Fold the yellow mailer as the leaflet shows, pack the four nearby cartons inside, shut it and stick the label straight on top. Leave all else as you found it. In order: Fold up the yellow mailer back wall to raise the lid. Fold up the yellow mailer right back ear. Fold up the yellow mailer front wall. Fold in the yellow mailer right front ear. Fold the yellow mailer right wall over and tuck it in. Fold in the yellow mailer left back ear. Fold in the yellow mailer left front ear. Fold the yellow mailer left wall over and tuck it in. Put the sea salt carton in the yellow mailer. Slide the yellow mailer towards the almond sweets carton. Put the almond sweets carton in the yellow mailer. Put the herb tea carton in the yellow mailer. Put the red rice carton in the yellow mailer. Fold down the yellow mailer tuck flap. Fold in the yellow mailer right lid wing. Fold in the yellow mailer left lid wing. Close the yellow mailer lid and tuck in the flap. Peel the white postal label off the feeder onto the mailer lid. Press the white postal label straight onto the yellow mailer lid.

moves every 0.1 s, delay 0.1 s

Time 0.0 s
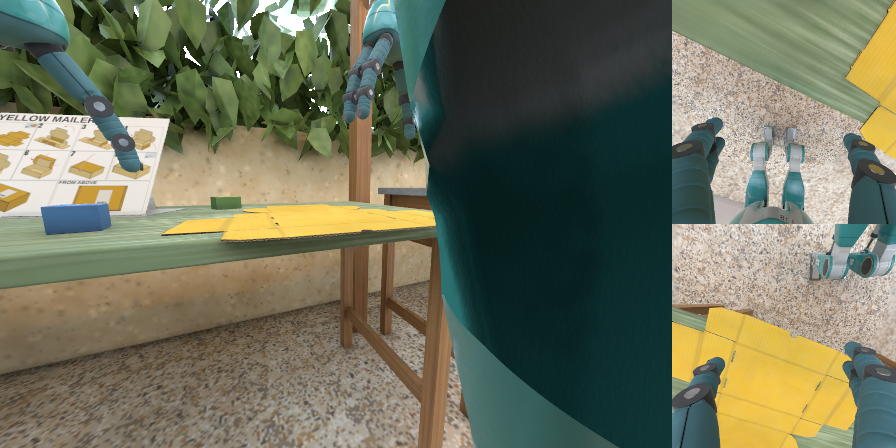C509 R519474338500600500430500429126t500425646i512574647m488574647e590427315 L432490298500600501570500572126t500575645i512426647m488426647e393444235 E454509

hold
R500498500 L500498500
R500492500e501497503 L500491500e500499501
R500484499e502492505 L500483500e501495501
R500478499e501488506 L501478500e502489501
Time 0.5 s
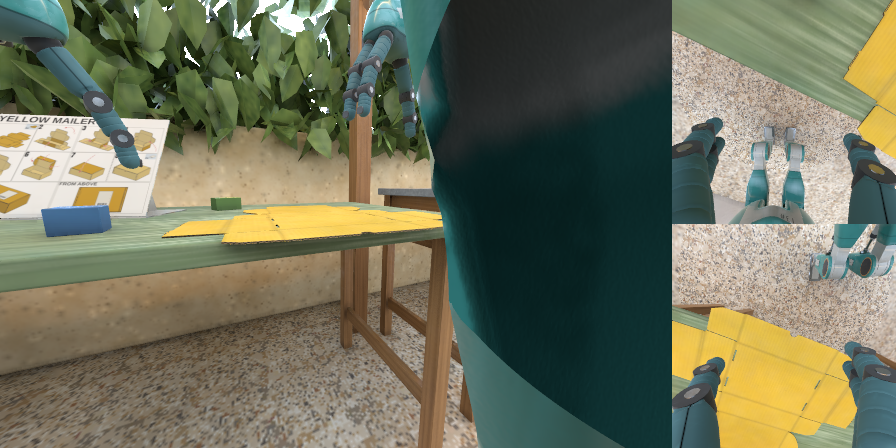C509 R519473338499600500430500428126t500425646i512574647m488574647e590429316 L432489298500600501570499572126t500575645i512426647m488426647e393445235 E454509

R501475500501500500500e500487506 L501475499500500501500e503486501
R500477501e501486505 L500477500e503484500
R500478500e500485504 L500479500e503483499
R500481500e500485503 L500481500e502484499
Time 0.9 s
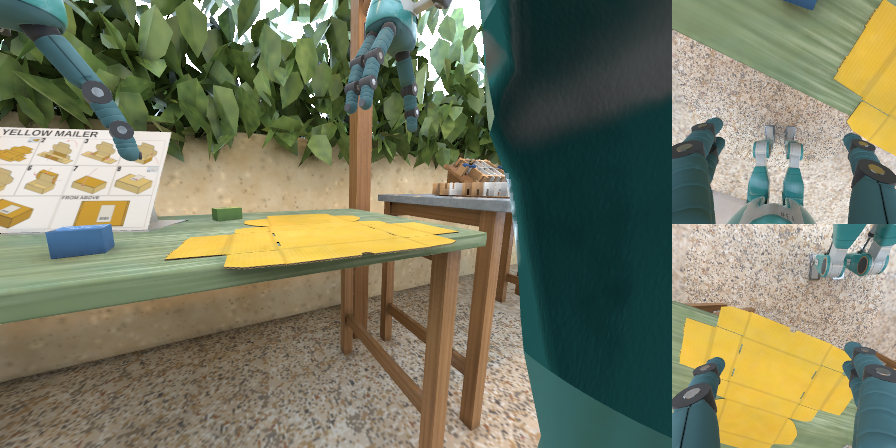C509 R520471337499600501430500428126t500425646i512574647m488574647e590431318 L433487297499600501570500572126t500575645i512426647m488426647e395448235 E454509

R500482500e500486504 L500481500e502484499
R500481500e500485504 L500481500e502483499
R500480500e500485504 L500480500e502482498
R500481500e500485504 L500481500e502483498
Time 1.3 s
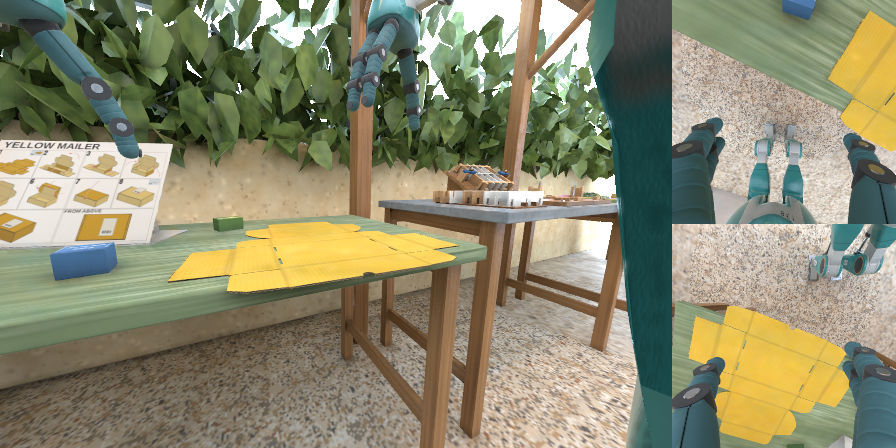C509 R521470337499600501430500429126t500425646i512574647m488574647e591433319 L433487297499600501570500572126t500575645i512426647m488426647e397448234 E454509

R500481500e500485504 L500481500e503483498
R499483500e500485505 L500483501e503484498
R499488501e501484504 L500490501e502487498
R499496501499500500500e500490502 L499498500500500499500e501496499
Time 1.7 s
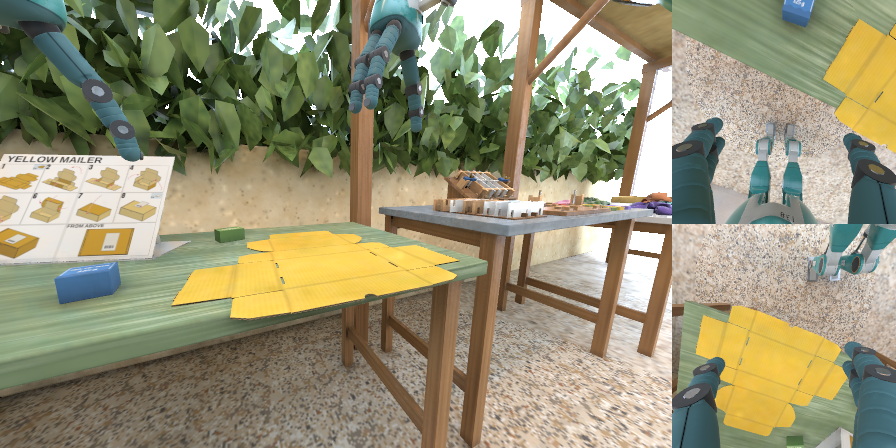C509 R521472336499600501430500429126t500425646i512574647m488574647e592436320 L434488296499600501570500572126t500575645i512426647m488426647e399450233 E454509

L499502500
R500501500
hold
hold
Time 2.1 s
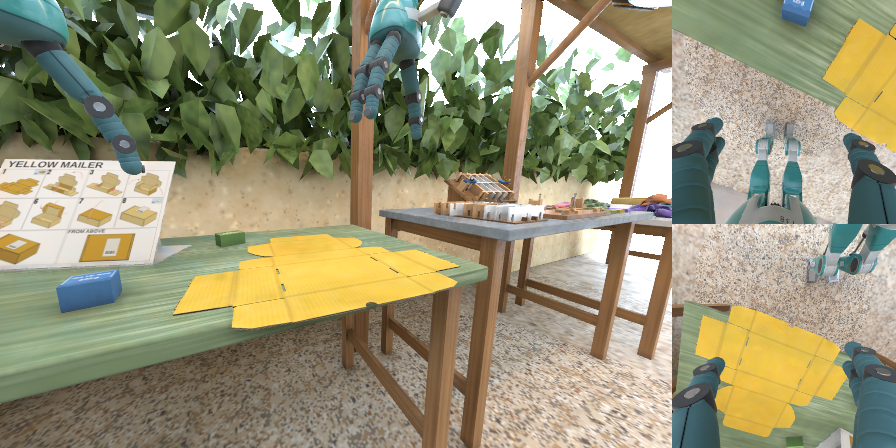C509 R521474336499600500430499429126t500425646i512574647m488574647e592436320 L434491296500600501570499572126t500575645i512426647m488426647e400452232 E454509

E501500
E516500
E544501
E578502
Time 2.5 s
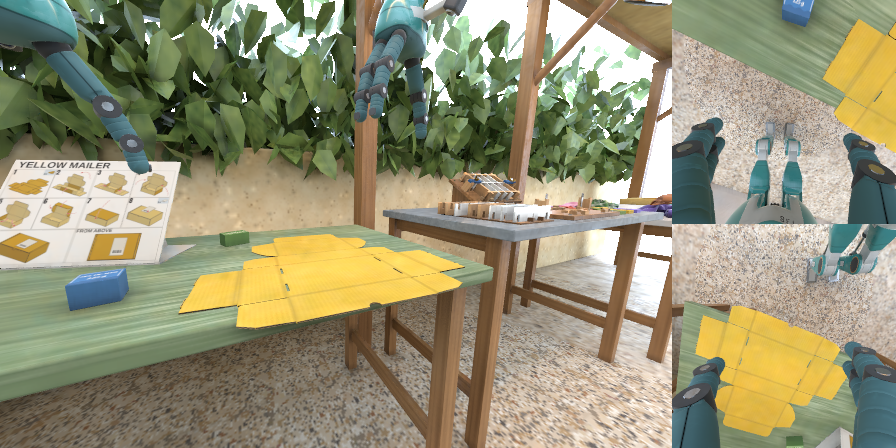C509 R525474335499600500428499431126t500425646i512574647m488574647e595436317 L436491298500600501572499569126t500575645i512426647m488426647e400452235 E456509

E606502
E619502
E614502
E591502
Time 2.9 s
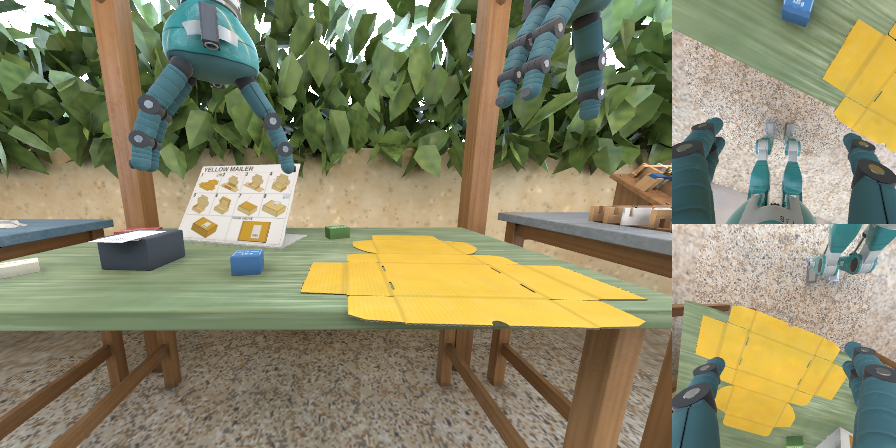C510 R570474314499600500405499469126t500425646i512574647m488574647e625435267 L474490318501600501595499532126t500575645i512426647m488426647e414451277 E481510

E557501
hold
hold
hold
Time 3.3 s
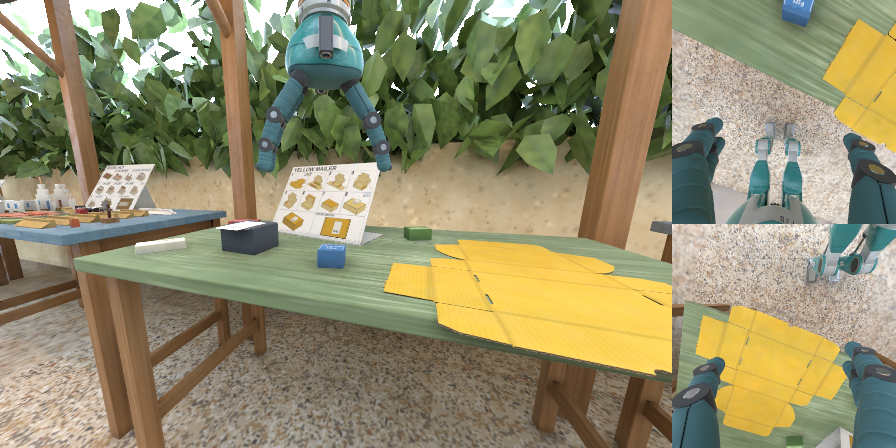C510 R589474293499600500400499494126t500425646i512574647m488574647e631435234 L498490322501600501600499507126t500575645i512426647m488426647e429451297 E496510

hold
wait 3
B500496494
B500490483
B499483471
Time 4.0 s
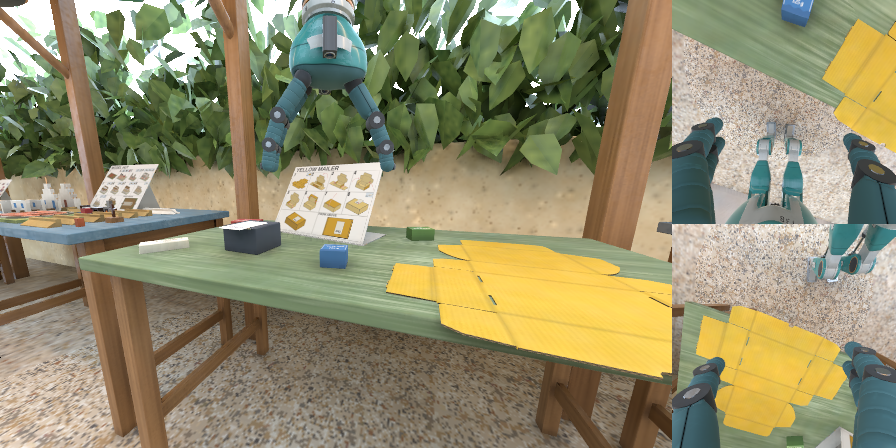C510 R590473293500600500400500494126t500425646i512574647m488574647e632435233 L498490322501600501600499506126t500575645i512426647m488426647e430451298 E496510

B498477460
B498472452
B498469447
B497467444
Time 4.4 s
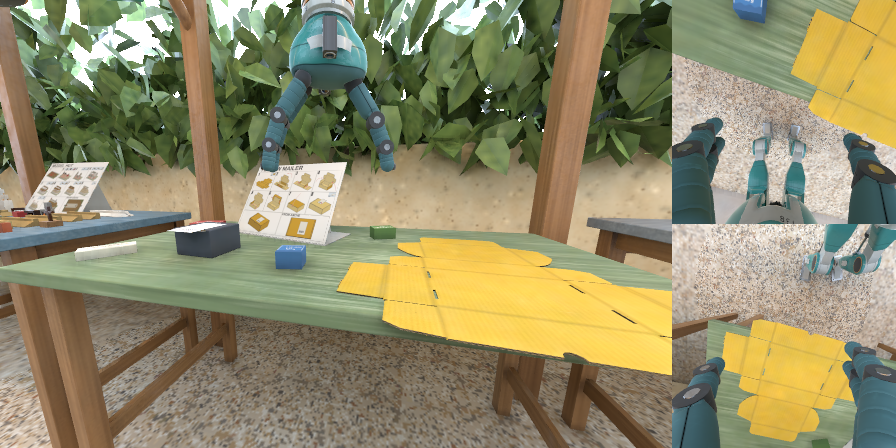C510 R590474293500600500400500494126t500425646i512574647m488574647e632435233 L498490322501600500600499506126t500575645i512426647m488426647e430451298 E496510

B497467443
B498469446
B498472451
B498476459
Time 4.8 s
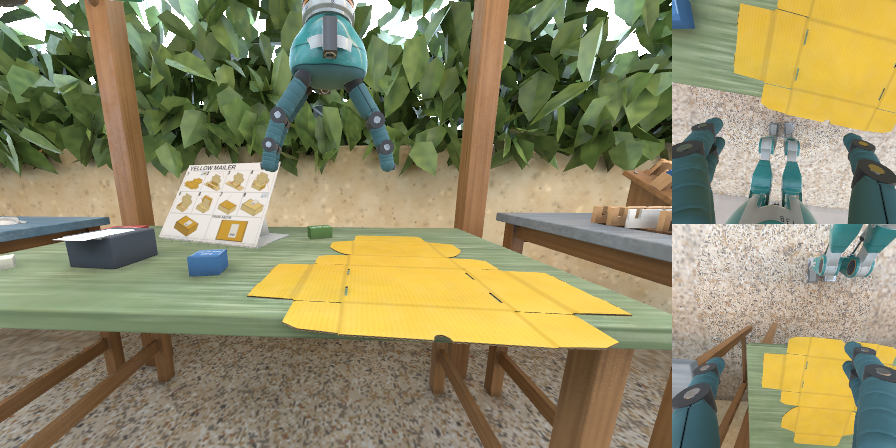C510 R590474293499600501400499494126t500425646i512574647m488574647e631435233 L498490322500600500600499506126t500575645i512426647m488426647e430451298 E496510

B499482468
B499489480
L498500500
hold
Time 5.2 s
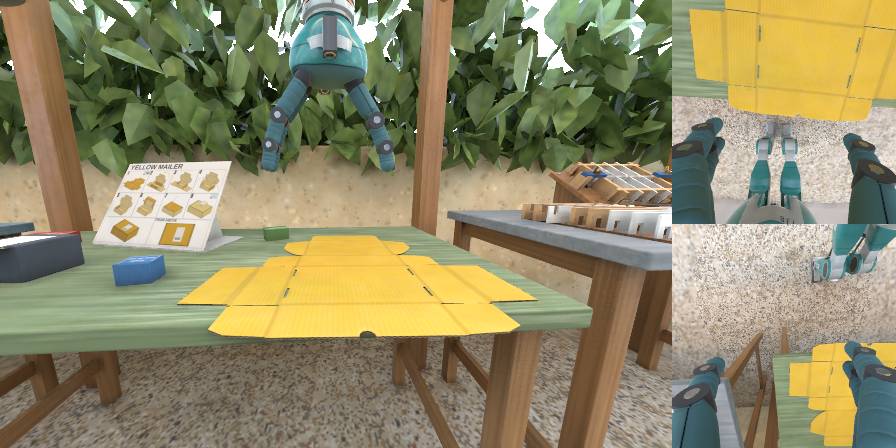C510 R590474293499600501400499494126t500425646i512574647m488574647e631435233 L498490322500600501600500506126t500575645i512426647m488426647e429451298 E496510

hold
hold
hold
hold
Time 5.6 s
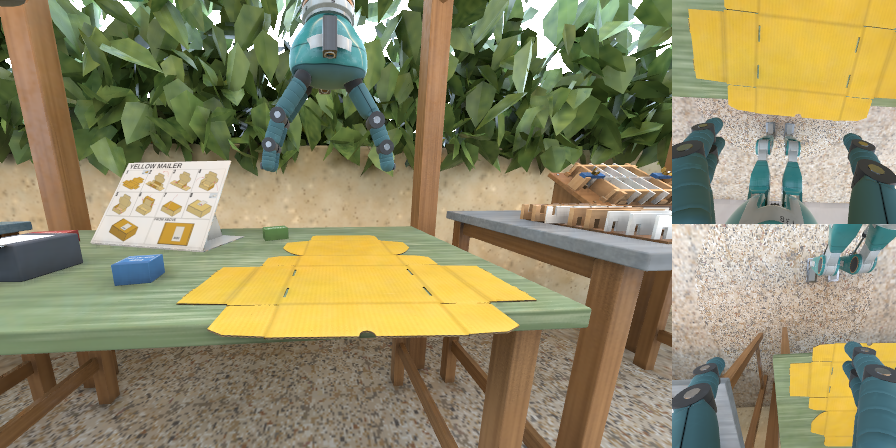C510 R590473293499600500400499494126t500425646i512574647m488574647e632435233 L498490322501600501600499506126t500575645i512426647m488426647e430451298 E496510

hold
hold
E501505
E505515
E509522
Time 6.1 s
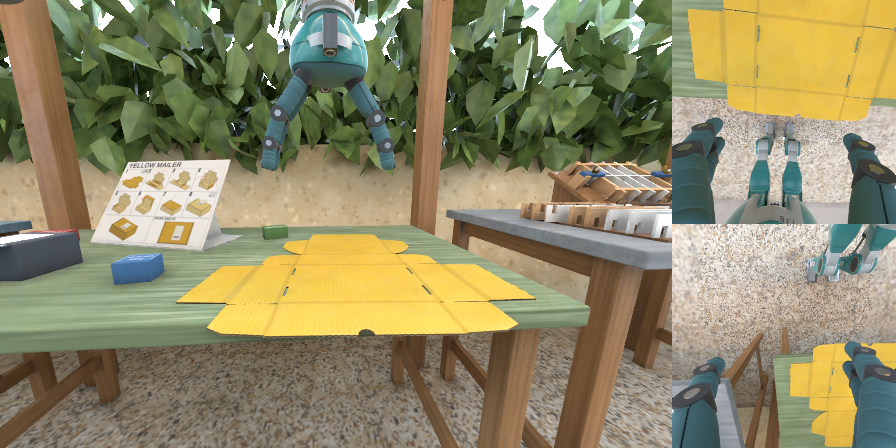C511 R590473293499600500400499494126t500425646i512574647m488574647e631435233 L499490322501600501600499506126t500575645i512426647m488426647e430451298 E496511

E508519
hold
hold
hold
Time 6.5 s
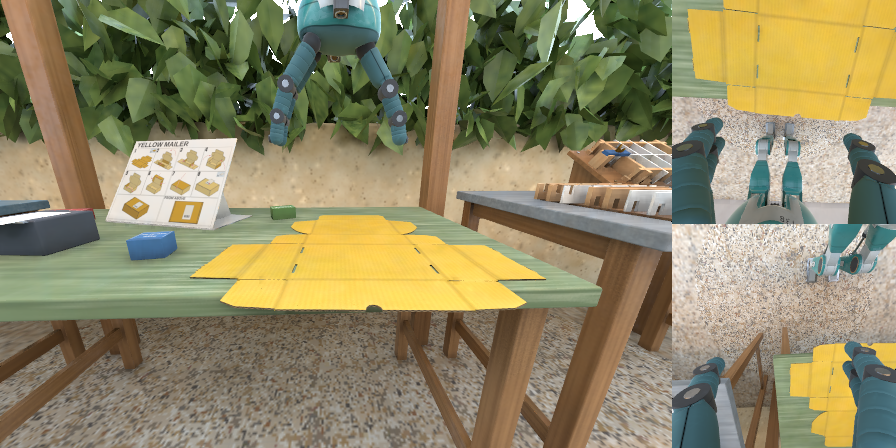C515 R592471290499600500400499497126t500425646i512574647m488574647e632433229 L502488322501600501600499503126t500575645i512426647m488426647e432449300 E498515

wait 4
L501500499
L503501498498501498500
L506503495496502496500
L509505493495502493500e498504501
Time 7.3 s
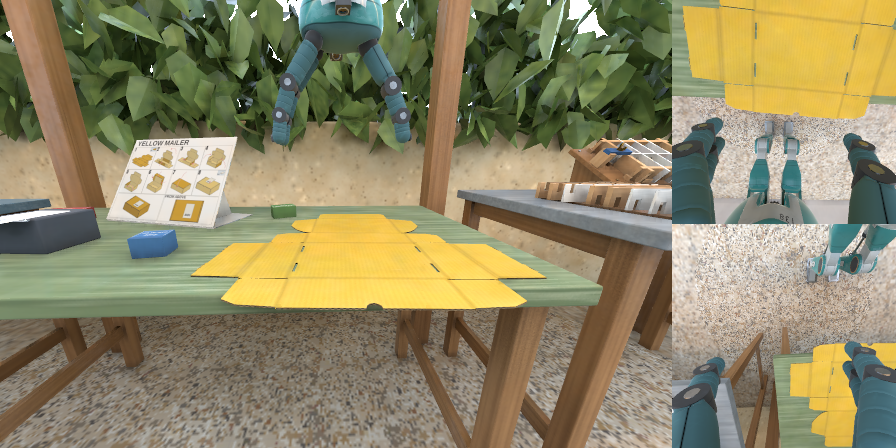C515 R592471290499600501400499498126t500425646i512574647m488574647e632433229 L503488321503600499600497502126t500575645i512426647m488426647e432450300 E498515

L513505490493503491500e495505500
L516504487491503488500e494505500
L519504485489504486500e496508501
L521502484487504484500e495511501
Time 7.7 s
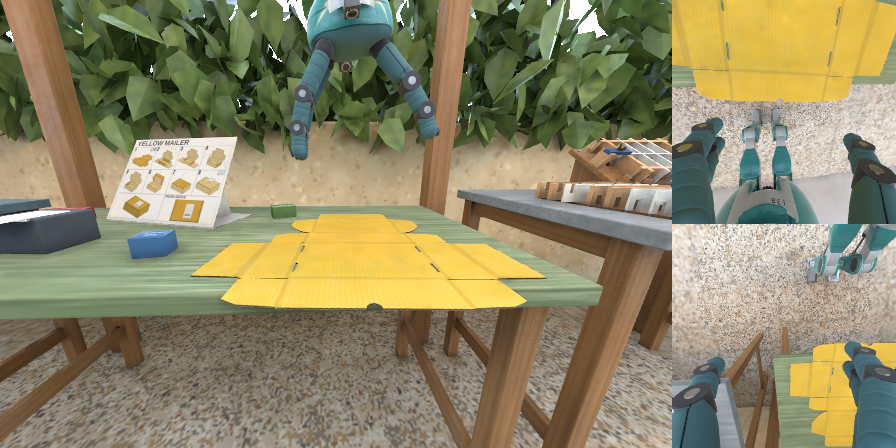C515 R592471290499600501400499498126t500425646i512574647m488574647e632433229 L509490316517598487598482498126t500575645i512426647m488426647e431452300 E498515

L525498483486503481500e494514501
L527494482485501478500e490516500
L527489483484500476500e491514500
L528482486482498474500e489516499
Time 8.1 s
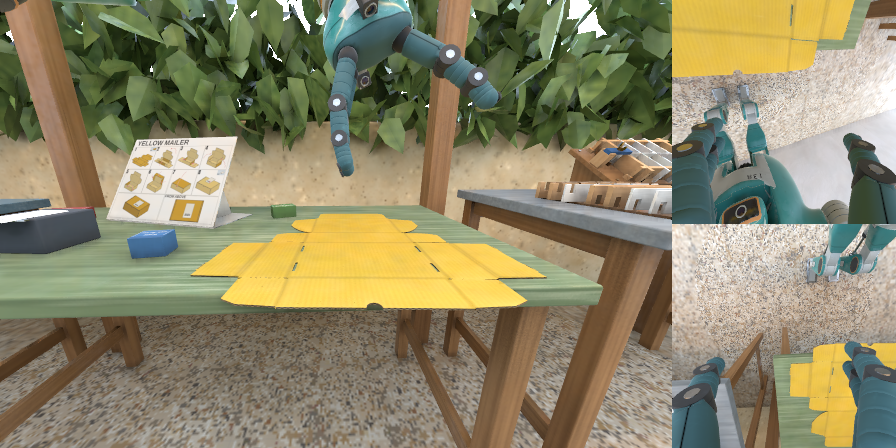C515 R592471290499600500400499498126t500425646i512574647m488574647e632433229 L521488308543583466589454502126t500575645i512426647m488426647e428457301 E498515

L527477491481495472500e491519500
L525472499481492471500e489520499
L522467507481489471500e487520497
L517465517480485472500e488522497
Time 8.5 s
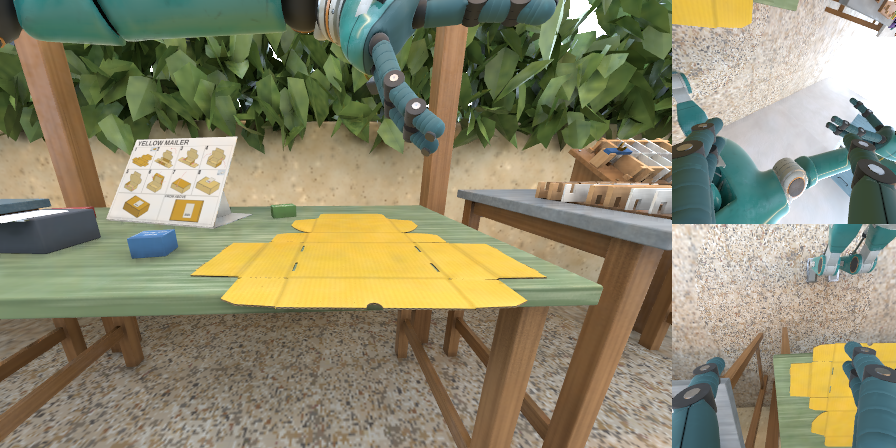C515 R592471290499600500400499498126t500425646i512574647m488574647e632433229 L533476305575546452562426526126t500575645i512426647m488426647e424464300 E498515

L512465529478481472500e487522496
L505469541477478474500e487523495
L497476553477475477500e487524494
L489485563475472480500e487524493
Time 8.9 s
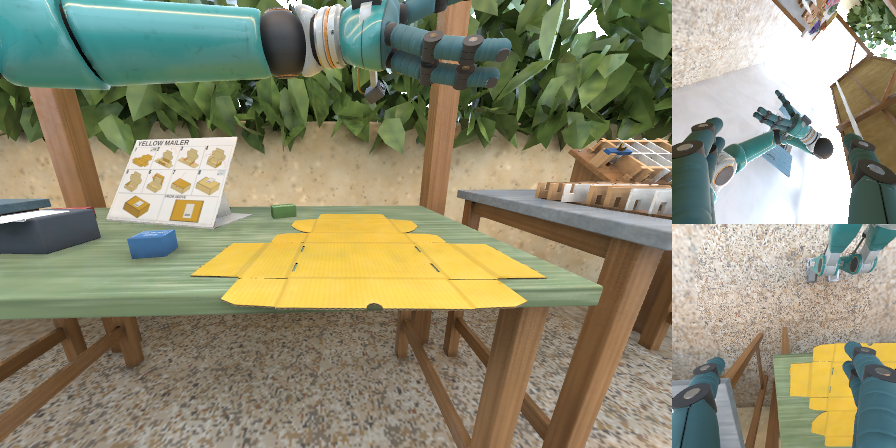C515 R592471290499600501400499498126t500425646i512574647m488574647e632433229 L538461319596499471518424563126t500575645i512426647m488426647e419473299 E498515

L481499570473470484500e486524492
L473514574472469488500e486524491
L465531573471468493500e486524490
L460546568469469497500e486523489
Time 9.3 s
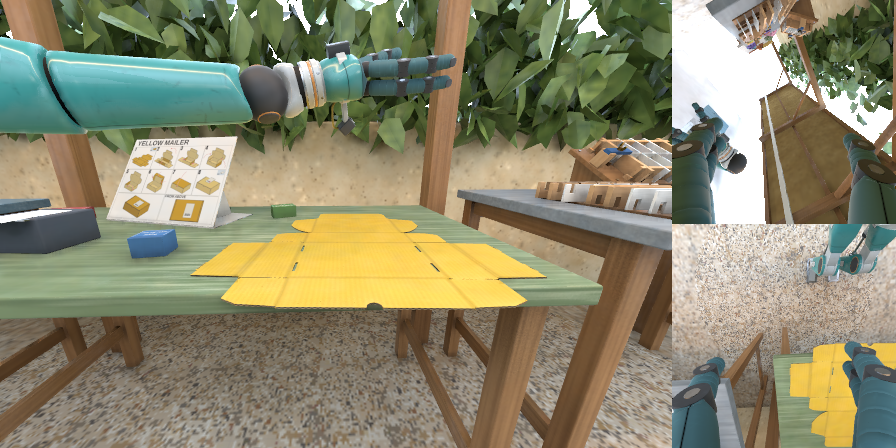C515 R592471290499600500400499498126t500425646i512574647m488574647e632433229 L528461351595476520471456585126t500575645i512426647m488426647e414482296 E498515

L457556558468471501500
L458554544469475504500
L461540531474479506500e489507492
L462529522478481507500e490502494
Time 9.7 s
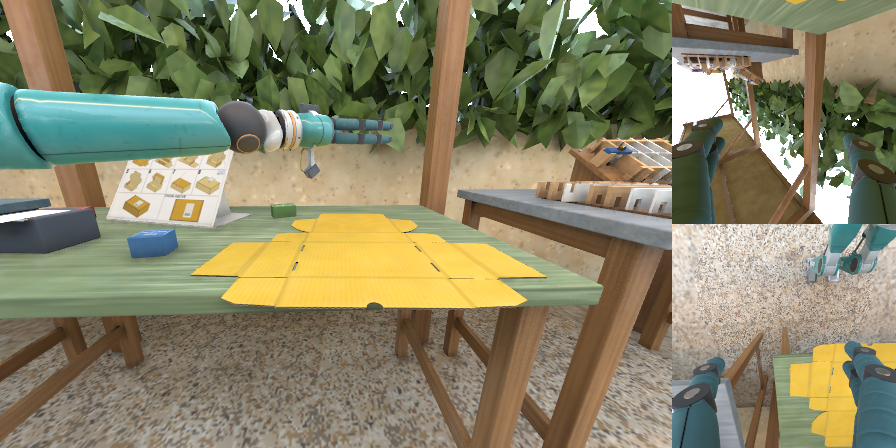C515 R592471290499600501400499498126t500425646i512574647m488574647e632433229 L510484376578498563437494578126t500575645i512426647m488426647e408490291 E498515

L461523516480481507500e490500495
L461520510481482507500e491499495
L460519506482483507500e491498496
L460517502483484507500e491497496
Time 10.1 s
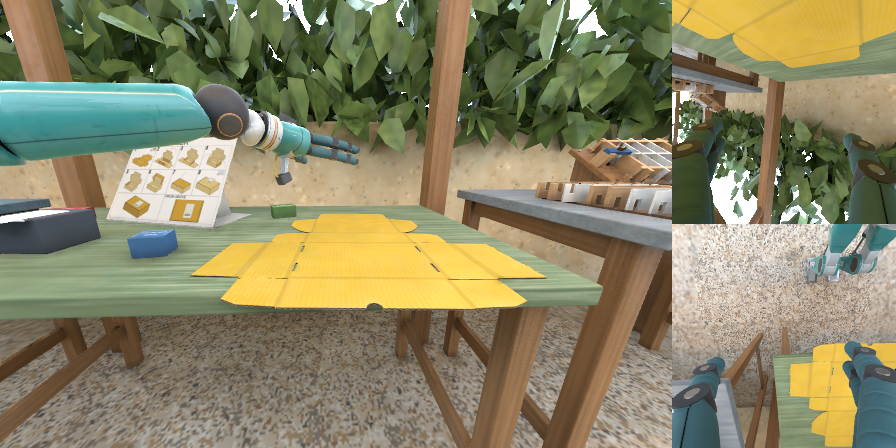C515 R592471290499600501400499498126t500425646i512574647m488574647e632433229 L492495382557527577419507558126t500575645i512426647m488426647e403491289 E498515

L461517497483485507500e492497496
L462514493484485506500e492496496
L464515490485486506500e493498496
L465513489486487506500e494498497
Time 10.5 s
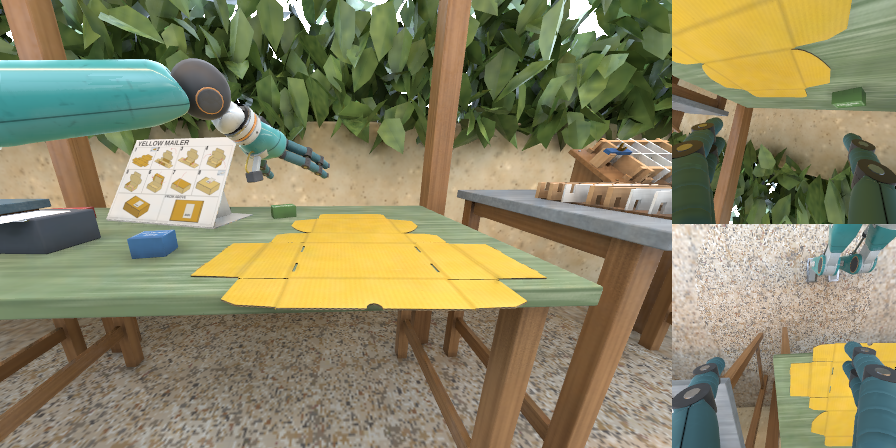C515 R592471290499600501400499498126t500425646i512574647m488574647e632433229 L475503380536550579407510536126t500575645i512426647m488426647e399490287 E498515

L468509487487488506500e494497497
L471509486488489506500e495498497
L473507486489490505500e495498497
L475506486490491505500e495498497
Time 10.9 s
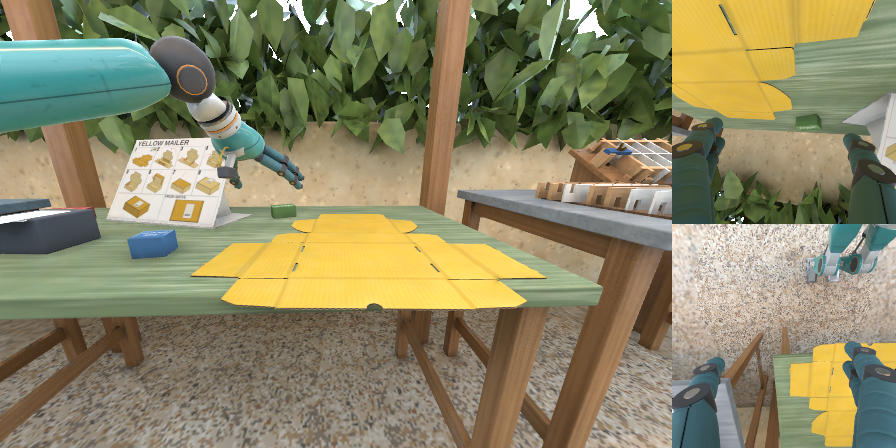C515 R592471290499600501400499498126t500425646i512574647m488574647e632433229 L461507374518567572402507518126t500575645i512426647m488426647e396489285 E498515

L479505487492492504500e496498498
L482503488493494504500e497498498
L485502489494495503500e498499499
L488501491495495503500
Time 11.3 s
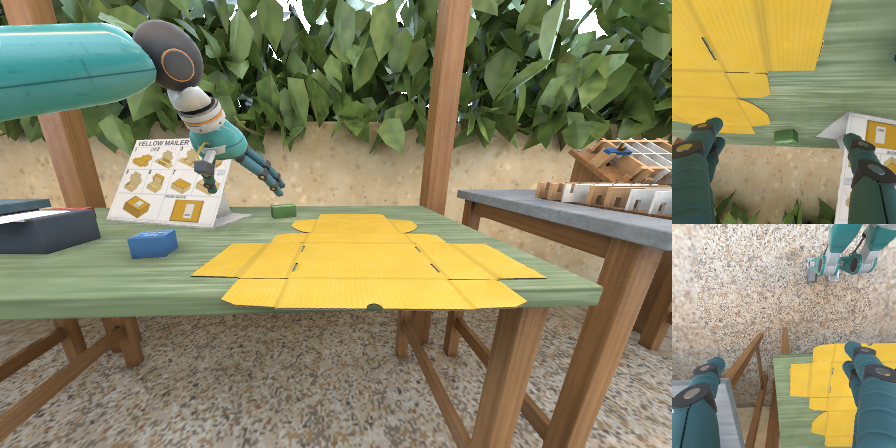C515 R592471290499600501400499498126t500425646i512574647m488574647e632433229 L451509369506576565400502507126t500575645i512426647m488426647e394489284 E498515

L491502494496496502500
L495500496498498501500
L497500498
hold
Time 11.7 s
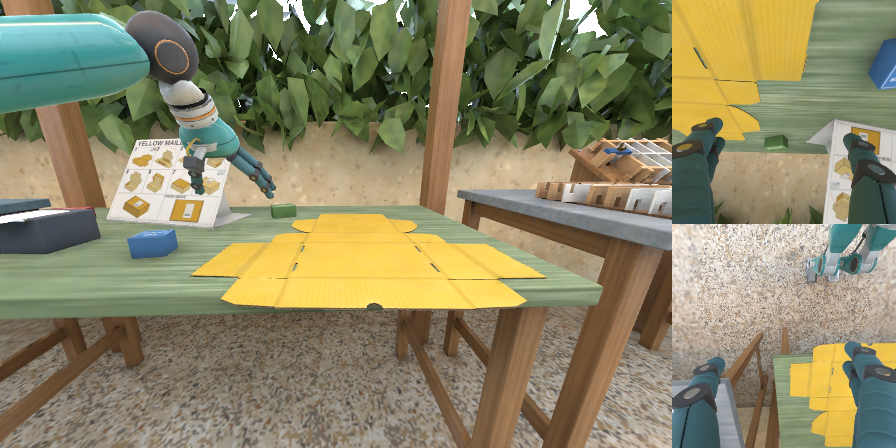C515 R592471290499600500400499498126t500425646i512574647m488574647e632433229 L448510366501579562400500502126t500575645i512426647m488426647e393488283 E498515

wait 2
R500501501
R501503506501500500500
R502507516504501500500
R504512527507502500500
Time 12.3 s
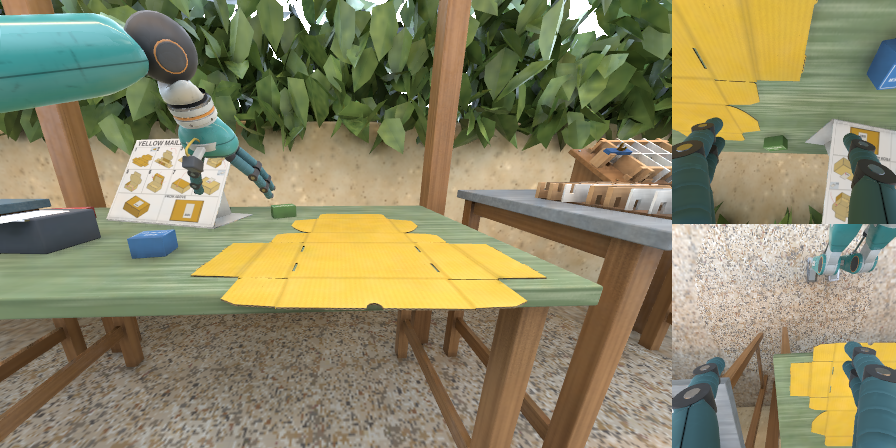C515 R592472291499600501400499498126t500425646i512574647m488574647e632434230 L448510366501579562400500502126t500575645i512426647m488426647e393487283 E498515

R504518538509503501500
R504522547511504501500
R503526555513504500500
R500530560515503499500e502529532
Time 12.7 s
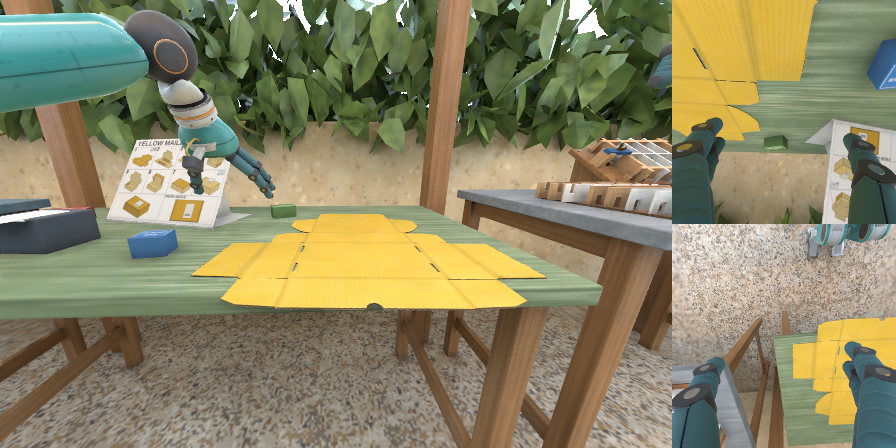C515 R594479307499599513400499502126t500425646i512574647m488574647e634441238 L448510366501579562400500502126t500575645i512426647m488426647e393487283 E498515

R497532562517502499500e499529530
R492531562517502499500e496531532
R489533560516501500500e494535532
R484530556517499499500e491532529
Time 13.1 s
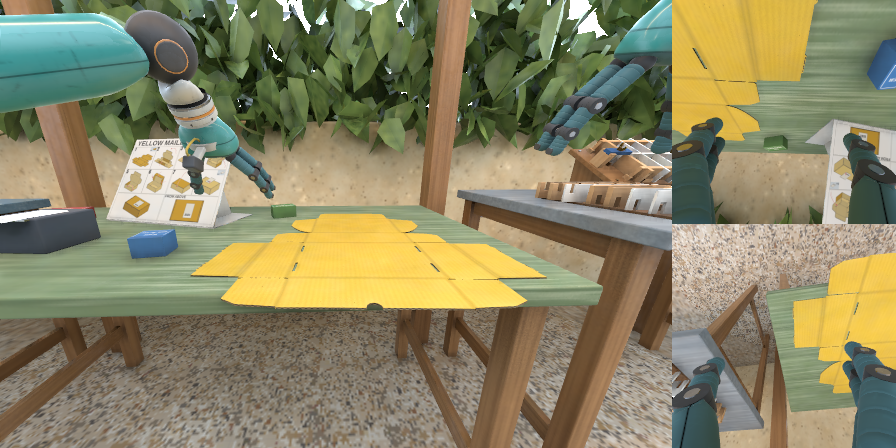C515 R593493334501594534400499506126t500425646i512574647m488574647e634455253 L448510366501579562400500502126t500575645i512426647m488426647e393487284 E498515

R481528548515499499500
R480524541514498499500
R481520532512498499500
R483515524509498499500
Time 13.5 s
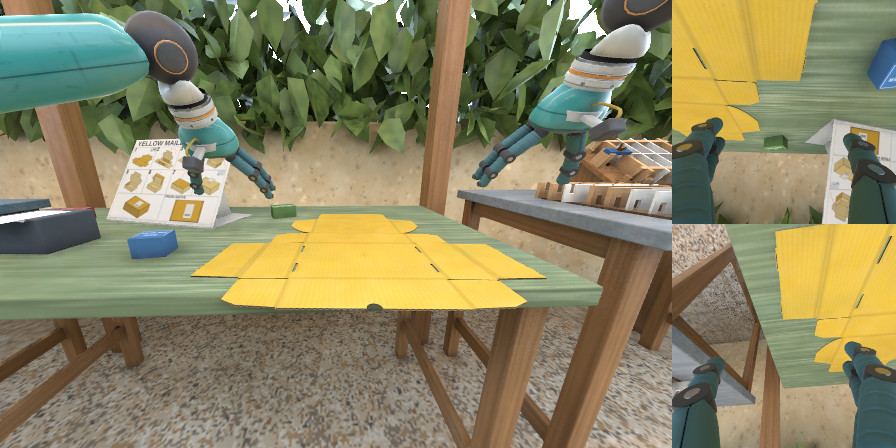C515 R586505356502584554400499504126t500425646i512574647m488574647e629469265 L448510366501579562400500502126t500575645i512426647m488426647e393488283 E498515

R487509516506498500500
R493505508504499500500
hold
hold
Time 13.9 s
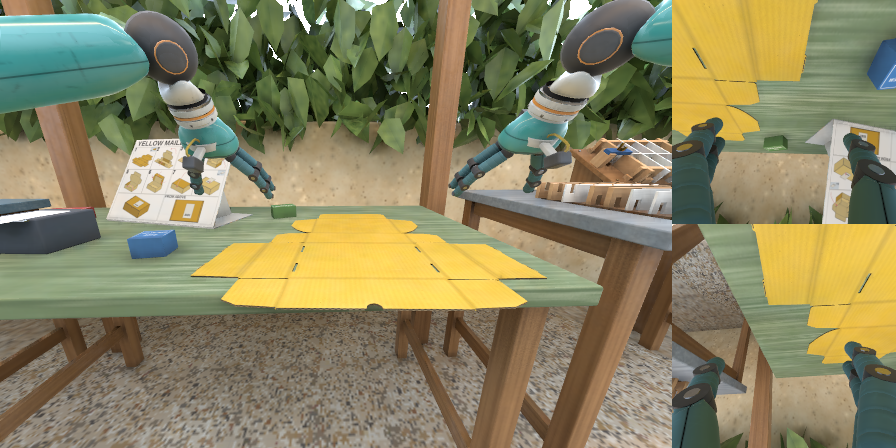C515 R581510364501579561400500502126t500425646i512574647m488574647e626475269 L448510366501579562400500502126t500575645i512426647m488426647e393488283 E498515

hold
R500503503t500507500i500494500m500494500 L500504503t500493500i500507500m500507500
R500506507t500512500i500488500m500488500 L500507506t500488500i500512500m500512500
R500509509t500511500i500489500m500489500 L500510509t500489500i500511500m500511500
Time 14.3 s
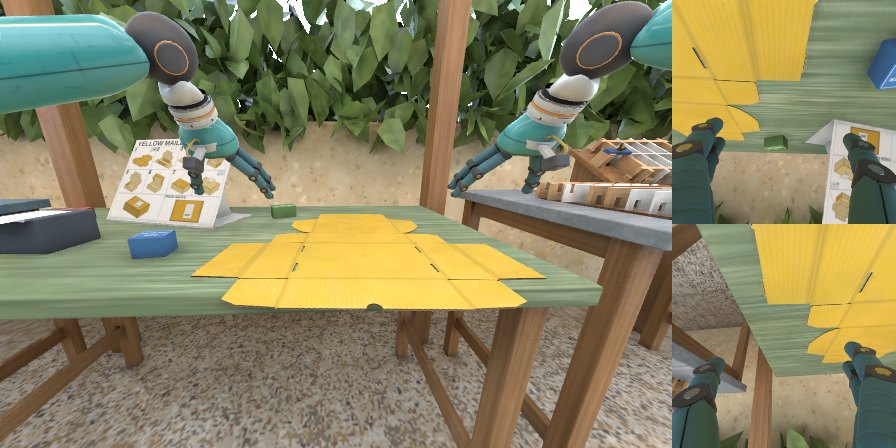C515 R581511364501579562400500502126t500426646i512572647m488572647e626475270 L448511367501579562400500502126t500574646i512428647m488428647e393488283 E498515

R500510510t500509499i500490499m500490499 L499510510t500491500i500511500m500511500
R500511511t500507500i500489500m500489500 L499511510t500493500i500511500m500511500
R500510511t500506500i500489500m500489500 L500510510t500494500i500511500m500511500
R501510510t500506500i500488500m500488500 L499511509t500494500i500511500m500511500
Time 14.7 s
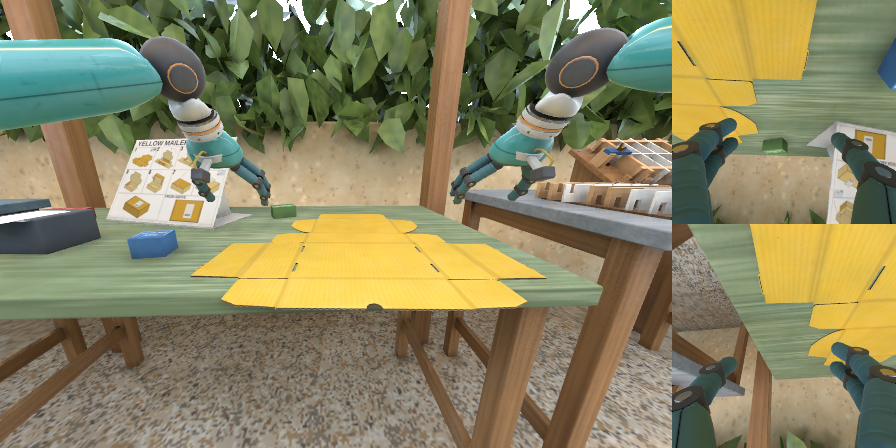C515 R580515368501579562400500502101t500440646i512558647m488558647e624478272 L448515371501579562400500502100t500560646i512443647m488443647e395490284 E498515

R500511510t500506500i500489500m500489500 L499510510500500501500t500494500i500511500m500511500
R500511510t500507500i500489500m500489500 L499511509t500493500i500511500m500511500
R500511510t500508500i500488500m500488500 L500511509t500492500i500511500m500511500
R500511509t500509500i500488500m500488500 L500512508t500491500i500512500m500512500
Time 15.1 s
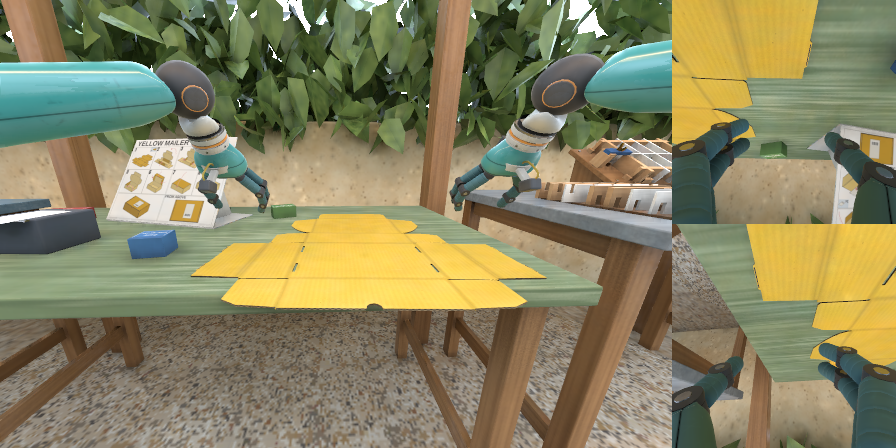C515 R581520373501579562400500502080t500447646i512544647m488544647e621481275 L447519375501579561400500502080t500553646i512456647m488456647e398491285 E498515

R500512509t500509500i500495500m500495500 L499511508t500491500i500505500m500505500
R500512508t500509500i500495500m500495500 L499512507t500491500i500505500m500505500
R500513507t500509500i500497500m500497500 L500513507t500491500i500504500m500504500
R500514505t500502499 L500513505t500498500i500501500m500501500
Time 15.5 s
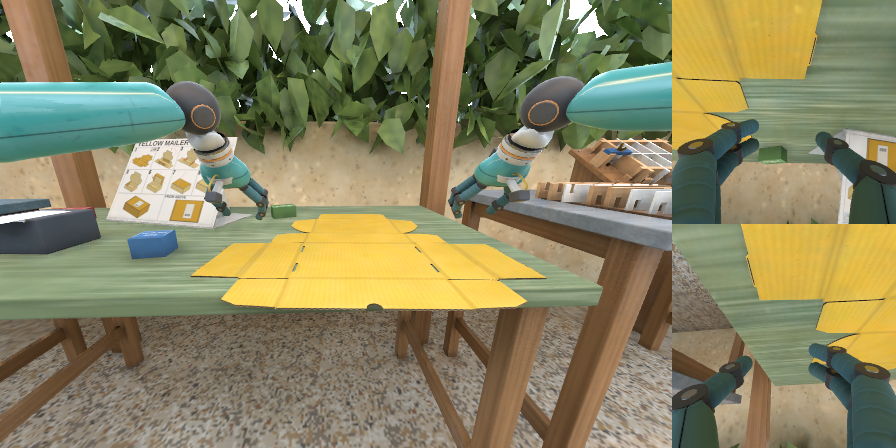C515 R581525377501579561400500502060t500458646i512535647m488535647e619484277 L447525378501579561400500502061t500543646i512465647m488465647e400493286 E498515

R501514504t500511498i500489498m500489498 L499514503t500493499i500508499m500508499
R500514503t500505500i500499500m500499500 L500514502t500496500i500501500m500501500
R500514502t500510499i500493499m500493499 L500514501t500495500
R500515500t500500501i500504501m500504501 L500515500i500498500m500498500
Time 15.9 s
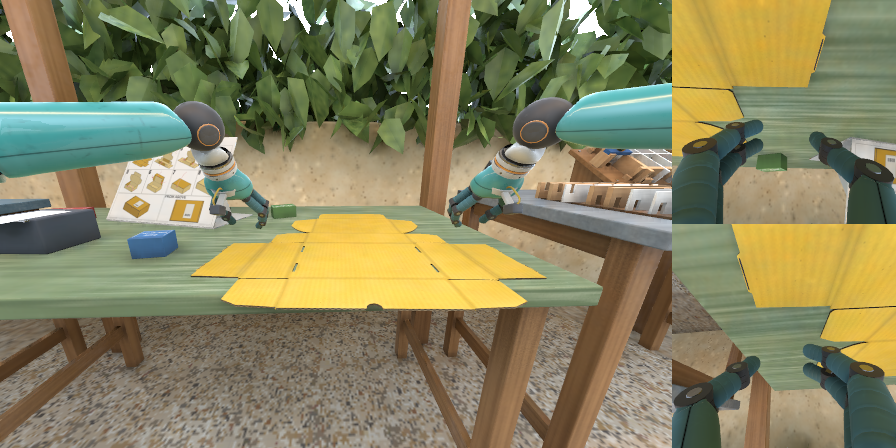C515 R581531379501579561400500502044t500467645i512528646m488528646e617487278 L447531380501579561400500502048t500535646i512470647m488470647e401496286 E498515

R500514499 L500514500
R500510500 L500510500
R500506501 L500506500
R500503500
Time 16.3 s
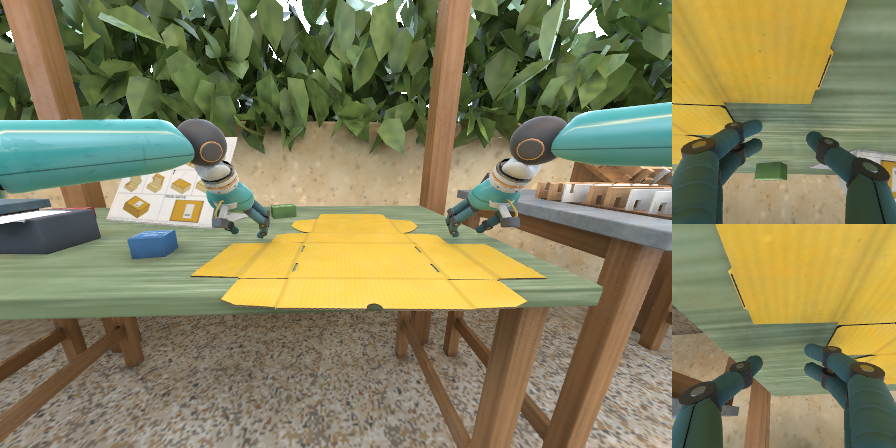C515 R581537379501579562400500502046t500468646i512531647m488531647e617490277 L447536380501579561400500502048t500533646i512468647m488468647e402498285 E498515

hold
hold
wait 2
R500501500 L500501500
R496502495 L497502495
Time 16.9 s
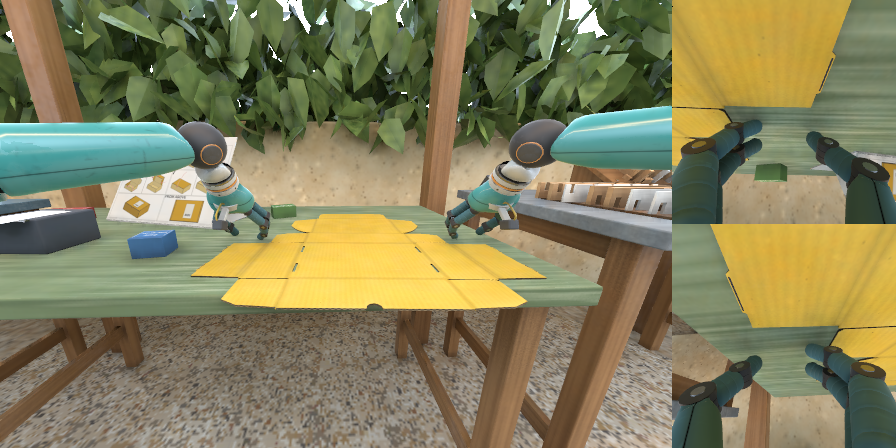C515 R581538379501579562400500502047t500467646i512531647m488531647e617490277 L447537380501579561400500502048t500533646i512468647m488468647e402498285 E498515

R489502487500499500500 L492502486
R482501479 L487502477
R478501475500499500500 L484502471499499500500
R477501473 L483502470
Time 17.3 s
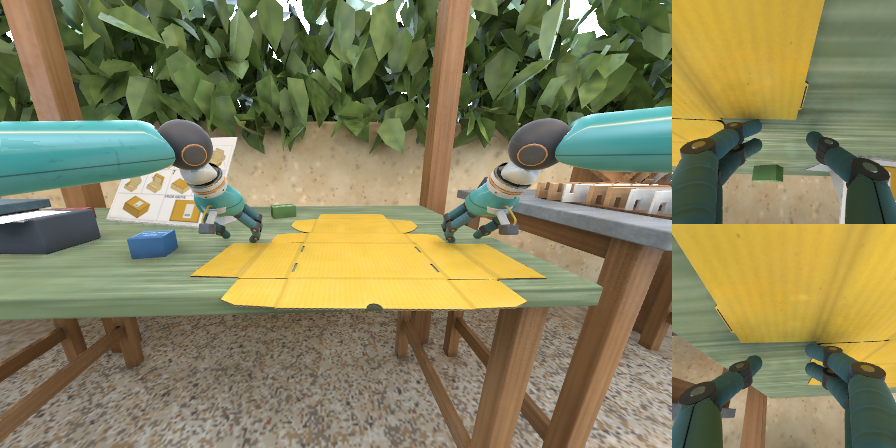C515 R575538372501579562400500501047t500467646i512531647m488531647e618491275 L443537374501579562400500502048t500533646i512468646m488468647e396499281 E498515

R476502472499499500500 L483503469
R476503472i500502500 L483503469500499500500
R476503473499499500500 L483503469
R479503475499499500500i500504501 L484503473
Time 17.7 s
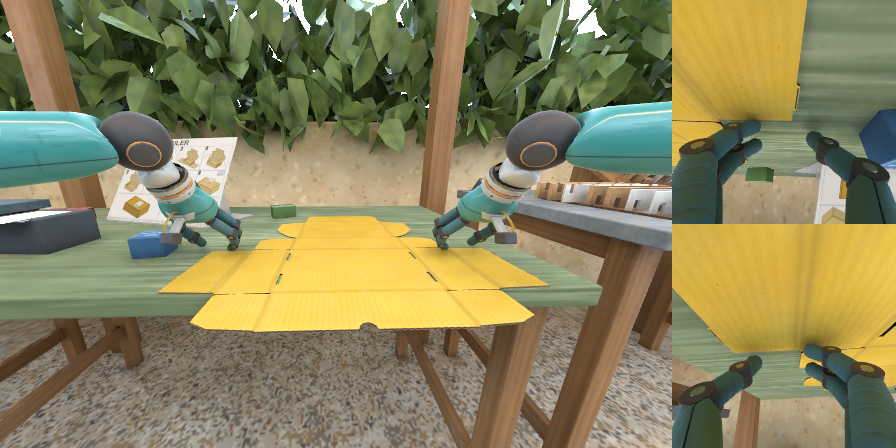C515 R565538360500578562400500500046t500467646i512529646m488531647e619492273 L436537360500578562400501500049t500533646i512467647m488468647e386499272 E498515

R484503481499499500500i500504501 L488503479i500502500
R490503488i500504501 L492503486i500503500
Li500504500
R499503499 L498502498
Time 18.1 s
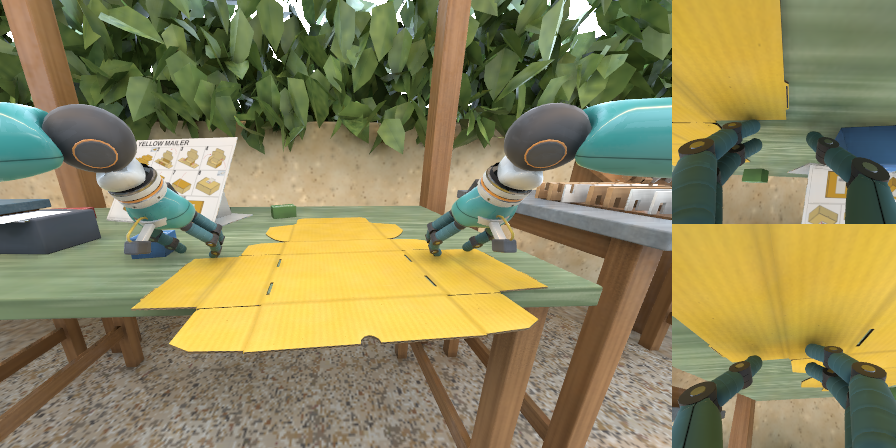C515 R559538354499579562400500499047t500467646i512531647m488531647e619494273 L432537353500578562400501500049t500533646i512466647m488468647e379498264 E498515

Ri500503500 Li500504500
hold
R502498503 L499500501499499501500i500504500
R505490508i500503501 L499496503i500504500
R510485517500498499500 L501495507499497501500i500504500
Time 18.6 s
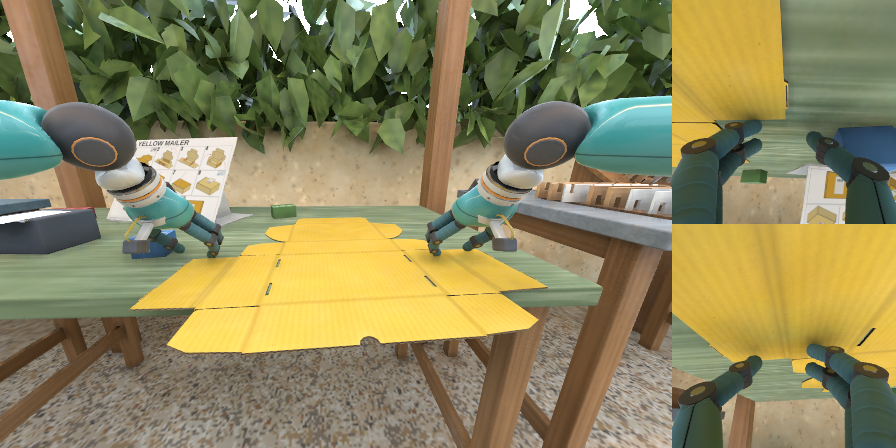C515 R559537354499579561400500499048t500467646i512533646m488531647e619493273 L432537353499579561400500499048t500533646i512469647m488468647e378497264 E498515

R513490525500496499500i500499500 L502498511500493501500i500500499
R514499530500495500500i500498500 L502502510500493501500i500498500
R513504530500495500500 L501505505
R510507523i500498500 L500504501500499500500
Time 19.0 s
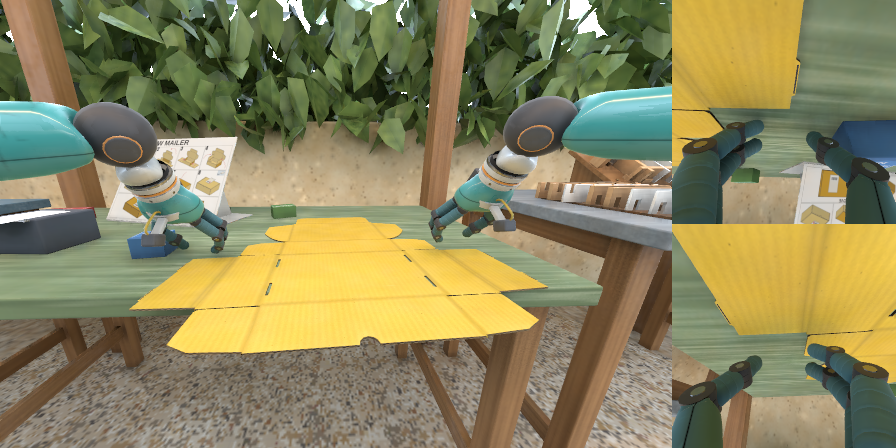C515 R565534365496579561400500493048t500467646i512533647m488531647e619490274 L432536356494579561400499491047t500533646i512470646m488468647e382498268 E498515

R504511511
R501510502500499500500 Li500499500
R500505499
hold
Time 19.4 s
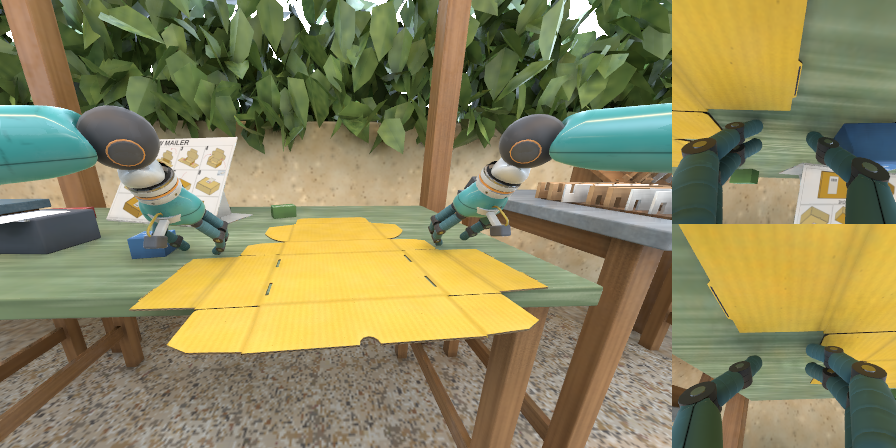C515 R567538369495579560400501491047t500467646i512532647m488531647e617492276 L432537356494579561400499491047t500533646i512469646m488468647e383499269 E498515

Li500498500
L500501500
R500501500
R500502500 L500502500
R500503500
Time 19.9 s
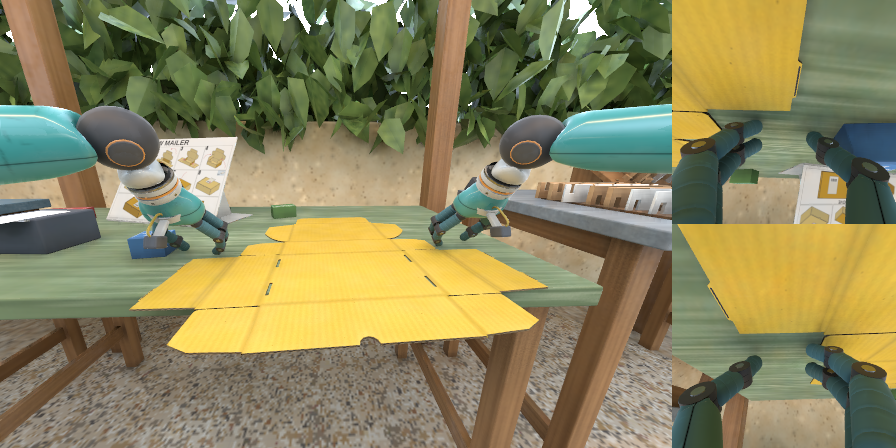C515 R567538369495579561400501491047t500467646i512532647m488531647e617492276 L432537357494579561400499491048t500533646i512469646m488468647e383499269 E498515

R500504500 L500503500i500498501
R501504500
R501504500
R500504498500501500500 L500503499
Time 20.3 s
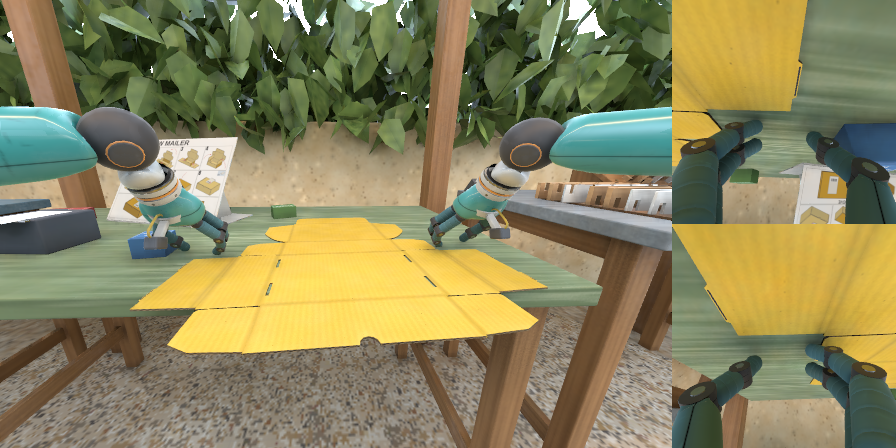C515 R566539369494579561400500491047t500467646i512531647m488531647e617492276 L432537357494579561400500491048t500533646i512469646m488468647e383499269 E498515

R497504494i500501500 L500503498499501500500
R495504489500501499500 L499503497499502500500i500497501
R494503486500502499500 L499504496500502500500
R493503485499502500500i500503501 L499504495500502501500
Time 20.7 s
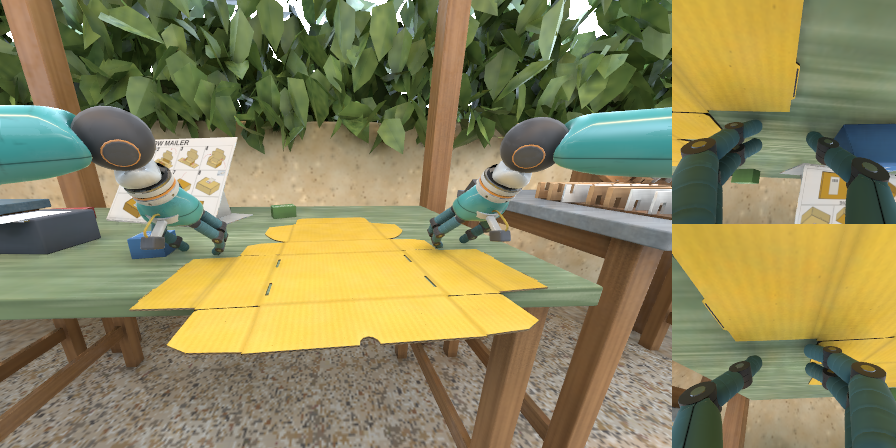C515 R565539366495578562400500493046t500467646i512529646m488531647e618493275 L432537356495579561400500492048t500533646i512468647m488468647e382499268 E498515

R493503485499502500500i500504501 L500503495499503501500
R493503485499502499500 L500504495499503501500
R492503484500502499500i500504501 L499504495500502500500
R492504484500502500500i500504501 L499503495499502500500
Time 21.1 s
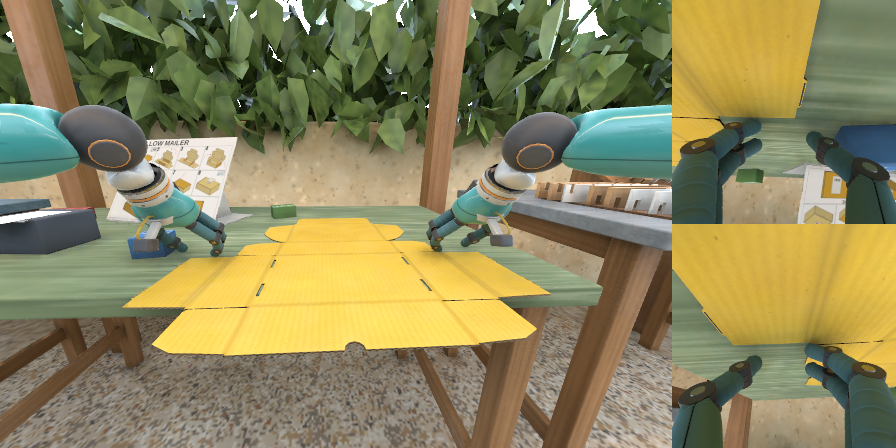C515 R562539360497578562400500496047t500467646i512531646m488531647e619493273 L432537354497579562400500496048t500533646i512467647m488468647e380498266 E498515

R493503485499502500500i500504501 L499503495499503501500
R494503487499502499500 Li500500501
R494503489 L499504497500502500500
R495503492
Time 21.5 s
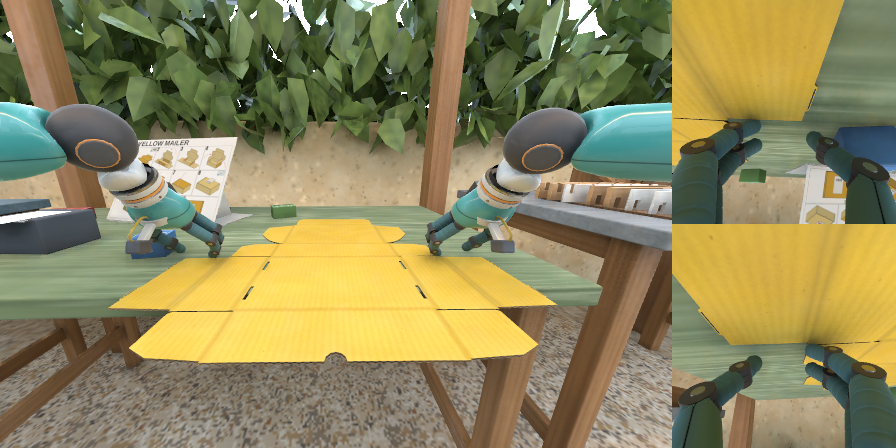C515 R559538355499578563400500499047t500467646i512531646m488531647e619495272 L432537353499578562400501498048t500533646i512467647m488468647e379498265 E498515

R497503496499500500500i500505501 L499504498499501501500
Li500501500
L500504499
hold
R499496503499500501500t500492500i500514501m500508500 L500494500t500502500i500498500m500497500
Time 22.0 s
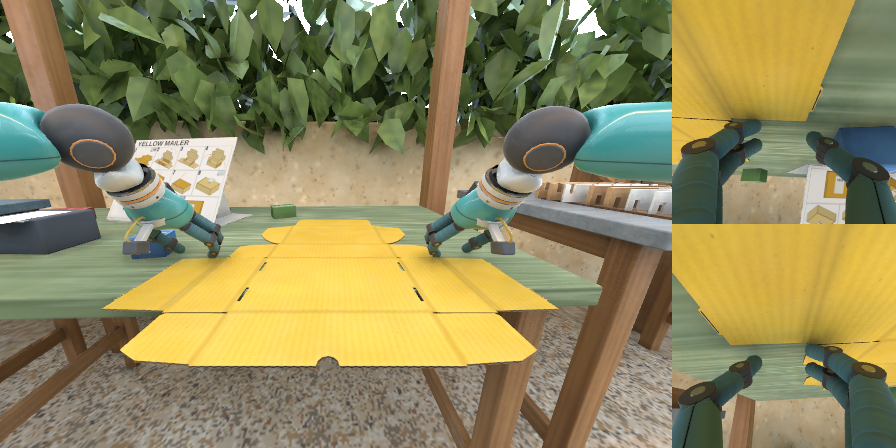C515 R559539354499578562400499500047t500467646i512531646m488531647e619495272 L432537353500578562400501499048t500533646i512467647m488468647e378497264 E498515

R499482510497500505500t500491500i500518501m500510500 L501476503i500497500
R498475517495500511500i500517500 L512465499498501499500
R497481520492500518500i500503499 L530474484496503496500i500499500m500499500
R496490520491500523500i500496499 L543488471494504494500
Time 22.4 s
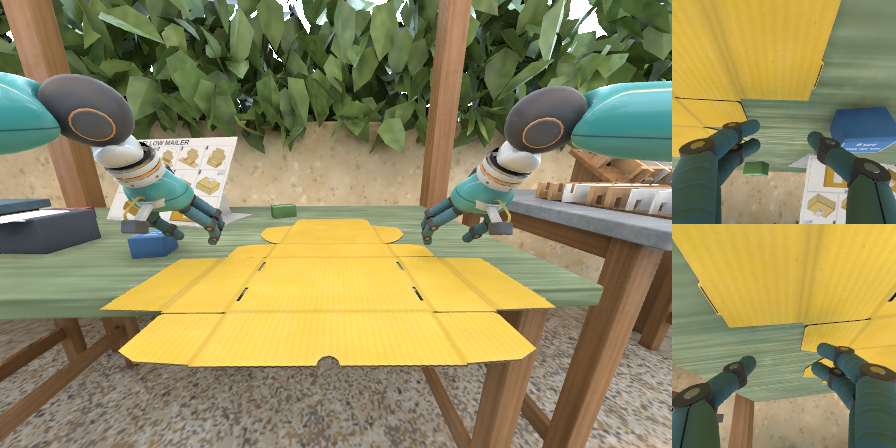C515 R558532357492580559400491500066t500460646i512546648m488539647e619492274 L434529352501579561400501500052t500535646i512466647m488466647e379494267 E498515

R496492520490500525500i500494500 L548496466493504493500
R496493520490500526500i500496500 L548499465493504493500
R496493520491501526500 L548500465493504493500
R496495520491501525500 L548500465493504493500
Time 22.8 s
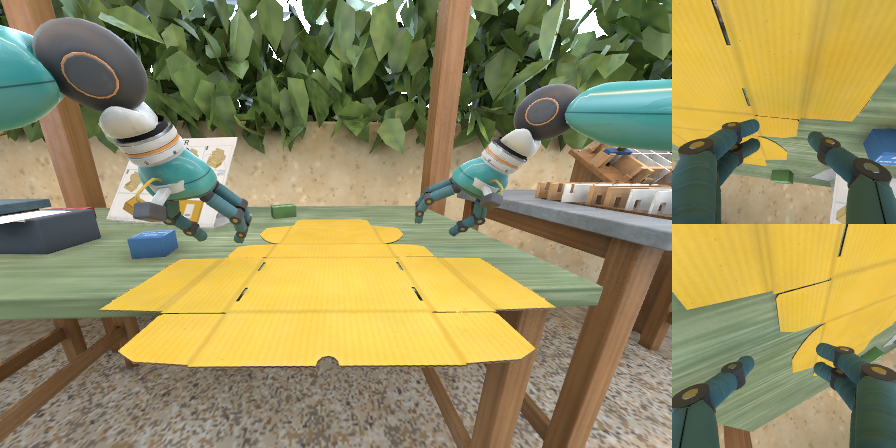C515 R555529366462580547410456504066t500458646i512542647m488541647e617493276 L453525338512584553401511505052t500535646i512465647m488466647e384496271 E498515

R496495519490500524500i500499500 L547500465493504493500
R496496519490500524500 L547501465493504493500
R496499520491501525500 L547501465493505493500
R497506516492501520500 L547501465493505493500
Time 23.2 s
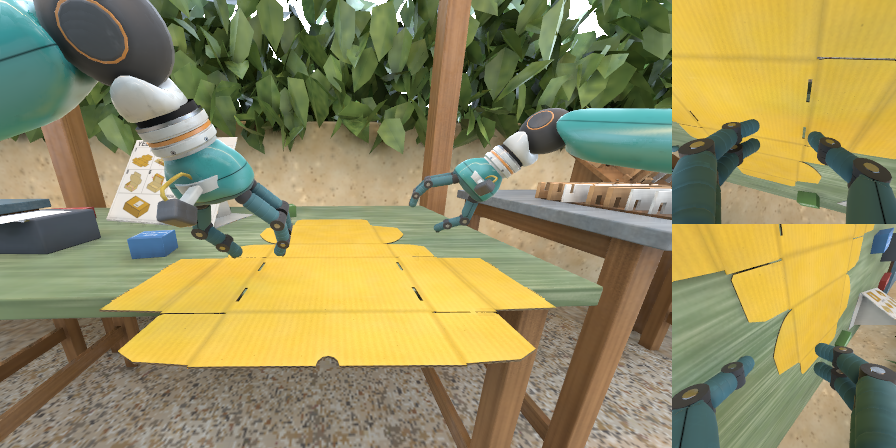C515 R553526374434566536433427513066t500458646i512542647m488541647e609498281 L475526322524587543403522510052t500535646i512465647m488466647e394502277 E498515

R498515509495500512500 L547501465493504493500
R499516504498500506500 L540510470494504494500
R500509502 L527525480496503496500
L514529489
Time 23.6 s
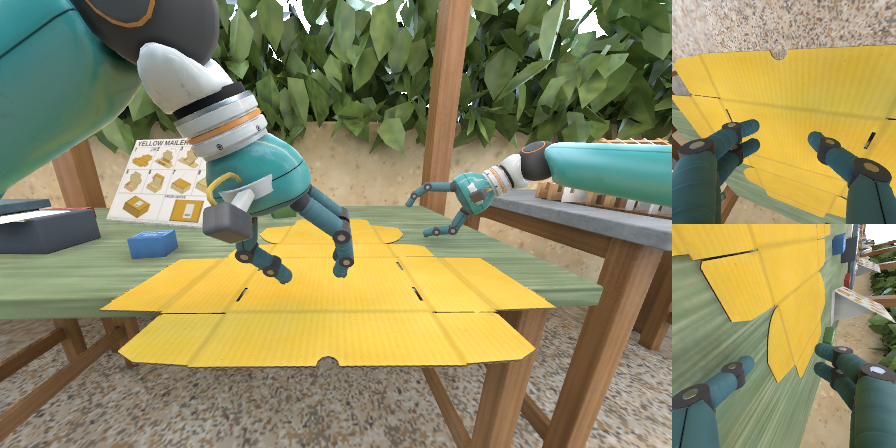C515 R551530378421553531451415520066t500458646i512541647m488541647e601502285 L494527308535588533406532513052t500535646i512465647m488466647e406508282 E498515

R500500500 L504520496
L500513500500500499500
L499513500
L500512500t500501500
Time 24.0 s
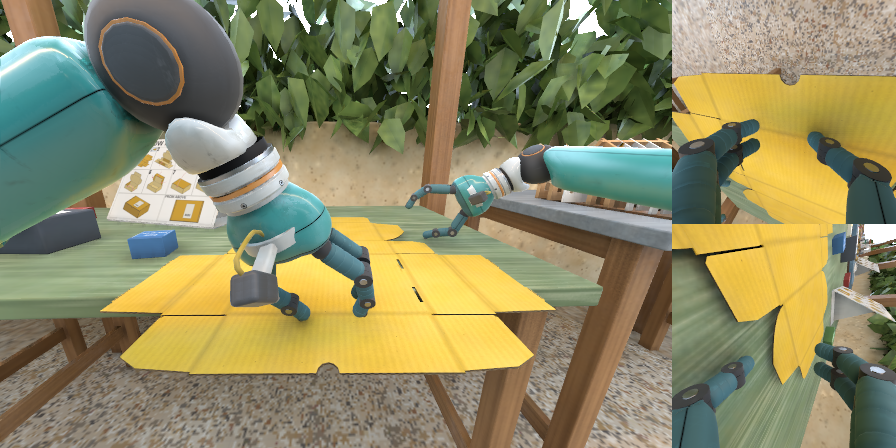C515 R551531378421553532451415520066t500458646i512541647m488541647e601502285 L498537305537588531407534514052t500534646i512465647m488466647e408514279 E498515

L500509500
R492500500 L500505500t500502500
R479500501
R466500502
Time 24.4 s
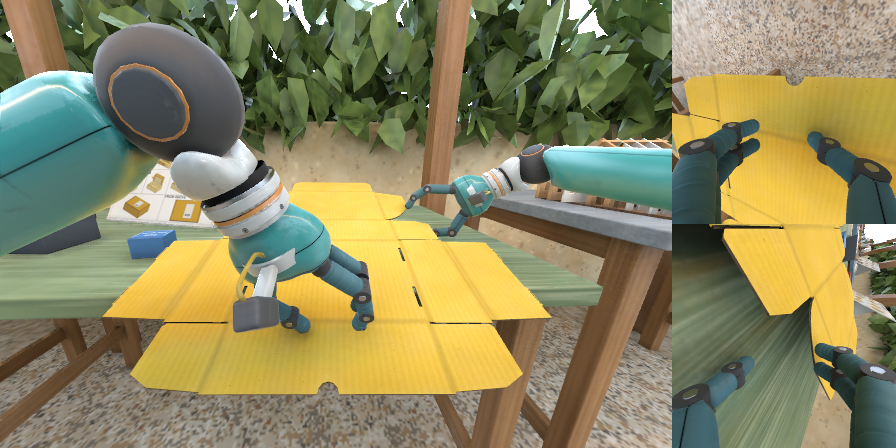C515 R550531378422553532451415520066t500458646i512541647m488541647e601502285 L498540305537588531407534513052t500534646i512465647m488466647e407516277 E498515

R459500503
R461500502 L500493501t500503500
R470500501 L500479501
R481499501 L499472508505500500500
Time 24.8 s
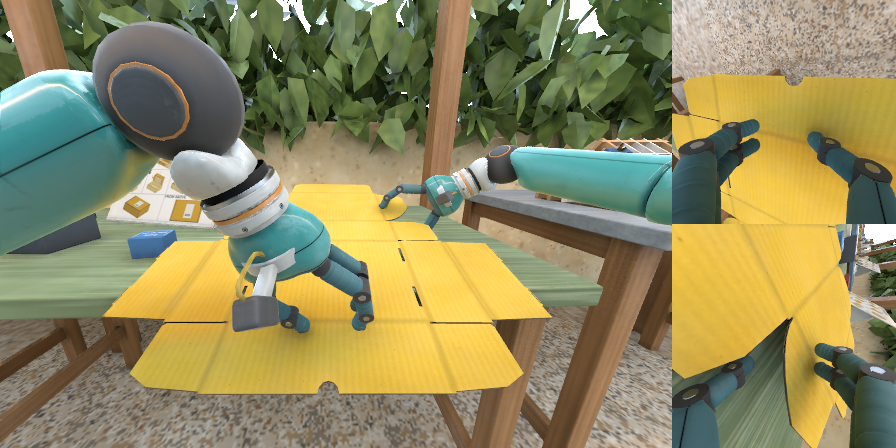C515 R534531379422554531450416520066t500458646i512541647m488541647e595504288 L498539305537588531407534513052t500535645i512465647m488466647e407515278 E498515

R492500501 L497476520512500500500
L495484530518500500500t500499500
L495493534521500500500
L495505533518500500500
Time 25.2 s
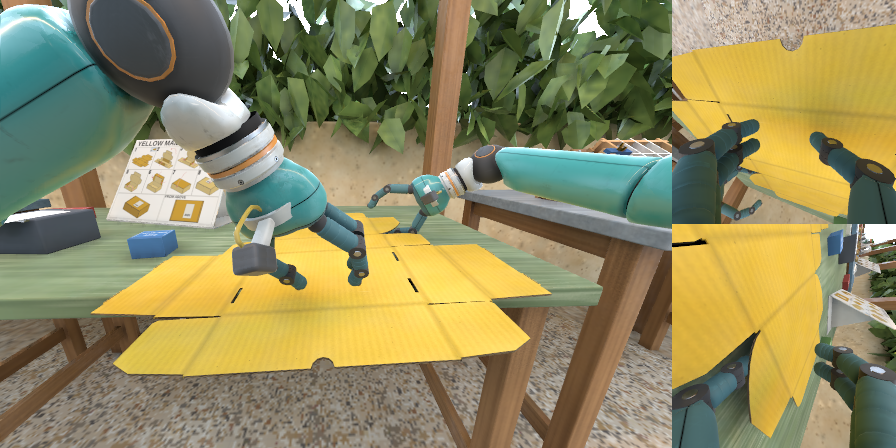C515 R529531380422554532450416520066t500458646i512541647m488541647e593505289 L497529313537582544407532519054t500537645i512465647m488466647e406510281 E498515

L497519528511500500500
L498523519506500500500
L500517508
L500512501
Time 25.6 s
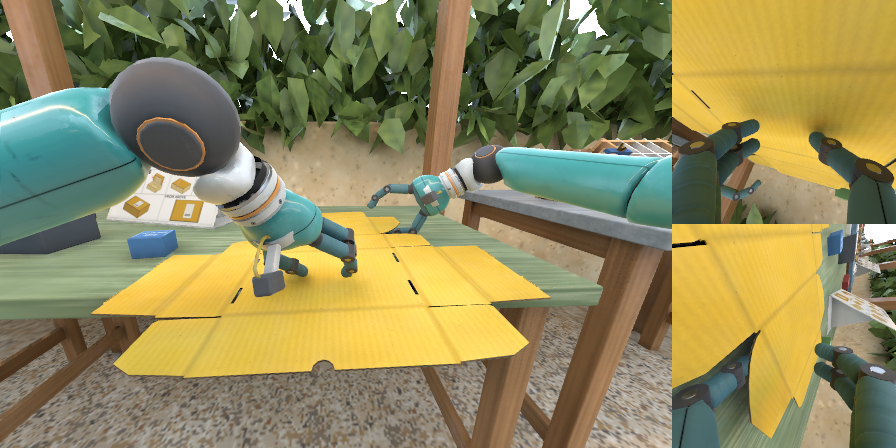C515 R529531380422554532450416520067t500458646i512541647m488541647e593505288 L495535325537572559407528524053t500536645i512465647m488466647e403513277 E498515

L500513499
Rt500501499 L501514499t500502501
Rt500502499
Rt500503499 Lt500504502
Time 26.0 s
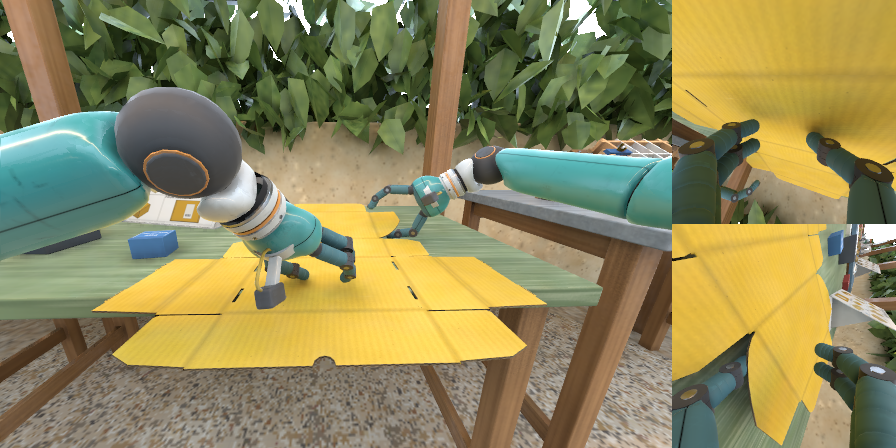C515 R529531380422553532450415520069t500456646i512541647m488541647e593505289 L495536326536571561407526525050t500533644i512465647m488466647e403514276 E498515

Rt500504500 Lt500505502
Rt500504500
R499498499503497501500t500504500 Lt500506503
R497495495509491503500t500505500 Lt500507503
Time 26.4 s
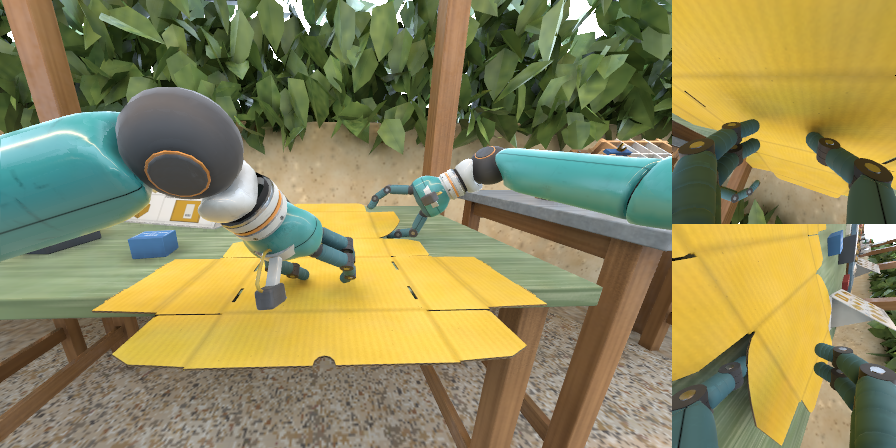C515 R529531380421553532451415519068t500456645i512541647m488541647e593505289 L495536326535571561407525525050t500533644i512465647m488466647e403514277 E498515

R494493492514485506500
R491492490517482507500 Lt500507502
R489491489519480507500t500506500 Lt500507502
R490490488520480507500
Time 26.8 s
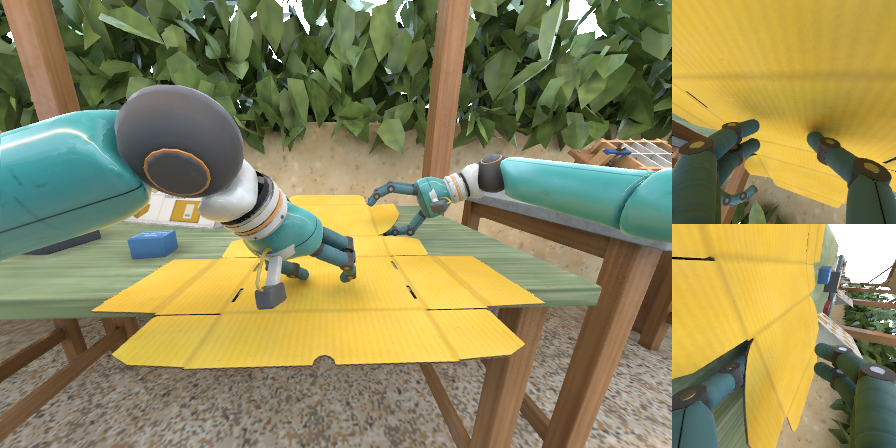C515 R527528376411540523457410489068t500456645i512541647m488541647e590508288 L495536326535571561406525525051t500534646i512465647m488466647e403514277 E498515

R493489485521481506500t500507500 Lt500507501
R497488481522482504500 Lt500507501
R500488478523483503500e506502496
R501488477524484502500t500508500 Lt500507501
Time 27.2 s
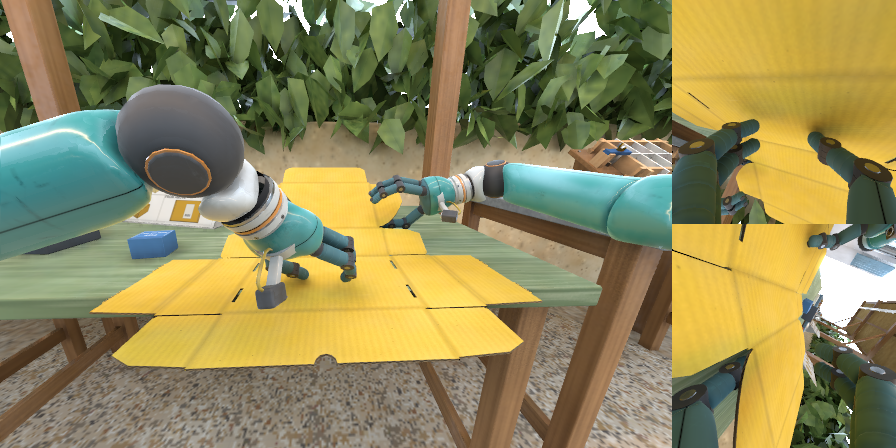C515 R525523368404528509471418451068t500456645i512541647m488541647e587509289 L495536326535571561407525525052t500535645i512465647m488466647e403514277 E498515

R502490475524484501500
R502492472525486500500 Lt500507501
R501495467526488498500
R501498464526489497500 Lt500508502
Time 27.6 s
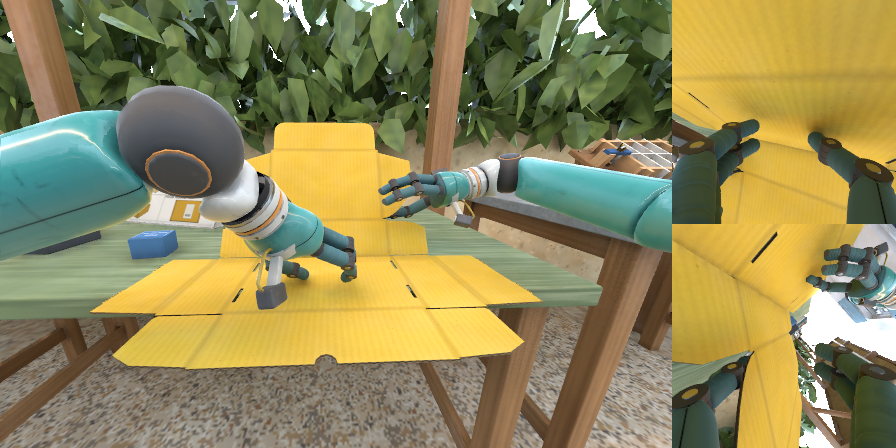C515 R527519357404527499485443419066t500458646i512541647m488541647e592511285 L495536326536571561407525525052t500535645i512465647m488466647e403514277 E498515

R501502462523491497500
R501506461518494498500e522516470
R501511461512496499500
R501515462506497500500t500503500
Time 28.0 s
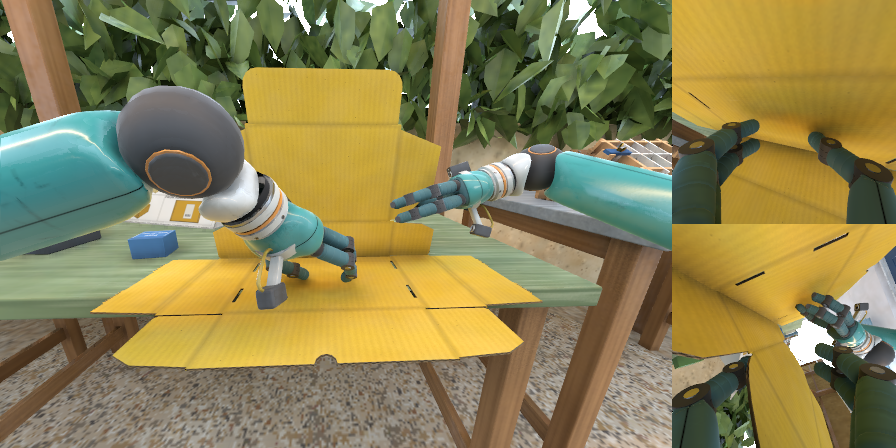C515 R527520341405531499492472404064t500460646i512541647m488541647e601518274 L495536326536570561407525525053t500535645i512465647m488466647e403514277 E498515

R501517469502498500500
R500516478
R500511487t500502500
R500506494499499500500t500503499
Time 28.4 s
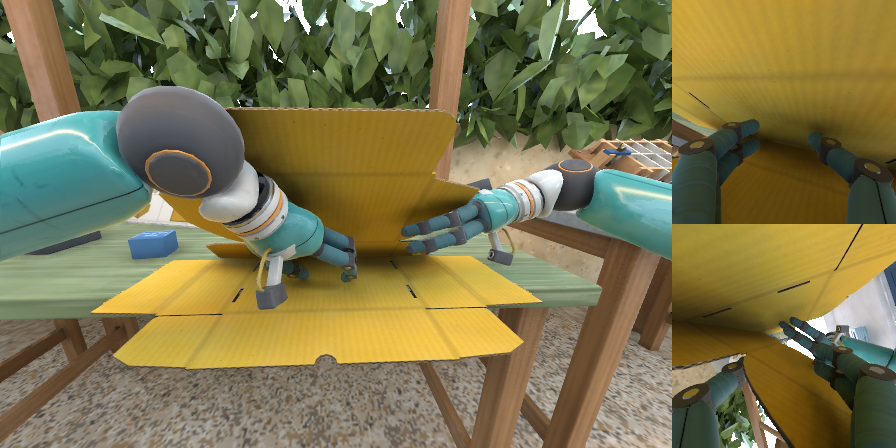C515 R528526329405531499493477403067t500458646i512541647m488541647e606525262 L495536326536570561407525525052t500535645i512465647m488466647e403514277 E498515

R498500504495501499500 L500513499
R496490516487506498500t500504500m500499500 Lt500508501
R496485530480511497500t500505500i500497500m500497500
R496486540478513497500t500504500i500495499m500495499
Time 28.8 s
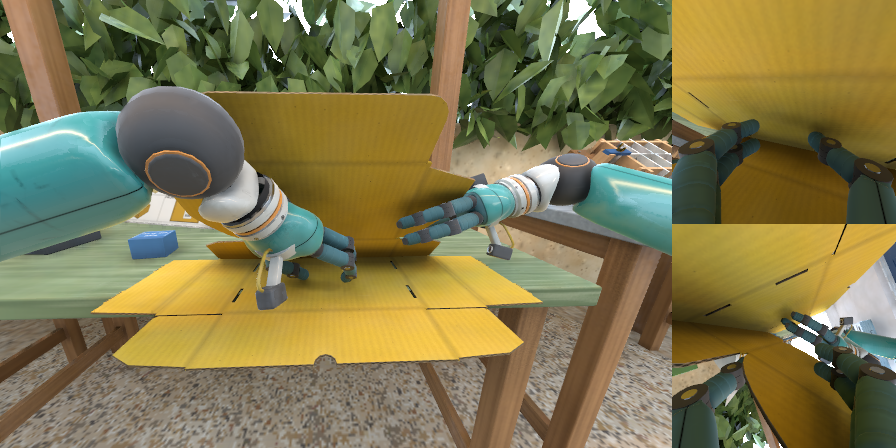C515 R527523333405532501487466407065t500459645i512541647m488541647e606524263 L495536326536570561407525525052t500535645i512465647m488466647e403514277 E498515

R498494547478513497500t500501500i500497500m500497500
R502505551480512498500t500497500i500502500m500502500 Lt500509502
R513515541482510498500t500499500i500500501m500501500
R530521524481509498500i500499500
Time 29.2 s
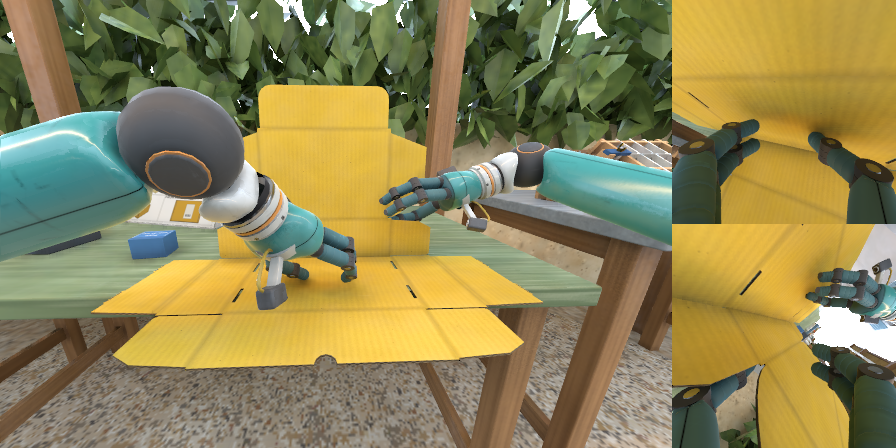C515 R527522353407537507471440425062t500460645i512539647m488539647e601516276 L495536326536570561407525525052t500535645i512465647m488466647e403514277 E498515

R538521511483508498500t500502500m500499500e510490501
R533516505488506498500
R520510503493503499500 Lt500508501
R508505502497501499500
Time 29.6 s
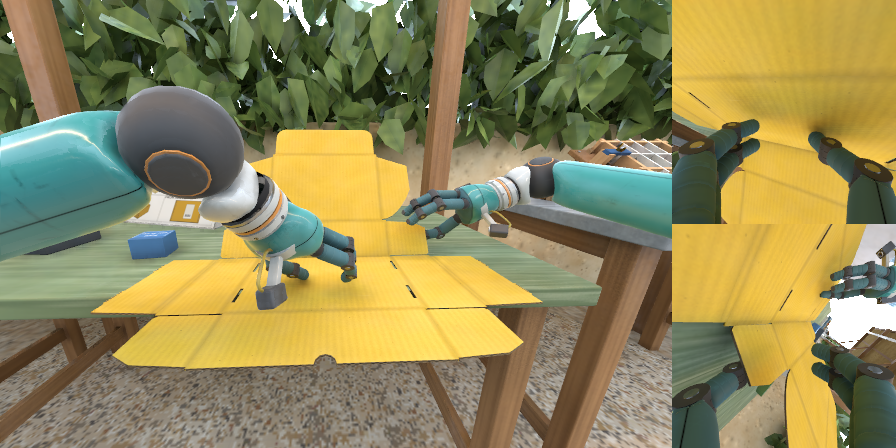C515 R541530357409541507463426444060t500461645i512538647m488538647e602511279 L495536326536570561407525525053t500536646i512465647m488466647e403514277 E498515

hold
R500501501
hold
R498498496499501500500t500502500i500498500m500498500
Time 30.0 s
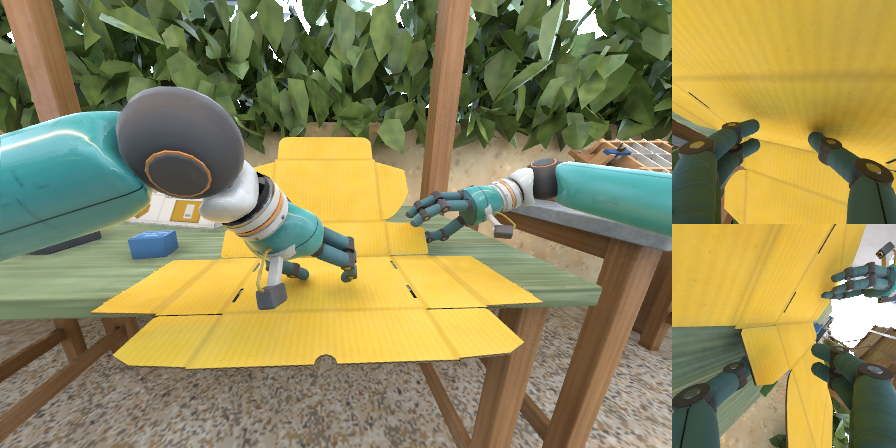C515 R542530357409541507462426445060t500461645i512538647m488538647e602511279 L495536326536570561407525525053t500535645i512465647m488466647e403514277 E498515

R494493487497502500500t500510499i500493499m500493499
R490488480495503499500t500503500i500498500m500498500
R485486476494504499500t500509498i500493499m500493499 Lt500507501
R479487477494505499500t500499500i500501500m500500501
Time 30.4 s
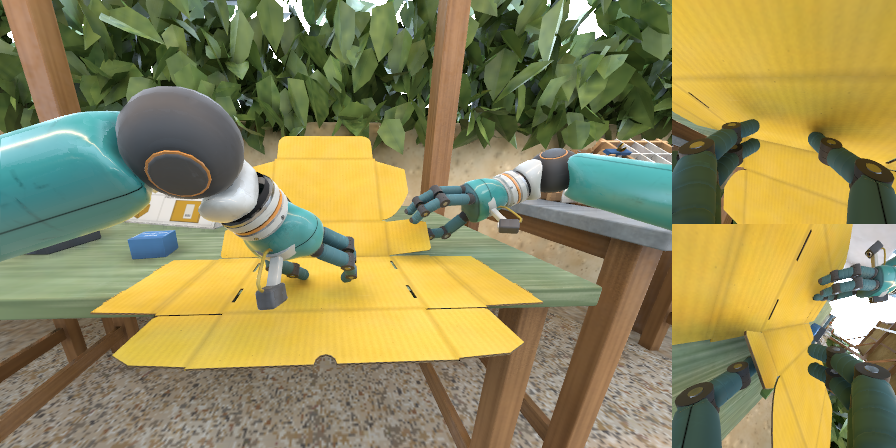C515 R539526351410543508459424450051t500466645i512534646m488534646e606512274 L495536326536570561407525525053t500535645i512465647m488466647e403514277 E498515

R474489481494505499500
R470491487494504499500t500497501 Lt500507502
R467495494494504499500t500498501m500501500
R469498500495504499500e493498510
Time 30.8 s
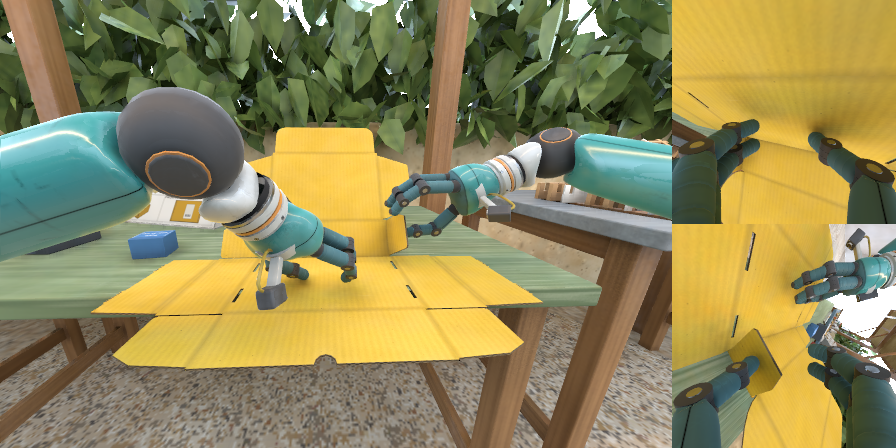C515 R528522343412546511454421460053t500464645i512534646m488534647e609513270 L495536326536570561407525525052t500535645i512465647m488466647e403514277 E498515

R476501504496503499500
R486502505498502500500t500501500
Rt500502500
R508502501501499501500
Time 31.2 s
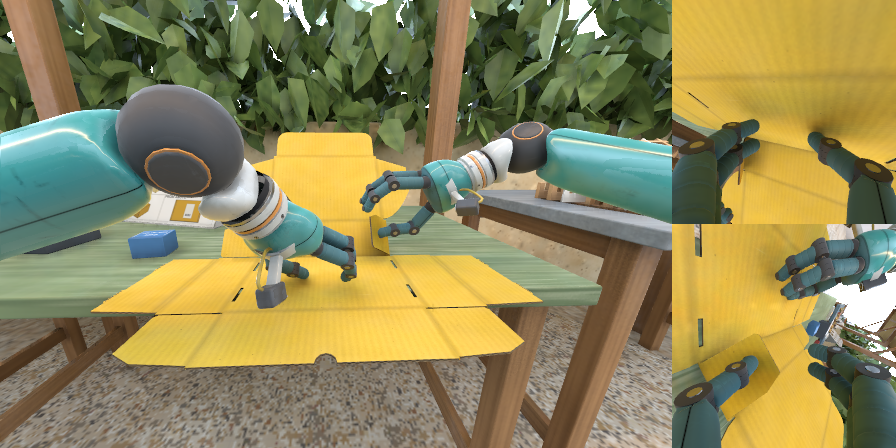C515 R519521344413547513451420466054t500463646i512534646m488534647e606512274 L495536326536570561407525525052t500535645i512465647m488466647e403514277 E498515

R525502500504497501500t500502500
R538504504506495501500
R545508510507493502500
R538510502504496504500 L500505500495500498500t500516501i500492500m500492500
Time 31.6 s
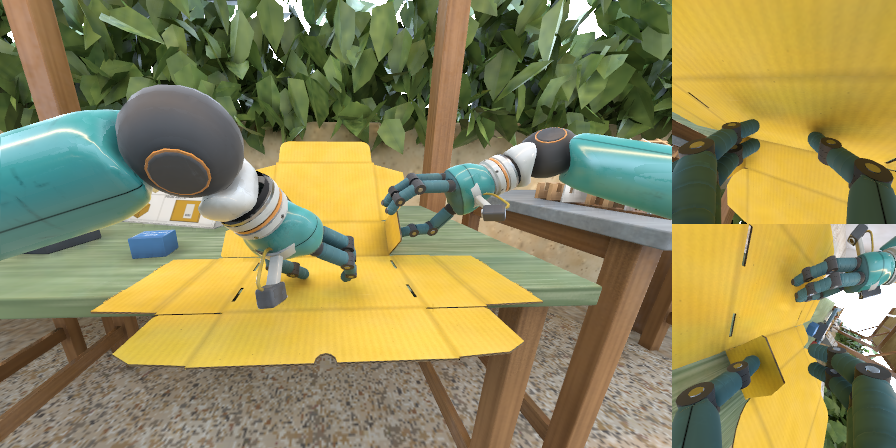C515 R531522345411545511455421458053t500465646i512534646m488534647e609513271 L495536326536570561407525525052t500535645i512465647m488466647e403514277 E498515

R520510482498502506500 L499492501492500498500t500517501
R504507464493507506500 L497485506487499498500t500518500
R493504453491509507500e522512452 L495486511482499498500t500507499
R489503448490510507500 L494492514477498498500t500496499
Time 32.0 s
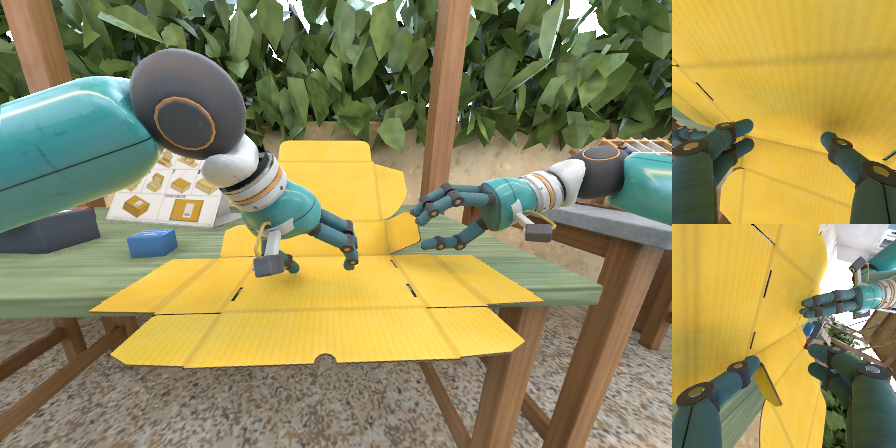C515 R538526335409538514459416463052t500465646i512534646m488534647e615517260 L495532327536578551407530521075t500551646i512458647m488459647e404510280 E498515

R488503447489510507500 L494496515475498499500t500492500
R488502448489510508500 L494497515476499499500
R488502449490509508500 L493497515476499499500t500496500
R487502448490509507500 L494501513478499499500
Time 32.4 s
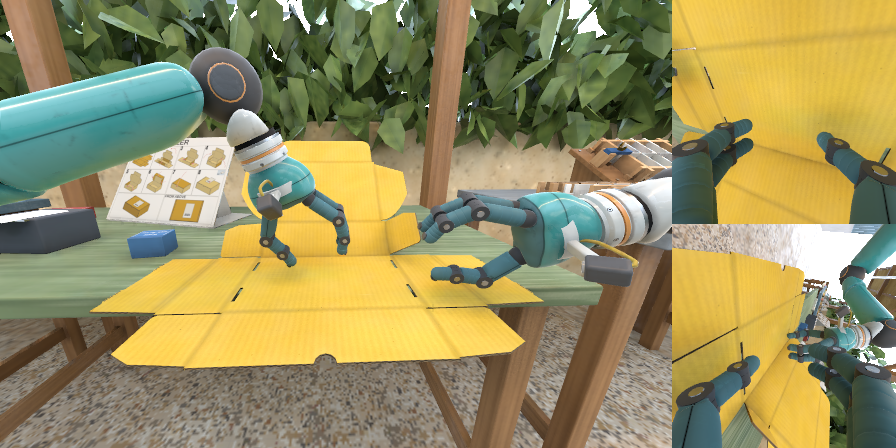C515 R533527313408531523465408483052t500465646i512534646m488534647e623520238 L492530333537590522407536507069t500545646i512458647m488458647e407503286 E498515

R487502448489510507500 L496509510482499500500
R487504450489510507500 L497513507489499500500
R485508452490510507500 L499513503495499500500
R481517465493509506500 L499511501
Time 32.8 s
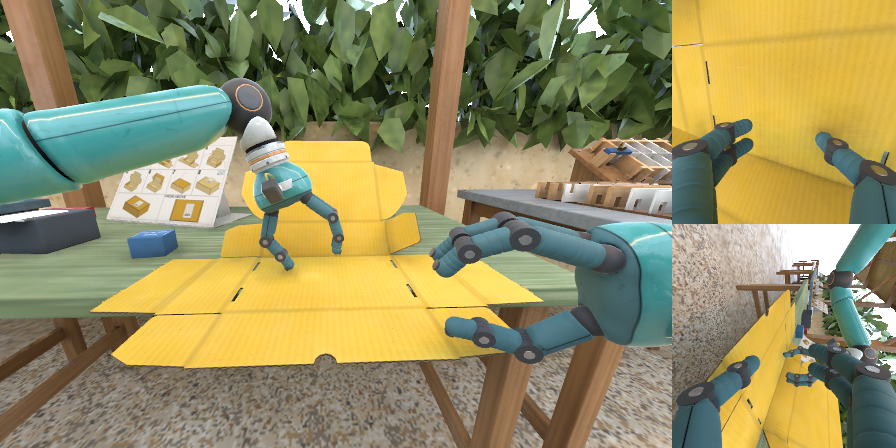C515 R527528291409527533473404503052t500465646i512534646m488534647e626519215 L490534337537593501407537497068t500543646i512458647m488458647e413500290 E498515

R477530485496508504500 L500513500
R473534505498507502500 L501514500
R469525521499505501500 Lt500503501
R471513528500504500500 Lt500505501
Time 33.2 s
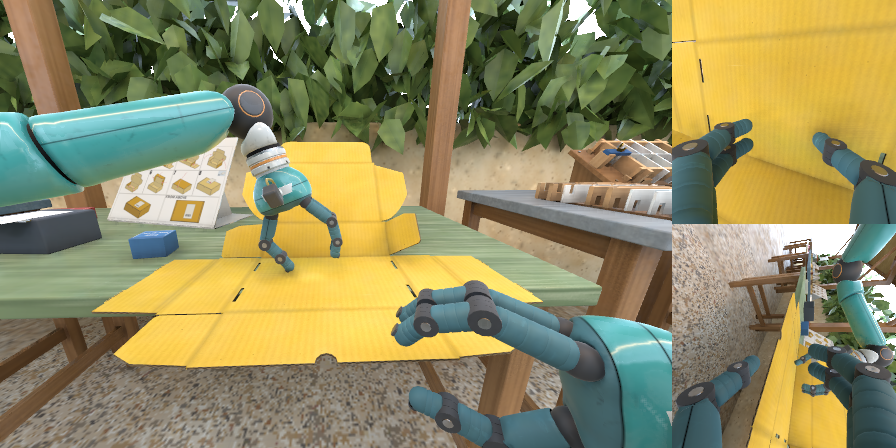C515 R516540287413524542479403511052t500465646i512534646m488534647e617527204 L489535337536593501407536497065t500540644i512458647m488458647e414501290 E498515

R478504525500503499500 Lt500506502
R486493517
R494482509499501498500 Lt500507502
R499472506498500497500 L502513500t500507502
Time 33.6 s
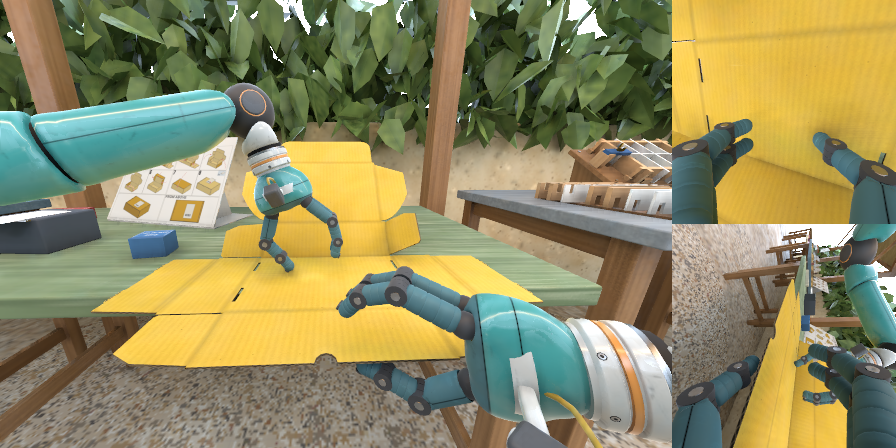C515 R507539296414524545479403512052t500465646i512534646m488534647e605538212 L490535337535594501406535496065t500540645i512458647m488458647e414500291 E498515

R499466508498498497500 Lt500508502
R498466514499496497500t500502499e499500540
R498469522499493496500t500506499e502495554 Lt500509502
R497476530498491494500t500509499e503488565
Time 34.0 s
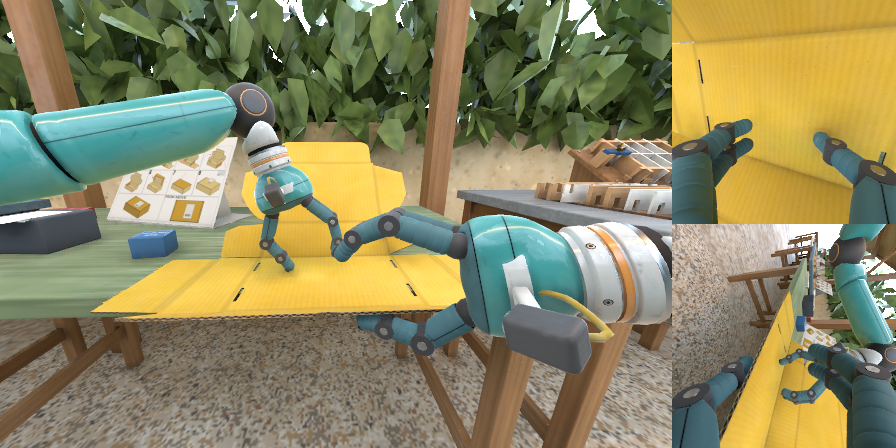C515 R507526300414530541473405513060t500457646i512534646m488534647e603540223 L490535337535594501406535497066t500541645i512458647m488458647e414500291 E498515

R495484537497491492500t500511499 Lt500510501
R495493541497491491500t500512499
R495503541497491489500t500512499 Lt500511501
R496510536498493490500
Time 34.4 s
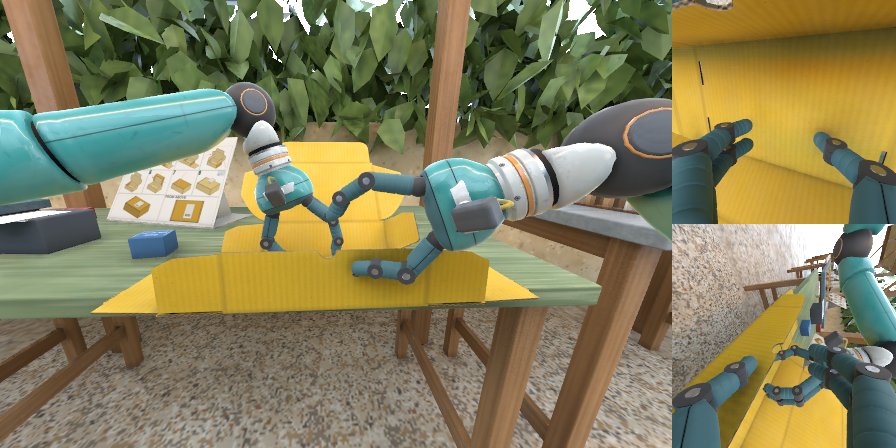C515 R505521314414542527460409514054t500464645i512534646m488534647e604533251 L490534337535594501406535497066t500541645i512458647m488458647e414500291 E498515

R497512528499495492500t500506499 Lt500511501
R498511517499497495500t500502500 Lt500512501
R500507509t500499500
R501500497501501501500t500496501 Lt500513501
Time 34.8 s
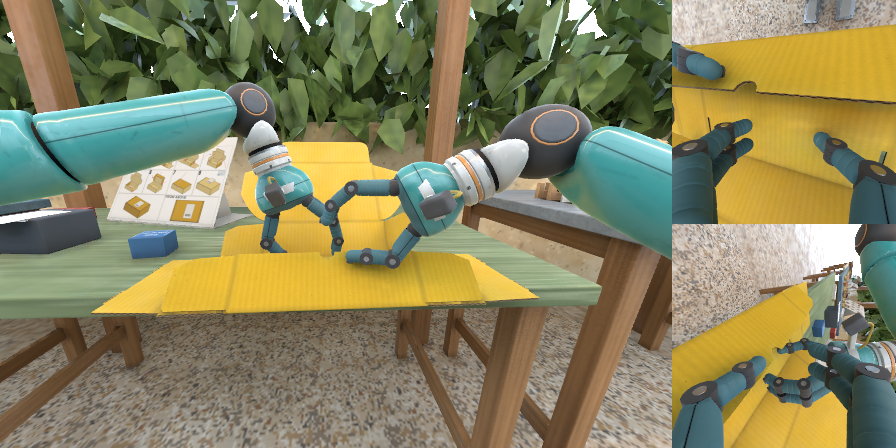C515 R504524323416551520451414513045t500472644i512534646m488534647e601527264 L490534338535594501406535497066t500541645i512458647m488458647e414500291 E498515

R503492484502504505500t500494501
R507490471502506508500t500493501
R512494464502507508500t500493501e513516453 Lt500514500
R522500469502507506500t500494501
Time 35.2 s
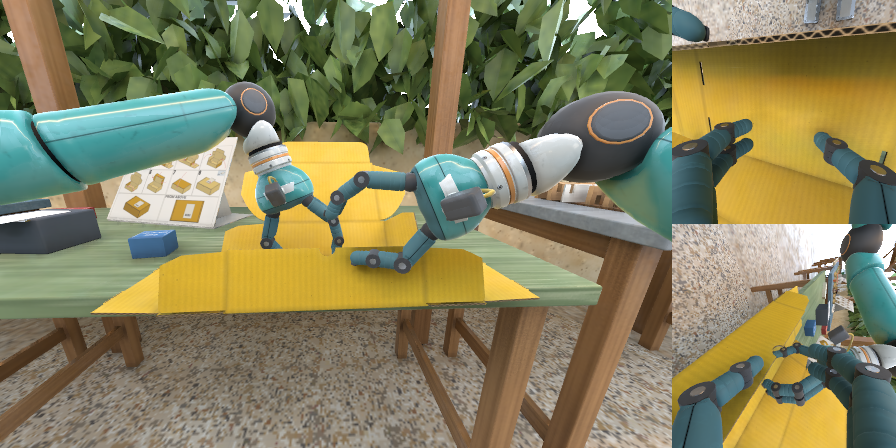C515 R506520314414544527458410513050t500468645i512534646m488534647e604529257 L490534337535594501406535497067t500542646i512458647m488458647e414500291 E498515

R535506481501505504500
R543510490
R545511494500501502500t500501500
R545512497e518490459
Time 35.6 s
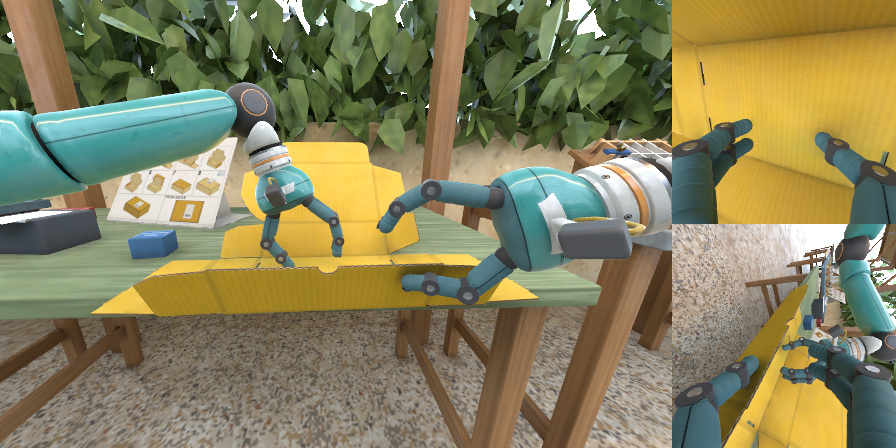C515 R522523306414539534464408514054t500463646i512534646m488534647e614530236 L490534337535594501407535497068t500543645i512458647m488458647e414500291 E498515

R544512500501501501500e511492465
R539511502e509493474
R530509502e506495484
R519506502e503497491
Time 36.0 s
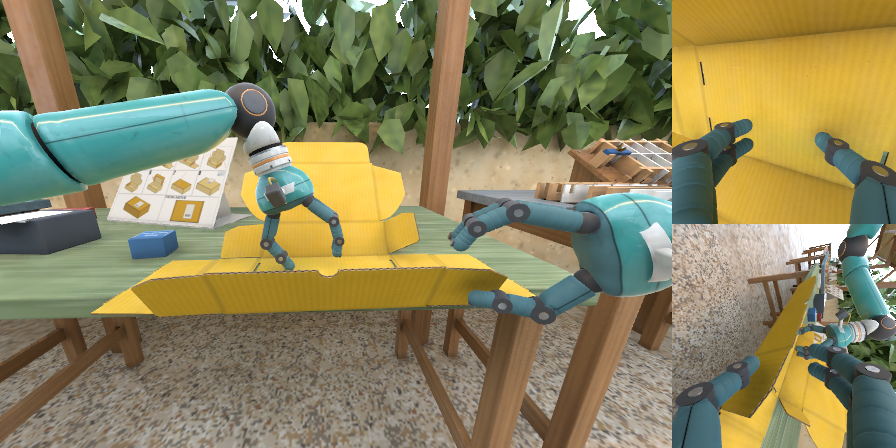C515 R540527305414537535466407514053t500464646i512534646m488534647e620526220 L490534337535594501407535497067t500543645i512458647m488458647e414500291 E498515

R508503502e500499497 Lt500512501
hold
hold
hold
hold
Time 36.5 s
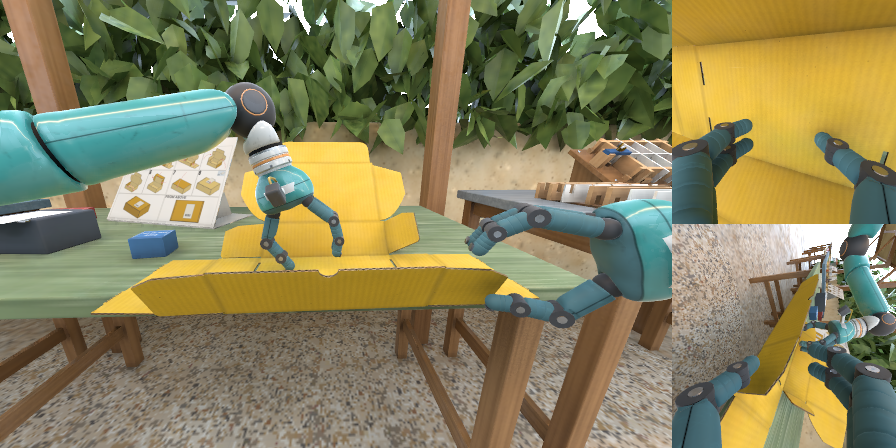C515 R544528305414537535466407514053t500464646i512534646m488534647e621525218 L490534337535594501406535497067t500542645i512458647m488458647e414500291 E498515

R499501502
hold
R499501502 Lt500512501
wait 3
R499497513499497499500
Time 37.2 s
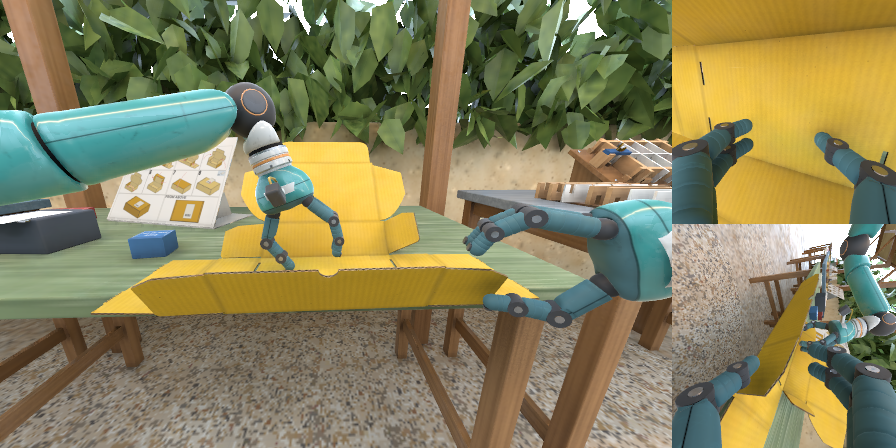C515 R543528305414537535466407514053t500464646i512534646m488534647e621525218 L490534337535594501406535497067t500542645i512458647m488458647e414500291 E498515

R497493526499494498500
R493491534499491498500
R488491534499490498500 Lt500511501
R480492530499490497500
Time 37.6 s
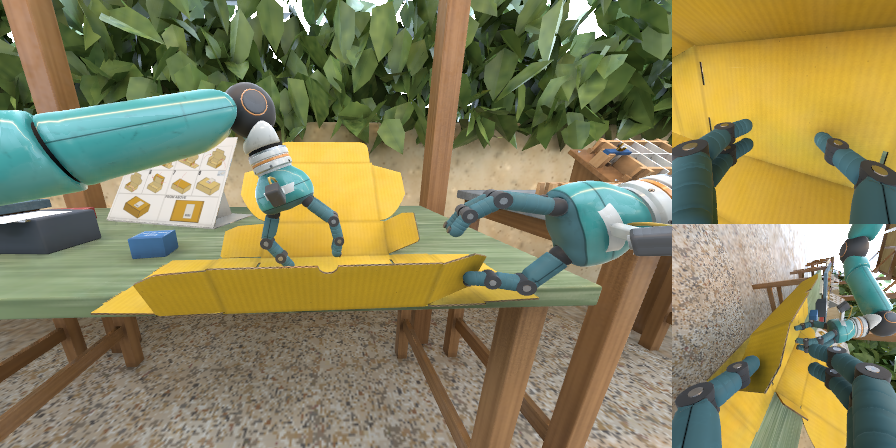C515 R541525316412539525462408511053t500464646i512534646m488534647e621524232 L490534337535594501406535497067t500542645i512458647m488458647e414500291 E498515

R472494523500490497500
R466496513500490497500
R464498504500491497500
R469500498500493498500
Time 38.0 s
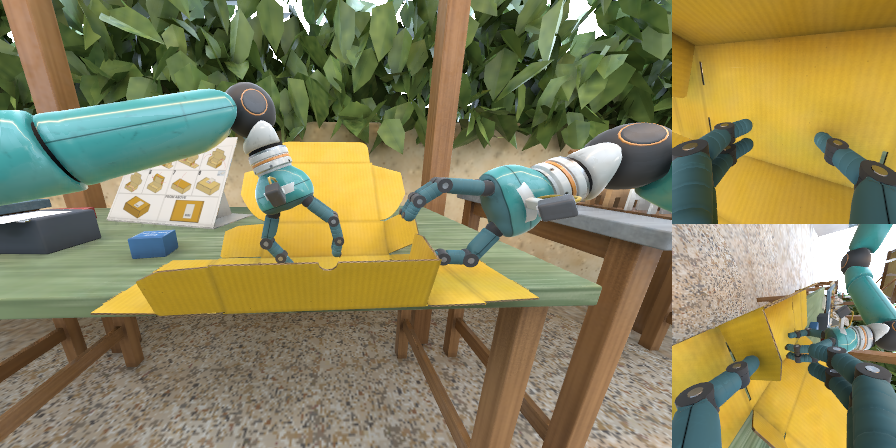C515 R528522323411543511457410505053t500464646i512534646m488534647e615521253 L490534337535594501406535497067t500542645i512458647m488458647e414500291 E498515

R479502495500495499500
R489502496500497500500
R499501500
R516501503500504501500t500501500
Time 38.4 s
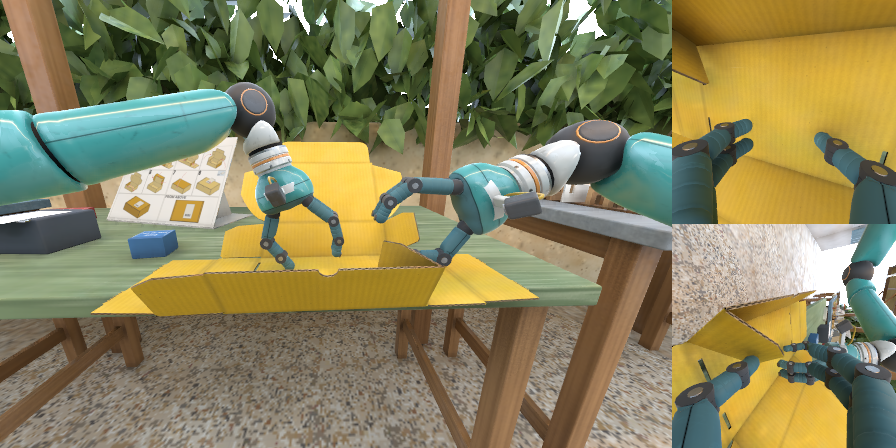C515 R520522321411545505455411502053t500464646i512534646m488534647e611522259 L490534337535594501406535497067t500542645i512458647m488458647e414500291 E498515

R533502503500509502500t500501499 L499511498499502498500t500516501i500496500m500495500
R544503498500512503500 L498497496502509499500t500526499i500487500m500487500
R548504491500512504500t500496500i500504501m500504500 L496480494505517500500t500538496i500480499m500479500
R548502483500508504500t500487501i500512501m500512500 L494469491507523500500t500534494i500482500m500482500
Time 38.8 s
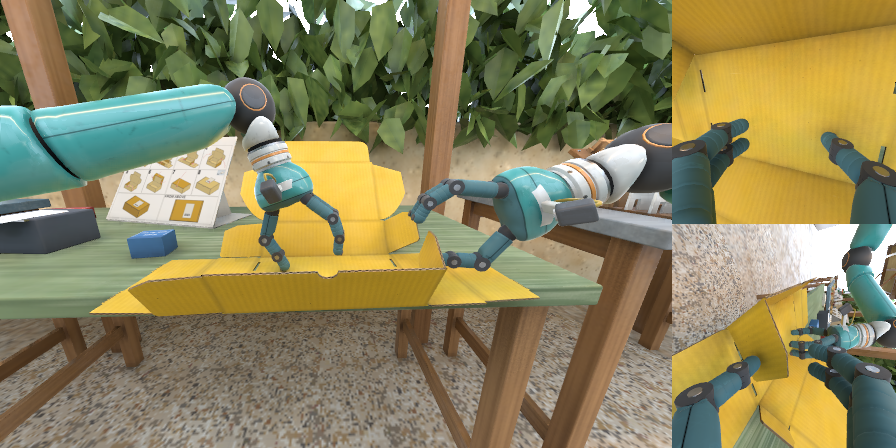C515 R536523321411542518459409508052t500465645i512534646m488534647e617522249 L489532336534594500406534506090t500558646i512451647m488451647e414499291 E498515

R547500477501502504500t500479501i500520501m500520500 L494466487508526500500t500507499i500489499
R547502477501497504500t500482500i500518500m500518500 L495474483509527501500t500492502
R546508482501495503500 L495484482509526502500t500487504
R542522490500497502500i500505499 L496491479508527503500t500492502
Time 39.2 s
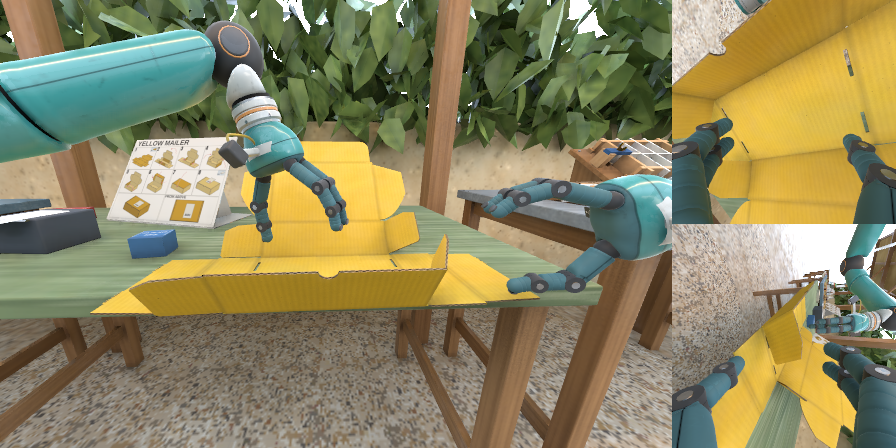C515 R557524312409536520465407508090t500446646i512553647m488553647e623521230 L487520330533594499416530545118t500571644i512436647m488436647e410493292 E498515

R536536497 L495494478508527503500t500496501
R532543502500500501500 L495496477508527502500t500498500
R530545503500501500500t500499500 L495498476508527502500
R528546504 L496500477509527503500
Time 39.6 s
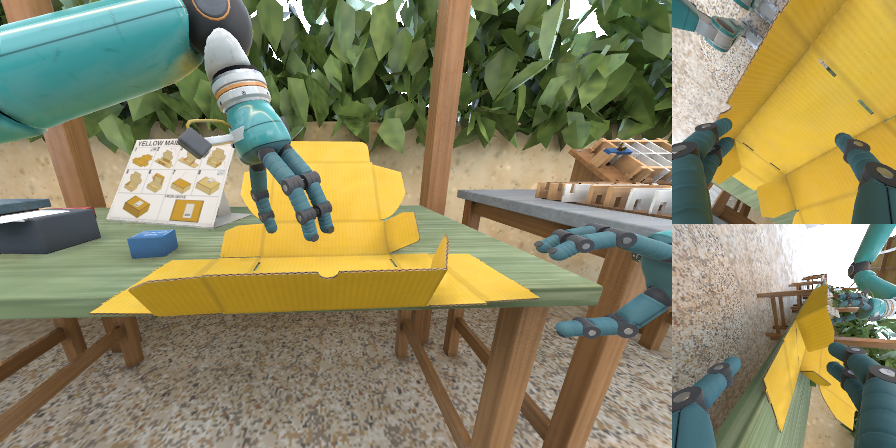C515 R572539310408534519467406507095t500443646i512556647m488555647e622523224 L485517320529596499441518579112t500565646i512436646m488436647e407491291 E498515

R525547505 L495503477509526503500
R510547509 L496518480507522502500
R492543512500498499500 L497534485505517501500
R481529511 L497544494502510501500
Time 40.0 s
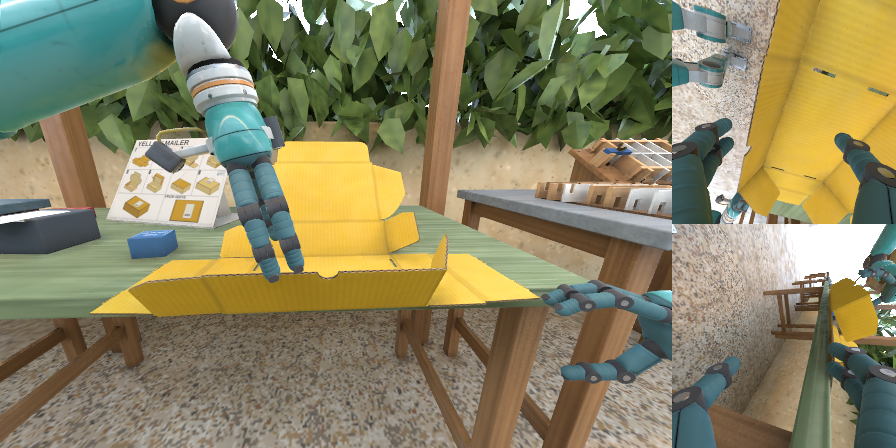C515 R579559313408533519467406507096t500443646i512556647m488555647e618528228 L483522311525597502473505596112t500565646i512436646m488436647e402492288 E498515

R478513508 L499545502
R485504504 L500532502500501500500
L500517500
L500510499
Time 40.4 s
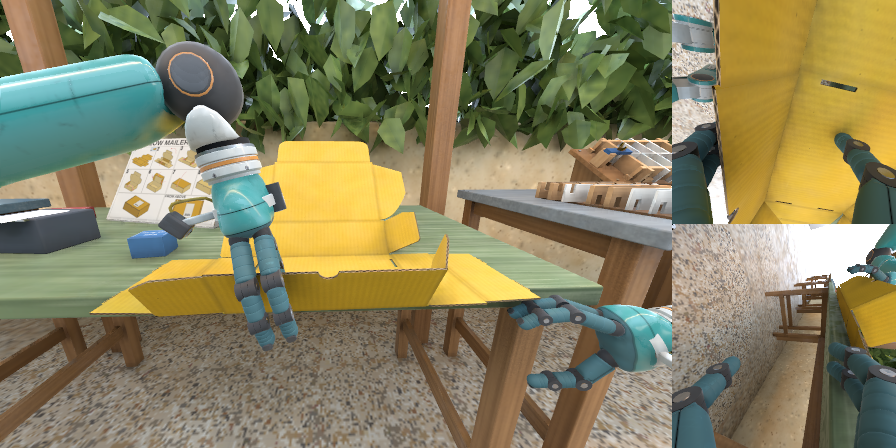C515 R572565315408534518466406506096t500443646i512556647m488555647e613531233 L482538311525597502479504598112t500565646i512436646m488436647e401500284 E498515

L500512499
hold
L499510500
L499510500
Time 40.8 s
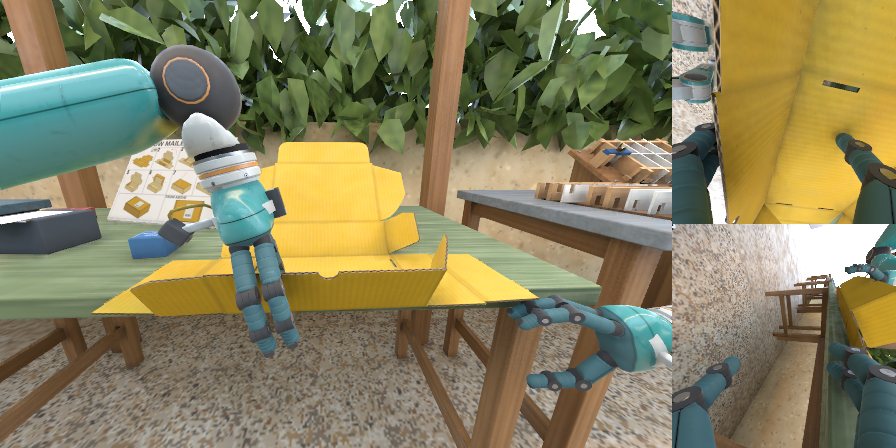C515 R572565315408534518466406506096t500443646i512556647m488555647e613531233 L483539311525597506479500598113t500566645i512436646m488436647e400501283 E498515

hold
Lt500498501
hold
R499493501500498500500
R498480501500496500500
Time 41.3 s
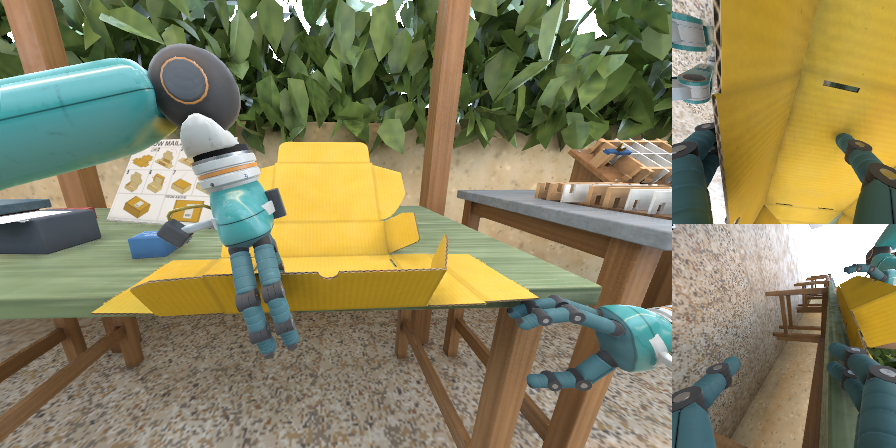C515 R572565315408534518466406507096t500443646i512556647m488555647e613531233 L483539311525597506479499598113t500566645i512436646m488436647e400501283 E498515

R496467503500493500500e511487510 Lt500498502
R493460503499491500500
R490459504499489500500 Lt500497502
R486459505500486500500m500501499
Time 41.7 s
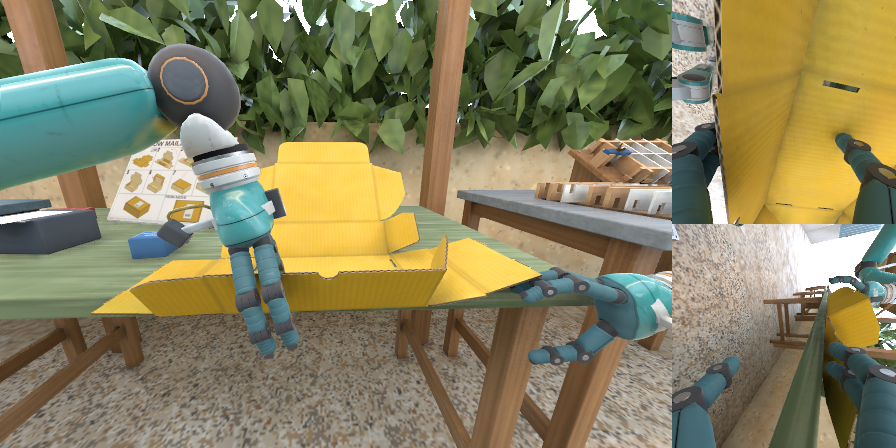C515 R570552316407535509466406503096t500443646i512556647m488555647e617527237 L483539311524597506479499598113t500566645i512436646m488436647e400501283 E498515

R481460507503484501500m500502499
R477463509507482501500m500503499
R474467513510482501500 Lt500497501
R474471519513484502500m500504500
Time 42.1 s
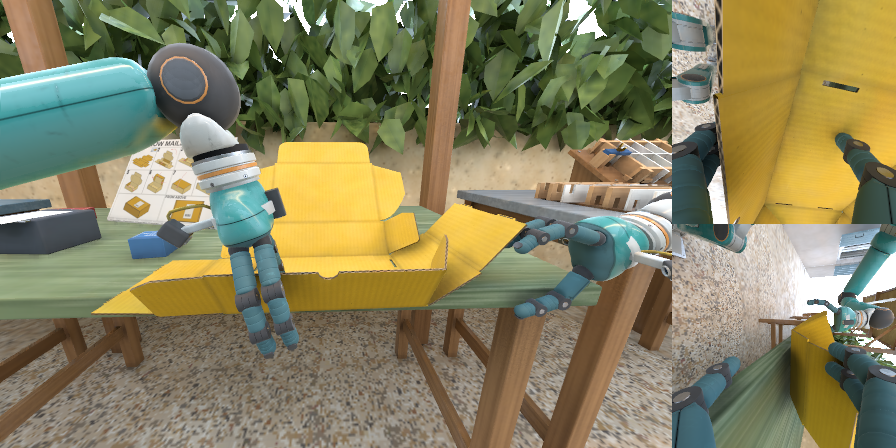C515 R563535318407534489467406491095t500443646i512556647m488554647e617522250 L483539311524597507479499598113t500566646i512436646m488436647e400501283 E498515

R474478527516488504500t500495500i500504500m500509500
R475483535519492505500m500510499
R475490537518497505500i500504500m500509499
R475494536516502506500m500506499 Lt500497501
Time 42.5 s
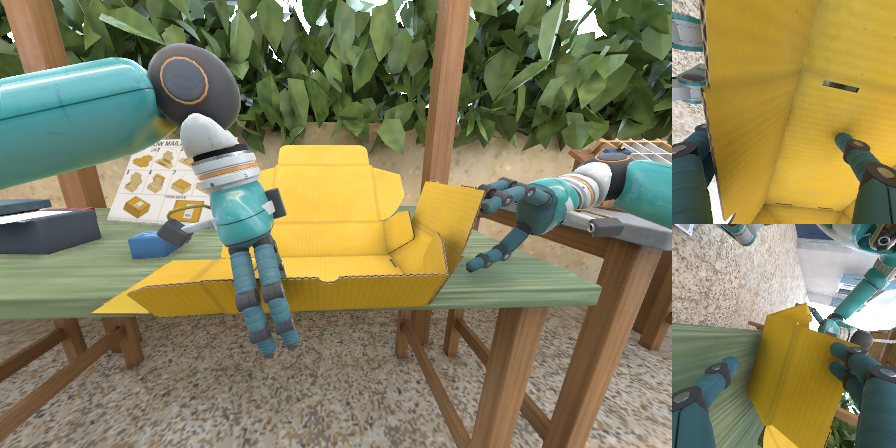C515 R551524328408534479475410463103t500440646i512559647m488560647e608518267 L483539311524597507479499598112t500565646i512436646m488436647e400501283 E498515

R476497537514504507500
R479498540514504508500m500501500
R482499542515503509500m500499501 L501510501493496499500
R486500545516501509500m500497501 L504510502492490499500
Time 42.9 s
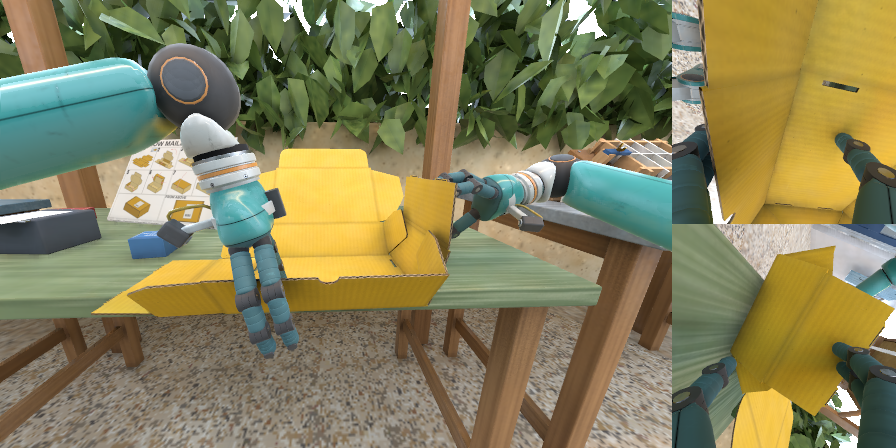C515 R541521345404527489483419444108t500438646i512560647m488566646e597517277 L483539311524597507479499598112t500566646i512436646m488436647e400501283 E498515

R488499540518499507500m500496501 L506510503491486499500
R487497529520498505500m500495501 L508511504489483499500
R487495519521498503500m500495501 L508511505488481499500t500497501
R487494513520498501500m500495500 L508511505488480498500
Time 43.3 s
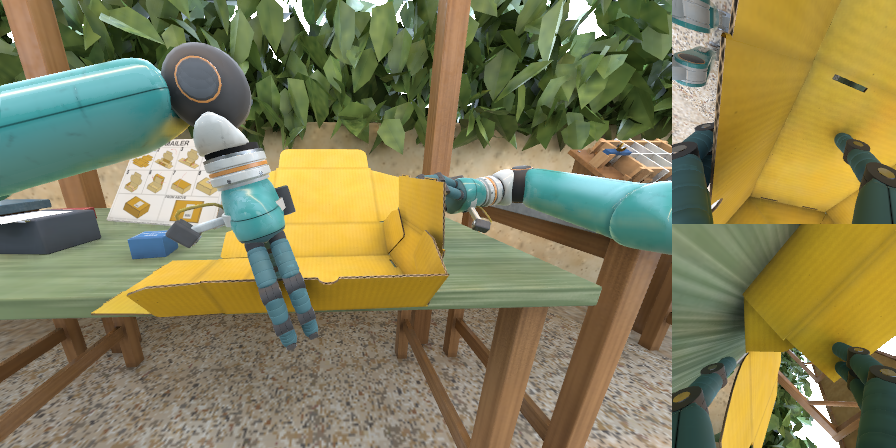C515 R535520360402518493494436424107t500438646i512560647m488564646e585508290 L486538312524597507461503592112t500565645i512436646m488436647e403502285 E498515

R490495508514498500500m500498500 L507511505488480498500
R495498503507499500500t500505501i500496501m500497501 L506510505488480498500t500493502
Rt500508501i500494501m500495501 L505511505488481498500
R498499501t500507501m500496501 L504511504489483497500t500492502
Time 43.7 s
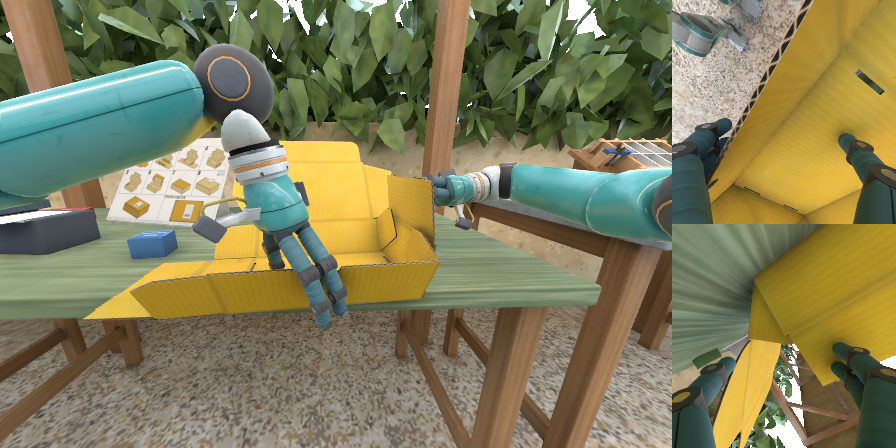C515 R531518363402518494497453412105t500438646i512560647m488560647e582506293 L489537315523597507437509577116t500569644i512436646m488436647e409503287 E498515

L502512502490487497500t500491502
Rt500501500i500498500 Lt500491503
Rt500499500i500499500m500501500 Lt500490503m500501500
L498513496
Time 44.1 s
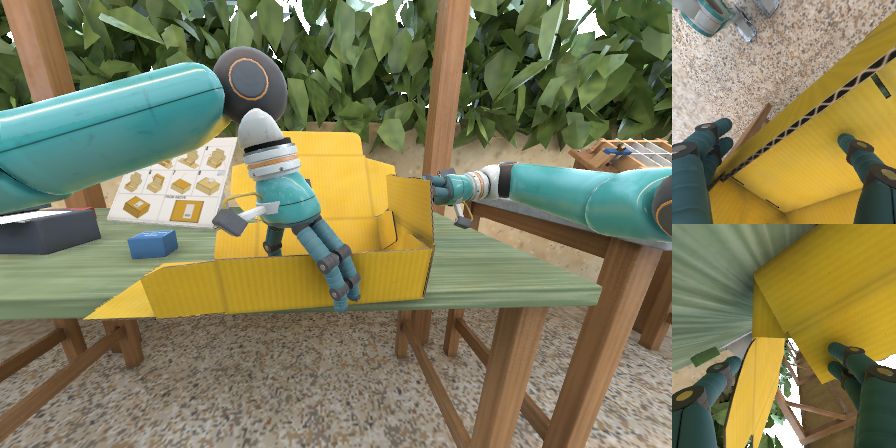C515 R531518363402518494497453412096t500444646i512556647m488557647e582506293 L491537317522597506426512566115t500568644i512436646m488435647e412503288 E498515

Rt500498499i500503499m500502499 Lt500489503
R498499498503499500500t500504500i500497500m500498500
R497496494508496500500t500509500i500493500m500494500 Lt500488503
R496493491512494500500t500511500i500491500m500492500
R495492490513493499500t500506500i500495500m500496500 L498513496493497496500
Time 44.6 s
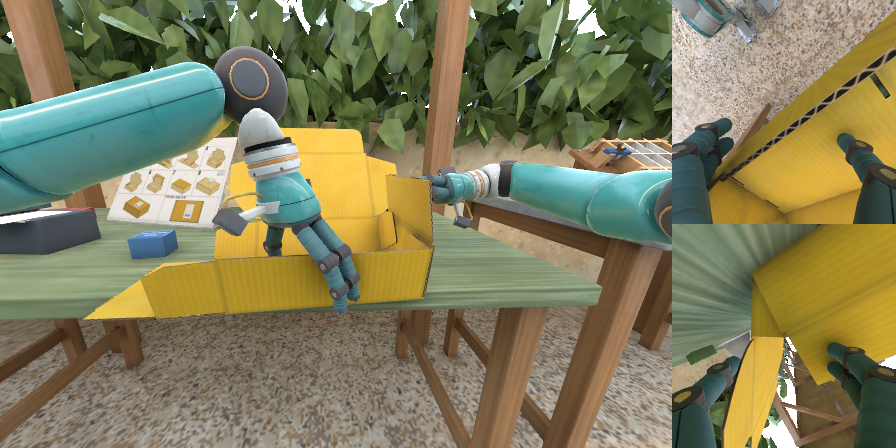C515 R531517362402518492500459409092t500445646i512553647m488555647e583507292 L491536317522597506426512566114t500568645i512436646m488436647e412503288 E498515

R496494486512494499500t500503500i500497500m500498500e508507493 Lt500487503
R498495479511496499500 Lt500487504
R500496473509497498500t500501500
R499497471506498498500 Lt500487504
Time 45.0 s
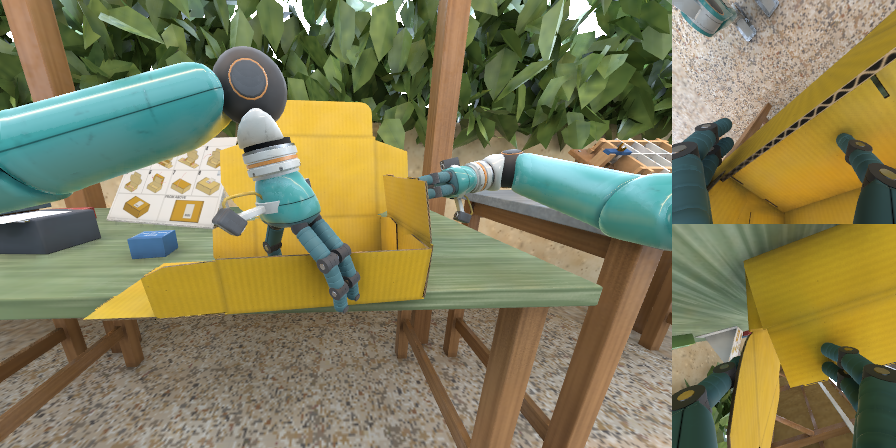C515 R530514355403521488507476403082t500450646i512548647m488550647e586511288 L491536317522597507425512565114t500567645i512436646m488436647e412503288 E498515

R491500479498500498500
R478504492486503499500 Lt500486503
R473511500481504499500t500501500
R476519502483504496500
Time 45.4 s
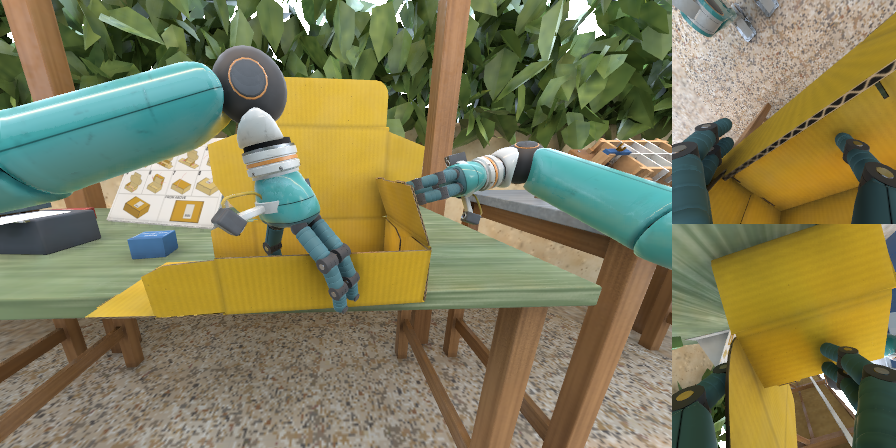C515 R526514347404524488505473404083t500449646i512548647m488550647e589518282 L491536317522597507425512565113t500566646i512436646m488436647e412503288 E498515

R483524502489503493500 Lt500487502
R488524501497502491500i500499500
R492519500500501492500
R496511500501500495500t500501500
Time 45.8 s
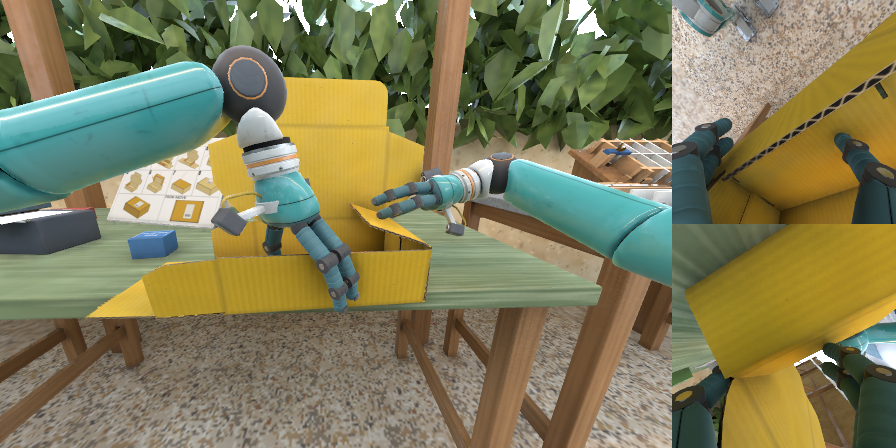C515 R519522347405530488498458409085t500448646i512550647m488550647e586519282 L491536317522597507425512565112t500565646i512436646m488436646e412503288 E498515

R498505501500500498500
R499503501
hold
R501503501499503496500t500501500i500499500m500501500 Lt500488502
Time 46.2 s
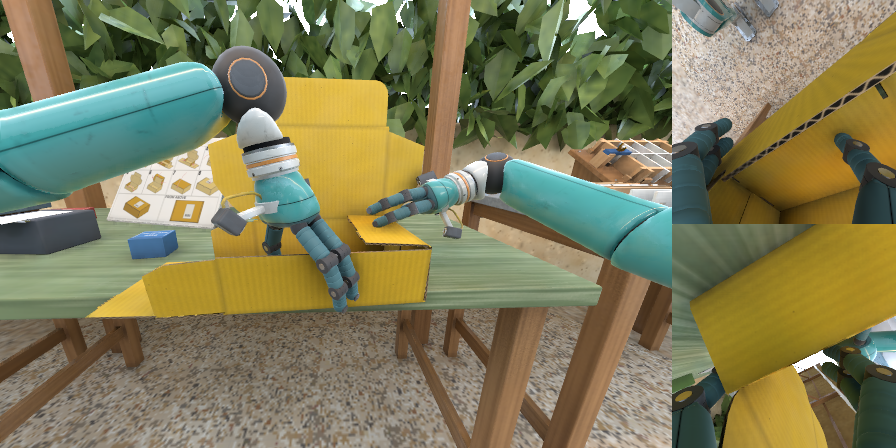C515 R518524347407534488497459409085t500448646i512550647m488550647e586519282 L491536318522597507425512565112t500565646i512436646m488436646e412503288 E498515

R503503502498509489500t500499500i500502500m500503500
R505502503497513485500t500496500i500505500m500505500
R505501504497514484500t500495500i500505500m500505499
R505501504497514484500
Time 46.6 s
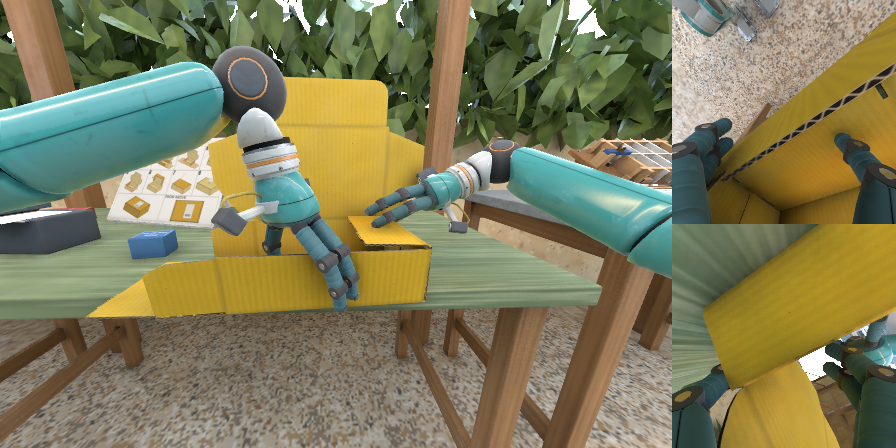C515 R519524348411546497481458411089t500446646i512553646m488552647e590519280 L491536318522597507425512565112t500565645i512436646m488436646e412503288 E498515

R505501504497514483500i500501500 Lt500488503
R504501503496513484500t500505500i500497501m500499500
R503502501494512487500t500511500i500492501m500495501e508487506
R503502500492511488500t500517500i500486502m500490501 Lm500502501
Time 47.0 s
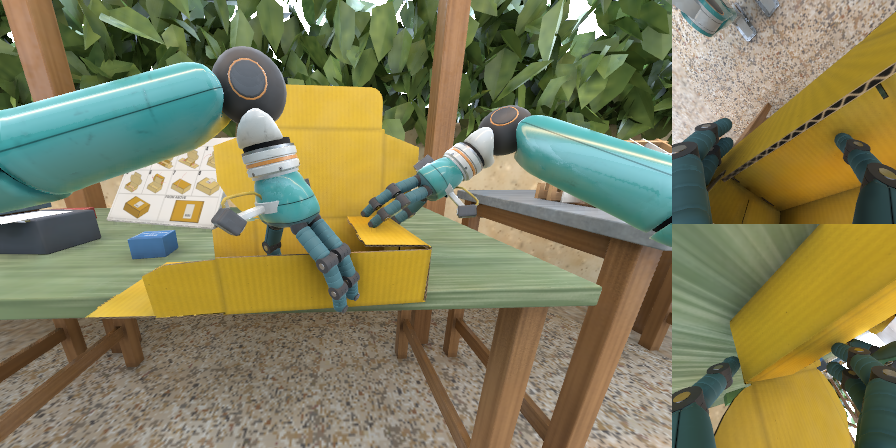C515 R522525349426567510454461420097t500443646i512559646m488555646e595515281 L491536318522597507425513565112t500565645i512436646m488436646e412503288 E498515

R503502500492511488500t500522499i500481501m500484501
R502502498493511490500t500514499i500486501m500490500
R500504494493510494500t500504500i500493500m500497500
R499504492494508498500t500497500m500503500
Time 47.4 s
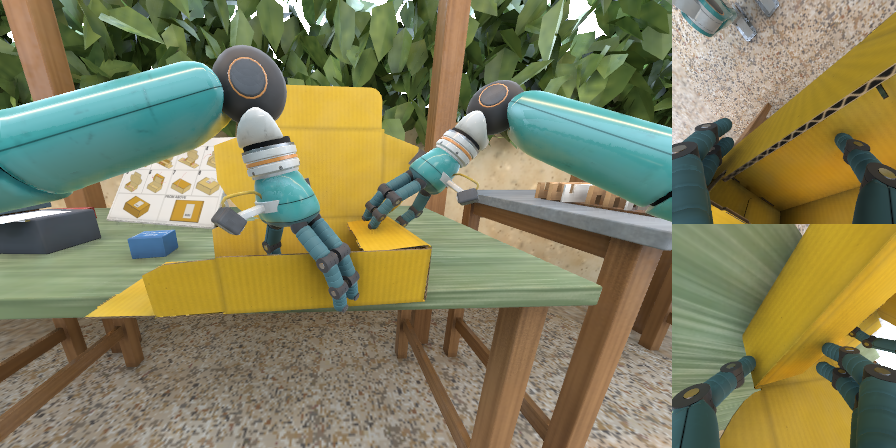C515 R524525348441579514435462434066t500462645i512548647m488542647e596510284 L491536318522597507425513565112t500565645i512436646m488436647e412503288 E498515

R500504491494508499500t500502500i500493499m500497499 Lm500501500
R500504491494508498500t500504499
R500504491494508498500t500497500i500496499m500498499
R500504491494508499500m500501500
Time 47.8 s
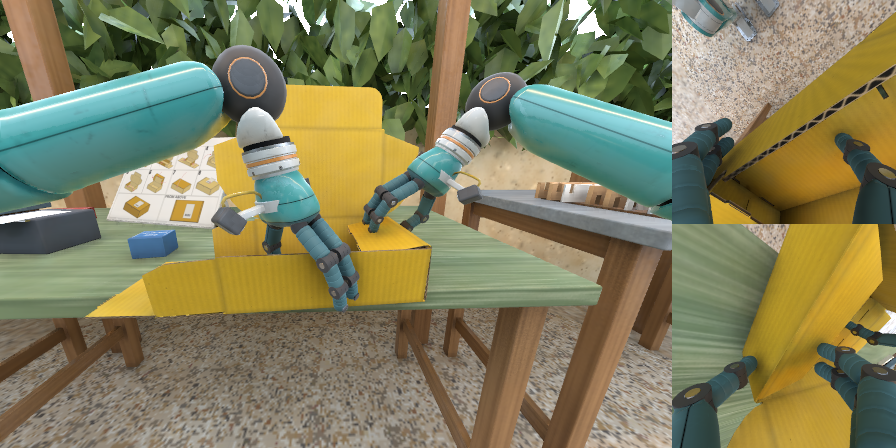C515 R524526345445582514426459447062t500463645i512543646m488540647e597510283 L491536318522597507425513565112t500565645i512436646m488436647e412503288 E498515

R500503495t500494500i500499500
R500502499499501499500
Rt500499500i500498501 Lt500488503
hold
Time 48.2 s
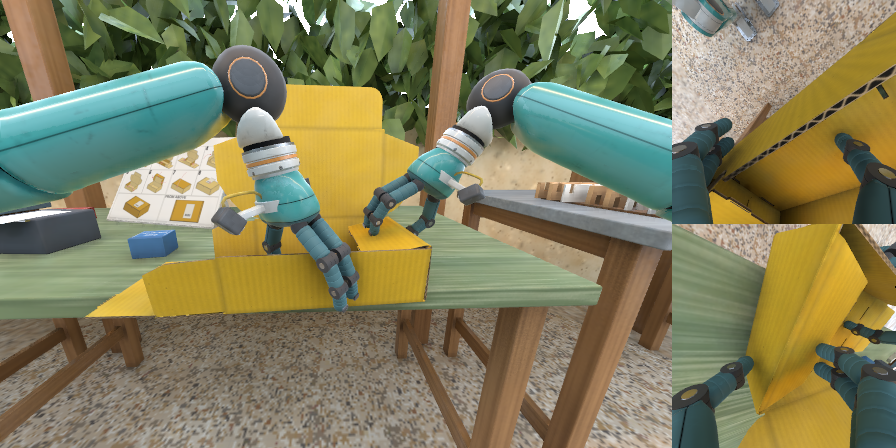C515 R524527342447584513422457455067t500458645i512542646m488541647e598511282 L491536318522597507425512565112t500565645i512436646m488436647e412503288 E498515

R500501501500500500500 L500501501500500500500
Lm500499500
Ri500497500 Lt500496501
Lt500507498
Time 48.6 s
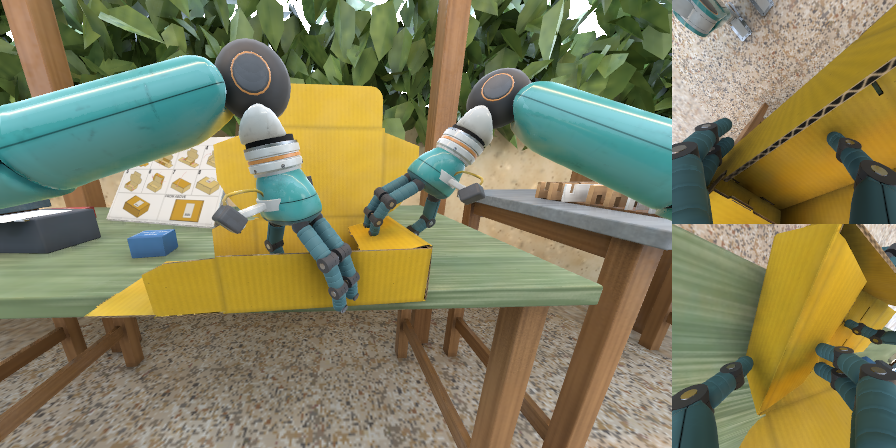C515 R524527342447584513421457455067t500457645i512542647m488541647e598511282 L491536318520598508426510566102t500556648i512436646m488436647e412502289 E498515

Lt500509498
R500501500500501500500 L499503499497499498500t500510497m500501500
R500502497498503499500 L499509497494497496500t500509498
R500504493497505498500t500505500i500499500m500495500 L498514496492496495500
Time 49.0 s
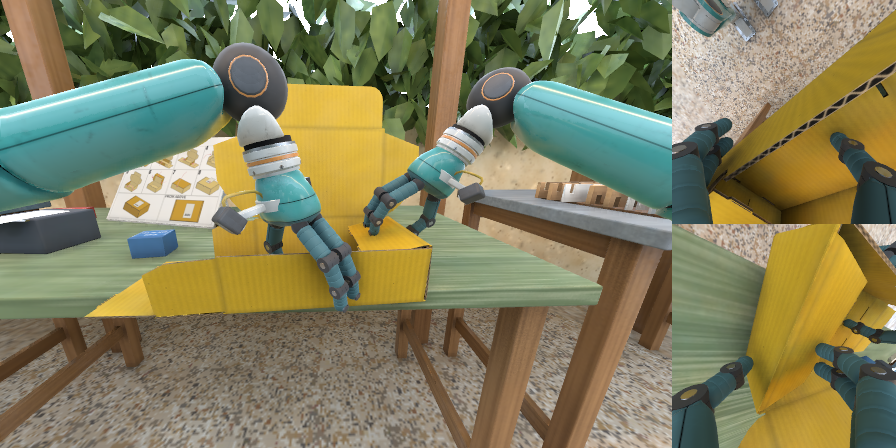C515 R524527342447584513421457456067t500457645i512542647m488541647e598511282 L491536317522597507425512565108t500561646i512436646m488435647e412503288 E498515

R500506491496508496500i500501500 L497516496493497496500t500506499
R500507490496510494500t500505500m500495500
R499507490496510493500t500501500i500498500m500499500
R499507490495510493500t500504500i500493500m500497500
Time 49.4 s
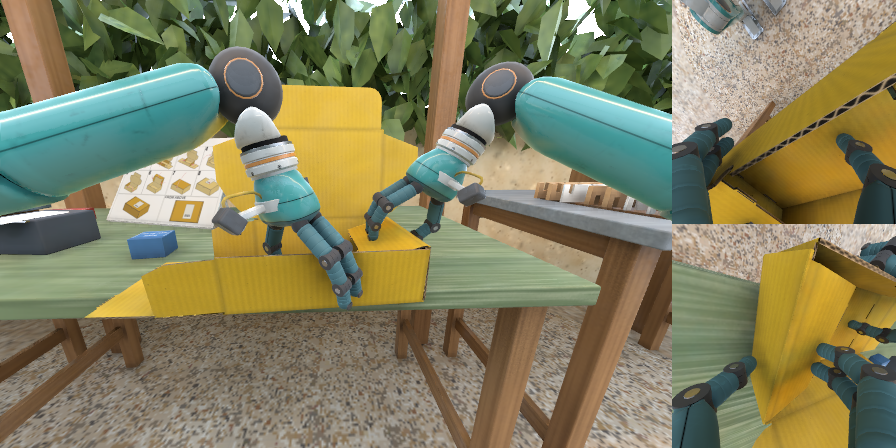C515 R524529338453587515415459468062t500462645i512544647m488537647e598512281 L492536317525597505425516564113t500566644i512436646m488436647e411504288 E498515

R499508490495511493500i500493500
R500507492496510492500t500505499i500492499m500496499 Lt500503501
R499507494499506488500t500505499i500493499m500495499
R498506497501503484500t500505500i500493500e493484515 Lt500502501
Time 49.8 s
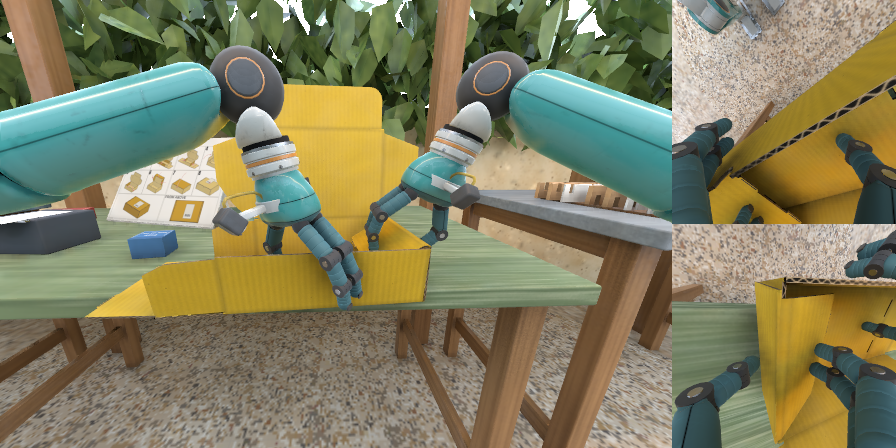C515 R525531334465592516407467484055t500465645i512540646m488535647e597511282 L492536317525597506425515564113t500566645i512436646m488436647e411504288 E498515

R498506498501503483500t500504500i500494500m500495500e493477518
R499506499501503483500t500504500i500495500m500496500e492476518
R499506499501502483500t500504499i500495500m500495500e489477518 L495516498492498497500
R500506499501502485500i500495500e488480515
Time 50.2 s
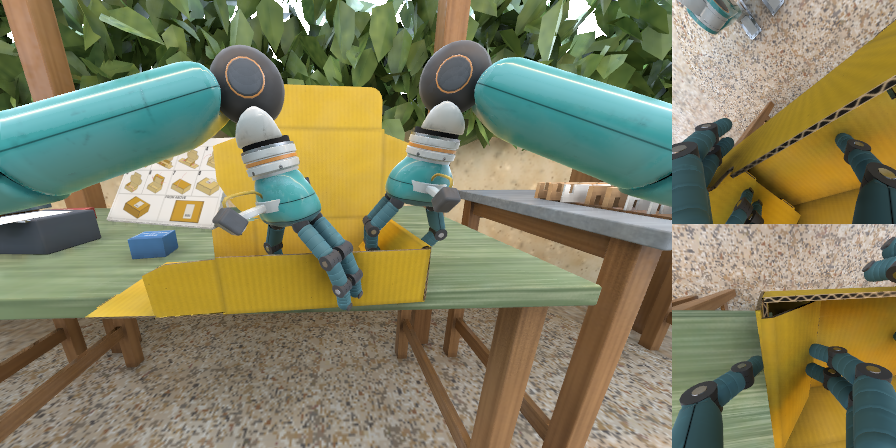C515 R525533332489598519401491489045t500471645i512534646m488531646e594503289 L492536317524597506425515564112t500566645i512436646m488436647e411504288 E498515

R500505500500502489500t500503500i500495500m500495500e492485510
R501504501500501494500t500503500i500496500e495490506
R501505502500501496500i500496500m500496500e498492504
R501505502499501496500t500503500i500496500m500496500e497492505
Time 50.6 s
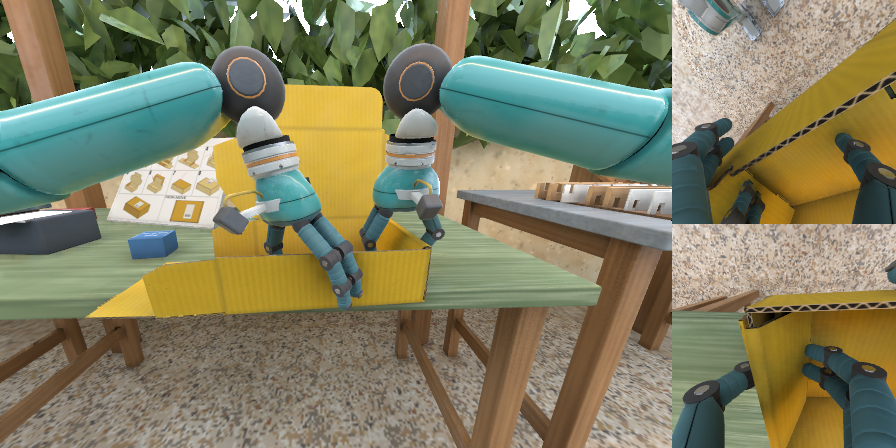C515 R526535332506598520401508491037t500474644i512530646m488527646e590496294 L492536317524597505425515564112t500565645i512436646m488436647e412503288 E498515

R501505502499501495500t500503500i500496500m500496500e496492505 Lt500502501
R501505502499501495500e496492504
R501504502500501496500t500503500i500497500m500496500e497492504
R501504502500501496500i500497500e497494503
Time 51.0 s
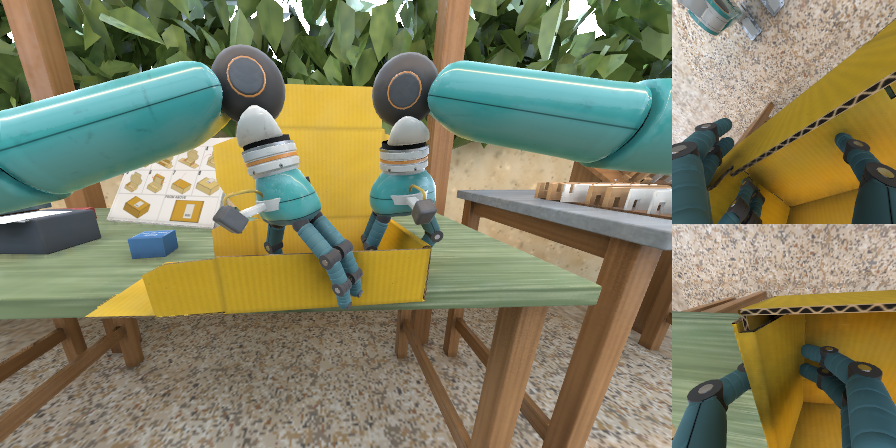C515 R526536332513597519401514493030t500478644i512526646m488524646e588493296 L492536317524597505425515564112t500565646i512436646m488436647e412503288 E498515

Re498497502 Lt500502500
hold
hold
hold
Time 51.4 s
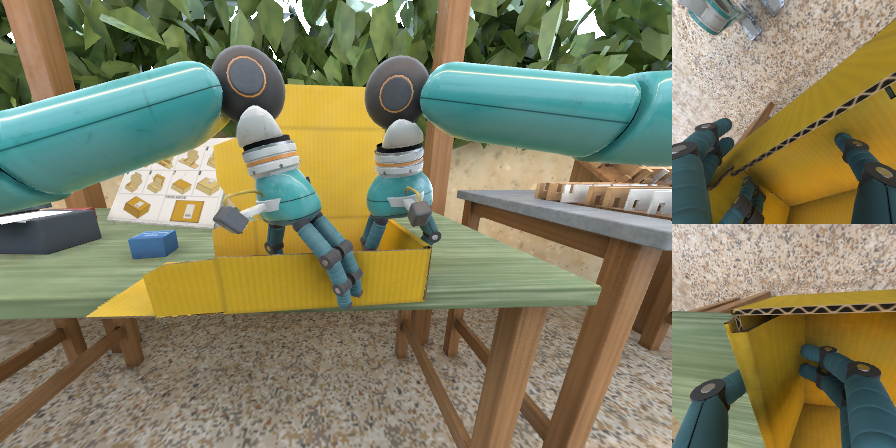C515 R526536332516597519402517493028t500480644i512525646m488523646e588491297 L492536317524597505425515564112t500565646i512436646m488436647e412503288 E498515

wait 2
R502504502 Lt500502499
R502504502499500501500
R503503502499499504500e511495497
R504503502499499508500e520491494
R504502502498498511500e522496491
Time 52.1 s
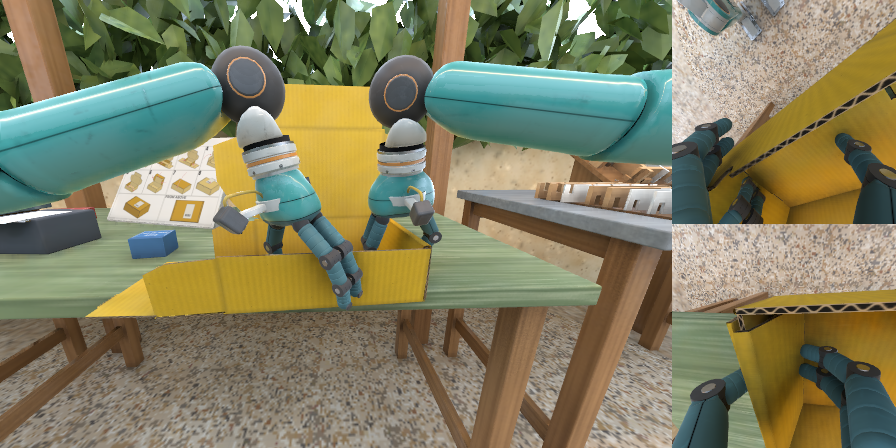C515 R527536332512597519401514493028t500480644i512525646m488523646e590490297 L492536317524597505425516564112t500565645i512436646m488436647e412503288 E498515

R504501501498498512500 Lt500502501
R504501501499498512500t500501499i500496499m500495499
R503500502499499507500t500503499i500494499m500493499
Rt500504499i500493499m500492498
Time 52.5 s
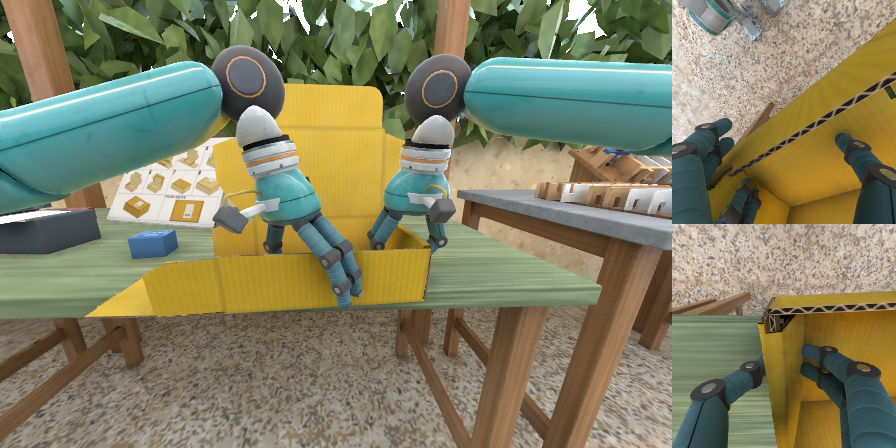C515 R527537332495598517401496490028t500480644i512526646m488524647e599489292 L492536317524597505425516564112t500565645i512436646m488436647e412503288 E498515

Rt500504499m500491498
R500501501t500504499i500492498m500490497 L499501501500500500500t500502501
Rt500505499i500491498m500489497
Rt500506499 Lt500501500
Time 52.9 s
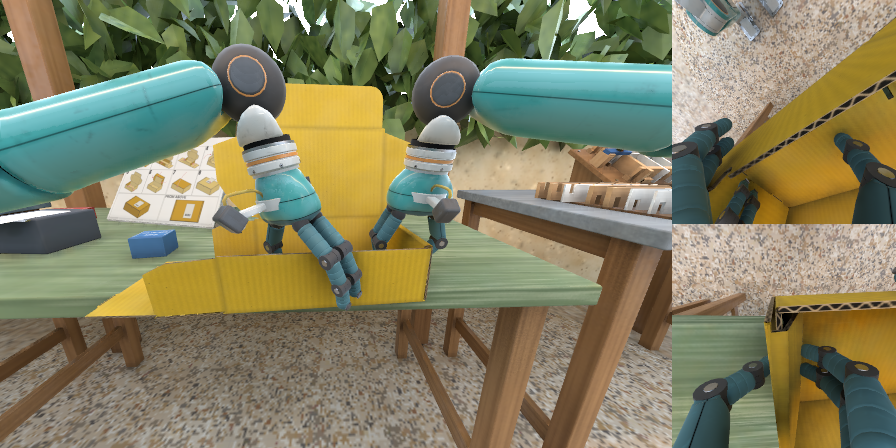C515 R528537332493598517401495490023t500483643i512524646m488523646e599489292 L492536317522597507425512565112t500566646i512436646m488436647e412503289 E498515

Rt500508498i500492498 Lt500499500
Rt500510497i500491498m500490498 Lt500498499
R500501500500500502500t500510496m500489497 L500504499497499498500
R500500500500499505500t500511496i500490498m500488497 L499511497495499497500t500497500
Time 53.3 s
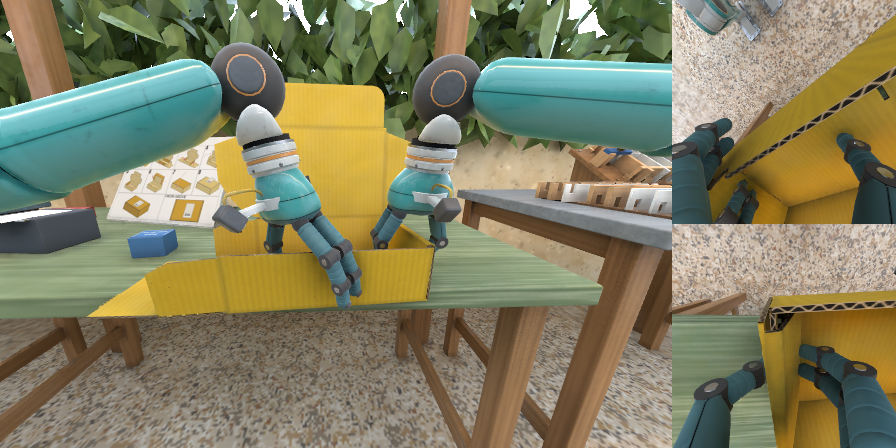C515 R528536332493598517401495490022t500483644i512523646m488522646e600489291 L492536317524597506425515564114t500567645i512436646m488436647e412503288 E498515

R501500500499498508500t500512495i500489497m500487496 L498515496494499497500
R502499501499498511500t500513495i500488497m500487496 L497515496t500495502m500499500
R503499501498498512500t500514494i500487496m500486495 Lt500494502
R503499501498497513500 Lt500493502
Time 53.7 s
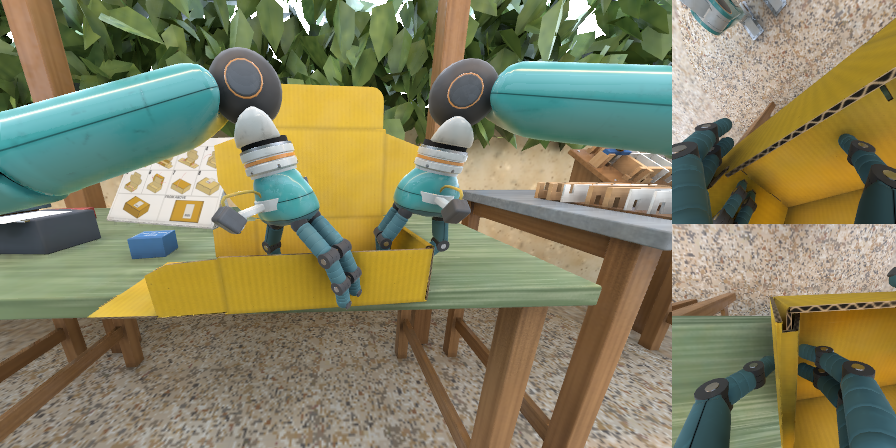C515 R528537332482597516402484488020t500484644i512522647m488521647e604491288 L492536317525597505425517564115t500569644i512436646m488436647e411504288 E498515

R502499501499497514500t500515494i500486495m500484495 Lt500493503
R502498501499498514500 Lt500493503
R502497501499498511500t500516493i500485494m500484494 Lt500493503m500501500
R500497501500499506500t500516493i500485495m500483494 Lt500492503
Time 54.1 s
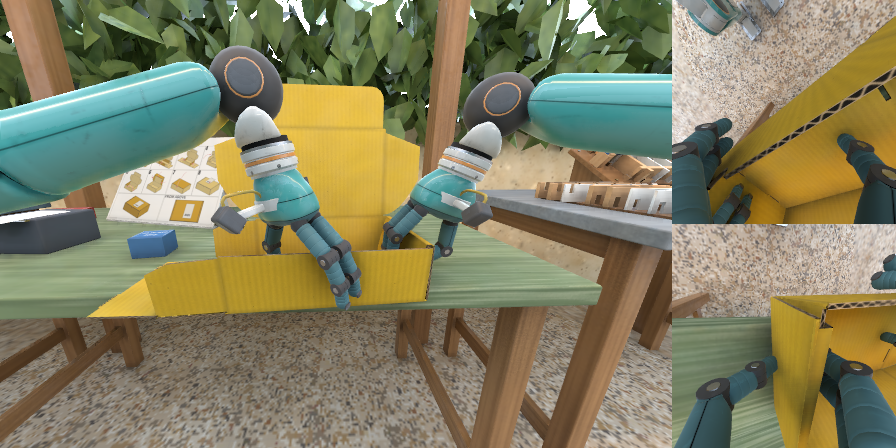C515 R529537332463592513408465485016t500486643i512520646m488518647e611493282 L491536317524597505425515564115t500568644i512436646m488435647e411503288 E498515

R499498501t500517493i500485495 L498515496
Rt500518492i500486495m500484494 Lt500491503
Rt500519491i500487495m500485494
Rt500520490i500487495m500484493 Lt500491503
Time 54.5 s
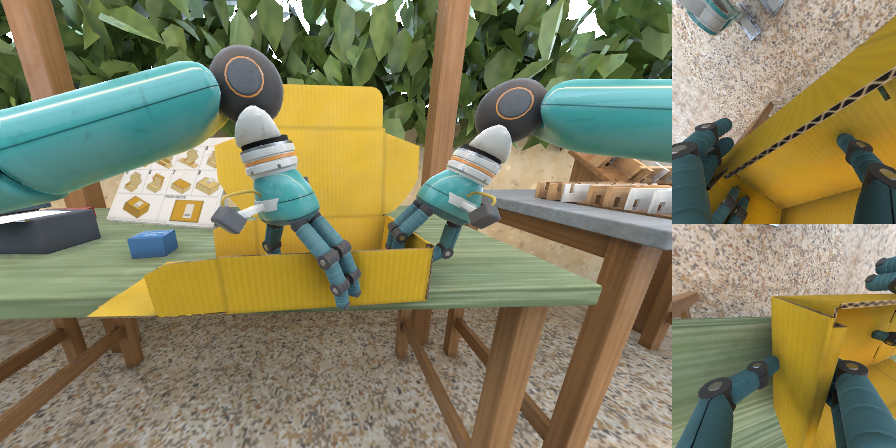C515 R529536332458590512410460484009t500488643i512514645m488514646e612494280 L491536317524597506425515564114t500567645i512436646m488436646e411503288 E498515

Rt500521489i500487495 Lt500490503
Rt500522488m500485493
Rt500522488i500489495 Lt500490503
R497498501500500499500t500523488i500488495m500485493
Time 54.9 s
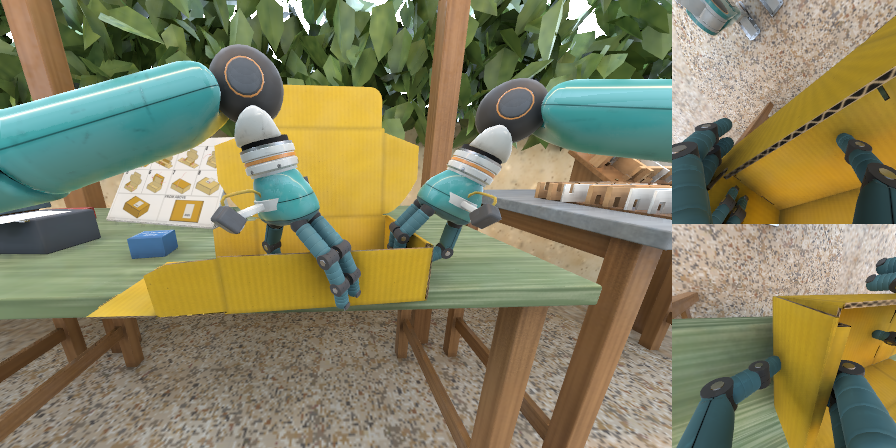C515 R529536332458590512410460484005t500489643i512512645m488511645e613494280 L491536317524597506425515564114t500567645i512436646m488436646e411503288 E498515

R497499501500501496500t500523487i500487495m500484493 Lt500489503
R496499501501501492500
R496501500501502489500t500524486i500486494m500483492
R495501500501502487500 L499511494t500488503
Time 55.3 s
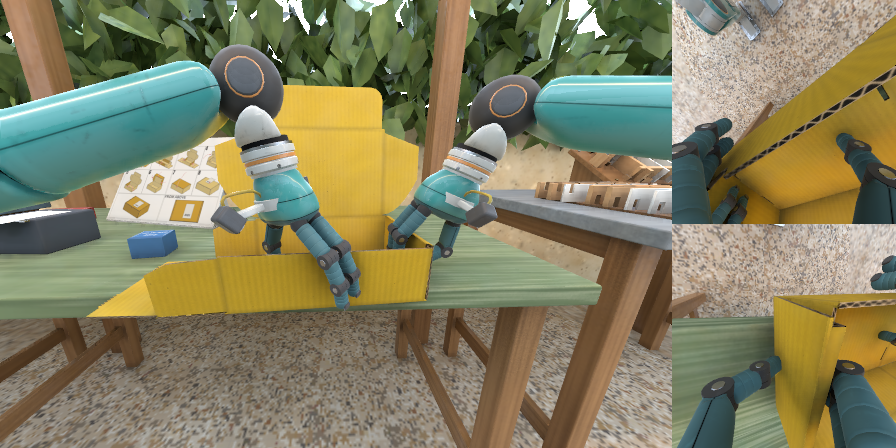C515 R529537332464593513407466485004t500490643i512511645m488511645e611493282 L491536317524597506425515564114t500567645i512436646m488436646e411503288 E498515

R495502500501502486500 L500496489
R496503500501503486500 L501477484
R499504500501503488500 L502455488t500495501e496474510
R500504500501502492500 L501446496497498497500t500501498i500506500m500505500e497463514
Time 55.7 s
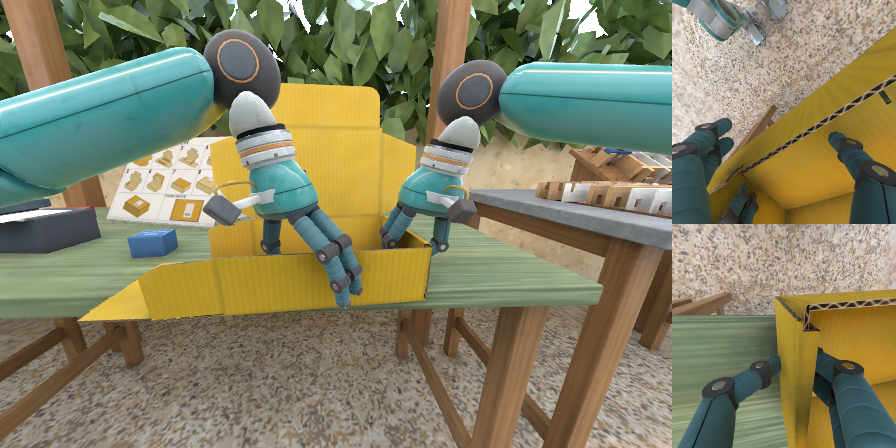C515 R528537332483597516402485488003t500490643i512511644m488511645e604491288 L492531313525597502425518563104t500557648i512436646m488436646e411502288 E498515

R501504500500501495500 L500449506495494494500t500496497i500513500m500512500
Ri500488495 L499457516493489490500t500495498i500513500m500512500
L497469523491485486500t500494499i500513500m500512500
L499477528490483483500t500495500i500513500m500512500
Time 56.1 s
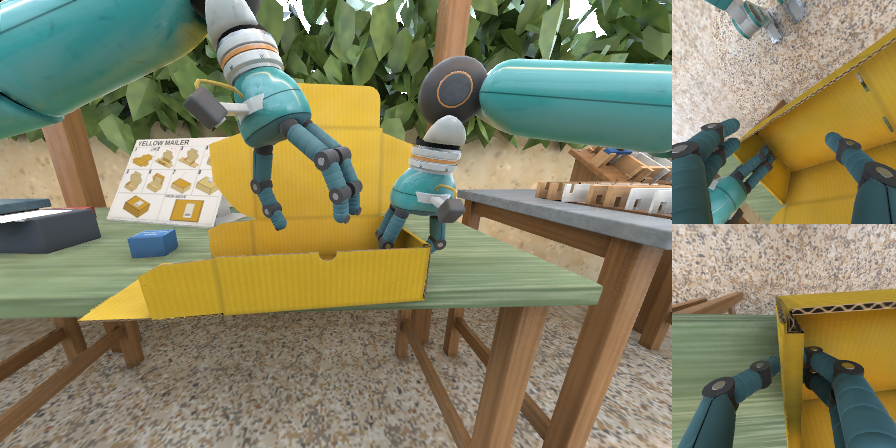C515 R528537332490598517401492489003t500490643i512511644m488511645e601490291 L492510315534594499421529555090t500553646i512446646m488445646e410490293 E498515

L504484530490482483500t500496500i500513500m500512500
L511487531490481482500t500495500i500505500m500511500
L522495530490481482500t500493500i500505500m500505500
L533501530490481483500t500492500m500504500
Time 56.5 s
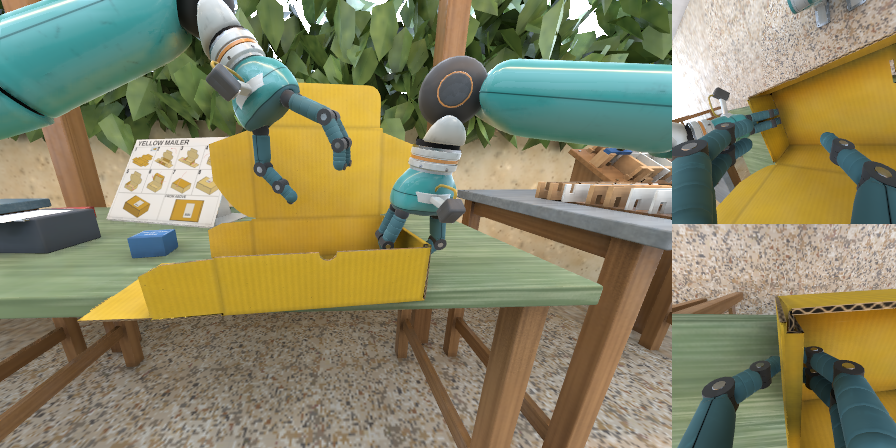C515 R528537332490598517401492489003t500490643i512511644m488511645e601490291 L494501327558582497422556527072t500548646i512460646m488459646e409492291 E498515

L541505530490482483500t500502500i500502500m500501500
L545508530490482483500t500494499i500509499m500509499
L547510529491481483500t500496500i500501500m500501500
Rt500524485i500489496m500484493 L546512527492483484500t500491500i500505500m500505500
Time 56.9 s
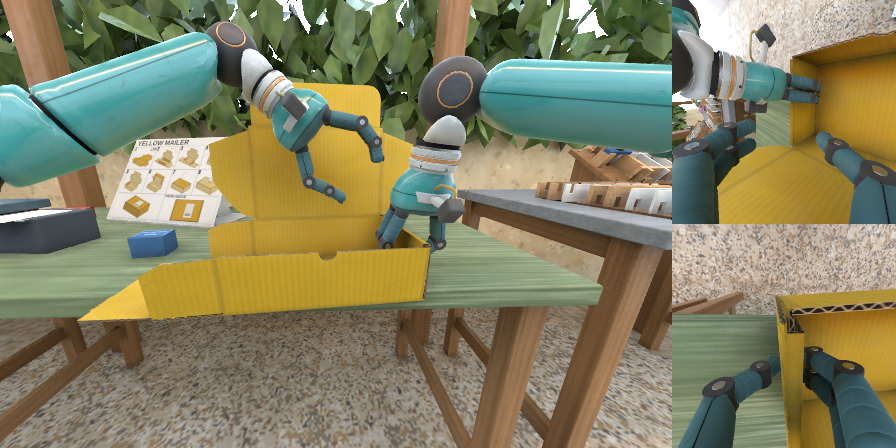C515 R528537332490598517401492489003t500490643i512511644m488511645e601490291 L511501341577564503436577495064t500544646i512463646m488463646e419500292 E498515

L538520520495489490500t500498501i500497501m500497501
L528524513498494496500
L514516506t500502500m500497500
hold
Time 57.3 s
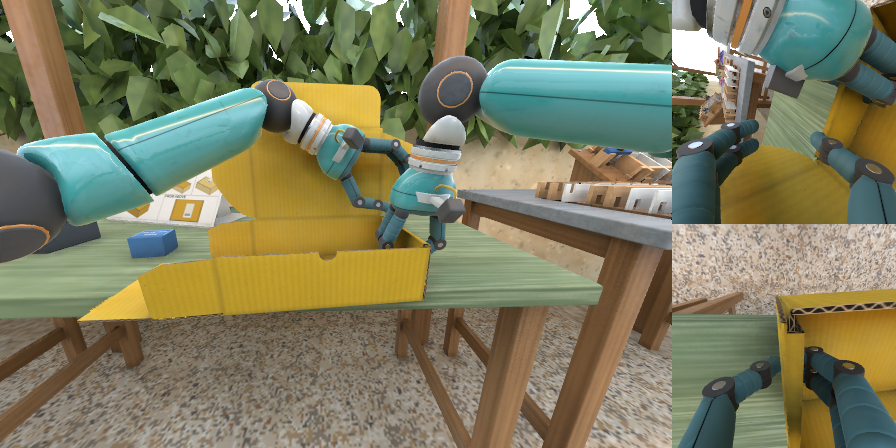C515 R528537332490598517401492489003t500491643i512511644m488511645e601490291 L528509350585552512451584478057t500538646i512464647m488464647e431507292 E498515

hold
hold
Rt500521487i500491497m500486494 L501504500
Rt500516491i500495499m500490497 L501507500
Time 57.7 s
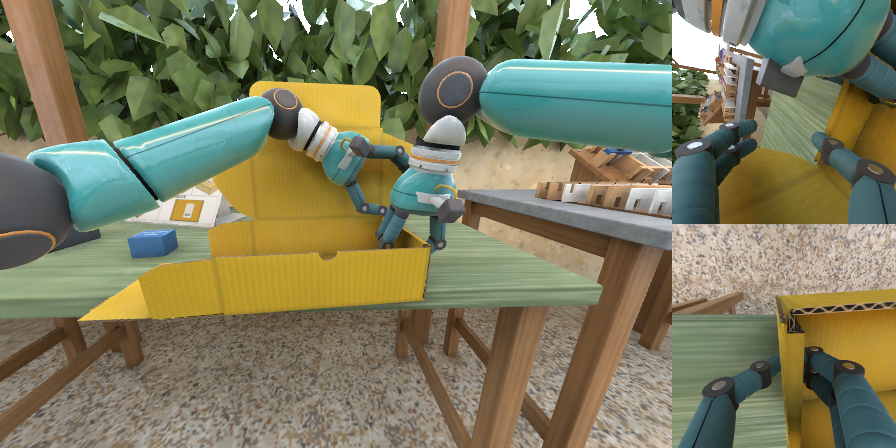C515 R528537332490598517401492489003t500491643i512511644m488511645e601490291 L529510350585552513451585478059t500539646i512463647m488463647e432507291 E498515

Rt500513493i500498500m500493498 L500509500
Rt500511495i500500501m500495499 L500511500
Rt500509496i500501501m500496500 L500513501500501501500
Rt500508497i500501501 L500515501t500507501
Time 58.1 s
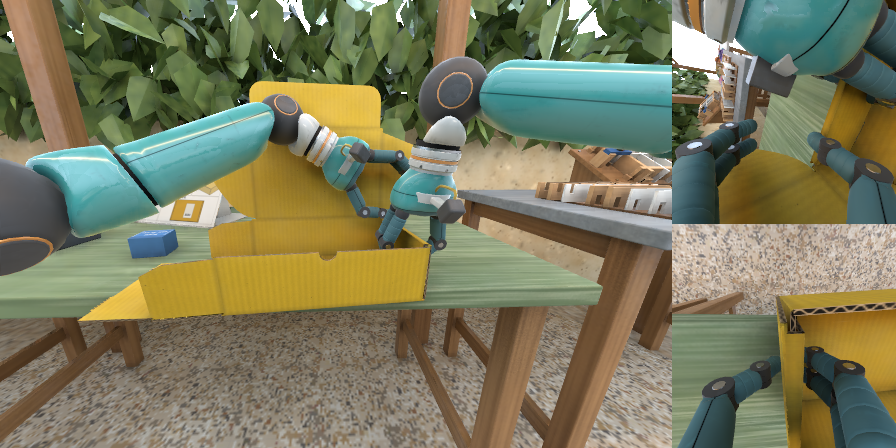C515 R528537333491598517401492489005t500491643i512512645m488512645e601490291 L529512350585552513452585478053t500533645i512463647m488463647e432509291 E498515

Rt500507497m500496499 L500515501t500511502
Rt500505497 L500514501t500515502
Rm500496499 L501513502t500520503
Rt500505498 Lt500523503
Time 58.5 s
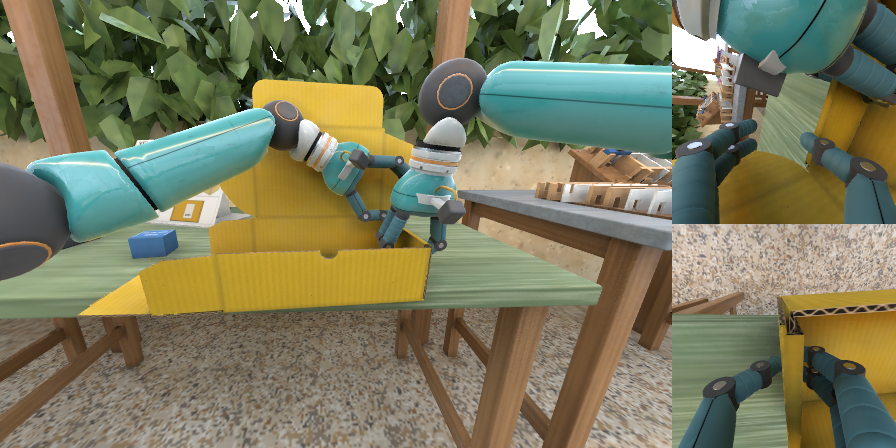C515 R529537333491598517401493489006t500491643i512514646m488513646e601490291 L529514350585552512451585479046t500526643i512463647m488462647e432509291 E498515

Ri500501500m500497499 L500512502t500526503
Rt500505498 Lt500529503
Rt500506498i500496498m500496499 Lt500531502
R500503500 Lt500533501
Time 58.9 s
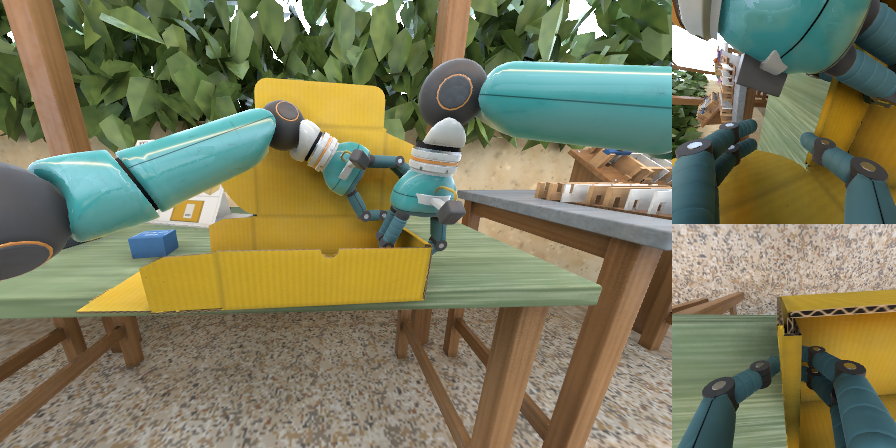C515 R529537333491598517401493489006t500491643i512515646m488513646e601490291 L529514350585552512451585479047t500527643i512463647m488462647e433509291 E498515

Rt500505498 Lt500535501
Ri500497499 Lt500536500
Lt500537500
L500518501t500538499
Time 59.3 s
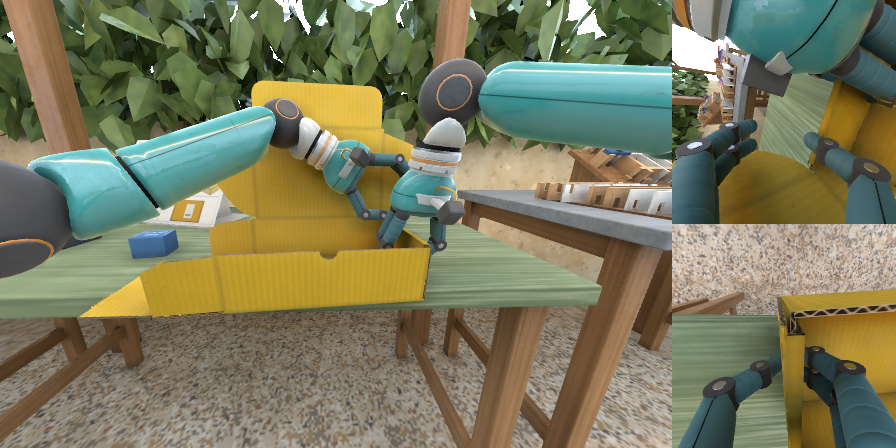C515 R529537333491598517401493489006t500491643i512514646m488513647e601490291 L529513351585552513451585479051t500530644i512463647m488462647e433509291 E498515

L500520501t500538498
L499522501t500539498
L499523501t500540498
Lt500541497
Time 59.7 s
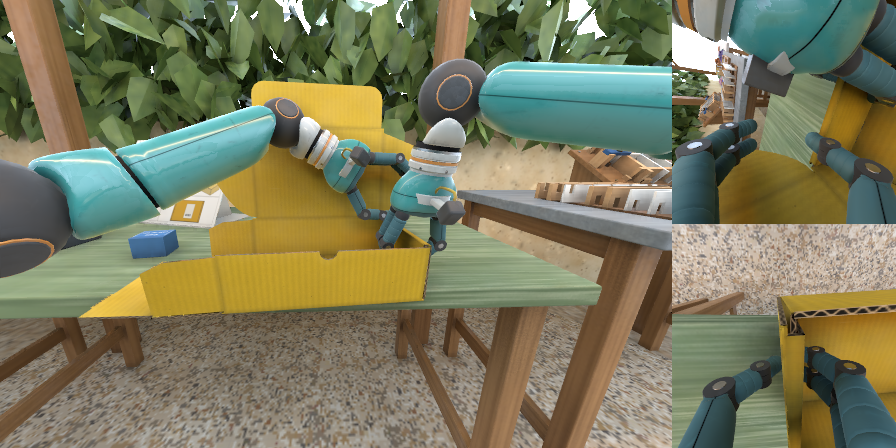C515 R529537333491598517401493489006t500491643i512514646m488513647e601490291 L529513351585551513452585480052t500532644i512463647m488462647e433509291 E498515

hold
L499523501t500542497
Lt500543497
hold
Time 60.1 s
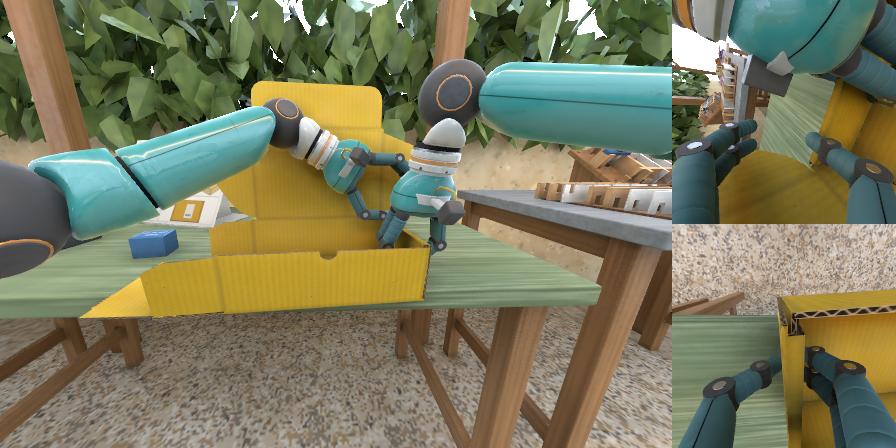C515 R529537333491598517401493489006t500491643i512514646m488513647e601490291 L529513351585551513452585480052t500532644i512463647m488462647e433509291 E498515

Lt500544496
R500501502500500500500
hold
hold
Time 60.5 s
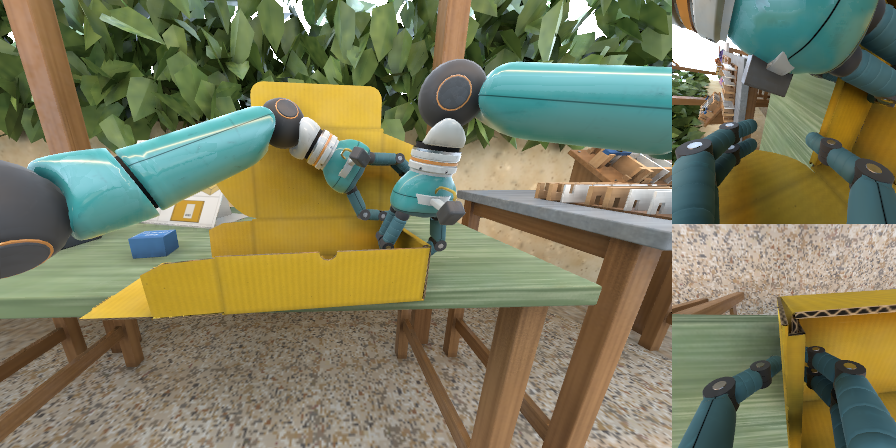C515 R529537333491598517401493489006t500491643i512514646m488514647e601490291 L529513351585551513452585480053t500532644i512463647m488462647e432509291 E498515

hold
Ri500498499 L498505501t500531500i500502500m500502500
Rt500502499i500499499m500498499 L494488498t500509502
Rt500499500i500501500m500501500 L477485487t500495500i500505499m500504499
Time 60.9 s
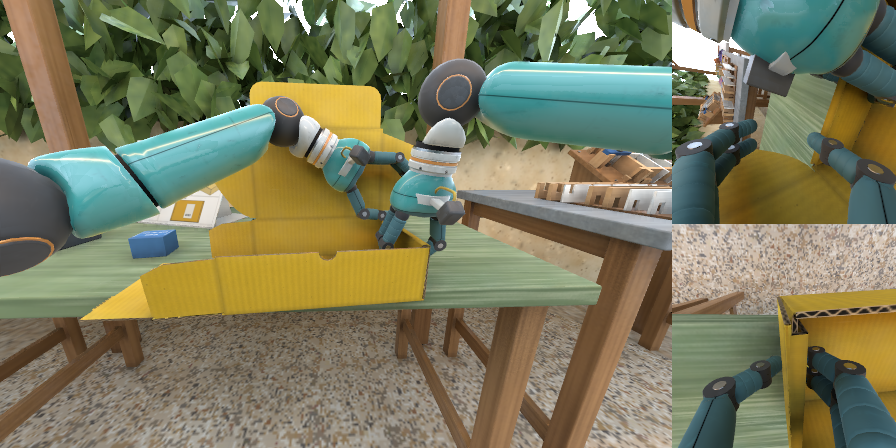C515 R528537333491598517401493489006t500491643i512514646m488514647e601490291 L529511351584552513451585480058t500538644i512463647m488463647e432508292 E498515

Rt500498500i500502500m500502500 L457488476t500484499i500506499m500505499
R500501500t500496500i500503500m500503500 L447493472502501501500
Rt500496500i500504500m500504500 L445496472504503503500t500500501i500499501m500500501
Rt500488502i500510501m500510500 L445499476508506506500i500497501
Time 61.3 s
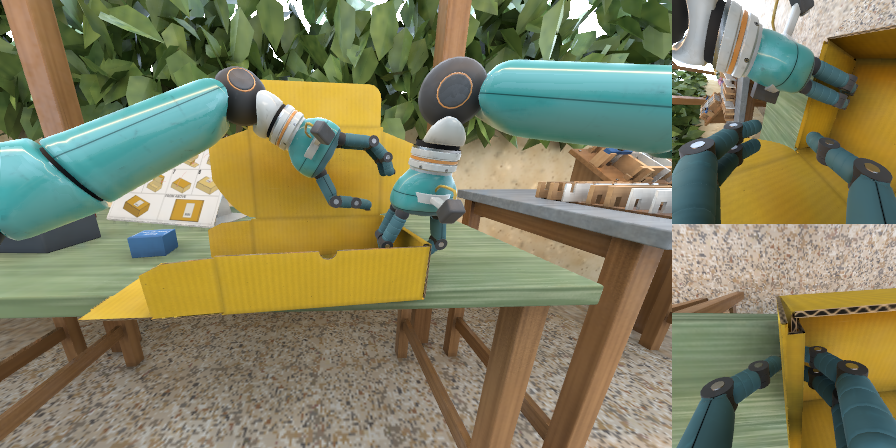C515 R529537333491598517401493489010t500489643i512516646m488516647e601490291 L513506342584553513450584480046t500531645i512469646m488467646e418510287 E498515

Rt500480502i500518501m500517500 L444502480512509509500t500505501
R499501501t500474502i500523501m500522500 L442503482514511511500t500502500
R497502503501500499500t500480501i500517500 L441503483515512512500
R496501505502500498500 L441503484516511512500
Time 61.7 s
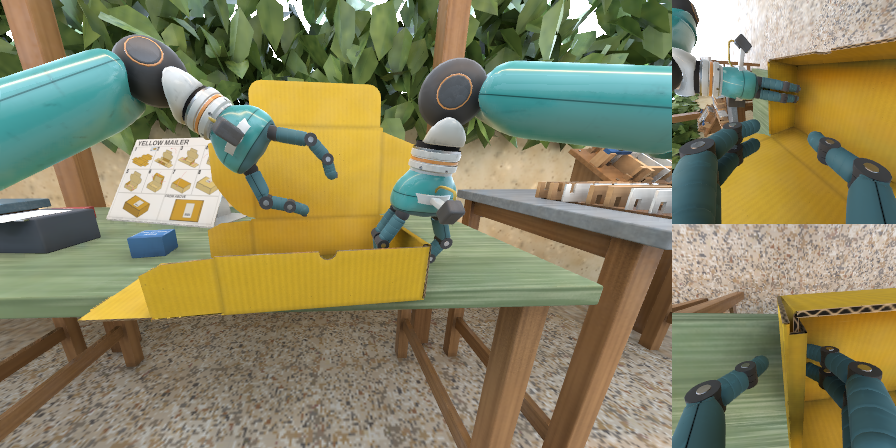C515 R528537333491598517401493489044t500470645i512531647m488531647e601490291 L488507333578561514438579500052t500535646i512466647m488466647e399509277 E498515

R496500505502500498500t500495500 L441505486515510509500
R496500505502500499500 L442512492512509501500
R497500505502500499500 L442519499510507493500
R497500506502500499500 L443524504509505487500
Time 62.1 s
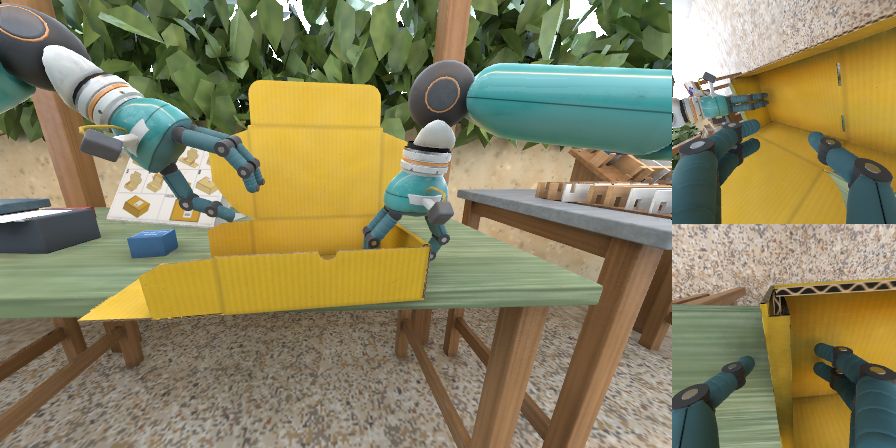C515 R527537335493598520401495489065t500459645i512541647m488541647e598490292 L463510327573566517432569526052t500535646i512466647m488466647e382507263 E498515

R497500506503501499500 L445526508509505485500
R497500505503501499500 L455526522509505487500
R496500505502500498500 L471524537509505490500
R497500506502500498500 L495520544507504495500
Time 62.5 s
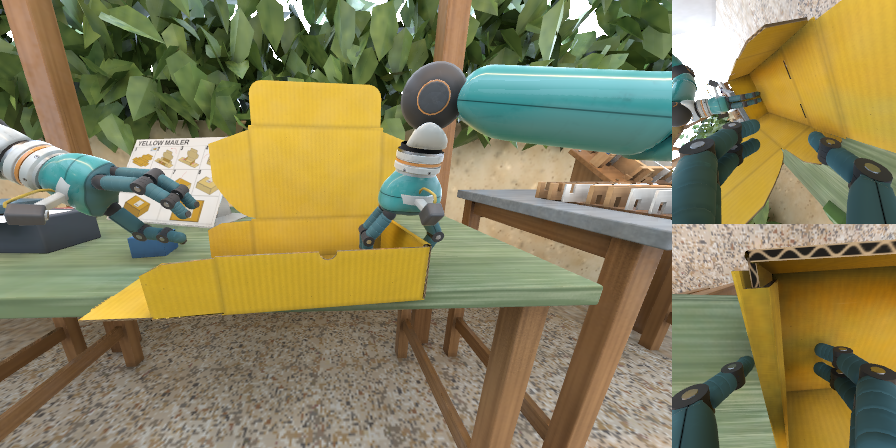C515 R526537338495597524401498490065t500459645i512541647m488541647e597490293 L440520332586547519450576540052t500535646i512466647m488466647e381515250 E498515

R497500506502500499500 L516515543506503499500
R497500505502500499500 L528508528
R496500505502500499500 L529503510
R496499506502500499500 L519500502
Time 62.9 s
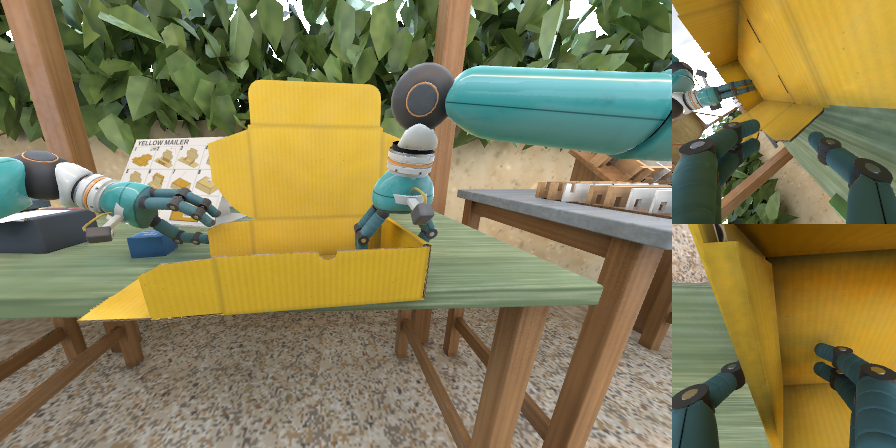C515 R524537340497596527401500490065t500459645i512541647m488541647e594489294 L443526348590540518456575549052t500535646i512466647m488466647e391517264 E498515

R497499506502500499500
R497500506503500499500
R497500505
R498503503501500499500
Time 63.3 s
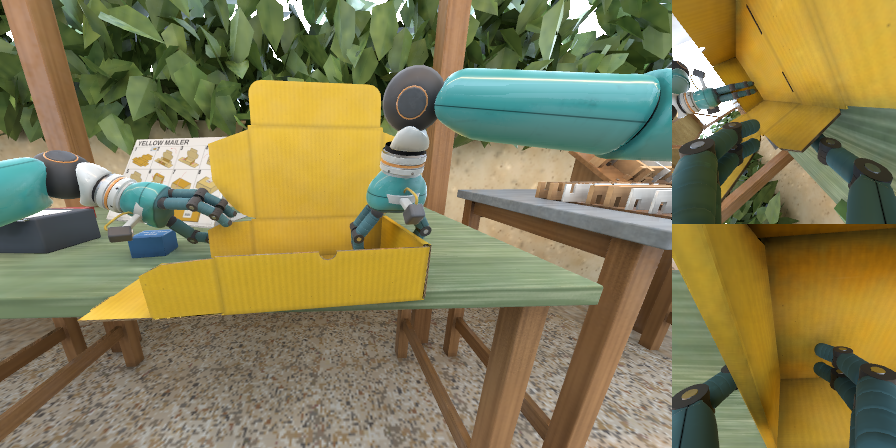C515 R523536343499595530401502490065t500459645i512541647m488541647e592489296 L448526349589541519455575549052t500535646i512466647m488466647e393517265 E498515

R499507501
R500510500
R500509500
R501509500
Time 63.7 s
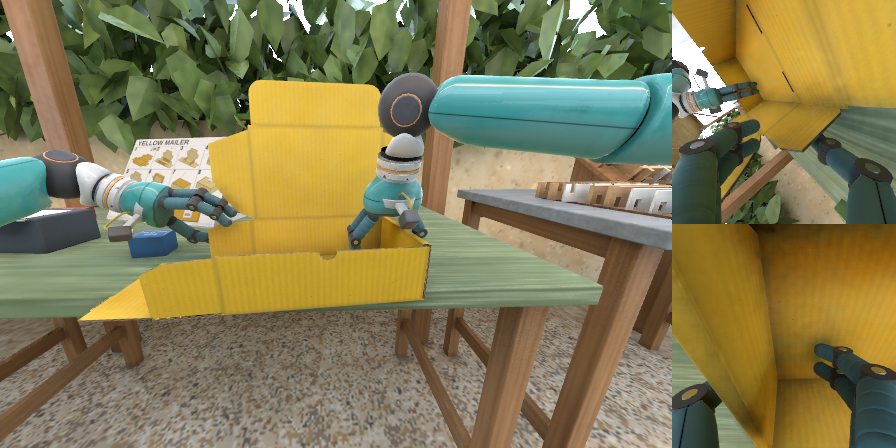C515 R522538344499595531401503490065t500459645i512540646m488541647e591490296 L448526349589541519455575549052t500535646i512466647m488466647e392517265 E498515

hold
Ri500502502
hold
Ri500503503
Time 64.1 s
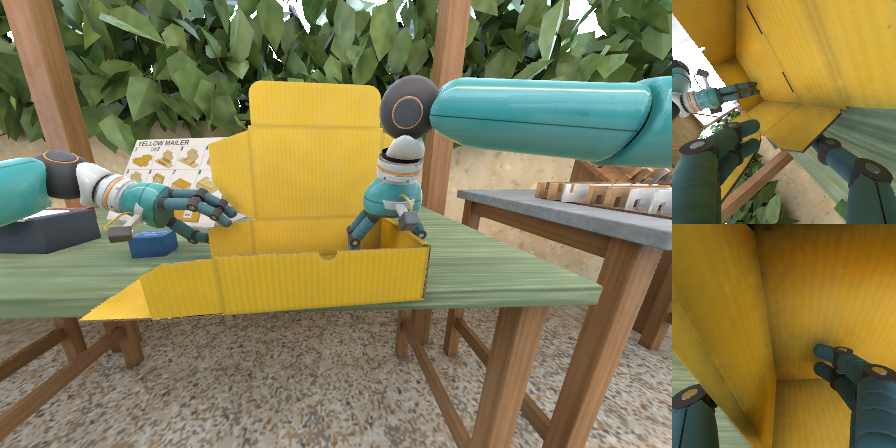C515 R522538344498595531401501490065t500458645i512539645m488541647e591491296 L448526349589541519455575549052t500535646i512466647m488466647e392518265 E498515

hold
Ri500504503
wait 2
Ri500505502 L503500488498498500500
L507500475497496500500
L513500468495495500500
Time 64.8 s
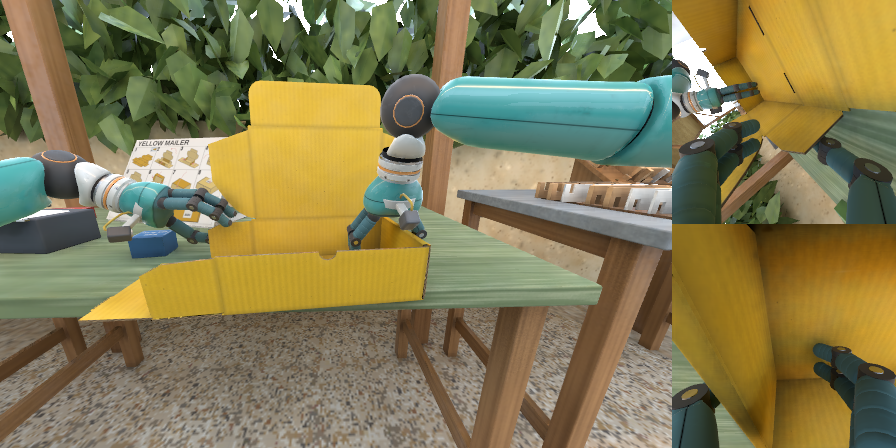C515 R522538344498595531401501489065t500458645i512539646m488541647e591490296 L448526347589541519455575548052t500535646i512466647m488466647e392518263 E498515

Ri500506502 L520499468494495501500
L529499475493495501500
L536499486493495501500
Ri500507501 L540500498493494500500
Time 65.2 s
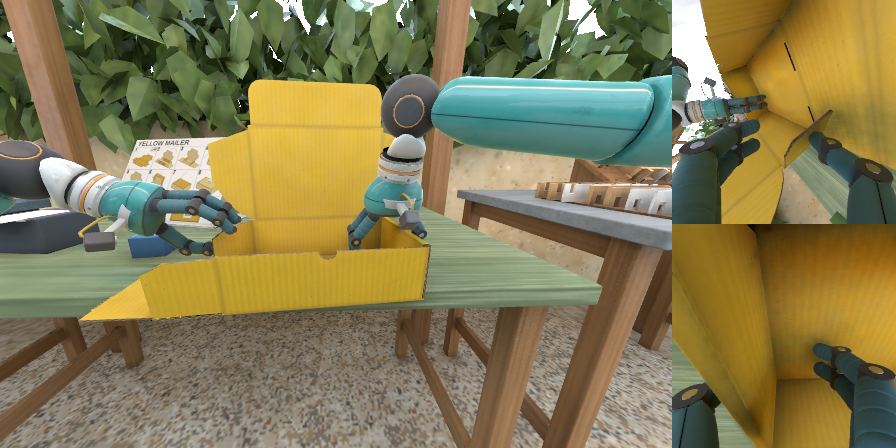C515 R522538344498595531401501489065t500458645i512539647m488541647e591491296 L457525334587544523450578538053t500536646i512466647m488466647e388523252 E498515

L539499510493494500500
L534500521493494501500
Ri500507502 L528500528494494501500
L520501527495495500500
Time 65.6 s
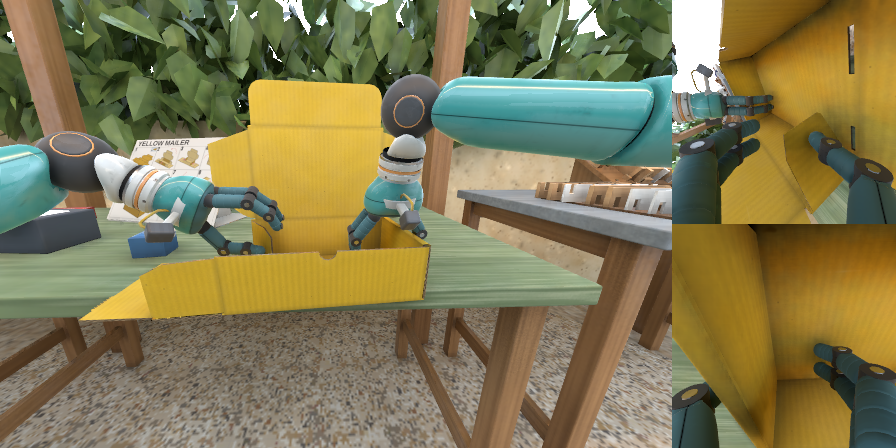C515 R522538344498595531401501489065t500458645i512540646m488541647e591490296 L473525337584548526446581524053t500536646i512466647m488466647e393524259 E498515

Ri500507502 L512500522496497500500t500499500
L505501512
Ri500508501 L499500502
L487501488503502500500
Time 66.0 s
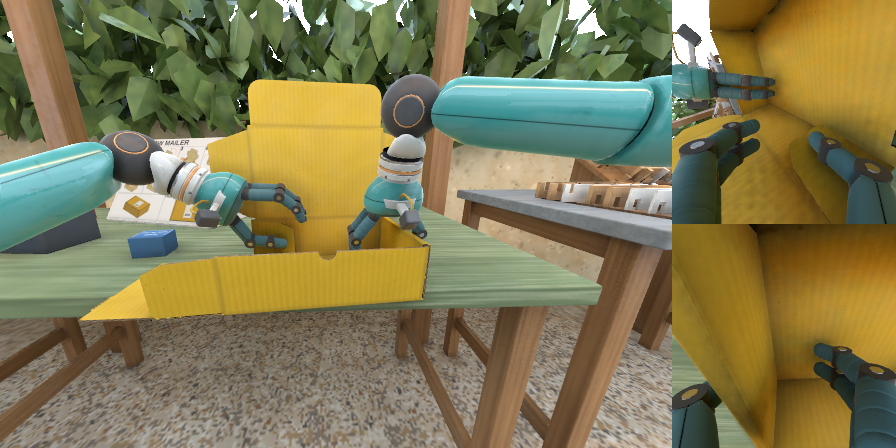C515 R522538344498595531401501489065t500458645i512540647m488541647e591490296 L479525346582550527445582517052t500535646i512466647m488466647e399522267 E498515

L474501476506505499500
L463501470508507499500
L456500470508507498500
L453501474503502496500
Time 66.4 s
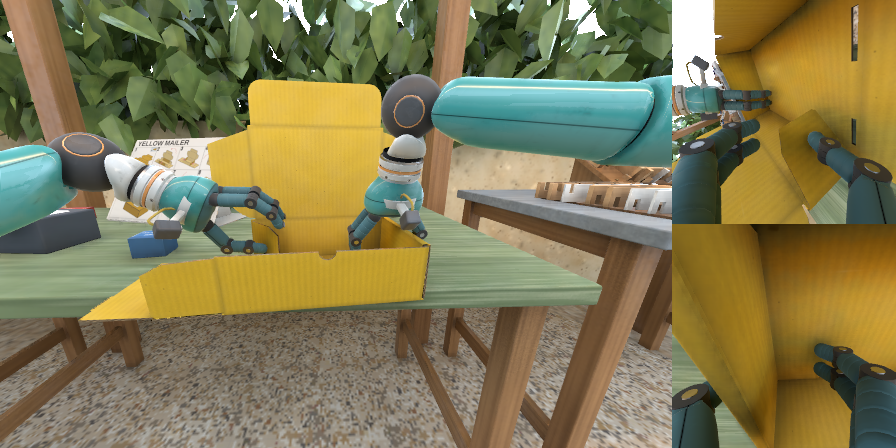C515 R522538344498595531401501489065t500458645i512541646m488541647e591490296 L469525337584547526447580527052t500535646i512466647m488466647e392523257 E498515

R500509499500501498500i500508502 L454501478497495494500
L462500475490489492500
L471499469485484490500
Ri500509502 L477499464483482489500
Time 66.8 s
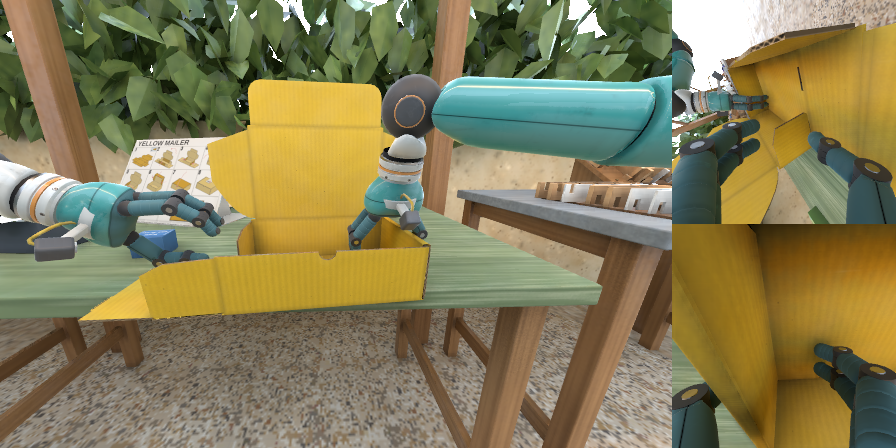C515 R522538344498595531401501490065t500458645i512540646m488541647e592491295 L450525325586541530452585521052t500535646i512466647m488466647e382524239 E498515

R501509500 L481499462484482490500
L495500458487484492500
L511501458490487494500
Ri500509501 L522501475494492496500
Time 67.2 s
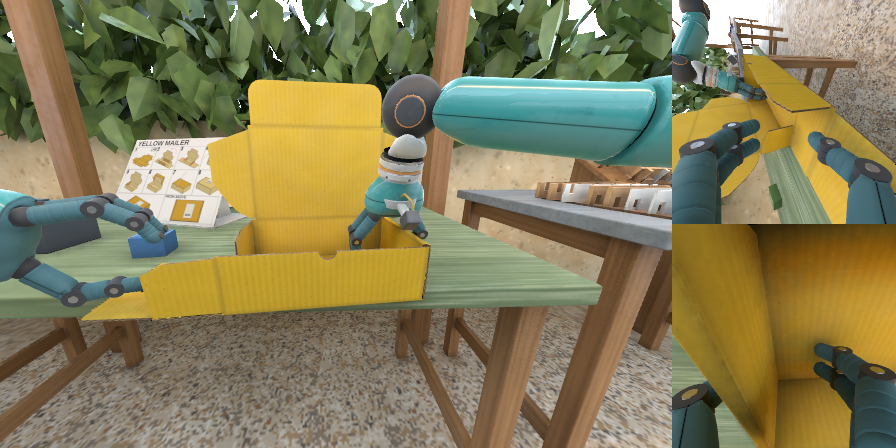C515 R522538344498595531401501490065t500458645i512541647m488541647e592491295 L443525308582537543464592489052t500535646i512466647m488466647e378524213 E498515

L525500497
L517500517499503500500
L507500529499506501500
L507500536499508502500
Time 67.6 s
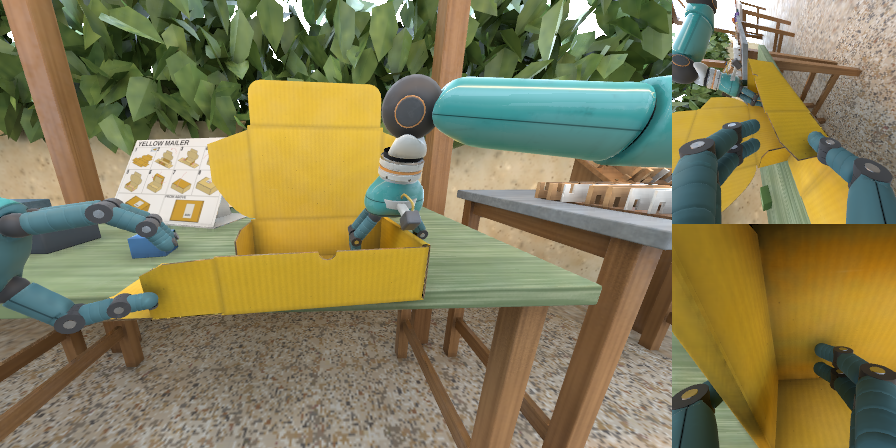C515 R522538344498595531400501490066t500458645i512541647m488541647e592491296 L452524305581537546467593482052t500535646i512466647m488466647e379524211 E498515

L513500538499510502500t500501500
L522500535499511503500
L530501527499511503500
L536501515499511503500
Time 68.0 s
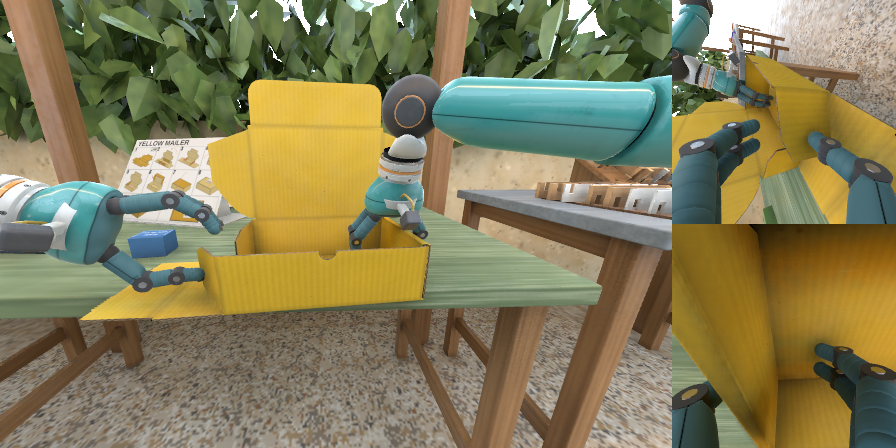C515 R522538344498595531401501490065t500458645i512541646m488541647e592491295 L458524319585541533462591485053t500536646i512466647m488466647e380524234 E498515

L539500504499511503500
L538500492499511503500
L534501483499510502500
L525501482500508502500t500499500
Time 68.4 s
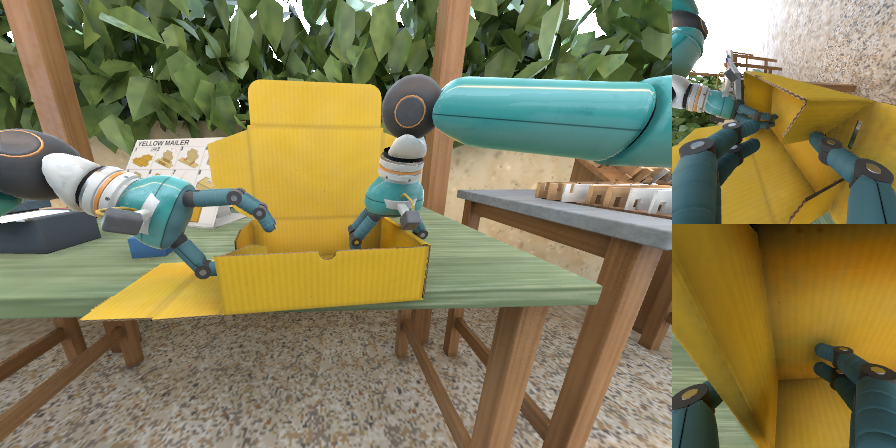C515 R522538344498595531401501490065t500458645i512541646m488541647e592491295 L474524321588545518456589491053t500536646i512466647m488466647e387523250 E498515

L516501485500506501500
L508501491
L500500499
L486500508500496499500
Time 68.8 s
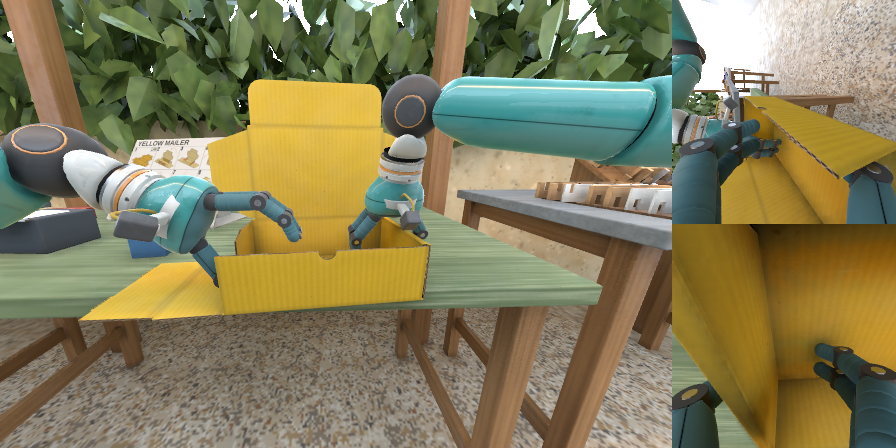C515 R522538344498595531401501490065t500458645i512541646m488541647e592491295 L482525314588547510454588495053t500536646i512466647m488466647e389524252 E498515

L472500516500491498500
L460501520500488497500t500499500
Ri500508502 L454501518501486497500t500503500i500496500m500496500
L452500503501488497500t500510500i500490500m500490500
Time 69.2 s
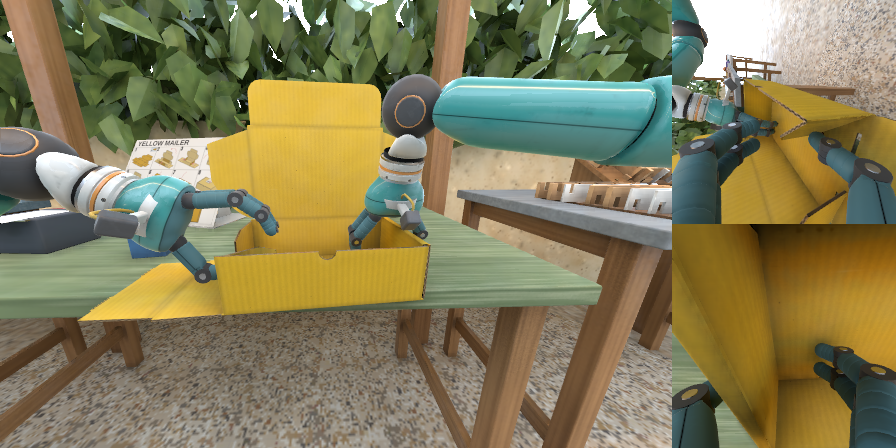C515 R522538344498595531401501490066t500458645i512541646m488541647e592491295 L471524320587544520457590490053t500536646i512466647m488466647e385523247 E498515

L452500486501491496500
L457499472501495496500
L461499465501498497500
L464500464501500497500
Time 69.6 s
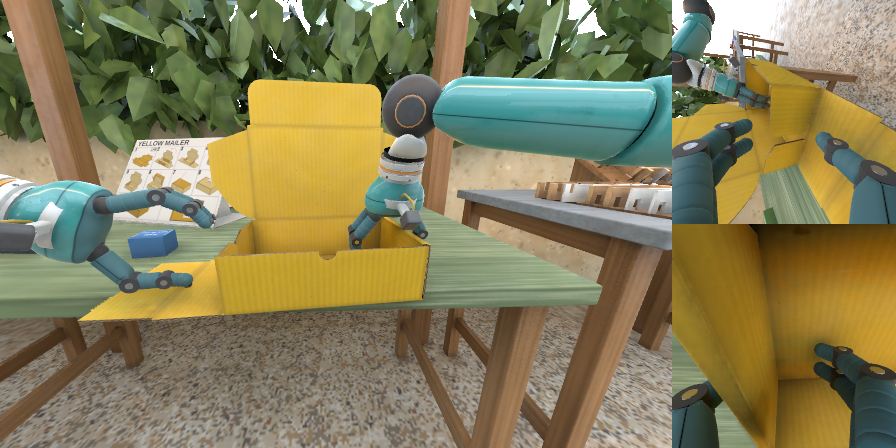C515 R522538344498595531401501490065t500458645i512541647m488541647e592491295 L451524315586539533463592486070t500544646i512457647m488457647e378522228 E498515

L464503466501501496500
L463515475501500497500
L463529487
L466537496500500499500
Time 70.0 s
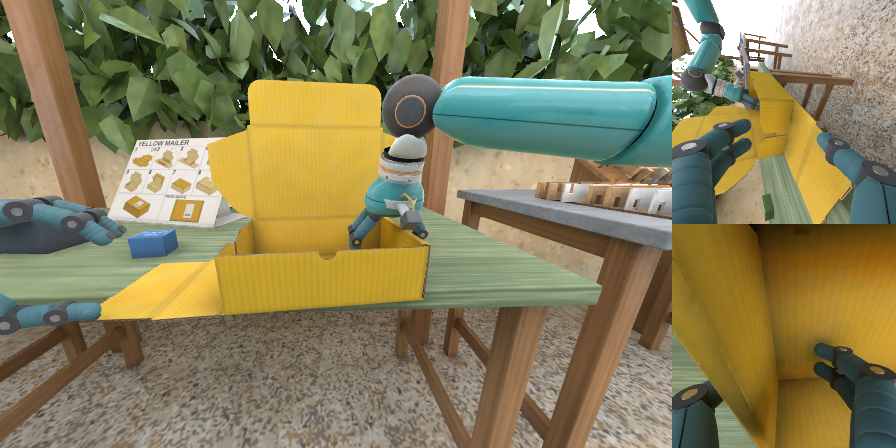C515 R522538344498595531401501490065t500458645i512541647m488541647e592491296 L434526301587535534467594488072t500545646i512456647m488456647e377522209 E498515

Ri500509501 L467541502500499499500
L469543505
L474544507
L490546511499501501500
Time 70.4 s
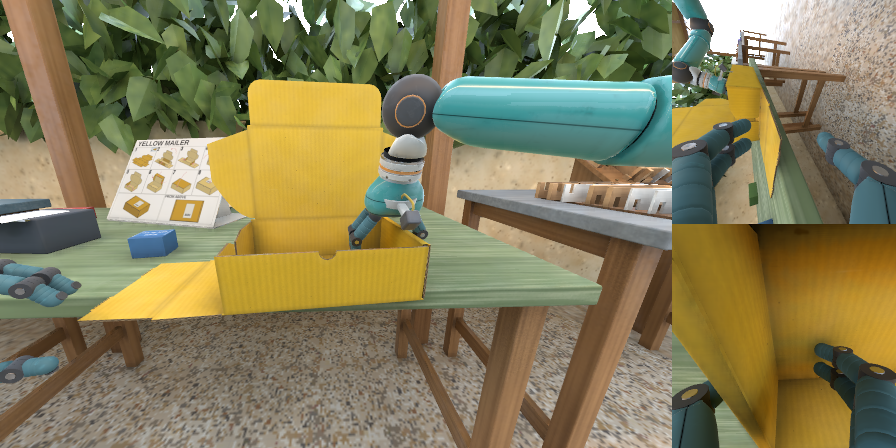C515 R522538344498595531401501490065t500458645i512541647m488541647e592491295 L420543301588533535469594488072t500545646i512456647m488456647e381526207 E498515

L506544515499502501500
L517529515
L521513512500501501500
L514504507
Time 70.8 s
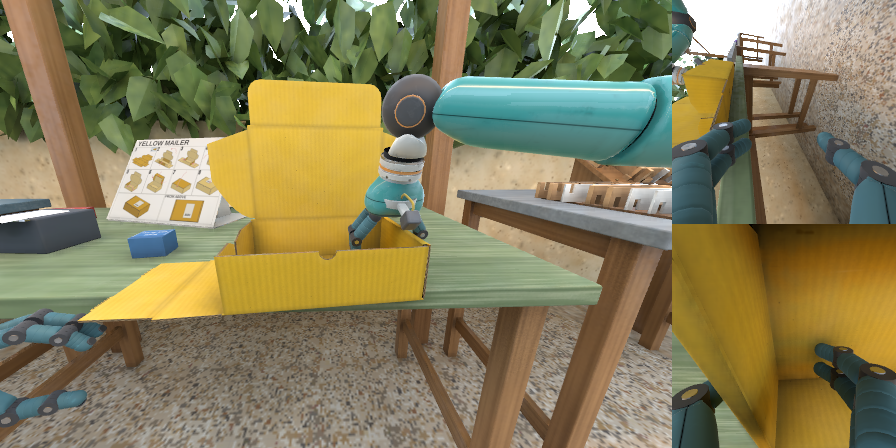C515 R522538344498595531401501490065t500458645i512541647m488541647e592490295 L420560306588533533469594488072t500545646i512456647m488456647e385531215 E498515

hold
hold
hold
hold
Ri500508501 L502488502500502500500
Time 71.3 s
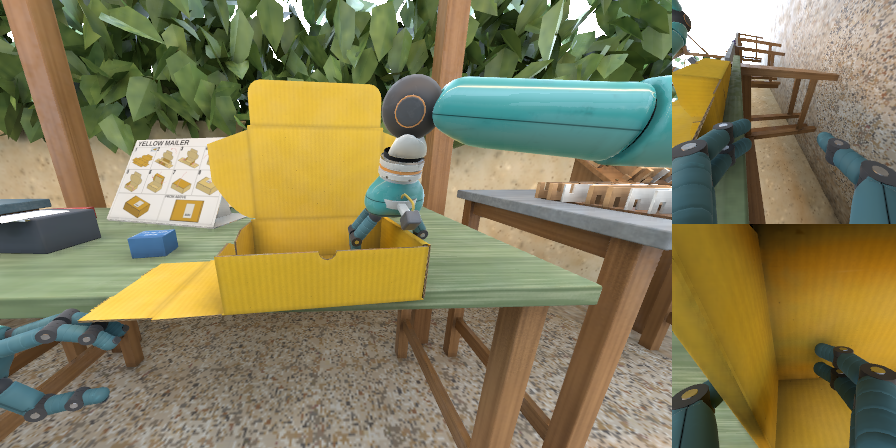C515 R522538344498595531401501490066t500458645i512541647m488541647e592491295 L424561308588534533468594488072t500545646i512456647m488456647e386532216 E498515

L504475503499504500500
L506467504499506500500e487488510
L508463505500508500500e486486515
L510463506500510499500
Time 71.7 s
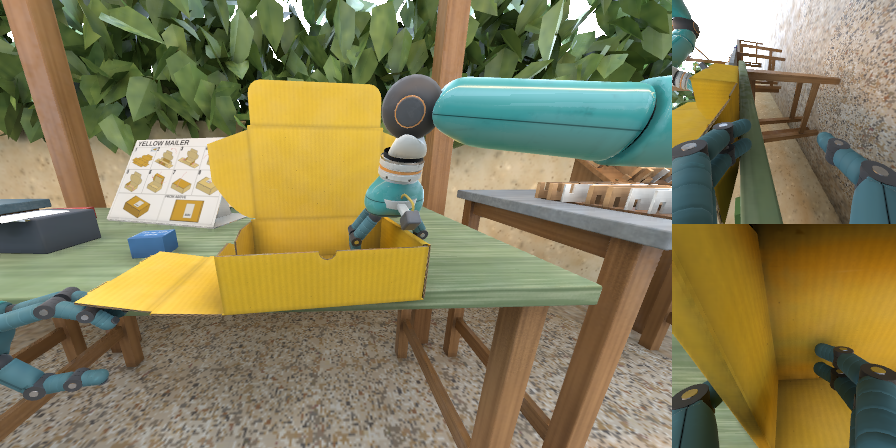C515 R522538344498595531401501490065t500458645i512541646m488541647e592491296 L425552309590534528467594490072t500545646i512456647m488456647e383529218 E498515

L512463507500512499500i500499499
L514465508502515500500i500498499
L516466511506517500500
L517470513508517500500
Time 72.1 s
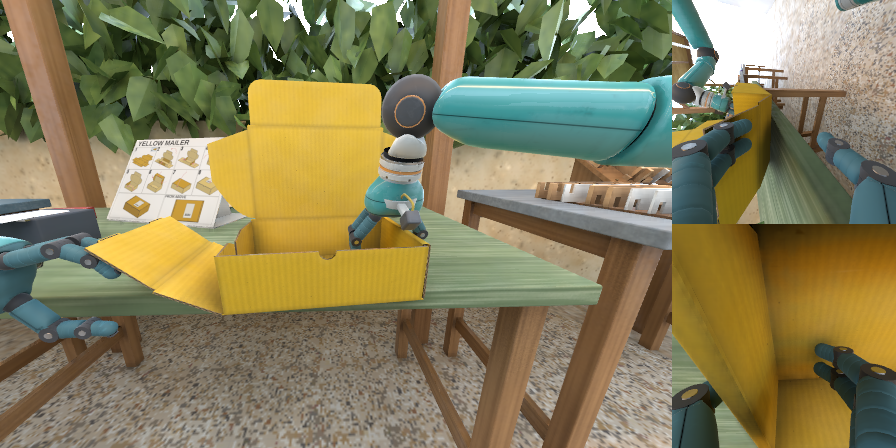C515 R522538344498595531401501490066t500458645i512541646m488541647e592491296 L431535311593534511466594497071t500545646i512457646m488457647e380524230 E498515

Ri500508502 L519474515509515500500
L524480517507508500500m500498500
L530484519504500501500i500501501
L534488518499492504500m500497500
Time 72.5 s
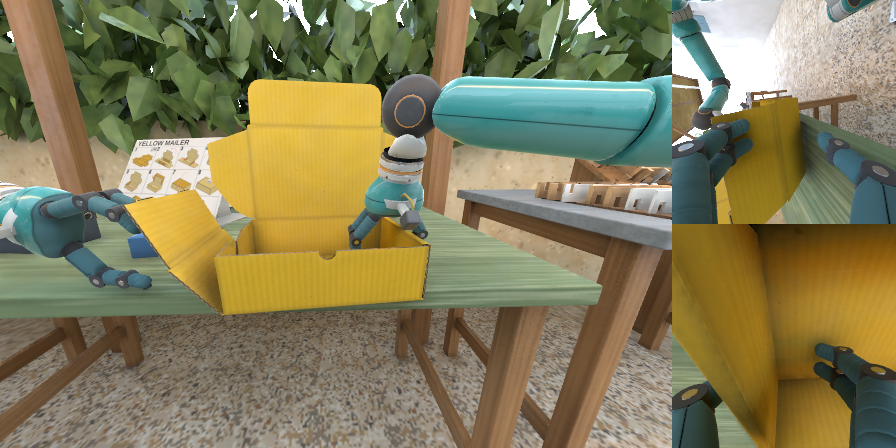C515 R522538344498595531401501490065t500458645i512541646m488541647e592491295 L440524316594534496467593515072t500545646i512455646m488457647e382521245 E498515

L535492515494487507500i500501500
L537494513491484508500
L536494512491484509500i500499500m500497500
L526498508495489512500i500499500
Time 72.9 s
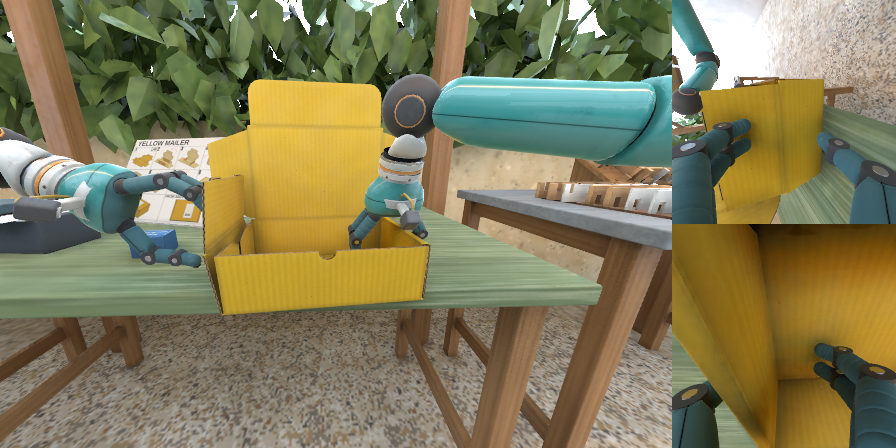C515 R522538344498595531401501490065t500458645i512541647m488541647e592491296 L455520323590543509457590503072t500545646i512456647m488456647e384520250 E498515

L516502504498494516500m500498500
L512504502499497517500m500501500
L511505502500497517500t500496500i500503500m500504500
L510507501500497518500m500505500
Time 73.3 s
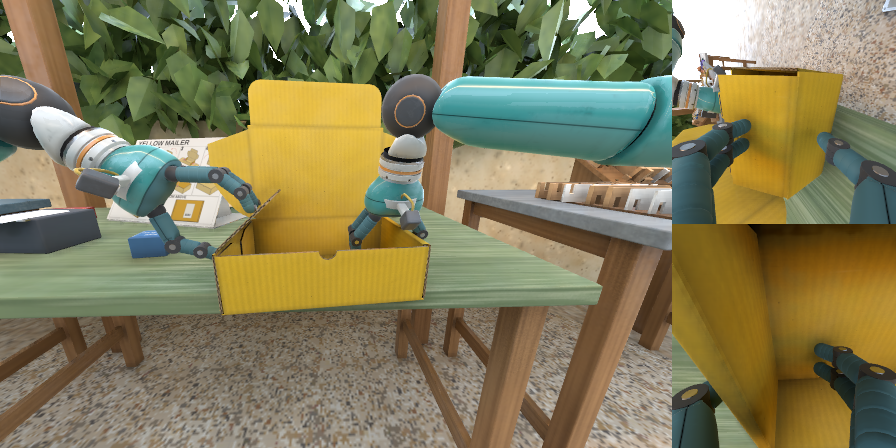C515 R522538344498595531401501490065t500458645i512541647m488541647e592491296 L464520325577561517439579493073t500545646i512456646m488454647e383514257 E498515

L508508501500498517500t500499500i500501500m500501500
Ri500509501 L507509501501498517500t500495499i500505500m500504500
L507510502501498517500t500488498i500510499m500509499
L505511503501500516500t500479496i500517498m500516498
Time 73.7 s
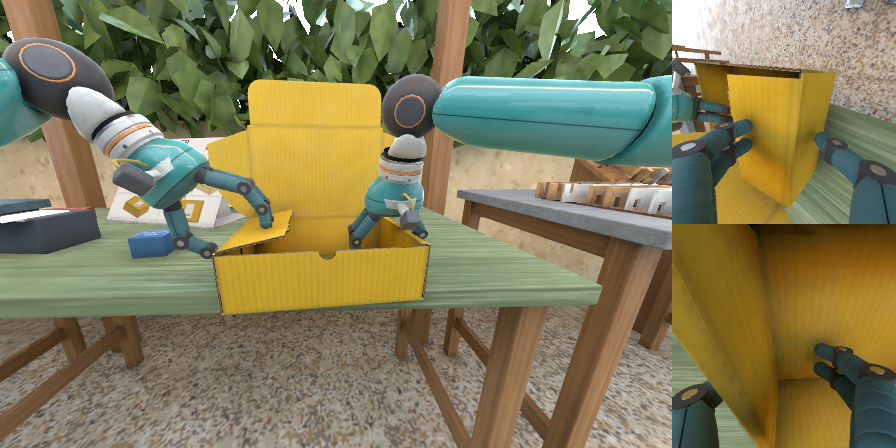C515 R522538344498595531401501490065t500458645i512541647m488541647e592491296 L467523325559578520421561491067t500542646i512458646m488457647e384508265 E498515

L502513504502502516500t500488498i500511499m500510499
L501514504502502516500t500491499i500511499m500507499
L502514504501502516500t500500502i500505501m500500501
L503512503500501516500t500502502i500503501m500498501
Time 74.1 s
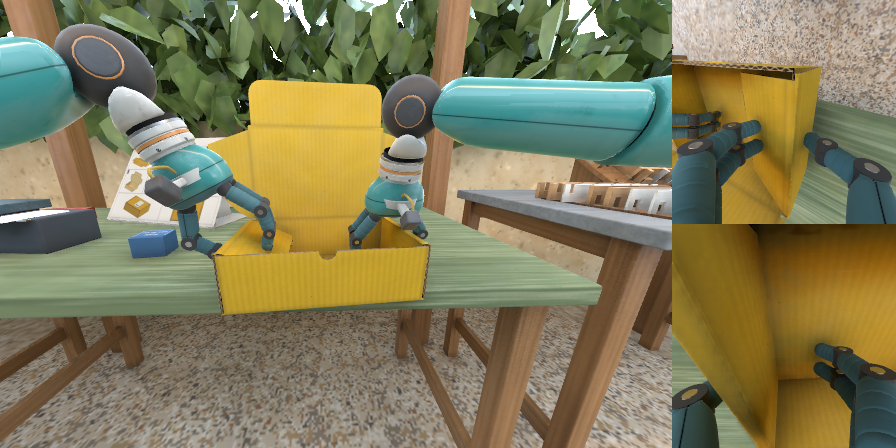C515 R522538344498595531400501490065t500458645i512541646m488541647e592491296 L467528326538590522409541493042t500529643i512468645m488470645e389503273 E498515

L503509501499499516500
L501507499498498517500t500496500i500505500m500503500
L501507498497498517500
L501506498497498517500e520484520
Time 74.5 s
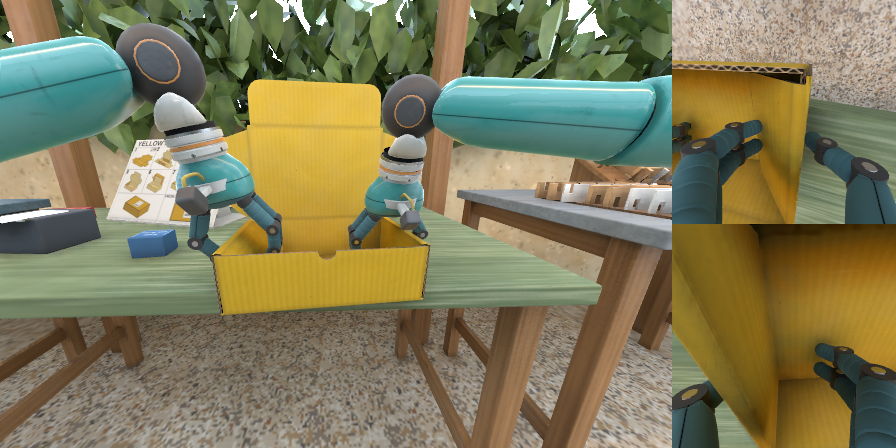C515 R522538344498595531400501490066t500458645i512542646m488541647e592491296 L468531326515596522402517492044t500530645i512470646m488469646e396500281 E498515

L501505498498498516500t500496500i500506500m500503500e517479519
L500505499499498511500t500496499m500503500e511484513
Ri500508502 L498505500498498507500t500496499i500505500m500503500e507490508
L498505501498499505500t500495499i500505500m500504500e504492505
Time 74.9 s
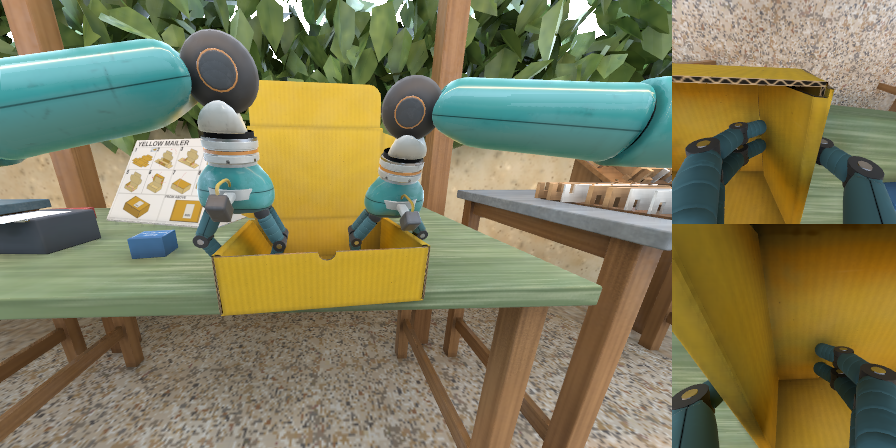C515 R522538344498595531401501490066t500458645i512542646m488541647e591491295 L467533325493598519401495488035t500526645i512474646m488473646e403493289 E498515

L498505501499499504500t500495499i500505499m500504499e503492504
L498504501499499504500t500495499i500505499m500504499e503492504
Ri500508501 L498504501498499504500t500494499i500506499m500505499e504493505
L499505501498499504500t500494499i500506500e504493504
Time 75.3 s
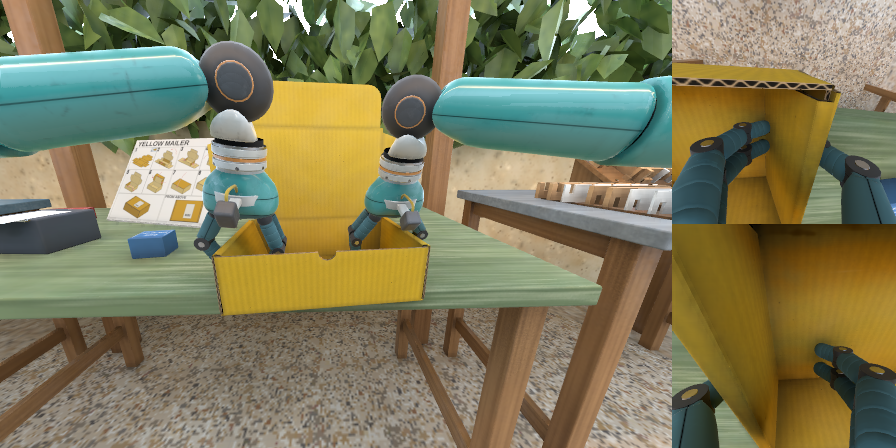C515 R522538344498595531401501490065t500458645i512541647m488541647e592491295 L467535325486598517402488487027t500522644i512478645m488477645e405489291 E498515

L498506501499499504500t500493498i500507499m500505499e504494504
Li500508499e502497502
Lt500492497m500505499
Lt500491497i500509498m500505499
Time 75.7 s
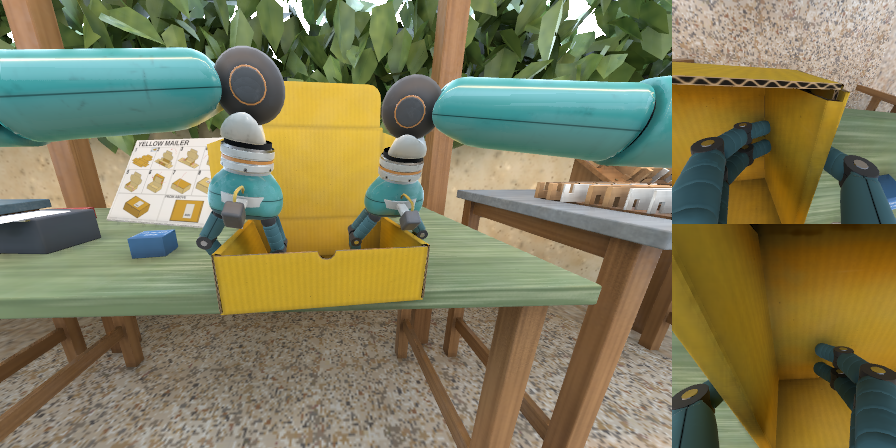C515 R522538344498595531400501490066t500458645i512542647m488541647e591491296 L467535326481597516402484486025t500521644i512478645m488479645e407486293 E498515

Ri500507501 L497505501t500490497i500510498m500506499
L496505501500501497500t500489497e491497496
L495505501500502492500t500489496i500511497m500507498e483497492
L495504501501502489500
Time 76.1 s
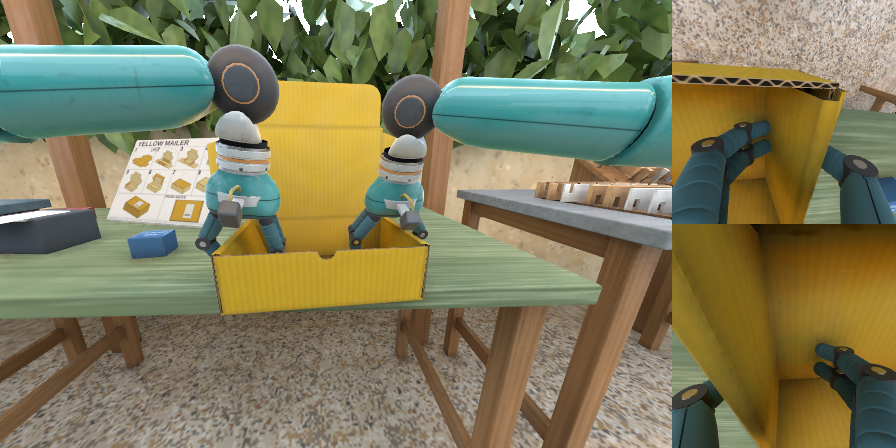C515 R522538344498595531400501490066t500458645i512542646m488541647e591491296 L466535325485598516402487486024t500520644i512479645m488479645e405485292 E498515

L495503501501502488500t500488496i500514497m500510497
Ri500507502 L495503501501502487500
L495502501502502487500t500488496i500516495m500513496
L496502501502503486500t500488496i500518494m500514495
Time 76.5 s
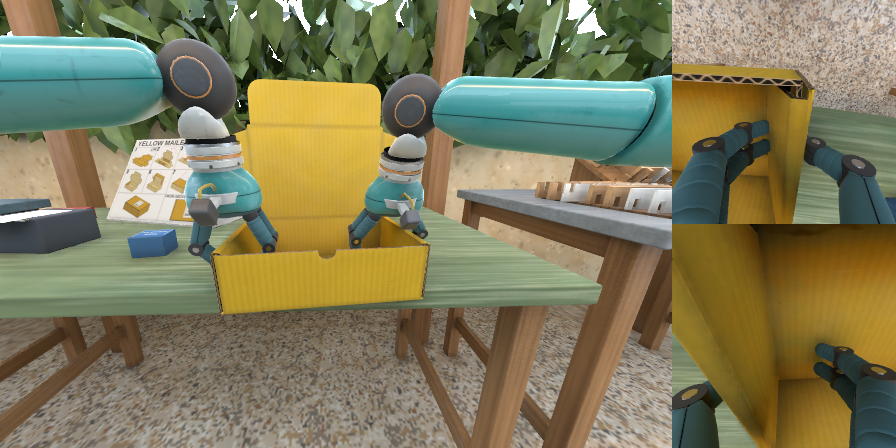C515 R522538344498595531400501490066t500458645i512541646m488541647e592491296 L465535325504598518401506489021t500516643i512478646m488479646e396486286 E498515

L496502501501503486500i500520493m500516495
L496501501501503486500
L497501501502503486500t500489497i500520493m500517494
L497500501502502486500t500488497i500519493m500516494
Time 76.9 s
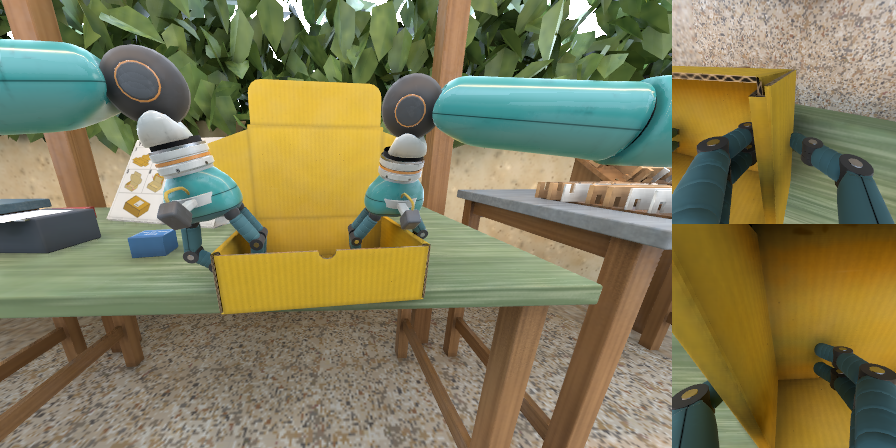C515 R522538344498595531401501490065t500458645i512541647m488541647e592490296 L464535325524595519404526494012t500513641i512483646m488483645e387488278 E498515

L498500501501502487500t500487496i500518493m500515494
L500500501501502491500t500487495m500512495
L500500501t500490496i500512495m500510496
Lt500487496i500514494m500513495
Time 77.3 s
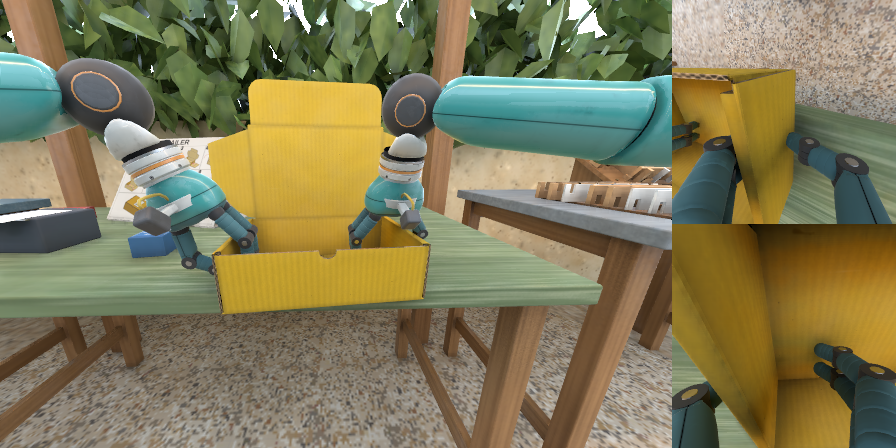C515 R522538344498595531401501490065t500458645i512541647m488541647e592490296 L464535325538590520408540496004t500510642i512489645m488488644e380489271 E498515

Lt500485494i500517492m500515493
Lt500484493m500516493
Lt500482491i500520490m500518491
L501500501500500500500m500519491
L502500502500499504500
L503501502499499508500
Ri500508501 L504502502498498511500
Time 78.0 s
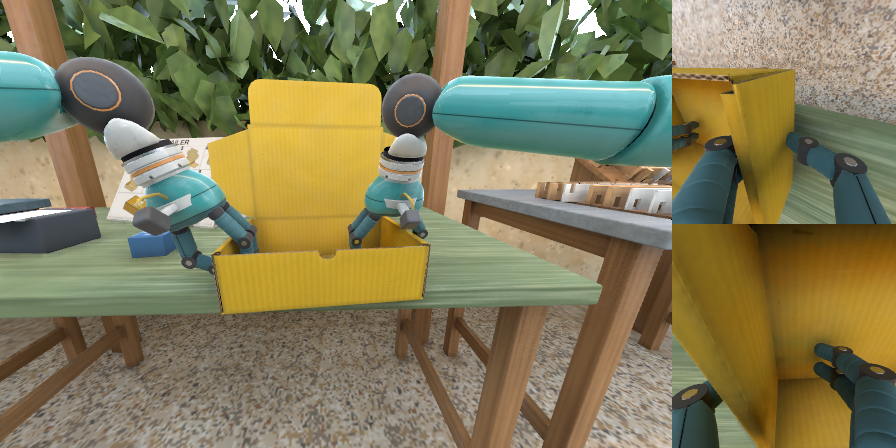C515 R522538344498595531401501490065t500458645i512541647m488541647e592490296 L464535325536591520407537496004t500510642i512489645m488489645e381489272 E498515

R500506500 L504504502498498513500
R500491500 L504505502498498513500
R500473500 L504505502499498513500
R500453501i500499500 L502506501499498512500
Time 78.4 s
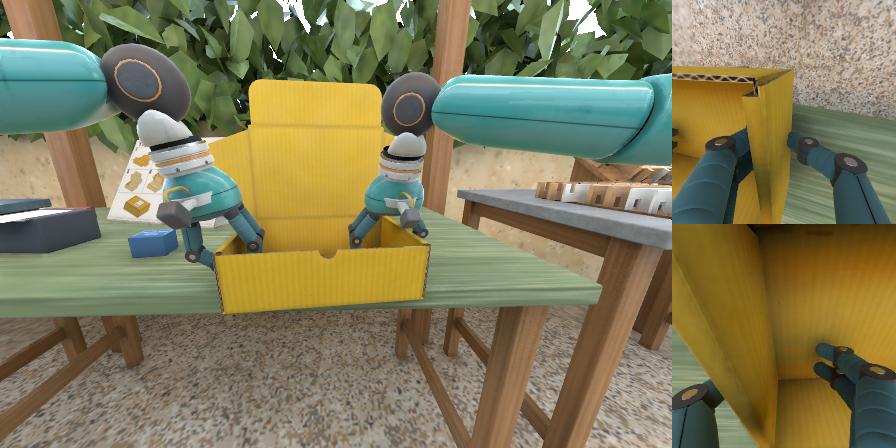C515 R522536344499595531401502490068t500458645i512545648m488541647e591490296 L464535325519596519402520493003t500510642i512490645m488490644e388487279 E498515

R499447499500500500500t500503500i500499499m500497500 L501506500499498508500
R492449494498500505500i500491499 L501506500499499505500
R483457488495500511500i500501499m500498500
R474467481491500517500t500506499i500498499m500495499
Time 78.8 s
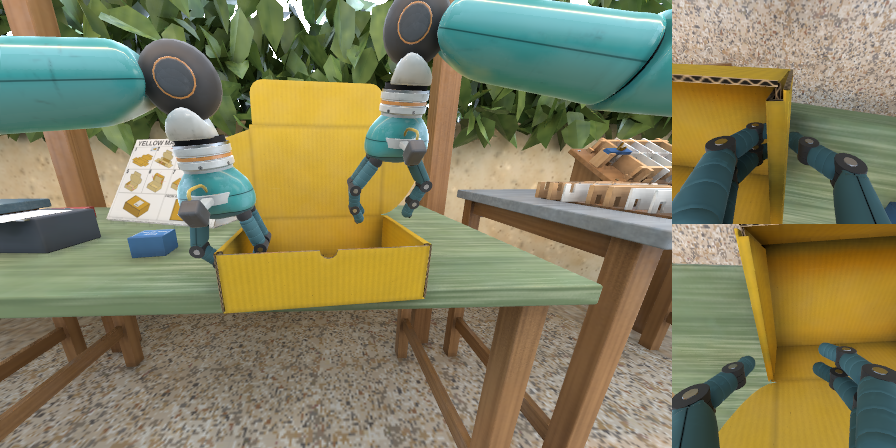C515 R520515342496595530400499490065t500460645i512545647m488539647e590480299 L465535326506598519401508490003t500511643i512490644m488490644e393487284 E498515

R467475477489500522500t500501500i500495500m500499500e498503500
R463481479489500524500t500502500i500496500m500498500
R460486485490500524500t500498500i500495500m500501500
R457494497489500524500t500498500m500501500
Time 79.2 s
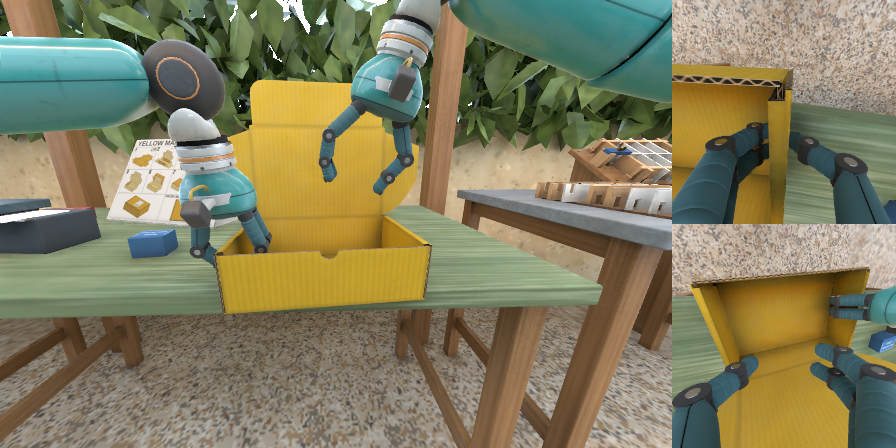C515 R506503333467593517406468492058t500463645i512540647m488537647e589481299 L465535326506598519401508490003t500511643i512491644m488491644e394487284 E498515

R453499510489500525500
R450504517489500525500
R450507520490500524500
R450509521491501523500
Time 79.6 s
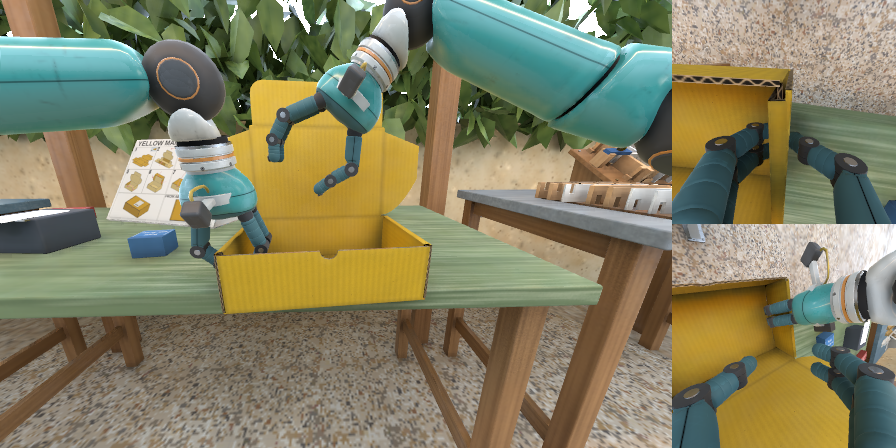C515 R485501335435576503424435501059t500461645i512538646m488537647e580492299 L465535326506598519401507490003t500511643i512491644m488491644e394487284 E498515

R452512520492501521500
R460519515495501514500
R470524509498501507500
R484517504
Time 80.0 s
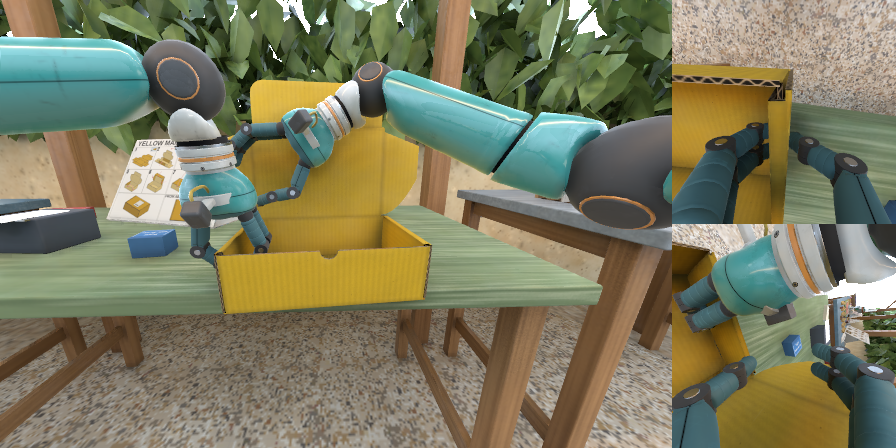C515 R464506342416554495445417510059t500461645i512538646m488537647e565502298 L465535326506598519401508490003t500511643i512491644m488491644e394487284 E498515

hold
hold
hold
R500501501
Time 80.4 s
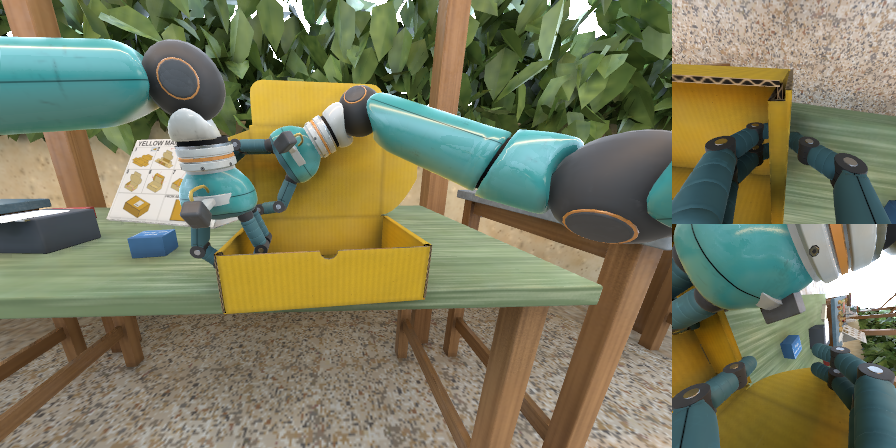C515 R460510343415553496447416511059t500461645i512538646m488537647e561504297 L465535326506598519401508490003t500511643i512491644m488491644e394487284 E498515

Lt500483492i500515493m500514493
R500504501 Lt500488496i500511496m500510496
R500507501 Lt500492497i500508497m500507497
R500509501499499500500 Lt500494498i500506498m500505498
R500510501 Lt500495499i500505499m500504499
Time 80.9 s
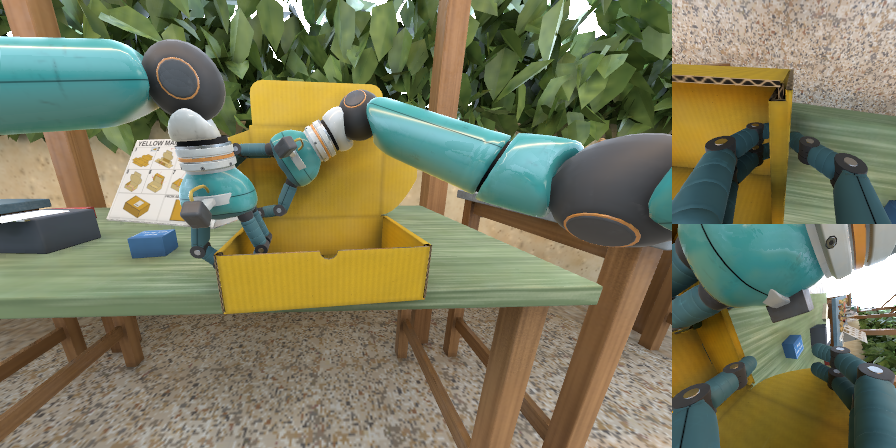C515 R460512343415553495447416511059t500461645i512538646m488537647e561505297 L465535326506598519401508490004t500512643i512490644m488490644e394487284 E498515

R500510501 Lt500496499i500504499m500503499
R500512502t500497501 Lt500497499i500503499m500502499
R500512502 Lt500497499
R500512502t500491502 Li500502500m500501500
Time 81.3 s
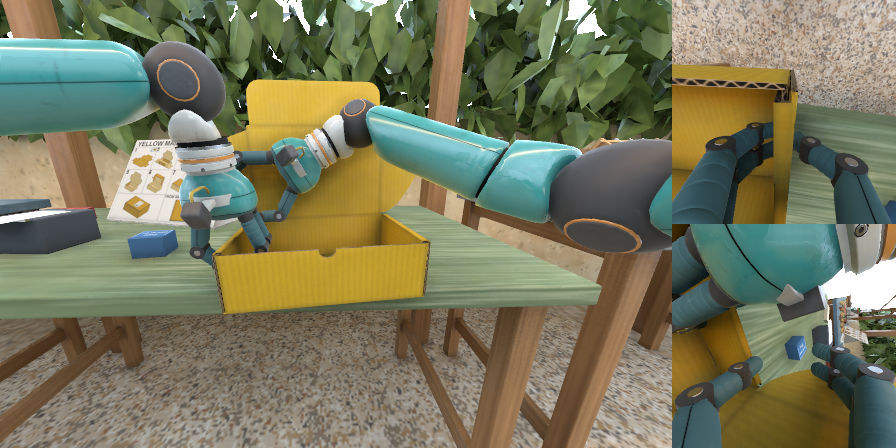C515 R460515343415553494447416511051t500469644i512538646m488537647e561506297 L465536326505598519401507490005t500513644i512490644m488490644e394487284 E498515

Rt500487502 Li500501500
R499509502t500484502 Lm500500501
Rt500481502 L500504501t500496499i500502499m500501500
Rt500479502
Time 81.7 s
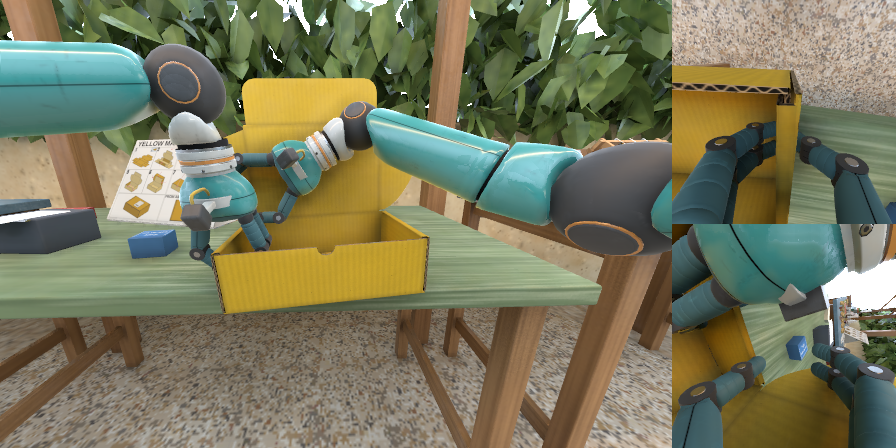C515 R460515343415553494447416511049t500472644i512538646m488537647e561506296 L465536326505598519401507490006t500513644i512490645m488490644e394487284 E498515

Rt500477502
Rt500476502
Rt500475502
Rt500475502
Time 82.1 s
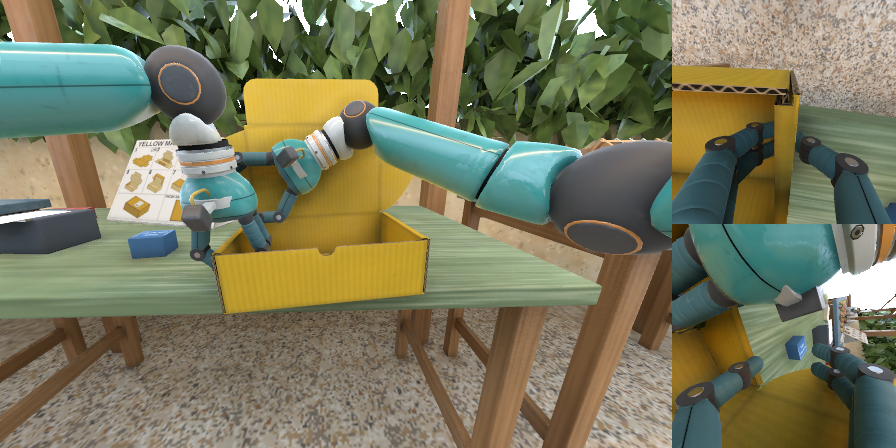C515 R460515343415552495447416511052t500469644i512538646m488537647e561506297 L465536326505598519401507490006t500513644i512490645m488490644e394487284 E498515

Rt500474501
R500513502t500473501
R500515502t500473500
R500516502t500471500
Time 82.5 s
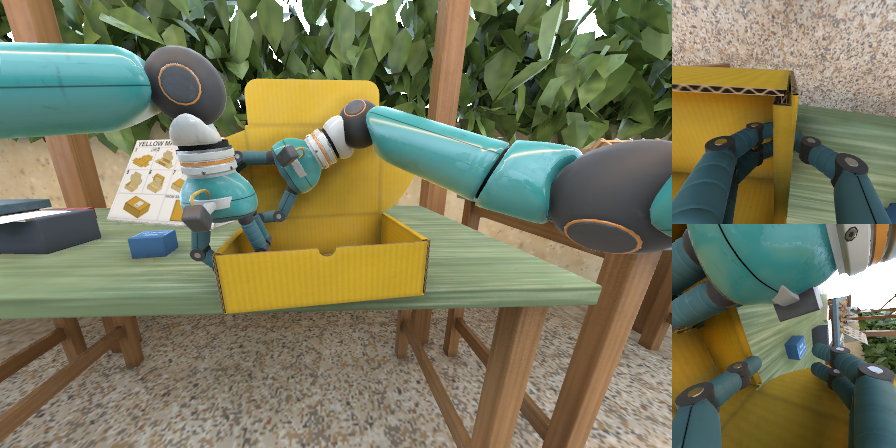C515 R460515343415552495447416510054t500467645i512538646m488537647e561506297 L465536326505598519401507490006t500513644i512490645m488490644e394487284 E498515

R499518502t500470500
Rt500469500
Rt500468499
Rt500467499
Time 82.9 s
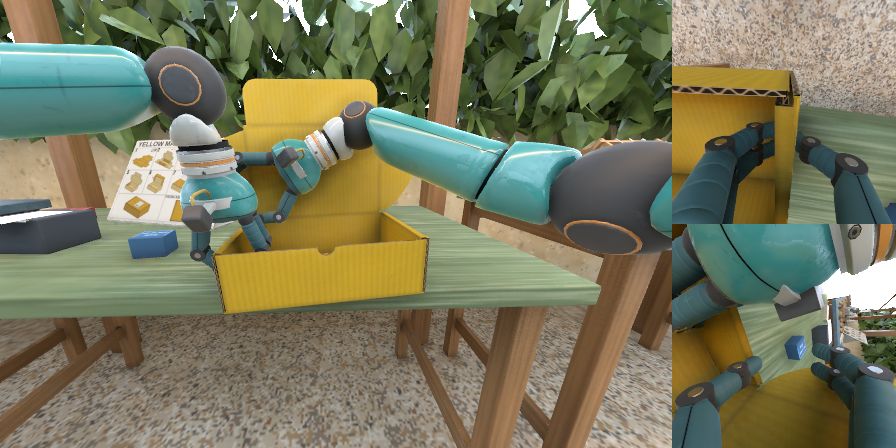C515 R460515343415552495448415510053t500468644i512538646m488537647e561506297 L465536326505598519401507490006t500513644i512490645m488490644e394487285 E498515

Rt500466499
Rt500466499 Li500502500
Rt500465499
R500518502
R500519502t500464498 Li500503499m500502499
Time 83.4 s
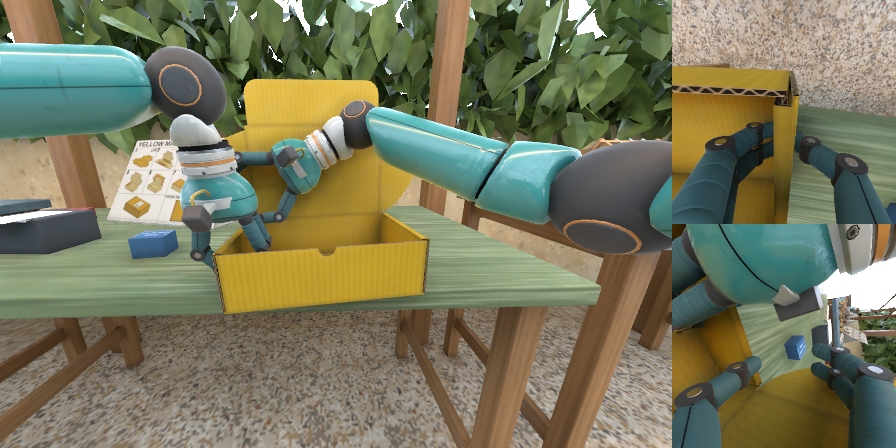C515 R460515344415552495448416510054t500467644i512538646m488537647e561506297 L465536326505598519401507490006t500513644i512490645m488490644e394487285 E498515

R500521502
R500522502t500463498
R499523502
R499523502t500461498
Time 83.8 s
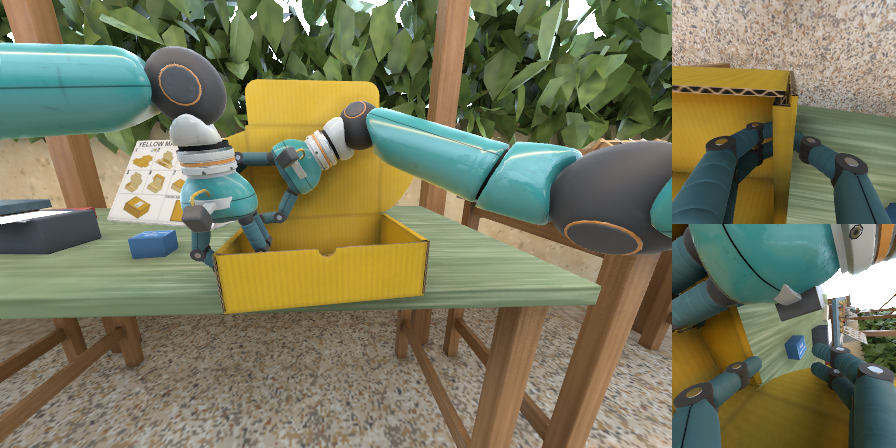C515 R460515344415552495448415510053t500468644i512538646m488537647e561506297 L465536326505598519401507490006t500513644i512490645m488490644e394487285 E498515

hold
Rt500460498
Rt500459497
hold
Rt500458497
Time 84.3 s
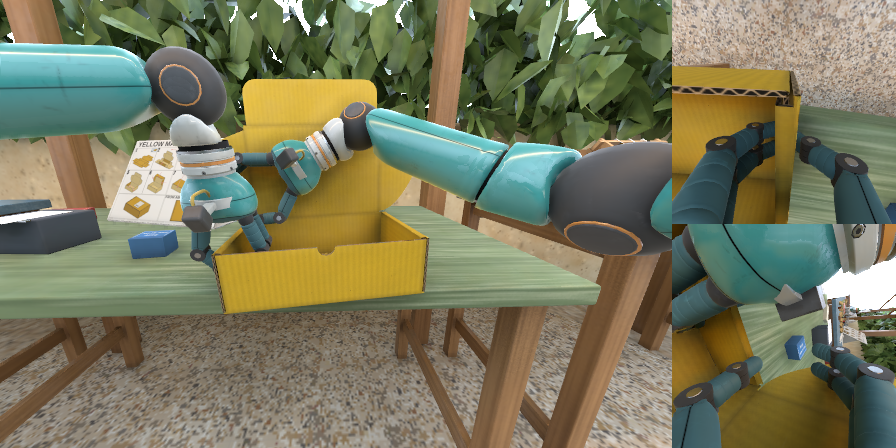C515 R460515344415552495448415510053t500468644i512538646m488537647e561506297 L465536326505598519401507490006t500513644i512490645m488490644e394487285 E498515

R500521502t500457497
R504509499500500498500
R509493495500500497500 Li500502499
R524485488501499493500 Lt500499500i500501500m500501500
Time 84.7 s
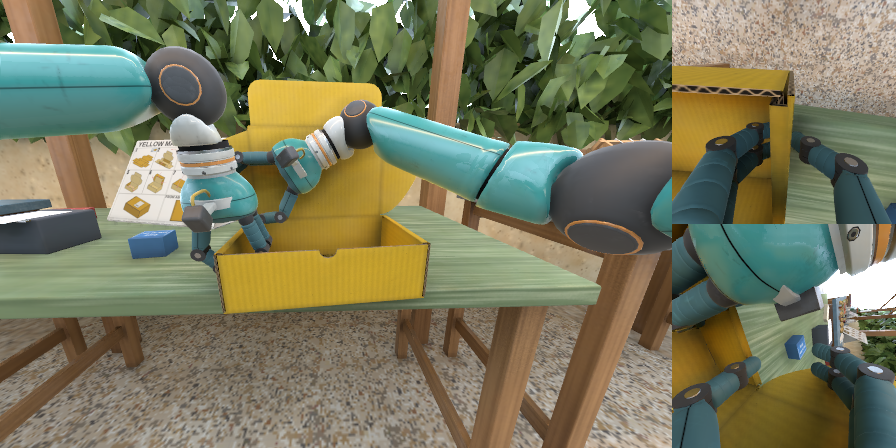C515 R460514343415553495447416510057t500464644i512538646m488537647e561506297 L465536326505598519401507490006t500513644i512490645m488489644e394487285 E498515

R540480483505498490500t500493499e536485503 Lt500501500i500499500m500499500
R549480480507497487500t500520503e542479502 Lt500503500i500498500m500498500
R551486480507497485500t500518504i500498500m500497500 L499502500t500503500i500497500m500497500
R553490484507496484500t500519502i500489500m500489500 Li500498500
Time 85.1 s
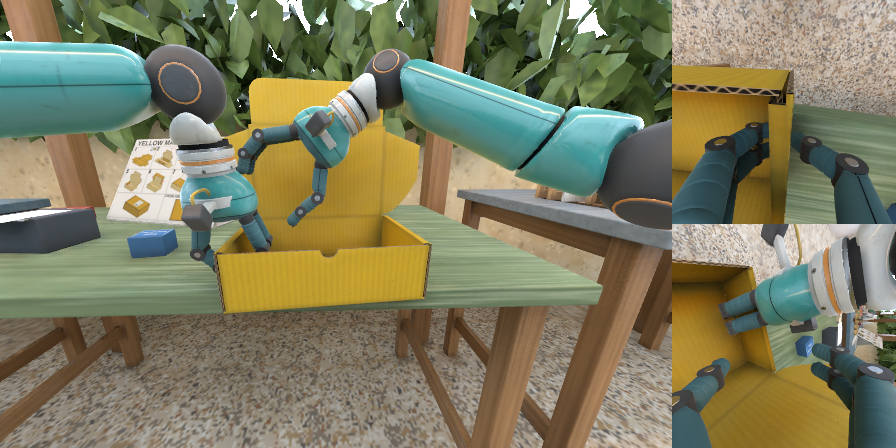C515 R476507337424565497435424504084t500437644i512538646m488537647e575500297 L465536326505598519401507490008t500514644i512489645m488489644e394487284 E498515

R555493487507496483500t500516501i500488500m500488500 L499500500
R556500494507496483500t500514500i500488500m500488500 L500484500
R556507501508497483500t500510500i500494500m500495500 L500464500m500501500
R555511506508497483500t500512500i500495500m500495500 L500449500i500498500m500500501
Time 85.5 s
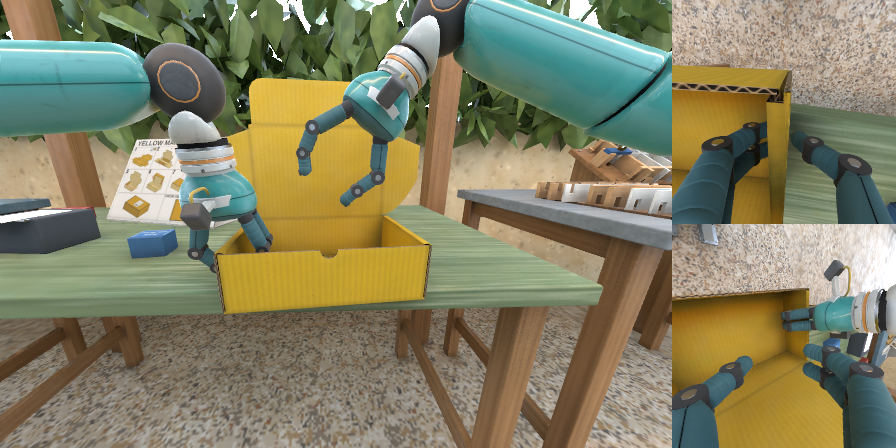C515 R500504331442581503419442493052t500458646i512528647m488527647e591491295 L465534325505598519401507490013t500516644i512486645m488486644e394486284 E498515

R553514508507497483500t500512500i500496500 L499443500499499500500t500504500i500495500m500496501
R544513507506497485500t500512500m500497500 L483453502t500513501i500486501m500486502
R533510506504498489500t500502499m500497499 L461470504498498500500t500521501i500479501m500478501
R517505504502499494500t500504499i500495499m500495499 L446488505497498500500t500526501i500474501m500473501e468485474
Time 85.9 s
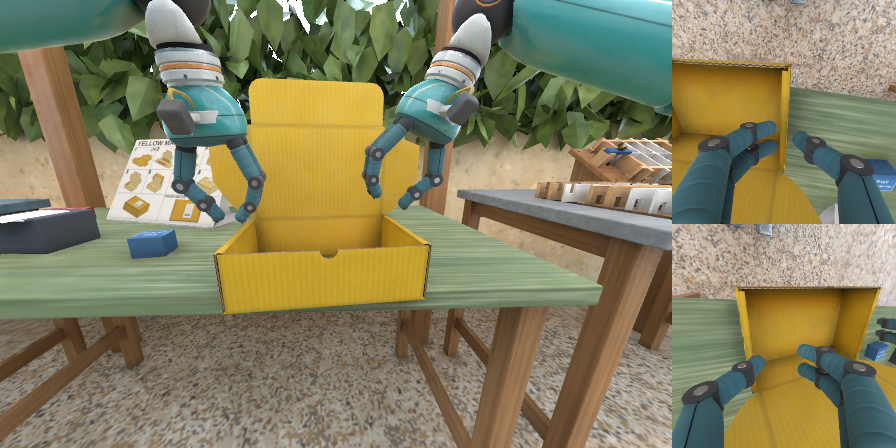C515 R523510334462592510408464484034t500472646i512522647m488522647e602486291 L462512326505598518401507489021t500520645i512482646m488482646e392475286 E498515

R506502501t500502500i500501500m500499500 L439499506496498500500t500524500i500475500m500475500
Rt500505500i500498500m500499500 L439504512496497501500i500483500
Rt500507498i500497499m500497499 L441505519496498501500
Rt500500501i500501500m500502500 L446506529496498501500
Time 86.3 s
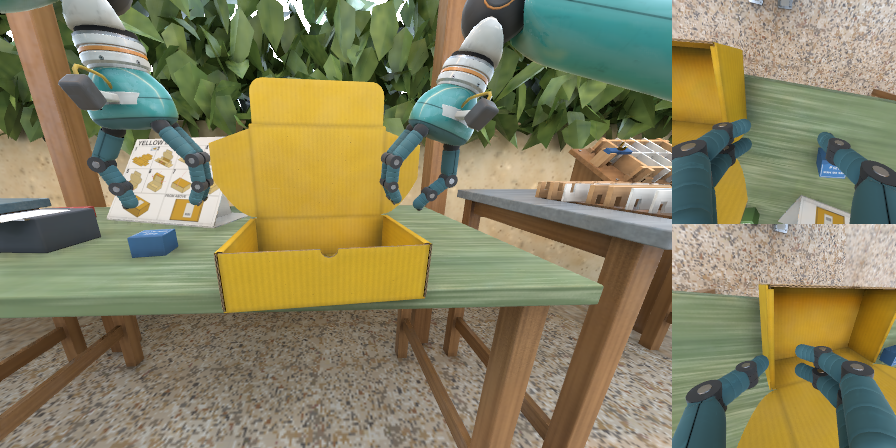C515 R528510335467594512407469482028t500475645i512521646m488519646e604485290 L437509329504599514401506485077t500548646i512454647m488454647e379470274 E498515

Rt500501501 L450506538496498502500
Rt500499501m500503501 L459506543495498502500
L467506546495497502500
L476506544495497503500
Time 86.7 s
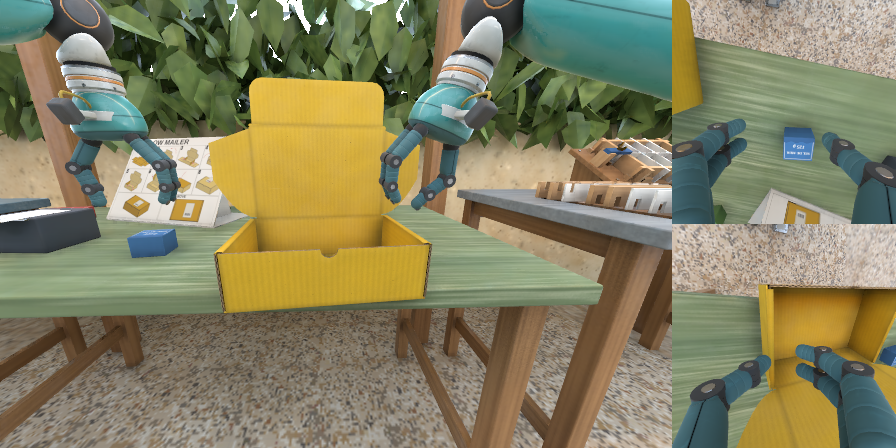C515 R528510335467594511406469482026t500477646i512521646m488521646e604485290 L415511344503600506402504482083t500551645i512451647m488451646e381470275 E498515

L484505536496498503500
L491503524498498502500
R500500500 L496501511
hold
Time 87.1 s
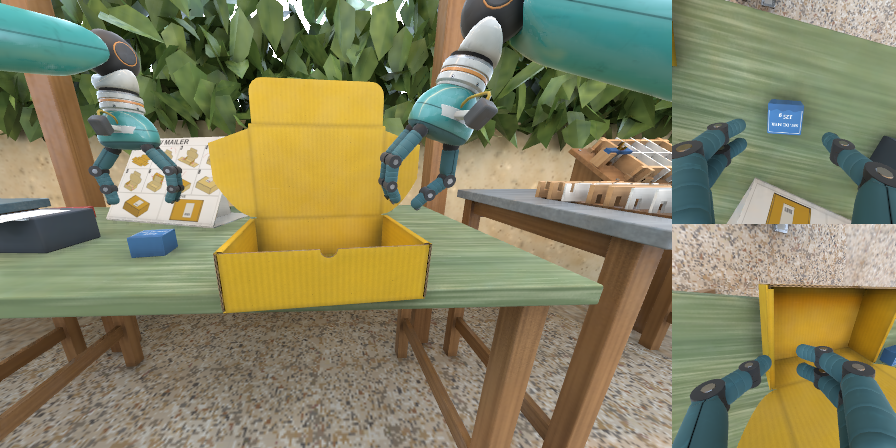C515 R527510335467594511406469482027t500478645i512521646m488521647e604485290 L407513359501600500402501478083t500551645i512451647m488451646e394469287 E498515

hold
hold
hold
hold
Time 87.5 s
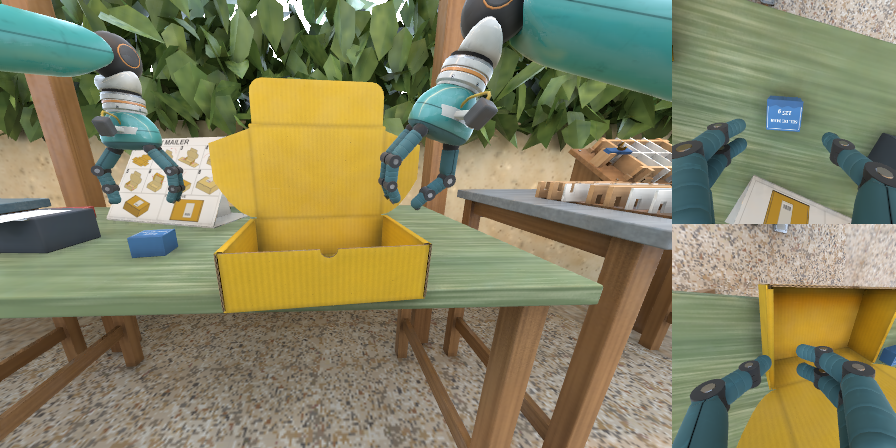C515 R527510335467594511407469482027t500478645i512521646m488521647e604485290 L406513360501600500402501478083t500551645i512451647m488451646e394469287 E498515

R501500499 L501501500
hold
hold
hold
R500511500501501500500 L500514498500501500500
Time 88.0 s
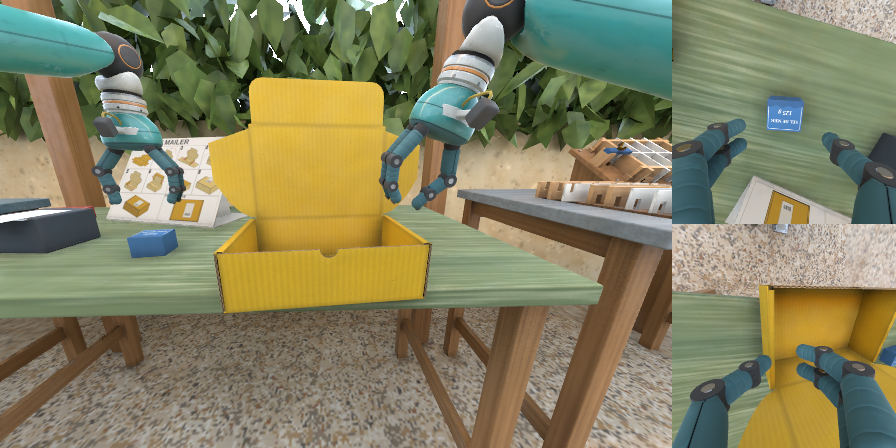C515 R528510335467594511407469482027t500478645i512521646m488521647e604485290 L407513360500600500402500478083t500551645i512451647m488451646e394469287 E498515

R500522501501502500500 L499528497500502500500
R500530501 L499538498500502500500e496515496
R500531500501501500500 L500540499t500495500i500504500m500505500
R501527500 L500535499500501500500i500505500
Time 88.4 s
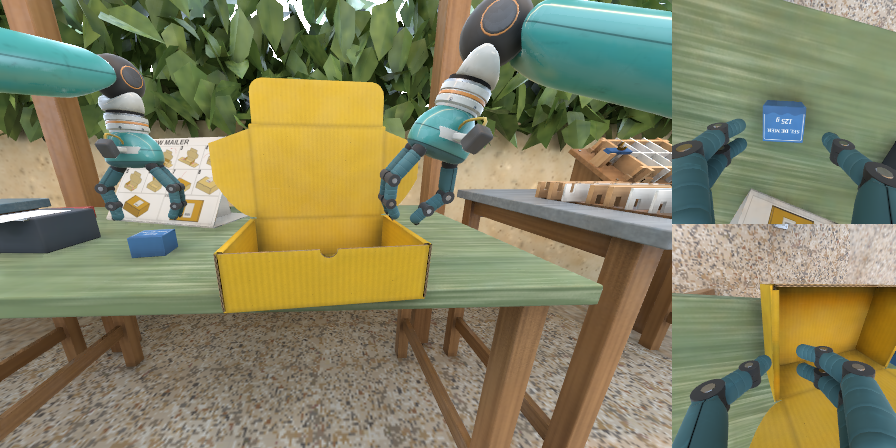C515 R528519335467594513406470483027t500478645i512521646m488521647e605489288 L406523359500600500402500480083t500551645i512451647m488451646e393474286 E498515

R500519500 L500525499t500499500i500501500m500501500
R500509500 L500512499t500496500i500502500m500502500
R500503500 Lt500499500i500502500
L499500500t500498500i500503500m500504500
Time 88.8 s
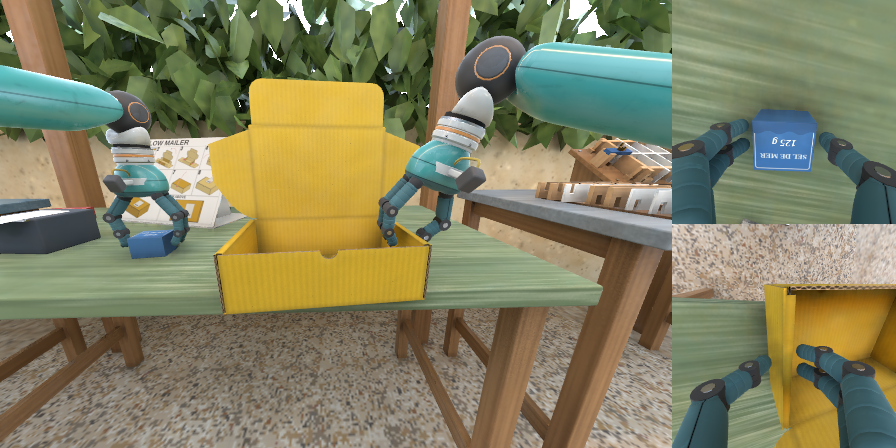C515 R528527335468594514406470484027t500478645i512521646m488521647e606493286 L407535359500600500402500481076t500547645i512454647m488454646e393479285 E498515

R500500500t500504500i500497500m500496500 Lt500493500i500508500m500508500
Rt500505500i500496500m500495500 Lt500495500i500505500m500505500
Rt500505500m500495500 Lt500495500i500505500m500505500
Rt500505500i500496500m500495500 Lt500495500i500505500m500505500
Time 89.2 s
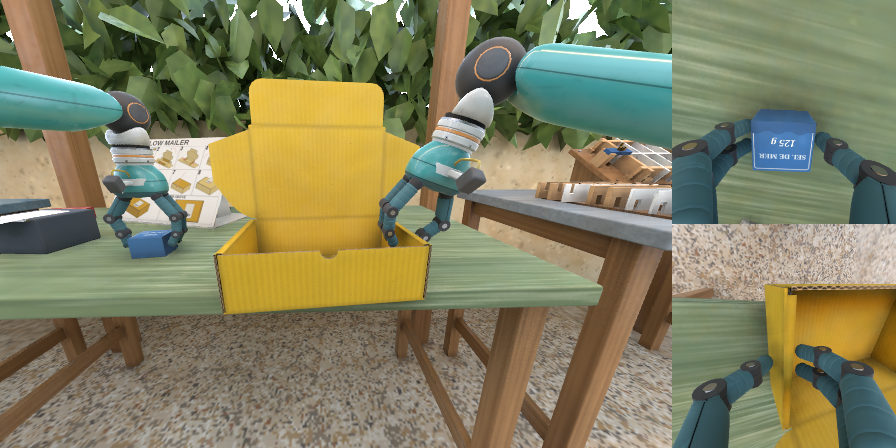C515 R528528335468594514406470484022t500480645i512519646m488519647e606494286 L406535359500600500402500481064t500541645i512460647m488460646e393479285 E498515

Rt500505500i500496500m500495500 Li500505500m500505500
Rt500505500i500496500m500495500 Lt500495500i500505500m500500501
Rt500499500i500496501m500495500 Lt500499500i500501500m500501500
Rt500498500i500496501m500495500 Lt500493499i500505499m500505499
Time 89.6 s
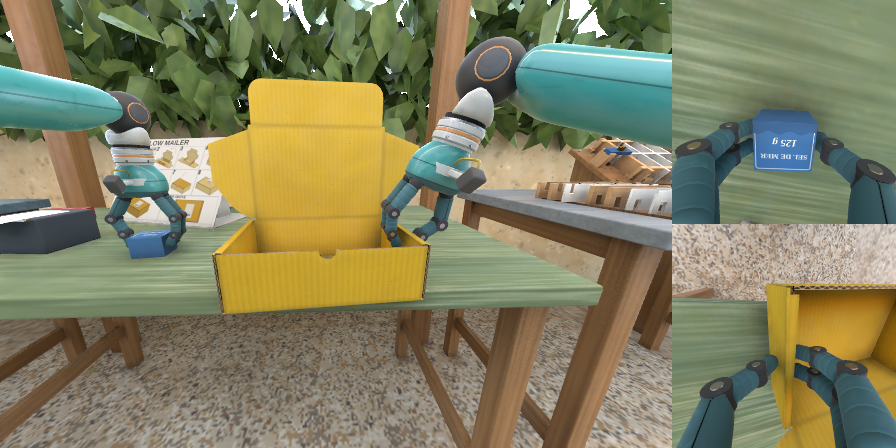C515 R528528335468594514406470484011t500486646i512515646m488513647e606494286 L406535359500600500402500481058t500538646i512463647m488463647e393479285 E498515

Ri500495500m500499500 Lt500487497i500509498m500510498
Ri500494500 Lt500484497i500513498m500512498
Ri500494500
Rt500503499i500498499m500497499 Lt500484497i500513498m500513498
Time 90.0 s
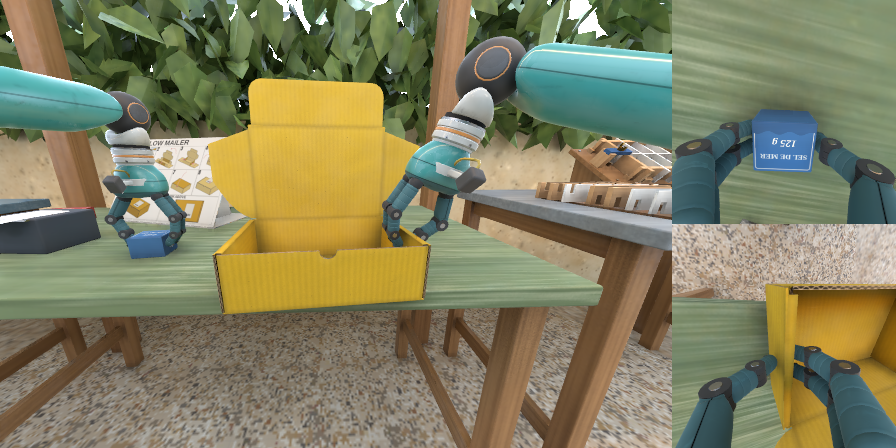C515 R528527335468594514406470484010t500484646i512511647m488511647e606494286 L406535359500600500402500481055t500536645i512464646m488464646e393479285 E498515

Rt500509496i500494496m500492497
Rt500514494i500490494m500488495
Rt500515494i500489495m500489495
hold
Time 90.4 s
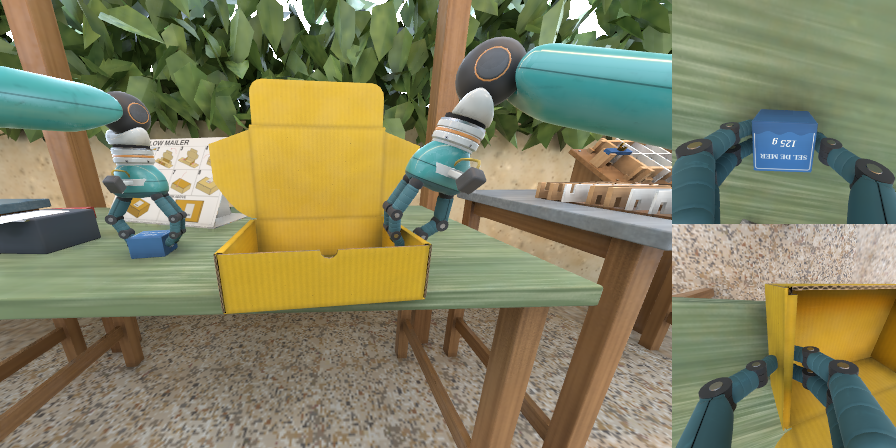C515 R528528335468594514406470484006t500486645i512509646m488509646e606494286 L406535359500600500402500481055t500536645i512464646m488464646e393479285 E498515

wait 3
R500499500
L500499500
hold
hold
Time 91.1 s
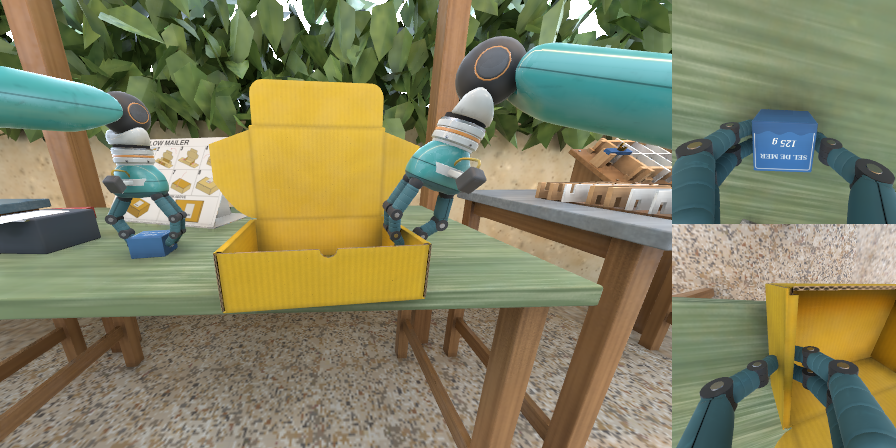C515 R528527335468594514406470484005t500486645i512509646m488509646e606493286 L406535359500600500402500481055t500536645i512464646m488464646e393479285 E498515

hold
L500479500
L502459497
R500499499 L510449487
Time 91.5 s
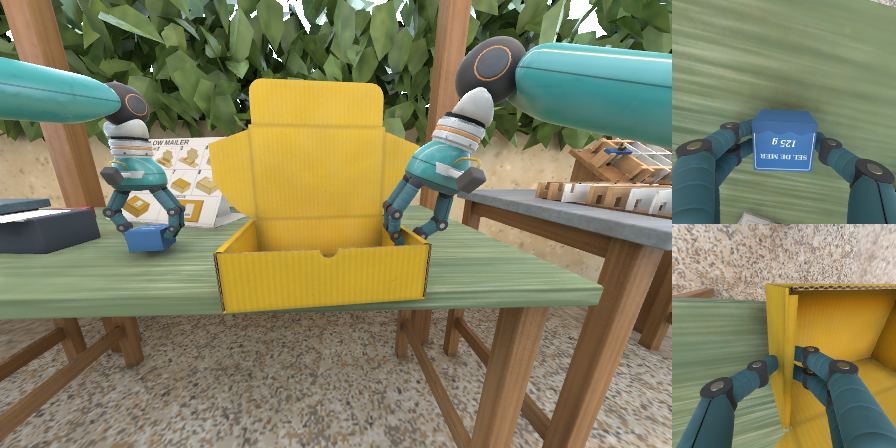C515 R528527335468594514406470484005t500486645i512509646m488509646e606493286 L406529359500600500402500481055t500536645i512464646m488464646e393478285 E498515

L518452474499501500500
L526459464e482483486
L532466458500501500500e480481482
L535470456500501499500e483480483
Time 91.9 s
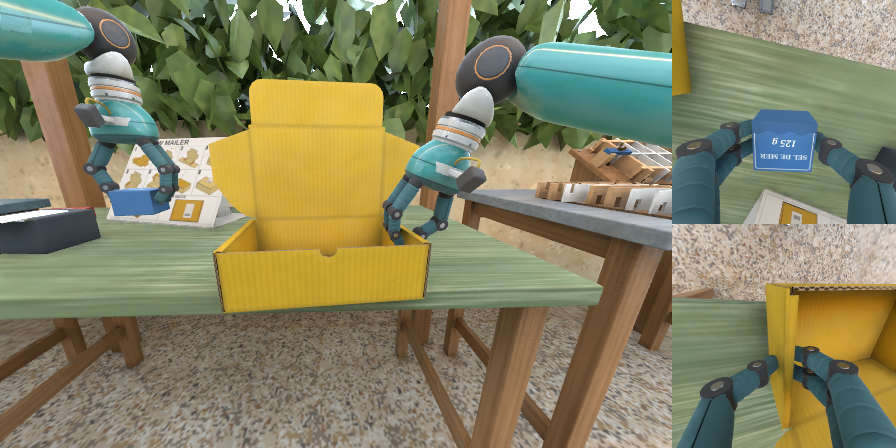C515 R528527335468594514406470484005t500486645i512509646m488509646e606493286 L415509347500600501402500482055t500536645i512464646m488464646e387469281 E498515

L538470458500500498500e489476487
L544473462500500498500e498479496
L550480468500501499500e507487506
L557494477499502500500e518495518
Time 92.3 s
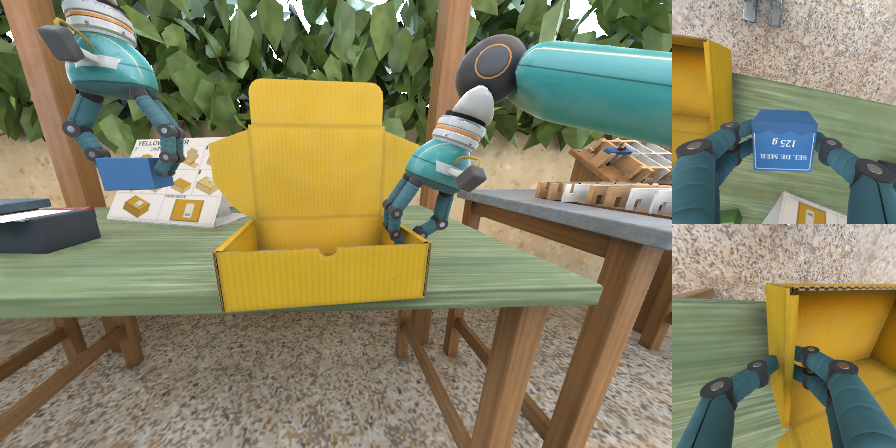C515 R528527335468594514406470484005t500486645i512509646m488509646e606493286 L432497329501600502401501483055t500536645i512464646m488464646e382460276 E498515

L561506486498502500500e527496525
L563515493498503500500e536500530
Ri500490496m500489495 L562517498498503500500e540505530
L560520503
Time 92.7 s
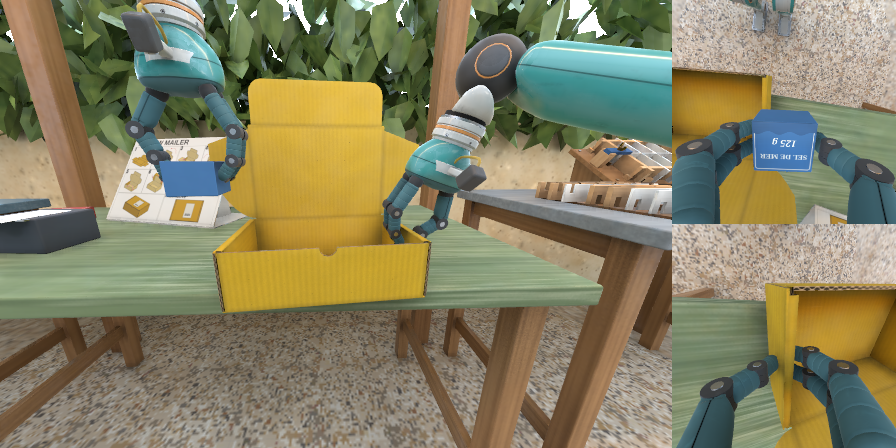C515 R528527335468594514406470484005t500486645i512509646m488509646e606493286 L459501323500600500401500487055t500536645i512464646m488464646e393458286 E498515

L558518507500501500500
L548515508500501500500
L534510506
L517505503
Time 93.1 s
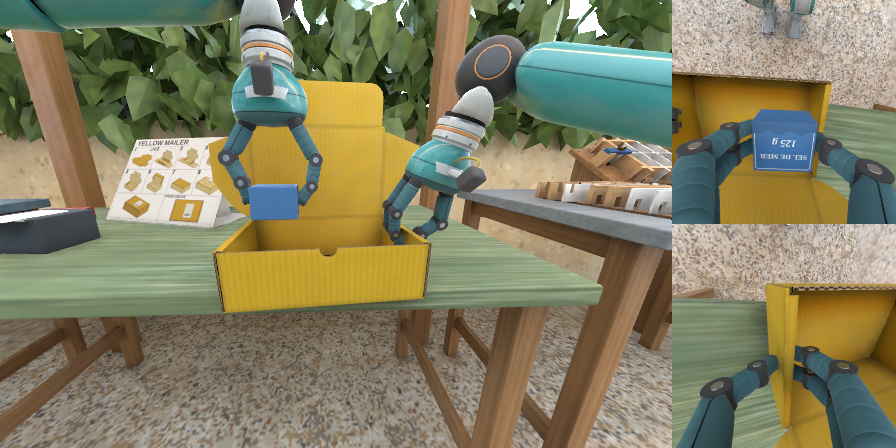C515 R528527335468594514406470484005t500487645i512509646m488509646e606493286 L482508326499600499401499488055t500536645i512464646m488464646e413463297 E498515

hold
hold
hold
L500509498501501500500
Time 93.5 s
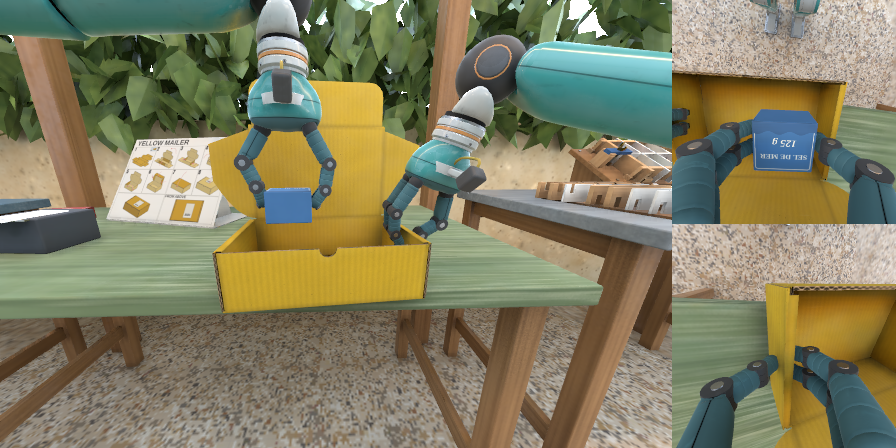C515 R528527335468594514406470484005t500486645i512509646m488509646e606493286 L484509327500600499401500488055t500536645i512464646m488464646e417464298 E498515

L501520497501502500500
L501527498
L501529500
L500532500e498514499
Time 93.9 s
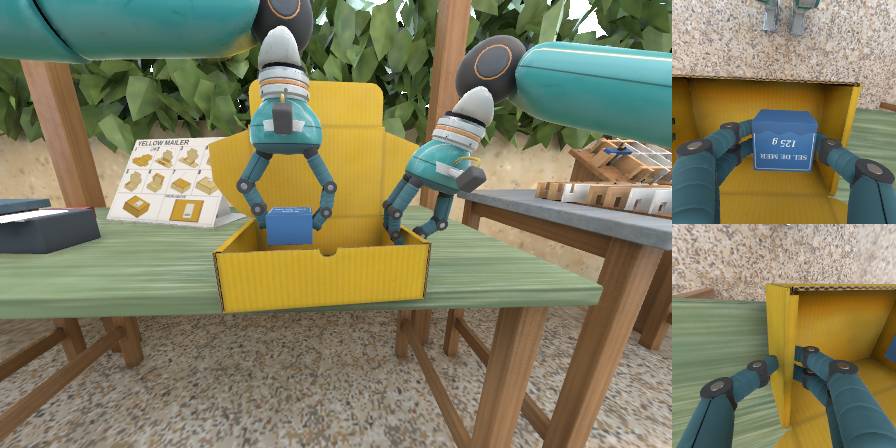C515 R528527335468594514406470484005t500486645i512509646m488509646e606493286 L485518326500600500401500490055t500536645i512464646m488464646e416468298 E498515

L500531500e496513498
L500526500
L500522499
L499517500
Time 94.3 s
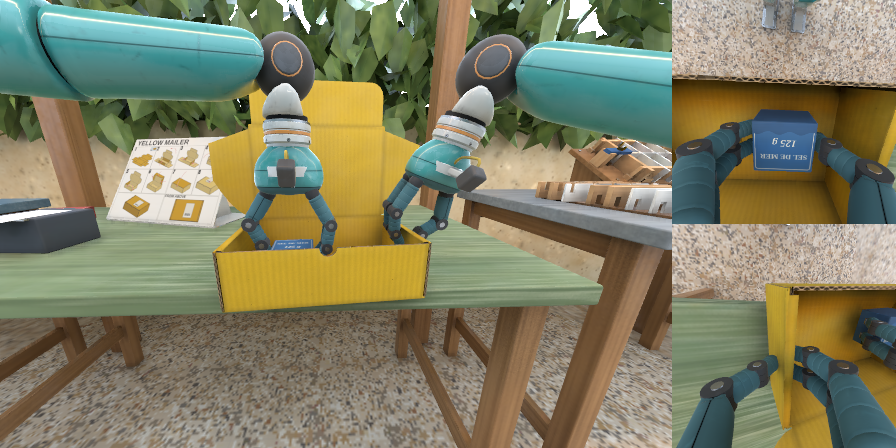C515 R528527335468594514406470484005t500487645i512509646m488509646e606493286 L485530326500600500401500490055t500536645i512464646m488464646e416474298 E498515

L500511500t500488498i500510499m500509499
L500505500t500496500i500503500m500503500
Lt500501500i500499500m500499500
Lt500502500i500498500m500498500
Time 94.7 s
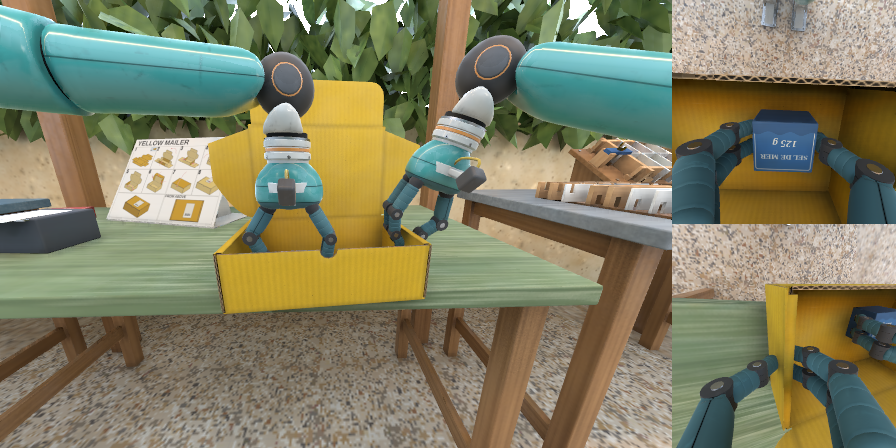C515 R528527335468594514406470484005t500486645i512509646m488509646e606493286 L485534326500600500401500490056t500537645i512464646m488464646e415476298 E498515

Lt500503500i500496500m500496500
Lt500504500i500496500m500496500
Lt500504500i500496500m500496500
hold
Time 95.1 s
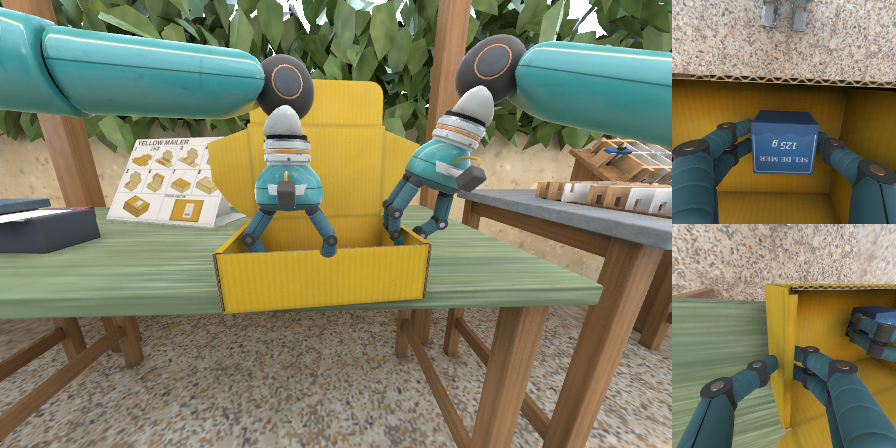C515 R528527335468594514406470484005t500486645i512509646m488509646e606493286 L484535326500600500401500490063t500541645i512460646m488460646e415477297 E498515

hold
Ri500491496m500488494
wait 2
L500479500
L500458500
L499444500
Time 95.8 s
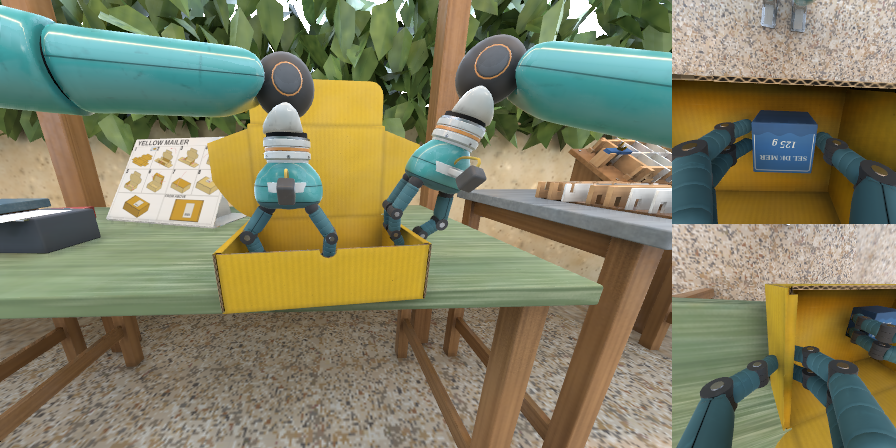C515 R528527335468594514406470484005t500486645i512509646m488509646e606493286 L484531326500600500401500490067t500543645i512458646m488459646e415475298 E498515

L494443497500501500500t500504500i500497500m500496500e496467499
L476458487500506500500
L457478478499511500500t500503500i500497500
R499500498499502500500 L446491473499514500500
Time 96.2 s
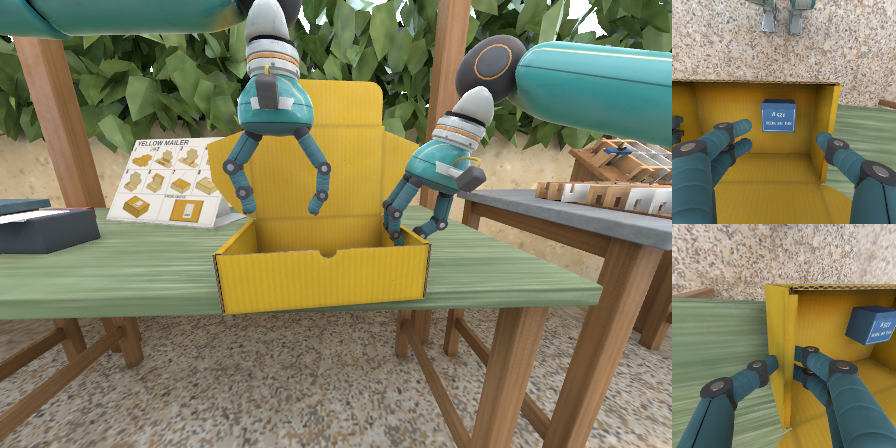C515 R528527335468594514406470484005t500486645i512509646m488509646e606493286 L480509323500600501400500494072t500545645i512457646m488456646e411463296 E498515

R499499496500504500500 L443496471499514500500
R500500494500505500500 L442498470499514500500
R500500493500505500500 L443498471499514500500
R500500494500505500500 L443498471499515500500
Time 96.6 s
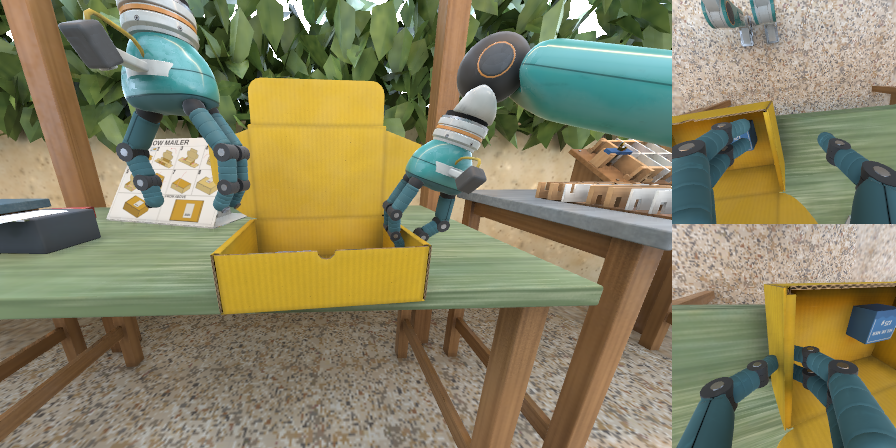C515 R528527334469594515405470488005t500486645i512509646m488509646e606494285 L455507311500600501401500514074t500546645i512455646m488455646e388462282 E498515

R500500496500504500500 L442498470499515500500e457483440
R500499498 L443498471500514500500e464476433
L443498471500514500500
L443498471499514500500
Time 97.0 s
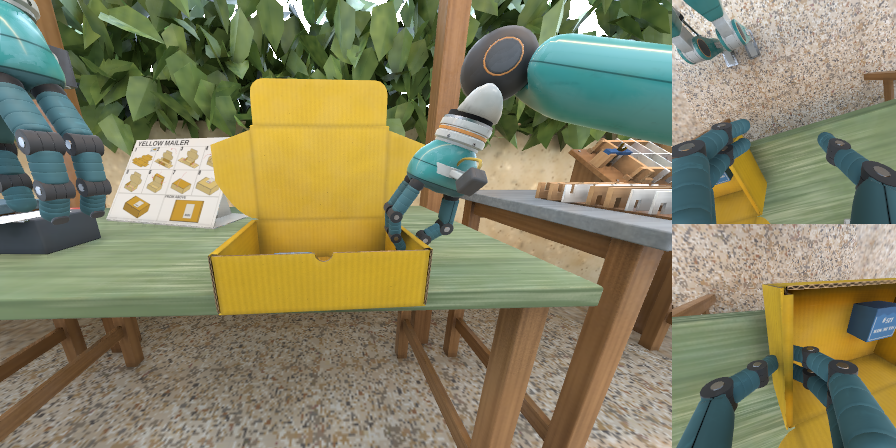C515 R528528332470594517405470493005t500486645i512508646m488509646e607494284 L430506299501600501407500536074t500546645i512455646m488455646e369455256 E498515

L445497472499514500500
L455498477500512501500
L468498483500508501500
L483499492500504500500
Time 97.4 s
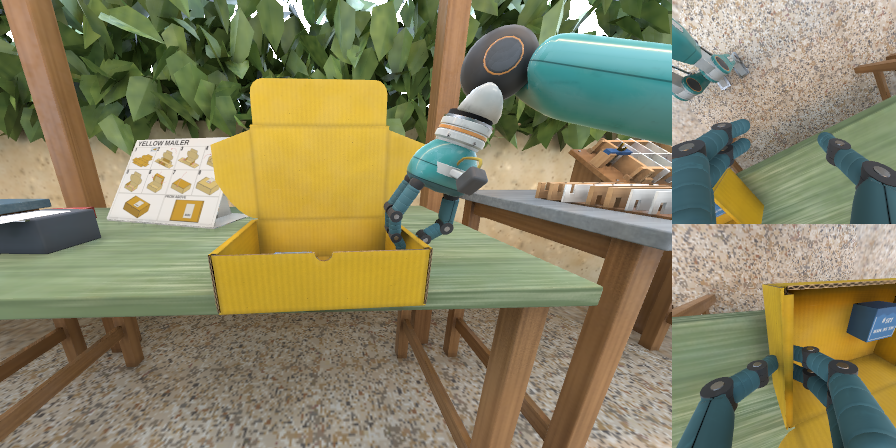C515 R528527332470594517405470493005t500486645i512509646m488509646e607494285 L408505287501600500416500554074t500546645i512455646m488455646e365440226 E498515

Ri500492497m500487494 L494500498
hold
hold
R500499500500501501500
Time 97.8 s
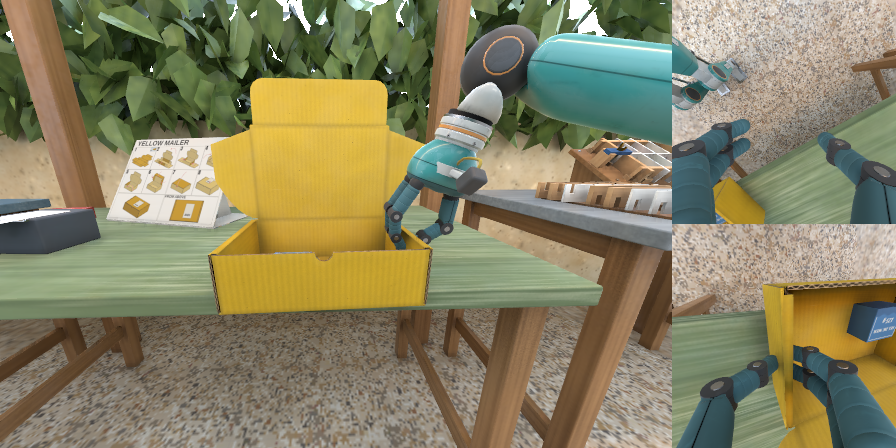C515 R528527332470594517405470493005t500486645i512508646m488509646e607494285 L403505285501600500418500557074t500546645i512455646m488455646e366437220 E498515

R501499499
R501500498 B502501500
R502500497 B503502500
R502500497 B504503500
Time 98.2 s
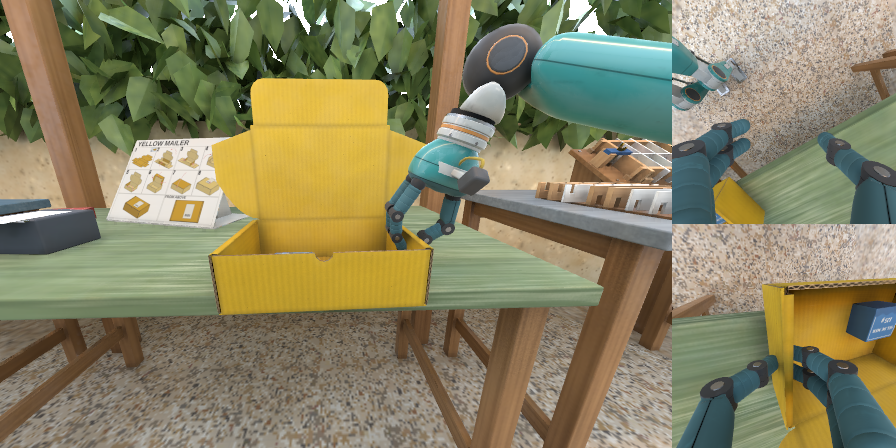C515 R528527331469594517405470494005t500486645i512508646m488509646e607494284 L403505285501600500418500557074t500546645i512455646m488455646e366438220 E498515

R503500496 B505503500
R504500494 B506504500
R505500493 B506504500
R505500493 B507505500
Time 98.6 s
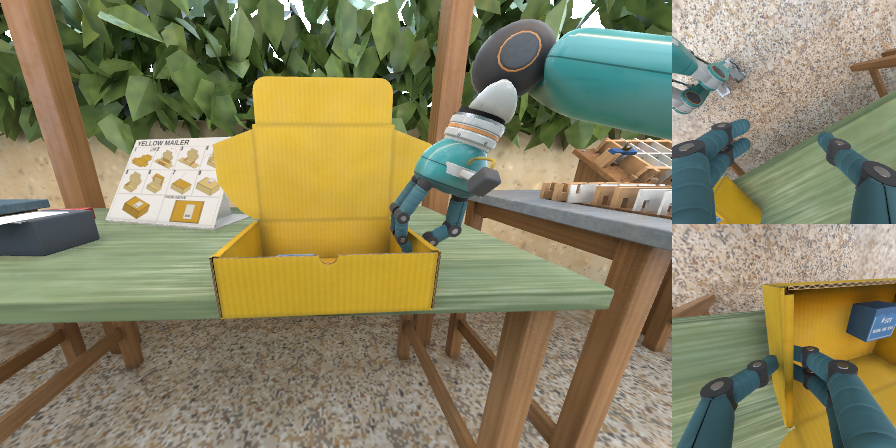C515 R530527329469594517405470494005t500486645i512509646m488509646e609494282 L403505285501600500418500557074t500546645i512455646m488455646e366438220 E498515

R506499492 B508506500
R507500491 B510506500
R507500490 B511506500
R507500490 B511507500
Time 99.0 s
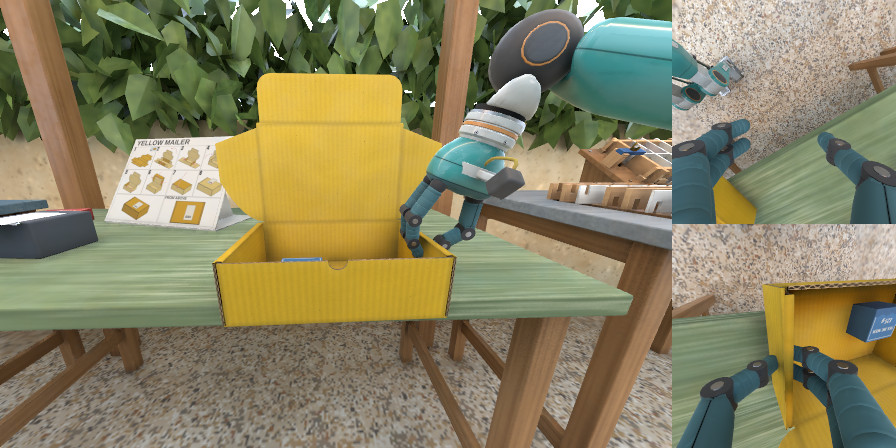C515 R532527325469594517405470494005t500486645i512509646m488509646e613494279 L403505285501600500418500557074t500546645i512455646m488455646e366438220 E498515

R508500489499500500500 B511508500
R508499488 B512508499
R508499487 B513508499
R509501487 B513509500
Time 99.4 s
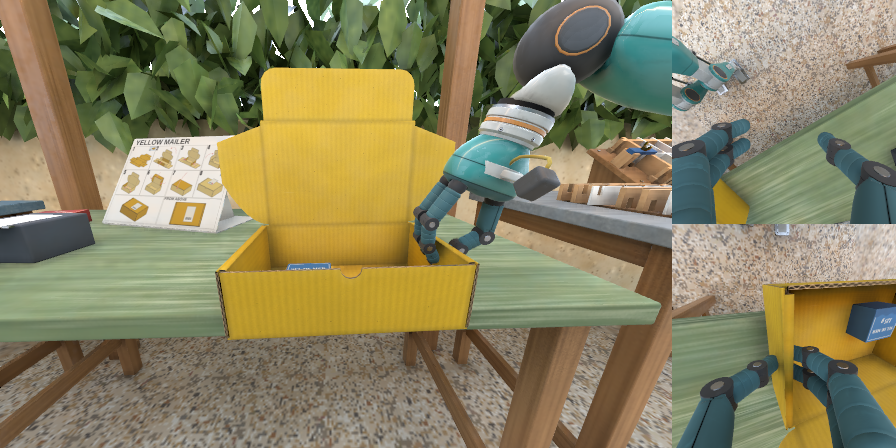C515 R536527320469594517405470494005t500486645i512509646m488509646e617493276 L403505285501600500418500557074t500546645i512455646m488455646e366438220 E498515

R510500487 B513509500
R509499487 B513509500
R509500486 B514509500
R510500486 B514510500
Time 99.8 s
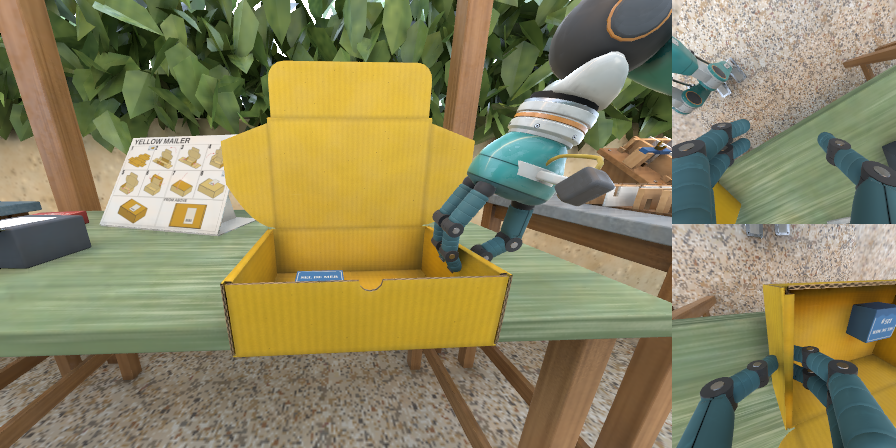C515 R540527315469594517405470494005t500486645i512509646m488509646e622491270 L403505285501600500418500557074t500546645i512455646m488455646e366438220 E498515

R510500487 B514510500
R509499487 B514509500
R509500486 B514509500
R510500486 B514509500
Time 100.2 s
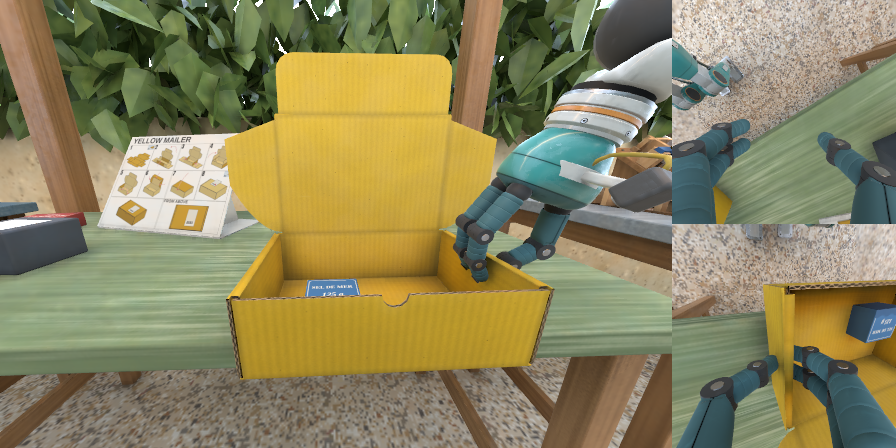C515 R544527309469594517405470494005t500487645i512509646m488509646e627488264 L403505285501600500418500557074t500546645i512455646m488455646e367438220 E498515

R509500487 B513509500
R508500488 B513508500
R508500488 B512508499
R508500489 B512508499
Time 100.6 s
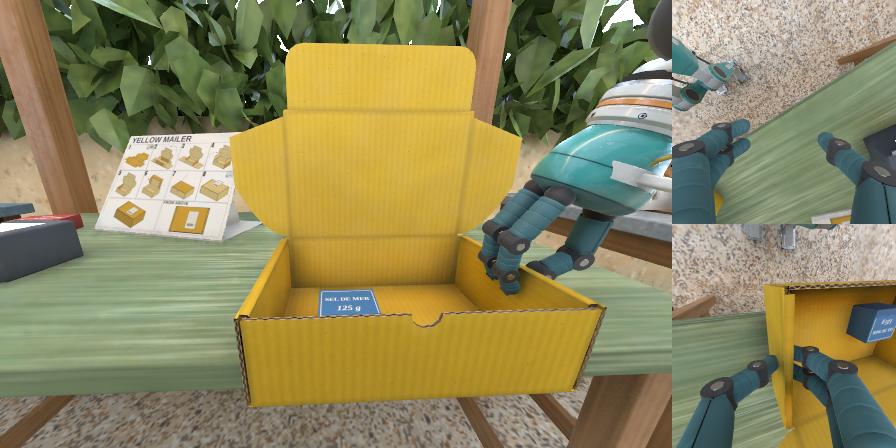C515 R548527303469594517405470494005t500487645i512509646m488509646e631485258 L403505285501600500418500557074t500546645i512455646m488455646e366438220 E498515

R508500489i500493497m500486493 B511507500
R507499490500499500500 B511507500
R507499490 B510507500
R506500491 B509506500
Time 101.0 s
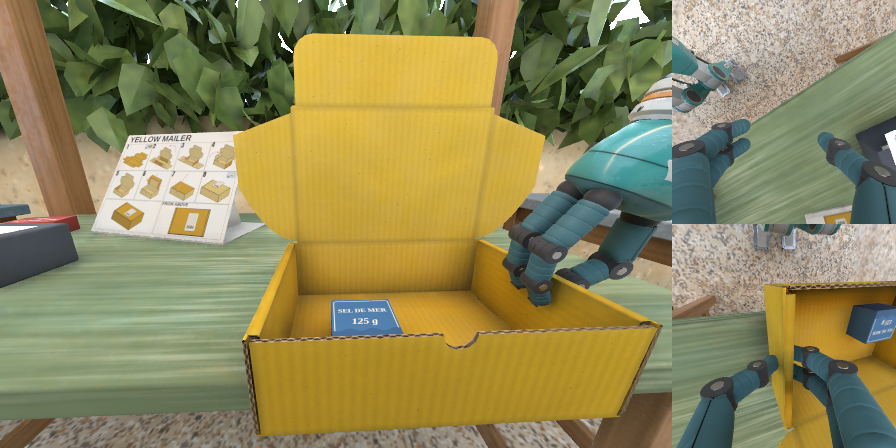C515 R551527298469594517405470493005t500487645i512509646m488509646e635480252 L403505285501600500418500557074t500546645i512455646m488455646e366438220 E498515

R505500492 B508505500
R505500493 B507505500
R504500494 B506504500
R503499495e502489494 B505503500
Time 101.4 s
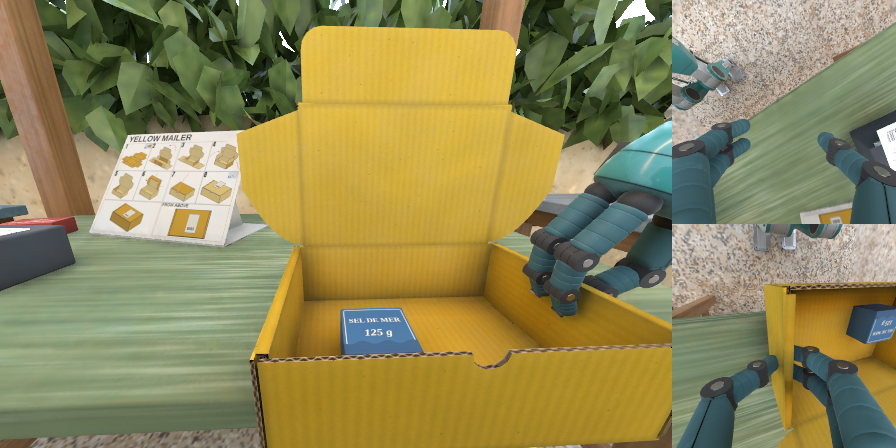C515 R554527295469594517405470493005t500487645i512509646m488509646e637476248 L403505285501600500418500557074t500546645i512455646m488455646e366438220 E498515

R503499496e503490494 B504503500
R503500497e502493495 B503502500
R501500498e500496498 B502501500
hold
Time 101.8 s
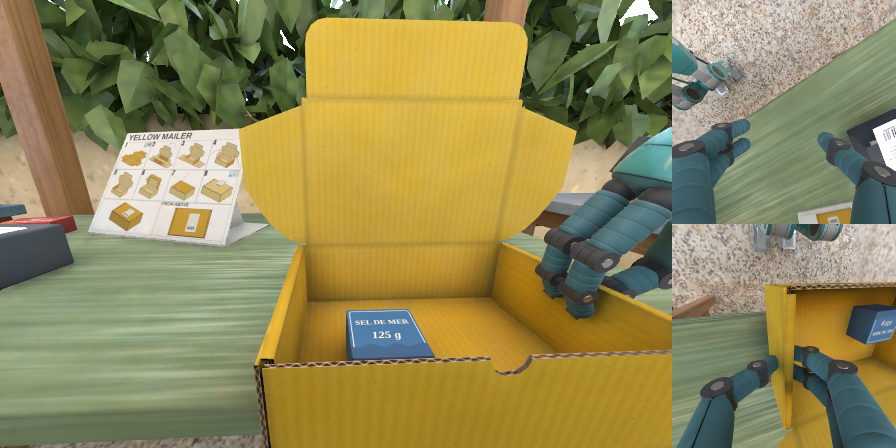C515 R555527294469594517405470493005t500487645i512509646m488509646e638471246 L403504285501600500418500557074t500546645i512455646m488455646e366437220 E498515

R500500499
hold
R500499500
hold
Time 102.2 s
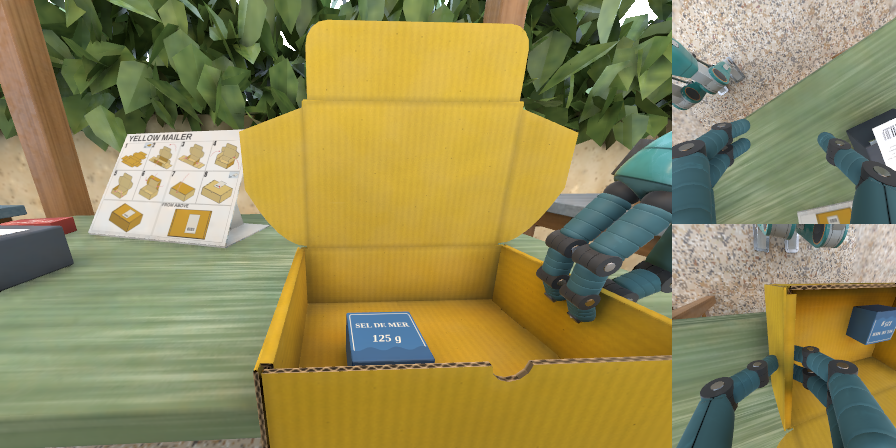C515 R555527293469594517405470493005t500487645i512509646m488509646e638471246 L403505285501600500418500557074t500546645i512455646m488455646e366437220 E498515

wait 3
B501502500
B501505500
B502509500
B503512500
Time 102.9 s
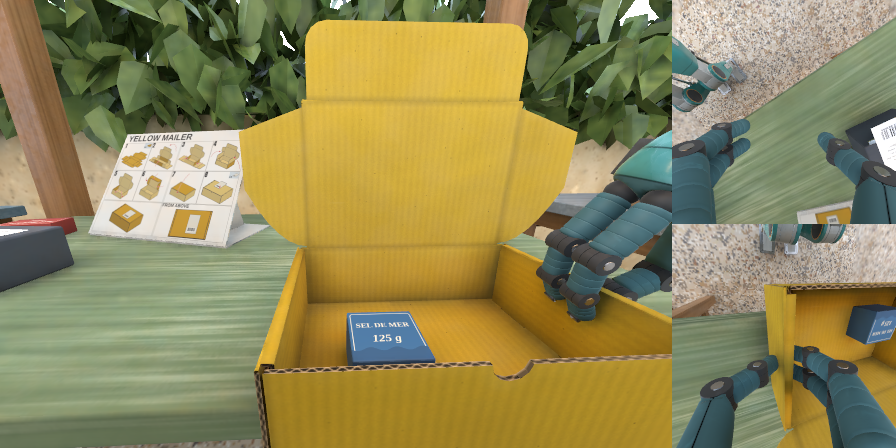C515 R555527293469594517405470493005t500487645i512509646m488509646e637471246 L403504285500600500418500557074t500546645i512455646m488455646e366437220 E498515

B504515500
B505518500
B506521500
B507524500
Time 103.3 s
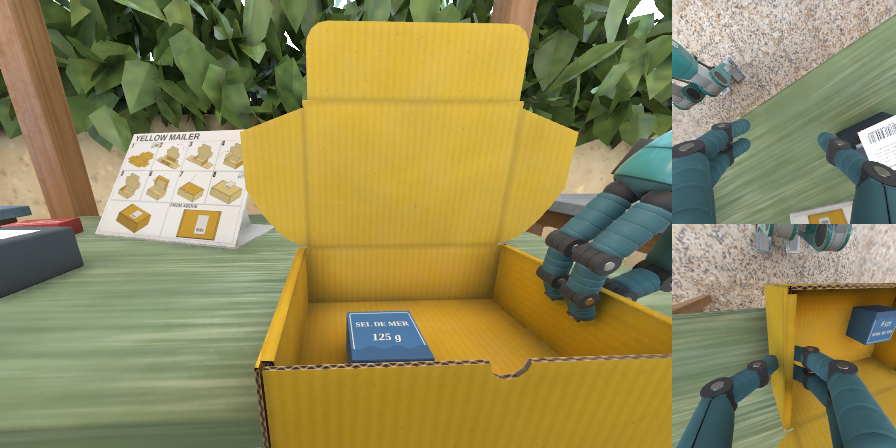C515 R555527293469594517405470493005t500487645i512509646m488509646e637471246 L403504285500600500418500557074t500546645i512455646m488455646e366437220 E498515

B508527500
B508529500
B508531500
B509532500
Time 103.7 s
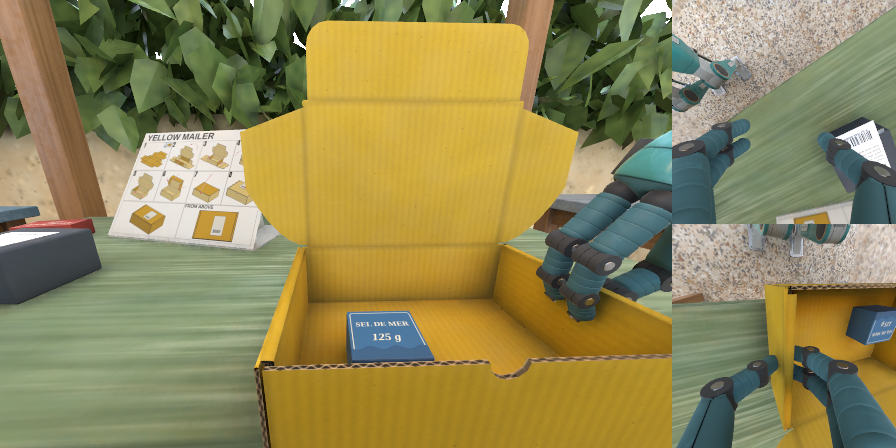C515 R555527293469594517405470493005t500487645i512509646m488509646e637471246 L403505285501600500418500557074t500546645i512455646m488455646e366437220 E498515

B509535500
B510536500
B510537500
B510537500
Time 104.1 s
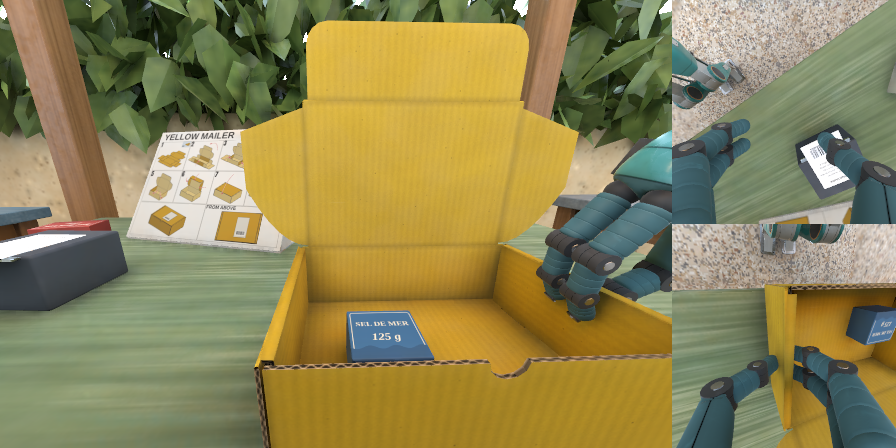C515 R555527293469594517405470493005t500487645i512509646m488509646e638471246 L403505285501600500418500557074t500546645i512455646m488455646e366437220 E498515

B510538500
B511539500
B511539500
B511539500
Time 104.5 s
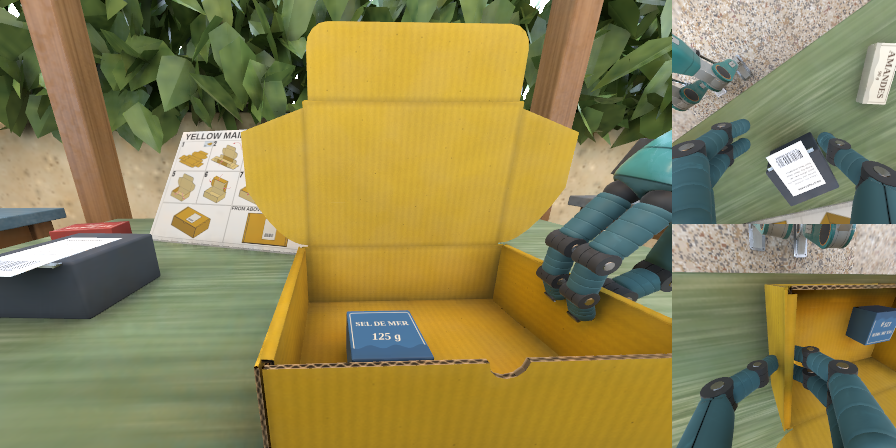C515 R555527293469594517405470493005t500487645i512509646m488509646e637471246 L403505285501600500418500557074t500546645i512455646m488455646e366437220 E498515

B510538500
B510537500
B510536500
B510534501
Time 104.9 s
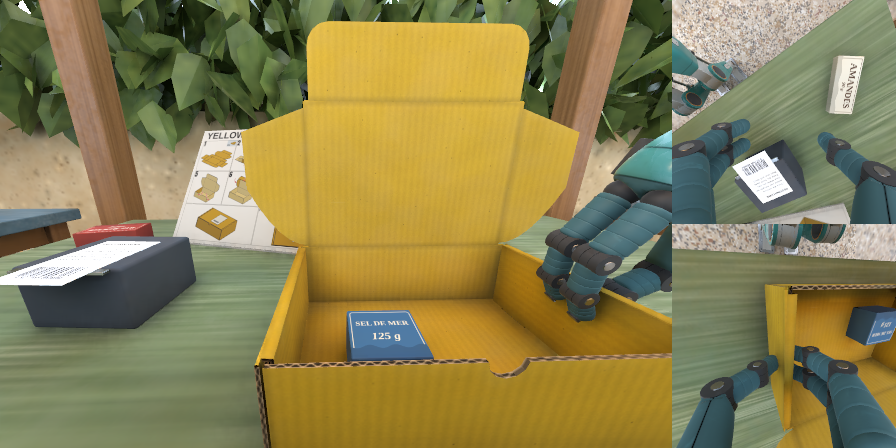C515 R555527293469594517405470493005t500487645i512509646m488509646e637471246 L403505285501600500418500557074t500546645i512455646m488455646e366437220 E498515

B509533501
B508532500
B508530499
B508527500
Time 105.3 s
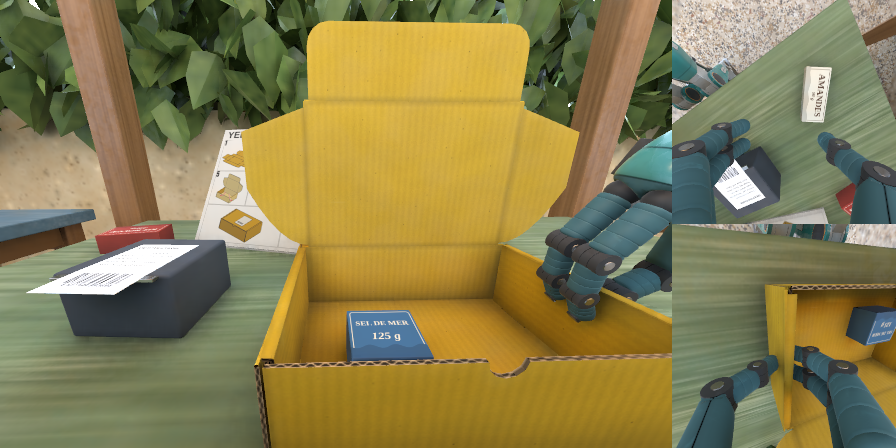C515 R555527293469594517405470493005t500487645i512509646m488509646e638471246 L403505285501600500418500557074t500546645i512455646m488455646e366437220 E498515

B507524500
B506521500
B505519500
B504516500
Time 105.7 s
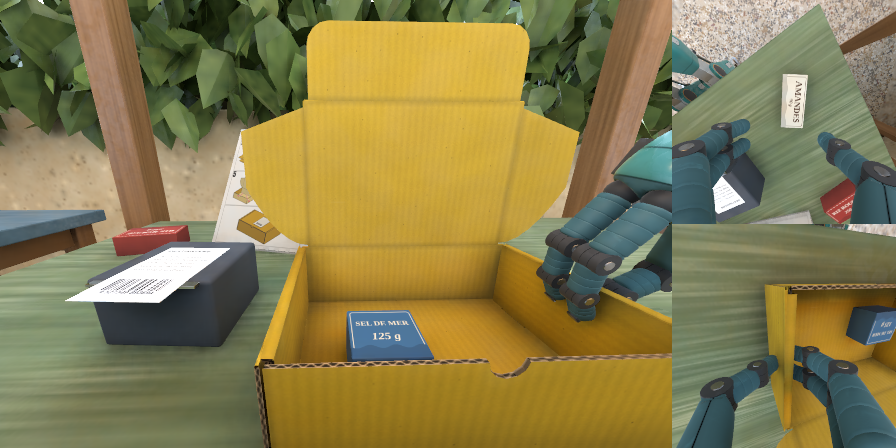C515 R555527293469594517405470493005t500487645i512509646m488509646e638471246 L403505285501600500418500557074t500546645i512455646m488455646e366437220 E498515

B503513500
B503510500
B502506500
hold
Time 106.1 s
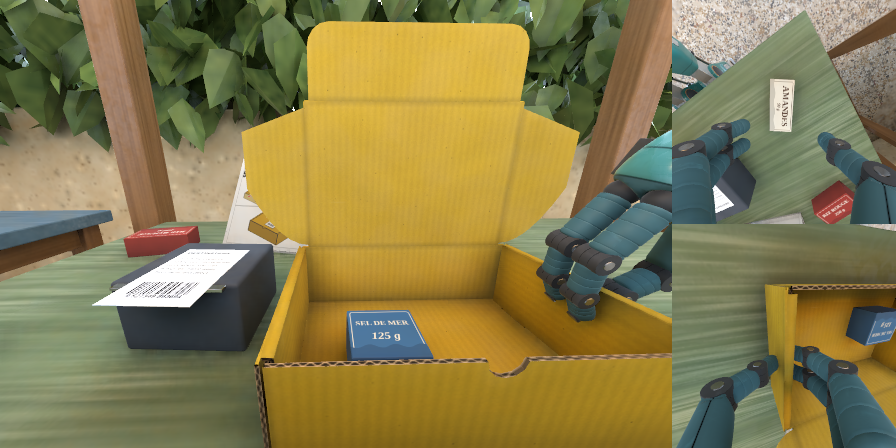C515 R555527293469594517405470493005t500487645i512509646m488509646e638471246 L403505285501600500418500557074t500546645i512455646m488455646e366437220 E498515

hold
Rt500512495i500494498m500487494
Rt500505498i500497499m500494498
Rt500499500i500501500m500501500
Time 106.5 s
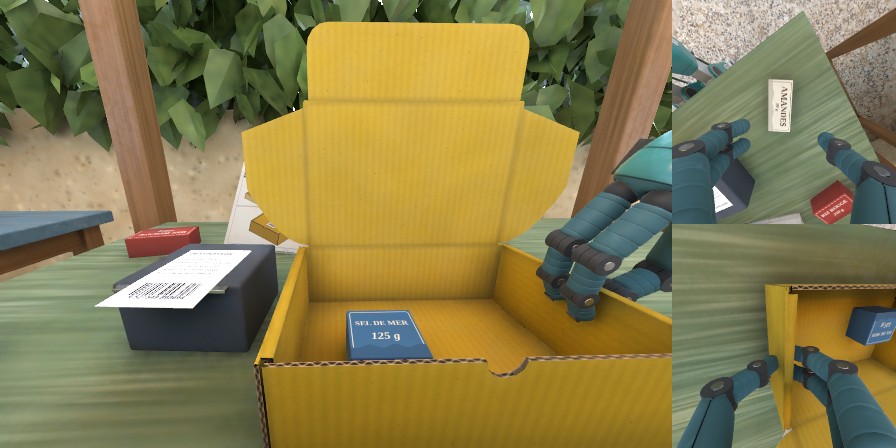C515 R555527293469594517405470493005t500487645i512509647m488509646e637471246 L403505285501600500418500557074t500546645i512455646m488455646e366437220 E498515

R500500500t500498500i500502500m500502500
Rt500497500i500503500m500503500
Rt500497500i500504500m500504500
Rt500497500
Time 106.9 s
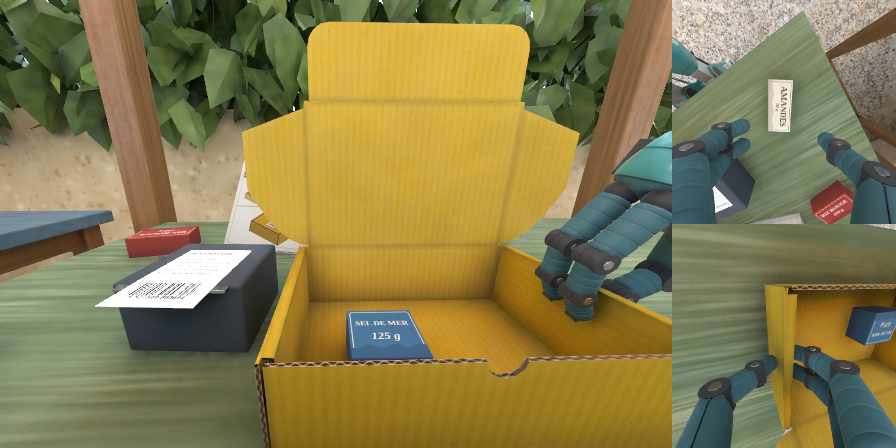C515 R555527293469594517405470493010t500484645i512511647m488511646e638471246 L403505285501600500418500557074t500546645i512455646m488455646e366437220 E498515

Ri500506500m500505500
hold
Rm500503500
hold
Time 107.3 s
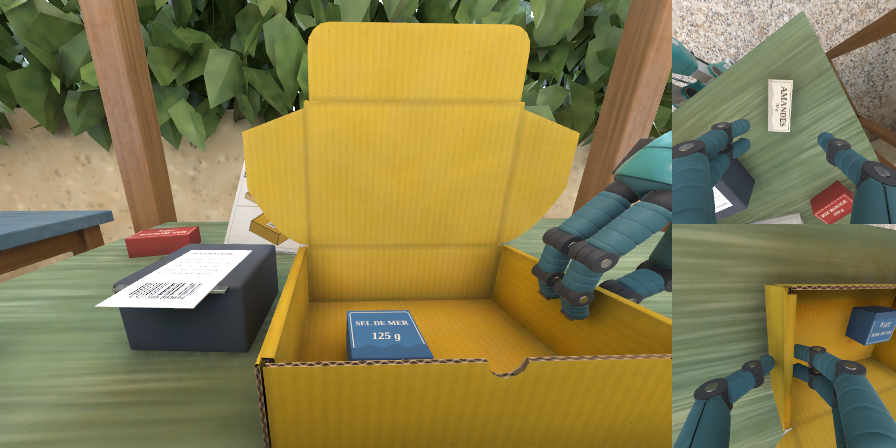C515 R555527293469594517405470493018t500481645i512516647m488516646e638471246 L403505285501600500418500557074t500546645i512455646m488455646e366437220 E498515

Rm500501500
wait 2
E496501
E477508
E452517
E432524
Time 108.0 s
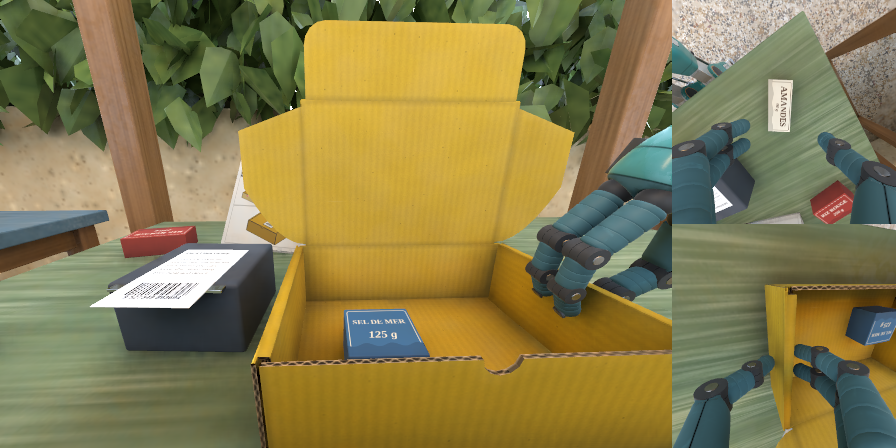C515 R553527295469594516405470491020t500481645i512518647m488517646e637471249 L402504282501600500416500555074t500546645i512455646m488455646e366437217 E497515

E432524
E453517
hold
hold
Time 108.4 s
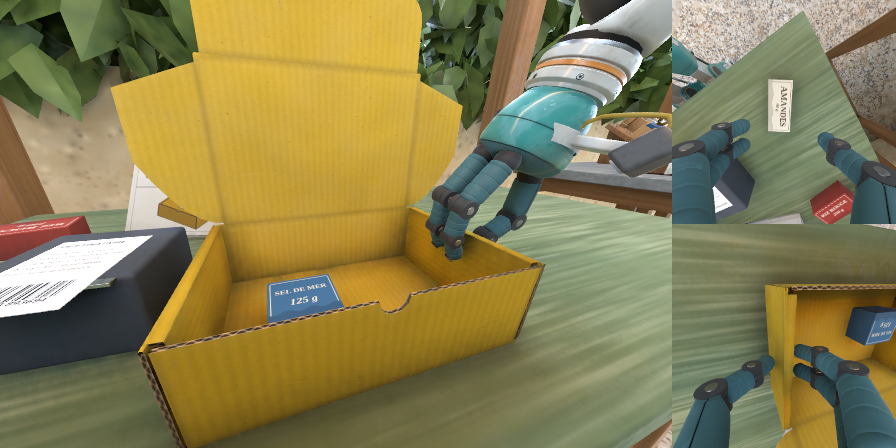C521 R533524307465594507411470466020t500481645i512518647m488517646e626468285 L390502255501600500405500530074t500546645i512455646m488455646e373435182 E481521

hold
hold
hold
hold
R500480500 L502513498
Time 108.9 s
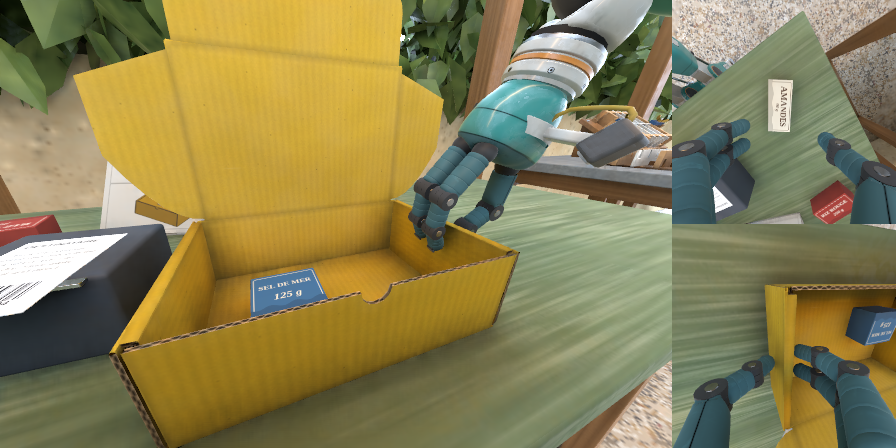C522 R530524308465594506412470463020t500481645i512518647m488517646e624468289 L389502251501600500404500527074t500546645i512455646m488455646e375435178 E479522

R502461502500500499500t500495500i500504499m500505500 L504526497
R511459508501498498500t500487500i500513499m500513500e503466490 L504531496
R520465516502496498500t500479500i500521500m500521500e508486485 L504529497500499501500
R531479526502493497500t500475500i500526500m500526500e510516487 L503518497
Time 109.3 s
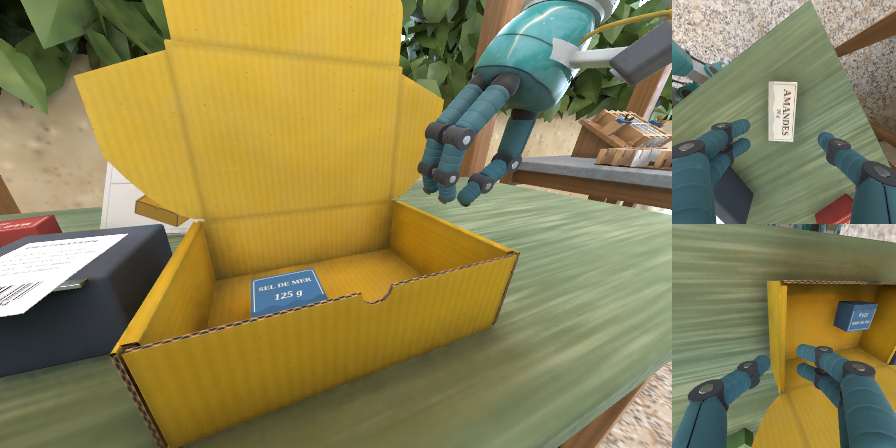C522 R534509310467594507412472461034t500473645i512525646m488524646e625458287 L391512250500600500404500527074t500546645i512455646m488455646e374435179 E479522

R542494536502491496500t500473500i500528500m500528500e510538490 L502506499
R547503542503491494500t500477500i500524500m500524500e507532492
R546506543503492493500e502513496
R536505548502493492500e497491505
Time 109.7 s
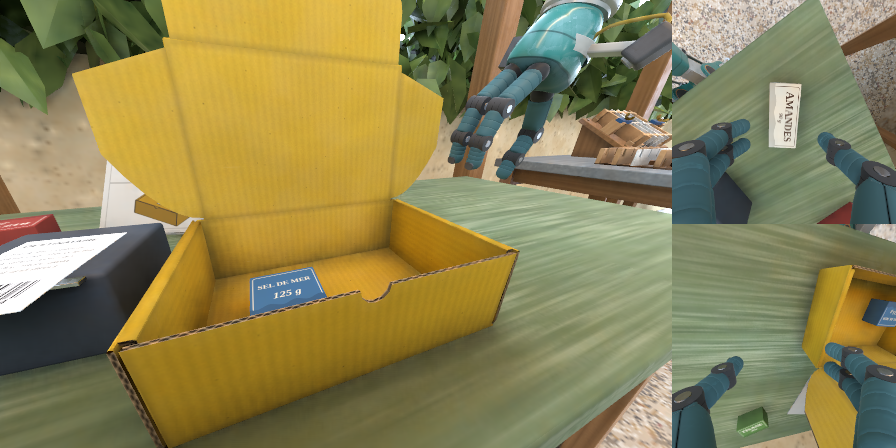C522 R552506325472596506416478450095t500443646i512556647m488555647e628469282 L391515250500600500404500526074t500546645i512455646m488455646e373436180 E479522

R526504553502494492500e490477517
R512503548503496493500
R497500537504498496500
R489501530503498497500e481510526
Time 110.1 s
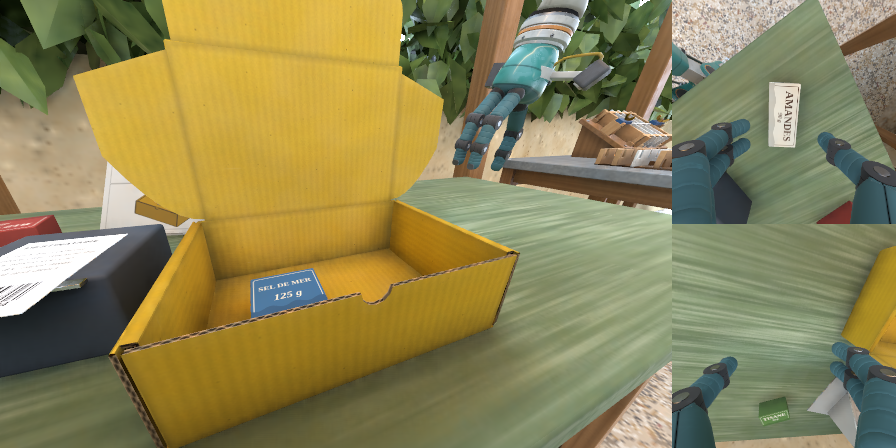C522 R561508345480598506419487442103t500439645i512560647m488559647e625463287 L391515250500600500404500526074t500546645i512455646m488455646e374436180 E479522

R487500529503497497500 L500500500
R480500537504497497500
R471501546504497497500
R465502552504497497500
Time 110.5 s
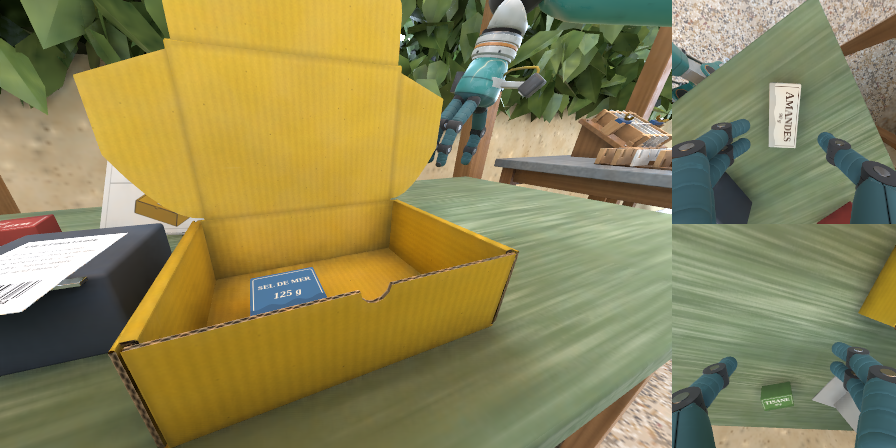C522 R553508360484598509422493438104t500439645i512560647m488559647e614470300 L391515250500600500404499526074t500546645i512455646m488455646e373436180 E479522

R464504553504498498500
R464505553505499499500
R464507552505500499500
R469507545504500499500
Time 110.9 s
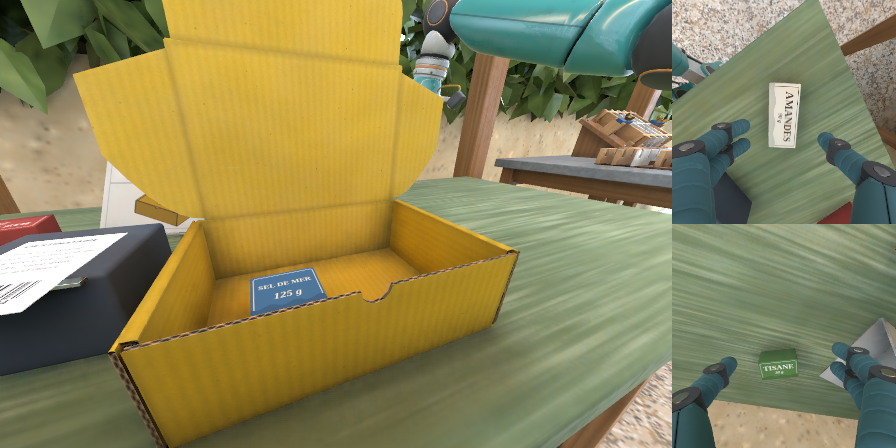C522 R538510383486598513423498436104t500439645i512560647m488560647e591476316 L391515250499600500404499526074t500546645i512455646m488455646e373436180 E479522

R477505534
R487503520503500500500
R495501507
R500501502
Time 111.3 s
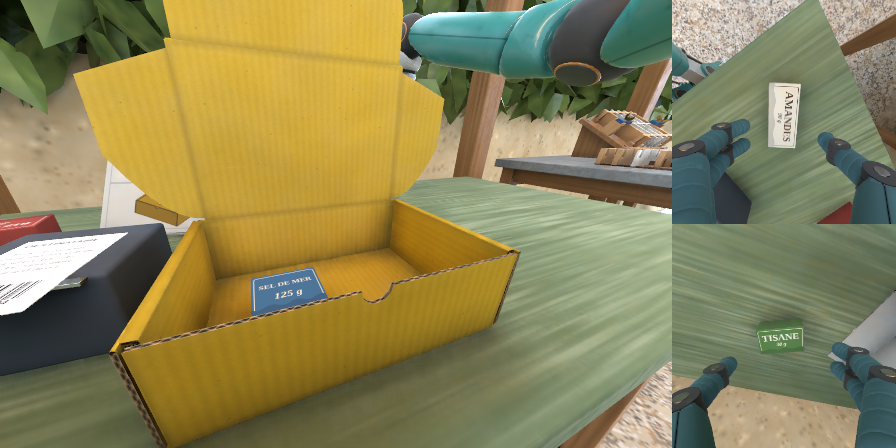C522 R530512395487598516424500435104t500439645i512560647m488560647e573473323 L391515250500600500404500526074t500546645i512455646m488455646e374436180 E479522

hold
hold
hold
L499513500
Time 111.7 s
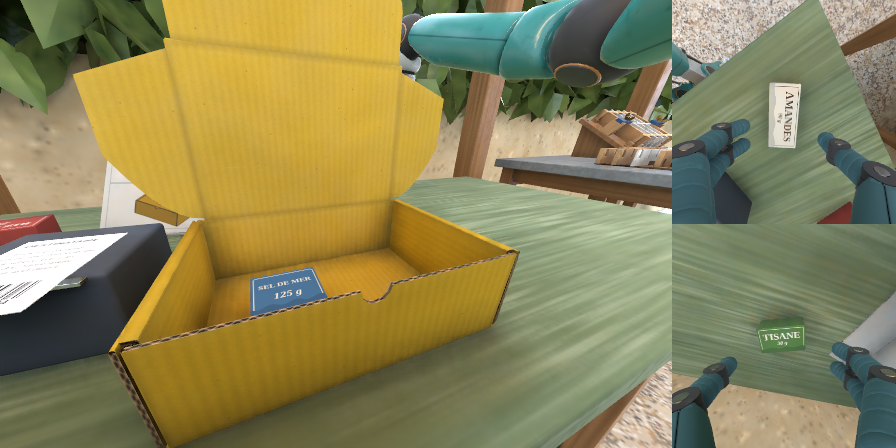C522 R529512395487598516424501436104t500439645i512560647m488560647e573474323 L391515250500600500404500526074t500546645i512455646m488455646e374436180 E479522

L499527500
L499535500
L500536500499500500500t500495500i500504500m500505500
L500531500t500497500i500503500m500503500
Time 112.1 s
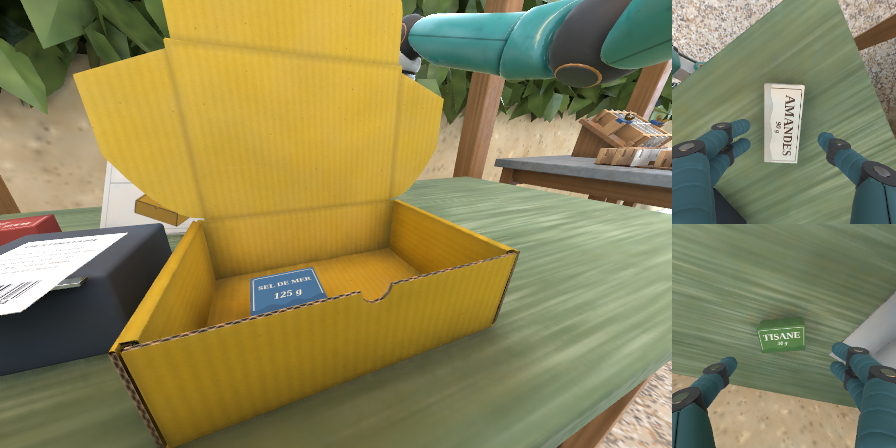C522 R530512395487598516424501436104t500439645i512560647m488560647e573474323 L391527250500600500404500526074t500546645i512455646m488455646e372439183 E479522

L500522500t500492500i500507500m500507500
L500512500t500498500i500502500m500502500
Lt500492500i500506500m500506500
Lt500501500i500500501m500500501
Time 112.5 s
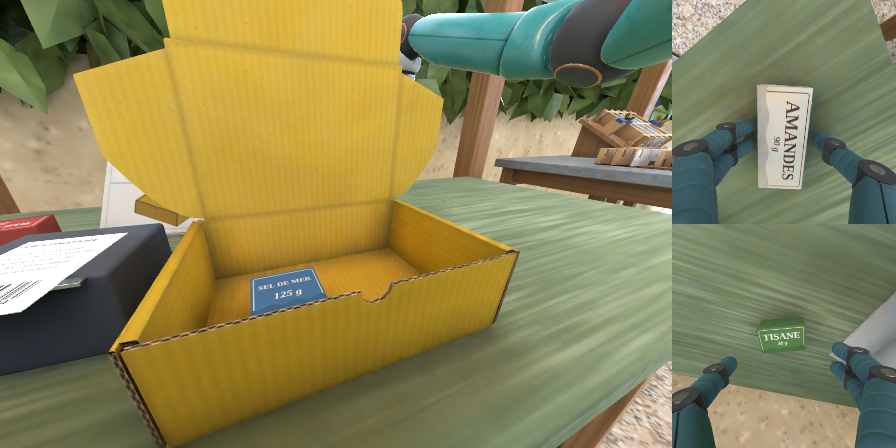C522 R530512395487598516424501436104t500439645i512560647m488560647e573474323 L391535250500600499404500526063t500540645i512460646m488460646e369443187 E479522

Lt500497500i500504500m500504500
Lt500495500i500505500m500505500
Lt500495500
Lt500495500i500505500m500505500
Lt500495500i500505500m500505500
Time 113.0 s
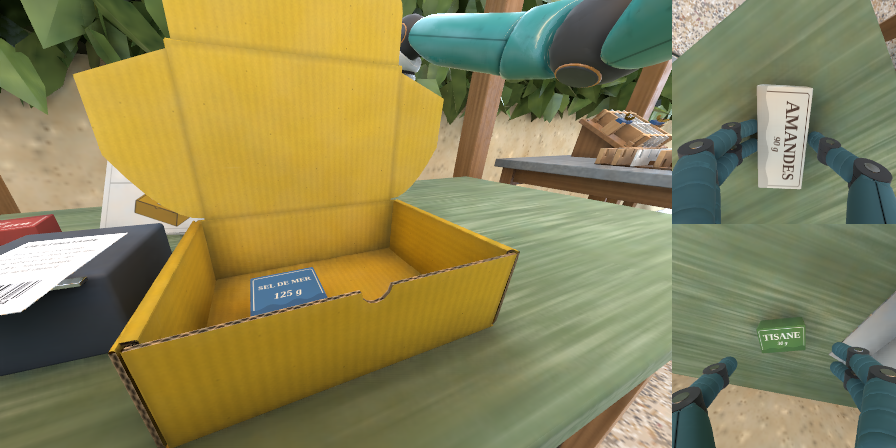C522 R530512396487598516424501436104t500439645i512560647m488560647e573474323 L391535250500600499404500526050t500534645i512466647m488466647e369443187 E479522

Lt500495500i500505500m500505500
Lt500499500i500501500m500501500
Lt500494499i500504499m500504499
Lt500488497i500509498m500509498
Lt500484495i500512497m500512497
hold
Lt500484496i500513498m500513498
Lt500485496i500513497
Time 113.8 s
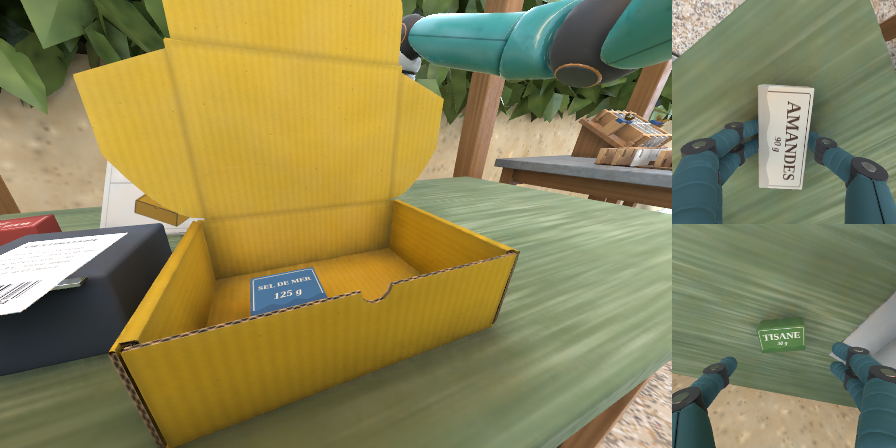C522 R530512395487598516424501436104t500439645i512560647m488560647e573474323 L391535250500600499404500526045t500530645i512468646m488468646e369443187 E479522

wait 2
L500478500
L502456501
L511443504500498499500
L521440507500496498500
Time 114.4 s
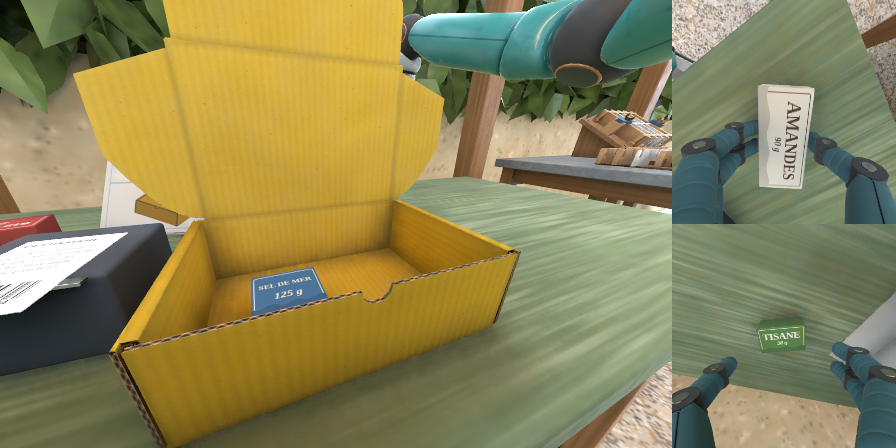C522 R530512395487598516424501436104t500439645i512560647m488560647e573474323 L391526250500600500403500526045t500530645i512469646m488469647e371439184 E479522

R500500500 L531443510500494498500
L539447513500493498500
L544451517498492497500
L548456519496491496500e485523564
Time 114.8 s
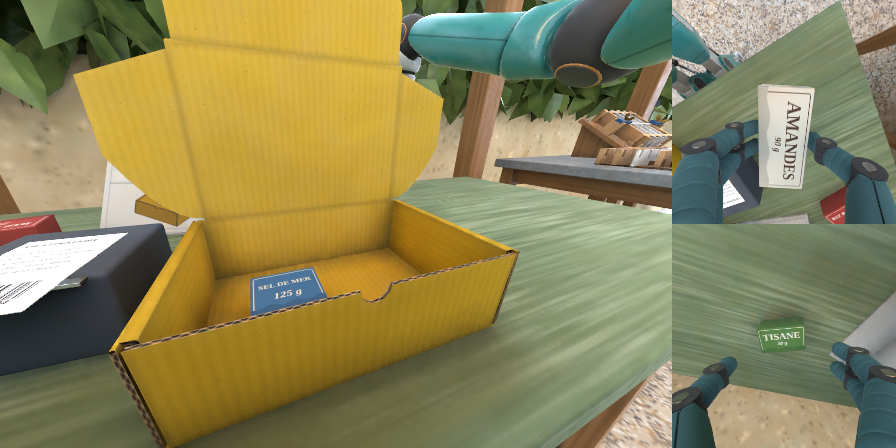C522 R530512395487598516424501436104t500439645i512560647m488560647e573474323 L404501254502600500402502518045t500530645i512469646m488469647e371439186 E479522

L552466523495490496500e493519579
L557475526494490496500e504514587
L561486526494489496500e515510585
L562494526497489498500e524503576
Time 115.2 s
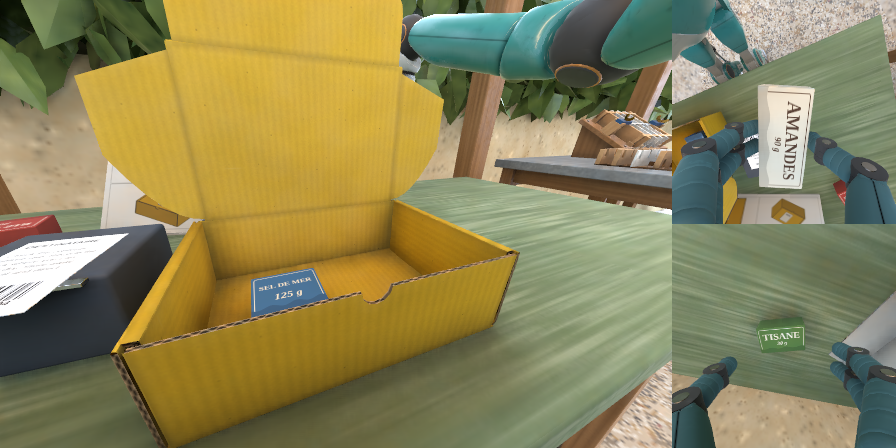C522 R530512395487598516424501436104t500439645i512560647m488560647e573474323 L427485263508600494400508504045t500530645i512469646m488469647e368447219 E479522

L564500525501488500500e532498570
L563504524503488501500e538495562
L564508525504488502500e543495558
L561511526504489502500e549493551
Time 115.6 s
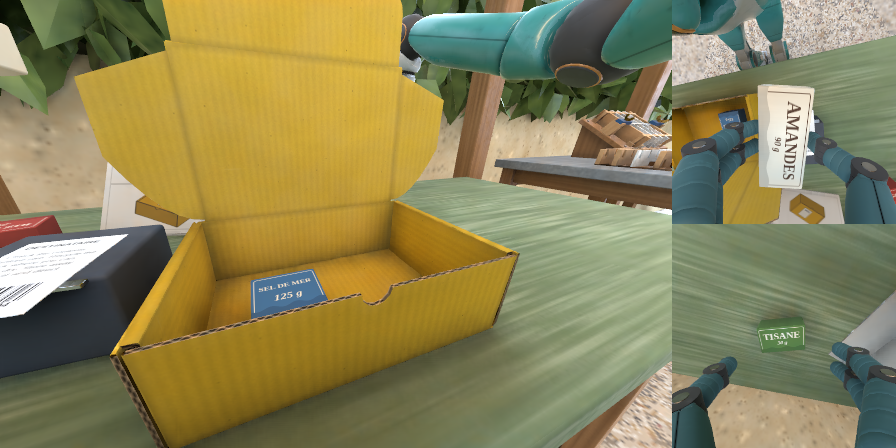C522 R530512395487598516424501436104t500439645i512560647m488560647e573474323 L454485273509599495401508486045t500530645i512469646m488469647e382447250 E479522

L560516528504491502500
L557520530503492502500
L555525532502494502500
L552529534501496502500
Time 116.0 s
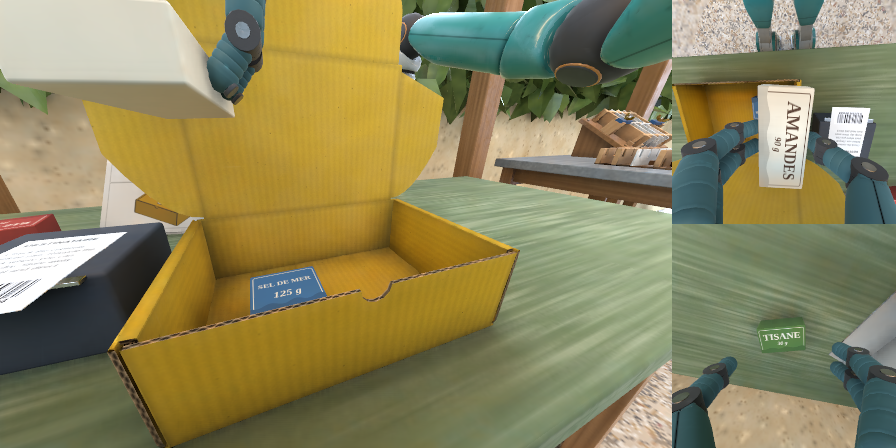C522 R530512395487598516423501436104t500439645i512560647m488560647e573474323 L480491285505600500404504473045t500530645i512469646m488469647e405445271 E479522

L550531535501497502500
L548531534501498502500
L539526528500498501500e544511511
L526519521e528507505
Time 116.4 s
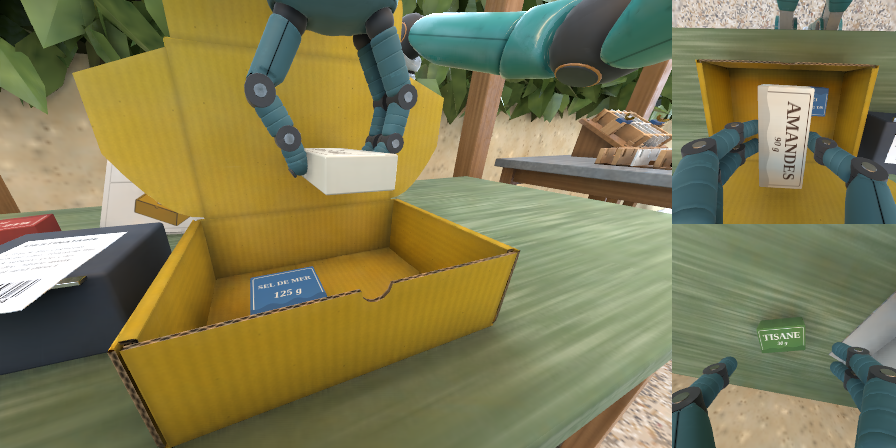C522 R529512395487598516424501436104t500439645i512560647m488560647e573474323 L503504300500600500405500468045t500530645i512469646m488469647e430451282 E479522

L513510512
L503504504
hold
L499500501501500500500
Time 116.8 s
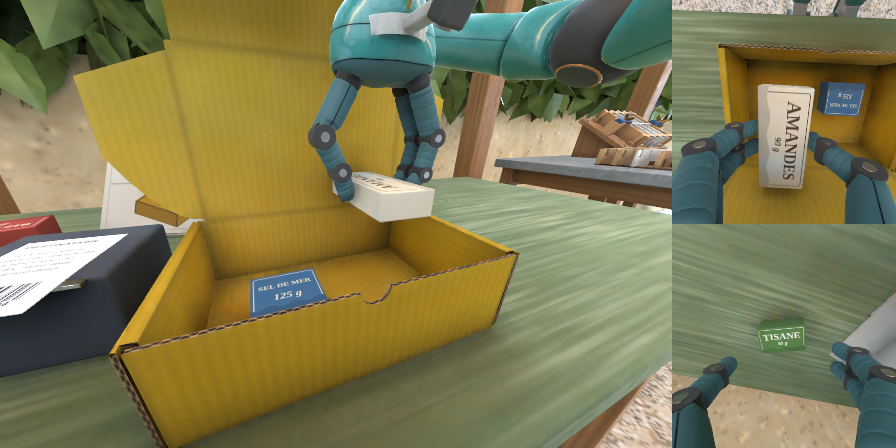C522 R530512395487598516424501436104t500439645i512560647m488560647e573474323 L510509305500600500406500467045t500530645i512469646m488469647e439454283 E479522

R500501501 L499501500
R498509504500499500500 L499509499
R496519506499498500500 L498519499
R495526508499497500500 L499527499500499500500
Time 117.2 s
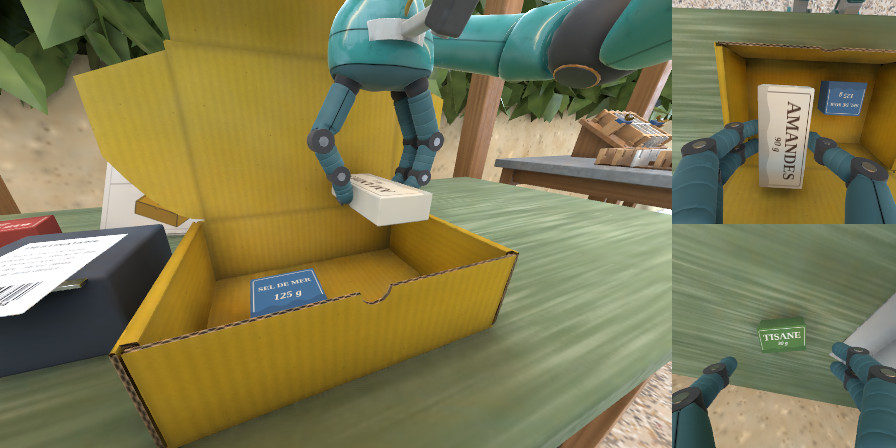C522 R529514396487598516424500435104t500439645i512560647m488560647e572474323 L510511305500600501406500467045t500530645i512469646m488469647e438455283 E479522

R496529509500497500500 L500531499
R497531506 L500531499
R499531503t500505500i500496500m500496500 L500531500
R500525501m500495500 L500527500
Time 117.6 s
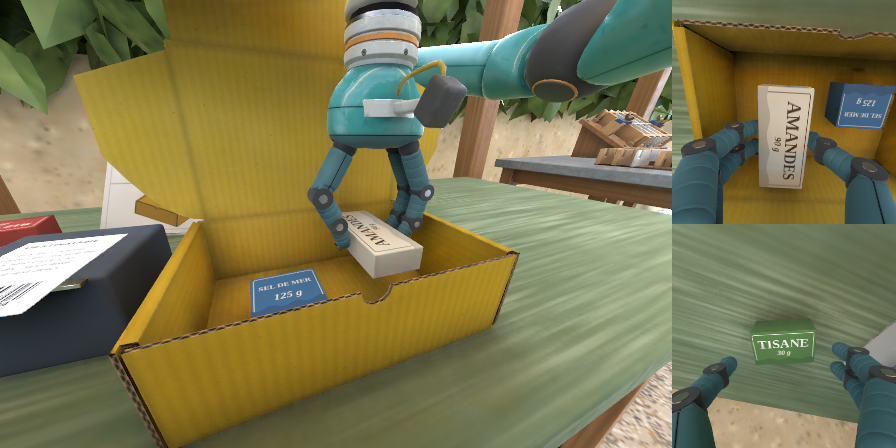C522 R528526399486598515426500432104t500439645i512560647m488560647e567478323 L509524304500600500406500466045t500530645i512469646m488469647e438462284 E479522

R500518500i500496500 L500523500
R500509500t500501500i500499500m500499500 L500516500
Rt500506501i500496501m500496501 L500510500
R500500500t500499500i500499500m500499500
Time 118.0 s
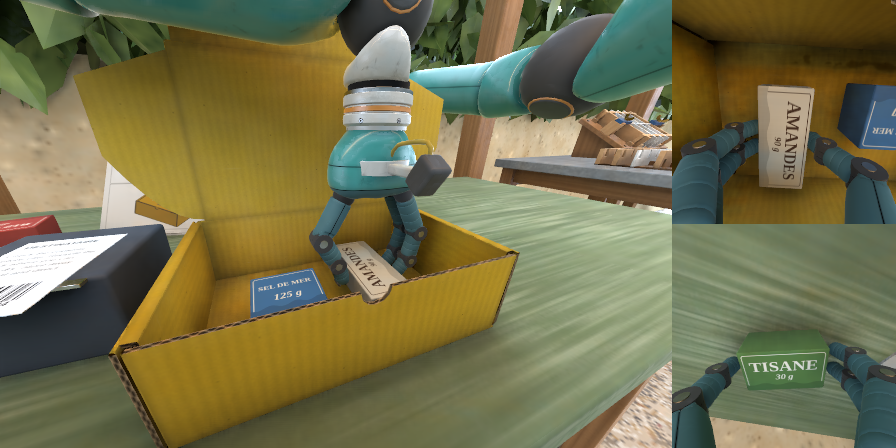C522 R527534399486598515426500432095t500444645i512556647m488555647e566482322 L509534305500600500406500466045t500530645i512469646m488469647e438468284 E479522

Rt500505500i500494500m500493500 L500502500
Rt500500499i500499499m500498499 Lt500488498i500509499m500510498
Rt500503500i500496500m500496500 Lt500496499i500503499m500503499
Rt500502500i500496500m500495500 Lt500501500i500499500m500499500
Rt500503500i500495500 Lt500502500i500498500m500498500
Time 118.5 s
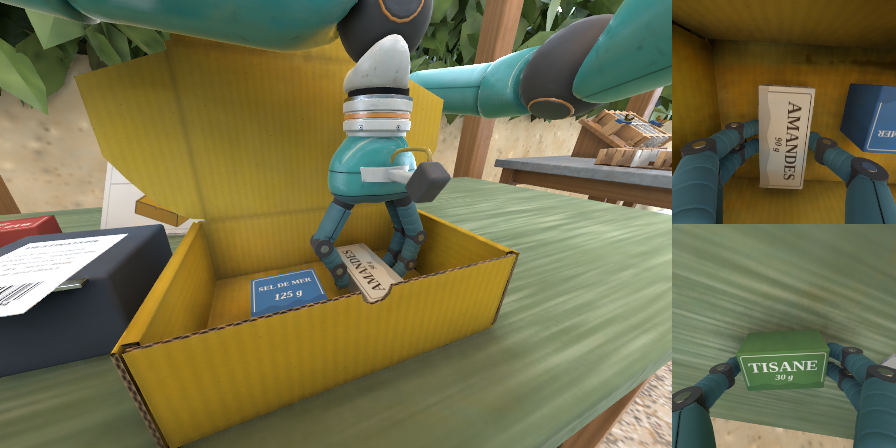C522 R527534399486598515426500432087t500447645i512552647m488550647e566482322 L510535305500600501406501466045t500531645i512469646m488469647e438469284 E479522

Rt500503500i500495500m500495500 Lt500503500i500497500m500497500
Rt500503500i500495500m500495500 Lt500504500i500496500m500496500
Rt500503500i500495500m500495500 Lt500505500i500495500m500495500
Rt500499500i500495500m500501500 Li500497500m500497500
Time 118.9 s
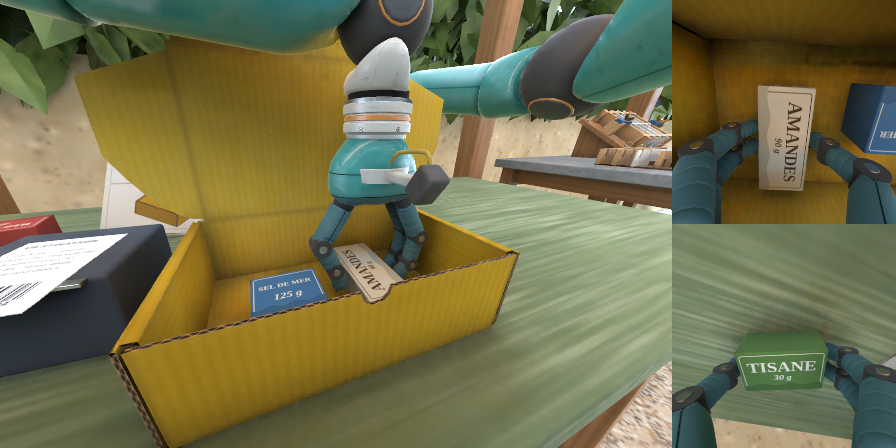C522 R527534399486598515426500432079t500450646i512546647m488546647e566482322 L510535305500600501406500466051t500535645i512466646m488466647e438469284 E479522

Ri500499500m500501500
Rt500506500i500497500m500496500
Rt500514500i500492500m500490500
Rt500519499i500488499m500487499
Rt500517499
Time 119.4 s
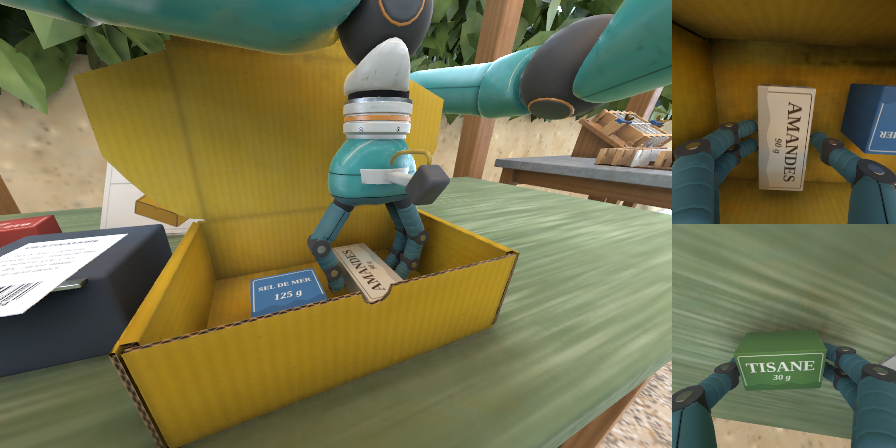C522 R528534399486598515426500432076t500451646i512544647m488544647e566482322 L510535305500600501406500466058t500538645i512463646m488463647e438469284 E479522

Rt500517499i500486499m500486499
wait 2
R500479500 L500479500e500484501
R501457497500499500500 L500456500
R506443488 L499440500
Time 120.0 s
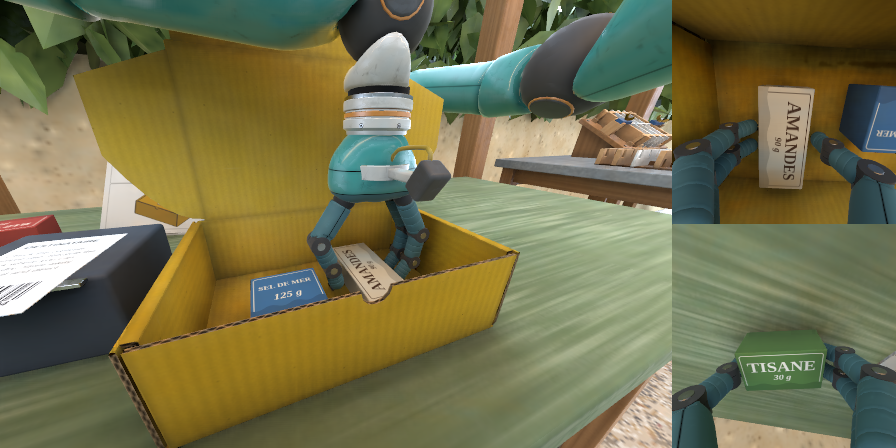C522 R528531399486598515426500432074t500453646i512543647m488543647e567481322 L509532304500600500406500466058t500538645i512463646m488463647e438466284 E479522

R513445476e532481496 L495439497500502500500t500504500i500496500m500496500
R520449465499500501500 L477451489499508500500t500513500i500487500m500487500
R524457456499499501500 L456468481499514499500t500517500i500482500m500482500
R525461452 L442483476499517498500t500514500e440495483
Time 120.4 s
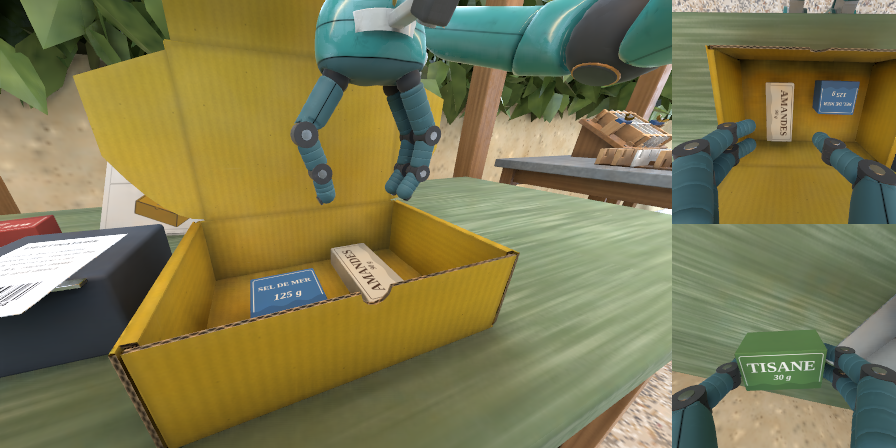C522 R532507390485598516427500432074t500453646i512543647m488543647e579473321 L505507303500600501404500471066t500542645i512459646m488459647e433453282 E479522

R526461451499499500500e546481480 L437491474499518499500i500492500e436498476
R526462451e544472476 L437494476500519499500e439501471
R526461450498499501500e542465472 L435494478500520499500m500499500e438503463
R524461450e537465470 L434494483501520500500e441503457
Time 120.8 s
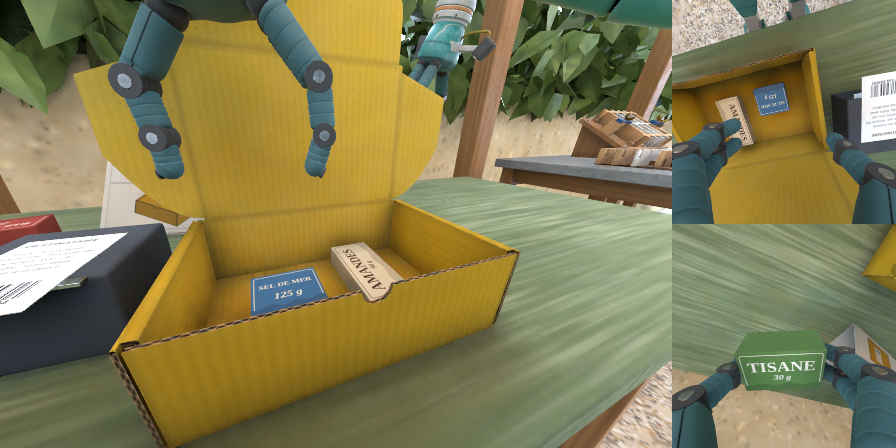C522 R544490370485598516427500431074t500453646i512543647m488543647e600465312 L479501292503600501400503498093t500556645i512445647m488445647e406452273 E479522

R522462449499501500500 L433495488502519501500e448502453
R518462447501503498500 L431498496502519501500e455502450
R511465445501505497500 L432501503501520501500
R497478443500509496500 L435505513500521502500
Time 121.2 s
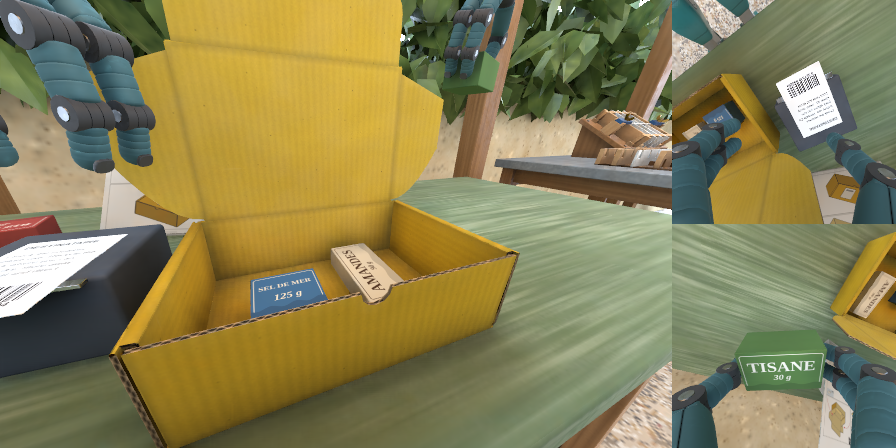C522 R553473348486597518426502432074t500453646i512543647m488543647e615451298 L450499288504600504404502527094t500556645i512445647m488445647e382453252 E479522

R483492443500512495500e497490500 L436508521500521503500
R470512451498513495500e484495516 L438511527500519503500
R459527459496513496500e474499528 L439512530499518502500
R453534468496512498500e466504535 L442512532499516502500
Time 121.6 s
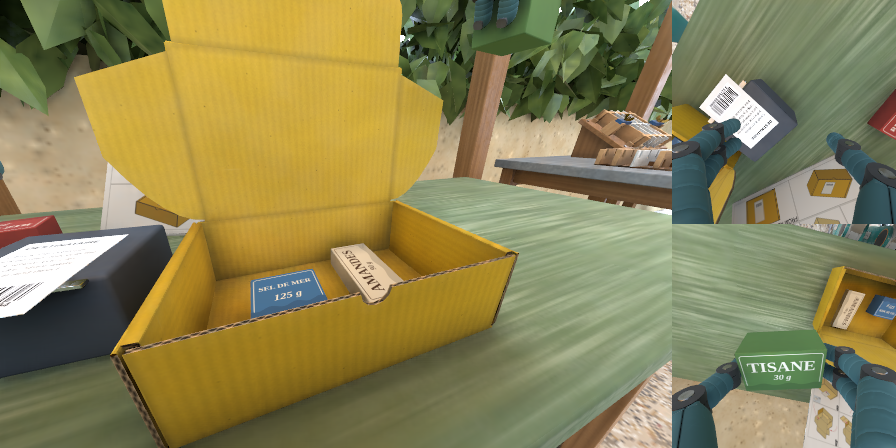C522 R547469324496598520417508445074t500453646i512543647m488543647e614445297 L422502296502600503416500554094t500556645i512445647m488445647e373456238 E479522

R450536474496510500500e458505536 L442512534500515502500
R448536479497508501500e454507535 L443512535500513501500
R446535483499506502500e447511534 L443512536500512501500
R447531488500504504500 L446511535500510502500
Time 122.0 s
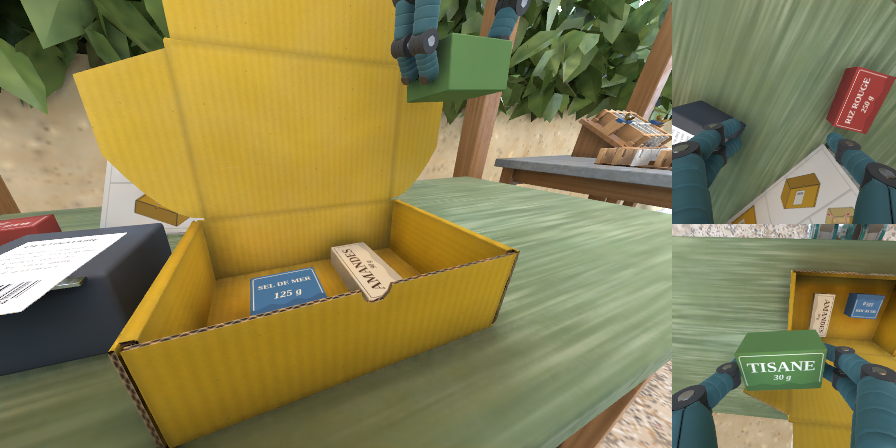C522 R525484312501599516409508459074t500453646i512543647m488543647e596447312 L396507310502600501430501572094t500556645i512445647m488445647e373459239 E479522

R448529492500503505500 L450510533500509502500
R447529494501503505500 L458508528501508501500
R445530494502502505500 L467506523501507501500
R451526495502502504500 L480505515
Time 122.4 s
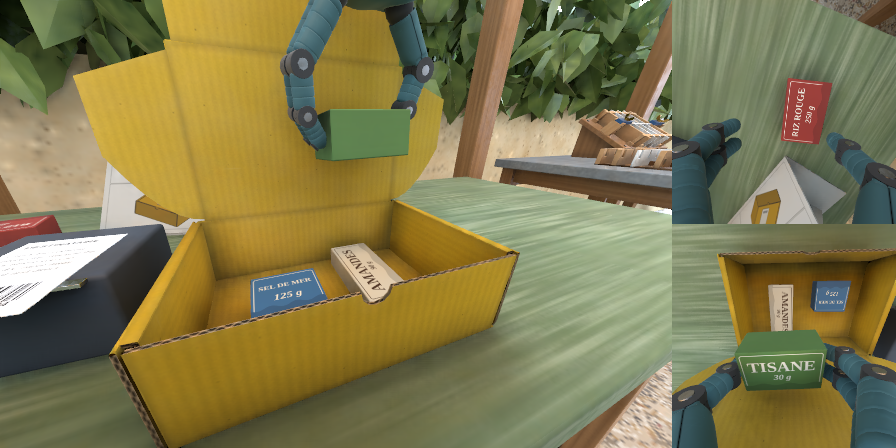C522 R502498308497598518407504464074t500453646i512543647m488543647e573455322 L375511324501600500441501581094t500556645i512445647m488445647e380461250 E479522

R462519497501501504500 L494502507
R478511498 L500500502501501501500
L501499501
R499501501 L501500501500500501500
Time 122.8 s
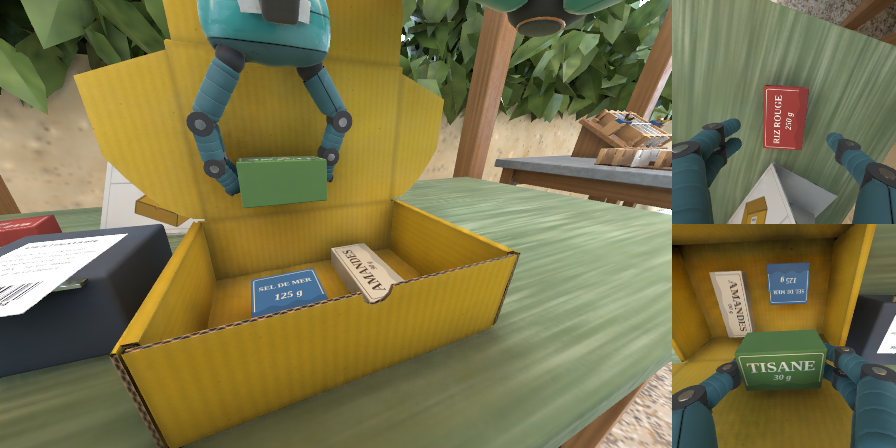C522 R485507307493598520406501466074t500453646i512543647m488543647e557461325 L369512327501600500444500583094t500556645i512445647m488445647e383462254 E479522

R500500501500500501500 L501500501
hold
R500507499 L501510501
R499517499500501500500 L502523502
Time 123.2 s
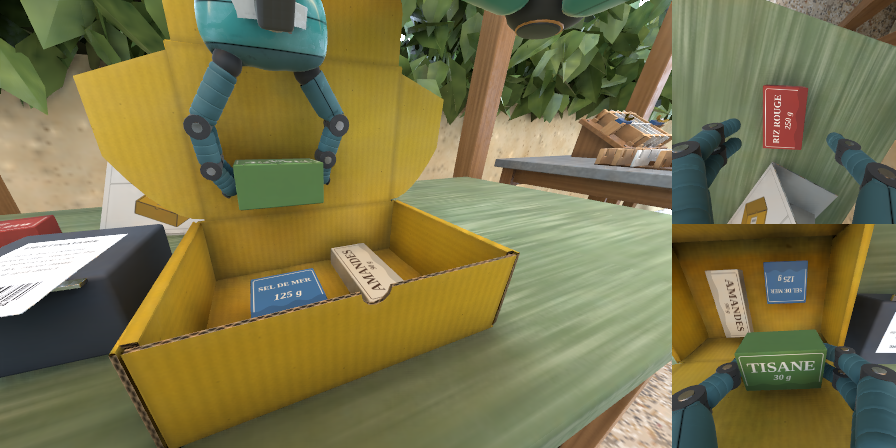C522 R485507307492598520406500466074t500453646i512543647m488543647e557461325 L369512328500600500444500583094t500556645i512445647m488445647e383462254 E479522

R498526500 L502535503
R499530500 L501540503500501500500t500498500i500502500m500502500
R500532500 L501537501t500495500i500505500m500505500e502514502
R500532500 L500527500t500495500i500505500e501509501
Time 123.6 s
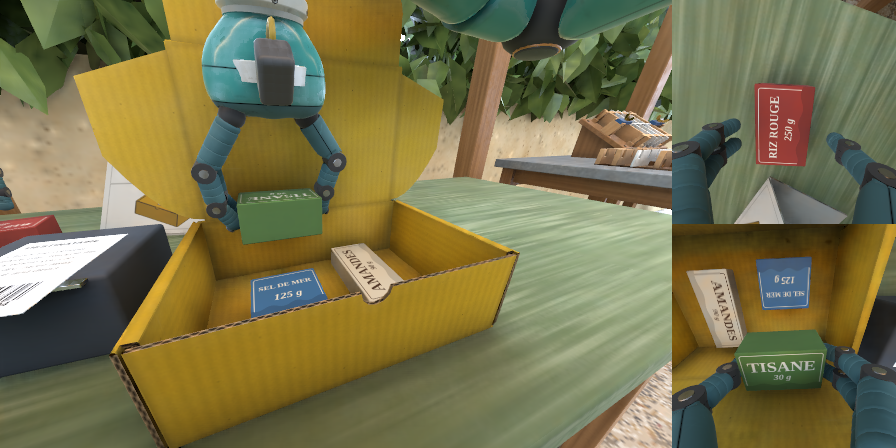C522 R484517307493598520406500467074t500453646i512543647m488543647e557468325 L370526329500600500445500583094t500556645i512445647m488445647e384469255 E479522

R500529499 L500515500t500498500i500502500m500501500
R500525499 L500506500t500502500i500501500m500501500
R500518500e503507500 L500500500t500501500i500502500m500502500
R500513500 Lt500493500i500507500m500507500
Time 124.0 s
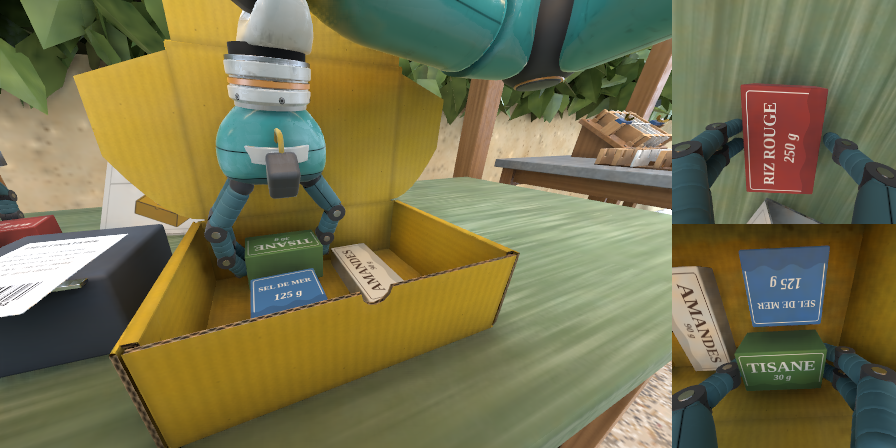C522 R484530307493598520406500467074t500453646i512543647m488543647e558475324 L370534329500600500445500583086t500552645i512449646m488449647e384471255 E479522

R500506500 Lt500499500i500501500m500501500
R500503500 Lt500499500
Lm500498500
Rt500511499i500491499m500491499 Lt500496500i500505500m500505500
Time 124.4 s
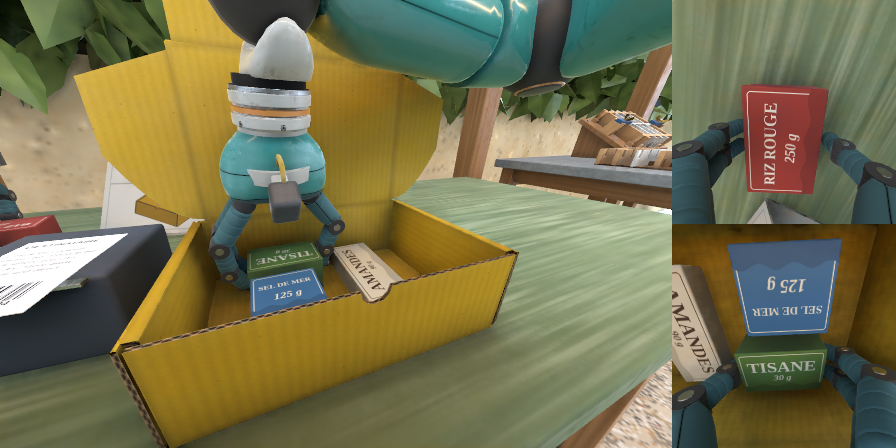C522 R484533307493598521406500467074t500453646i512543647m488543647e557476324 L370533329500600500445500583082t500551646i512451647m488451647e384471255 E479522

Rt500503500i500498500m500498500 Lt500495500i500505500m500505500
Rt500499500i500501500m500501500 Lt500495500i500505500m500505500
Rt500498500i500503500m500503500 Lt500497500i500505500m500505500
Rt500497500i500504500m500504500 Lt500498500i500505500m500505500
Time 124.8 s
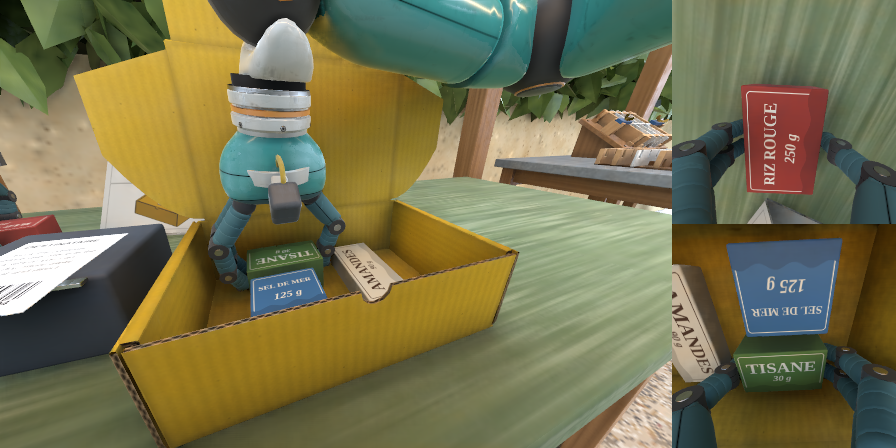C522 R484533307493598520406500467077t500450645i512545647m488545647e557476324 L370533329500600500445500583073t500546646i512456647m488456647e384471255 E479522

Rt500495500i500506500m500506500 Lt500498500i500501500m500505500
Ri500506500m500506500 Lt500497500i500499500m500499500
Rt500499500i500504500m500504500 Lt500495500
Lt500495500
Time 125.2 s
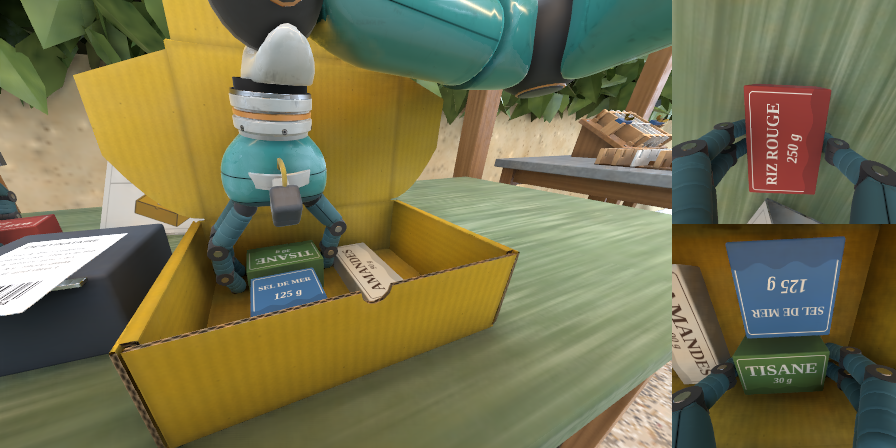C522 R484534307493598520406500467088t500446645i512551647m488551647e558476324 L370533329500600500445500583069t500544646i512457647m488458647e384471255 E479522

Lt500497500i500503500m500503500
Lt500492499i500508499m500509499
Lt500486498i500513499m500513499
Lt500485498m500513499
Lt500483497i500513499m500514499
Li500513499
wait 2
R500480500 L500478500
R500459500 L503457498500499500500
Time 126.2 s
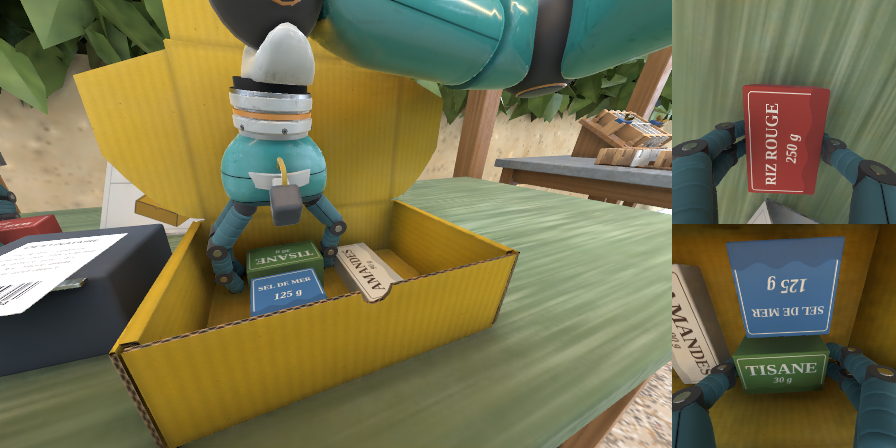C522 R484534307493598520406500467088t500447645i512551647m488551647e558476324 L370533329500600500445500583065t500541645i512459646m488459647e384471255 E479522

R501446500 L515449488501497500500
R504444500499500500500t500506500i500497500m500497500 L529455476500494500500
R517448502497501503500t500514500i500489500m500489500 L538464467500492501500e479482468
R534457505495501507500i500488500m500488500 L544474462500491501500e482484469
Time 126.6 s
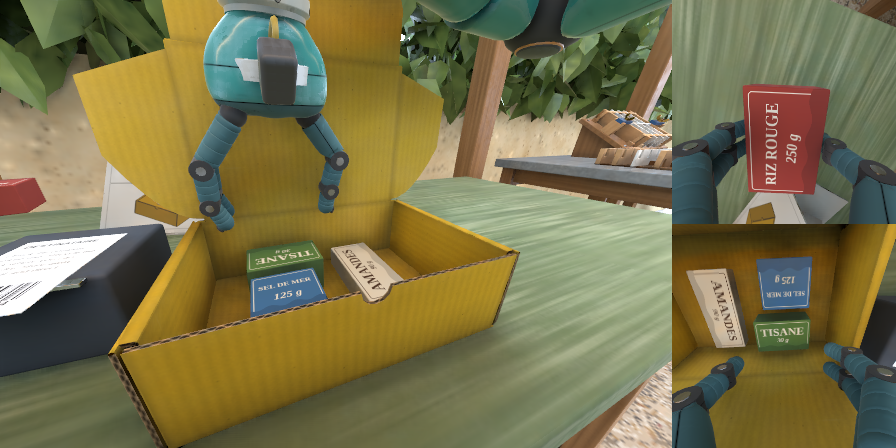C522 R485512307492598520406499467086t500448645i512551647m488551647e558464325 L377515323500600501441499581065t500541645i512459647m488459647e379463249 E479522

R547464507494501510500i500488500m500488500 L548478459500490500500e485487470
R554469507493502511500i500495500m500495500 L550478458500490499500e489488475
R555473507492502511500t500502500i500495500m500495500 L550479459500490499500e493490482
R553475507492502511500t500502500i500498500m500498500 L548480462500490500500e496487487
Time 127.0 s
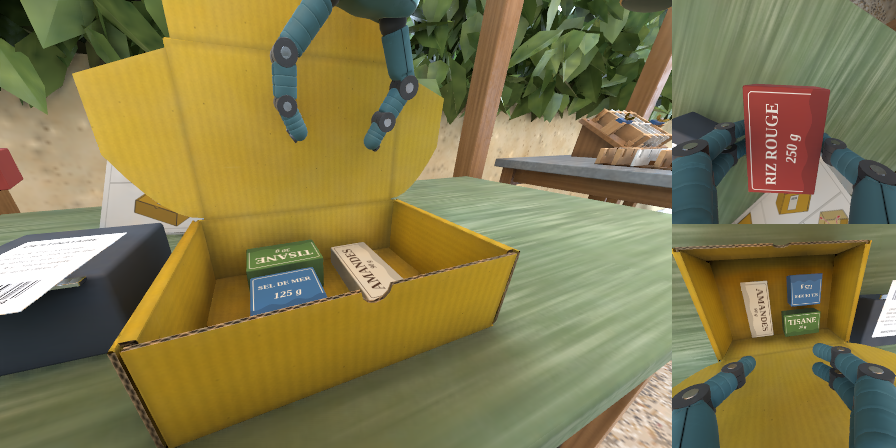C522 R503495309478597511406483469061t500460645i512539647m488539647e587456318 L396504306498600502430497571065t500541645i512459647m488459647e372457235 E479522

R551483507493502511500t500503500i500498500m500498500 L546483465500490499500
R547494506493501510500t500506499i500496499m500496499 L543486470499490499500
R544501506493501509500t500501500i500499500m500499500 L541488474499490499500
R546509507493502510500e524451424 L546488476500489499500
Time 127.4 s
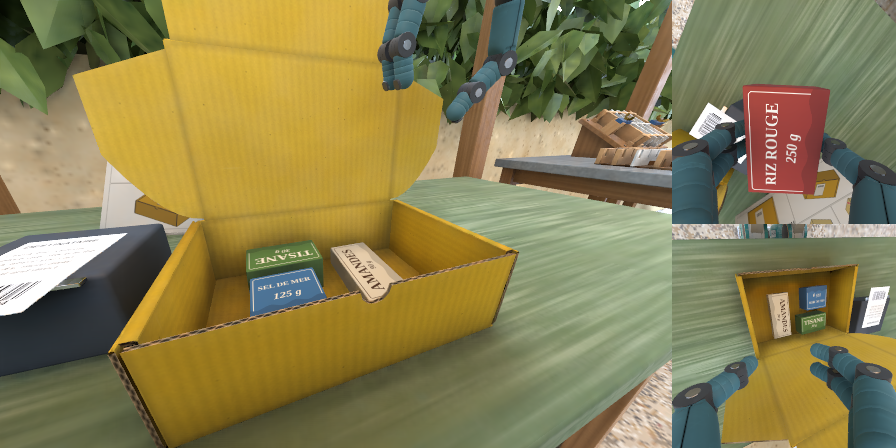C522 R525488312462593502410464474056t500464645i512536647m488536647e619445291 L416497290497600502420496560065t500541645i512459647m488459647e371452232 E479522

R551518508493502511500e513460433 L553488475500487498500
R555523509494502512500 L559491479499484498500
R557526509493502513500 L564494485499481498500
R551523509494502511500 L567498495499478499500e537491552
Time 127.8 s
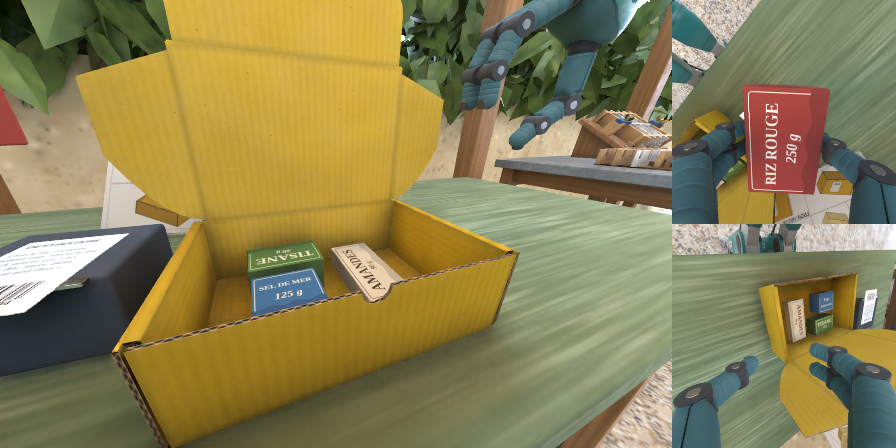C522 R547495315447585494417447481055t500463645i512536647m488536647e626429263 L438493280498600502410497543065t500541645i512459647m488459647e376449242 E479522

R538518506496501508500 L567503504499475499500e546488552
R523511502497500505500 L566507513499474499500
R509504500 L564510520500474499500
R501501500 L562512525500474500500
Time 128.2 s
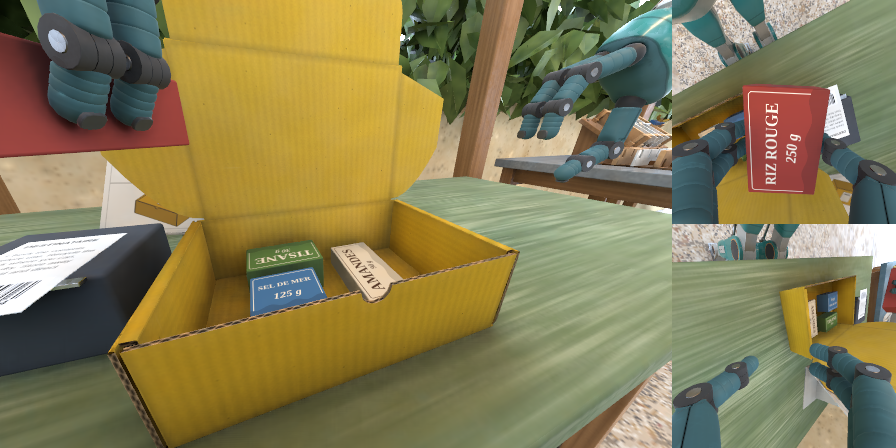C522 R564502317436576489425435487055t500463645i512536647m488536647e627429258 L467494280498600501400498509065t500541645i512459647m488459647e396444264 E479522

L561514529500475500500
L559517533500479499500e556505525
L554520535500485498500e554508519
L545519533501492498500
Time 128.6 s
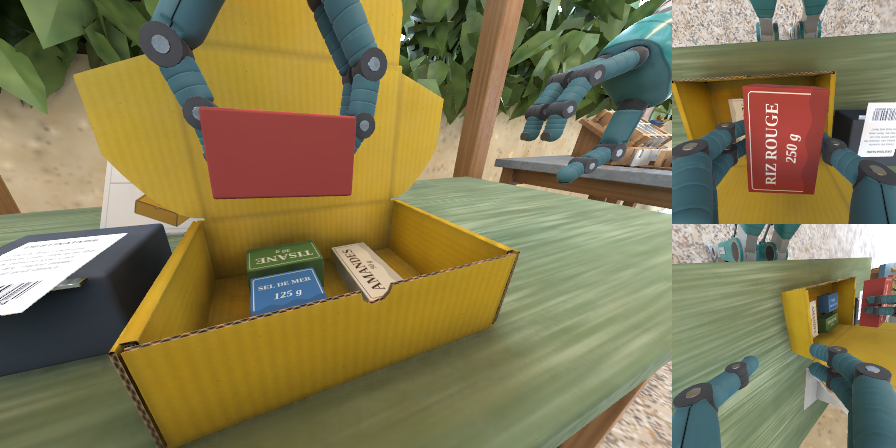C522 R564503317436576489425435487055t500463645i512536647m488536647e627430259 L494500292498600499404497473065t500541645i512459647m488459647e422446278 E479522

L532517528501497498500
L517510518
L506504508
hold
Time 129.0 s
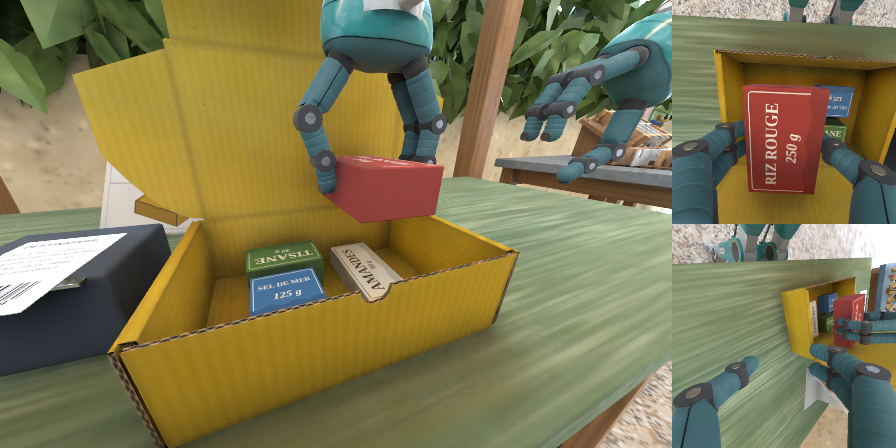C522 R564502317436576489425435487055t500463645i512536647m488536647e627429259 L509507303499600499406499466065t500541645i512459647m488459647e437450283 E479522

L500499501501500499500
hold
L500506500
L500516500501501499500
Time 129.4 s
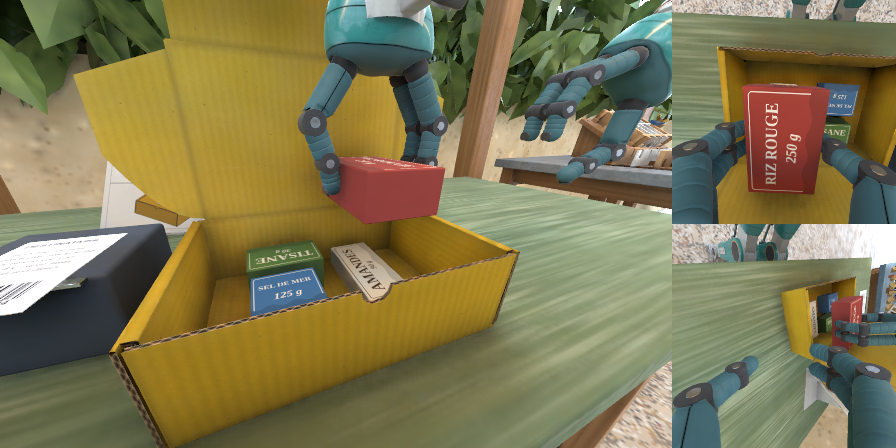C522 R564502317436576489425435487055t500463645i512536647m488536647e627429259 L509507304500600500406500466065t500541645i512459647m488459647e437450283 E479522

L500525500
L500530500
L500530500
L500525500e501511501
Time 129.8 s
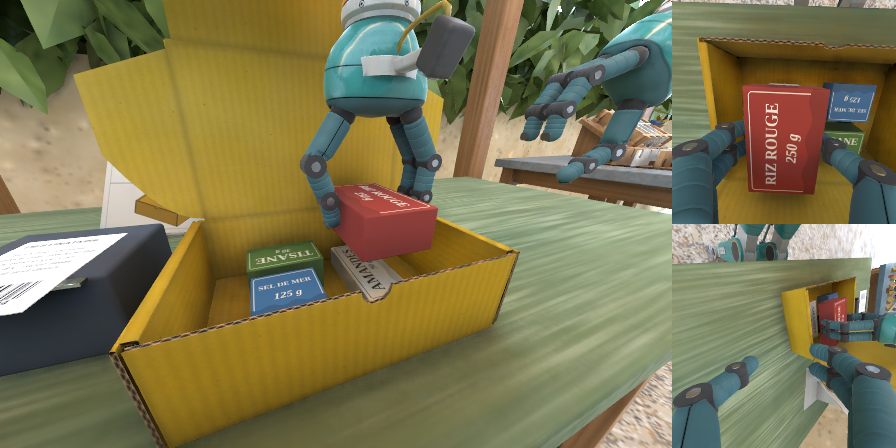C522 R564502317436576489425435487055t500463645i512536647m488536647e627429259 L509517304501600501406501467065t500541645i512459647m488459647e437456283 E479522

L500519500
L500513500t500484498
L500508500t500492499i500506499m500506499
Lt500501500i500499500m500499500
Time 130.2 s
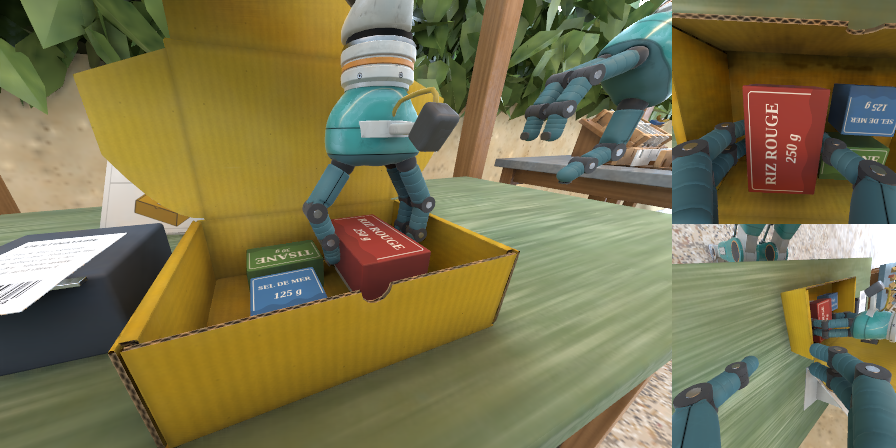C522 R564502317436576489425435487055t500463645i512536647m488536647e627429259 L509526304501600501406501467065t500541645i512459647m488459647e437461284 E479522

Lt500502500i500498500m500498500
Lt500503500i500497500m500497500
Lt500503500i500496500m500496500
Lt500505500i500495500m500495500
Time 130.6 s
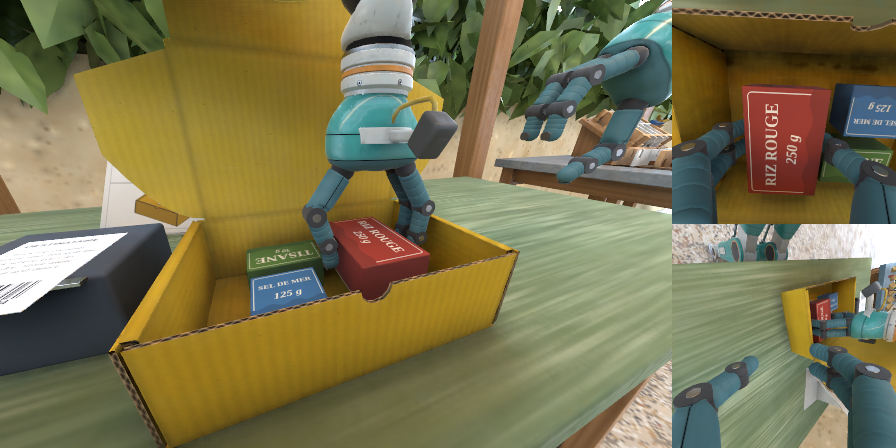C522 R564502317436576489425435487055t500463645i512536647m488536647e627429259 L509527304501600501406501467070t500544645i512457646m488457647e437461284 E479522

Li500497500m500497500
hold
hold
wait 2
L500486500
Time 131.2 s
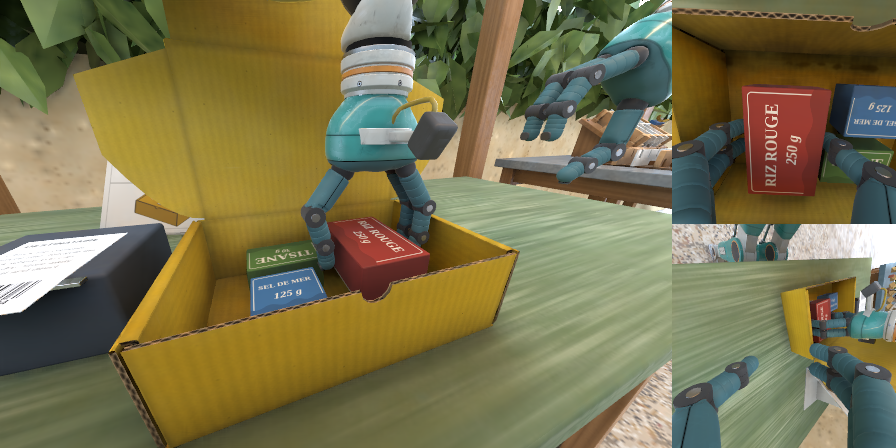C522 R564502317436576489425435487055t500463645i512536647m488536647e627429259 L509527304501600501406501467078t500548645i512453646m488453647e437461284 E479522

L500471500
L499461501
L499459500
L500465500e503478498
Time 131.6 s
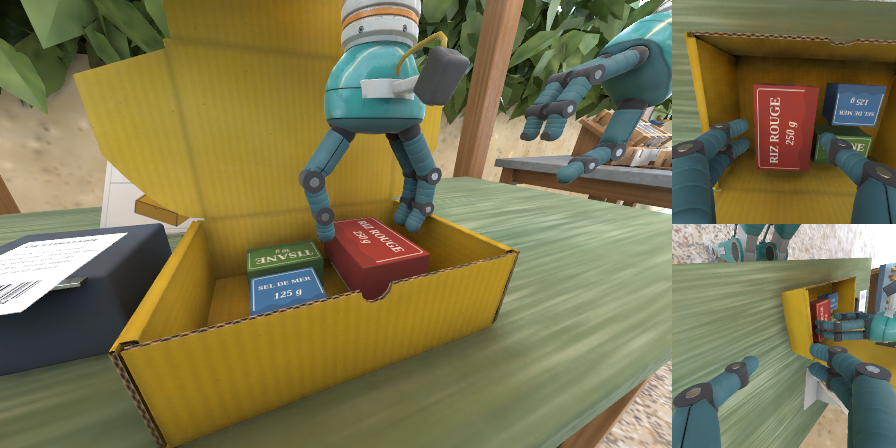C522 R564502317436576489425435487055t500463645i512536647m488536647e627429259 L509517304501600501406501467078t500548645i512453646m488453647e437456283 E479522

L501475500
L500487501
hold
L500500500
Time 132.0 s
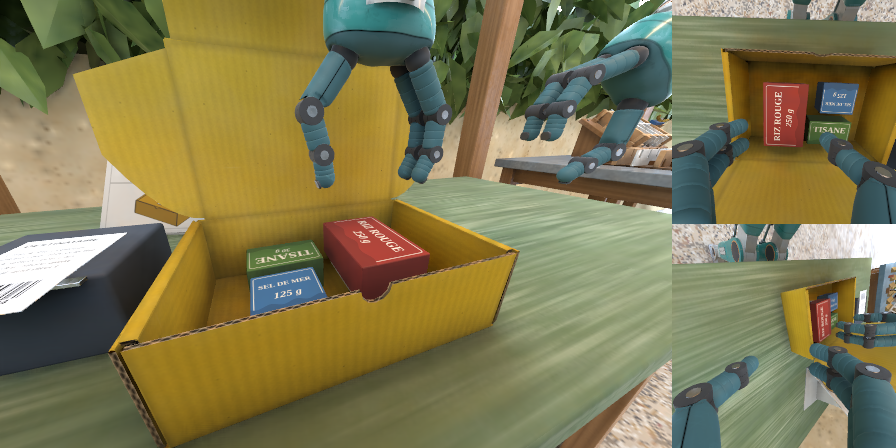C522 R564502317436576489425435487055t500463645i512536647m488536647e627429259 L509505304501600501406501467078t500548645i512453646m488453647e437449283 E479522

hold
hold
B494498500
B483493499
B470487499
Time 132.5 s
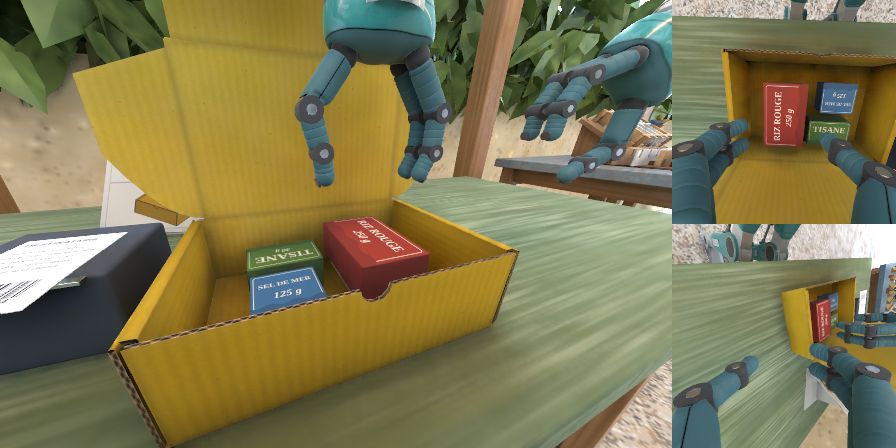C522 R564502317436576489425435487055t500463645i512536647m488536647e628429258 L509505304501600500406501467078t500548645i512453646m488453647e437449282 E479522

B459482498
B450479498
B446477498
B444476498
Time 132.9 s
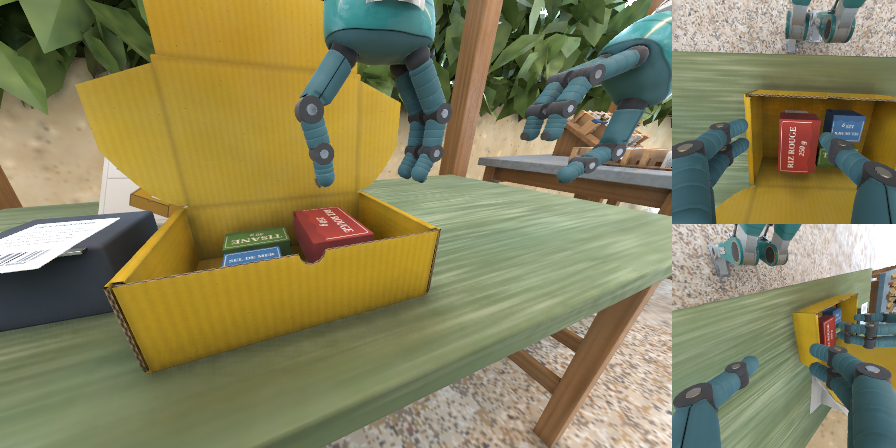C522 R564502317436576489425435487055t500463645i512536647m488536647e627429259 L509505304501600500406501467078t500548645i512453646m488453647e437449282 E479522

B444476498
B448477498
B455480498
B464484499
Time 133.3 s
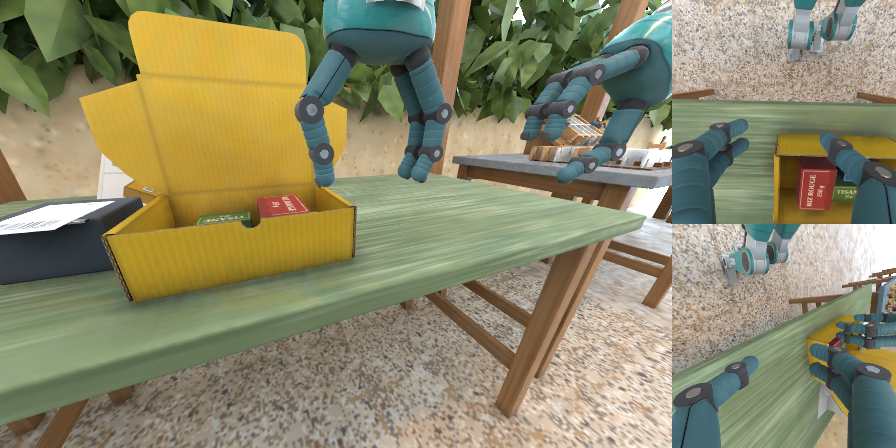C522 R564502317436576489425435487055t500463645i512536647m488536647e627429259 L509505304501600501406501467078t500548645i512453646m488453647e437449283 E479522

B474489499
B486494499
hold
hold
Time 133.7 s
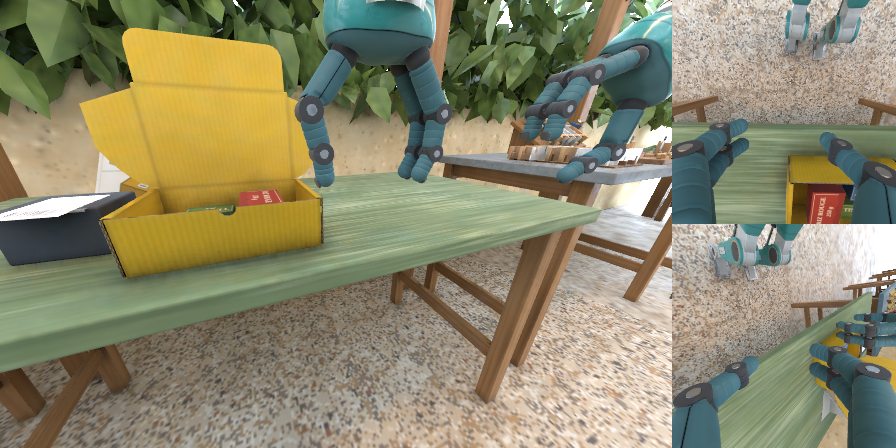C521 R564502317436576489425435487055t500463645i512536647m488536647e627430259 L509505304501600501406501467078t500548645i512453646m488453647e436449283 E479522

hold
hold
hold
hold
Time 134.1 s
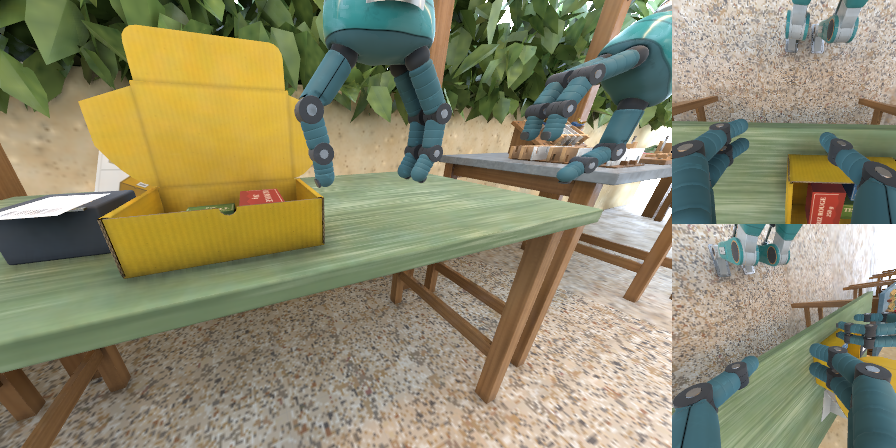C522 R564502317436576489425435487055t500463645i512536647m488536647e627429259 L509505304501600501406501467078t500548645i512453646m488453647e437449282 E479522

hold
E502499
E519492
E546481
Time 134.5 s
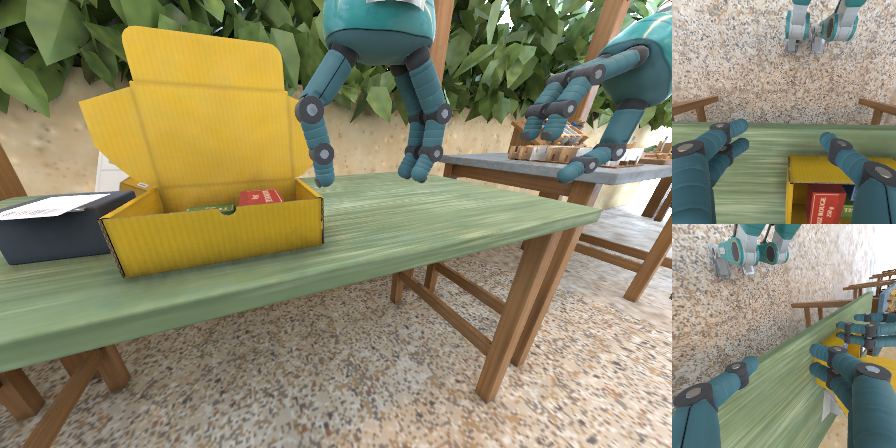C522 R565502317436576489425435487055t500463645i512536647m488536647e627429258 L509505304501600501406501467078t500548645i512453646m488453647e437449283 E479522

E572470
E582466
E569472
hold
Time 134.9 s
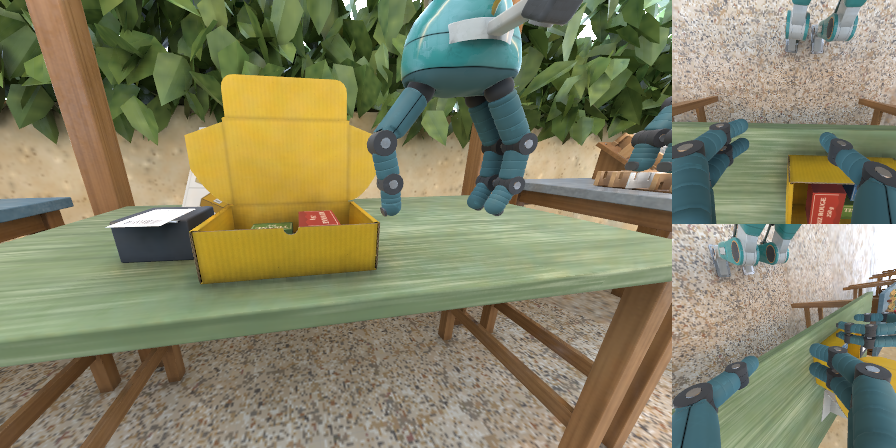C516 R585505298435576505424435506055t500463645i512536647m488536647e631432226 L528508299501600500400501491078t500548645i512453646m488453647e453451296 E494516

hold
hold
hold
hold
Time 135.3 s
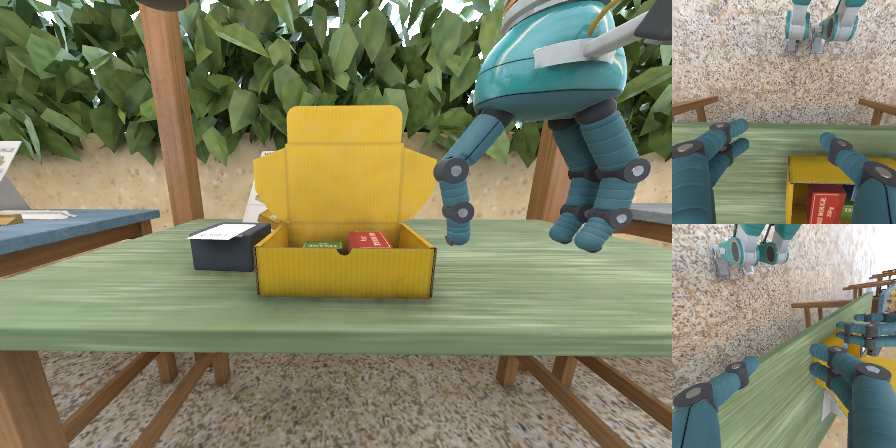C512 R595506285437576514426435517055t500463645i512536647m488536647e630433207 L539509294501600500400501506078t500548645i512453646m488453647e464453302 E502512

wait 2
R491494518498502501500 L496501505502508499500t500492500i500507500m500507500
R481487537496504502500 L491501511503516498500t500487500i500512500m500512500
R474484550495505503500 L488502516504520498500i500512500m500512500
R472482555495506503500 L486502517504523497500t500488500i500512500m500512500
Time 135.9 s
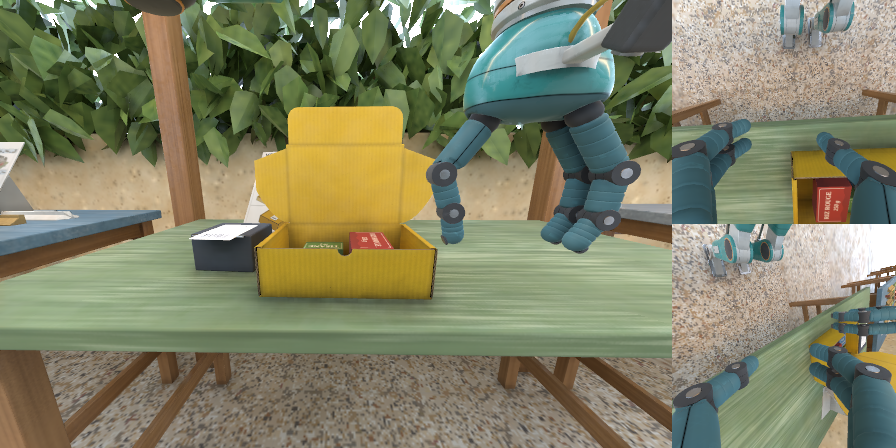C512 R591503293436576514427435521055t500463645i512536647m488536647e632436213 L537509296503600502402502518067t500542645i512458647m488458647e461453303 E502512

R471480557495506503500 L486502516505524497500t500489500i500512500m500512500
R471480557495506504500 L486502516505524497500t500488500i500512500m500512500
R471480558494507505500 L487502517505524497500t500492500i500508500m500508500
R471480558493508505500e486525560 L486502518505524498500t500494499i500504499m500505499e477501502
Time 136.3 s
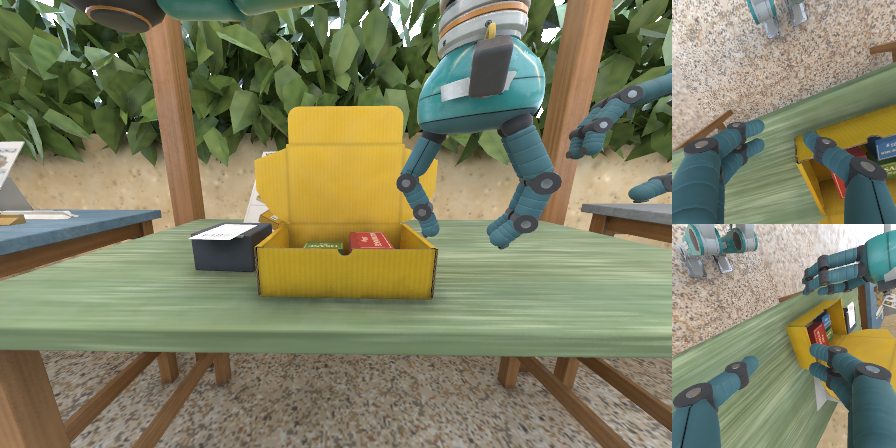C512 R578495317433573513433433533055t500463645i512536647m488536647e636450237 L531510304509599508414504551038t500528645i512472647m488473647e451455305 E502512

R471480558491510507500e478517560 L486502518505525498500t500497500i500503500m500503500
R472479557490511509500e473512555 L486501517505525497500t500496499i500504499m500504499
R475480556488514513500e471510548 L486502517504524497500t500489497i500509498m500509498
R478482551486516516500 L486502517504524497500t500499500i500501500m500502500
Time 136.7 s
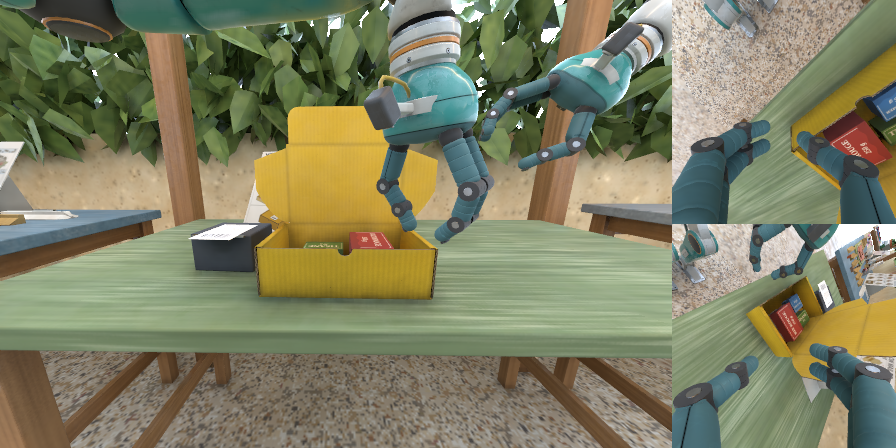C512 R565486342427568513446433550055t500463645i512536647m488536647e627459263 L525511311516598510439502579027t500522645i512478646m488478646e441457306 E502512

R483487537488517520500 L486503517505525497500t500493498i500505499m500506499
R487490524491517522500 L486502517505525497500t500505502i500498501m500498501
R489494521491513524500e496530505 L486502517505524497500i500499501m500498501
R487497522492508525500e487541514 L487505517505523497500t500505502
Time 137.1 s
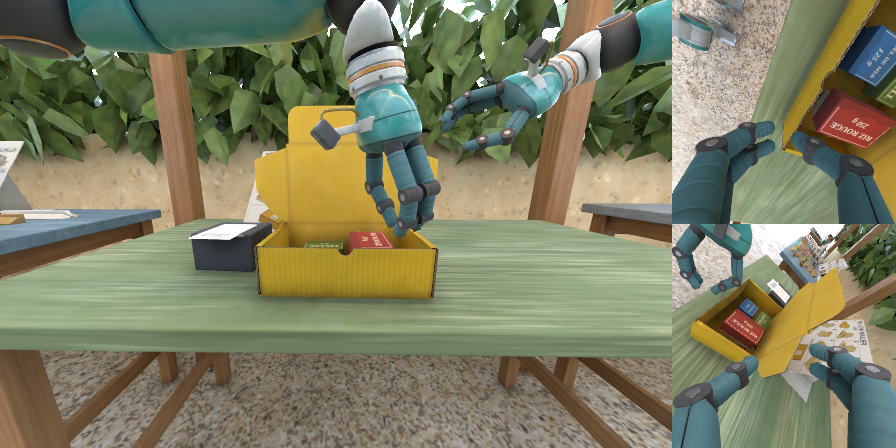C512 R557479359415548521480434572056t500463645i512536647m488536647e619464274 L519512319524596509472498596016t500516644i512482645m488483646e431461306 E502512

R489502522493504522500e482537516 L488518515504520498500
R492501518495501517500e481526515 L491530512503516498500
R495500509497500509500e487514509 L495532506502509499500
Re496504502 L498526501501503500500t500496500i500504500m500504500
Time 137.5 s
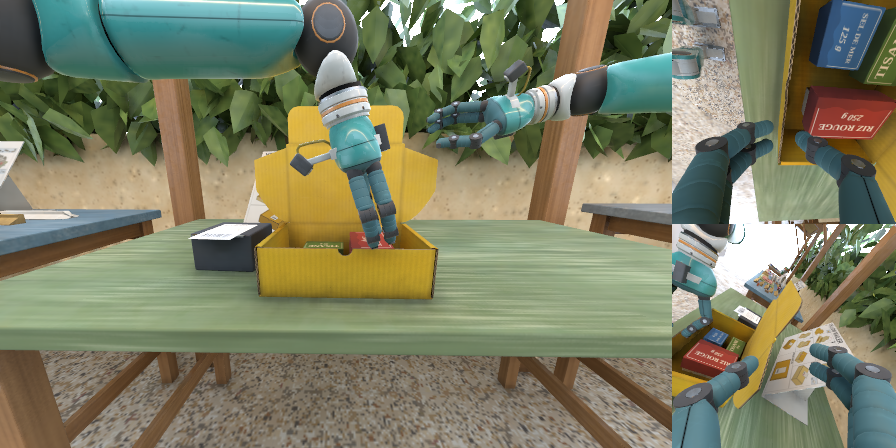C512 R552478368405521523506440580056t500463645i512536647m488536647e612478281 L515519325531595507501492600023t500521646i512481646m488481647e424467305 E502512

L500515499t500495500m500505500
Lt500495500i500505500m500505500
Lt500495500i500505500m500505500
Lt500495500i500505500m500505500
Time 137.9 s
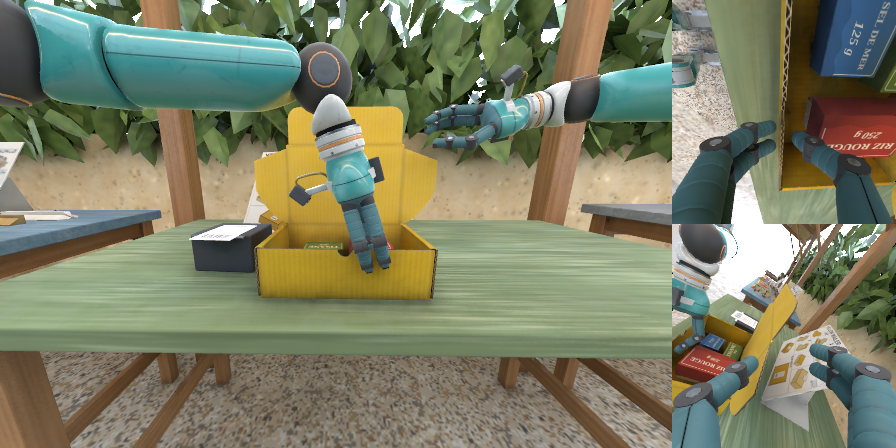C512 R551478369405519523507441580056t500463645i512536647m488536647e611480282 L514527326531595507504492600015t500517646i512484646m488485647e423471304 E502512

R500500500 Lt500495500i500505500m500505500
Lt500495500i500505500m500505500
Lt500495500i500501500m500503500
Lt500495500i500499500m500500499
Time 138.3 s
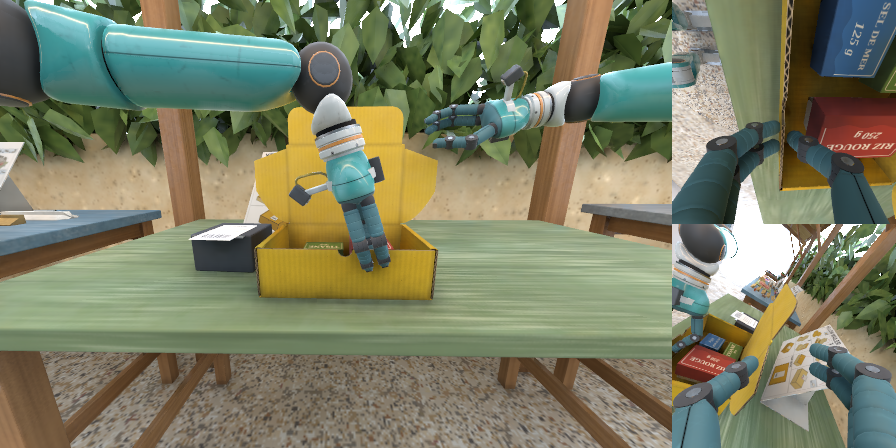C512 R551478369405519523507441580056t500463645i512536647m488536647e611479282 L514526326531595507504492600005t500511646i512489647m488489647e423471304 E502512

Lt500498499i500502499m500503499
Lt500493496i500508497m500508497
Lt500486492i500514494m500515494
Lt500482490i500517493m500518492
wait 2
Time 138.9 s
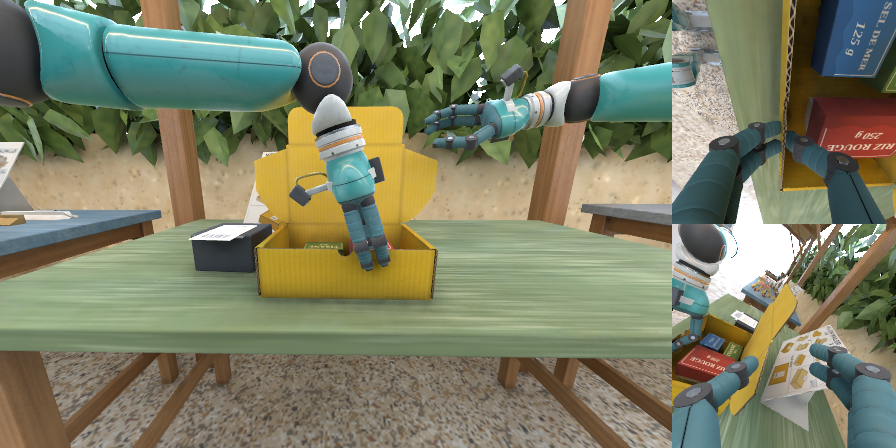C512 R551478369405519523507441580056t500463645i512536647m488536647e611479282 L514527326531595507504492600000t500506644i512491646m488492646e423471304 E502512

R486500501e495507503
R471499501
R461499501501499500500
R460499501502499500500
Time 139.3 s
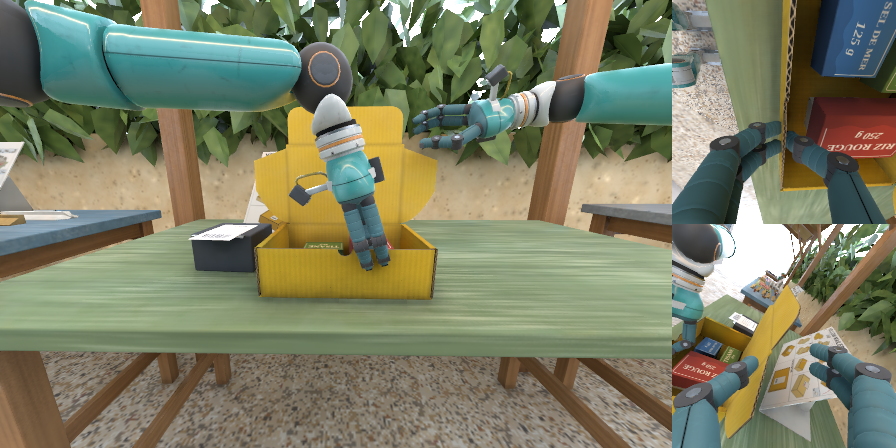C512 R543478369405520523507441580056t500463645i512536647m488536647e609482283 L514527326531595507504492600000t500506644i512491646m488492646e423471304 E502512

R466500501502500500500
R476501501504500500500
R488502500510498498500
R497502499516496496500
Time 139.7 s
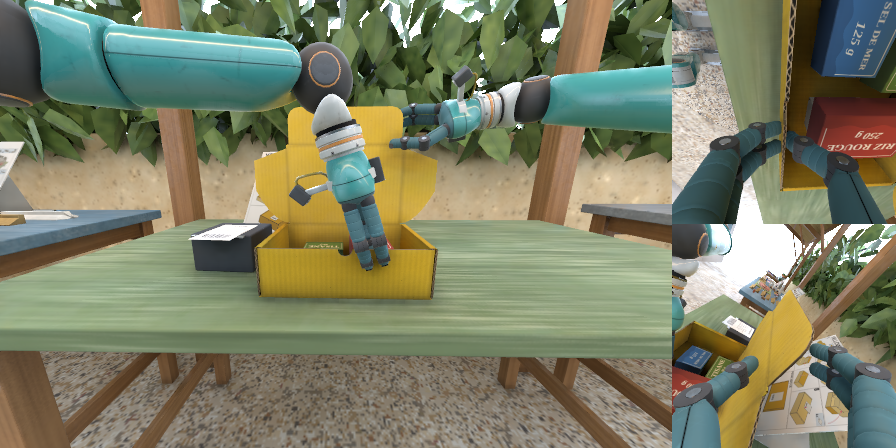C512 R530479370404519522505436577056t500463645i512536647m488536647e605484286 L514527326531595507504492600000t500506644i512491646m488492646e423471304 E502512

R502502499521496495500
R503503499525495495500e501504498
R502503498526495494500
R502503498525495494500
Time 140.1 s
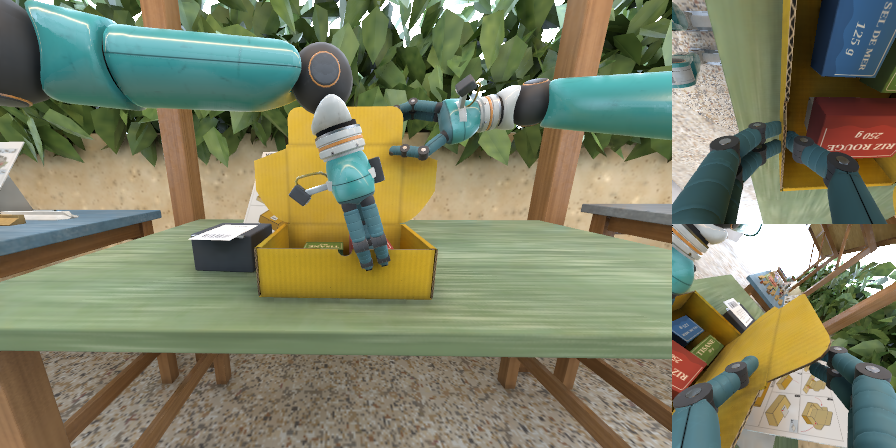C512 R530480369404519522495414552056t500463645i512536647m488536647e604486285 L514527326531595507504492600000t500506644i512491646m488492646e423471304 E502512

R502503497526495494500
R502503496526495494500
R502503494525495494500
R503504493526495494500
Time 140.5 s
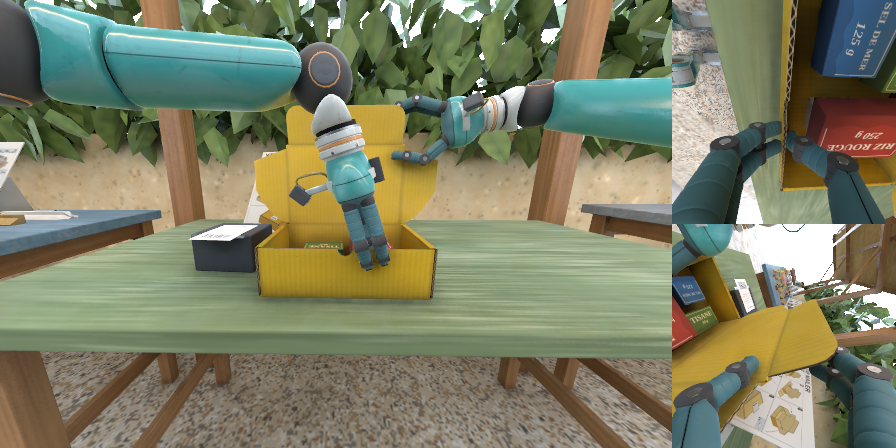C512 R531480367404519522484402515056t500464645i512538647m488536647e604489285 L514527326531595507504492600000t500506644i512491646m488492646e423471304 E502512

R503507493527495493500i500497500e506507494
R503509493527495493500
R503514492527495493500t500496501
R503520491526495493500i500496500
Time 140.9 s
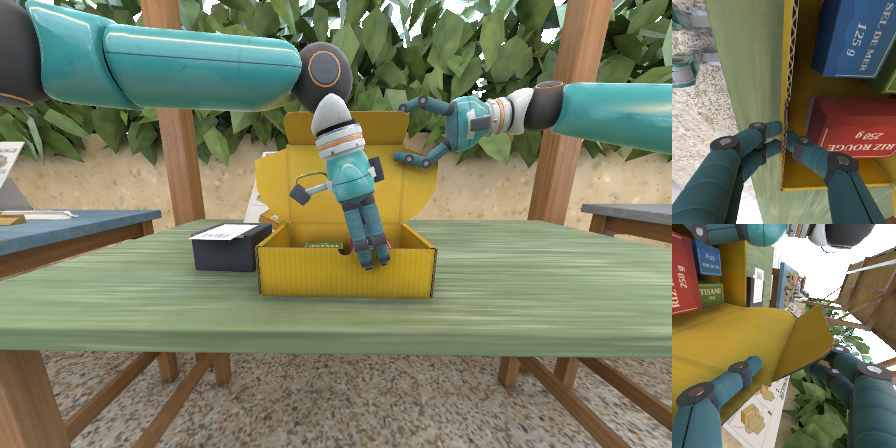C512 R531482364404518522477406477052t500468645i512538647m488536647e606493282 L514526326531595507504492600000t500507644i512492646m488492646e423471305 E502512

R503529493520497495500t500492501i500495499
R502535496511498497500t500491501
R501534498502499499500t500491501e500514493
R501526501497500500500t500491501i500491499
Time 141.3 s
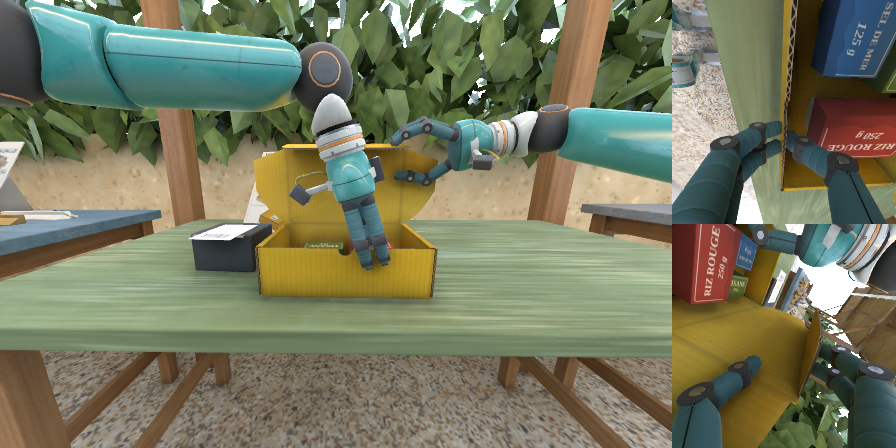C512 R532493361404518522473415454056t500465646i512540647m488536647e607501278 L514526326531595507504492600000t500507644i512492646m488492646e423471305 E502512

R501516501t500493500i500491499
R502506501498500499500t500499499i500496499m500498499 Lt500487493i500511495m500512495
R511488499498501500500t500509498i500496499m500494499 Lt500495498i500504498m500504498
R523473497497501500500t500517497i500492499m500488498 Lt500501500i500499500m500499500
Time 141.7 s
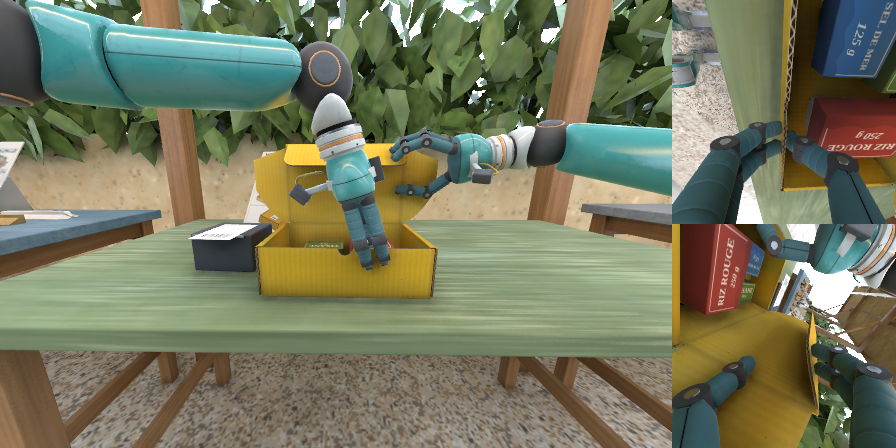C512 R533497361404519522473414457061t500460646i512537646m488540647e607502277 L514526326531595507504492600000t500507645i512492646m488492646e423471305 E502512

R540472495496501500500t500523495i500485498m500484498 Lt500502500i500498500m500498500
R552480496495501501500t500495501i500499500m500500501e519482491 L500497500t500503500i500497500m500497500
R560489497494501501500e517483491 L499481501500500499500t500504500i500496500m500496500
R557493498496500501500t500497503i500498501m500498501e511485495 L493465502500500497500t500504500
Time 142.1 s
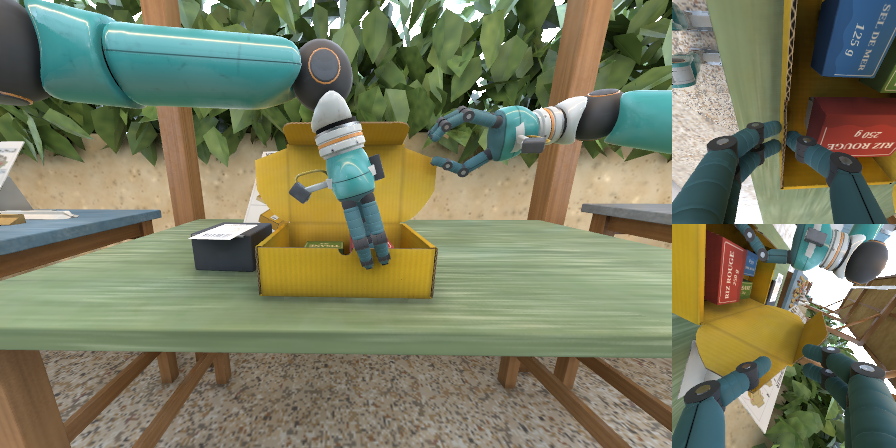C512 R552487359405519523473411464039t500473644i512530646m488530646e614496274 L514525326531595507504492600004t500510645i512489646m488489647e423471305 E502512

R537499500505498499500t500503501i500496501m500495500 L474464506500498492500t500512500i500489500m500489500
R513504503515496496500t500505500m500495500 L454474509499497486500t500513500i500489500m500488500
R500507505521495493500t500504500i500495500m500495500 L442481511499496482500
R500506506525494492500t500506499m500496499 L439484512499496480500t500506500i500495500e432507460
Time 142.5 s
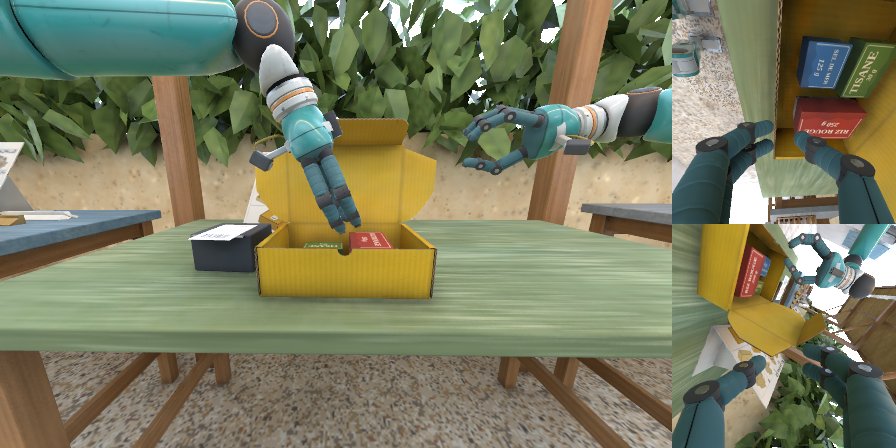C512 R565487359404520521472417452039t500472646i512528647m488528647e616492273 L501511329545589508499492600025t500522645i512479646m488479647e409467300 E502512

R501507505527494492500t500502500m500497500 L441484513499497480500e440505456
R501507505526494492500t500505499i500495499m500496499 L444485516499496480500e453506458
R502507506526494492500t500499500i500499500m500500501 L445485522499496479500e464508462
R501508506526494492500 L447486528498496479500
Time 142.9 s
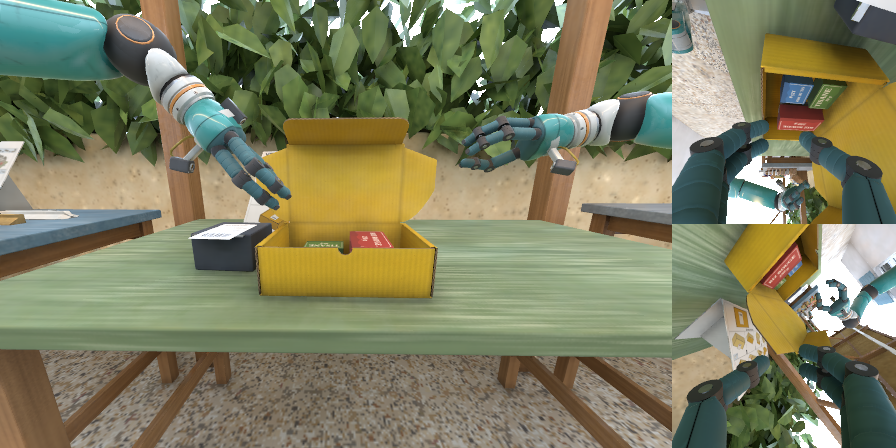C512 R565490361405523521469446422030t500477645i512523646m488524646e613493276 L476503335569572510491495599032t500525645i512476646m488476647e382470282 E502512

R501508505526494492500 L452487536499496479500
R502507505525494493500 L458489541499496479500
R502505505521495494500i500501500 L463490545499496479500e514538510
R501504503515497495500 L467490546499496480500e526544519
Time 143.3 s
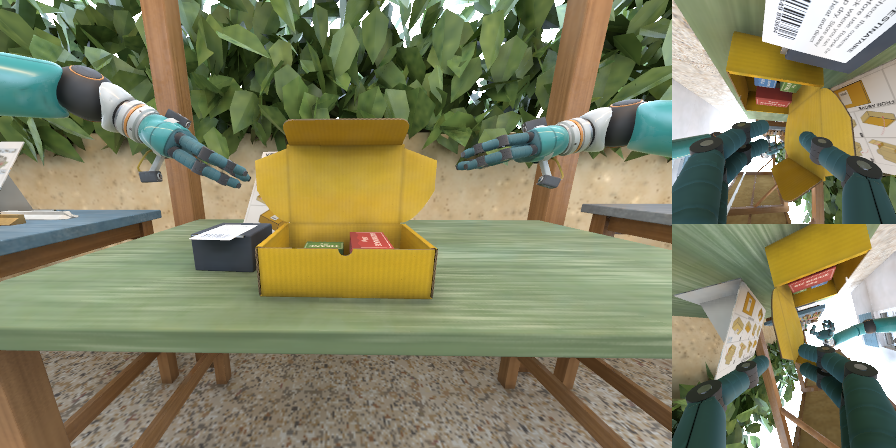C512 R566494363406525522473483405032t500475645i512524646m488525647e610494278 L456497352587547513484501599033t500525645i512476646m488476647e377477274 E502512

R500503501508499498500 L474494538499496483500e528535521
L483496527499497488500e523518517
R501500500500500500500 L492498514
hold
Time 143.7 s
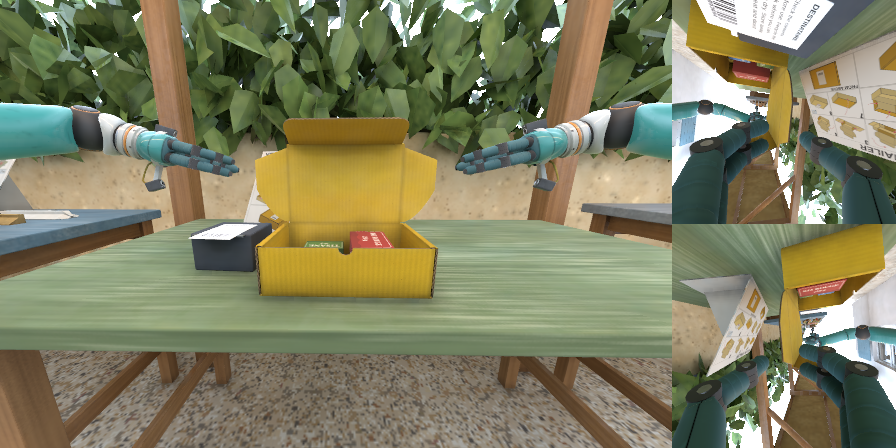C512 R566494364406526523475494403033t500475645i512524646m488525647e610495278 L445493367595526517481506598033t500525645i512476646m488476647e387491282 E502512

R500500500 L501501500500500500500
hold
hold
Le502504500
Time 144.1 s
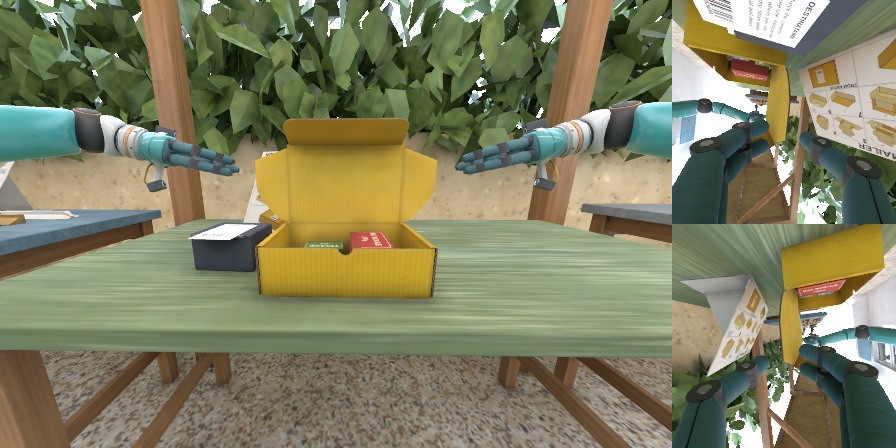C512 R566494364406526523475493403033t500475645i512524646m488525647e610495278 L445493367595526517481506598033t500525645i512476646m488476647e388491283 E502512

Le505508501
L500500500e506509502
Le504506501
hold
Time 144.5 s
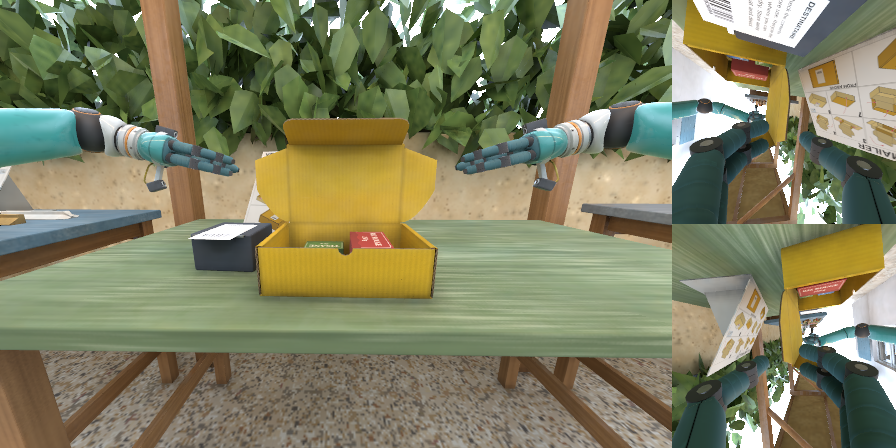C512 R566494364406526523475493403033t500475645i512524646m488525647e610495278 L445493367595526517481506598033t500525645i512476646m488476647e390494284 E502512

R500499500
hold
hold
R498500501 L502500501
R488502504 L511502503500499500500
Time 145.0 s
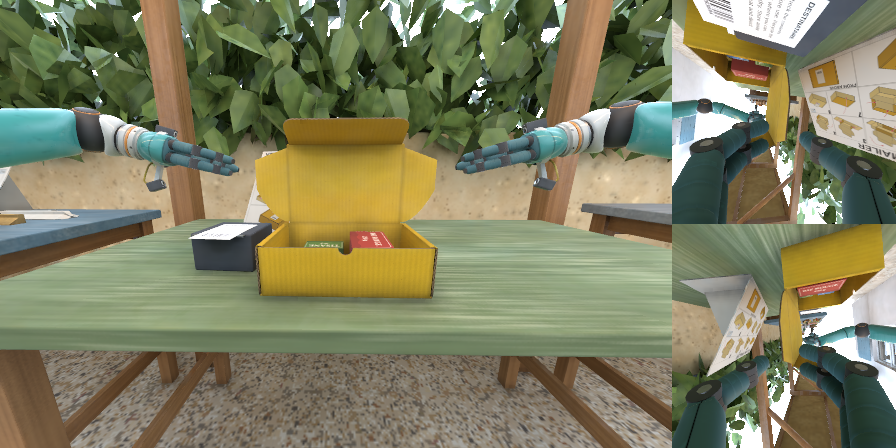C512 R566494364406526523475493403033t500475645i512524646m488525647e610495278 L445493367595526517481506598033t500525645i512476646m488476647e390494284 E502512

R477504508500499500500m500498499e491500507 L521505505m500501500
R469506510t500503500i500498500m500496499 L528507506500499500500t500497499i500503499m500503499
R467507510t500501500m500498499 L529507506500499500500t500498500i500502500m500502500
R470507507t500503500i500497500m500497500 L526507505t500497500i500502500m500503500
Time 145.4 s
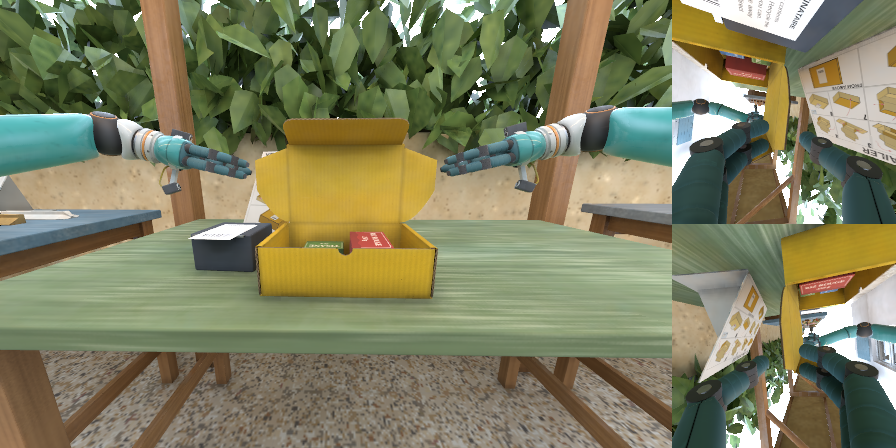C512 R558496367406526522476493403032t500475645i512524646m488523646e606495281 L453495369595526518479506598032t500525645i512476646m488476647e393496285 E502512

R479505505501500500500t500499500i500501500m500501500 L519505504t500494499i500504499m500505499
R490503502t500500501i500500501m500500501 L509502502t500499500i500501500m500501500
Ri500501500m500501500 Lt500502500i500499500m500499500
Ri500499500 Lt500503501i500498501
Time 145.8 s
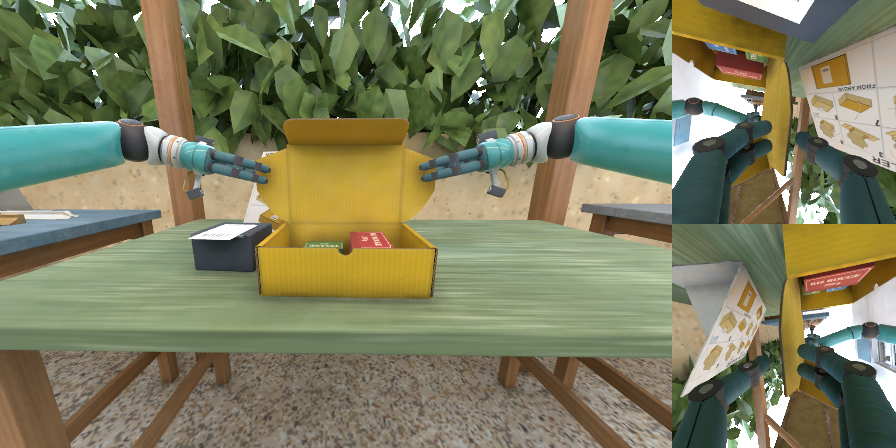C512 R548498369406526522476494403029t500476645i512523647m488522646e602498283 L462497370595526519479506598023t500520644i512479646m488480646e397498287 E502512

Rt500504500i500495500m500496500 Lt500498501i500503501m500503501
Rt500506500i500495500m500495500
Rt500506500i500495500 Lt500496500i500505500m500505500
Rt500506500i500494500m500495500 Lt500495500i500506500m500506500
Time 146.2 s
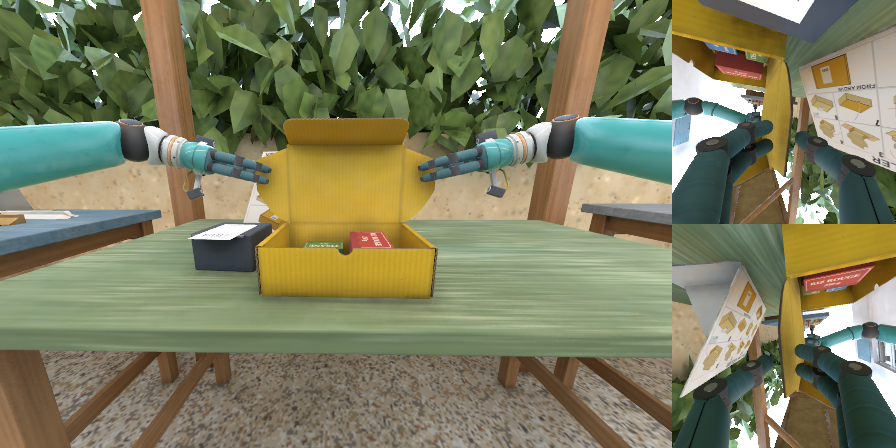C512 R548498369406526522476494403022t500480646i512519647m488519647e602498283 L462497370595526519479506598022t500520645i512481647m488481647e397498287 E502512

Rt500506500i500495500m500495500 Lt500495500i500506500m500506500
Rt500506500i500495500m500495500 Lt500495500i500505500m500506500
Rt500506500i500494500m500495500 Lt500495500i500506500m500506500
Rt500506500i500495500m500495500 Lt500495500i500506500m500506500
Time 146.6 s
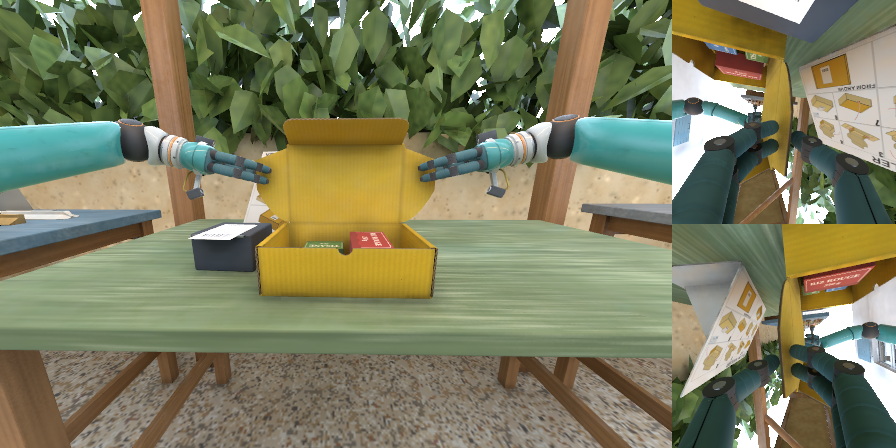C512 R548498369406526522476494403009t500487646i512514647m488514647e602498283 L462497370595526519479506598010t500515645i512487647m488488647e397498287 E502512

Rt500506500i500494500m500495500 Lt500495500i500506500m500506500
Rt500505500i500494500m500494500 Lt500495500i500506499m500506499
Rt500502499i500498499m500498499 Lt500498499i500502499m500503499
Rt500505497i500497498m500496498 Lt500495497i500503498m500505497
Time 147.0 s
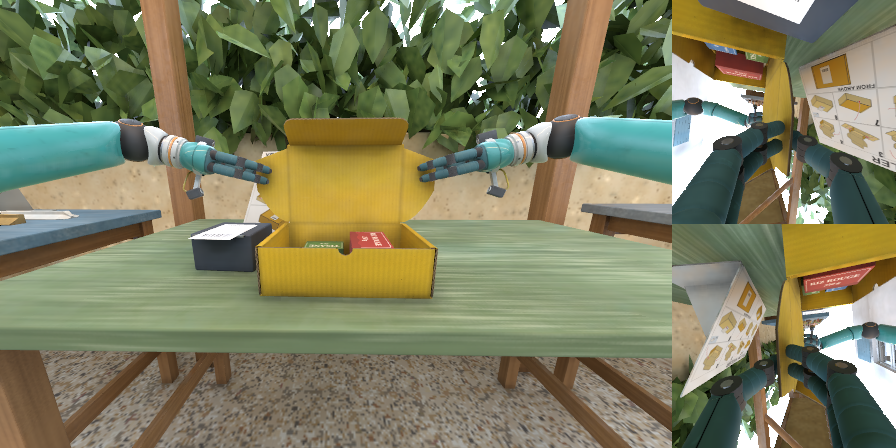C512 R548498369406526522476494403001t500492647i512509648m488511648e602498283 L461497370595526519479506598001t500511646i512493647m488492648e397498287 E502512

Rt500509495i500494497m500494497 Lt500492495i500505497m500508496
Rt500511495i500492497m500492497 Lt500491495
R500500501i500492497 L500500500t500491496i500505498
Rm500492497 Lm500508497
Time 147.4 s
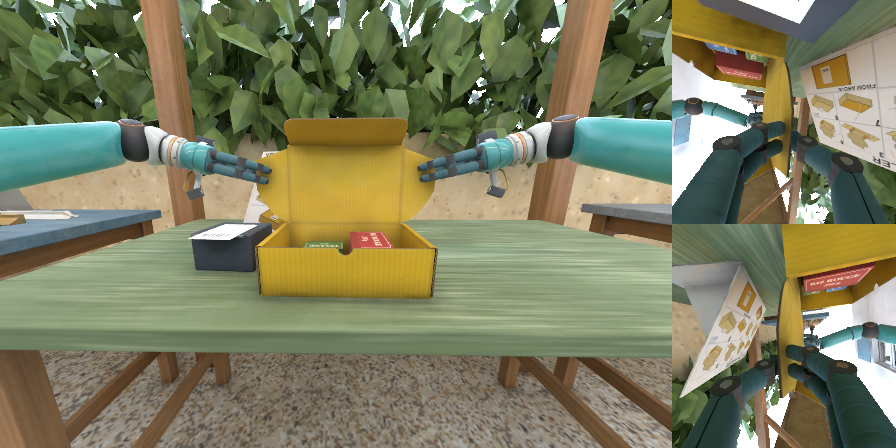C512 R548498369406526522476494403000t500493645i512509647m488510647e602498283 L462497370595526519479506598000t500510645i512494645m488493647e397499287 E502512

R500500500t500509496
hold
hold
R499500494500505498500 L500501494500495503500
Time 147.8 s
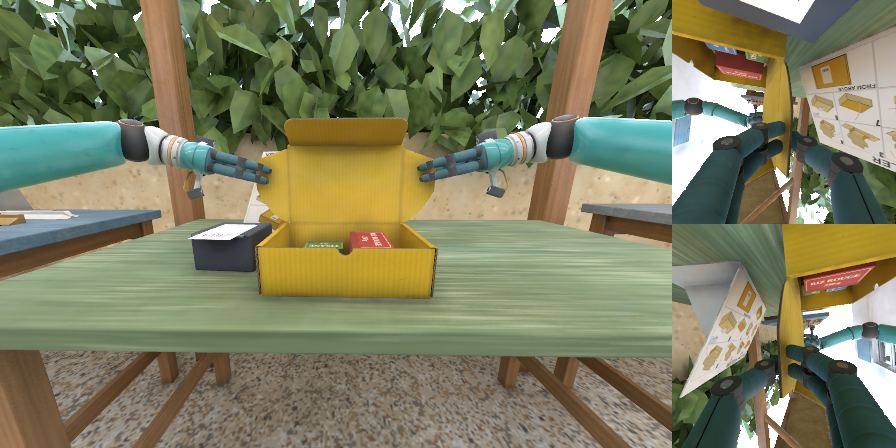C512 R548498369406526522476494403000t500493645i512509647m488510647e602498283 L462497370595526519479506598000t500510645i512494646m488493647e397499287 E502512

R498501488500511495500 L501501488500489505500
R496501483500514494500 L502501483500486506500e468499472
R493502481499516494500 L504501482500484507500
R490502482498516495500e529496472 L507502483499483507500
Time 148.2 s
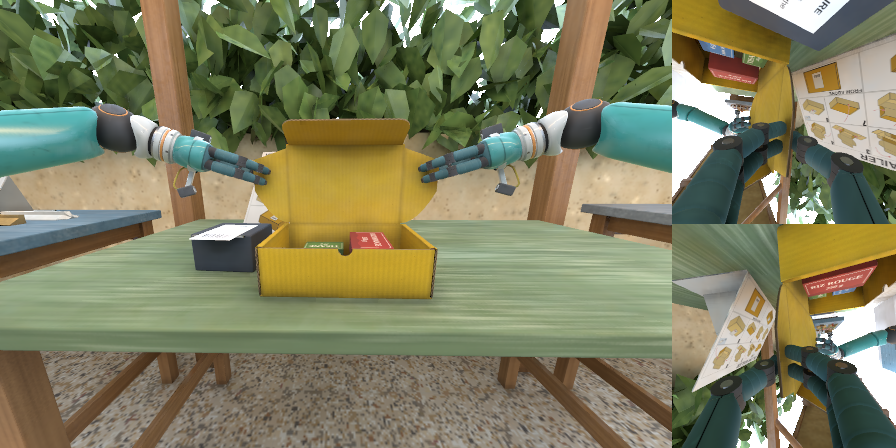C512 R548498365413533537459496409000t500493646i512508647m488510647e610501274 L462498366588533534463504593000t500510645i512495645m488493647e388499279 E502512

R488502483497516496500 L509502484497483505500
R485503485494515498500 L512502486494485502500
R484502487491514500500 L513502488491486499500
R485502490488512503500 L513501491489487497500
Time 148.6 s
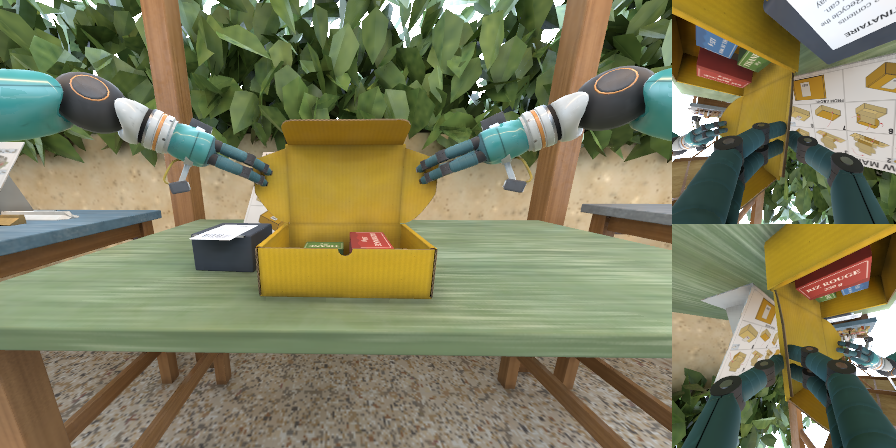C512 R544498359426540555438494422000t500493645i512508647m488509646e621498264 L465498360575540552441506581000t500510645i512495645m488494646e377492271 E502512

R486503492487511505500 L513502493487488495500
R486504493488512506500i500491496m500494498 L514502494488488494500
R486505493489513507500 L514503494489487494500
R486505493490514507500 L513504495490486494500
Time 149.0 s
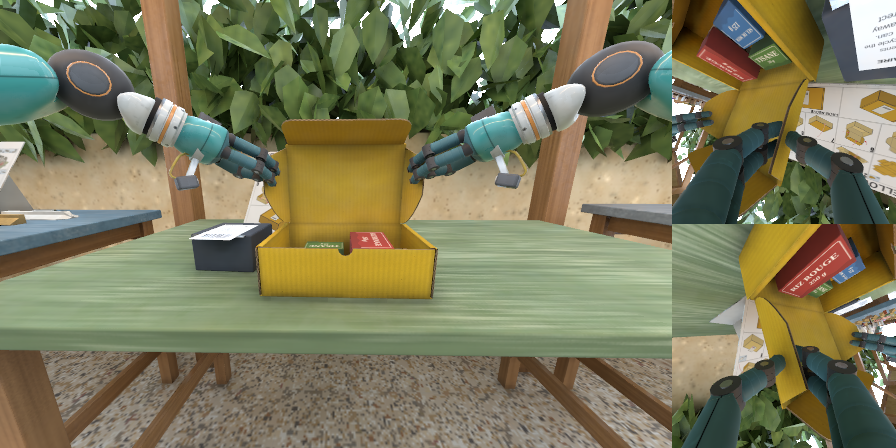C512 R539498356435544562426477437000t500494645i512510648m488510647e623493264 L470498356568544559428523566000t500509644i512494646m488493647e376487271 E502512

R486506493491514507500 L512505495492485494500
R486508490492514507500t500508497i500489495m500492497 L512507493493485493500t500494499i500507497m500509496
R487512487493512507500 L511510490494486493500
R490518482497507506500 L506517485497491495500
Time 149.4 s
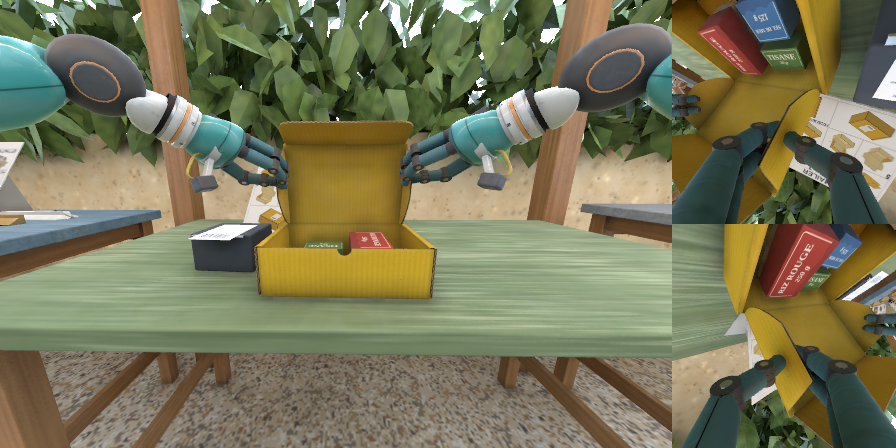C512 R535500352445544571417464458000t500493645i512510648m488511647e621497264 L474500352559545567419536546000t500508644i512492647m488492647e379492273 E502512

R494525479501501504500 L502523482502497497500t500495498i500509495m500511495
R496529480507497502500 L499528482507502499500
R497529484511495500500 L499529486511504500500
R497524490510496500500 L499525490511503500500
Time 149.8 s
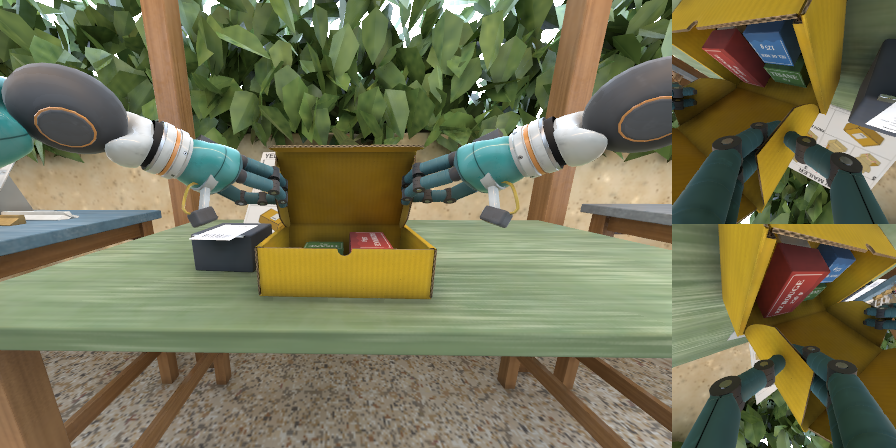C512 R535509344445537575417464457000t500493645i512510648m488511647e622506257 L475508345558537572419536546000t500508644i512493647m488492647e378501267 E502512

R497517495508496500500 L500518494508502500500
R497510499 L500511498504502500500
R497505500500498501500
hold
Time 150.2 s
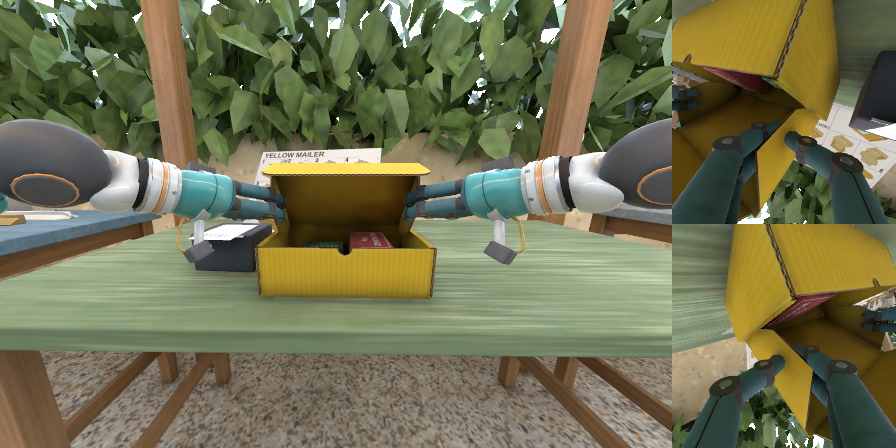C512 R535514342444529578418471451001t500493645i512510648m488511647e622513248 L474513342560529575420530553000t500509644i512493647m488492647e377509259 E502512

hold
Rt500506498i500491496m500494498
Rt500502499i500497498m500498499
Rt500499500i500501500m500501500
Rt500498500i500502500m500502500 Lt500495499i500509495m500510496
Rt500497500i500503500m500503500
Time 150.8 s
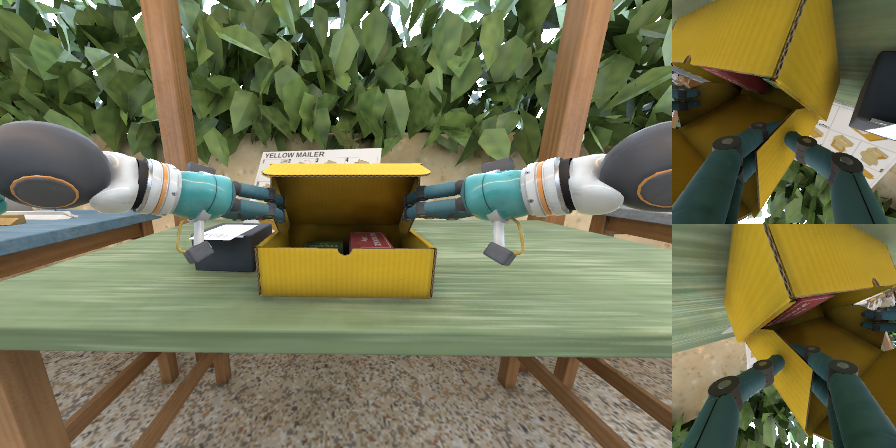C512 R534514342444528578418470451003t500492645i512512648m488512647e622514248 L474513342560529575420530553000t500509644i512493647m488492647e377509259 E502512

Rt500496500i500504500m500504500
Rt500486500i500511498m500511499
Rt500485500i500509498m500508499
Rt500485500i500506499m500505500
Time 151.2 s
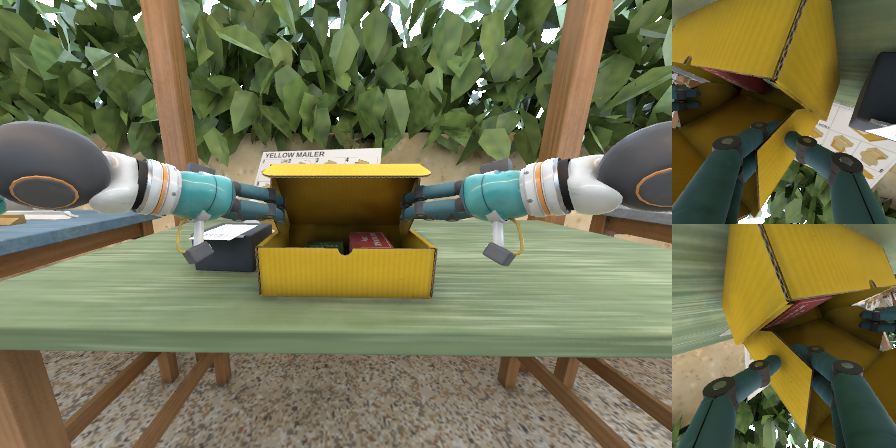C512 R534515341443529577419469451013t500486645i512516648m488516647e623513248 L474513342560529575420530553000t500509644i512493647m488492647e377509258 E502512

Rt500491500i500501500m500501500
R500501499500499499500
R499501488504496494500t500503501
R499500476508493488500t500498500i500507500m500508500
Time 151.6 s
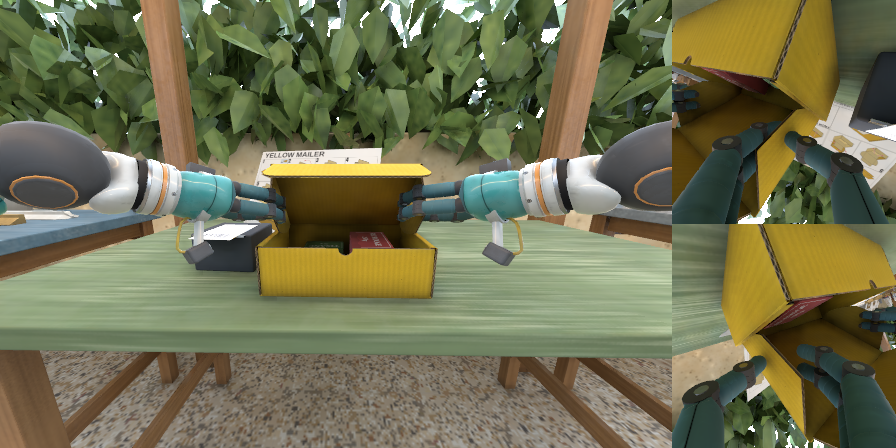C512 R534515341442529576419470450033t500472645i512522647m488521647e623512248 L474513342560529575421530553000t500509644i512493647m488492647e377509258 E502512

R501500468509491484500t500489500i500516500m500516500
R506499466507490481500t500479500i500523500m500522500
R521497476498493481500t500484500i500518500 Lt500496499i500510495
R535496489487497484500
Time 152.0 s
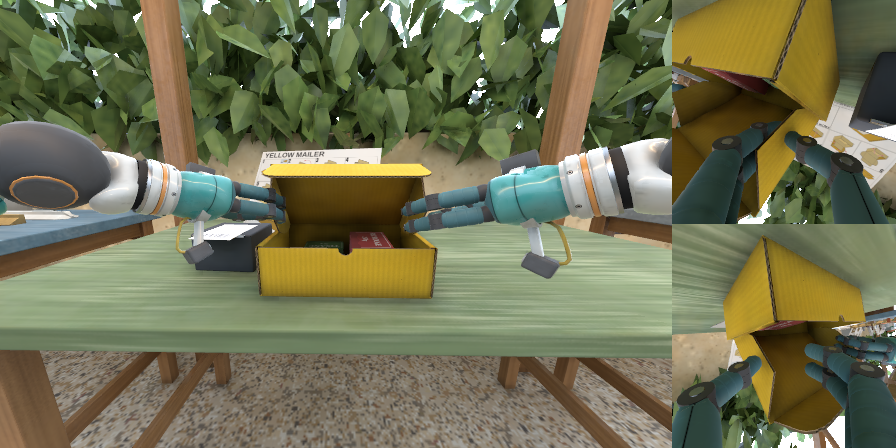C512 R535514329440534573422495438055t500463646i512534647m488534647e631502243 L474513342560529575421530553000t500509644i512493647m488492647e377509258 E502512

R535496505481500492500
R529497519479503500500m500502500
R517499532480505508500
R506501539481506514500
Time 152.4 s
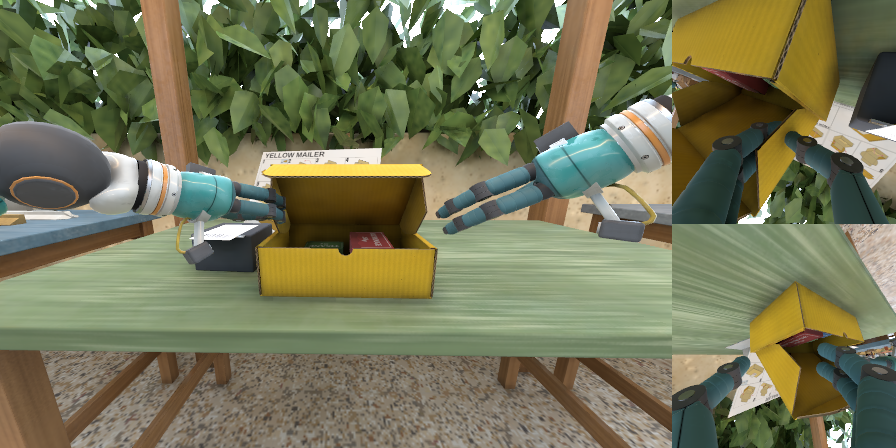C512 R549513329445558561422490439073t500454645i512545647m488544647e636473244 L475513342560529575421530553000t500509644i512493647m488492647e377509259 E502512

R500503541481506517500
R500503541482507518500
R500503541482507517500
R500503541482507516500
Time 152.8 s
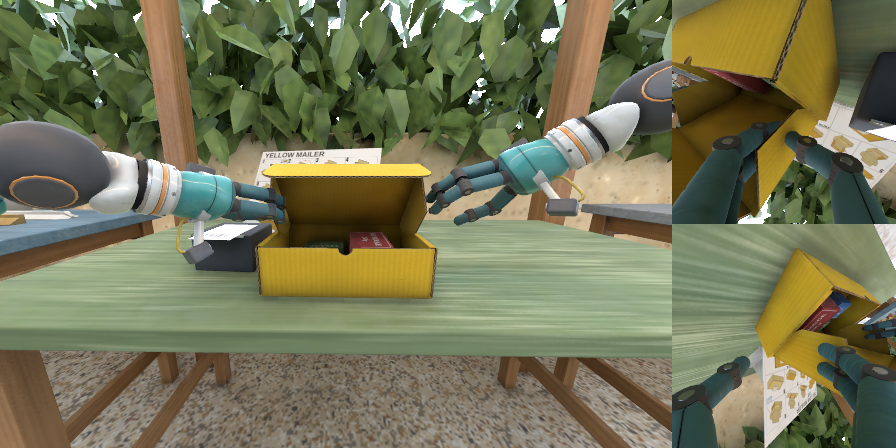C512 R550514346436559549424455453074t500454645i512545647m488545647e631482256 L475513342560529575421530553000t500509644i512493647m488492647e377509258 E502512

R500504542482507517500
R500505541482507517500
R495505538482506515500
R486504534483504513500 Lt500495499i500511494
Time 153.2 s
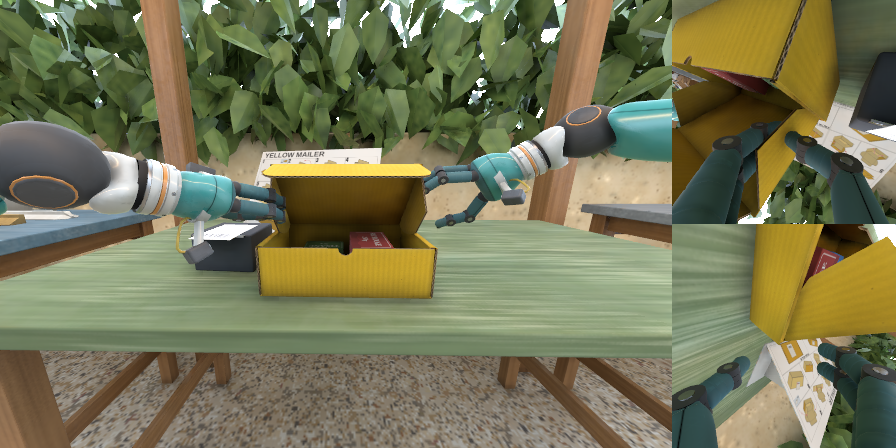C512 R549515363425553540436427476074t500454645i512545647m488545647e619492270 L475513342560529575420530553000t500509644i512493647m488492647e377509258 E502512

R471504521488499508500
R460504509493494503500
R460503503495493500500
R464503501496493499500
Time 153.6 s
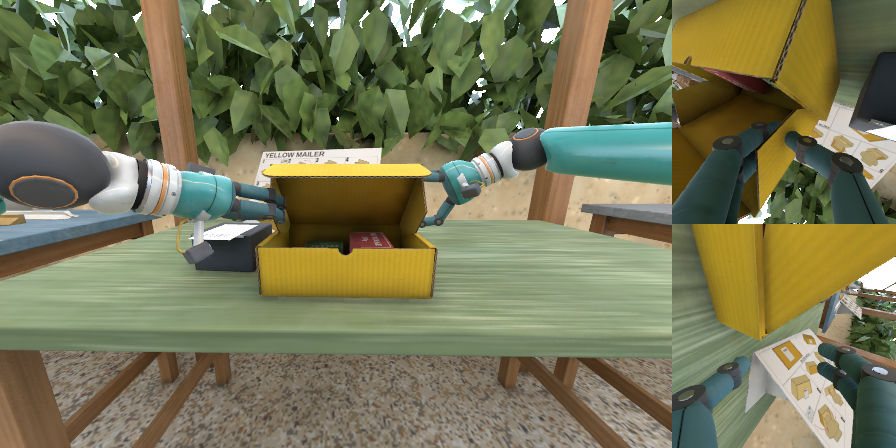C512 R537517372418549528447416491074t500454645i512545647m488545647e604494283 L474513342560529575420530553000t500509644i512493647m488492647e377509258 E502512

R475503498501492498500e484497509
R486504494507492498500e496500502
R492504491511492498500
R493505490512491497500
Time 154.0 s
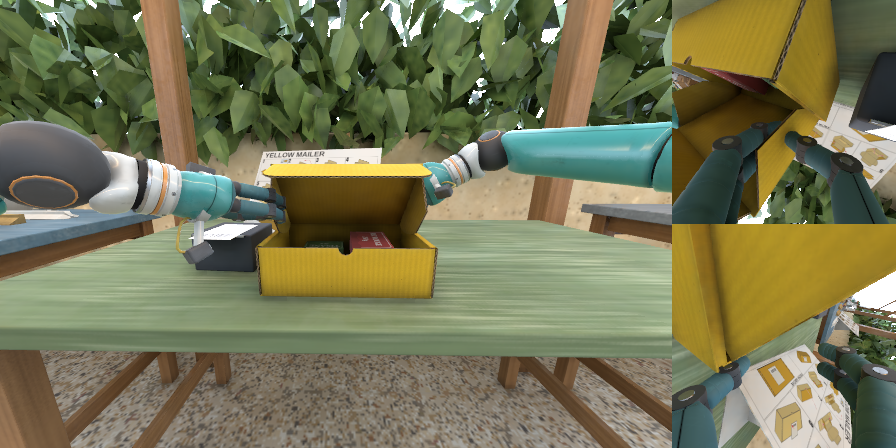C512 R525518371416551519446417483074t500454645i512545647m488545647e596493288 L475513342560529575421530553000t500509644i512493646m488492647e377509258 E502512

R496503492510492497500
R498502494508495498500
R500501497504498499500
R501500499501499500500
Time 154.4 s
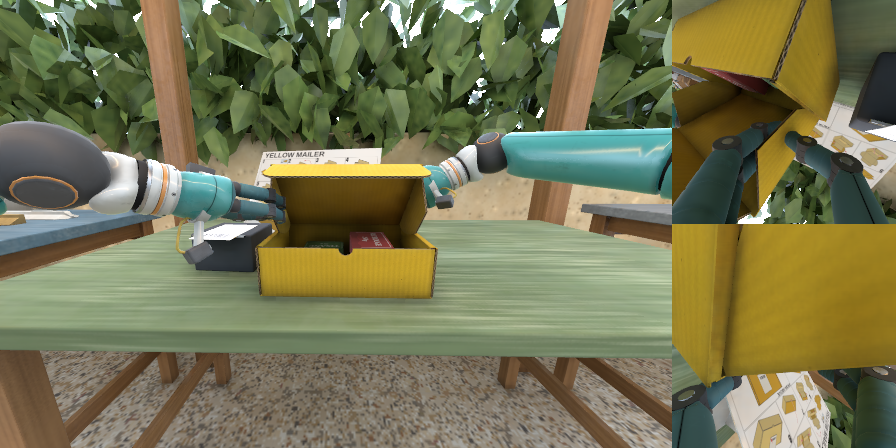C512 R523519367416551518446423465074t500454645i512545647m488545647e598496287 L475513342560529575421530553000t500509644i512493646m488492647e377509258 E502512

hold
hold
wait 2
R500501501
hold
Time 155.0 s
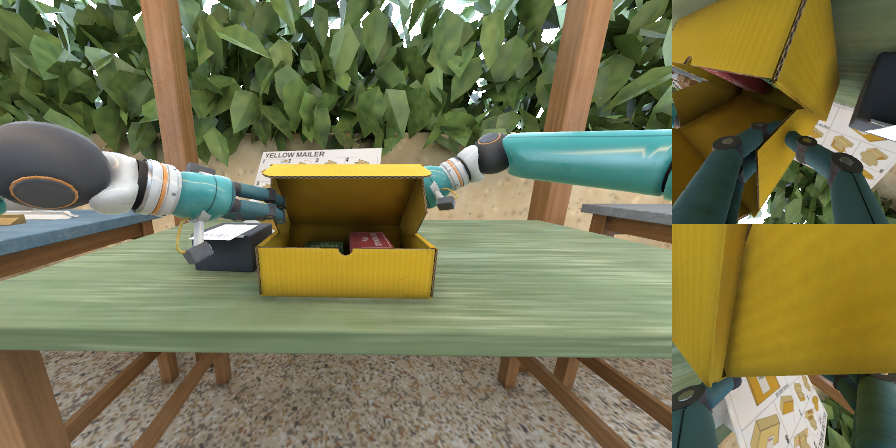C512 R523519367416551517446424464074t500454645i512545647m488545647e598496286 L474513342560529575421530553000t500509644i512493647m488492647e377509258 E502512

hold
hold
L500500500500500500500
hold
hold
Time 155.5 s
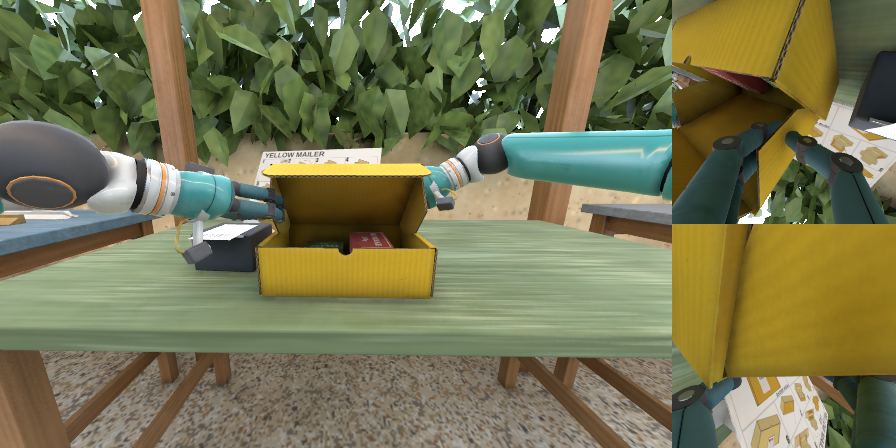C512 R523520367416551517446424464074t500454645i512545647m488545647e597496286 L474513342560528575420530553000t500509644i512493646m488492647e377509258 E502512

hold
L500500500500500500500
hold
hold
hold
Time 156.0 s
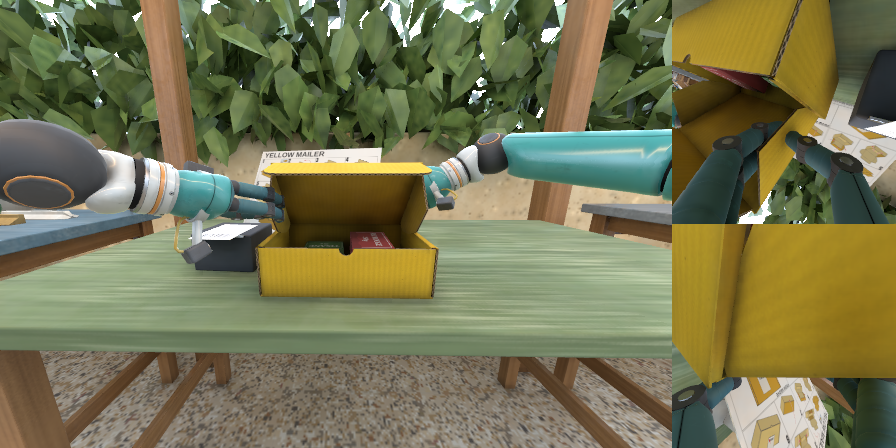C512 R523520367416551517446424464074t500454645i512545647m488545647e597496286 L474513342560528575420529553000t500510645i512494646m488492647e377510258 E502512

hold
Lt500497499i500505497m500505497
Lt500500501i500499500m500501500
Lt500502500i500498500m500498500
Lt500503500i500498500m500497500
Lt500504500i500497500m500496500
Lt500509500i500491499m500491499
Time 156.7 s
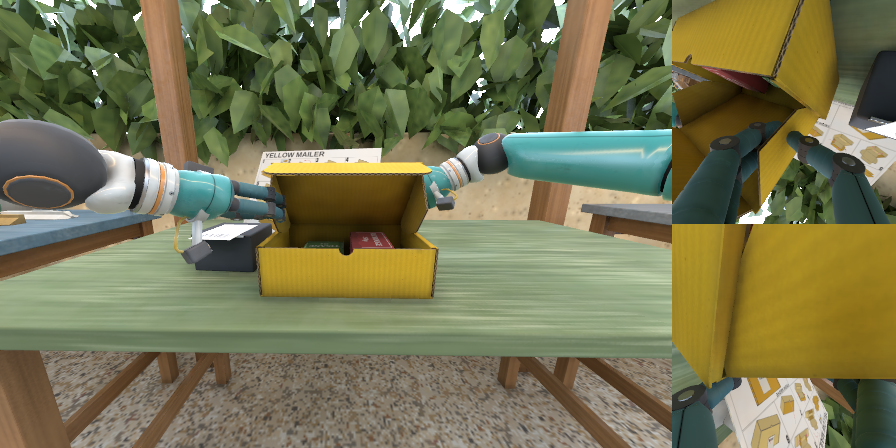C512 R523520367416551518446424464074t500454645i512545647m488545647e597496287 L474513342560528575420530553005t500512645i512491647m488490647e377510258 E502512

Lt500513500i500488500m500489499
Lt500514500m500492499
Lt500507501
Lt500499500
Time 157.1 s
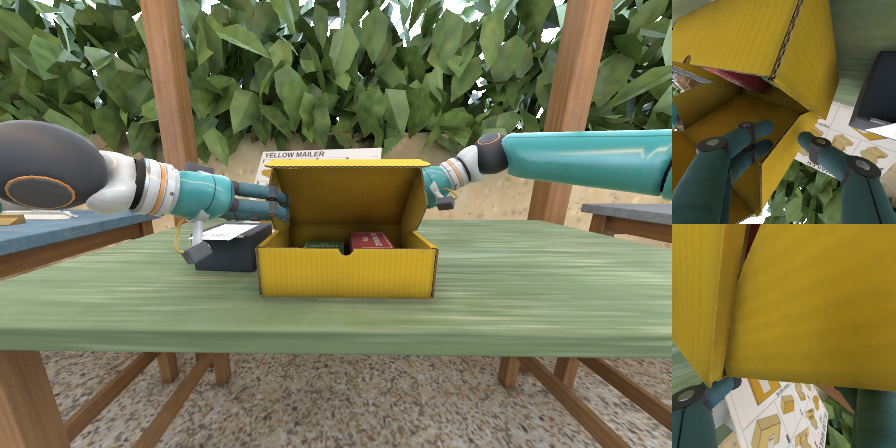C512 R523520367416551518446424464074t500454645i512545647m488545647e597496286 L474513342560528575420530553028t500525645i512480646m488480646e377510258 E502512

Ri500499499
Lt500497500
hold
hold
L500501494501502503500t500499500
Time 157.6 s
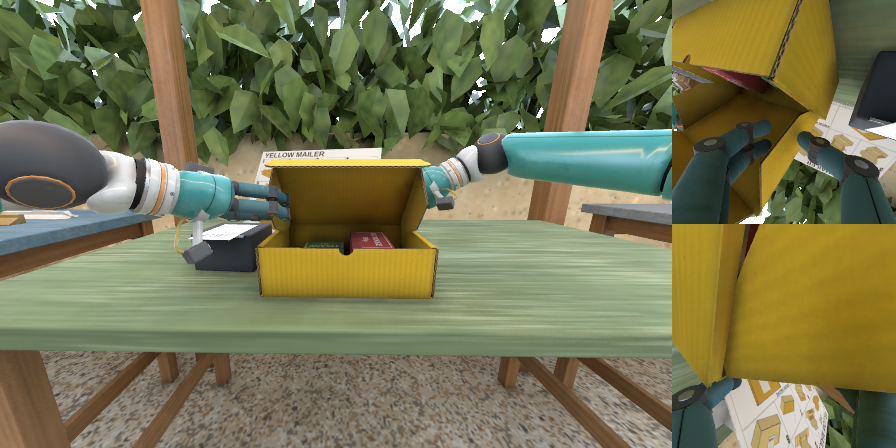C512 R523520367416551517446424464074t500454645i512545646m488545647e597496287 L474513342560528575420530553027t500523645i512479647m488479646e377510258 E502512

L500503485504507509500
L499503475508511515500
Ri500499501 L496500469509513518500
L489496472502511519500
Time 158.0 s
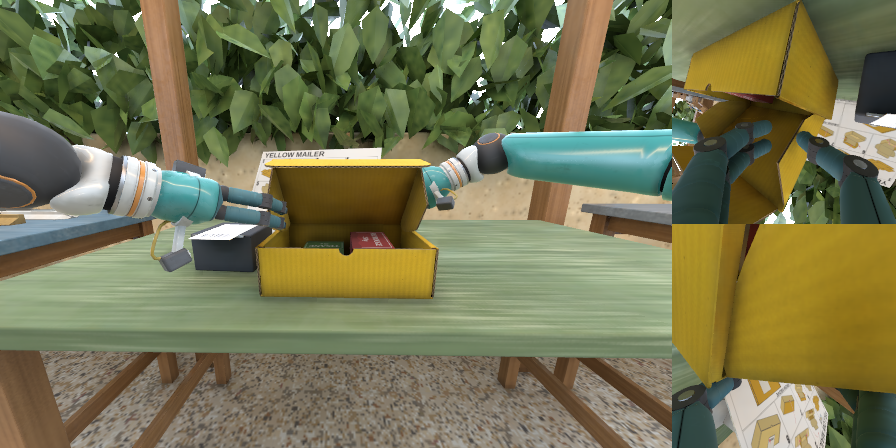C512 R523520367416551517446424464074t500454645i512545646m488545647e597496286 L474514334563532570424512563026t500522645i512479647m488479646e373503256 E502512

L478492483491507519500
L475483491483502516500
L482472493480499509500
L491465492478498503500
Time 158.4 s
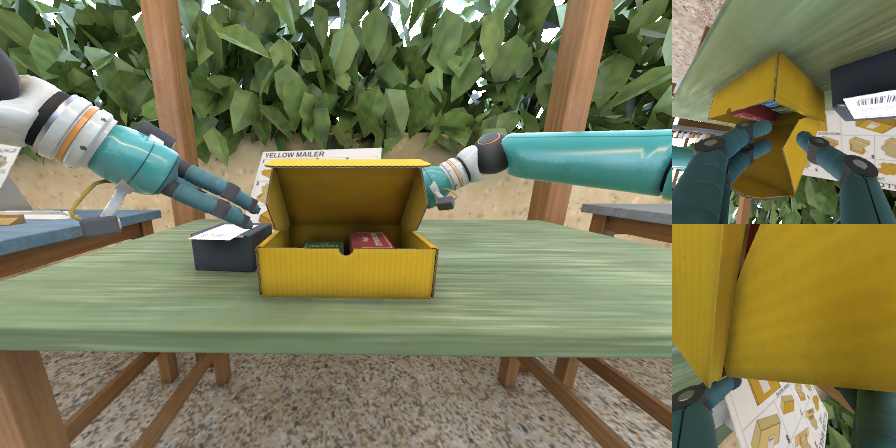C512 R523520367416551517446424464074t500454645i512545647m488545647e597496286 L465509326558557559427503569026t500522645i512479647m488479646e366474256 E502512

L497459491478497498500
L505457490478497496500
L514462491480497496500
L525471493485498497500e516504533
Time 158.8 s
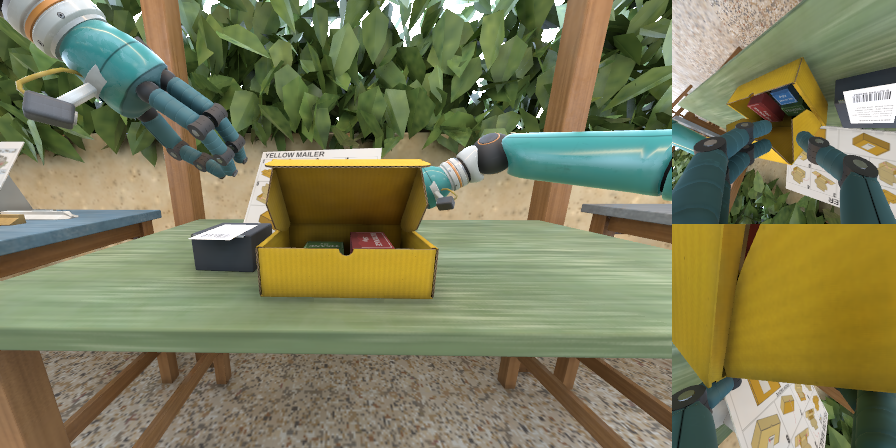C512 R523520367416551518446424464074t500454645i512545647m488545647e597496287 L465492322557572540425526561026t500522645i512479647m488479646e368460259 E502512

L536487498492499498500e523509540
L544499502e529513544
Ri500499499 L546504503e533511542
L546504503500500500500e537510540
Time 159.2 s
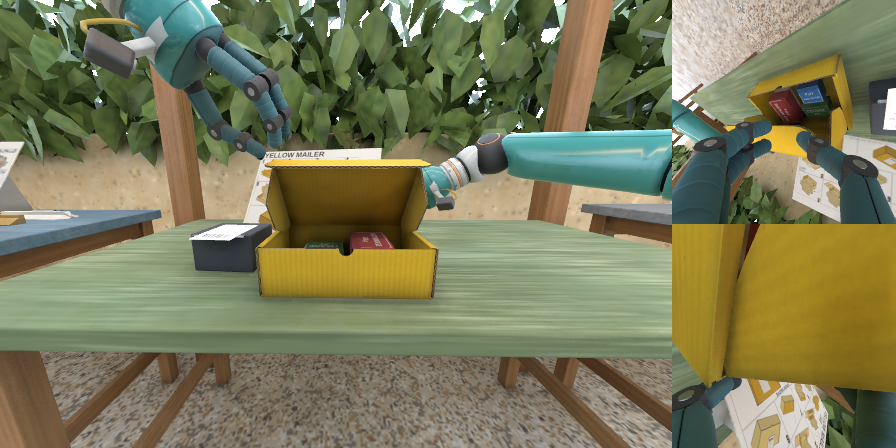C512 R523520367416551517446424464074t500454645i512545647m488545647e597496286 L481488321558574533425534557026t500522645i512479647m488479646e377464275 E502512

L545503503
L545503503
L545504503
L543504503
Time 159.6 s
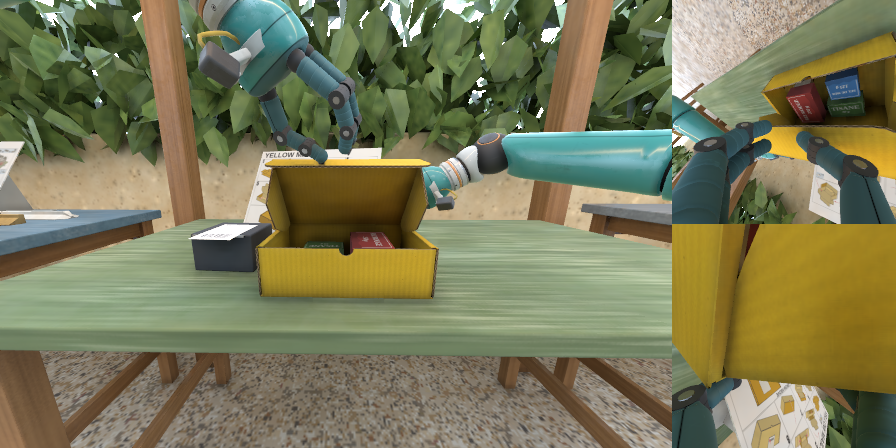C512 R523520367416551517446424464074t500454645i512545646m488545647e597496287 L501489322558574533425534557026t500522645i512479647m488479646e394468292 E502512

L534503502
Ri500499501 L523501501t500501501
L511501500
L503501500
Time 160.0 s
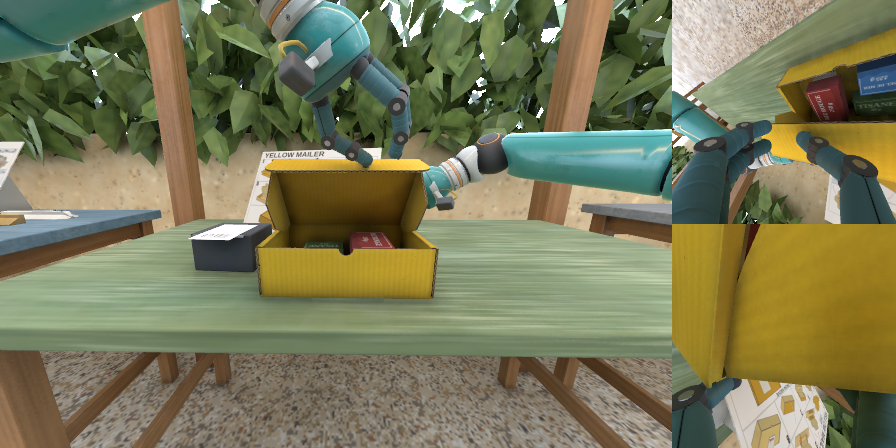C512 R523520367416551518446424464074t500454645i512545646m488545647e597496287 L514490323558574533425534557026t500522645i512479647m488479646e408469300 E502512

hold
hold
hold
R501500499501499500500 L500509500506504500500
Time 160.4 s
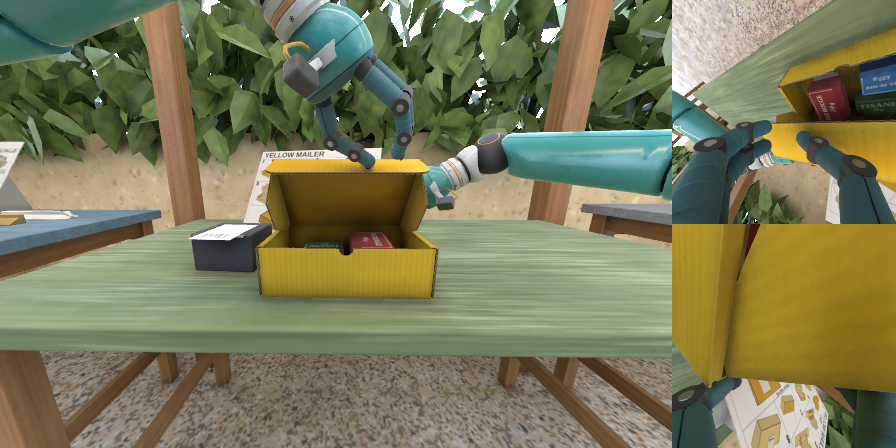C512 R523520367416551517446424464074t500454645i512545647m488545647e597496287 L515490323558574533425534556026t500522646i512479647m488479646e409469300 E502512

R501499498501498500500 L499519500512509500500
L499524500514511499500
R500500499501499500500 L499524500515512499500t500501500
R500501498504497499500i500500499 L499522500515511500500
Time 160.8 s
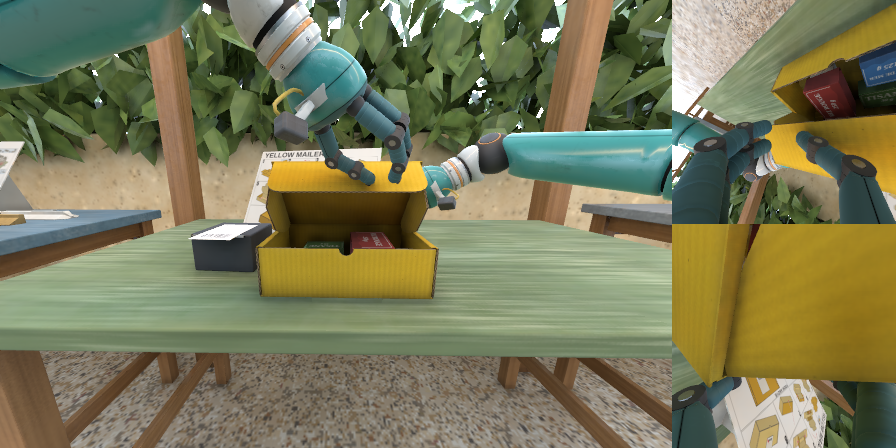C512 R523519367416551517447424463074t500454645i512544647m488545647e598496286 L515498323563568538433523570026t500522646i512479647m488479646e406474298 E502512

R501501497507496498500 L498521500516511500500
R501501497505497499500 L498520501516511500500
R501502497503498500500 L498521502515510500500
R501502497506496499500 L499524501509506500500t500503500
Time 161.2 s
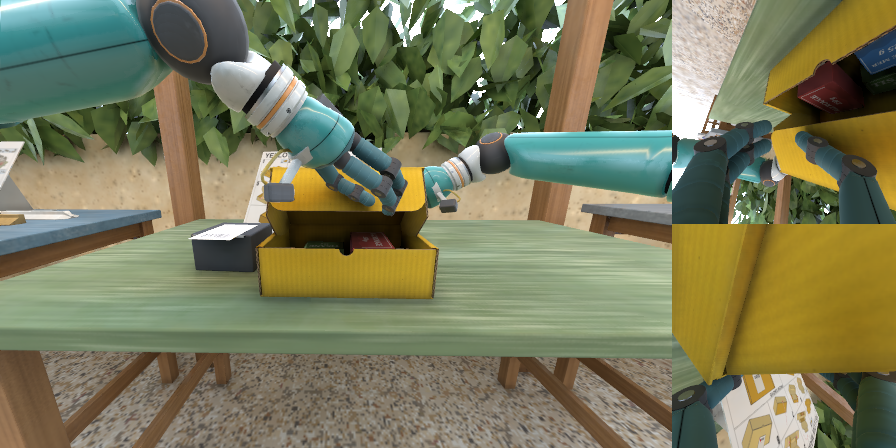C512 R524520366416551517447427456074t500454645i512545646m488545647e598496286 L514506323570558542446505584025t500521645i512479647m488479646e400482294 E502512

R501503496510493498500 L500528499503502500500
R502504494513492497500 L500524497t500504501
R502505494514492497500 L500518496
R502506494512492497500 L500510497
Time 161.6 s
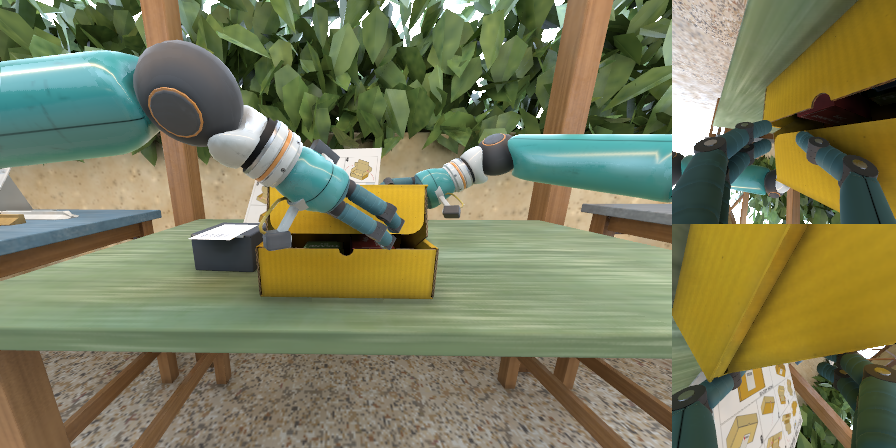C512 R524520365416551517450437440074t500454645i512545646m488545647e599498285 L514517322571556542449500586026t500522645i512479647m488479646e398490291 E502512

R502508495510493498500 L500504498t500503501
R502508495509494498500i500498501
R502509495508494497500 Lt500502500
R502509495505495497500 Lt500501500
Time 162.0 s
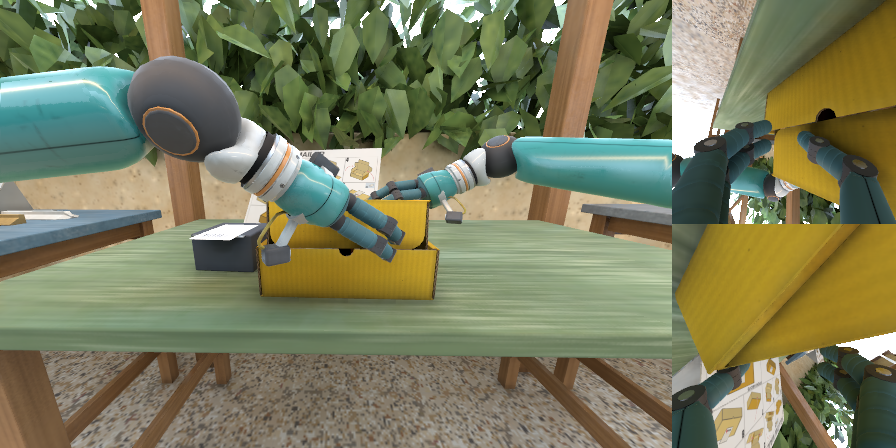C512 R524520364415549518454447428075t500454645i512547646m488545647e600500284 L514519321571556543449500586027t500523646i512479647m488479646e398493290 E502512

hold
Ri500497500
hold
Ri500496500 L501498503
L500499501t500501500
L500499499
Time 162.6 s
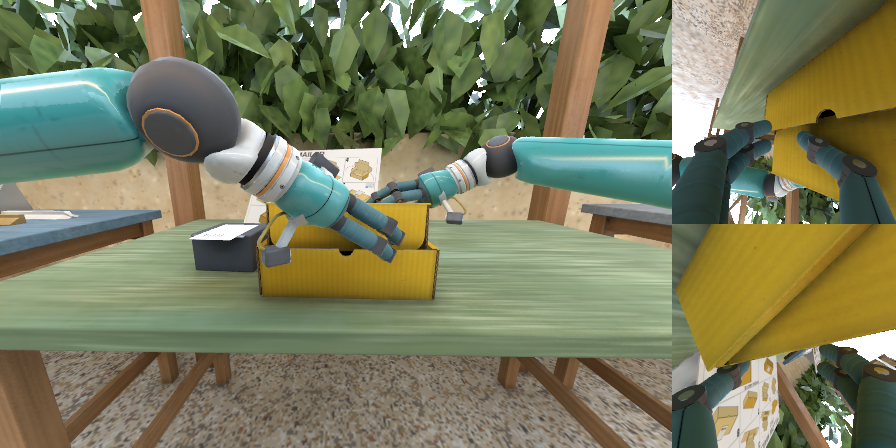C512 R524520364415549518455449427075t500454645i512546647m488545647e600500283 L514519321571555543448500586027t500523646i512479647m488479646e398493290 E502512

L501499497
Ri500495500 L501497496
L498489493498502501500t500502500
L494480493496504501500
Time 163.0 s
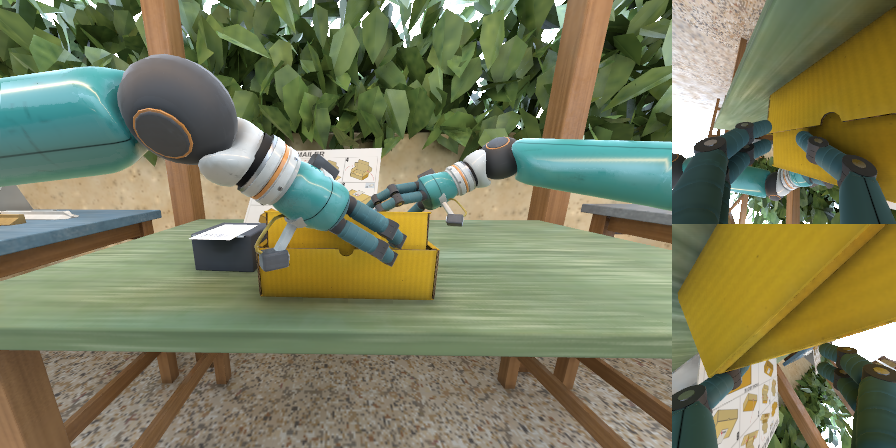C512 R524521363415550517456449426074t500454645i512546647m488545647e600500283 L514519319571555543448500586026t500522645i512479647m488479646e397494289 E502512

L488472501493507501500t500500499
L484467513491508500500t500499500
L484468524491508500500
Ri500495499 L488476529493506500500
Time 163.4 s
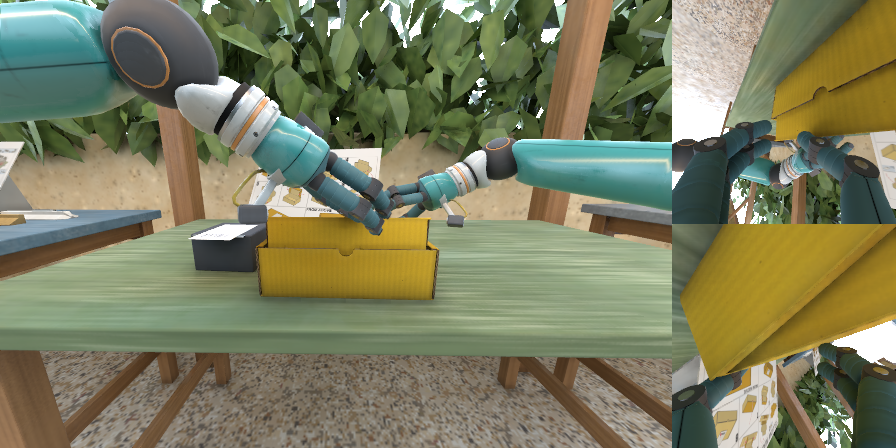C512 R524522363415550517456450426074t500454645i512546647m488545647e600500283 L509509319574560531456507589027t500523645i512479647m488479646e392479289 E502512

L494496527496504499500
L499515521
Ri500495500 L500523510e504509502
L500520499
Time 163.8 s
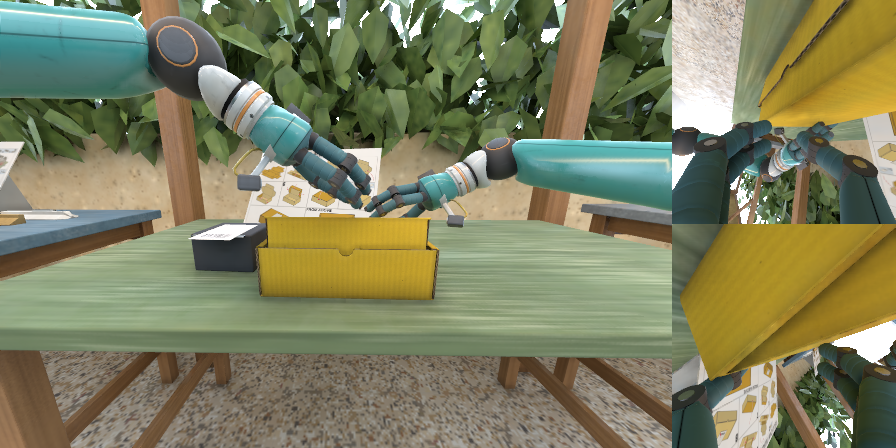C512 R524522363415550517456450426074t500454645i512545646m488545647e600500283 L506506330576561522462514591027t500523646i512479647m488479646e392475290 E502512

L500512496
Ri500494500
hold
hold
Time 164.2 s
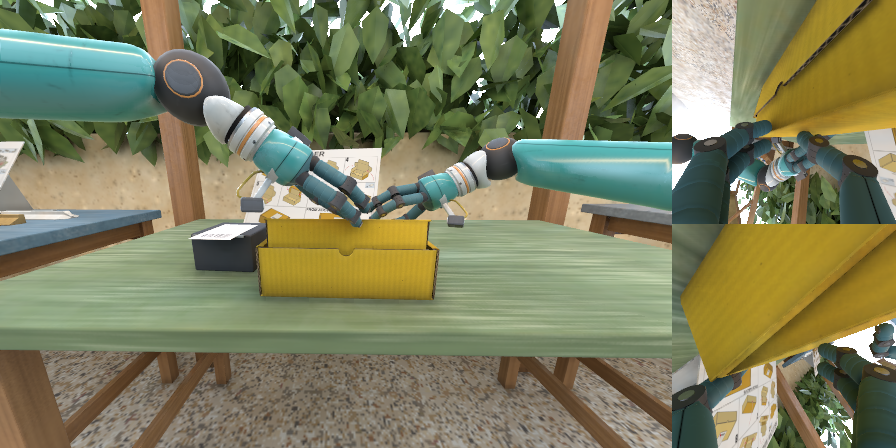C512 R524522363415550516456450425074t500454645i512545646m488545647e600500283 L506511330576561523462513591027t500523646i512479647m488479646e392477289 E502512

hold
Lt500499500
L501501500
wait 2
Ri500495501 L500501501
Lt500499499
L500502500
L500506498
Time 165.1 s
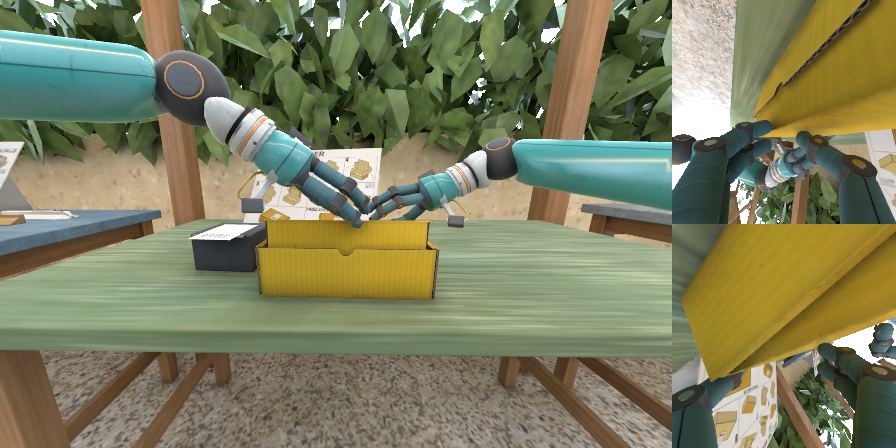C512 R524522363415550516456450425074t500454645i512545647m488545647e600500283 L506511330576561523462513591026t500522645i512479647m488479646e392477289 E502512

Ri500496500 L500511497499500501500
L500514496
Ri500501499 L500517496
Ri500503499 L500518497
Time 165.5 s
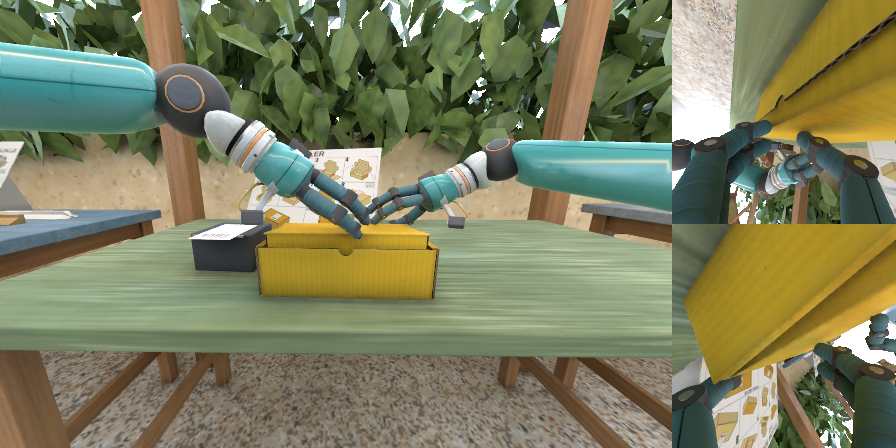C512 R524522363415551516456450425072t500454645i512541647m488545647e600500283 L506516329575562522462514591026t500522645i512479647m488479646e392478289 E502512

Ri500504500 L500517498
Ri500503500 L500514499t500500501
L500512498
L500512498
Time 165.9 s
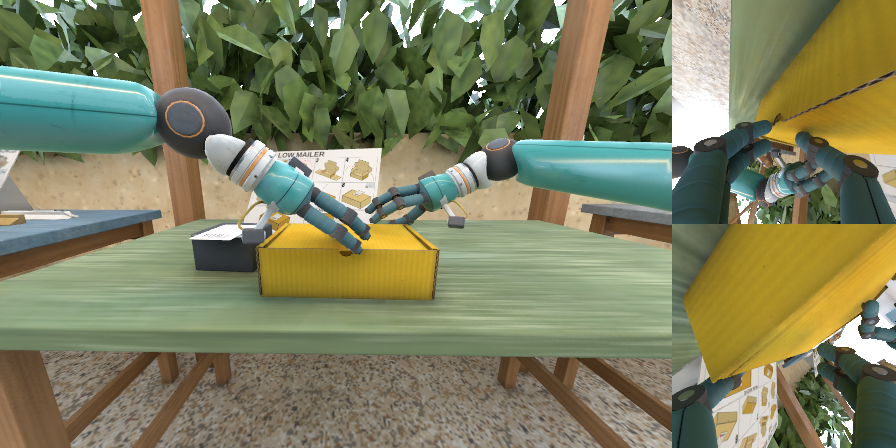C512 R524522363415551517456450425074t500454645i512544647m488545647e600500283 L506520329576561523462512592025t500521644i512479647m488479646e392482289 E502512

L500512498
Lt500502502
Lt500503502
hold
Lt500504502
L499509498
L495496496
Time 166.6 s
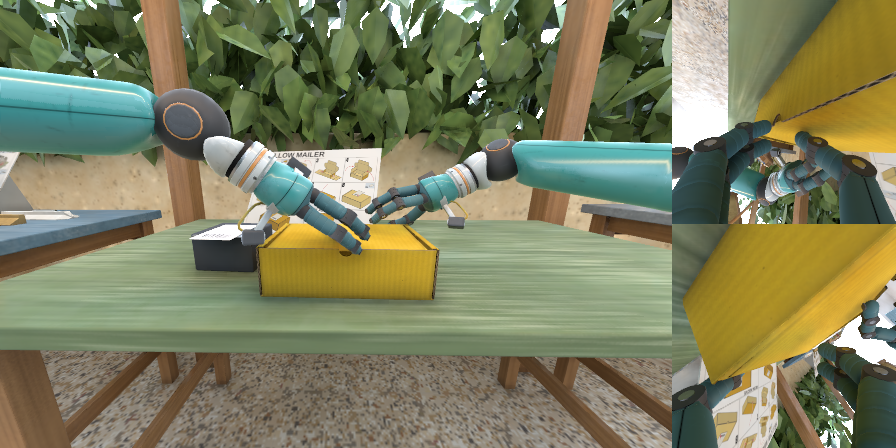C512 R524522363415551516456450425074t500454645i512545647m488545647e600500283 L506520329576560524462511592025t500520645i512478647m488479646e391482288 E502512

L487481495t500504502
L470472498
L455473502498499500500t500499499
L456479512492494499500
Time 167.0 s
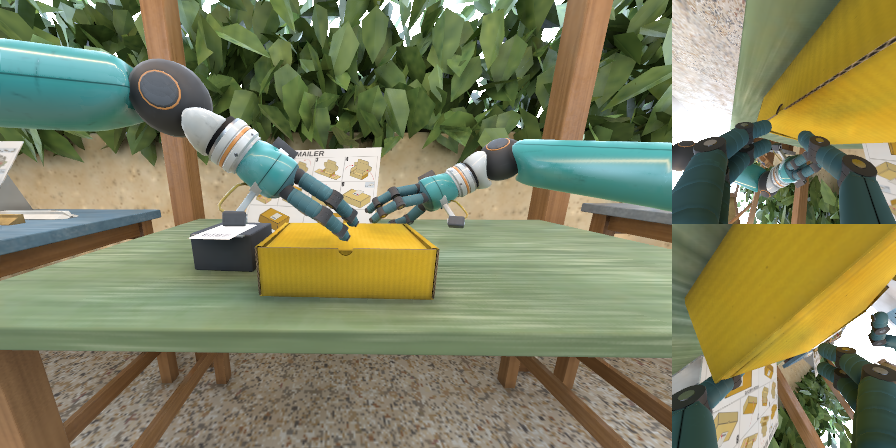C512 R524522363415551516456450425074t500454645i512545647m488545647e600500283 L499514327575562523461513591029t500525647i512478647m488479646e386476284 E502512

R502498501t500504500i500496500m500496500 L464481523485488499500
R509485504t500507500i500494500m500495500 L475485528481485499500e500487500
R512469504502501499500t500504500i500497500m500497500 L484488530480483499500e507489508
R497464496508500493500t500502500i500497500m500497500 L489489531479483499500
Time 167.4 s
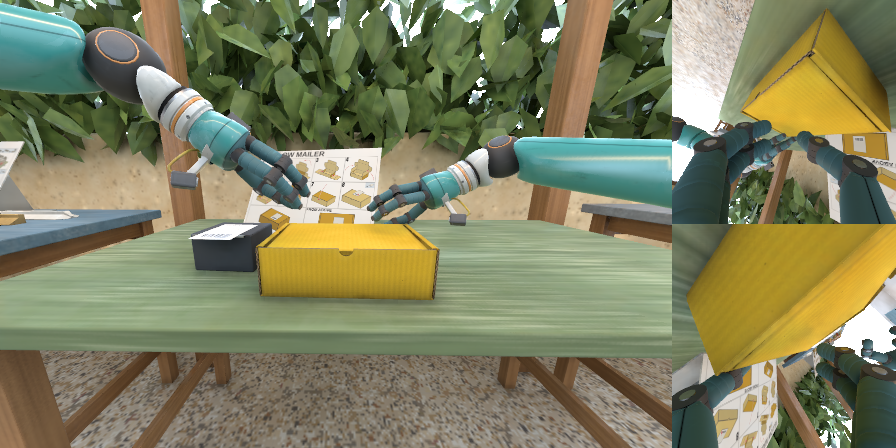C512 R526520363415551516456450425068t500457645i512542647m488542647e600499283 L483506335572565522449530580027t500523646i512478647m488479646e380470279 E502512

R478468485514498486500t500509500i500490500m500490500e512475501 L489490530479483499500
R463472480518497483500t500512500i500488500m500488500e506472505 L489489531480482499500
R455479479520497481500t500512500i500488500m500488500 L488490531480482500500
R451483479521497481500t500512500i500488500m500488500 L488490531479483500500
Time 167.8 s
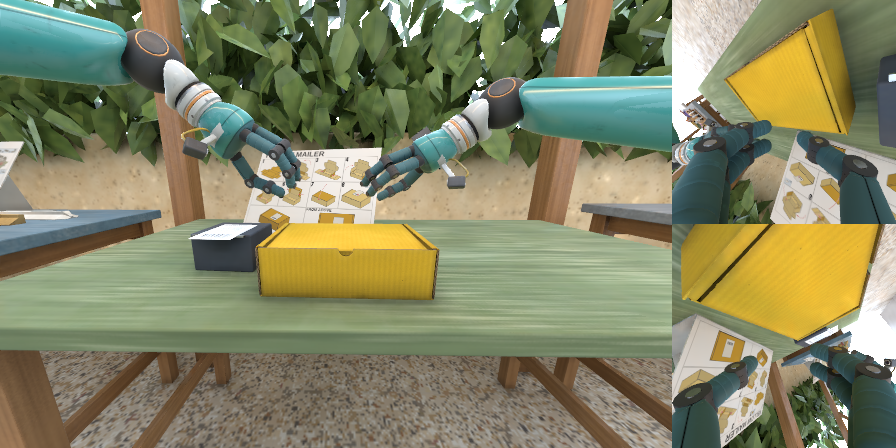C512 R519505359425561526450474417052t500465646i512534647m488534647e605488284 L478501349568571518432553551027t500523646i512478647m488479646e386467285 E502512

R451485479521497481500t500502500i500498500m500498500 L489490531479482499500
R452491479520497481500t500506499i500495499m500495499 L489491531480482499500
R452494480520497481500t500502500i500498500m500498500 L489490530481483499500
R452499480521497480500t500505499i500496499m500496499 L491492524484486500500
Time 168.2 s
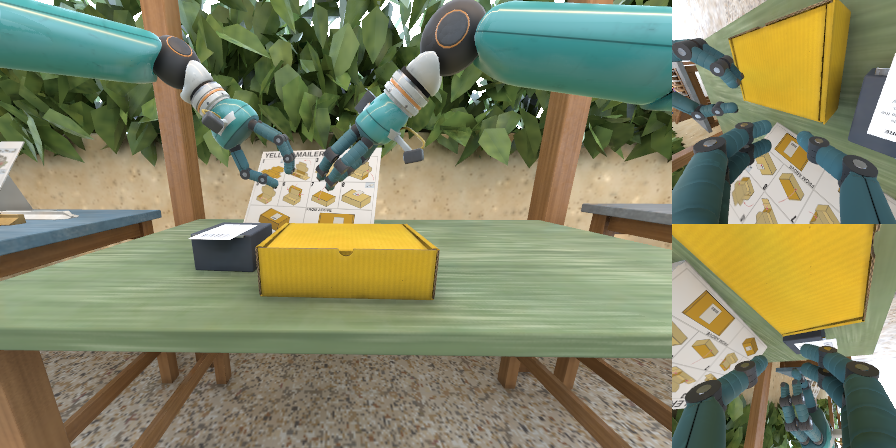C512 R498499351443570544453516413036t500473645i512526647m488526647e596478292 L473496362565575512424564512027t500523646i512478647m488479646e395464292 E502512

R452504480521497480500t500502500i500497500m500498500 L493494517489490500500
R452511480521497481500t500502500i500498500 L496497509495495500500
R452516480521497481500t500505499i500496499m500496499
R452521480521497481500t500501500i500499500m500499500
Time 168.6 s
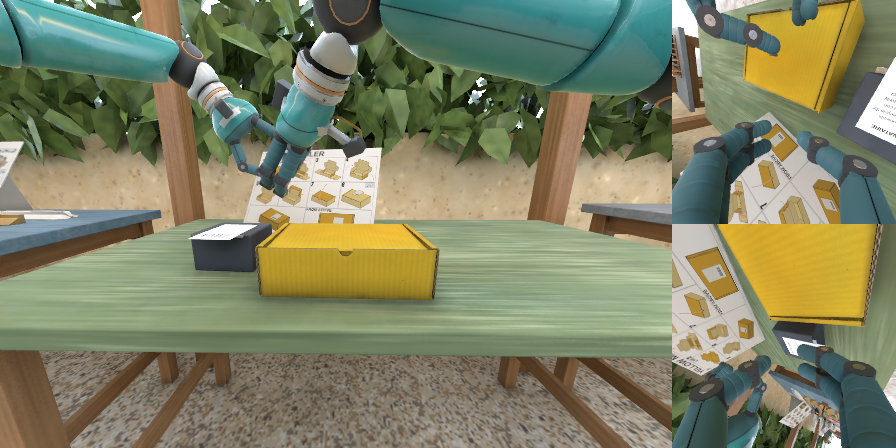C512 R477501342462567563467554423028t500477645i512522646m488523646e574473300 L470494370564576508424565489027t500523646i512478647m488479646e404462297 E502512

R453524480521497481500t500504499i500497499m500497499
R452527480521497480500t500500501i500500501m500500501
R455526482520497481500t500503500i500498500m500498500
R462521484516497485500t500498501i500501501m500500501
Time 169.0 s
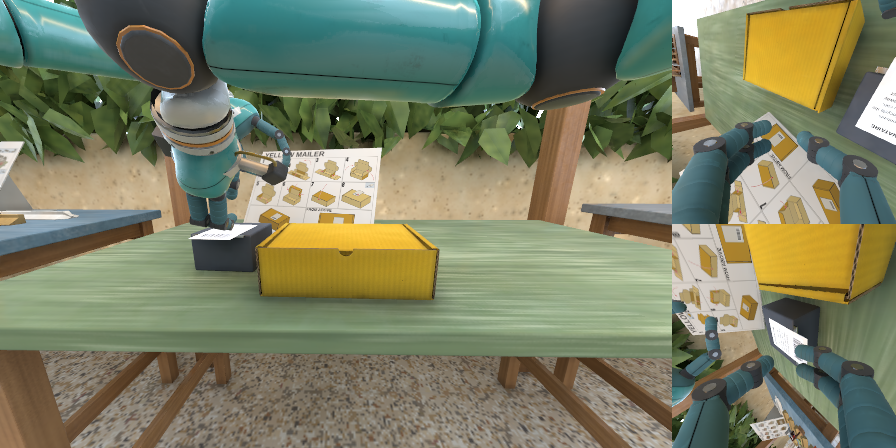C512 R456510334477553582491582444022t500481645i512520646m488520646e544473300 L470494370564577509424564489027t500523646i512478647m488479646e404462297 E502512

R474515489511498490500
R487508494506499494500
R496503498t500498500
hold
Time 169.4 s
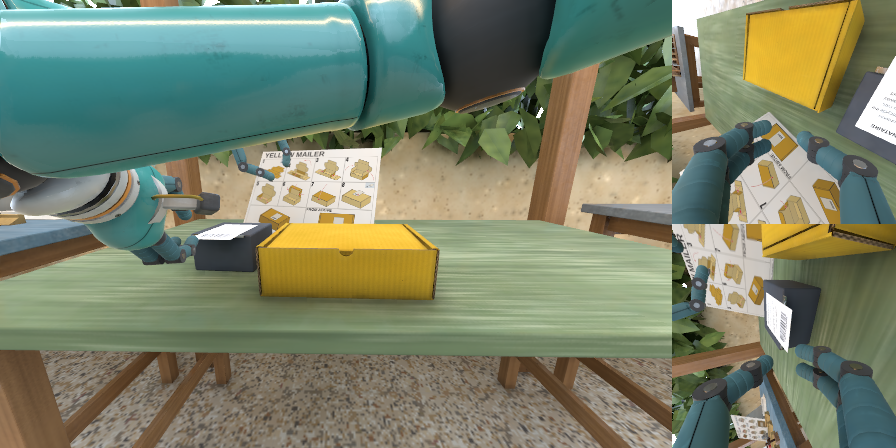C512 R444517329482541590508591460024t500479645i512520647m488521647e526475295 L470494370564577509424564489027t500523646i512478647m488479646e404462297 E502512

hold
R501506506504500501500
R501512513509501502500
R501516518512501503500
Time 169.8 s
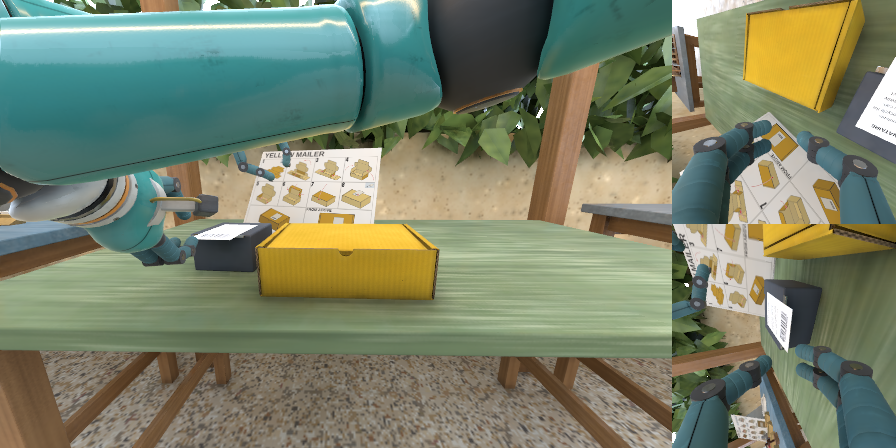C512 R444518330482538591508592462025t500478645i512520647m488521647e525476294 L470494370564576509424564490027t500523646i512478647m488479646e404462297 E502512

R502517521513501503500
R502515522511500502500
R502510523508500502500
R502505519e499502499
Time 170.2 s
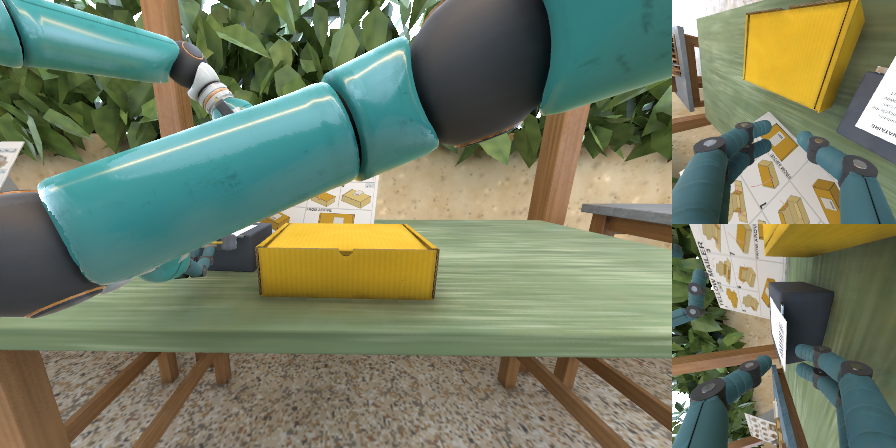C512 R445524339483521596504598480025t500478645i512520647m488520647e524482293 L470494370564577509424564490027t500523646i512478647m488479646e404462297 E502512

R501502514
R500500508
hold
hold
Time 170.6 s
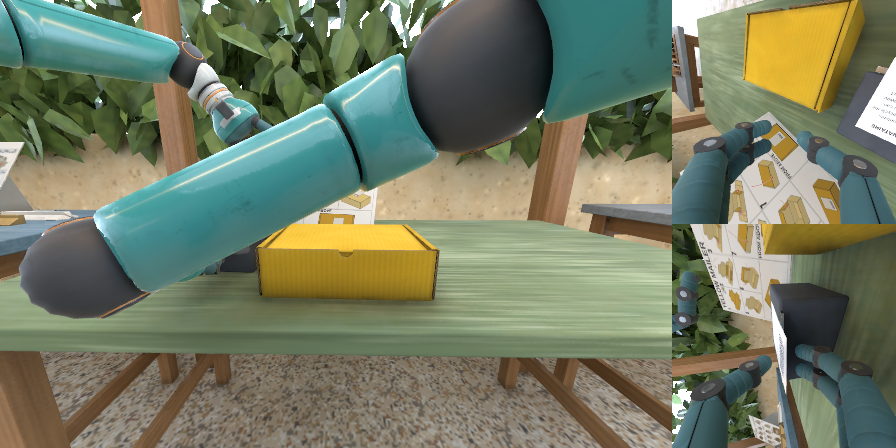C512 R445525346482517597503598483025t500478645i512520647m488520647e524483292 L470494370564576509424564490027t500523646i512478647m488479646e404463297 E502512

Rt500504500i500496500m500496500
Rt500505500i500495500m500495500
Ri500495500m500495500
Rt500505500i500495500m500495500
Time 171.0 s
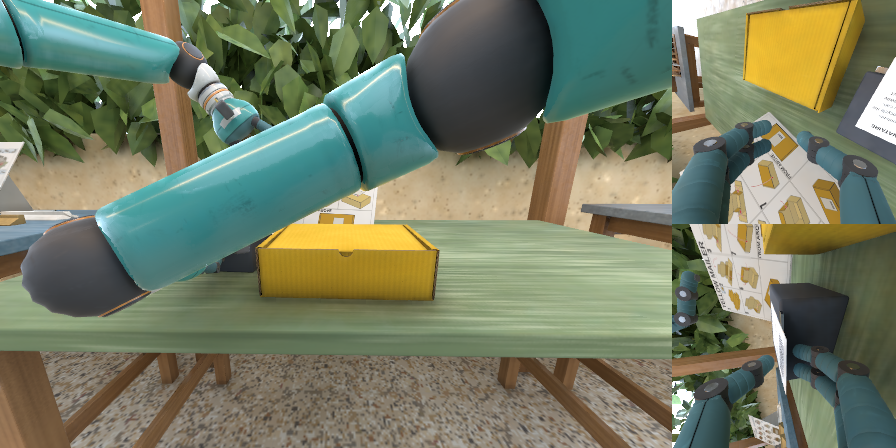C512 R445525346482518597503598483018t500482645i512517647m488517647e524483292 L470494370564576509424564490027t500523646i512478647m488479646e404463297 E502512

Rt500505500i500495500m500495500
Ri500495500m500495500
Rt500505500i500494500m500495500
Rt500505500i500494500m500494500
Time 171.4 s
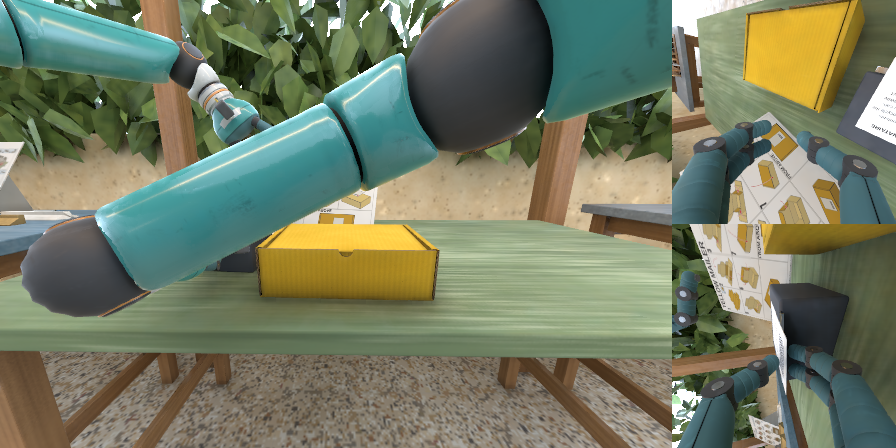C512 R445525346482518597503598483008t500487645i512512647m488512647e524483292 L470494370564576509424564490027t500523646i512478647m488479646e404463297 E502512

Ri500494500m500494500
Rt500505500i500495500m500494500
Rt500501499i500498499m500499499
Rt500506497i500495497m500496497
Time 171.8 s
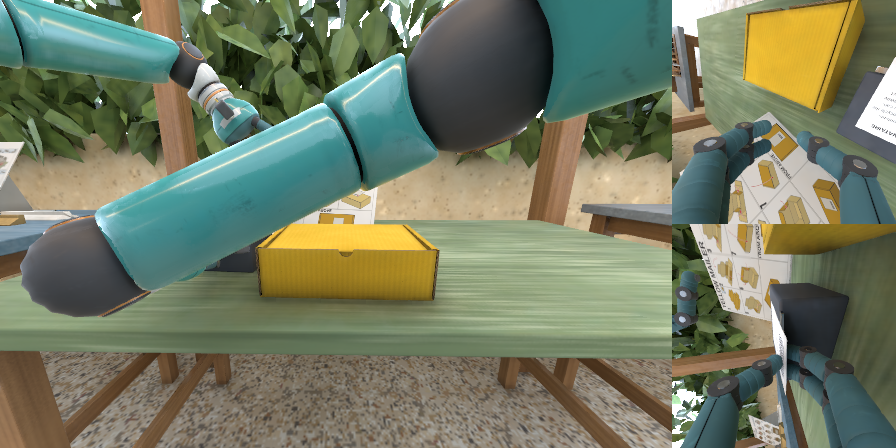C512 R445525346482518597503598483000t500491646i512507648m488506647e524483292 L470494370564576509424564490027t500523646i512478647m488479646e404463297 E502512

Rt500512494i500490495m500492495
Rt500515492i500488494m500489495
Rm500490496
Rt500514493
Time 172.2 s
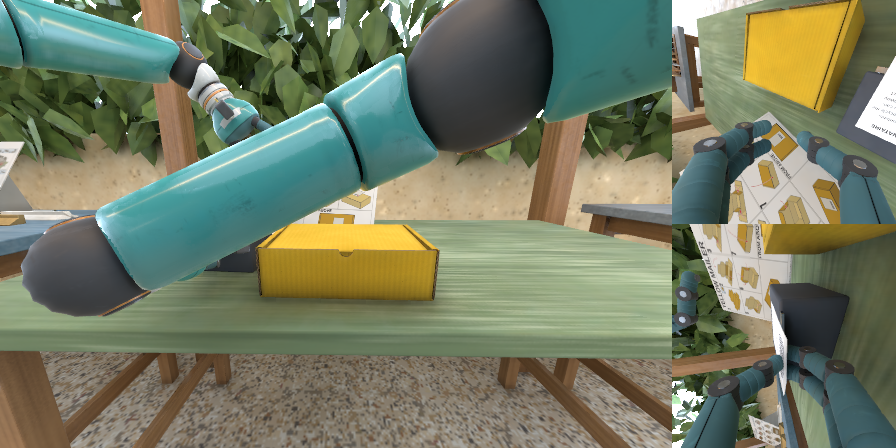C512 R445525346482517597503598483000t500492645i512506646m488505646e524483292 L470494370564576509424564490027t500523646i512478647m488479646e404463297 E502512

Rm500490495
R500500499
hold
R500500498
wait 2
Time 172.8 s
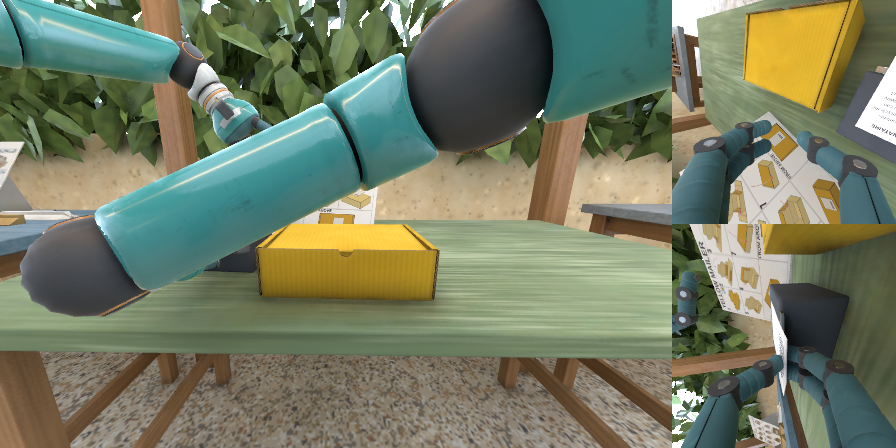C512 R445525346482518597503598483000t500492645i512505646m488505646e524483292 L470494370564576509424564490027t500523646i512478647m488479646e404463297 E502512

R500492492
R499483486
R498477479i500489495m500487494
R499475479i500486494
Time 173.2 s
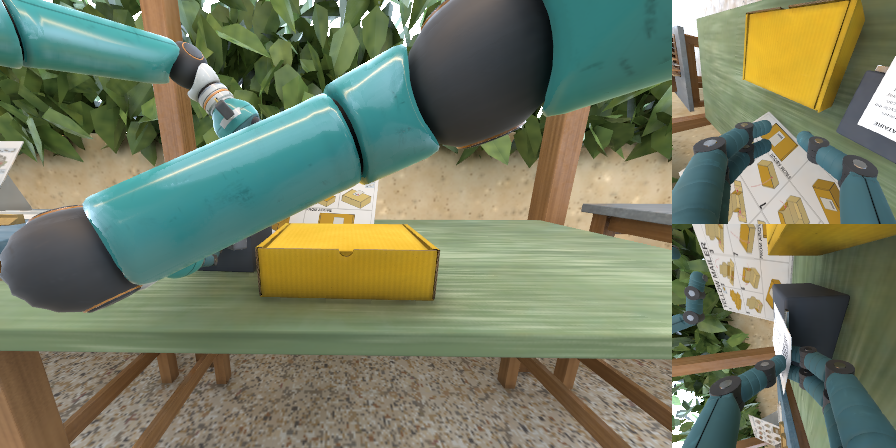C512 R445522343482518597503598482000t500495644i512506646m488505646e524481293 L470494370564576509424564489027t500523646i512478647m488479646e404462297 E502512

R499476479
R498477479 L500501501
R498476479i500487494
R498477479
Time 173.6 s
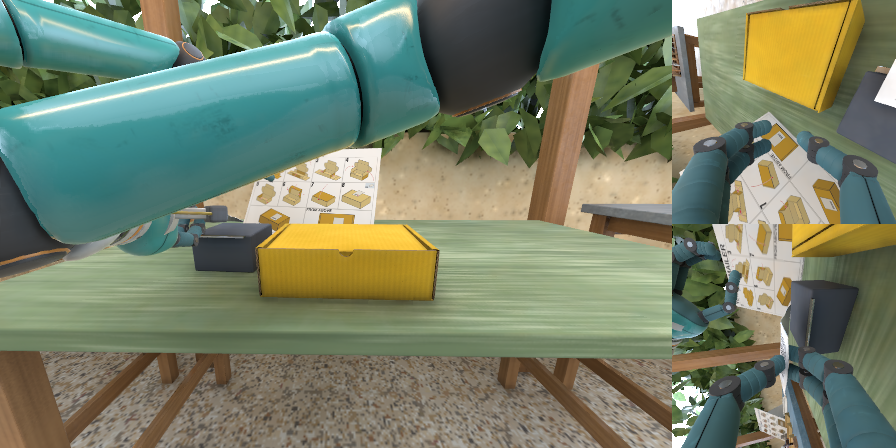C512 R445511333482518597503598482000t500494644i512505646m488506647e524475293 L470494370564576509424564489027t500523646i512478647m488479646e404463297 E502512

R499481483
R499487488
R499493494
R499498498501500500500
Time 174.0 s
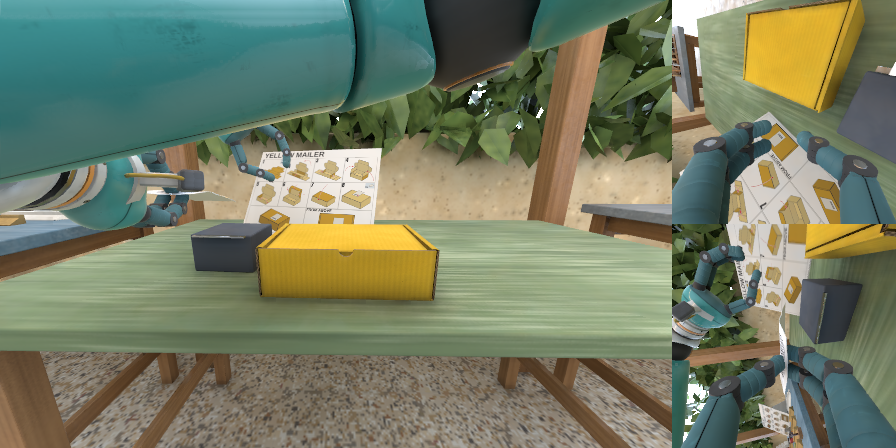C512 R444503326482518597503598482000t500494644i512505647m488506647e522471293 L470494370564576509424564490027t500523646i512478647m488479646e404463297 E502512

R500500500
hold
R503500500t500511495i500486493
R517500499
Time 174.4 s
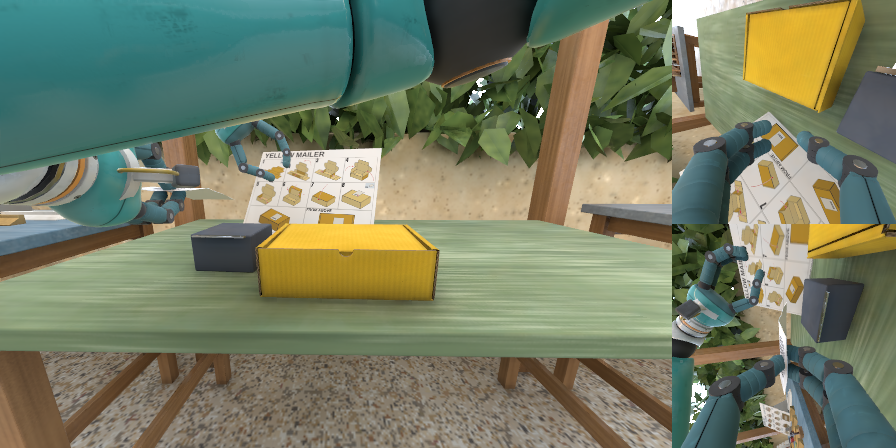C512 R444503325482517597503599483000t500494644i512505647m488506647e522471293 L470494370564576509424564490027t500523646i512478647m488479646e404463297 E502512

R533501499499500500500
R546501499e537493515
R551501498499499501500e542492514
R553501498e545493512
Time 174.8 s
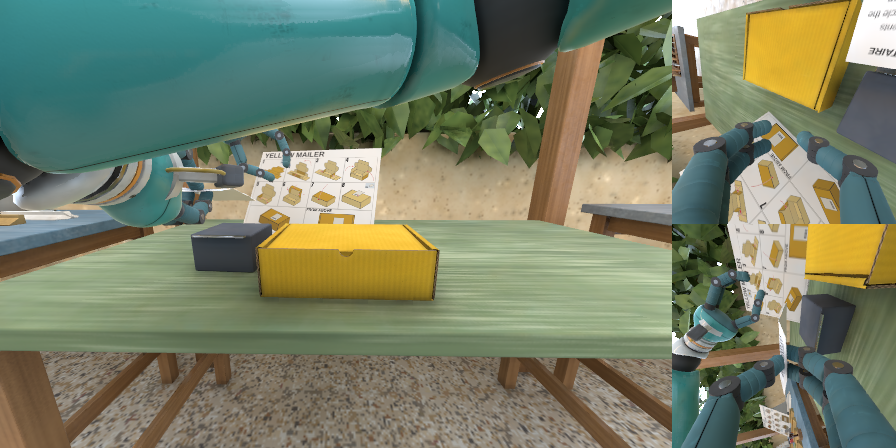C512 R456503325482518597502598482000t500494644i512505647m488506647e532469297 L470494370564576509424564490027t500523646i512478647m488479646e404463297 E502512

R553502498499500501500e546494509 L501501499t500495500i500504500m500504500
R553502499499500501500 L508507495499499501500i500505500
R553501500 L515514490499497502500t500495500i500505500m500504500e495500498
R553501504499500501500 L521519485499497503500t500494500i500505500m500504500
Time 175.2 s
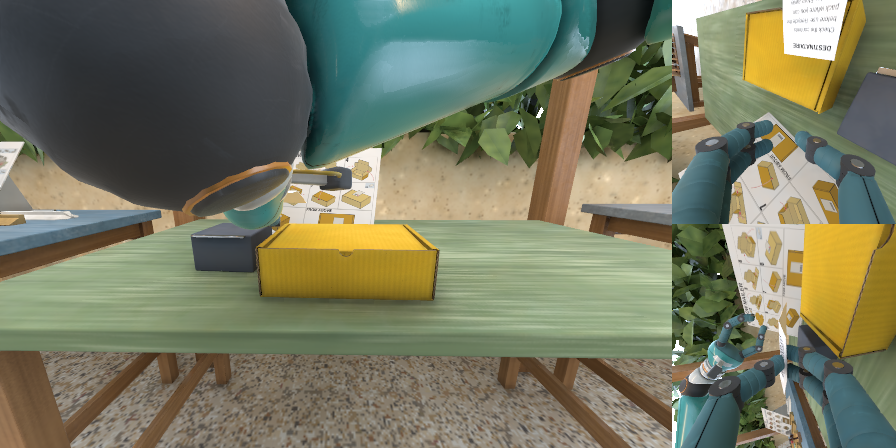C512 R479504324480519596501598481000t500494644i512505647m488506647e553466302 L471495369563577509424564489021t500520646i512481647m488481646e403463297 E502512

R551502510499499501500i500485492m500488494 L523520483500497503500t500495500i500505500m500504500
R544502521499499501500 L524520483500496502500t500495500i500505500m500504500
R536502530e549485488 L523521483499496502500t500495500i500505500m500504500
R524502530499500501500 L518517486499497502500t500495500i500505500m500504500
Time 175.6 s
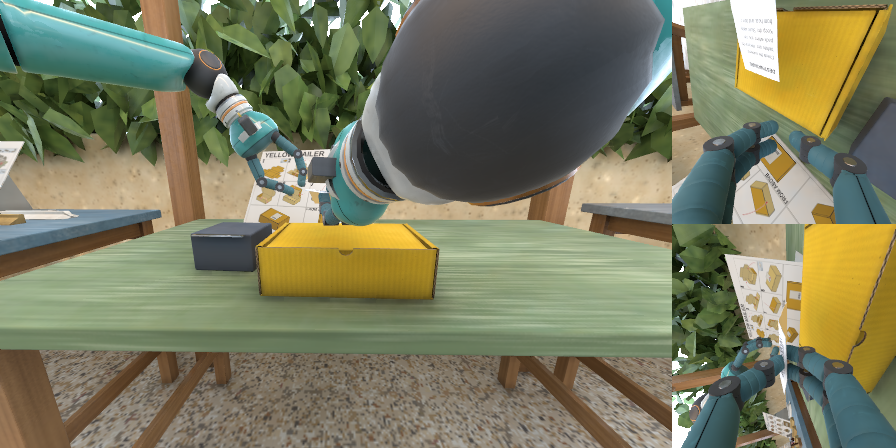C512 R501504329478520596500598480000t500494644i512505646m488506647e577462299 L481503362560579512422561484010t500514646i512487647m488486646e401464296 E502512

R514501525499499501500 L513512490t500495500i500505500m500504500
R507500514 L507506495500499501500t500495500i500505500m500505500
Lt500496500i500505500m500505500
R500500500 Lm500505500
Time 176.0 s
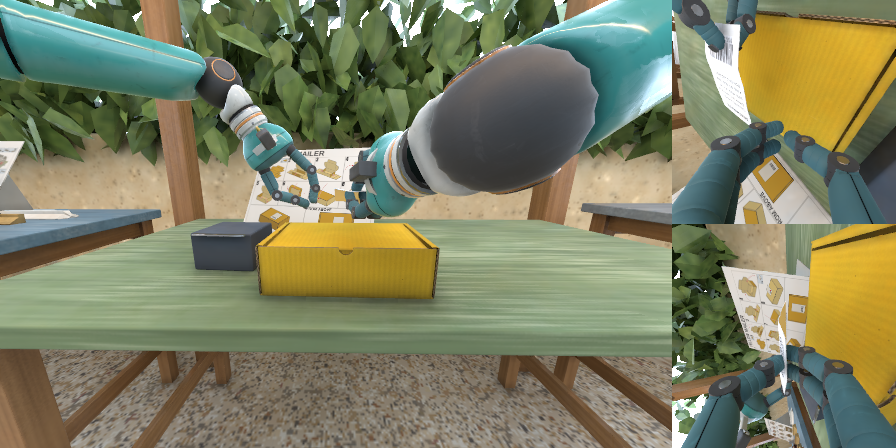C512 R509504339477520595499598479000t500494644i512505646m488506647e589458296 L487509358557581513421559481000t500508646i512492647m488490646e401465296 E502512

Li500501500m500501500
Lt500495498i500504498m500502499
Lt500493497i500505498m500504498
Lt500491496i500507497m500506498
Lt500495497i500505498m500504498
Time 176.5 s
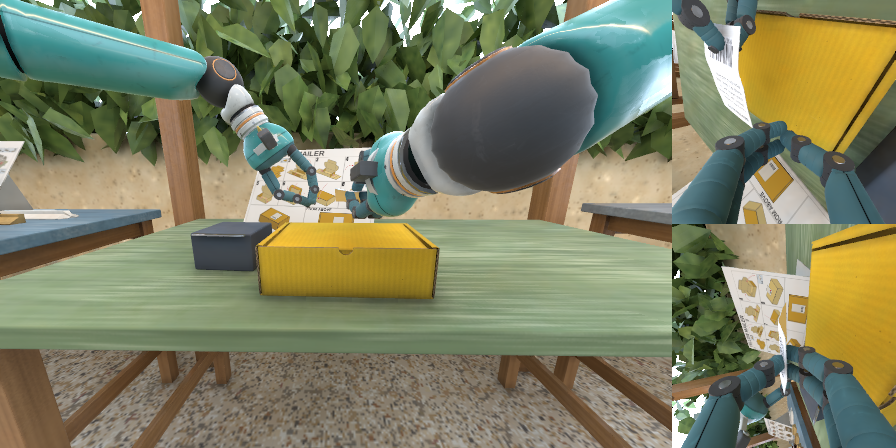C512 R509504339477520595499598479000t500494644i512505646m488506647e589458296 L487509358557581513421559481000t500504645i512495646m488494646e402465296 E502512

Lt500499499i500502499m500501500
Rt500510495i500484491
Lt500498499
R500502500
R499506499499501500500
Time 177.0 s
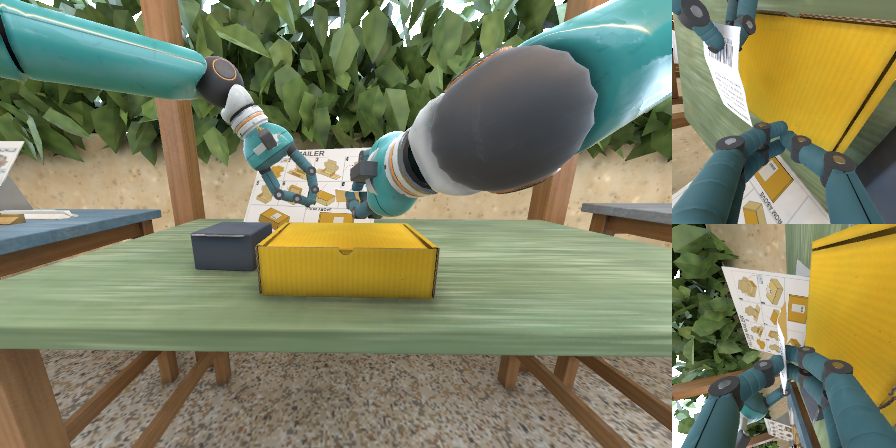C512 R509504339477520595499598479000t500493644i512504646m488506647e589458296 L487509358557581513421559481000t500504645i512496646m488495646e402465296 E502512

R499511498497501500500
R499514498494501500500
R500515498490501500500
R500513499487500501500
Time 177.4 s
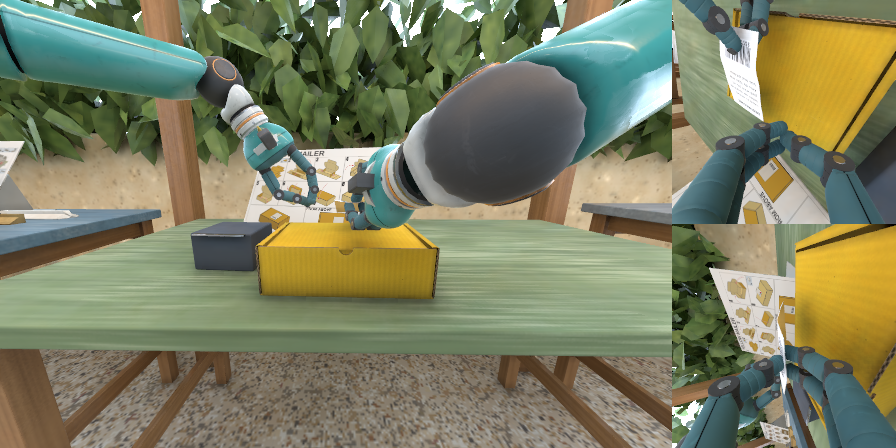C512 R509509338478527594499596472000t500493644i512504646m488506647e588460296 L487509358557581513421559481000t500504645i512496646m488495646e402465296 E502512

R500510500485500501500
R500507499484500500500
R500504499484500500500 L503501500
R500504499484500501500 L514502498500501500500
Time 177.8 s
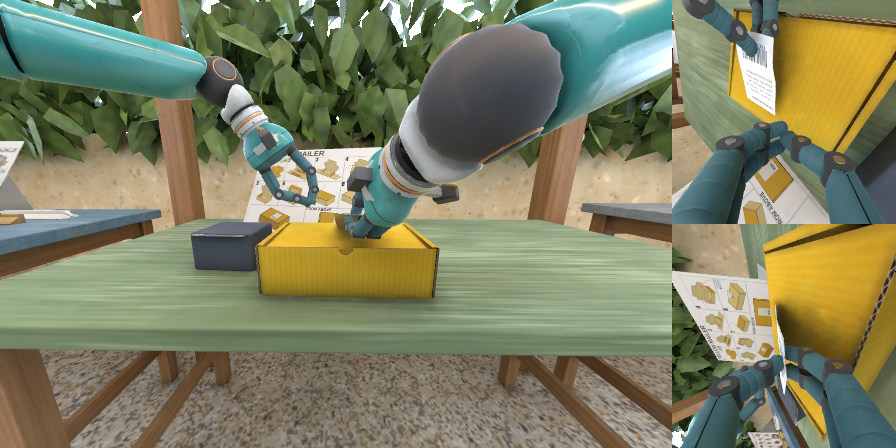C512 R509514338478547586498587452000t500493644i512504646m488506647e590458295 L487509358557581513421559481000t500504645i512496646m488495646e402465296 E502512

R500503500485500501500e504484495 L525503497e514498507
R501502500487500500500 L533504497e521498510
R500500500491500500500 L536504497500501500500e523500510
L536506497e523502509
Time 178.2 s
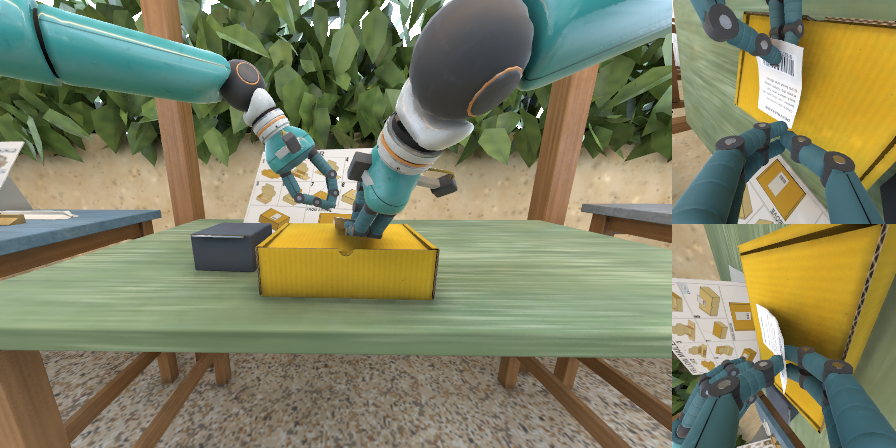C512 R509516338478563574497576435000t500493644i512504646m488506647e592452293 L498511357557581512421559482000t500504645i512496646m488495646e407465299 E502512

L532510497
L522516498
L510521499
L503519500
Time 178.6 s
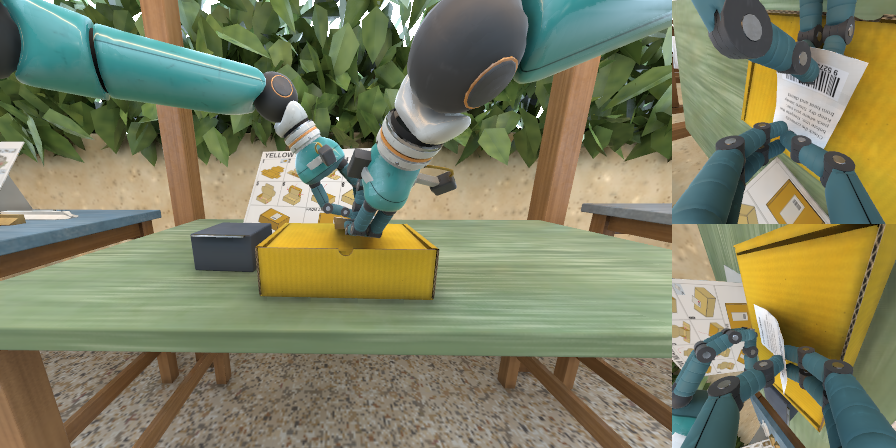C512 R509516338478564573497575433000t500493644i512504646m488506647e592451293 L510516356557581512421558482000t500504645i512496646m488495646e417467303 E502512

L500514500
L500513500i500503499
L499516500t500495498i500506498m500504498
L500517499t500495498i500509497m500507497
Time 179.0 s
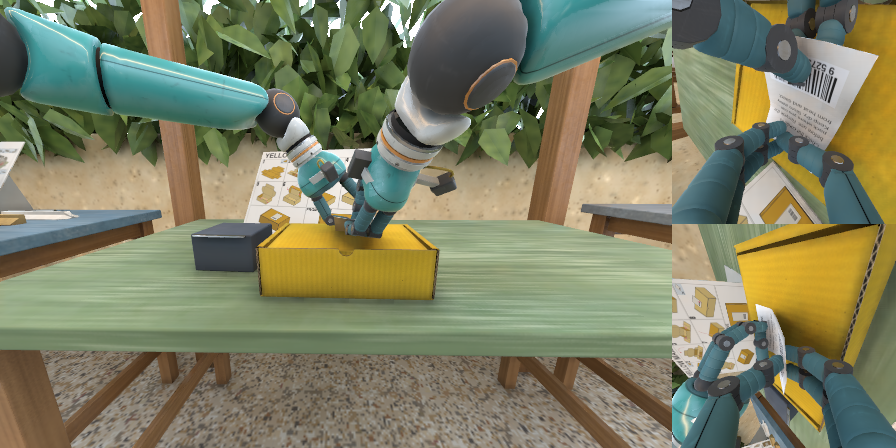C512 R509516338478564573497575434000t500493644i512504646m488505646e592451293 L510521356558580513421559483000t500499642i512494647m488493647e417470303 E502512

L500518499t500499501i500507498m500505498
L500518499499501502500t500500501i500506498m500504498
hold
hold
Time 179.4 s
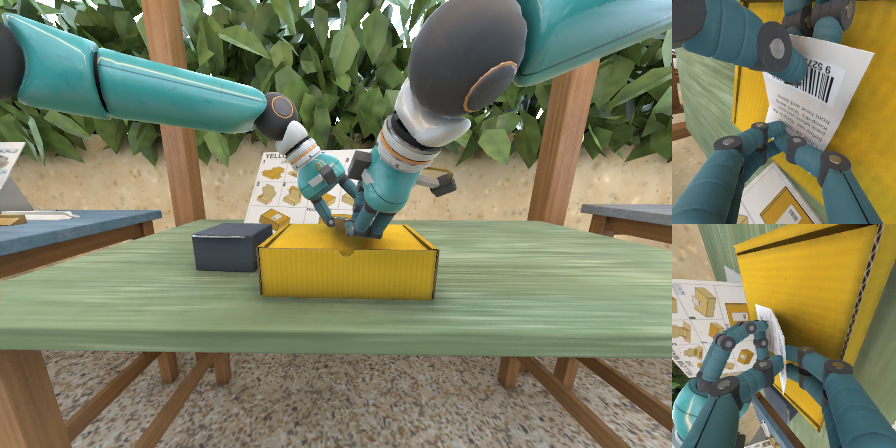C512 R509516338478564573497575434000t500493644i512504646m488505646e592451293 L510521356559580513422560484000t500498642i512493647m488492647e417471303 E502512

Rt500510496i500484491
Rt500507497i500489494m500493496
R500499503t500502499i500497499m500498499
R500499505t500499500i500501500m500501500
R500499507t500498500i500503500m500502500
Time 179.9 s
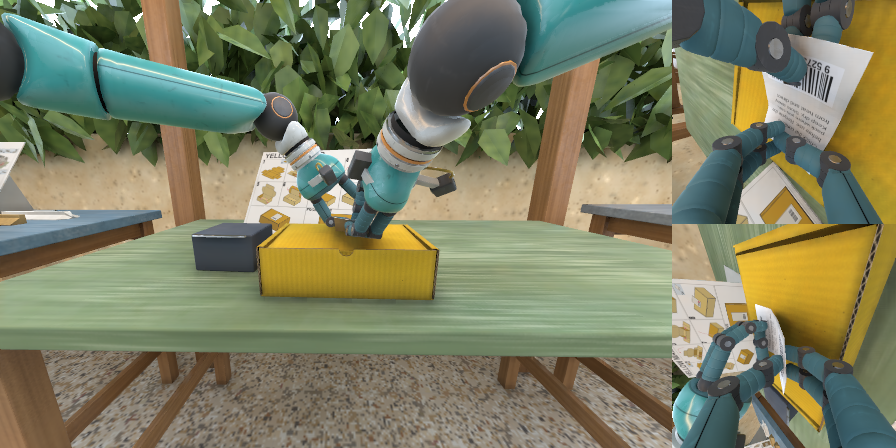C512 R509516338478564573497575433000t500492644i512505646m488506647e592451293 L510521356559580513422560484000t500498642i512493646m488492646e417471303 E502512

R500500508t500496500i500504500m500503500
Rt500495500i500506500m500507500
R500501502t500491500i500510500m500509500
R500501500t500493501i500511501
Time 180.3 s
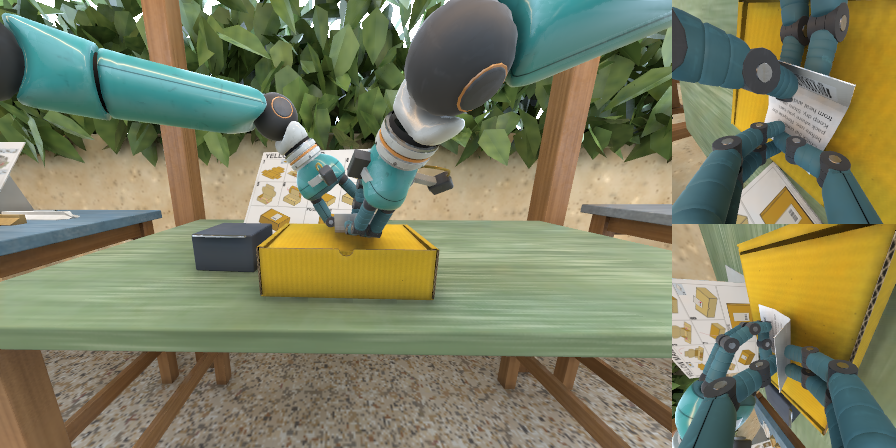C512 R509516340478564573497575433004t500488645i512509646m488509647e592451293 L510521356559580513422561484000t500498642i512493646m488492646e417471303 E502512

R500501498t500496501i500510501
R500500497
R500500497i500505500
R500501497i500505500
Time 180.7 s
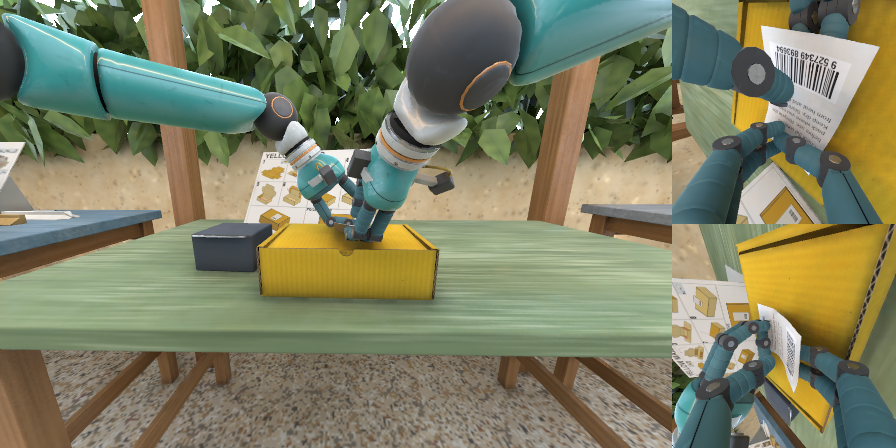C512 R509516339478564573497575434019t500482646i512517646m488518647e592451293 L510521356559580513422561484000t500498642i512493646m488492646e417471303 E502512

R500501495i500503500
R500500495i500498500
R500500494i500496500
R500499494i500496500m500500499
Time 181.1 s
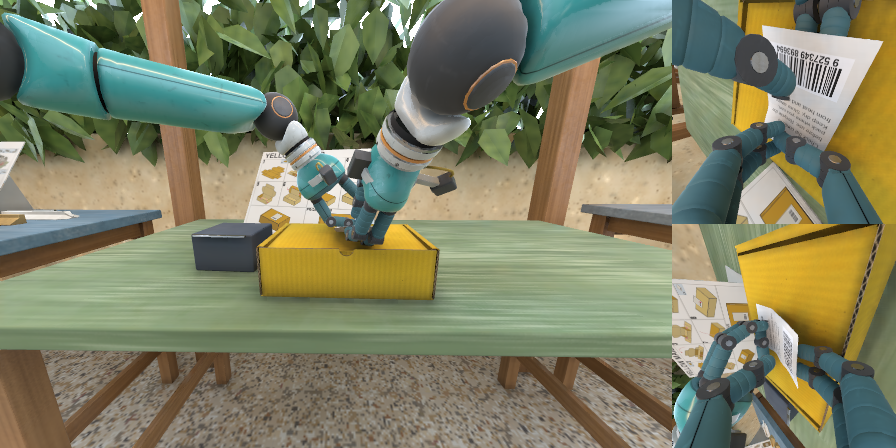C512 R509516338478564574497575434020t500482646i512521646m488516647e592451293 L510521356559580513422561484000t500498642i512493646m488492646e417471303 E502512

R499499493499499501500m500500498
R499499493 L500517500
R499500493
Rm500501498
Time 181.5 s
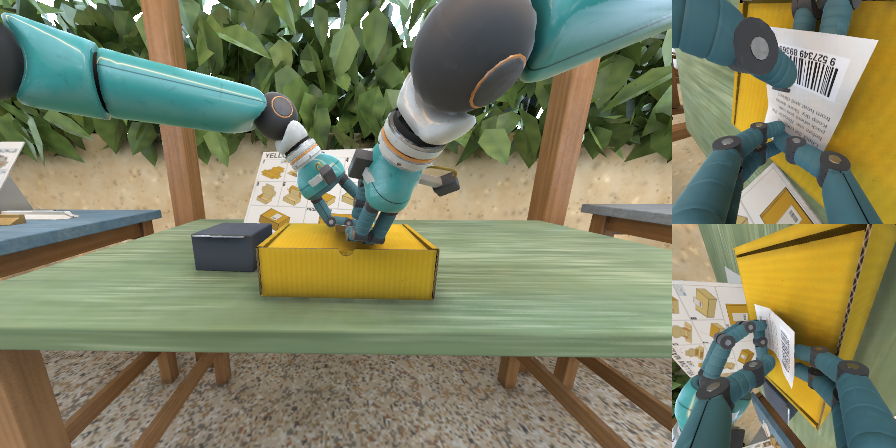C512 R509516336478564574496575434017t500482646i512517646m488515647e592451293 L510521356559580513422561484000t500498642i512493646m488492646e417471303 E502512

R498499495
hold
Rm500501501
hold
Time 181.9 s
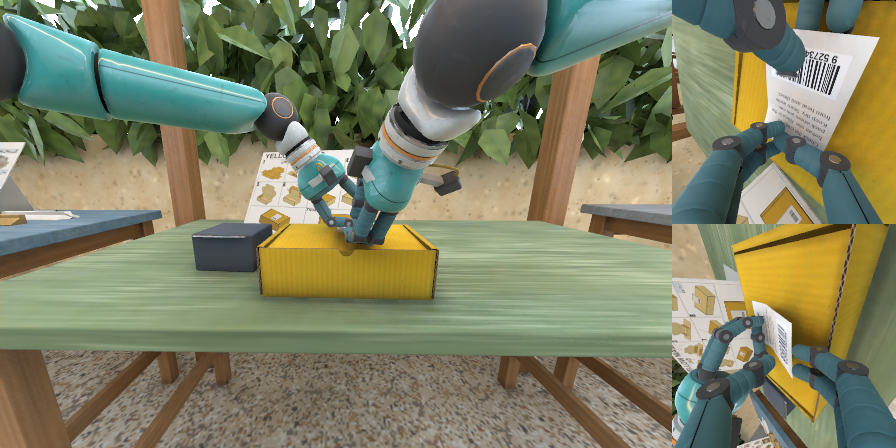C512 R508515335477564573497575434017t500482646i512517646m488516645e592451293 L510521356559580513422561484000t500498642i512493646m488492646e417472303 E502512

hold
R501502503
R502502505
R502502504
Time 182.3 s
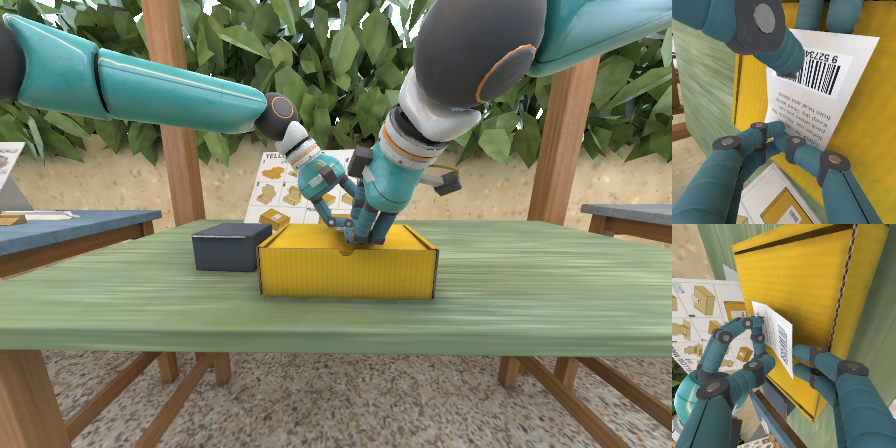C512 R509516335477564573497575433018t500482646i512517646m488517646e592451293 L510521356559580513422561484000t500498642i512493646m488492646e417472303 E502512

hold
hold
hold
R500501499
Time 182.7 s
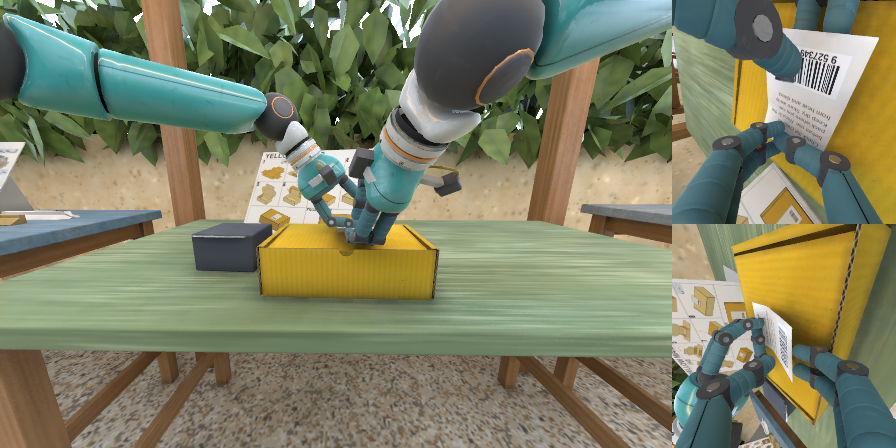C512 R509516335477564573497575433018t500482646i512517646m488517646e592451293 L510521356559580513422561484000t500498642i512493646m488492646e417472303 E502512

R500501497
R500500495
R500500495
R500501496
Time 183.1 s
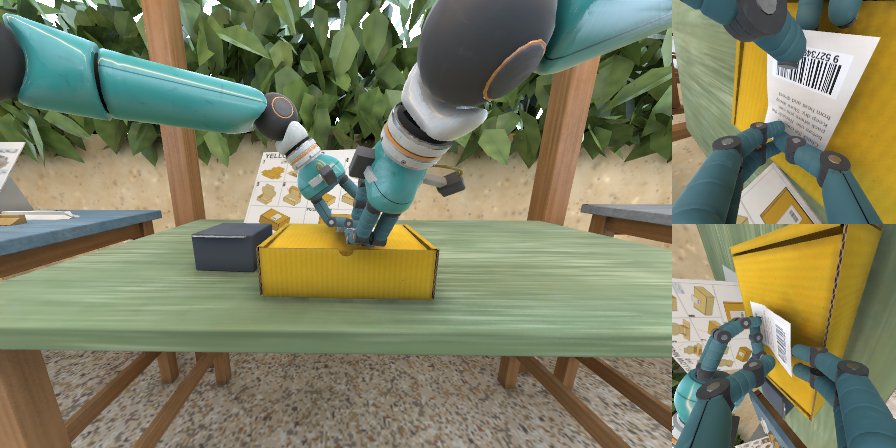C512 R509515333477564573497575433018t500482646i512517646m488517646e592451293 L510521356559580513422561484000t500498642i512493646m488492646e417472303 E502512

R502500496499499500500t500496500i500504500m500504500
R513495497499494500500t500489500i500511500m500511500
R526489499500489500500
R536485499500485500500
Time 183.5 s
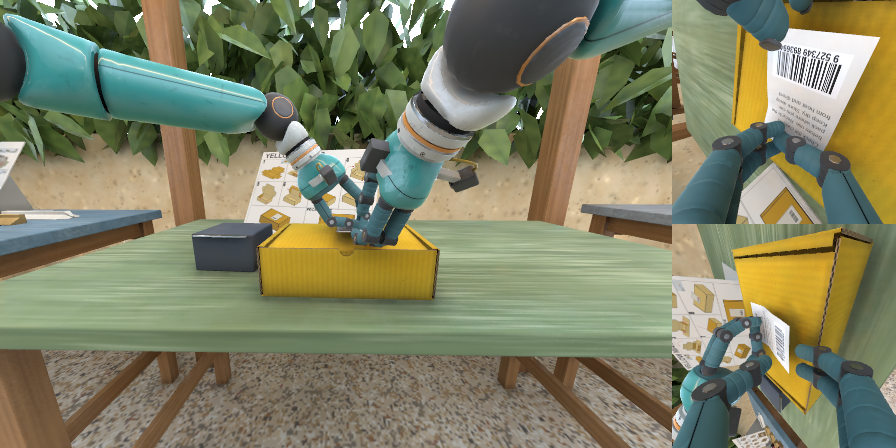C512 R513514331473565571501574433030t500476646i512522646m488523646e596450291 L511521356559579513422561484000t500497642i512493646m488492646e417472303 E502512

R538483499500483500500
R532485500500485501500
R523490501499489501500
R512495502499494500500
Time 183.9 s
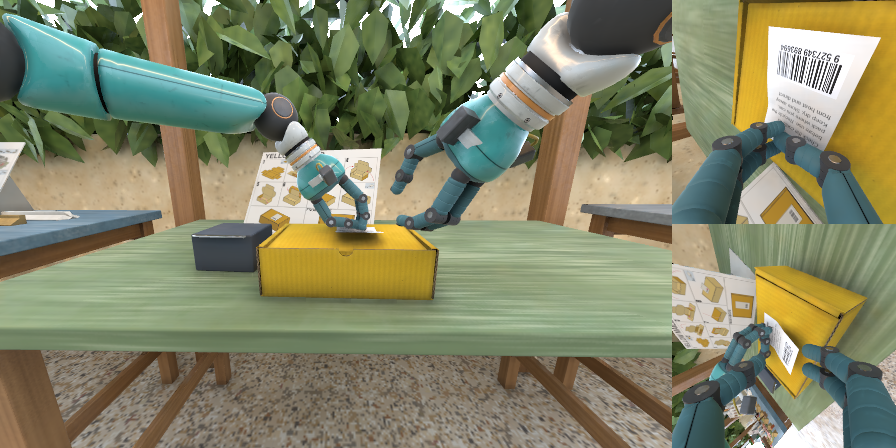C512 R527507330458565564516574435039t500471646i512528646m488528646e617444272 L510521356559580513422561484000t500497642i512493646m488492646e417472303 E502512

R504499502500498500500
hold
hold
L500516500
L500512503
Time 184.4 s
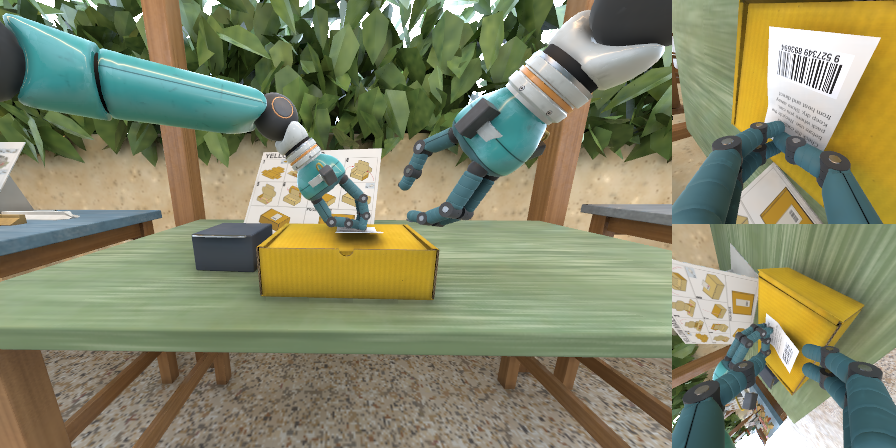C512 R529506330456565562518574436040t500471646i512528646m488528646e620443267 L510521356559580513422561484000t500497642i512493646m488492646e417472303 E502512

L500507506
L500505508
L500503507
L499504498
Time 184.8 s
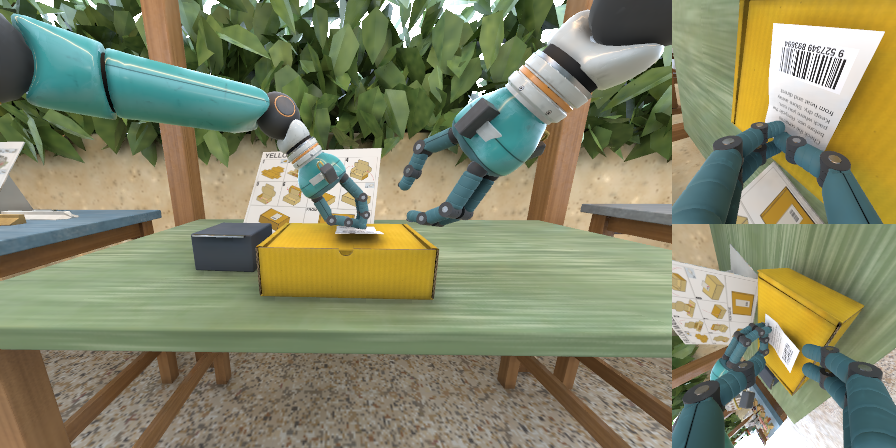C512 R529506330456565562518574435040t500471646i512528646m488528646e620443267 L510521357558580512421559483000t500498642i512493647m488492646e418471303 E502512

L499505488
L499505479
L498506475
L498506474
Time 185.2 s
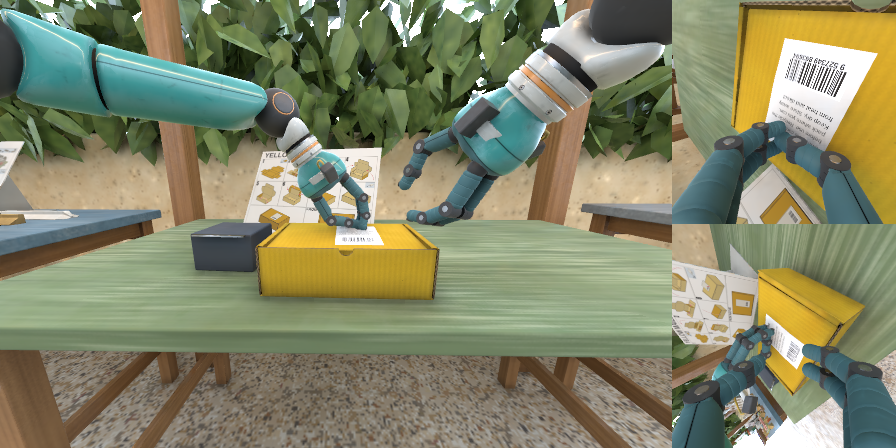C512 R529506330456565562518574435040t500471646i512528646m488528646e620443267 L510521353558581513421559483000t500498643i512494647m488492646e416471302 E502512

L498506474
L499506474
L498506475
L498506479
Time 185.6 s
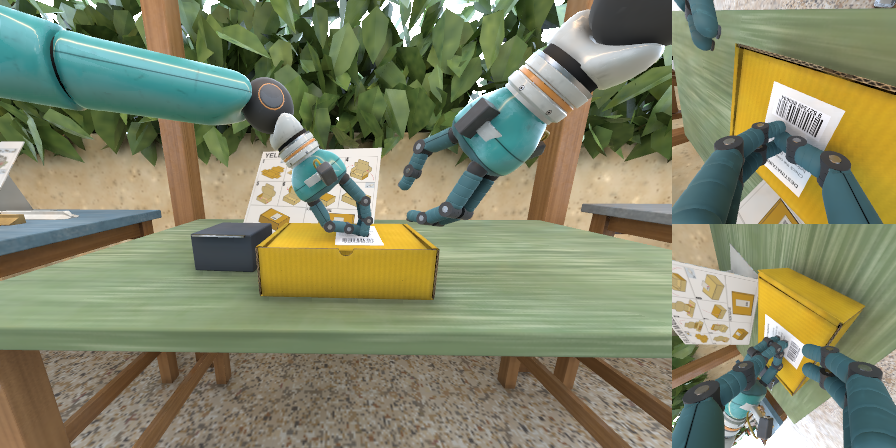C512 R529506330456565562518574435040t500471646i512528646m488528646e620443267 L510521343558581513421559483000t500498643i512494647m488492646e410470300 E502512

L499506484
L499506490
hold
hold
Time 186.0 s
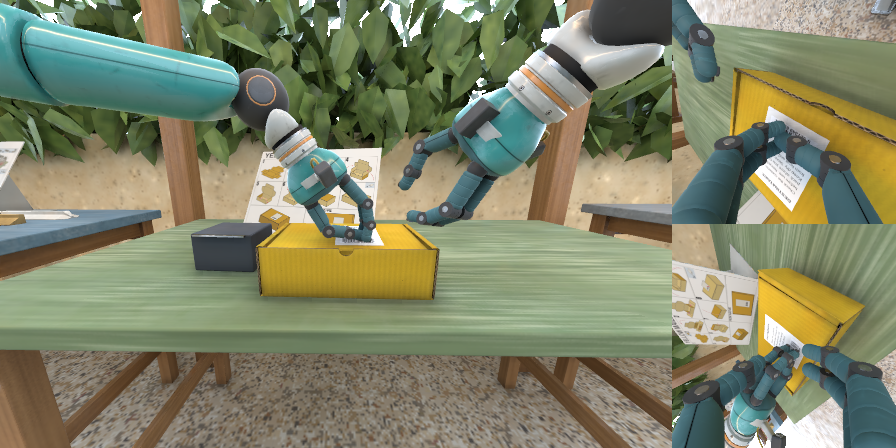C512 R529506330456565562518574435040t500471646i512528646m488528646e620443267 L510521337558580513421559483000t500498643i512493647m488492646e407469299 E502512

hold
R506498500t500492500i500508500m500508500 L499493498t500504501i500503498m500502499
R512495501t500490500i500510500m500510500 L498481498t500519504i500489500m500489501
R516493501 L494469499t500528503i500479500m500477501
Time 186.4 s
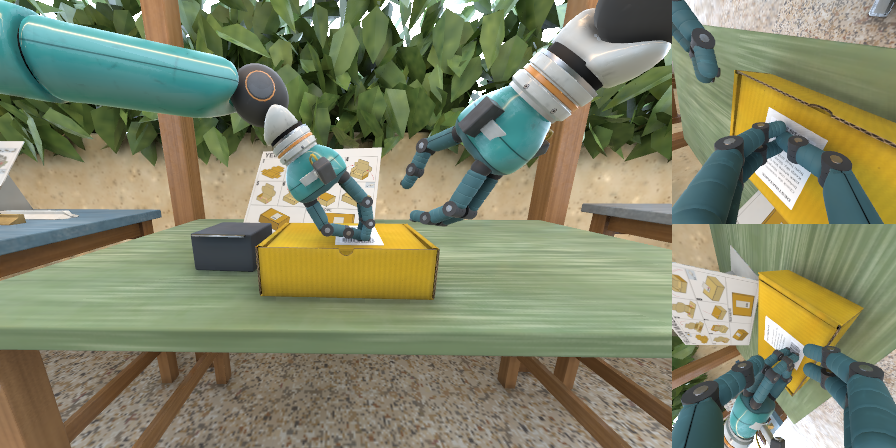C512 R530505330456565562518574435046t500468646i512531646m488531646e621443266 L509519336557581512421559483000t500501643i512494647m488493646e407468299 E502512

R518492501 L486468498t500531502i500474501m500471501
R518492501 L476474498t500525500i500476500m500478500e479485488
R518493501 L469480496t500515499e476486485
R518493501 L466483496
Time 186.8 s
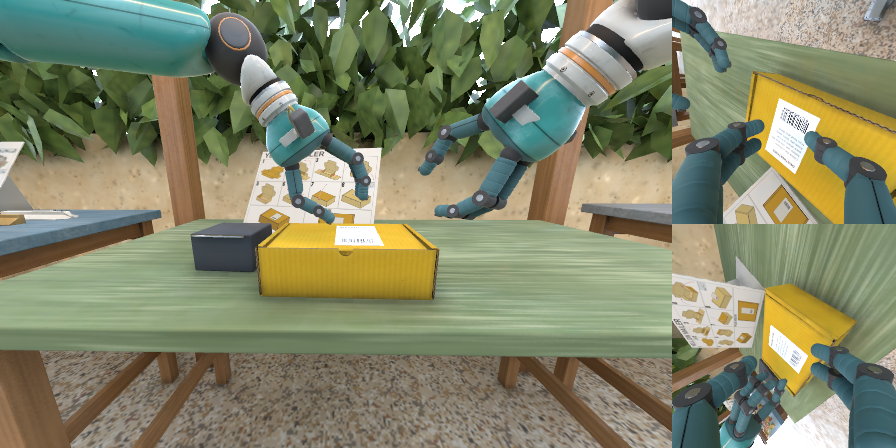C512 R538502330456565562518574435059t500461646i512537646m488537646e625442258 L501507335557581512421559483050t500534646i512468647m488465647e402462296 E502512

R519492501 L466485496
R519492501 L466486496
R519493501 L465485496
R518493501 L465485495
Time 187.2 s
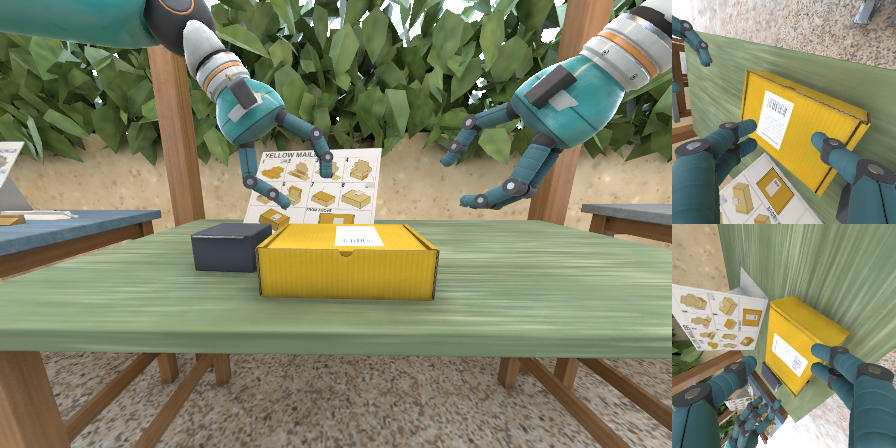C512 R547499330456565562518574435059t500461646i512537646m488537646e629441250 L486500333557581512421559483059t500539645i512462647m488463647e391459288 E502512

R518493501 L465485495
R519492501501500500500 L466485496e480491478
R518492502 L467486496
R515494502 L473488497
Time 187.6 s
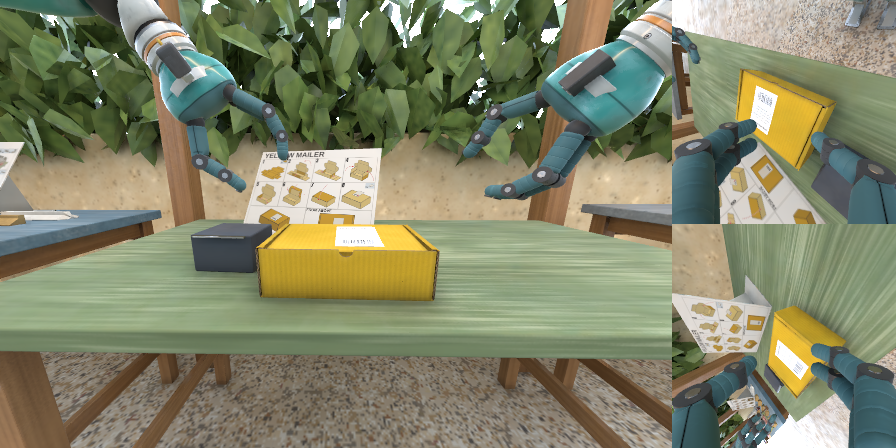C512 R555496331456565562518574436059t500461646i512537646m488537646e632443243 L471494331557581512421559483059t500539645i512462647m488463647e381456278 E502512

R511497501 L480492498
R506498500 L490496499
hold
hold
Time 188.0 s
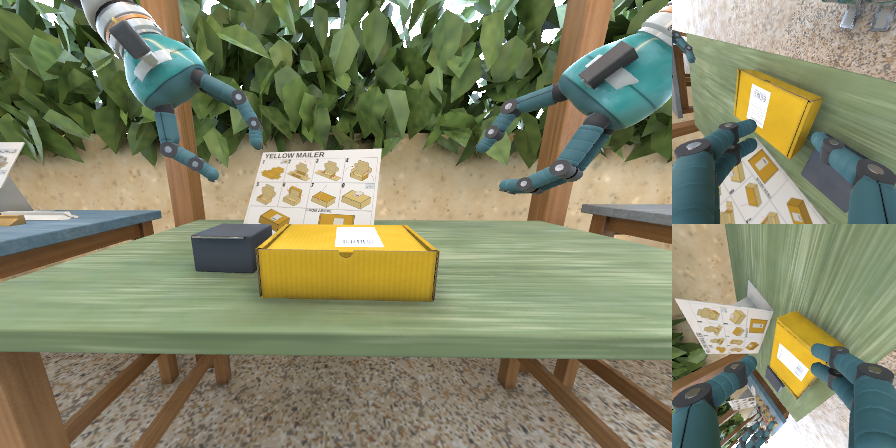C512 R559494331456565562518574436059t500461646i512537646m488537646e633443239 L464491330557581512421558483059t500539645i512462647m488463647e377454272 E502512

hold
L500500501500500499500
hold
R499500499
R499499498
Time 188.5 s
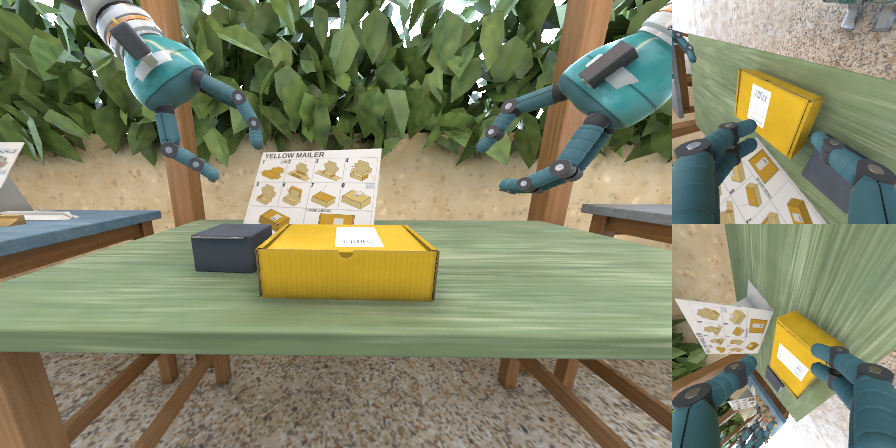C512 R559494331456565562518574436059t500461646i512537646m488537646e633443239 L464491331558581512421559483059t500539645i512462647m488463647e377454272 E502512

hold
R500500500
hold
hold
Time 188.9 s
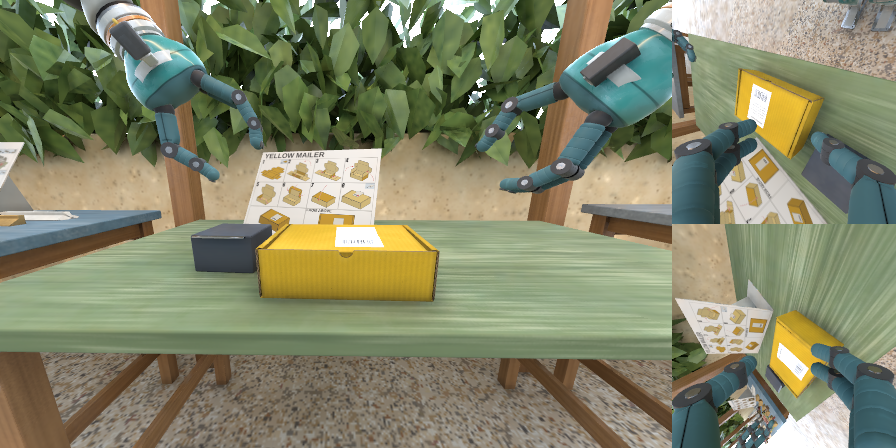C512 R559494330456565562518574436059t500461646i512537646m488537646e633443238 L464491331558581512421559483059t500539645i512462647m488463647e377454272 E502512

hold
hold
hold
hold
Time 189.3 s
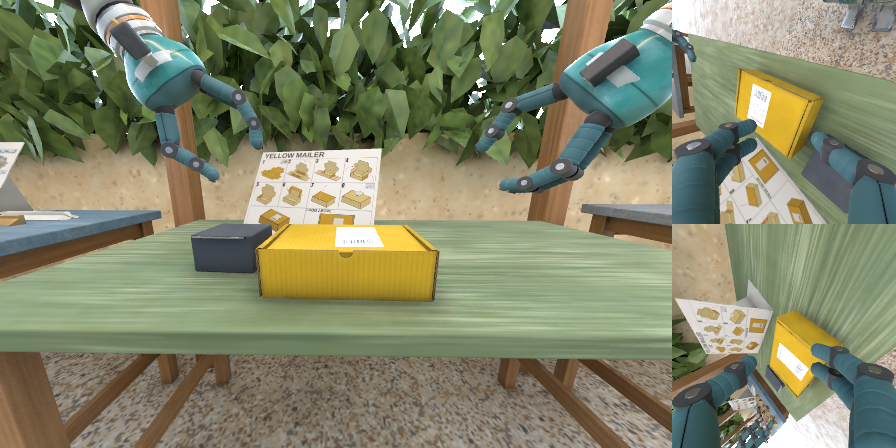C512 R559494330456565562518574436059t500461646i512537646m488537646e633443238 L464491331558581512421559483059t500539645i512462647m488463647e377454272 E502512

hold
hold
hold
hold
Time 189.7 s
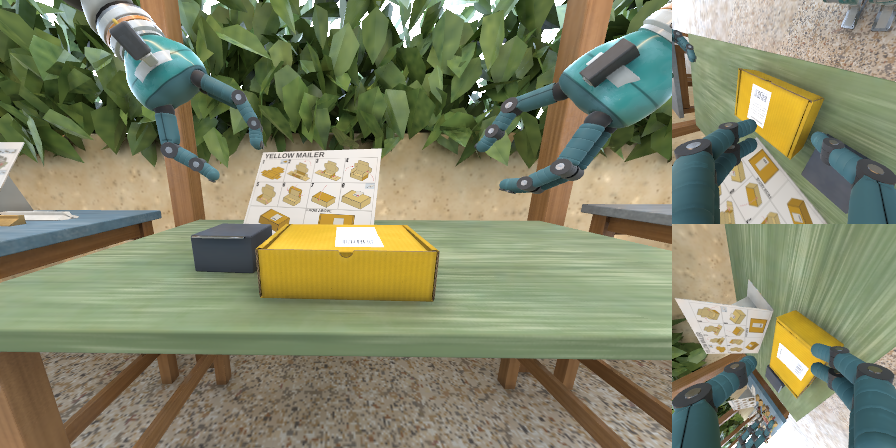C512 R559494330456565562518574436059t500461646i512537646m488537646e633443238 L464491331558581512421559483059t500539645i512462647m488463647e377454272 E502512

done
